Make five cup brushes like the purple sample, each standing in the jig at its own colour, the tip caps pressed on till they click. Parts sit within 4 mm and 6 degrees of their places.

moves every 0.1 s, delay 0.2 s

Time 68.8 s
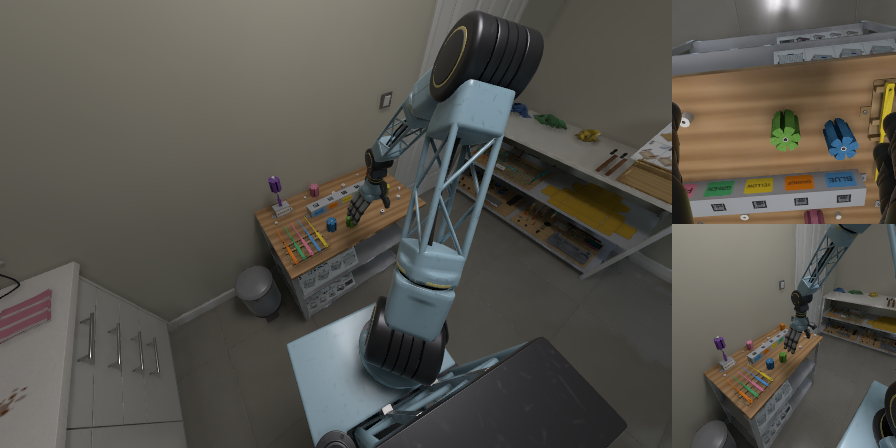C550 R540686425500600500408500460152t500408676i530590678m500590678r470590678e556527354

hold
B500500498
B500500493
B500500486
B500500479
R501500500 B500500471
B500500464
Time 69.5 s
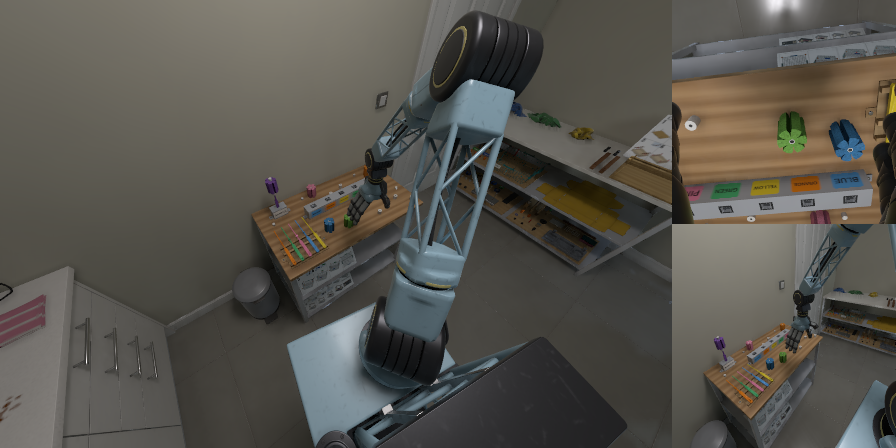C550 R540686425501600500408500460152t500408676i530590678m500590678r470590678e555527354

B500500457
R501500500 B500500451
B500500445
B500500440
B500500435
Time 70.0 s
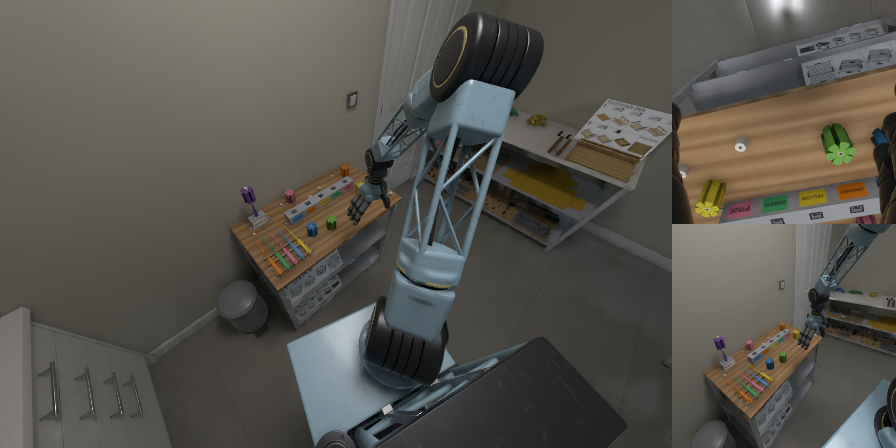C550 R540686425501600500408500460152t500408676i530590678m500590678r470590678e554527354

B500500430
R501500500 B500500425
B500500422
B500500419
B500500417
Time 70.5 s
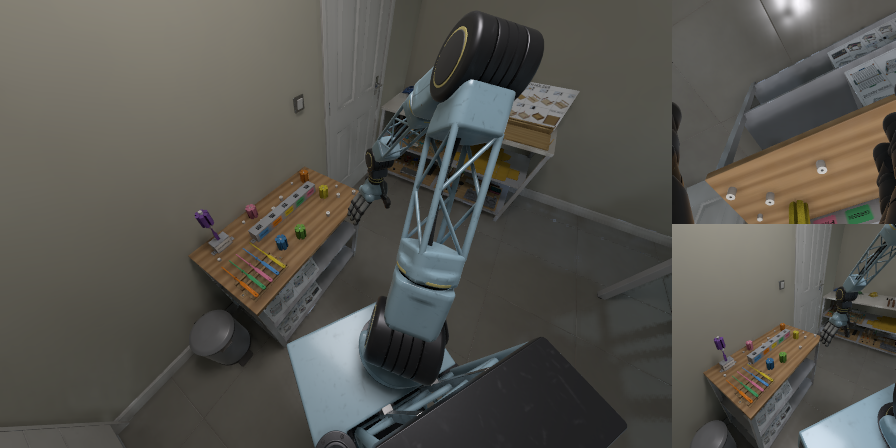C550 R540686425501600500408500460152t500408676i530590678m500590678r470590678e553527354

B500500415
B500500414
B500500414
B500500414
B500500415
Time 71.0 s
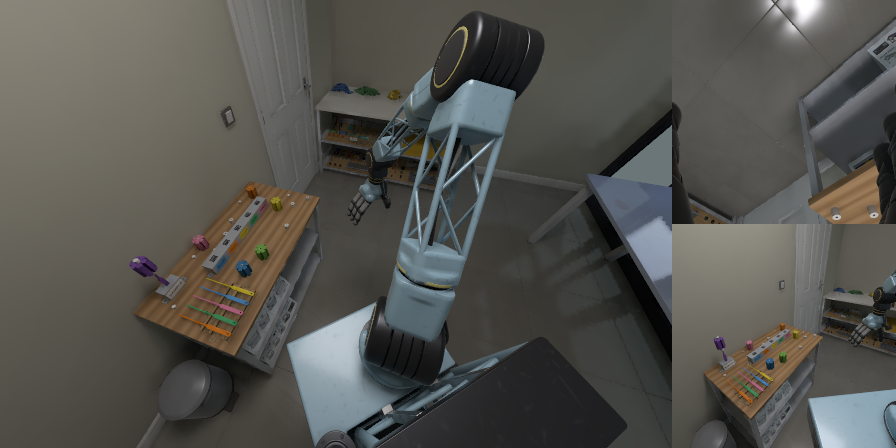C550 R540686425500600500408500460152t500408676i530590678m500590678r470590678e553527354

B500500416
B500500418
B500500421
B500500424
B500500428
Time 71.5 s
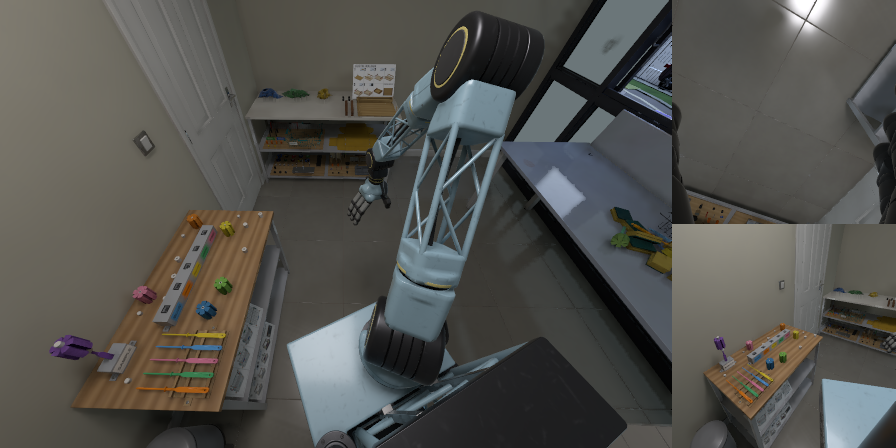C550 R540686425500600500408500460152t500408676i530590678m500590678r470590678e556527354

B500500433
B500500438
B500500444
B500500449
R499499499 B500500456
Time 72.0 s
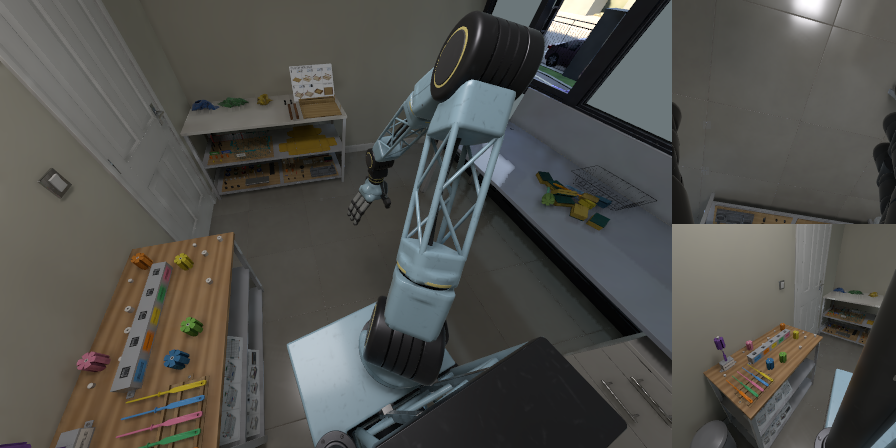C550 R540686425500600500408500460152t500408676i530590678m500590678r470590678e554527354

B500500462
B500500469
R499500500 B500500476
B500500484
R498500500 B500500491
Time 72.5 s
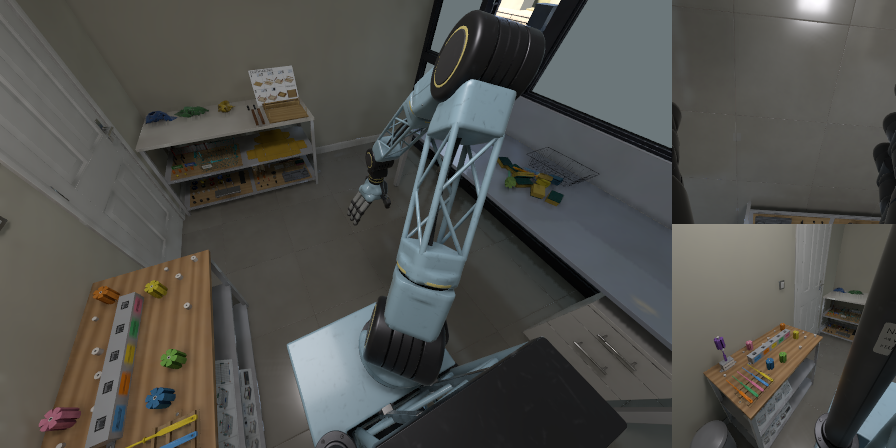C550 R540686425500600500408500460152t500408676i530590678m500590678r470590678e555527354

B502500499
B507500509
B514500520
B521501530
B529501540
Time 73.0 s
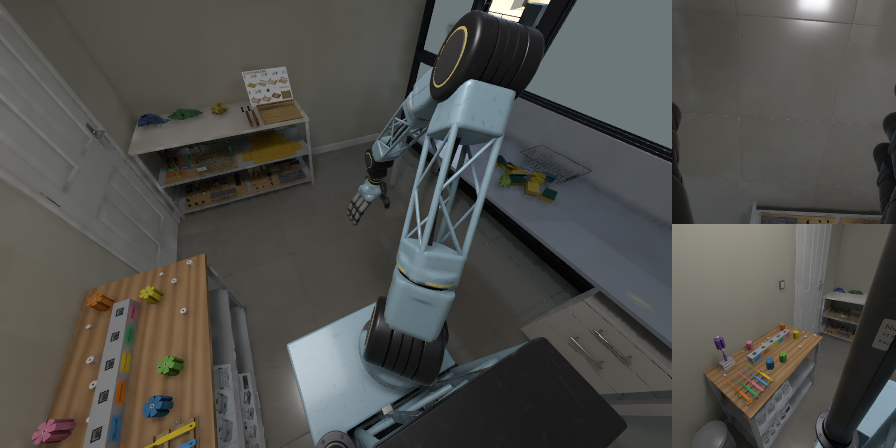C550 R539686425500600500408500460152t500408676i530590678m500590678r470590678e556527353

R498500500 B536502549
B543502556
B548503564
R499500500 B552503570
B556504575
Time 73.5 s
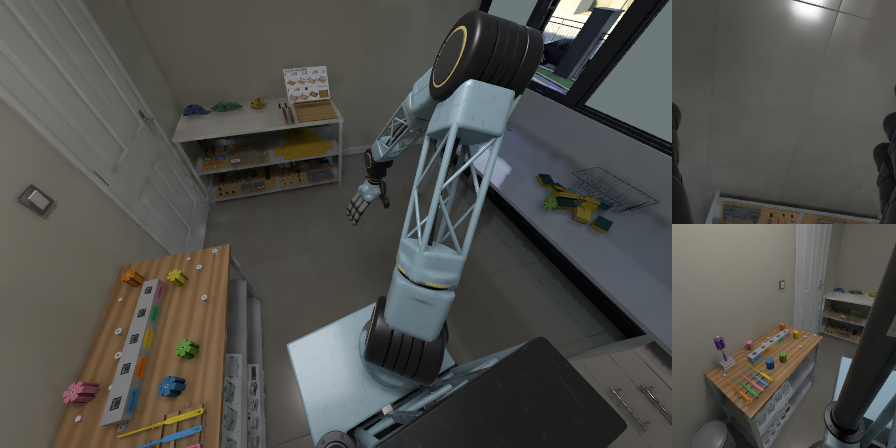C550 R539686425500600500408500460152t500408676i530590678m500590678r470590678e558527351

B559504578
B561504581
R499500500 B561505582
B560505581
B559504578
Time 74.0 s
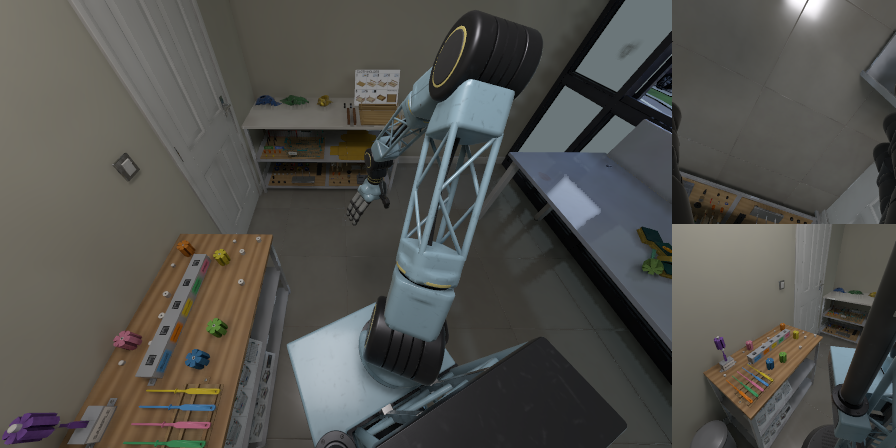C550 R539686425500600500408500460152t500408676i530590678m500590678r470590678e559527350

B556504573
B553504570
B548503565
B543503556
B536502548
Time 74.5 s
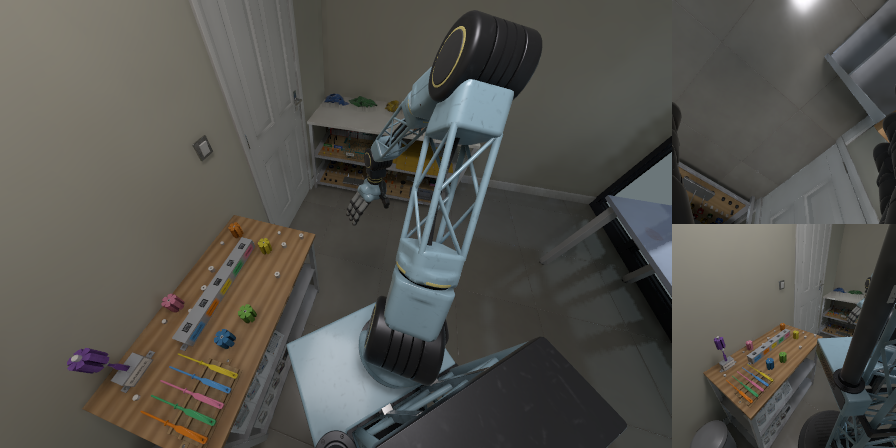C550 R539686425501600500408500460152t500408676i530590678m500590678r470590678e558527351

R501499499 B529502539
B522501529
R502499499 B515501519
R502500500 B507501509
R502500500
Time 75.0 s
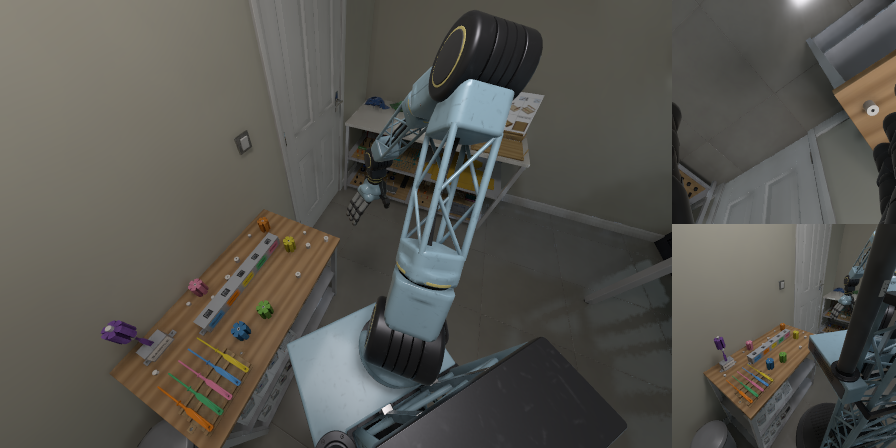C550 R539686425501600500408501460152t500408676i530590678m500590678r470590678e556527353

hold
hold
hold
hold
hold
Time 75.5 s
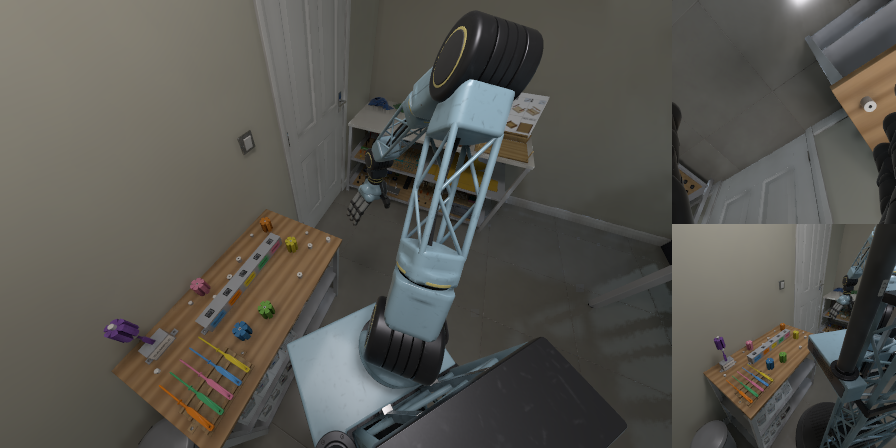C550 R540686425500600500408500460152t500408676i530590678m500590678r470590678e556527354

Ri500502499r500502499 B500500500
Ri500510495r500510495
Ri500520490r500520490
Ri500523487r500523487
Ri500525484r500525484
Ri500516489r500516489
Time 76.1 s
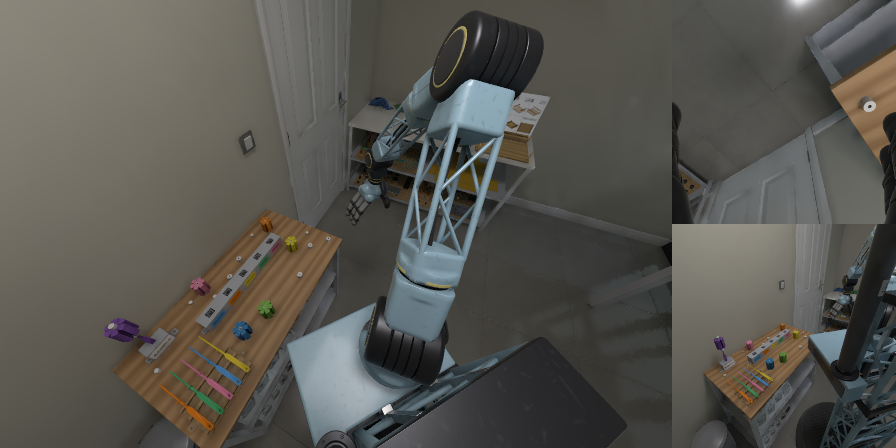C550 R540686425500600500408500460152t500408676i530599674m500590678r470599674e556527354

Ri500511491r500511491
hold
hold
R487503490501505500500t500503500m500497500
R473506479501510500500t500507500i500503497m500494500r500503497
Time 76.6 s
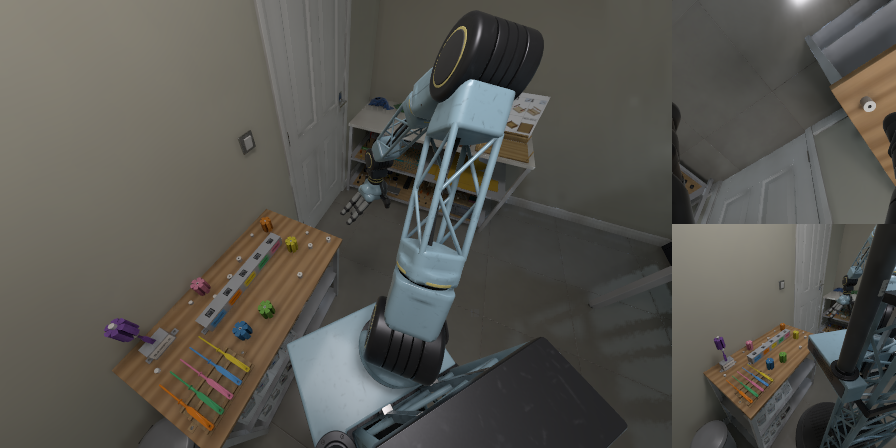C550 R540686425500600500408500460152t500407676i530622659m500590678r470622659e556527354

R459508469501514499500t500510500m500491500
R456509465502516499500t500511500m500490500
R457509465502517499500t500510499m500490499
R459509466501516499500t500508499m500489499e463493493
R461508468501514499500t500507500m500489500e465495494
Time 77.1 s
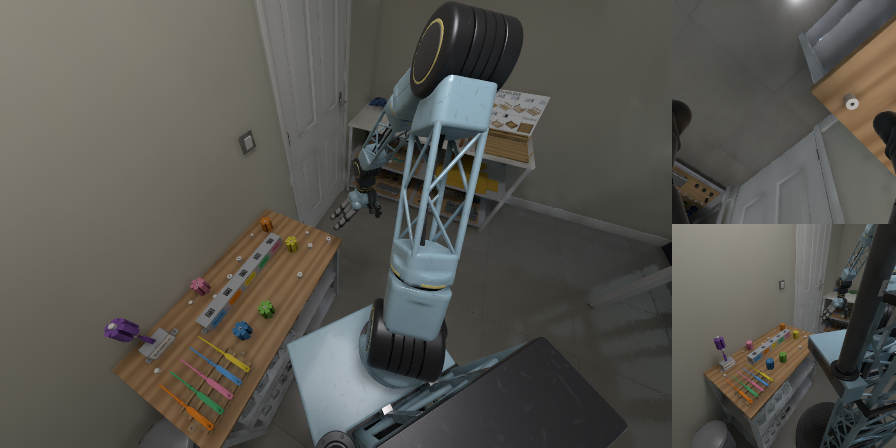C550 R526689415501600502403502477140t500417676i530621660m500581679r470621660e544523352

R463508469501513499500t500506500m500489500
R465507470501513500500t500507500m500489500
R466507471501513500500t500507500m500489500
R467508471501513499500t500508500m500489500e465499491
R466508469501513499500t500508500m500489500e468500491
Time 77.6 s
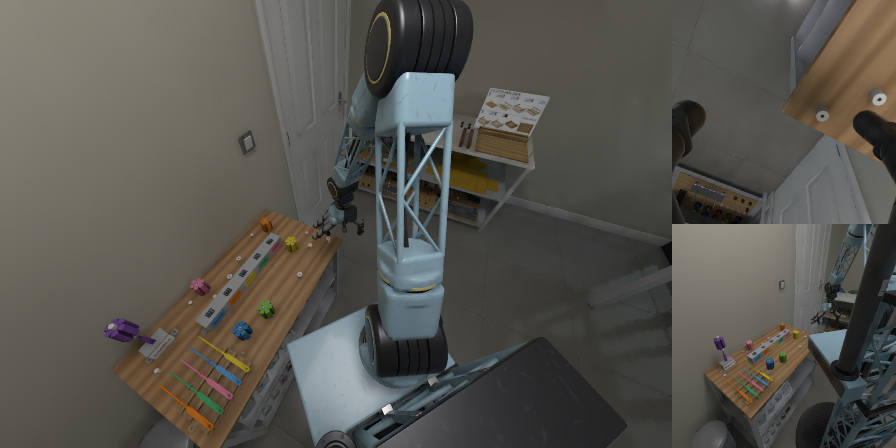C550 R506693399504600504400503503113t500428676i530621660m500564678r470621660e525521348

R463508466502514499500t500509500m500488500e470500491
R461508464502515500500t500509500m500488500e468501491
R459509462502516500500t500509499m500488500e466502490
R459509461501516499500t500509500m500488500e465504490
R460509461501516499500t500509500m500488500e466505489
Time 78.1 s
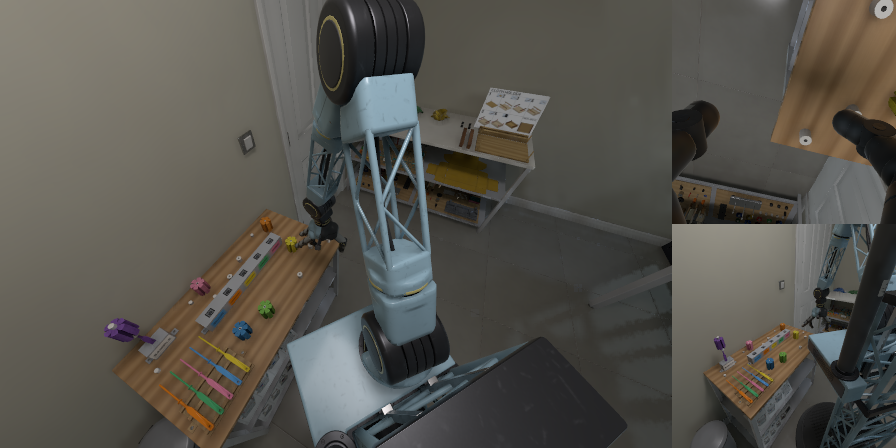C550 R488697383506600506404504527085t500439676i530621660m500547678r470621660e507520344

R460509460501516500500t500509500m500488500e467505489
R461510459502517500500t500510500m500488500e468507490
R461509460502517499500t500512500m500489500e470507490
R462508461501516499500t500512500m500495500e468508486
R463508462501515500500t500512500m500495500e465507481
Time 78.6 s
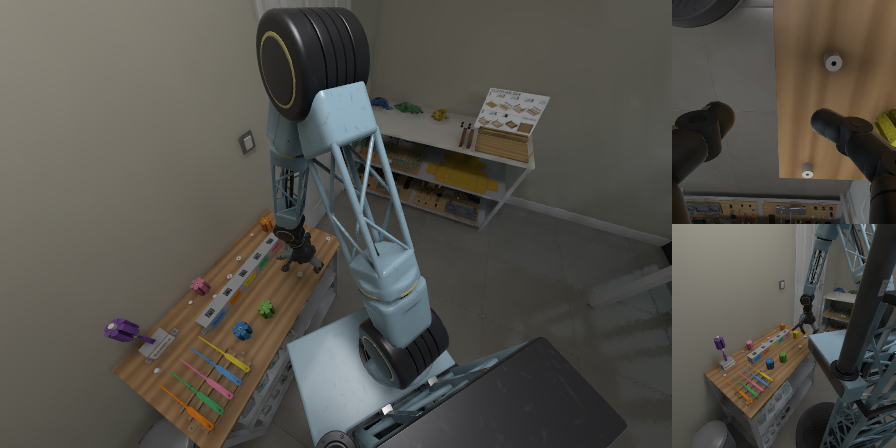C550 R470701366509599507414504551059t500450676i530621660m500531678r470621660e490523338

R463508460501515500500t500512500e463508477
R462509458502516500500t500512500m500498500e463509475
R460509457502517499500t500512500e463510473
R461509456501517499500t500505498i500502498m500492497r500502498e465511472
R461509455501517499500t500501500i500504497m500499500r500504497e467511471
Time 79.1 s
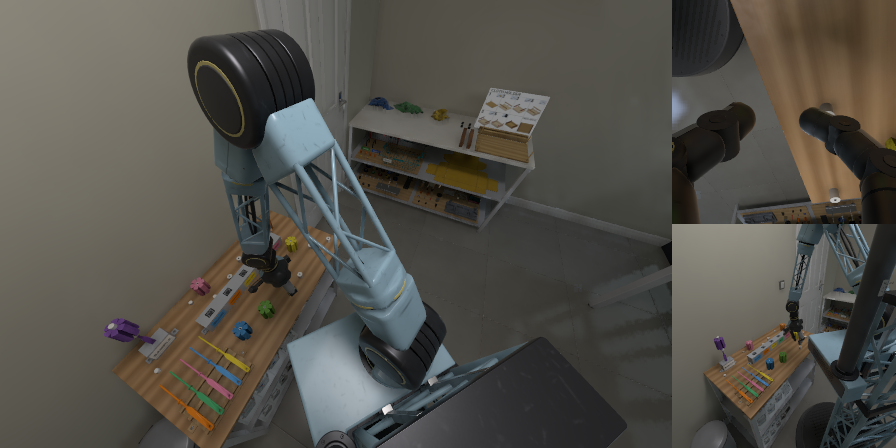C550 R449706344513599507434503575031t500467676i530621660m500522678r470621660e472527328

R462509455502517500500t500502500m500501500e469512472
R461509455502517500500t500504499i500503497m500497499r500503497e471513472
R462509455501516500500t500510497i500498502m500488495r500497502
R463509454501516499500t500502500i500501499m500502501r500501499
R463508454502517499500
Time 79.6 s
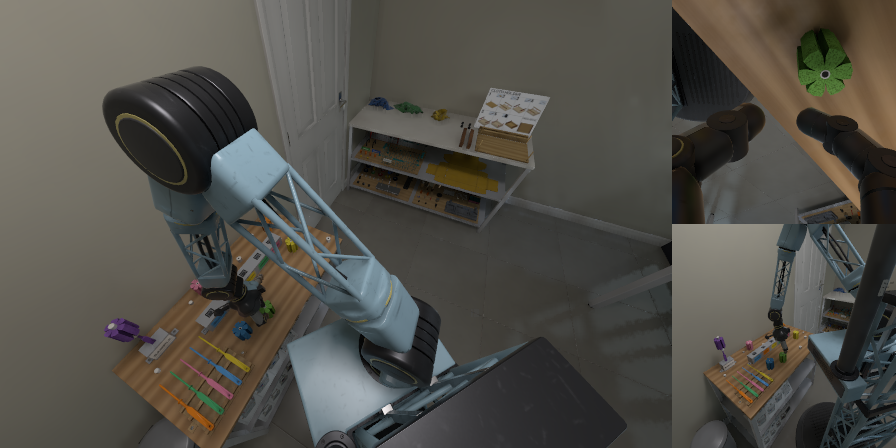C550 R429711322516598506460501592023t500474676i530624658m500520677r470624658e455533313

R463509454502517500500
R464509454501517500500i500503497
R465509454501516500500
R465509454501516499500
R465509452502516499500e480519472
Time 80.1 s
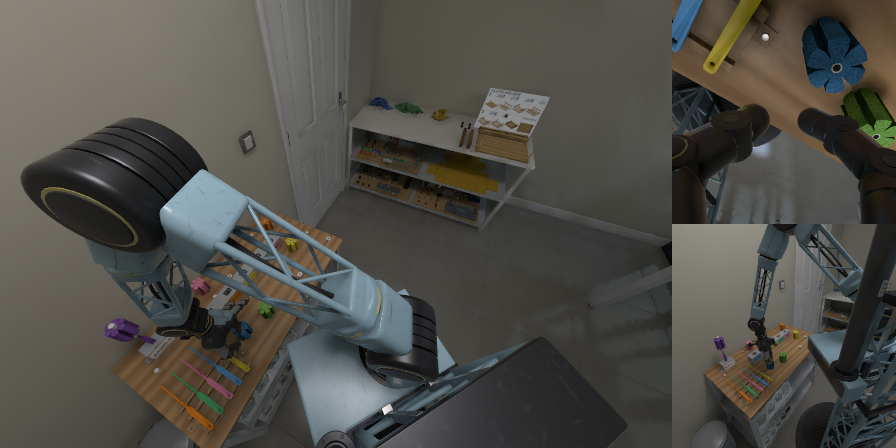C550 R410715299519598504488498599021t500476675i530622660m500521678r470624657e442541298

R465510453502517500500
R466510453502517500500
R466511453501517500500
R467513453501516500500
R468515454501516500500
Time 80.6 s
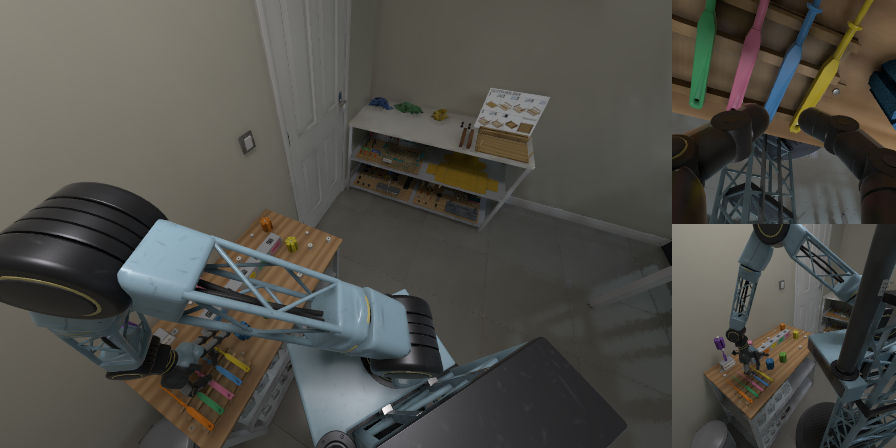C550 R392720276522598502518494598022t500476676i530622660m500521678r470624657e432551282

R474517461501513500500
R481517472501510500500
R490514486
R496506495500502501500
hold
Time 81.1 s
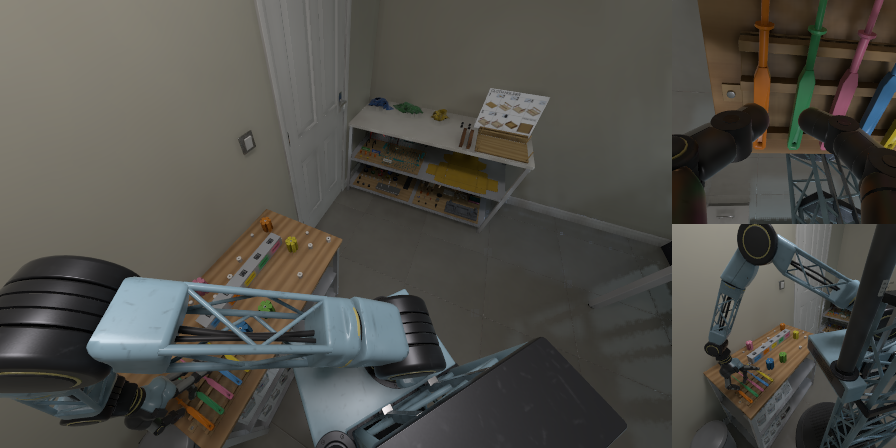C550 R377728255523597499541491591022t500476676i530622660m500521678r470624657e424564268

hold
R501500501
hold
hold
hold
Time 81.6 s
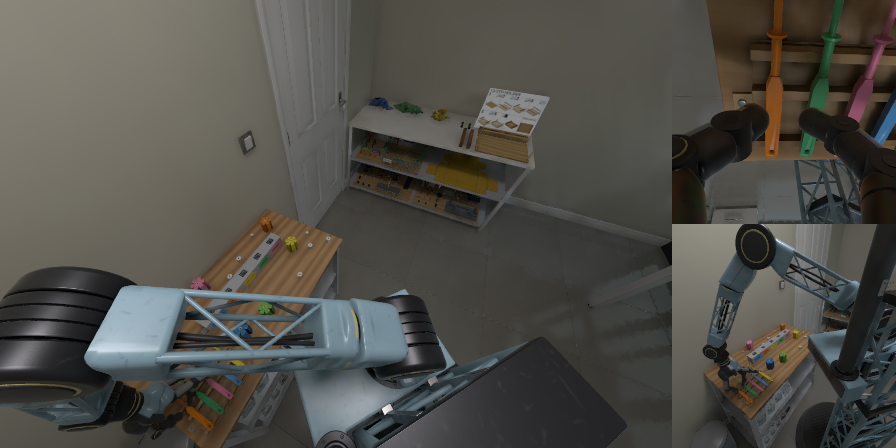C550 R376729254522597499543491590022t500476676i530622660m500521678r470624657e423565267

R501500501
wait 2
R500499500
hold
R499501500
R496509498
R493517497
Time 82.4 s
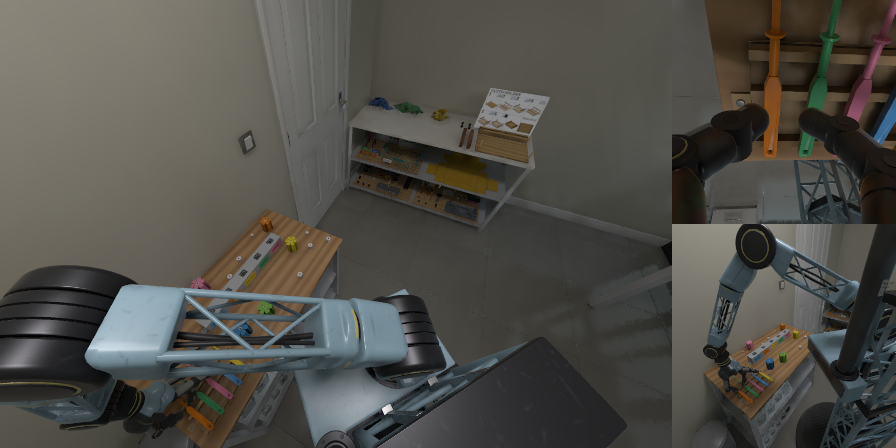C550 R376729254522597499543491590022t500476676i530622660m500521678r470624657e423565268

R493520497500501499500
R495518499
R498516500
R500514500
hold
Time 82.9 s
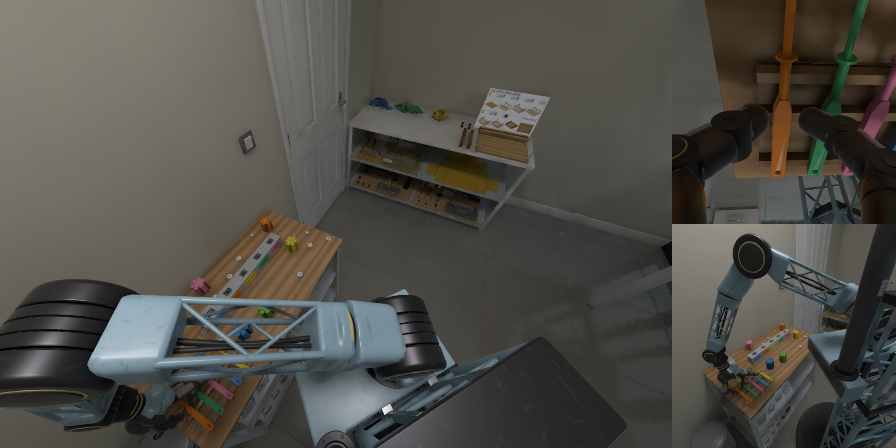C550 R374737253523597498544491589022t500476676i530622660m500521678r470624657e420572267

R500502500
hold
hold
hold
hold
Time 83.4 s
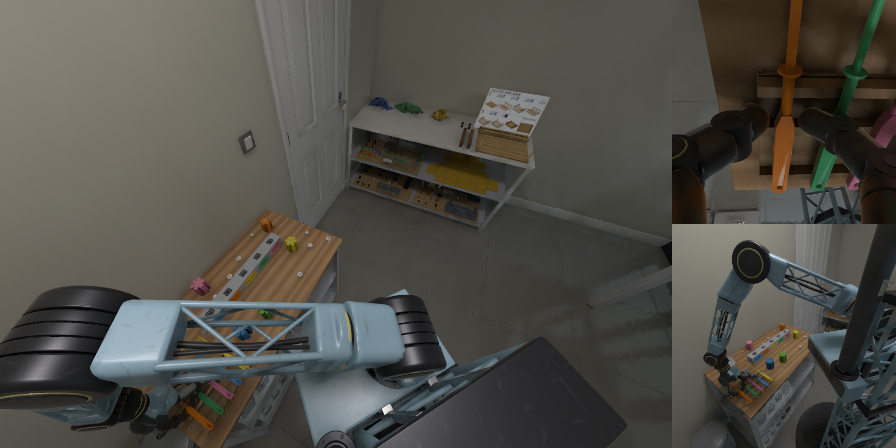C550 R374740253523597498544491589022t500476676i530622660m500521678r470624657e418575266

Rt500509500m500493500
Rm500490497
Rm500490497
Rt500504500m500489496
Rt500506500m500489496
Rt500508499
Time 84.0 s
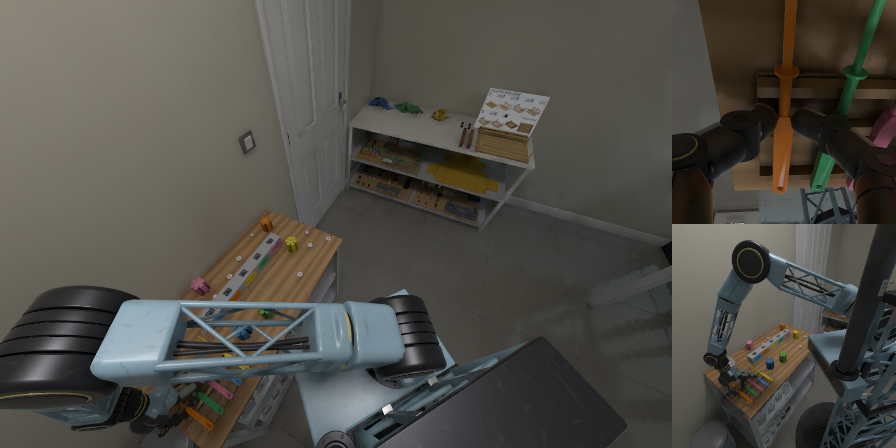C550 R374740253523597498544491589009t500482676i530622660m500515677r470624657e418575266

Rt500511498
Rt500513496
Rt500514495
Rt500514493
hold
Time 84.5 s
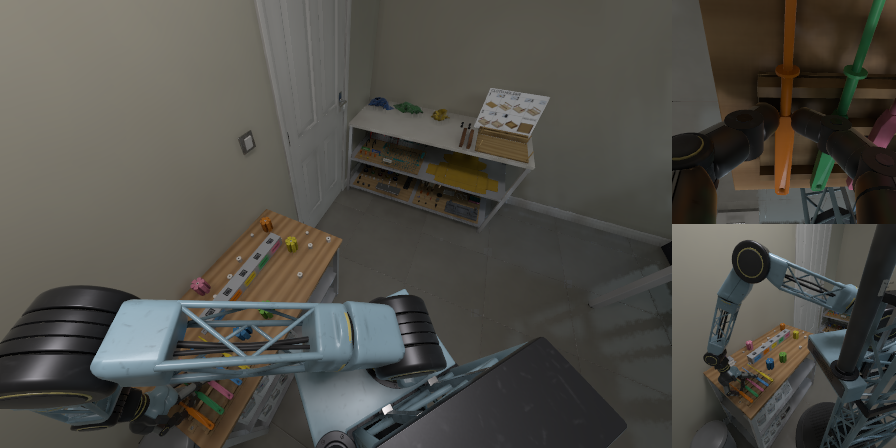C550 R374740253523597498544491589007t500485677i530622660m500516677r470624657e419575266

hold
hold
hold
hold
R500499500
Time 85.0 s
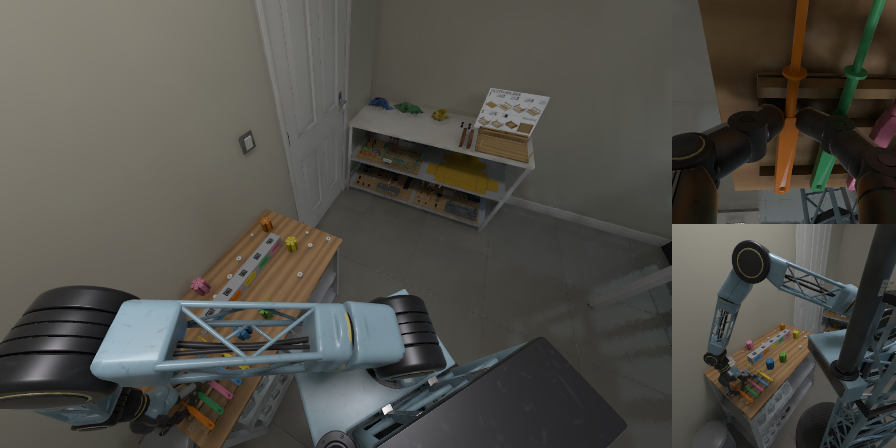C550 R374740253523597498544491589007t500488675i530622659m500518678r470624657e419575266

hold
hold
R500500500
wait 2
R500486505502497503500e506486501
R500473510503493505500e514472497
R500466517505489508500e520463491
R501471521507487510500e521465486
R500475524507485512500
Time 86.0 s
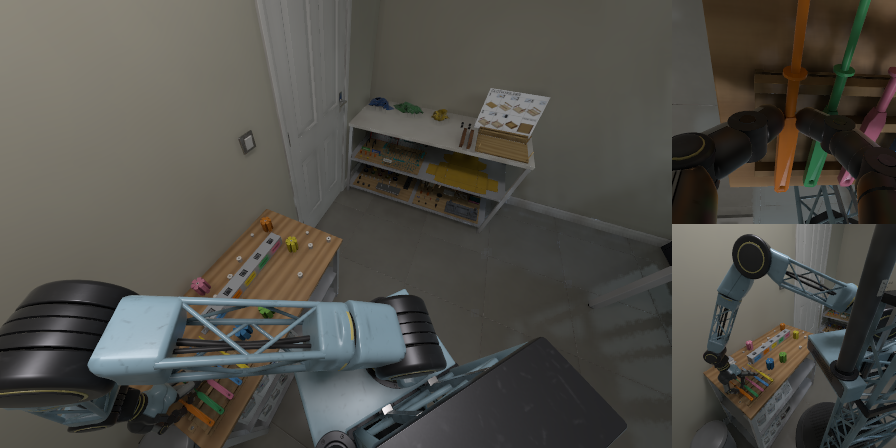C550 R373735255520598501540491591007t500488675i530622659m500518678r470624657e421570266

R501477526507485513500
R502478528506486514500
R502480528505487514500
R502481531505487515500
R502481533504488516500
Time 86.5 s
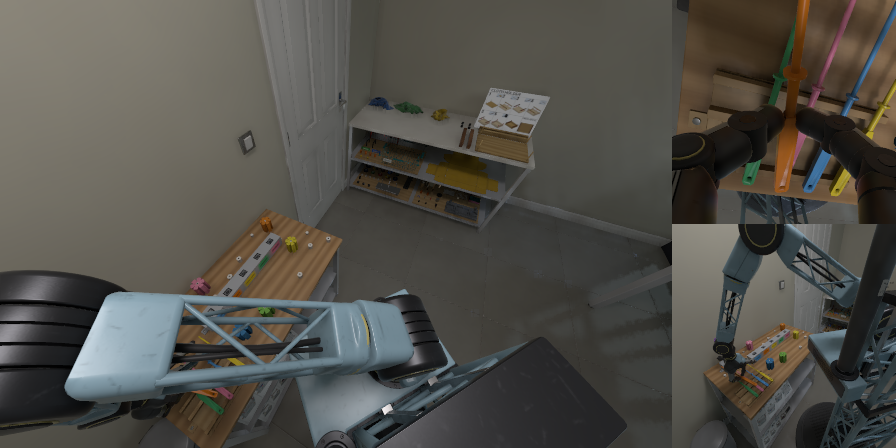C550 R373724266500599513521487597007t500488675i530622659m500518678r470624657e432553260

R503480535503489517500
R503480538502491518500
R504480540501493519500
R504480541501495520500
R505481544500498521500e500505487
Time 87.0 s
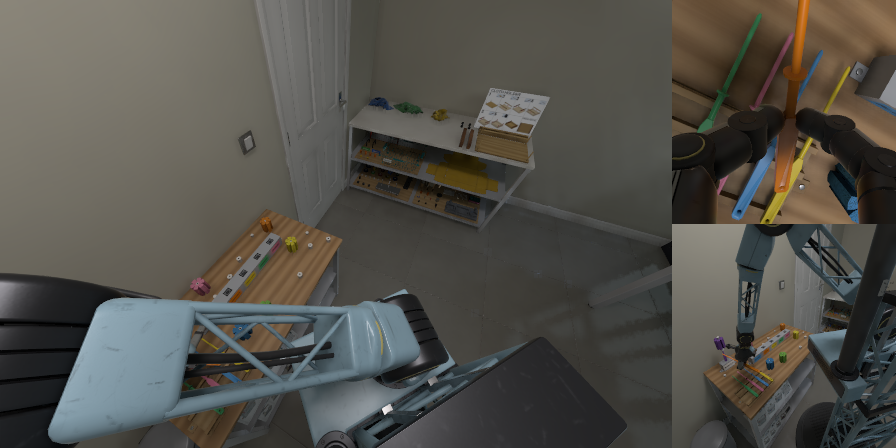C550 R373713284468593516503485599007t500488675i530622659m500518678r470624657e441543255

R505483544500501521500
R505485544499504521500
R504486543499507520500
R505488542500509519500e482521504
R505490539501511519500e480525501
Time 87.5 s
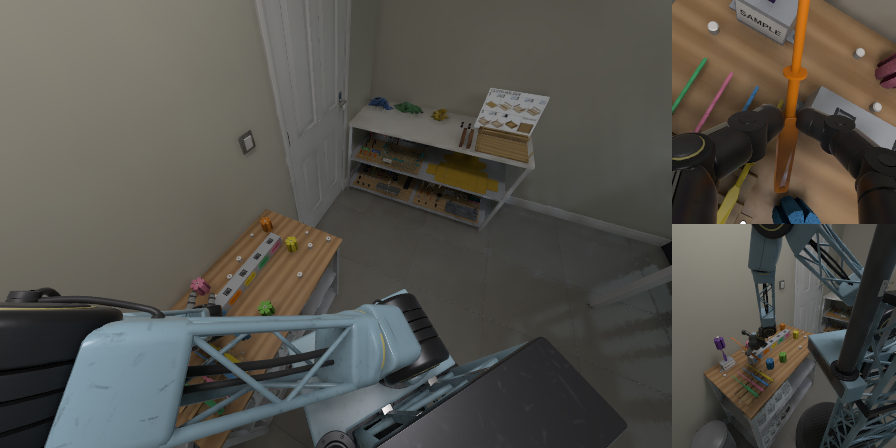C550 R375703305437577514505486599007t500488675i530622659m500519678r470624657e441544253

R506493537501512518500e478529500
R505495537501514517500e479529501
R505497535501515516500e479532499
R505499532502515516500
R506501531503515515500
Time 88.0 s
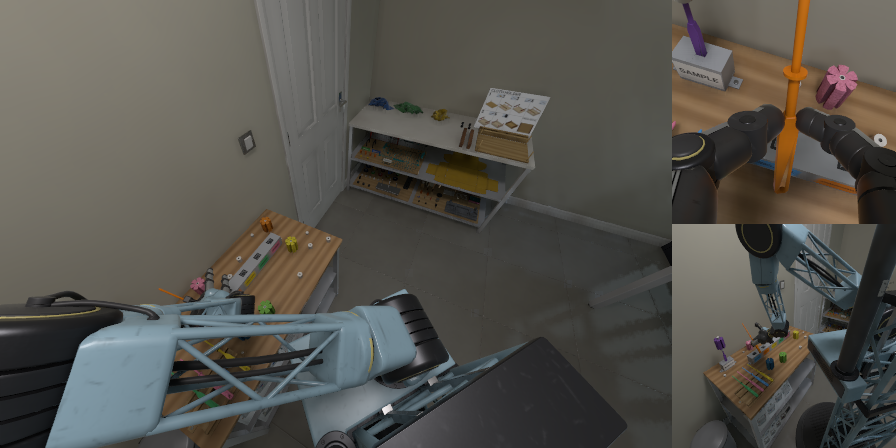C550 R377697324421555527526490596007t500488675i530622659m500519678r470624657e432555255

R505504531504516515500
R504507530504516514500e480541495
R504510528505515513500
R504510522504513511500
R504509516503510508500
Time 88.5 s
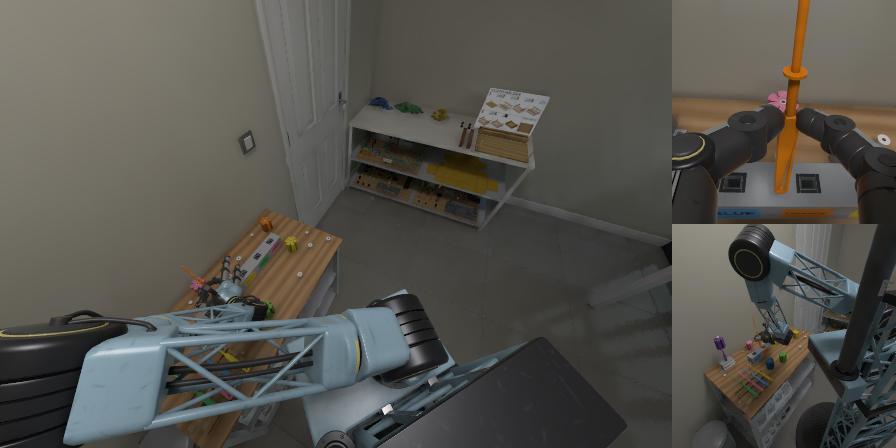C550 R380697340420533550551496586007t500488675i530622659m500519678r470624657e422571255

R502506509502506505500
R501503503
hold
R501500500
hold
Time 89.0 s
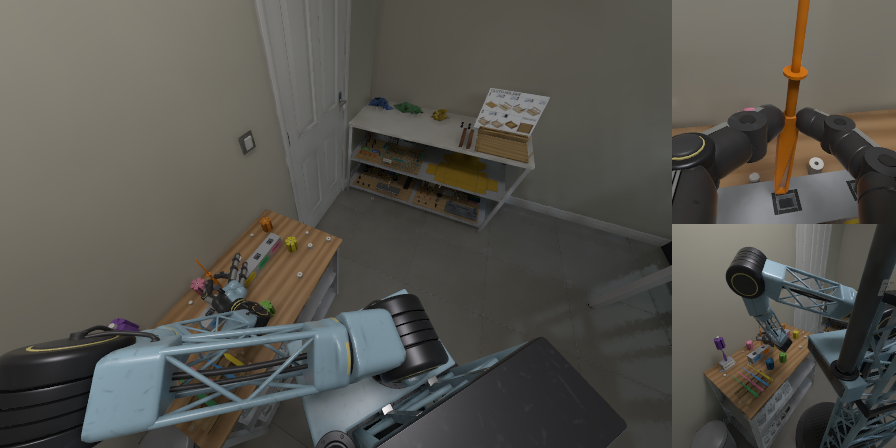C550 R381700348424521562563498578007t500488675i530622659m500519678r470624657e418582255

hold
R503505502
R506510503501499499500
R506514503e494518500
R503513501e495518499
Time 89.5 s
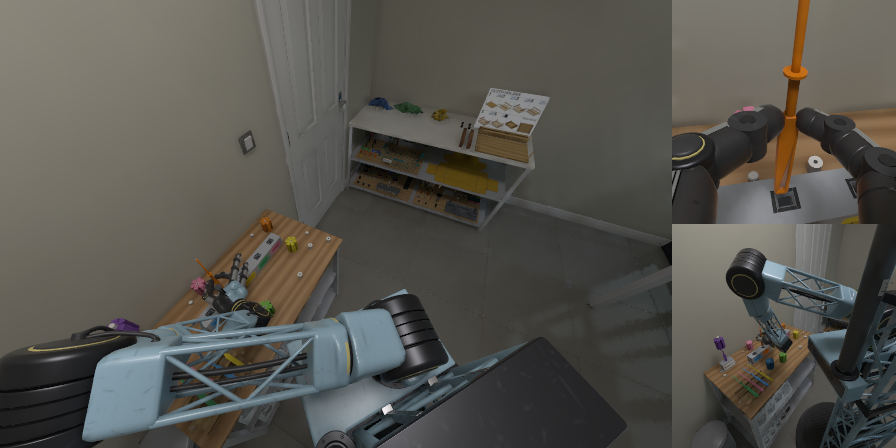C550 R382701348424521562563498578007t500488675i530622659m500519678r470624657e417583255

R502515500e495518500
R501517500e495519502
R501521501e494522502
R500522500e494524503
R500523499e494523503
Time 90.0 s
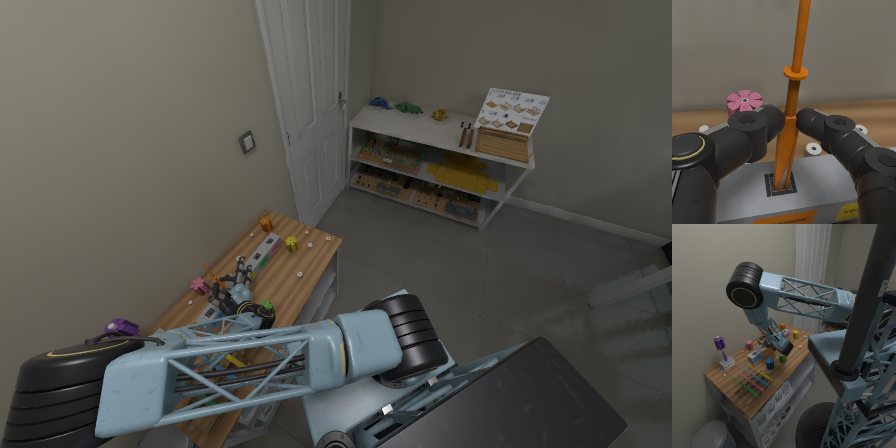C550 R383709348424521561562497578007t500488675i530622659m500519678r470624657e414591256

R500520499e495520503
R501513500e497513501
hold
hold
hold
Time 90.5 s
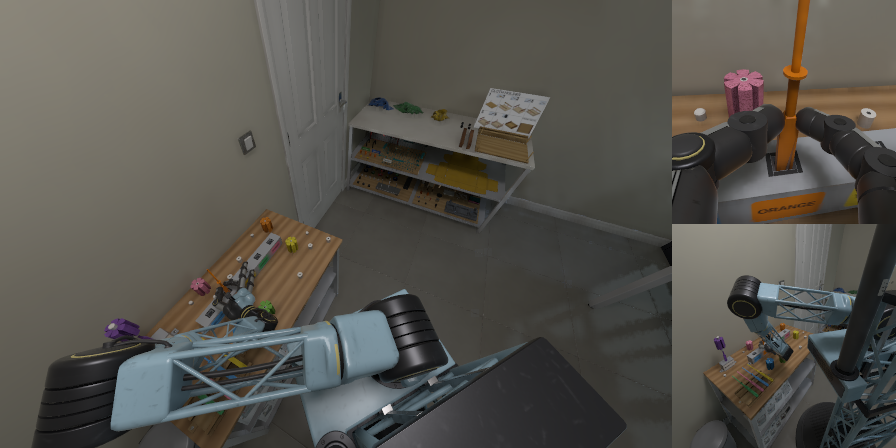C550 R383718349424521561562497578007t500488675i530622659m500519678r470624657e412602257

hold
Rt500498501i500501499m500493498
Rt500500501i500501500m500499500
Rt500500499m500501500
Rt500501499i500501499
R500500500500501500500t500500499i500500501m500501500
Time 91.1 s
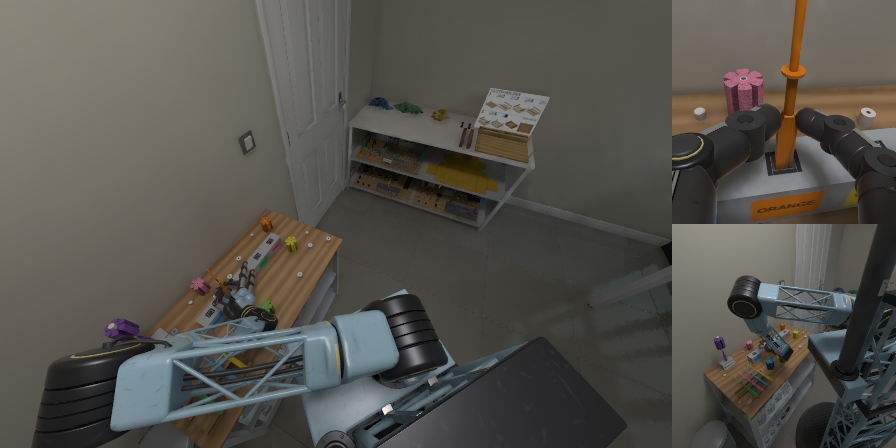C550 R383718349424521561562497578010t500486676i530622660m500519678r470624657e412602257

Rt500499500i500501500m500501500
R502500497t500495500m500505500
R505499494t500487500i500501499m500508499
R510498486498500497500t500488500i500502498m500506499
R514497478496499493500t500492500m500502499e508477487
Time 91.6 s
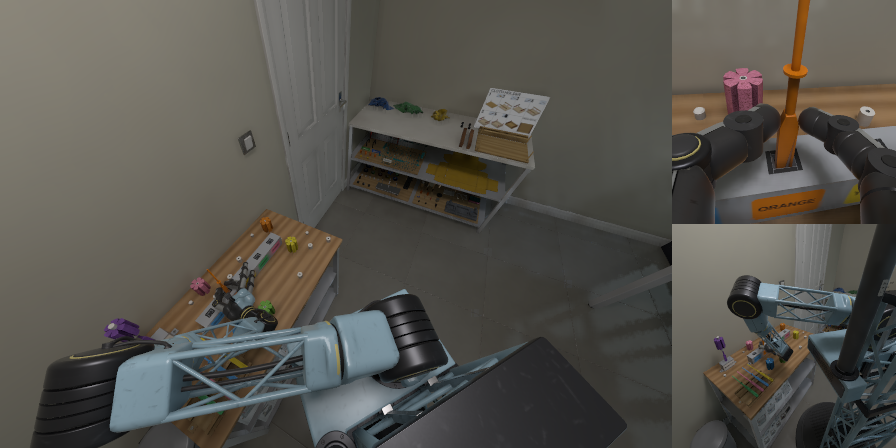C550 R384718348424521562563497578015t500484675i530622659m500523679r470624657e412602256

R513497470493500488500m500499500e514461483
R510498465492501484500i500501499m500497500
R505499462491501481500
R502501463491500480500e524443492
R499501463490500481500e525446494
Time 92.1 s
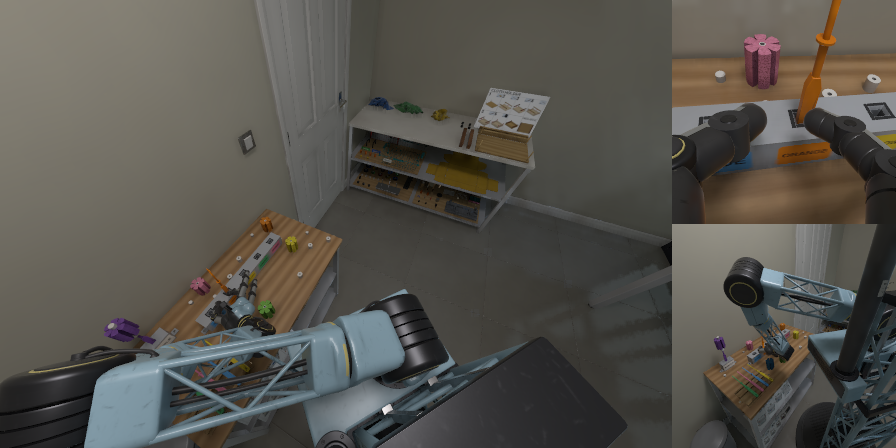C550 R389718335430539560562493578028t500474676i530624657m500525678r470624657e417588250

R498501463490500481500e526451494
R496501463489500480500e527455494
R495501463489500480500e525462494
R493501464489500481500
R493502464489500481500
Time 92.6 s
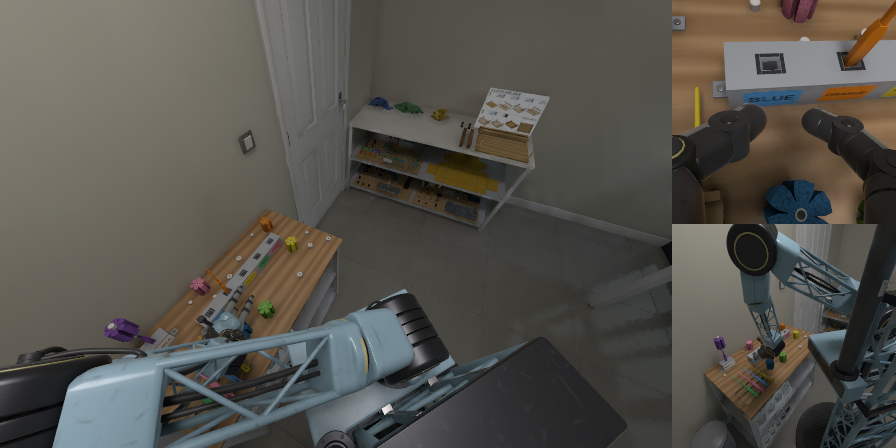C550 R389719316448569550559487579026t500474676i530624657m500524678r470624657e429564246

R492502463489499481500
R492502462488499481500
R491502462488499481500
R490502463488499481500
R490502462488498482500
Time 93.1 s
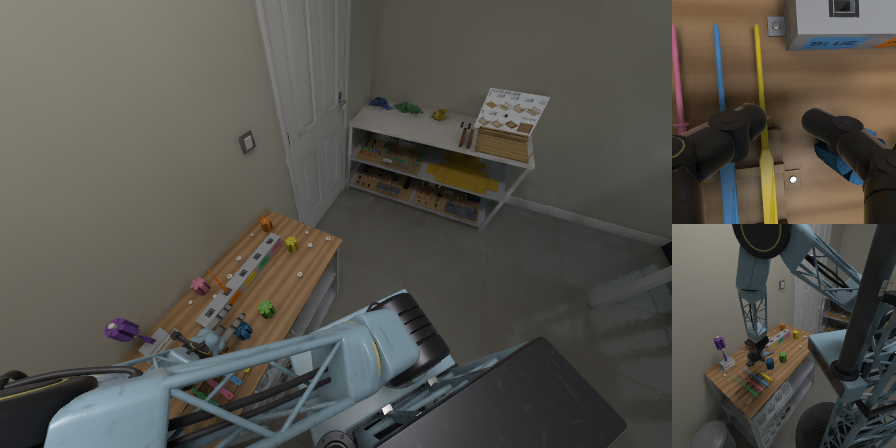C550 R386721297472590535554485583026t500474676i530624657m500524678r470624657e437554240

R490503463488498482500e494508500
R490504464487499483500e489511507
R490505463487499483500e485515510
R490507462487498483500e482519512
R490509464487498484500
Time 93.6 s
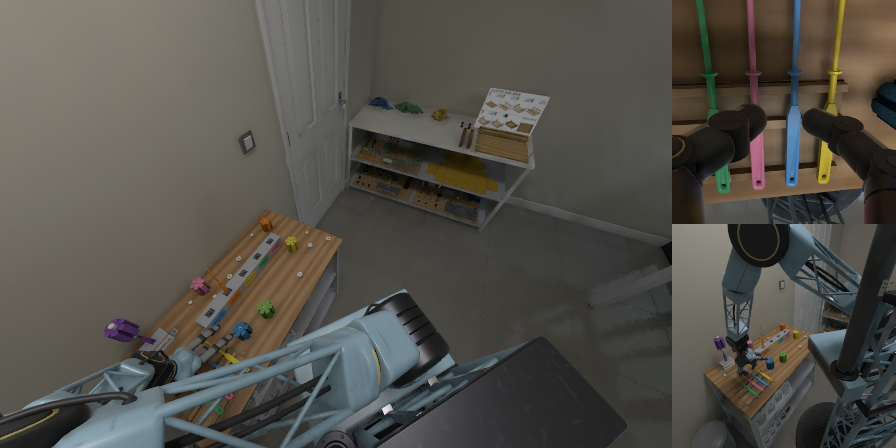C550 R382723277500599515548487587026t500474676i530624657m500524678r470624657e437557234

R491513473490499487500
R494515482492500491500
R497511491
hold
R500500500499500500500
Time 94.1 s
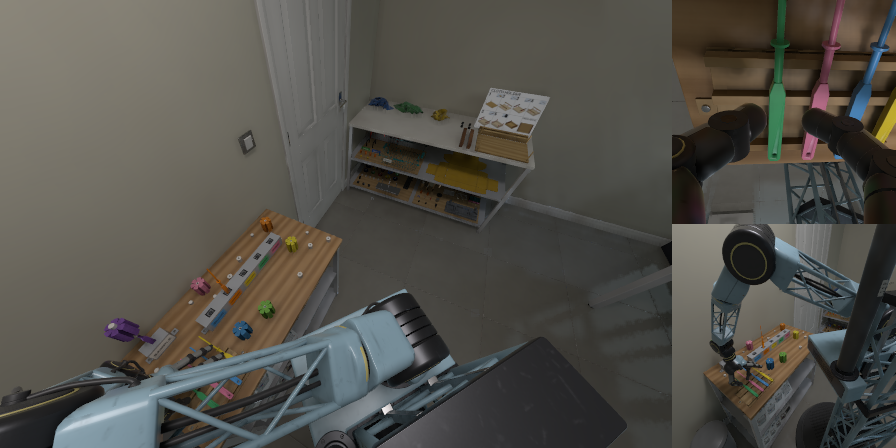C550 R379729263522598499544491589026t500474676i530624657m500524678r470624657e429568239

hold
R500500501
R500504501t500502500m500498500
R500513500t500503499i500499501m500495499r500499501
R500519500500499500500t500501500i500501500m500500501r500501500
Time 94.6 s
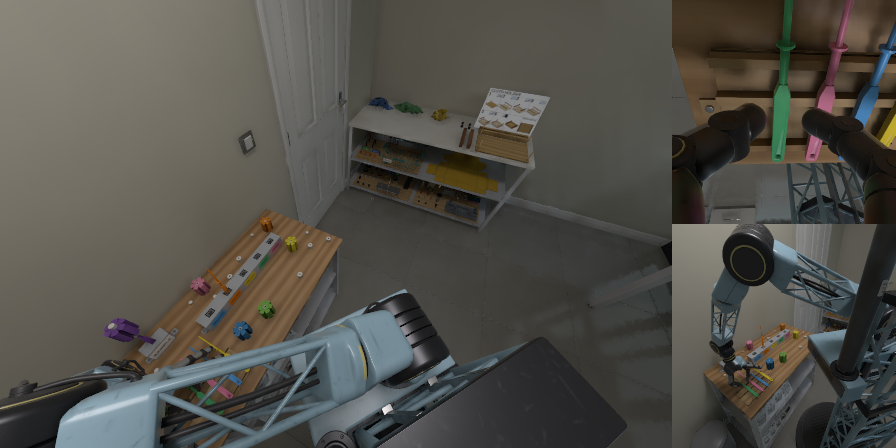C550 R378729263522597498544492589026t500474676i530624657m500524678r470624657e428569240

R500520500t500501500m500498500
R500517500t500505499i500496504m500493498r500496503
R500514500t500500501i500499501m500498499r500499501
R500510500i500501499m500501501r500502498
Rt500498501r500505496
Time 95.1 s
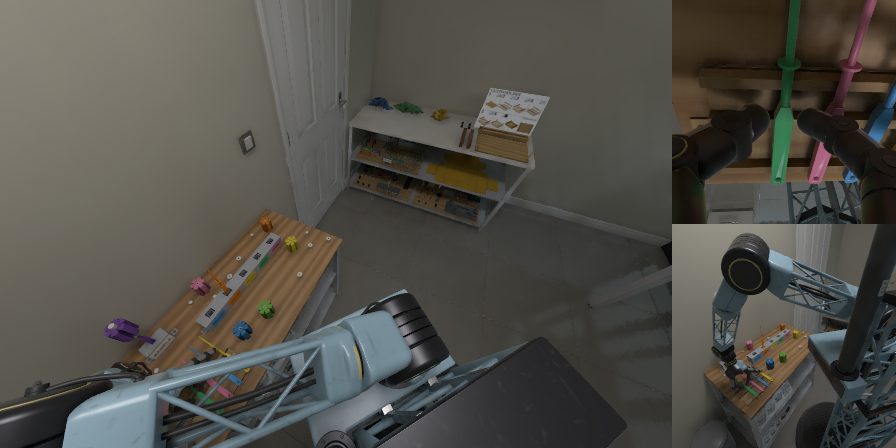C550 R378737263523597498543492590021t500477675i530624658m500521677r470624658e425575241

Rm500503501
hold
hold
Rt500509500m500495501
Rm500490498
hold
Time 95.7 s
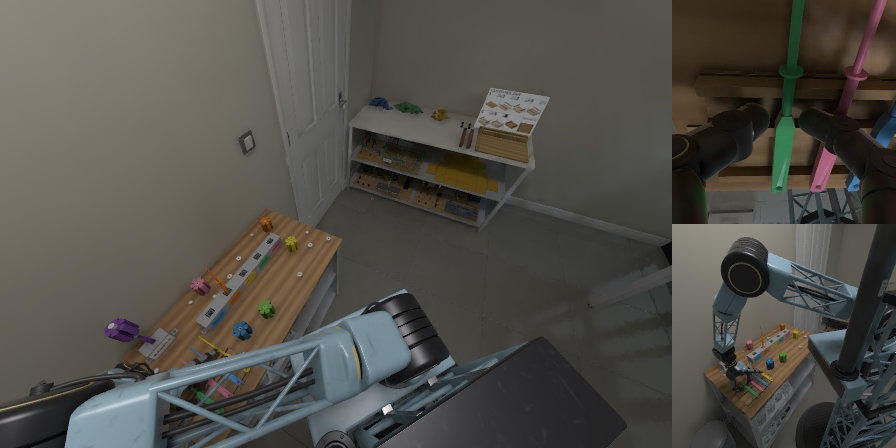C550 R378740263522597498543492590022t500476676i530623658m500522678r470625657e424577241

Rm500489496
Rt500505499m500488495
Rt500506498
Rt500509498
Rt500511497
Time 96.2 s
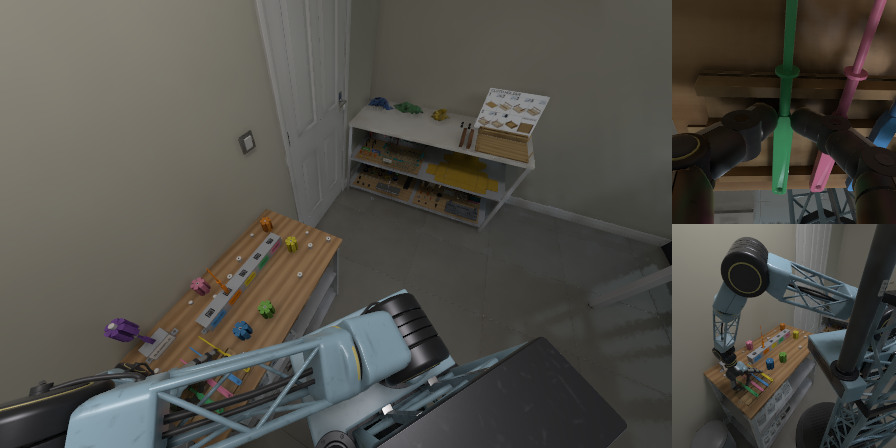C550 R378740263522597498543492590008t500483677i530623658m500514677r470625657e424577241

Rt500513496
Rt500514494
hold
hold
R503485506501500501500
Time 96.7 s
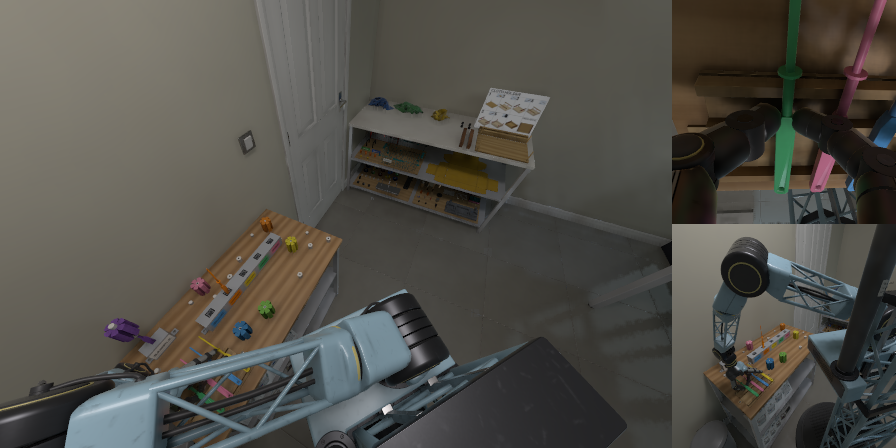C550 R378740263522597498543492590007t500486676i530623658m500516677r470625657e424577241

R505469513503501504500
R508456523506501507500
R512454529507501509500
R513454535508501510500
R513455538509501510500
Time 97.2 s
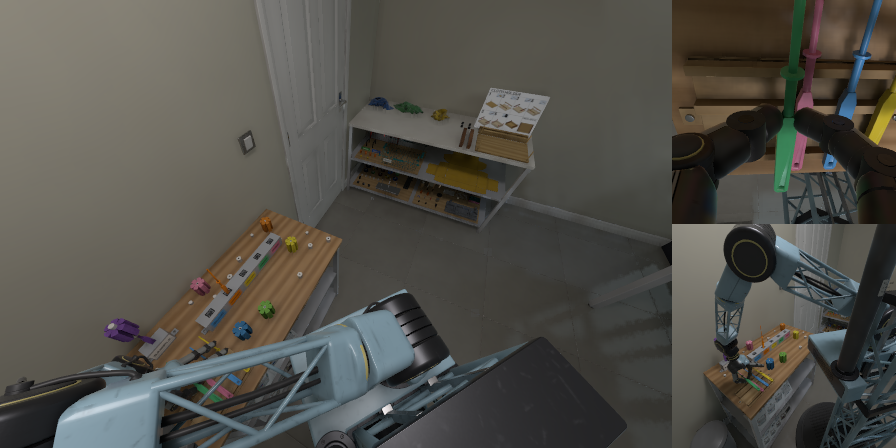C550 R380728269516599503545490589007t500487676i530623658m500517678r470625657e429567240

R513457540509501510500
R512459541509501511500
R512460543509501511500
R511461544509501511500
R510463545509501511500
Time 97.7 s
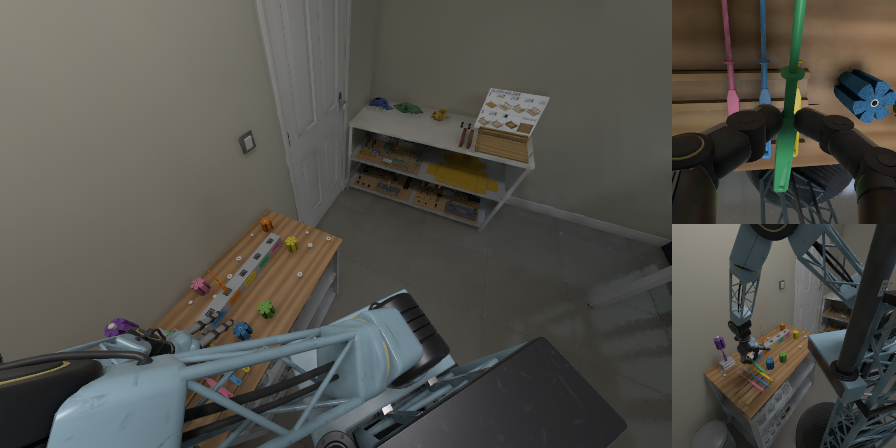C550 R387706289497599517548487587007t500487676i530623658m500517678r470625657e444545242

R510465547509501511500
R510467549509501512500
R509469550509501512500
R508472552509502512500
R507474553509502512500
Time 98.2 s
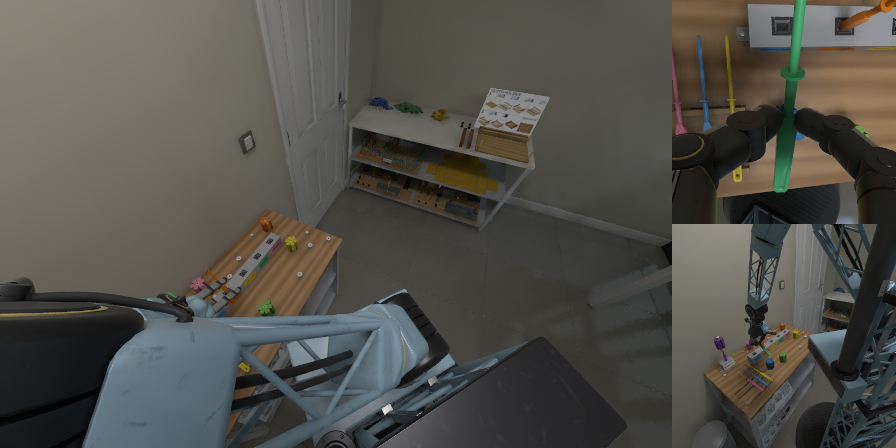C550 R391688312478593530552485584007t500487676i530623658m500517678r470625657e457530248

R507478553509501513500
R507482554508501513500e507488540
R507487556508501514500e499495538
R506492557509501515500e490503531
R507499556509500515500e478513528
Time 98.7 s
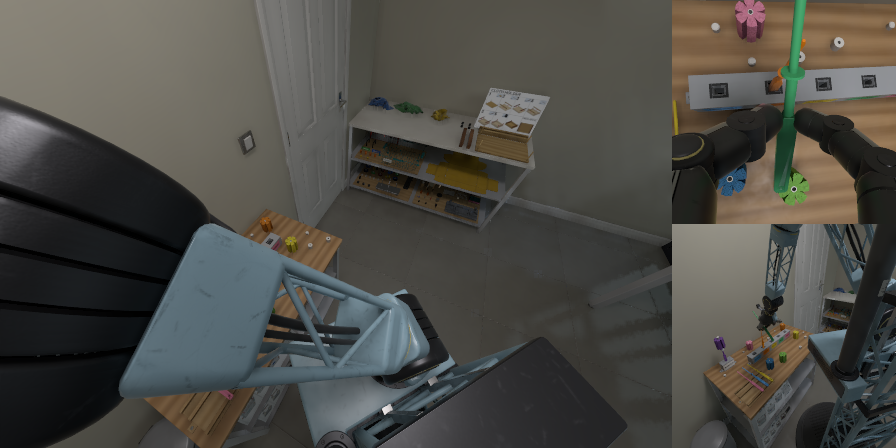C550 R395676339460581543557485580007t500487676i530623658m500517678r470625657e464522263

R507505556508500515500e469521531
R507512553508500516500e461530536
R508519550509501517500
R509524545508501516500
R508525539508500515500
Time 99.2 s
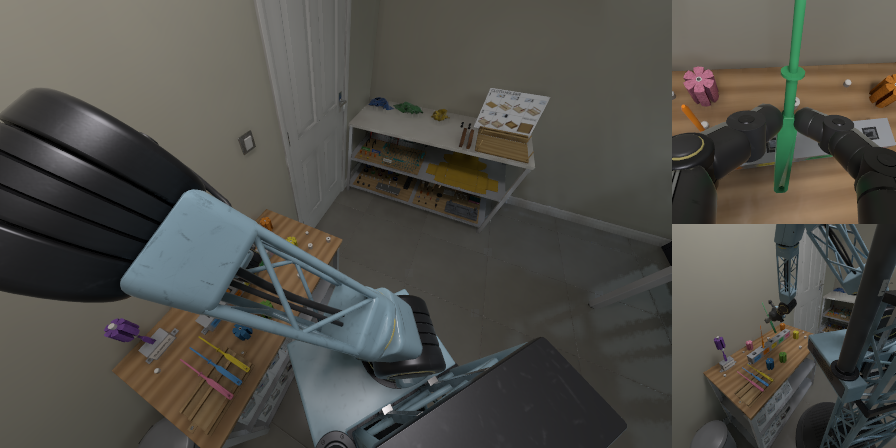C550 R398677367442561554561489578007t500487676i530623658m500517678r470625657e453528280

R508526535507500514500e456559538
R509528530507500514500e458563536
R509529527507499514500e462566537
R509530525507499514500e468567538
R509528522506499512500e475563535
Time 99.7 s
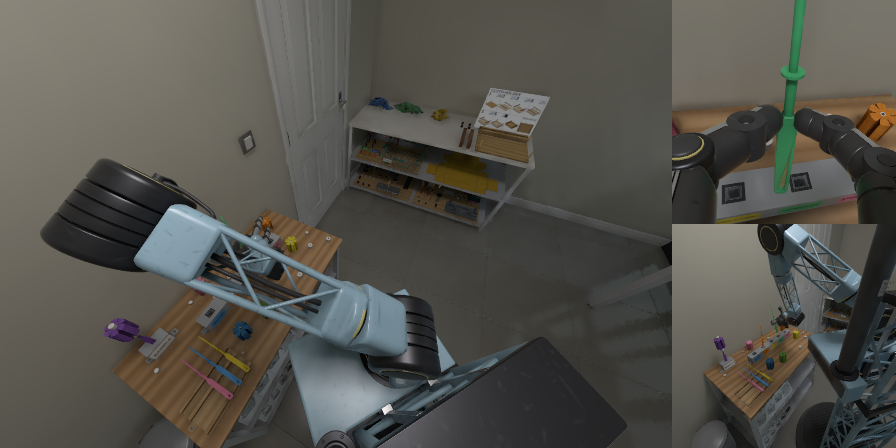C550 R402689385430539560563494577007t500487676i530623658m500517678r470625657e432553299

R508525518505500511500e482555530
R506516511503500507500
R503508504
R501501501501500501500
hold
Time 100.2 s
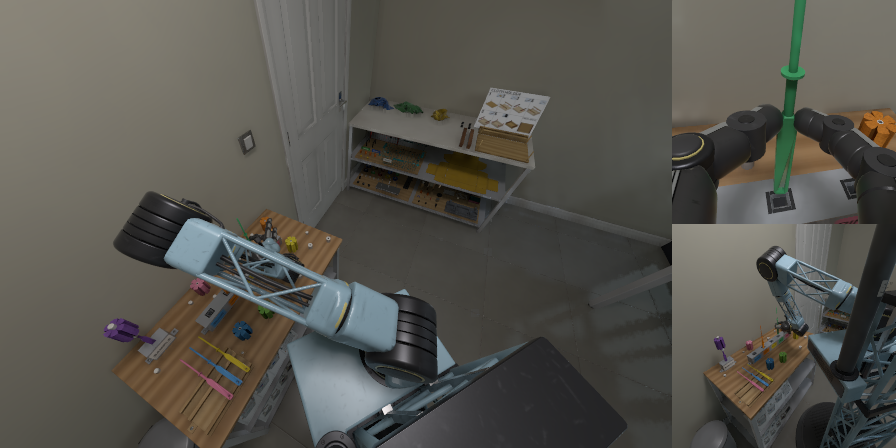C550 R405699393424522562563498578007t500487676i530623658m500517678r470625657e422580314

hold
hold
R501504499500498500500
R502510499500496500500
R503514500499496500500
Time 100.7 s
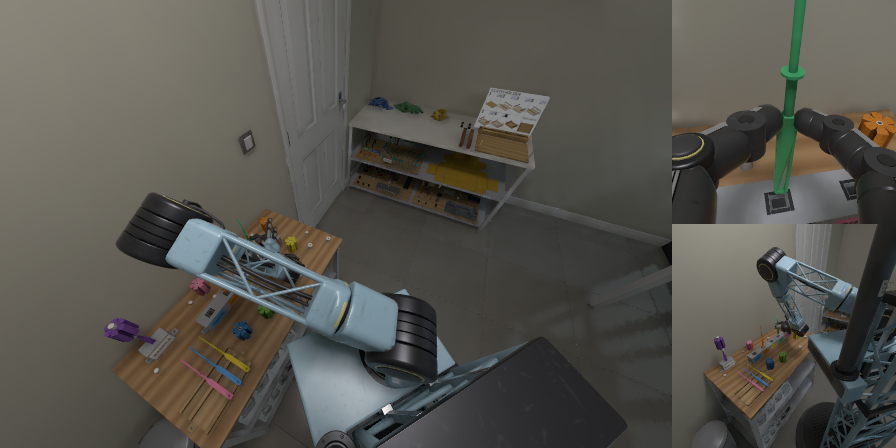C550 R405699394424521562563498578007t500487676i530623658m500517678r470625657e421581315

R502514500
R501515499500499501500e495518504
R501518499e494521503
R500521500500500500500e495523504
R501523501e495523505
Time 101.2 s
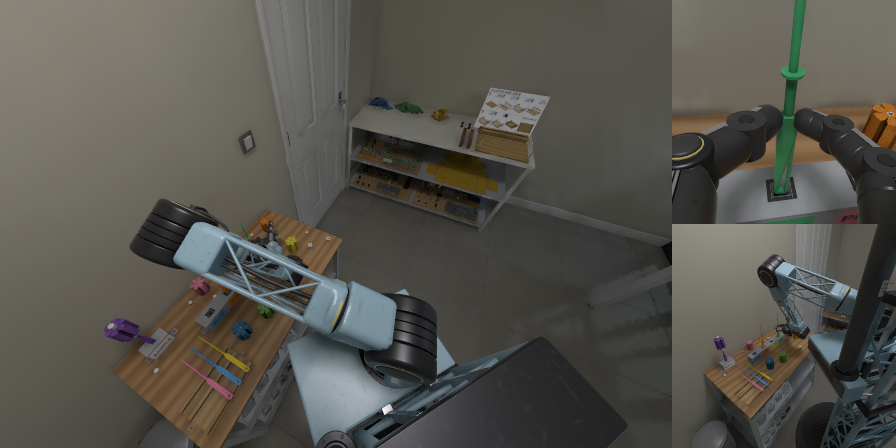C550 R406707393421521558559499580007t500487676i530623658m500517678r470625657e420588319

R501523500
R500521499
R500513499
R500505500
hold
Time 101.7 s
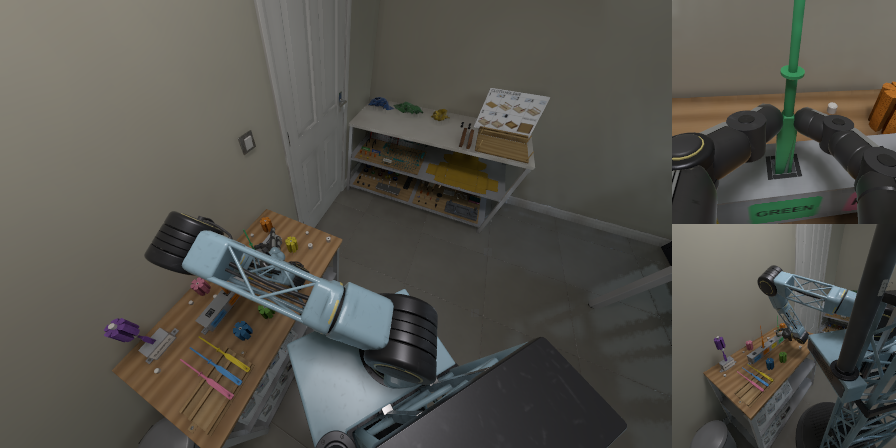C550 R406718393422521558559499580007t500487676i530623658m500517678r470625657e417600321

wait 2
Rt500499500i500501499m500493498
Rt500501500i500501500m500499500
Rt500499500m500501500
R500500500500501500500
Rt500500499m500501500
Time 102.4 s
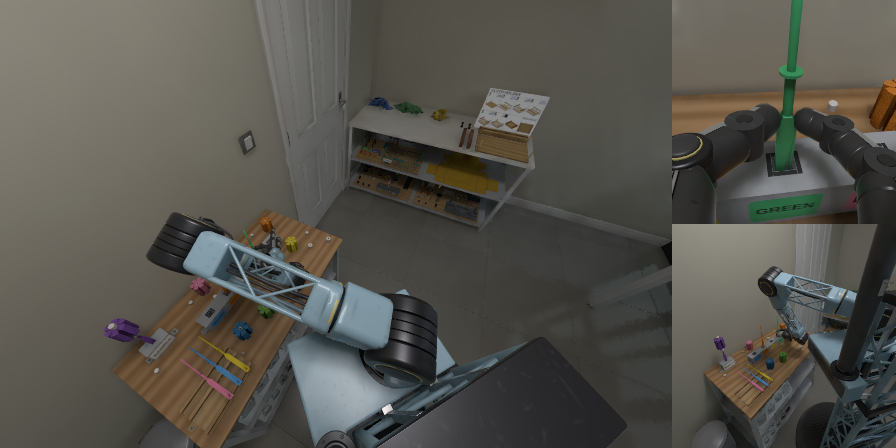C550 R406718393422521558559499580009t500485676i530623659m500518678r470625657e417601322

Rt500499500
R502499497t500495500m500505500
R505499493t500487500m500509500
R510497484499500497500t500488500i500502498m500508500e498493490
R513495475497500494500t500493500m500503500e498483482
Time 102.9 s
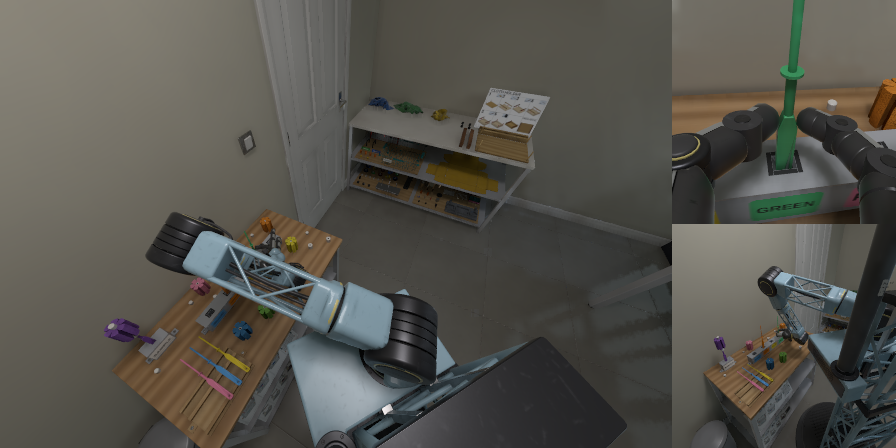C550 R406718392422521559560499580015t500483676i530623659m500521678r470625657e417600321

R509493460494500489500m500499500e499466468
R503495450492500484500i500503497m500497500e502452457
R496496445491500481500m500497500e506442449
R492498445491501480500e513440449
R489499447491501480500e518440450
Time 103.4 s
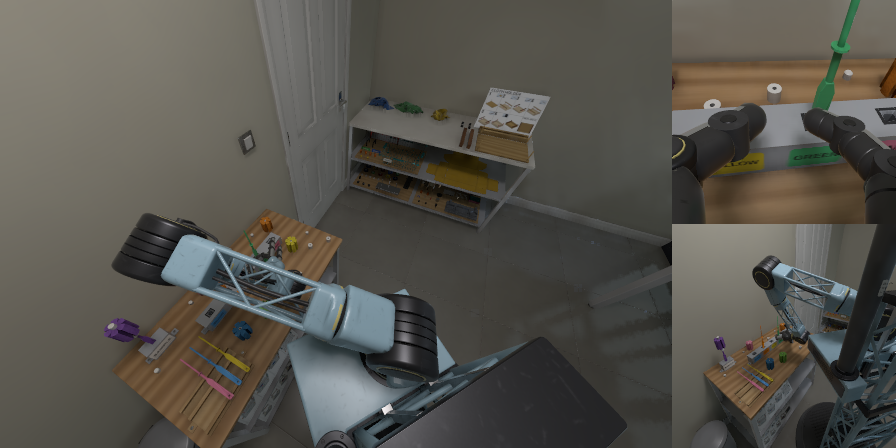C550 R410716375427539556560495580028t500474676i530622659m500525678r470625657e417589310

R487500447490500480500e522443453
R485499447490500480500e525447456
R484500447490500480500e527452459
R483501446489500480500e526459461
R483501446489500480500
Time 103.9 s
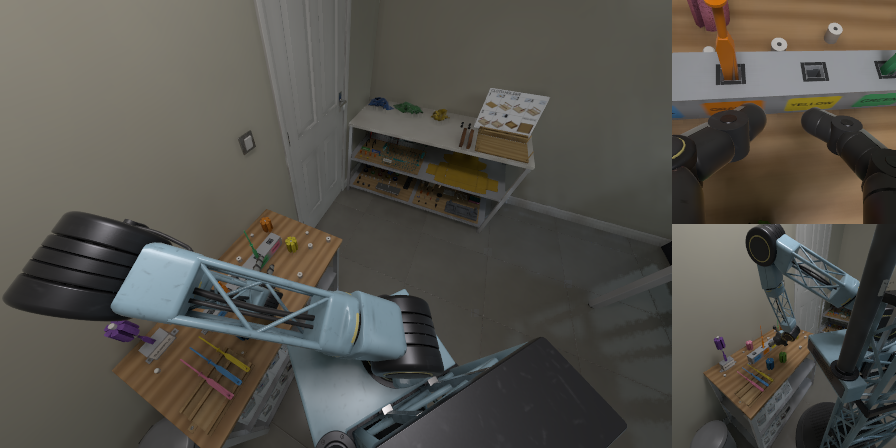C550 R404717348445568549558489581026t500474676i530622659m500524678r470625657e425562286

R483501446489499480500
R483502446489499480500
R482503446489499481500
R482504445489499481500
R482504445488499481500
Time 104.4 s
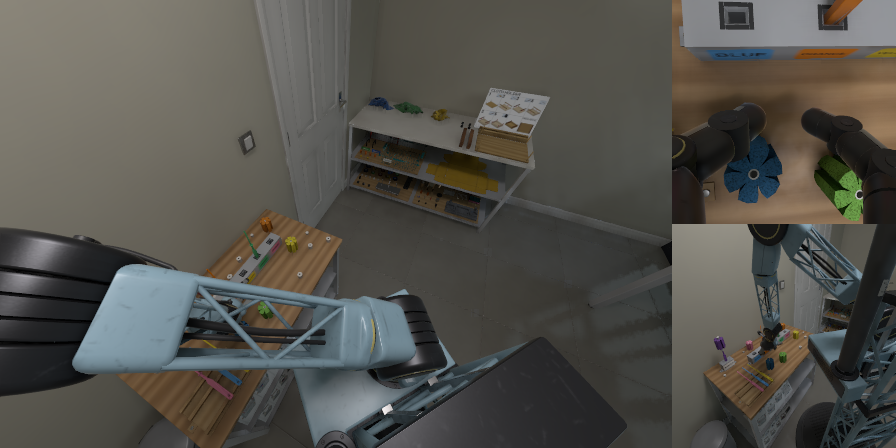C550 R397719324468588536554486583026t500474676i530622659m500524678r470625657e435547268

R482504445488499481500
R483506445488499482500e493511497
R483508445487498482500e488516503
R484510446487499482500e483521506
R485511448487499483500
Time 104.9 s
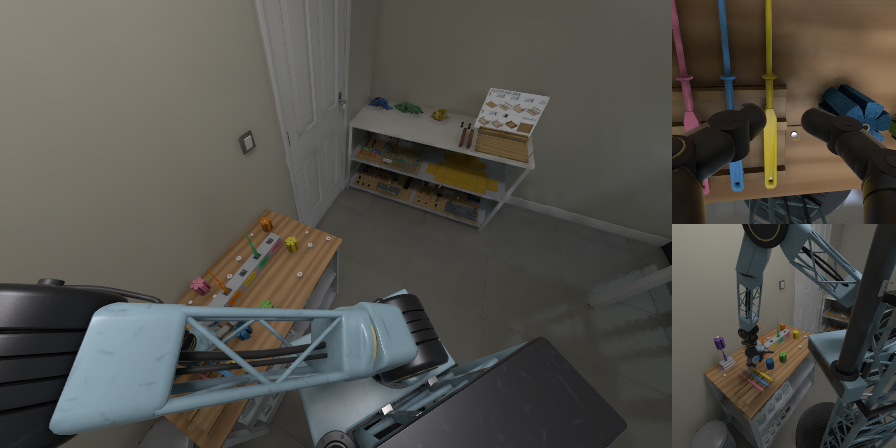C550 R389721296497598517548486587026t500474676i530622659m500524678r470625657e435549258

R489515458490499487500
R492516473492499491500
R496511487
R498504496
hold
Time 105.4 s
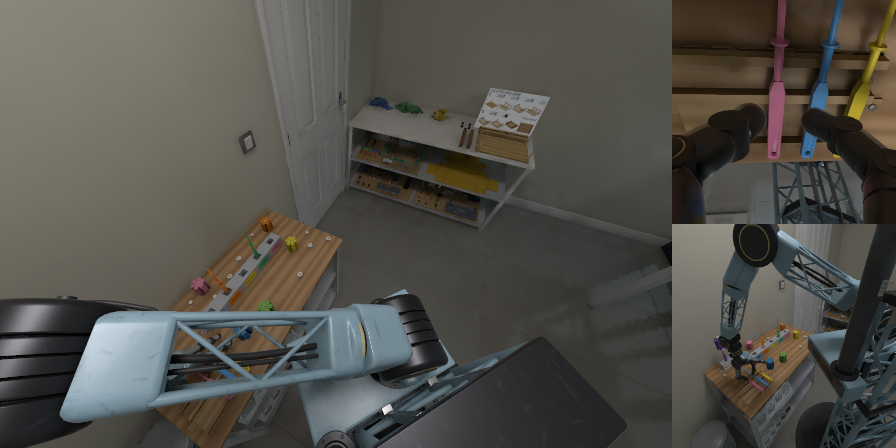C550 R384728272522598500543491590026t500474676i530622659m500524678r470625657e427561258

hold
R500510501t500501500i500503498m500498500
R500519501499501500500t500504499i500501499m500494498r500498502
R500523501t500501500i500502498m500499500r500499500
R500519501t500504499i500499501m500495499r500498501
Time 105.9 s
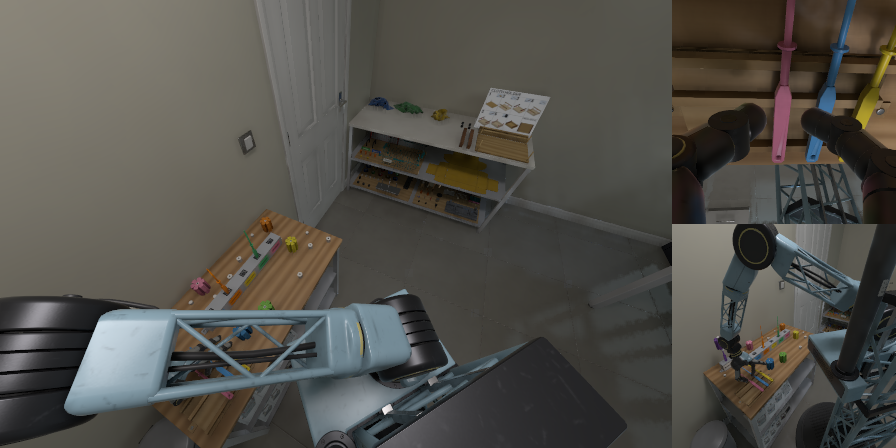C550 R383731272522597499543491590025t500474676i530623659m500523678r470625657e426563260

R501516500500500500500t500500501i500501499m500502501r500501499
R500513500i500501499r500505496
R500508500r500505496
R500503500r500503497
Rt500500499
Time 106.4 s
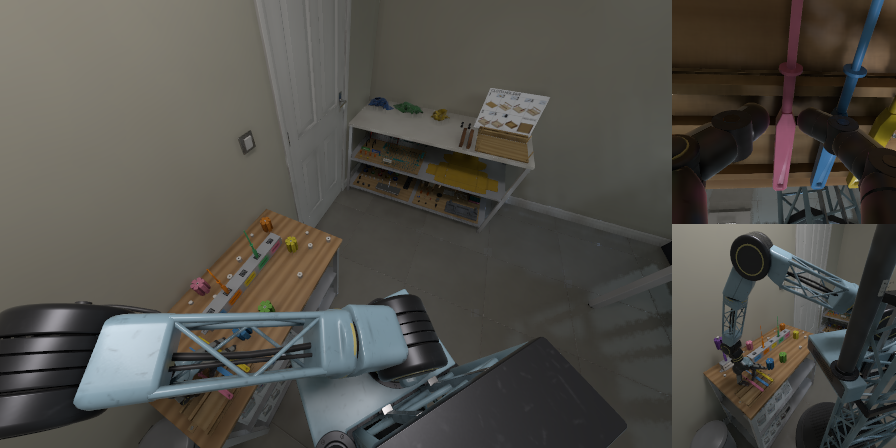C550 R383739272523597498544492589021t500476676i530624658m500521678r470622660e422570261

Rr500501499
Rr500503497
Rt500509500m500490498
hold
Rm500490498
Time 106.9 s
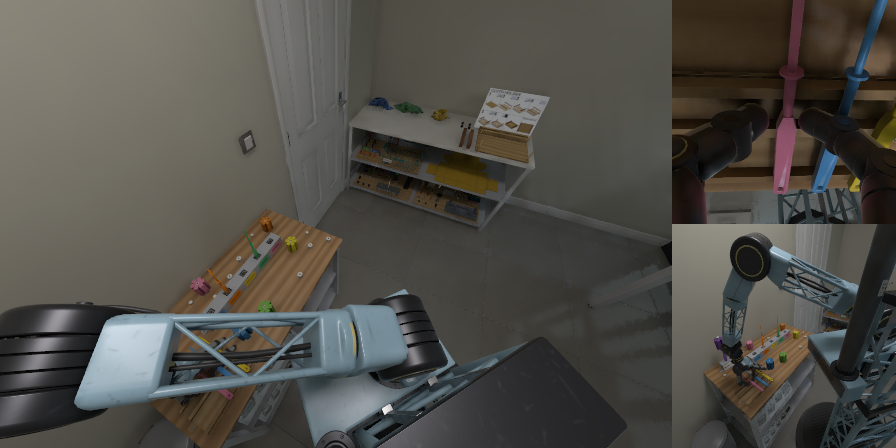C550 R383740272523597498544492589022t500476676i530625657m500522678r470622659e421571261

Rt500505500m500491497
Rt500506499m500490496
Rt500509499
Rt500511498
Rt500513496
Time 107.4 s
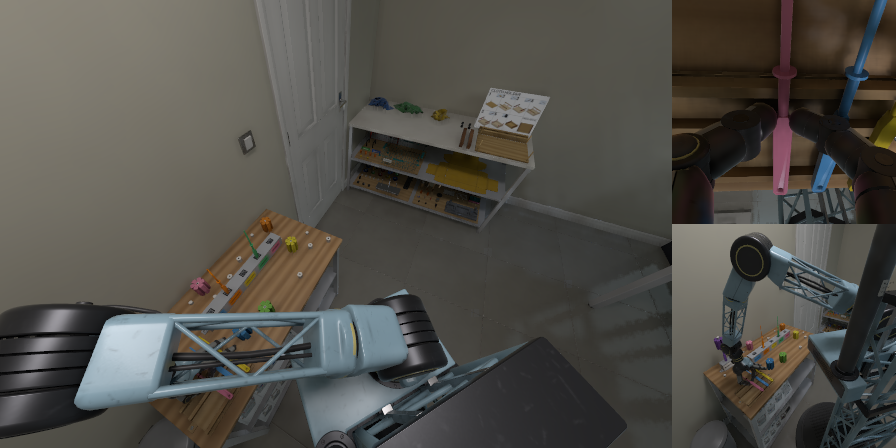C550 R383740272523597498544492589008t500483677i530625657m500514677r470622659e421571261

Rt500514495
Rt500513493
hold
hold
hold
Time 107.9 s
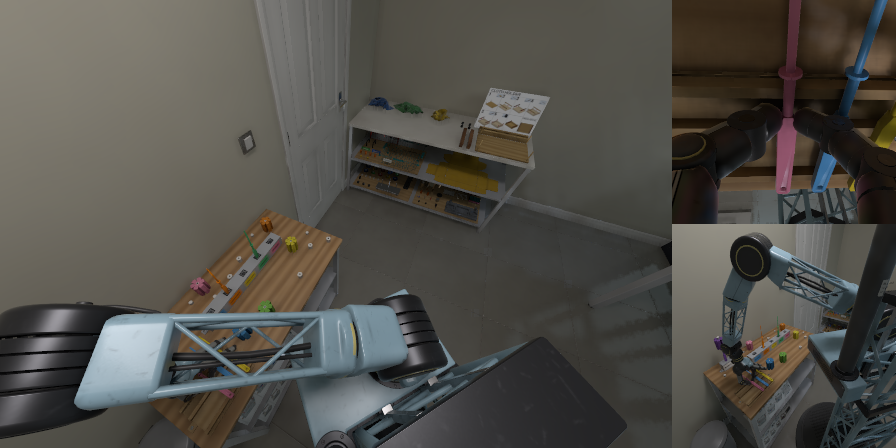C550 R383740272523597498544492589007t500487677i530625657m500517677r470622659e421571261

R501484503
R502467507501500501500
R504453515503500504500
R507451522504500505500
R509453530505500506500
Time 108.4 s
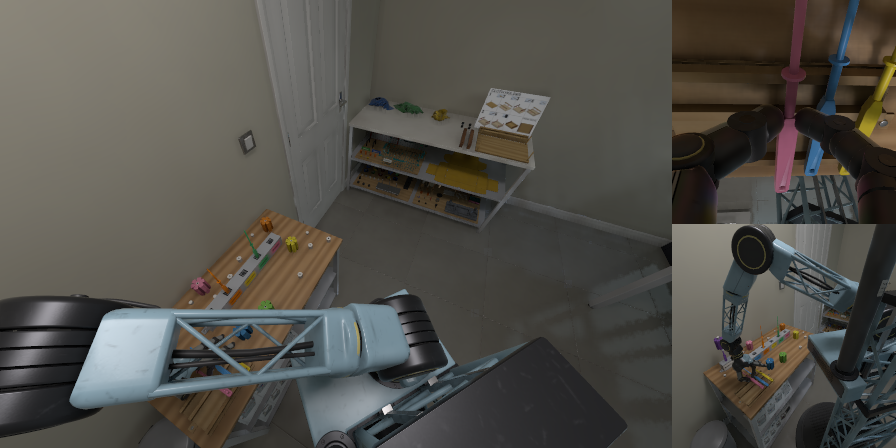C550 R384732274521598499544492589007t500488675i530625657m500518678r470622659e424566261

R511456536506501507500
R513460540507501508500
R513463543508501509500
R514467546508501509500
R515470547508501509500
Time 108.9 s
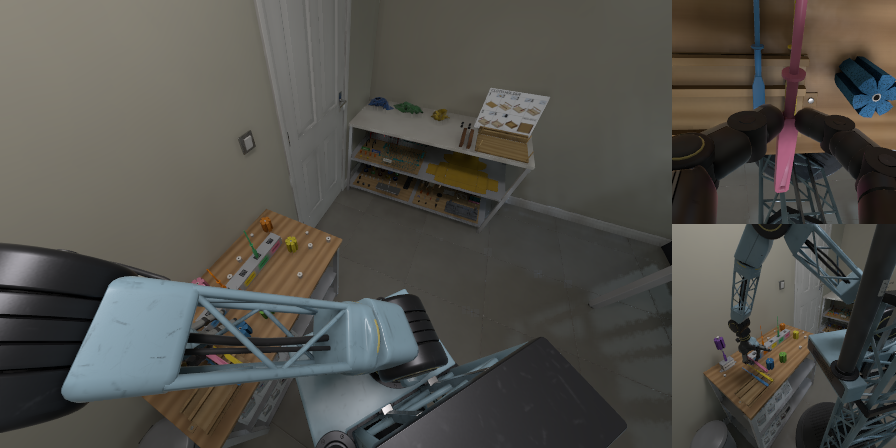C550 R389710291509599508546489588007t500488675i530625657m500518678r470622659e438545262

R515472548508501509500
R515474549508501510500
R515476550508501510500
R516478551508501510500
R516479552508501511500
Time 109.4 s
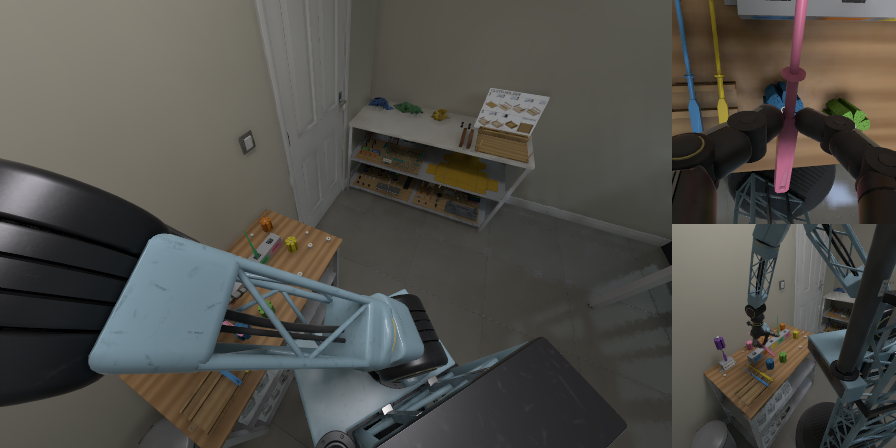C550 R396695315492598520550486586007t500488675i530625657m500518678r470622659e451531266

R516480551508501511500
R517482553508502511500
R517484552508501511500
R516486552508501511500
R516487552507501512500
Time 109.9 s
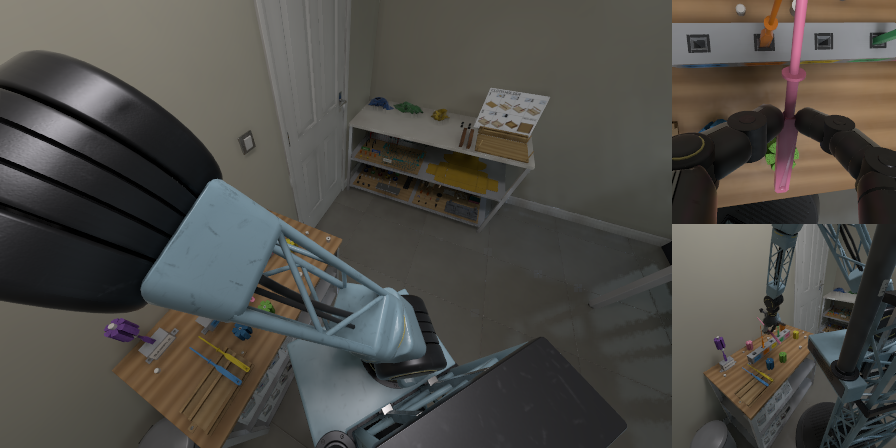C550 R404685341475591533554485583007t500488675i530625657m500518678r470622659e461522276

R516489553507501512500e508497534
R517490555507501513500e504501533
R517493554508501513500e500505536
R516495553508501513500e498508540
R515499555508501514500e493515543
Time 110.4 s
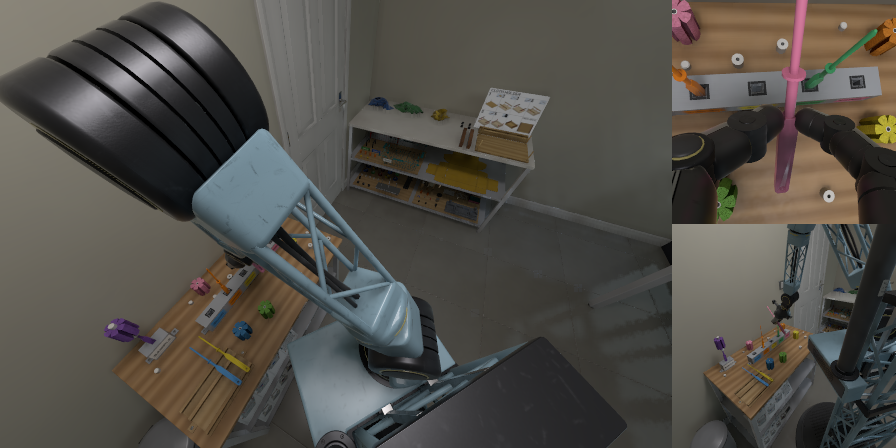C550 R412679368458579544558486580007t500488675i530625657m500518678r470622659e467519293

R514503555508500515500e487522547
R513509555509500517500e480532553
R511514554509500518500e474541557
R508520547509500518500
R503523539508500517500
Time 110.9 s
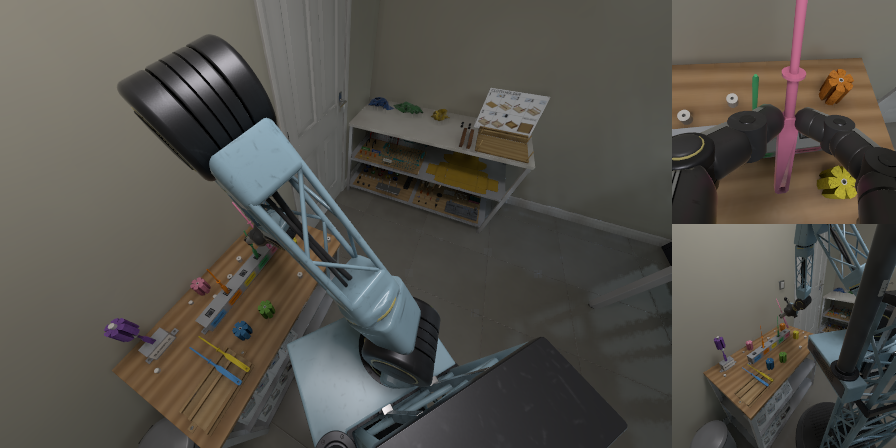C550 R419679395441560554561490578007t500488675i530625657m500518678r470622659e463527315

R499527531508500516500
R496532525508500516500e487561560
R494535520508500516500e499562565
R493531514507500514500e505555557
R493524508505499510500e502545538
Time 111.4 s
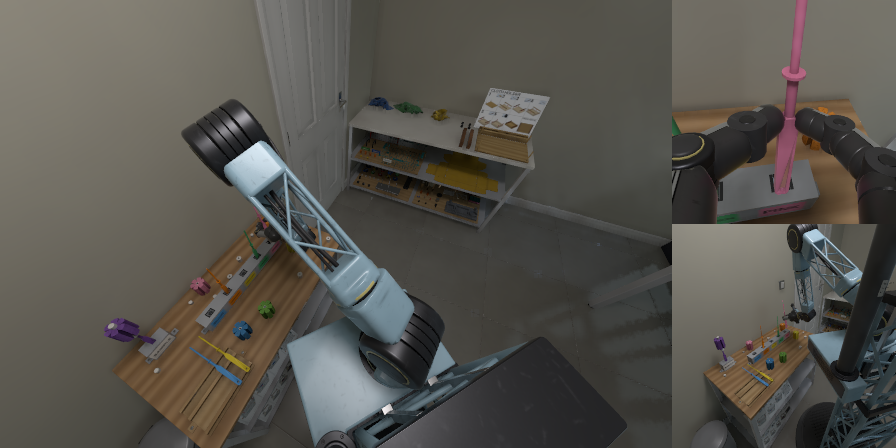C550 R419691413428534560563496578007t500488675i530625657m500518678r470622659e452553343

R495514502503499506500
R498506500
hold
hold
R500501500
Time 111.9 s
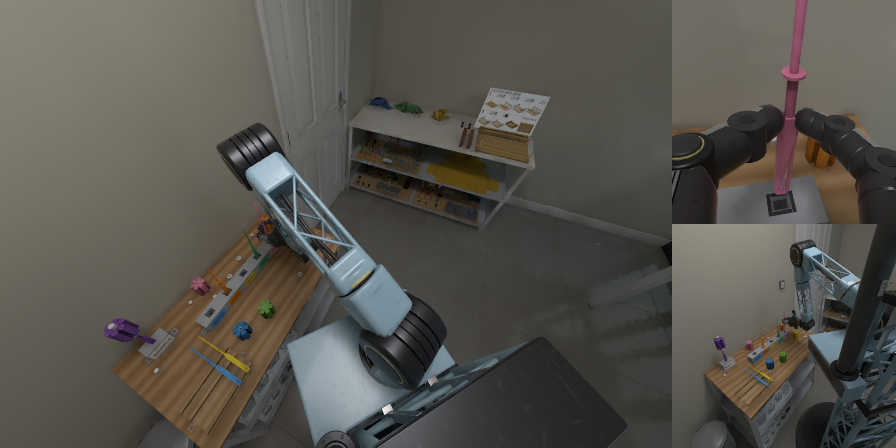C550 R416700416424521562563498578007t500488675i530625657m500518678r470622659e453571359

R502506500500499500500
R504511499
R504515499500499500500
R502515499
R500515499
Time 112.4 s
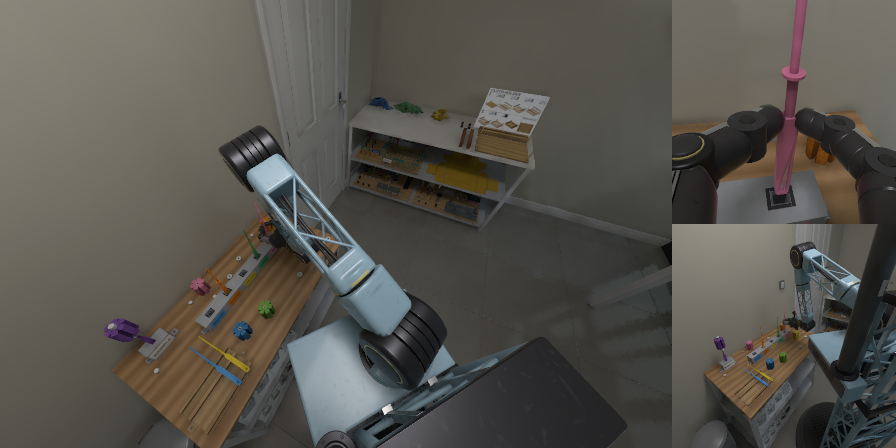C550 R417702416424521561562498578007t500488675i530625657m500518678r470622659e453573361

R500517500
R500520500e494522505
R501523500e494525506
R500523500e495525506
R501521500500500500500e496522506
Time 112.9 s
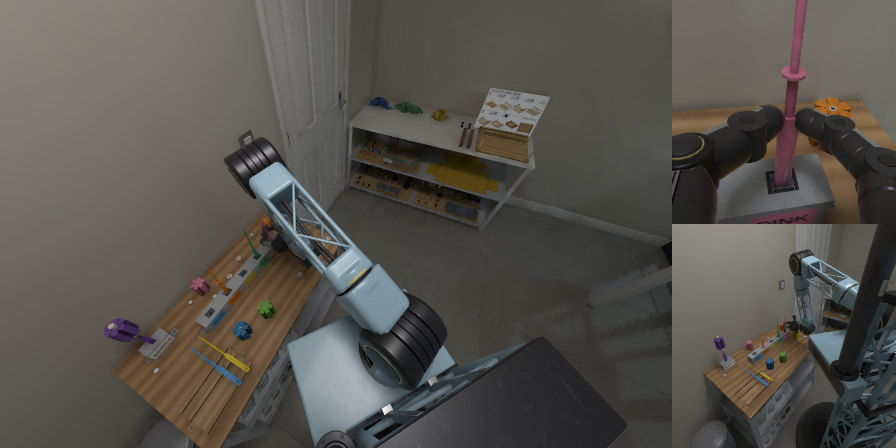C550 R418710415423521561562498579007t500488675i530625657m500518678r470622659e451582364

R501512500
R500504500
hold
hold
Rt500498501m500493498r500501499
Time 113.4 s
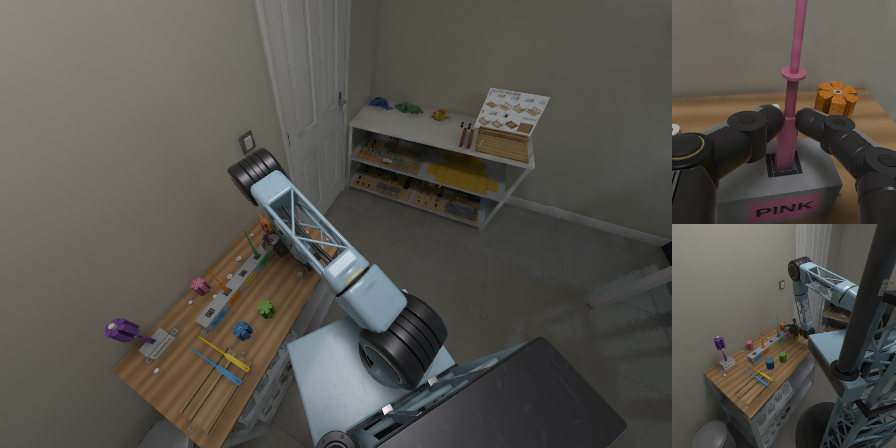C550 R417718415423521560561498579007t500488675i530625657m500518678r470622659e449591366

Rt500499500m500499500r500501500
R500500500500499500500m500501500
Rt500501499r500501499
R501500500m500502500r500500501
R501500499t500499500r500501500
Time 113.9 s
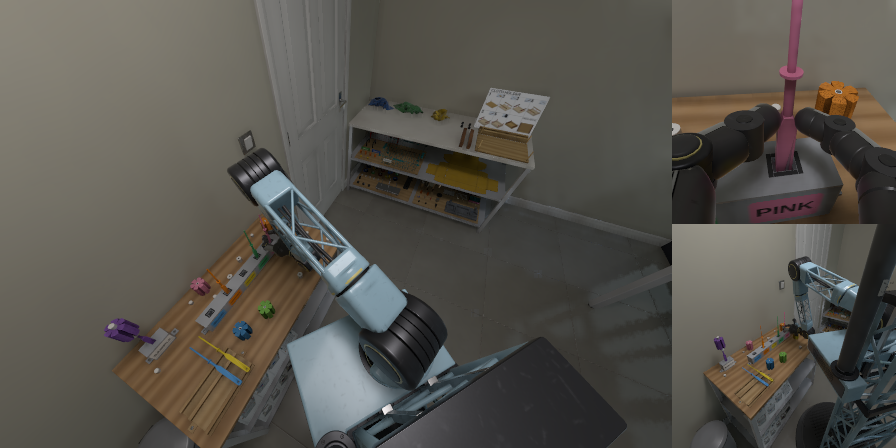C550 R417718415423521560561498579010t500486676i530625657m500519678r470622659e449590366

R502499497t500495500m500505500
R504498494500499500500t500488500m500507500r500501499
R510496485499499498500m500506500r500502498
R515494476498500495500t500492500m500502500r500502498e497484490
R512491462495499490500e493469478
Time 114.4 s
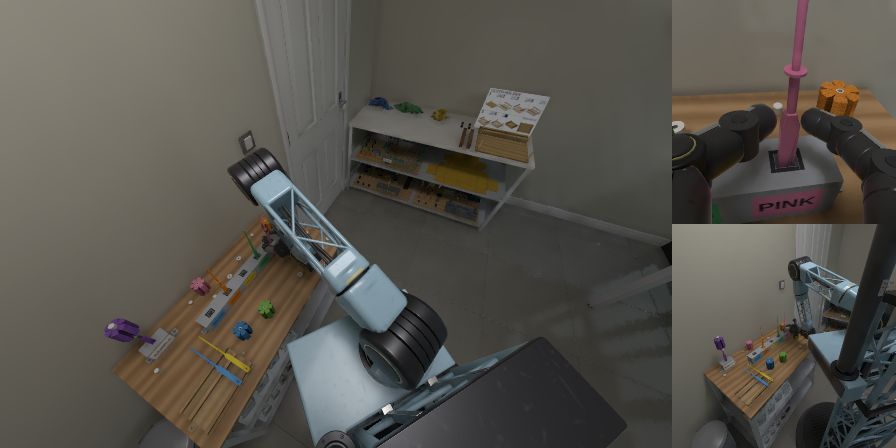C550 R418718414422521559560498580018t500482676i530625657m500523678r470622659e450590366

R504490452493497485500m500498500e490456466
R496491447492495482500m500498500e489449458
R491493446492495481500m500498500e490449452
R487495447492495480500e493449448
R485496446492496480500e495451444
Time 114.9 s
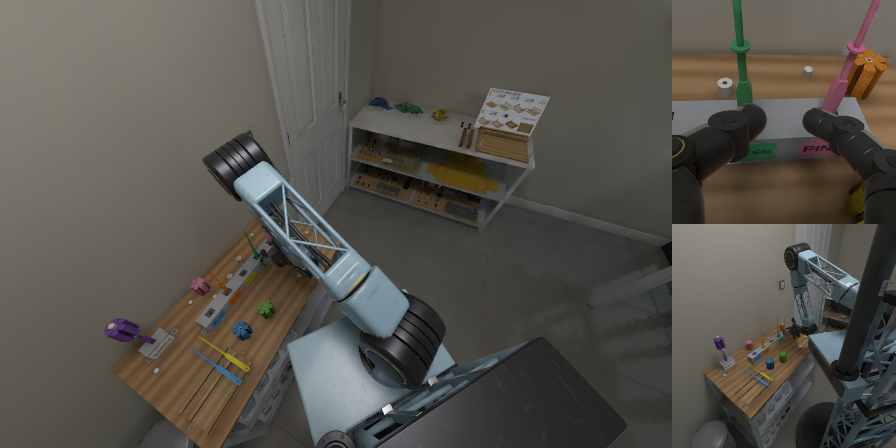C550 R422715392427543553556494583027t500474676i530625657m500525678r470624657e446575355

R483497446492496480500e497453442
R481499445492496480500e498457440
R479499445492497479500e500462439
R479500443492498479500e501467438
R479501442492499479500
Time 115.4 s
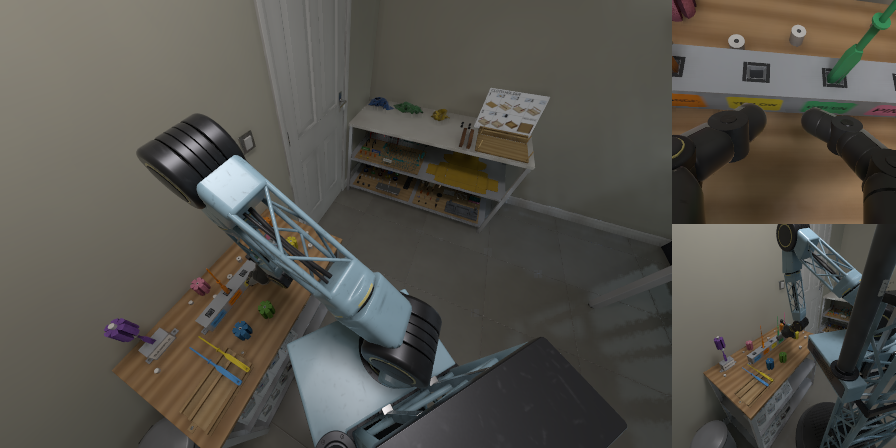C550 R414714366442571541547488587026t500474676i530625657m500524678r470624657e443552328

R479502443493499480500
R480502446493500482500
R481503449493500483500
R482504451492501484500
R482505450492501484500
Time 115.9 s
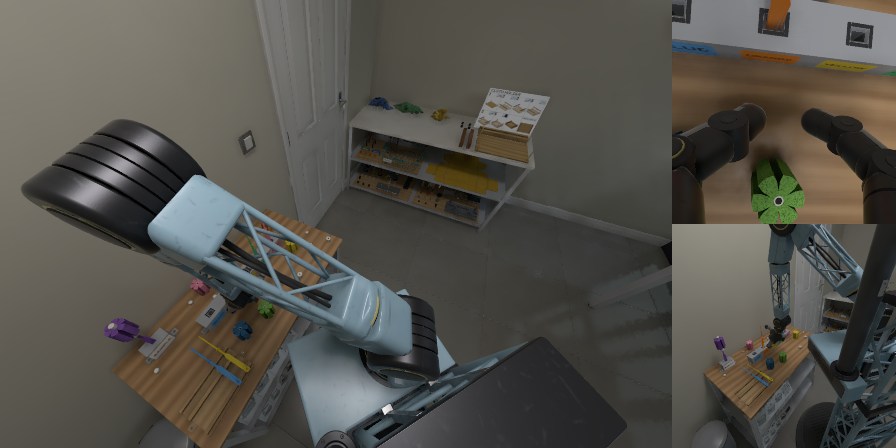C550 R405716338468590530542485589026t500474676i530625657m500524678r470624657e442541299

R482506449492502484500
R481506446492502484500
R481508444491502484500
R482510443491503484500
R484512444490503484500
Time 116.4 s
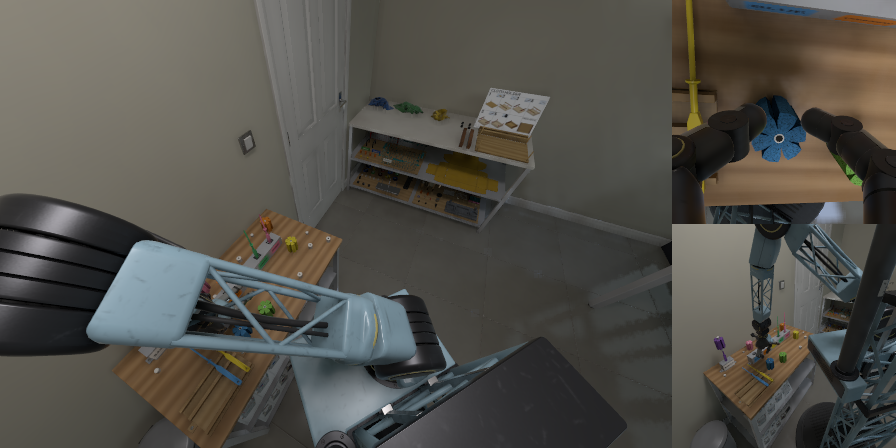C550 R396719313493598518541486590026t500474676i530625657m500524678r470624657e437544273

R485514444490503484500
R487516450490503486500
R491518463492503490500
R495516478495502494500
R498510490
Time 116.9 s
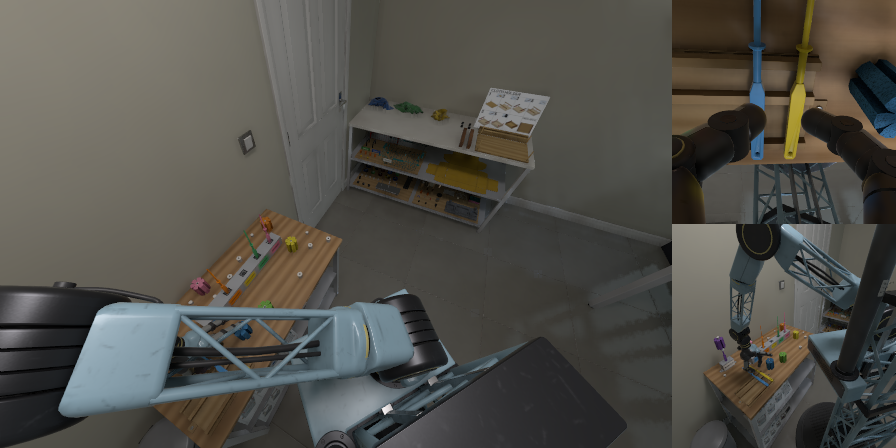C550 R389725286519598502543490590026t500474676i530625657m500524678r470624657e430556260

R499503496498500500500
R500500500
hold
hold
hold
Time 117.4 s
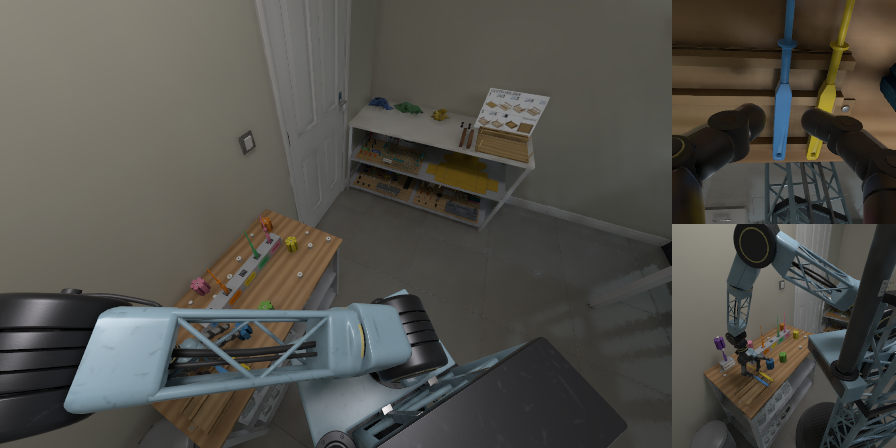C550 R388729282522597498544492590026t500474676i530625657m500524678r470624657e426561260

R501509501t500502500m500498500
R500518501i500499501m500495499r500499501
R500522501t500501500i500500499m500499500r500501500
R499519500t500502499i500499500m500497499
R501516500t500501500i500501499m500501500
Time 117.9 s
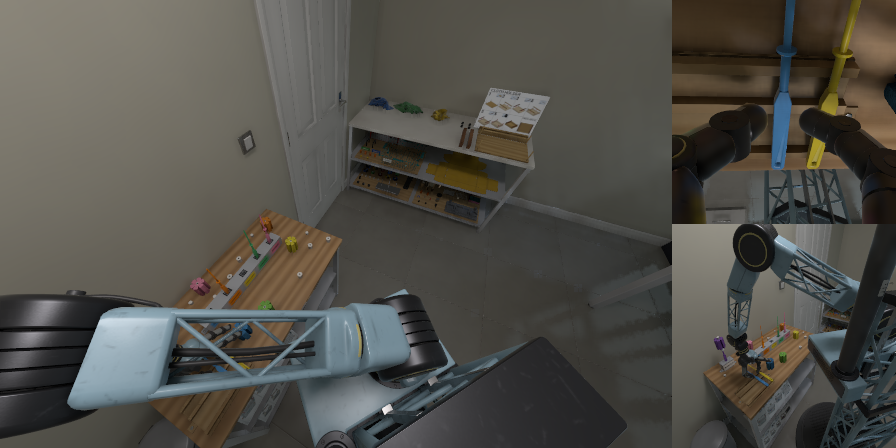C550 R388733282523597498544492590022t500475676i530624657m500521678r470624657e425564261

R501513500m500501501r500501499
R501510500t500500501i500501500
R500506500
R500503500r500496504
Rr500495505
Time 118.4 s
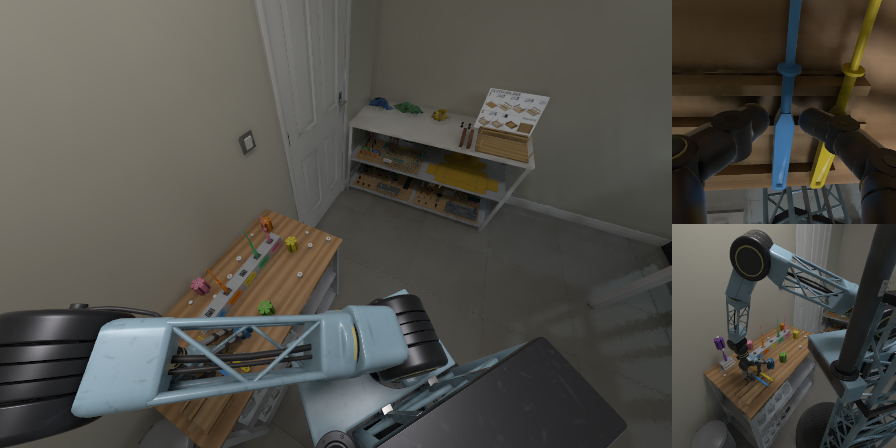C550 R389739282524597500544489589023t500476676i530626656m500522678r470631651e422570260

Rr500494506
Rt500509500m500490497
hold
Rm500490498
Rt500505500m500491498
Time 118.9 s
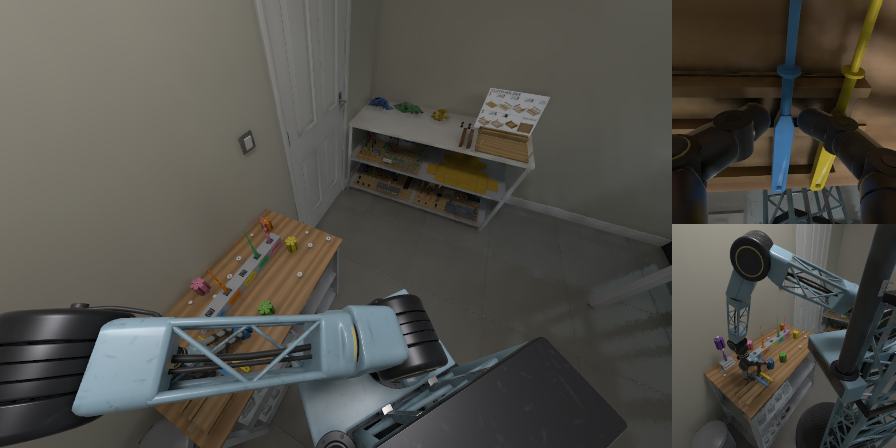C550 R388740282524597500544490589016t500479676i530625657m500518677r470629653e422570260

Rt500506499m500491498
Rt500509498
Rt500511496
Rt500513495
R500501500499500501500t500513494r500498502
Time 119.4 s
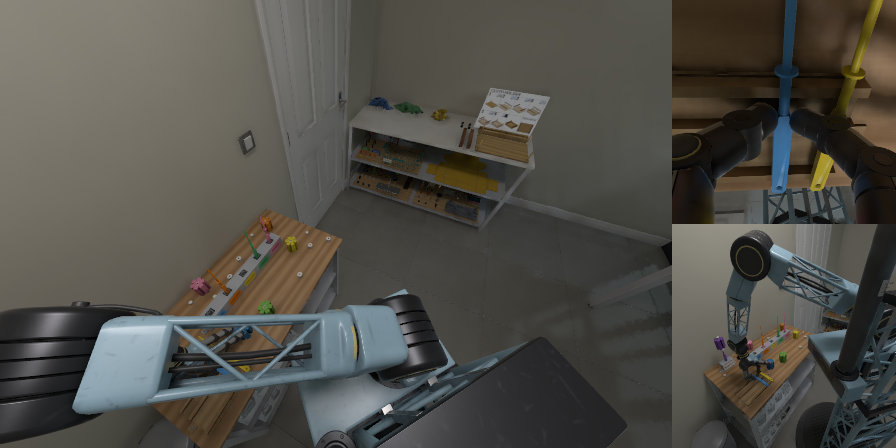C550 R388740282523597499544490589008t500484677i530625657m500515677r470627654e422570260

Rt500513493
hold
hold
hold
R498487501501498504500
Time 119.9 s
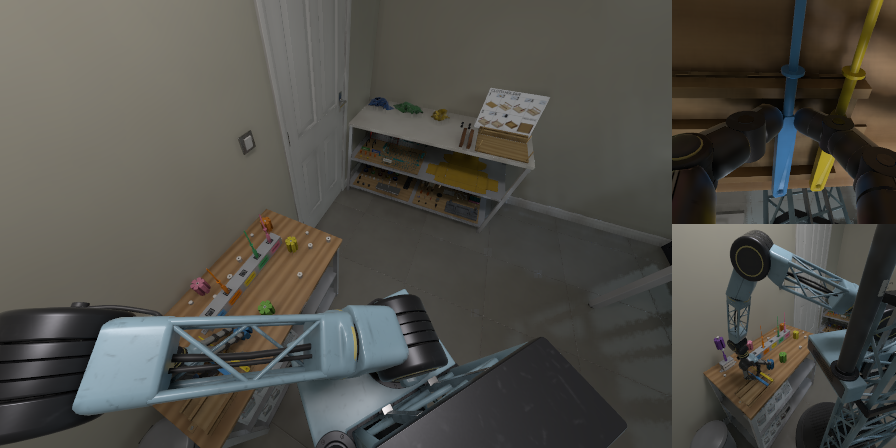C550 R388740282523597500544490589007t500487675i530625657m500518678r470627655e422570260

R496474503503496507500
R493465505506493511500t500497502
R492467509509492513500t500494504
R490471510510492515500t500492504
R491474511509492516500t500495503
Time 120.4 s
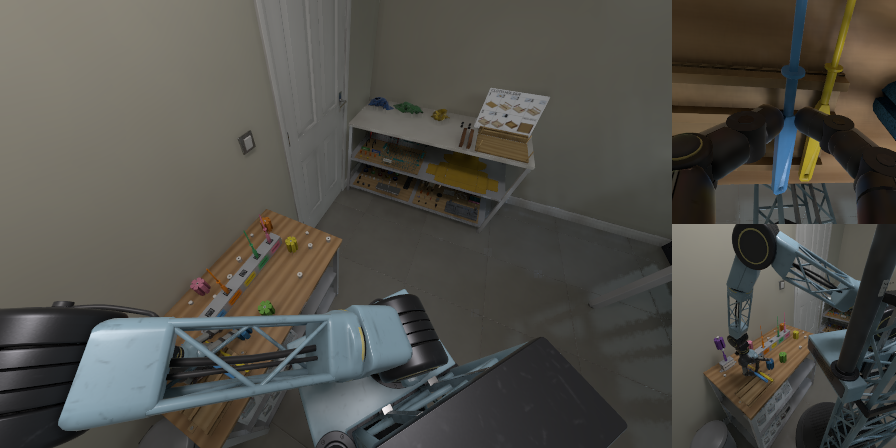C550 R386730284513599507539489592008t500486675i530625657m500517679r470625657e427562257

R492476512509493517500t500501500
R493477514509493518500t500508497
R494478513508494518500
R494478516507495519500
R495480517507497519500t500508496
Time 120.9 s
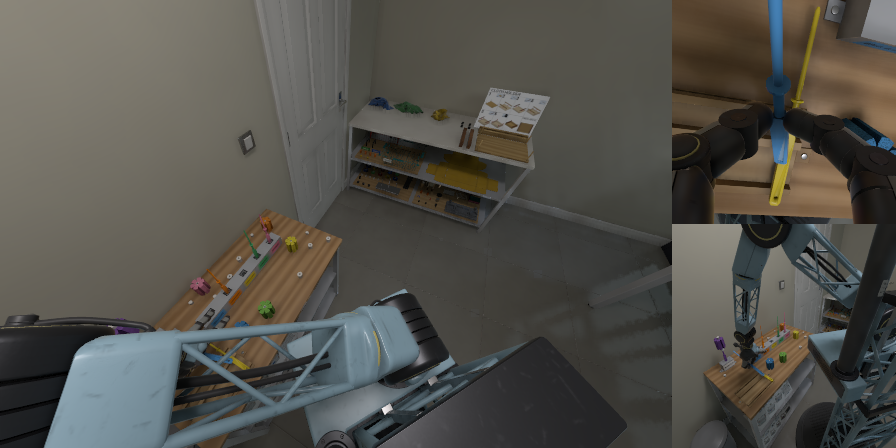C550 R381717291483596521530484594006t500480678i530625657m500510676r470625657e438549250

R495481518506498520500t500510494
R496481518506499520500t500513493
R496482521505501520500t500514493e500498503
R497484520505503520500t500513494e496504499
R497486520505504520500t500511496e492509499
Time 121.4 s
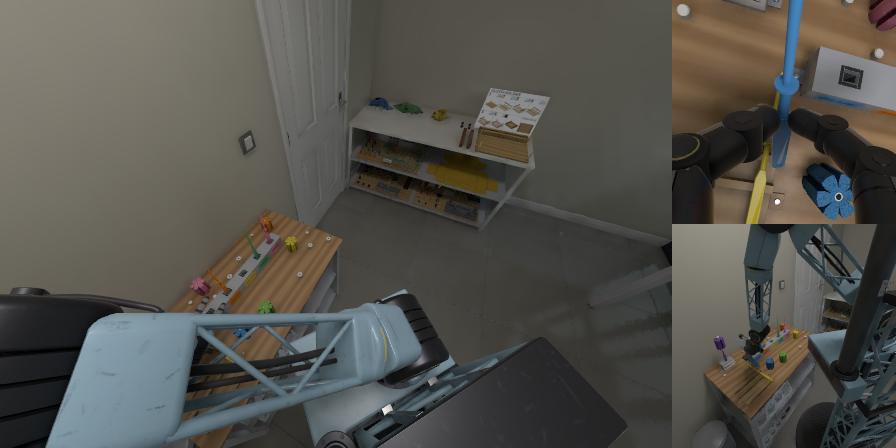C550 R378707299452583530531484594005t500486675i530625657m500514677r470625657e443542252

R498488522505505520500e489514497
R499489522505506519500e486519494
R498491521505507519500e482525491
R498494522506508519500e479531488
R497498523506508519500e476537488
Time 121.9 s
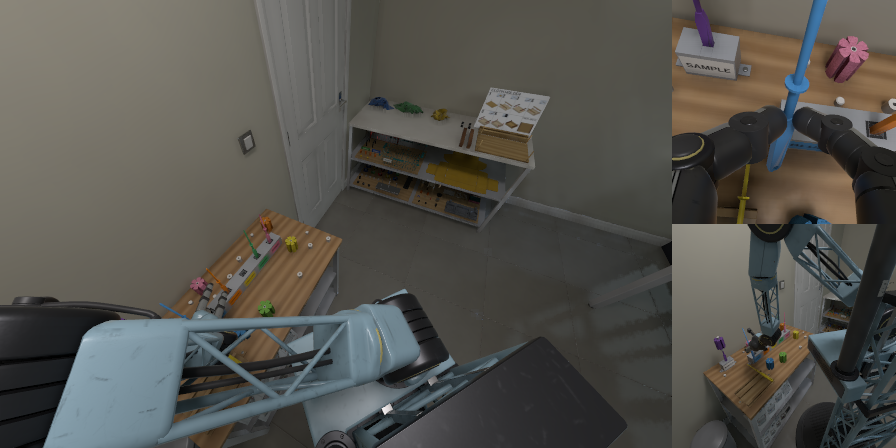C550 R376699310431561540543489590003t500490673i530625657m500517679r470625657e439546252

R497500522506509518500e476542487
R496503522506509518500e475546487
R495506521507509517500
R495508518506508514500
R496508512505506511500
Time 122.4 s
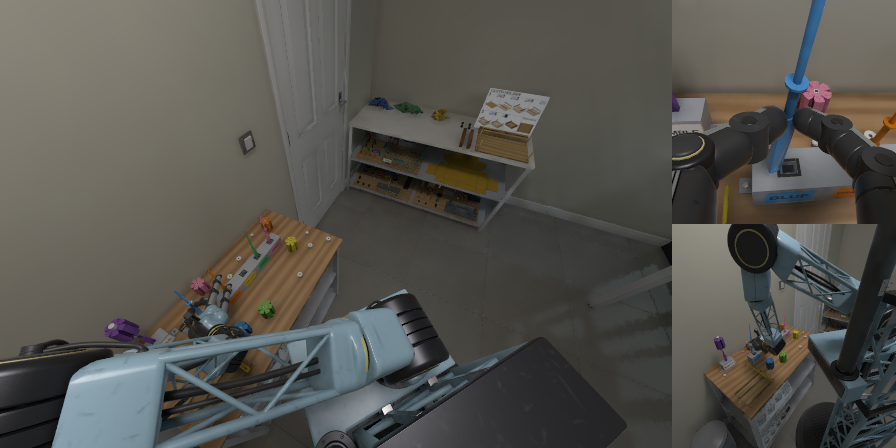C550 R374698321423534555557495582003t500490673i530625657m500517679r470625657e429563247

R498505506503504506500
hold
hold
hold
R500500501499500498500
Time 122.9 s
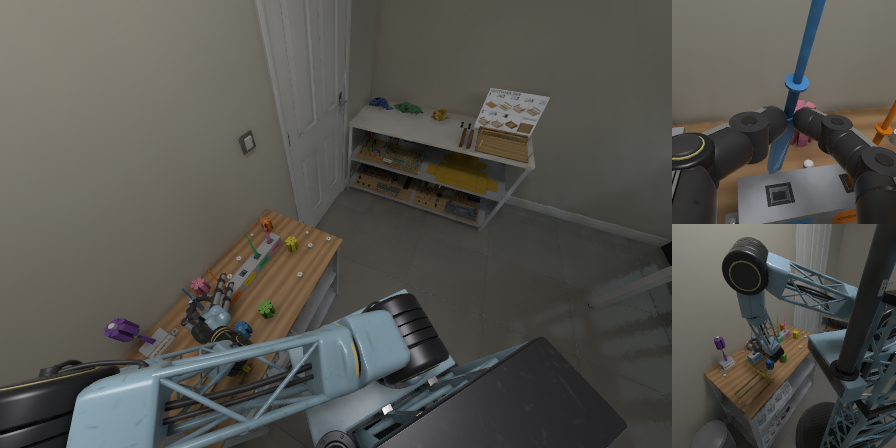C550 R373700326424521562563498578003t500490673i530625657m500517679r470625657e423576245

R500500501499499496500
R500499501498499495500
R500500501498499494500
R500500500498499494500
R500500500498499494500
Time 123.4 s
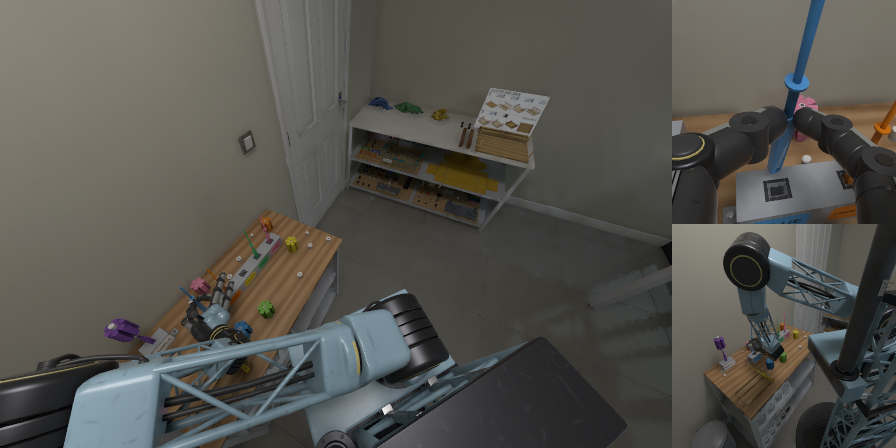C550 R372700326425526561562496578003t500490673i530625657m500517679r470625657e423574246

R500500500498499494500
R500500501498500494500
R500500501498500495500
R500500500498499495500e505491501
R500504501499499496500
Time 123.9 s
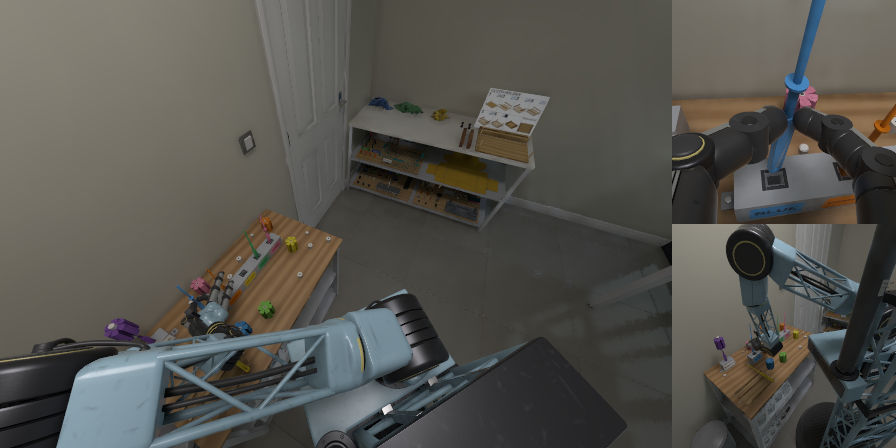C550 R372701326428535559561492579003t500490673i530625657m500517679r470625657e426567249

R500509501499500497500
R499514501
R499516500
R501520500
R501526499
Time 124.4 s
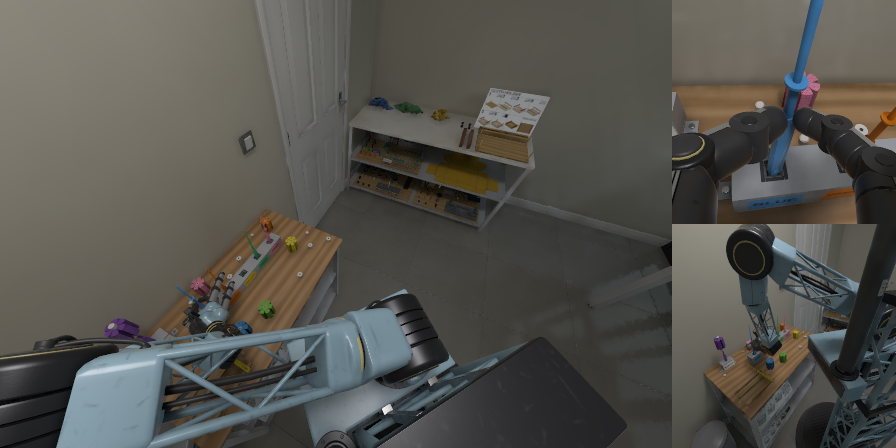C550 R372705326429540558560491579003t500490673i530625657m500517679r470625657e426567249

R500525500e489526498
R500522500
R501513500
hold
hold
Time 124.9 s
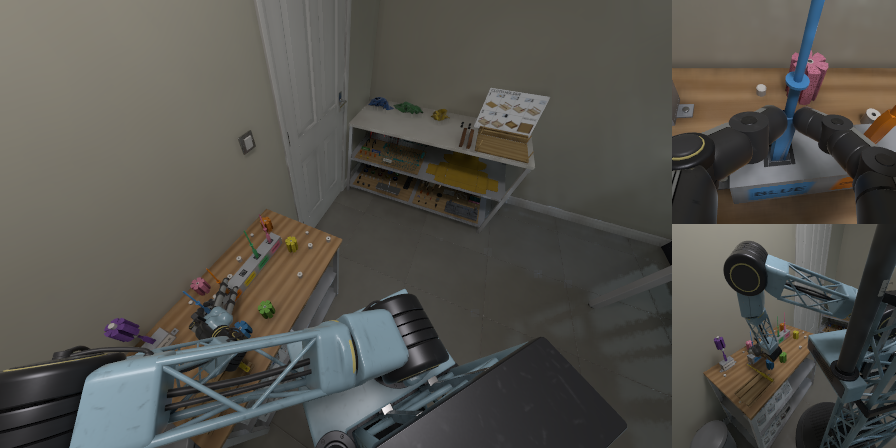C550 R372716326429540558560491579004t500490673i530625657m500517679r470625657e421578249

hold
Rt500497501m500494498
R500500501500499500500t500499500m500499500
Rm500501500
hold
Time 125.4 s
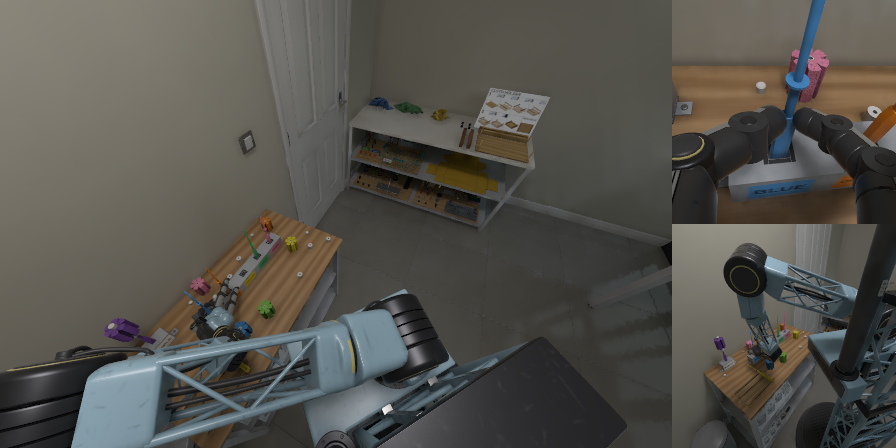C550 R372716326429540558560491579005t500489674i530625657m500517678r470625657e420579249

Rt500500499m500502500
Rm500502500
R502498499500499500500t500495500m500505500
R505495497t500486501m500508499
R512488493500500499500t500483502m500509499
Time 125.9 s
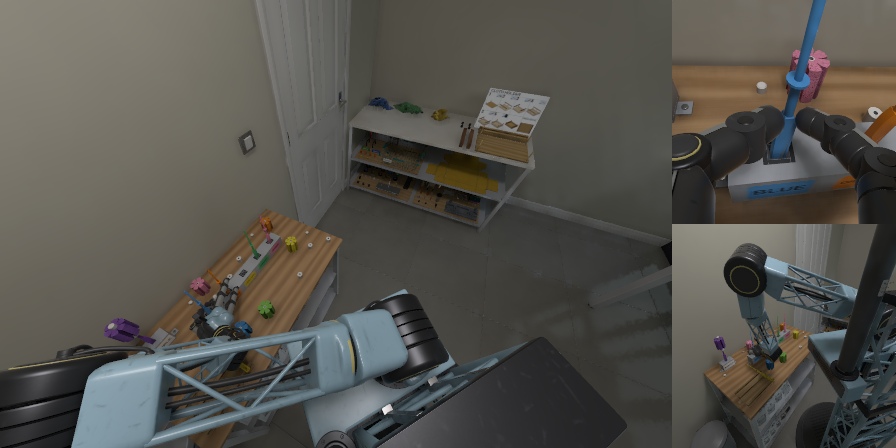C550 R372716326429540558560491580008t500488673i530625657m500519679r470625657e420579249

R518481490499501498500t500483502m500510500e514476489
R521471492497501496500t500486501m500509500e522462488
R521464498496501494500m500506500e527450499
R518460504495500492500m500503500e532440512
R514460511495500491500e535439522
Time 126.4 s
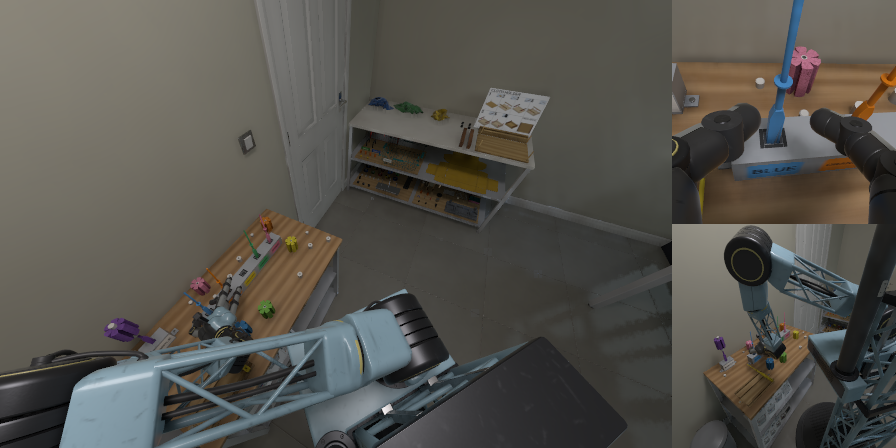C550 R380707323430544557559491580041t500468676i530625657m500532678r470625657e425570246

R510461515495500491500e537440527
R507461520494500490500e540443531
R506462524493499489500e543446533
R504462528493499488500e546450535
R502461535492499487500e547454540
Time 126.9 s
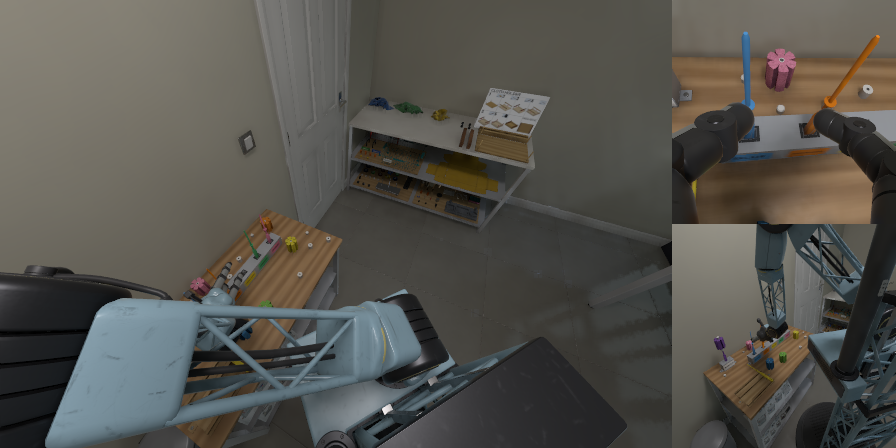C550 R386689329438559552558489581046t500465676i530625657m500534678r470625657e442541256

R500462541491499486500
R498469542491499487500
R497479539492499488500
R496485535493499489500
R495489534494499490500
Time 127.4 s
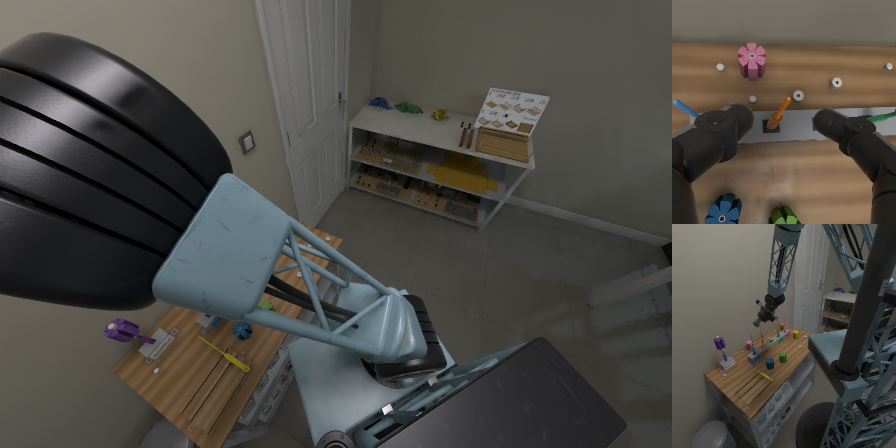C550 R387672347452577541554489584046t500465676i530625657m500534678r470625657e463521275

R495494532494499491500
R495498531494499491500e499504533
R494500533493499491500e494508529
R492507540492499490500
R490518547491499488500
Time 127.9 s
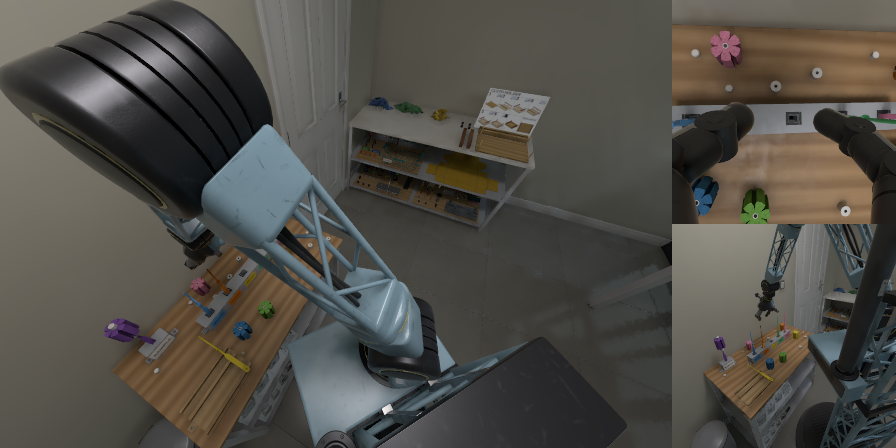C550 R385669363466588532551489585046t500465676i530625657m500534678r470625657e468519293

R489530549491499488500
R489537544491499489500
R491543537493499491500
R492548532494499492500
R493552526495499493500
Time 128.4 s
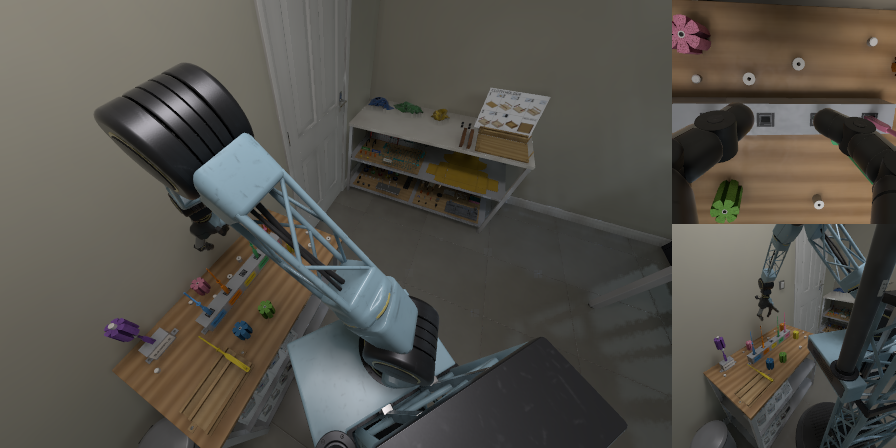C550 R381681385484597517547492588046t500465676i530625657m500534678r470625657e455533313

R494553522496499495500
R496555517497499497500
R497556513498500498500
R498557509499500498500
R498554506
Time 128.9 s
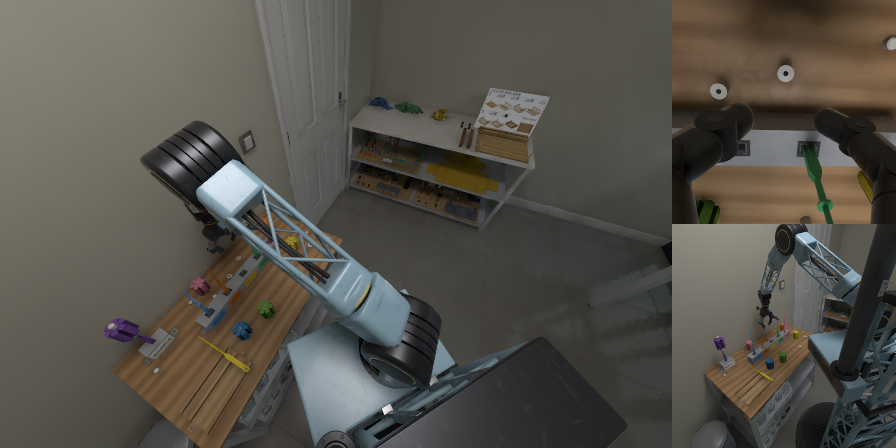C550 R378708397494599509545495589046t500465676i530625657m500534678r470625657e441556330

R499545503500500500500
R500532501
R500516500
hold
hold
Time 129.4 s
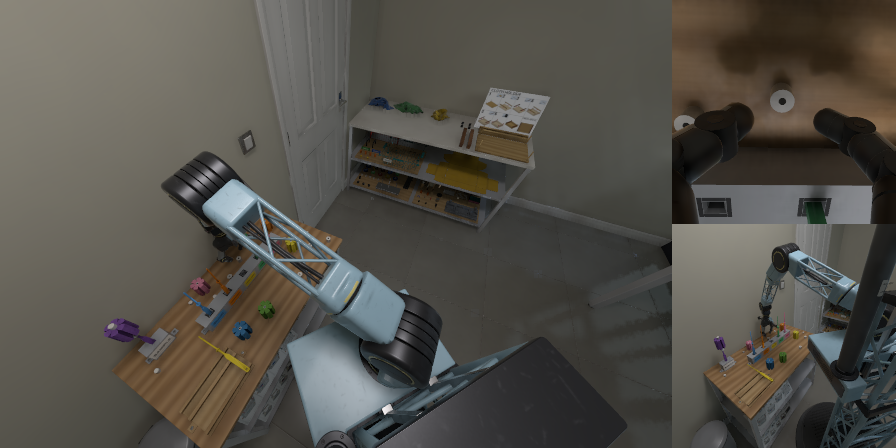C550 R378730399496600507545495589046t500465676i530625657m500534678r470625657e434575337

hold
hold
R501513500t500503500m500496500
R501524501t500506500m500493500
R502530500t500510500m500490500
R500522501t500511500m500489500
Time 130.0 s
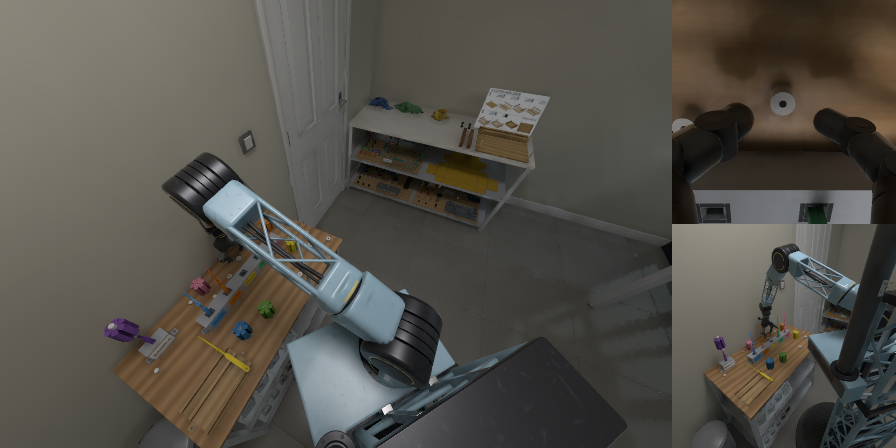C550 R377732399496600508545495589045t500465676i530625657m500533678r470625657e433576338

R501512499t500501500m500498499r500500499
R500504500t500505499i500498501m500491497r500499501
Rt500501500i500499500m500499500r500501499
Rt500504500i500501499m500497501
Rt500501500i500502499m500500501r500502498
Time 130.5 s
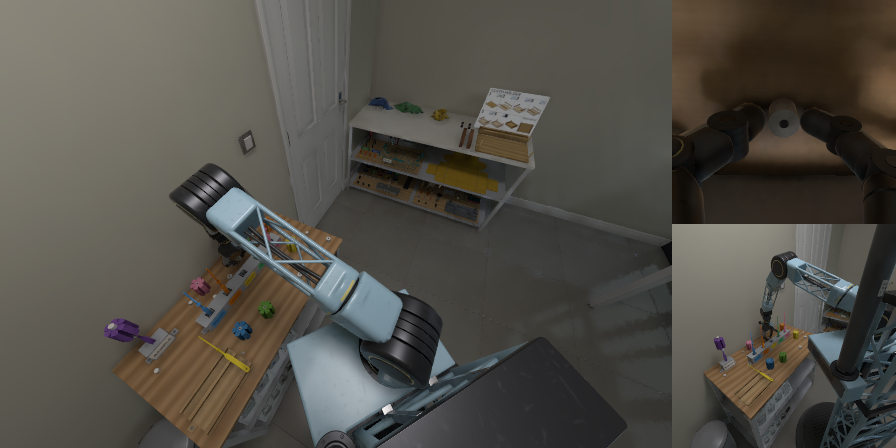C550 R378742399496600508545495589026t500473675i530624657m500522677r470622659e431583340

R500491499t500508497i500497503m500487495r500499501
R500476498500499500500t500515494i500493506m500476489r500495504
R499459495500497500500t500517493i500490509m500474488r500492506
R499448491500495500500t500518494i500492506m500474489r500491507
R499445485500494499500t500518494i500494505m500474489r500492506
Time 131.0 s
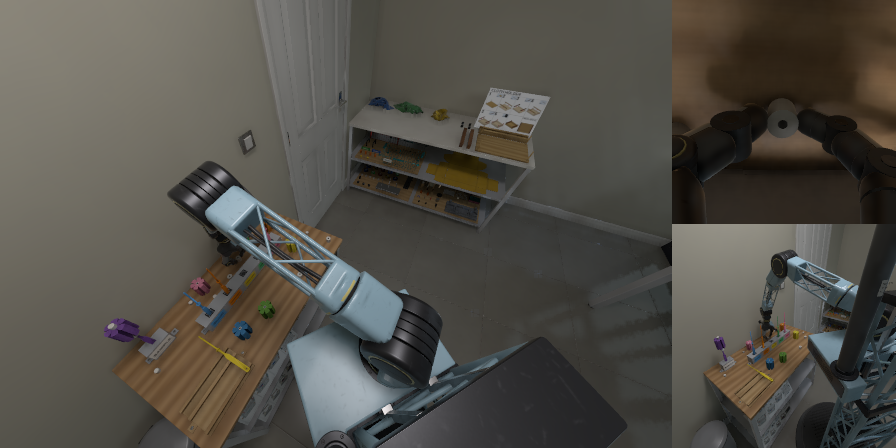C550 R378738398496600508545495589019t500477675i530620661m500519677r470621661e432580339

R498444481500492499500t500518493i500494504r500492505
R497446476500490499500t500517493i500494504r500492505
R496448473500488500500t500516494i500497502m500475489r500493504
R494450469499487500500t500515495m500476490r500492504
R492452467499486499500m500477490r500493504
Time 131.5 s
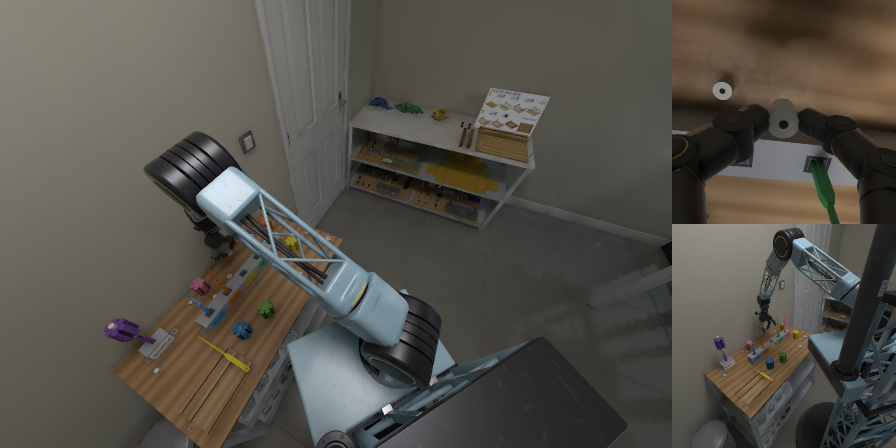C550 R377714392495600508536494593018t500478675i530609670m500519677r470609669e439559330

R491454464499485499500t500514495i500503498r500494503
R491457462500485499500m500478491r500494503
R491459459500485499500
R492463456499484499500t500513495m500479491
R493468452499484500500r500498501
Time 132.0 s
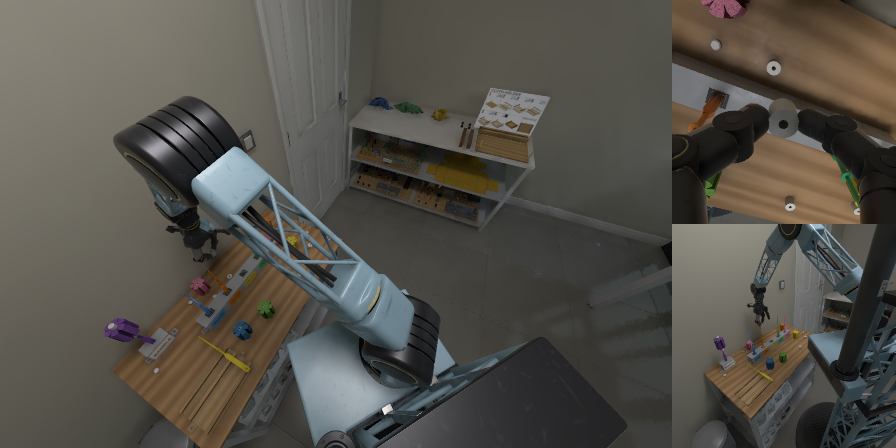C550 R373688374493600507510494599018t500478675i530605672m500519677r470598675e448542319

R498473450500485500500m500479492
R503479446500485500500r500499500
R509485446499485499500
R512492452499487499500
R512496463499490499500
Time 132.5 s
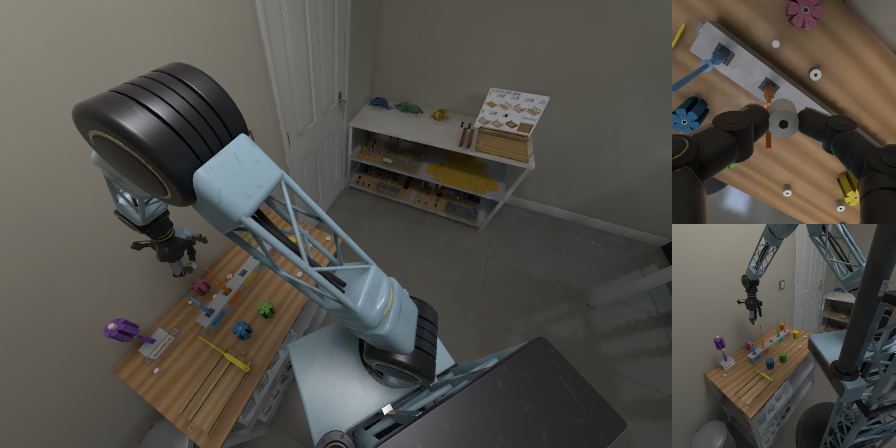C550 R370673352492600505486494599018t500478675i530605672m500519677r470595676e456529307

R508499476500494500500t500512496m500480492
R504500490
Rm500481492
R500500501499500499500
hold
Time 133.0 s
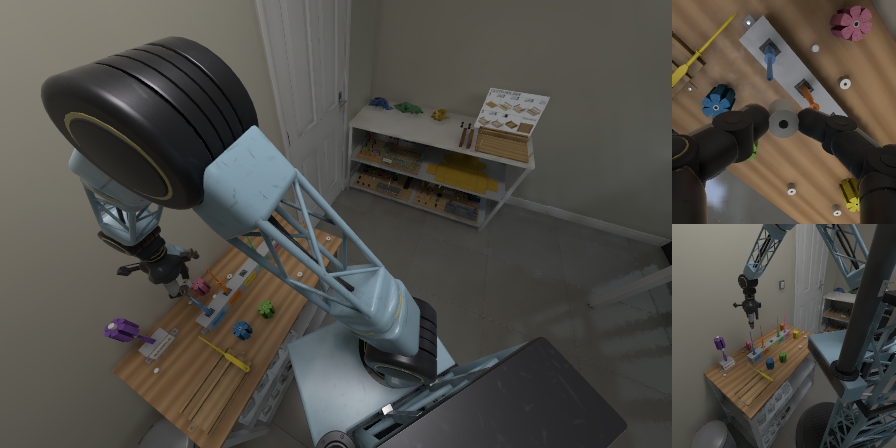C550 R375670333491600504468494595018t500478675i530605672m500519677r470594676e462524301

hold
R495502494
R489504489
R487506488499500499500
R491507491
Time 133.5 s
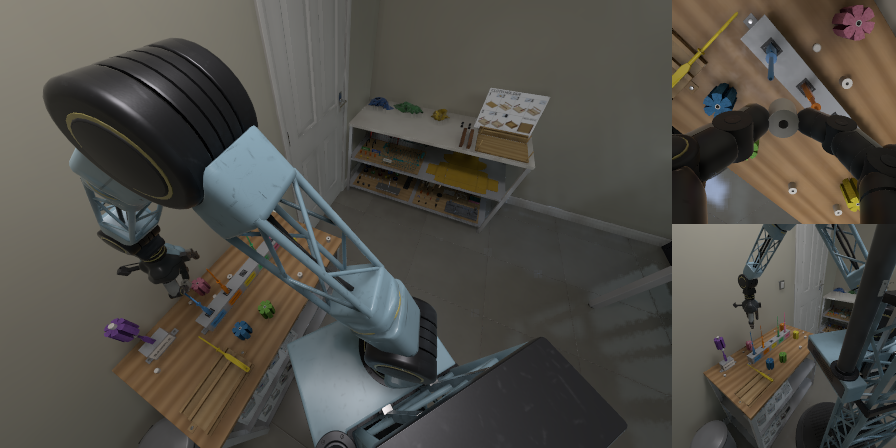C550 R374670333492600503468495595018t500477675i530605672m500519677r470594676e461525301

R496508496
R499509498
R499509500
R500508501
R501505501
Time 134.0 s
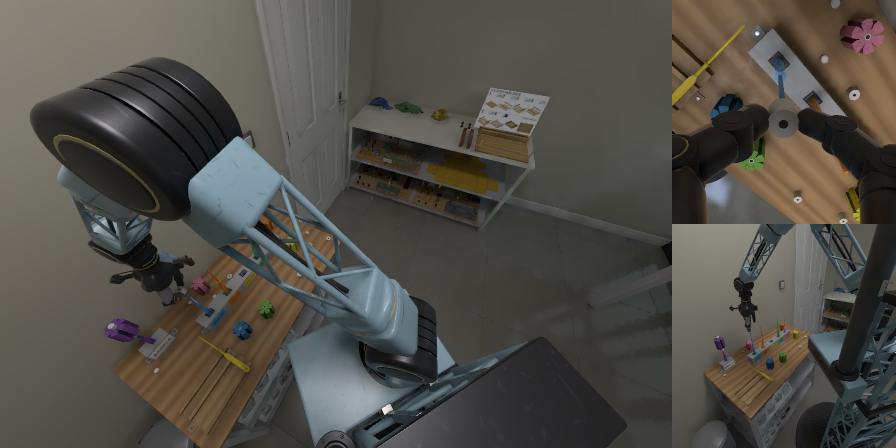C550 R370674329493600502468496595018t500477675i530605672m500519677r470594676e456528300

R501502500
hold
hold
R500512500
R500524500
R500533500
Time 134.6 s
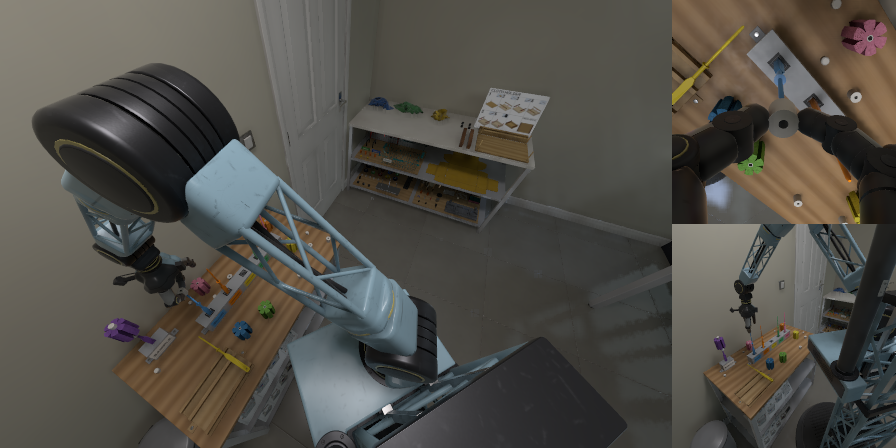C550 R370677329493600502468496595018t500477675i530605672m500519677r470594676e455529300

R500533500501500501500
R501534499
R500534499
R500530500
R501523501
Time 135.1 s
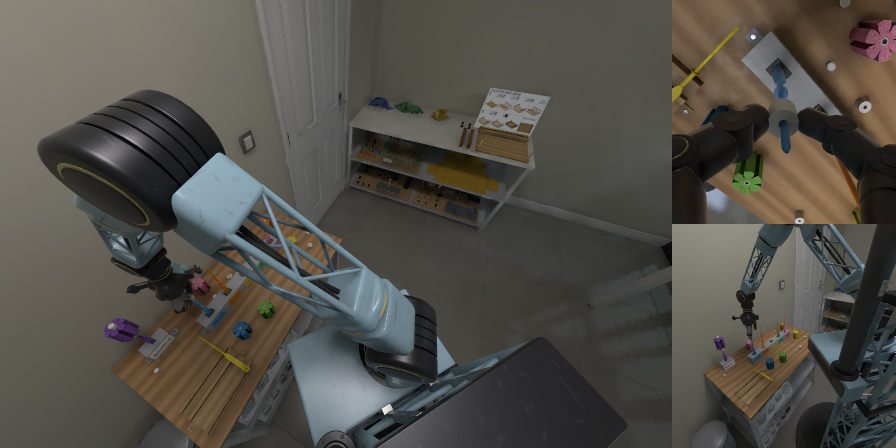C550 R370691329492600503468495595018t500477675i530605672m500519677r470595676e448536302

R501512500
hold
hold
hold
Rt500509497i500502499m500486495
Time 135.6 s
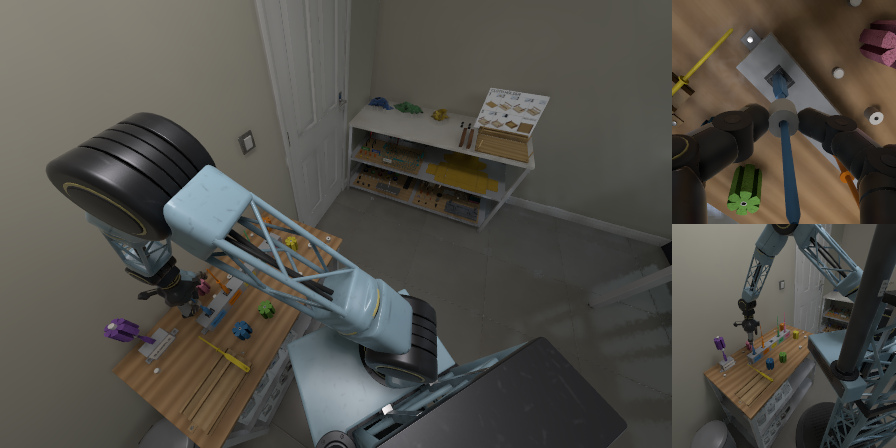C550 R370701329492600503468495595018t500477675i530605672m500519677r470595676e443541304

R500500500500501500500t500503499i500501500m500495499
Rt500499500m500501500
hold
Rt500499500
R500499500t500499500m500500499
R500497500500501500500t500497500m500502500
R499492500t500492500i500507495m500508500r500510495
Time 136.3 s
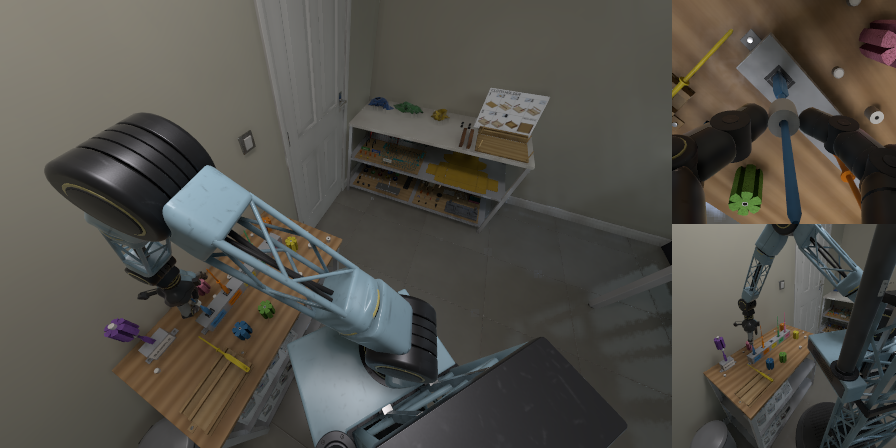C550 R370701329492600503469495595022t500476675i530605672m500521678r470595676e443541303

R497482500500500500500t500488500m500512500r500519489
R497472499t500487500i500513490m500513500r500520488
R506461497t500488500i500511492m500513500r500519487
R519454495499501501500t500488500m500512500r500513490
R533456492499502502500t500488500i500513489m500512500
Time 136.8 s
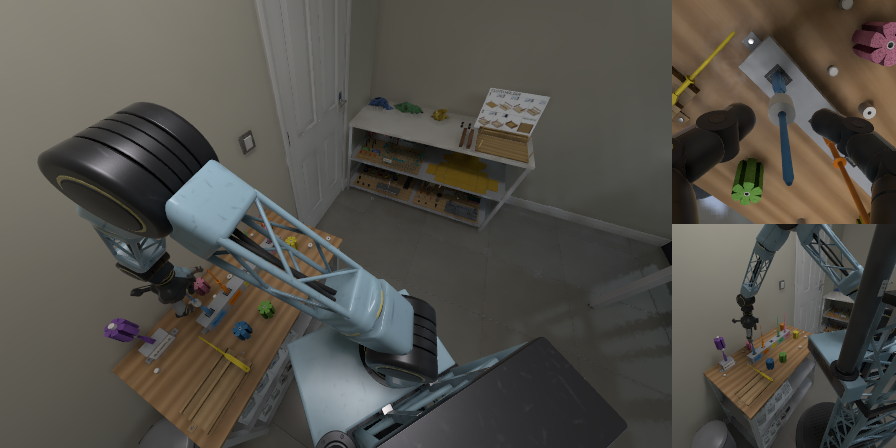C550 R369693328492600503470495595046t500464676i530610669m500533677r470612666e446538302

R543465490499503502500t500488500i500509492m500511500r500505496
R549478485499504501500t500492500i500505496r500503498
R551489482499504501500i500505496
R549507480498504501500
R543524481498504501500i500503497
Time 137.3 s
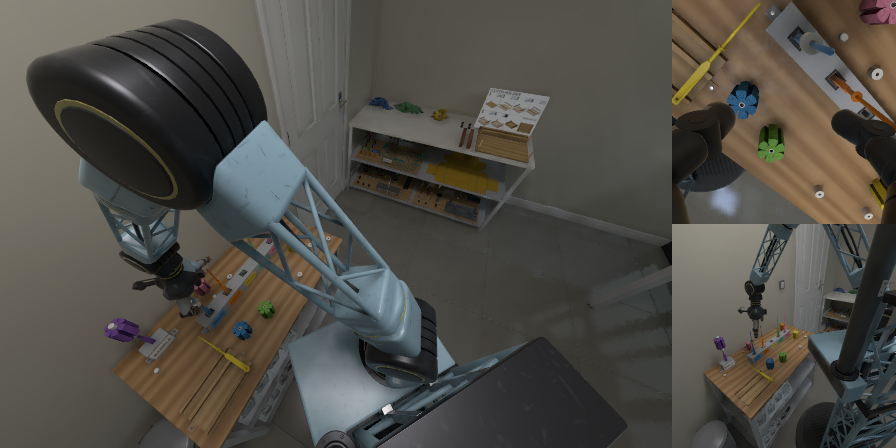C550 R388676323489599502474495597076t500449676i530620661m500548677r470625657e466521297

R531541484499504500500i500503497
R520550488499503500500
R511556491499502501500i500504496
R506557496499502501500
R503557498
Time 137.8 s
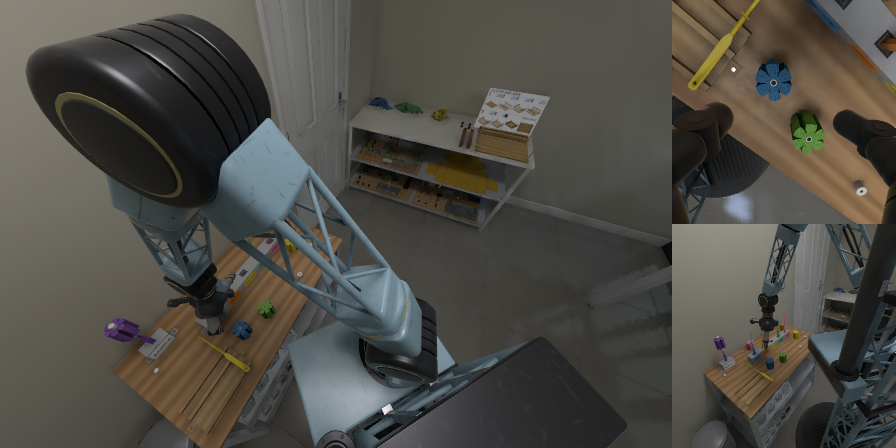C550 R404692315487599501480496598077t500449676i530622660m500549677r470625657e467520297

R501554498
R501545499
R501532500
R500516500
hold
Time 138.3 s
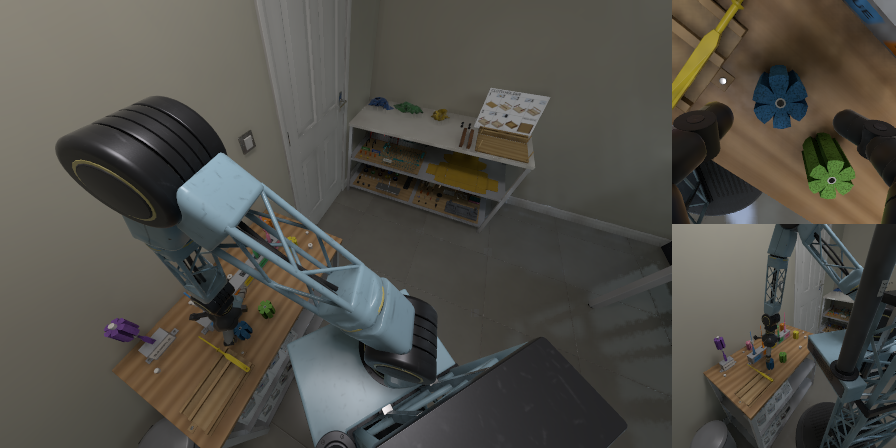C550 R406718314487599501482497598077t500449676i530622659m500549677r470625657e448537306

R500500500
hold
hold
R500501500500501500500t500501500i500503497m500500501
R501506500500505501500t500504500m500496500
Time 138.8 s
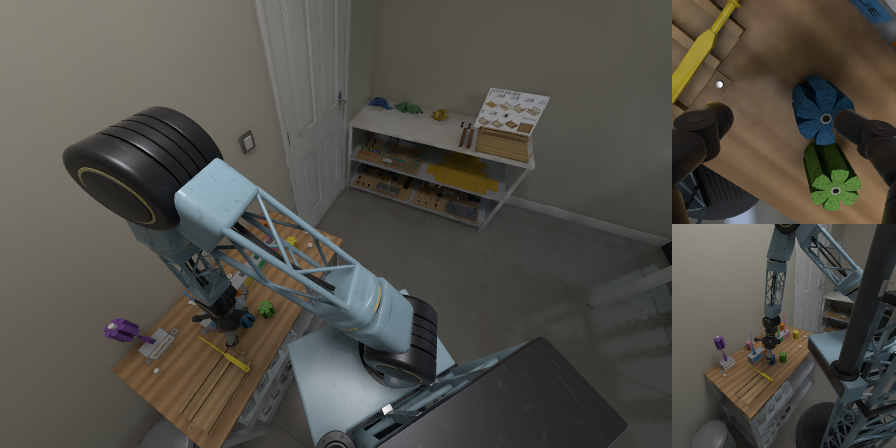C550 R405721314486599501482497598077t500449676i530622659m500549677r470625657e444541307

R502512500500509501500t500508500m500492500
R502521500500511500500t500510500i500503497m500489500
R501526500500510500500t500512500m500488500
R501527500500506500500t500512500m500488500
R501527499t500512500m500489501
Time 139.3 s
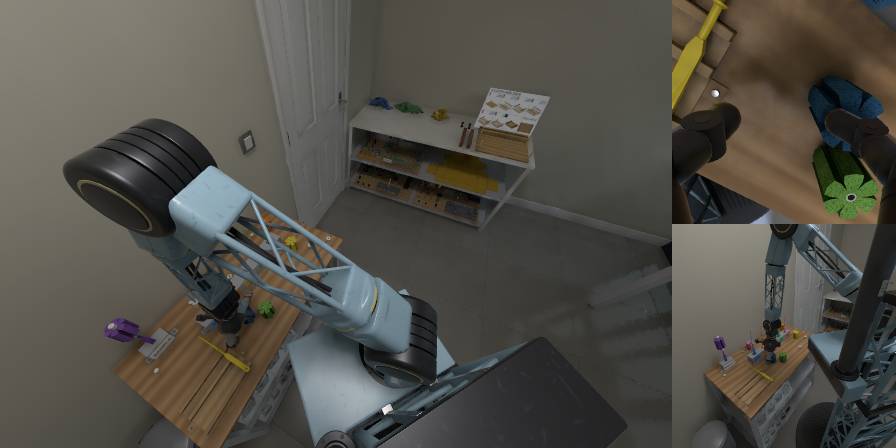C550 R406727314486599503494496600062t500456676i530621660m500541677r470625657e441544307

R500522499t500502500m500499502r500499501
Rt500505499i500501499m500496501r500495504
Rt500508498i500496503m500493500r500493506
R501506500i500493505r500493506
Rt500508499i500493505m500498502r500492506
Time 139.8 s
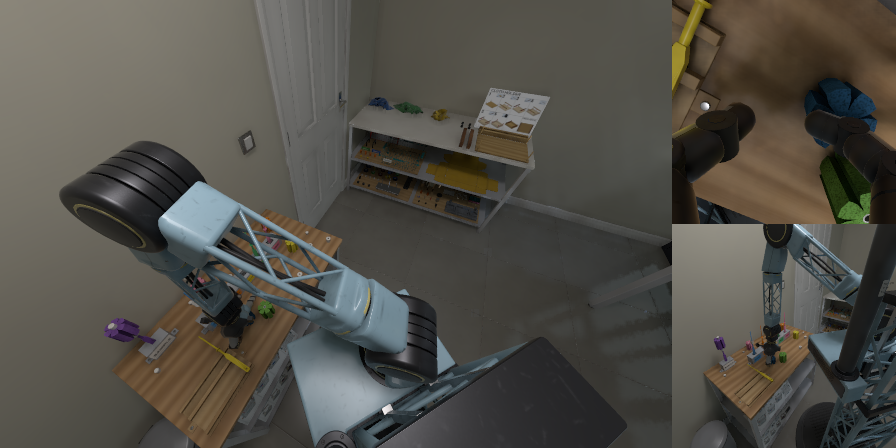C550 R406733314486599505497495600035t500466675i530620661m500524674r470622659e435551306

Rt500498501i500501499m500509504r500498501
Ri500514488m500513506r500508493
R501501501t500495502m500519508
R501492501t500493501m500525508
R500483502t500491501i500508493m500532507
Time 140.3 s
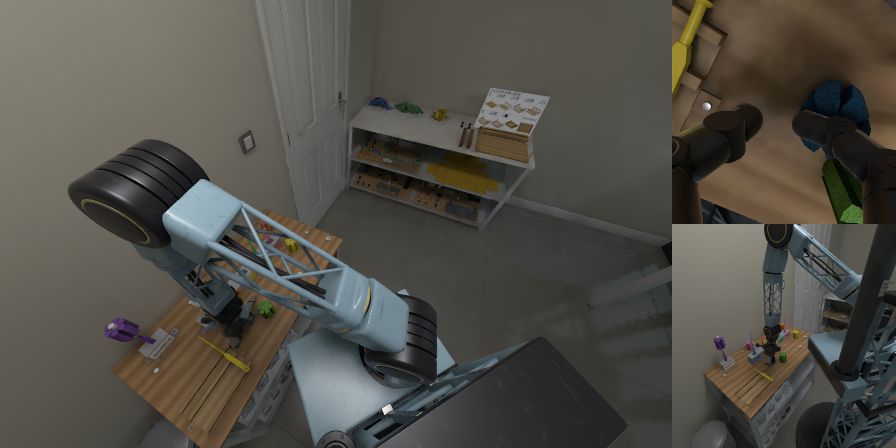C550 R406734314486599504497496600022t500471675i530610669m500516672r470617663e435551308

R500477503t500489500i500507494m500535504
R500476506499501499500t500488500i500507494m500515499
R500480515499504495500t500488500m500503498
R500487525499507491500t500488500m500498498
R499493527499507490500
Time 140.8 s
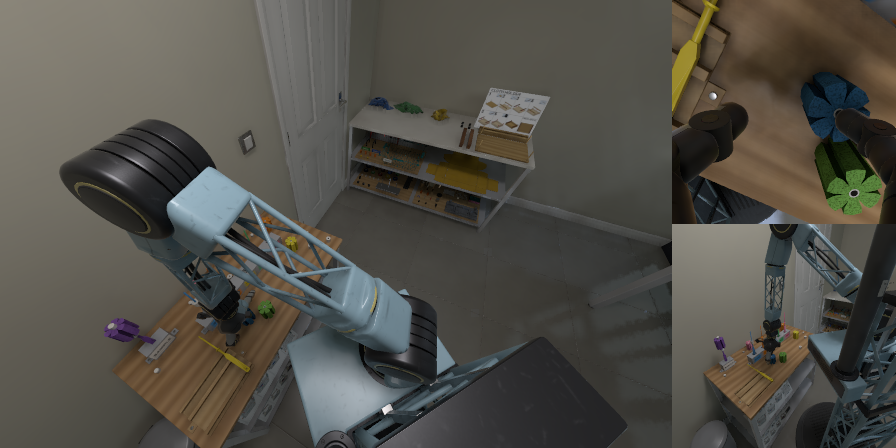C550 R406724315487599503498497600070t500458676i530622660m500552679r470624657e441544307

R499496523500506491500t500495500
R500498514
hold
R500500501500500499500
hold
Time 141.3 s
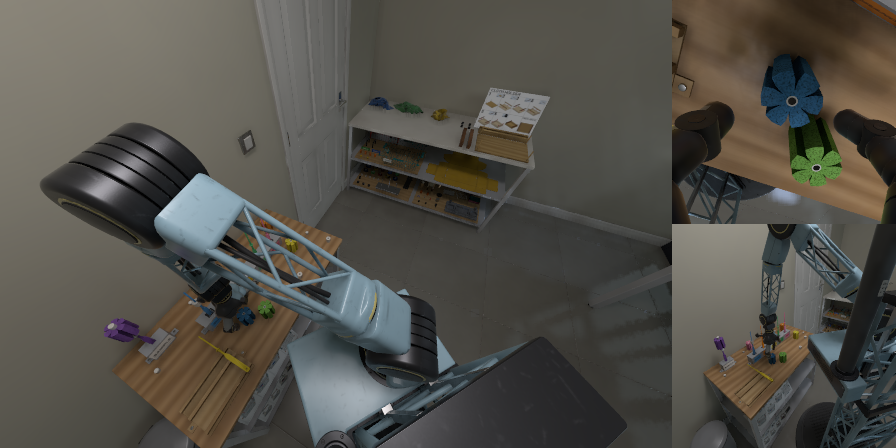C550 R406722325499600502507498600077t500449676i530624657m500550678r470624657e440544302

hold
hold
hold
R499515503501500500500t500502500m500498500
R498529506t500506500m500494500
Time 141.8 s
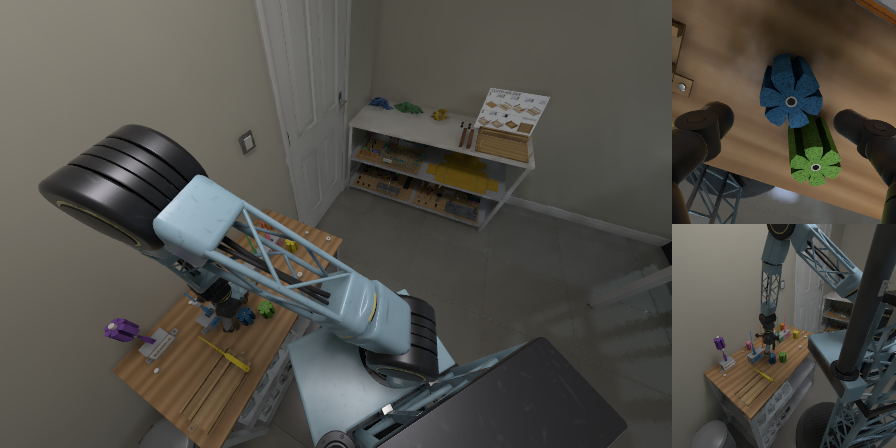C550 R406722325500600502507498600077t500449676i530624657m500550678r470624657e440544302

R498535505501500500500t500509500m500491500
R499527503t500511500m500489500
R501515500t500512500m500488500
Rt500512500m500488500
Rt500502500m500498500
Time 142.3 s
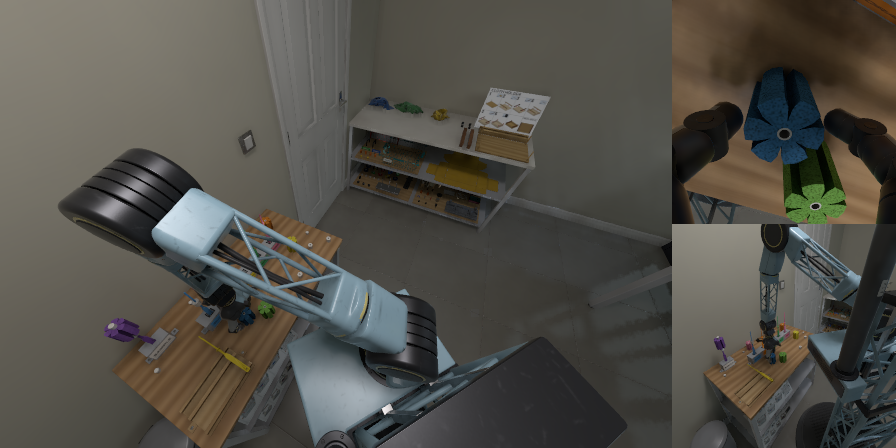C550 R406734327501600504507496600060t500457676i530624657m500540678r470625657e433553305

Rt500503499i500498501m500494499r500497503
Rt500505498i500494505m500489497r500493506
R500492500t500507498i500491508m500488497
R501478500500499500500t500509498i500492506m500487497r500492506
R501462499500497500500i500494505r500492506
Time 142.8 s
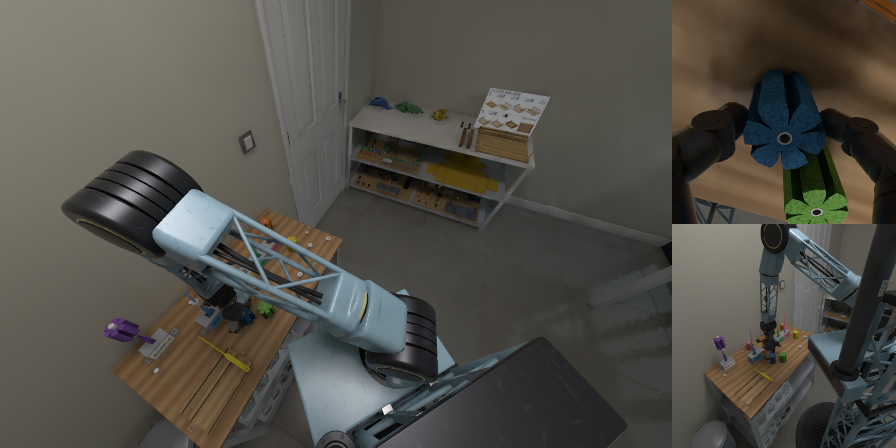C550 R406734327500600504507496600050t500462676i530618663m500535678r470621661e433554305

R503452499500495500500i500495504r500492506
R503447499500492500500i500493504r500492505e534459490
R504445499500490500500i500496503r500492505
R504445499500488500500t500508499i500498501m500489498r500492505
R504446499500487499500r500492505
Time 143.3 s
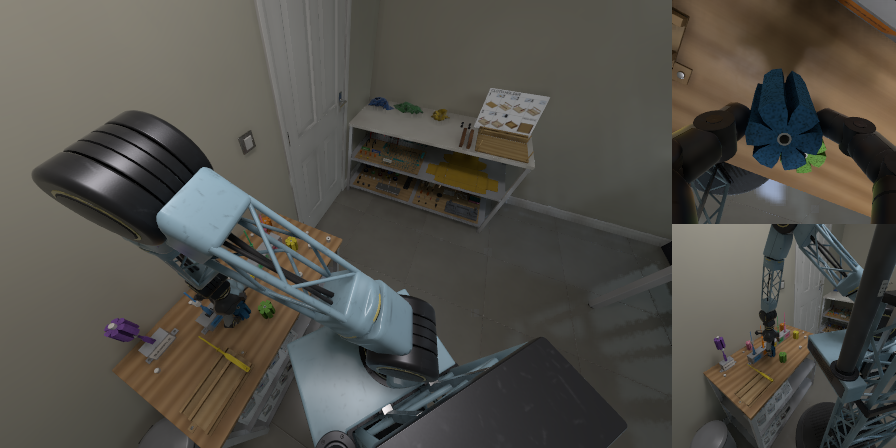C550 R407713327499600504499496600046t500464676i530607671m500533678r470609669e444540301

R503446499500485499500t500508499m500489498r500492504
R500445499500484499500
R494446500500483499500
R486449503500482499500t500507498r500496501
R475456507500482499500
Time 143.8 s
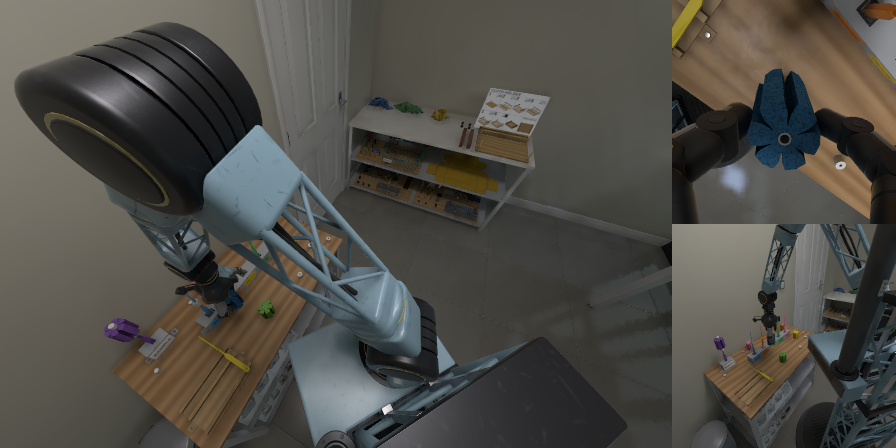C550 R408686326498600504474496597043t500465676i530603674m500532678r470598675e464521296

R464464511499483499500t500509498m500489497
R456473512499483500500
R452481514500483500500
R457486513500484500500
R467491511500488500500
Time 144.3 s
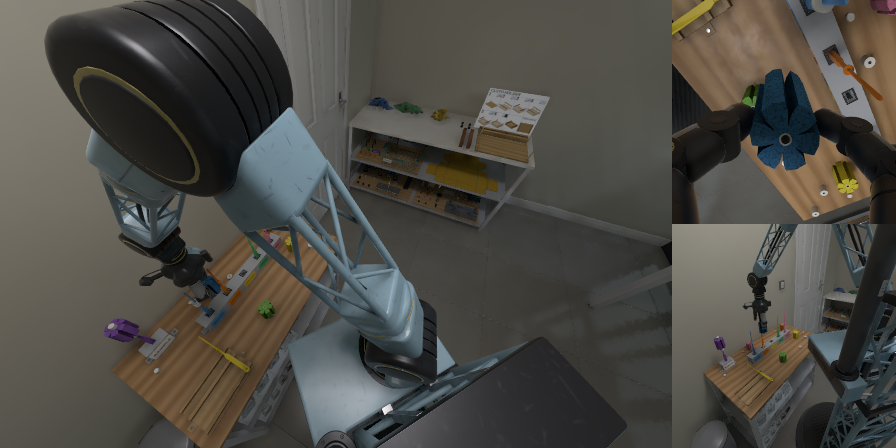C550 R392667330498600503446497584041t500467675i530603674m500531678r470594676e472517297

R480495507500492500500
hold
R498499500
Rm500488498
hold
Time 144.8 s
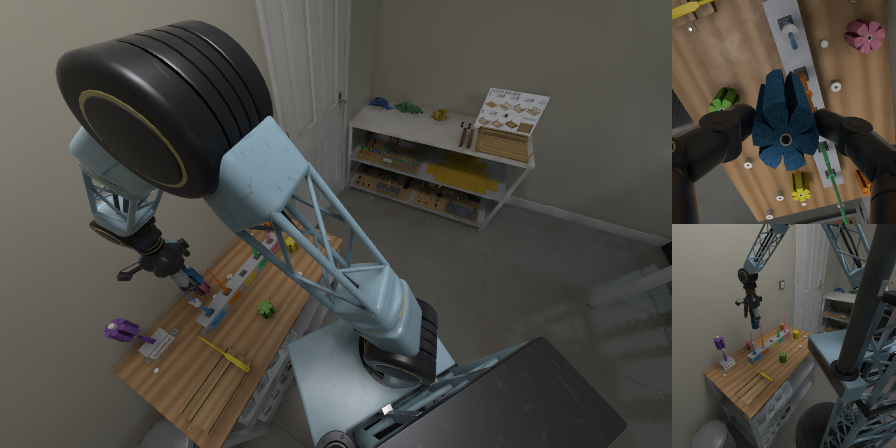C550 R380663334498600502433497575039t500468675i530603674m500531677r470594676e466521302

R499500499500500501500
R491501495
R482502490
R477504487
R478506488501500501500
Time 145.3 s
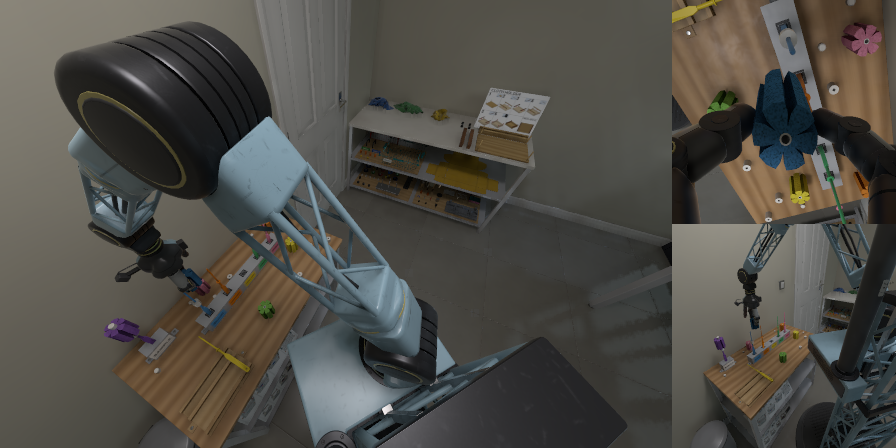C550 R378664333497600503434496575038t500468675i530603674m500529678r470594676e465522301

R486507492
R493509496
R498510499
R500510500
R501507500
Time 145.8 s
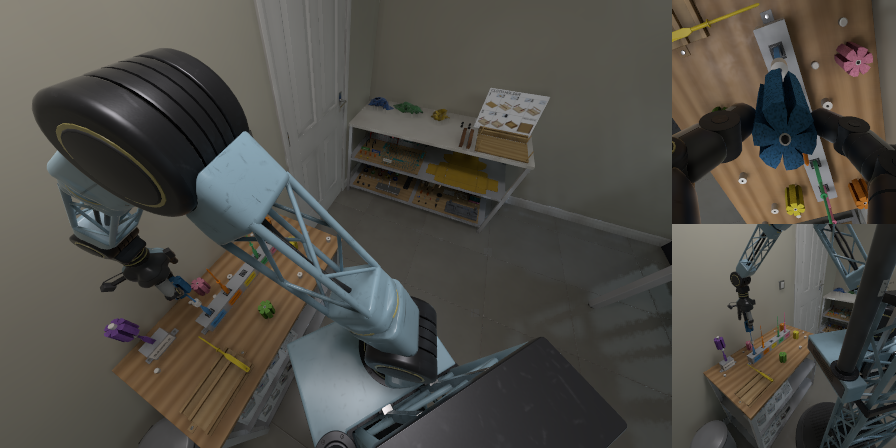C550 R370667329497600503434495575038t500468675i530603674m500529678r470594676e459526300

hold
hold
hold
R500512500
R500525500
R500535500
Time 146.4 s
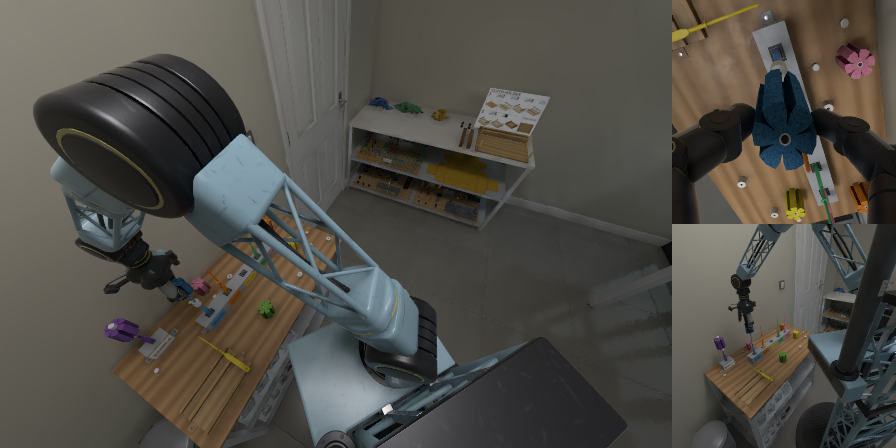C550 R370670329496600503434495575038t500468675i530603674m500529678r470594676e458527300

R500535500499500500500
R501531500
R501525500500500500500
R500514500
hold
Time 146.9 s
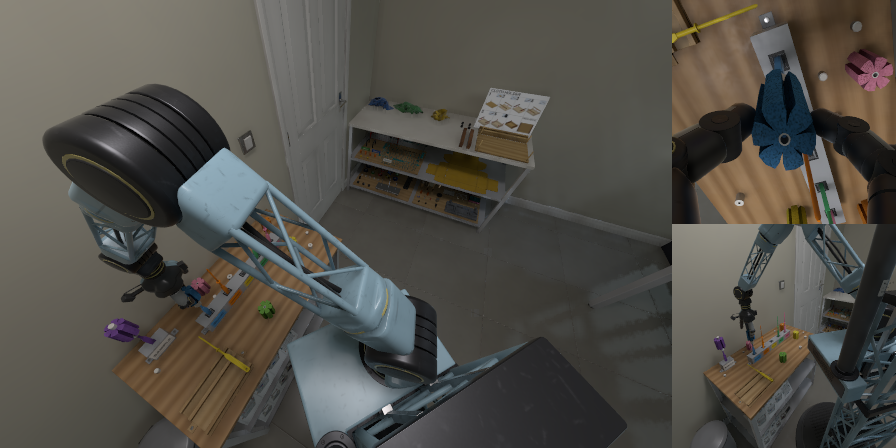C550 R370686329497600503433496575038t500468675i530603674m500529678r470594676e450534303

hold
R501500500
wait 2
Rt500506499m500492498
Rt500502499i500502499m500497499
Rt500499500i500501500m500501500
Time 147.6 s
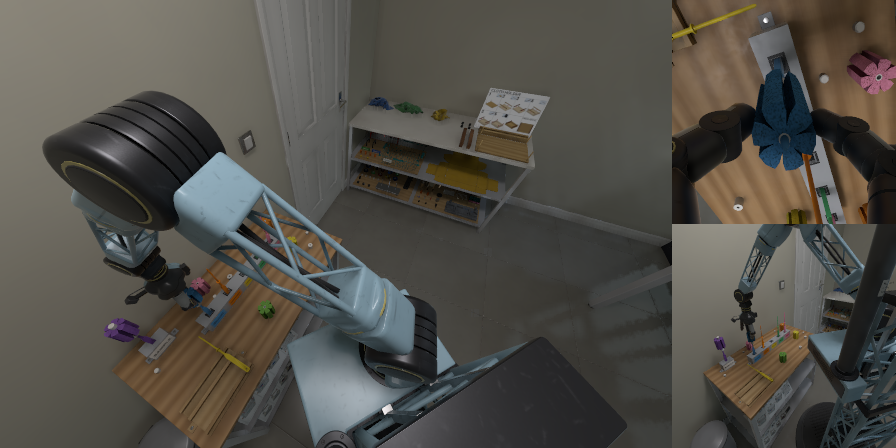C550 R370688329497600503433496575037t500468675i530603674m500528678r470594676e449535303

hold
Rt500499500
R500500500500499500500t500499500i500499500m500501500
Rt500497500i500502499m500503500r500504498
Rt500493500i500507496m500507500r500510495
R500498500t500489500i500515490m500511500r500516492
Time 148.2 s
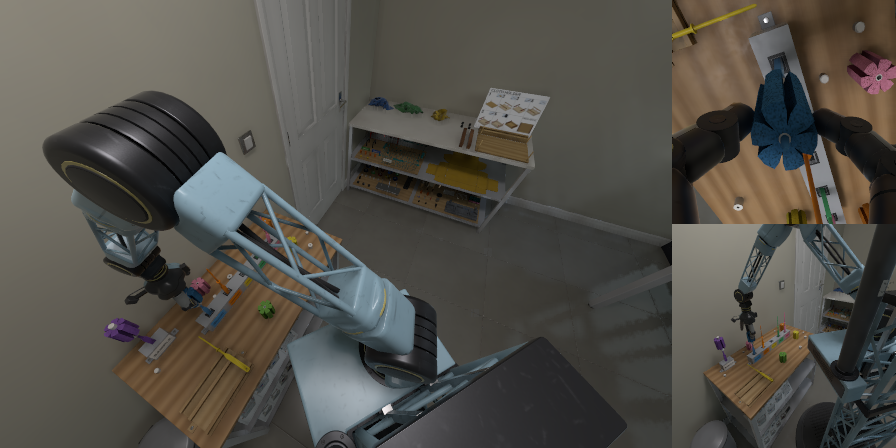C550 R370688329497600503433496574042t500466676i530603673m500531678r470594676e449535303

R500495500t500489500i500514490m500511500r500521488
R501488500t500493500i500509493m500507500r500515490
R501482500500501500500t500497500i500505495r500513490
R500473500i500505496r500508493
R500468500r500507495
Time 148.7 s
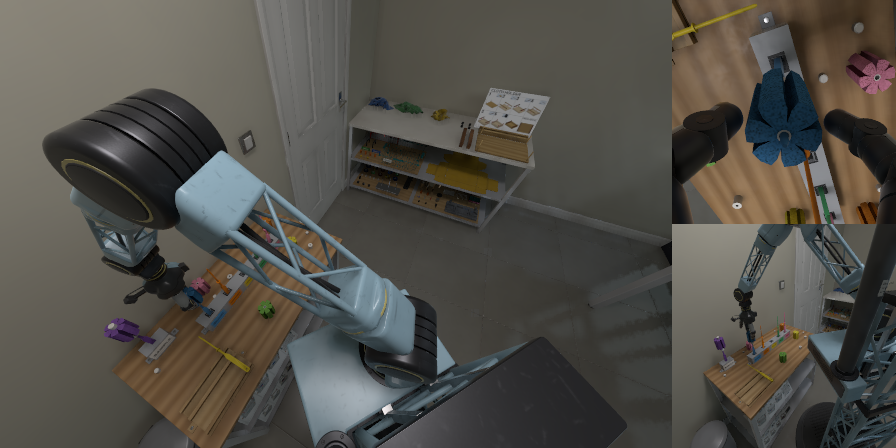C550 R370686329497600503433496574064t500455676i530616664m500543678r470615665e450534303

R500469500
R501477501i500505496
R500488501i500504496
hold
Ri500504496
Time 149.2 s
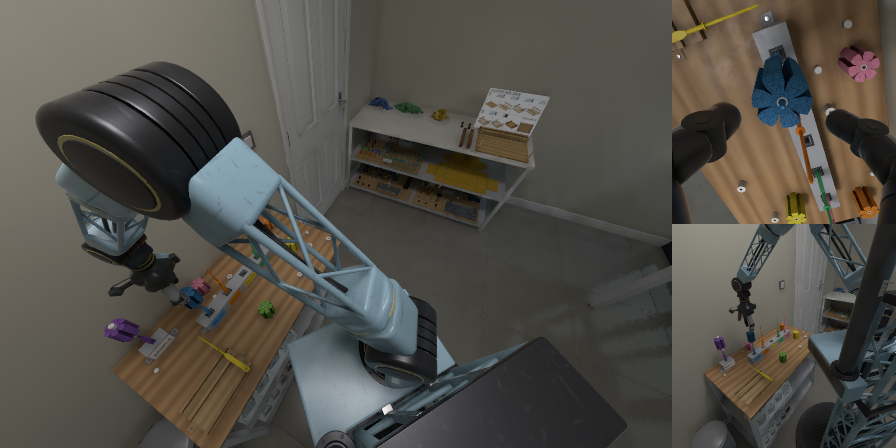C550 R370673329496600503434495575066t500455676i530621660m500543678r470625657e456528301

hold
R500499500
R506499497500503499500t500503500i500504496m500497500
R517498493500508498500t500507500m500493500
R528499488501513498500t500510500m500490500
R535500484501517497500t500512500m500488500
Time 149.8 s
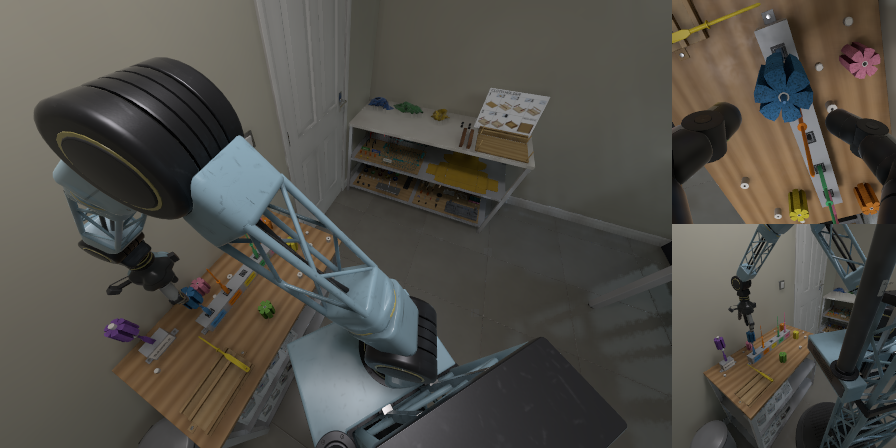C550 R372672328498600503435496576064t500455676i530621660m500542678r470624657e457527300

R536506480501519496500t500512500i500504496m500488500
R534512478501519496500t500512500m500489500
R530518477501519496500t500505499i500504497m500493498r500499501
R526522477501519496500t500500501i500505496m500499500r500500499
R522527476501518495500t500501500m500498500
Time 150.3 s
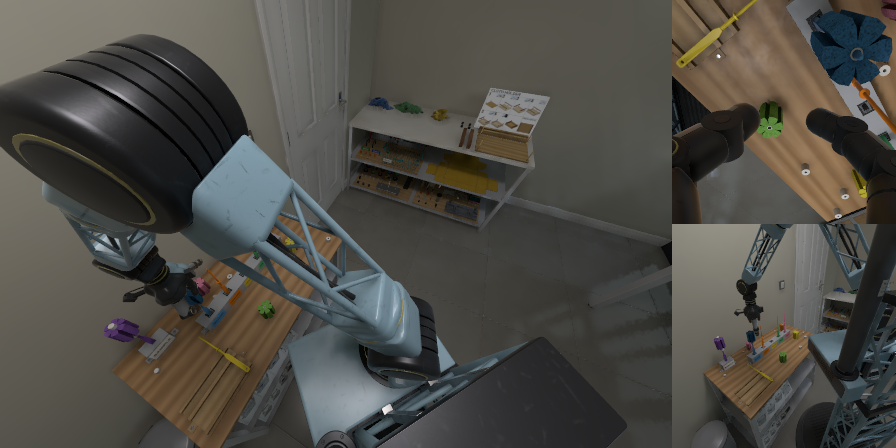C550 R388675319503600505461497592032t500471676i530620661m500526678r470624657e462522292

R517531477501518495500t500503500i500502498m500496500r500500499
R511534477501519496500t500511497i500498502m500485495r500496503
R508537478502519496500t500502500i500501499m500500501r500501500
R505540478501519496500t500504499i500501499m500495499r500501500
R501541478501519497500t500497502i500503497m500507503
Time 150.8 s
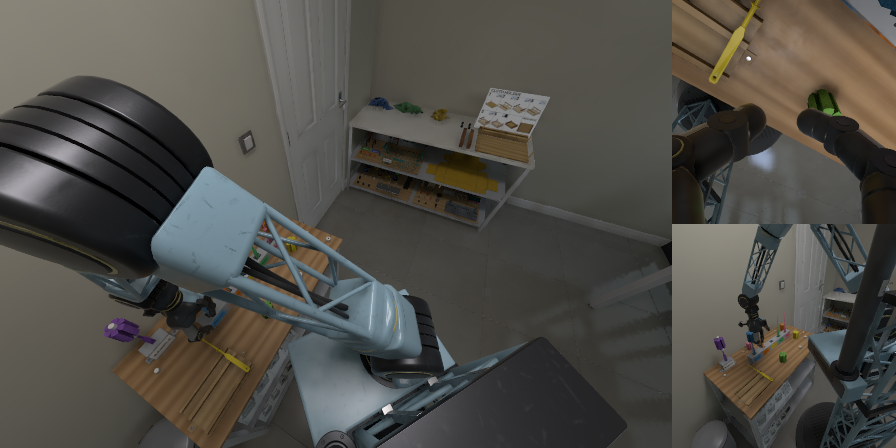C550 R397689307512599504494497600018t500476675i530622660m500517675r470622658e455527284

R498543480501519497500t500498501i500503497
R495544481501518497500
R493546482501518497500i500504496
R491548483501518497500
R492544486501515498500m500501500
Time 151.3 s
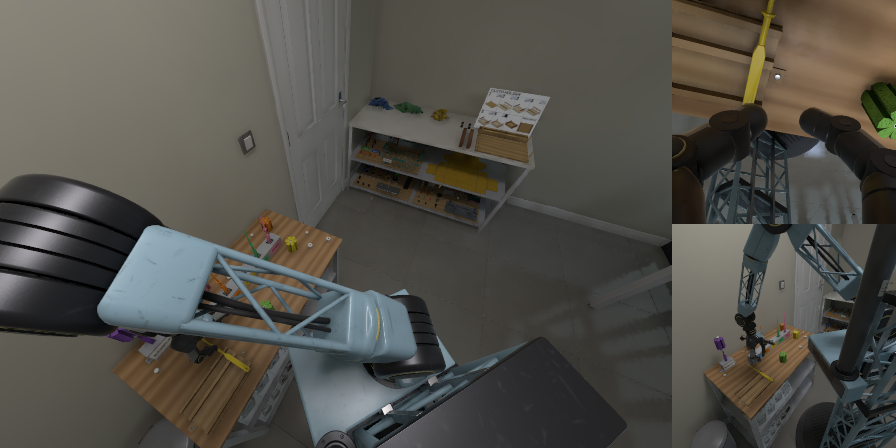C550 R396711297519598501526494596024t500475676i530622660m500523678r470624657e440541276

R494536491501510499500
R497522496500505500500i500503497
hold
R500501500
hold
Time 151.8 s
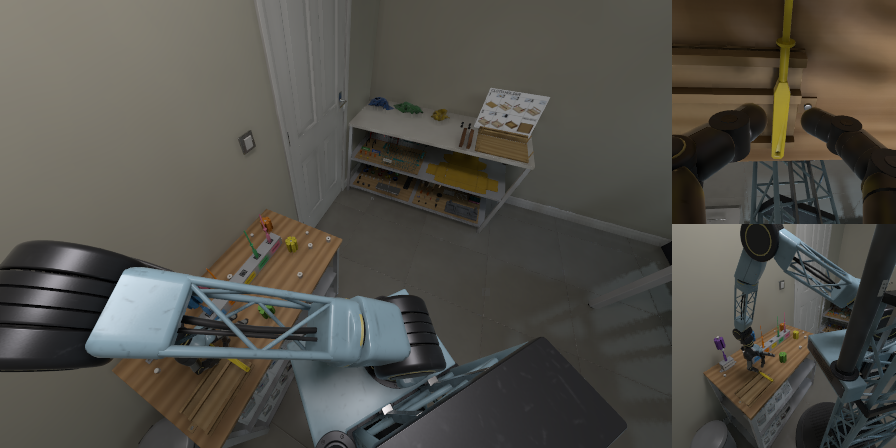C550 R393729292523597498544491589026t500475676i530621660m500523678r470624657e427558272

R500500500
R500501500t500501500m500498500
R500509501t500503499i500503497m500495498r500499501
R500517501t500501500i500504497m500498500r500500499
R500521501t500502499i500503497m500497499r500499500
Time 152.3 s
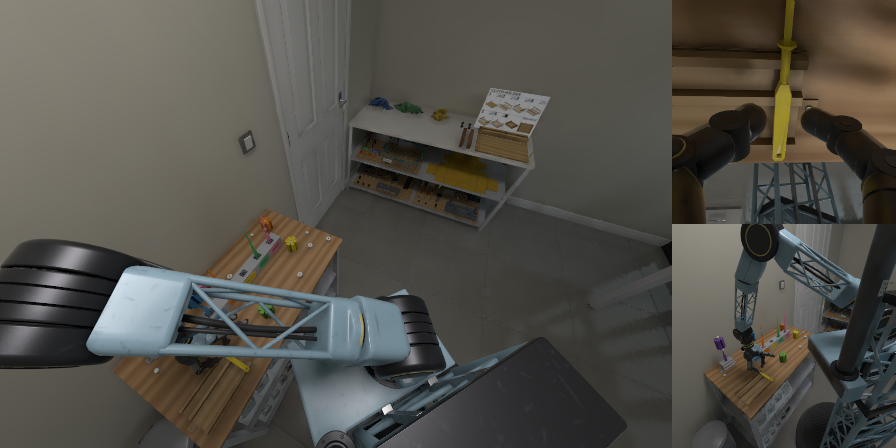C550 R393729292522597498544492590025t500475676i530621660m500523678r470624657e427558273

R500519501t500500501i500504496m500501501r500501499
R501516501i500502498
R500513500
R500508500m500501500
hold
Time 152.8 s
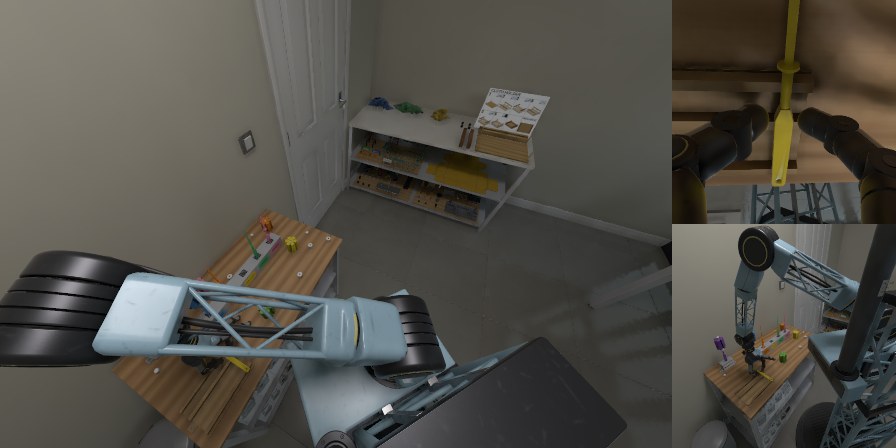C550 R393738292522597498544492590022t500476676i530624657m500521678r470625657e423565274

hold
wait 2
Rt500509500m500491498
hold
Rm500491498
Rm500491498
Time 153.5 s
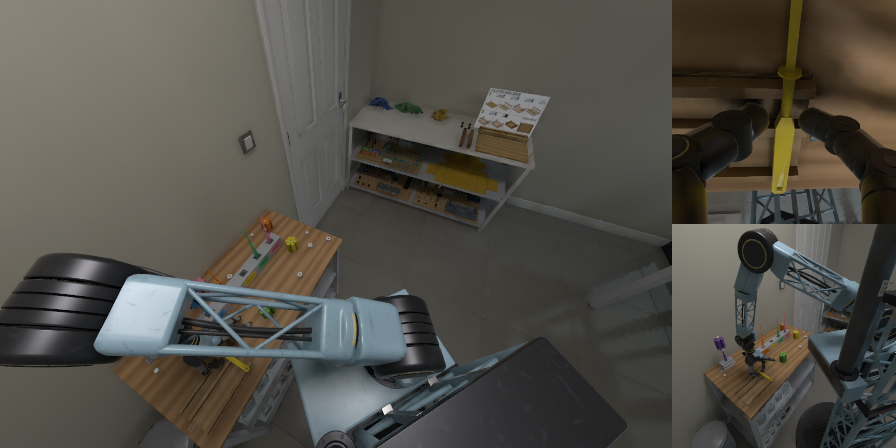C550 R393740292522597498544492590020t500477676i530625657m500521678r470625657e422567274

Rt500505499m500491498
Rt500507498
Rt500510496
Rt500512495
Rt500513494m500492497
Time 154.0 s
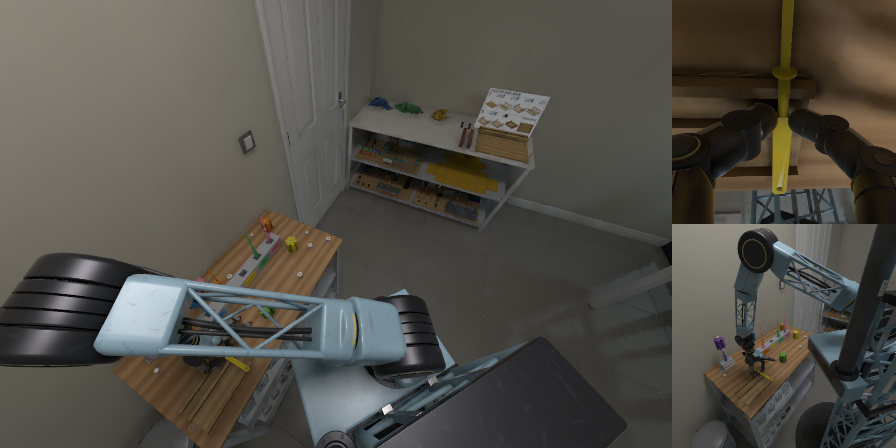C550 R393740292522597498544492590007t500483677i530625657m500513677r470625657e422567274

Rt500513494
hold
hold
R500483500501500500500
R500465501501499501500
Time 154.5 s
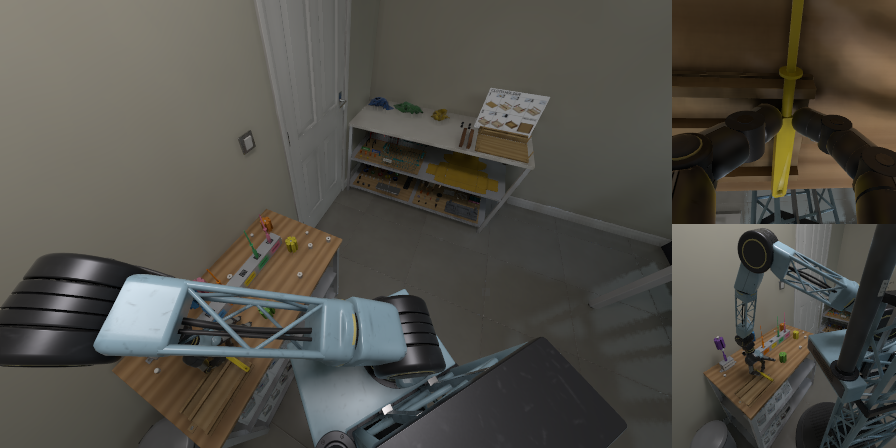C550 R393740292522597498544492590006t500487675i530625657m500516678r470625657e422567274

R499448503502498503500
R500442506504497505500
R498440509506496507500
R499440512507494509500
R499442518508493511500
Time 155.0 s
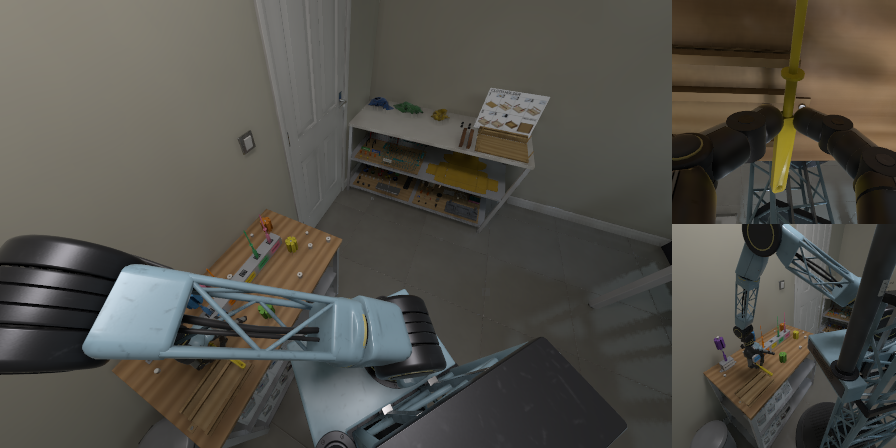C550 R393722293518598501542491590006t500487675i530625657m500517678r470625657e431552270

R499444524508492513500
R499449528509492515500
R499454532509492517500
R500461537509493518500
R501466541508495519500
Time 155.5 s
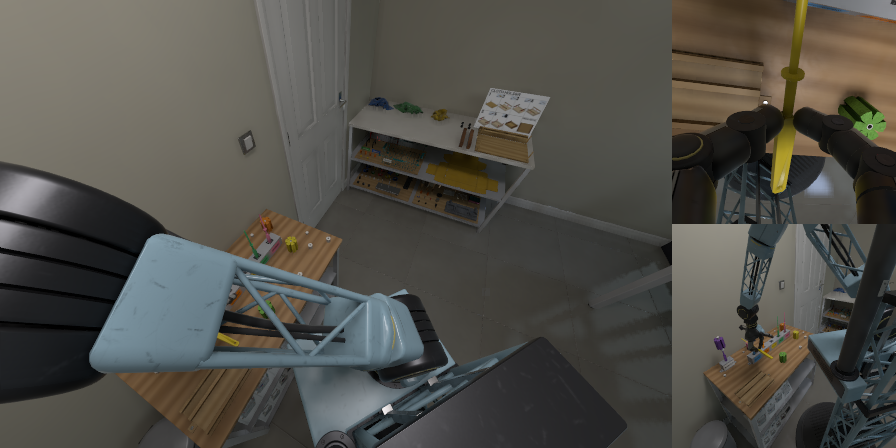C550 R392693304496599515533487593006t500487675i530625657m500517678r470625657e453529266

R501472546507496519500
R502477548506497519500
R503483552506499519500e515490535
R504488554505500519500e506496531
R505494554505501520500e495504530
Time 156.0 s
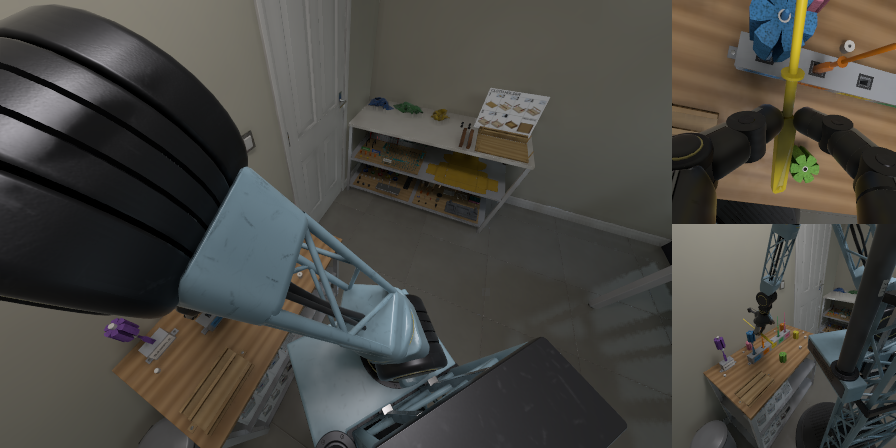C550 R391678322467591525529484594006t500487675i530625657m500517678r470625657e469517275

R506500557504503520500e485511532
R507507560505505520500e473520535
R507513559505506520500e463529538
R507520551505506519500e455538536
R507524542505507518500e451545533
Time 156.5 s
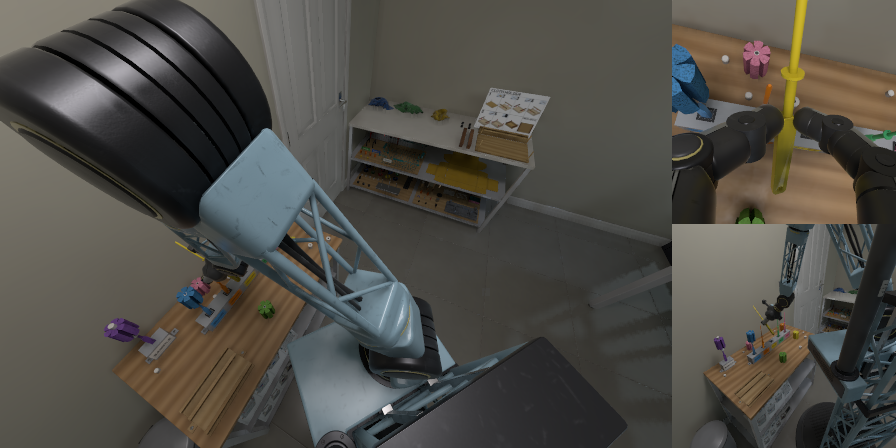C550 R393674353438571534536487592006t500488675i530625657m500517678r470625657e466519292

R505527532505508518500e451551534
R503530523505509518500e456555541
R501533515506509517500e462559547
R499534506506509517500e467561547
R497533498506509516500e471563543
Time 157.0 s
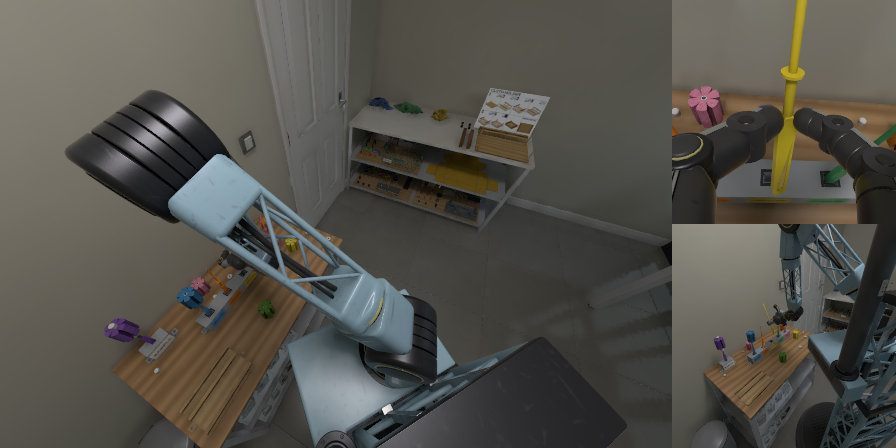C550 R396683371426549546548492587006t500488675i530625657m500517678r470625657e446540310

R495529493505508514500e474558529
R496523492505506511500
R497514493
R499507496501501503500
hold
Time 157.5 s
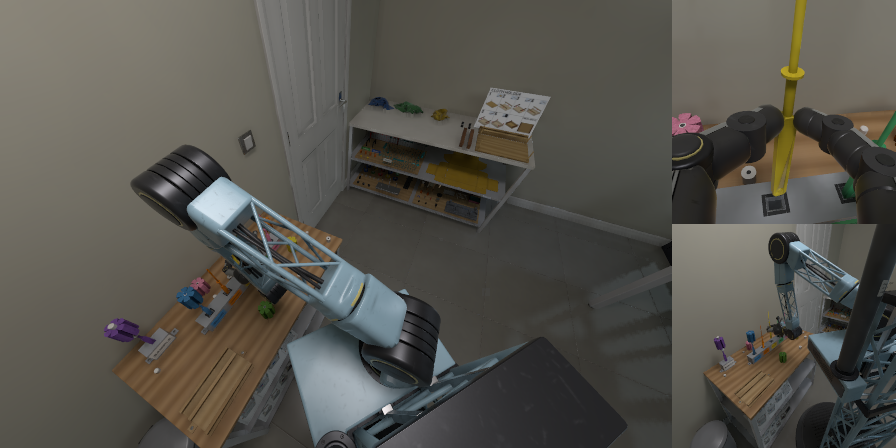C550 R394697372424523561562498578006t500488675i530625657m500517678r470625657e432567326

hold
hold
R503505499502501500500
R506511499503501501500
R505515498
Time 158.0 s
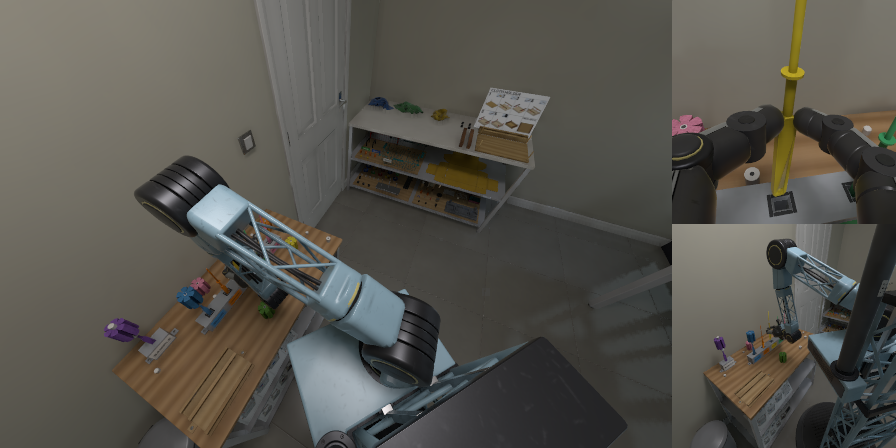C550 R394699371424521562563499578006t500488675i530625657m500517678r470625657e431570327

R503515499501500501500
R502515500
R501518500
R500521500e491523501
R500524500
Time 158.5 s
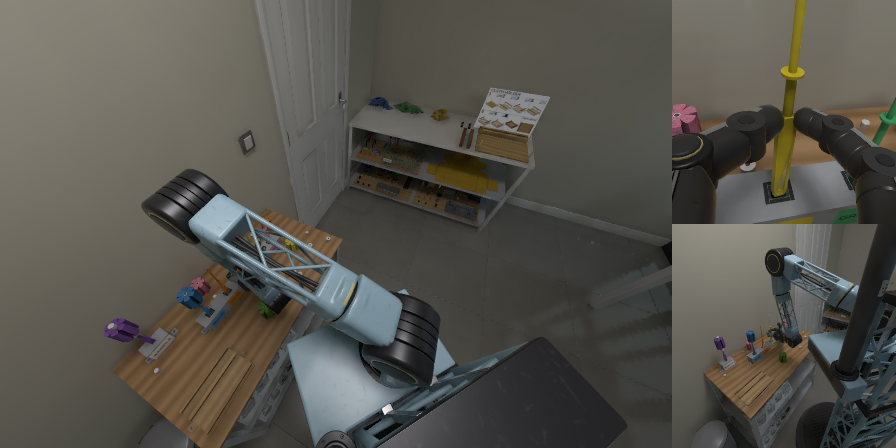C550 R395706371424518563563497577006t500488675i530625657m500517678r470625657e427579328

R500524500
R500521501
R501513500
hold
hold
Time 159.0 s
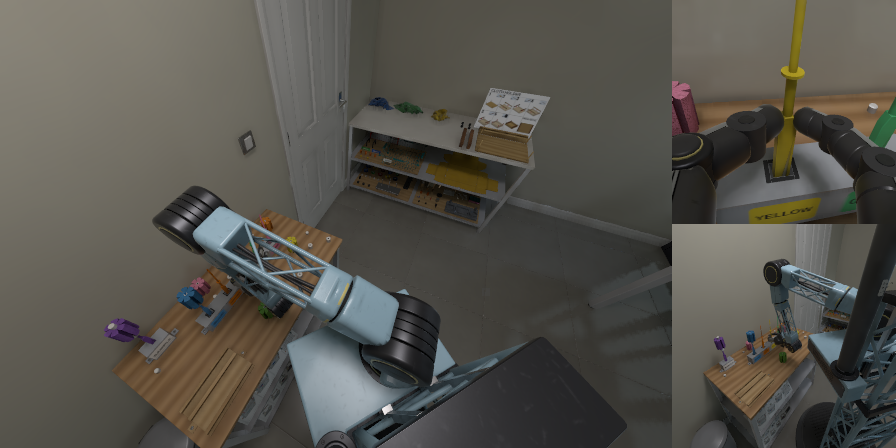C550 R395717371424518563563497577006t500488675i530625657m500517678r470625657e423592330

R501500500500500499500
hold
hold
Rt500499501m500494498
Rt500500499m500499500
Rt500499500m500501500
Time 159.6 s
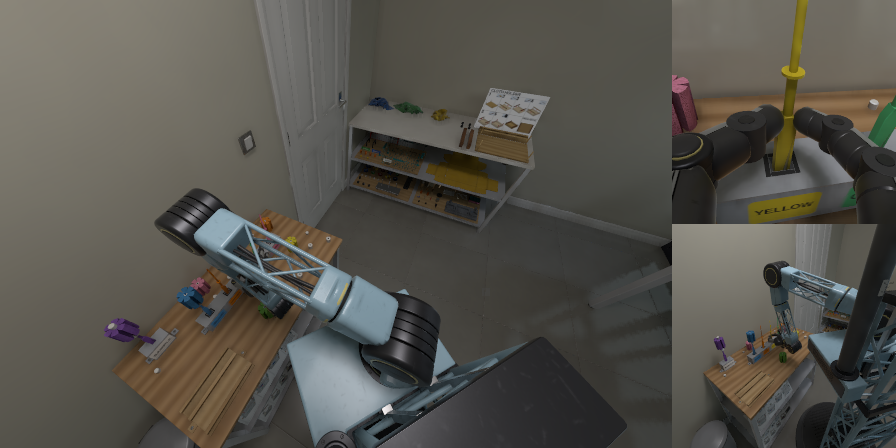C550 R395718371424518563563497577006t500488675i530625657m500517678r470625657e423593330

hold
R500500501500499500500m500501500
Rt500499500m500501500
R502498499t500495500m500505500
R504496497t500487500m500509499
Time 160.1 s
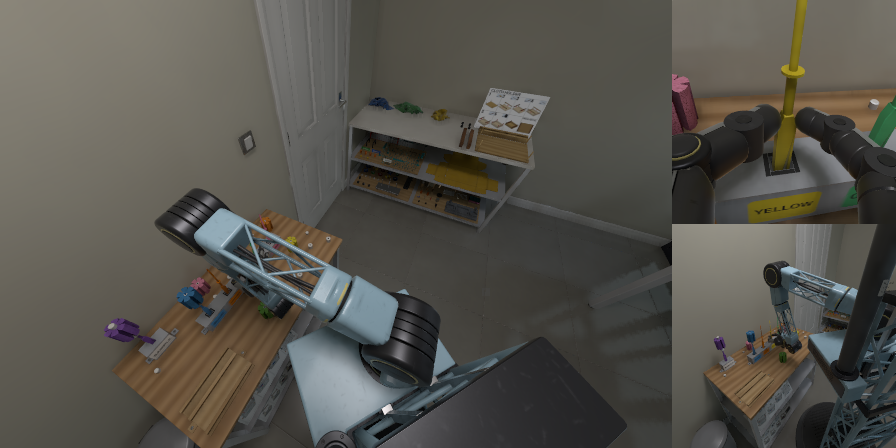C550 R395718371424518562563497578010t500486675i530625657m500519679r470625657e423593330

R509491493498500497500t500484500m500510499
R513486490497501493500t500485501m500511500e505469488
R514479490495501488500t500488500m500509500e506451471
R511474493494500485500m500505500e509439457
R507471496493500484500t500496500e514433451
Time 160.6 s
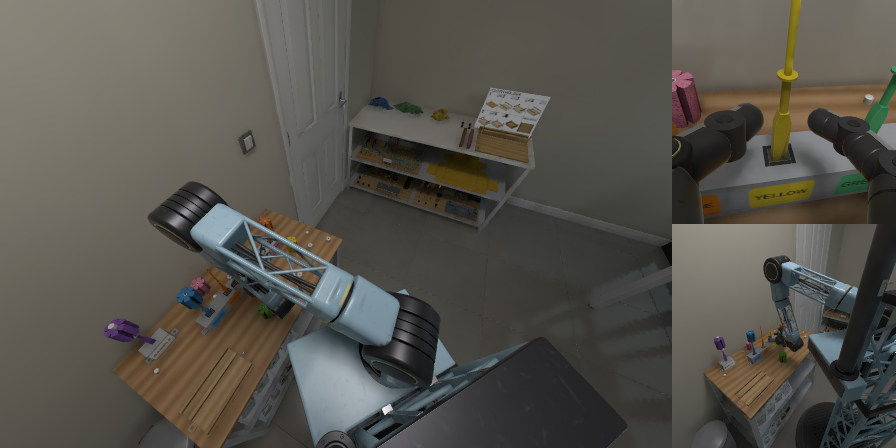C550 R399715368425523562563496578034t500472675i530625657m500529678r470625657e424587329

R505471499493500484500e520434451
R502471500493500484500e525436452
R500470501493500483500e531439454
R498469502492500483500t500499500e536441457
R497468503492499482500e542444469
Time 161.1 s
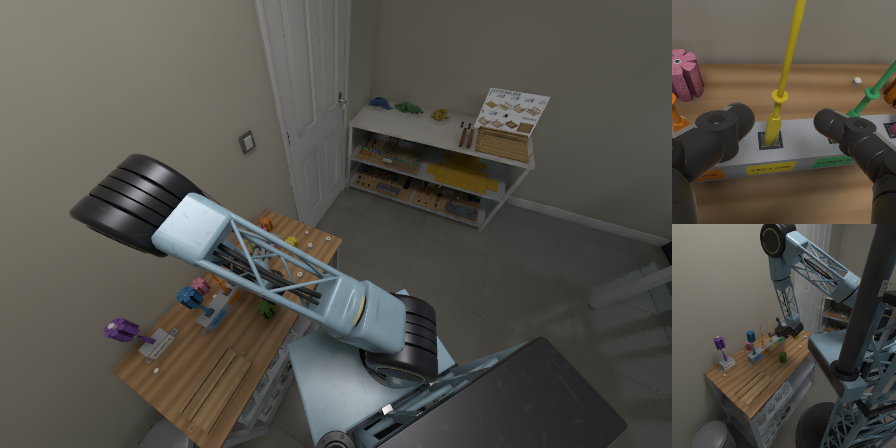C550 R402701367435550557560488579045t500465676i530625657m500534678r470625657e431557307

R495469505492499482500e546449483
R493469506491498483500e547454494
R492469506491498483500e545462500
R490469506491497482500e542468507
R487470507490497482500
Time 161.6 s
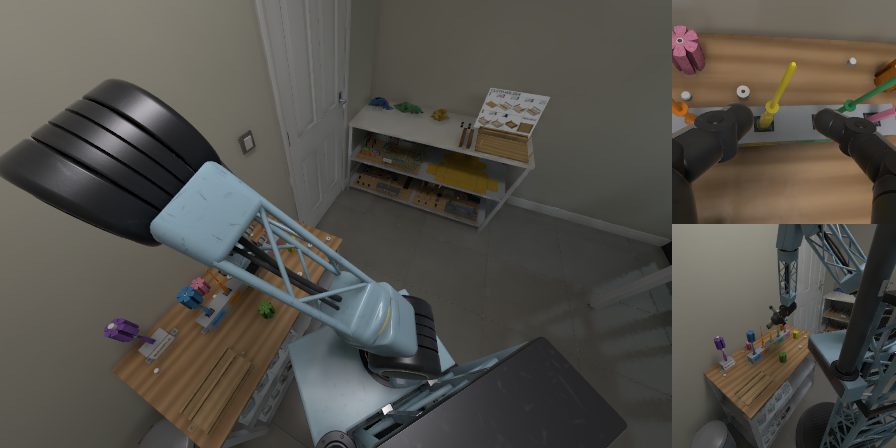C550 R401687368451574547554484583046t500464676i530625657m500534678r470625657e451531294

R484472509490497482500
R481474510489497482500
R478479509489497482500
R475487509488497483500
R472499508488496483500
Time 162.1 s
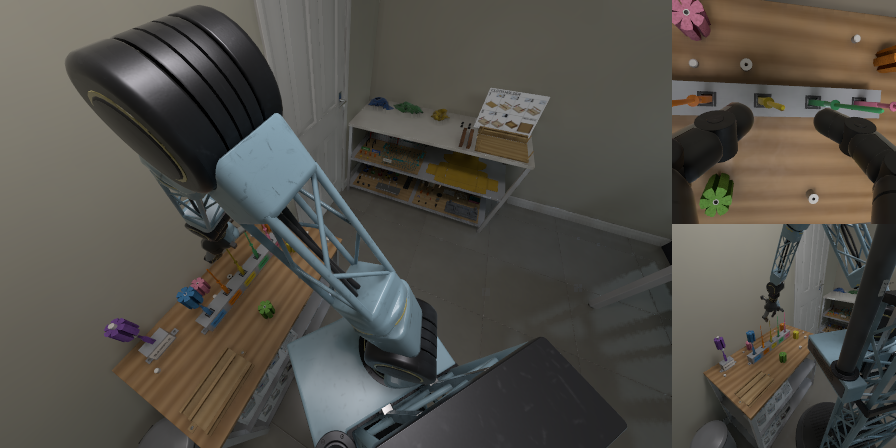C550 R394673372474592531545483588046t500464676i530625657m500534678r470625657e468520302

R469515507487496484500
R469531505488496485500
R473546504490497488500
R478554502493498491500
R484558501495499494500
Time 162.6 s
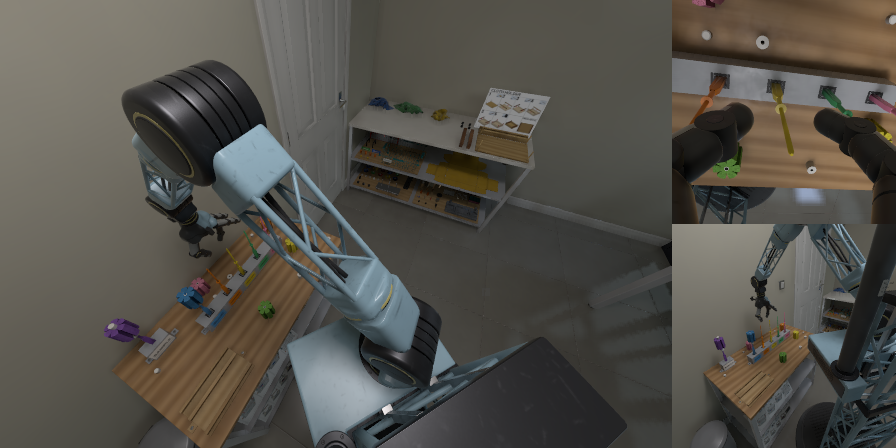C550 R382677374498599513536489593046t500464676i530625657m500534678r470625657e458533319

R488559500497499497500
R491560499498499498500
R493560499498499499500
R495559499
R497555500500500500500
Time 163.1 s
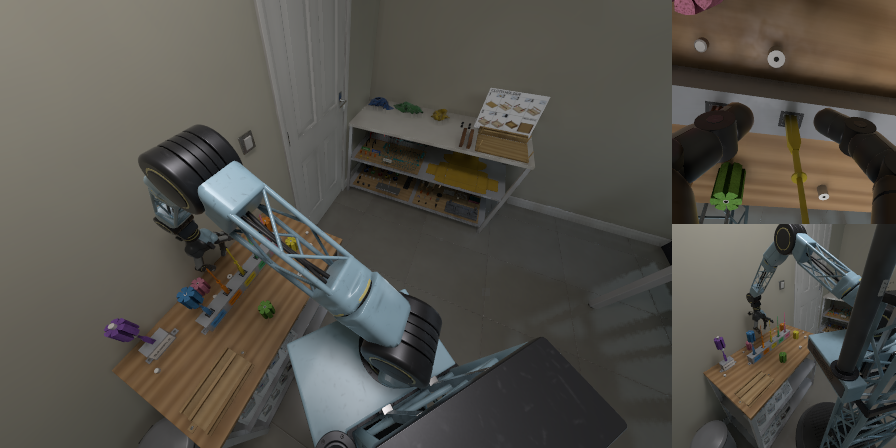C550 R374708375510599503533494594046t500464676i530625657m500534678r470625657e440557329

R499544500
R500531500
R500515501500500501500
hold
hold
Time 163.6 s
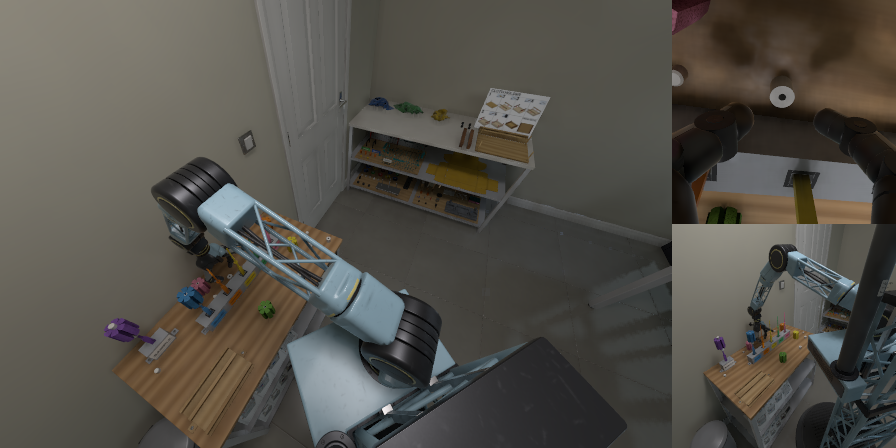C550 R373731375511599502532494594046t500464676i530625657m500534678r470625657e431575333

hold
R502512499
R503523499500500501500t500504500m500496500
R502528499t500507500m500493500
R500521501t500510500m500490500
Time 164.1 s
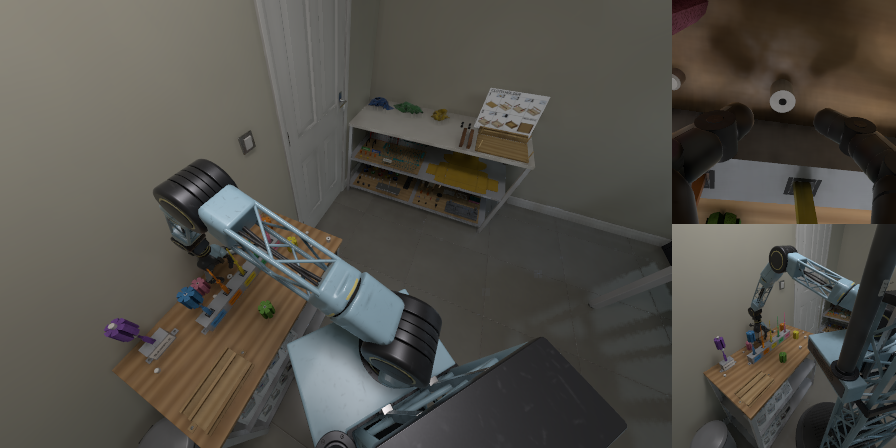C550 R373734374510599502532495595046t500464676i530625657m500534678r470625657e431576334

R501513500t500511500m500488500
Rt500502500m500496499
Rt500509498i500495504m500487496r500495504
Rt500501500i500501500m500499500r500500501
Rt500504500i500501499m500498501
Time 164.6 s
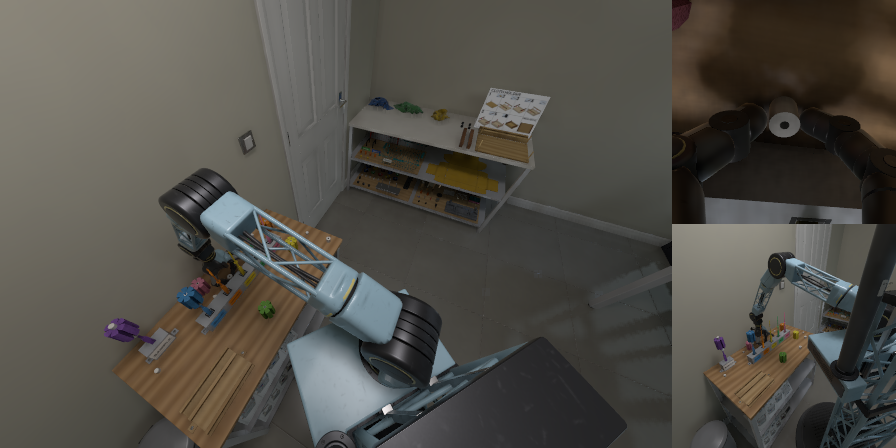C550 R373742374510599502532495595024t500475676i530625657m500522678r470625657e429583335

Rt500503499i500501499m500496499r500501499
R500489502500498500500t500511496i500495505m500483493r500494505
R500473504500495500500t500517493i500493506m500473487r500492506
R500455508500490500500t500515494i500492506m500476489r500492506
R500445510500486500500t500515494i500490507m500477490r500492506
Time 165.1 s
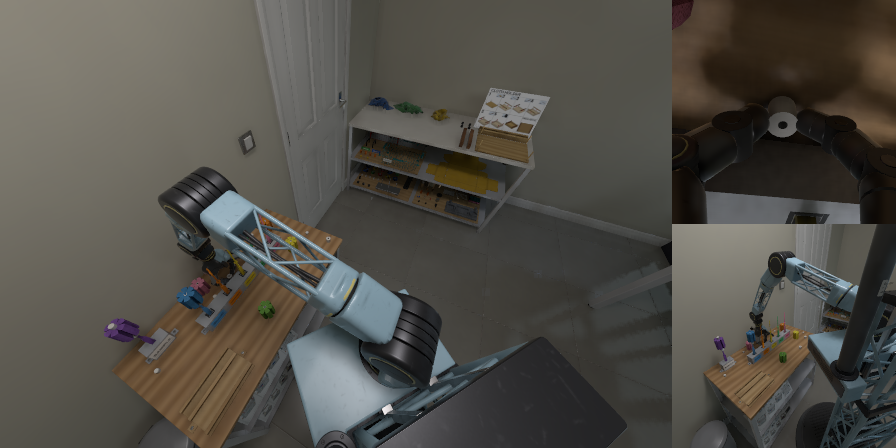C550 R373739375510600502531495595017t500478675i530622659m500518677r470621660e429582335

R501441511500483500500t500515495i500494505m500478491r500492505
R503440509500482500500i500498502r500492505
R506440507500482500500r500492505
R507440504500483499500t500514495i500499500m500478491r500492505
R510441499500483499500t500513495m500479491r500493504
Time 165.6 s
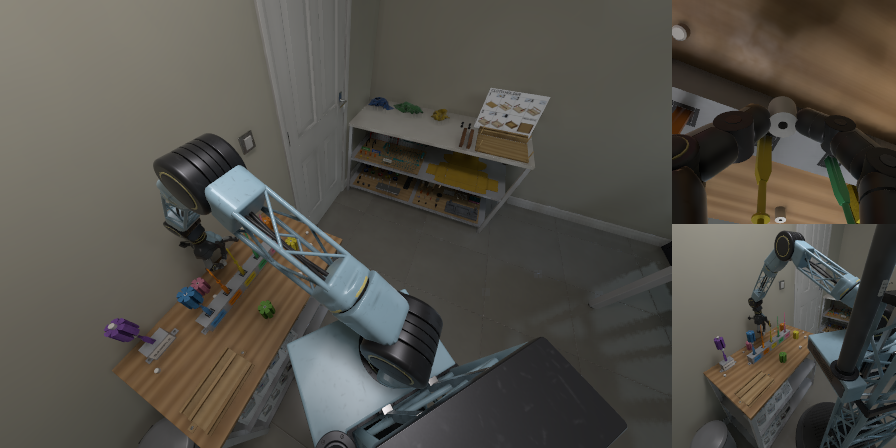C550 R374711379508600505505494600016t500478675i530609670m500518677r470608668e439563334

R512441493500484499500t500512496m500480492r500492504e532459493
R514444484500485499500m500481492r500493504
R516448475499487499500t500511496r500494503
R516458463499487499500r500496502
R514467454499487500500m500482493
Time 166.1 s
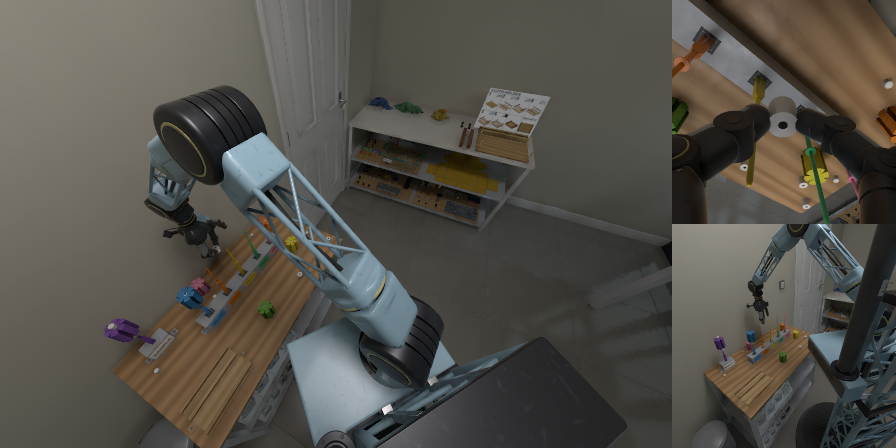C550 R380682376506599508476494597016t500478675i530602674m500518677r470598675e453542330

R511480454500488499500
R507490462500491499500
R503498475499494499500t500511496
hold
R501500499
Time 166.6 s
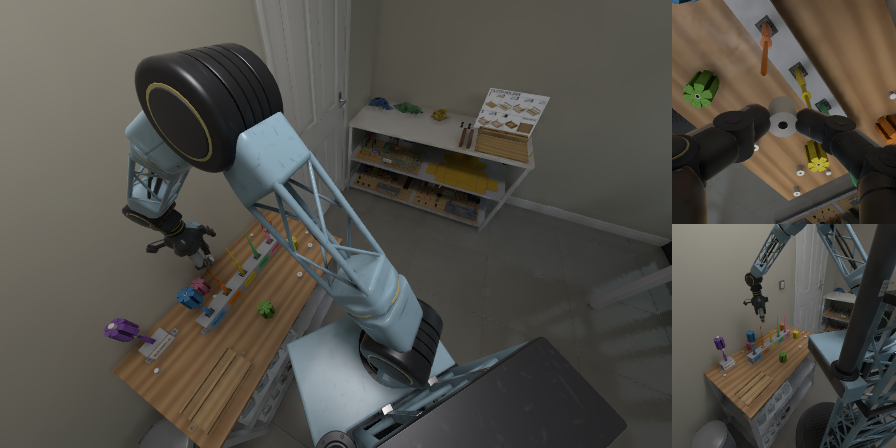C550 R385670356505599509458494590016t500478675i530602674m500518677r470595676e465528319

hold
hold
R493503494500500499500
R487506489499500498500
R487510489
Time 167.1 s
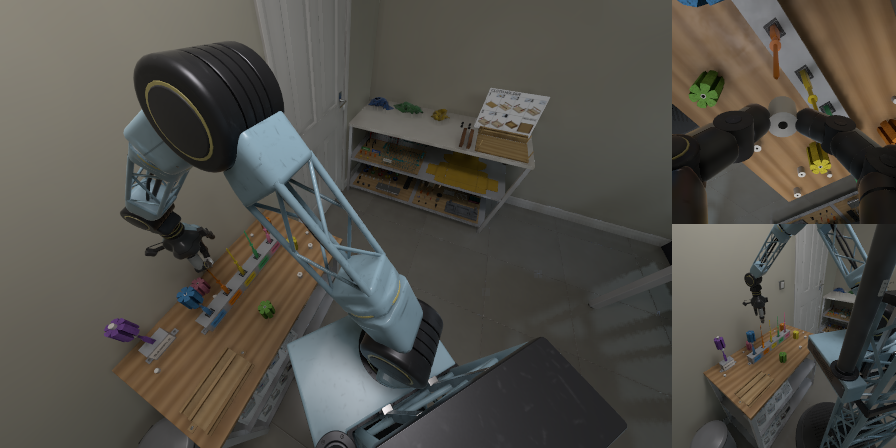C550 R385670355505600508457495590016t500478675i530602674m500518677r470595676e465527318

R494511494
R500510499
R500509500
R500507500
hold
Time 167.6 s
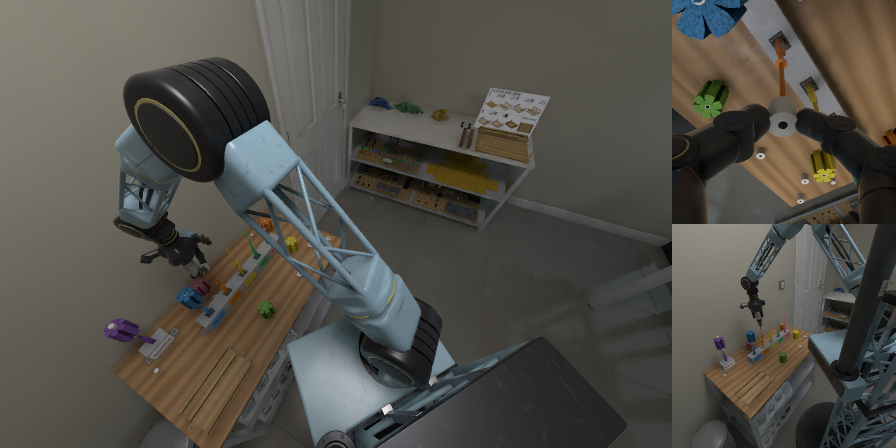C550 R381675351507599507457496590016t500478675i530602674m500518677r470595676e460531318

hold
hold
hold
R500512500
R500524500
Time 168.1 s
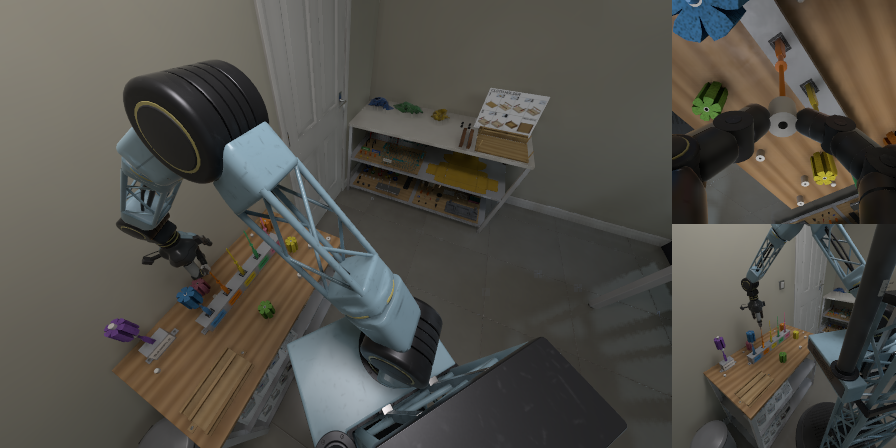C550 R381677351507599507457496590016t500478675i530602674m500518677r470595676e459531319

R500534501
R499534501500500501500
R500534500
R500533500
R500530500
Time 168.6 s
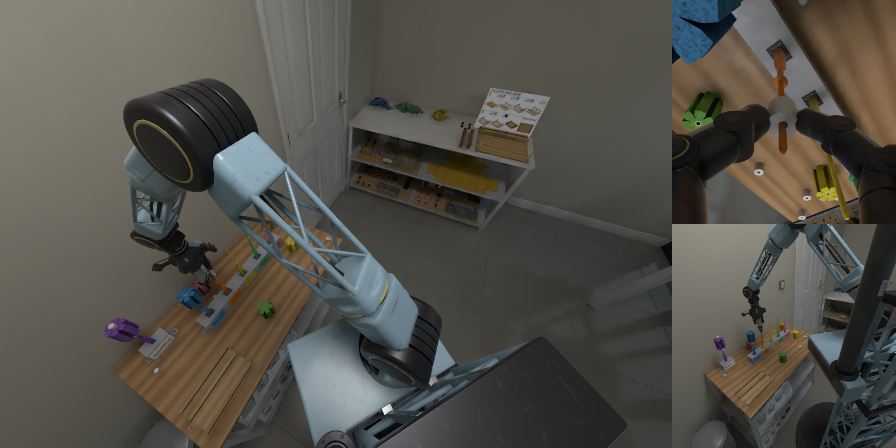C550 R381690351507600507457496590016t500478675i530602674m500518677r470595676e454537321

R501524500
R501512500
R501504500
hold
hold
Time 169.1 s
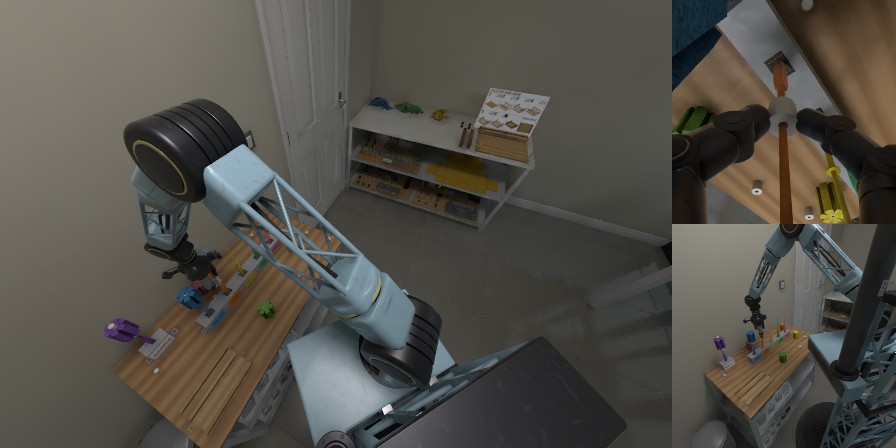C550 R381701351506600507457496590016t500478675i530602674m500518677r470595676e448544323

hold
Rt500505499i500503498m500491497
Rt500501500i500501500m500499500
R500500500500499500500t500499500m500501500
hold
Rt500499500m500500499
Rt500498500m500501500r500502499
R502497501t500494500i500505497m500506500r500507497
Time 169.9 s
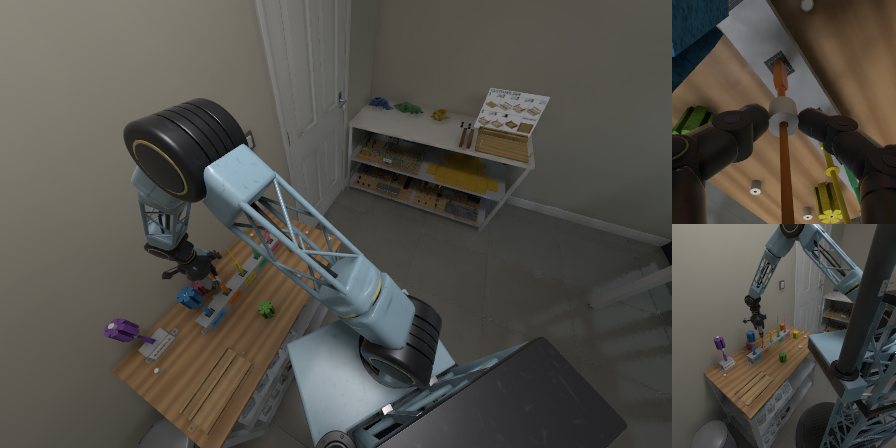C550 R381701351506600507456496590020t500477675i530602674m500520677r470595676e448544323

R504493502500499500500t500489500i500513491m500512501r500518490
R508483504499498501500t500489500i500511493m500512501r500520488
R513473505498498502500i500514489r500518488
R522461507497496504500i500512490r500513490
R531454507496494504500r500509493
R540455507496492505500i500509492
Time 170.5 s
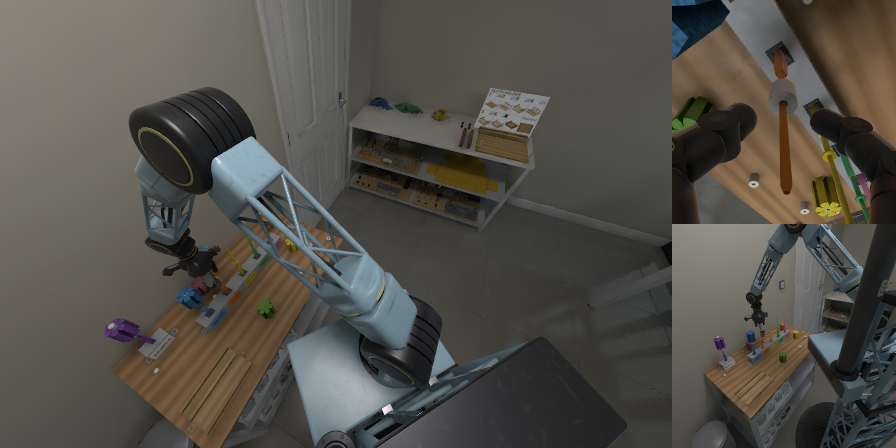C550 R383697352505600507454496589041t500467676i530613666m500531678r470612666e453539324

R547462506495492505500i500505496r500503497
R554476507494491506500i500505496e554471504
R557488509494491506500i500505496r500501499e545477501
R557503512494490506500i500502498e534486504
R554514515494490505500e525494511
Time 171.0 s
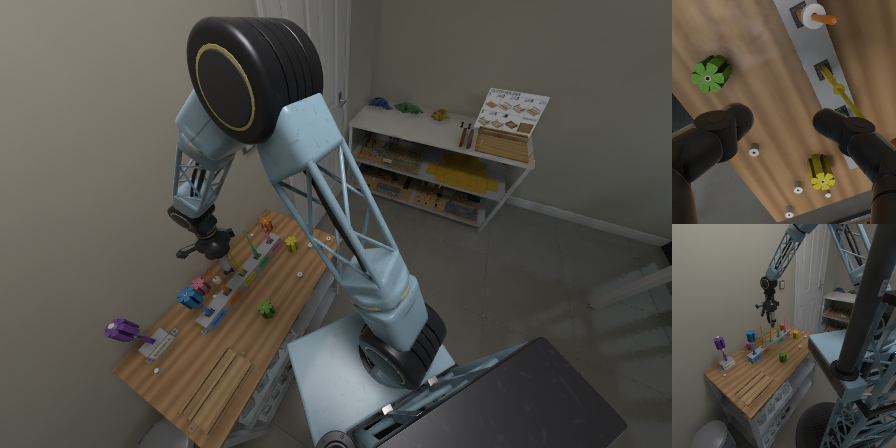C550 R404676355495600500443497582046t500464675i530622659m500533678r470623658e479521325

R552524519494491505500e517502520
R549530521495492505500i500501499e513508528
R546536521495492505500e509514536
R542539521495492505500e507520541
R537542521496492505500e507525545
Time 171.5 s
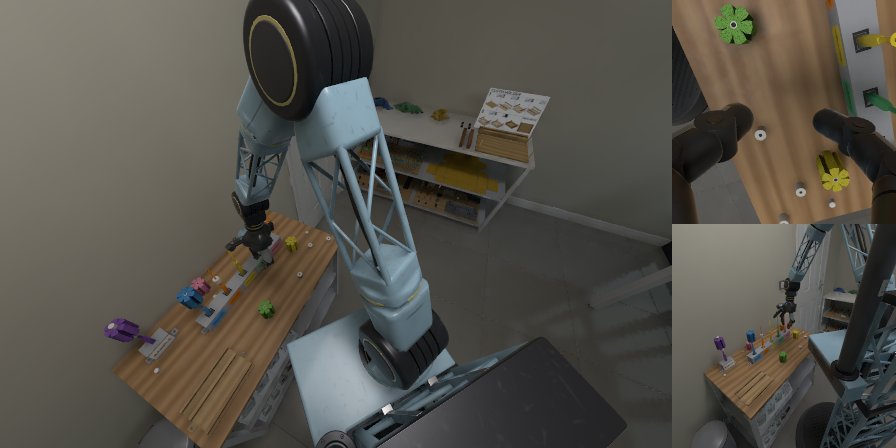C550 R431683362486598489431498572046t500464675i530624657m500533678r470625657e492519332

R533543520496493505500e513529550
R529545519497494505500
R526549519497494504500
R522552516497495503500
R517554514498496503500
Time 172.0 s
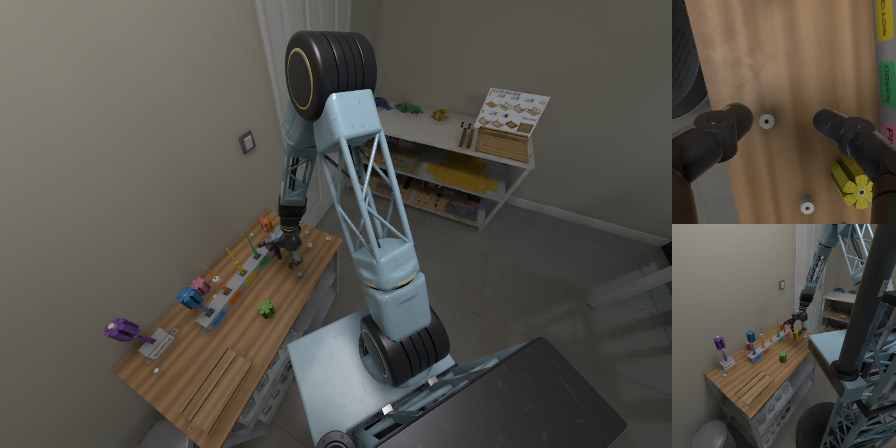C550 R449704372479596480422496563046t500464675i530625657m500533678r470625657e498532356

R512548509499498502500
R507538505500499502500
R502522501
hold
hold
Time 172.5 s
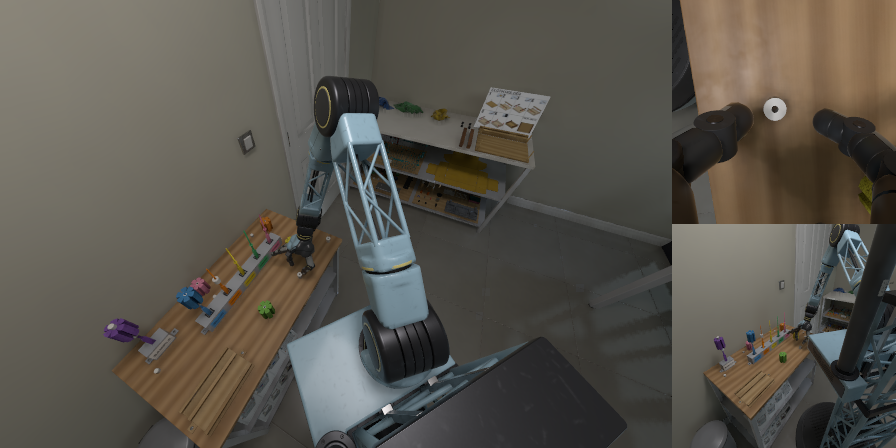C550 R457729377477594474418495558046t500464675i530625657m500533678r470625657e505554378

R500499500
hold
R500504500t500502500m500498500
R502514497500500499500t500505500m500494500
R503524496t500509500m500491500
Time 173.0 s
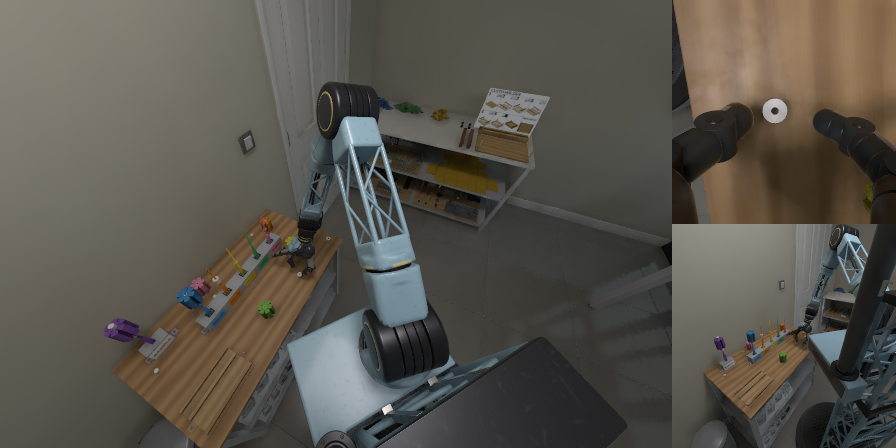C550 R457731378476594475418495558046t500464675i530625657m500533678r470625657e505556380

R503526496t500511500m500489500
R502521498t500511500m500490500
R501511500t500503499i500499501m500494498r500499501
Rt500499500i500499500m500499500r500500501
Rt500499500m500499500
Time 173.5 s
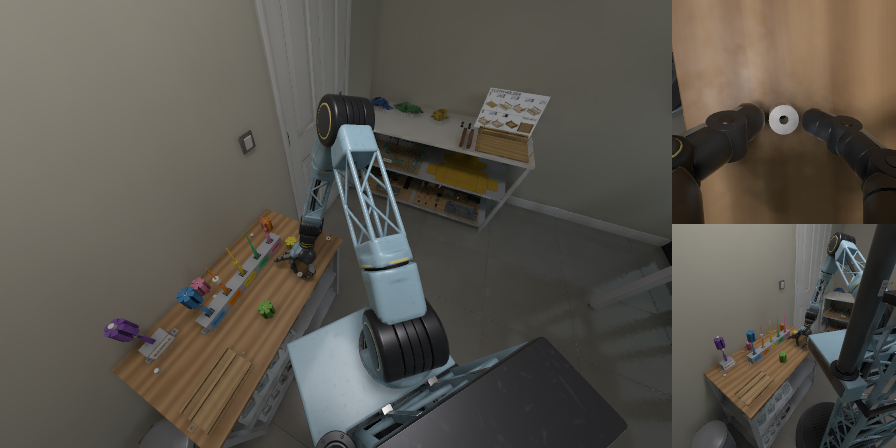C550 R458741376477594474418496557024t500474676i530625657m500522678r470625657e504565385

Rt500507498i500497502m500490497r500497503
Rt500515495i500496504m500478491r500494505
R499496499t500521492i500495505m500471486r500492507
R498481498t500519493i500492506m500474488r500491507
R496464498t500517494i500492506m500476489r500492506
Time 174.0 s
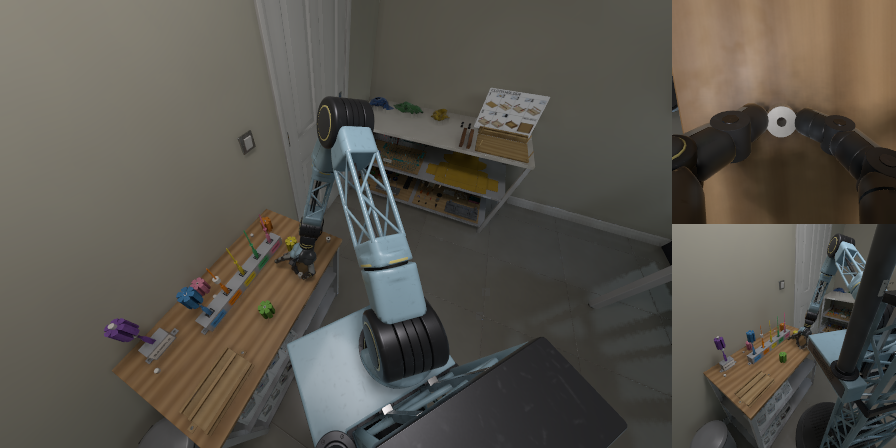C550 R458742377477594475418495558017t500477675i530622659m500517677r470622660e504565386

R494450497t500515494i500492506m500477490r500492506
R492444497t500514495i500492505m500478491r500492505e495450462
R489441499t500513495i500492505m500480491r500493504
R487440501499499500500t500513496i500492505m500480492r500497502
R485441504t500512496i500492505m500481492r500495503
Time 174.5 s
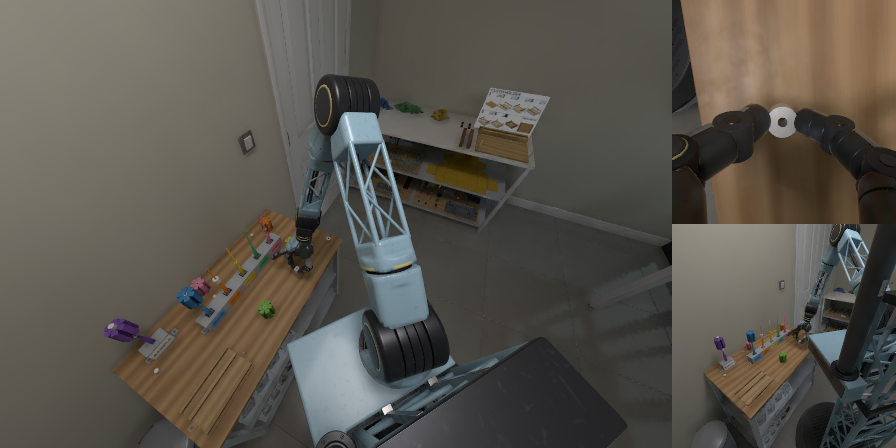C550 R455724376477594475419495558016t500478675i530611667m500517677r470610669e504549375

R483442507i500492505r500494503
R480444510i500492504r500497502
R476446514t500512496m500482493r500497501
R471450518499499500500t500511496r500497501
R465455521i500497501m500483493r500498501
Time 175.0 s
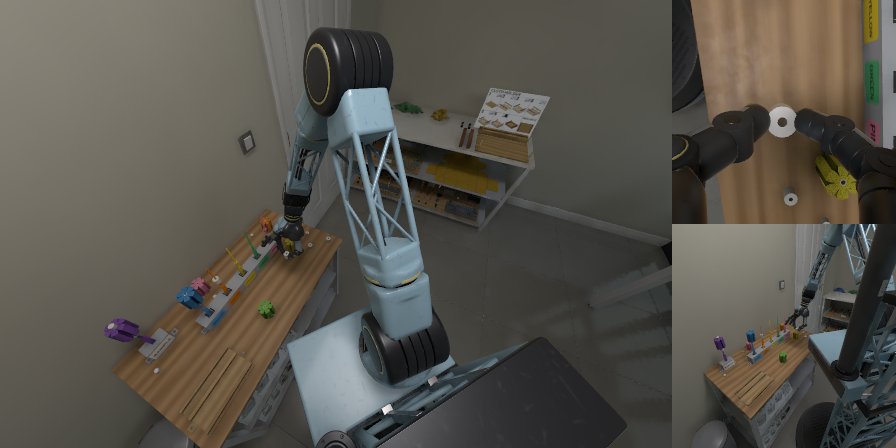C550 R448694378477594475418495557016t500478675i530599674m500517677r470601674e503529354

R459463524r500497501
R454472526r500496501
R449482527r500497501
R449490525r500497501
R457496519500499500500
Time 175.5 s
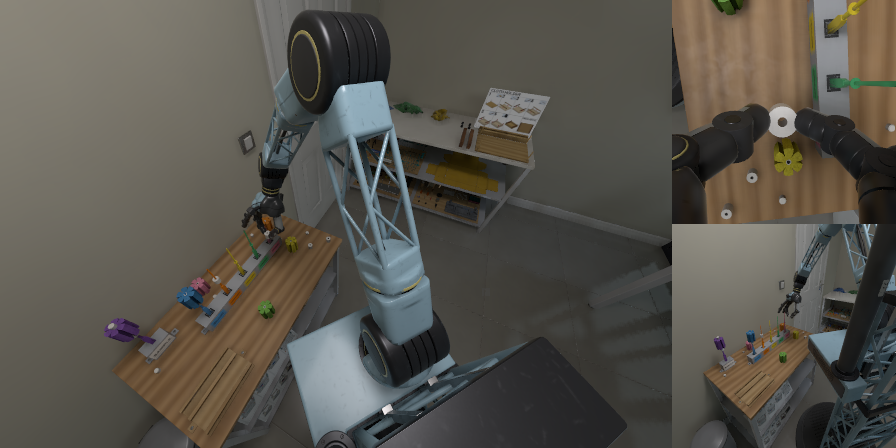C550 R430673389477594474418495557017t500478675i530594676m500517677r470597675e498525346

R469499513
R484500507
hold
hold
hold
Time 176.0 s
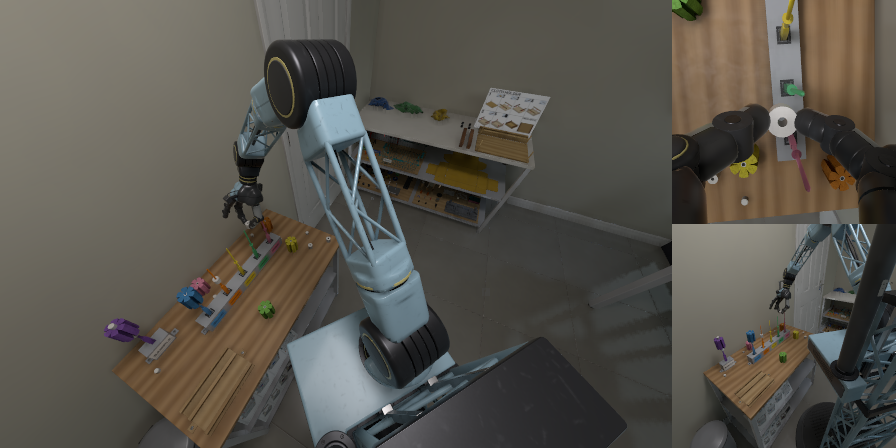C550 R411671398478594474417496556017t500478675i530594676m500517677r470595676e489532351

hold
R492501498
R484503496
R482506495499500501500e488507501
R487507496
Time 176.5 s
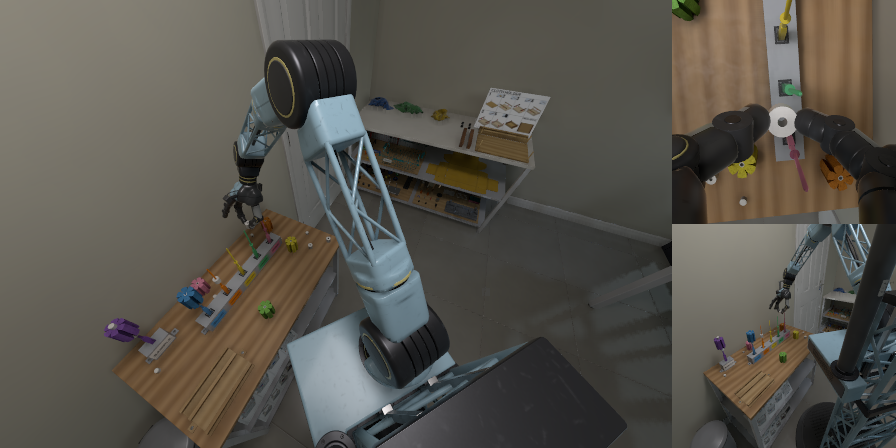C550 R411671398477594474417496556017t500478675i530594676m500517677r470595676e488532351

R494508499
R498508500
R499509500
R500508500
R500505500
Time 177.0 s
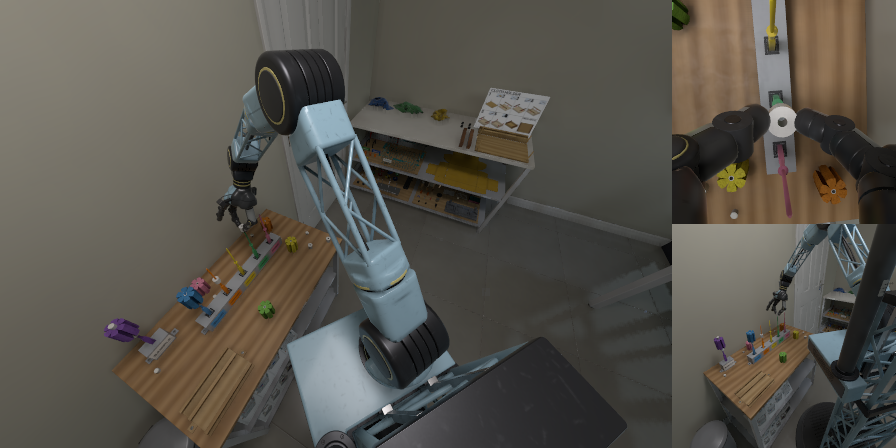C550 R405674396477593473417496556017t500478675i530594676m500517677r470595676e484536352

hold
hold
hold
R501512500
R501525500
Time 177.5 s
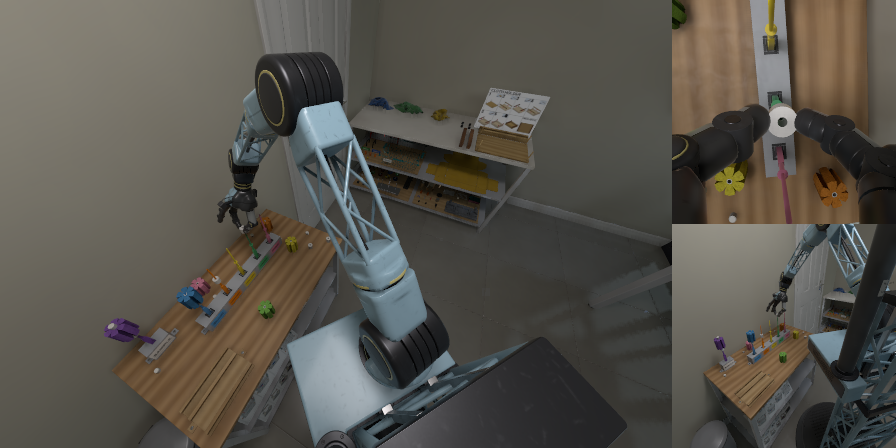C550 R405676396477593473417495556017t500478675i530594676m500517677r470595676e484537353

R500534500
R499534500
R500534499
R501534500
R500530500
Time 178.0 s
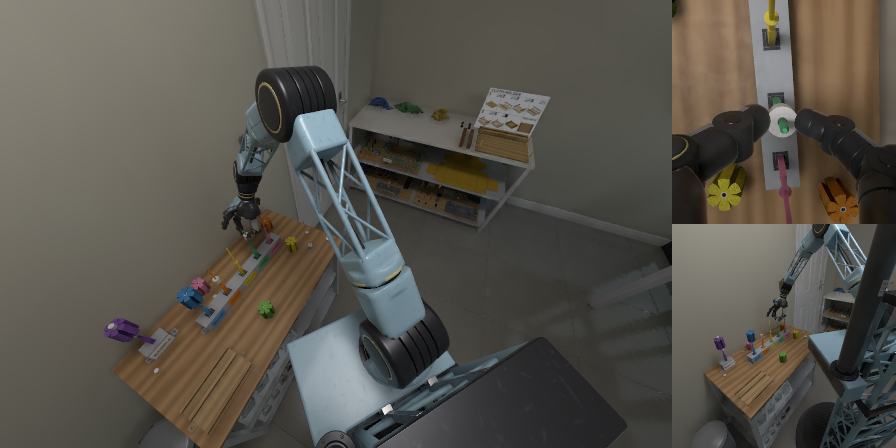C550 R405690396477593473417496556017t500478675i530594676m500517677r470595676e481543358

R500523500
R500512500
hold
hold
hold
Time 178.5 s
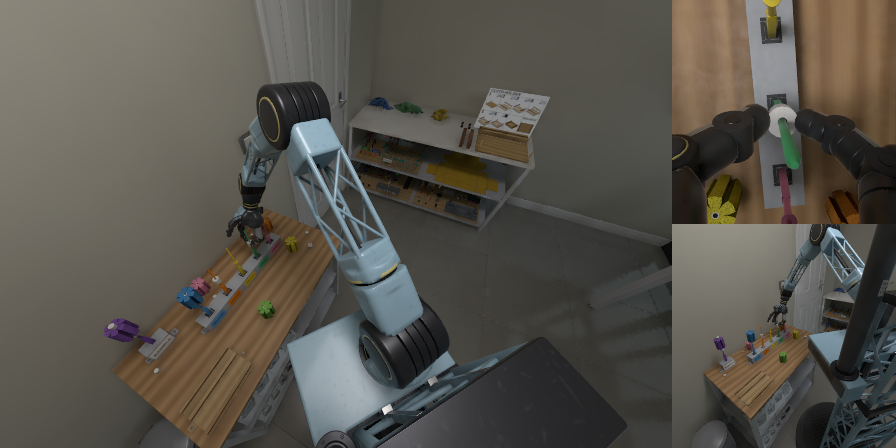C550 R405701396477593473417496556016t500478675i530594676m500517677r470595676e478550364

hold
Rt500505498m500492497
R500500500500501499500t500501500m500499500
Rt500499500m500501500
hold
Rt500499500m500500499
Rt500499500m500501500
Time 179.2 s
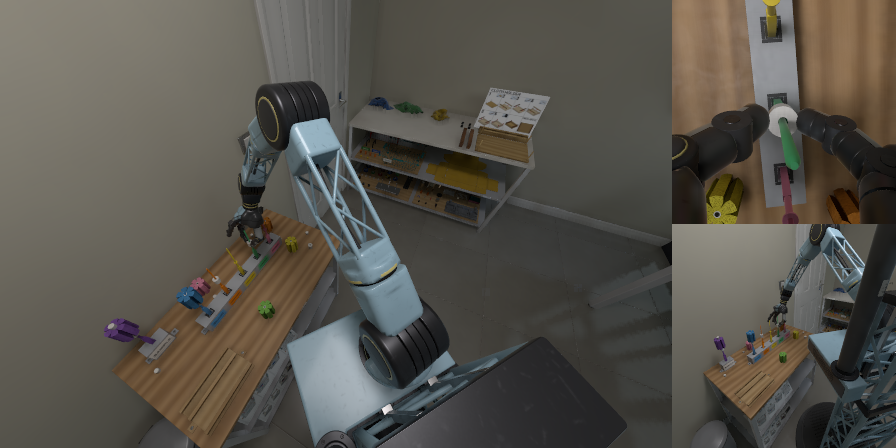C550 R405701396477594473418496557019t500477675i530594676m500519677r470595676e478550363

R501497501500501500500t500495500i500502499m500505500r500502499
R502493502t500489500i500515492m500512500r500515492
R505482506499502501500t500488500i500520489m500513500r500520489
R509472509499504502500t500492501i500518490m500509501r500520488
R516460512499508502500i500515490r500517488
R523453510498510502500i500512491r500511491
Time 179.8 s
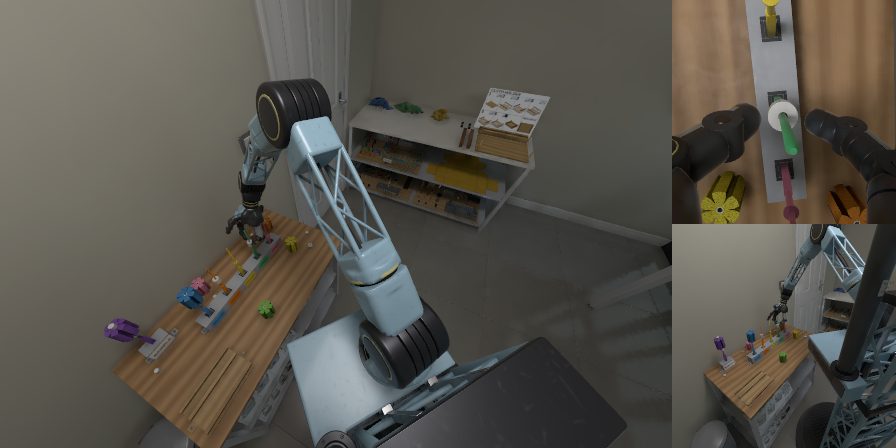C550 R405699397477594474418496557033t500470675i530602673m500527677r470602673e479548362

R533456507498513503500r500507494
R542467504497515503500i500505495r500504497
R551488502497517503500e537477490
R554507502497517503500i500502498e535487500
R552525505497516504500i500505496e533500513
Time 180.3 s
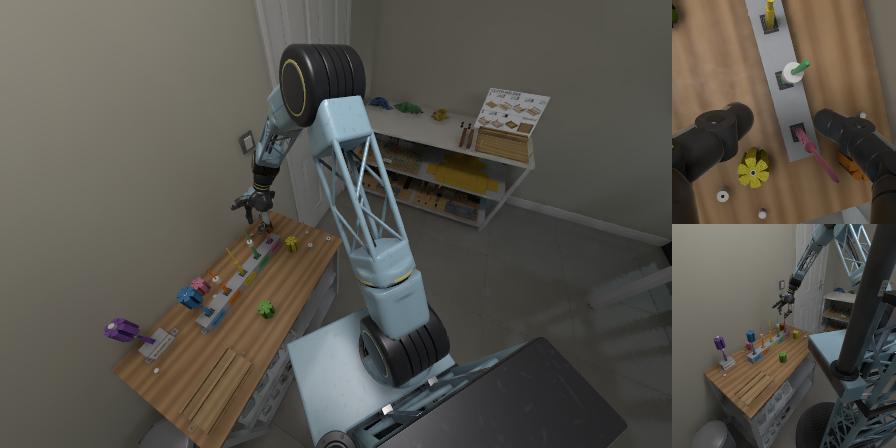C550 R419678401467592477432494573046t500464676i530623658m500533678r470624658e495533356

R548534509497515504500i500505496e532510523
R543541512497514503500e530519530
R539544514498513502500
R536546516498512502500
R534547518499512502500
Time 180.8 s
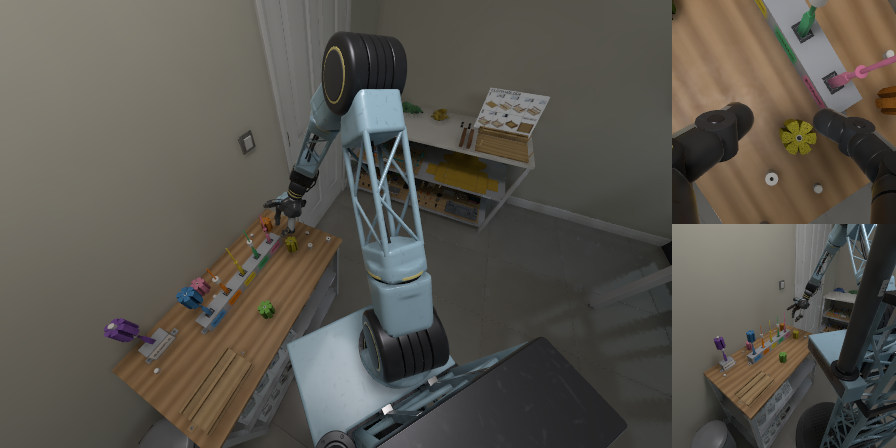C550 R443689404456588483454494589046t500464676i530625657m500533678r470625657e512533362

R532547519499511502500
R530548519499511503500
R527548520499510503500
R525548520499510502500
R518540515500507501500
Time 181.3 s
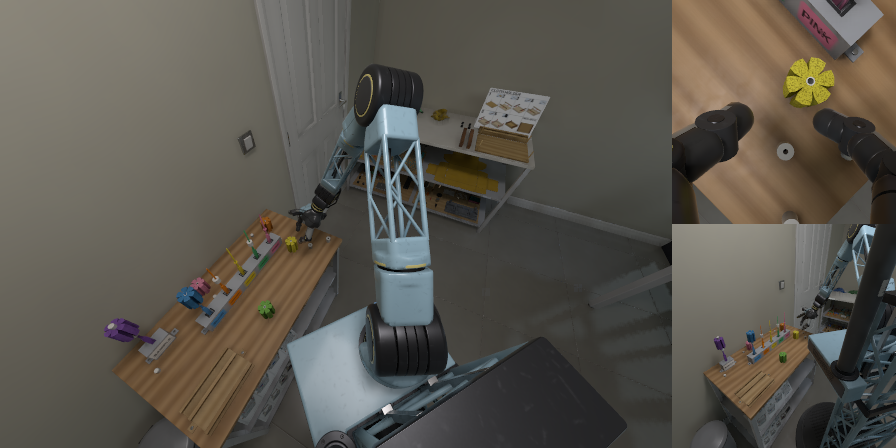C550 R460713413450586490473496596046t500464676i530624658m500533678r470625657e529551380

R511530509500505501500
R505516504
hold
hold
hold
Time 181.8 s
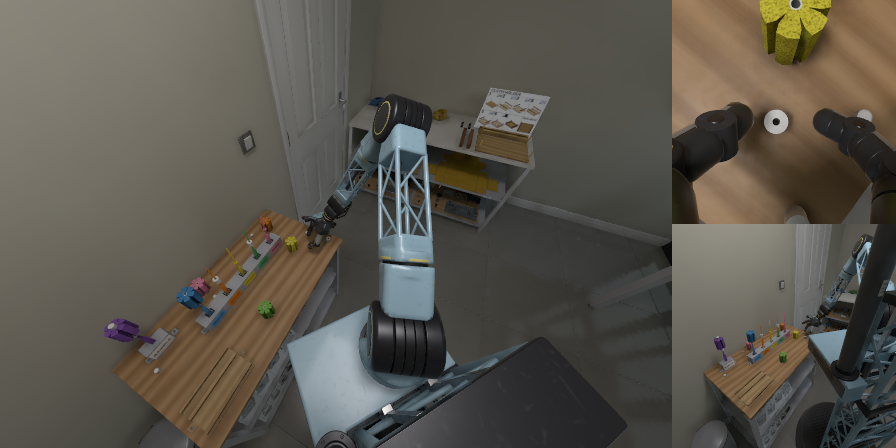C550 R468731419447585494484497599046t500464676i530624658m500533678r470625657e541568390

R500512497501501500500t500504500i500501499m500496500
R500524495t500508500m500493500e510522510
R501529495t500511500m500490500
R500522499t500512500m500489500
R500513499t500504499m500495499
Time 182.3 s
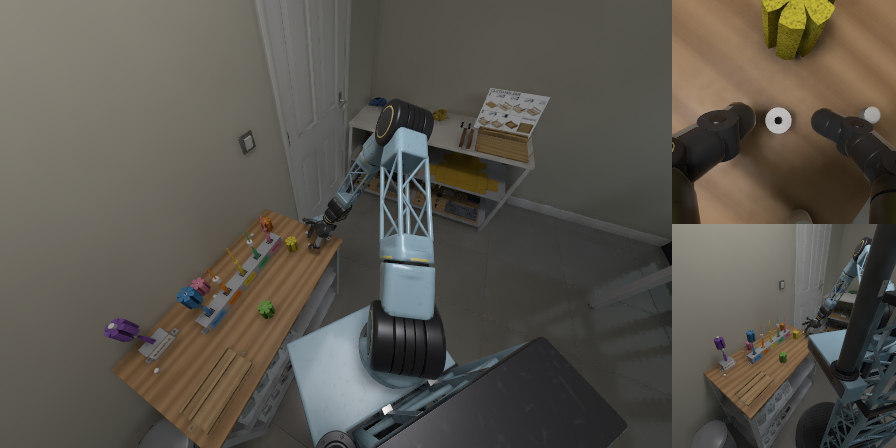C550 R468734419447585495485496599043t500466676i530623658m500531678r470625657e543572393

Rt500510497i500499501m500485495r500497503
Rt500503500i500502498m500498500r500500499
Rt500503499m500497499r500500499
Rt500509497i500499501m500488496r500497502
R498491501500499500500t500515494i500495504m500477490r500493505
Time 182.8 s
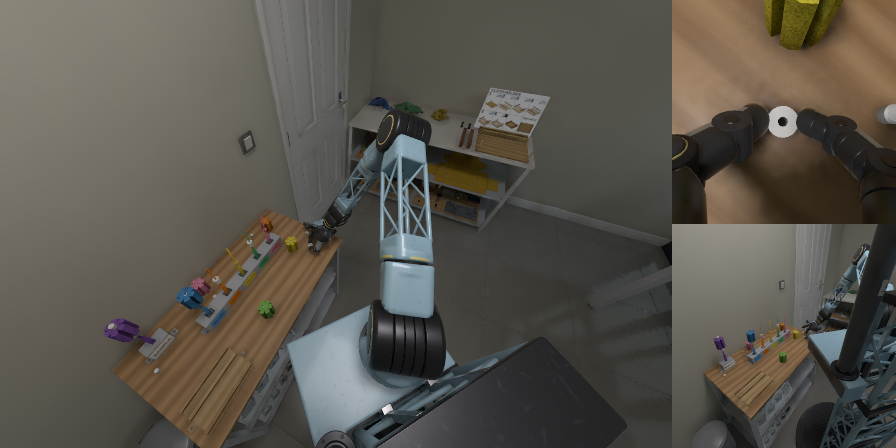C550 R468742418447585495485496599018t500477675i530622659m500519677r470623659e545578395

R495475501t500513495i500492507m500479492
R488460502501497500500t500513495i500491507r500492506
R481452503500495500500i500492506m500482493r500492505
R474449505500494500500t500512496i500492505r500492505
R470448506500493500500m500483493r500492505
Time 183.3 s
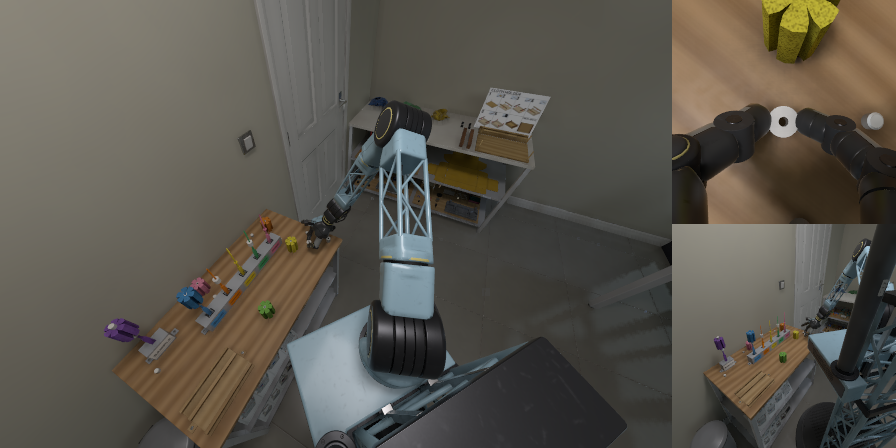C550 R466734418447585495483495598016t500478675i530615665m500518677r470616663e541570392

R469449505500493500500t500511496i500495503m500484494
R468450506499493500500i500493504r500495503e460467474
R467451506499493500500i500493504r500495503e463471474
R466450506500492500500m500485494r500495503e469475476
R467451506500492500500t500510496i500496502r500496503e475479478
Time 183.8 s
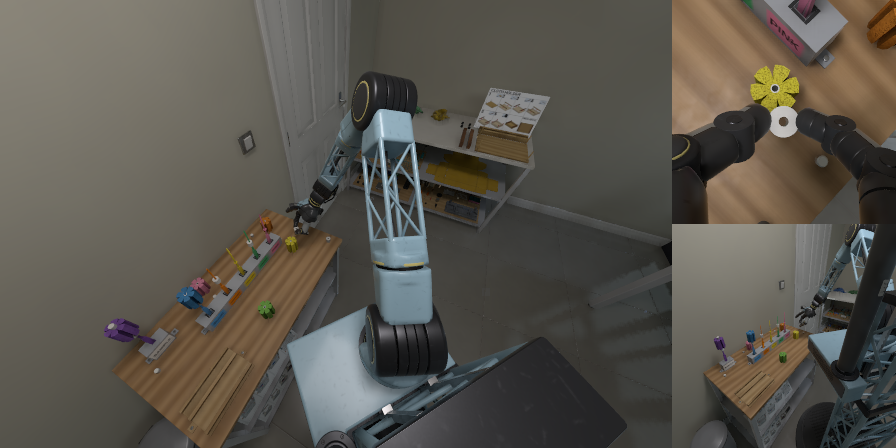C550 R453711421448585490473495596017t500478675i530606671m500518677r470606669e523551380

R466451505500493500500t500510497i500497501r500495503e478482479
R464453504500494500500r500495503
R462455501500495500500i500497501r500494503
R466461500500496500500i500497501
R472471499499497500500
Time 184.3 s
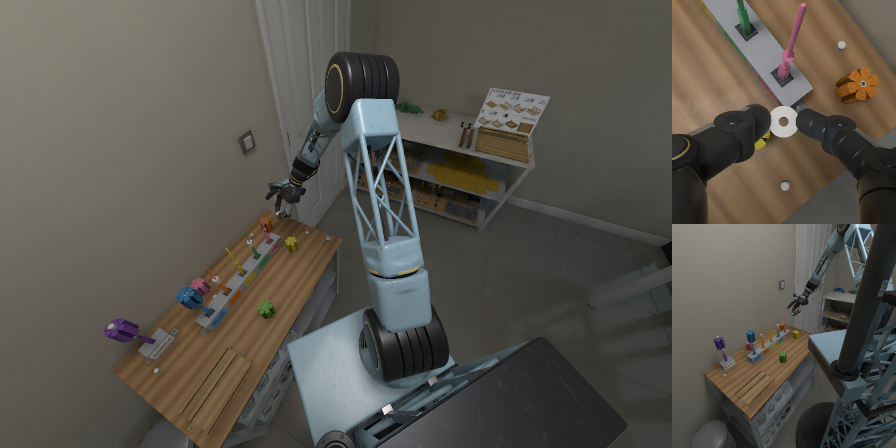C550 R435683424450585483461495592017t500478675i530598675m500518677r470599674e510540368

R482483498499498500500t500509497i500498501m500486495
R492493499
Rm500487495
hold
hold
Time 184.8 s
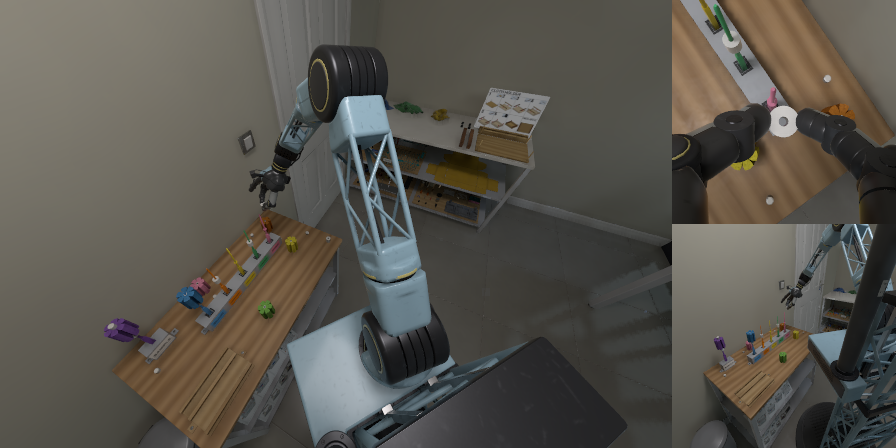C550 R423670423451585480456496590017t500478675i530595676m500518677r470595676e504536363

R493502494
R487505488
R484507485501500500500
R487508488
R493508493
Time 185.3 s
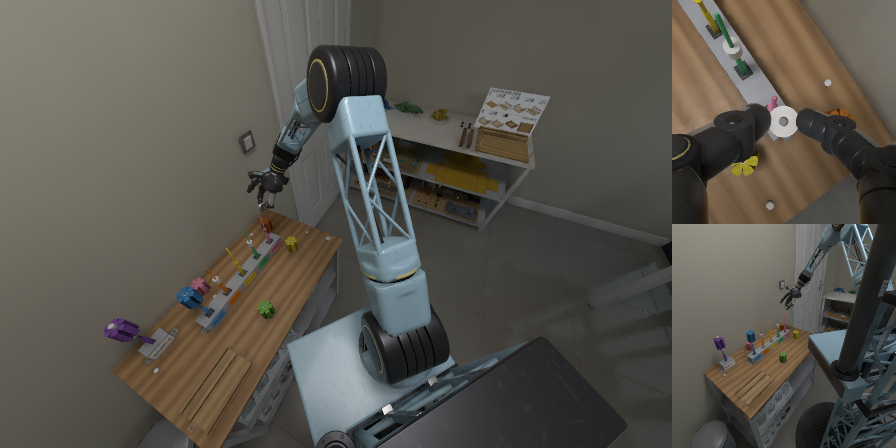C550 R420671421451585480456496590017t500478675i530595676m500518677r470595676e503537363

R497509497
R499509499
R500509500
hold
hold
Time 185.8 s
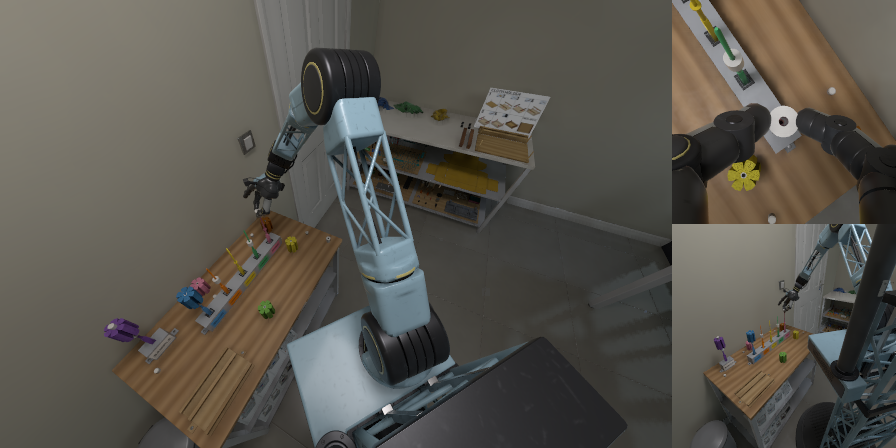C550 R416676418451585481456495590017t500478675i530595676m500518677r470595676e501538363

R500500500
hold
R500500500500500499500
hold
hold
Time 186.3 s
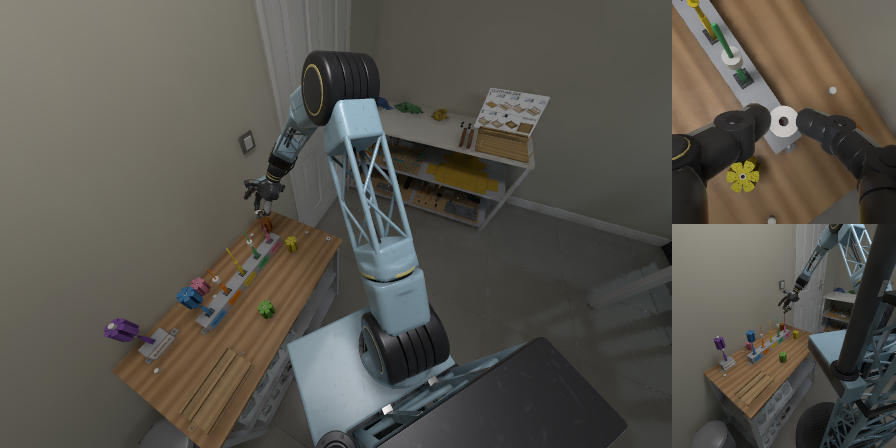C550 R417677418451585481456495590017t500478675i530595676m500518677r470595676e501539364

hold
R500512500
R500524500
R500534500
R500534500
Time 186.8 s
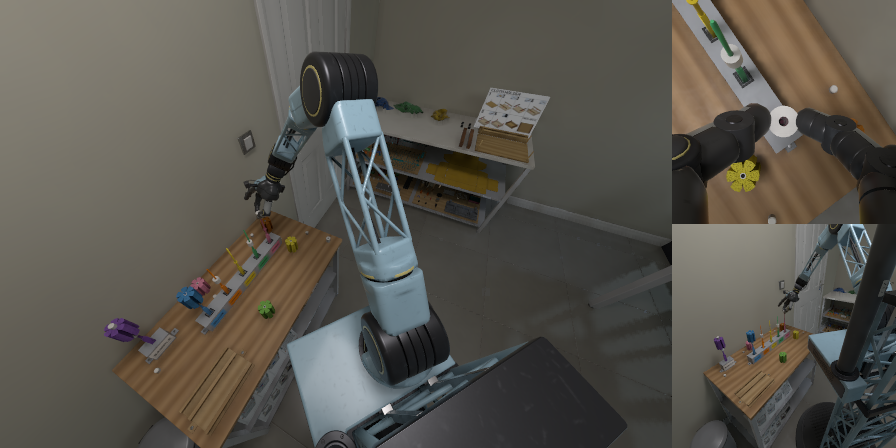C550 R416678418452585481456495590017t500478675i530595676m500518677r470595676e500539365

R501534499
R501533500
R501530500
R500523500
R500513500
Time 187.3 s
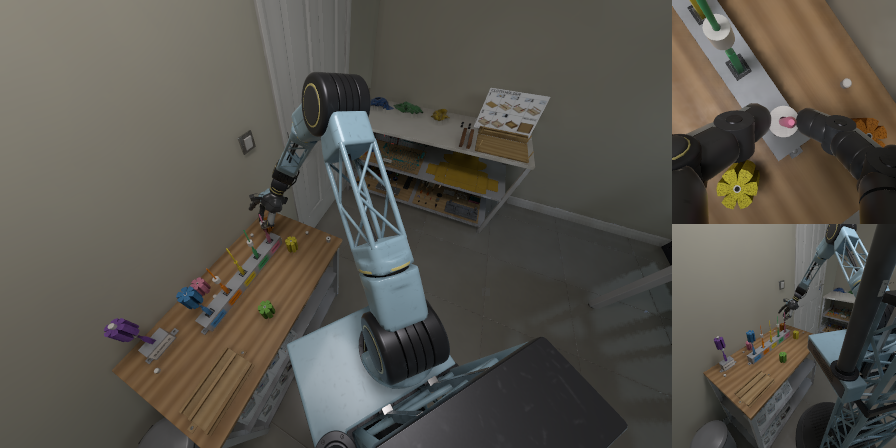C550 R417697418452585481456496590017t500478675i530595676m500518677r470595676e499549373

hold
R500501499500500500500
R500501499
hold
R500500500
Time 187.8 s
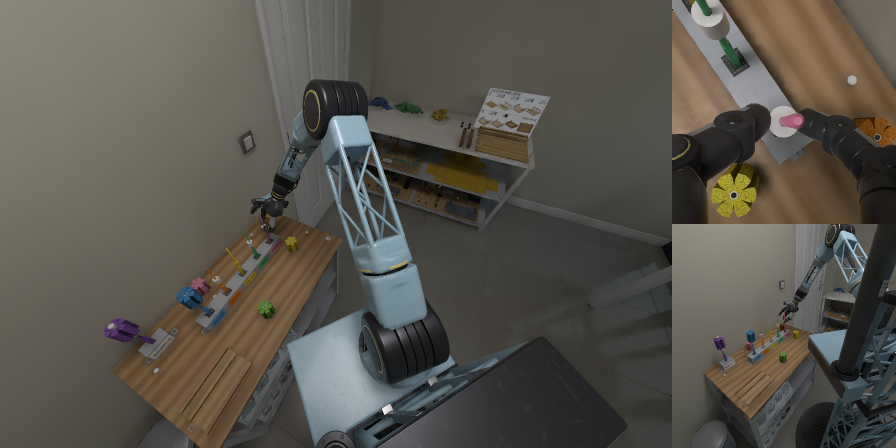C550 R416702418452585481456496590017t500478675i530595676m500518677r470595676e498553376

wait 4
R500500500
hold
hold
hold
Rt500505498m500492497
R500501499t500501500m500499500
R500501499500499500500t500499500m500501500
R500501500
Rt500499500
R501501500t500498500m500501500
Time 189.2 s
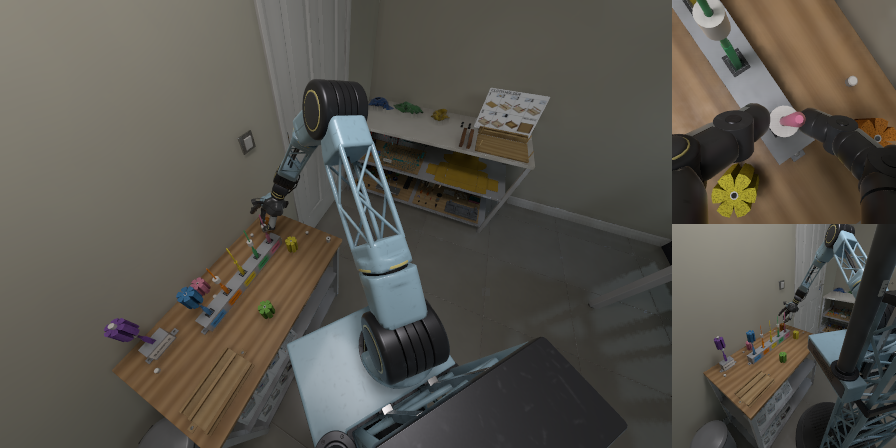C550 R417701418452585480456496589020t500478676i530595676m500520678r470595676e498553376

R503501501t500495500m500504500
R507502503t500491500i500514493m500509500r500513493
R515504507t500489500i500517491m500512500r500520489
R525506511501500498500i500517490r500520488
R538511514502500497500i500515490r500517488
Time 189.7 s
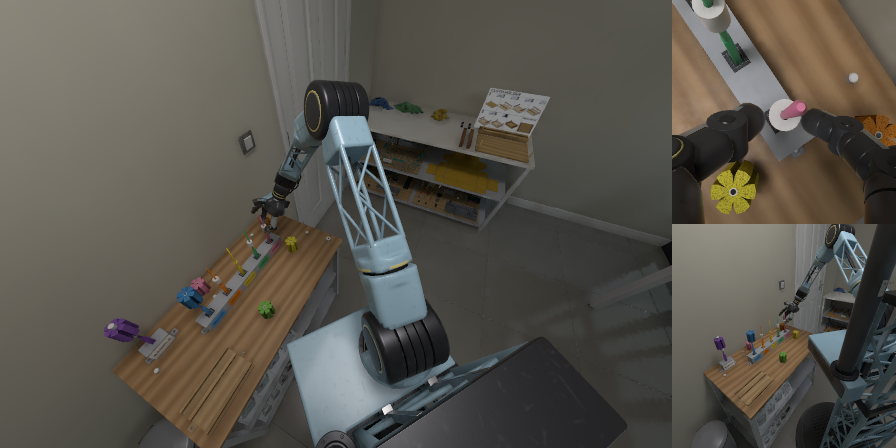C550 R418702419452585480455496589031t500471676i530601674m500526677r470601673e499554377

R546515514502499496500i500513490r500511491
R553519513502499496500i500511491r500508494
R553519511503498495500
R553520507504498494500r500502498
R553520504504498494500i500505496
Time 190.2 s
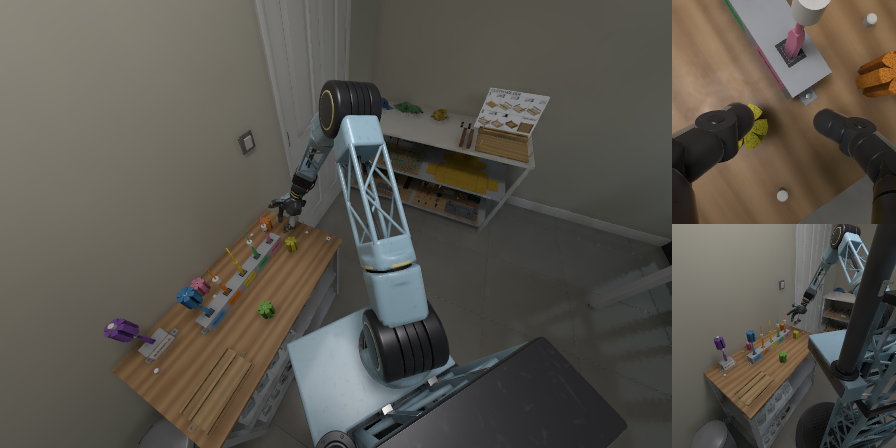C550 R440709425457588482454495589045t500465676i530620661m500533678r470624658e506555379

R554520503504498493500
R554519502504498493500r500505496e507500501
R553518502504497492500i500501499r500505496e505500501
R552518502504497492500e505501502
R552520503504498492500
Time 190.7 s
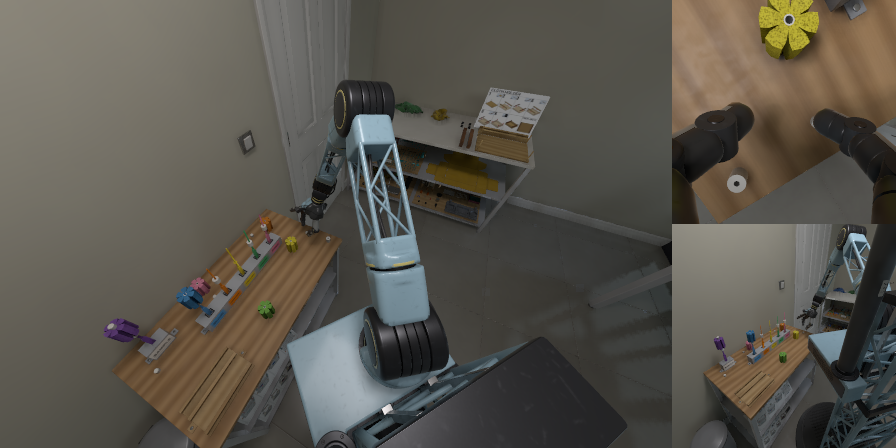C550 R467719427467593487450494587045t500465676i530625657m500533678r470621660e514555382

R549521503504498492500
R536521502504498493500
R522519502
R509513500
hold
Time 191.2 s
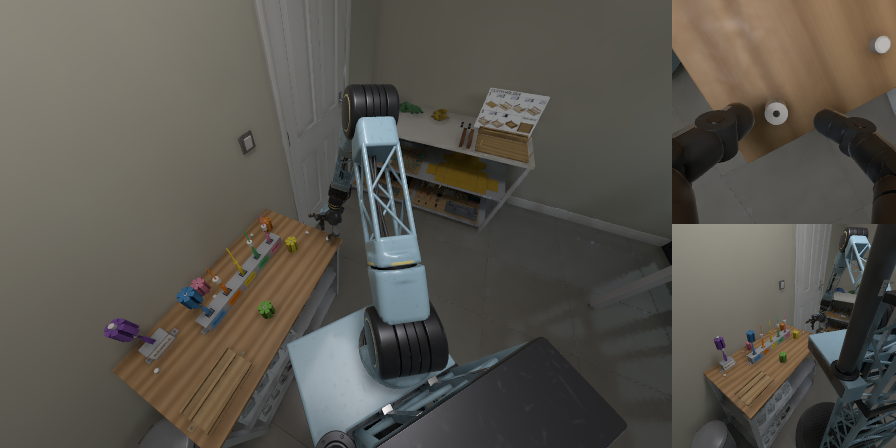C550 R490729428478597492446495584045t500465676i530625657m500533678r470625657e518558384

hold
hold
R500500500500500499500
hold
hold
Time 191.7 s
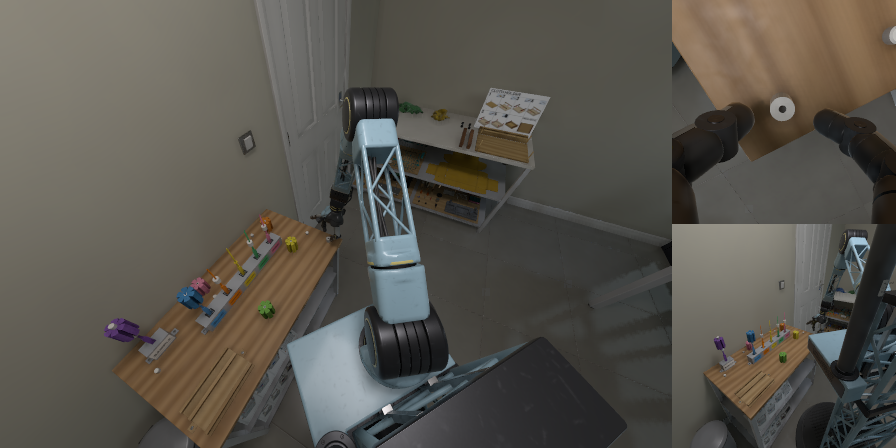C550 R491732428479598493446495584045t500465676i530625657m500533678r470625657e519560385

R500511500t500503500m500498500
R500522501501500500500t500507500m500494500
R499527500t500510500m500491500
R499521500t500512500m500489500
R500511500t500507500m500493500
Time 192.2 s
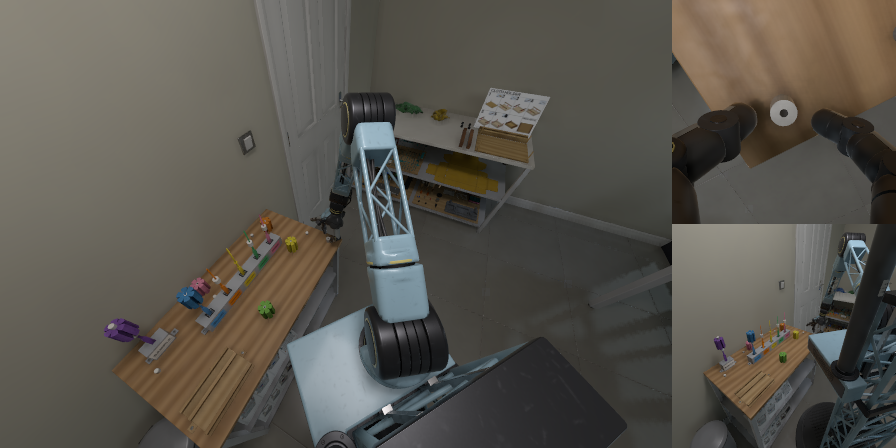C550 R491737428480598493446495584039t500468676i530625657m500530678r470625657e518563387

R500504500t500505498i500498502m500493498r500499501
Rt500501500i500500499m500500501r500499500
Rt500503501m500498501r500499500
Rt500503500i500499500m500495499
R499492498t500512496i500499501m500482493r500496504
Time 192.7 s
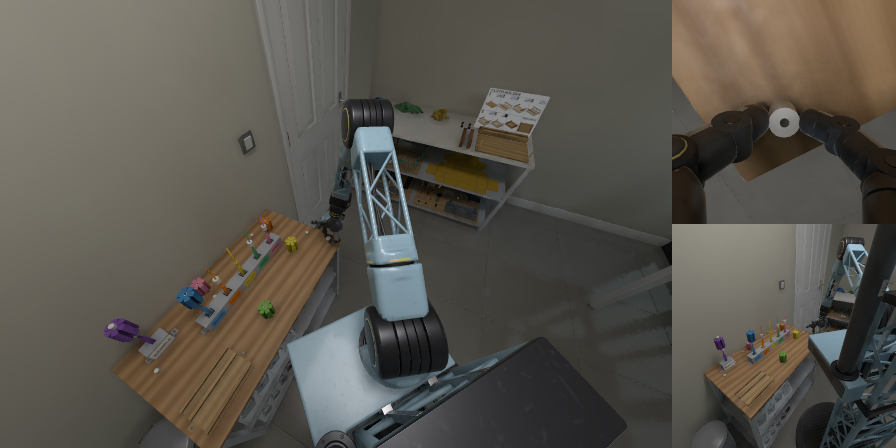C550 R491742428480598493446495584022t500477675i530623658m500522678r470623658e518568390

R495479493t500518492i500496503m500473487r500495505
R489465486t500515494i500494505m500478491r500492506
R483458479t500514495i500493505m500481493r500492506
R478457475t500513495i500495503r500492506
R476457473499499499500i500496502m500482493r500492505
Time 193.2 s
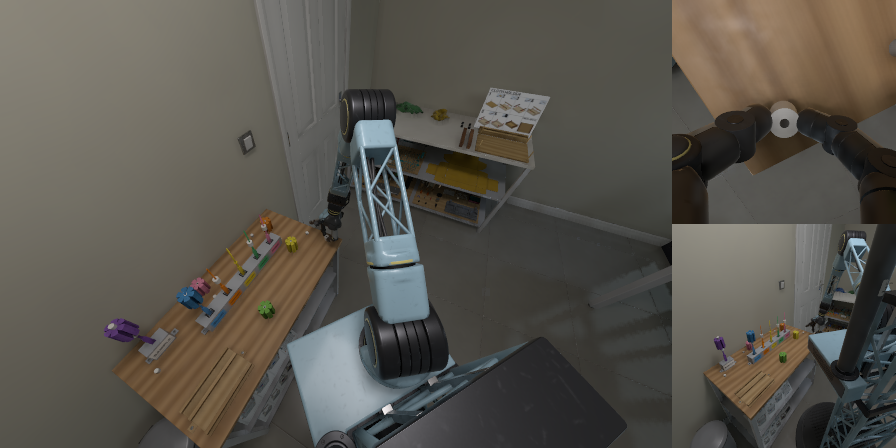C550 R488732425480598494446494584016t500479675i530613666m500519677r470617663e517561386

R474458472t500511496i500494504m500482493r500492505
R472459472i500492505m500483494r500492505e479465464
R471461472i500492505r500492505e480468464
R470462472t500510496i500496502r500492505e482470463
R469462473i500498501m500484494r500492504e483472463
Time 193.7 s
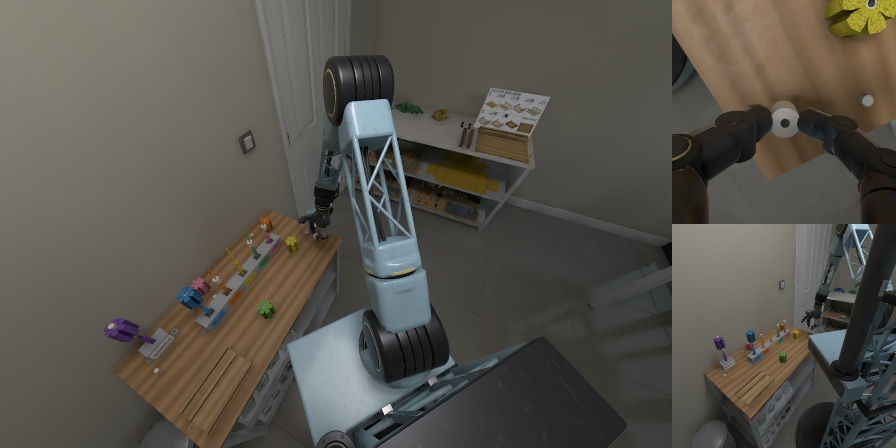C550 R475711411480598494446495584017t500480675i530604672m500519677r470606671e509541369

R467463474e484474462
R465464474t500510497i500497501e484476463
R463466474r500497501e485479464
R461467475e486481465
R460469476i500497501m500485495e486485467
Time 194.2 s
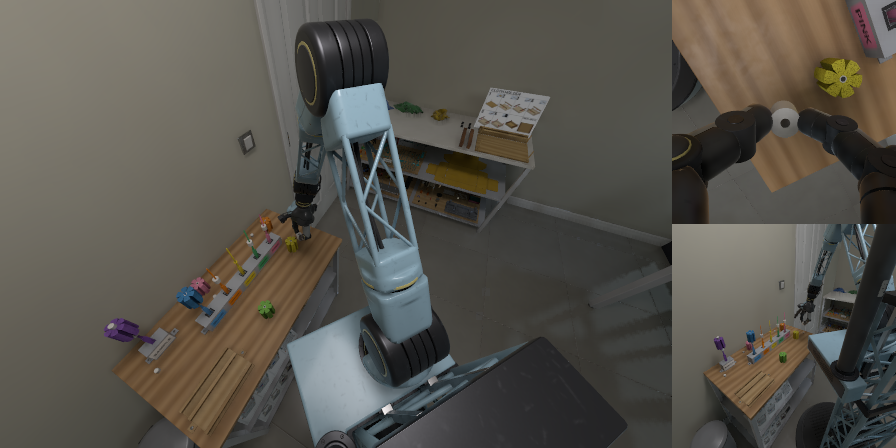C550 R458692398480598494446495584017t500479675i530600674m500519677r470597675e501527350

R457471478t500509497i500496501e486488470
R455474478500499500500m500486495e485491474
R453477480e484494477
R451480482t500508497m500487496e483498481
R449484484m500488496e481502485
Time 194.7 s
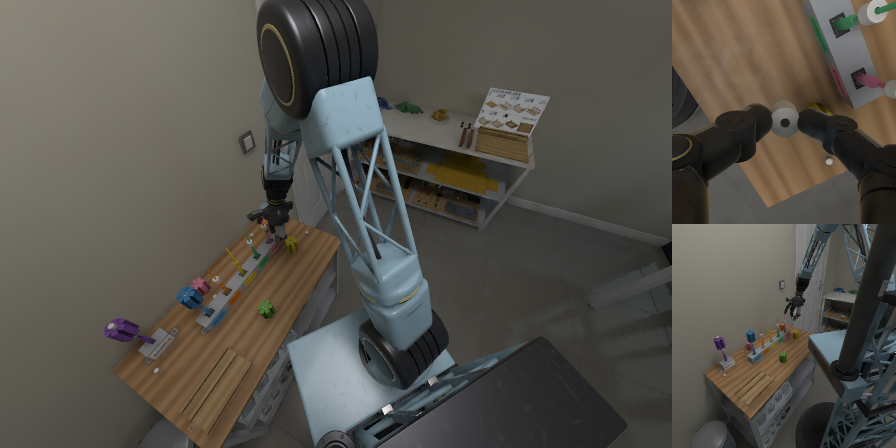C550 R437677387481598493445495584017t500479675i530594676m500520677r470595676e493519334

R447488485e478505489
R446492486t500507497e476507492
R446495488m500488496e474510495
R452498491m500489496e476511497
R463500494e481510499
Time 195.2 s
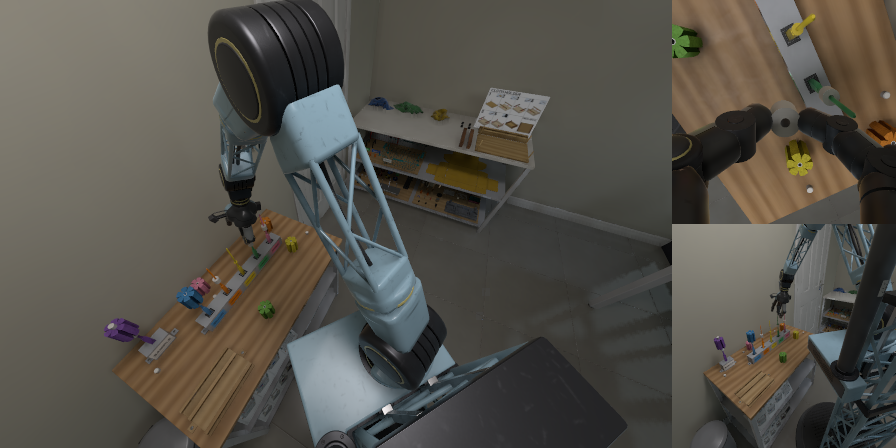C550 R411671379481598493445495583017t500479675i530594676m500520678r470595676e483520326

R478501497500500501500m500488496e488507500
R491500499t500508497m500487495e495503500
hold
hold
hold
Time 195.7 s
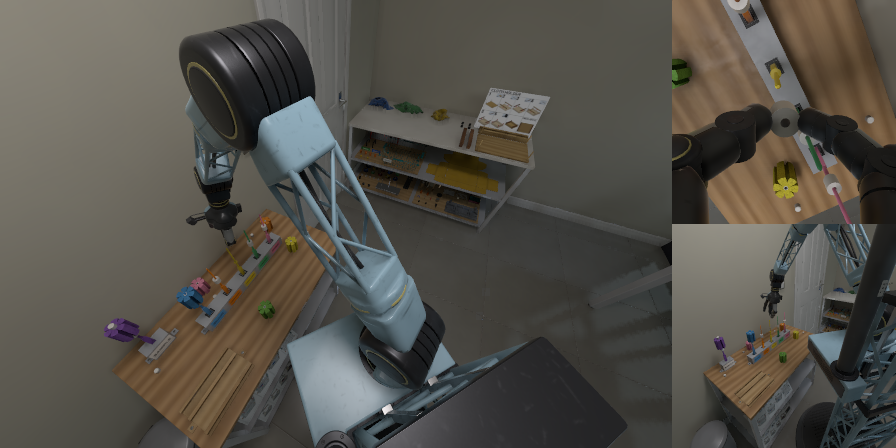C550 R397671377481598493445495583017t500479675i530594676m500520677r470595676e474524325

hold
R494502493500500501500
R488504487
R489508487
R494510494
R499511499
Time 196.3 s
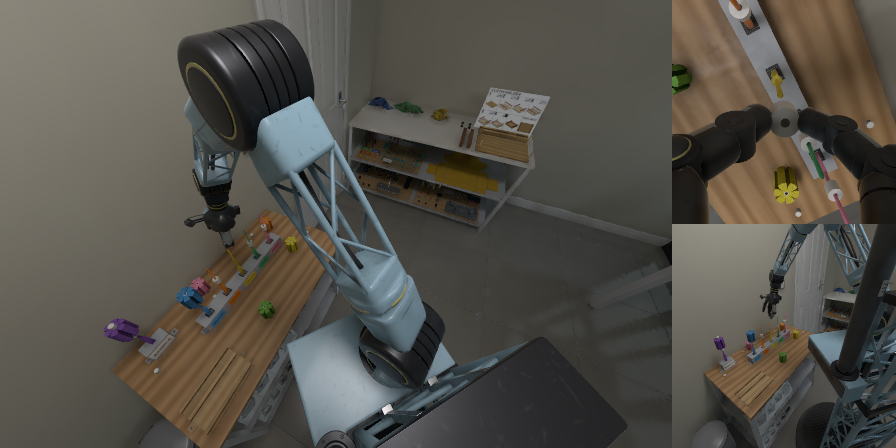C550 R395671375480598493445494583017t500479675i530594676m500520677r470595676e473525325

R500509500
R500506500
hold
hold
hold
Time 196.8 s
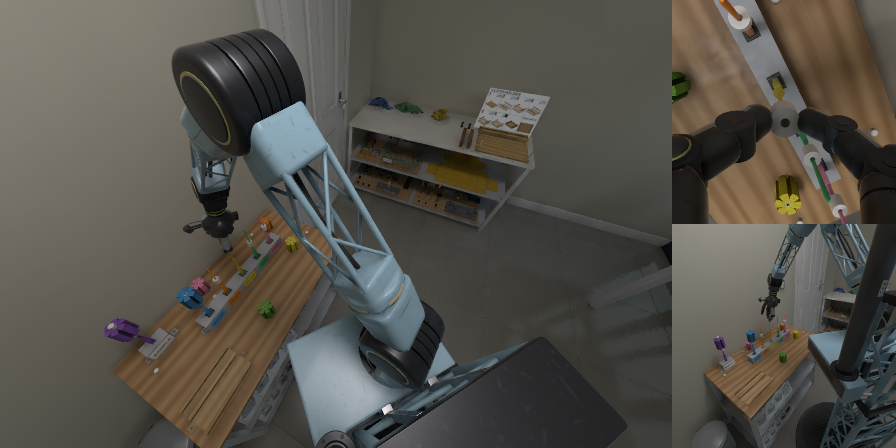C550 R393676373480598493445494583017t500479675i530594676m500520677r470595676e471527326

hold
R500512500
R500524500501500500500
R500534499
R500534500
R501534500
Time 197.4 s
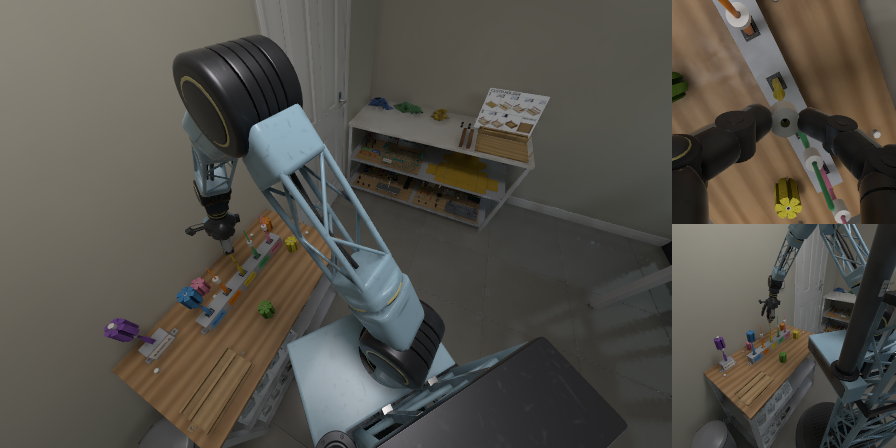C550 R393679373480598493445494583017t500479675i530594676m500520677r470595676e469529328

R501533500
R500529499
R500523500
R500513500
hold
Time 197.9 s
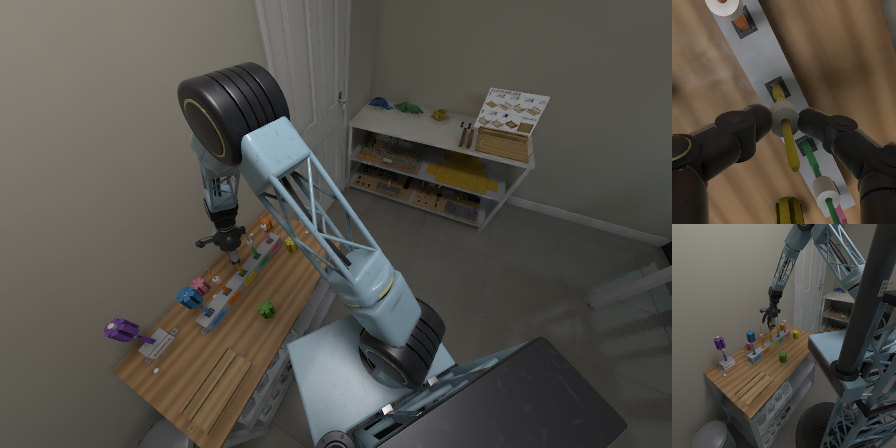C550 R393697373480598494445494583017t500479675i530594676m500520677r470595676e463537335

hold
R501500500
hold
hold
Rt500507498m500490497
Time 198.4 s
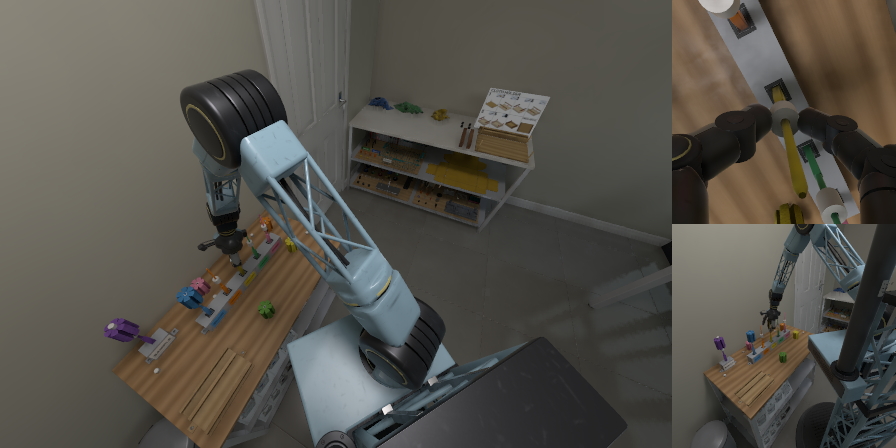C550 R393701373480598494445494583017t500479675i530594676m500520677r470595676e461539336

Rt500502499m500496499
Rt500499500m500501500
hold
R500500500500501500500t500499500m500501500
R500499500t500499500
R500497500t500496500i500502499m500503500r500502499
R501493501t500491500i500511495m500507500r500511494
R502483501t500488500i500520489m500511500r500517491
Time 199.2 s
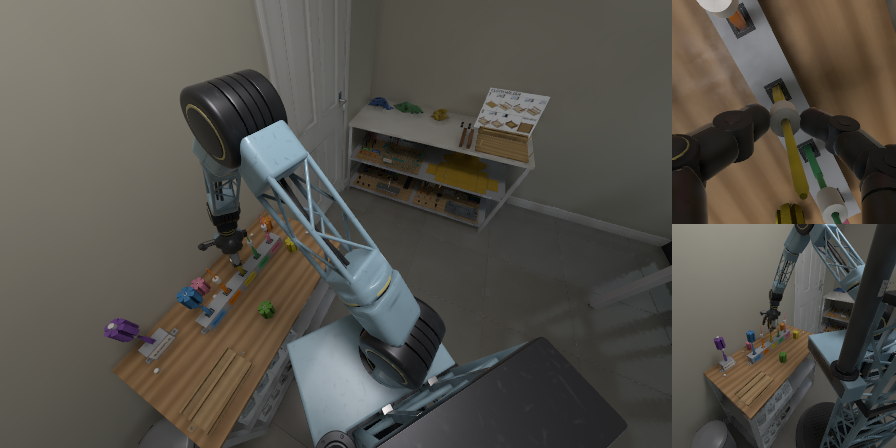C550 R393701373480598494446494584021t500478675i530594676m500522678r470595676e461539336

R504472502t500487500m500512500r500517490
R509460501t500488500i500516490m500512500r500515490
R516453499t500488500i500512491m500512500r500513490
R525453495499501500500t500488500i500509493m500512500
R533459489499502501500t500487500i500505496m500512500r500507495
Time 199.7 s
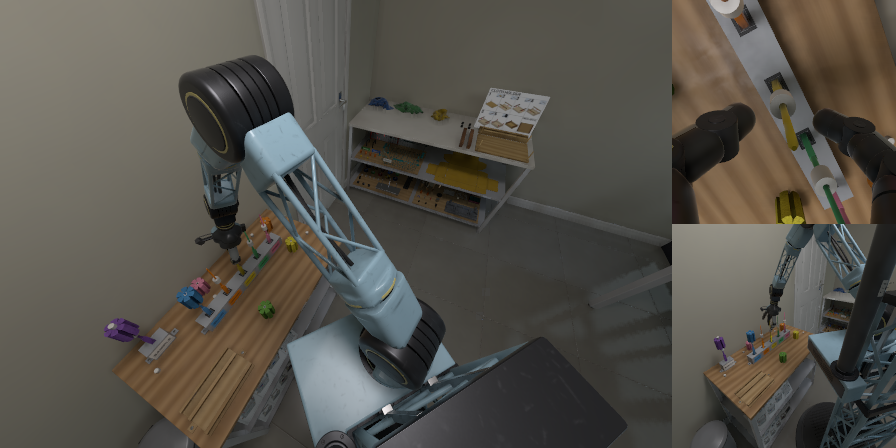C550 R395690374479598494446493584048t500464676i530615665m500535678r470613666e466533332

R540474480498503501500t500491500m500508500r500504497e533472478
R542489472498504500500i500504496r500502498e529477481
R539507466498504500500e521486488
R534520464498503500500i500501499r500501499
R528530462498502500500
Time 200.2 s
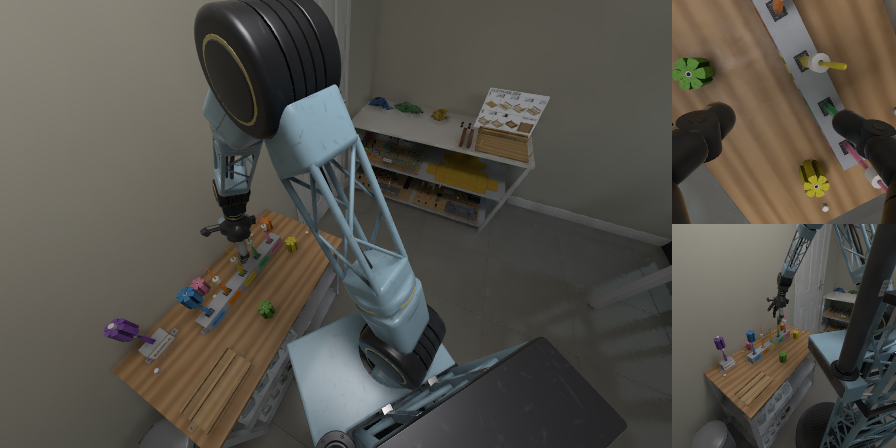C550 R411674366477597494450493586076t500450676i530624658m500549678r470624658e483518322

R521535463498503500500
R516541465498503500500
R512544467
R508546469499501501500
R505547472499502501500
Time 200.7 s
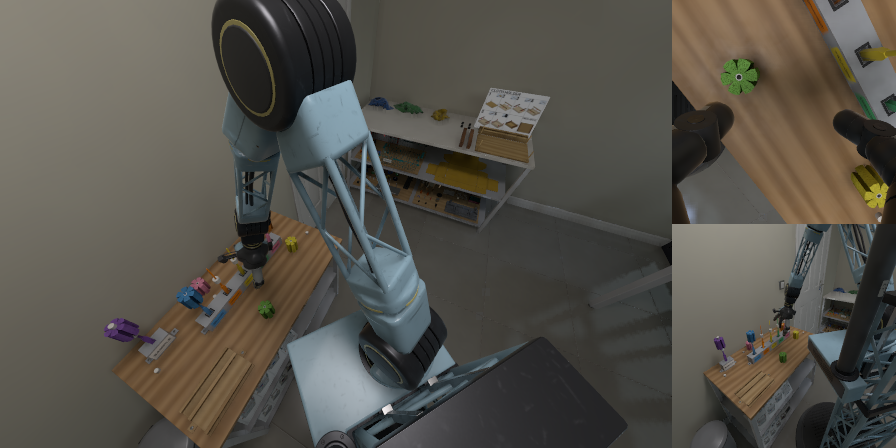C550 R423686349476597493454495589077t500449676i530625657m500549678r470625657e485518325

R503548478
R502548482
R500540488499501501500
R500530494
R500516498
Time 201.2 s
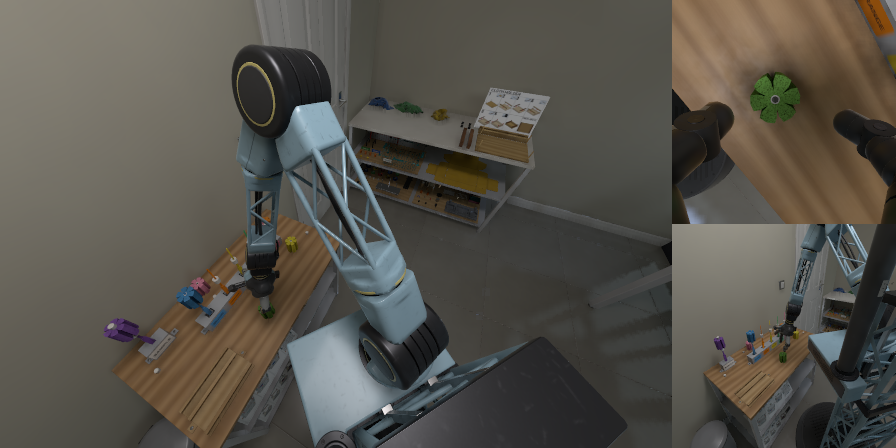C550 R427712335476597492456496590077t500449676i530625657m500549678r470625657e478535348

hold
R500500500
hold
hold
R500516502500503500500t500503500m500497500
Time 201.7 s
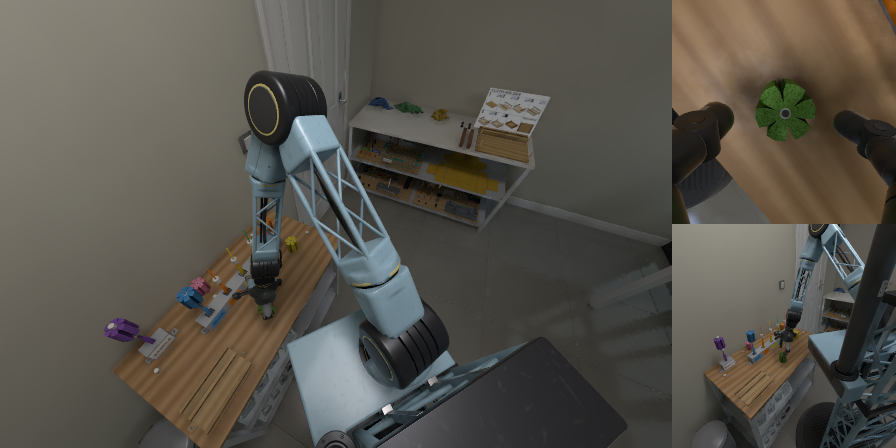C550 R427721333475597492457496590077t500449676i530625657m500549678r470625657e477544357

R500530503500506500500t500507500m500493500
R501537503t500510500m500490500
R500529502500502500500t500512500m500489500
R501516500t500512500m500488500
R500506499t500512500m500488500
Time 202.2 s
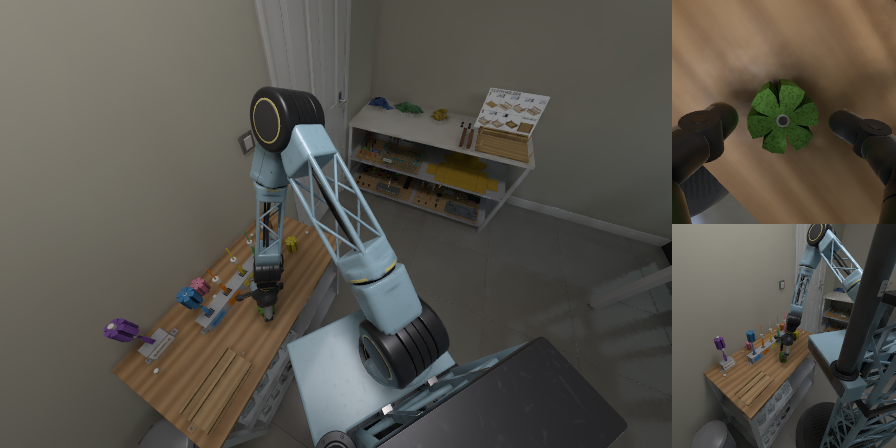C550 R427730333475597493462497592067t500454676i530625657m500544678r470625657e475555365

Rt500502500i500499501m500497500r500499501
Rt500503499i500496504m500493498r500496504
Rt500505498i500493506m500488496r500493506
Ri500493506m500488497r500493506
R501497501t500509499i500492506m500488498r500492506
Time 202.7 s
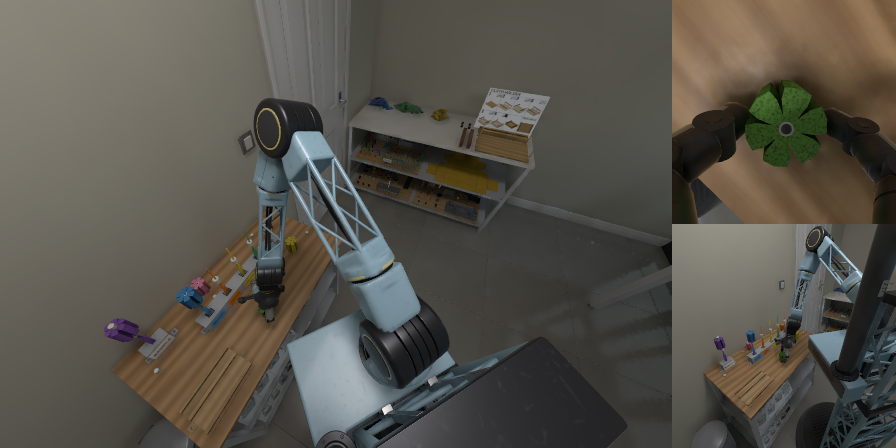C550 R427734334475597493462497592051t500462676i530624658m500536678r470624657e474560368

R502485507i500492506m500489498r500492506
R503471514i500492506r500492506
R505460524500501500500t500508498i500492505r500492505
R506457532t500507498i500492505r500492505
R507457539500502500500t500508498i500493504m500488497r500492505
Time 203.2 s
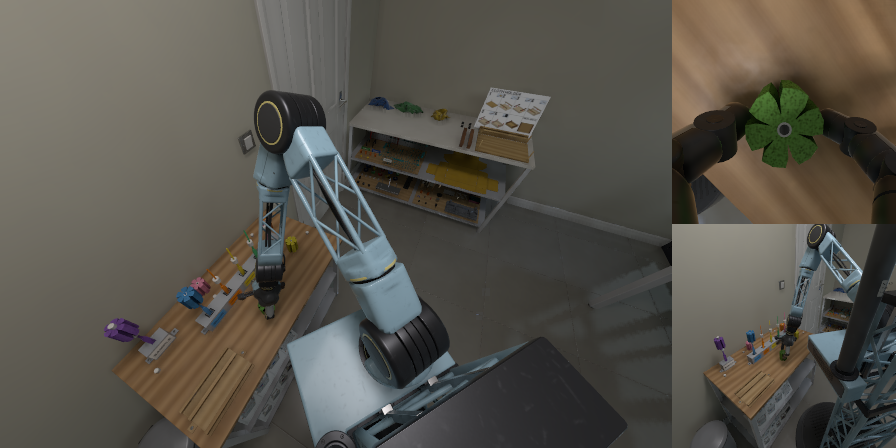C550 R427731335475597493462497593047t500463676i530613666m500534678r470614666e476553365

R507459541i500493504r500492505
R506459542
R504459542500501499500i500495503m500489498
R502458541500502499500
R500458540
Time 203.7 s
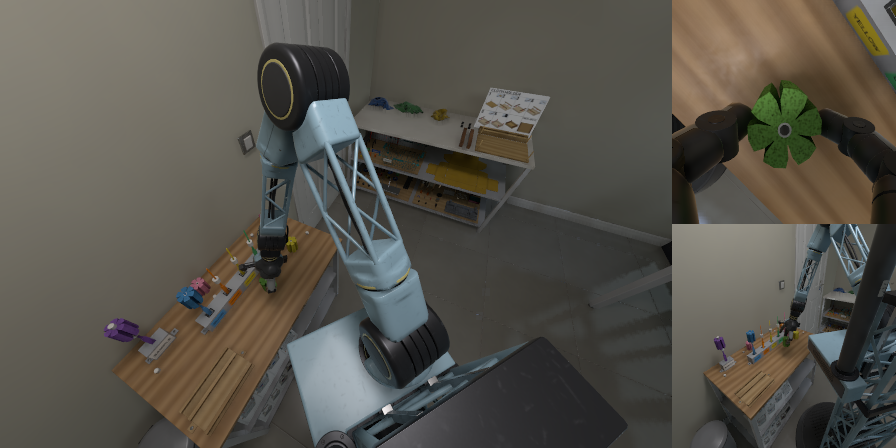C550 R431708355474596494464496593044t500465675i530602673m500532677r470601674e487532350

R496458540500501500500
R493457540500501500500t500508499m500490498
R489457538
R485457536500501499500
R480458534
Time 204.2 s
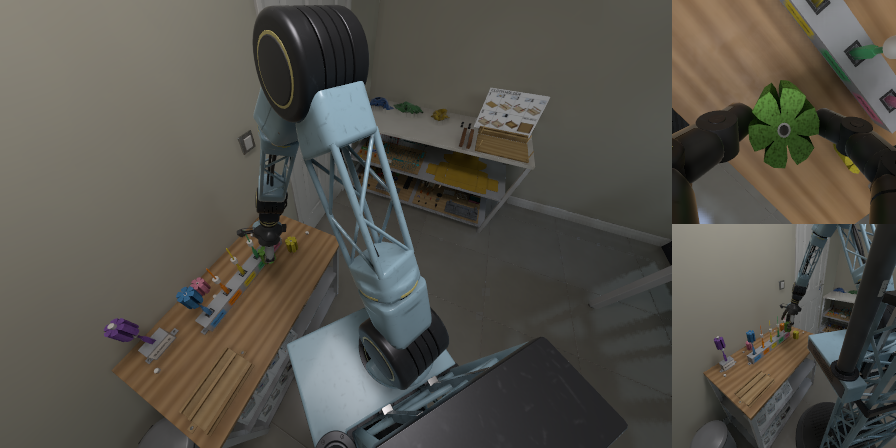C550 R430686375474596494467497594042t500466675i530599675m500531677r470600675e491521336

R477461532500501500500
R479469525
R484478518t500508498m500488497
R491488509
hold
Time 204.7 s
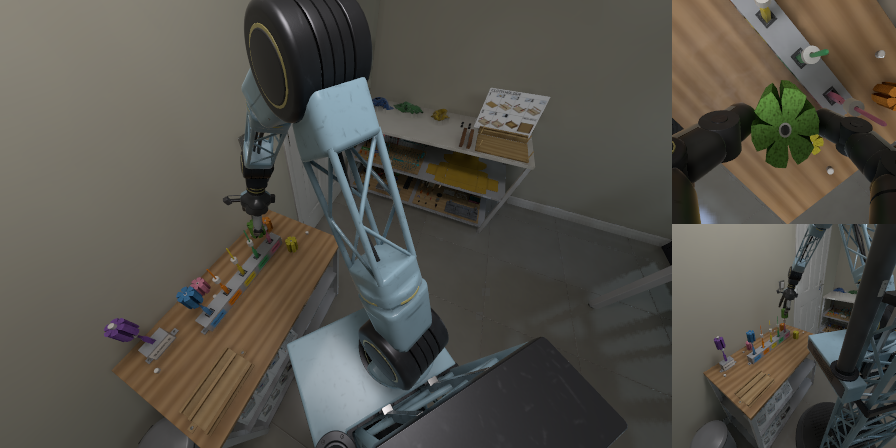C550 R421666391474597494468497595040t500467676i530599675m500530678r470600675e491519331

hold
hold
hold
hold
R500501500
hold
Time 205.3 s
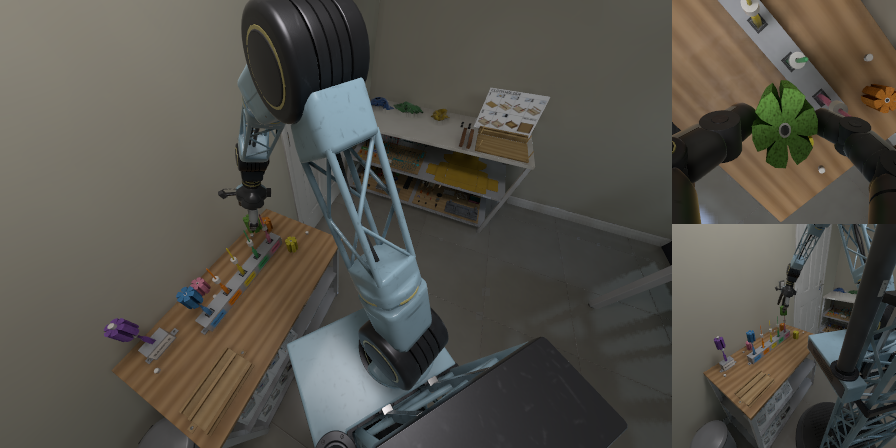C550 R419663394474596495468497595038t500468675i530599675m500529677r470600675e490519330

hold
hold
R491501500
R481502501
R475503502
R476503503
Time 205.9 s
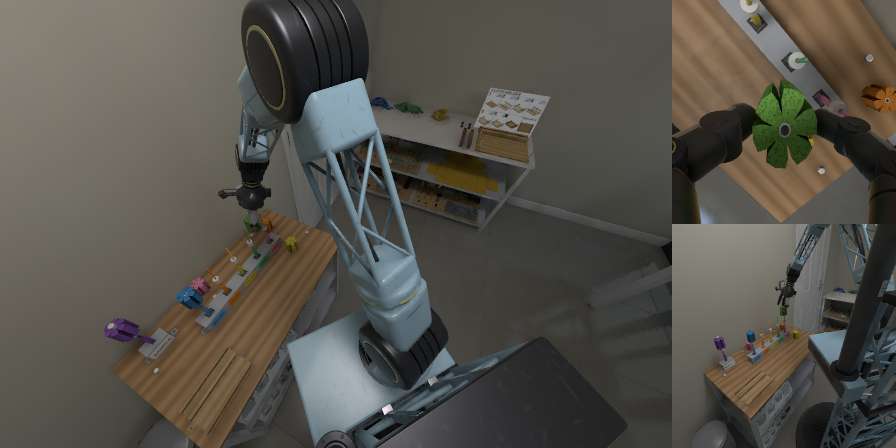C550 R418663394474596495468497595038t500468675i530599675m500529677r470600675e489519331

R479503503
R482505502
R488507502
R496508501
R500509500
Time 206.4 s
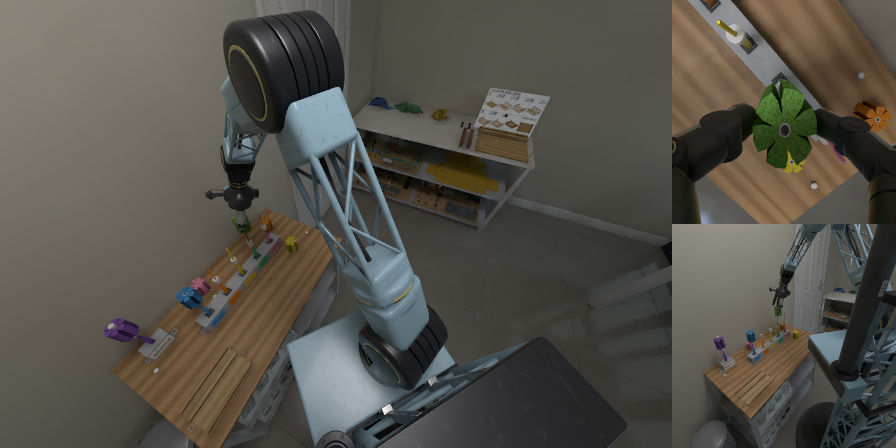C550 R406665395475597494468497595037t500468675i530599675m500529677r470600675e483524333

R500509500
R500506500
hold
hold
hold
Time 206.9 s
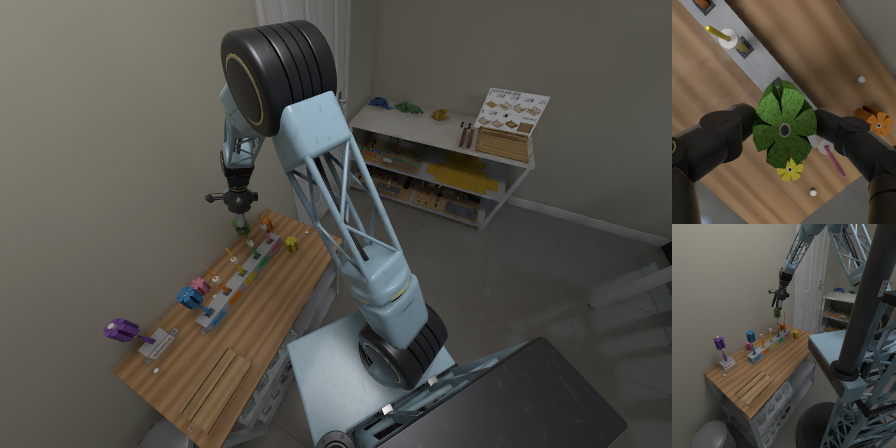C550 R405669395474597494468497595037t500468675i530599675m500529677r470600675e481526335

hold
R500513500
R500526500
R500537500
R499536500
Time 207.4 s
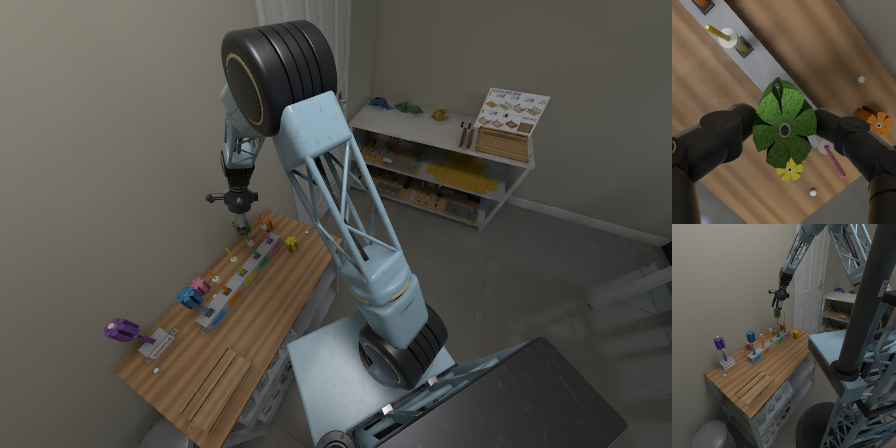C550 R405671396474596495468497595037t500468675i530599675m500529677r470600675e480526336

R500532499500501500500
R500525500
R500515500
hold
hold
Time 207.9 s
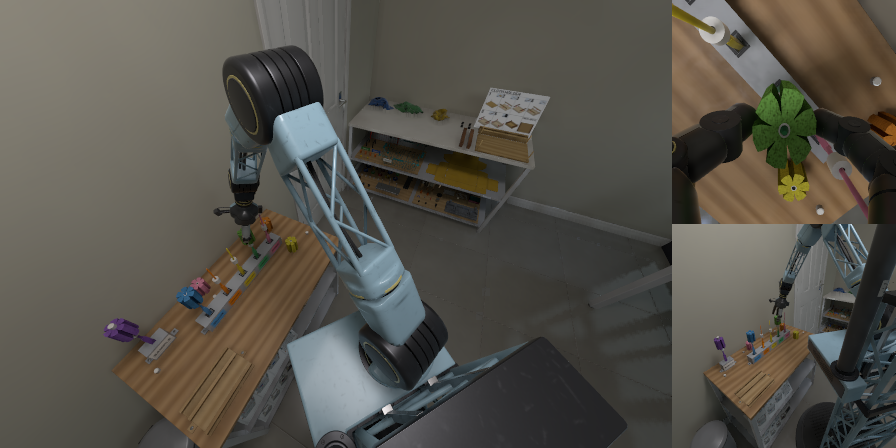C550 R405687395475597494469497595037t500468675i530599675m500529677r470599675e475534343

Rm500492499
Rt500503499m500496499
Rt500499500m500501500
hold
R500501500500501500500t500499500m500501500
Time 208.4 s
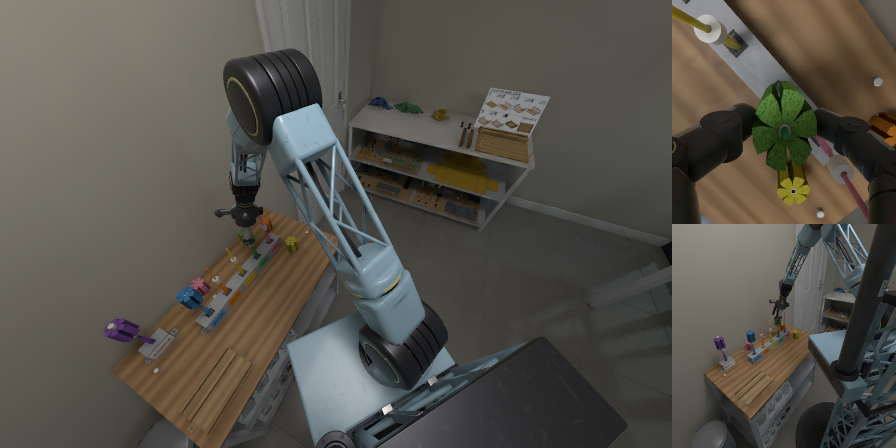C550 R405688396474597495469497595037t500469675i530599675m500529677r470599675e475534344

Rt500499500
Rt500498500m500501500
R500499500t500493500i500505497m500506500r500505497
R500496500t500488500i500514491m500512500r500514491
R501491500t500488500i500515491m500513500r500515491
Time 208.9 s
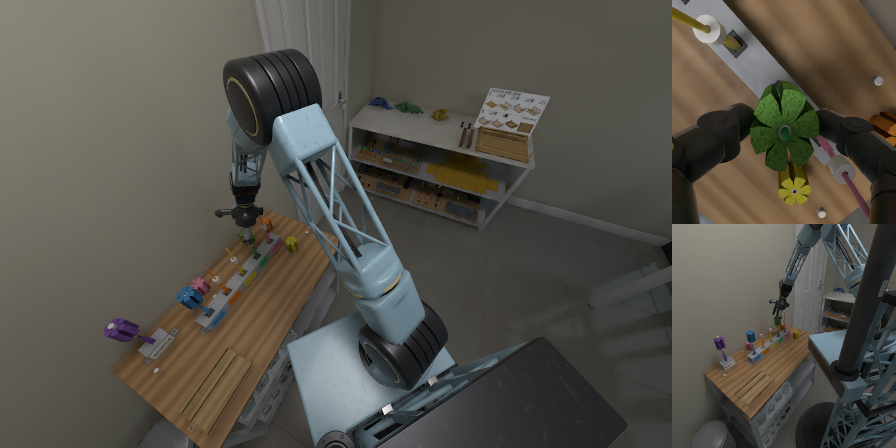C550 R405689396474597495470497595042t500466675i530599675m500531677r470600675e475535344

R502481500t500488500i500516489m500512500r500515490
R503471500500499500500t500490501i500513490m500509501r500513490
R509458501i500506495
R517453501t500496500i500509492e520475476
R528463503r500505496e522477481
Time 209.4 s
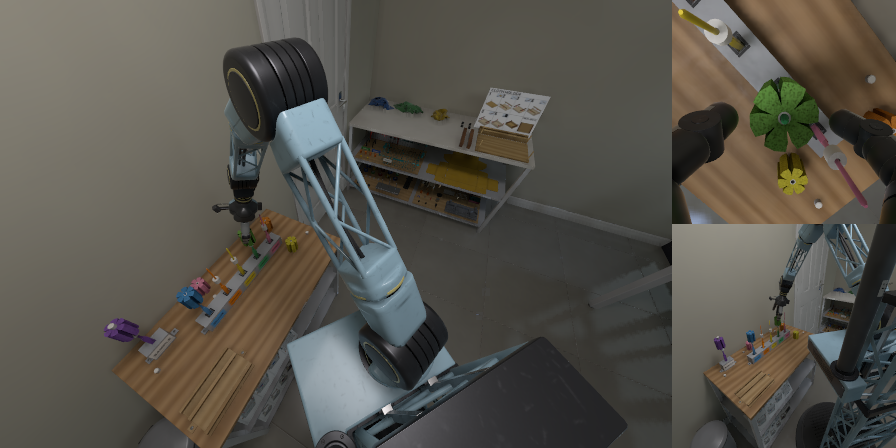C550 R406680395474596495469497595073t500451676i530617664m500547678r470620662e478531341

R536482504i500505496m500501500e522485492
R542508510i500505496r500503497
R544526514
R540539515i500502498
R534545516
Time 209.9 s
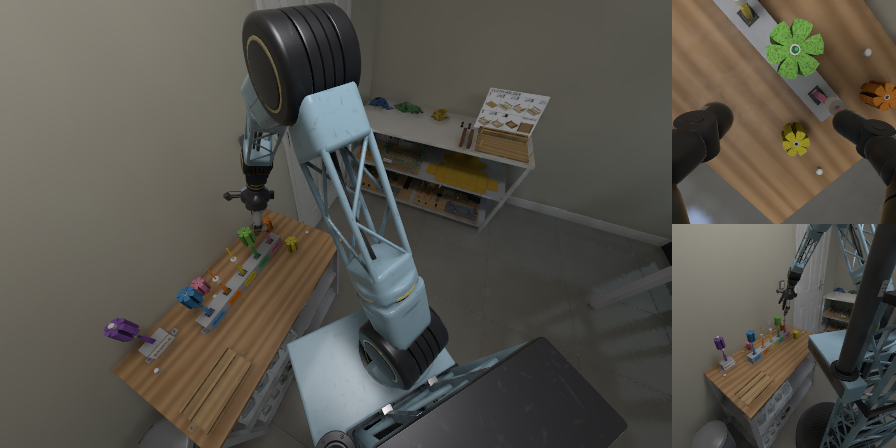C550 R422670398474596495469496595077t500448676i530624658m500549678r470624657e488522335

R529548518
R526550520
R521551521501501500500
R517552521
R514553522
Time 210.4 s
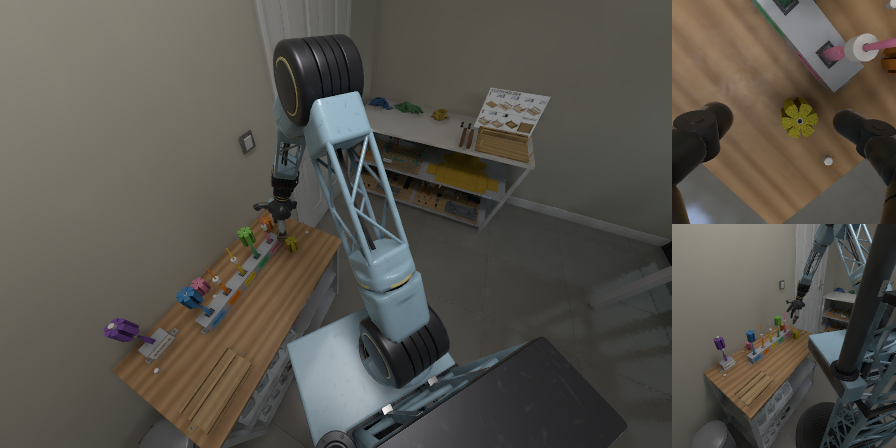C550 R438694407474597494469497595078t500448676i530623659m500549678r470625657e492531352

R510551521
R507543516
R503531510
R501516503
R500505501
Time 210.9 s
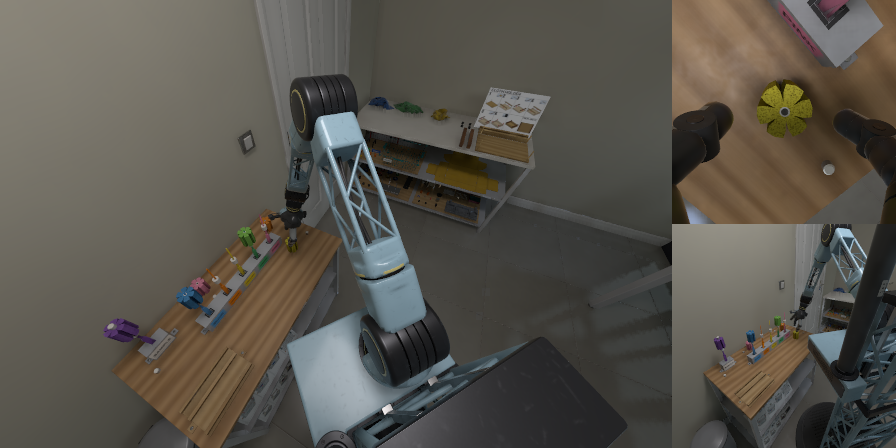C550 R443718416475597495469497595078t500448676i530623659m500549678r470625657e492550371

hold
hold
hold
R501507500500503500500t500502500i500502498m500498500
R501516500500506500500t500505500m500495500
R502525499500507500500t500509500m500491500
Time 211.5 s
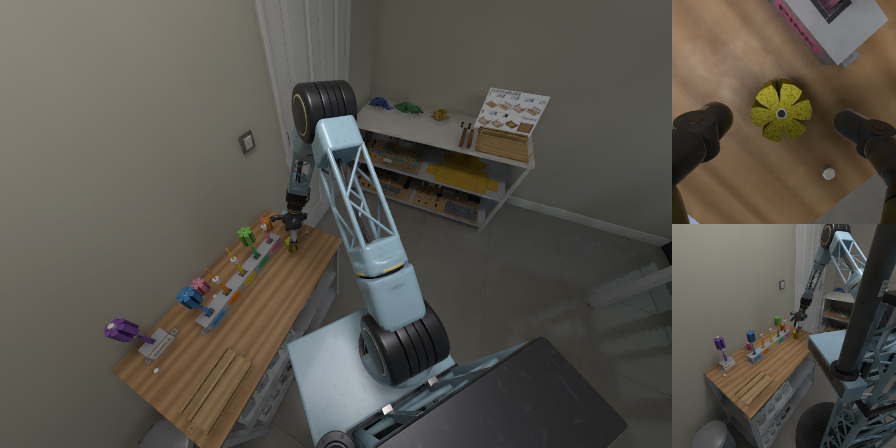C550 R443721417474597496469496595078t500448676i530623659m500549678r470625657e493553373

R501528500500506500500t500511500m500489500
R501525500t500512500m500488500
R500518500t500512500m500488500
R500509500t500511500m500494500
Rt500501500m500497499
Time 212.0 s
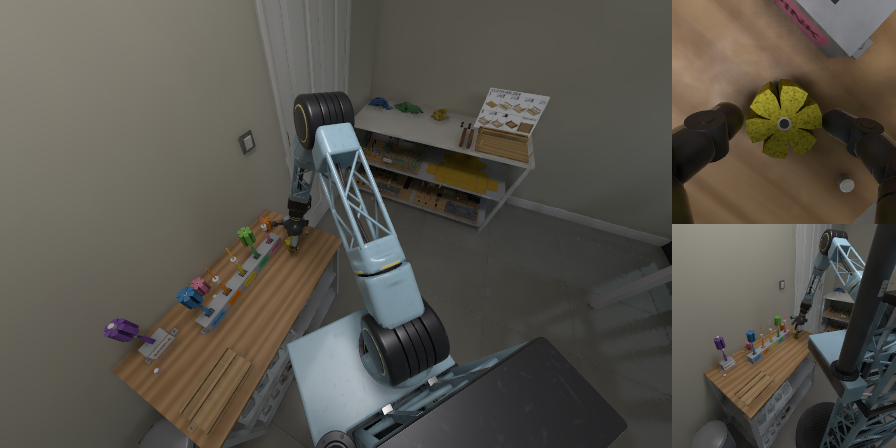C550 R444732417474597497478497598057t500458676i530622660m500538678r470625657e492561379

Rt500502499i500501499m500492498r500497503
Rt500504498i500497503m500487496r500493506
Rt500506498i500493506m500487497
R502492497500499500500t500508498i500491507m500487497r500492506
R505479492500496500500t500508499i500491506r500492506
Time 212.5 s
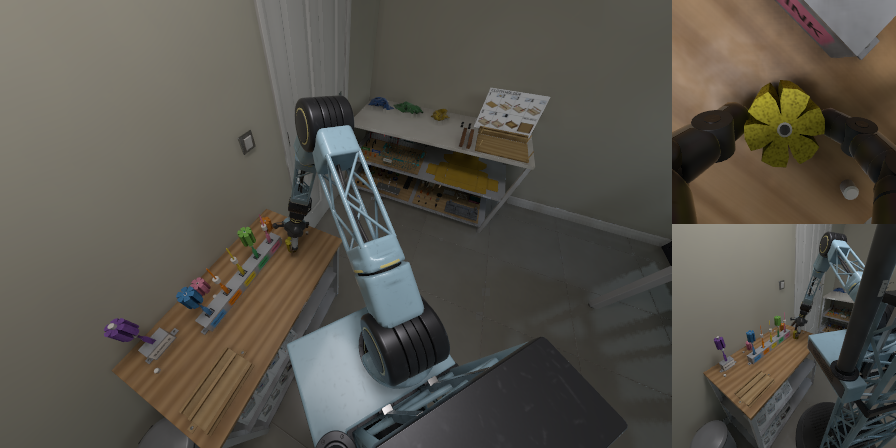C550 R444734417474597498478496597049t500462676i530621661m500534678r470623659e492562380

R509464484500493500500i500493505m500489498r500492506
R512456476500489500500i500494504m500490498r500492505
R513454471500486500500i500492505r500492505
R511454468499484500500i500495503r500492505e512459469
R508453467499483500500t500508499i500496502m500489498r500492505e508460466
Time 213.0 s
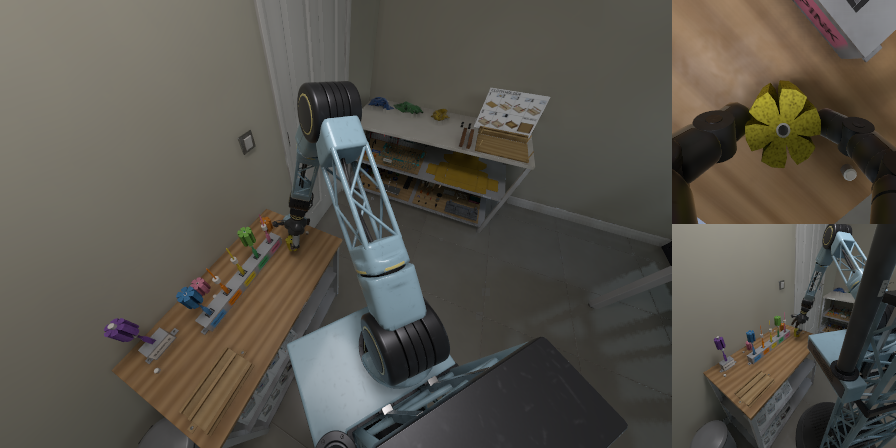C550 R447722411474597496469496595045t500463675i530609669m500532677r470611668e496551374

R503452467499483500500i500497502r500492504e506462463
R498451469499482499500e506464462
R492451470499482499500t500507498i500497502m500489497r500496502e504468462
R486451472499481499500i500499500r500496502e502471463
R480453474499481499500t500508498i500501499m500488497e499476465
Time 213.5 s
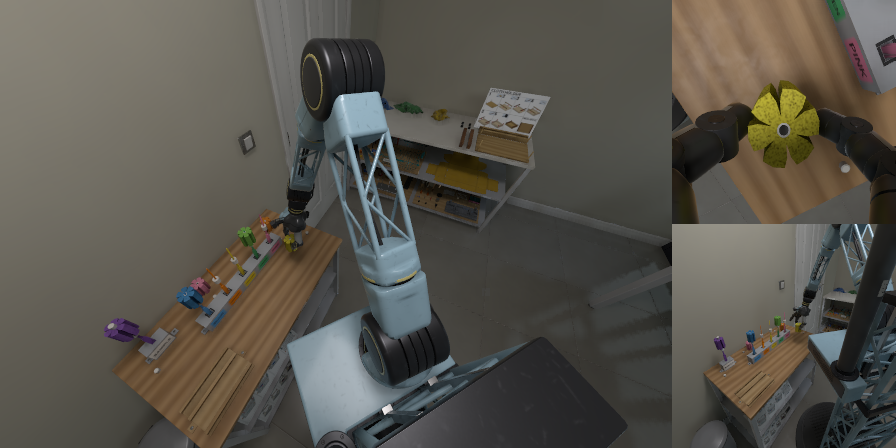C550 R450698395476597489444495583042t500465676i530603673m500531678r470598675e501531357

R474454478499481500500i500501499e497481469
R467456482499482500500i500498501m500489498e495486474
R461460486499482500500
R455464491499482499500
R450471496499483499500
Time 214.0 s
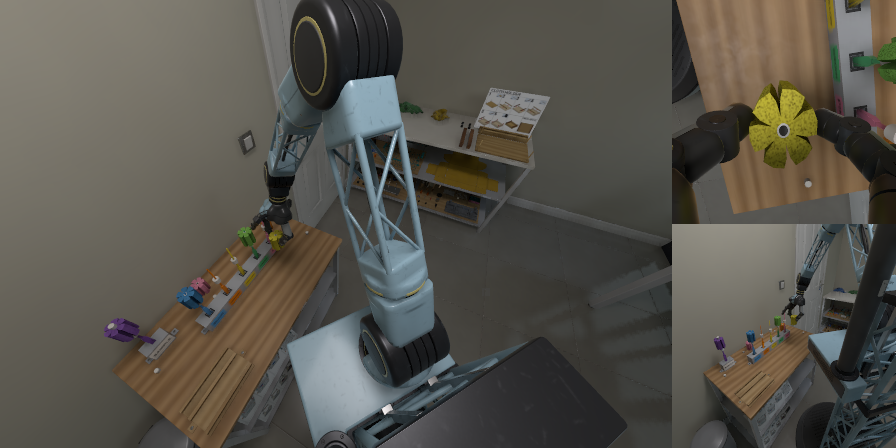C550 R439675383481597482421496561040t500466675i530602674m500529677r470595676e502520340

R446477501499484500500
R445487506500484500500
R445495511500485501500
R451503512500487501500t500508498i500499500m500490497
R463507512500490501500
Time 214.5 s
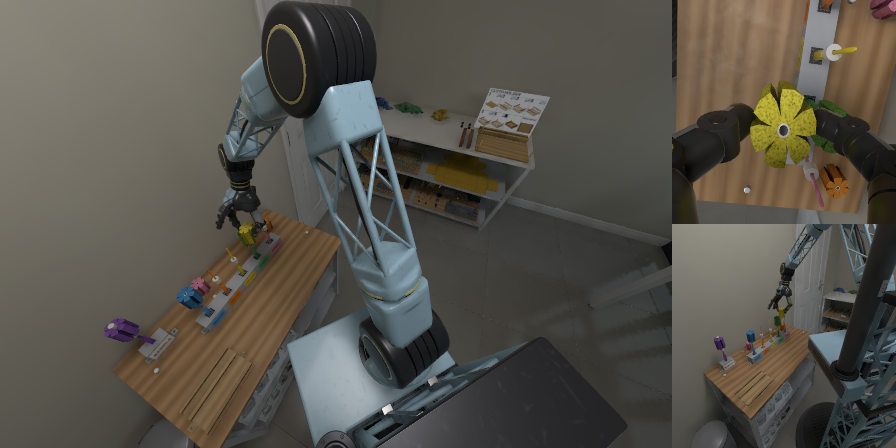C550 R415661382488597477406497535039t500466675i530599675m500528678r470595677e492523339

R478507509500494500500
Ri500497501
R498501500
hold
R500499500500500501500
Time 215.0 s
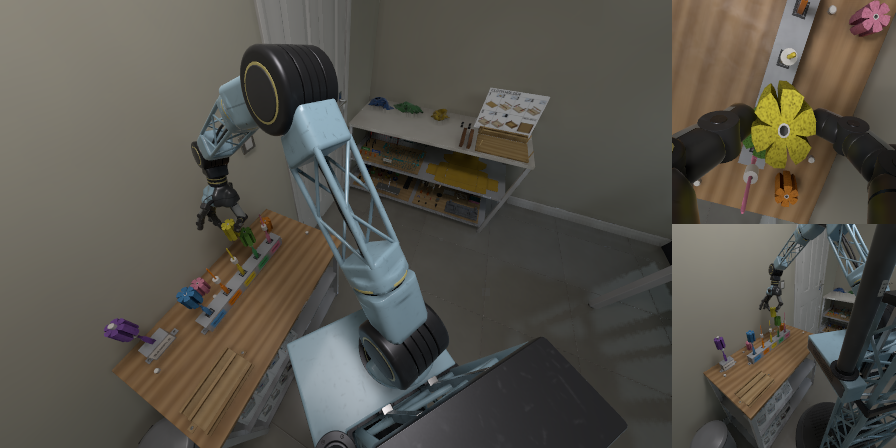C550 R398664386493597475402498520038t500467675i530598675m500528678r470595677e481533346

R500500501
hold
hold
hold
R497500491
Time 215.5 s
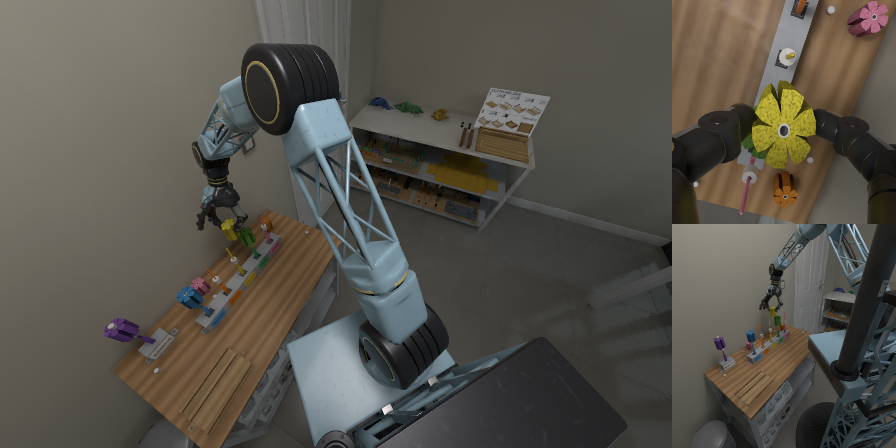C550 R398663386492596475402497520037t500467675i530596676m500528677r470595677e482532347

R493501483
R490501476
R491502477501500500500
R492503479
R494504483500500501500
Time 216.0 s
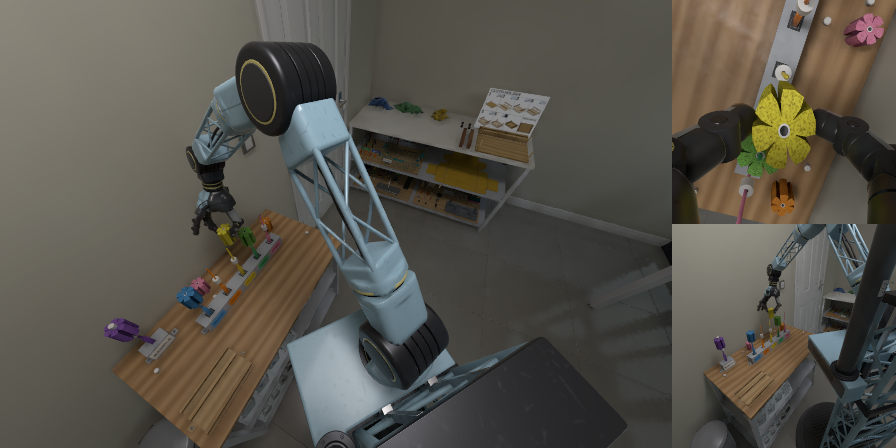C550 R395664380492597475402497520037t500468675i530596676m500528677r470595677e481531344

R496507489
R498509496
R499510499
R500509499
hold
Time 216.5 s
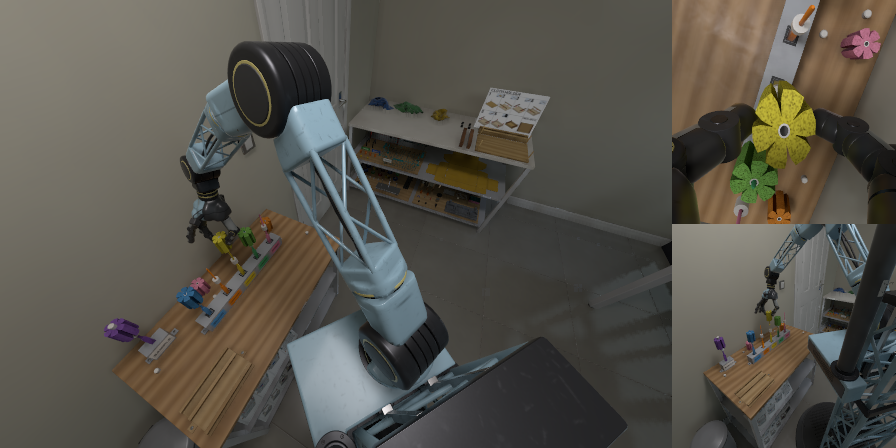C550 R393667374491597476402496520037t500468675i530596676m500528677r470595677e479531342

R501502500
hold
hold
hold
R500512500
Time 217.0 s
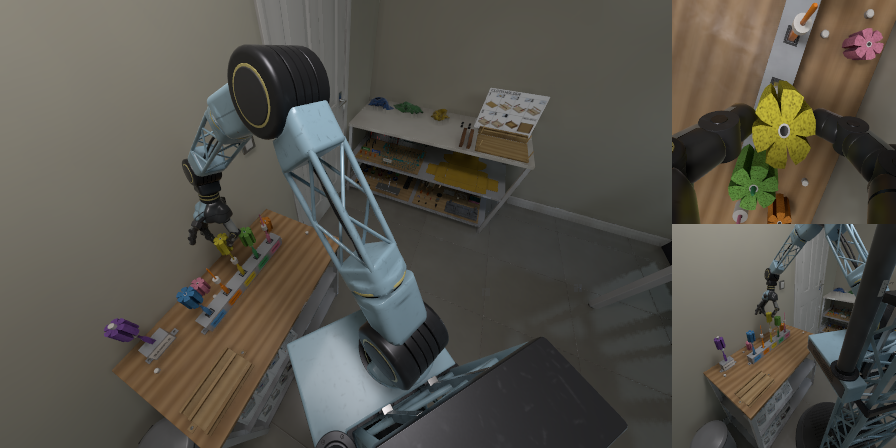C550 R393669374491597476402496520037t500468675i530596676m500528677r470595677e478532343

R499525500
R499536500
R499536500
R500531500
R500525501
R501514500
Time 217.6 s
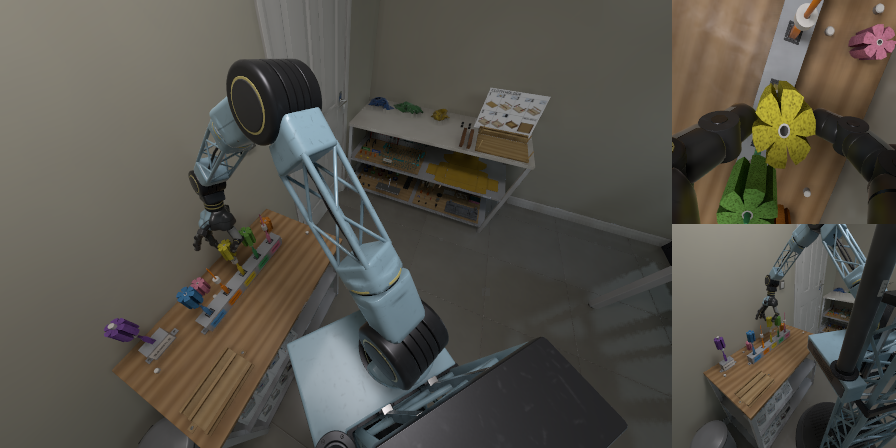C550 R393681374491596475402496520037t500468675i530596676m500528677r470595677e474538348

R501505500
hold
hold
hold
Rt500504499m500494499
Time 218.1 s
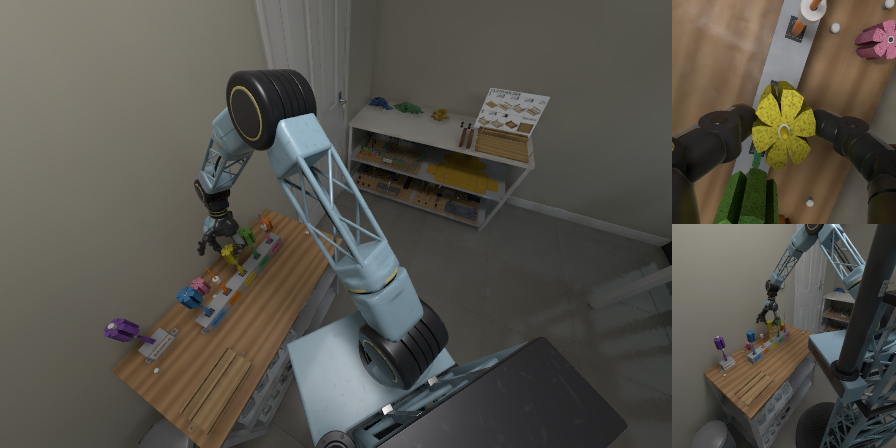C550 R393688374491597476402496520037t500468675i530596676m500528677r470595677e472541350

Rt500501500m500499500
R500500500500499500500t500499500m500501500
hold
Rt500499500m500501500
Rt500498500
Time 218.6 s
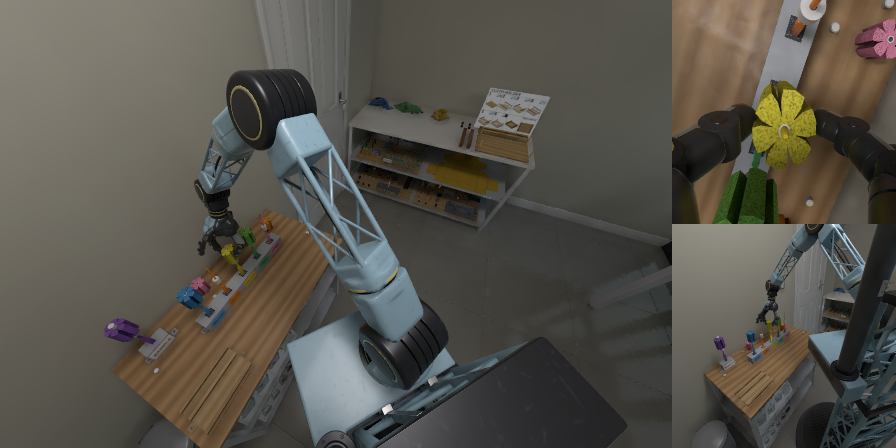C550 R393688374491597476402496520038t500467675i530596676m500529677r470595677e472541350

R500500500t500495500m500504500
R500500500500499500500t500490500i500513493m500510500r500513493
R500497500t500488500i500517491m500513500r500517491
R500492500t500487501i500517490m500514501r500517490
R500482499t500488501i500516489m500512501r500516489
R500472498501501500500t500493500i500513490r500512491
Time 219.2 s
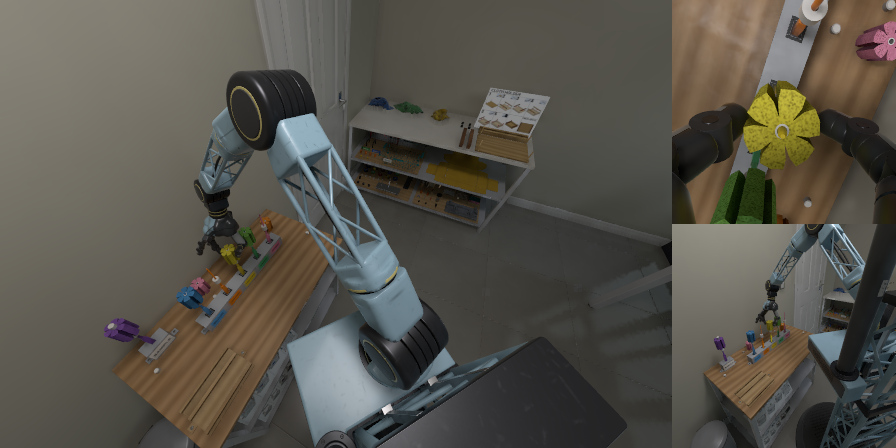C550 R393688374491597475402496518055t500459675i530605671m500538678r470604672e472541350

R499459495501499500500t500496500i500510492m500504500r500511491
R498450492502496500500
R495449487503491501500r500503497
R492456482504487501500i500501499r500504496
R489471480505483502500i500501499
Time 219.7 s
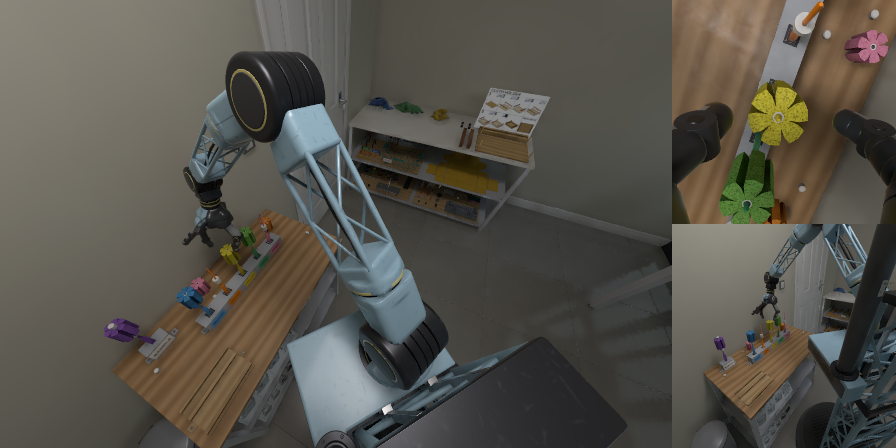C550 R392672372491597477402495517077t500449676i530623658m500549678r470622660e477533343

R486485480505482502500
R484497480506482502500
R483505482506482502500
R482512484506481502500
R480517487506481502500
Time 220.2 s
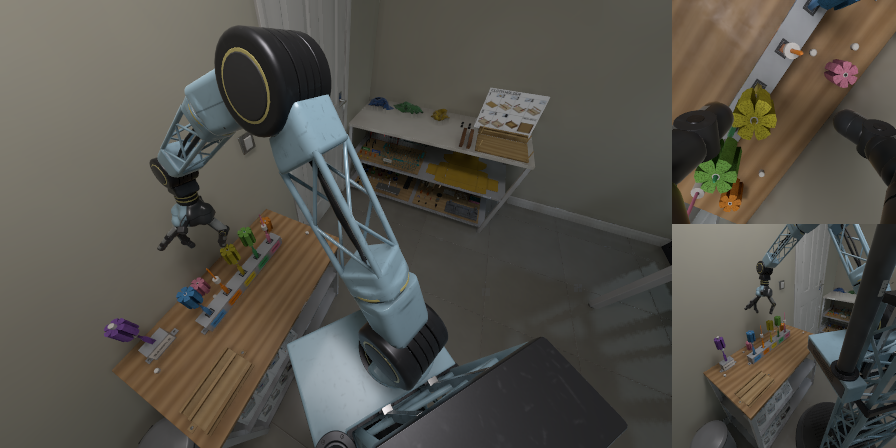C550 R386659363493598484401491489078t500448676i530625657m500549678r470621660e479526334

R478522489506482503500
R477526489506482503500
R475530492506482503500
R473533494506482503500e472520500
R470538496507482503500e469525501
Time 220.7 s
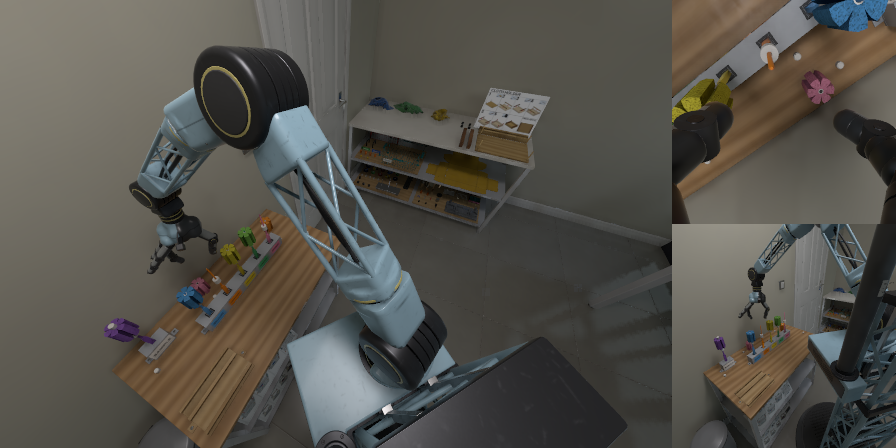C550 R376668357494599492410491457078t500448676i530625657m500549678r470621660e470532335

R469542498507482503500e468529503
R468545501506483503500e468534506
R469547504505485503500
R471548505505488503500
R473549505504490503500
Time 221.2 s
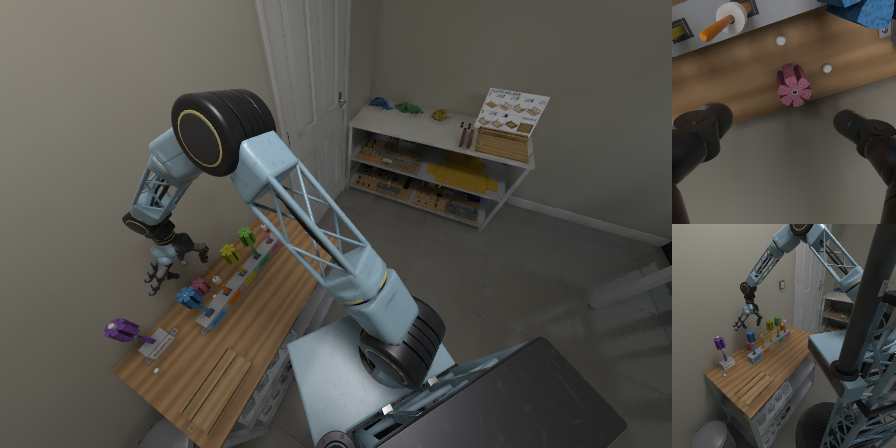C550 R361688356492600499429494430078t500448676i530625657m500549678r470621660e455546337

R477550506503492503500
R482550506503493502500
R490542504
R495530502
R499515502
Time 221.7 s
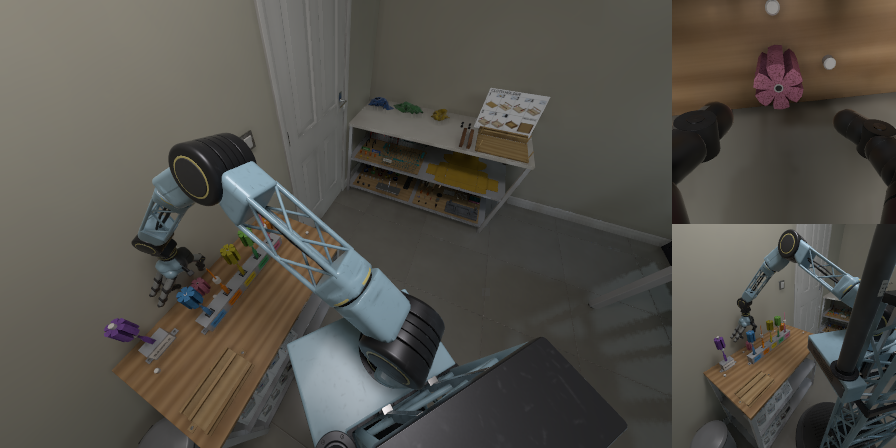C550 R349710358489599503442496419078t500448676i530625657m500549678r470621660e440566340

R500505501
hold
hold
hold
hold
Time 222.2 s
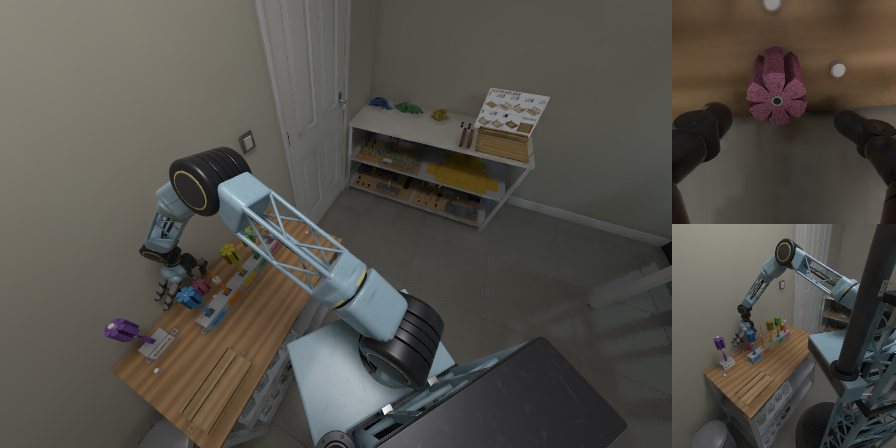C550 R347721359488599504444497417078t500448676i530625657m500549678r470621660e437572341

R500502501500495500500t500502500m500498500r500503497
R501505502500490500500t500505500m500495500
R501508503500485501500t500509500m500491500
R501508503500483501500t500511500m500489500
R501509502500482500500t500512500m500488500
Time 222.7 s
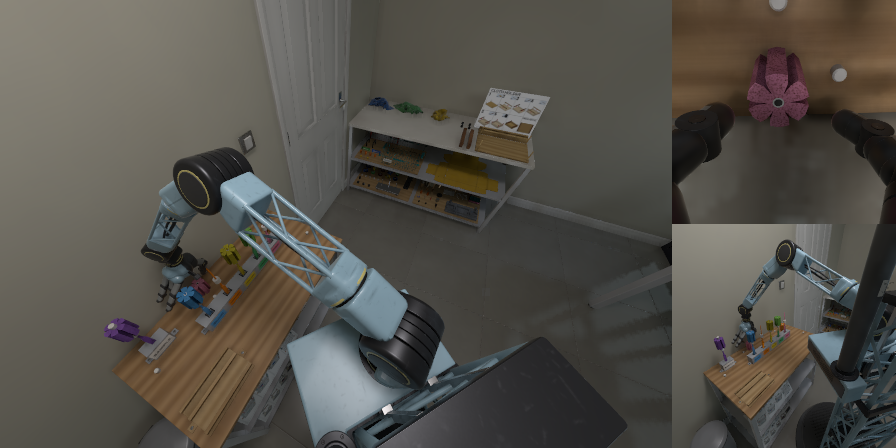C550 R347722359488599503451497413073t500451676i530625657m500547678r470621661e438573342

R501510502500483500500t500512500m500488500
R501515502500485500500t500504500m500498499
R501518503500488501500t500504499i500498502m500494498r500503497
R500522501500493500500t500501500i500501500m500498500r500504496
R500523500t500503500i500499500m500494500
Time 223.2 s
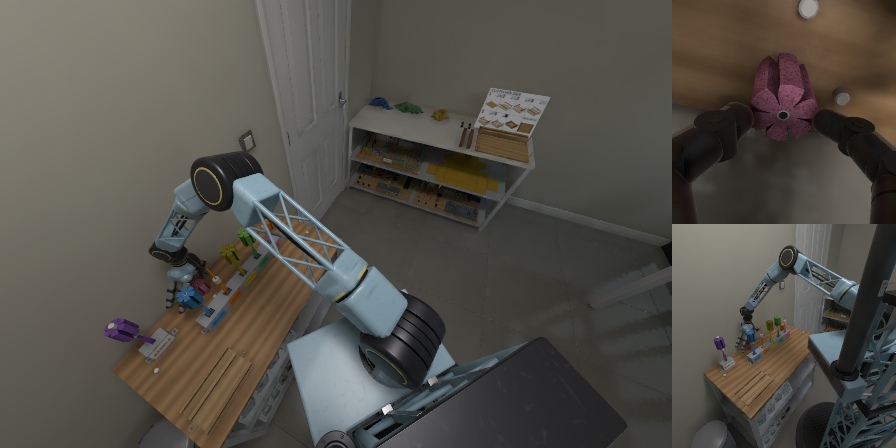C550 R347728360488599500478497402047t500464676i530625657m500534678r470620661e440579349

R500517500500500500500t500507499i500498502m500488498r500502498
Rt500508498i500493506m500487497r500498502
Rt500509498i500493506m500486497r500495504
Rt500509498i500491507m500486497r500494505
Ri500492506r500494505
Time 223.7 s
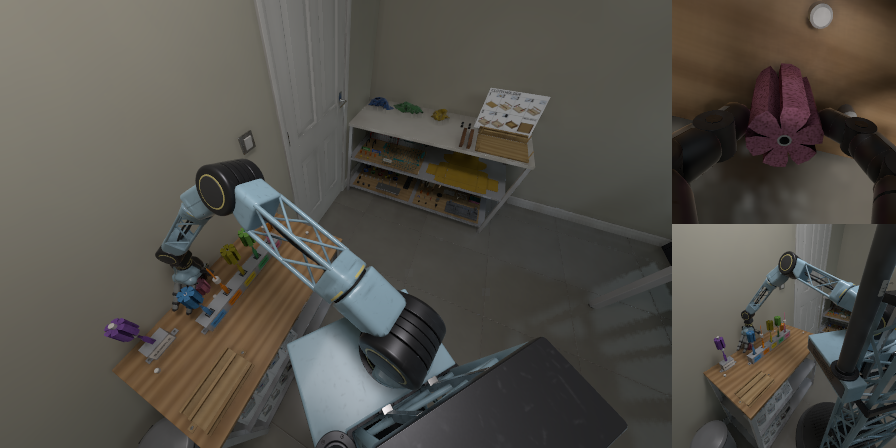C550 R347735360487599499483497402048t500463676i530619662m500534678r470617663e438585352

R501492500i500494505r500494504
R501477501i500495503
R502460503500501500500r500496502
R504449506500503500500r500495503
R506445510499505500500r500494503
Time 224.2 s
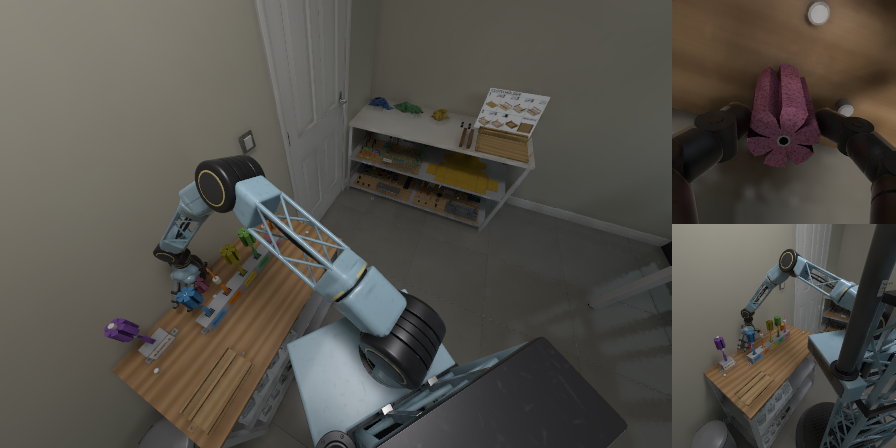C550 R348729361487599499483497402044t500464676i530608670m500532678r470609669e440583351

R508444513499506500500r500494503
R511446517500508500500
R515449521500511499500t500508498r500494503
R519453525499513499500
R522456529499515499500
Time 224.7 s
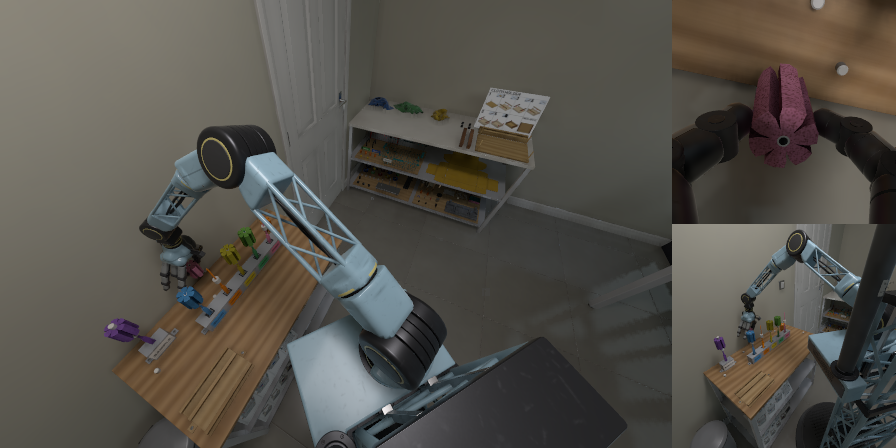C550 R351702367486599501472497404042t500465675i530602674m500530678r470601673e450564351

R526460532500517499500m500489498r500496501
R528464532500519499500
R528469532500520500500
R530474532500520500500
R530477531500519499500
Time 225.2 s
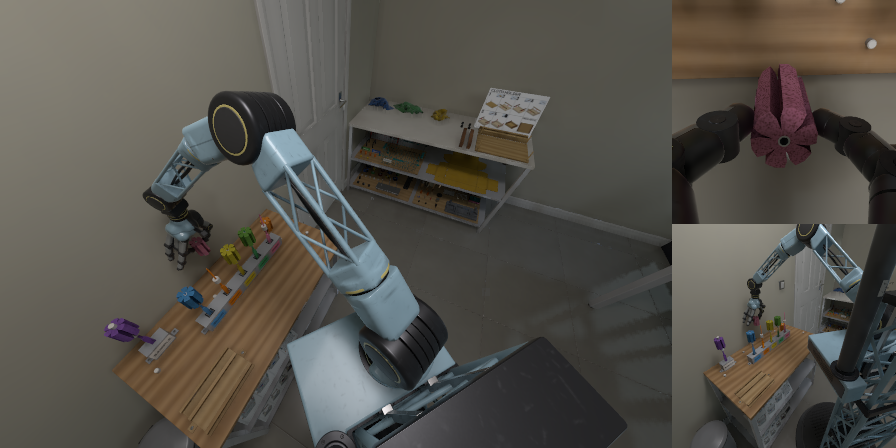C550 R364682381487599504446496416040t500466675i530602674m500530678r470594676e462549350

R530479530499519499500
R530482530499519499500t500508499i500506496m500490497
R530484529500520499500
R529485527500520499500
R528486526500520500500
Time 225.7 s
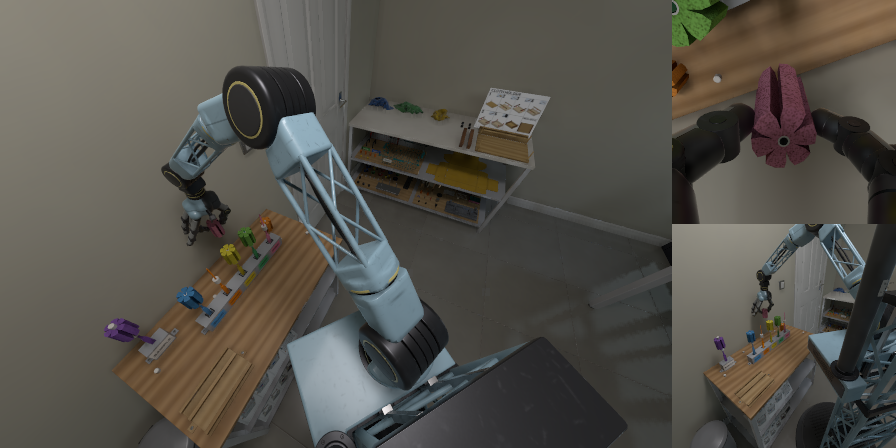C550 R377672395489599507423496437039t500467675i530602674m500529678r470594676e472540348

R529487527500519500500
R528488526500519499500
R527488526500519499500
R526490526500519499500
R526491525500519499500
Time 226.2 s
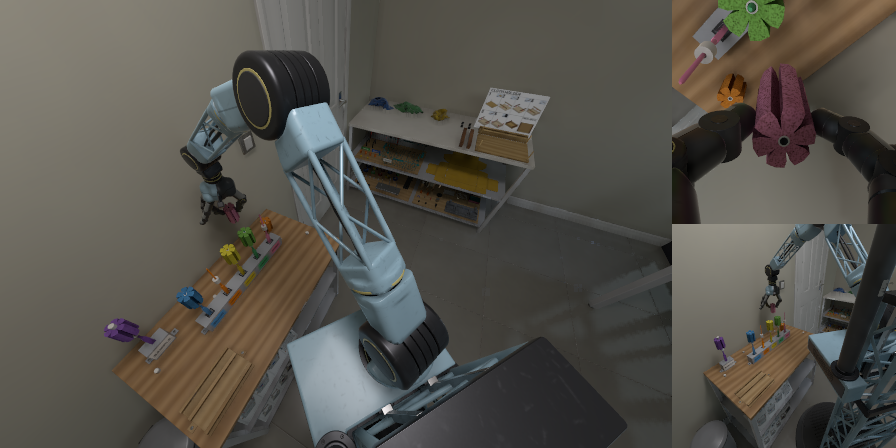C550 R393664410493599510405496470038t500467675i530603673m500529678r470594676e478534346

R524493524500520500500
R521496523500520500500
R520500523500519500500
R517504520500517499500
R512508514501513499500
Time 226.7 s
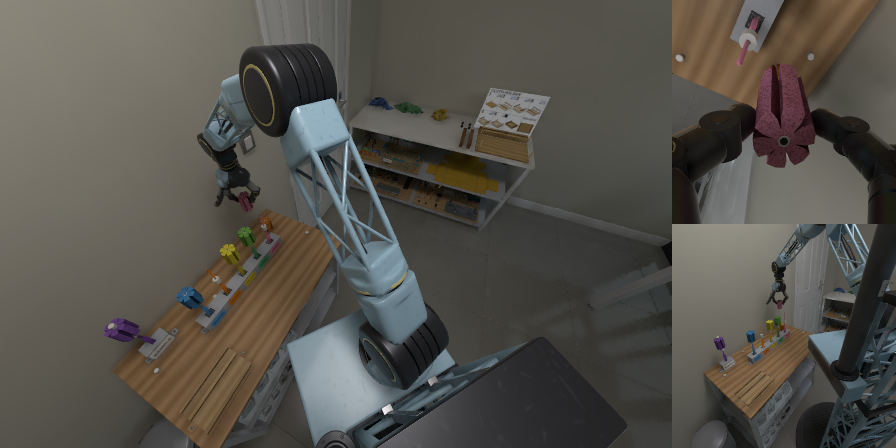C550 R406661422497599512400496504037t500468675i530603673m500528678r470594676e481533346

R507508508501508499500
hold
R502500501500501500500
R501499500
hold
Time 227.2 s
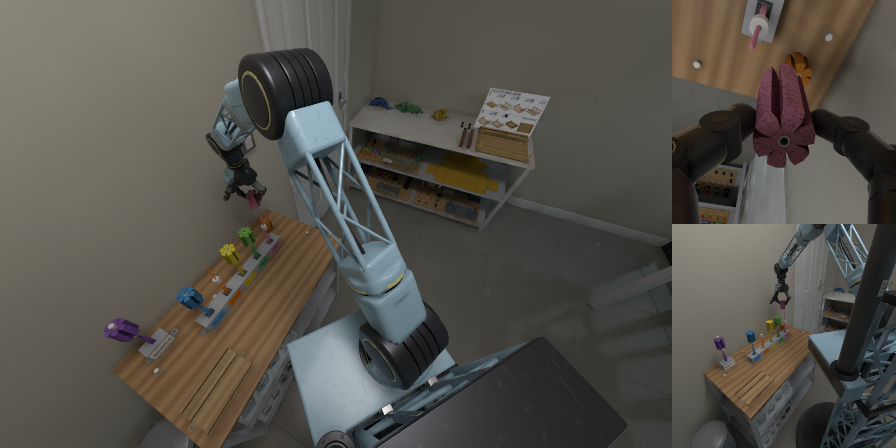C550 R410663427500599513402497520037t500468675i530603673m500528677r470594676e479535348

R501501498
R505501490
R510502482500500501500
R513503477
R513504478501500501500
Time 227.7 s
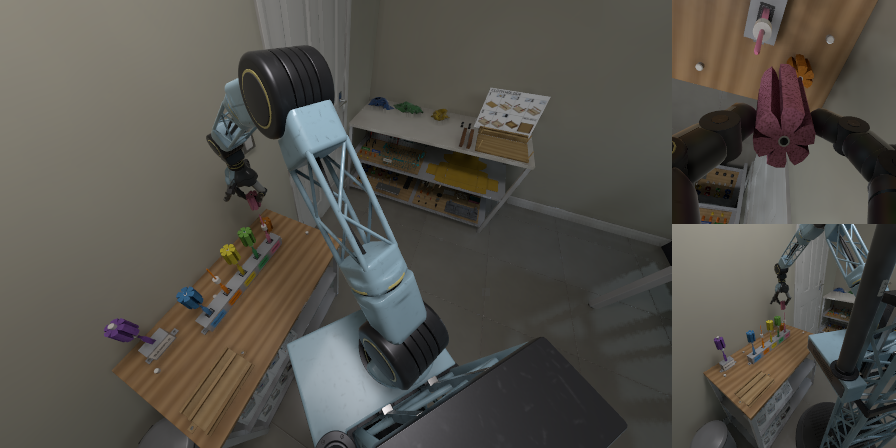C550 R412664425499599513402497520037t500468675i530603673m500528677r470594676e480534347

R508507485
R503509492500500500500
R501511498
R500511500
R500506500
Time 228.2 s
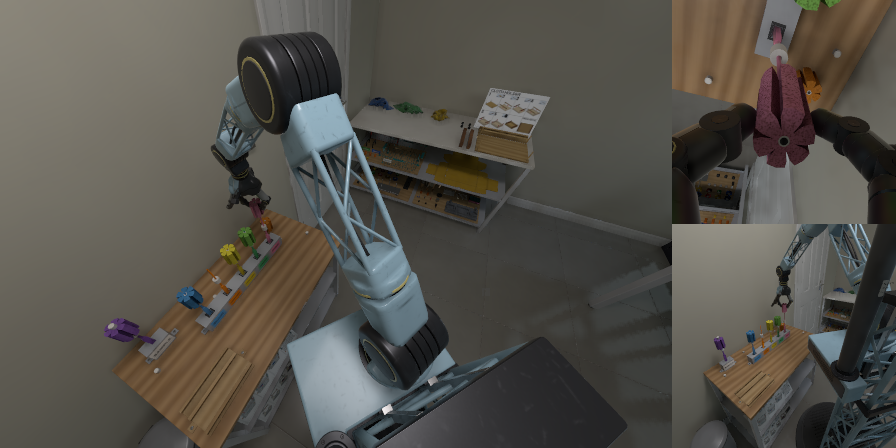C550 R415667417498599514402495520037t500468675i530603673m500528677r470594676e482529342

hold
hold
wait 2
R500513500
R500526500
R500536500t500508498m500489497
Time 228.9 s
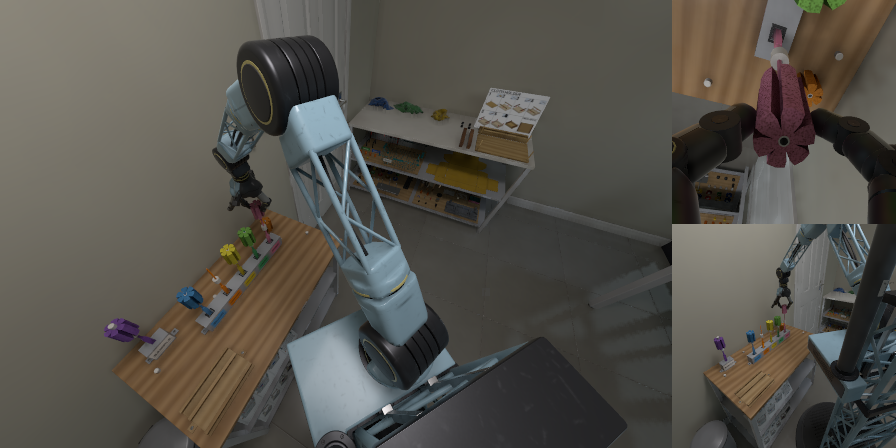C550 R416669417498599513402496520037t500468675i530603673m500528677r470594676e482530343

R500536500
R501531499
R501525499
R500514500
R500505500
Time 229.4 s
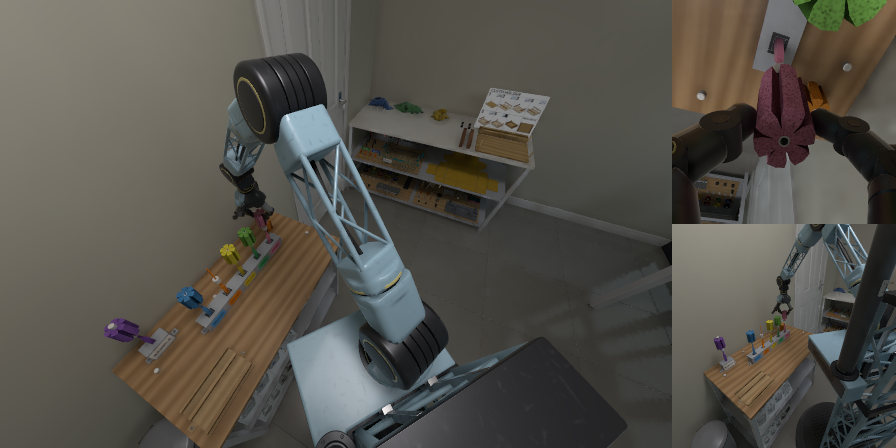C550 R416684417499599513402496520037t500468675i530603673m500528677r470594676e476537348

hold
hold
Rt500506499m500491498
Rt500503499i500502499m500496499
R500501500500499500500t500499500i500501500m500501500
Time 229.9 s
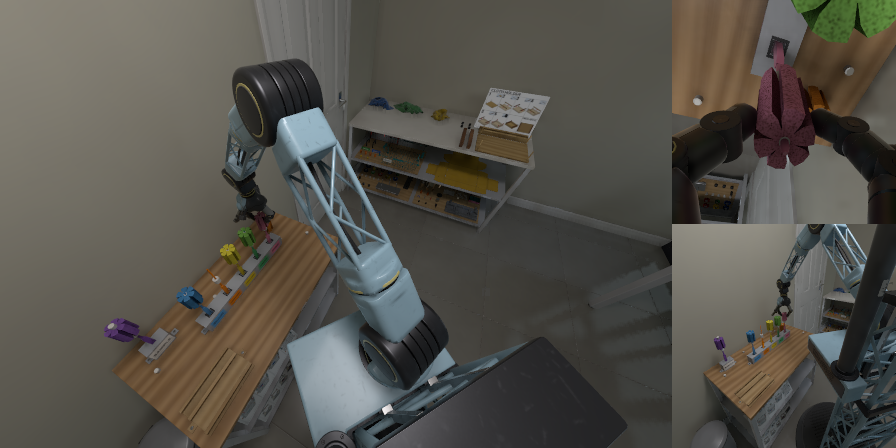C550 R415688417498599513402496520036t500469675i530603673m500528677r470594676e475539349

hold
Rt500499500
R501500501t500499500i500499500m500501500
Rt500498500i500502499m500502500r500504498
R501499501500499500500t500493500i500505497m500507500r500509496
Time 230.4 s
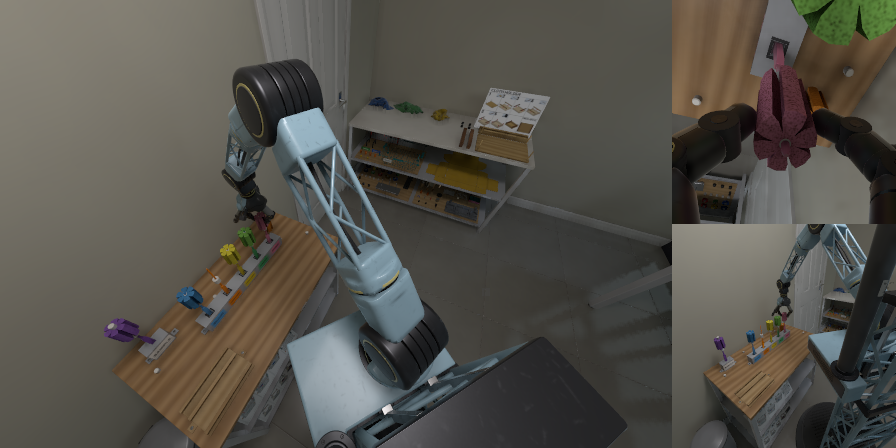C550 R415688417498599513402496519039t500467675i530603673m500530677r470594676e475539350

R500499502t500490500i500514491m500510500r500515492
R500498504t500488500i500514490m500512500r500516490
R501497509500498500500t500488500i500510493m500512500r500516490
R502498515499495500500t500489501m500510501r500512492
R503506527498489499500i500506495r500509494
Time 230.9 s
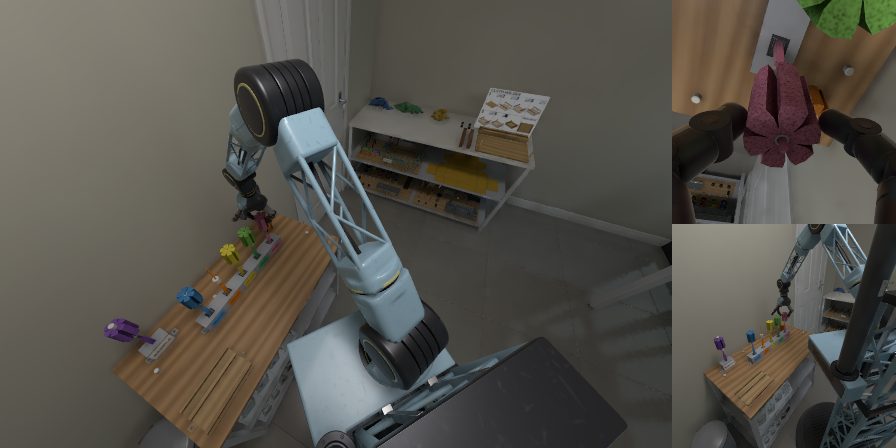C550 R416688418498599513402496519057t500459675i530612667m500539677r470607669e476539350

R503516538498484499500i500505496r500507494
R502524543498481499500t500498500r500506495
R501525542497480500500i500505496
R499525538497480500500
R497526535498480500500
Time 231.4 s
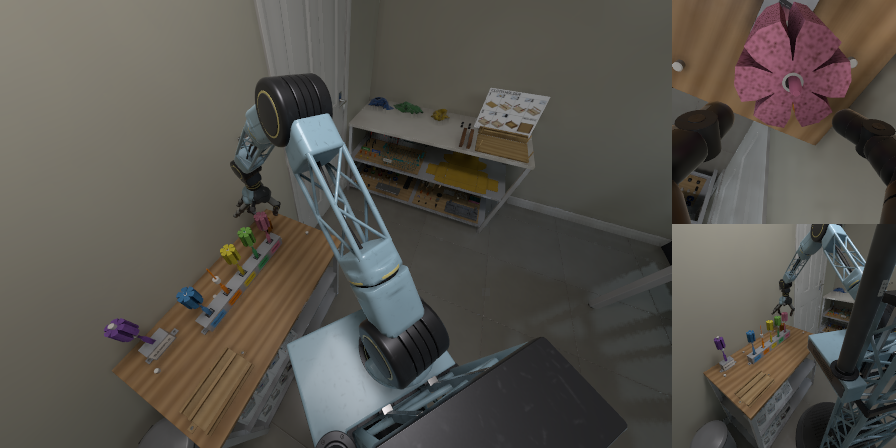C550 R417693432498599510400498498077t500449676i530621660m500549678r470623658e480548362

R493527530498480500500i500503497
R491525526498480500500
R489524522498480500500
R486524516498480500500
R481524507498481500500
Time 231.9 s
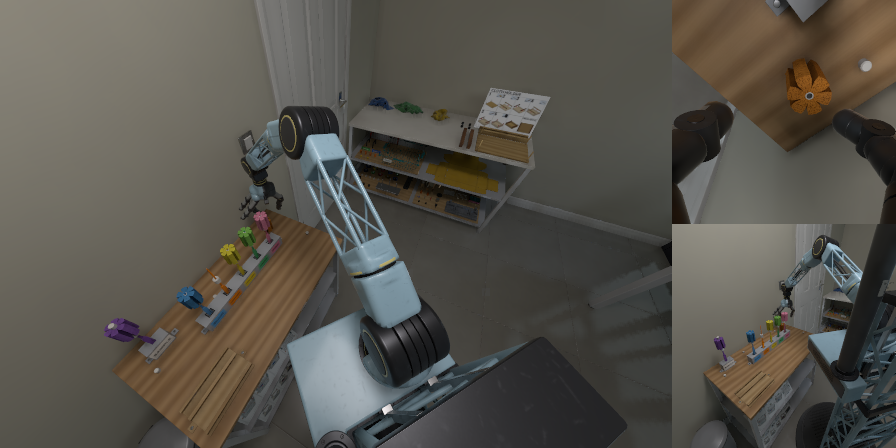C550 R415706449496600503407498463077t500448676i530622659m500549678r470625657e483569380

R478523499499483500500
R479523493499488500500
R485521492500493500500
R493514495500497500500
hold
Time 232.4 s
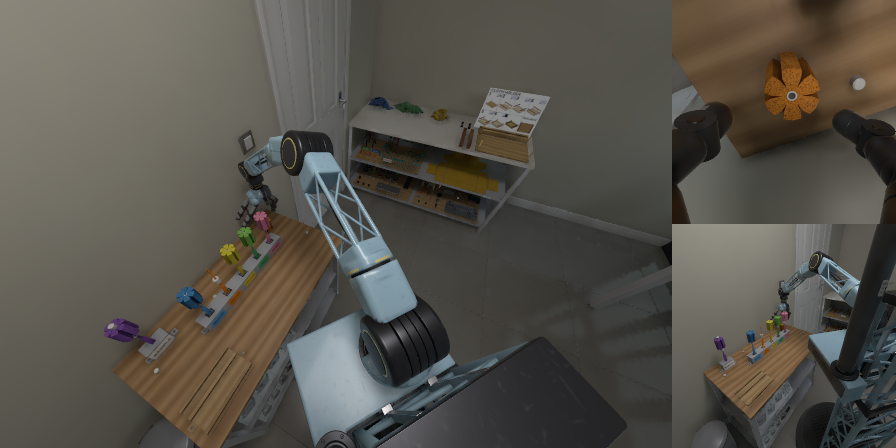C550 R405718452497600498423496437077t500448676i530622659m500549678r470625657e479587386

hold
hold
hold
R500503500500495500500t500503500m500497500
R501507500500490500500t500507500m500493500
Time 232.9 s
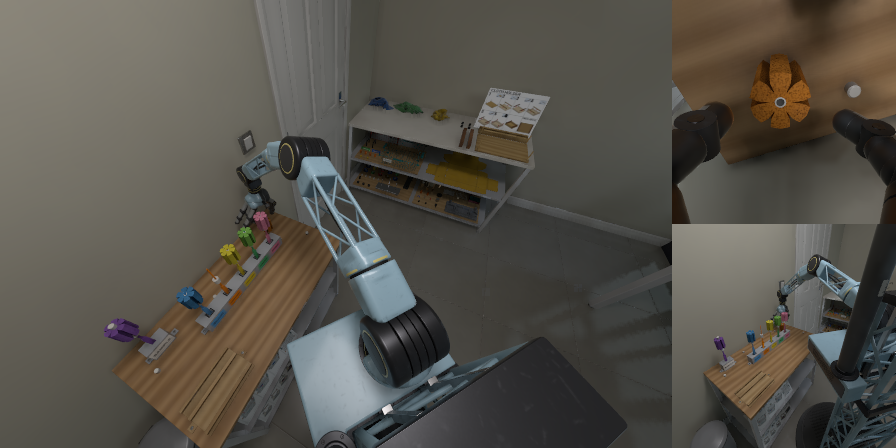C550 R404721450497600498424497435077t500448676i530622659m500549678r470625657e477590386

R501510500500486500500t500510500m500490500
R502512501500484500500t500512500m500488500
R502515500500484500500t500512500m500488500
R502520500500487500500t500512500m500489500
R501523500500492500500t500506500m500494500
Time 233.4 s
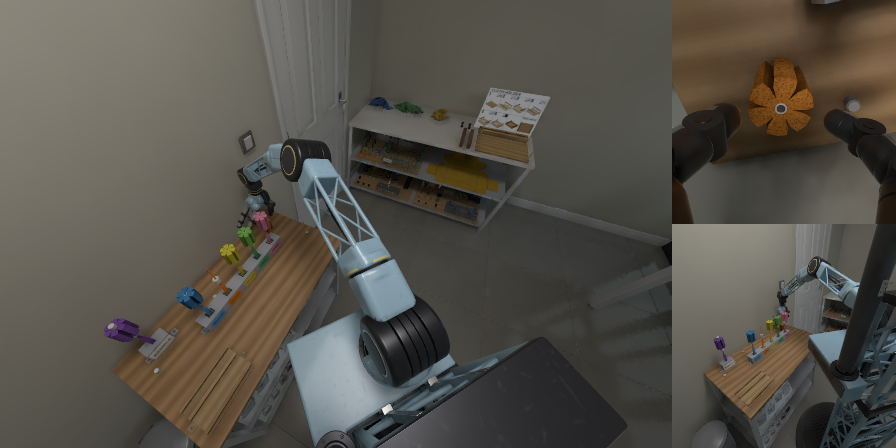C550 R404725451498600497437496422060t500456676i530622659m500540679r470625657e478593387

R500522500t500502499i500503498m500496499
R500519500t500504498i500501499m500490497r500497503
Rt500507498i500497503m500486496r500493506
Rt500508498i500493506m500486496r500493506
Ri500492506m500486497r500492506
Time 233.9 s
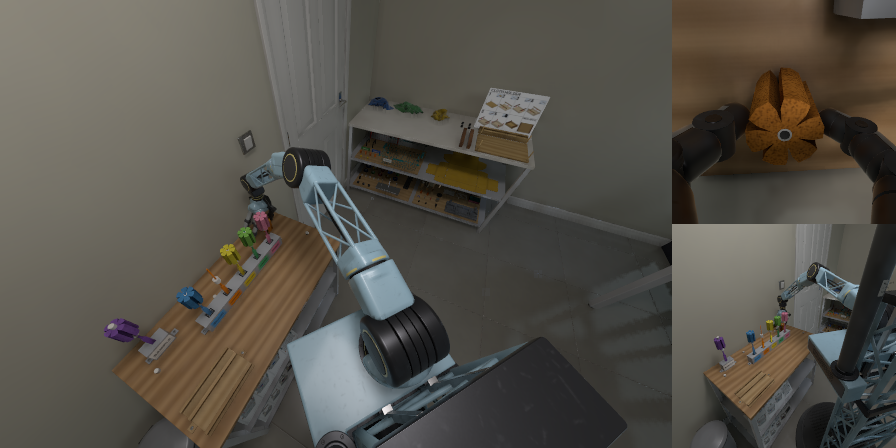C550 R404734450498600496448496415050t500462676i530623659m500535679r470625657e477601389

Ri500492506r500492506
R501491499t500508499i500492506r500492506
R500475498500501500500i500492505r500492505
R498457495500503500500i500492505m500489498r500492505
R496445491500505500500i500493504r500492505
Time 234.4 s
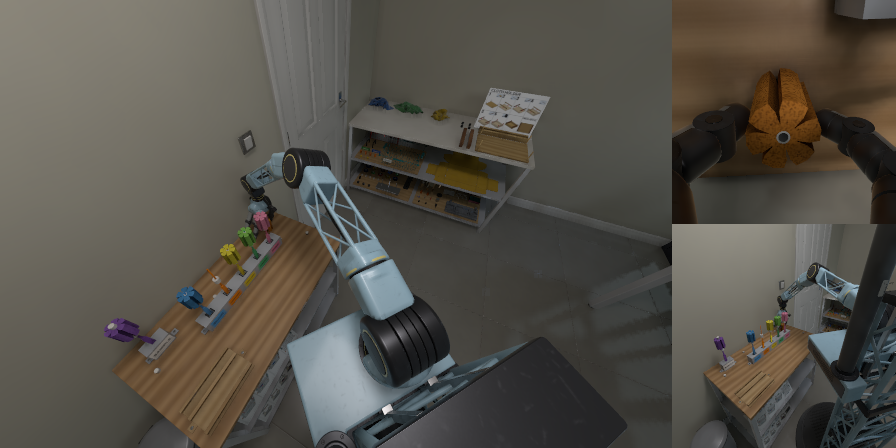C550 R404734450498600497448496415045t500463675i530613666m500532678r470613666e477600389

R494443485500507500500i500492504r500492505
R493442481500509500500i500492504r500492504
R492444476499511500500
R491446472499513500500t500508498i500494503m500489497
R490449468499514499500m500489497r500496502
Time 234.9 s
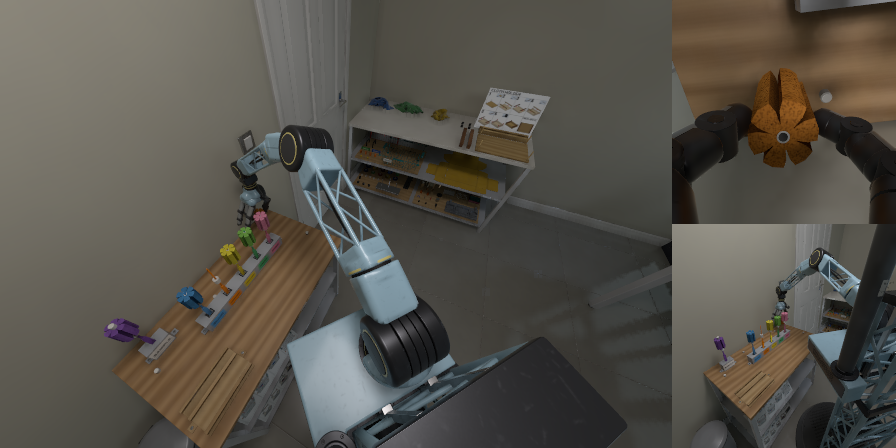C550 R402709445498600498440497420043t500465676i530601673m500531678r470601674e480579383

R489450465499515499500
R489452463499515499500
R489455460499516500500
R489458457499517500500
R489461455499518500500
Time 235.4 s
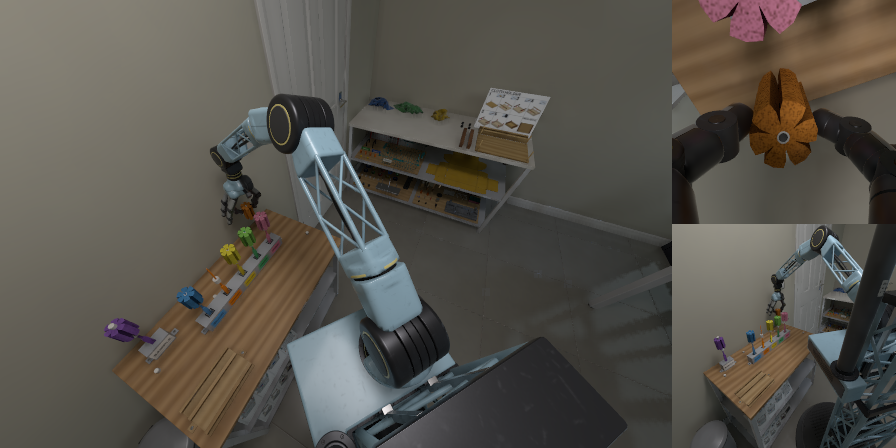C550 R397683429497600499422497438041t500466675i530595676m500530677r470595676e480557370

R489464452499518499500
R489467450499519499500
R490471447499519499500
R491476445499520500500
R493483442499520500500
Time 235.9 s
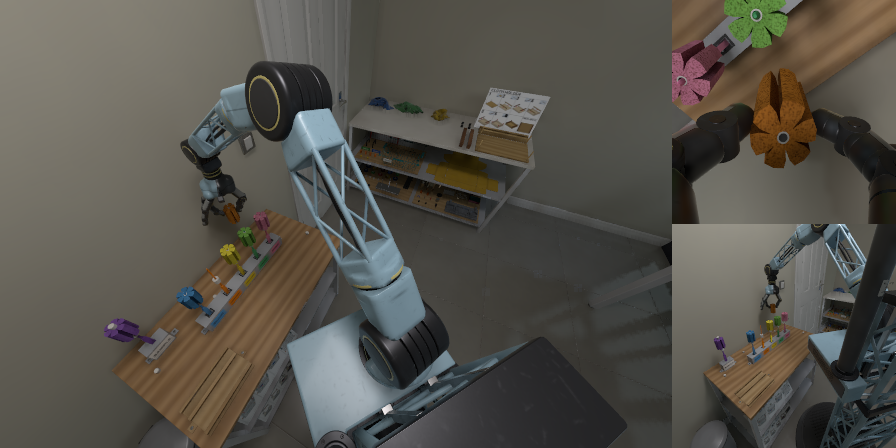C550 R391664406496600499406496465040t500466675i530595676m500529677r470595677e479538352

R494490441499520500500
R495499441499520499500
R497509442499520499500
R500516450499517499500
R501518463499513500500
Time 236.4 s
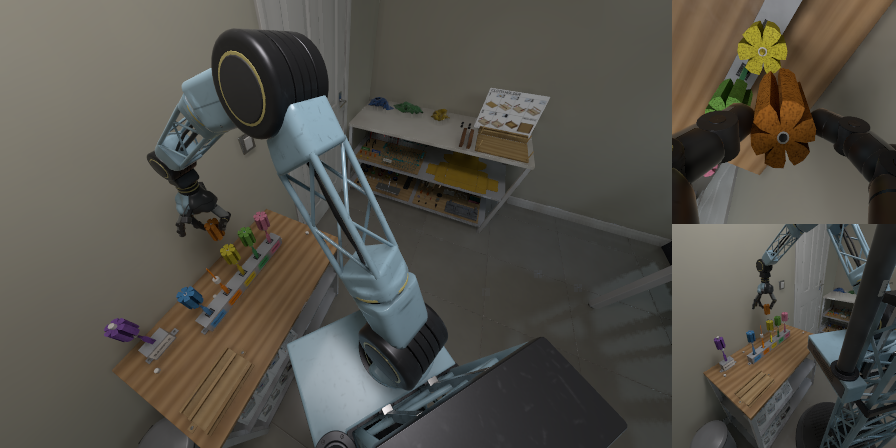C550 R387656378496600500400496500039t500466675i530595676m500529677r470595677e478526333

R502514479500508500500
R501507491
hold
R501499500499500500500
R501500501
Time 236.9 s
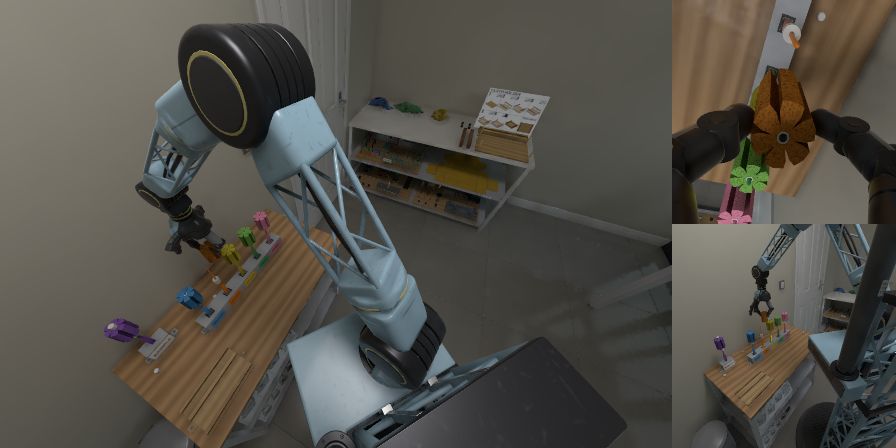C550 R387663361497600501402496520039t500466675i530595676m500528677r470595677e474524325

hold
R499500499
R495501491
R490502482500500501500
R487503476
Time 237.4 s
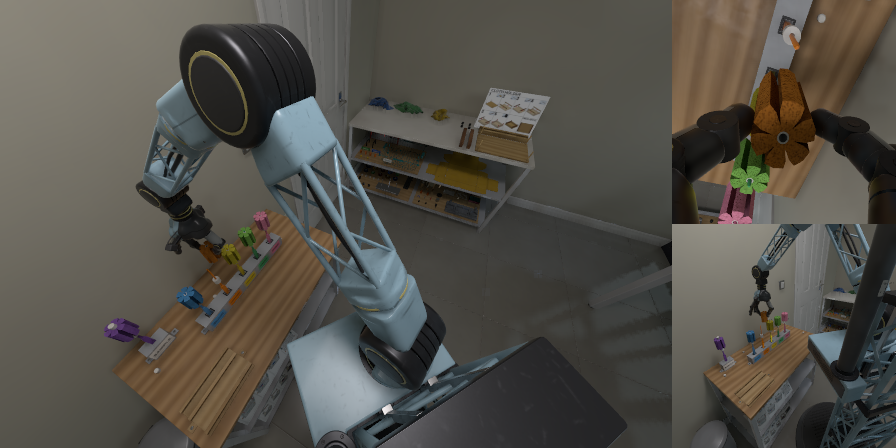C550 R387663361497600500402497520038t500466675i530595676m500528677r470595677e475524325

R488504477500500501500
R493507485500500501500
R496509492
R499510498
R500510500
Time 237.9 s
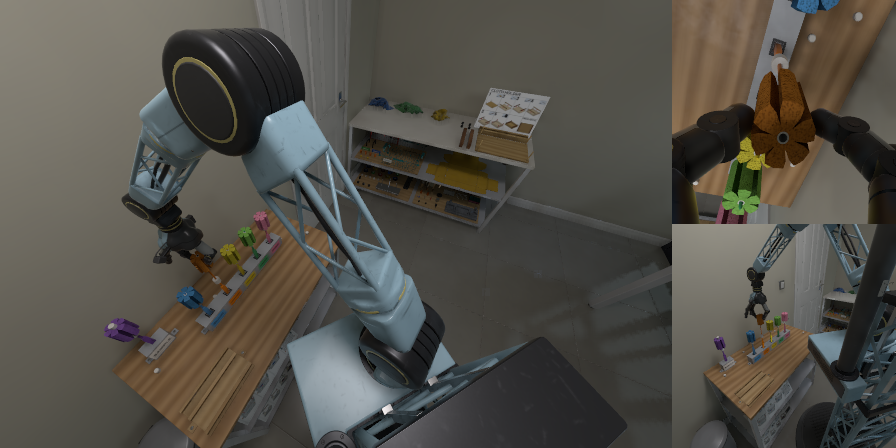C550 R382665352495600501402495520038t500467675i530595676m500528677r470595677e471524322

R501507500
hold
hold
hold
hold
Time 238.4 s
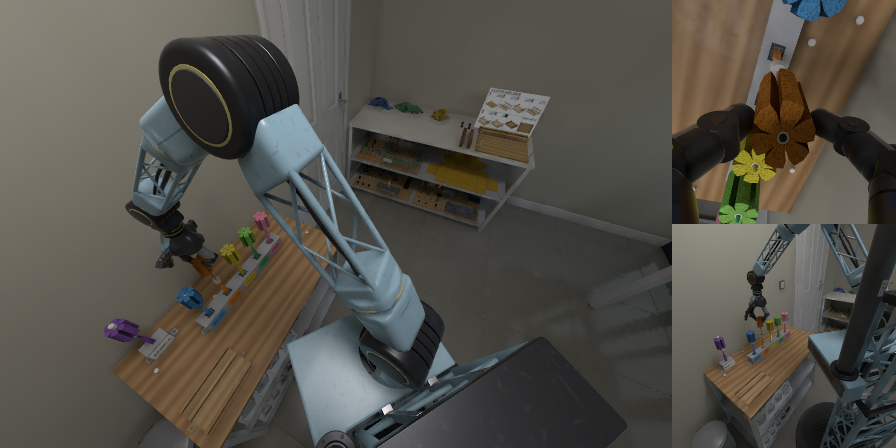C550 R382669351495600500402495520038t500467675i530595676m500528677r470595677e469526323

R500513501t500507499
R500526500
R500536500
R499535500
R501531500
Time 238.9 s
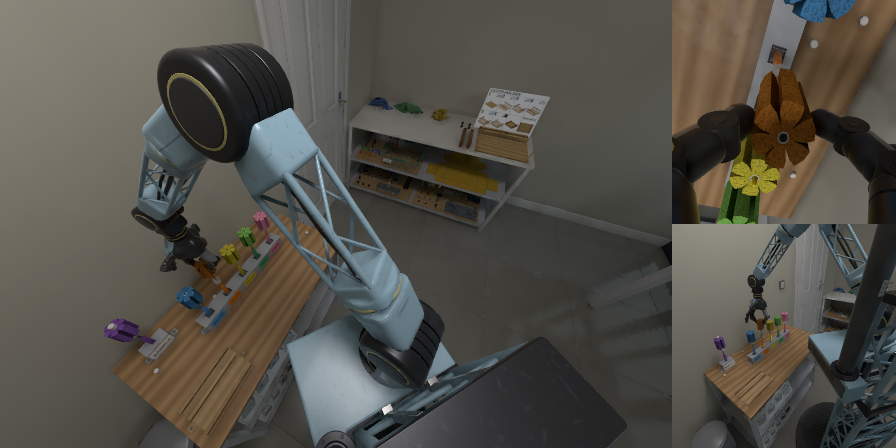C550 R382676351495600500402495520038t500467675i530595676m500528677r470595677e467528324

R500525500
R500514500
hold
hold
hold
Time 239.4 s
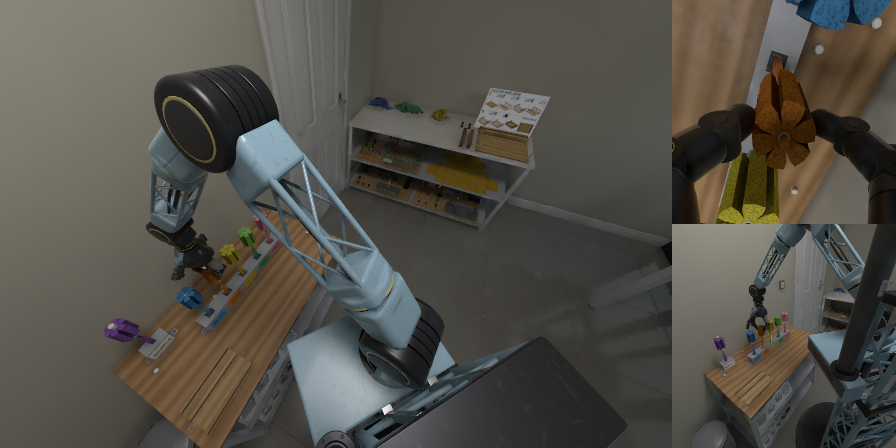C550 R381688351495600500402495520037t500467675i530595676m500528677r470595677e461535327

hold
hold
Rt500507498m500490498
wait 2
Rt500503500i500499500m500493500
Rt500487506i500498501m500510505r500499500
Rt500463507i500497501m500531507r500497501
Rt500447502i500497502m500553502r500497502
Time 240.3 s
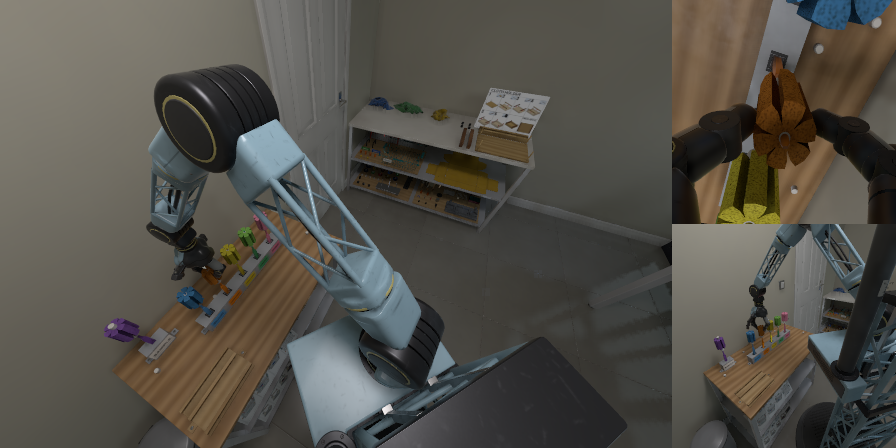C550 R381688351495600501402495520037t500468675i530595676m500528677r470595677e461534327

Rt500451496i500497501m500544499r500497501
Rt500467493m500531495
Rt500484495m500517495
Rt500494498
Rt500497499
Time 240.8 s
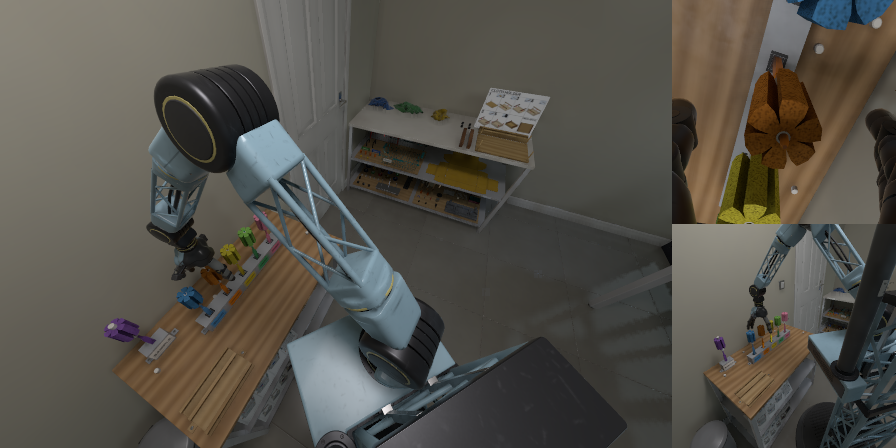C550 R381688351495600500402495520143t500414679i530591678m500580682r470590678e461534327

R498496500500497500500t500498499
R495489499500492500500
R491482498500487500500
R489477497500483499500
R487475497501481499500
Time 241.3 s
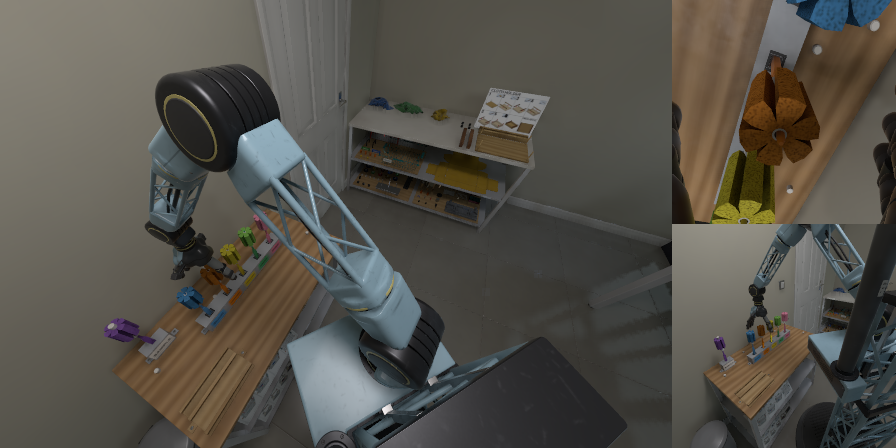C550 R381686351495600500401495516152t500408676i530590678m500590678r470590678e461534327

R485476497501481499500
R484478497500481500500
R484483498500481500500
R485488499500481499500
R485493499501481499500
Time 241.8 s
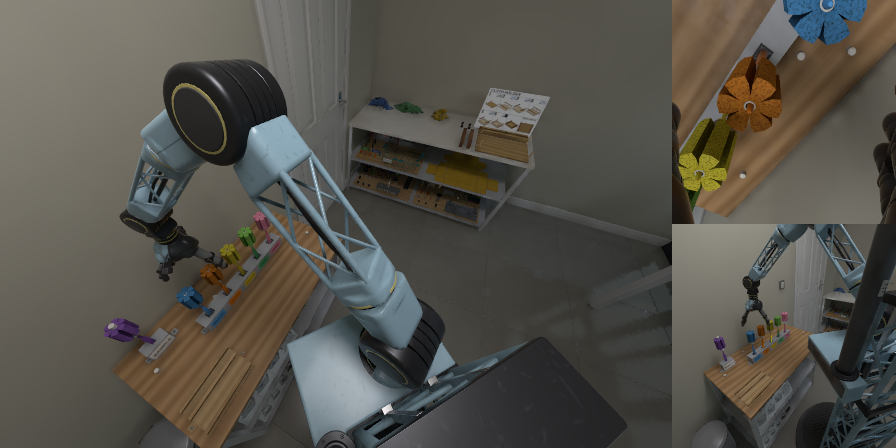C550 R374675350496600500401496484152t500407676i530590678m500590678r470590678e464533329

R485498500501481500500
R485502501500481500500
R485505503500481500500
R484510504500481499500
R485514505501481499500
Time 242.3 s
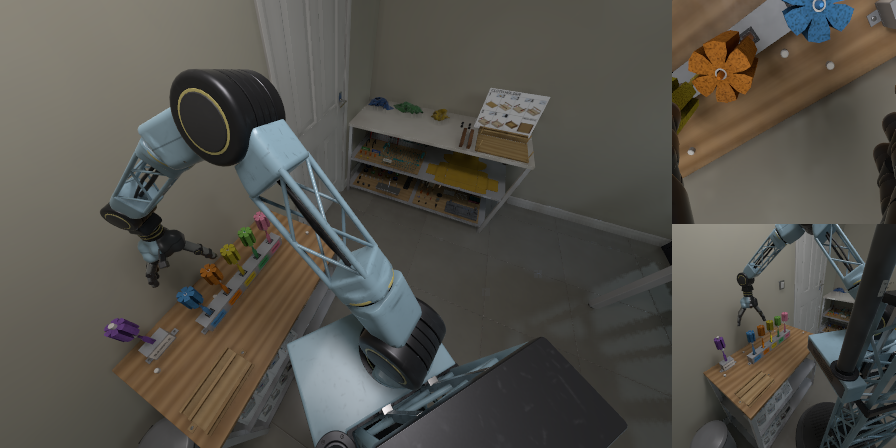C550 R366671350497600499412497452152t500407676i530590678m500590678r470590678e462537333

R485518505501481500500
R485521506501481500500
R485525507500481500500
R485530508500481500500
R485535509501482500500
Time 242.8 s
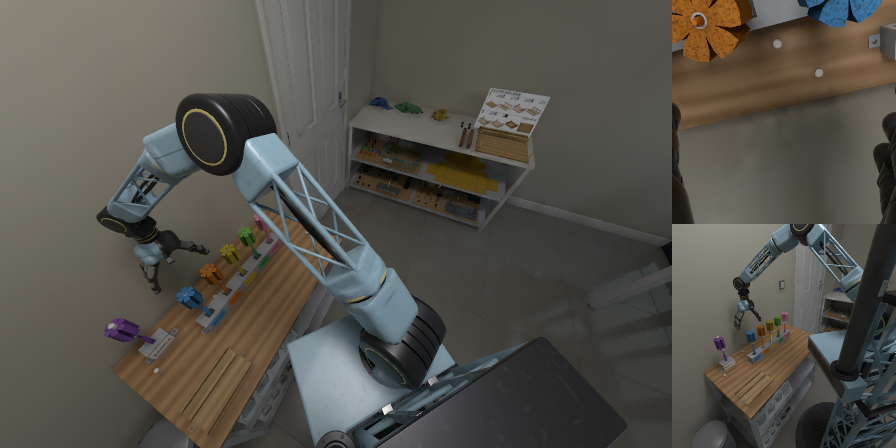C550 R358679352499600499434499425152t500407676i530590678m500590678r470590678e455547339

R486541509501482500500
R487547508501484501500
R490545507501488501500
R494536504501493501500
R498522501
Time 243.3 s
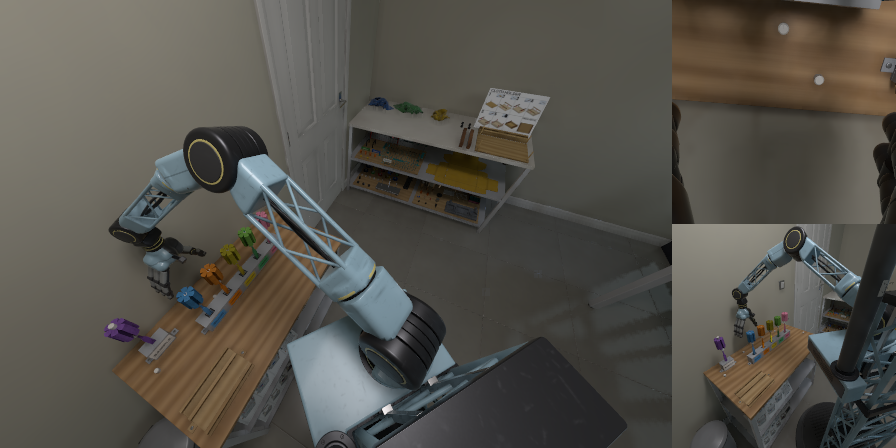C550 R351698356501600500461500408152t500407676i530590678m500590678r470590678e446564346

R500510501500499501500
hold
hold
hold
Rt500495496i500501499
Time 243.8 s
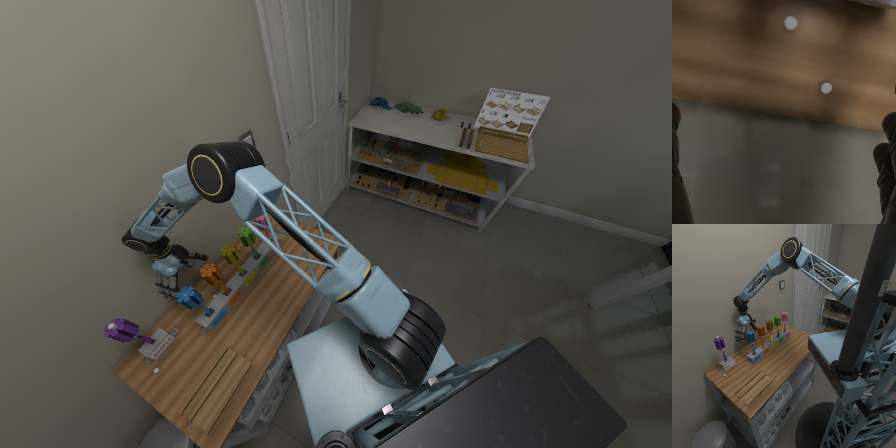C550 R349708358500600500467500406152t500407676i530590678m500590678r470590678e443571348

Rt500496497i500493502
Rt500518507i500487505
Rt500520508i500487504
Rt500520508i500487504
Rt500525506i500486503
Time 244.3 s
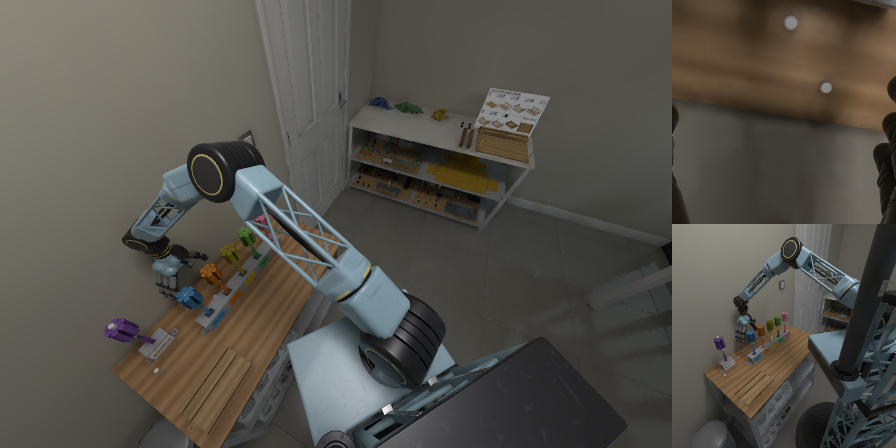C550 R349708358500600500467500406152t500411677i530583681m500590678r470590678e443571348

Rt500526504i500486503
Rt500527503i500486502
Rt500526501i500486502
Rt500526498i500486501
Rt500526497i500486501
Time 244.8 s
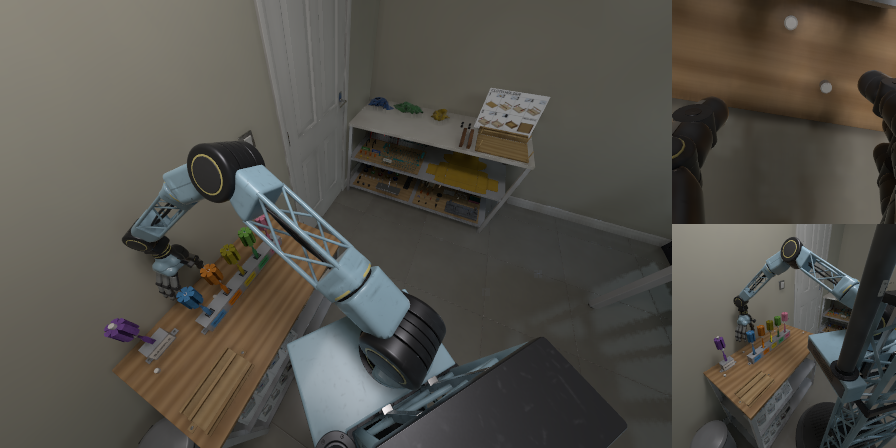C550 R349708358500600500467500406121t500446685i530563685m500590678r470590678e443571348

Rt500526495i500486500
Rt500525493i500486500
R499501500t500524492i500486499
R497503499t500523490i500487499
R496507498t500523488i500487498
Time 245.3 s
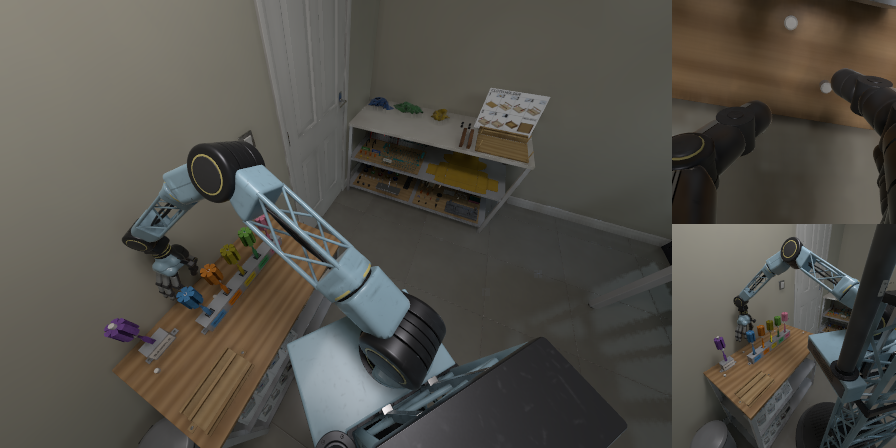C550 R349708358500600500467500406085t500482680i530542686m500590678r470590678e443571348

R495509497t500522487i500487498
R495512495t500520486i500487497
R494513493t500519484i500487497
R495516491t500518483i500487496
R495518491t500514484i500487496
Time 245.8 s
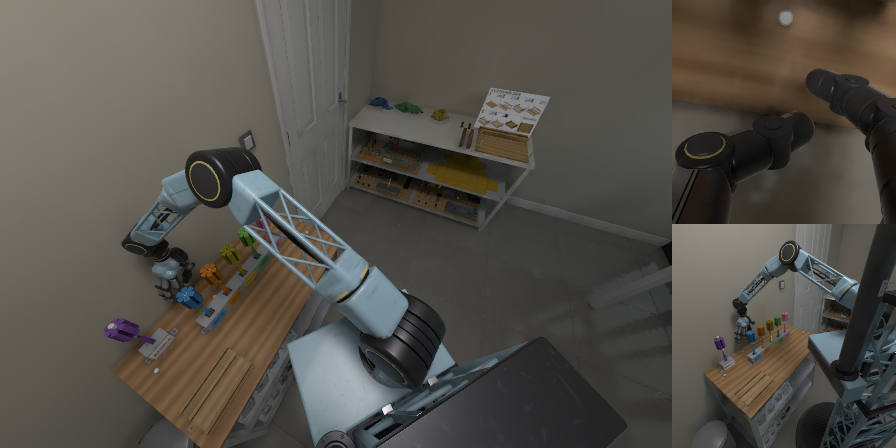C550 R347713356500600500467500406054t500512664i530523683m500590678r470590678e440575347

R496519491t500510485i500488496
R497519491t500507487i500488495
R498520492t500504489i500488495
R499520495500500500500i500488494
R500520498t500501495i500489494
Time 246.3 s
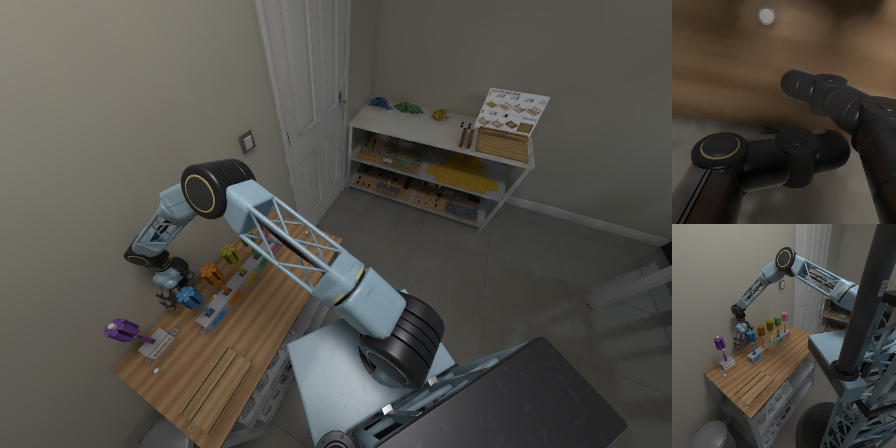C550 R345722352500600500467500406037t500530642i530504677m500590678r470590678e436581345

R500518501i500489494
R501516504t500500499i500489493
R503516507i500491494
R504515511i500494495
R504514513i500496495
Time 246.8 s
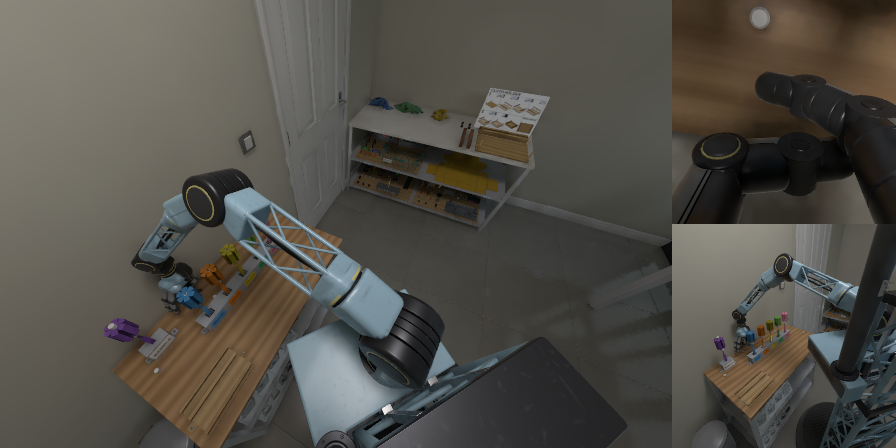C550 R345731352501600500467500406035t500532636i530488667m500590678r470590678e433587345

R503514514i500497496
R503513513i500497496
R503511511i500497496
R502510508i500498496
R501509505i500498496
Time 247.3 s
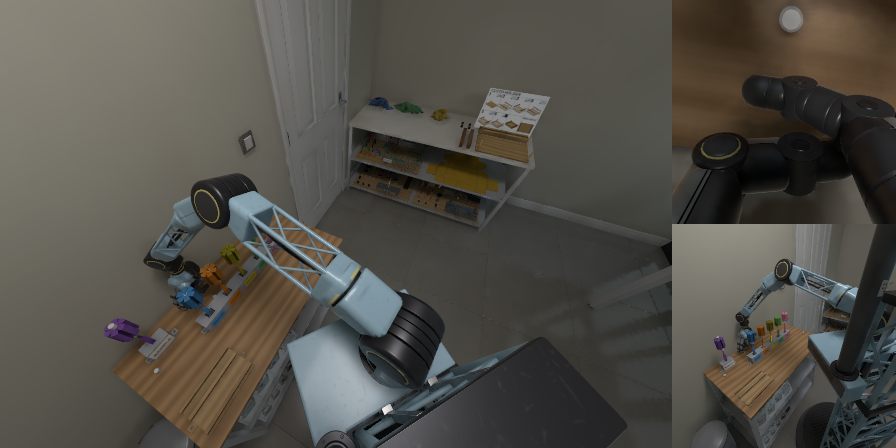C550 R346739358500600500467500406035t500532636i530481661m500590678r470590678e433593348

R500507503i500498496
R501504501i500498496
Ri500498496
Ri500498496
Ri500499496
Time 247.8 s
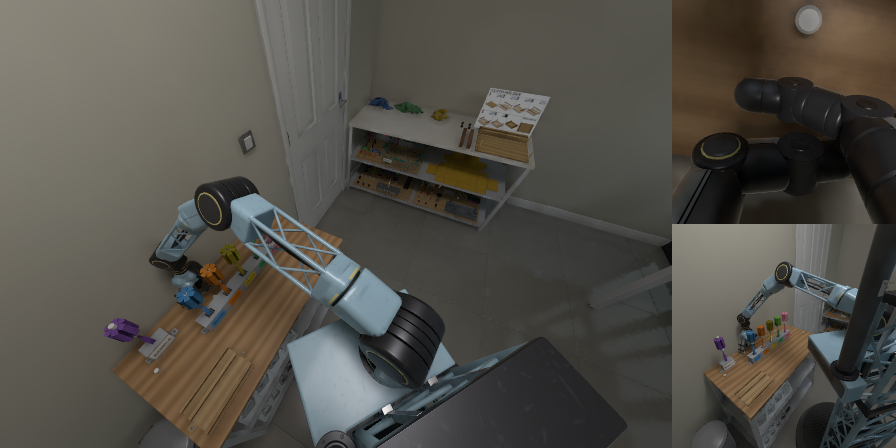C550 R347742360500600500467500406035t500532636i530478655m500590678r470590678e433597350

Ri500499496
R501500501i500499496
R504500506i500499496
R508500511i500499496
R510499515i500499496
R510499515i500499496
R509499516i500499496
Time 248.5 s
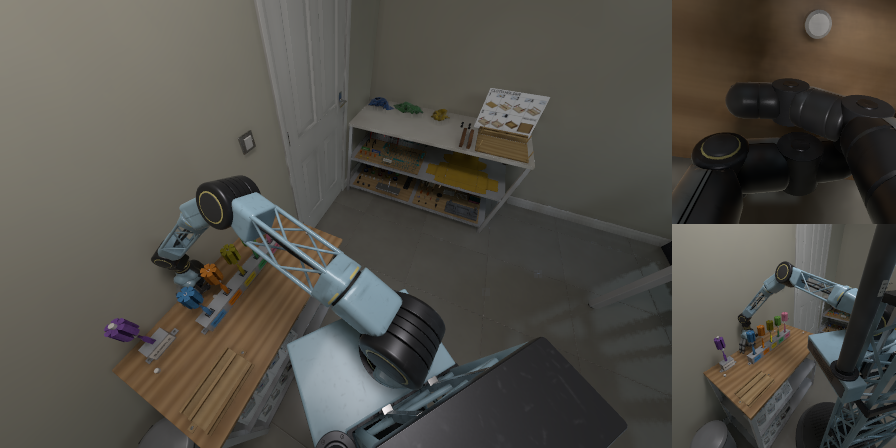C550 R348742362500600500467500406035t500532636i530475646m500590678r470590678e434596351

R510500515i500499496
R510500515i500499496
R510500515i500499496
R510499515i500499496
R508498513i500500496
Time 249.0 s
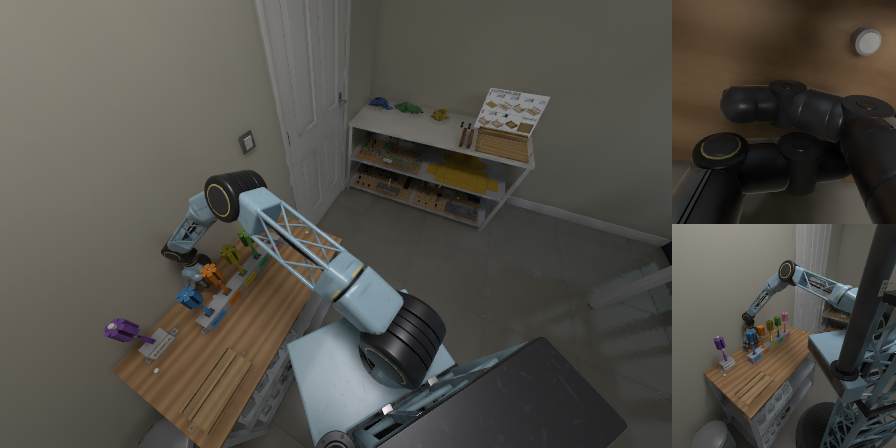C550 R353742369500600500467500406035t500532636i530474640m500590678r470590678e438595355

R504490506i500500496
R500482499i500500496
R498475496i500500496
R499476498i500500496
R500484500i500500496
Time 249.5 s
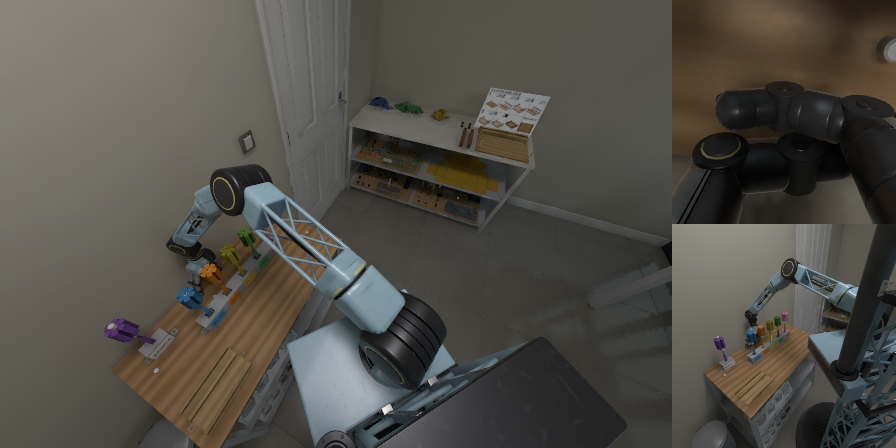C550 R356739374500600500467500406035t500532636i530473634m500590678r470590678e441592358

R500494499500500500500i500500496
Ri500500496
R500500500i500500496
Ri500500496
Ri500500496
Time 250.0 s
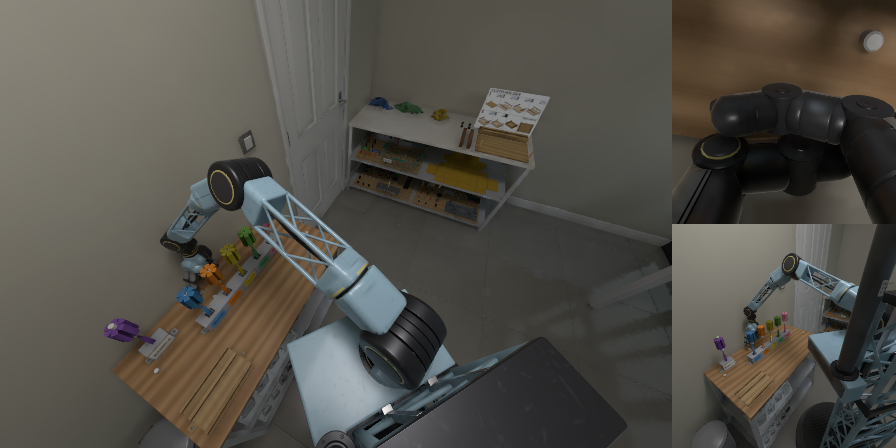C550 R356732373500600500467500406035t500532636i530473629m500590678r470590678e442587357

Rt500500502i500501498r500501500
Rt500491515i500507518r500506498
Rt500456541i500553554r500516492
Rt500415547i500608553r500522487
Rt500395530i500635518r500520488
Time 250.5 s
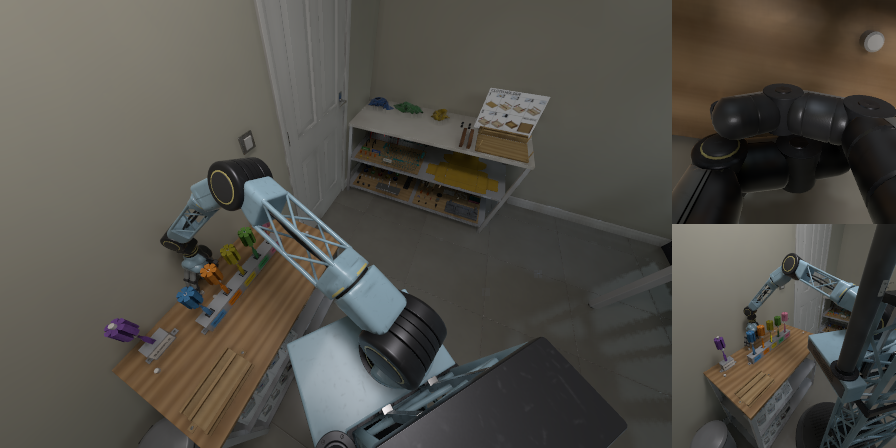C550 R356732373500600500467500406038t500528643i530476633m500590678r470594677e442587357

Rt500415509i500601489r500516489
Rt500442493r500512492
Rt500472492i500516490r500510492
Rt500483494i500512491
R500498500t500493496i500510492m500499500
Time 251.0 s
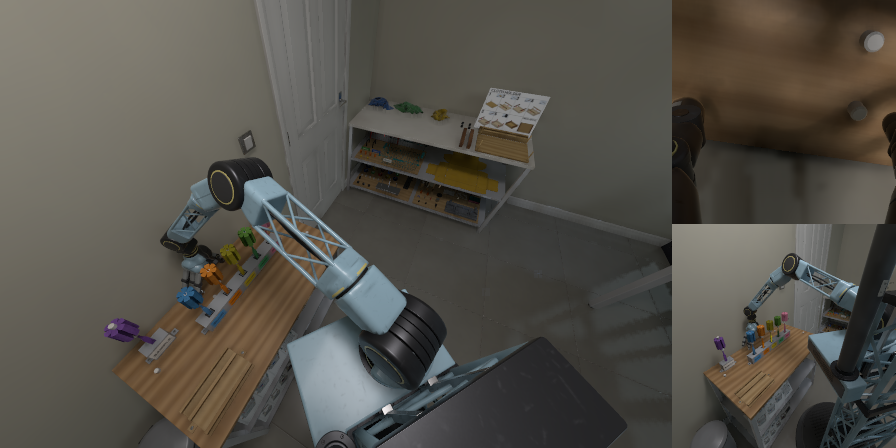C550 R356732373500600500467500406148t500419681i530614665m500590678r470620661e442587357

R501488500t500500498m500495500
R502477501t500507499m500492500
R502465502t500509499i500501499m500490500
R503460501500501500500t500509499m500490500
R503456501t500508499m500490499
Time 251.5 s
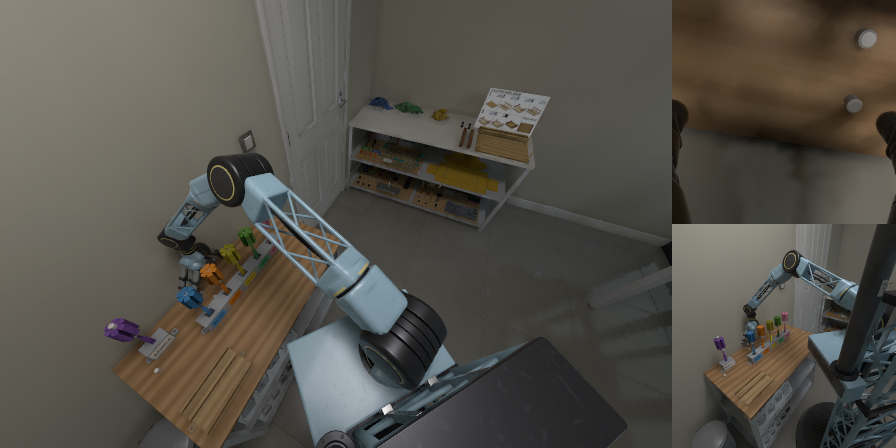C550 R356726374500600500467500406145t500414677i530625657m500583679r470625657e443584357

R504455500t500507499m500490499
R504455499500501500500t500506499m500490499
R504455497t500506500m500490500
R504455494499502499500t500507500m500489500
R504456493499502499500t500508500m500488500
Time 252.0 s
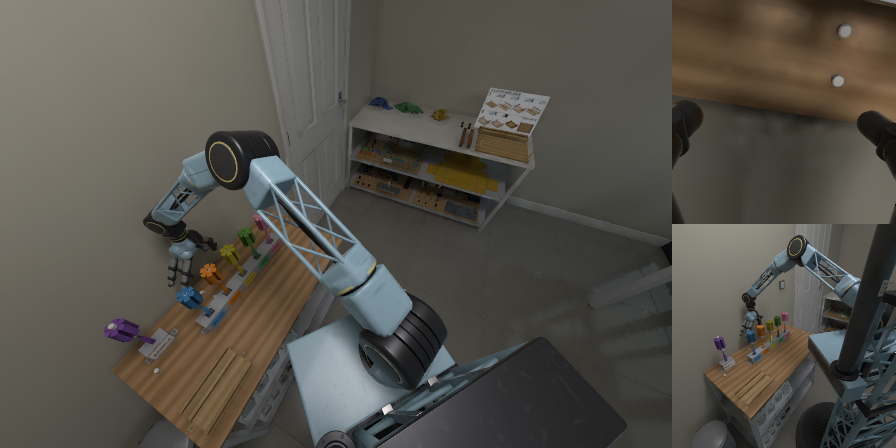C550 R358704373499600501466500406118t500426676i530625657m500567678r470625657e450569355

R503458489500503500500t500509500m500488500
R502459484500503500500t500509500m500488500
R499465478500504500500t500509500m500489496
R495473475499506500500t500509500m500488491
R489486474499507500500t500509500m500489486
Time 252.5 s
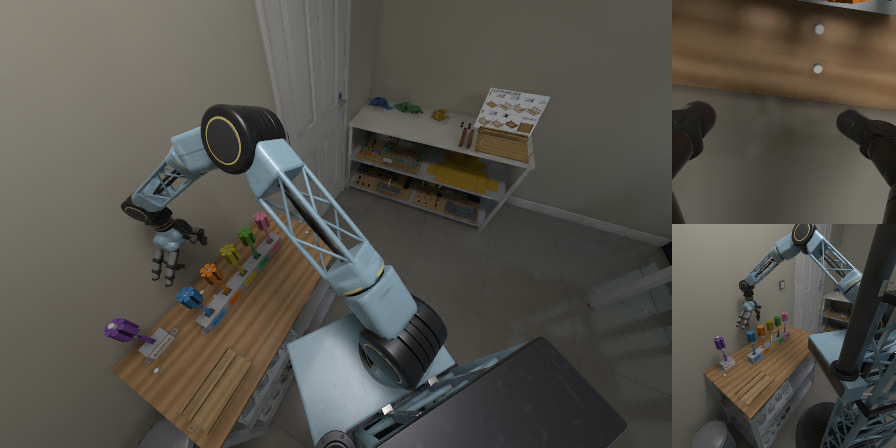C550 R359683368499600501461500408091t500436676i530625657m500550678r470625657e456554350

R485497477500507501500t500509500m500490486
R482513483500507501500t500509500m500490491
R482526489500507501500t500510496m500490496
R485536495499506501500t500511490m500490498
R488540498500504501500t500511485m500494499
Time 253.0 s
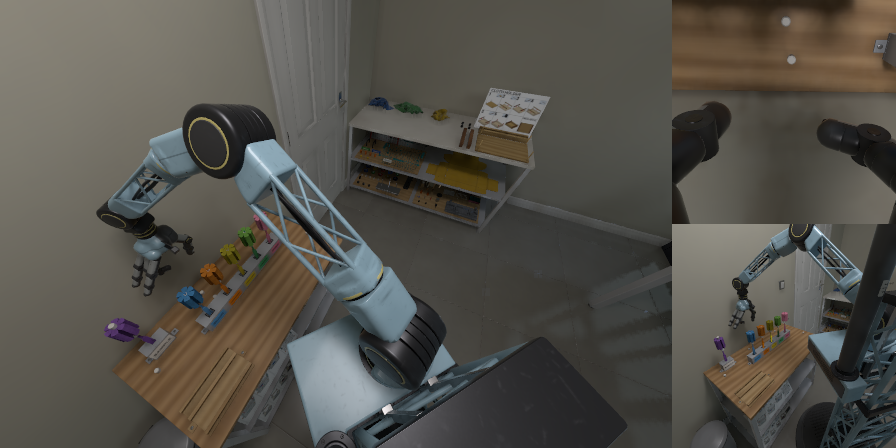C550 R352681357497600501451499413061t500448676i530625657m500532661r470625657e454551343

R493543500500503501500t500511485m500495500
R494544500t500510490
R496545502500501501500t500508495m500498500
R497545502500501501500t500507499
R498544501t500506501
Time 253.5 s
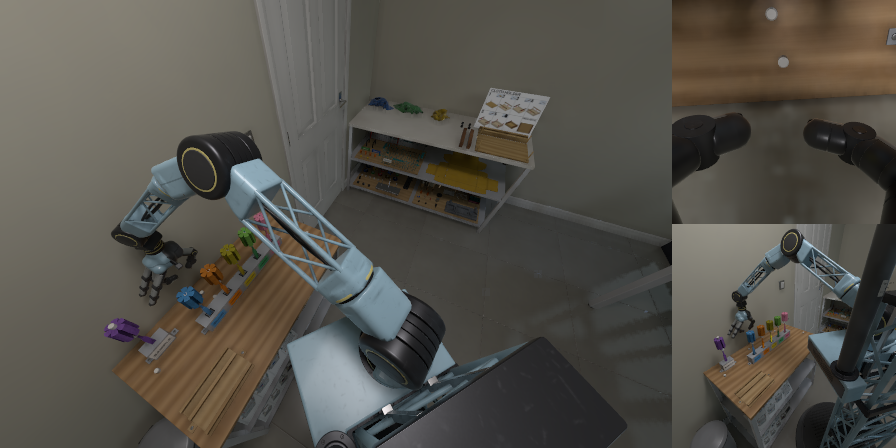C550 R347702356497600500445499416035t500466658i530625657m500524660r470625657e444564343

R499544500t500505501
R499544500501501501500t500503500i500499501m500498499r500499501
R500544500t500503499i500495504m500495498r500496504
R499542500t500502500i500499500m500500501r500500501
R500539501t500501500i500499500m500499500
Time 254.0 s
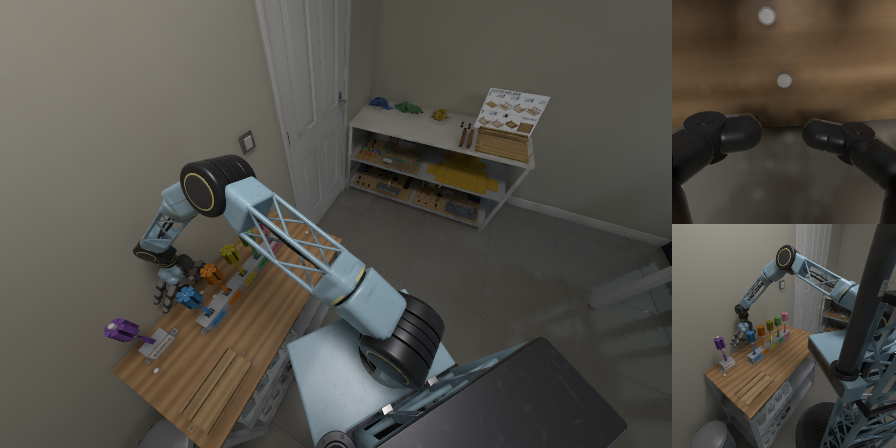C550 R346724356496600501444498417026t500473658i530625657m500522660r470625657e437579345

R500531500t500501500i500503497m500503501
R500521500r500501499
R500510500i500501499
R501504500500500500500i500501500
Rr500502498
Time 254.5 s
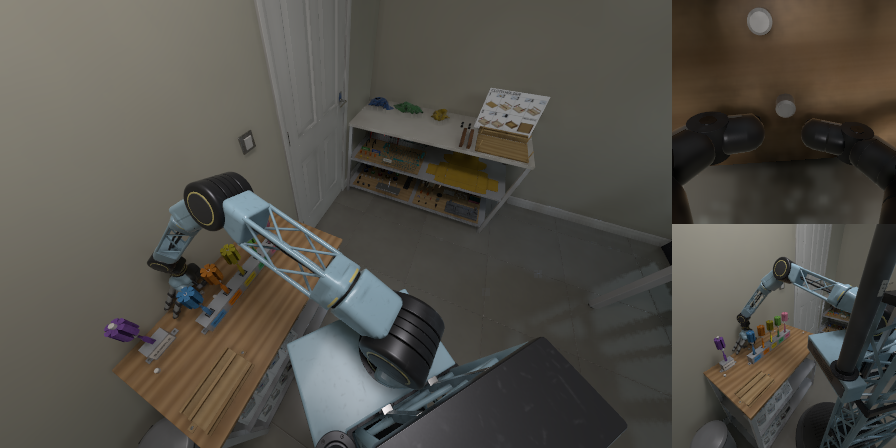C550 R346739357496600501444499417025t500474658i530624657m500522660r470624658e432591345

hold
hold
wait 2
R501499501
hold
hold
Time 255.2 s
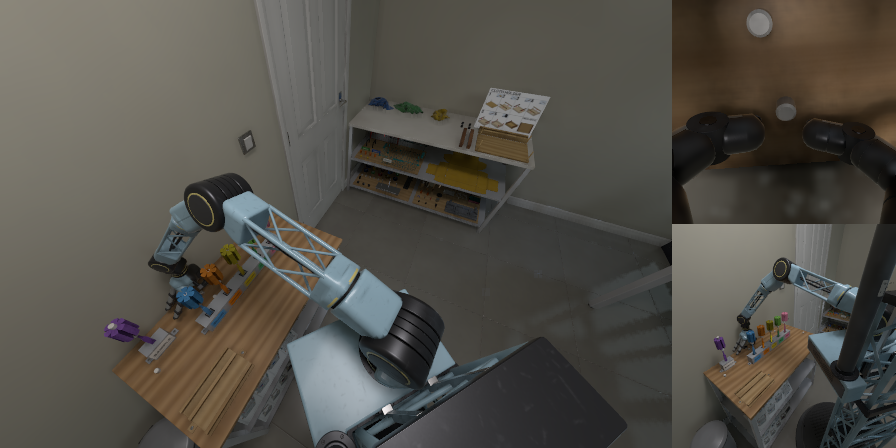C550 R346741357496600501444499417025t500474658i530625657m500523660r470623659e432591345

hold
R500500499
R500502499e501503503
R500504498
R500505498
R499505497
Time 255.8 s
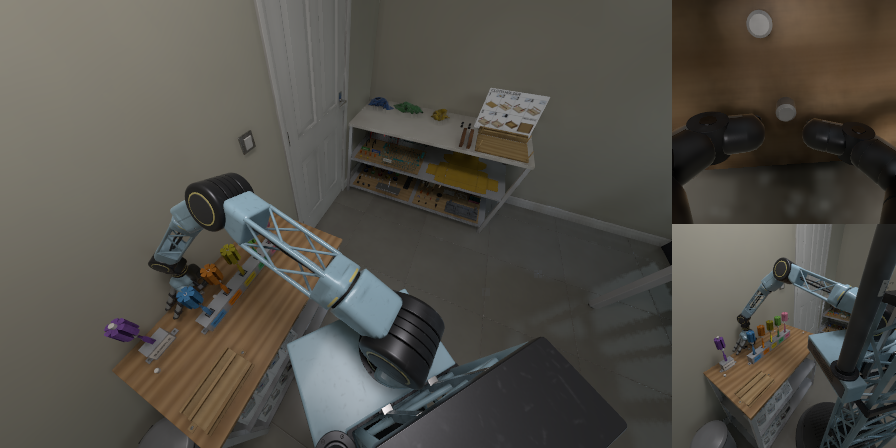C550 R346741357496600501444499417025t500474658i530625657m500523660r470623659e432592346

R500505497
R501506499
R501506500
R500506500
R500506500
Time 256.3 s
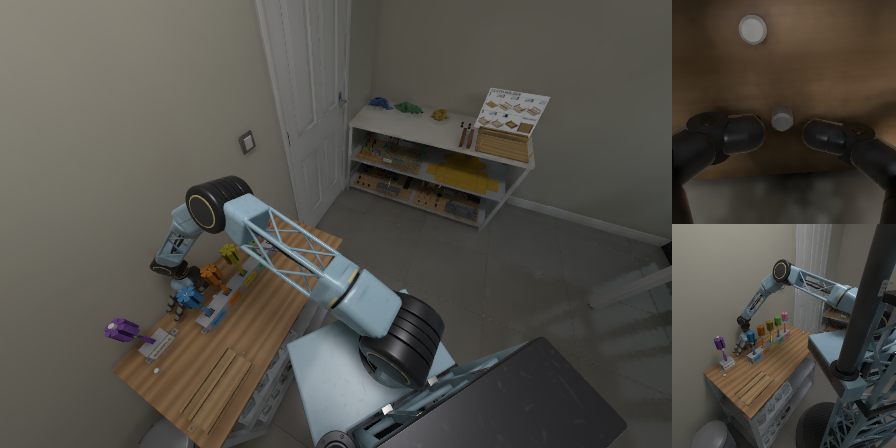C550 R346744356496600501444499417025t500474658i530625657m500523660r470623659e431594346

R500506500
R500505500
R500504500
R500503500
R500503500
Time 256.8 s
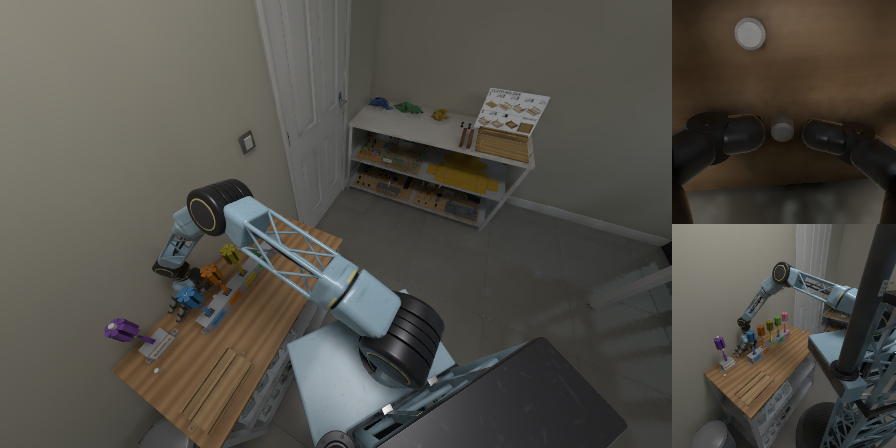C550 R346747356496600501444499417025t500474658i530625657m500523660r470623659e431596346

R500503500
R500504500
R500504500
R500500500
hold
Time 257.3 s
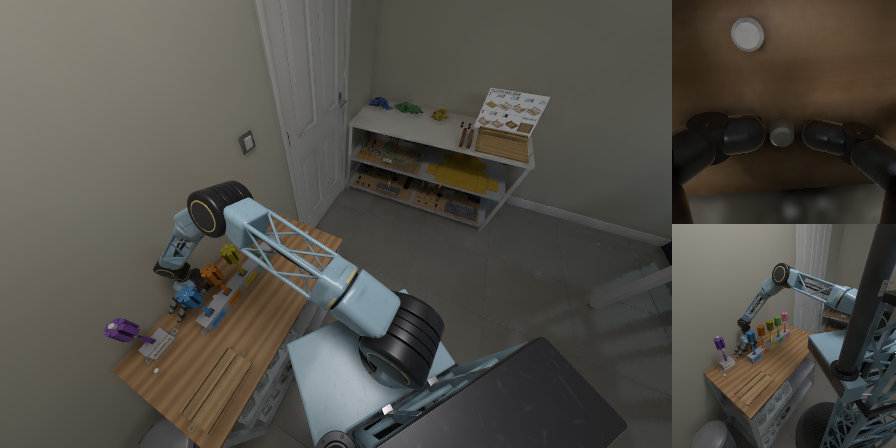C550 R346748356496600501444499417025t500475657i530625657m500523660r470623659e430598346

Rt500500501
R501500500
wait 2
Rr500502498
Rt500504500m500496500
Rt500505500m500495500
hold
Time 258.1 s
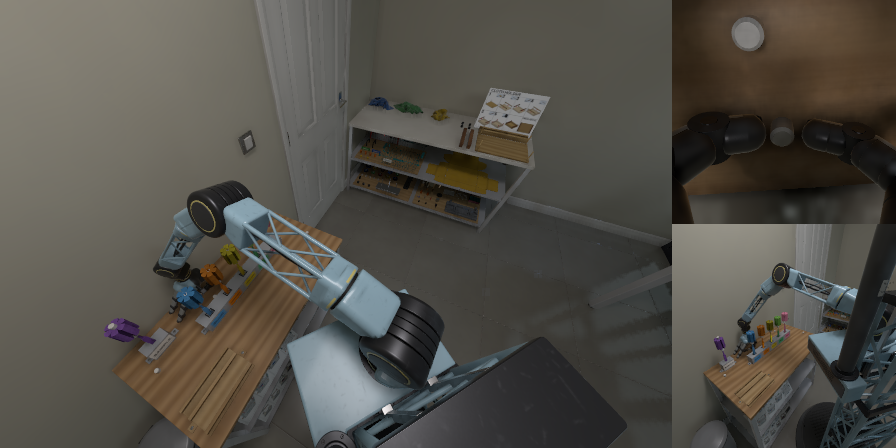C550 R346748356496600501444499417025t500475658i530625657m500523660r470623659e430597346

Rt500504500m500495500
Rm500495500
Rt500503500m500495500
Rt500500499m500497498r500502498
Rt500503498i500496503m500494496r500499501
Rt500504497i500492507m500491494r500495504
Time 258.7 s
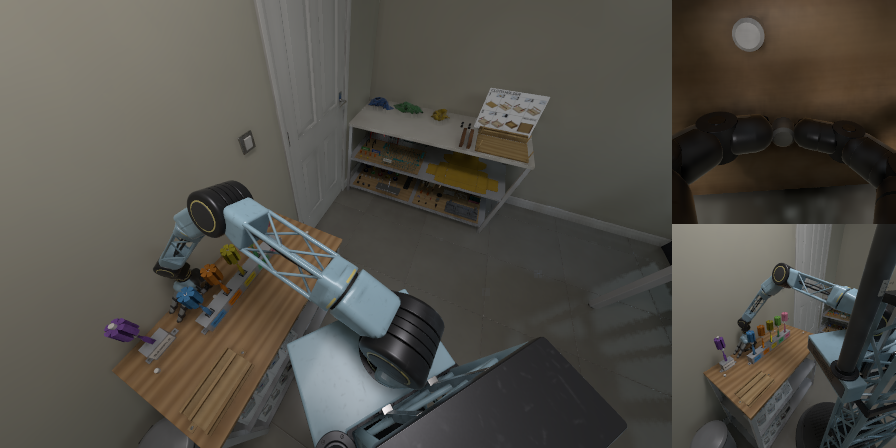C550 R346748356496600501444499417013t500480658i530625657m500517661r470622659e430597346

R500499500t500503498i500492507m500495497r500491507
R501487500t500503499i500492506m500496499r500491507
R501470500i500492506r500492506
R500453501i500493505r500493505
R501443500i500492505m500495498r500497502
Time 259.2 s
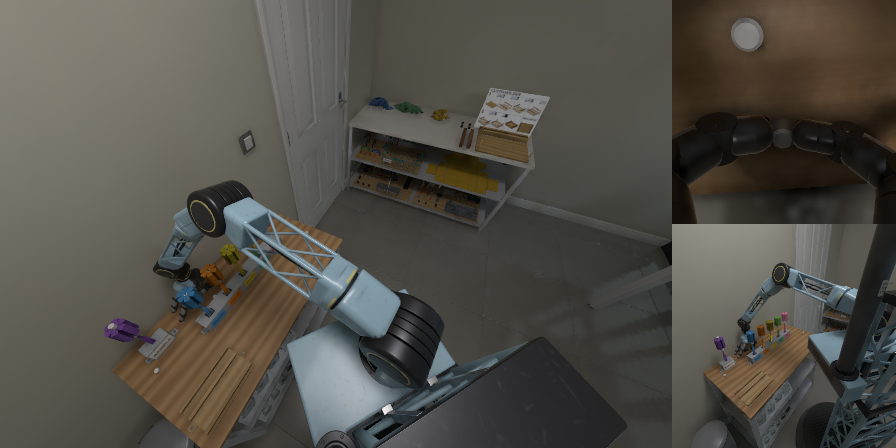C550 R346747355496600501444499417012t500480657i530617664m500516659r470614666e431596346

R502439501m500494497r500498501
R503438501t500504498i500494504m500492496r500498501
R504438502t500505498i500494504m500491496r500497502
R504439502499501499500i500494503m500490495r500496503
R506439502t500506497i500498501m500490495r500496502
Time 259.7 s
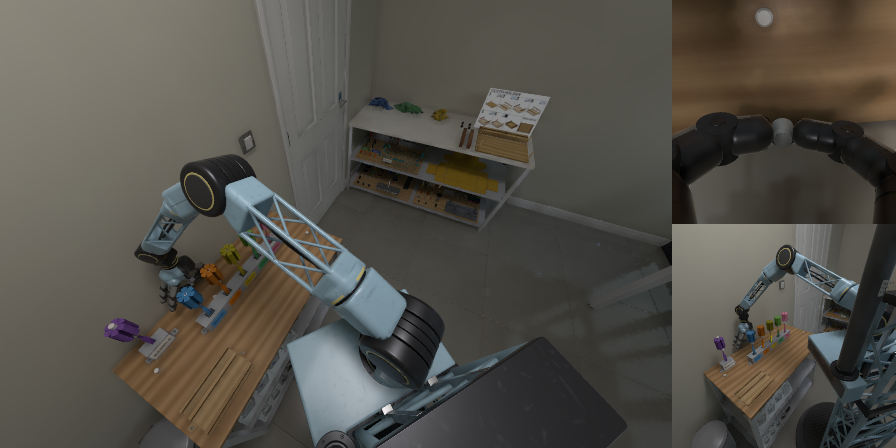C550 R347720356496600501444498417012t500480657i530606671m500516660r470608670e438576345

R507439502499502499500i500499500r500499500
R509438502500503499500t500507497i500498501m500489495r500502499
R512439502500504499500r500498501
R516443500499506500500
R520448498499509500500i500498501r500501499
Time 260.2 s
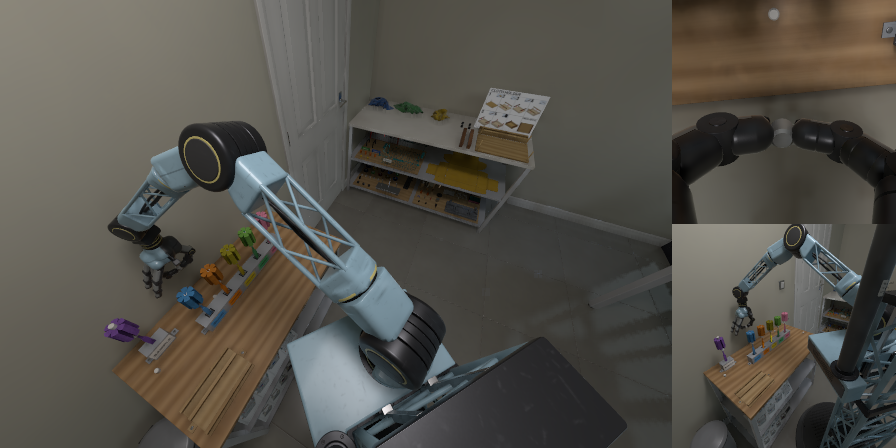C550 R350689357496600501442498419011t500481657i530601674m500515660r470605672e449557342

R523462493499513499500
R523477486500517499500
R522494480499520499500
R520504476499521499500
R517511472499521499500
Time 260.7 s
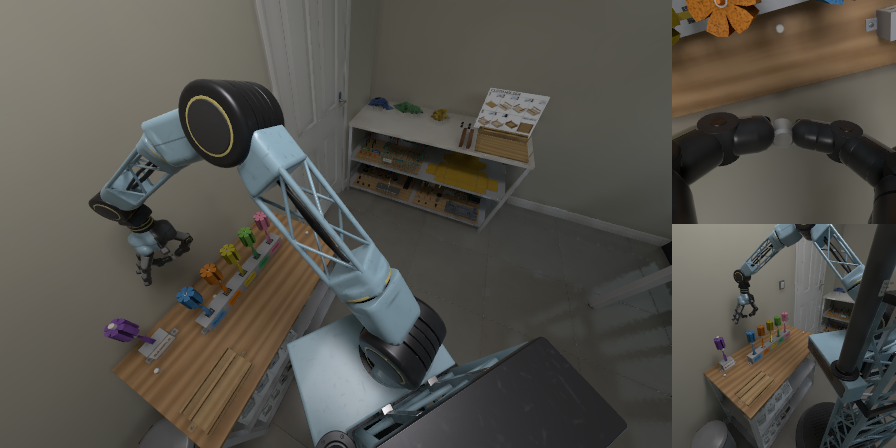C550 R360667354495600501428497431011t500481657i530598675m500515660r470602674e461539336

R514514469500520500500
R512513466500520500500
R511512466500520500500
R508509471499518500500
R506505478499514500500
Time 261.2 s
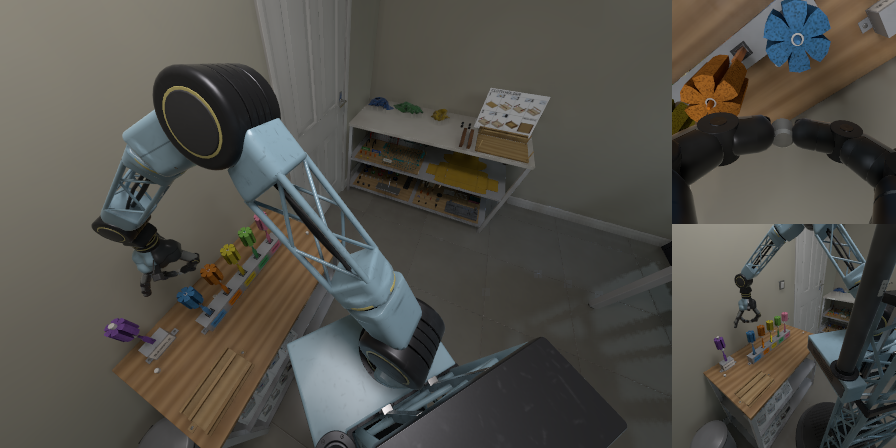C550 R368672340496600502408497462011t500481657i530598675m500515660r470603674e462533325

R504502488500508500500
hold
Ri500499500
Rt500504499i500498500m500492496
Rt500502500m500495498
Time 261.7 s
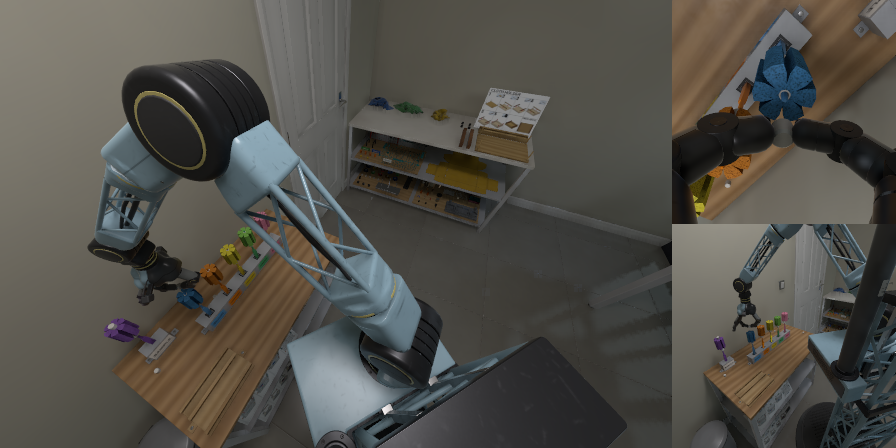C550 R370675330496600503402497482011t500481657i530598675m500515660r470603674e460530318

R500501499i500499500r500506496
R500507495500500499500t500503499i500501500
R501512492
R500513493
R501511497
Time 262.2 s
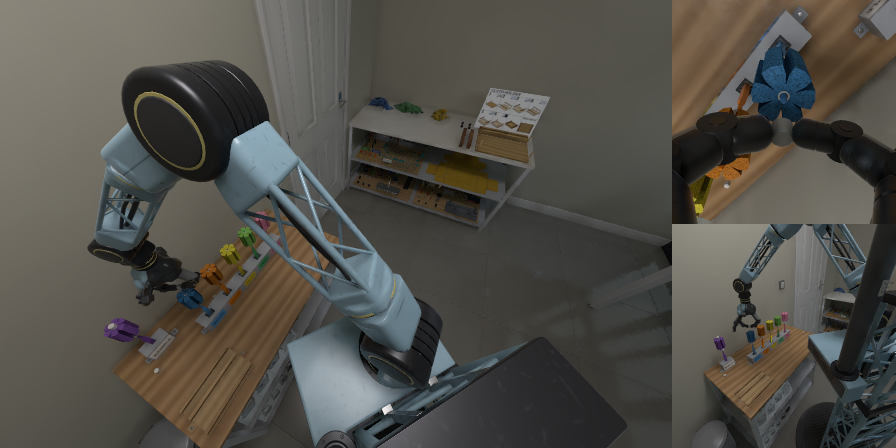C550 R370676330496600503402497481012t500480658i530596675m500515660r470604673e459531318

R501510499
R500508500
hold
R500501500
hold
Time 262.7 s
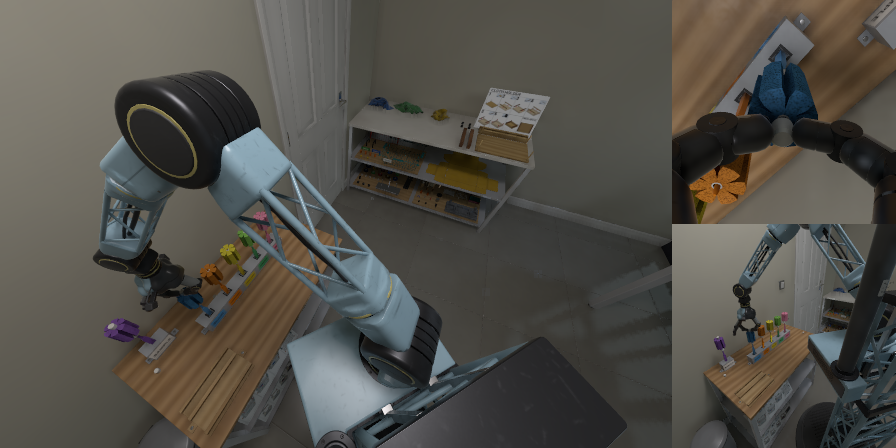C550 R370681328497600503402498481012t500480658i530597675m500515660r470604673e456533318

hold
R500502500
R500505500
R500506500
R500506500
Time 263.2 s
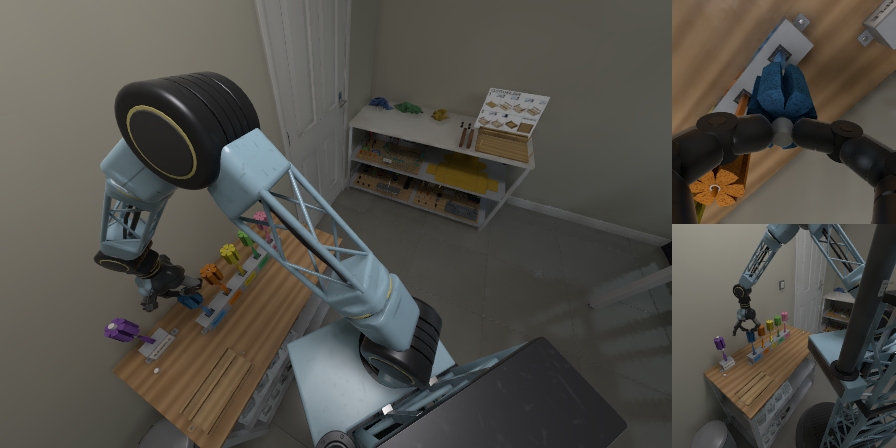C550 R370682328497600503402497481012t500480658i530597675m500515660r470604673e456533318

hold
Rm500494497
Rt500504498i500499500m500493496
Rt500505498m500492496
Ri500498500m500491495
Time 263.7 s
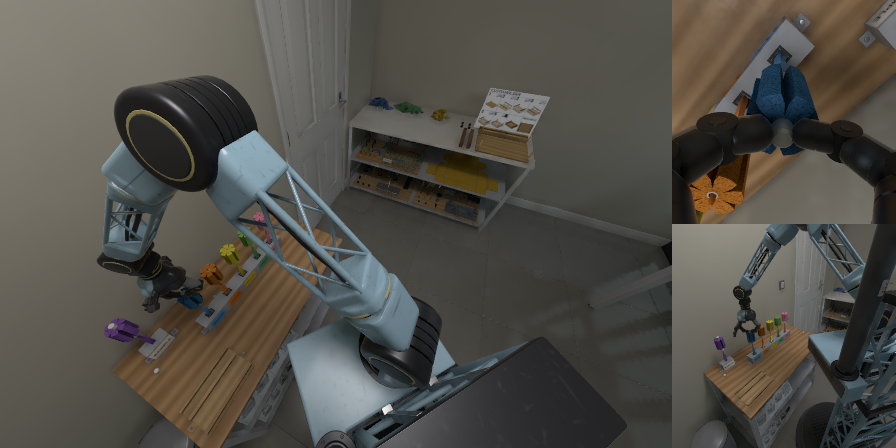C550 R370684328497600503402498481012t500480658i530597676m500515660r470604673e455534318

R500501500t500503499i500500501m500495498r500502499
Rt500499500i500501500m500500501r500501500
Rm500501500
Rt500499500
Rt500499500m500501500r500499501
R500501500500499500500t500498500i500502499m500502500r500500501
R501500499t500494501i500505497m500506500r500503498
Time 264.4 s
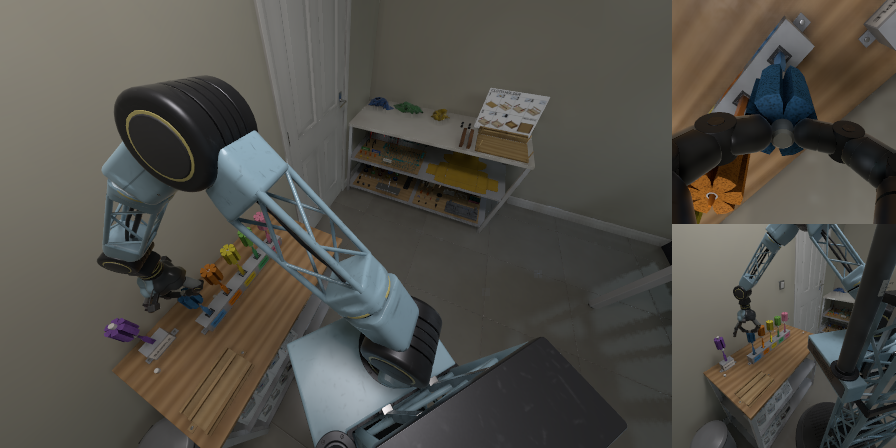C550 R370684328497600503402498481014t500479657i530596676m500517660r470605672e455535318

R502498497t500493501i500516491m500508500r500511492
R503495494t500493501i500518489m500507500r500512491
R506491489501501500500t500497500i500518488m500502500r500511492
R510493477t500501500i500513490r500515488
R514501462502501500500i500510492
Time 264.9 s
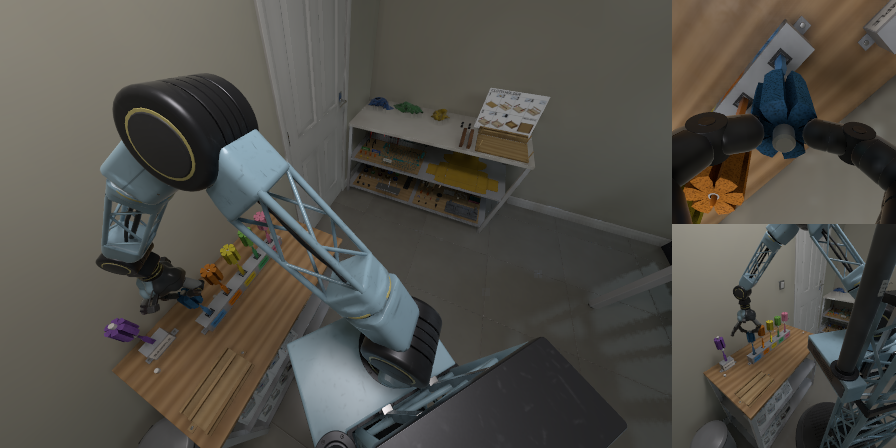C550 R371683326497600503402497480028t500473658i530612667m500524660r470610669e456534317

R514513452502500500500
R510523449502500500500r500508493
R503529451502500500500r500505496
R496534453503500500500i500501499r500505496
R488537457
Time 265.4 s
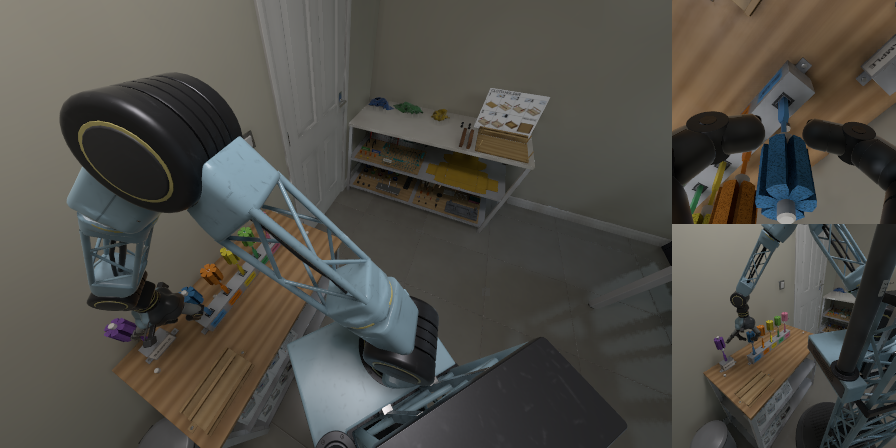C550 R376686309497600506402498482026t500474658i530624658m500523660r470620661e455531306

R481539462502500501500r500501499
R475540469502500501500r500501499
R470541474502500501500
R465540478502499501500
R462539484502499501500r500502498
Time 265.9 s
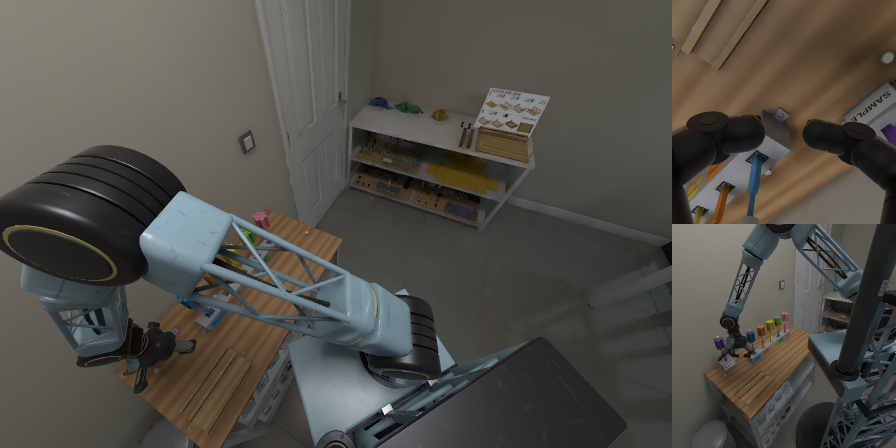C550 R367707287497599510402499482026t500474658i530625657m500523660r470623658e439543290

R459538489502500501500
R457537493502500502500
R456537496502500502500
R457537500
R463534502501500501500
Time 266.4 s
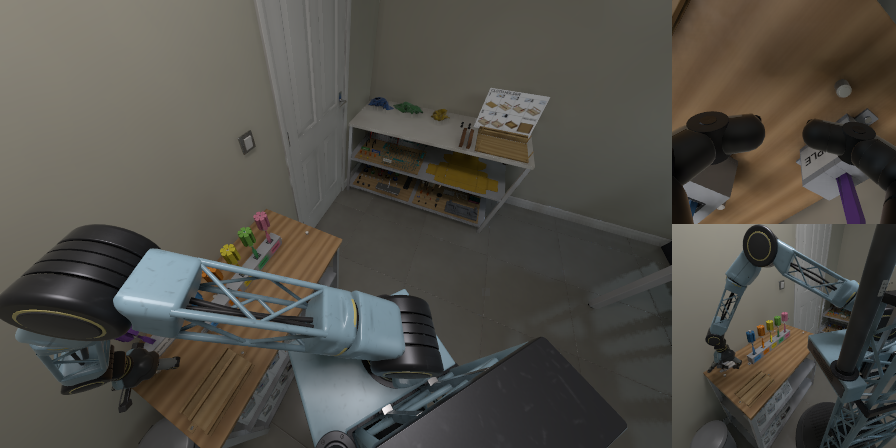C550 R347727280497599514402499481026t500474658i530625657m500523660r470623659e423565282

R473528503
R485518502
R495508502
hold
hold
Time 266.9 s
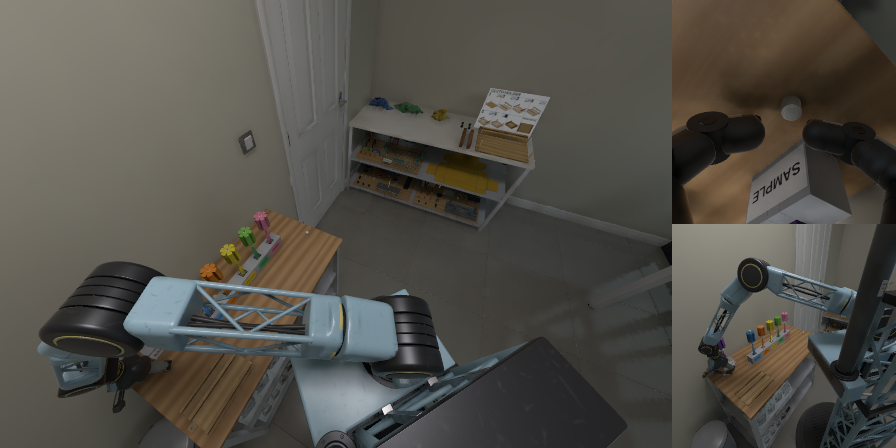C550 R334740281497599515402500481026t500474658i530625657m500523660r470623659e414587281

hold
R500500500
R499501500500500501500
R498503499
R497505499
R497505499
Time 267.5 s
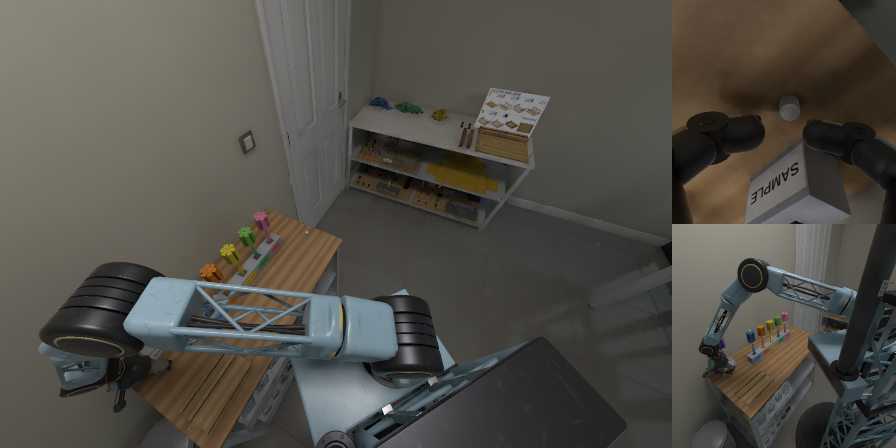C550 R333741281495599515402498481026t500474658i530625657m500523660r470623659e413587281

R497505499
R498504500500500501500
R499505500
R500506500
R501506500
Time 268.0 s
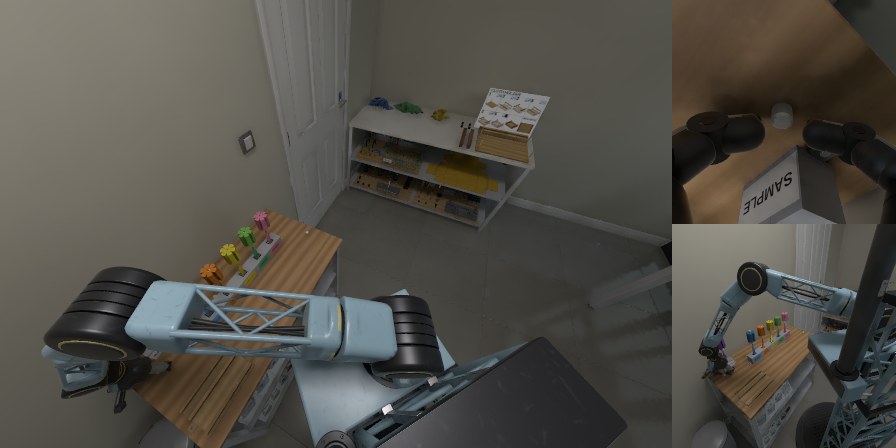C550 R331744281495599515402498481026t500474658i530625657m500523660r470623659e412590280

R501505501
R501504501
R500503500
R500503500
R500503500
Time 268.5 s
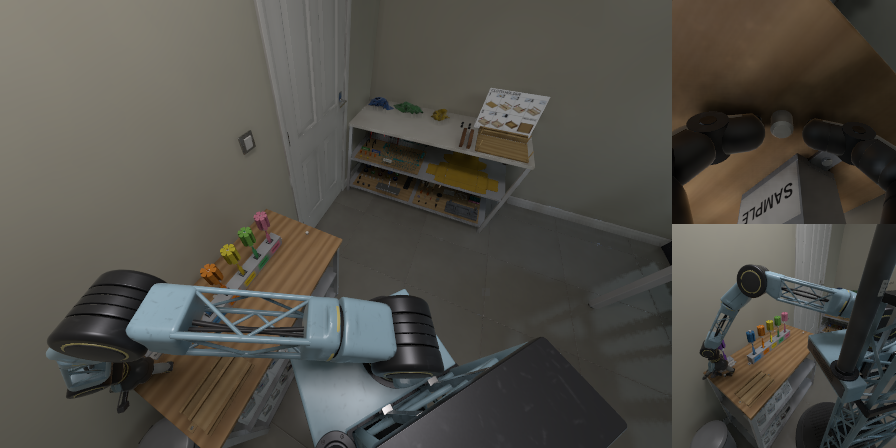C550 R331746281494599515402497481026t500474658i530625657m500523660r470623659e412592280

R501503500
R500503500
R500503500
R500500500
hold
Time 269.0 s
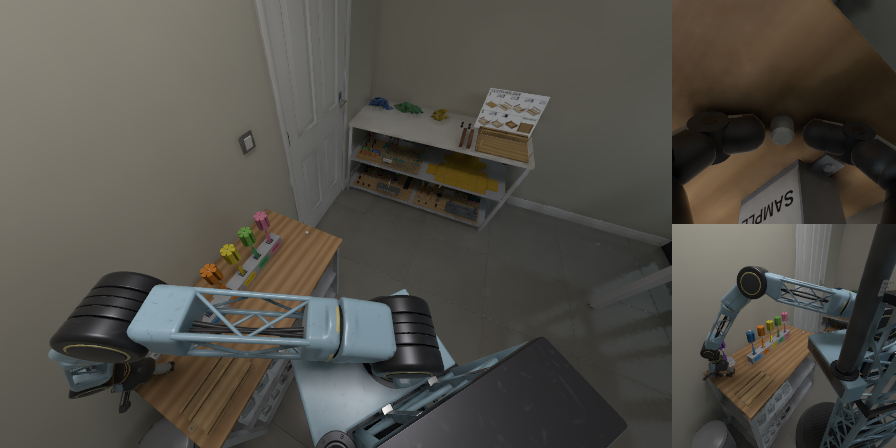C550 R331748281494599515402497481025t500475658i530625657m500523660r470623659e412593280

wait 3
Rt500500501
Rm500499500r500502498
Rt500504500m500496500
Rm500492500
Rt500504500m500495500
Rt500503500m500495500
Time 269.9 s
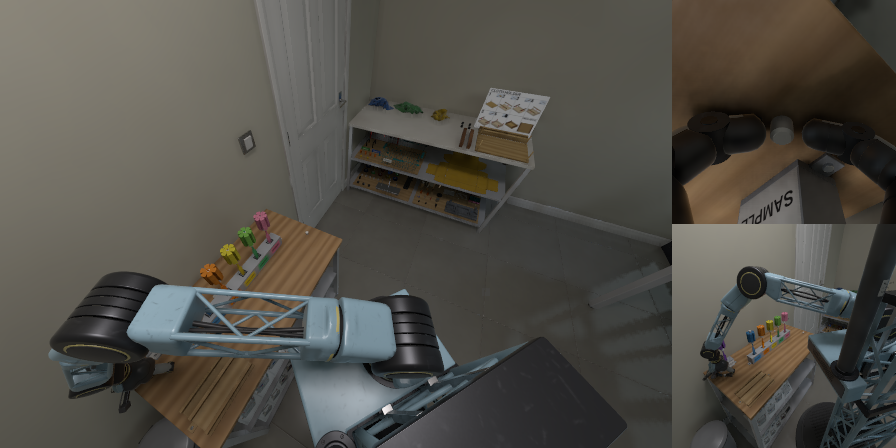C550 R331748281494599515402497481024t500475658i530625657m500522660r470622659e412593280

Rt500503500m500496500
Rt500499500m500499500
Rt500500499i500498501m500497498r500502498
Rt500503498i500493506m500493496r500499501
Rt500506497i500493506m500489494r500494505
R500498500t500505498i500492506m500492496r500492507
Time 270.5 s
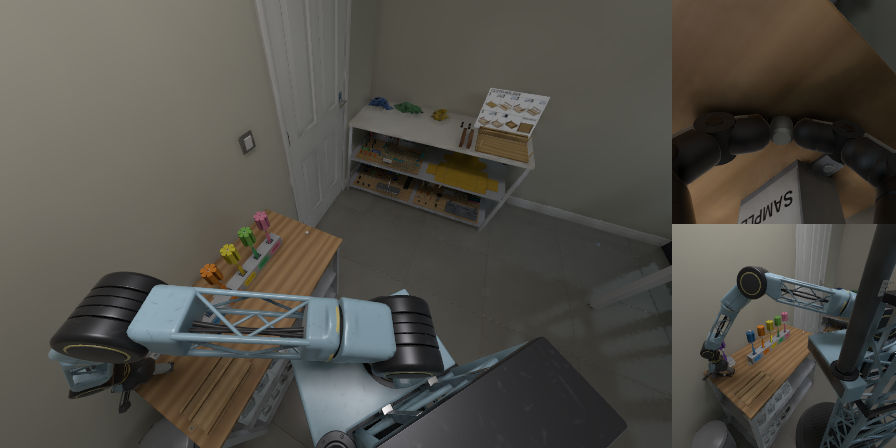C550 R331748281494599515402497481014t500479657i530623658m500516660r470621660e412593280

R500486500t500504499i500492506m500494498r500491507
R500469500t500503499i500492506m500496499r500493505
R500452499i500492505r500496503
R501445499500502500500i500492505r500498501
R500441499500503499500i500492505m500494497
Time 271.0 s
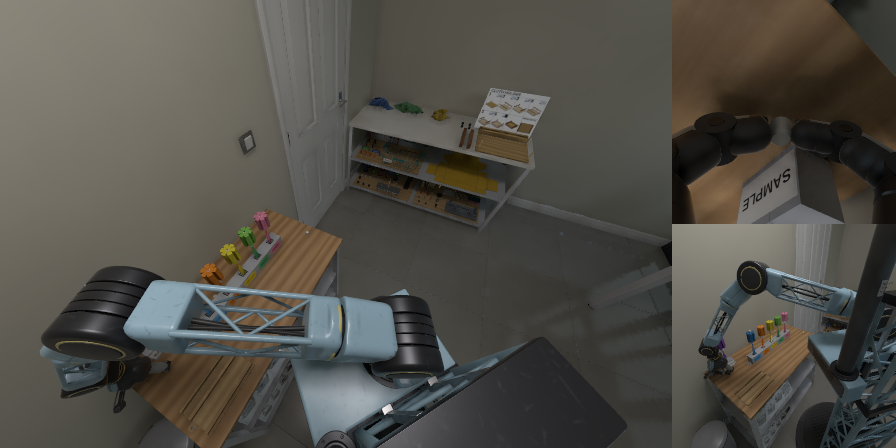C550 R331740281494599515402497481012t500479657i530612667m500515660r470610669e413589280

R499440499500504499500t500504498i500492505m500493496
R499440499500504499500t500505498i500492505m500492496r500496502
R500440500500506499500t500506498i500494503m500491496r500494503
R501440502500507499500t500506497m500490495r500494504
R503440504500508500500t500506497i500498501r500494503
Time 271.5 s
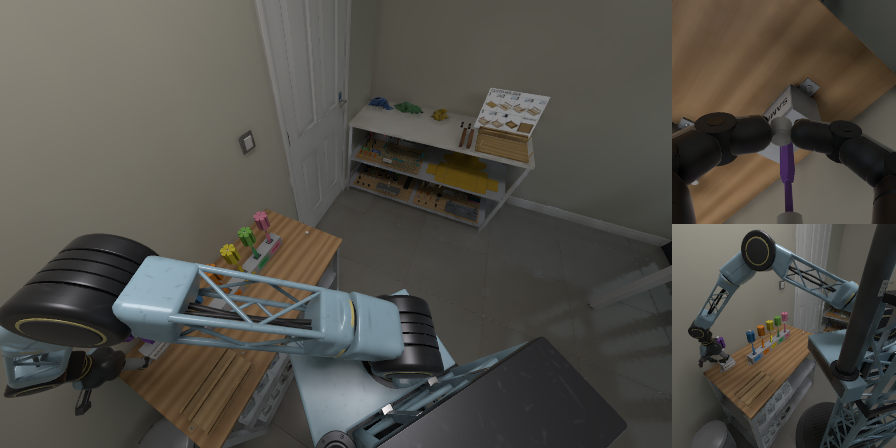C550 R331711280495599515401497487012t500480657i530600674m500515660r470607670e421569281

R506441508500510500500t500507497i500497501m500489494r500494503
R508443513500512499500r500498501
R513448521500515499500r500497501
R518454529500517499500
R525463537500519499500
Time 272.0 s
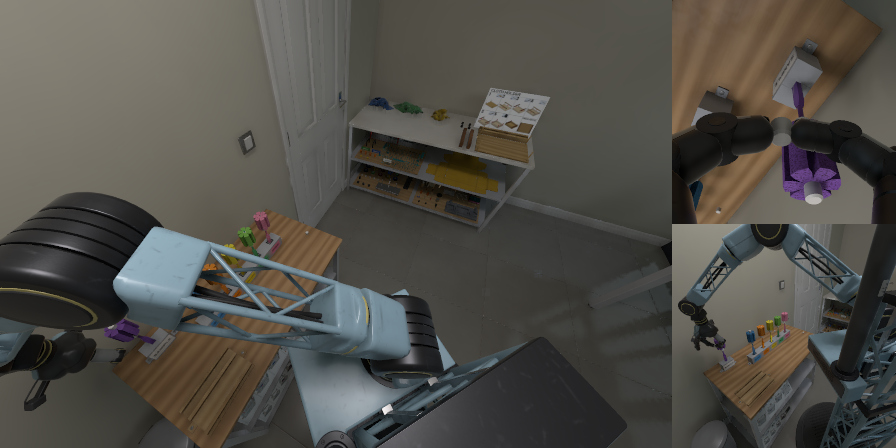C550 R334682284497599516400497504011t500480657i530595676m500515660r470600674e431551282

R529473543500519499500r500497501
R532485547500519499500
R533492549500518499500
R534498549500517499500
R535502550500517499500
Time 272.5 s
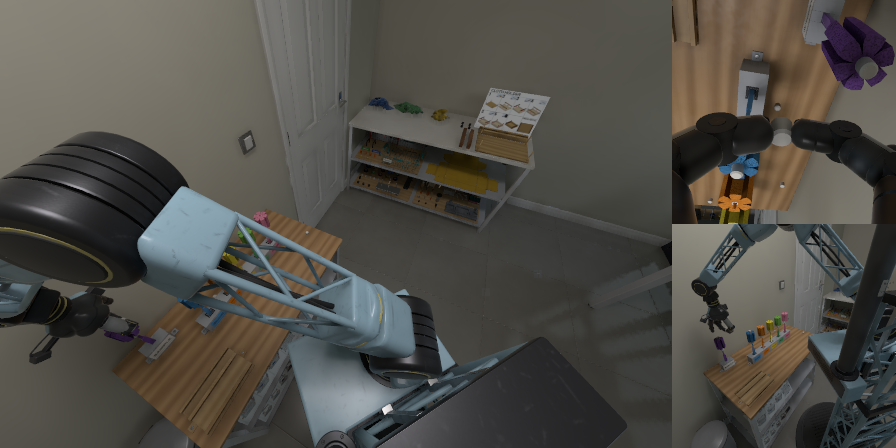C550 R348667304502599516407497536011t500480657i530595676m500515660r470595676e443538287

R535505549500517499500
R535507549500517499500t500506498m500490495
R534509548500517499500
R534510548500517499500
R534511547500517500500t500505498m500491496
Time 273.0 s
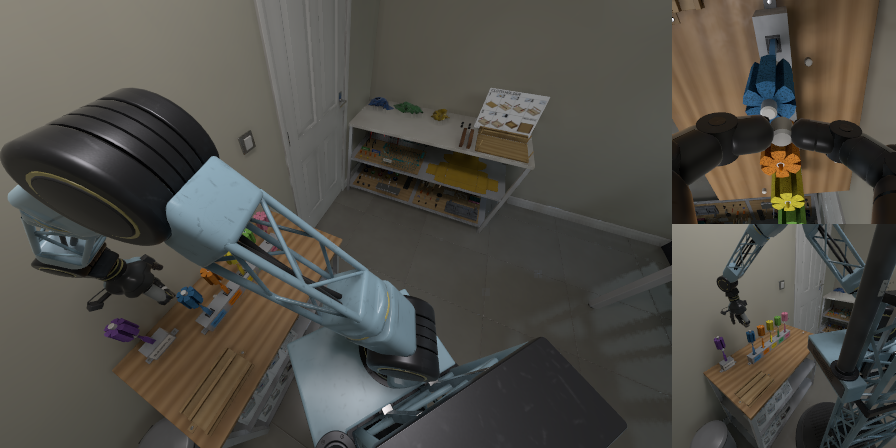C550 R365669328507599514421497561011t500480657i530595676m500515660r470595676e450532296

R534510547500517500500
R528509539500515500500
R521506530501512499500t500503499i500499500m500493497r500499501
R512504516t500504498
R505501506500502500500t500505498m500491496
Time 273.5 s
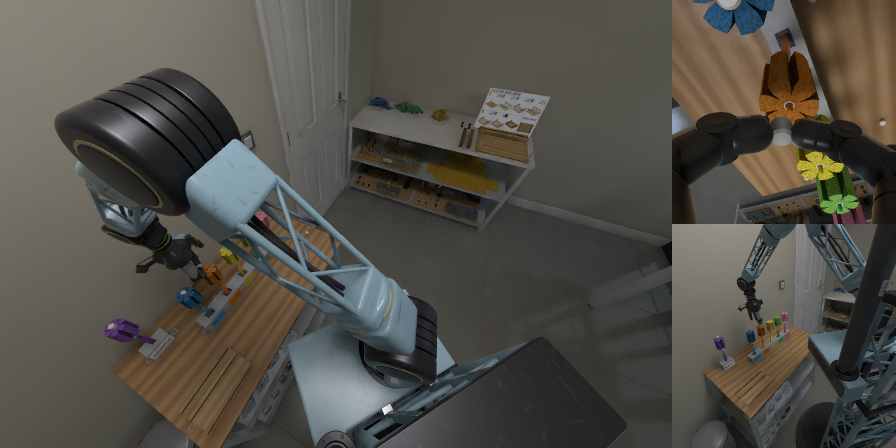C550 R381674350511599511442498581011t500480658i530595676m500515660r470595676e454531304

Rt500504498m500492496
Rt500503499i500501500m500494497r500500499
Ri500502499r500502499
R499502499501500500500i500503499
R495508498r500503499
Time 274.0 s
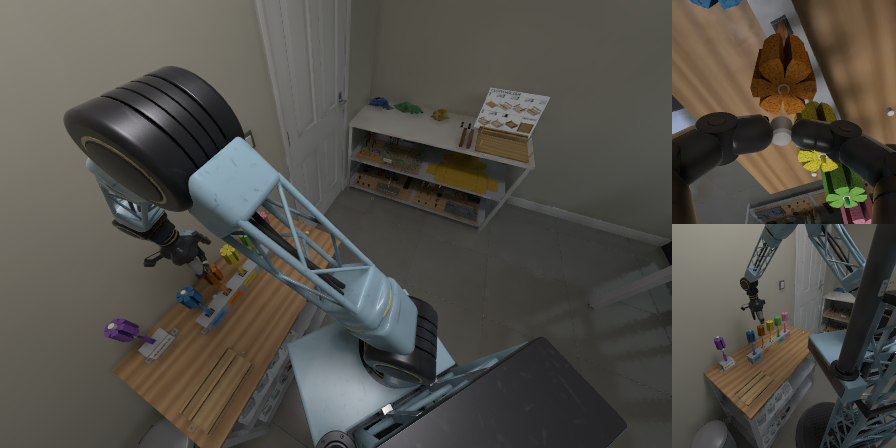C550 R384675353512599510445498583012t500480658i530594676m500515660r470594677e454531306

R493512496
R494513497
R497510499
R500508500500500500500
R500507500
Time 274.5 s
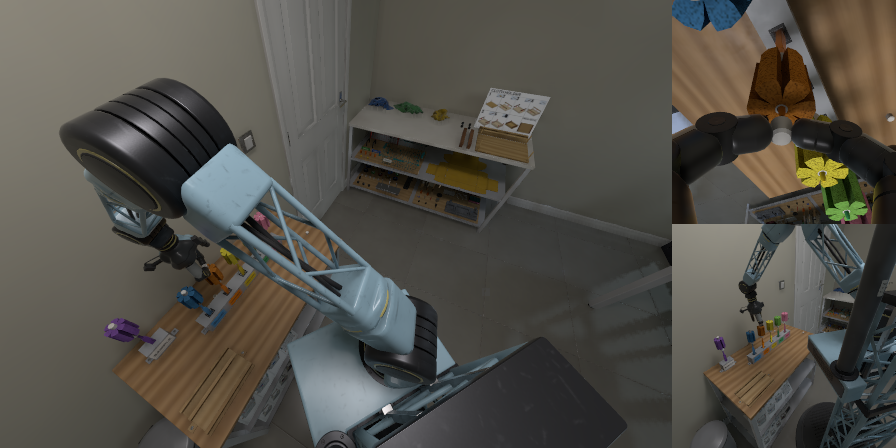C550 R381679352512599511445497583012t500480658i530597675m500515660r470597676e452534306

R500505500
hold
hold
R501501500
R501504500
R501505500
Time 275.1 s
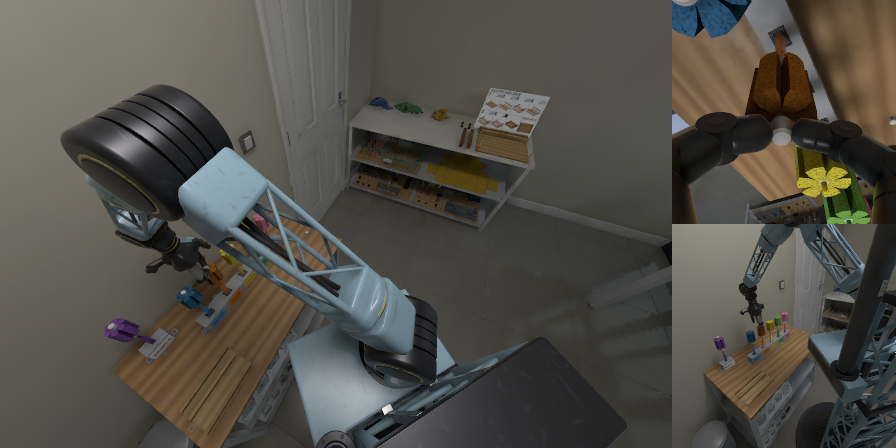C550 R381682352512599511445497583012t500480658i530597675m500515660r470597676e450535307

R500505500
hold
hold
hold
Rt500502499m500496498
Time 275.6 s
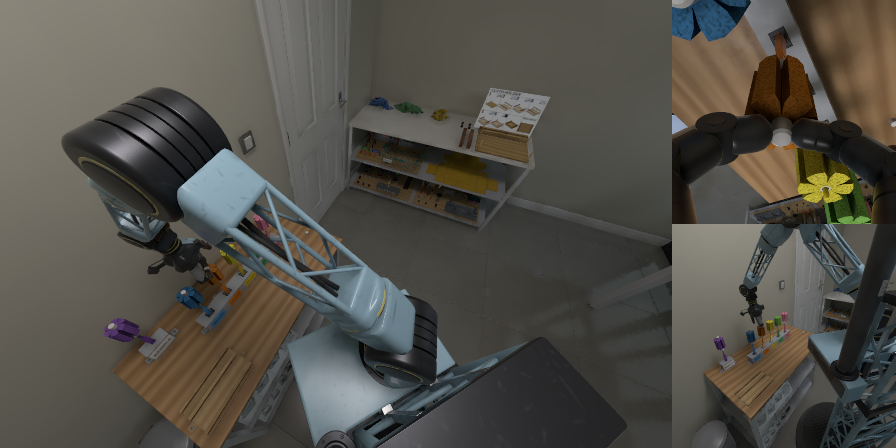C550 R381683352512599511445497583012t500480658i530597675m500515660r470597676e449536307

Rt500501500m500499500
R500501500500501500500t500499500m500501500
hold
Rt500498500m500501500
Rt500498500m500501500
R501497501t500495501m500504500
R501492501500501500500t500493501i500513493m500508500r500513493
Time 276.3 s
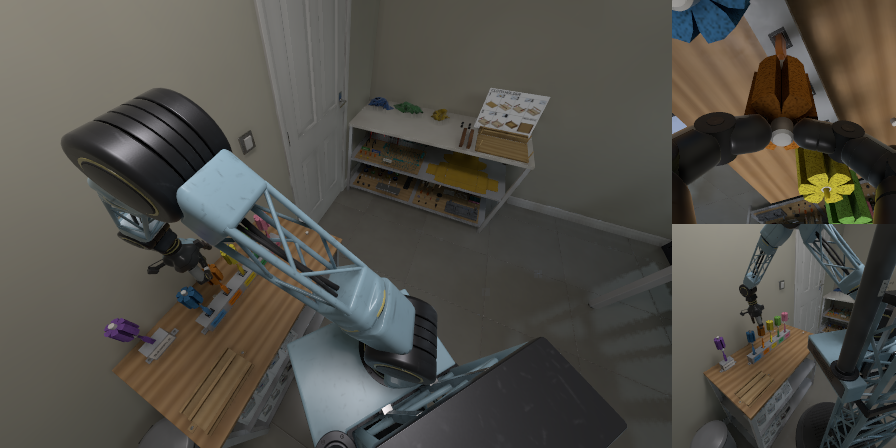C550 R381684351512599511445497584014t500479658i530597675m500517660r470597676e449536307

R502481501500503500500t500495500i500517490m500506500r500517490
R503469502500505500500t500499500i500516490r500516490
R503454503500509499500i500515489r500515489
R503445505501514498500i500512491r500512490
R501440505501516497500t500501500r500510492
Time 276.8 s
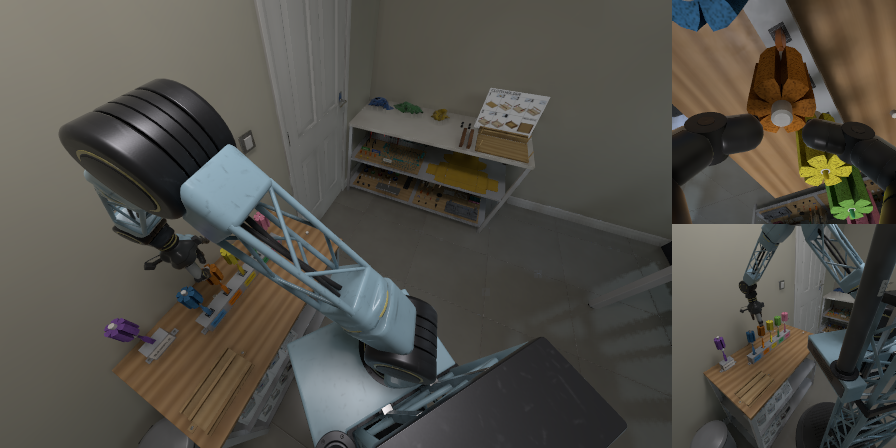C550 R382677352512599511449497586027t500473658i530611667m500523660r470611667e452533306

R500439504500517496500i500505496
R495439503500517496500i500503498
R491442503501518496500
R485452501501519496500
R481466499501519496500
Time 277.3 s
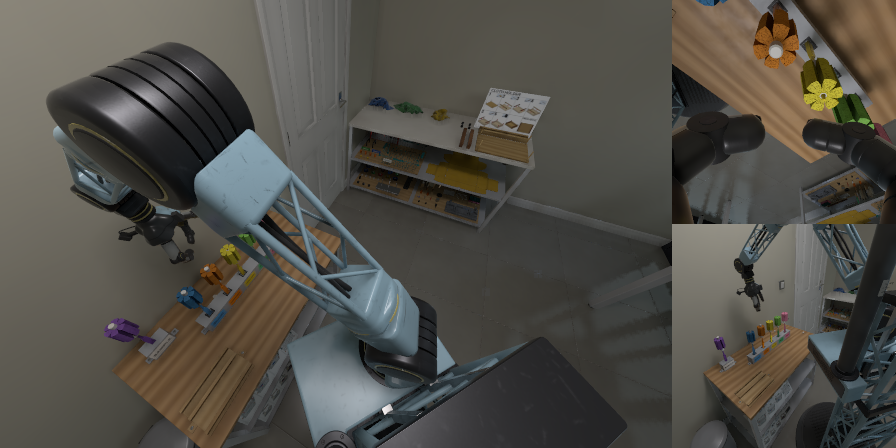C550 R382648354518598508473497596026t500474658i530624658m500523660r470625657e460525302

R479491498500517497500
R479515497500514497500
R481538497500511498500
R483552497500509498500
R486559497500507499500
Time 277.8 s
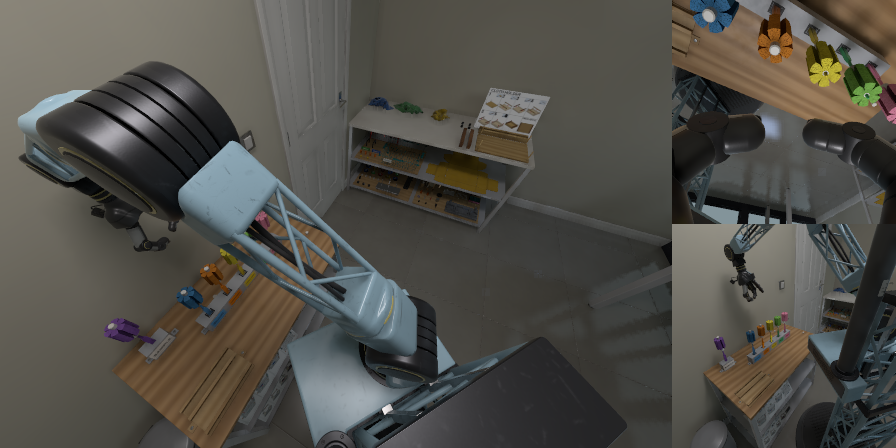C550 R373636354525597503503497600026t500475658i530625657m500523660r470625657e453530302

R489560497500505500500
R492560498501504500500
R494560498501503500500
R494561498
R495561499500502501500
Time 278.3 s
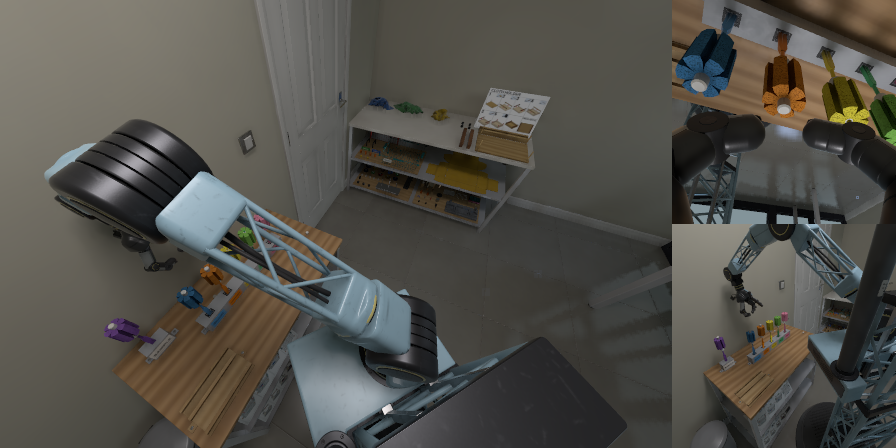C550 R367664352528596500514496599026t500475658i530625657m500523660r470625657e439545304

R496560499500502501500
R497560499500502501500
R497560499
R498560500500501501500
R498560500
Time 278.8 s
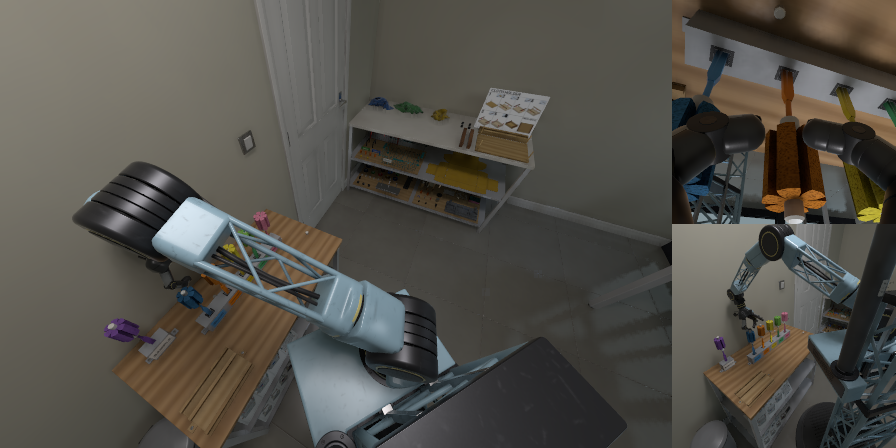C550 R364694351528596499518496598026t500474658i530625657m500523660r470625657e428562307

R499560499
R499559499
R500557500501501501500
R500547500
R501534500
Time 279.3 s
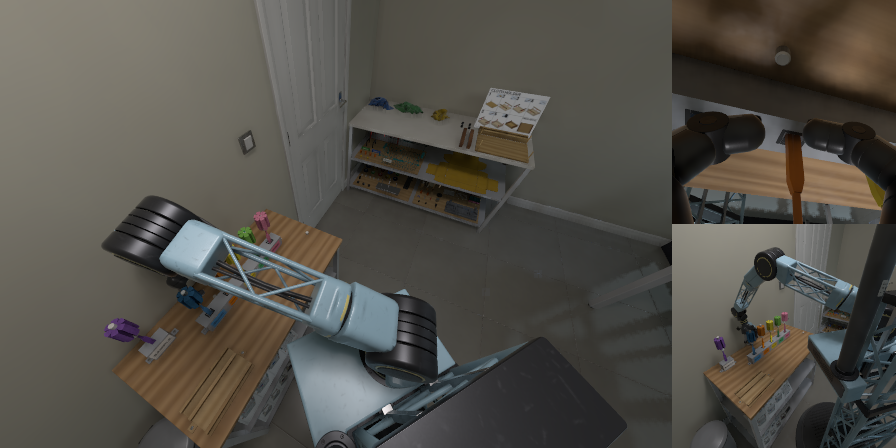C550 R363722351528596498519496598026t500474658i530625657m500523660r470625657e420582311

R500517500
hold
hold
R500499500
hold
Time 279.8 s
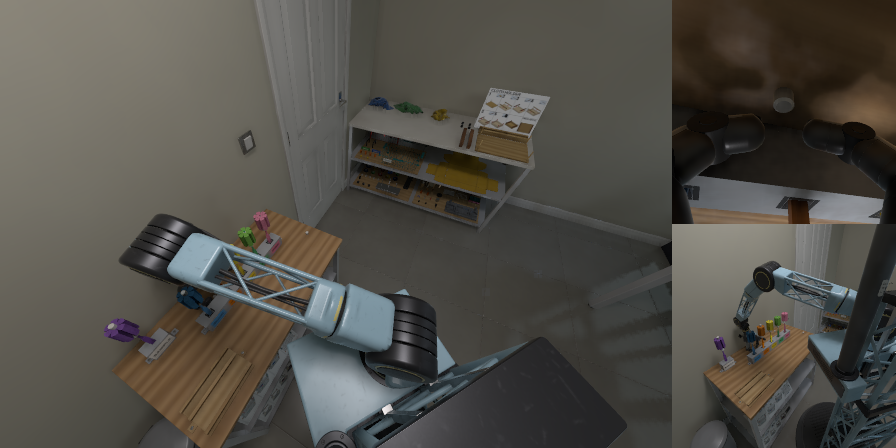C550 R363740351528596499519495598026t500474658i530625657m500523660r470625657e416593312

R500501501
R500503501
R500505501
R500506501500499500500
R500506501
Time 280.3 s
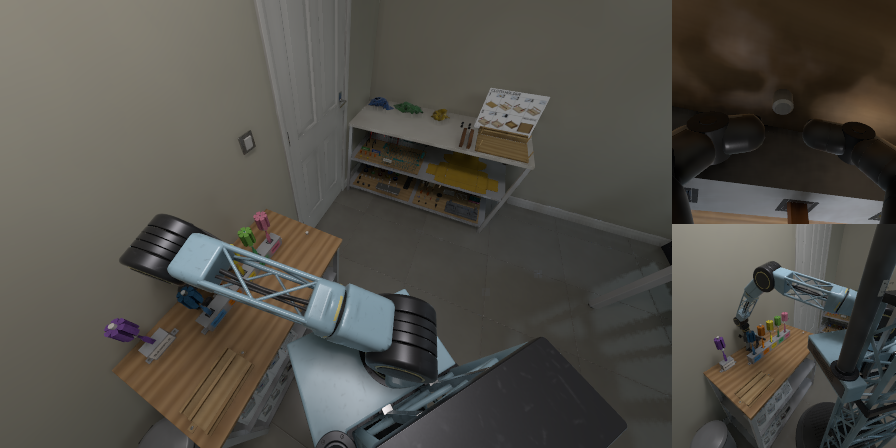C550 R363741351527596499519495598026t500474658i530625657m500523660r470625657e416593312

R500506501
R500506501
R500506500
R500506500
R500506500
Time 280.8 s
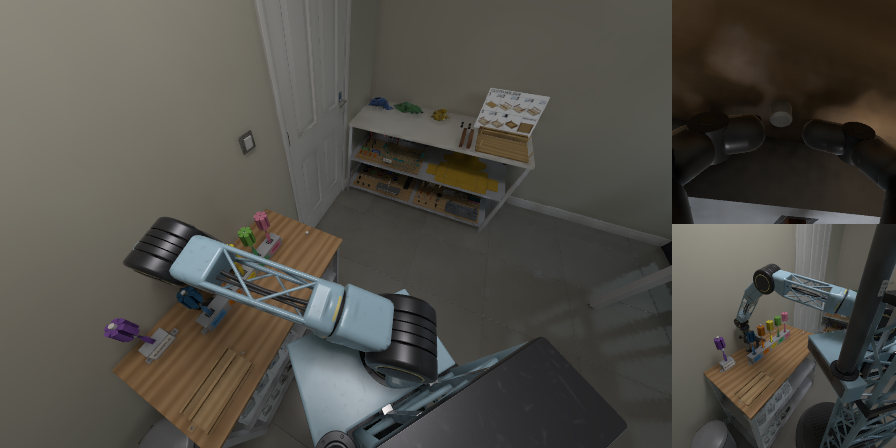C550 R363744352528596499518495598026t500475658i530625657m500523660r470625657e416596313

R500505500
R500504500
R500503500
R501503500
R501504500
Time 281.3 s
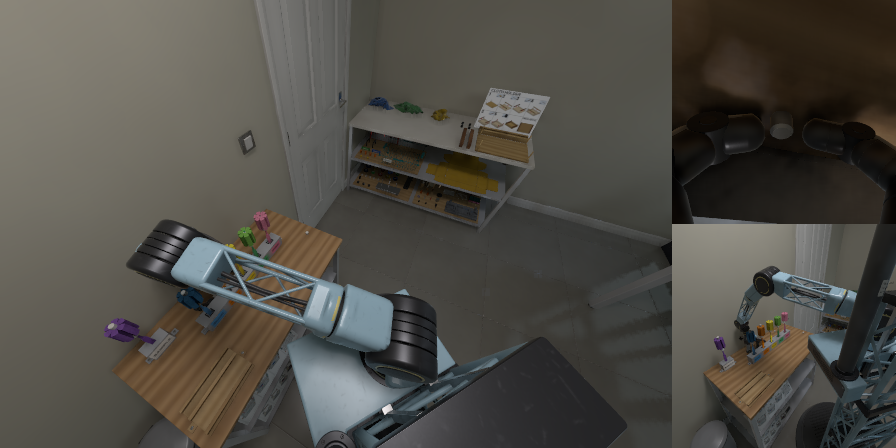C550 R362747352528596499518495598026t500474658i530625657m500523660r470625657e415598313

R501504500
R500500500
hold
hold
hold
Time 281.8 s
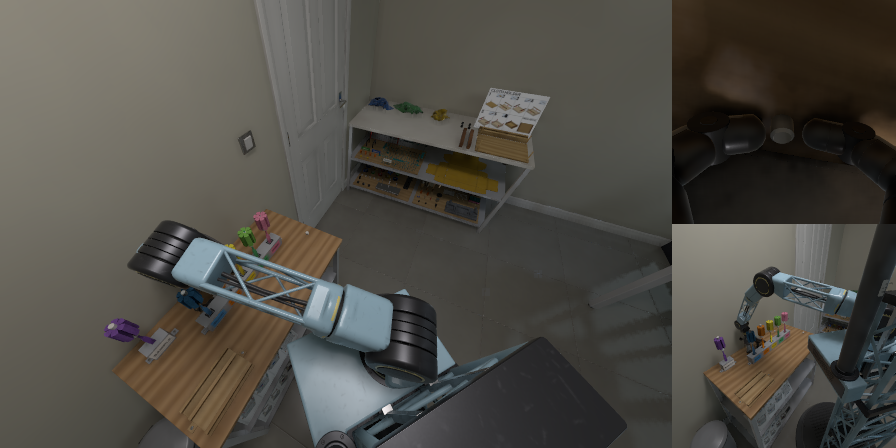C550 R362747352527596499518495598025t500475658i530625657m500523660r470625657e415599313

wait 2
Rm500499500
Rt500504501m500495500
Rt500507500
Rt500504500m500495500
Rt500504500m500495500
Rm500495500
Rt500499500m500499500
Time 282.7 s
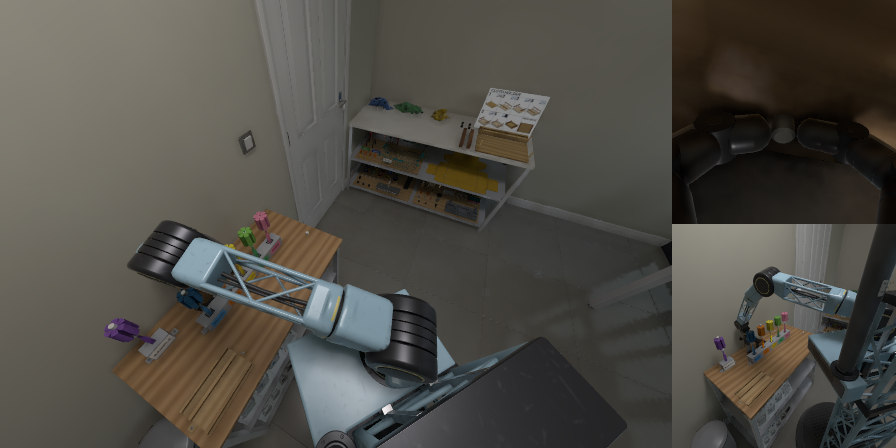C550 R363747352527596499518495598016t500479658i530625657m500519660r470625657e415599313

Rt500500499i500499501m500496498r500499501
Rt500503497i500496504m500492495r500493506
Rt500506496i500492507m500489493
R501499500i500491507m500490495r500492506
R501488500t500507497i500491507m500490495r500492506
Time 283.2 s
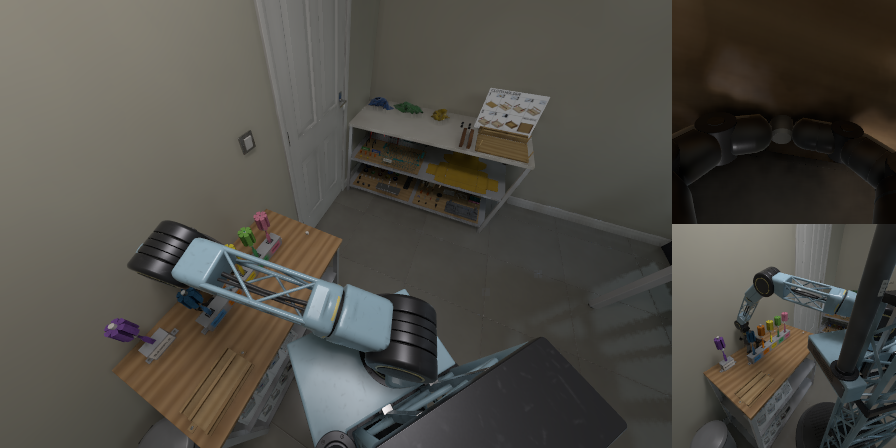C550 R363747352528596499518495598012t500480657i530623659m500515660r470621660e415599313

R501473500t500506498i500491507r500492506
R500456500499500500500i500492506m500490496r500492505
R500446501t500504499i500492505m500493497r500492505
R500442501t500503499i500492505m500494498r500492505
R501441501500499499500t500504499i500493504m500492497r500492505
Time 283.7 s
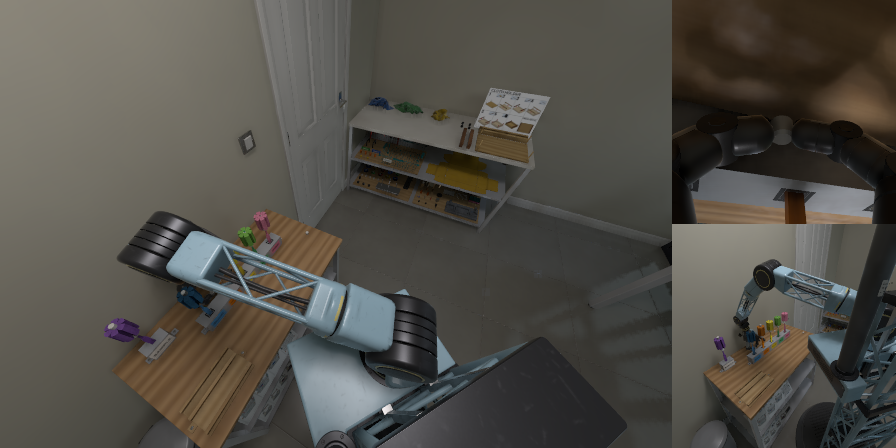C550 R363735352527596499519496598011t500481657i530611668m500515660r470609669e417591312

R502441501t500505498i500493504m500491496r500492505
R503441501500498499500i500494503m500490495r500493503
R503441501t500506497i500495502m500489494r500496502
R503441501500498499500i500496502r500497501
R503441502500498499500t500507497i500496502m500488494r500497501
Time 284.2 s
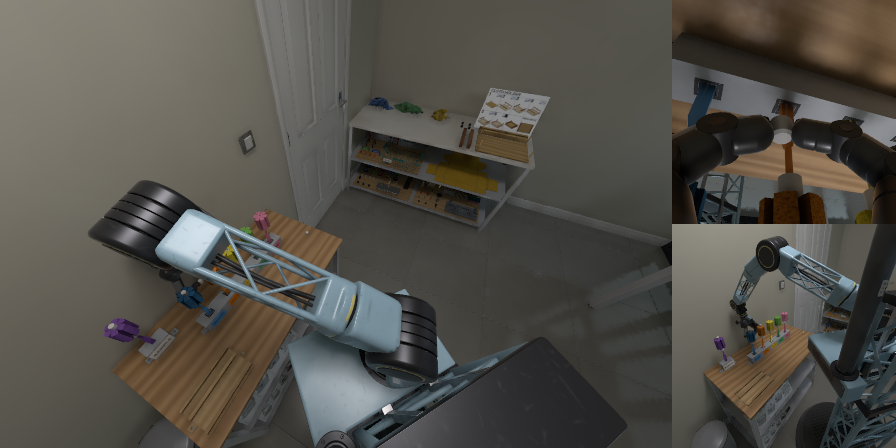C550 R364706352527596500517495598011t500480657i530601674m500515660r470598675e424570309

R504441502499497499500i500496502
R505442502499497499500
R506442503500496499500
R507442503500496499500
R508442503500495499500
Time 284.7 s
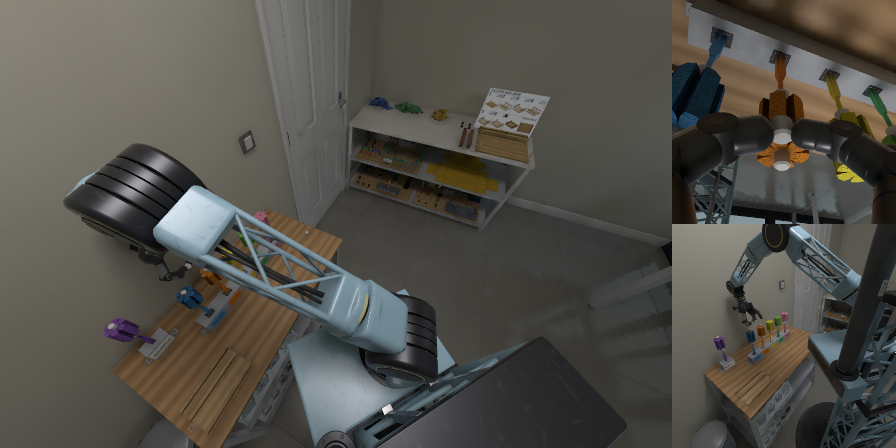C550 R366676353527596501513496599011t500481657i530595676m500515660r470594676e434553306

R509442504499494499500
R510442505499493499500
R511443506500492499500
R513444506500491499500
R517446508500488499500
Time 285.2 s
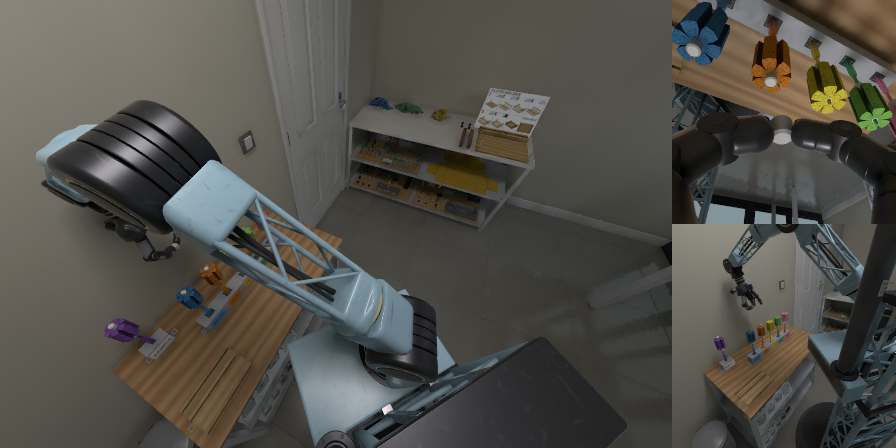C550 R370647355527596503502496600011t500481657i530595676m500515660r470594676e446538304

R520449510500485499500
R523459512500482499500
R523473512500481500500
R522489513500480499500
R520502512500480499500
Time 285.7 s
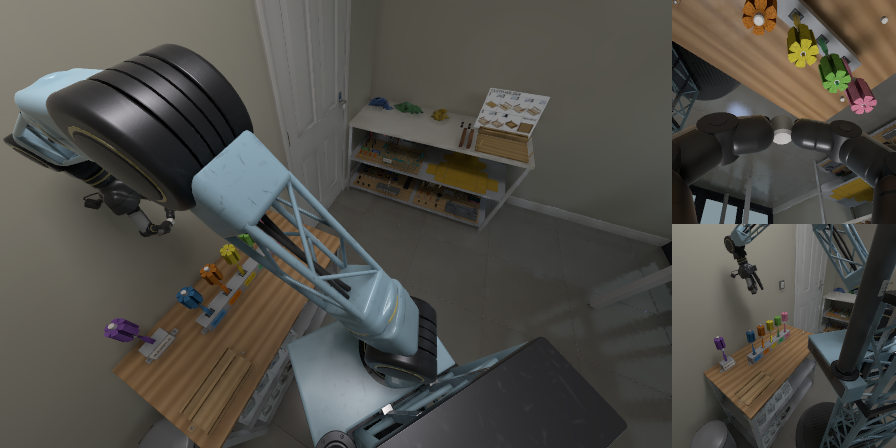C550 R379623360526596510477496597011t500481657i530595676m500515660r470594676e459526302

R518514512500480499500
R517524511500480500500
R515532511500480500500
R513538510500480500500
R510544510500480500500
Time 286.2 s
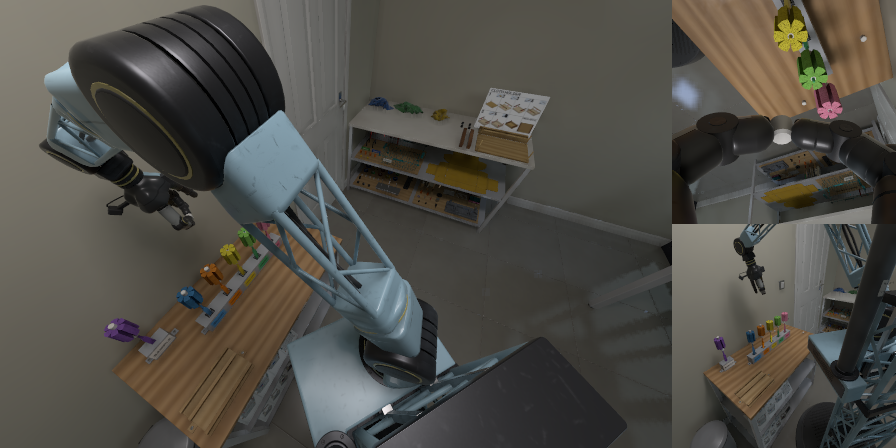C550 R389628366521596518445497583011t500481657i530595676m500515660r470594676e469520302

R509549509500480500500
R507553509500480500500
R504555509500480501500
R501555509500481501500
R500554509500481501500
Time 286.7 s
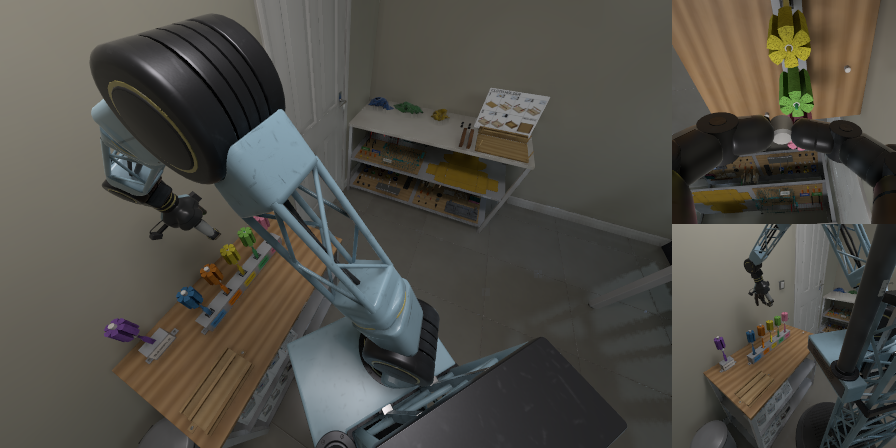C550 R393652371515596524419498559011t500481657i530595676m500515660r470594676e468521307

R499544507500483501500
R499530506500487501500
R500515504500492501500
hold
Ri500499500m500489494
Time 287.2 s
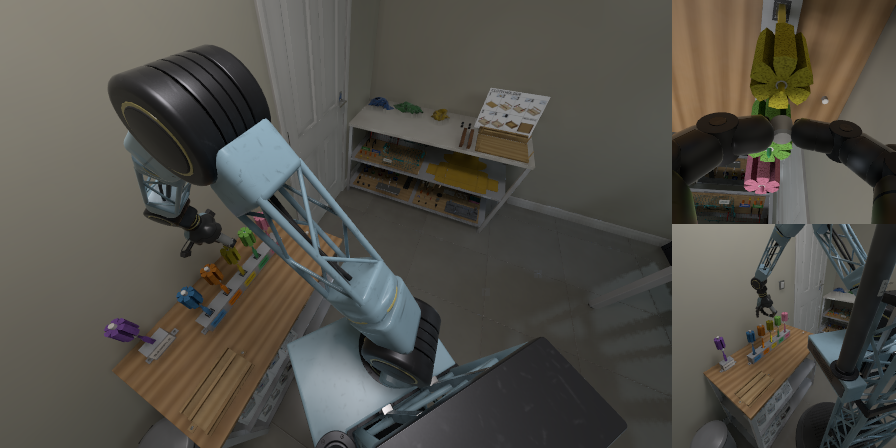C550 R393674375508596527406498534011t500481657i530595676m500515660r470594676e461528314

Rt500504498m500492496
Rt500503499m500495497
R500502499i500502499r500502499
R500507496i500503499
R500512494m500494497r500503499
R500513495
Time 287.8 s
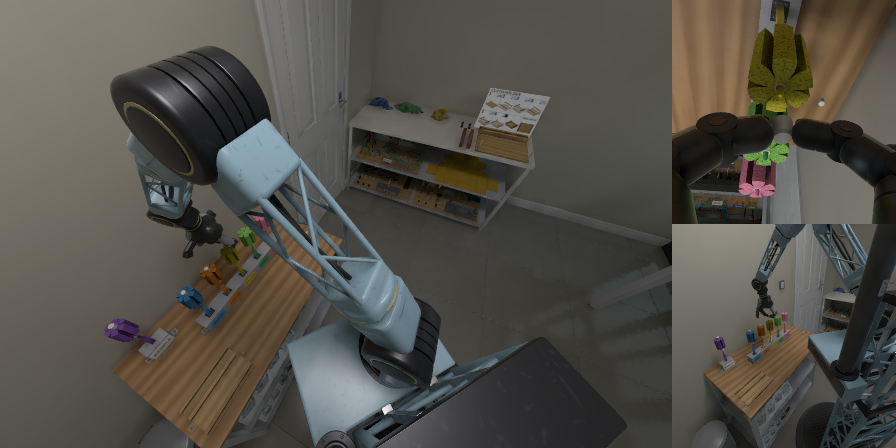C550 R393675375506596527406497533012t500480657i530595676m500515660r470595676e461528314

R500511498
R500509499
R500507500
R500504500
R500502500
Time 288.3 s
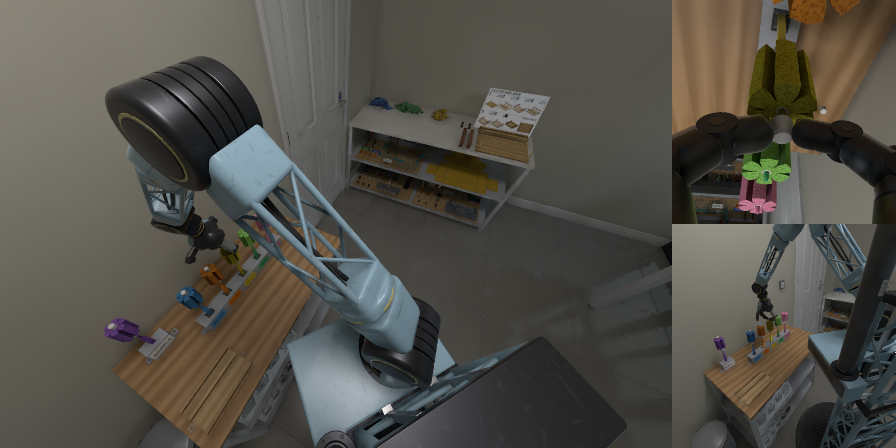C550 R393680373507596527406497533012t500480657i530597675m500515660r470598675e458531314

hold
hold
R500502500
R500504500
R500505500499500501500
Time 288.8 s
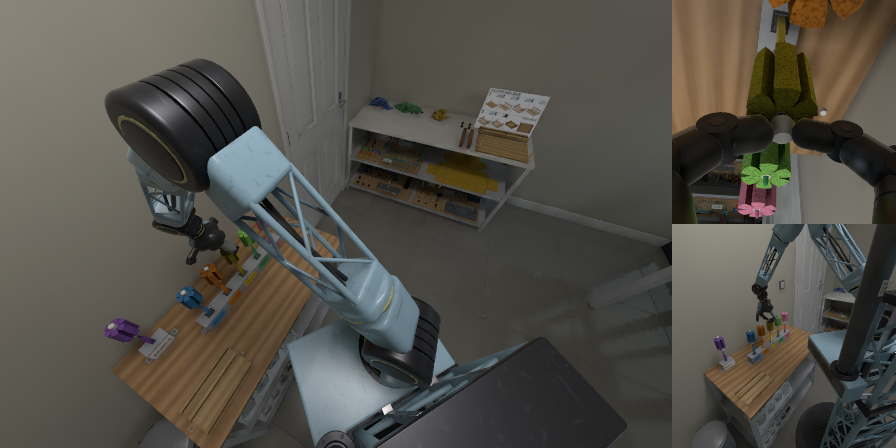C550 R393681373507596527406497533012t500480657i530597675m500515660r470598675e457531315

R500505500
R501503500
hold
Rt500504499m500493497r500499500
R500501500i500499500m500492496r500498501
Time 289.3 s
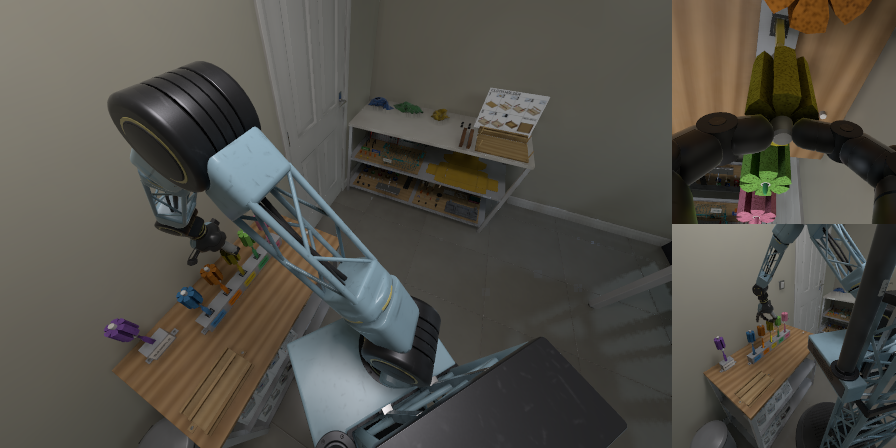C550 R392683373506596526406497533012t500480657i530597675m500515660r470598675e457532315

Rt500505498m500490495
Rt500506498i500498500m500489495
R500502500t500507497m500488494r500499500
Ri500499501r500499500
hold
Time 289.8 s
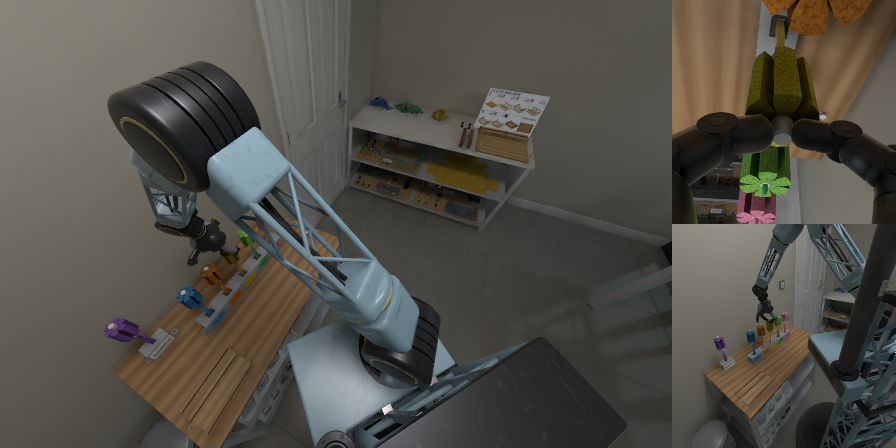C550 R392683373506596526406497533011t500481657i530595676m500515659r470595676e457532316

R500502500
hold
hold
R500500500
hold
hold
hold
R500500500
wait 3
R501501500t500505498m500492496
R501502501t500501499m500497499
R501502501500499500500t500499500m500500501
Rm500501500
Rt500499500
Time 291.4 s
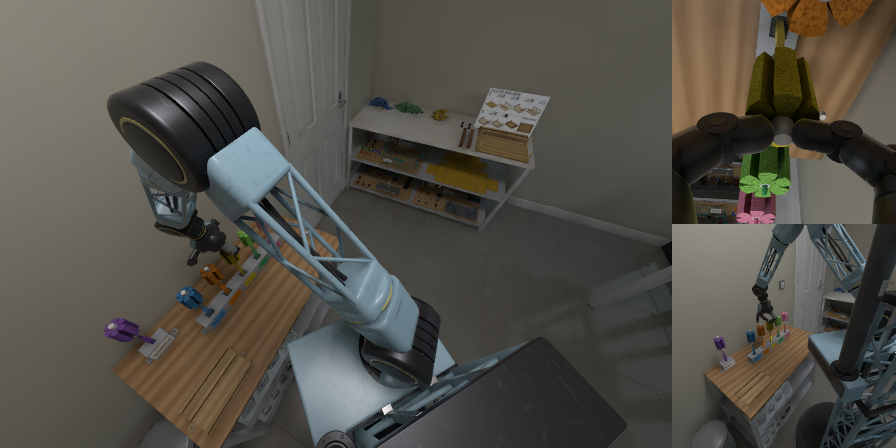C550 R392683373506596526406497533011t500481657i530595677m500515660r470595676e457532315

Rt500499500
R501499502t500496501m500503500
R502495504500499500500t500493501i500511494m500507500r500511494
R504487510500496499500t500492501i500517491m500508500r500520489
R507480517500493499500t500497500i500517490m500505500r500520488
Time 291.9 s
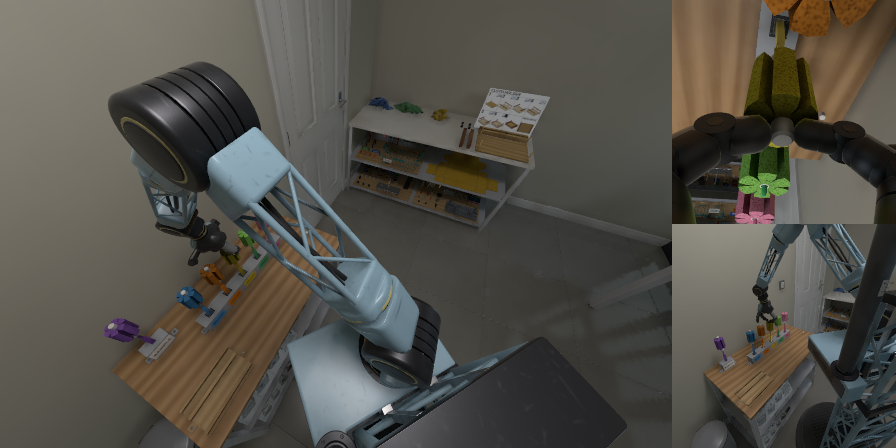C550 R393684373505596526405497532015t500479657i530595677m500517660r470595676e457532316

R512477530499488499500i500516489m500501500r500515490
R515480540498484499500t500502500i500513490r500512491
R516485545497481498500i500511491
R514489544497480498500i500507494r500506495
R510492541497480499500i500504497
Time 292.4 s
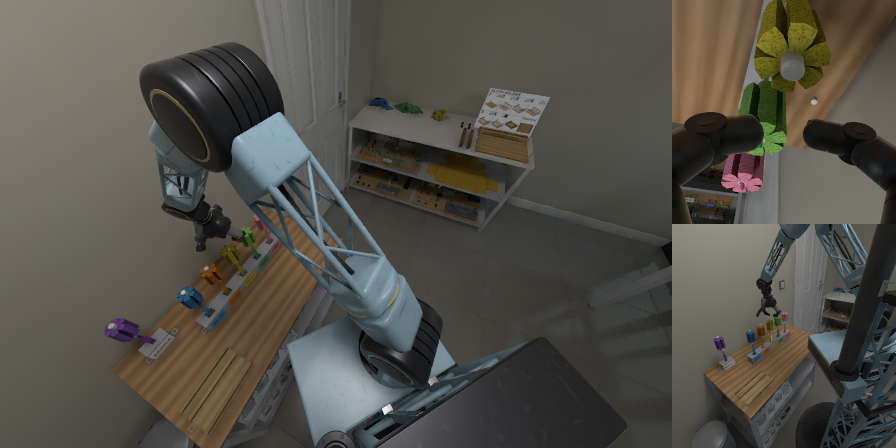C550 R397675384503597526401499516026t500474657i530617663m500523660r470618662e466528322

R509494538498480499500i500502498r500502498
R507497536498480499500
R505499533498480498500
R502501531498480499500
R500503530498480499500
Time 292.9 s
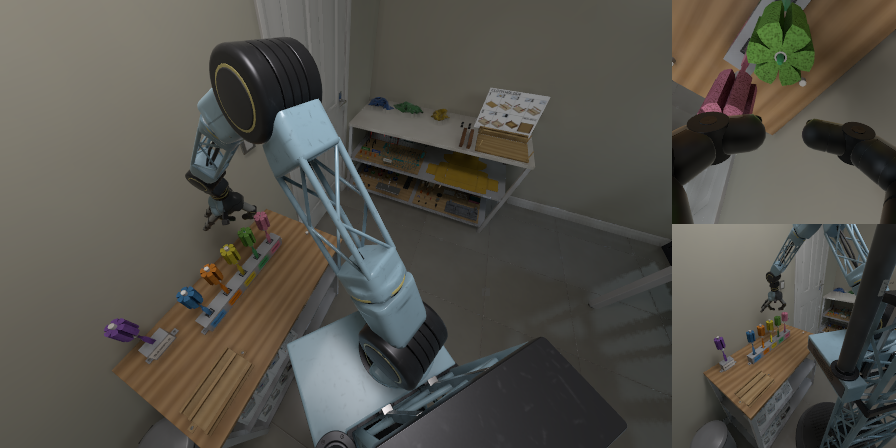C550 R402671404498598521402502481025t500475658i530624657m500523660r470624657e476530338

R499505528498481499500
R497507527498481499500
R496510524498480499500
R495511523498480498500
R493513521498480498500
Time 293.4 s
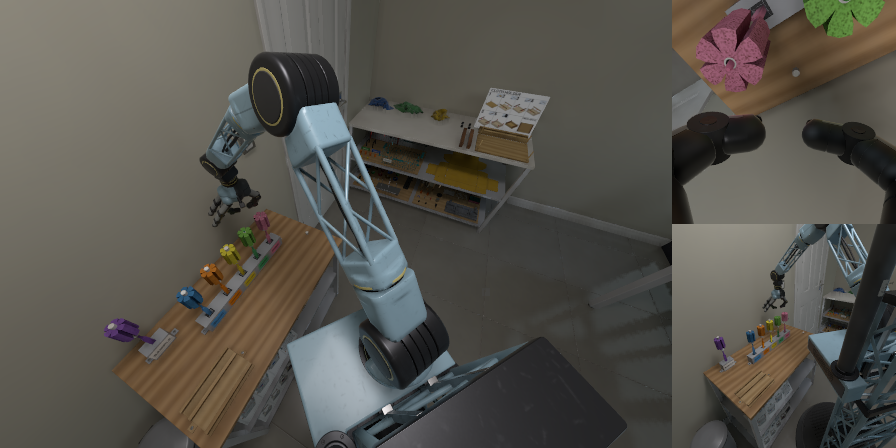C550 R402673419494599516414503448025t500475658i530624657m500523660r470624657e482537353

R491516519498480499500
R490520518498480499500
R489523517498481499500
R487527515498481499500
R485532513498480499500
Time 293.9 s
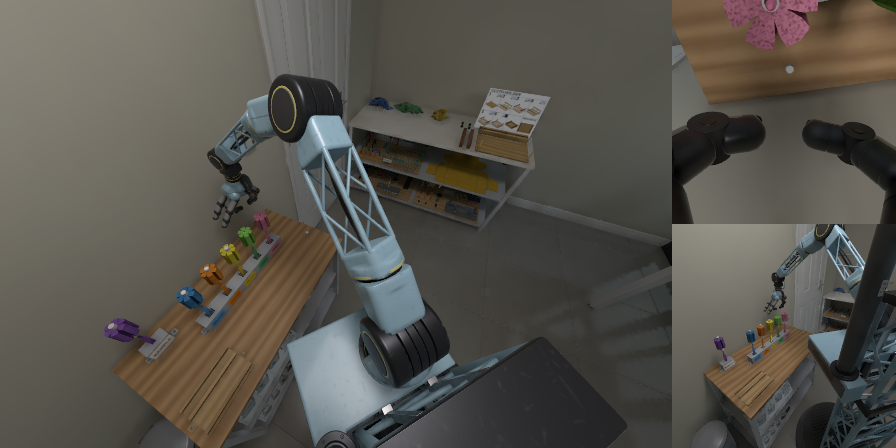C550 R398681429493599509438503421025t500475658i530624657m500523660r470624657e484550367

R485538512498480498500
R484544511498481499500
R483550509498482499500
R485555506499484499500
R487558504499487499500
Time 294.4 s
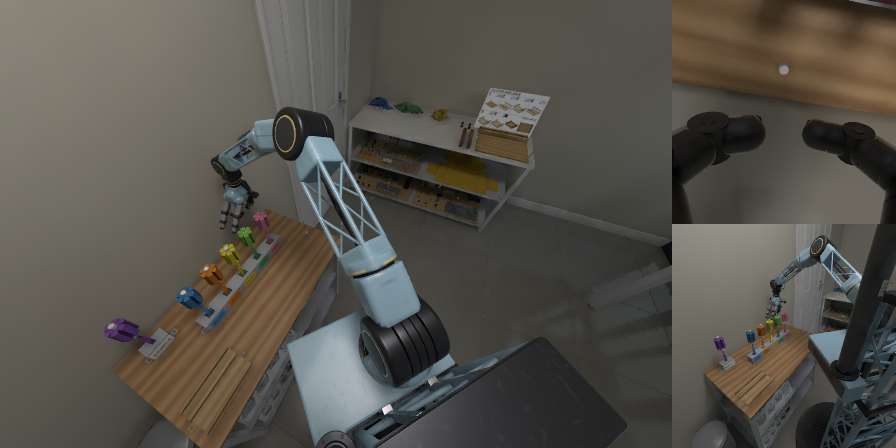C550 R391698435494600502469500405025t500475658i530624657m500523660r470624657e479571379

R489558503500490500500
R492557502500493500500
R494555501500495500500
R497546501
R499534501501499501500
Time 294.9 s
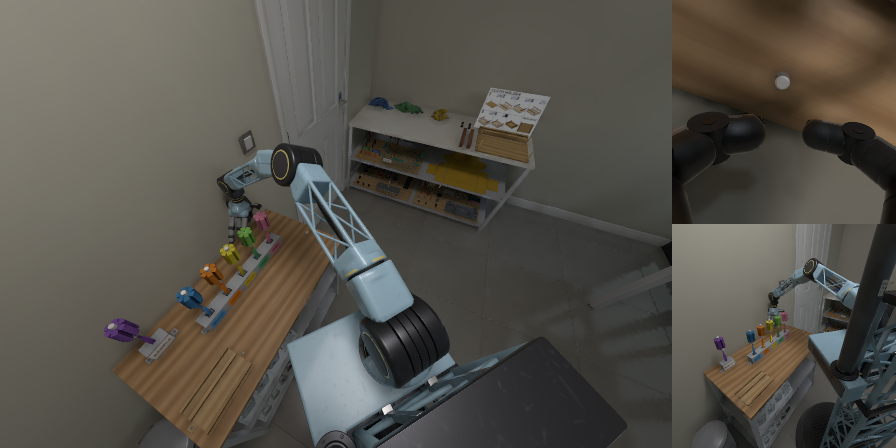C550 R385726438496600498491498400025t500475658i530624657m500523660r470624657e470598384

R500517500
hold
hold
hold
hold
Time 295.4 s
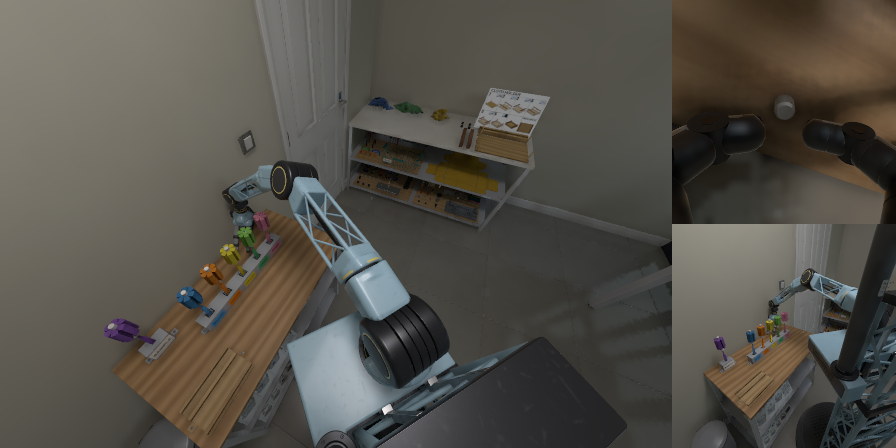C550 R384741438496600498493498400025t500475658i530624657m500523660r470624657e468609385

R500501500
R501503499
R502505499
R503506499500501500500
R503506499
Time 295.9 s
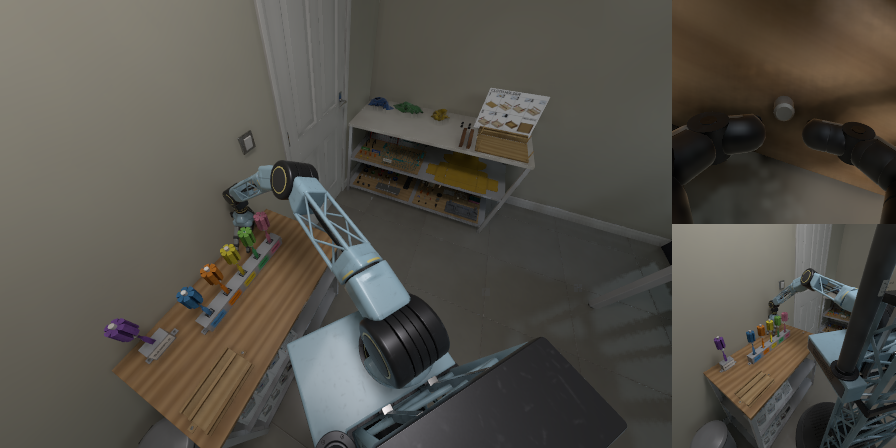C550 R384742438496600498493498400025t500475658i530624657m500523660r470624657e468609385

R501506499
R500505499
R500505500
R501505500
R501506500
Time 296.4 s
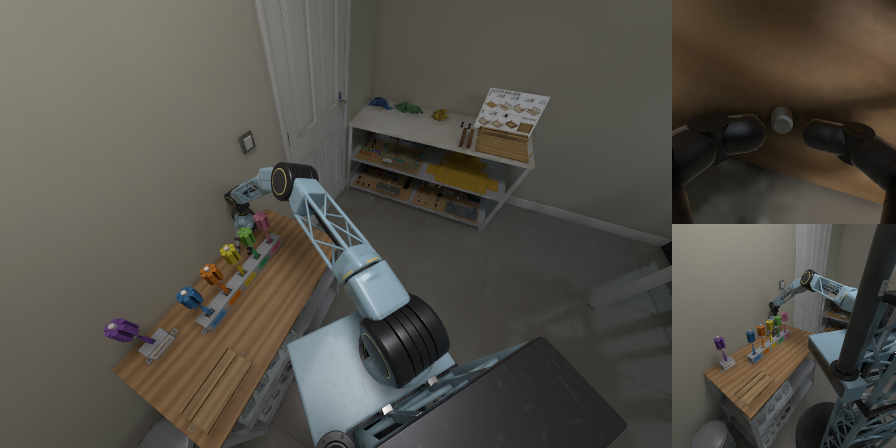C550 R385745437496600498492498400025t500475658i530624657m500523660r470624657e468611385

R500505500
R500504500
R500503500
R500503500
R500503500
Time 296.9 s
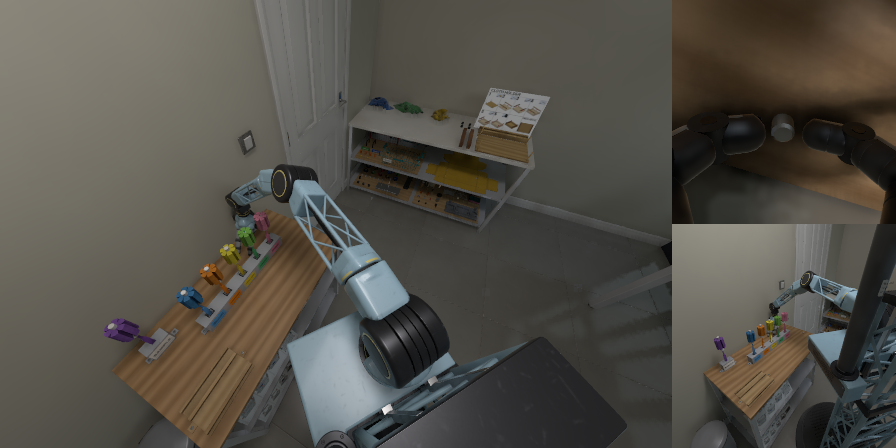C550 R385747437496600498492498400025t500475658i530624657m500523660r470624657e467613385

R500504499
R500504500
hold
R500499500
R500499499t500499501
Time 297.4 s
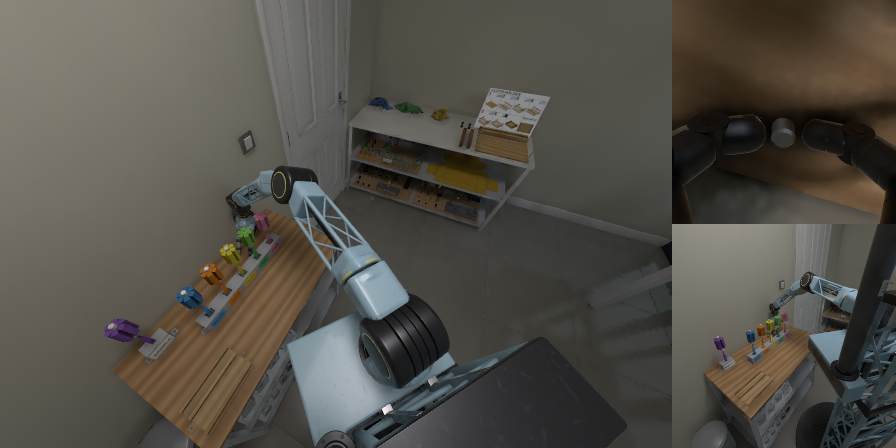C550 R385749438496600499492498400025t500475657i530624657m500523660r470624657e467614385

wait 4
Rt500503500m500497500
Rt500505500m500494500
Rm500496500
Rt500504500m500496500
Rt500503500m500496500
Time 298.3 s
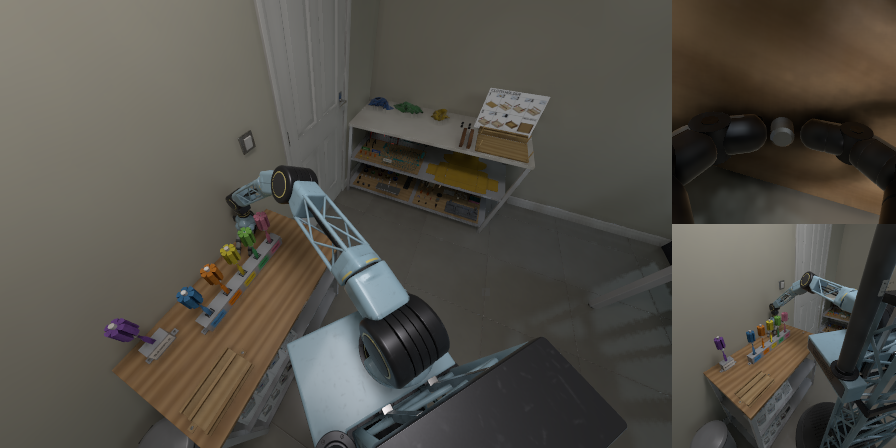C550 R385748437496600499492498400021t500477658i530624657m500521660r470624657e467614385

Rt500503500
Rt500499500m500499500
Rt500502498i500498502m500495497r500496504
Rt500504497i500495504m500491495r500493506
Rt500506497i500492506m500490495
R504492502500502500500t500507497i500492506m500490495r500492506
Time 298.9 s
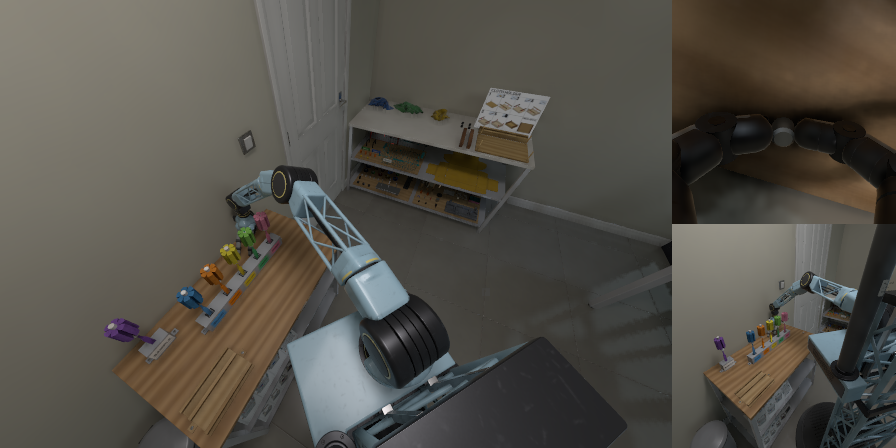C550 R385748437496600499492498400014t500480658i530624657m500517660r470624657e467614385

R511478506500506500500i500492506m500490496r500492506
R519463512500511500500i500492505r500492506
R526456516500516500500i500492505r500492505
R528455517499519499500i500492505r500492505
R526455516499521499500m500490495r500492505
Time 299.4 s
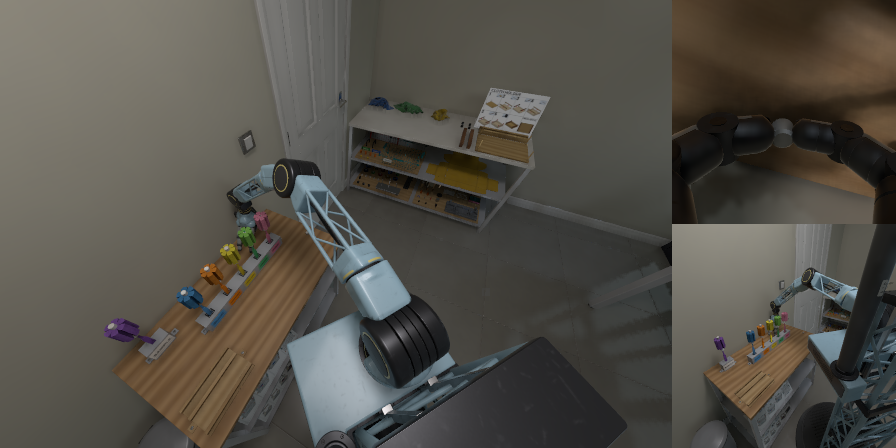C550 R389741439496600499485499401011t500481657i530613665m500515659r470612667e470606386

R522455514499521500500i500495503r500492505
R518454511499521500500i500495503r500492504
R513453506499521500500i500495503
R508451500499521499500i500495503
R504451492499520499500i500495503r500496501
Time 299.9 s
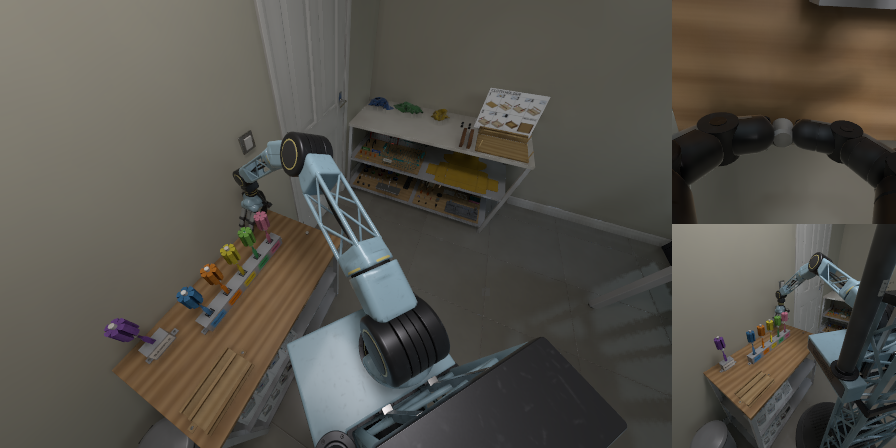C550 R401718447495600501451498413011t500481657i530604671m500515659r470601674e479586386

R500451485499520499500i500495503
R497453478499521500500i500495503
R494455469499521500500
R494459460499520499500
R493464453499520499500
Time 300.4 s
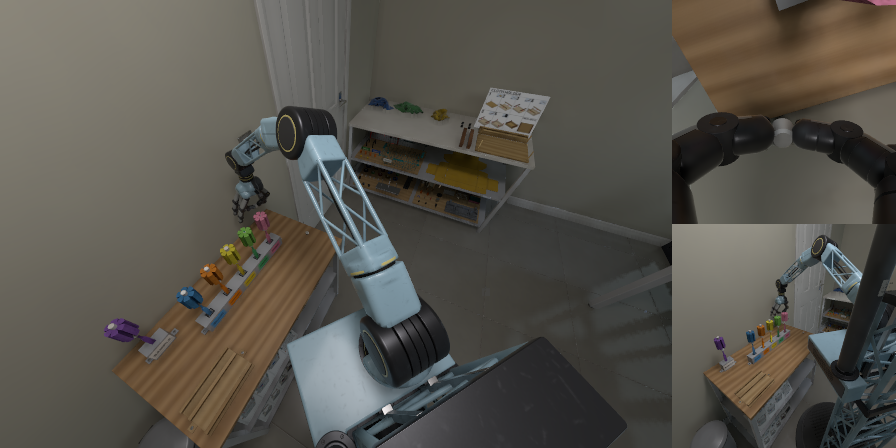C550 R403694442495600502423497436011t500481657i530597675m500515659r470594676e481565377

R495471448499520499500
R498478444499520499500
R501484448499517499500
R502491458499513500500
R503496474499508500500
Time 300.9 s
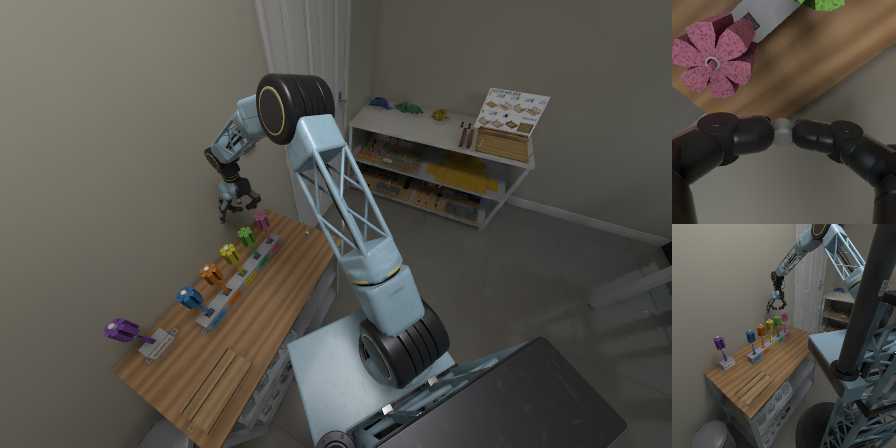C550 R400677419496600503405497468011t500481657i530595676m500515659r470594676e480544359

R502500489499504499500
hold
hold
hold
R504502490
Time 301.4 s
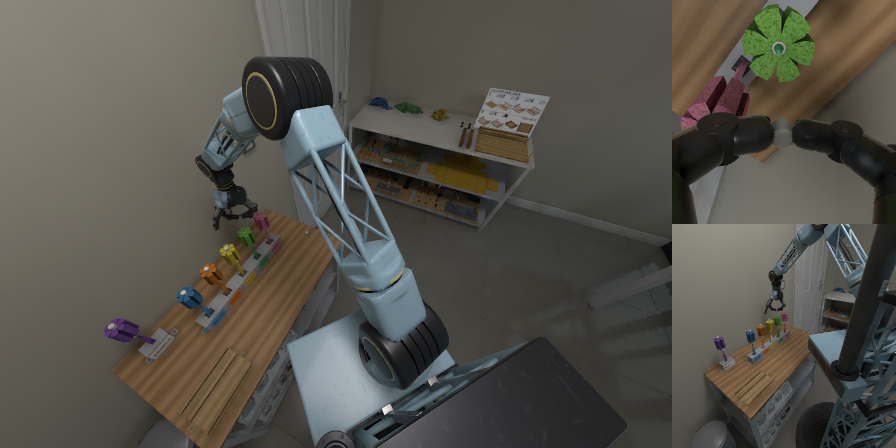C550 R401675407497600503402498481011t500481657i530595676m500515659r470594676e479537351

R506504480
R508505473501500501500
R508506474
R506508480
R504510487
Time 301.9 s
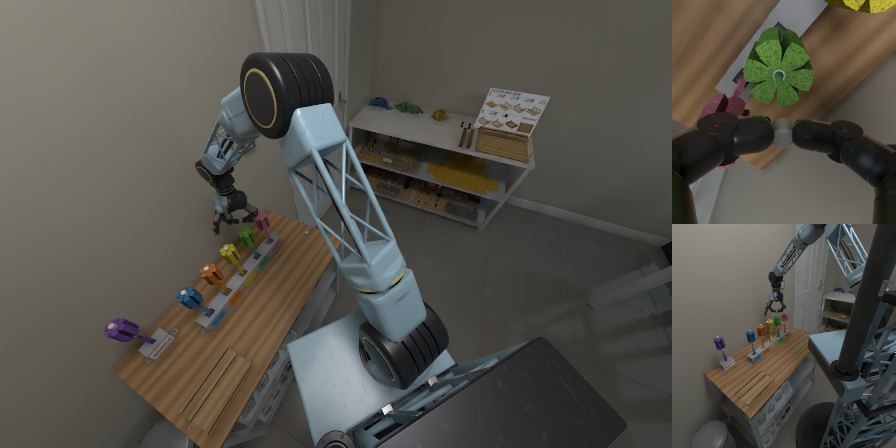C550 R402676400497600503402498481011t500481657i530595676m500515659r470594676e480535348

R502510494
R501510498
hold
R500503500
hold
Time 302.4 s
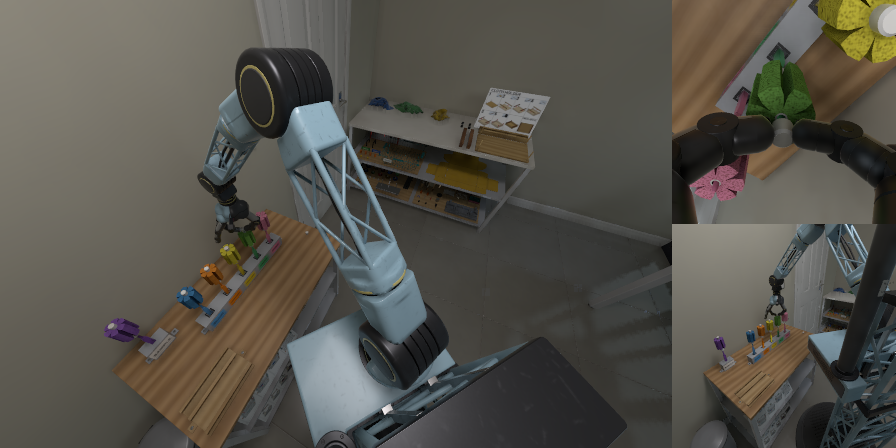C550 R404681394496600504402497481011t500481657i530595676m500515659r470594676e479534347

hold
R500503500
R500505500
R500507500
R500506500501500500500
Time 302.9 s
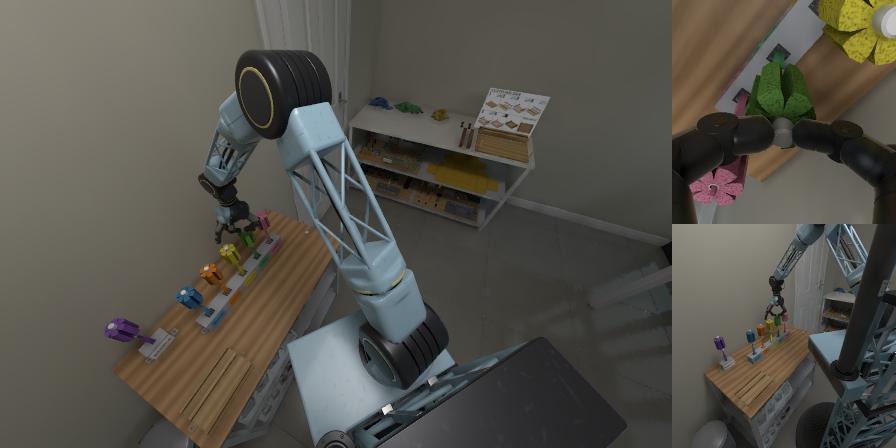C550 R404682394496600503402497481011t500481657i530595676m500515659r470594676e479534347

hold
R500501500
hold
hold
Rt500504499m500493497
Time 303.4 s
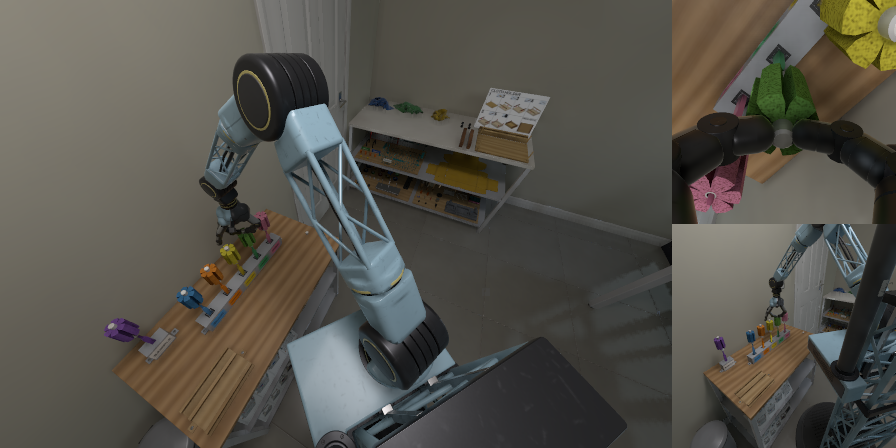C550 R404684394497600504402497481011t500481657i530595676m500515659r470594676e478535347

Rt500501500m500498500
Rt500499500m500501500
hold
R500501500500501500500t500499500
Rt500499500m500501500
R501498502t500495500i500504498m500504500r500504498
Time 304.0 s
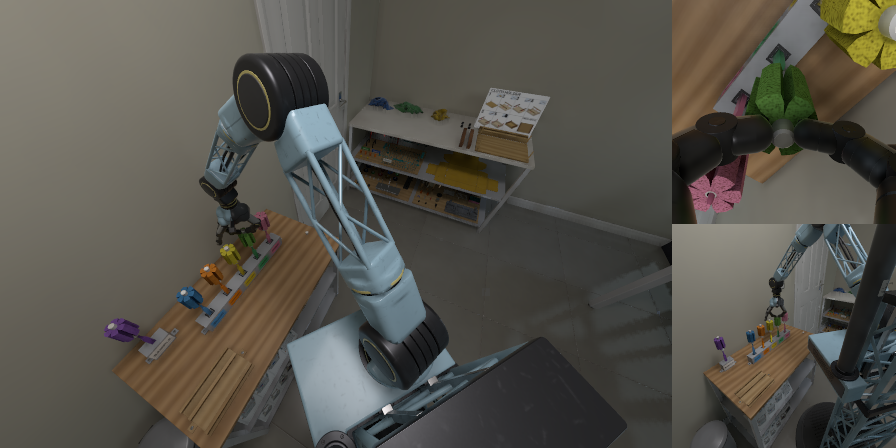C550 R404684394497600504402497481014t500480657i530595676m500517660r470594676e478535347

R502494505t500493501i500515492m500507500r500514493
R503485511499501500500i500519489r500517491
R505478518498502500500t500498501i500519488m500503501r500521488
R512476532498505500500i500515489r500514491
R520481544497507499500i500512491r500512491
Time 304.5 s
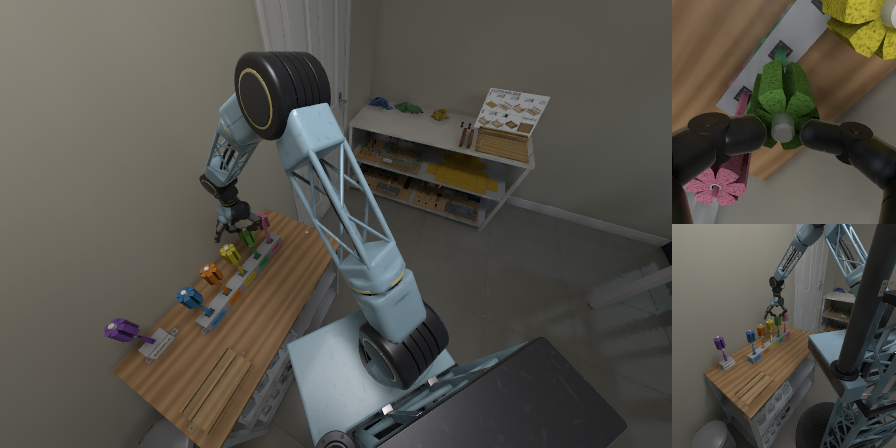C550 R405682396497600504402497482025t500475657i530606670m500523659r470605671e479535347

R526489551496509499500r500506494
R530498552496510500500i500504496r500508493
R534507549496510500500i500501499r500505496
R537515545496509500500i500501499r500505496
R539523539497509500500r500502498
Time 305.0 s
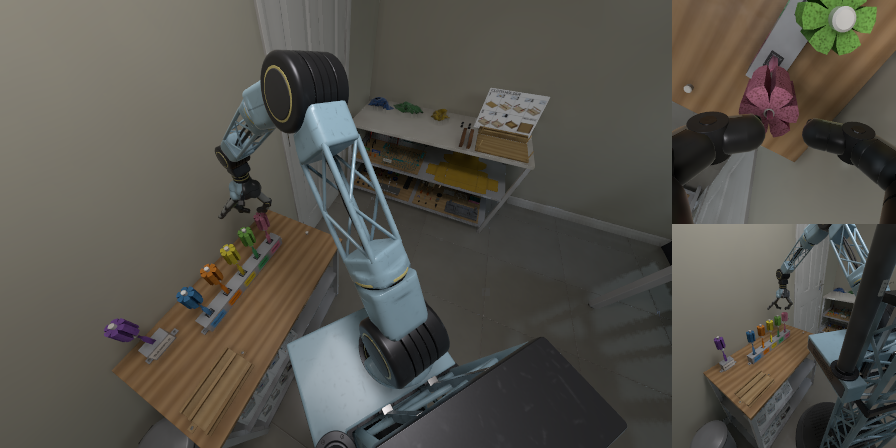C550 R415674417497600499400497495026t500474658i530623658m500523660r470620662e487537355

R540529534497508500500
R540534527498507500500r500502498
R539539522498506500500
R537543517498506500500
R535545513498505500500
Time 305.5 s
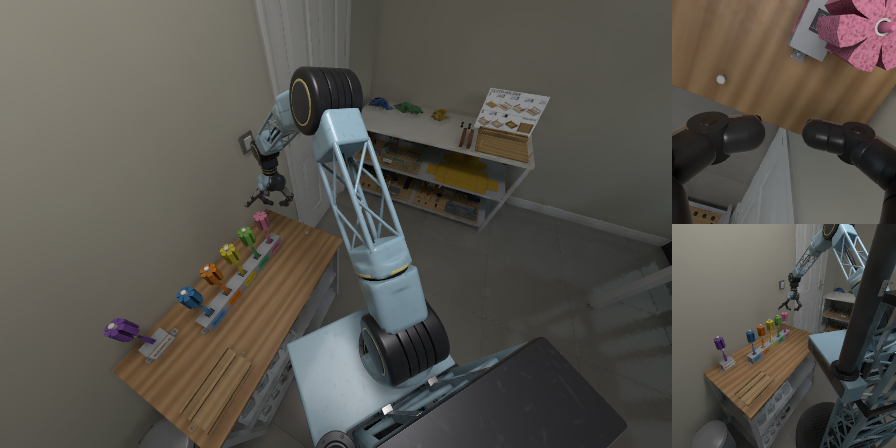C550 R434686435497600493400498510025t500475658i530625657m500523660r470622659e495546369

R533549509499504500500
R530551506499503500500
R526553504500503500500
R521555502500502500500
R517556500
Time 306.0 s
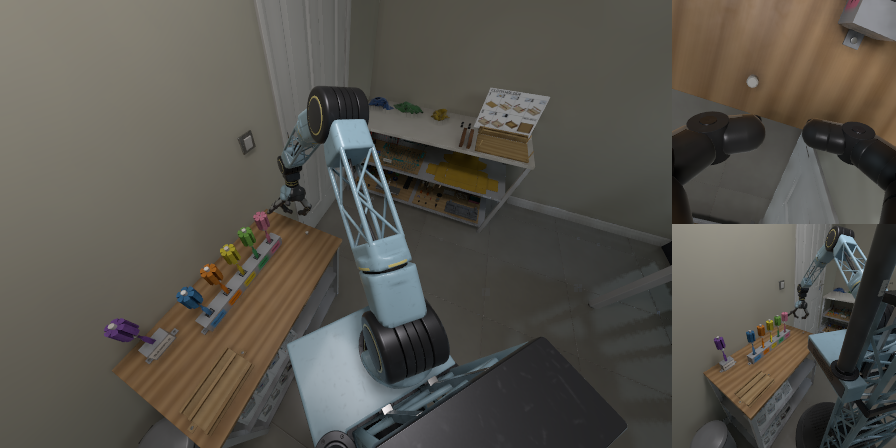C550 R452709441496599490402498518025t500475658i530625657m500523660r470623659e500559381

R513555500500501500500
R508545500
R503533500
R500517499
hold
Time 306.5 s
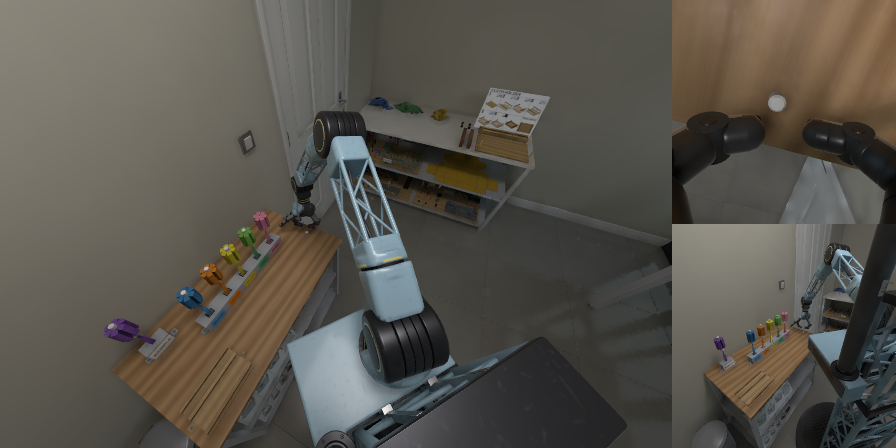C550 R460736442496599489402499520025t500475658i530625657m500523660r470623659e501576390

hold
R500499500
hold
R500501500
R501503498
R501505497
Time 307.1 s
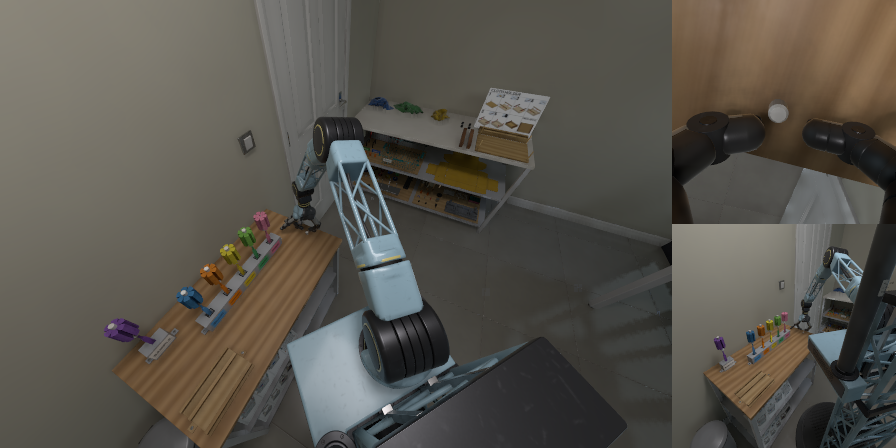C550 R460741442496599490402498520025t500475658i530625657m500523660r470623659e500579391

R501506497501500500500
R501505498
R501505499
R501506500
R500507500
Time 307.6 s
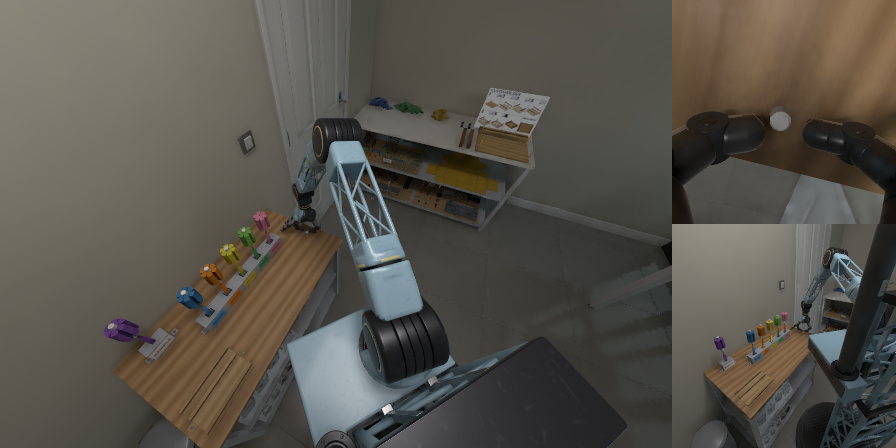C550 R460743441496599490402498520025t500475658i530625657m500523660r470623659e500580391

R500506500
R500505500
R500504500
R500504500
R500504500
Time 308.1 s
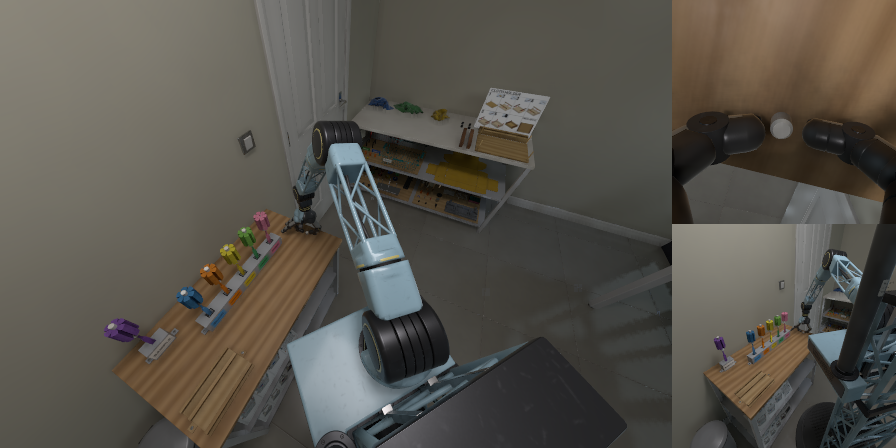C550 R460746441496599490402498520025t500475658i530625657m500523660r470623659e499582392

R501504500
R500503500
R500503500
R500503500
R500503500
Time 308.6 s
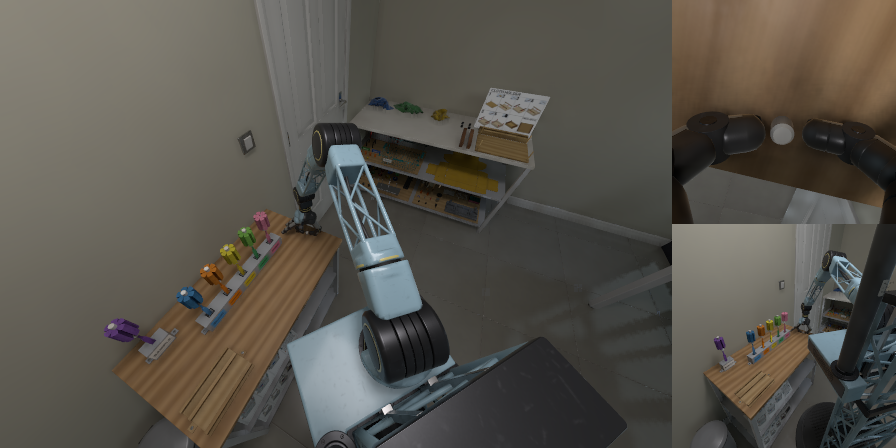C550 R460748441496599490402498520025t500475658i530625657m500523660r470623659e499584393

R500500500
hold
hold
hold
hold
hold
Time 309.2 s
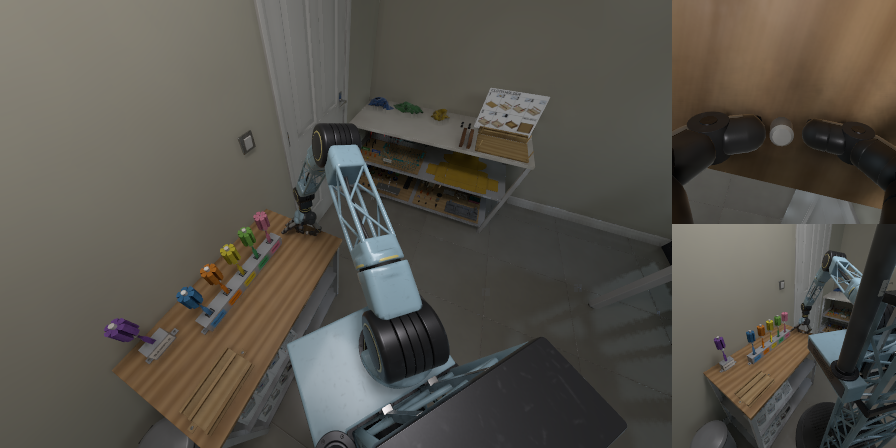C550 R460748441496599490402498520025t500475658i530625657m500523660r470623659e499584393

Rt500503500m500496500r500502498
Rt500505500m500495500
Rm500495500
Rt500504500m500495500
Rt500503500m500495500
Rt500503500
Rt500500499i500499501m500496498r500502498
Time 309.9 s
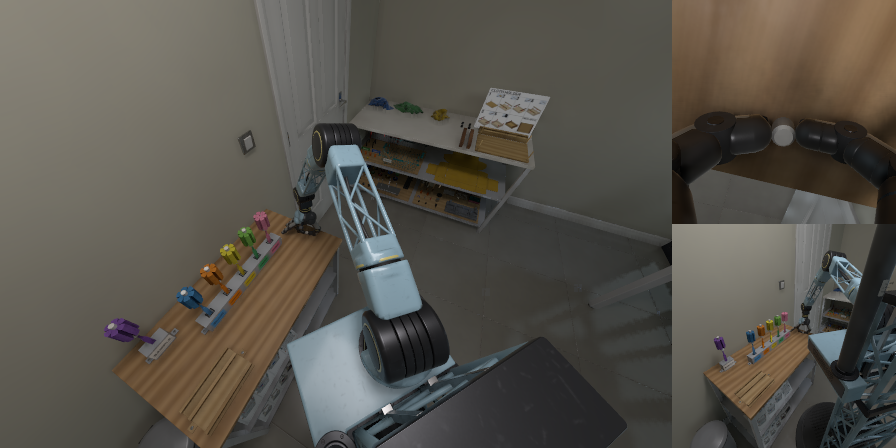C550 R460748441496599490402498520015t500479658i530625657m500518660r470622660e499584393

Rt500503497i500493506m500493495r500498501
Rt500505496m500489493r500494505
Ri500492506r500492506
R499492499t500506498i500492506m500489496r500492506
R496478499i500492506m500490496r500492506
R489463499t500506498i500492505
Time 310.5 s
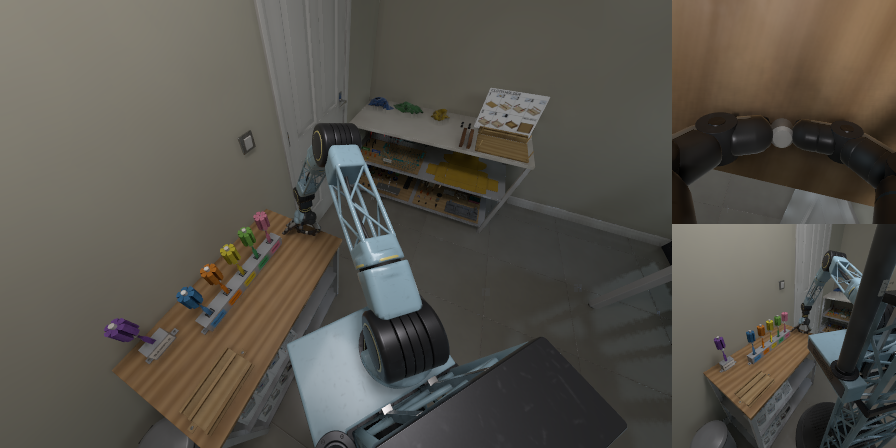C550 R460748441496599491402498520012t500480657i530618663m500515659r470617663e499584393

R481453499i500492505r500499500
R476450498i500492505
R474449498i500492505
R474450497i500492505r500503498
R474450497
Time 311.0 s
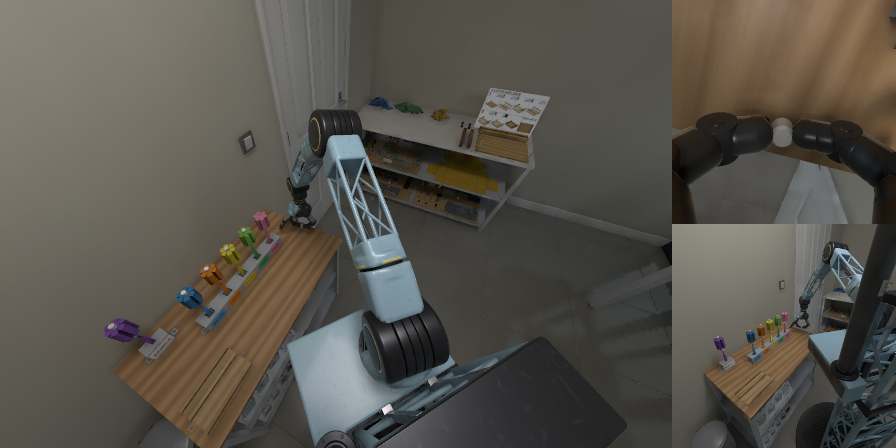C550 R454730440496600491402498520011t500480657i530606670m500515660r470605672e498571387

R473450496
R473450495
R473451492
R472452490
R471453487
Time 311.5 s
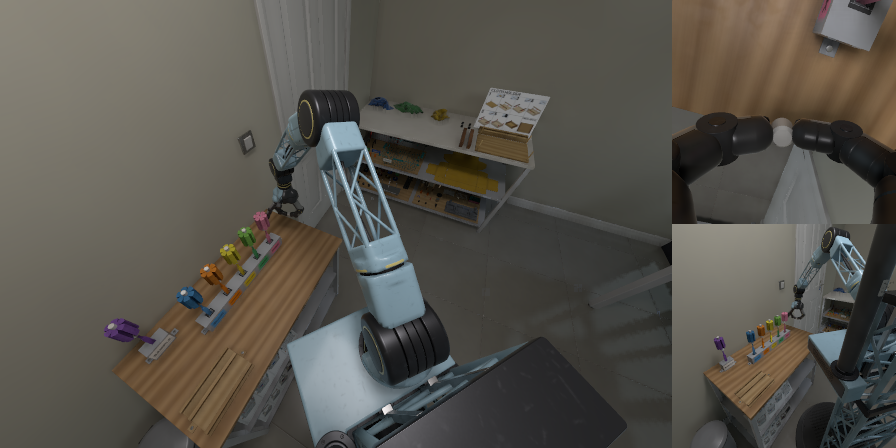C550 R440705439496600491402498520011t500480657i530598675m500515660r470604673e494557377

R471455484
R470459478
R470465472
R472475470
R478486473
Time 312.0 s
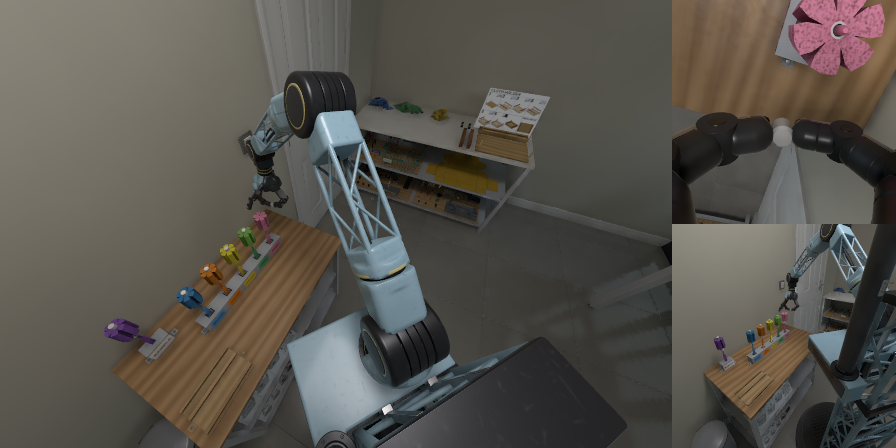C550 R426682431496600491402498520011t500480657i530598675m500515660r470604673e490546367

R486495482
hold
hold
hold
R500499500
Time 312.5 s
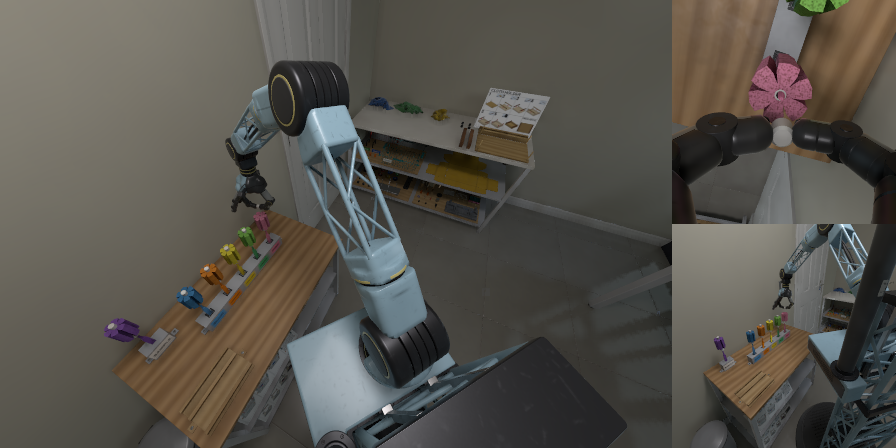C550 R416675421496600491402498520011t500480657i530598675m500515660r470604673e487541360

R500499499500500501500
hold
R500503497
R498509490
R498512487
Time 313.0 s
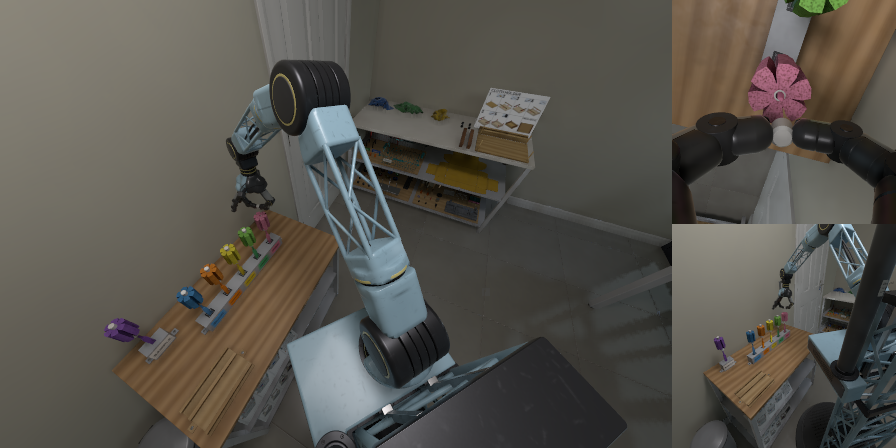C550 R416675421495599491402497520011t500480657i530598675m500515660r470604673e487541360

R499511491
R500510497
R500510499
R500508500
hold
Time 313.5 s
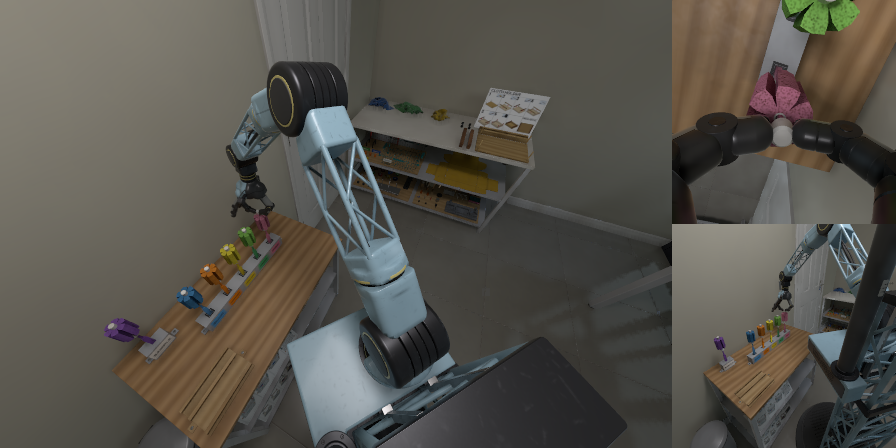C550 R415679417495599491402497520011t500480657i530598675m500515660r470604673e486541360

R501501500
hold
hold
R500502500
R500505500
R500507500
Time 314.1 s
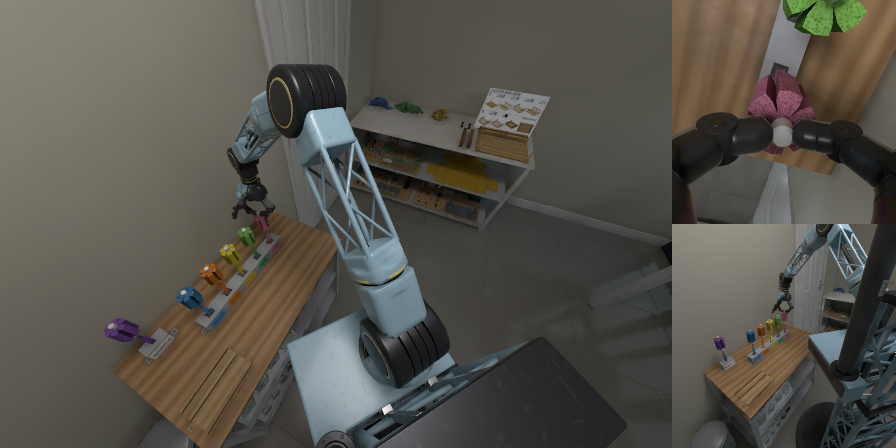C550 R415682417495599491402497520011t500480657i530598675m500515660r470604673e485542361

R500506500
R500503500
hold
hold
R500502500
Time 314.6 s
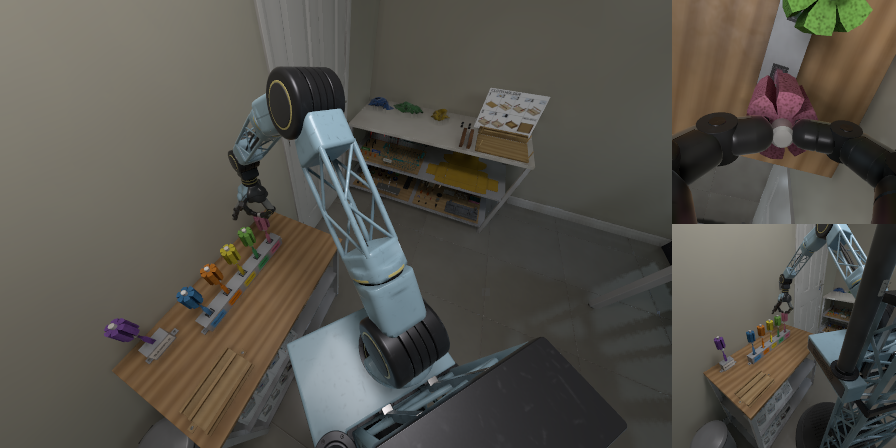C550 R415684417495599491402497520011t500480657i530598675m500515660r470604673e485543361

R500503500
hold
hold
R500500500
hold
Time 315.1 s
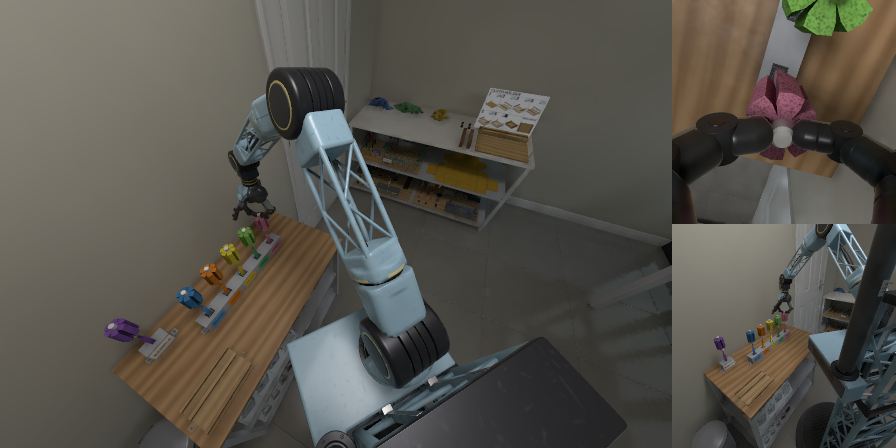C550 R415684417495599491402497520011t500481657i530598675m500515659r470604673e485544362

hold
hold
R500500500
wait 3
Rr500505497
R500501500t500503499m500495498r500502499
R501502499t500499500m500499500r500499500
Rm500501500r500498501
Rt500499500
R500502501500499500500t500499500m500501500r500497502
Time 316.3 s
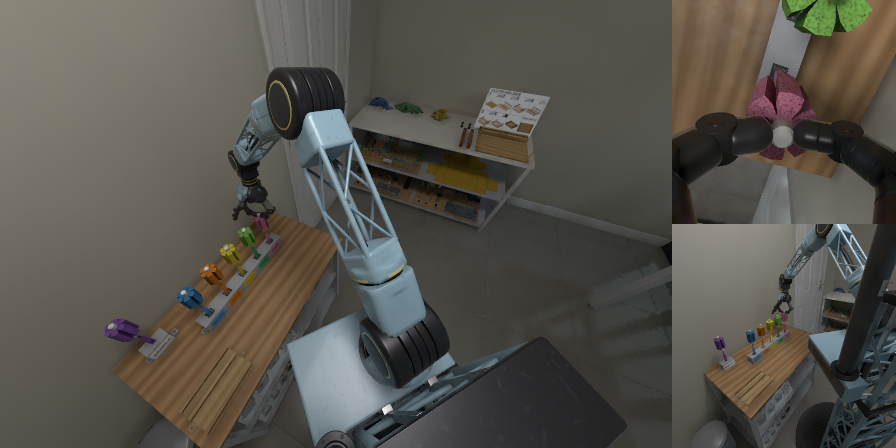C550 R415684417495599491402497520013t500480657i530598675m500516660r470604673e485544362

R500501500t500498500i500503498m500502500r500501500
R500499499t500494501i500506497m500507500r500505497
R500495497t500489502i500515491m500512501r500512492
R500486493499498500500t500486501i500516490m500514500r500511492
R500477487498497500500t500487501i500513491m500512500r500515488
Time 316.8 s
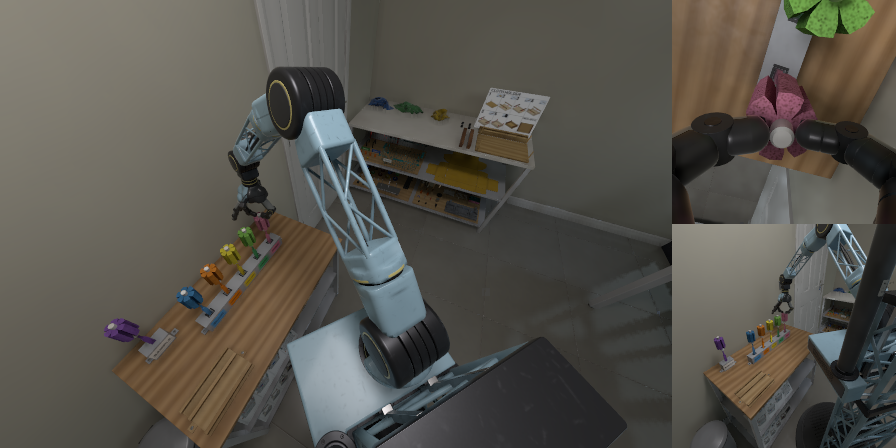C550 R415684417495599491402497520017t500478657i530600674m500518659r470605672e485543361

R499472475497493500500t500489506i500511492m500510504
R499471463495490499500t500489511i500509492m500510509r500510492
R499474454494487498500t500489515i500507494m500511514
R499476452493486498500t500488514i500505496m500510514r500508493
R498477451493486499500t500489509m500510510r500504496
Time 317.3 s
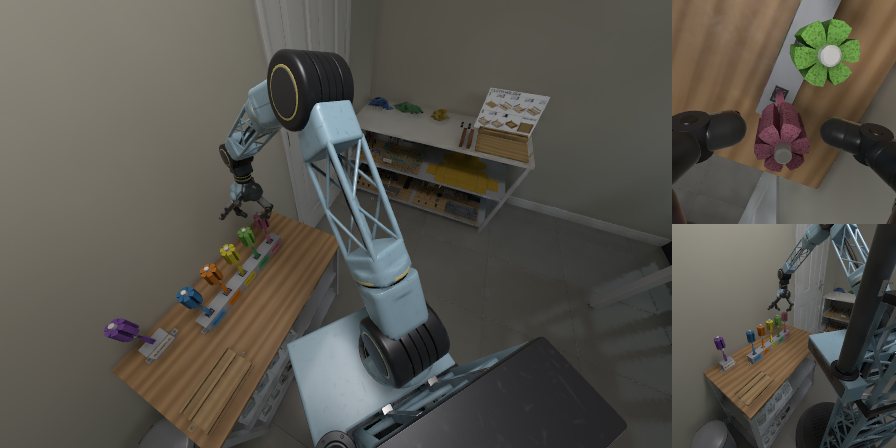C550 R415672405497599485400498509057t500459665i530621660m500539666r470619662e488536356

R499477451493487499500t500494504
R499476451493487498500t500496501m500503501r500502498
R499476451492487498500t500500499r500505496
R498476452493487498500t500501499r500505496
R499476455493488499500r500503497
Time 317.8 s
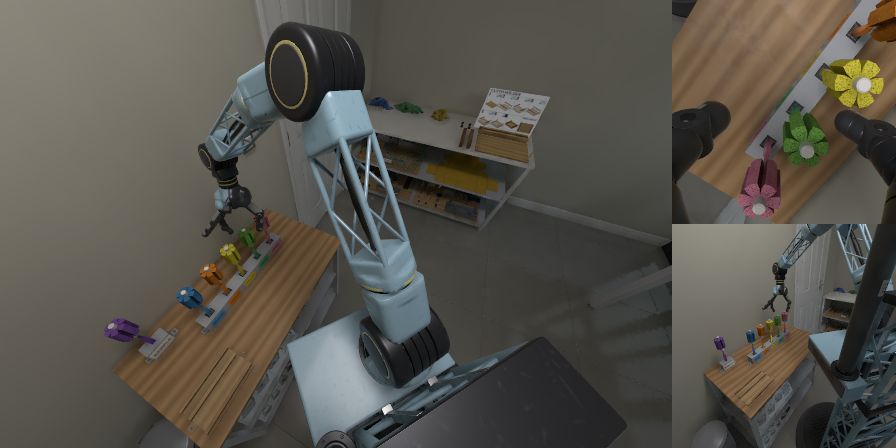C550 R414660380504597475401500485082t500446677i530624658m500550678r470621660e491528347

R498480463494491499500
R499486474496494499500r500501499
R500493487497496499500r500503497
R500497495
hold
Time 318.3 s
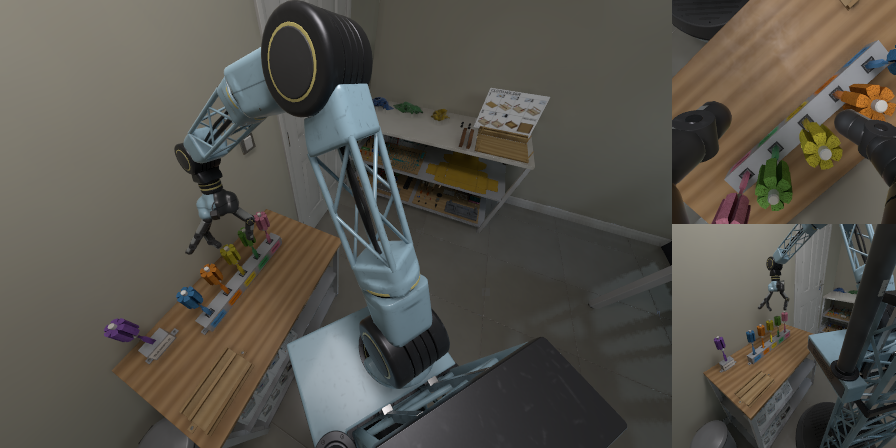C550 R413651362510594469405500469080t500447676i530623658m500550678r470622659e493523340

hold
hold
hold
hold
hold
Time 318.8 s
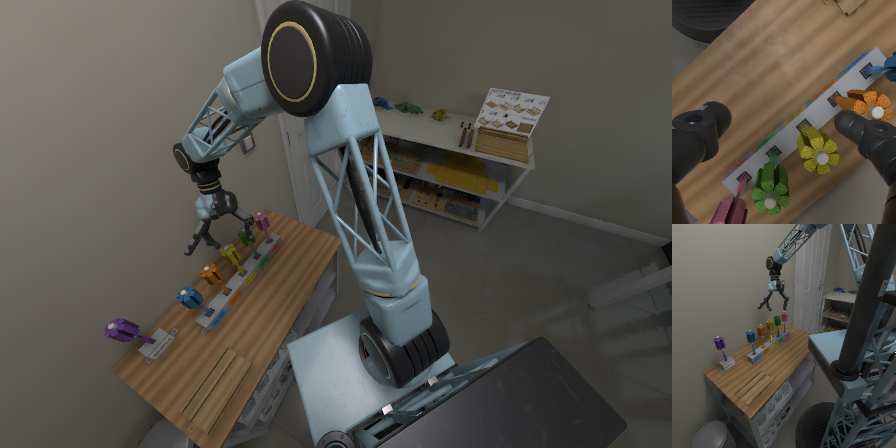C550 R413651361510594468405499468080t500447676i530623658m500550678r470622659e493523340

hold
hold
hold
hold
hold
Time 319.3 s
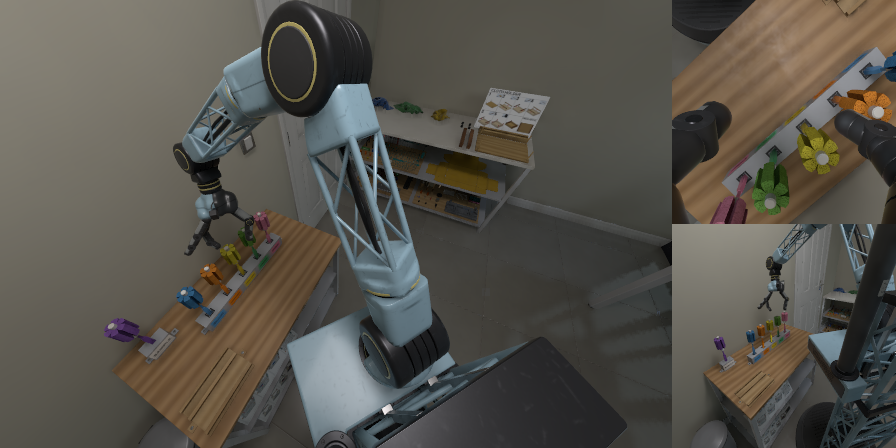C550 R413651361510594467405499468080t500447676i530623658m500550678r470622659e493523340

done
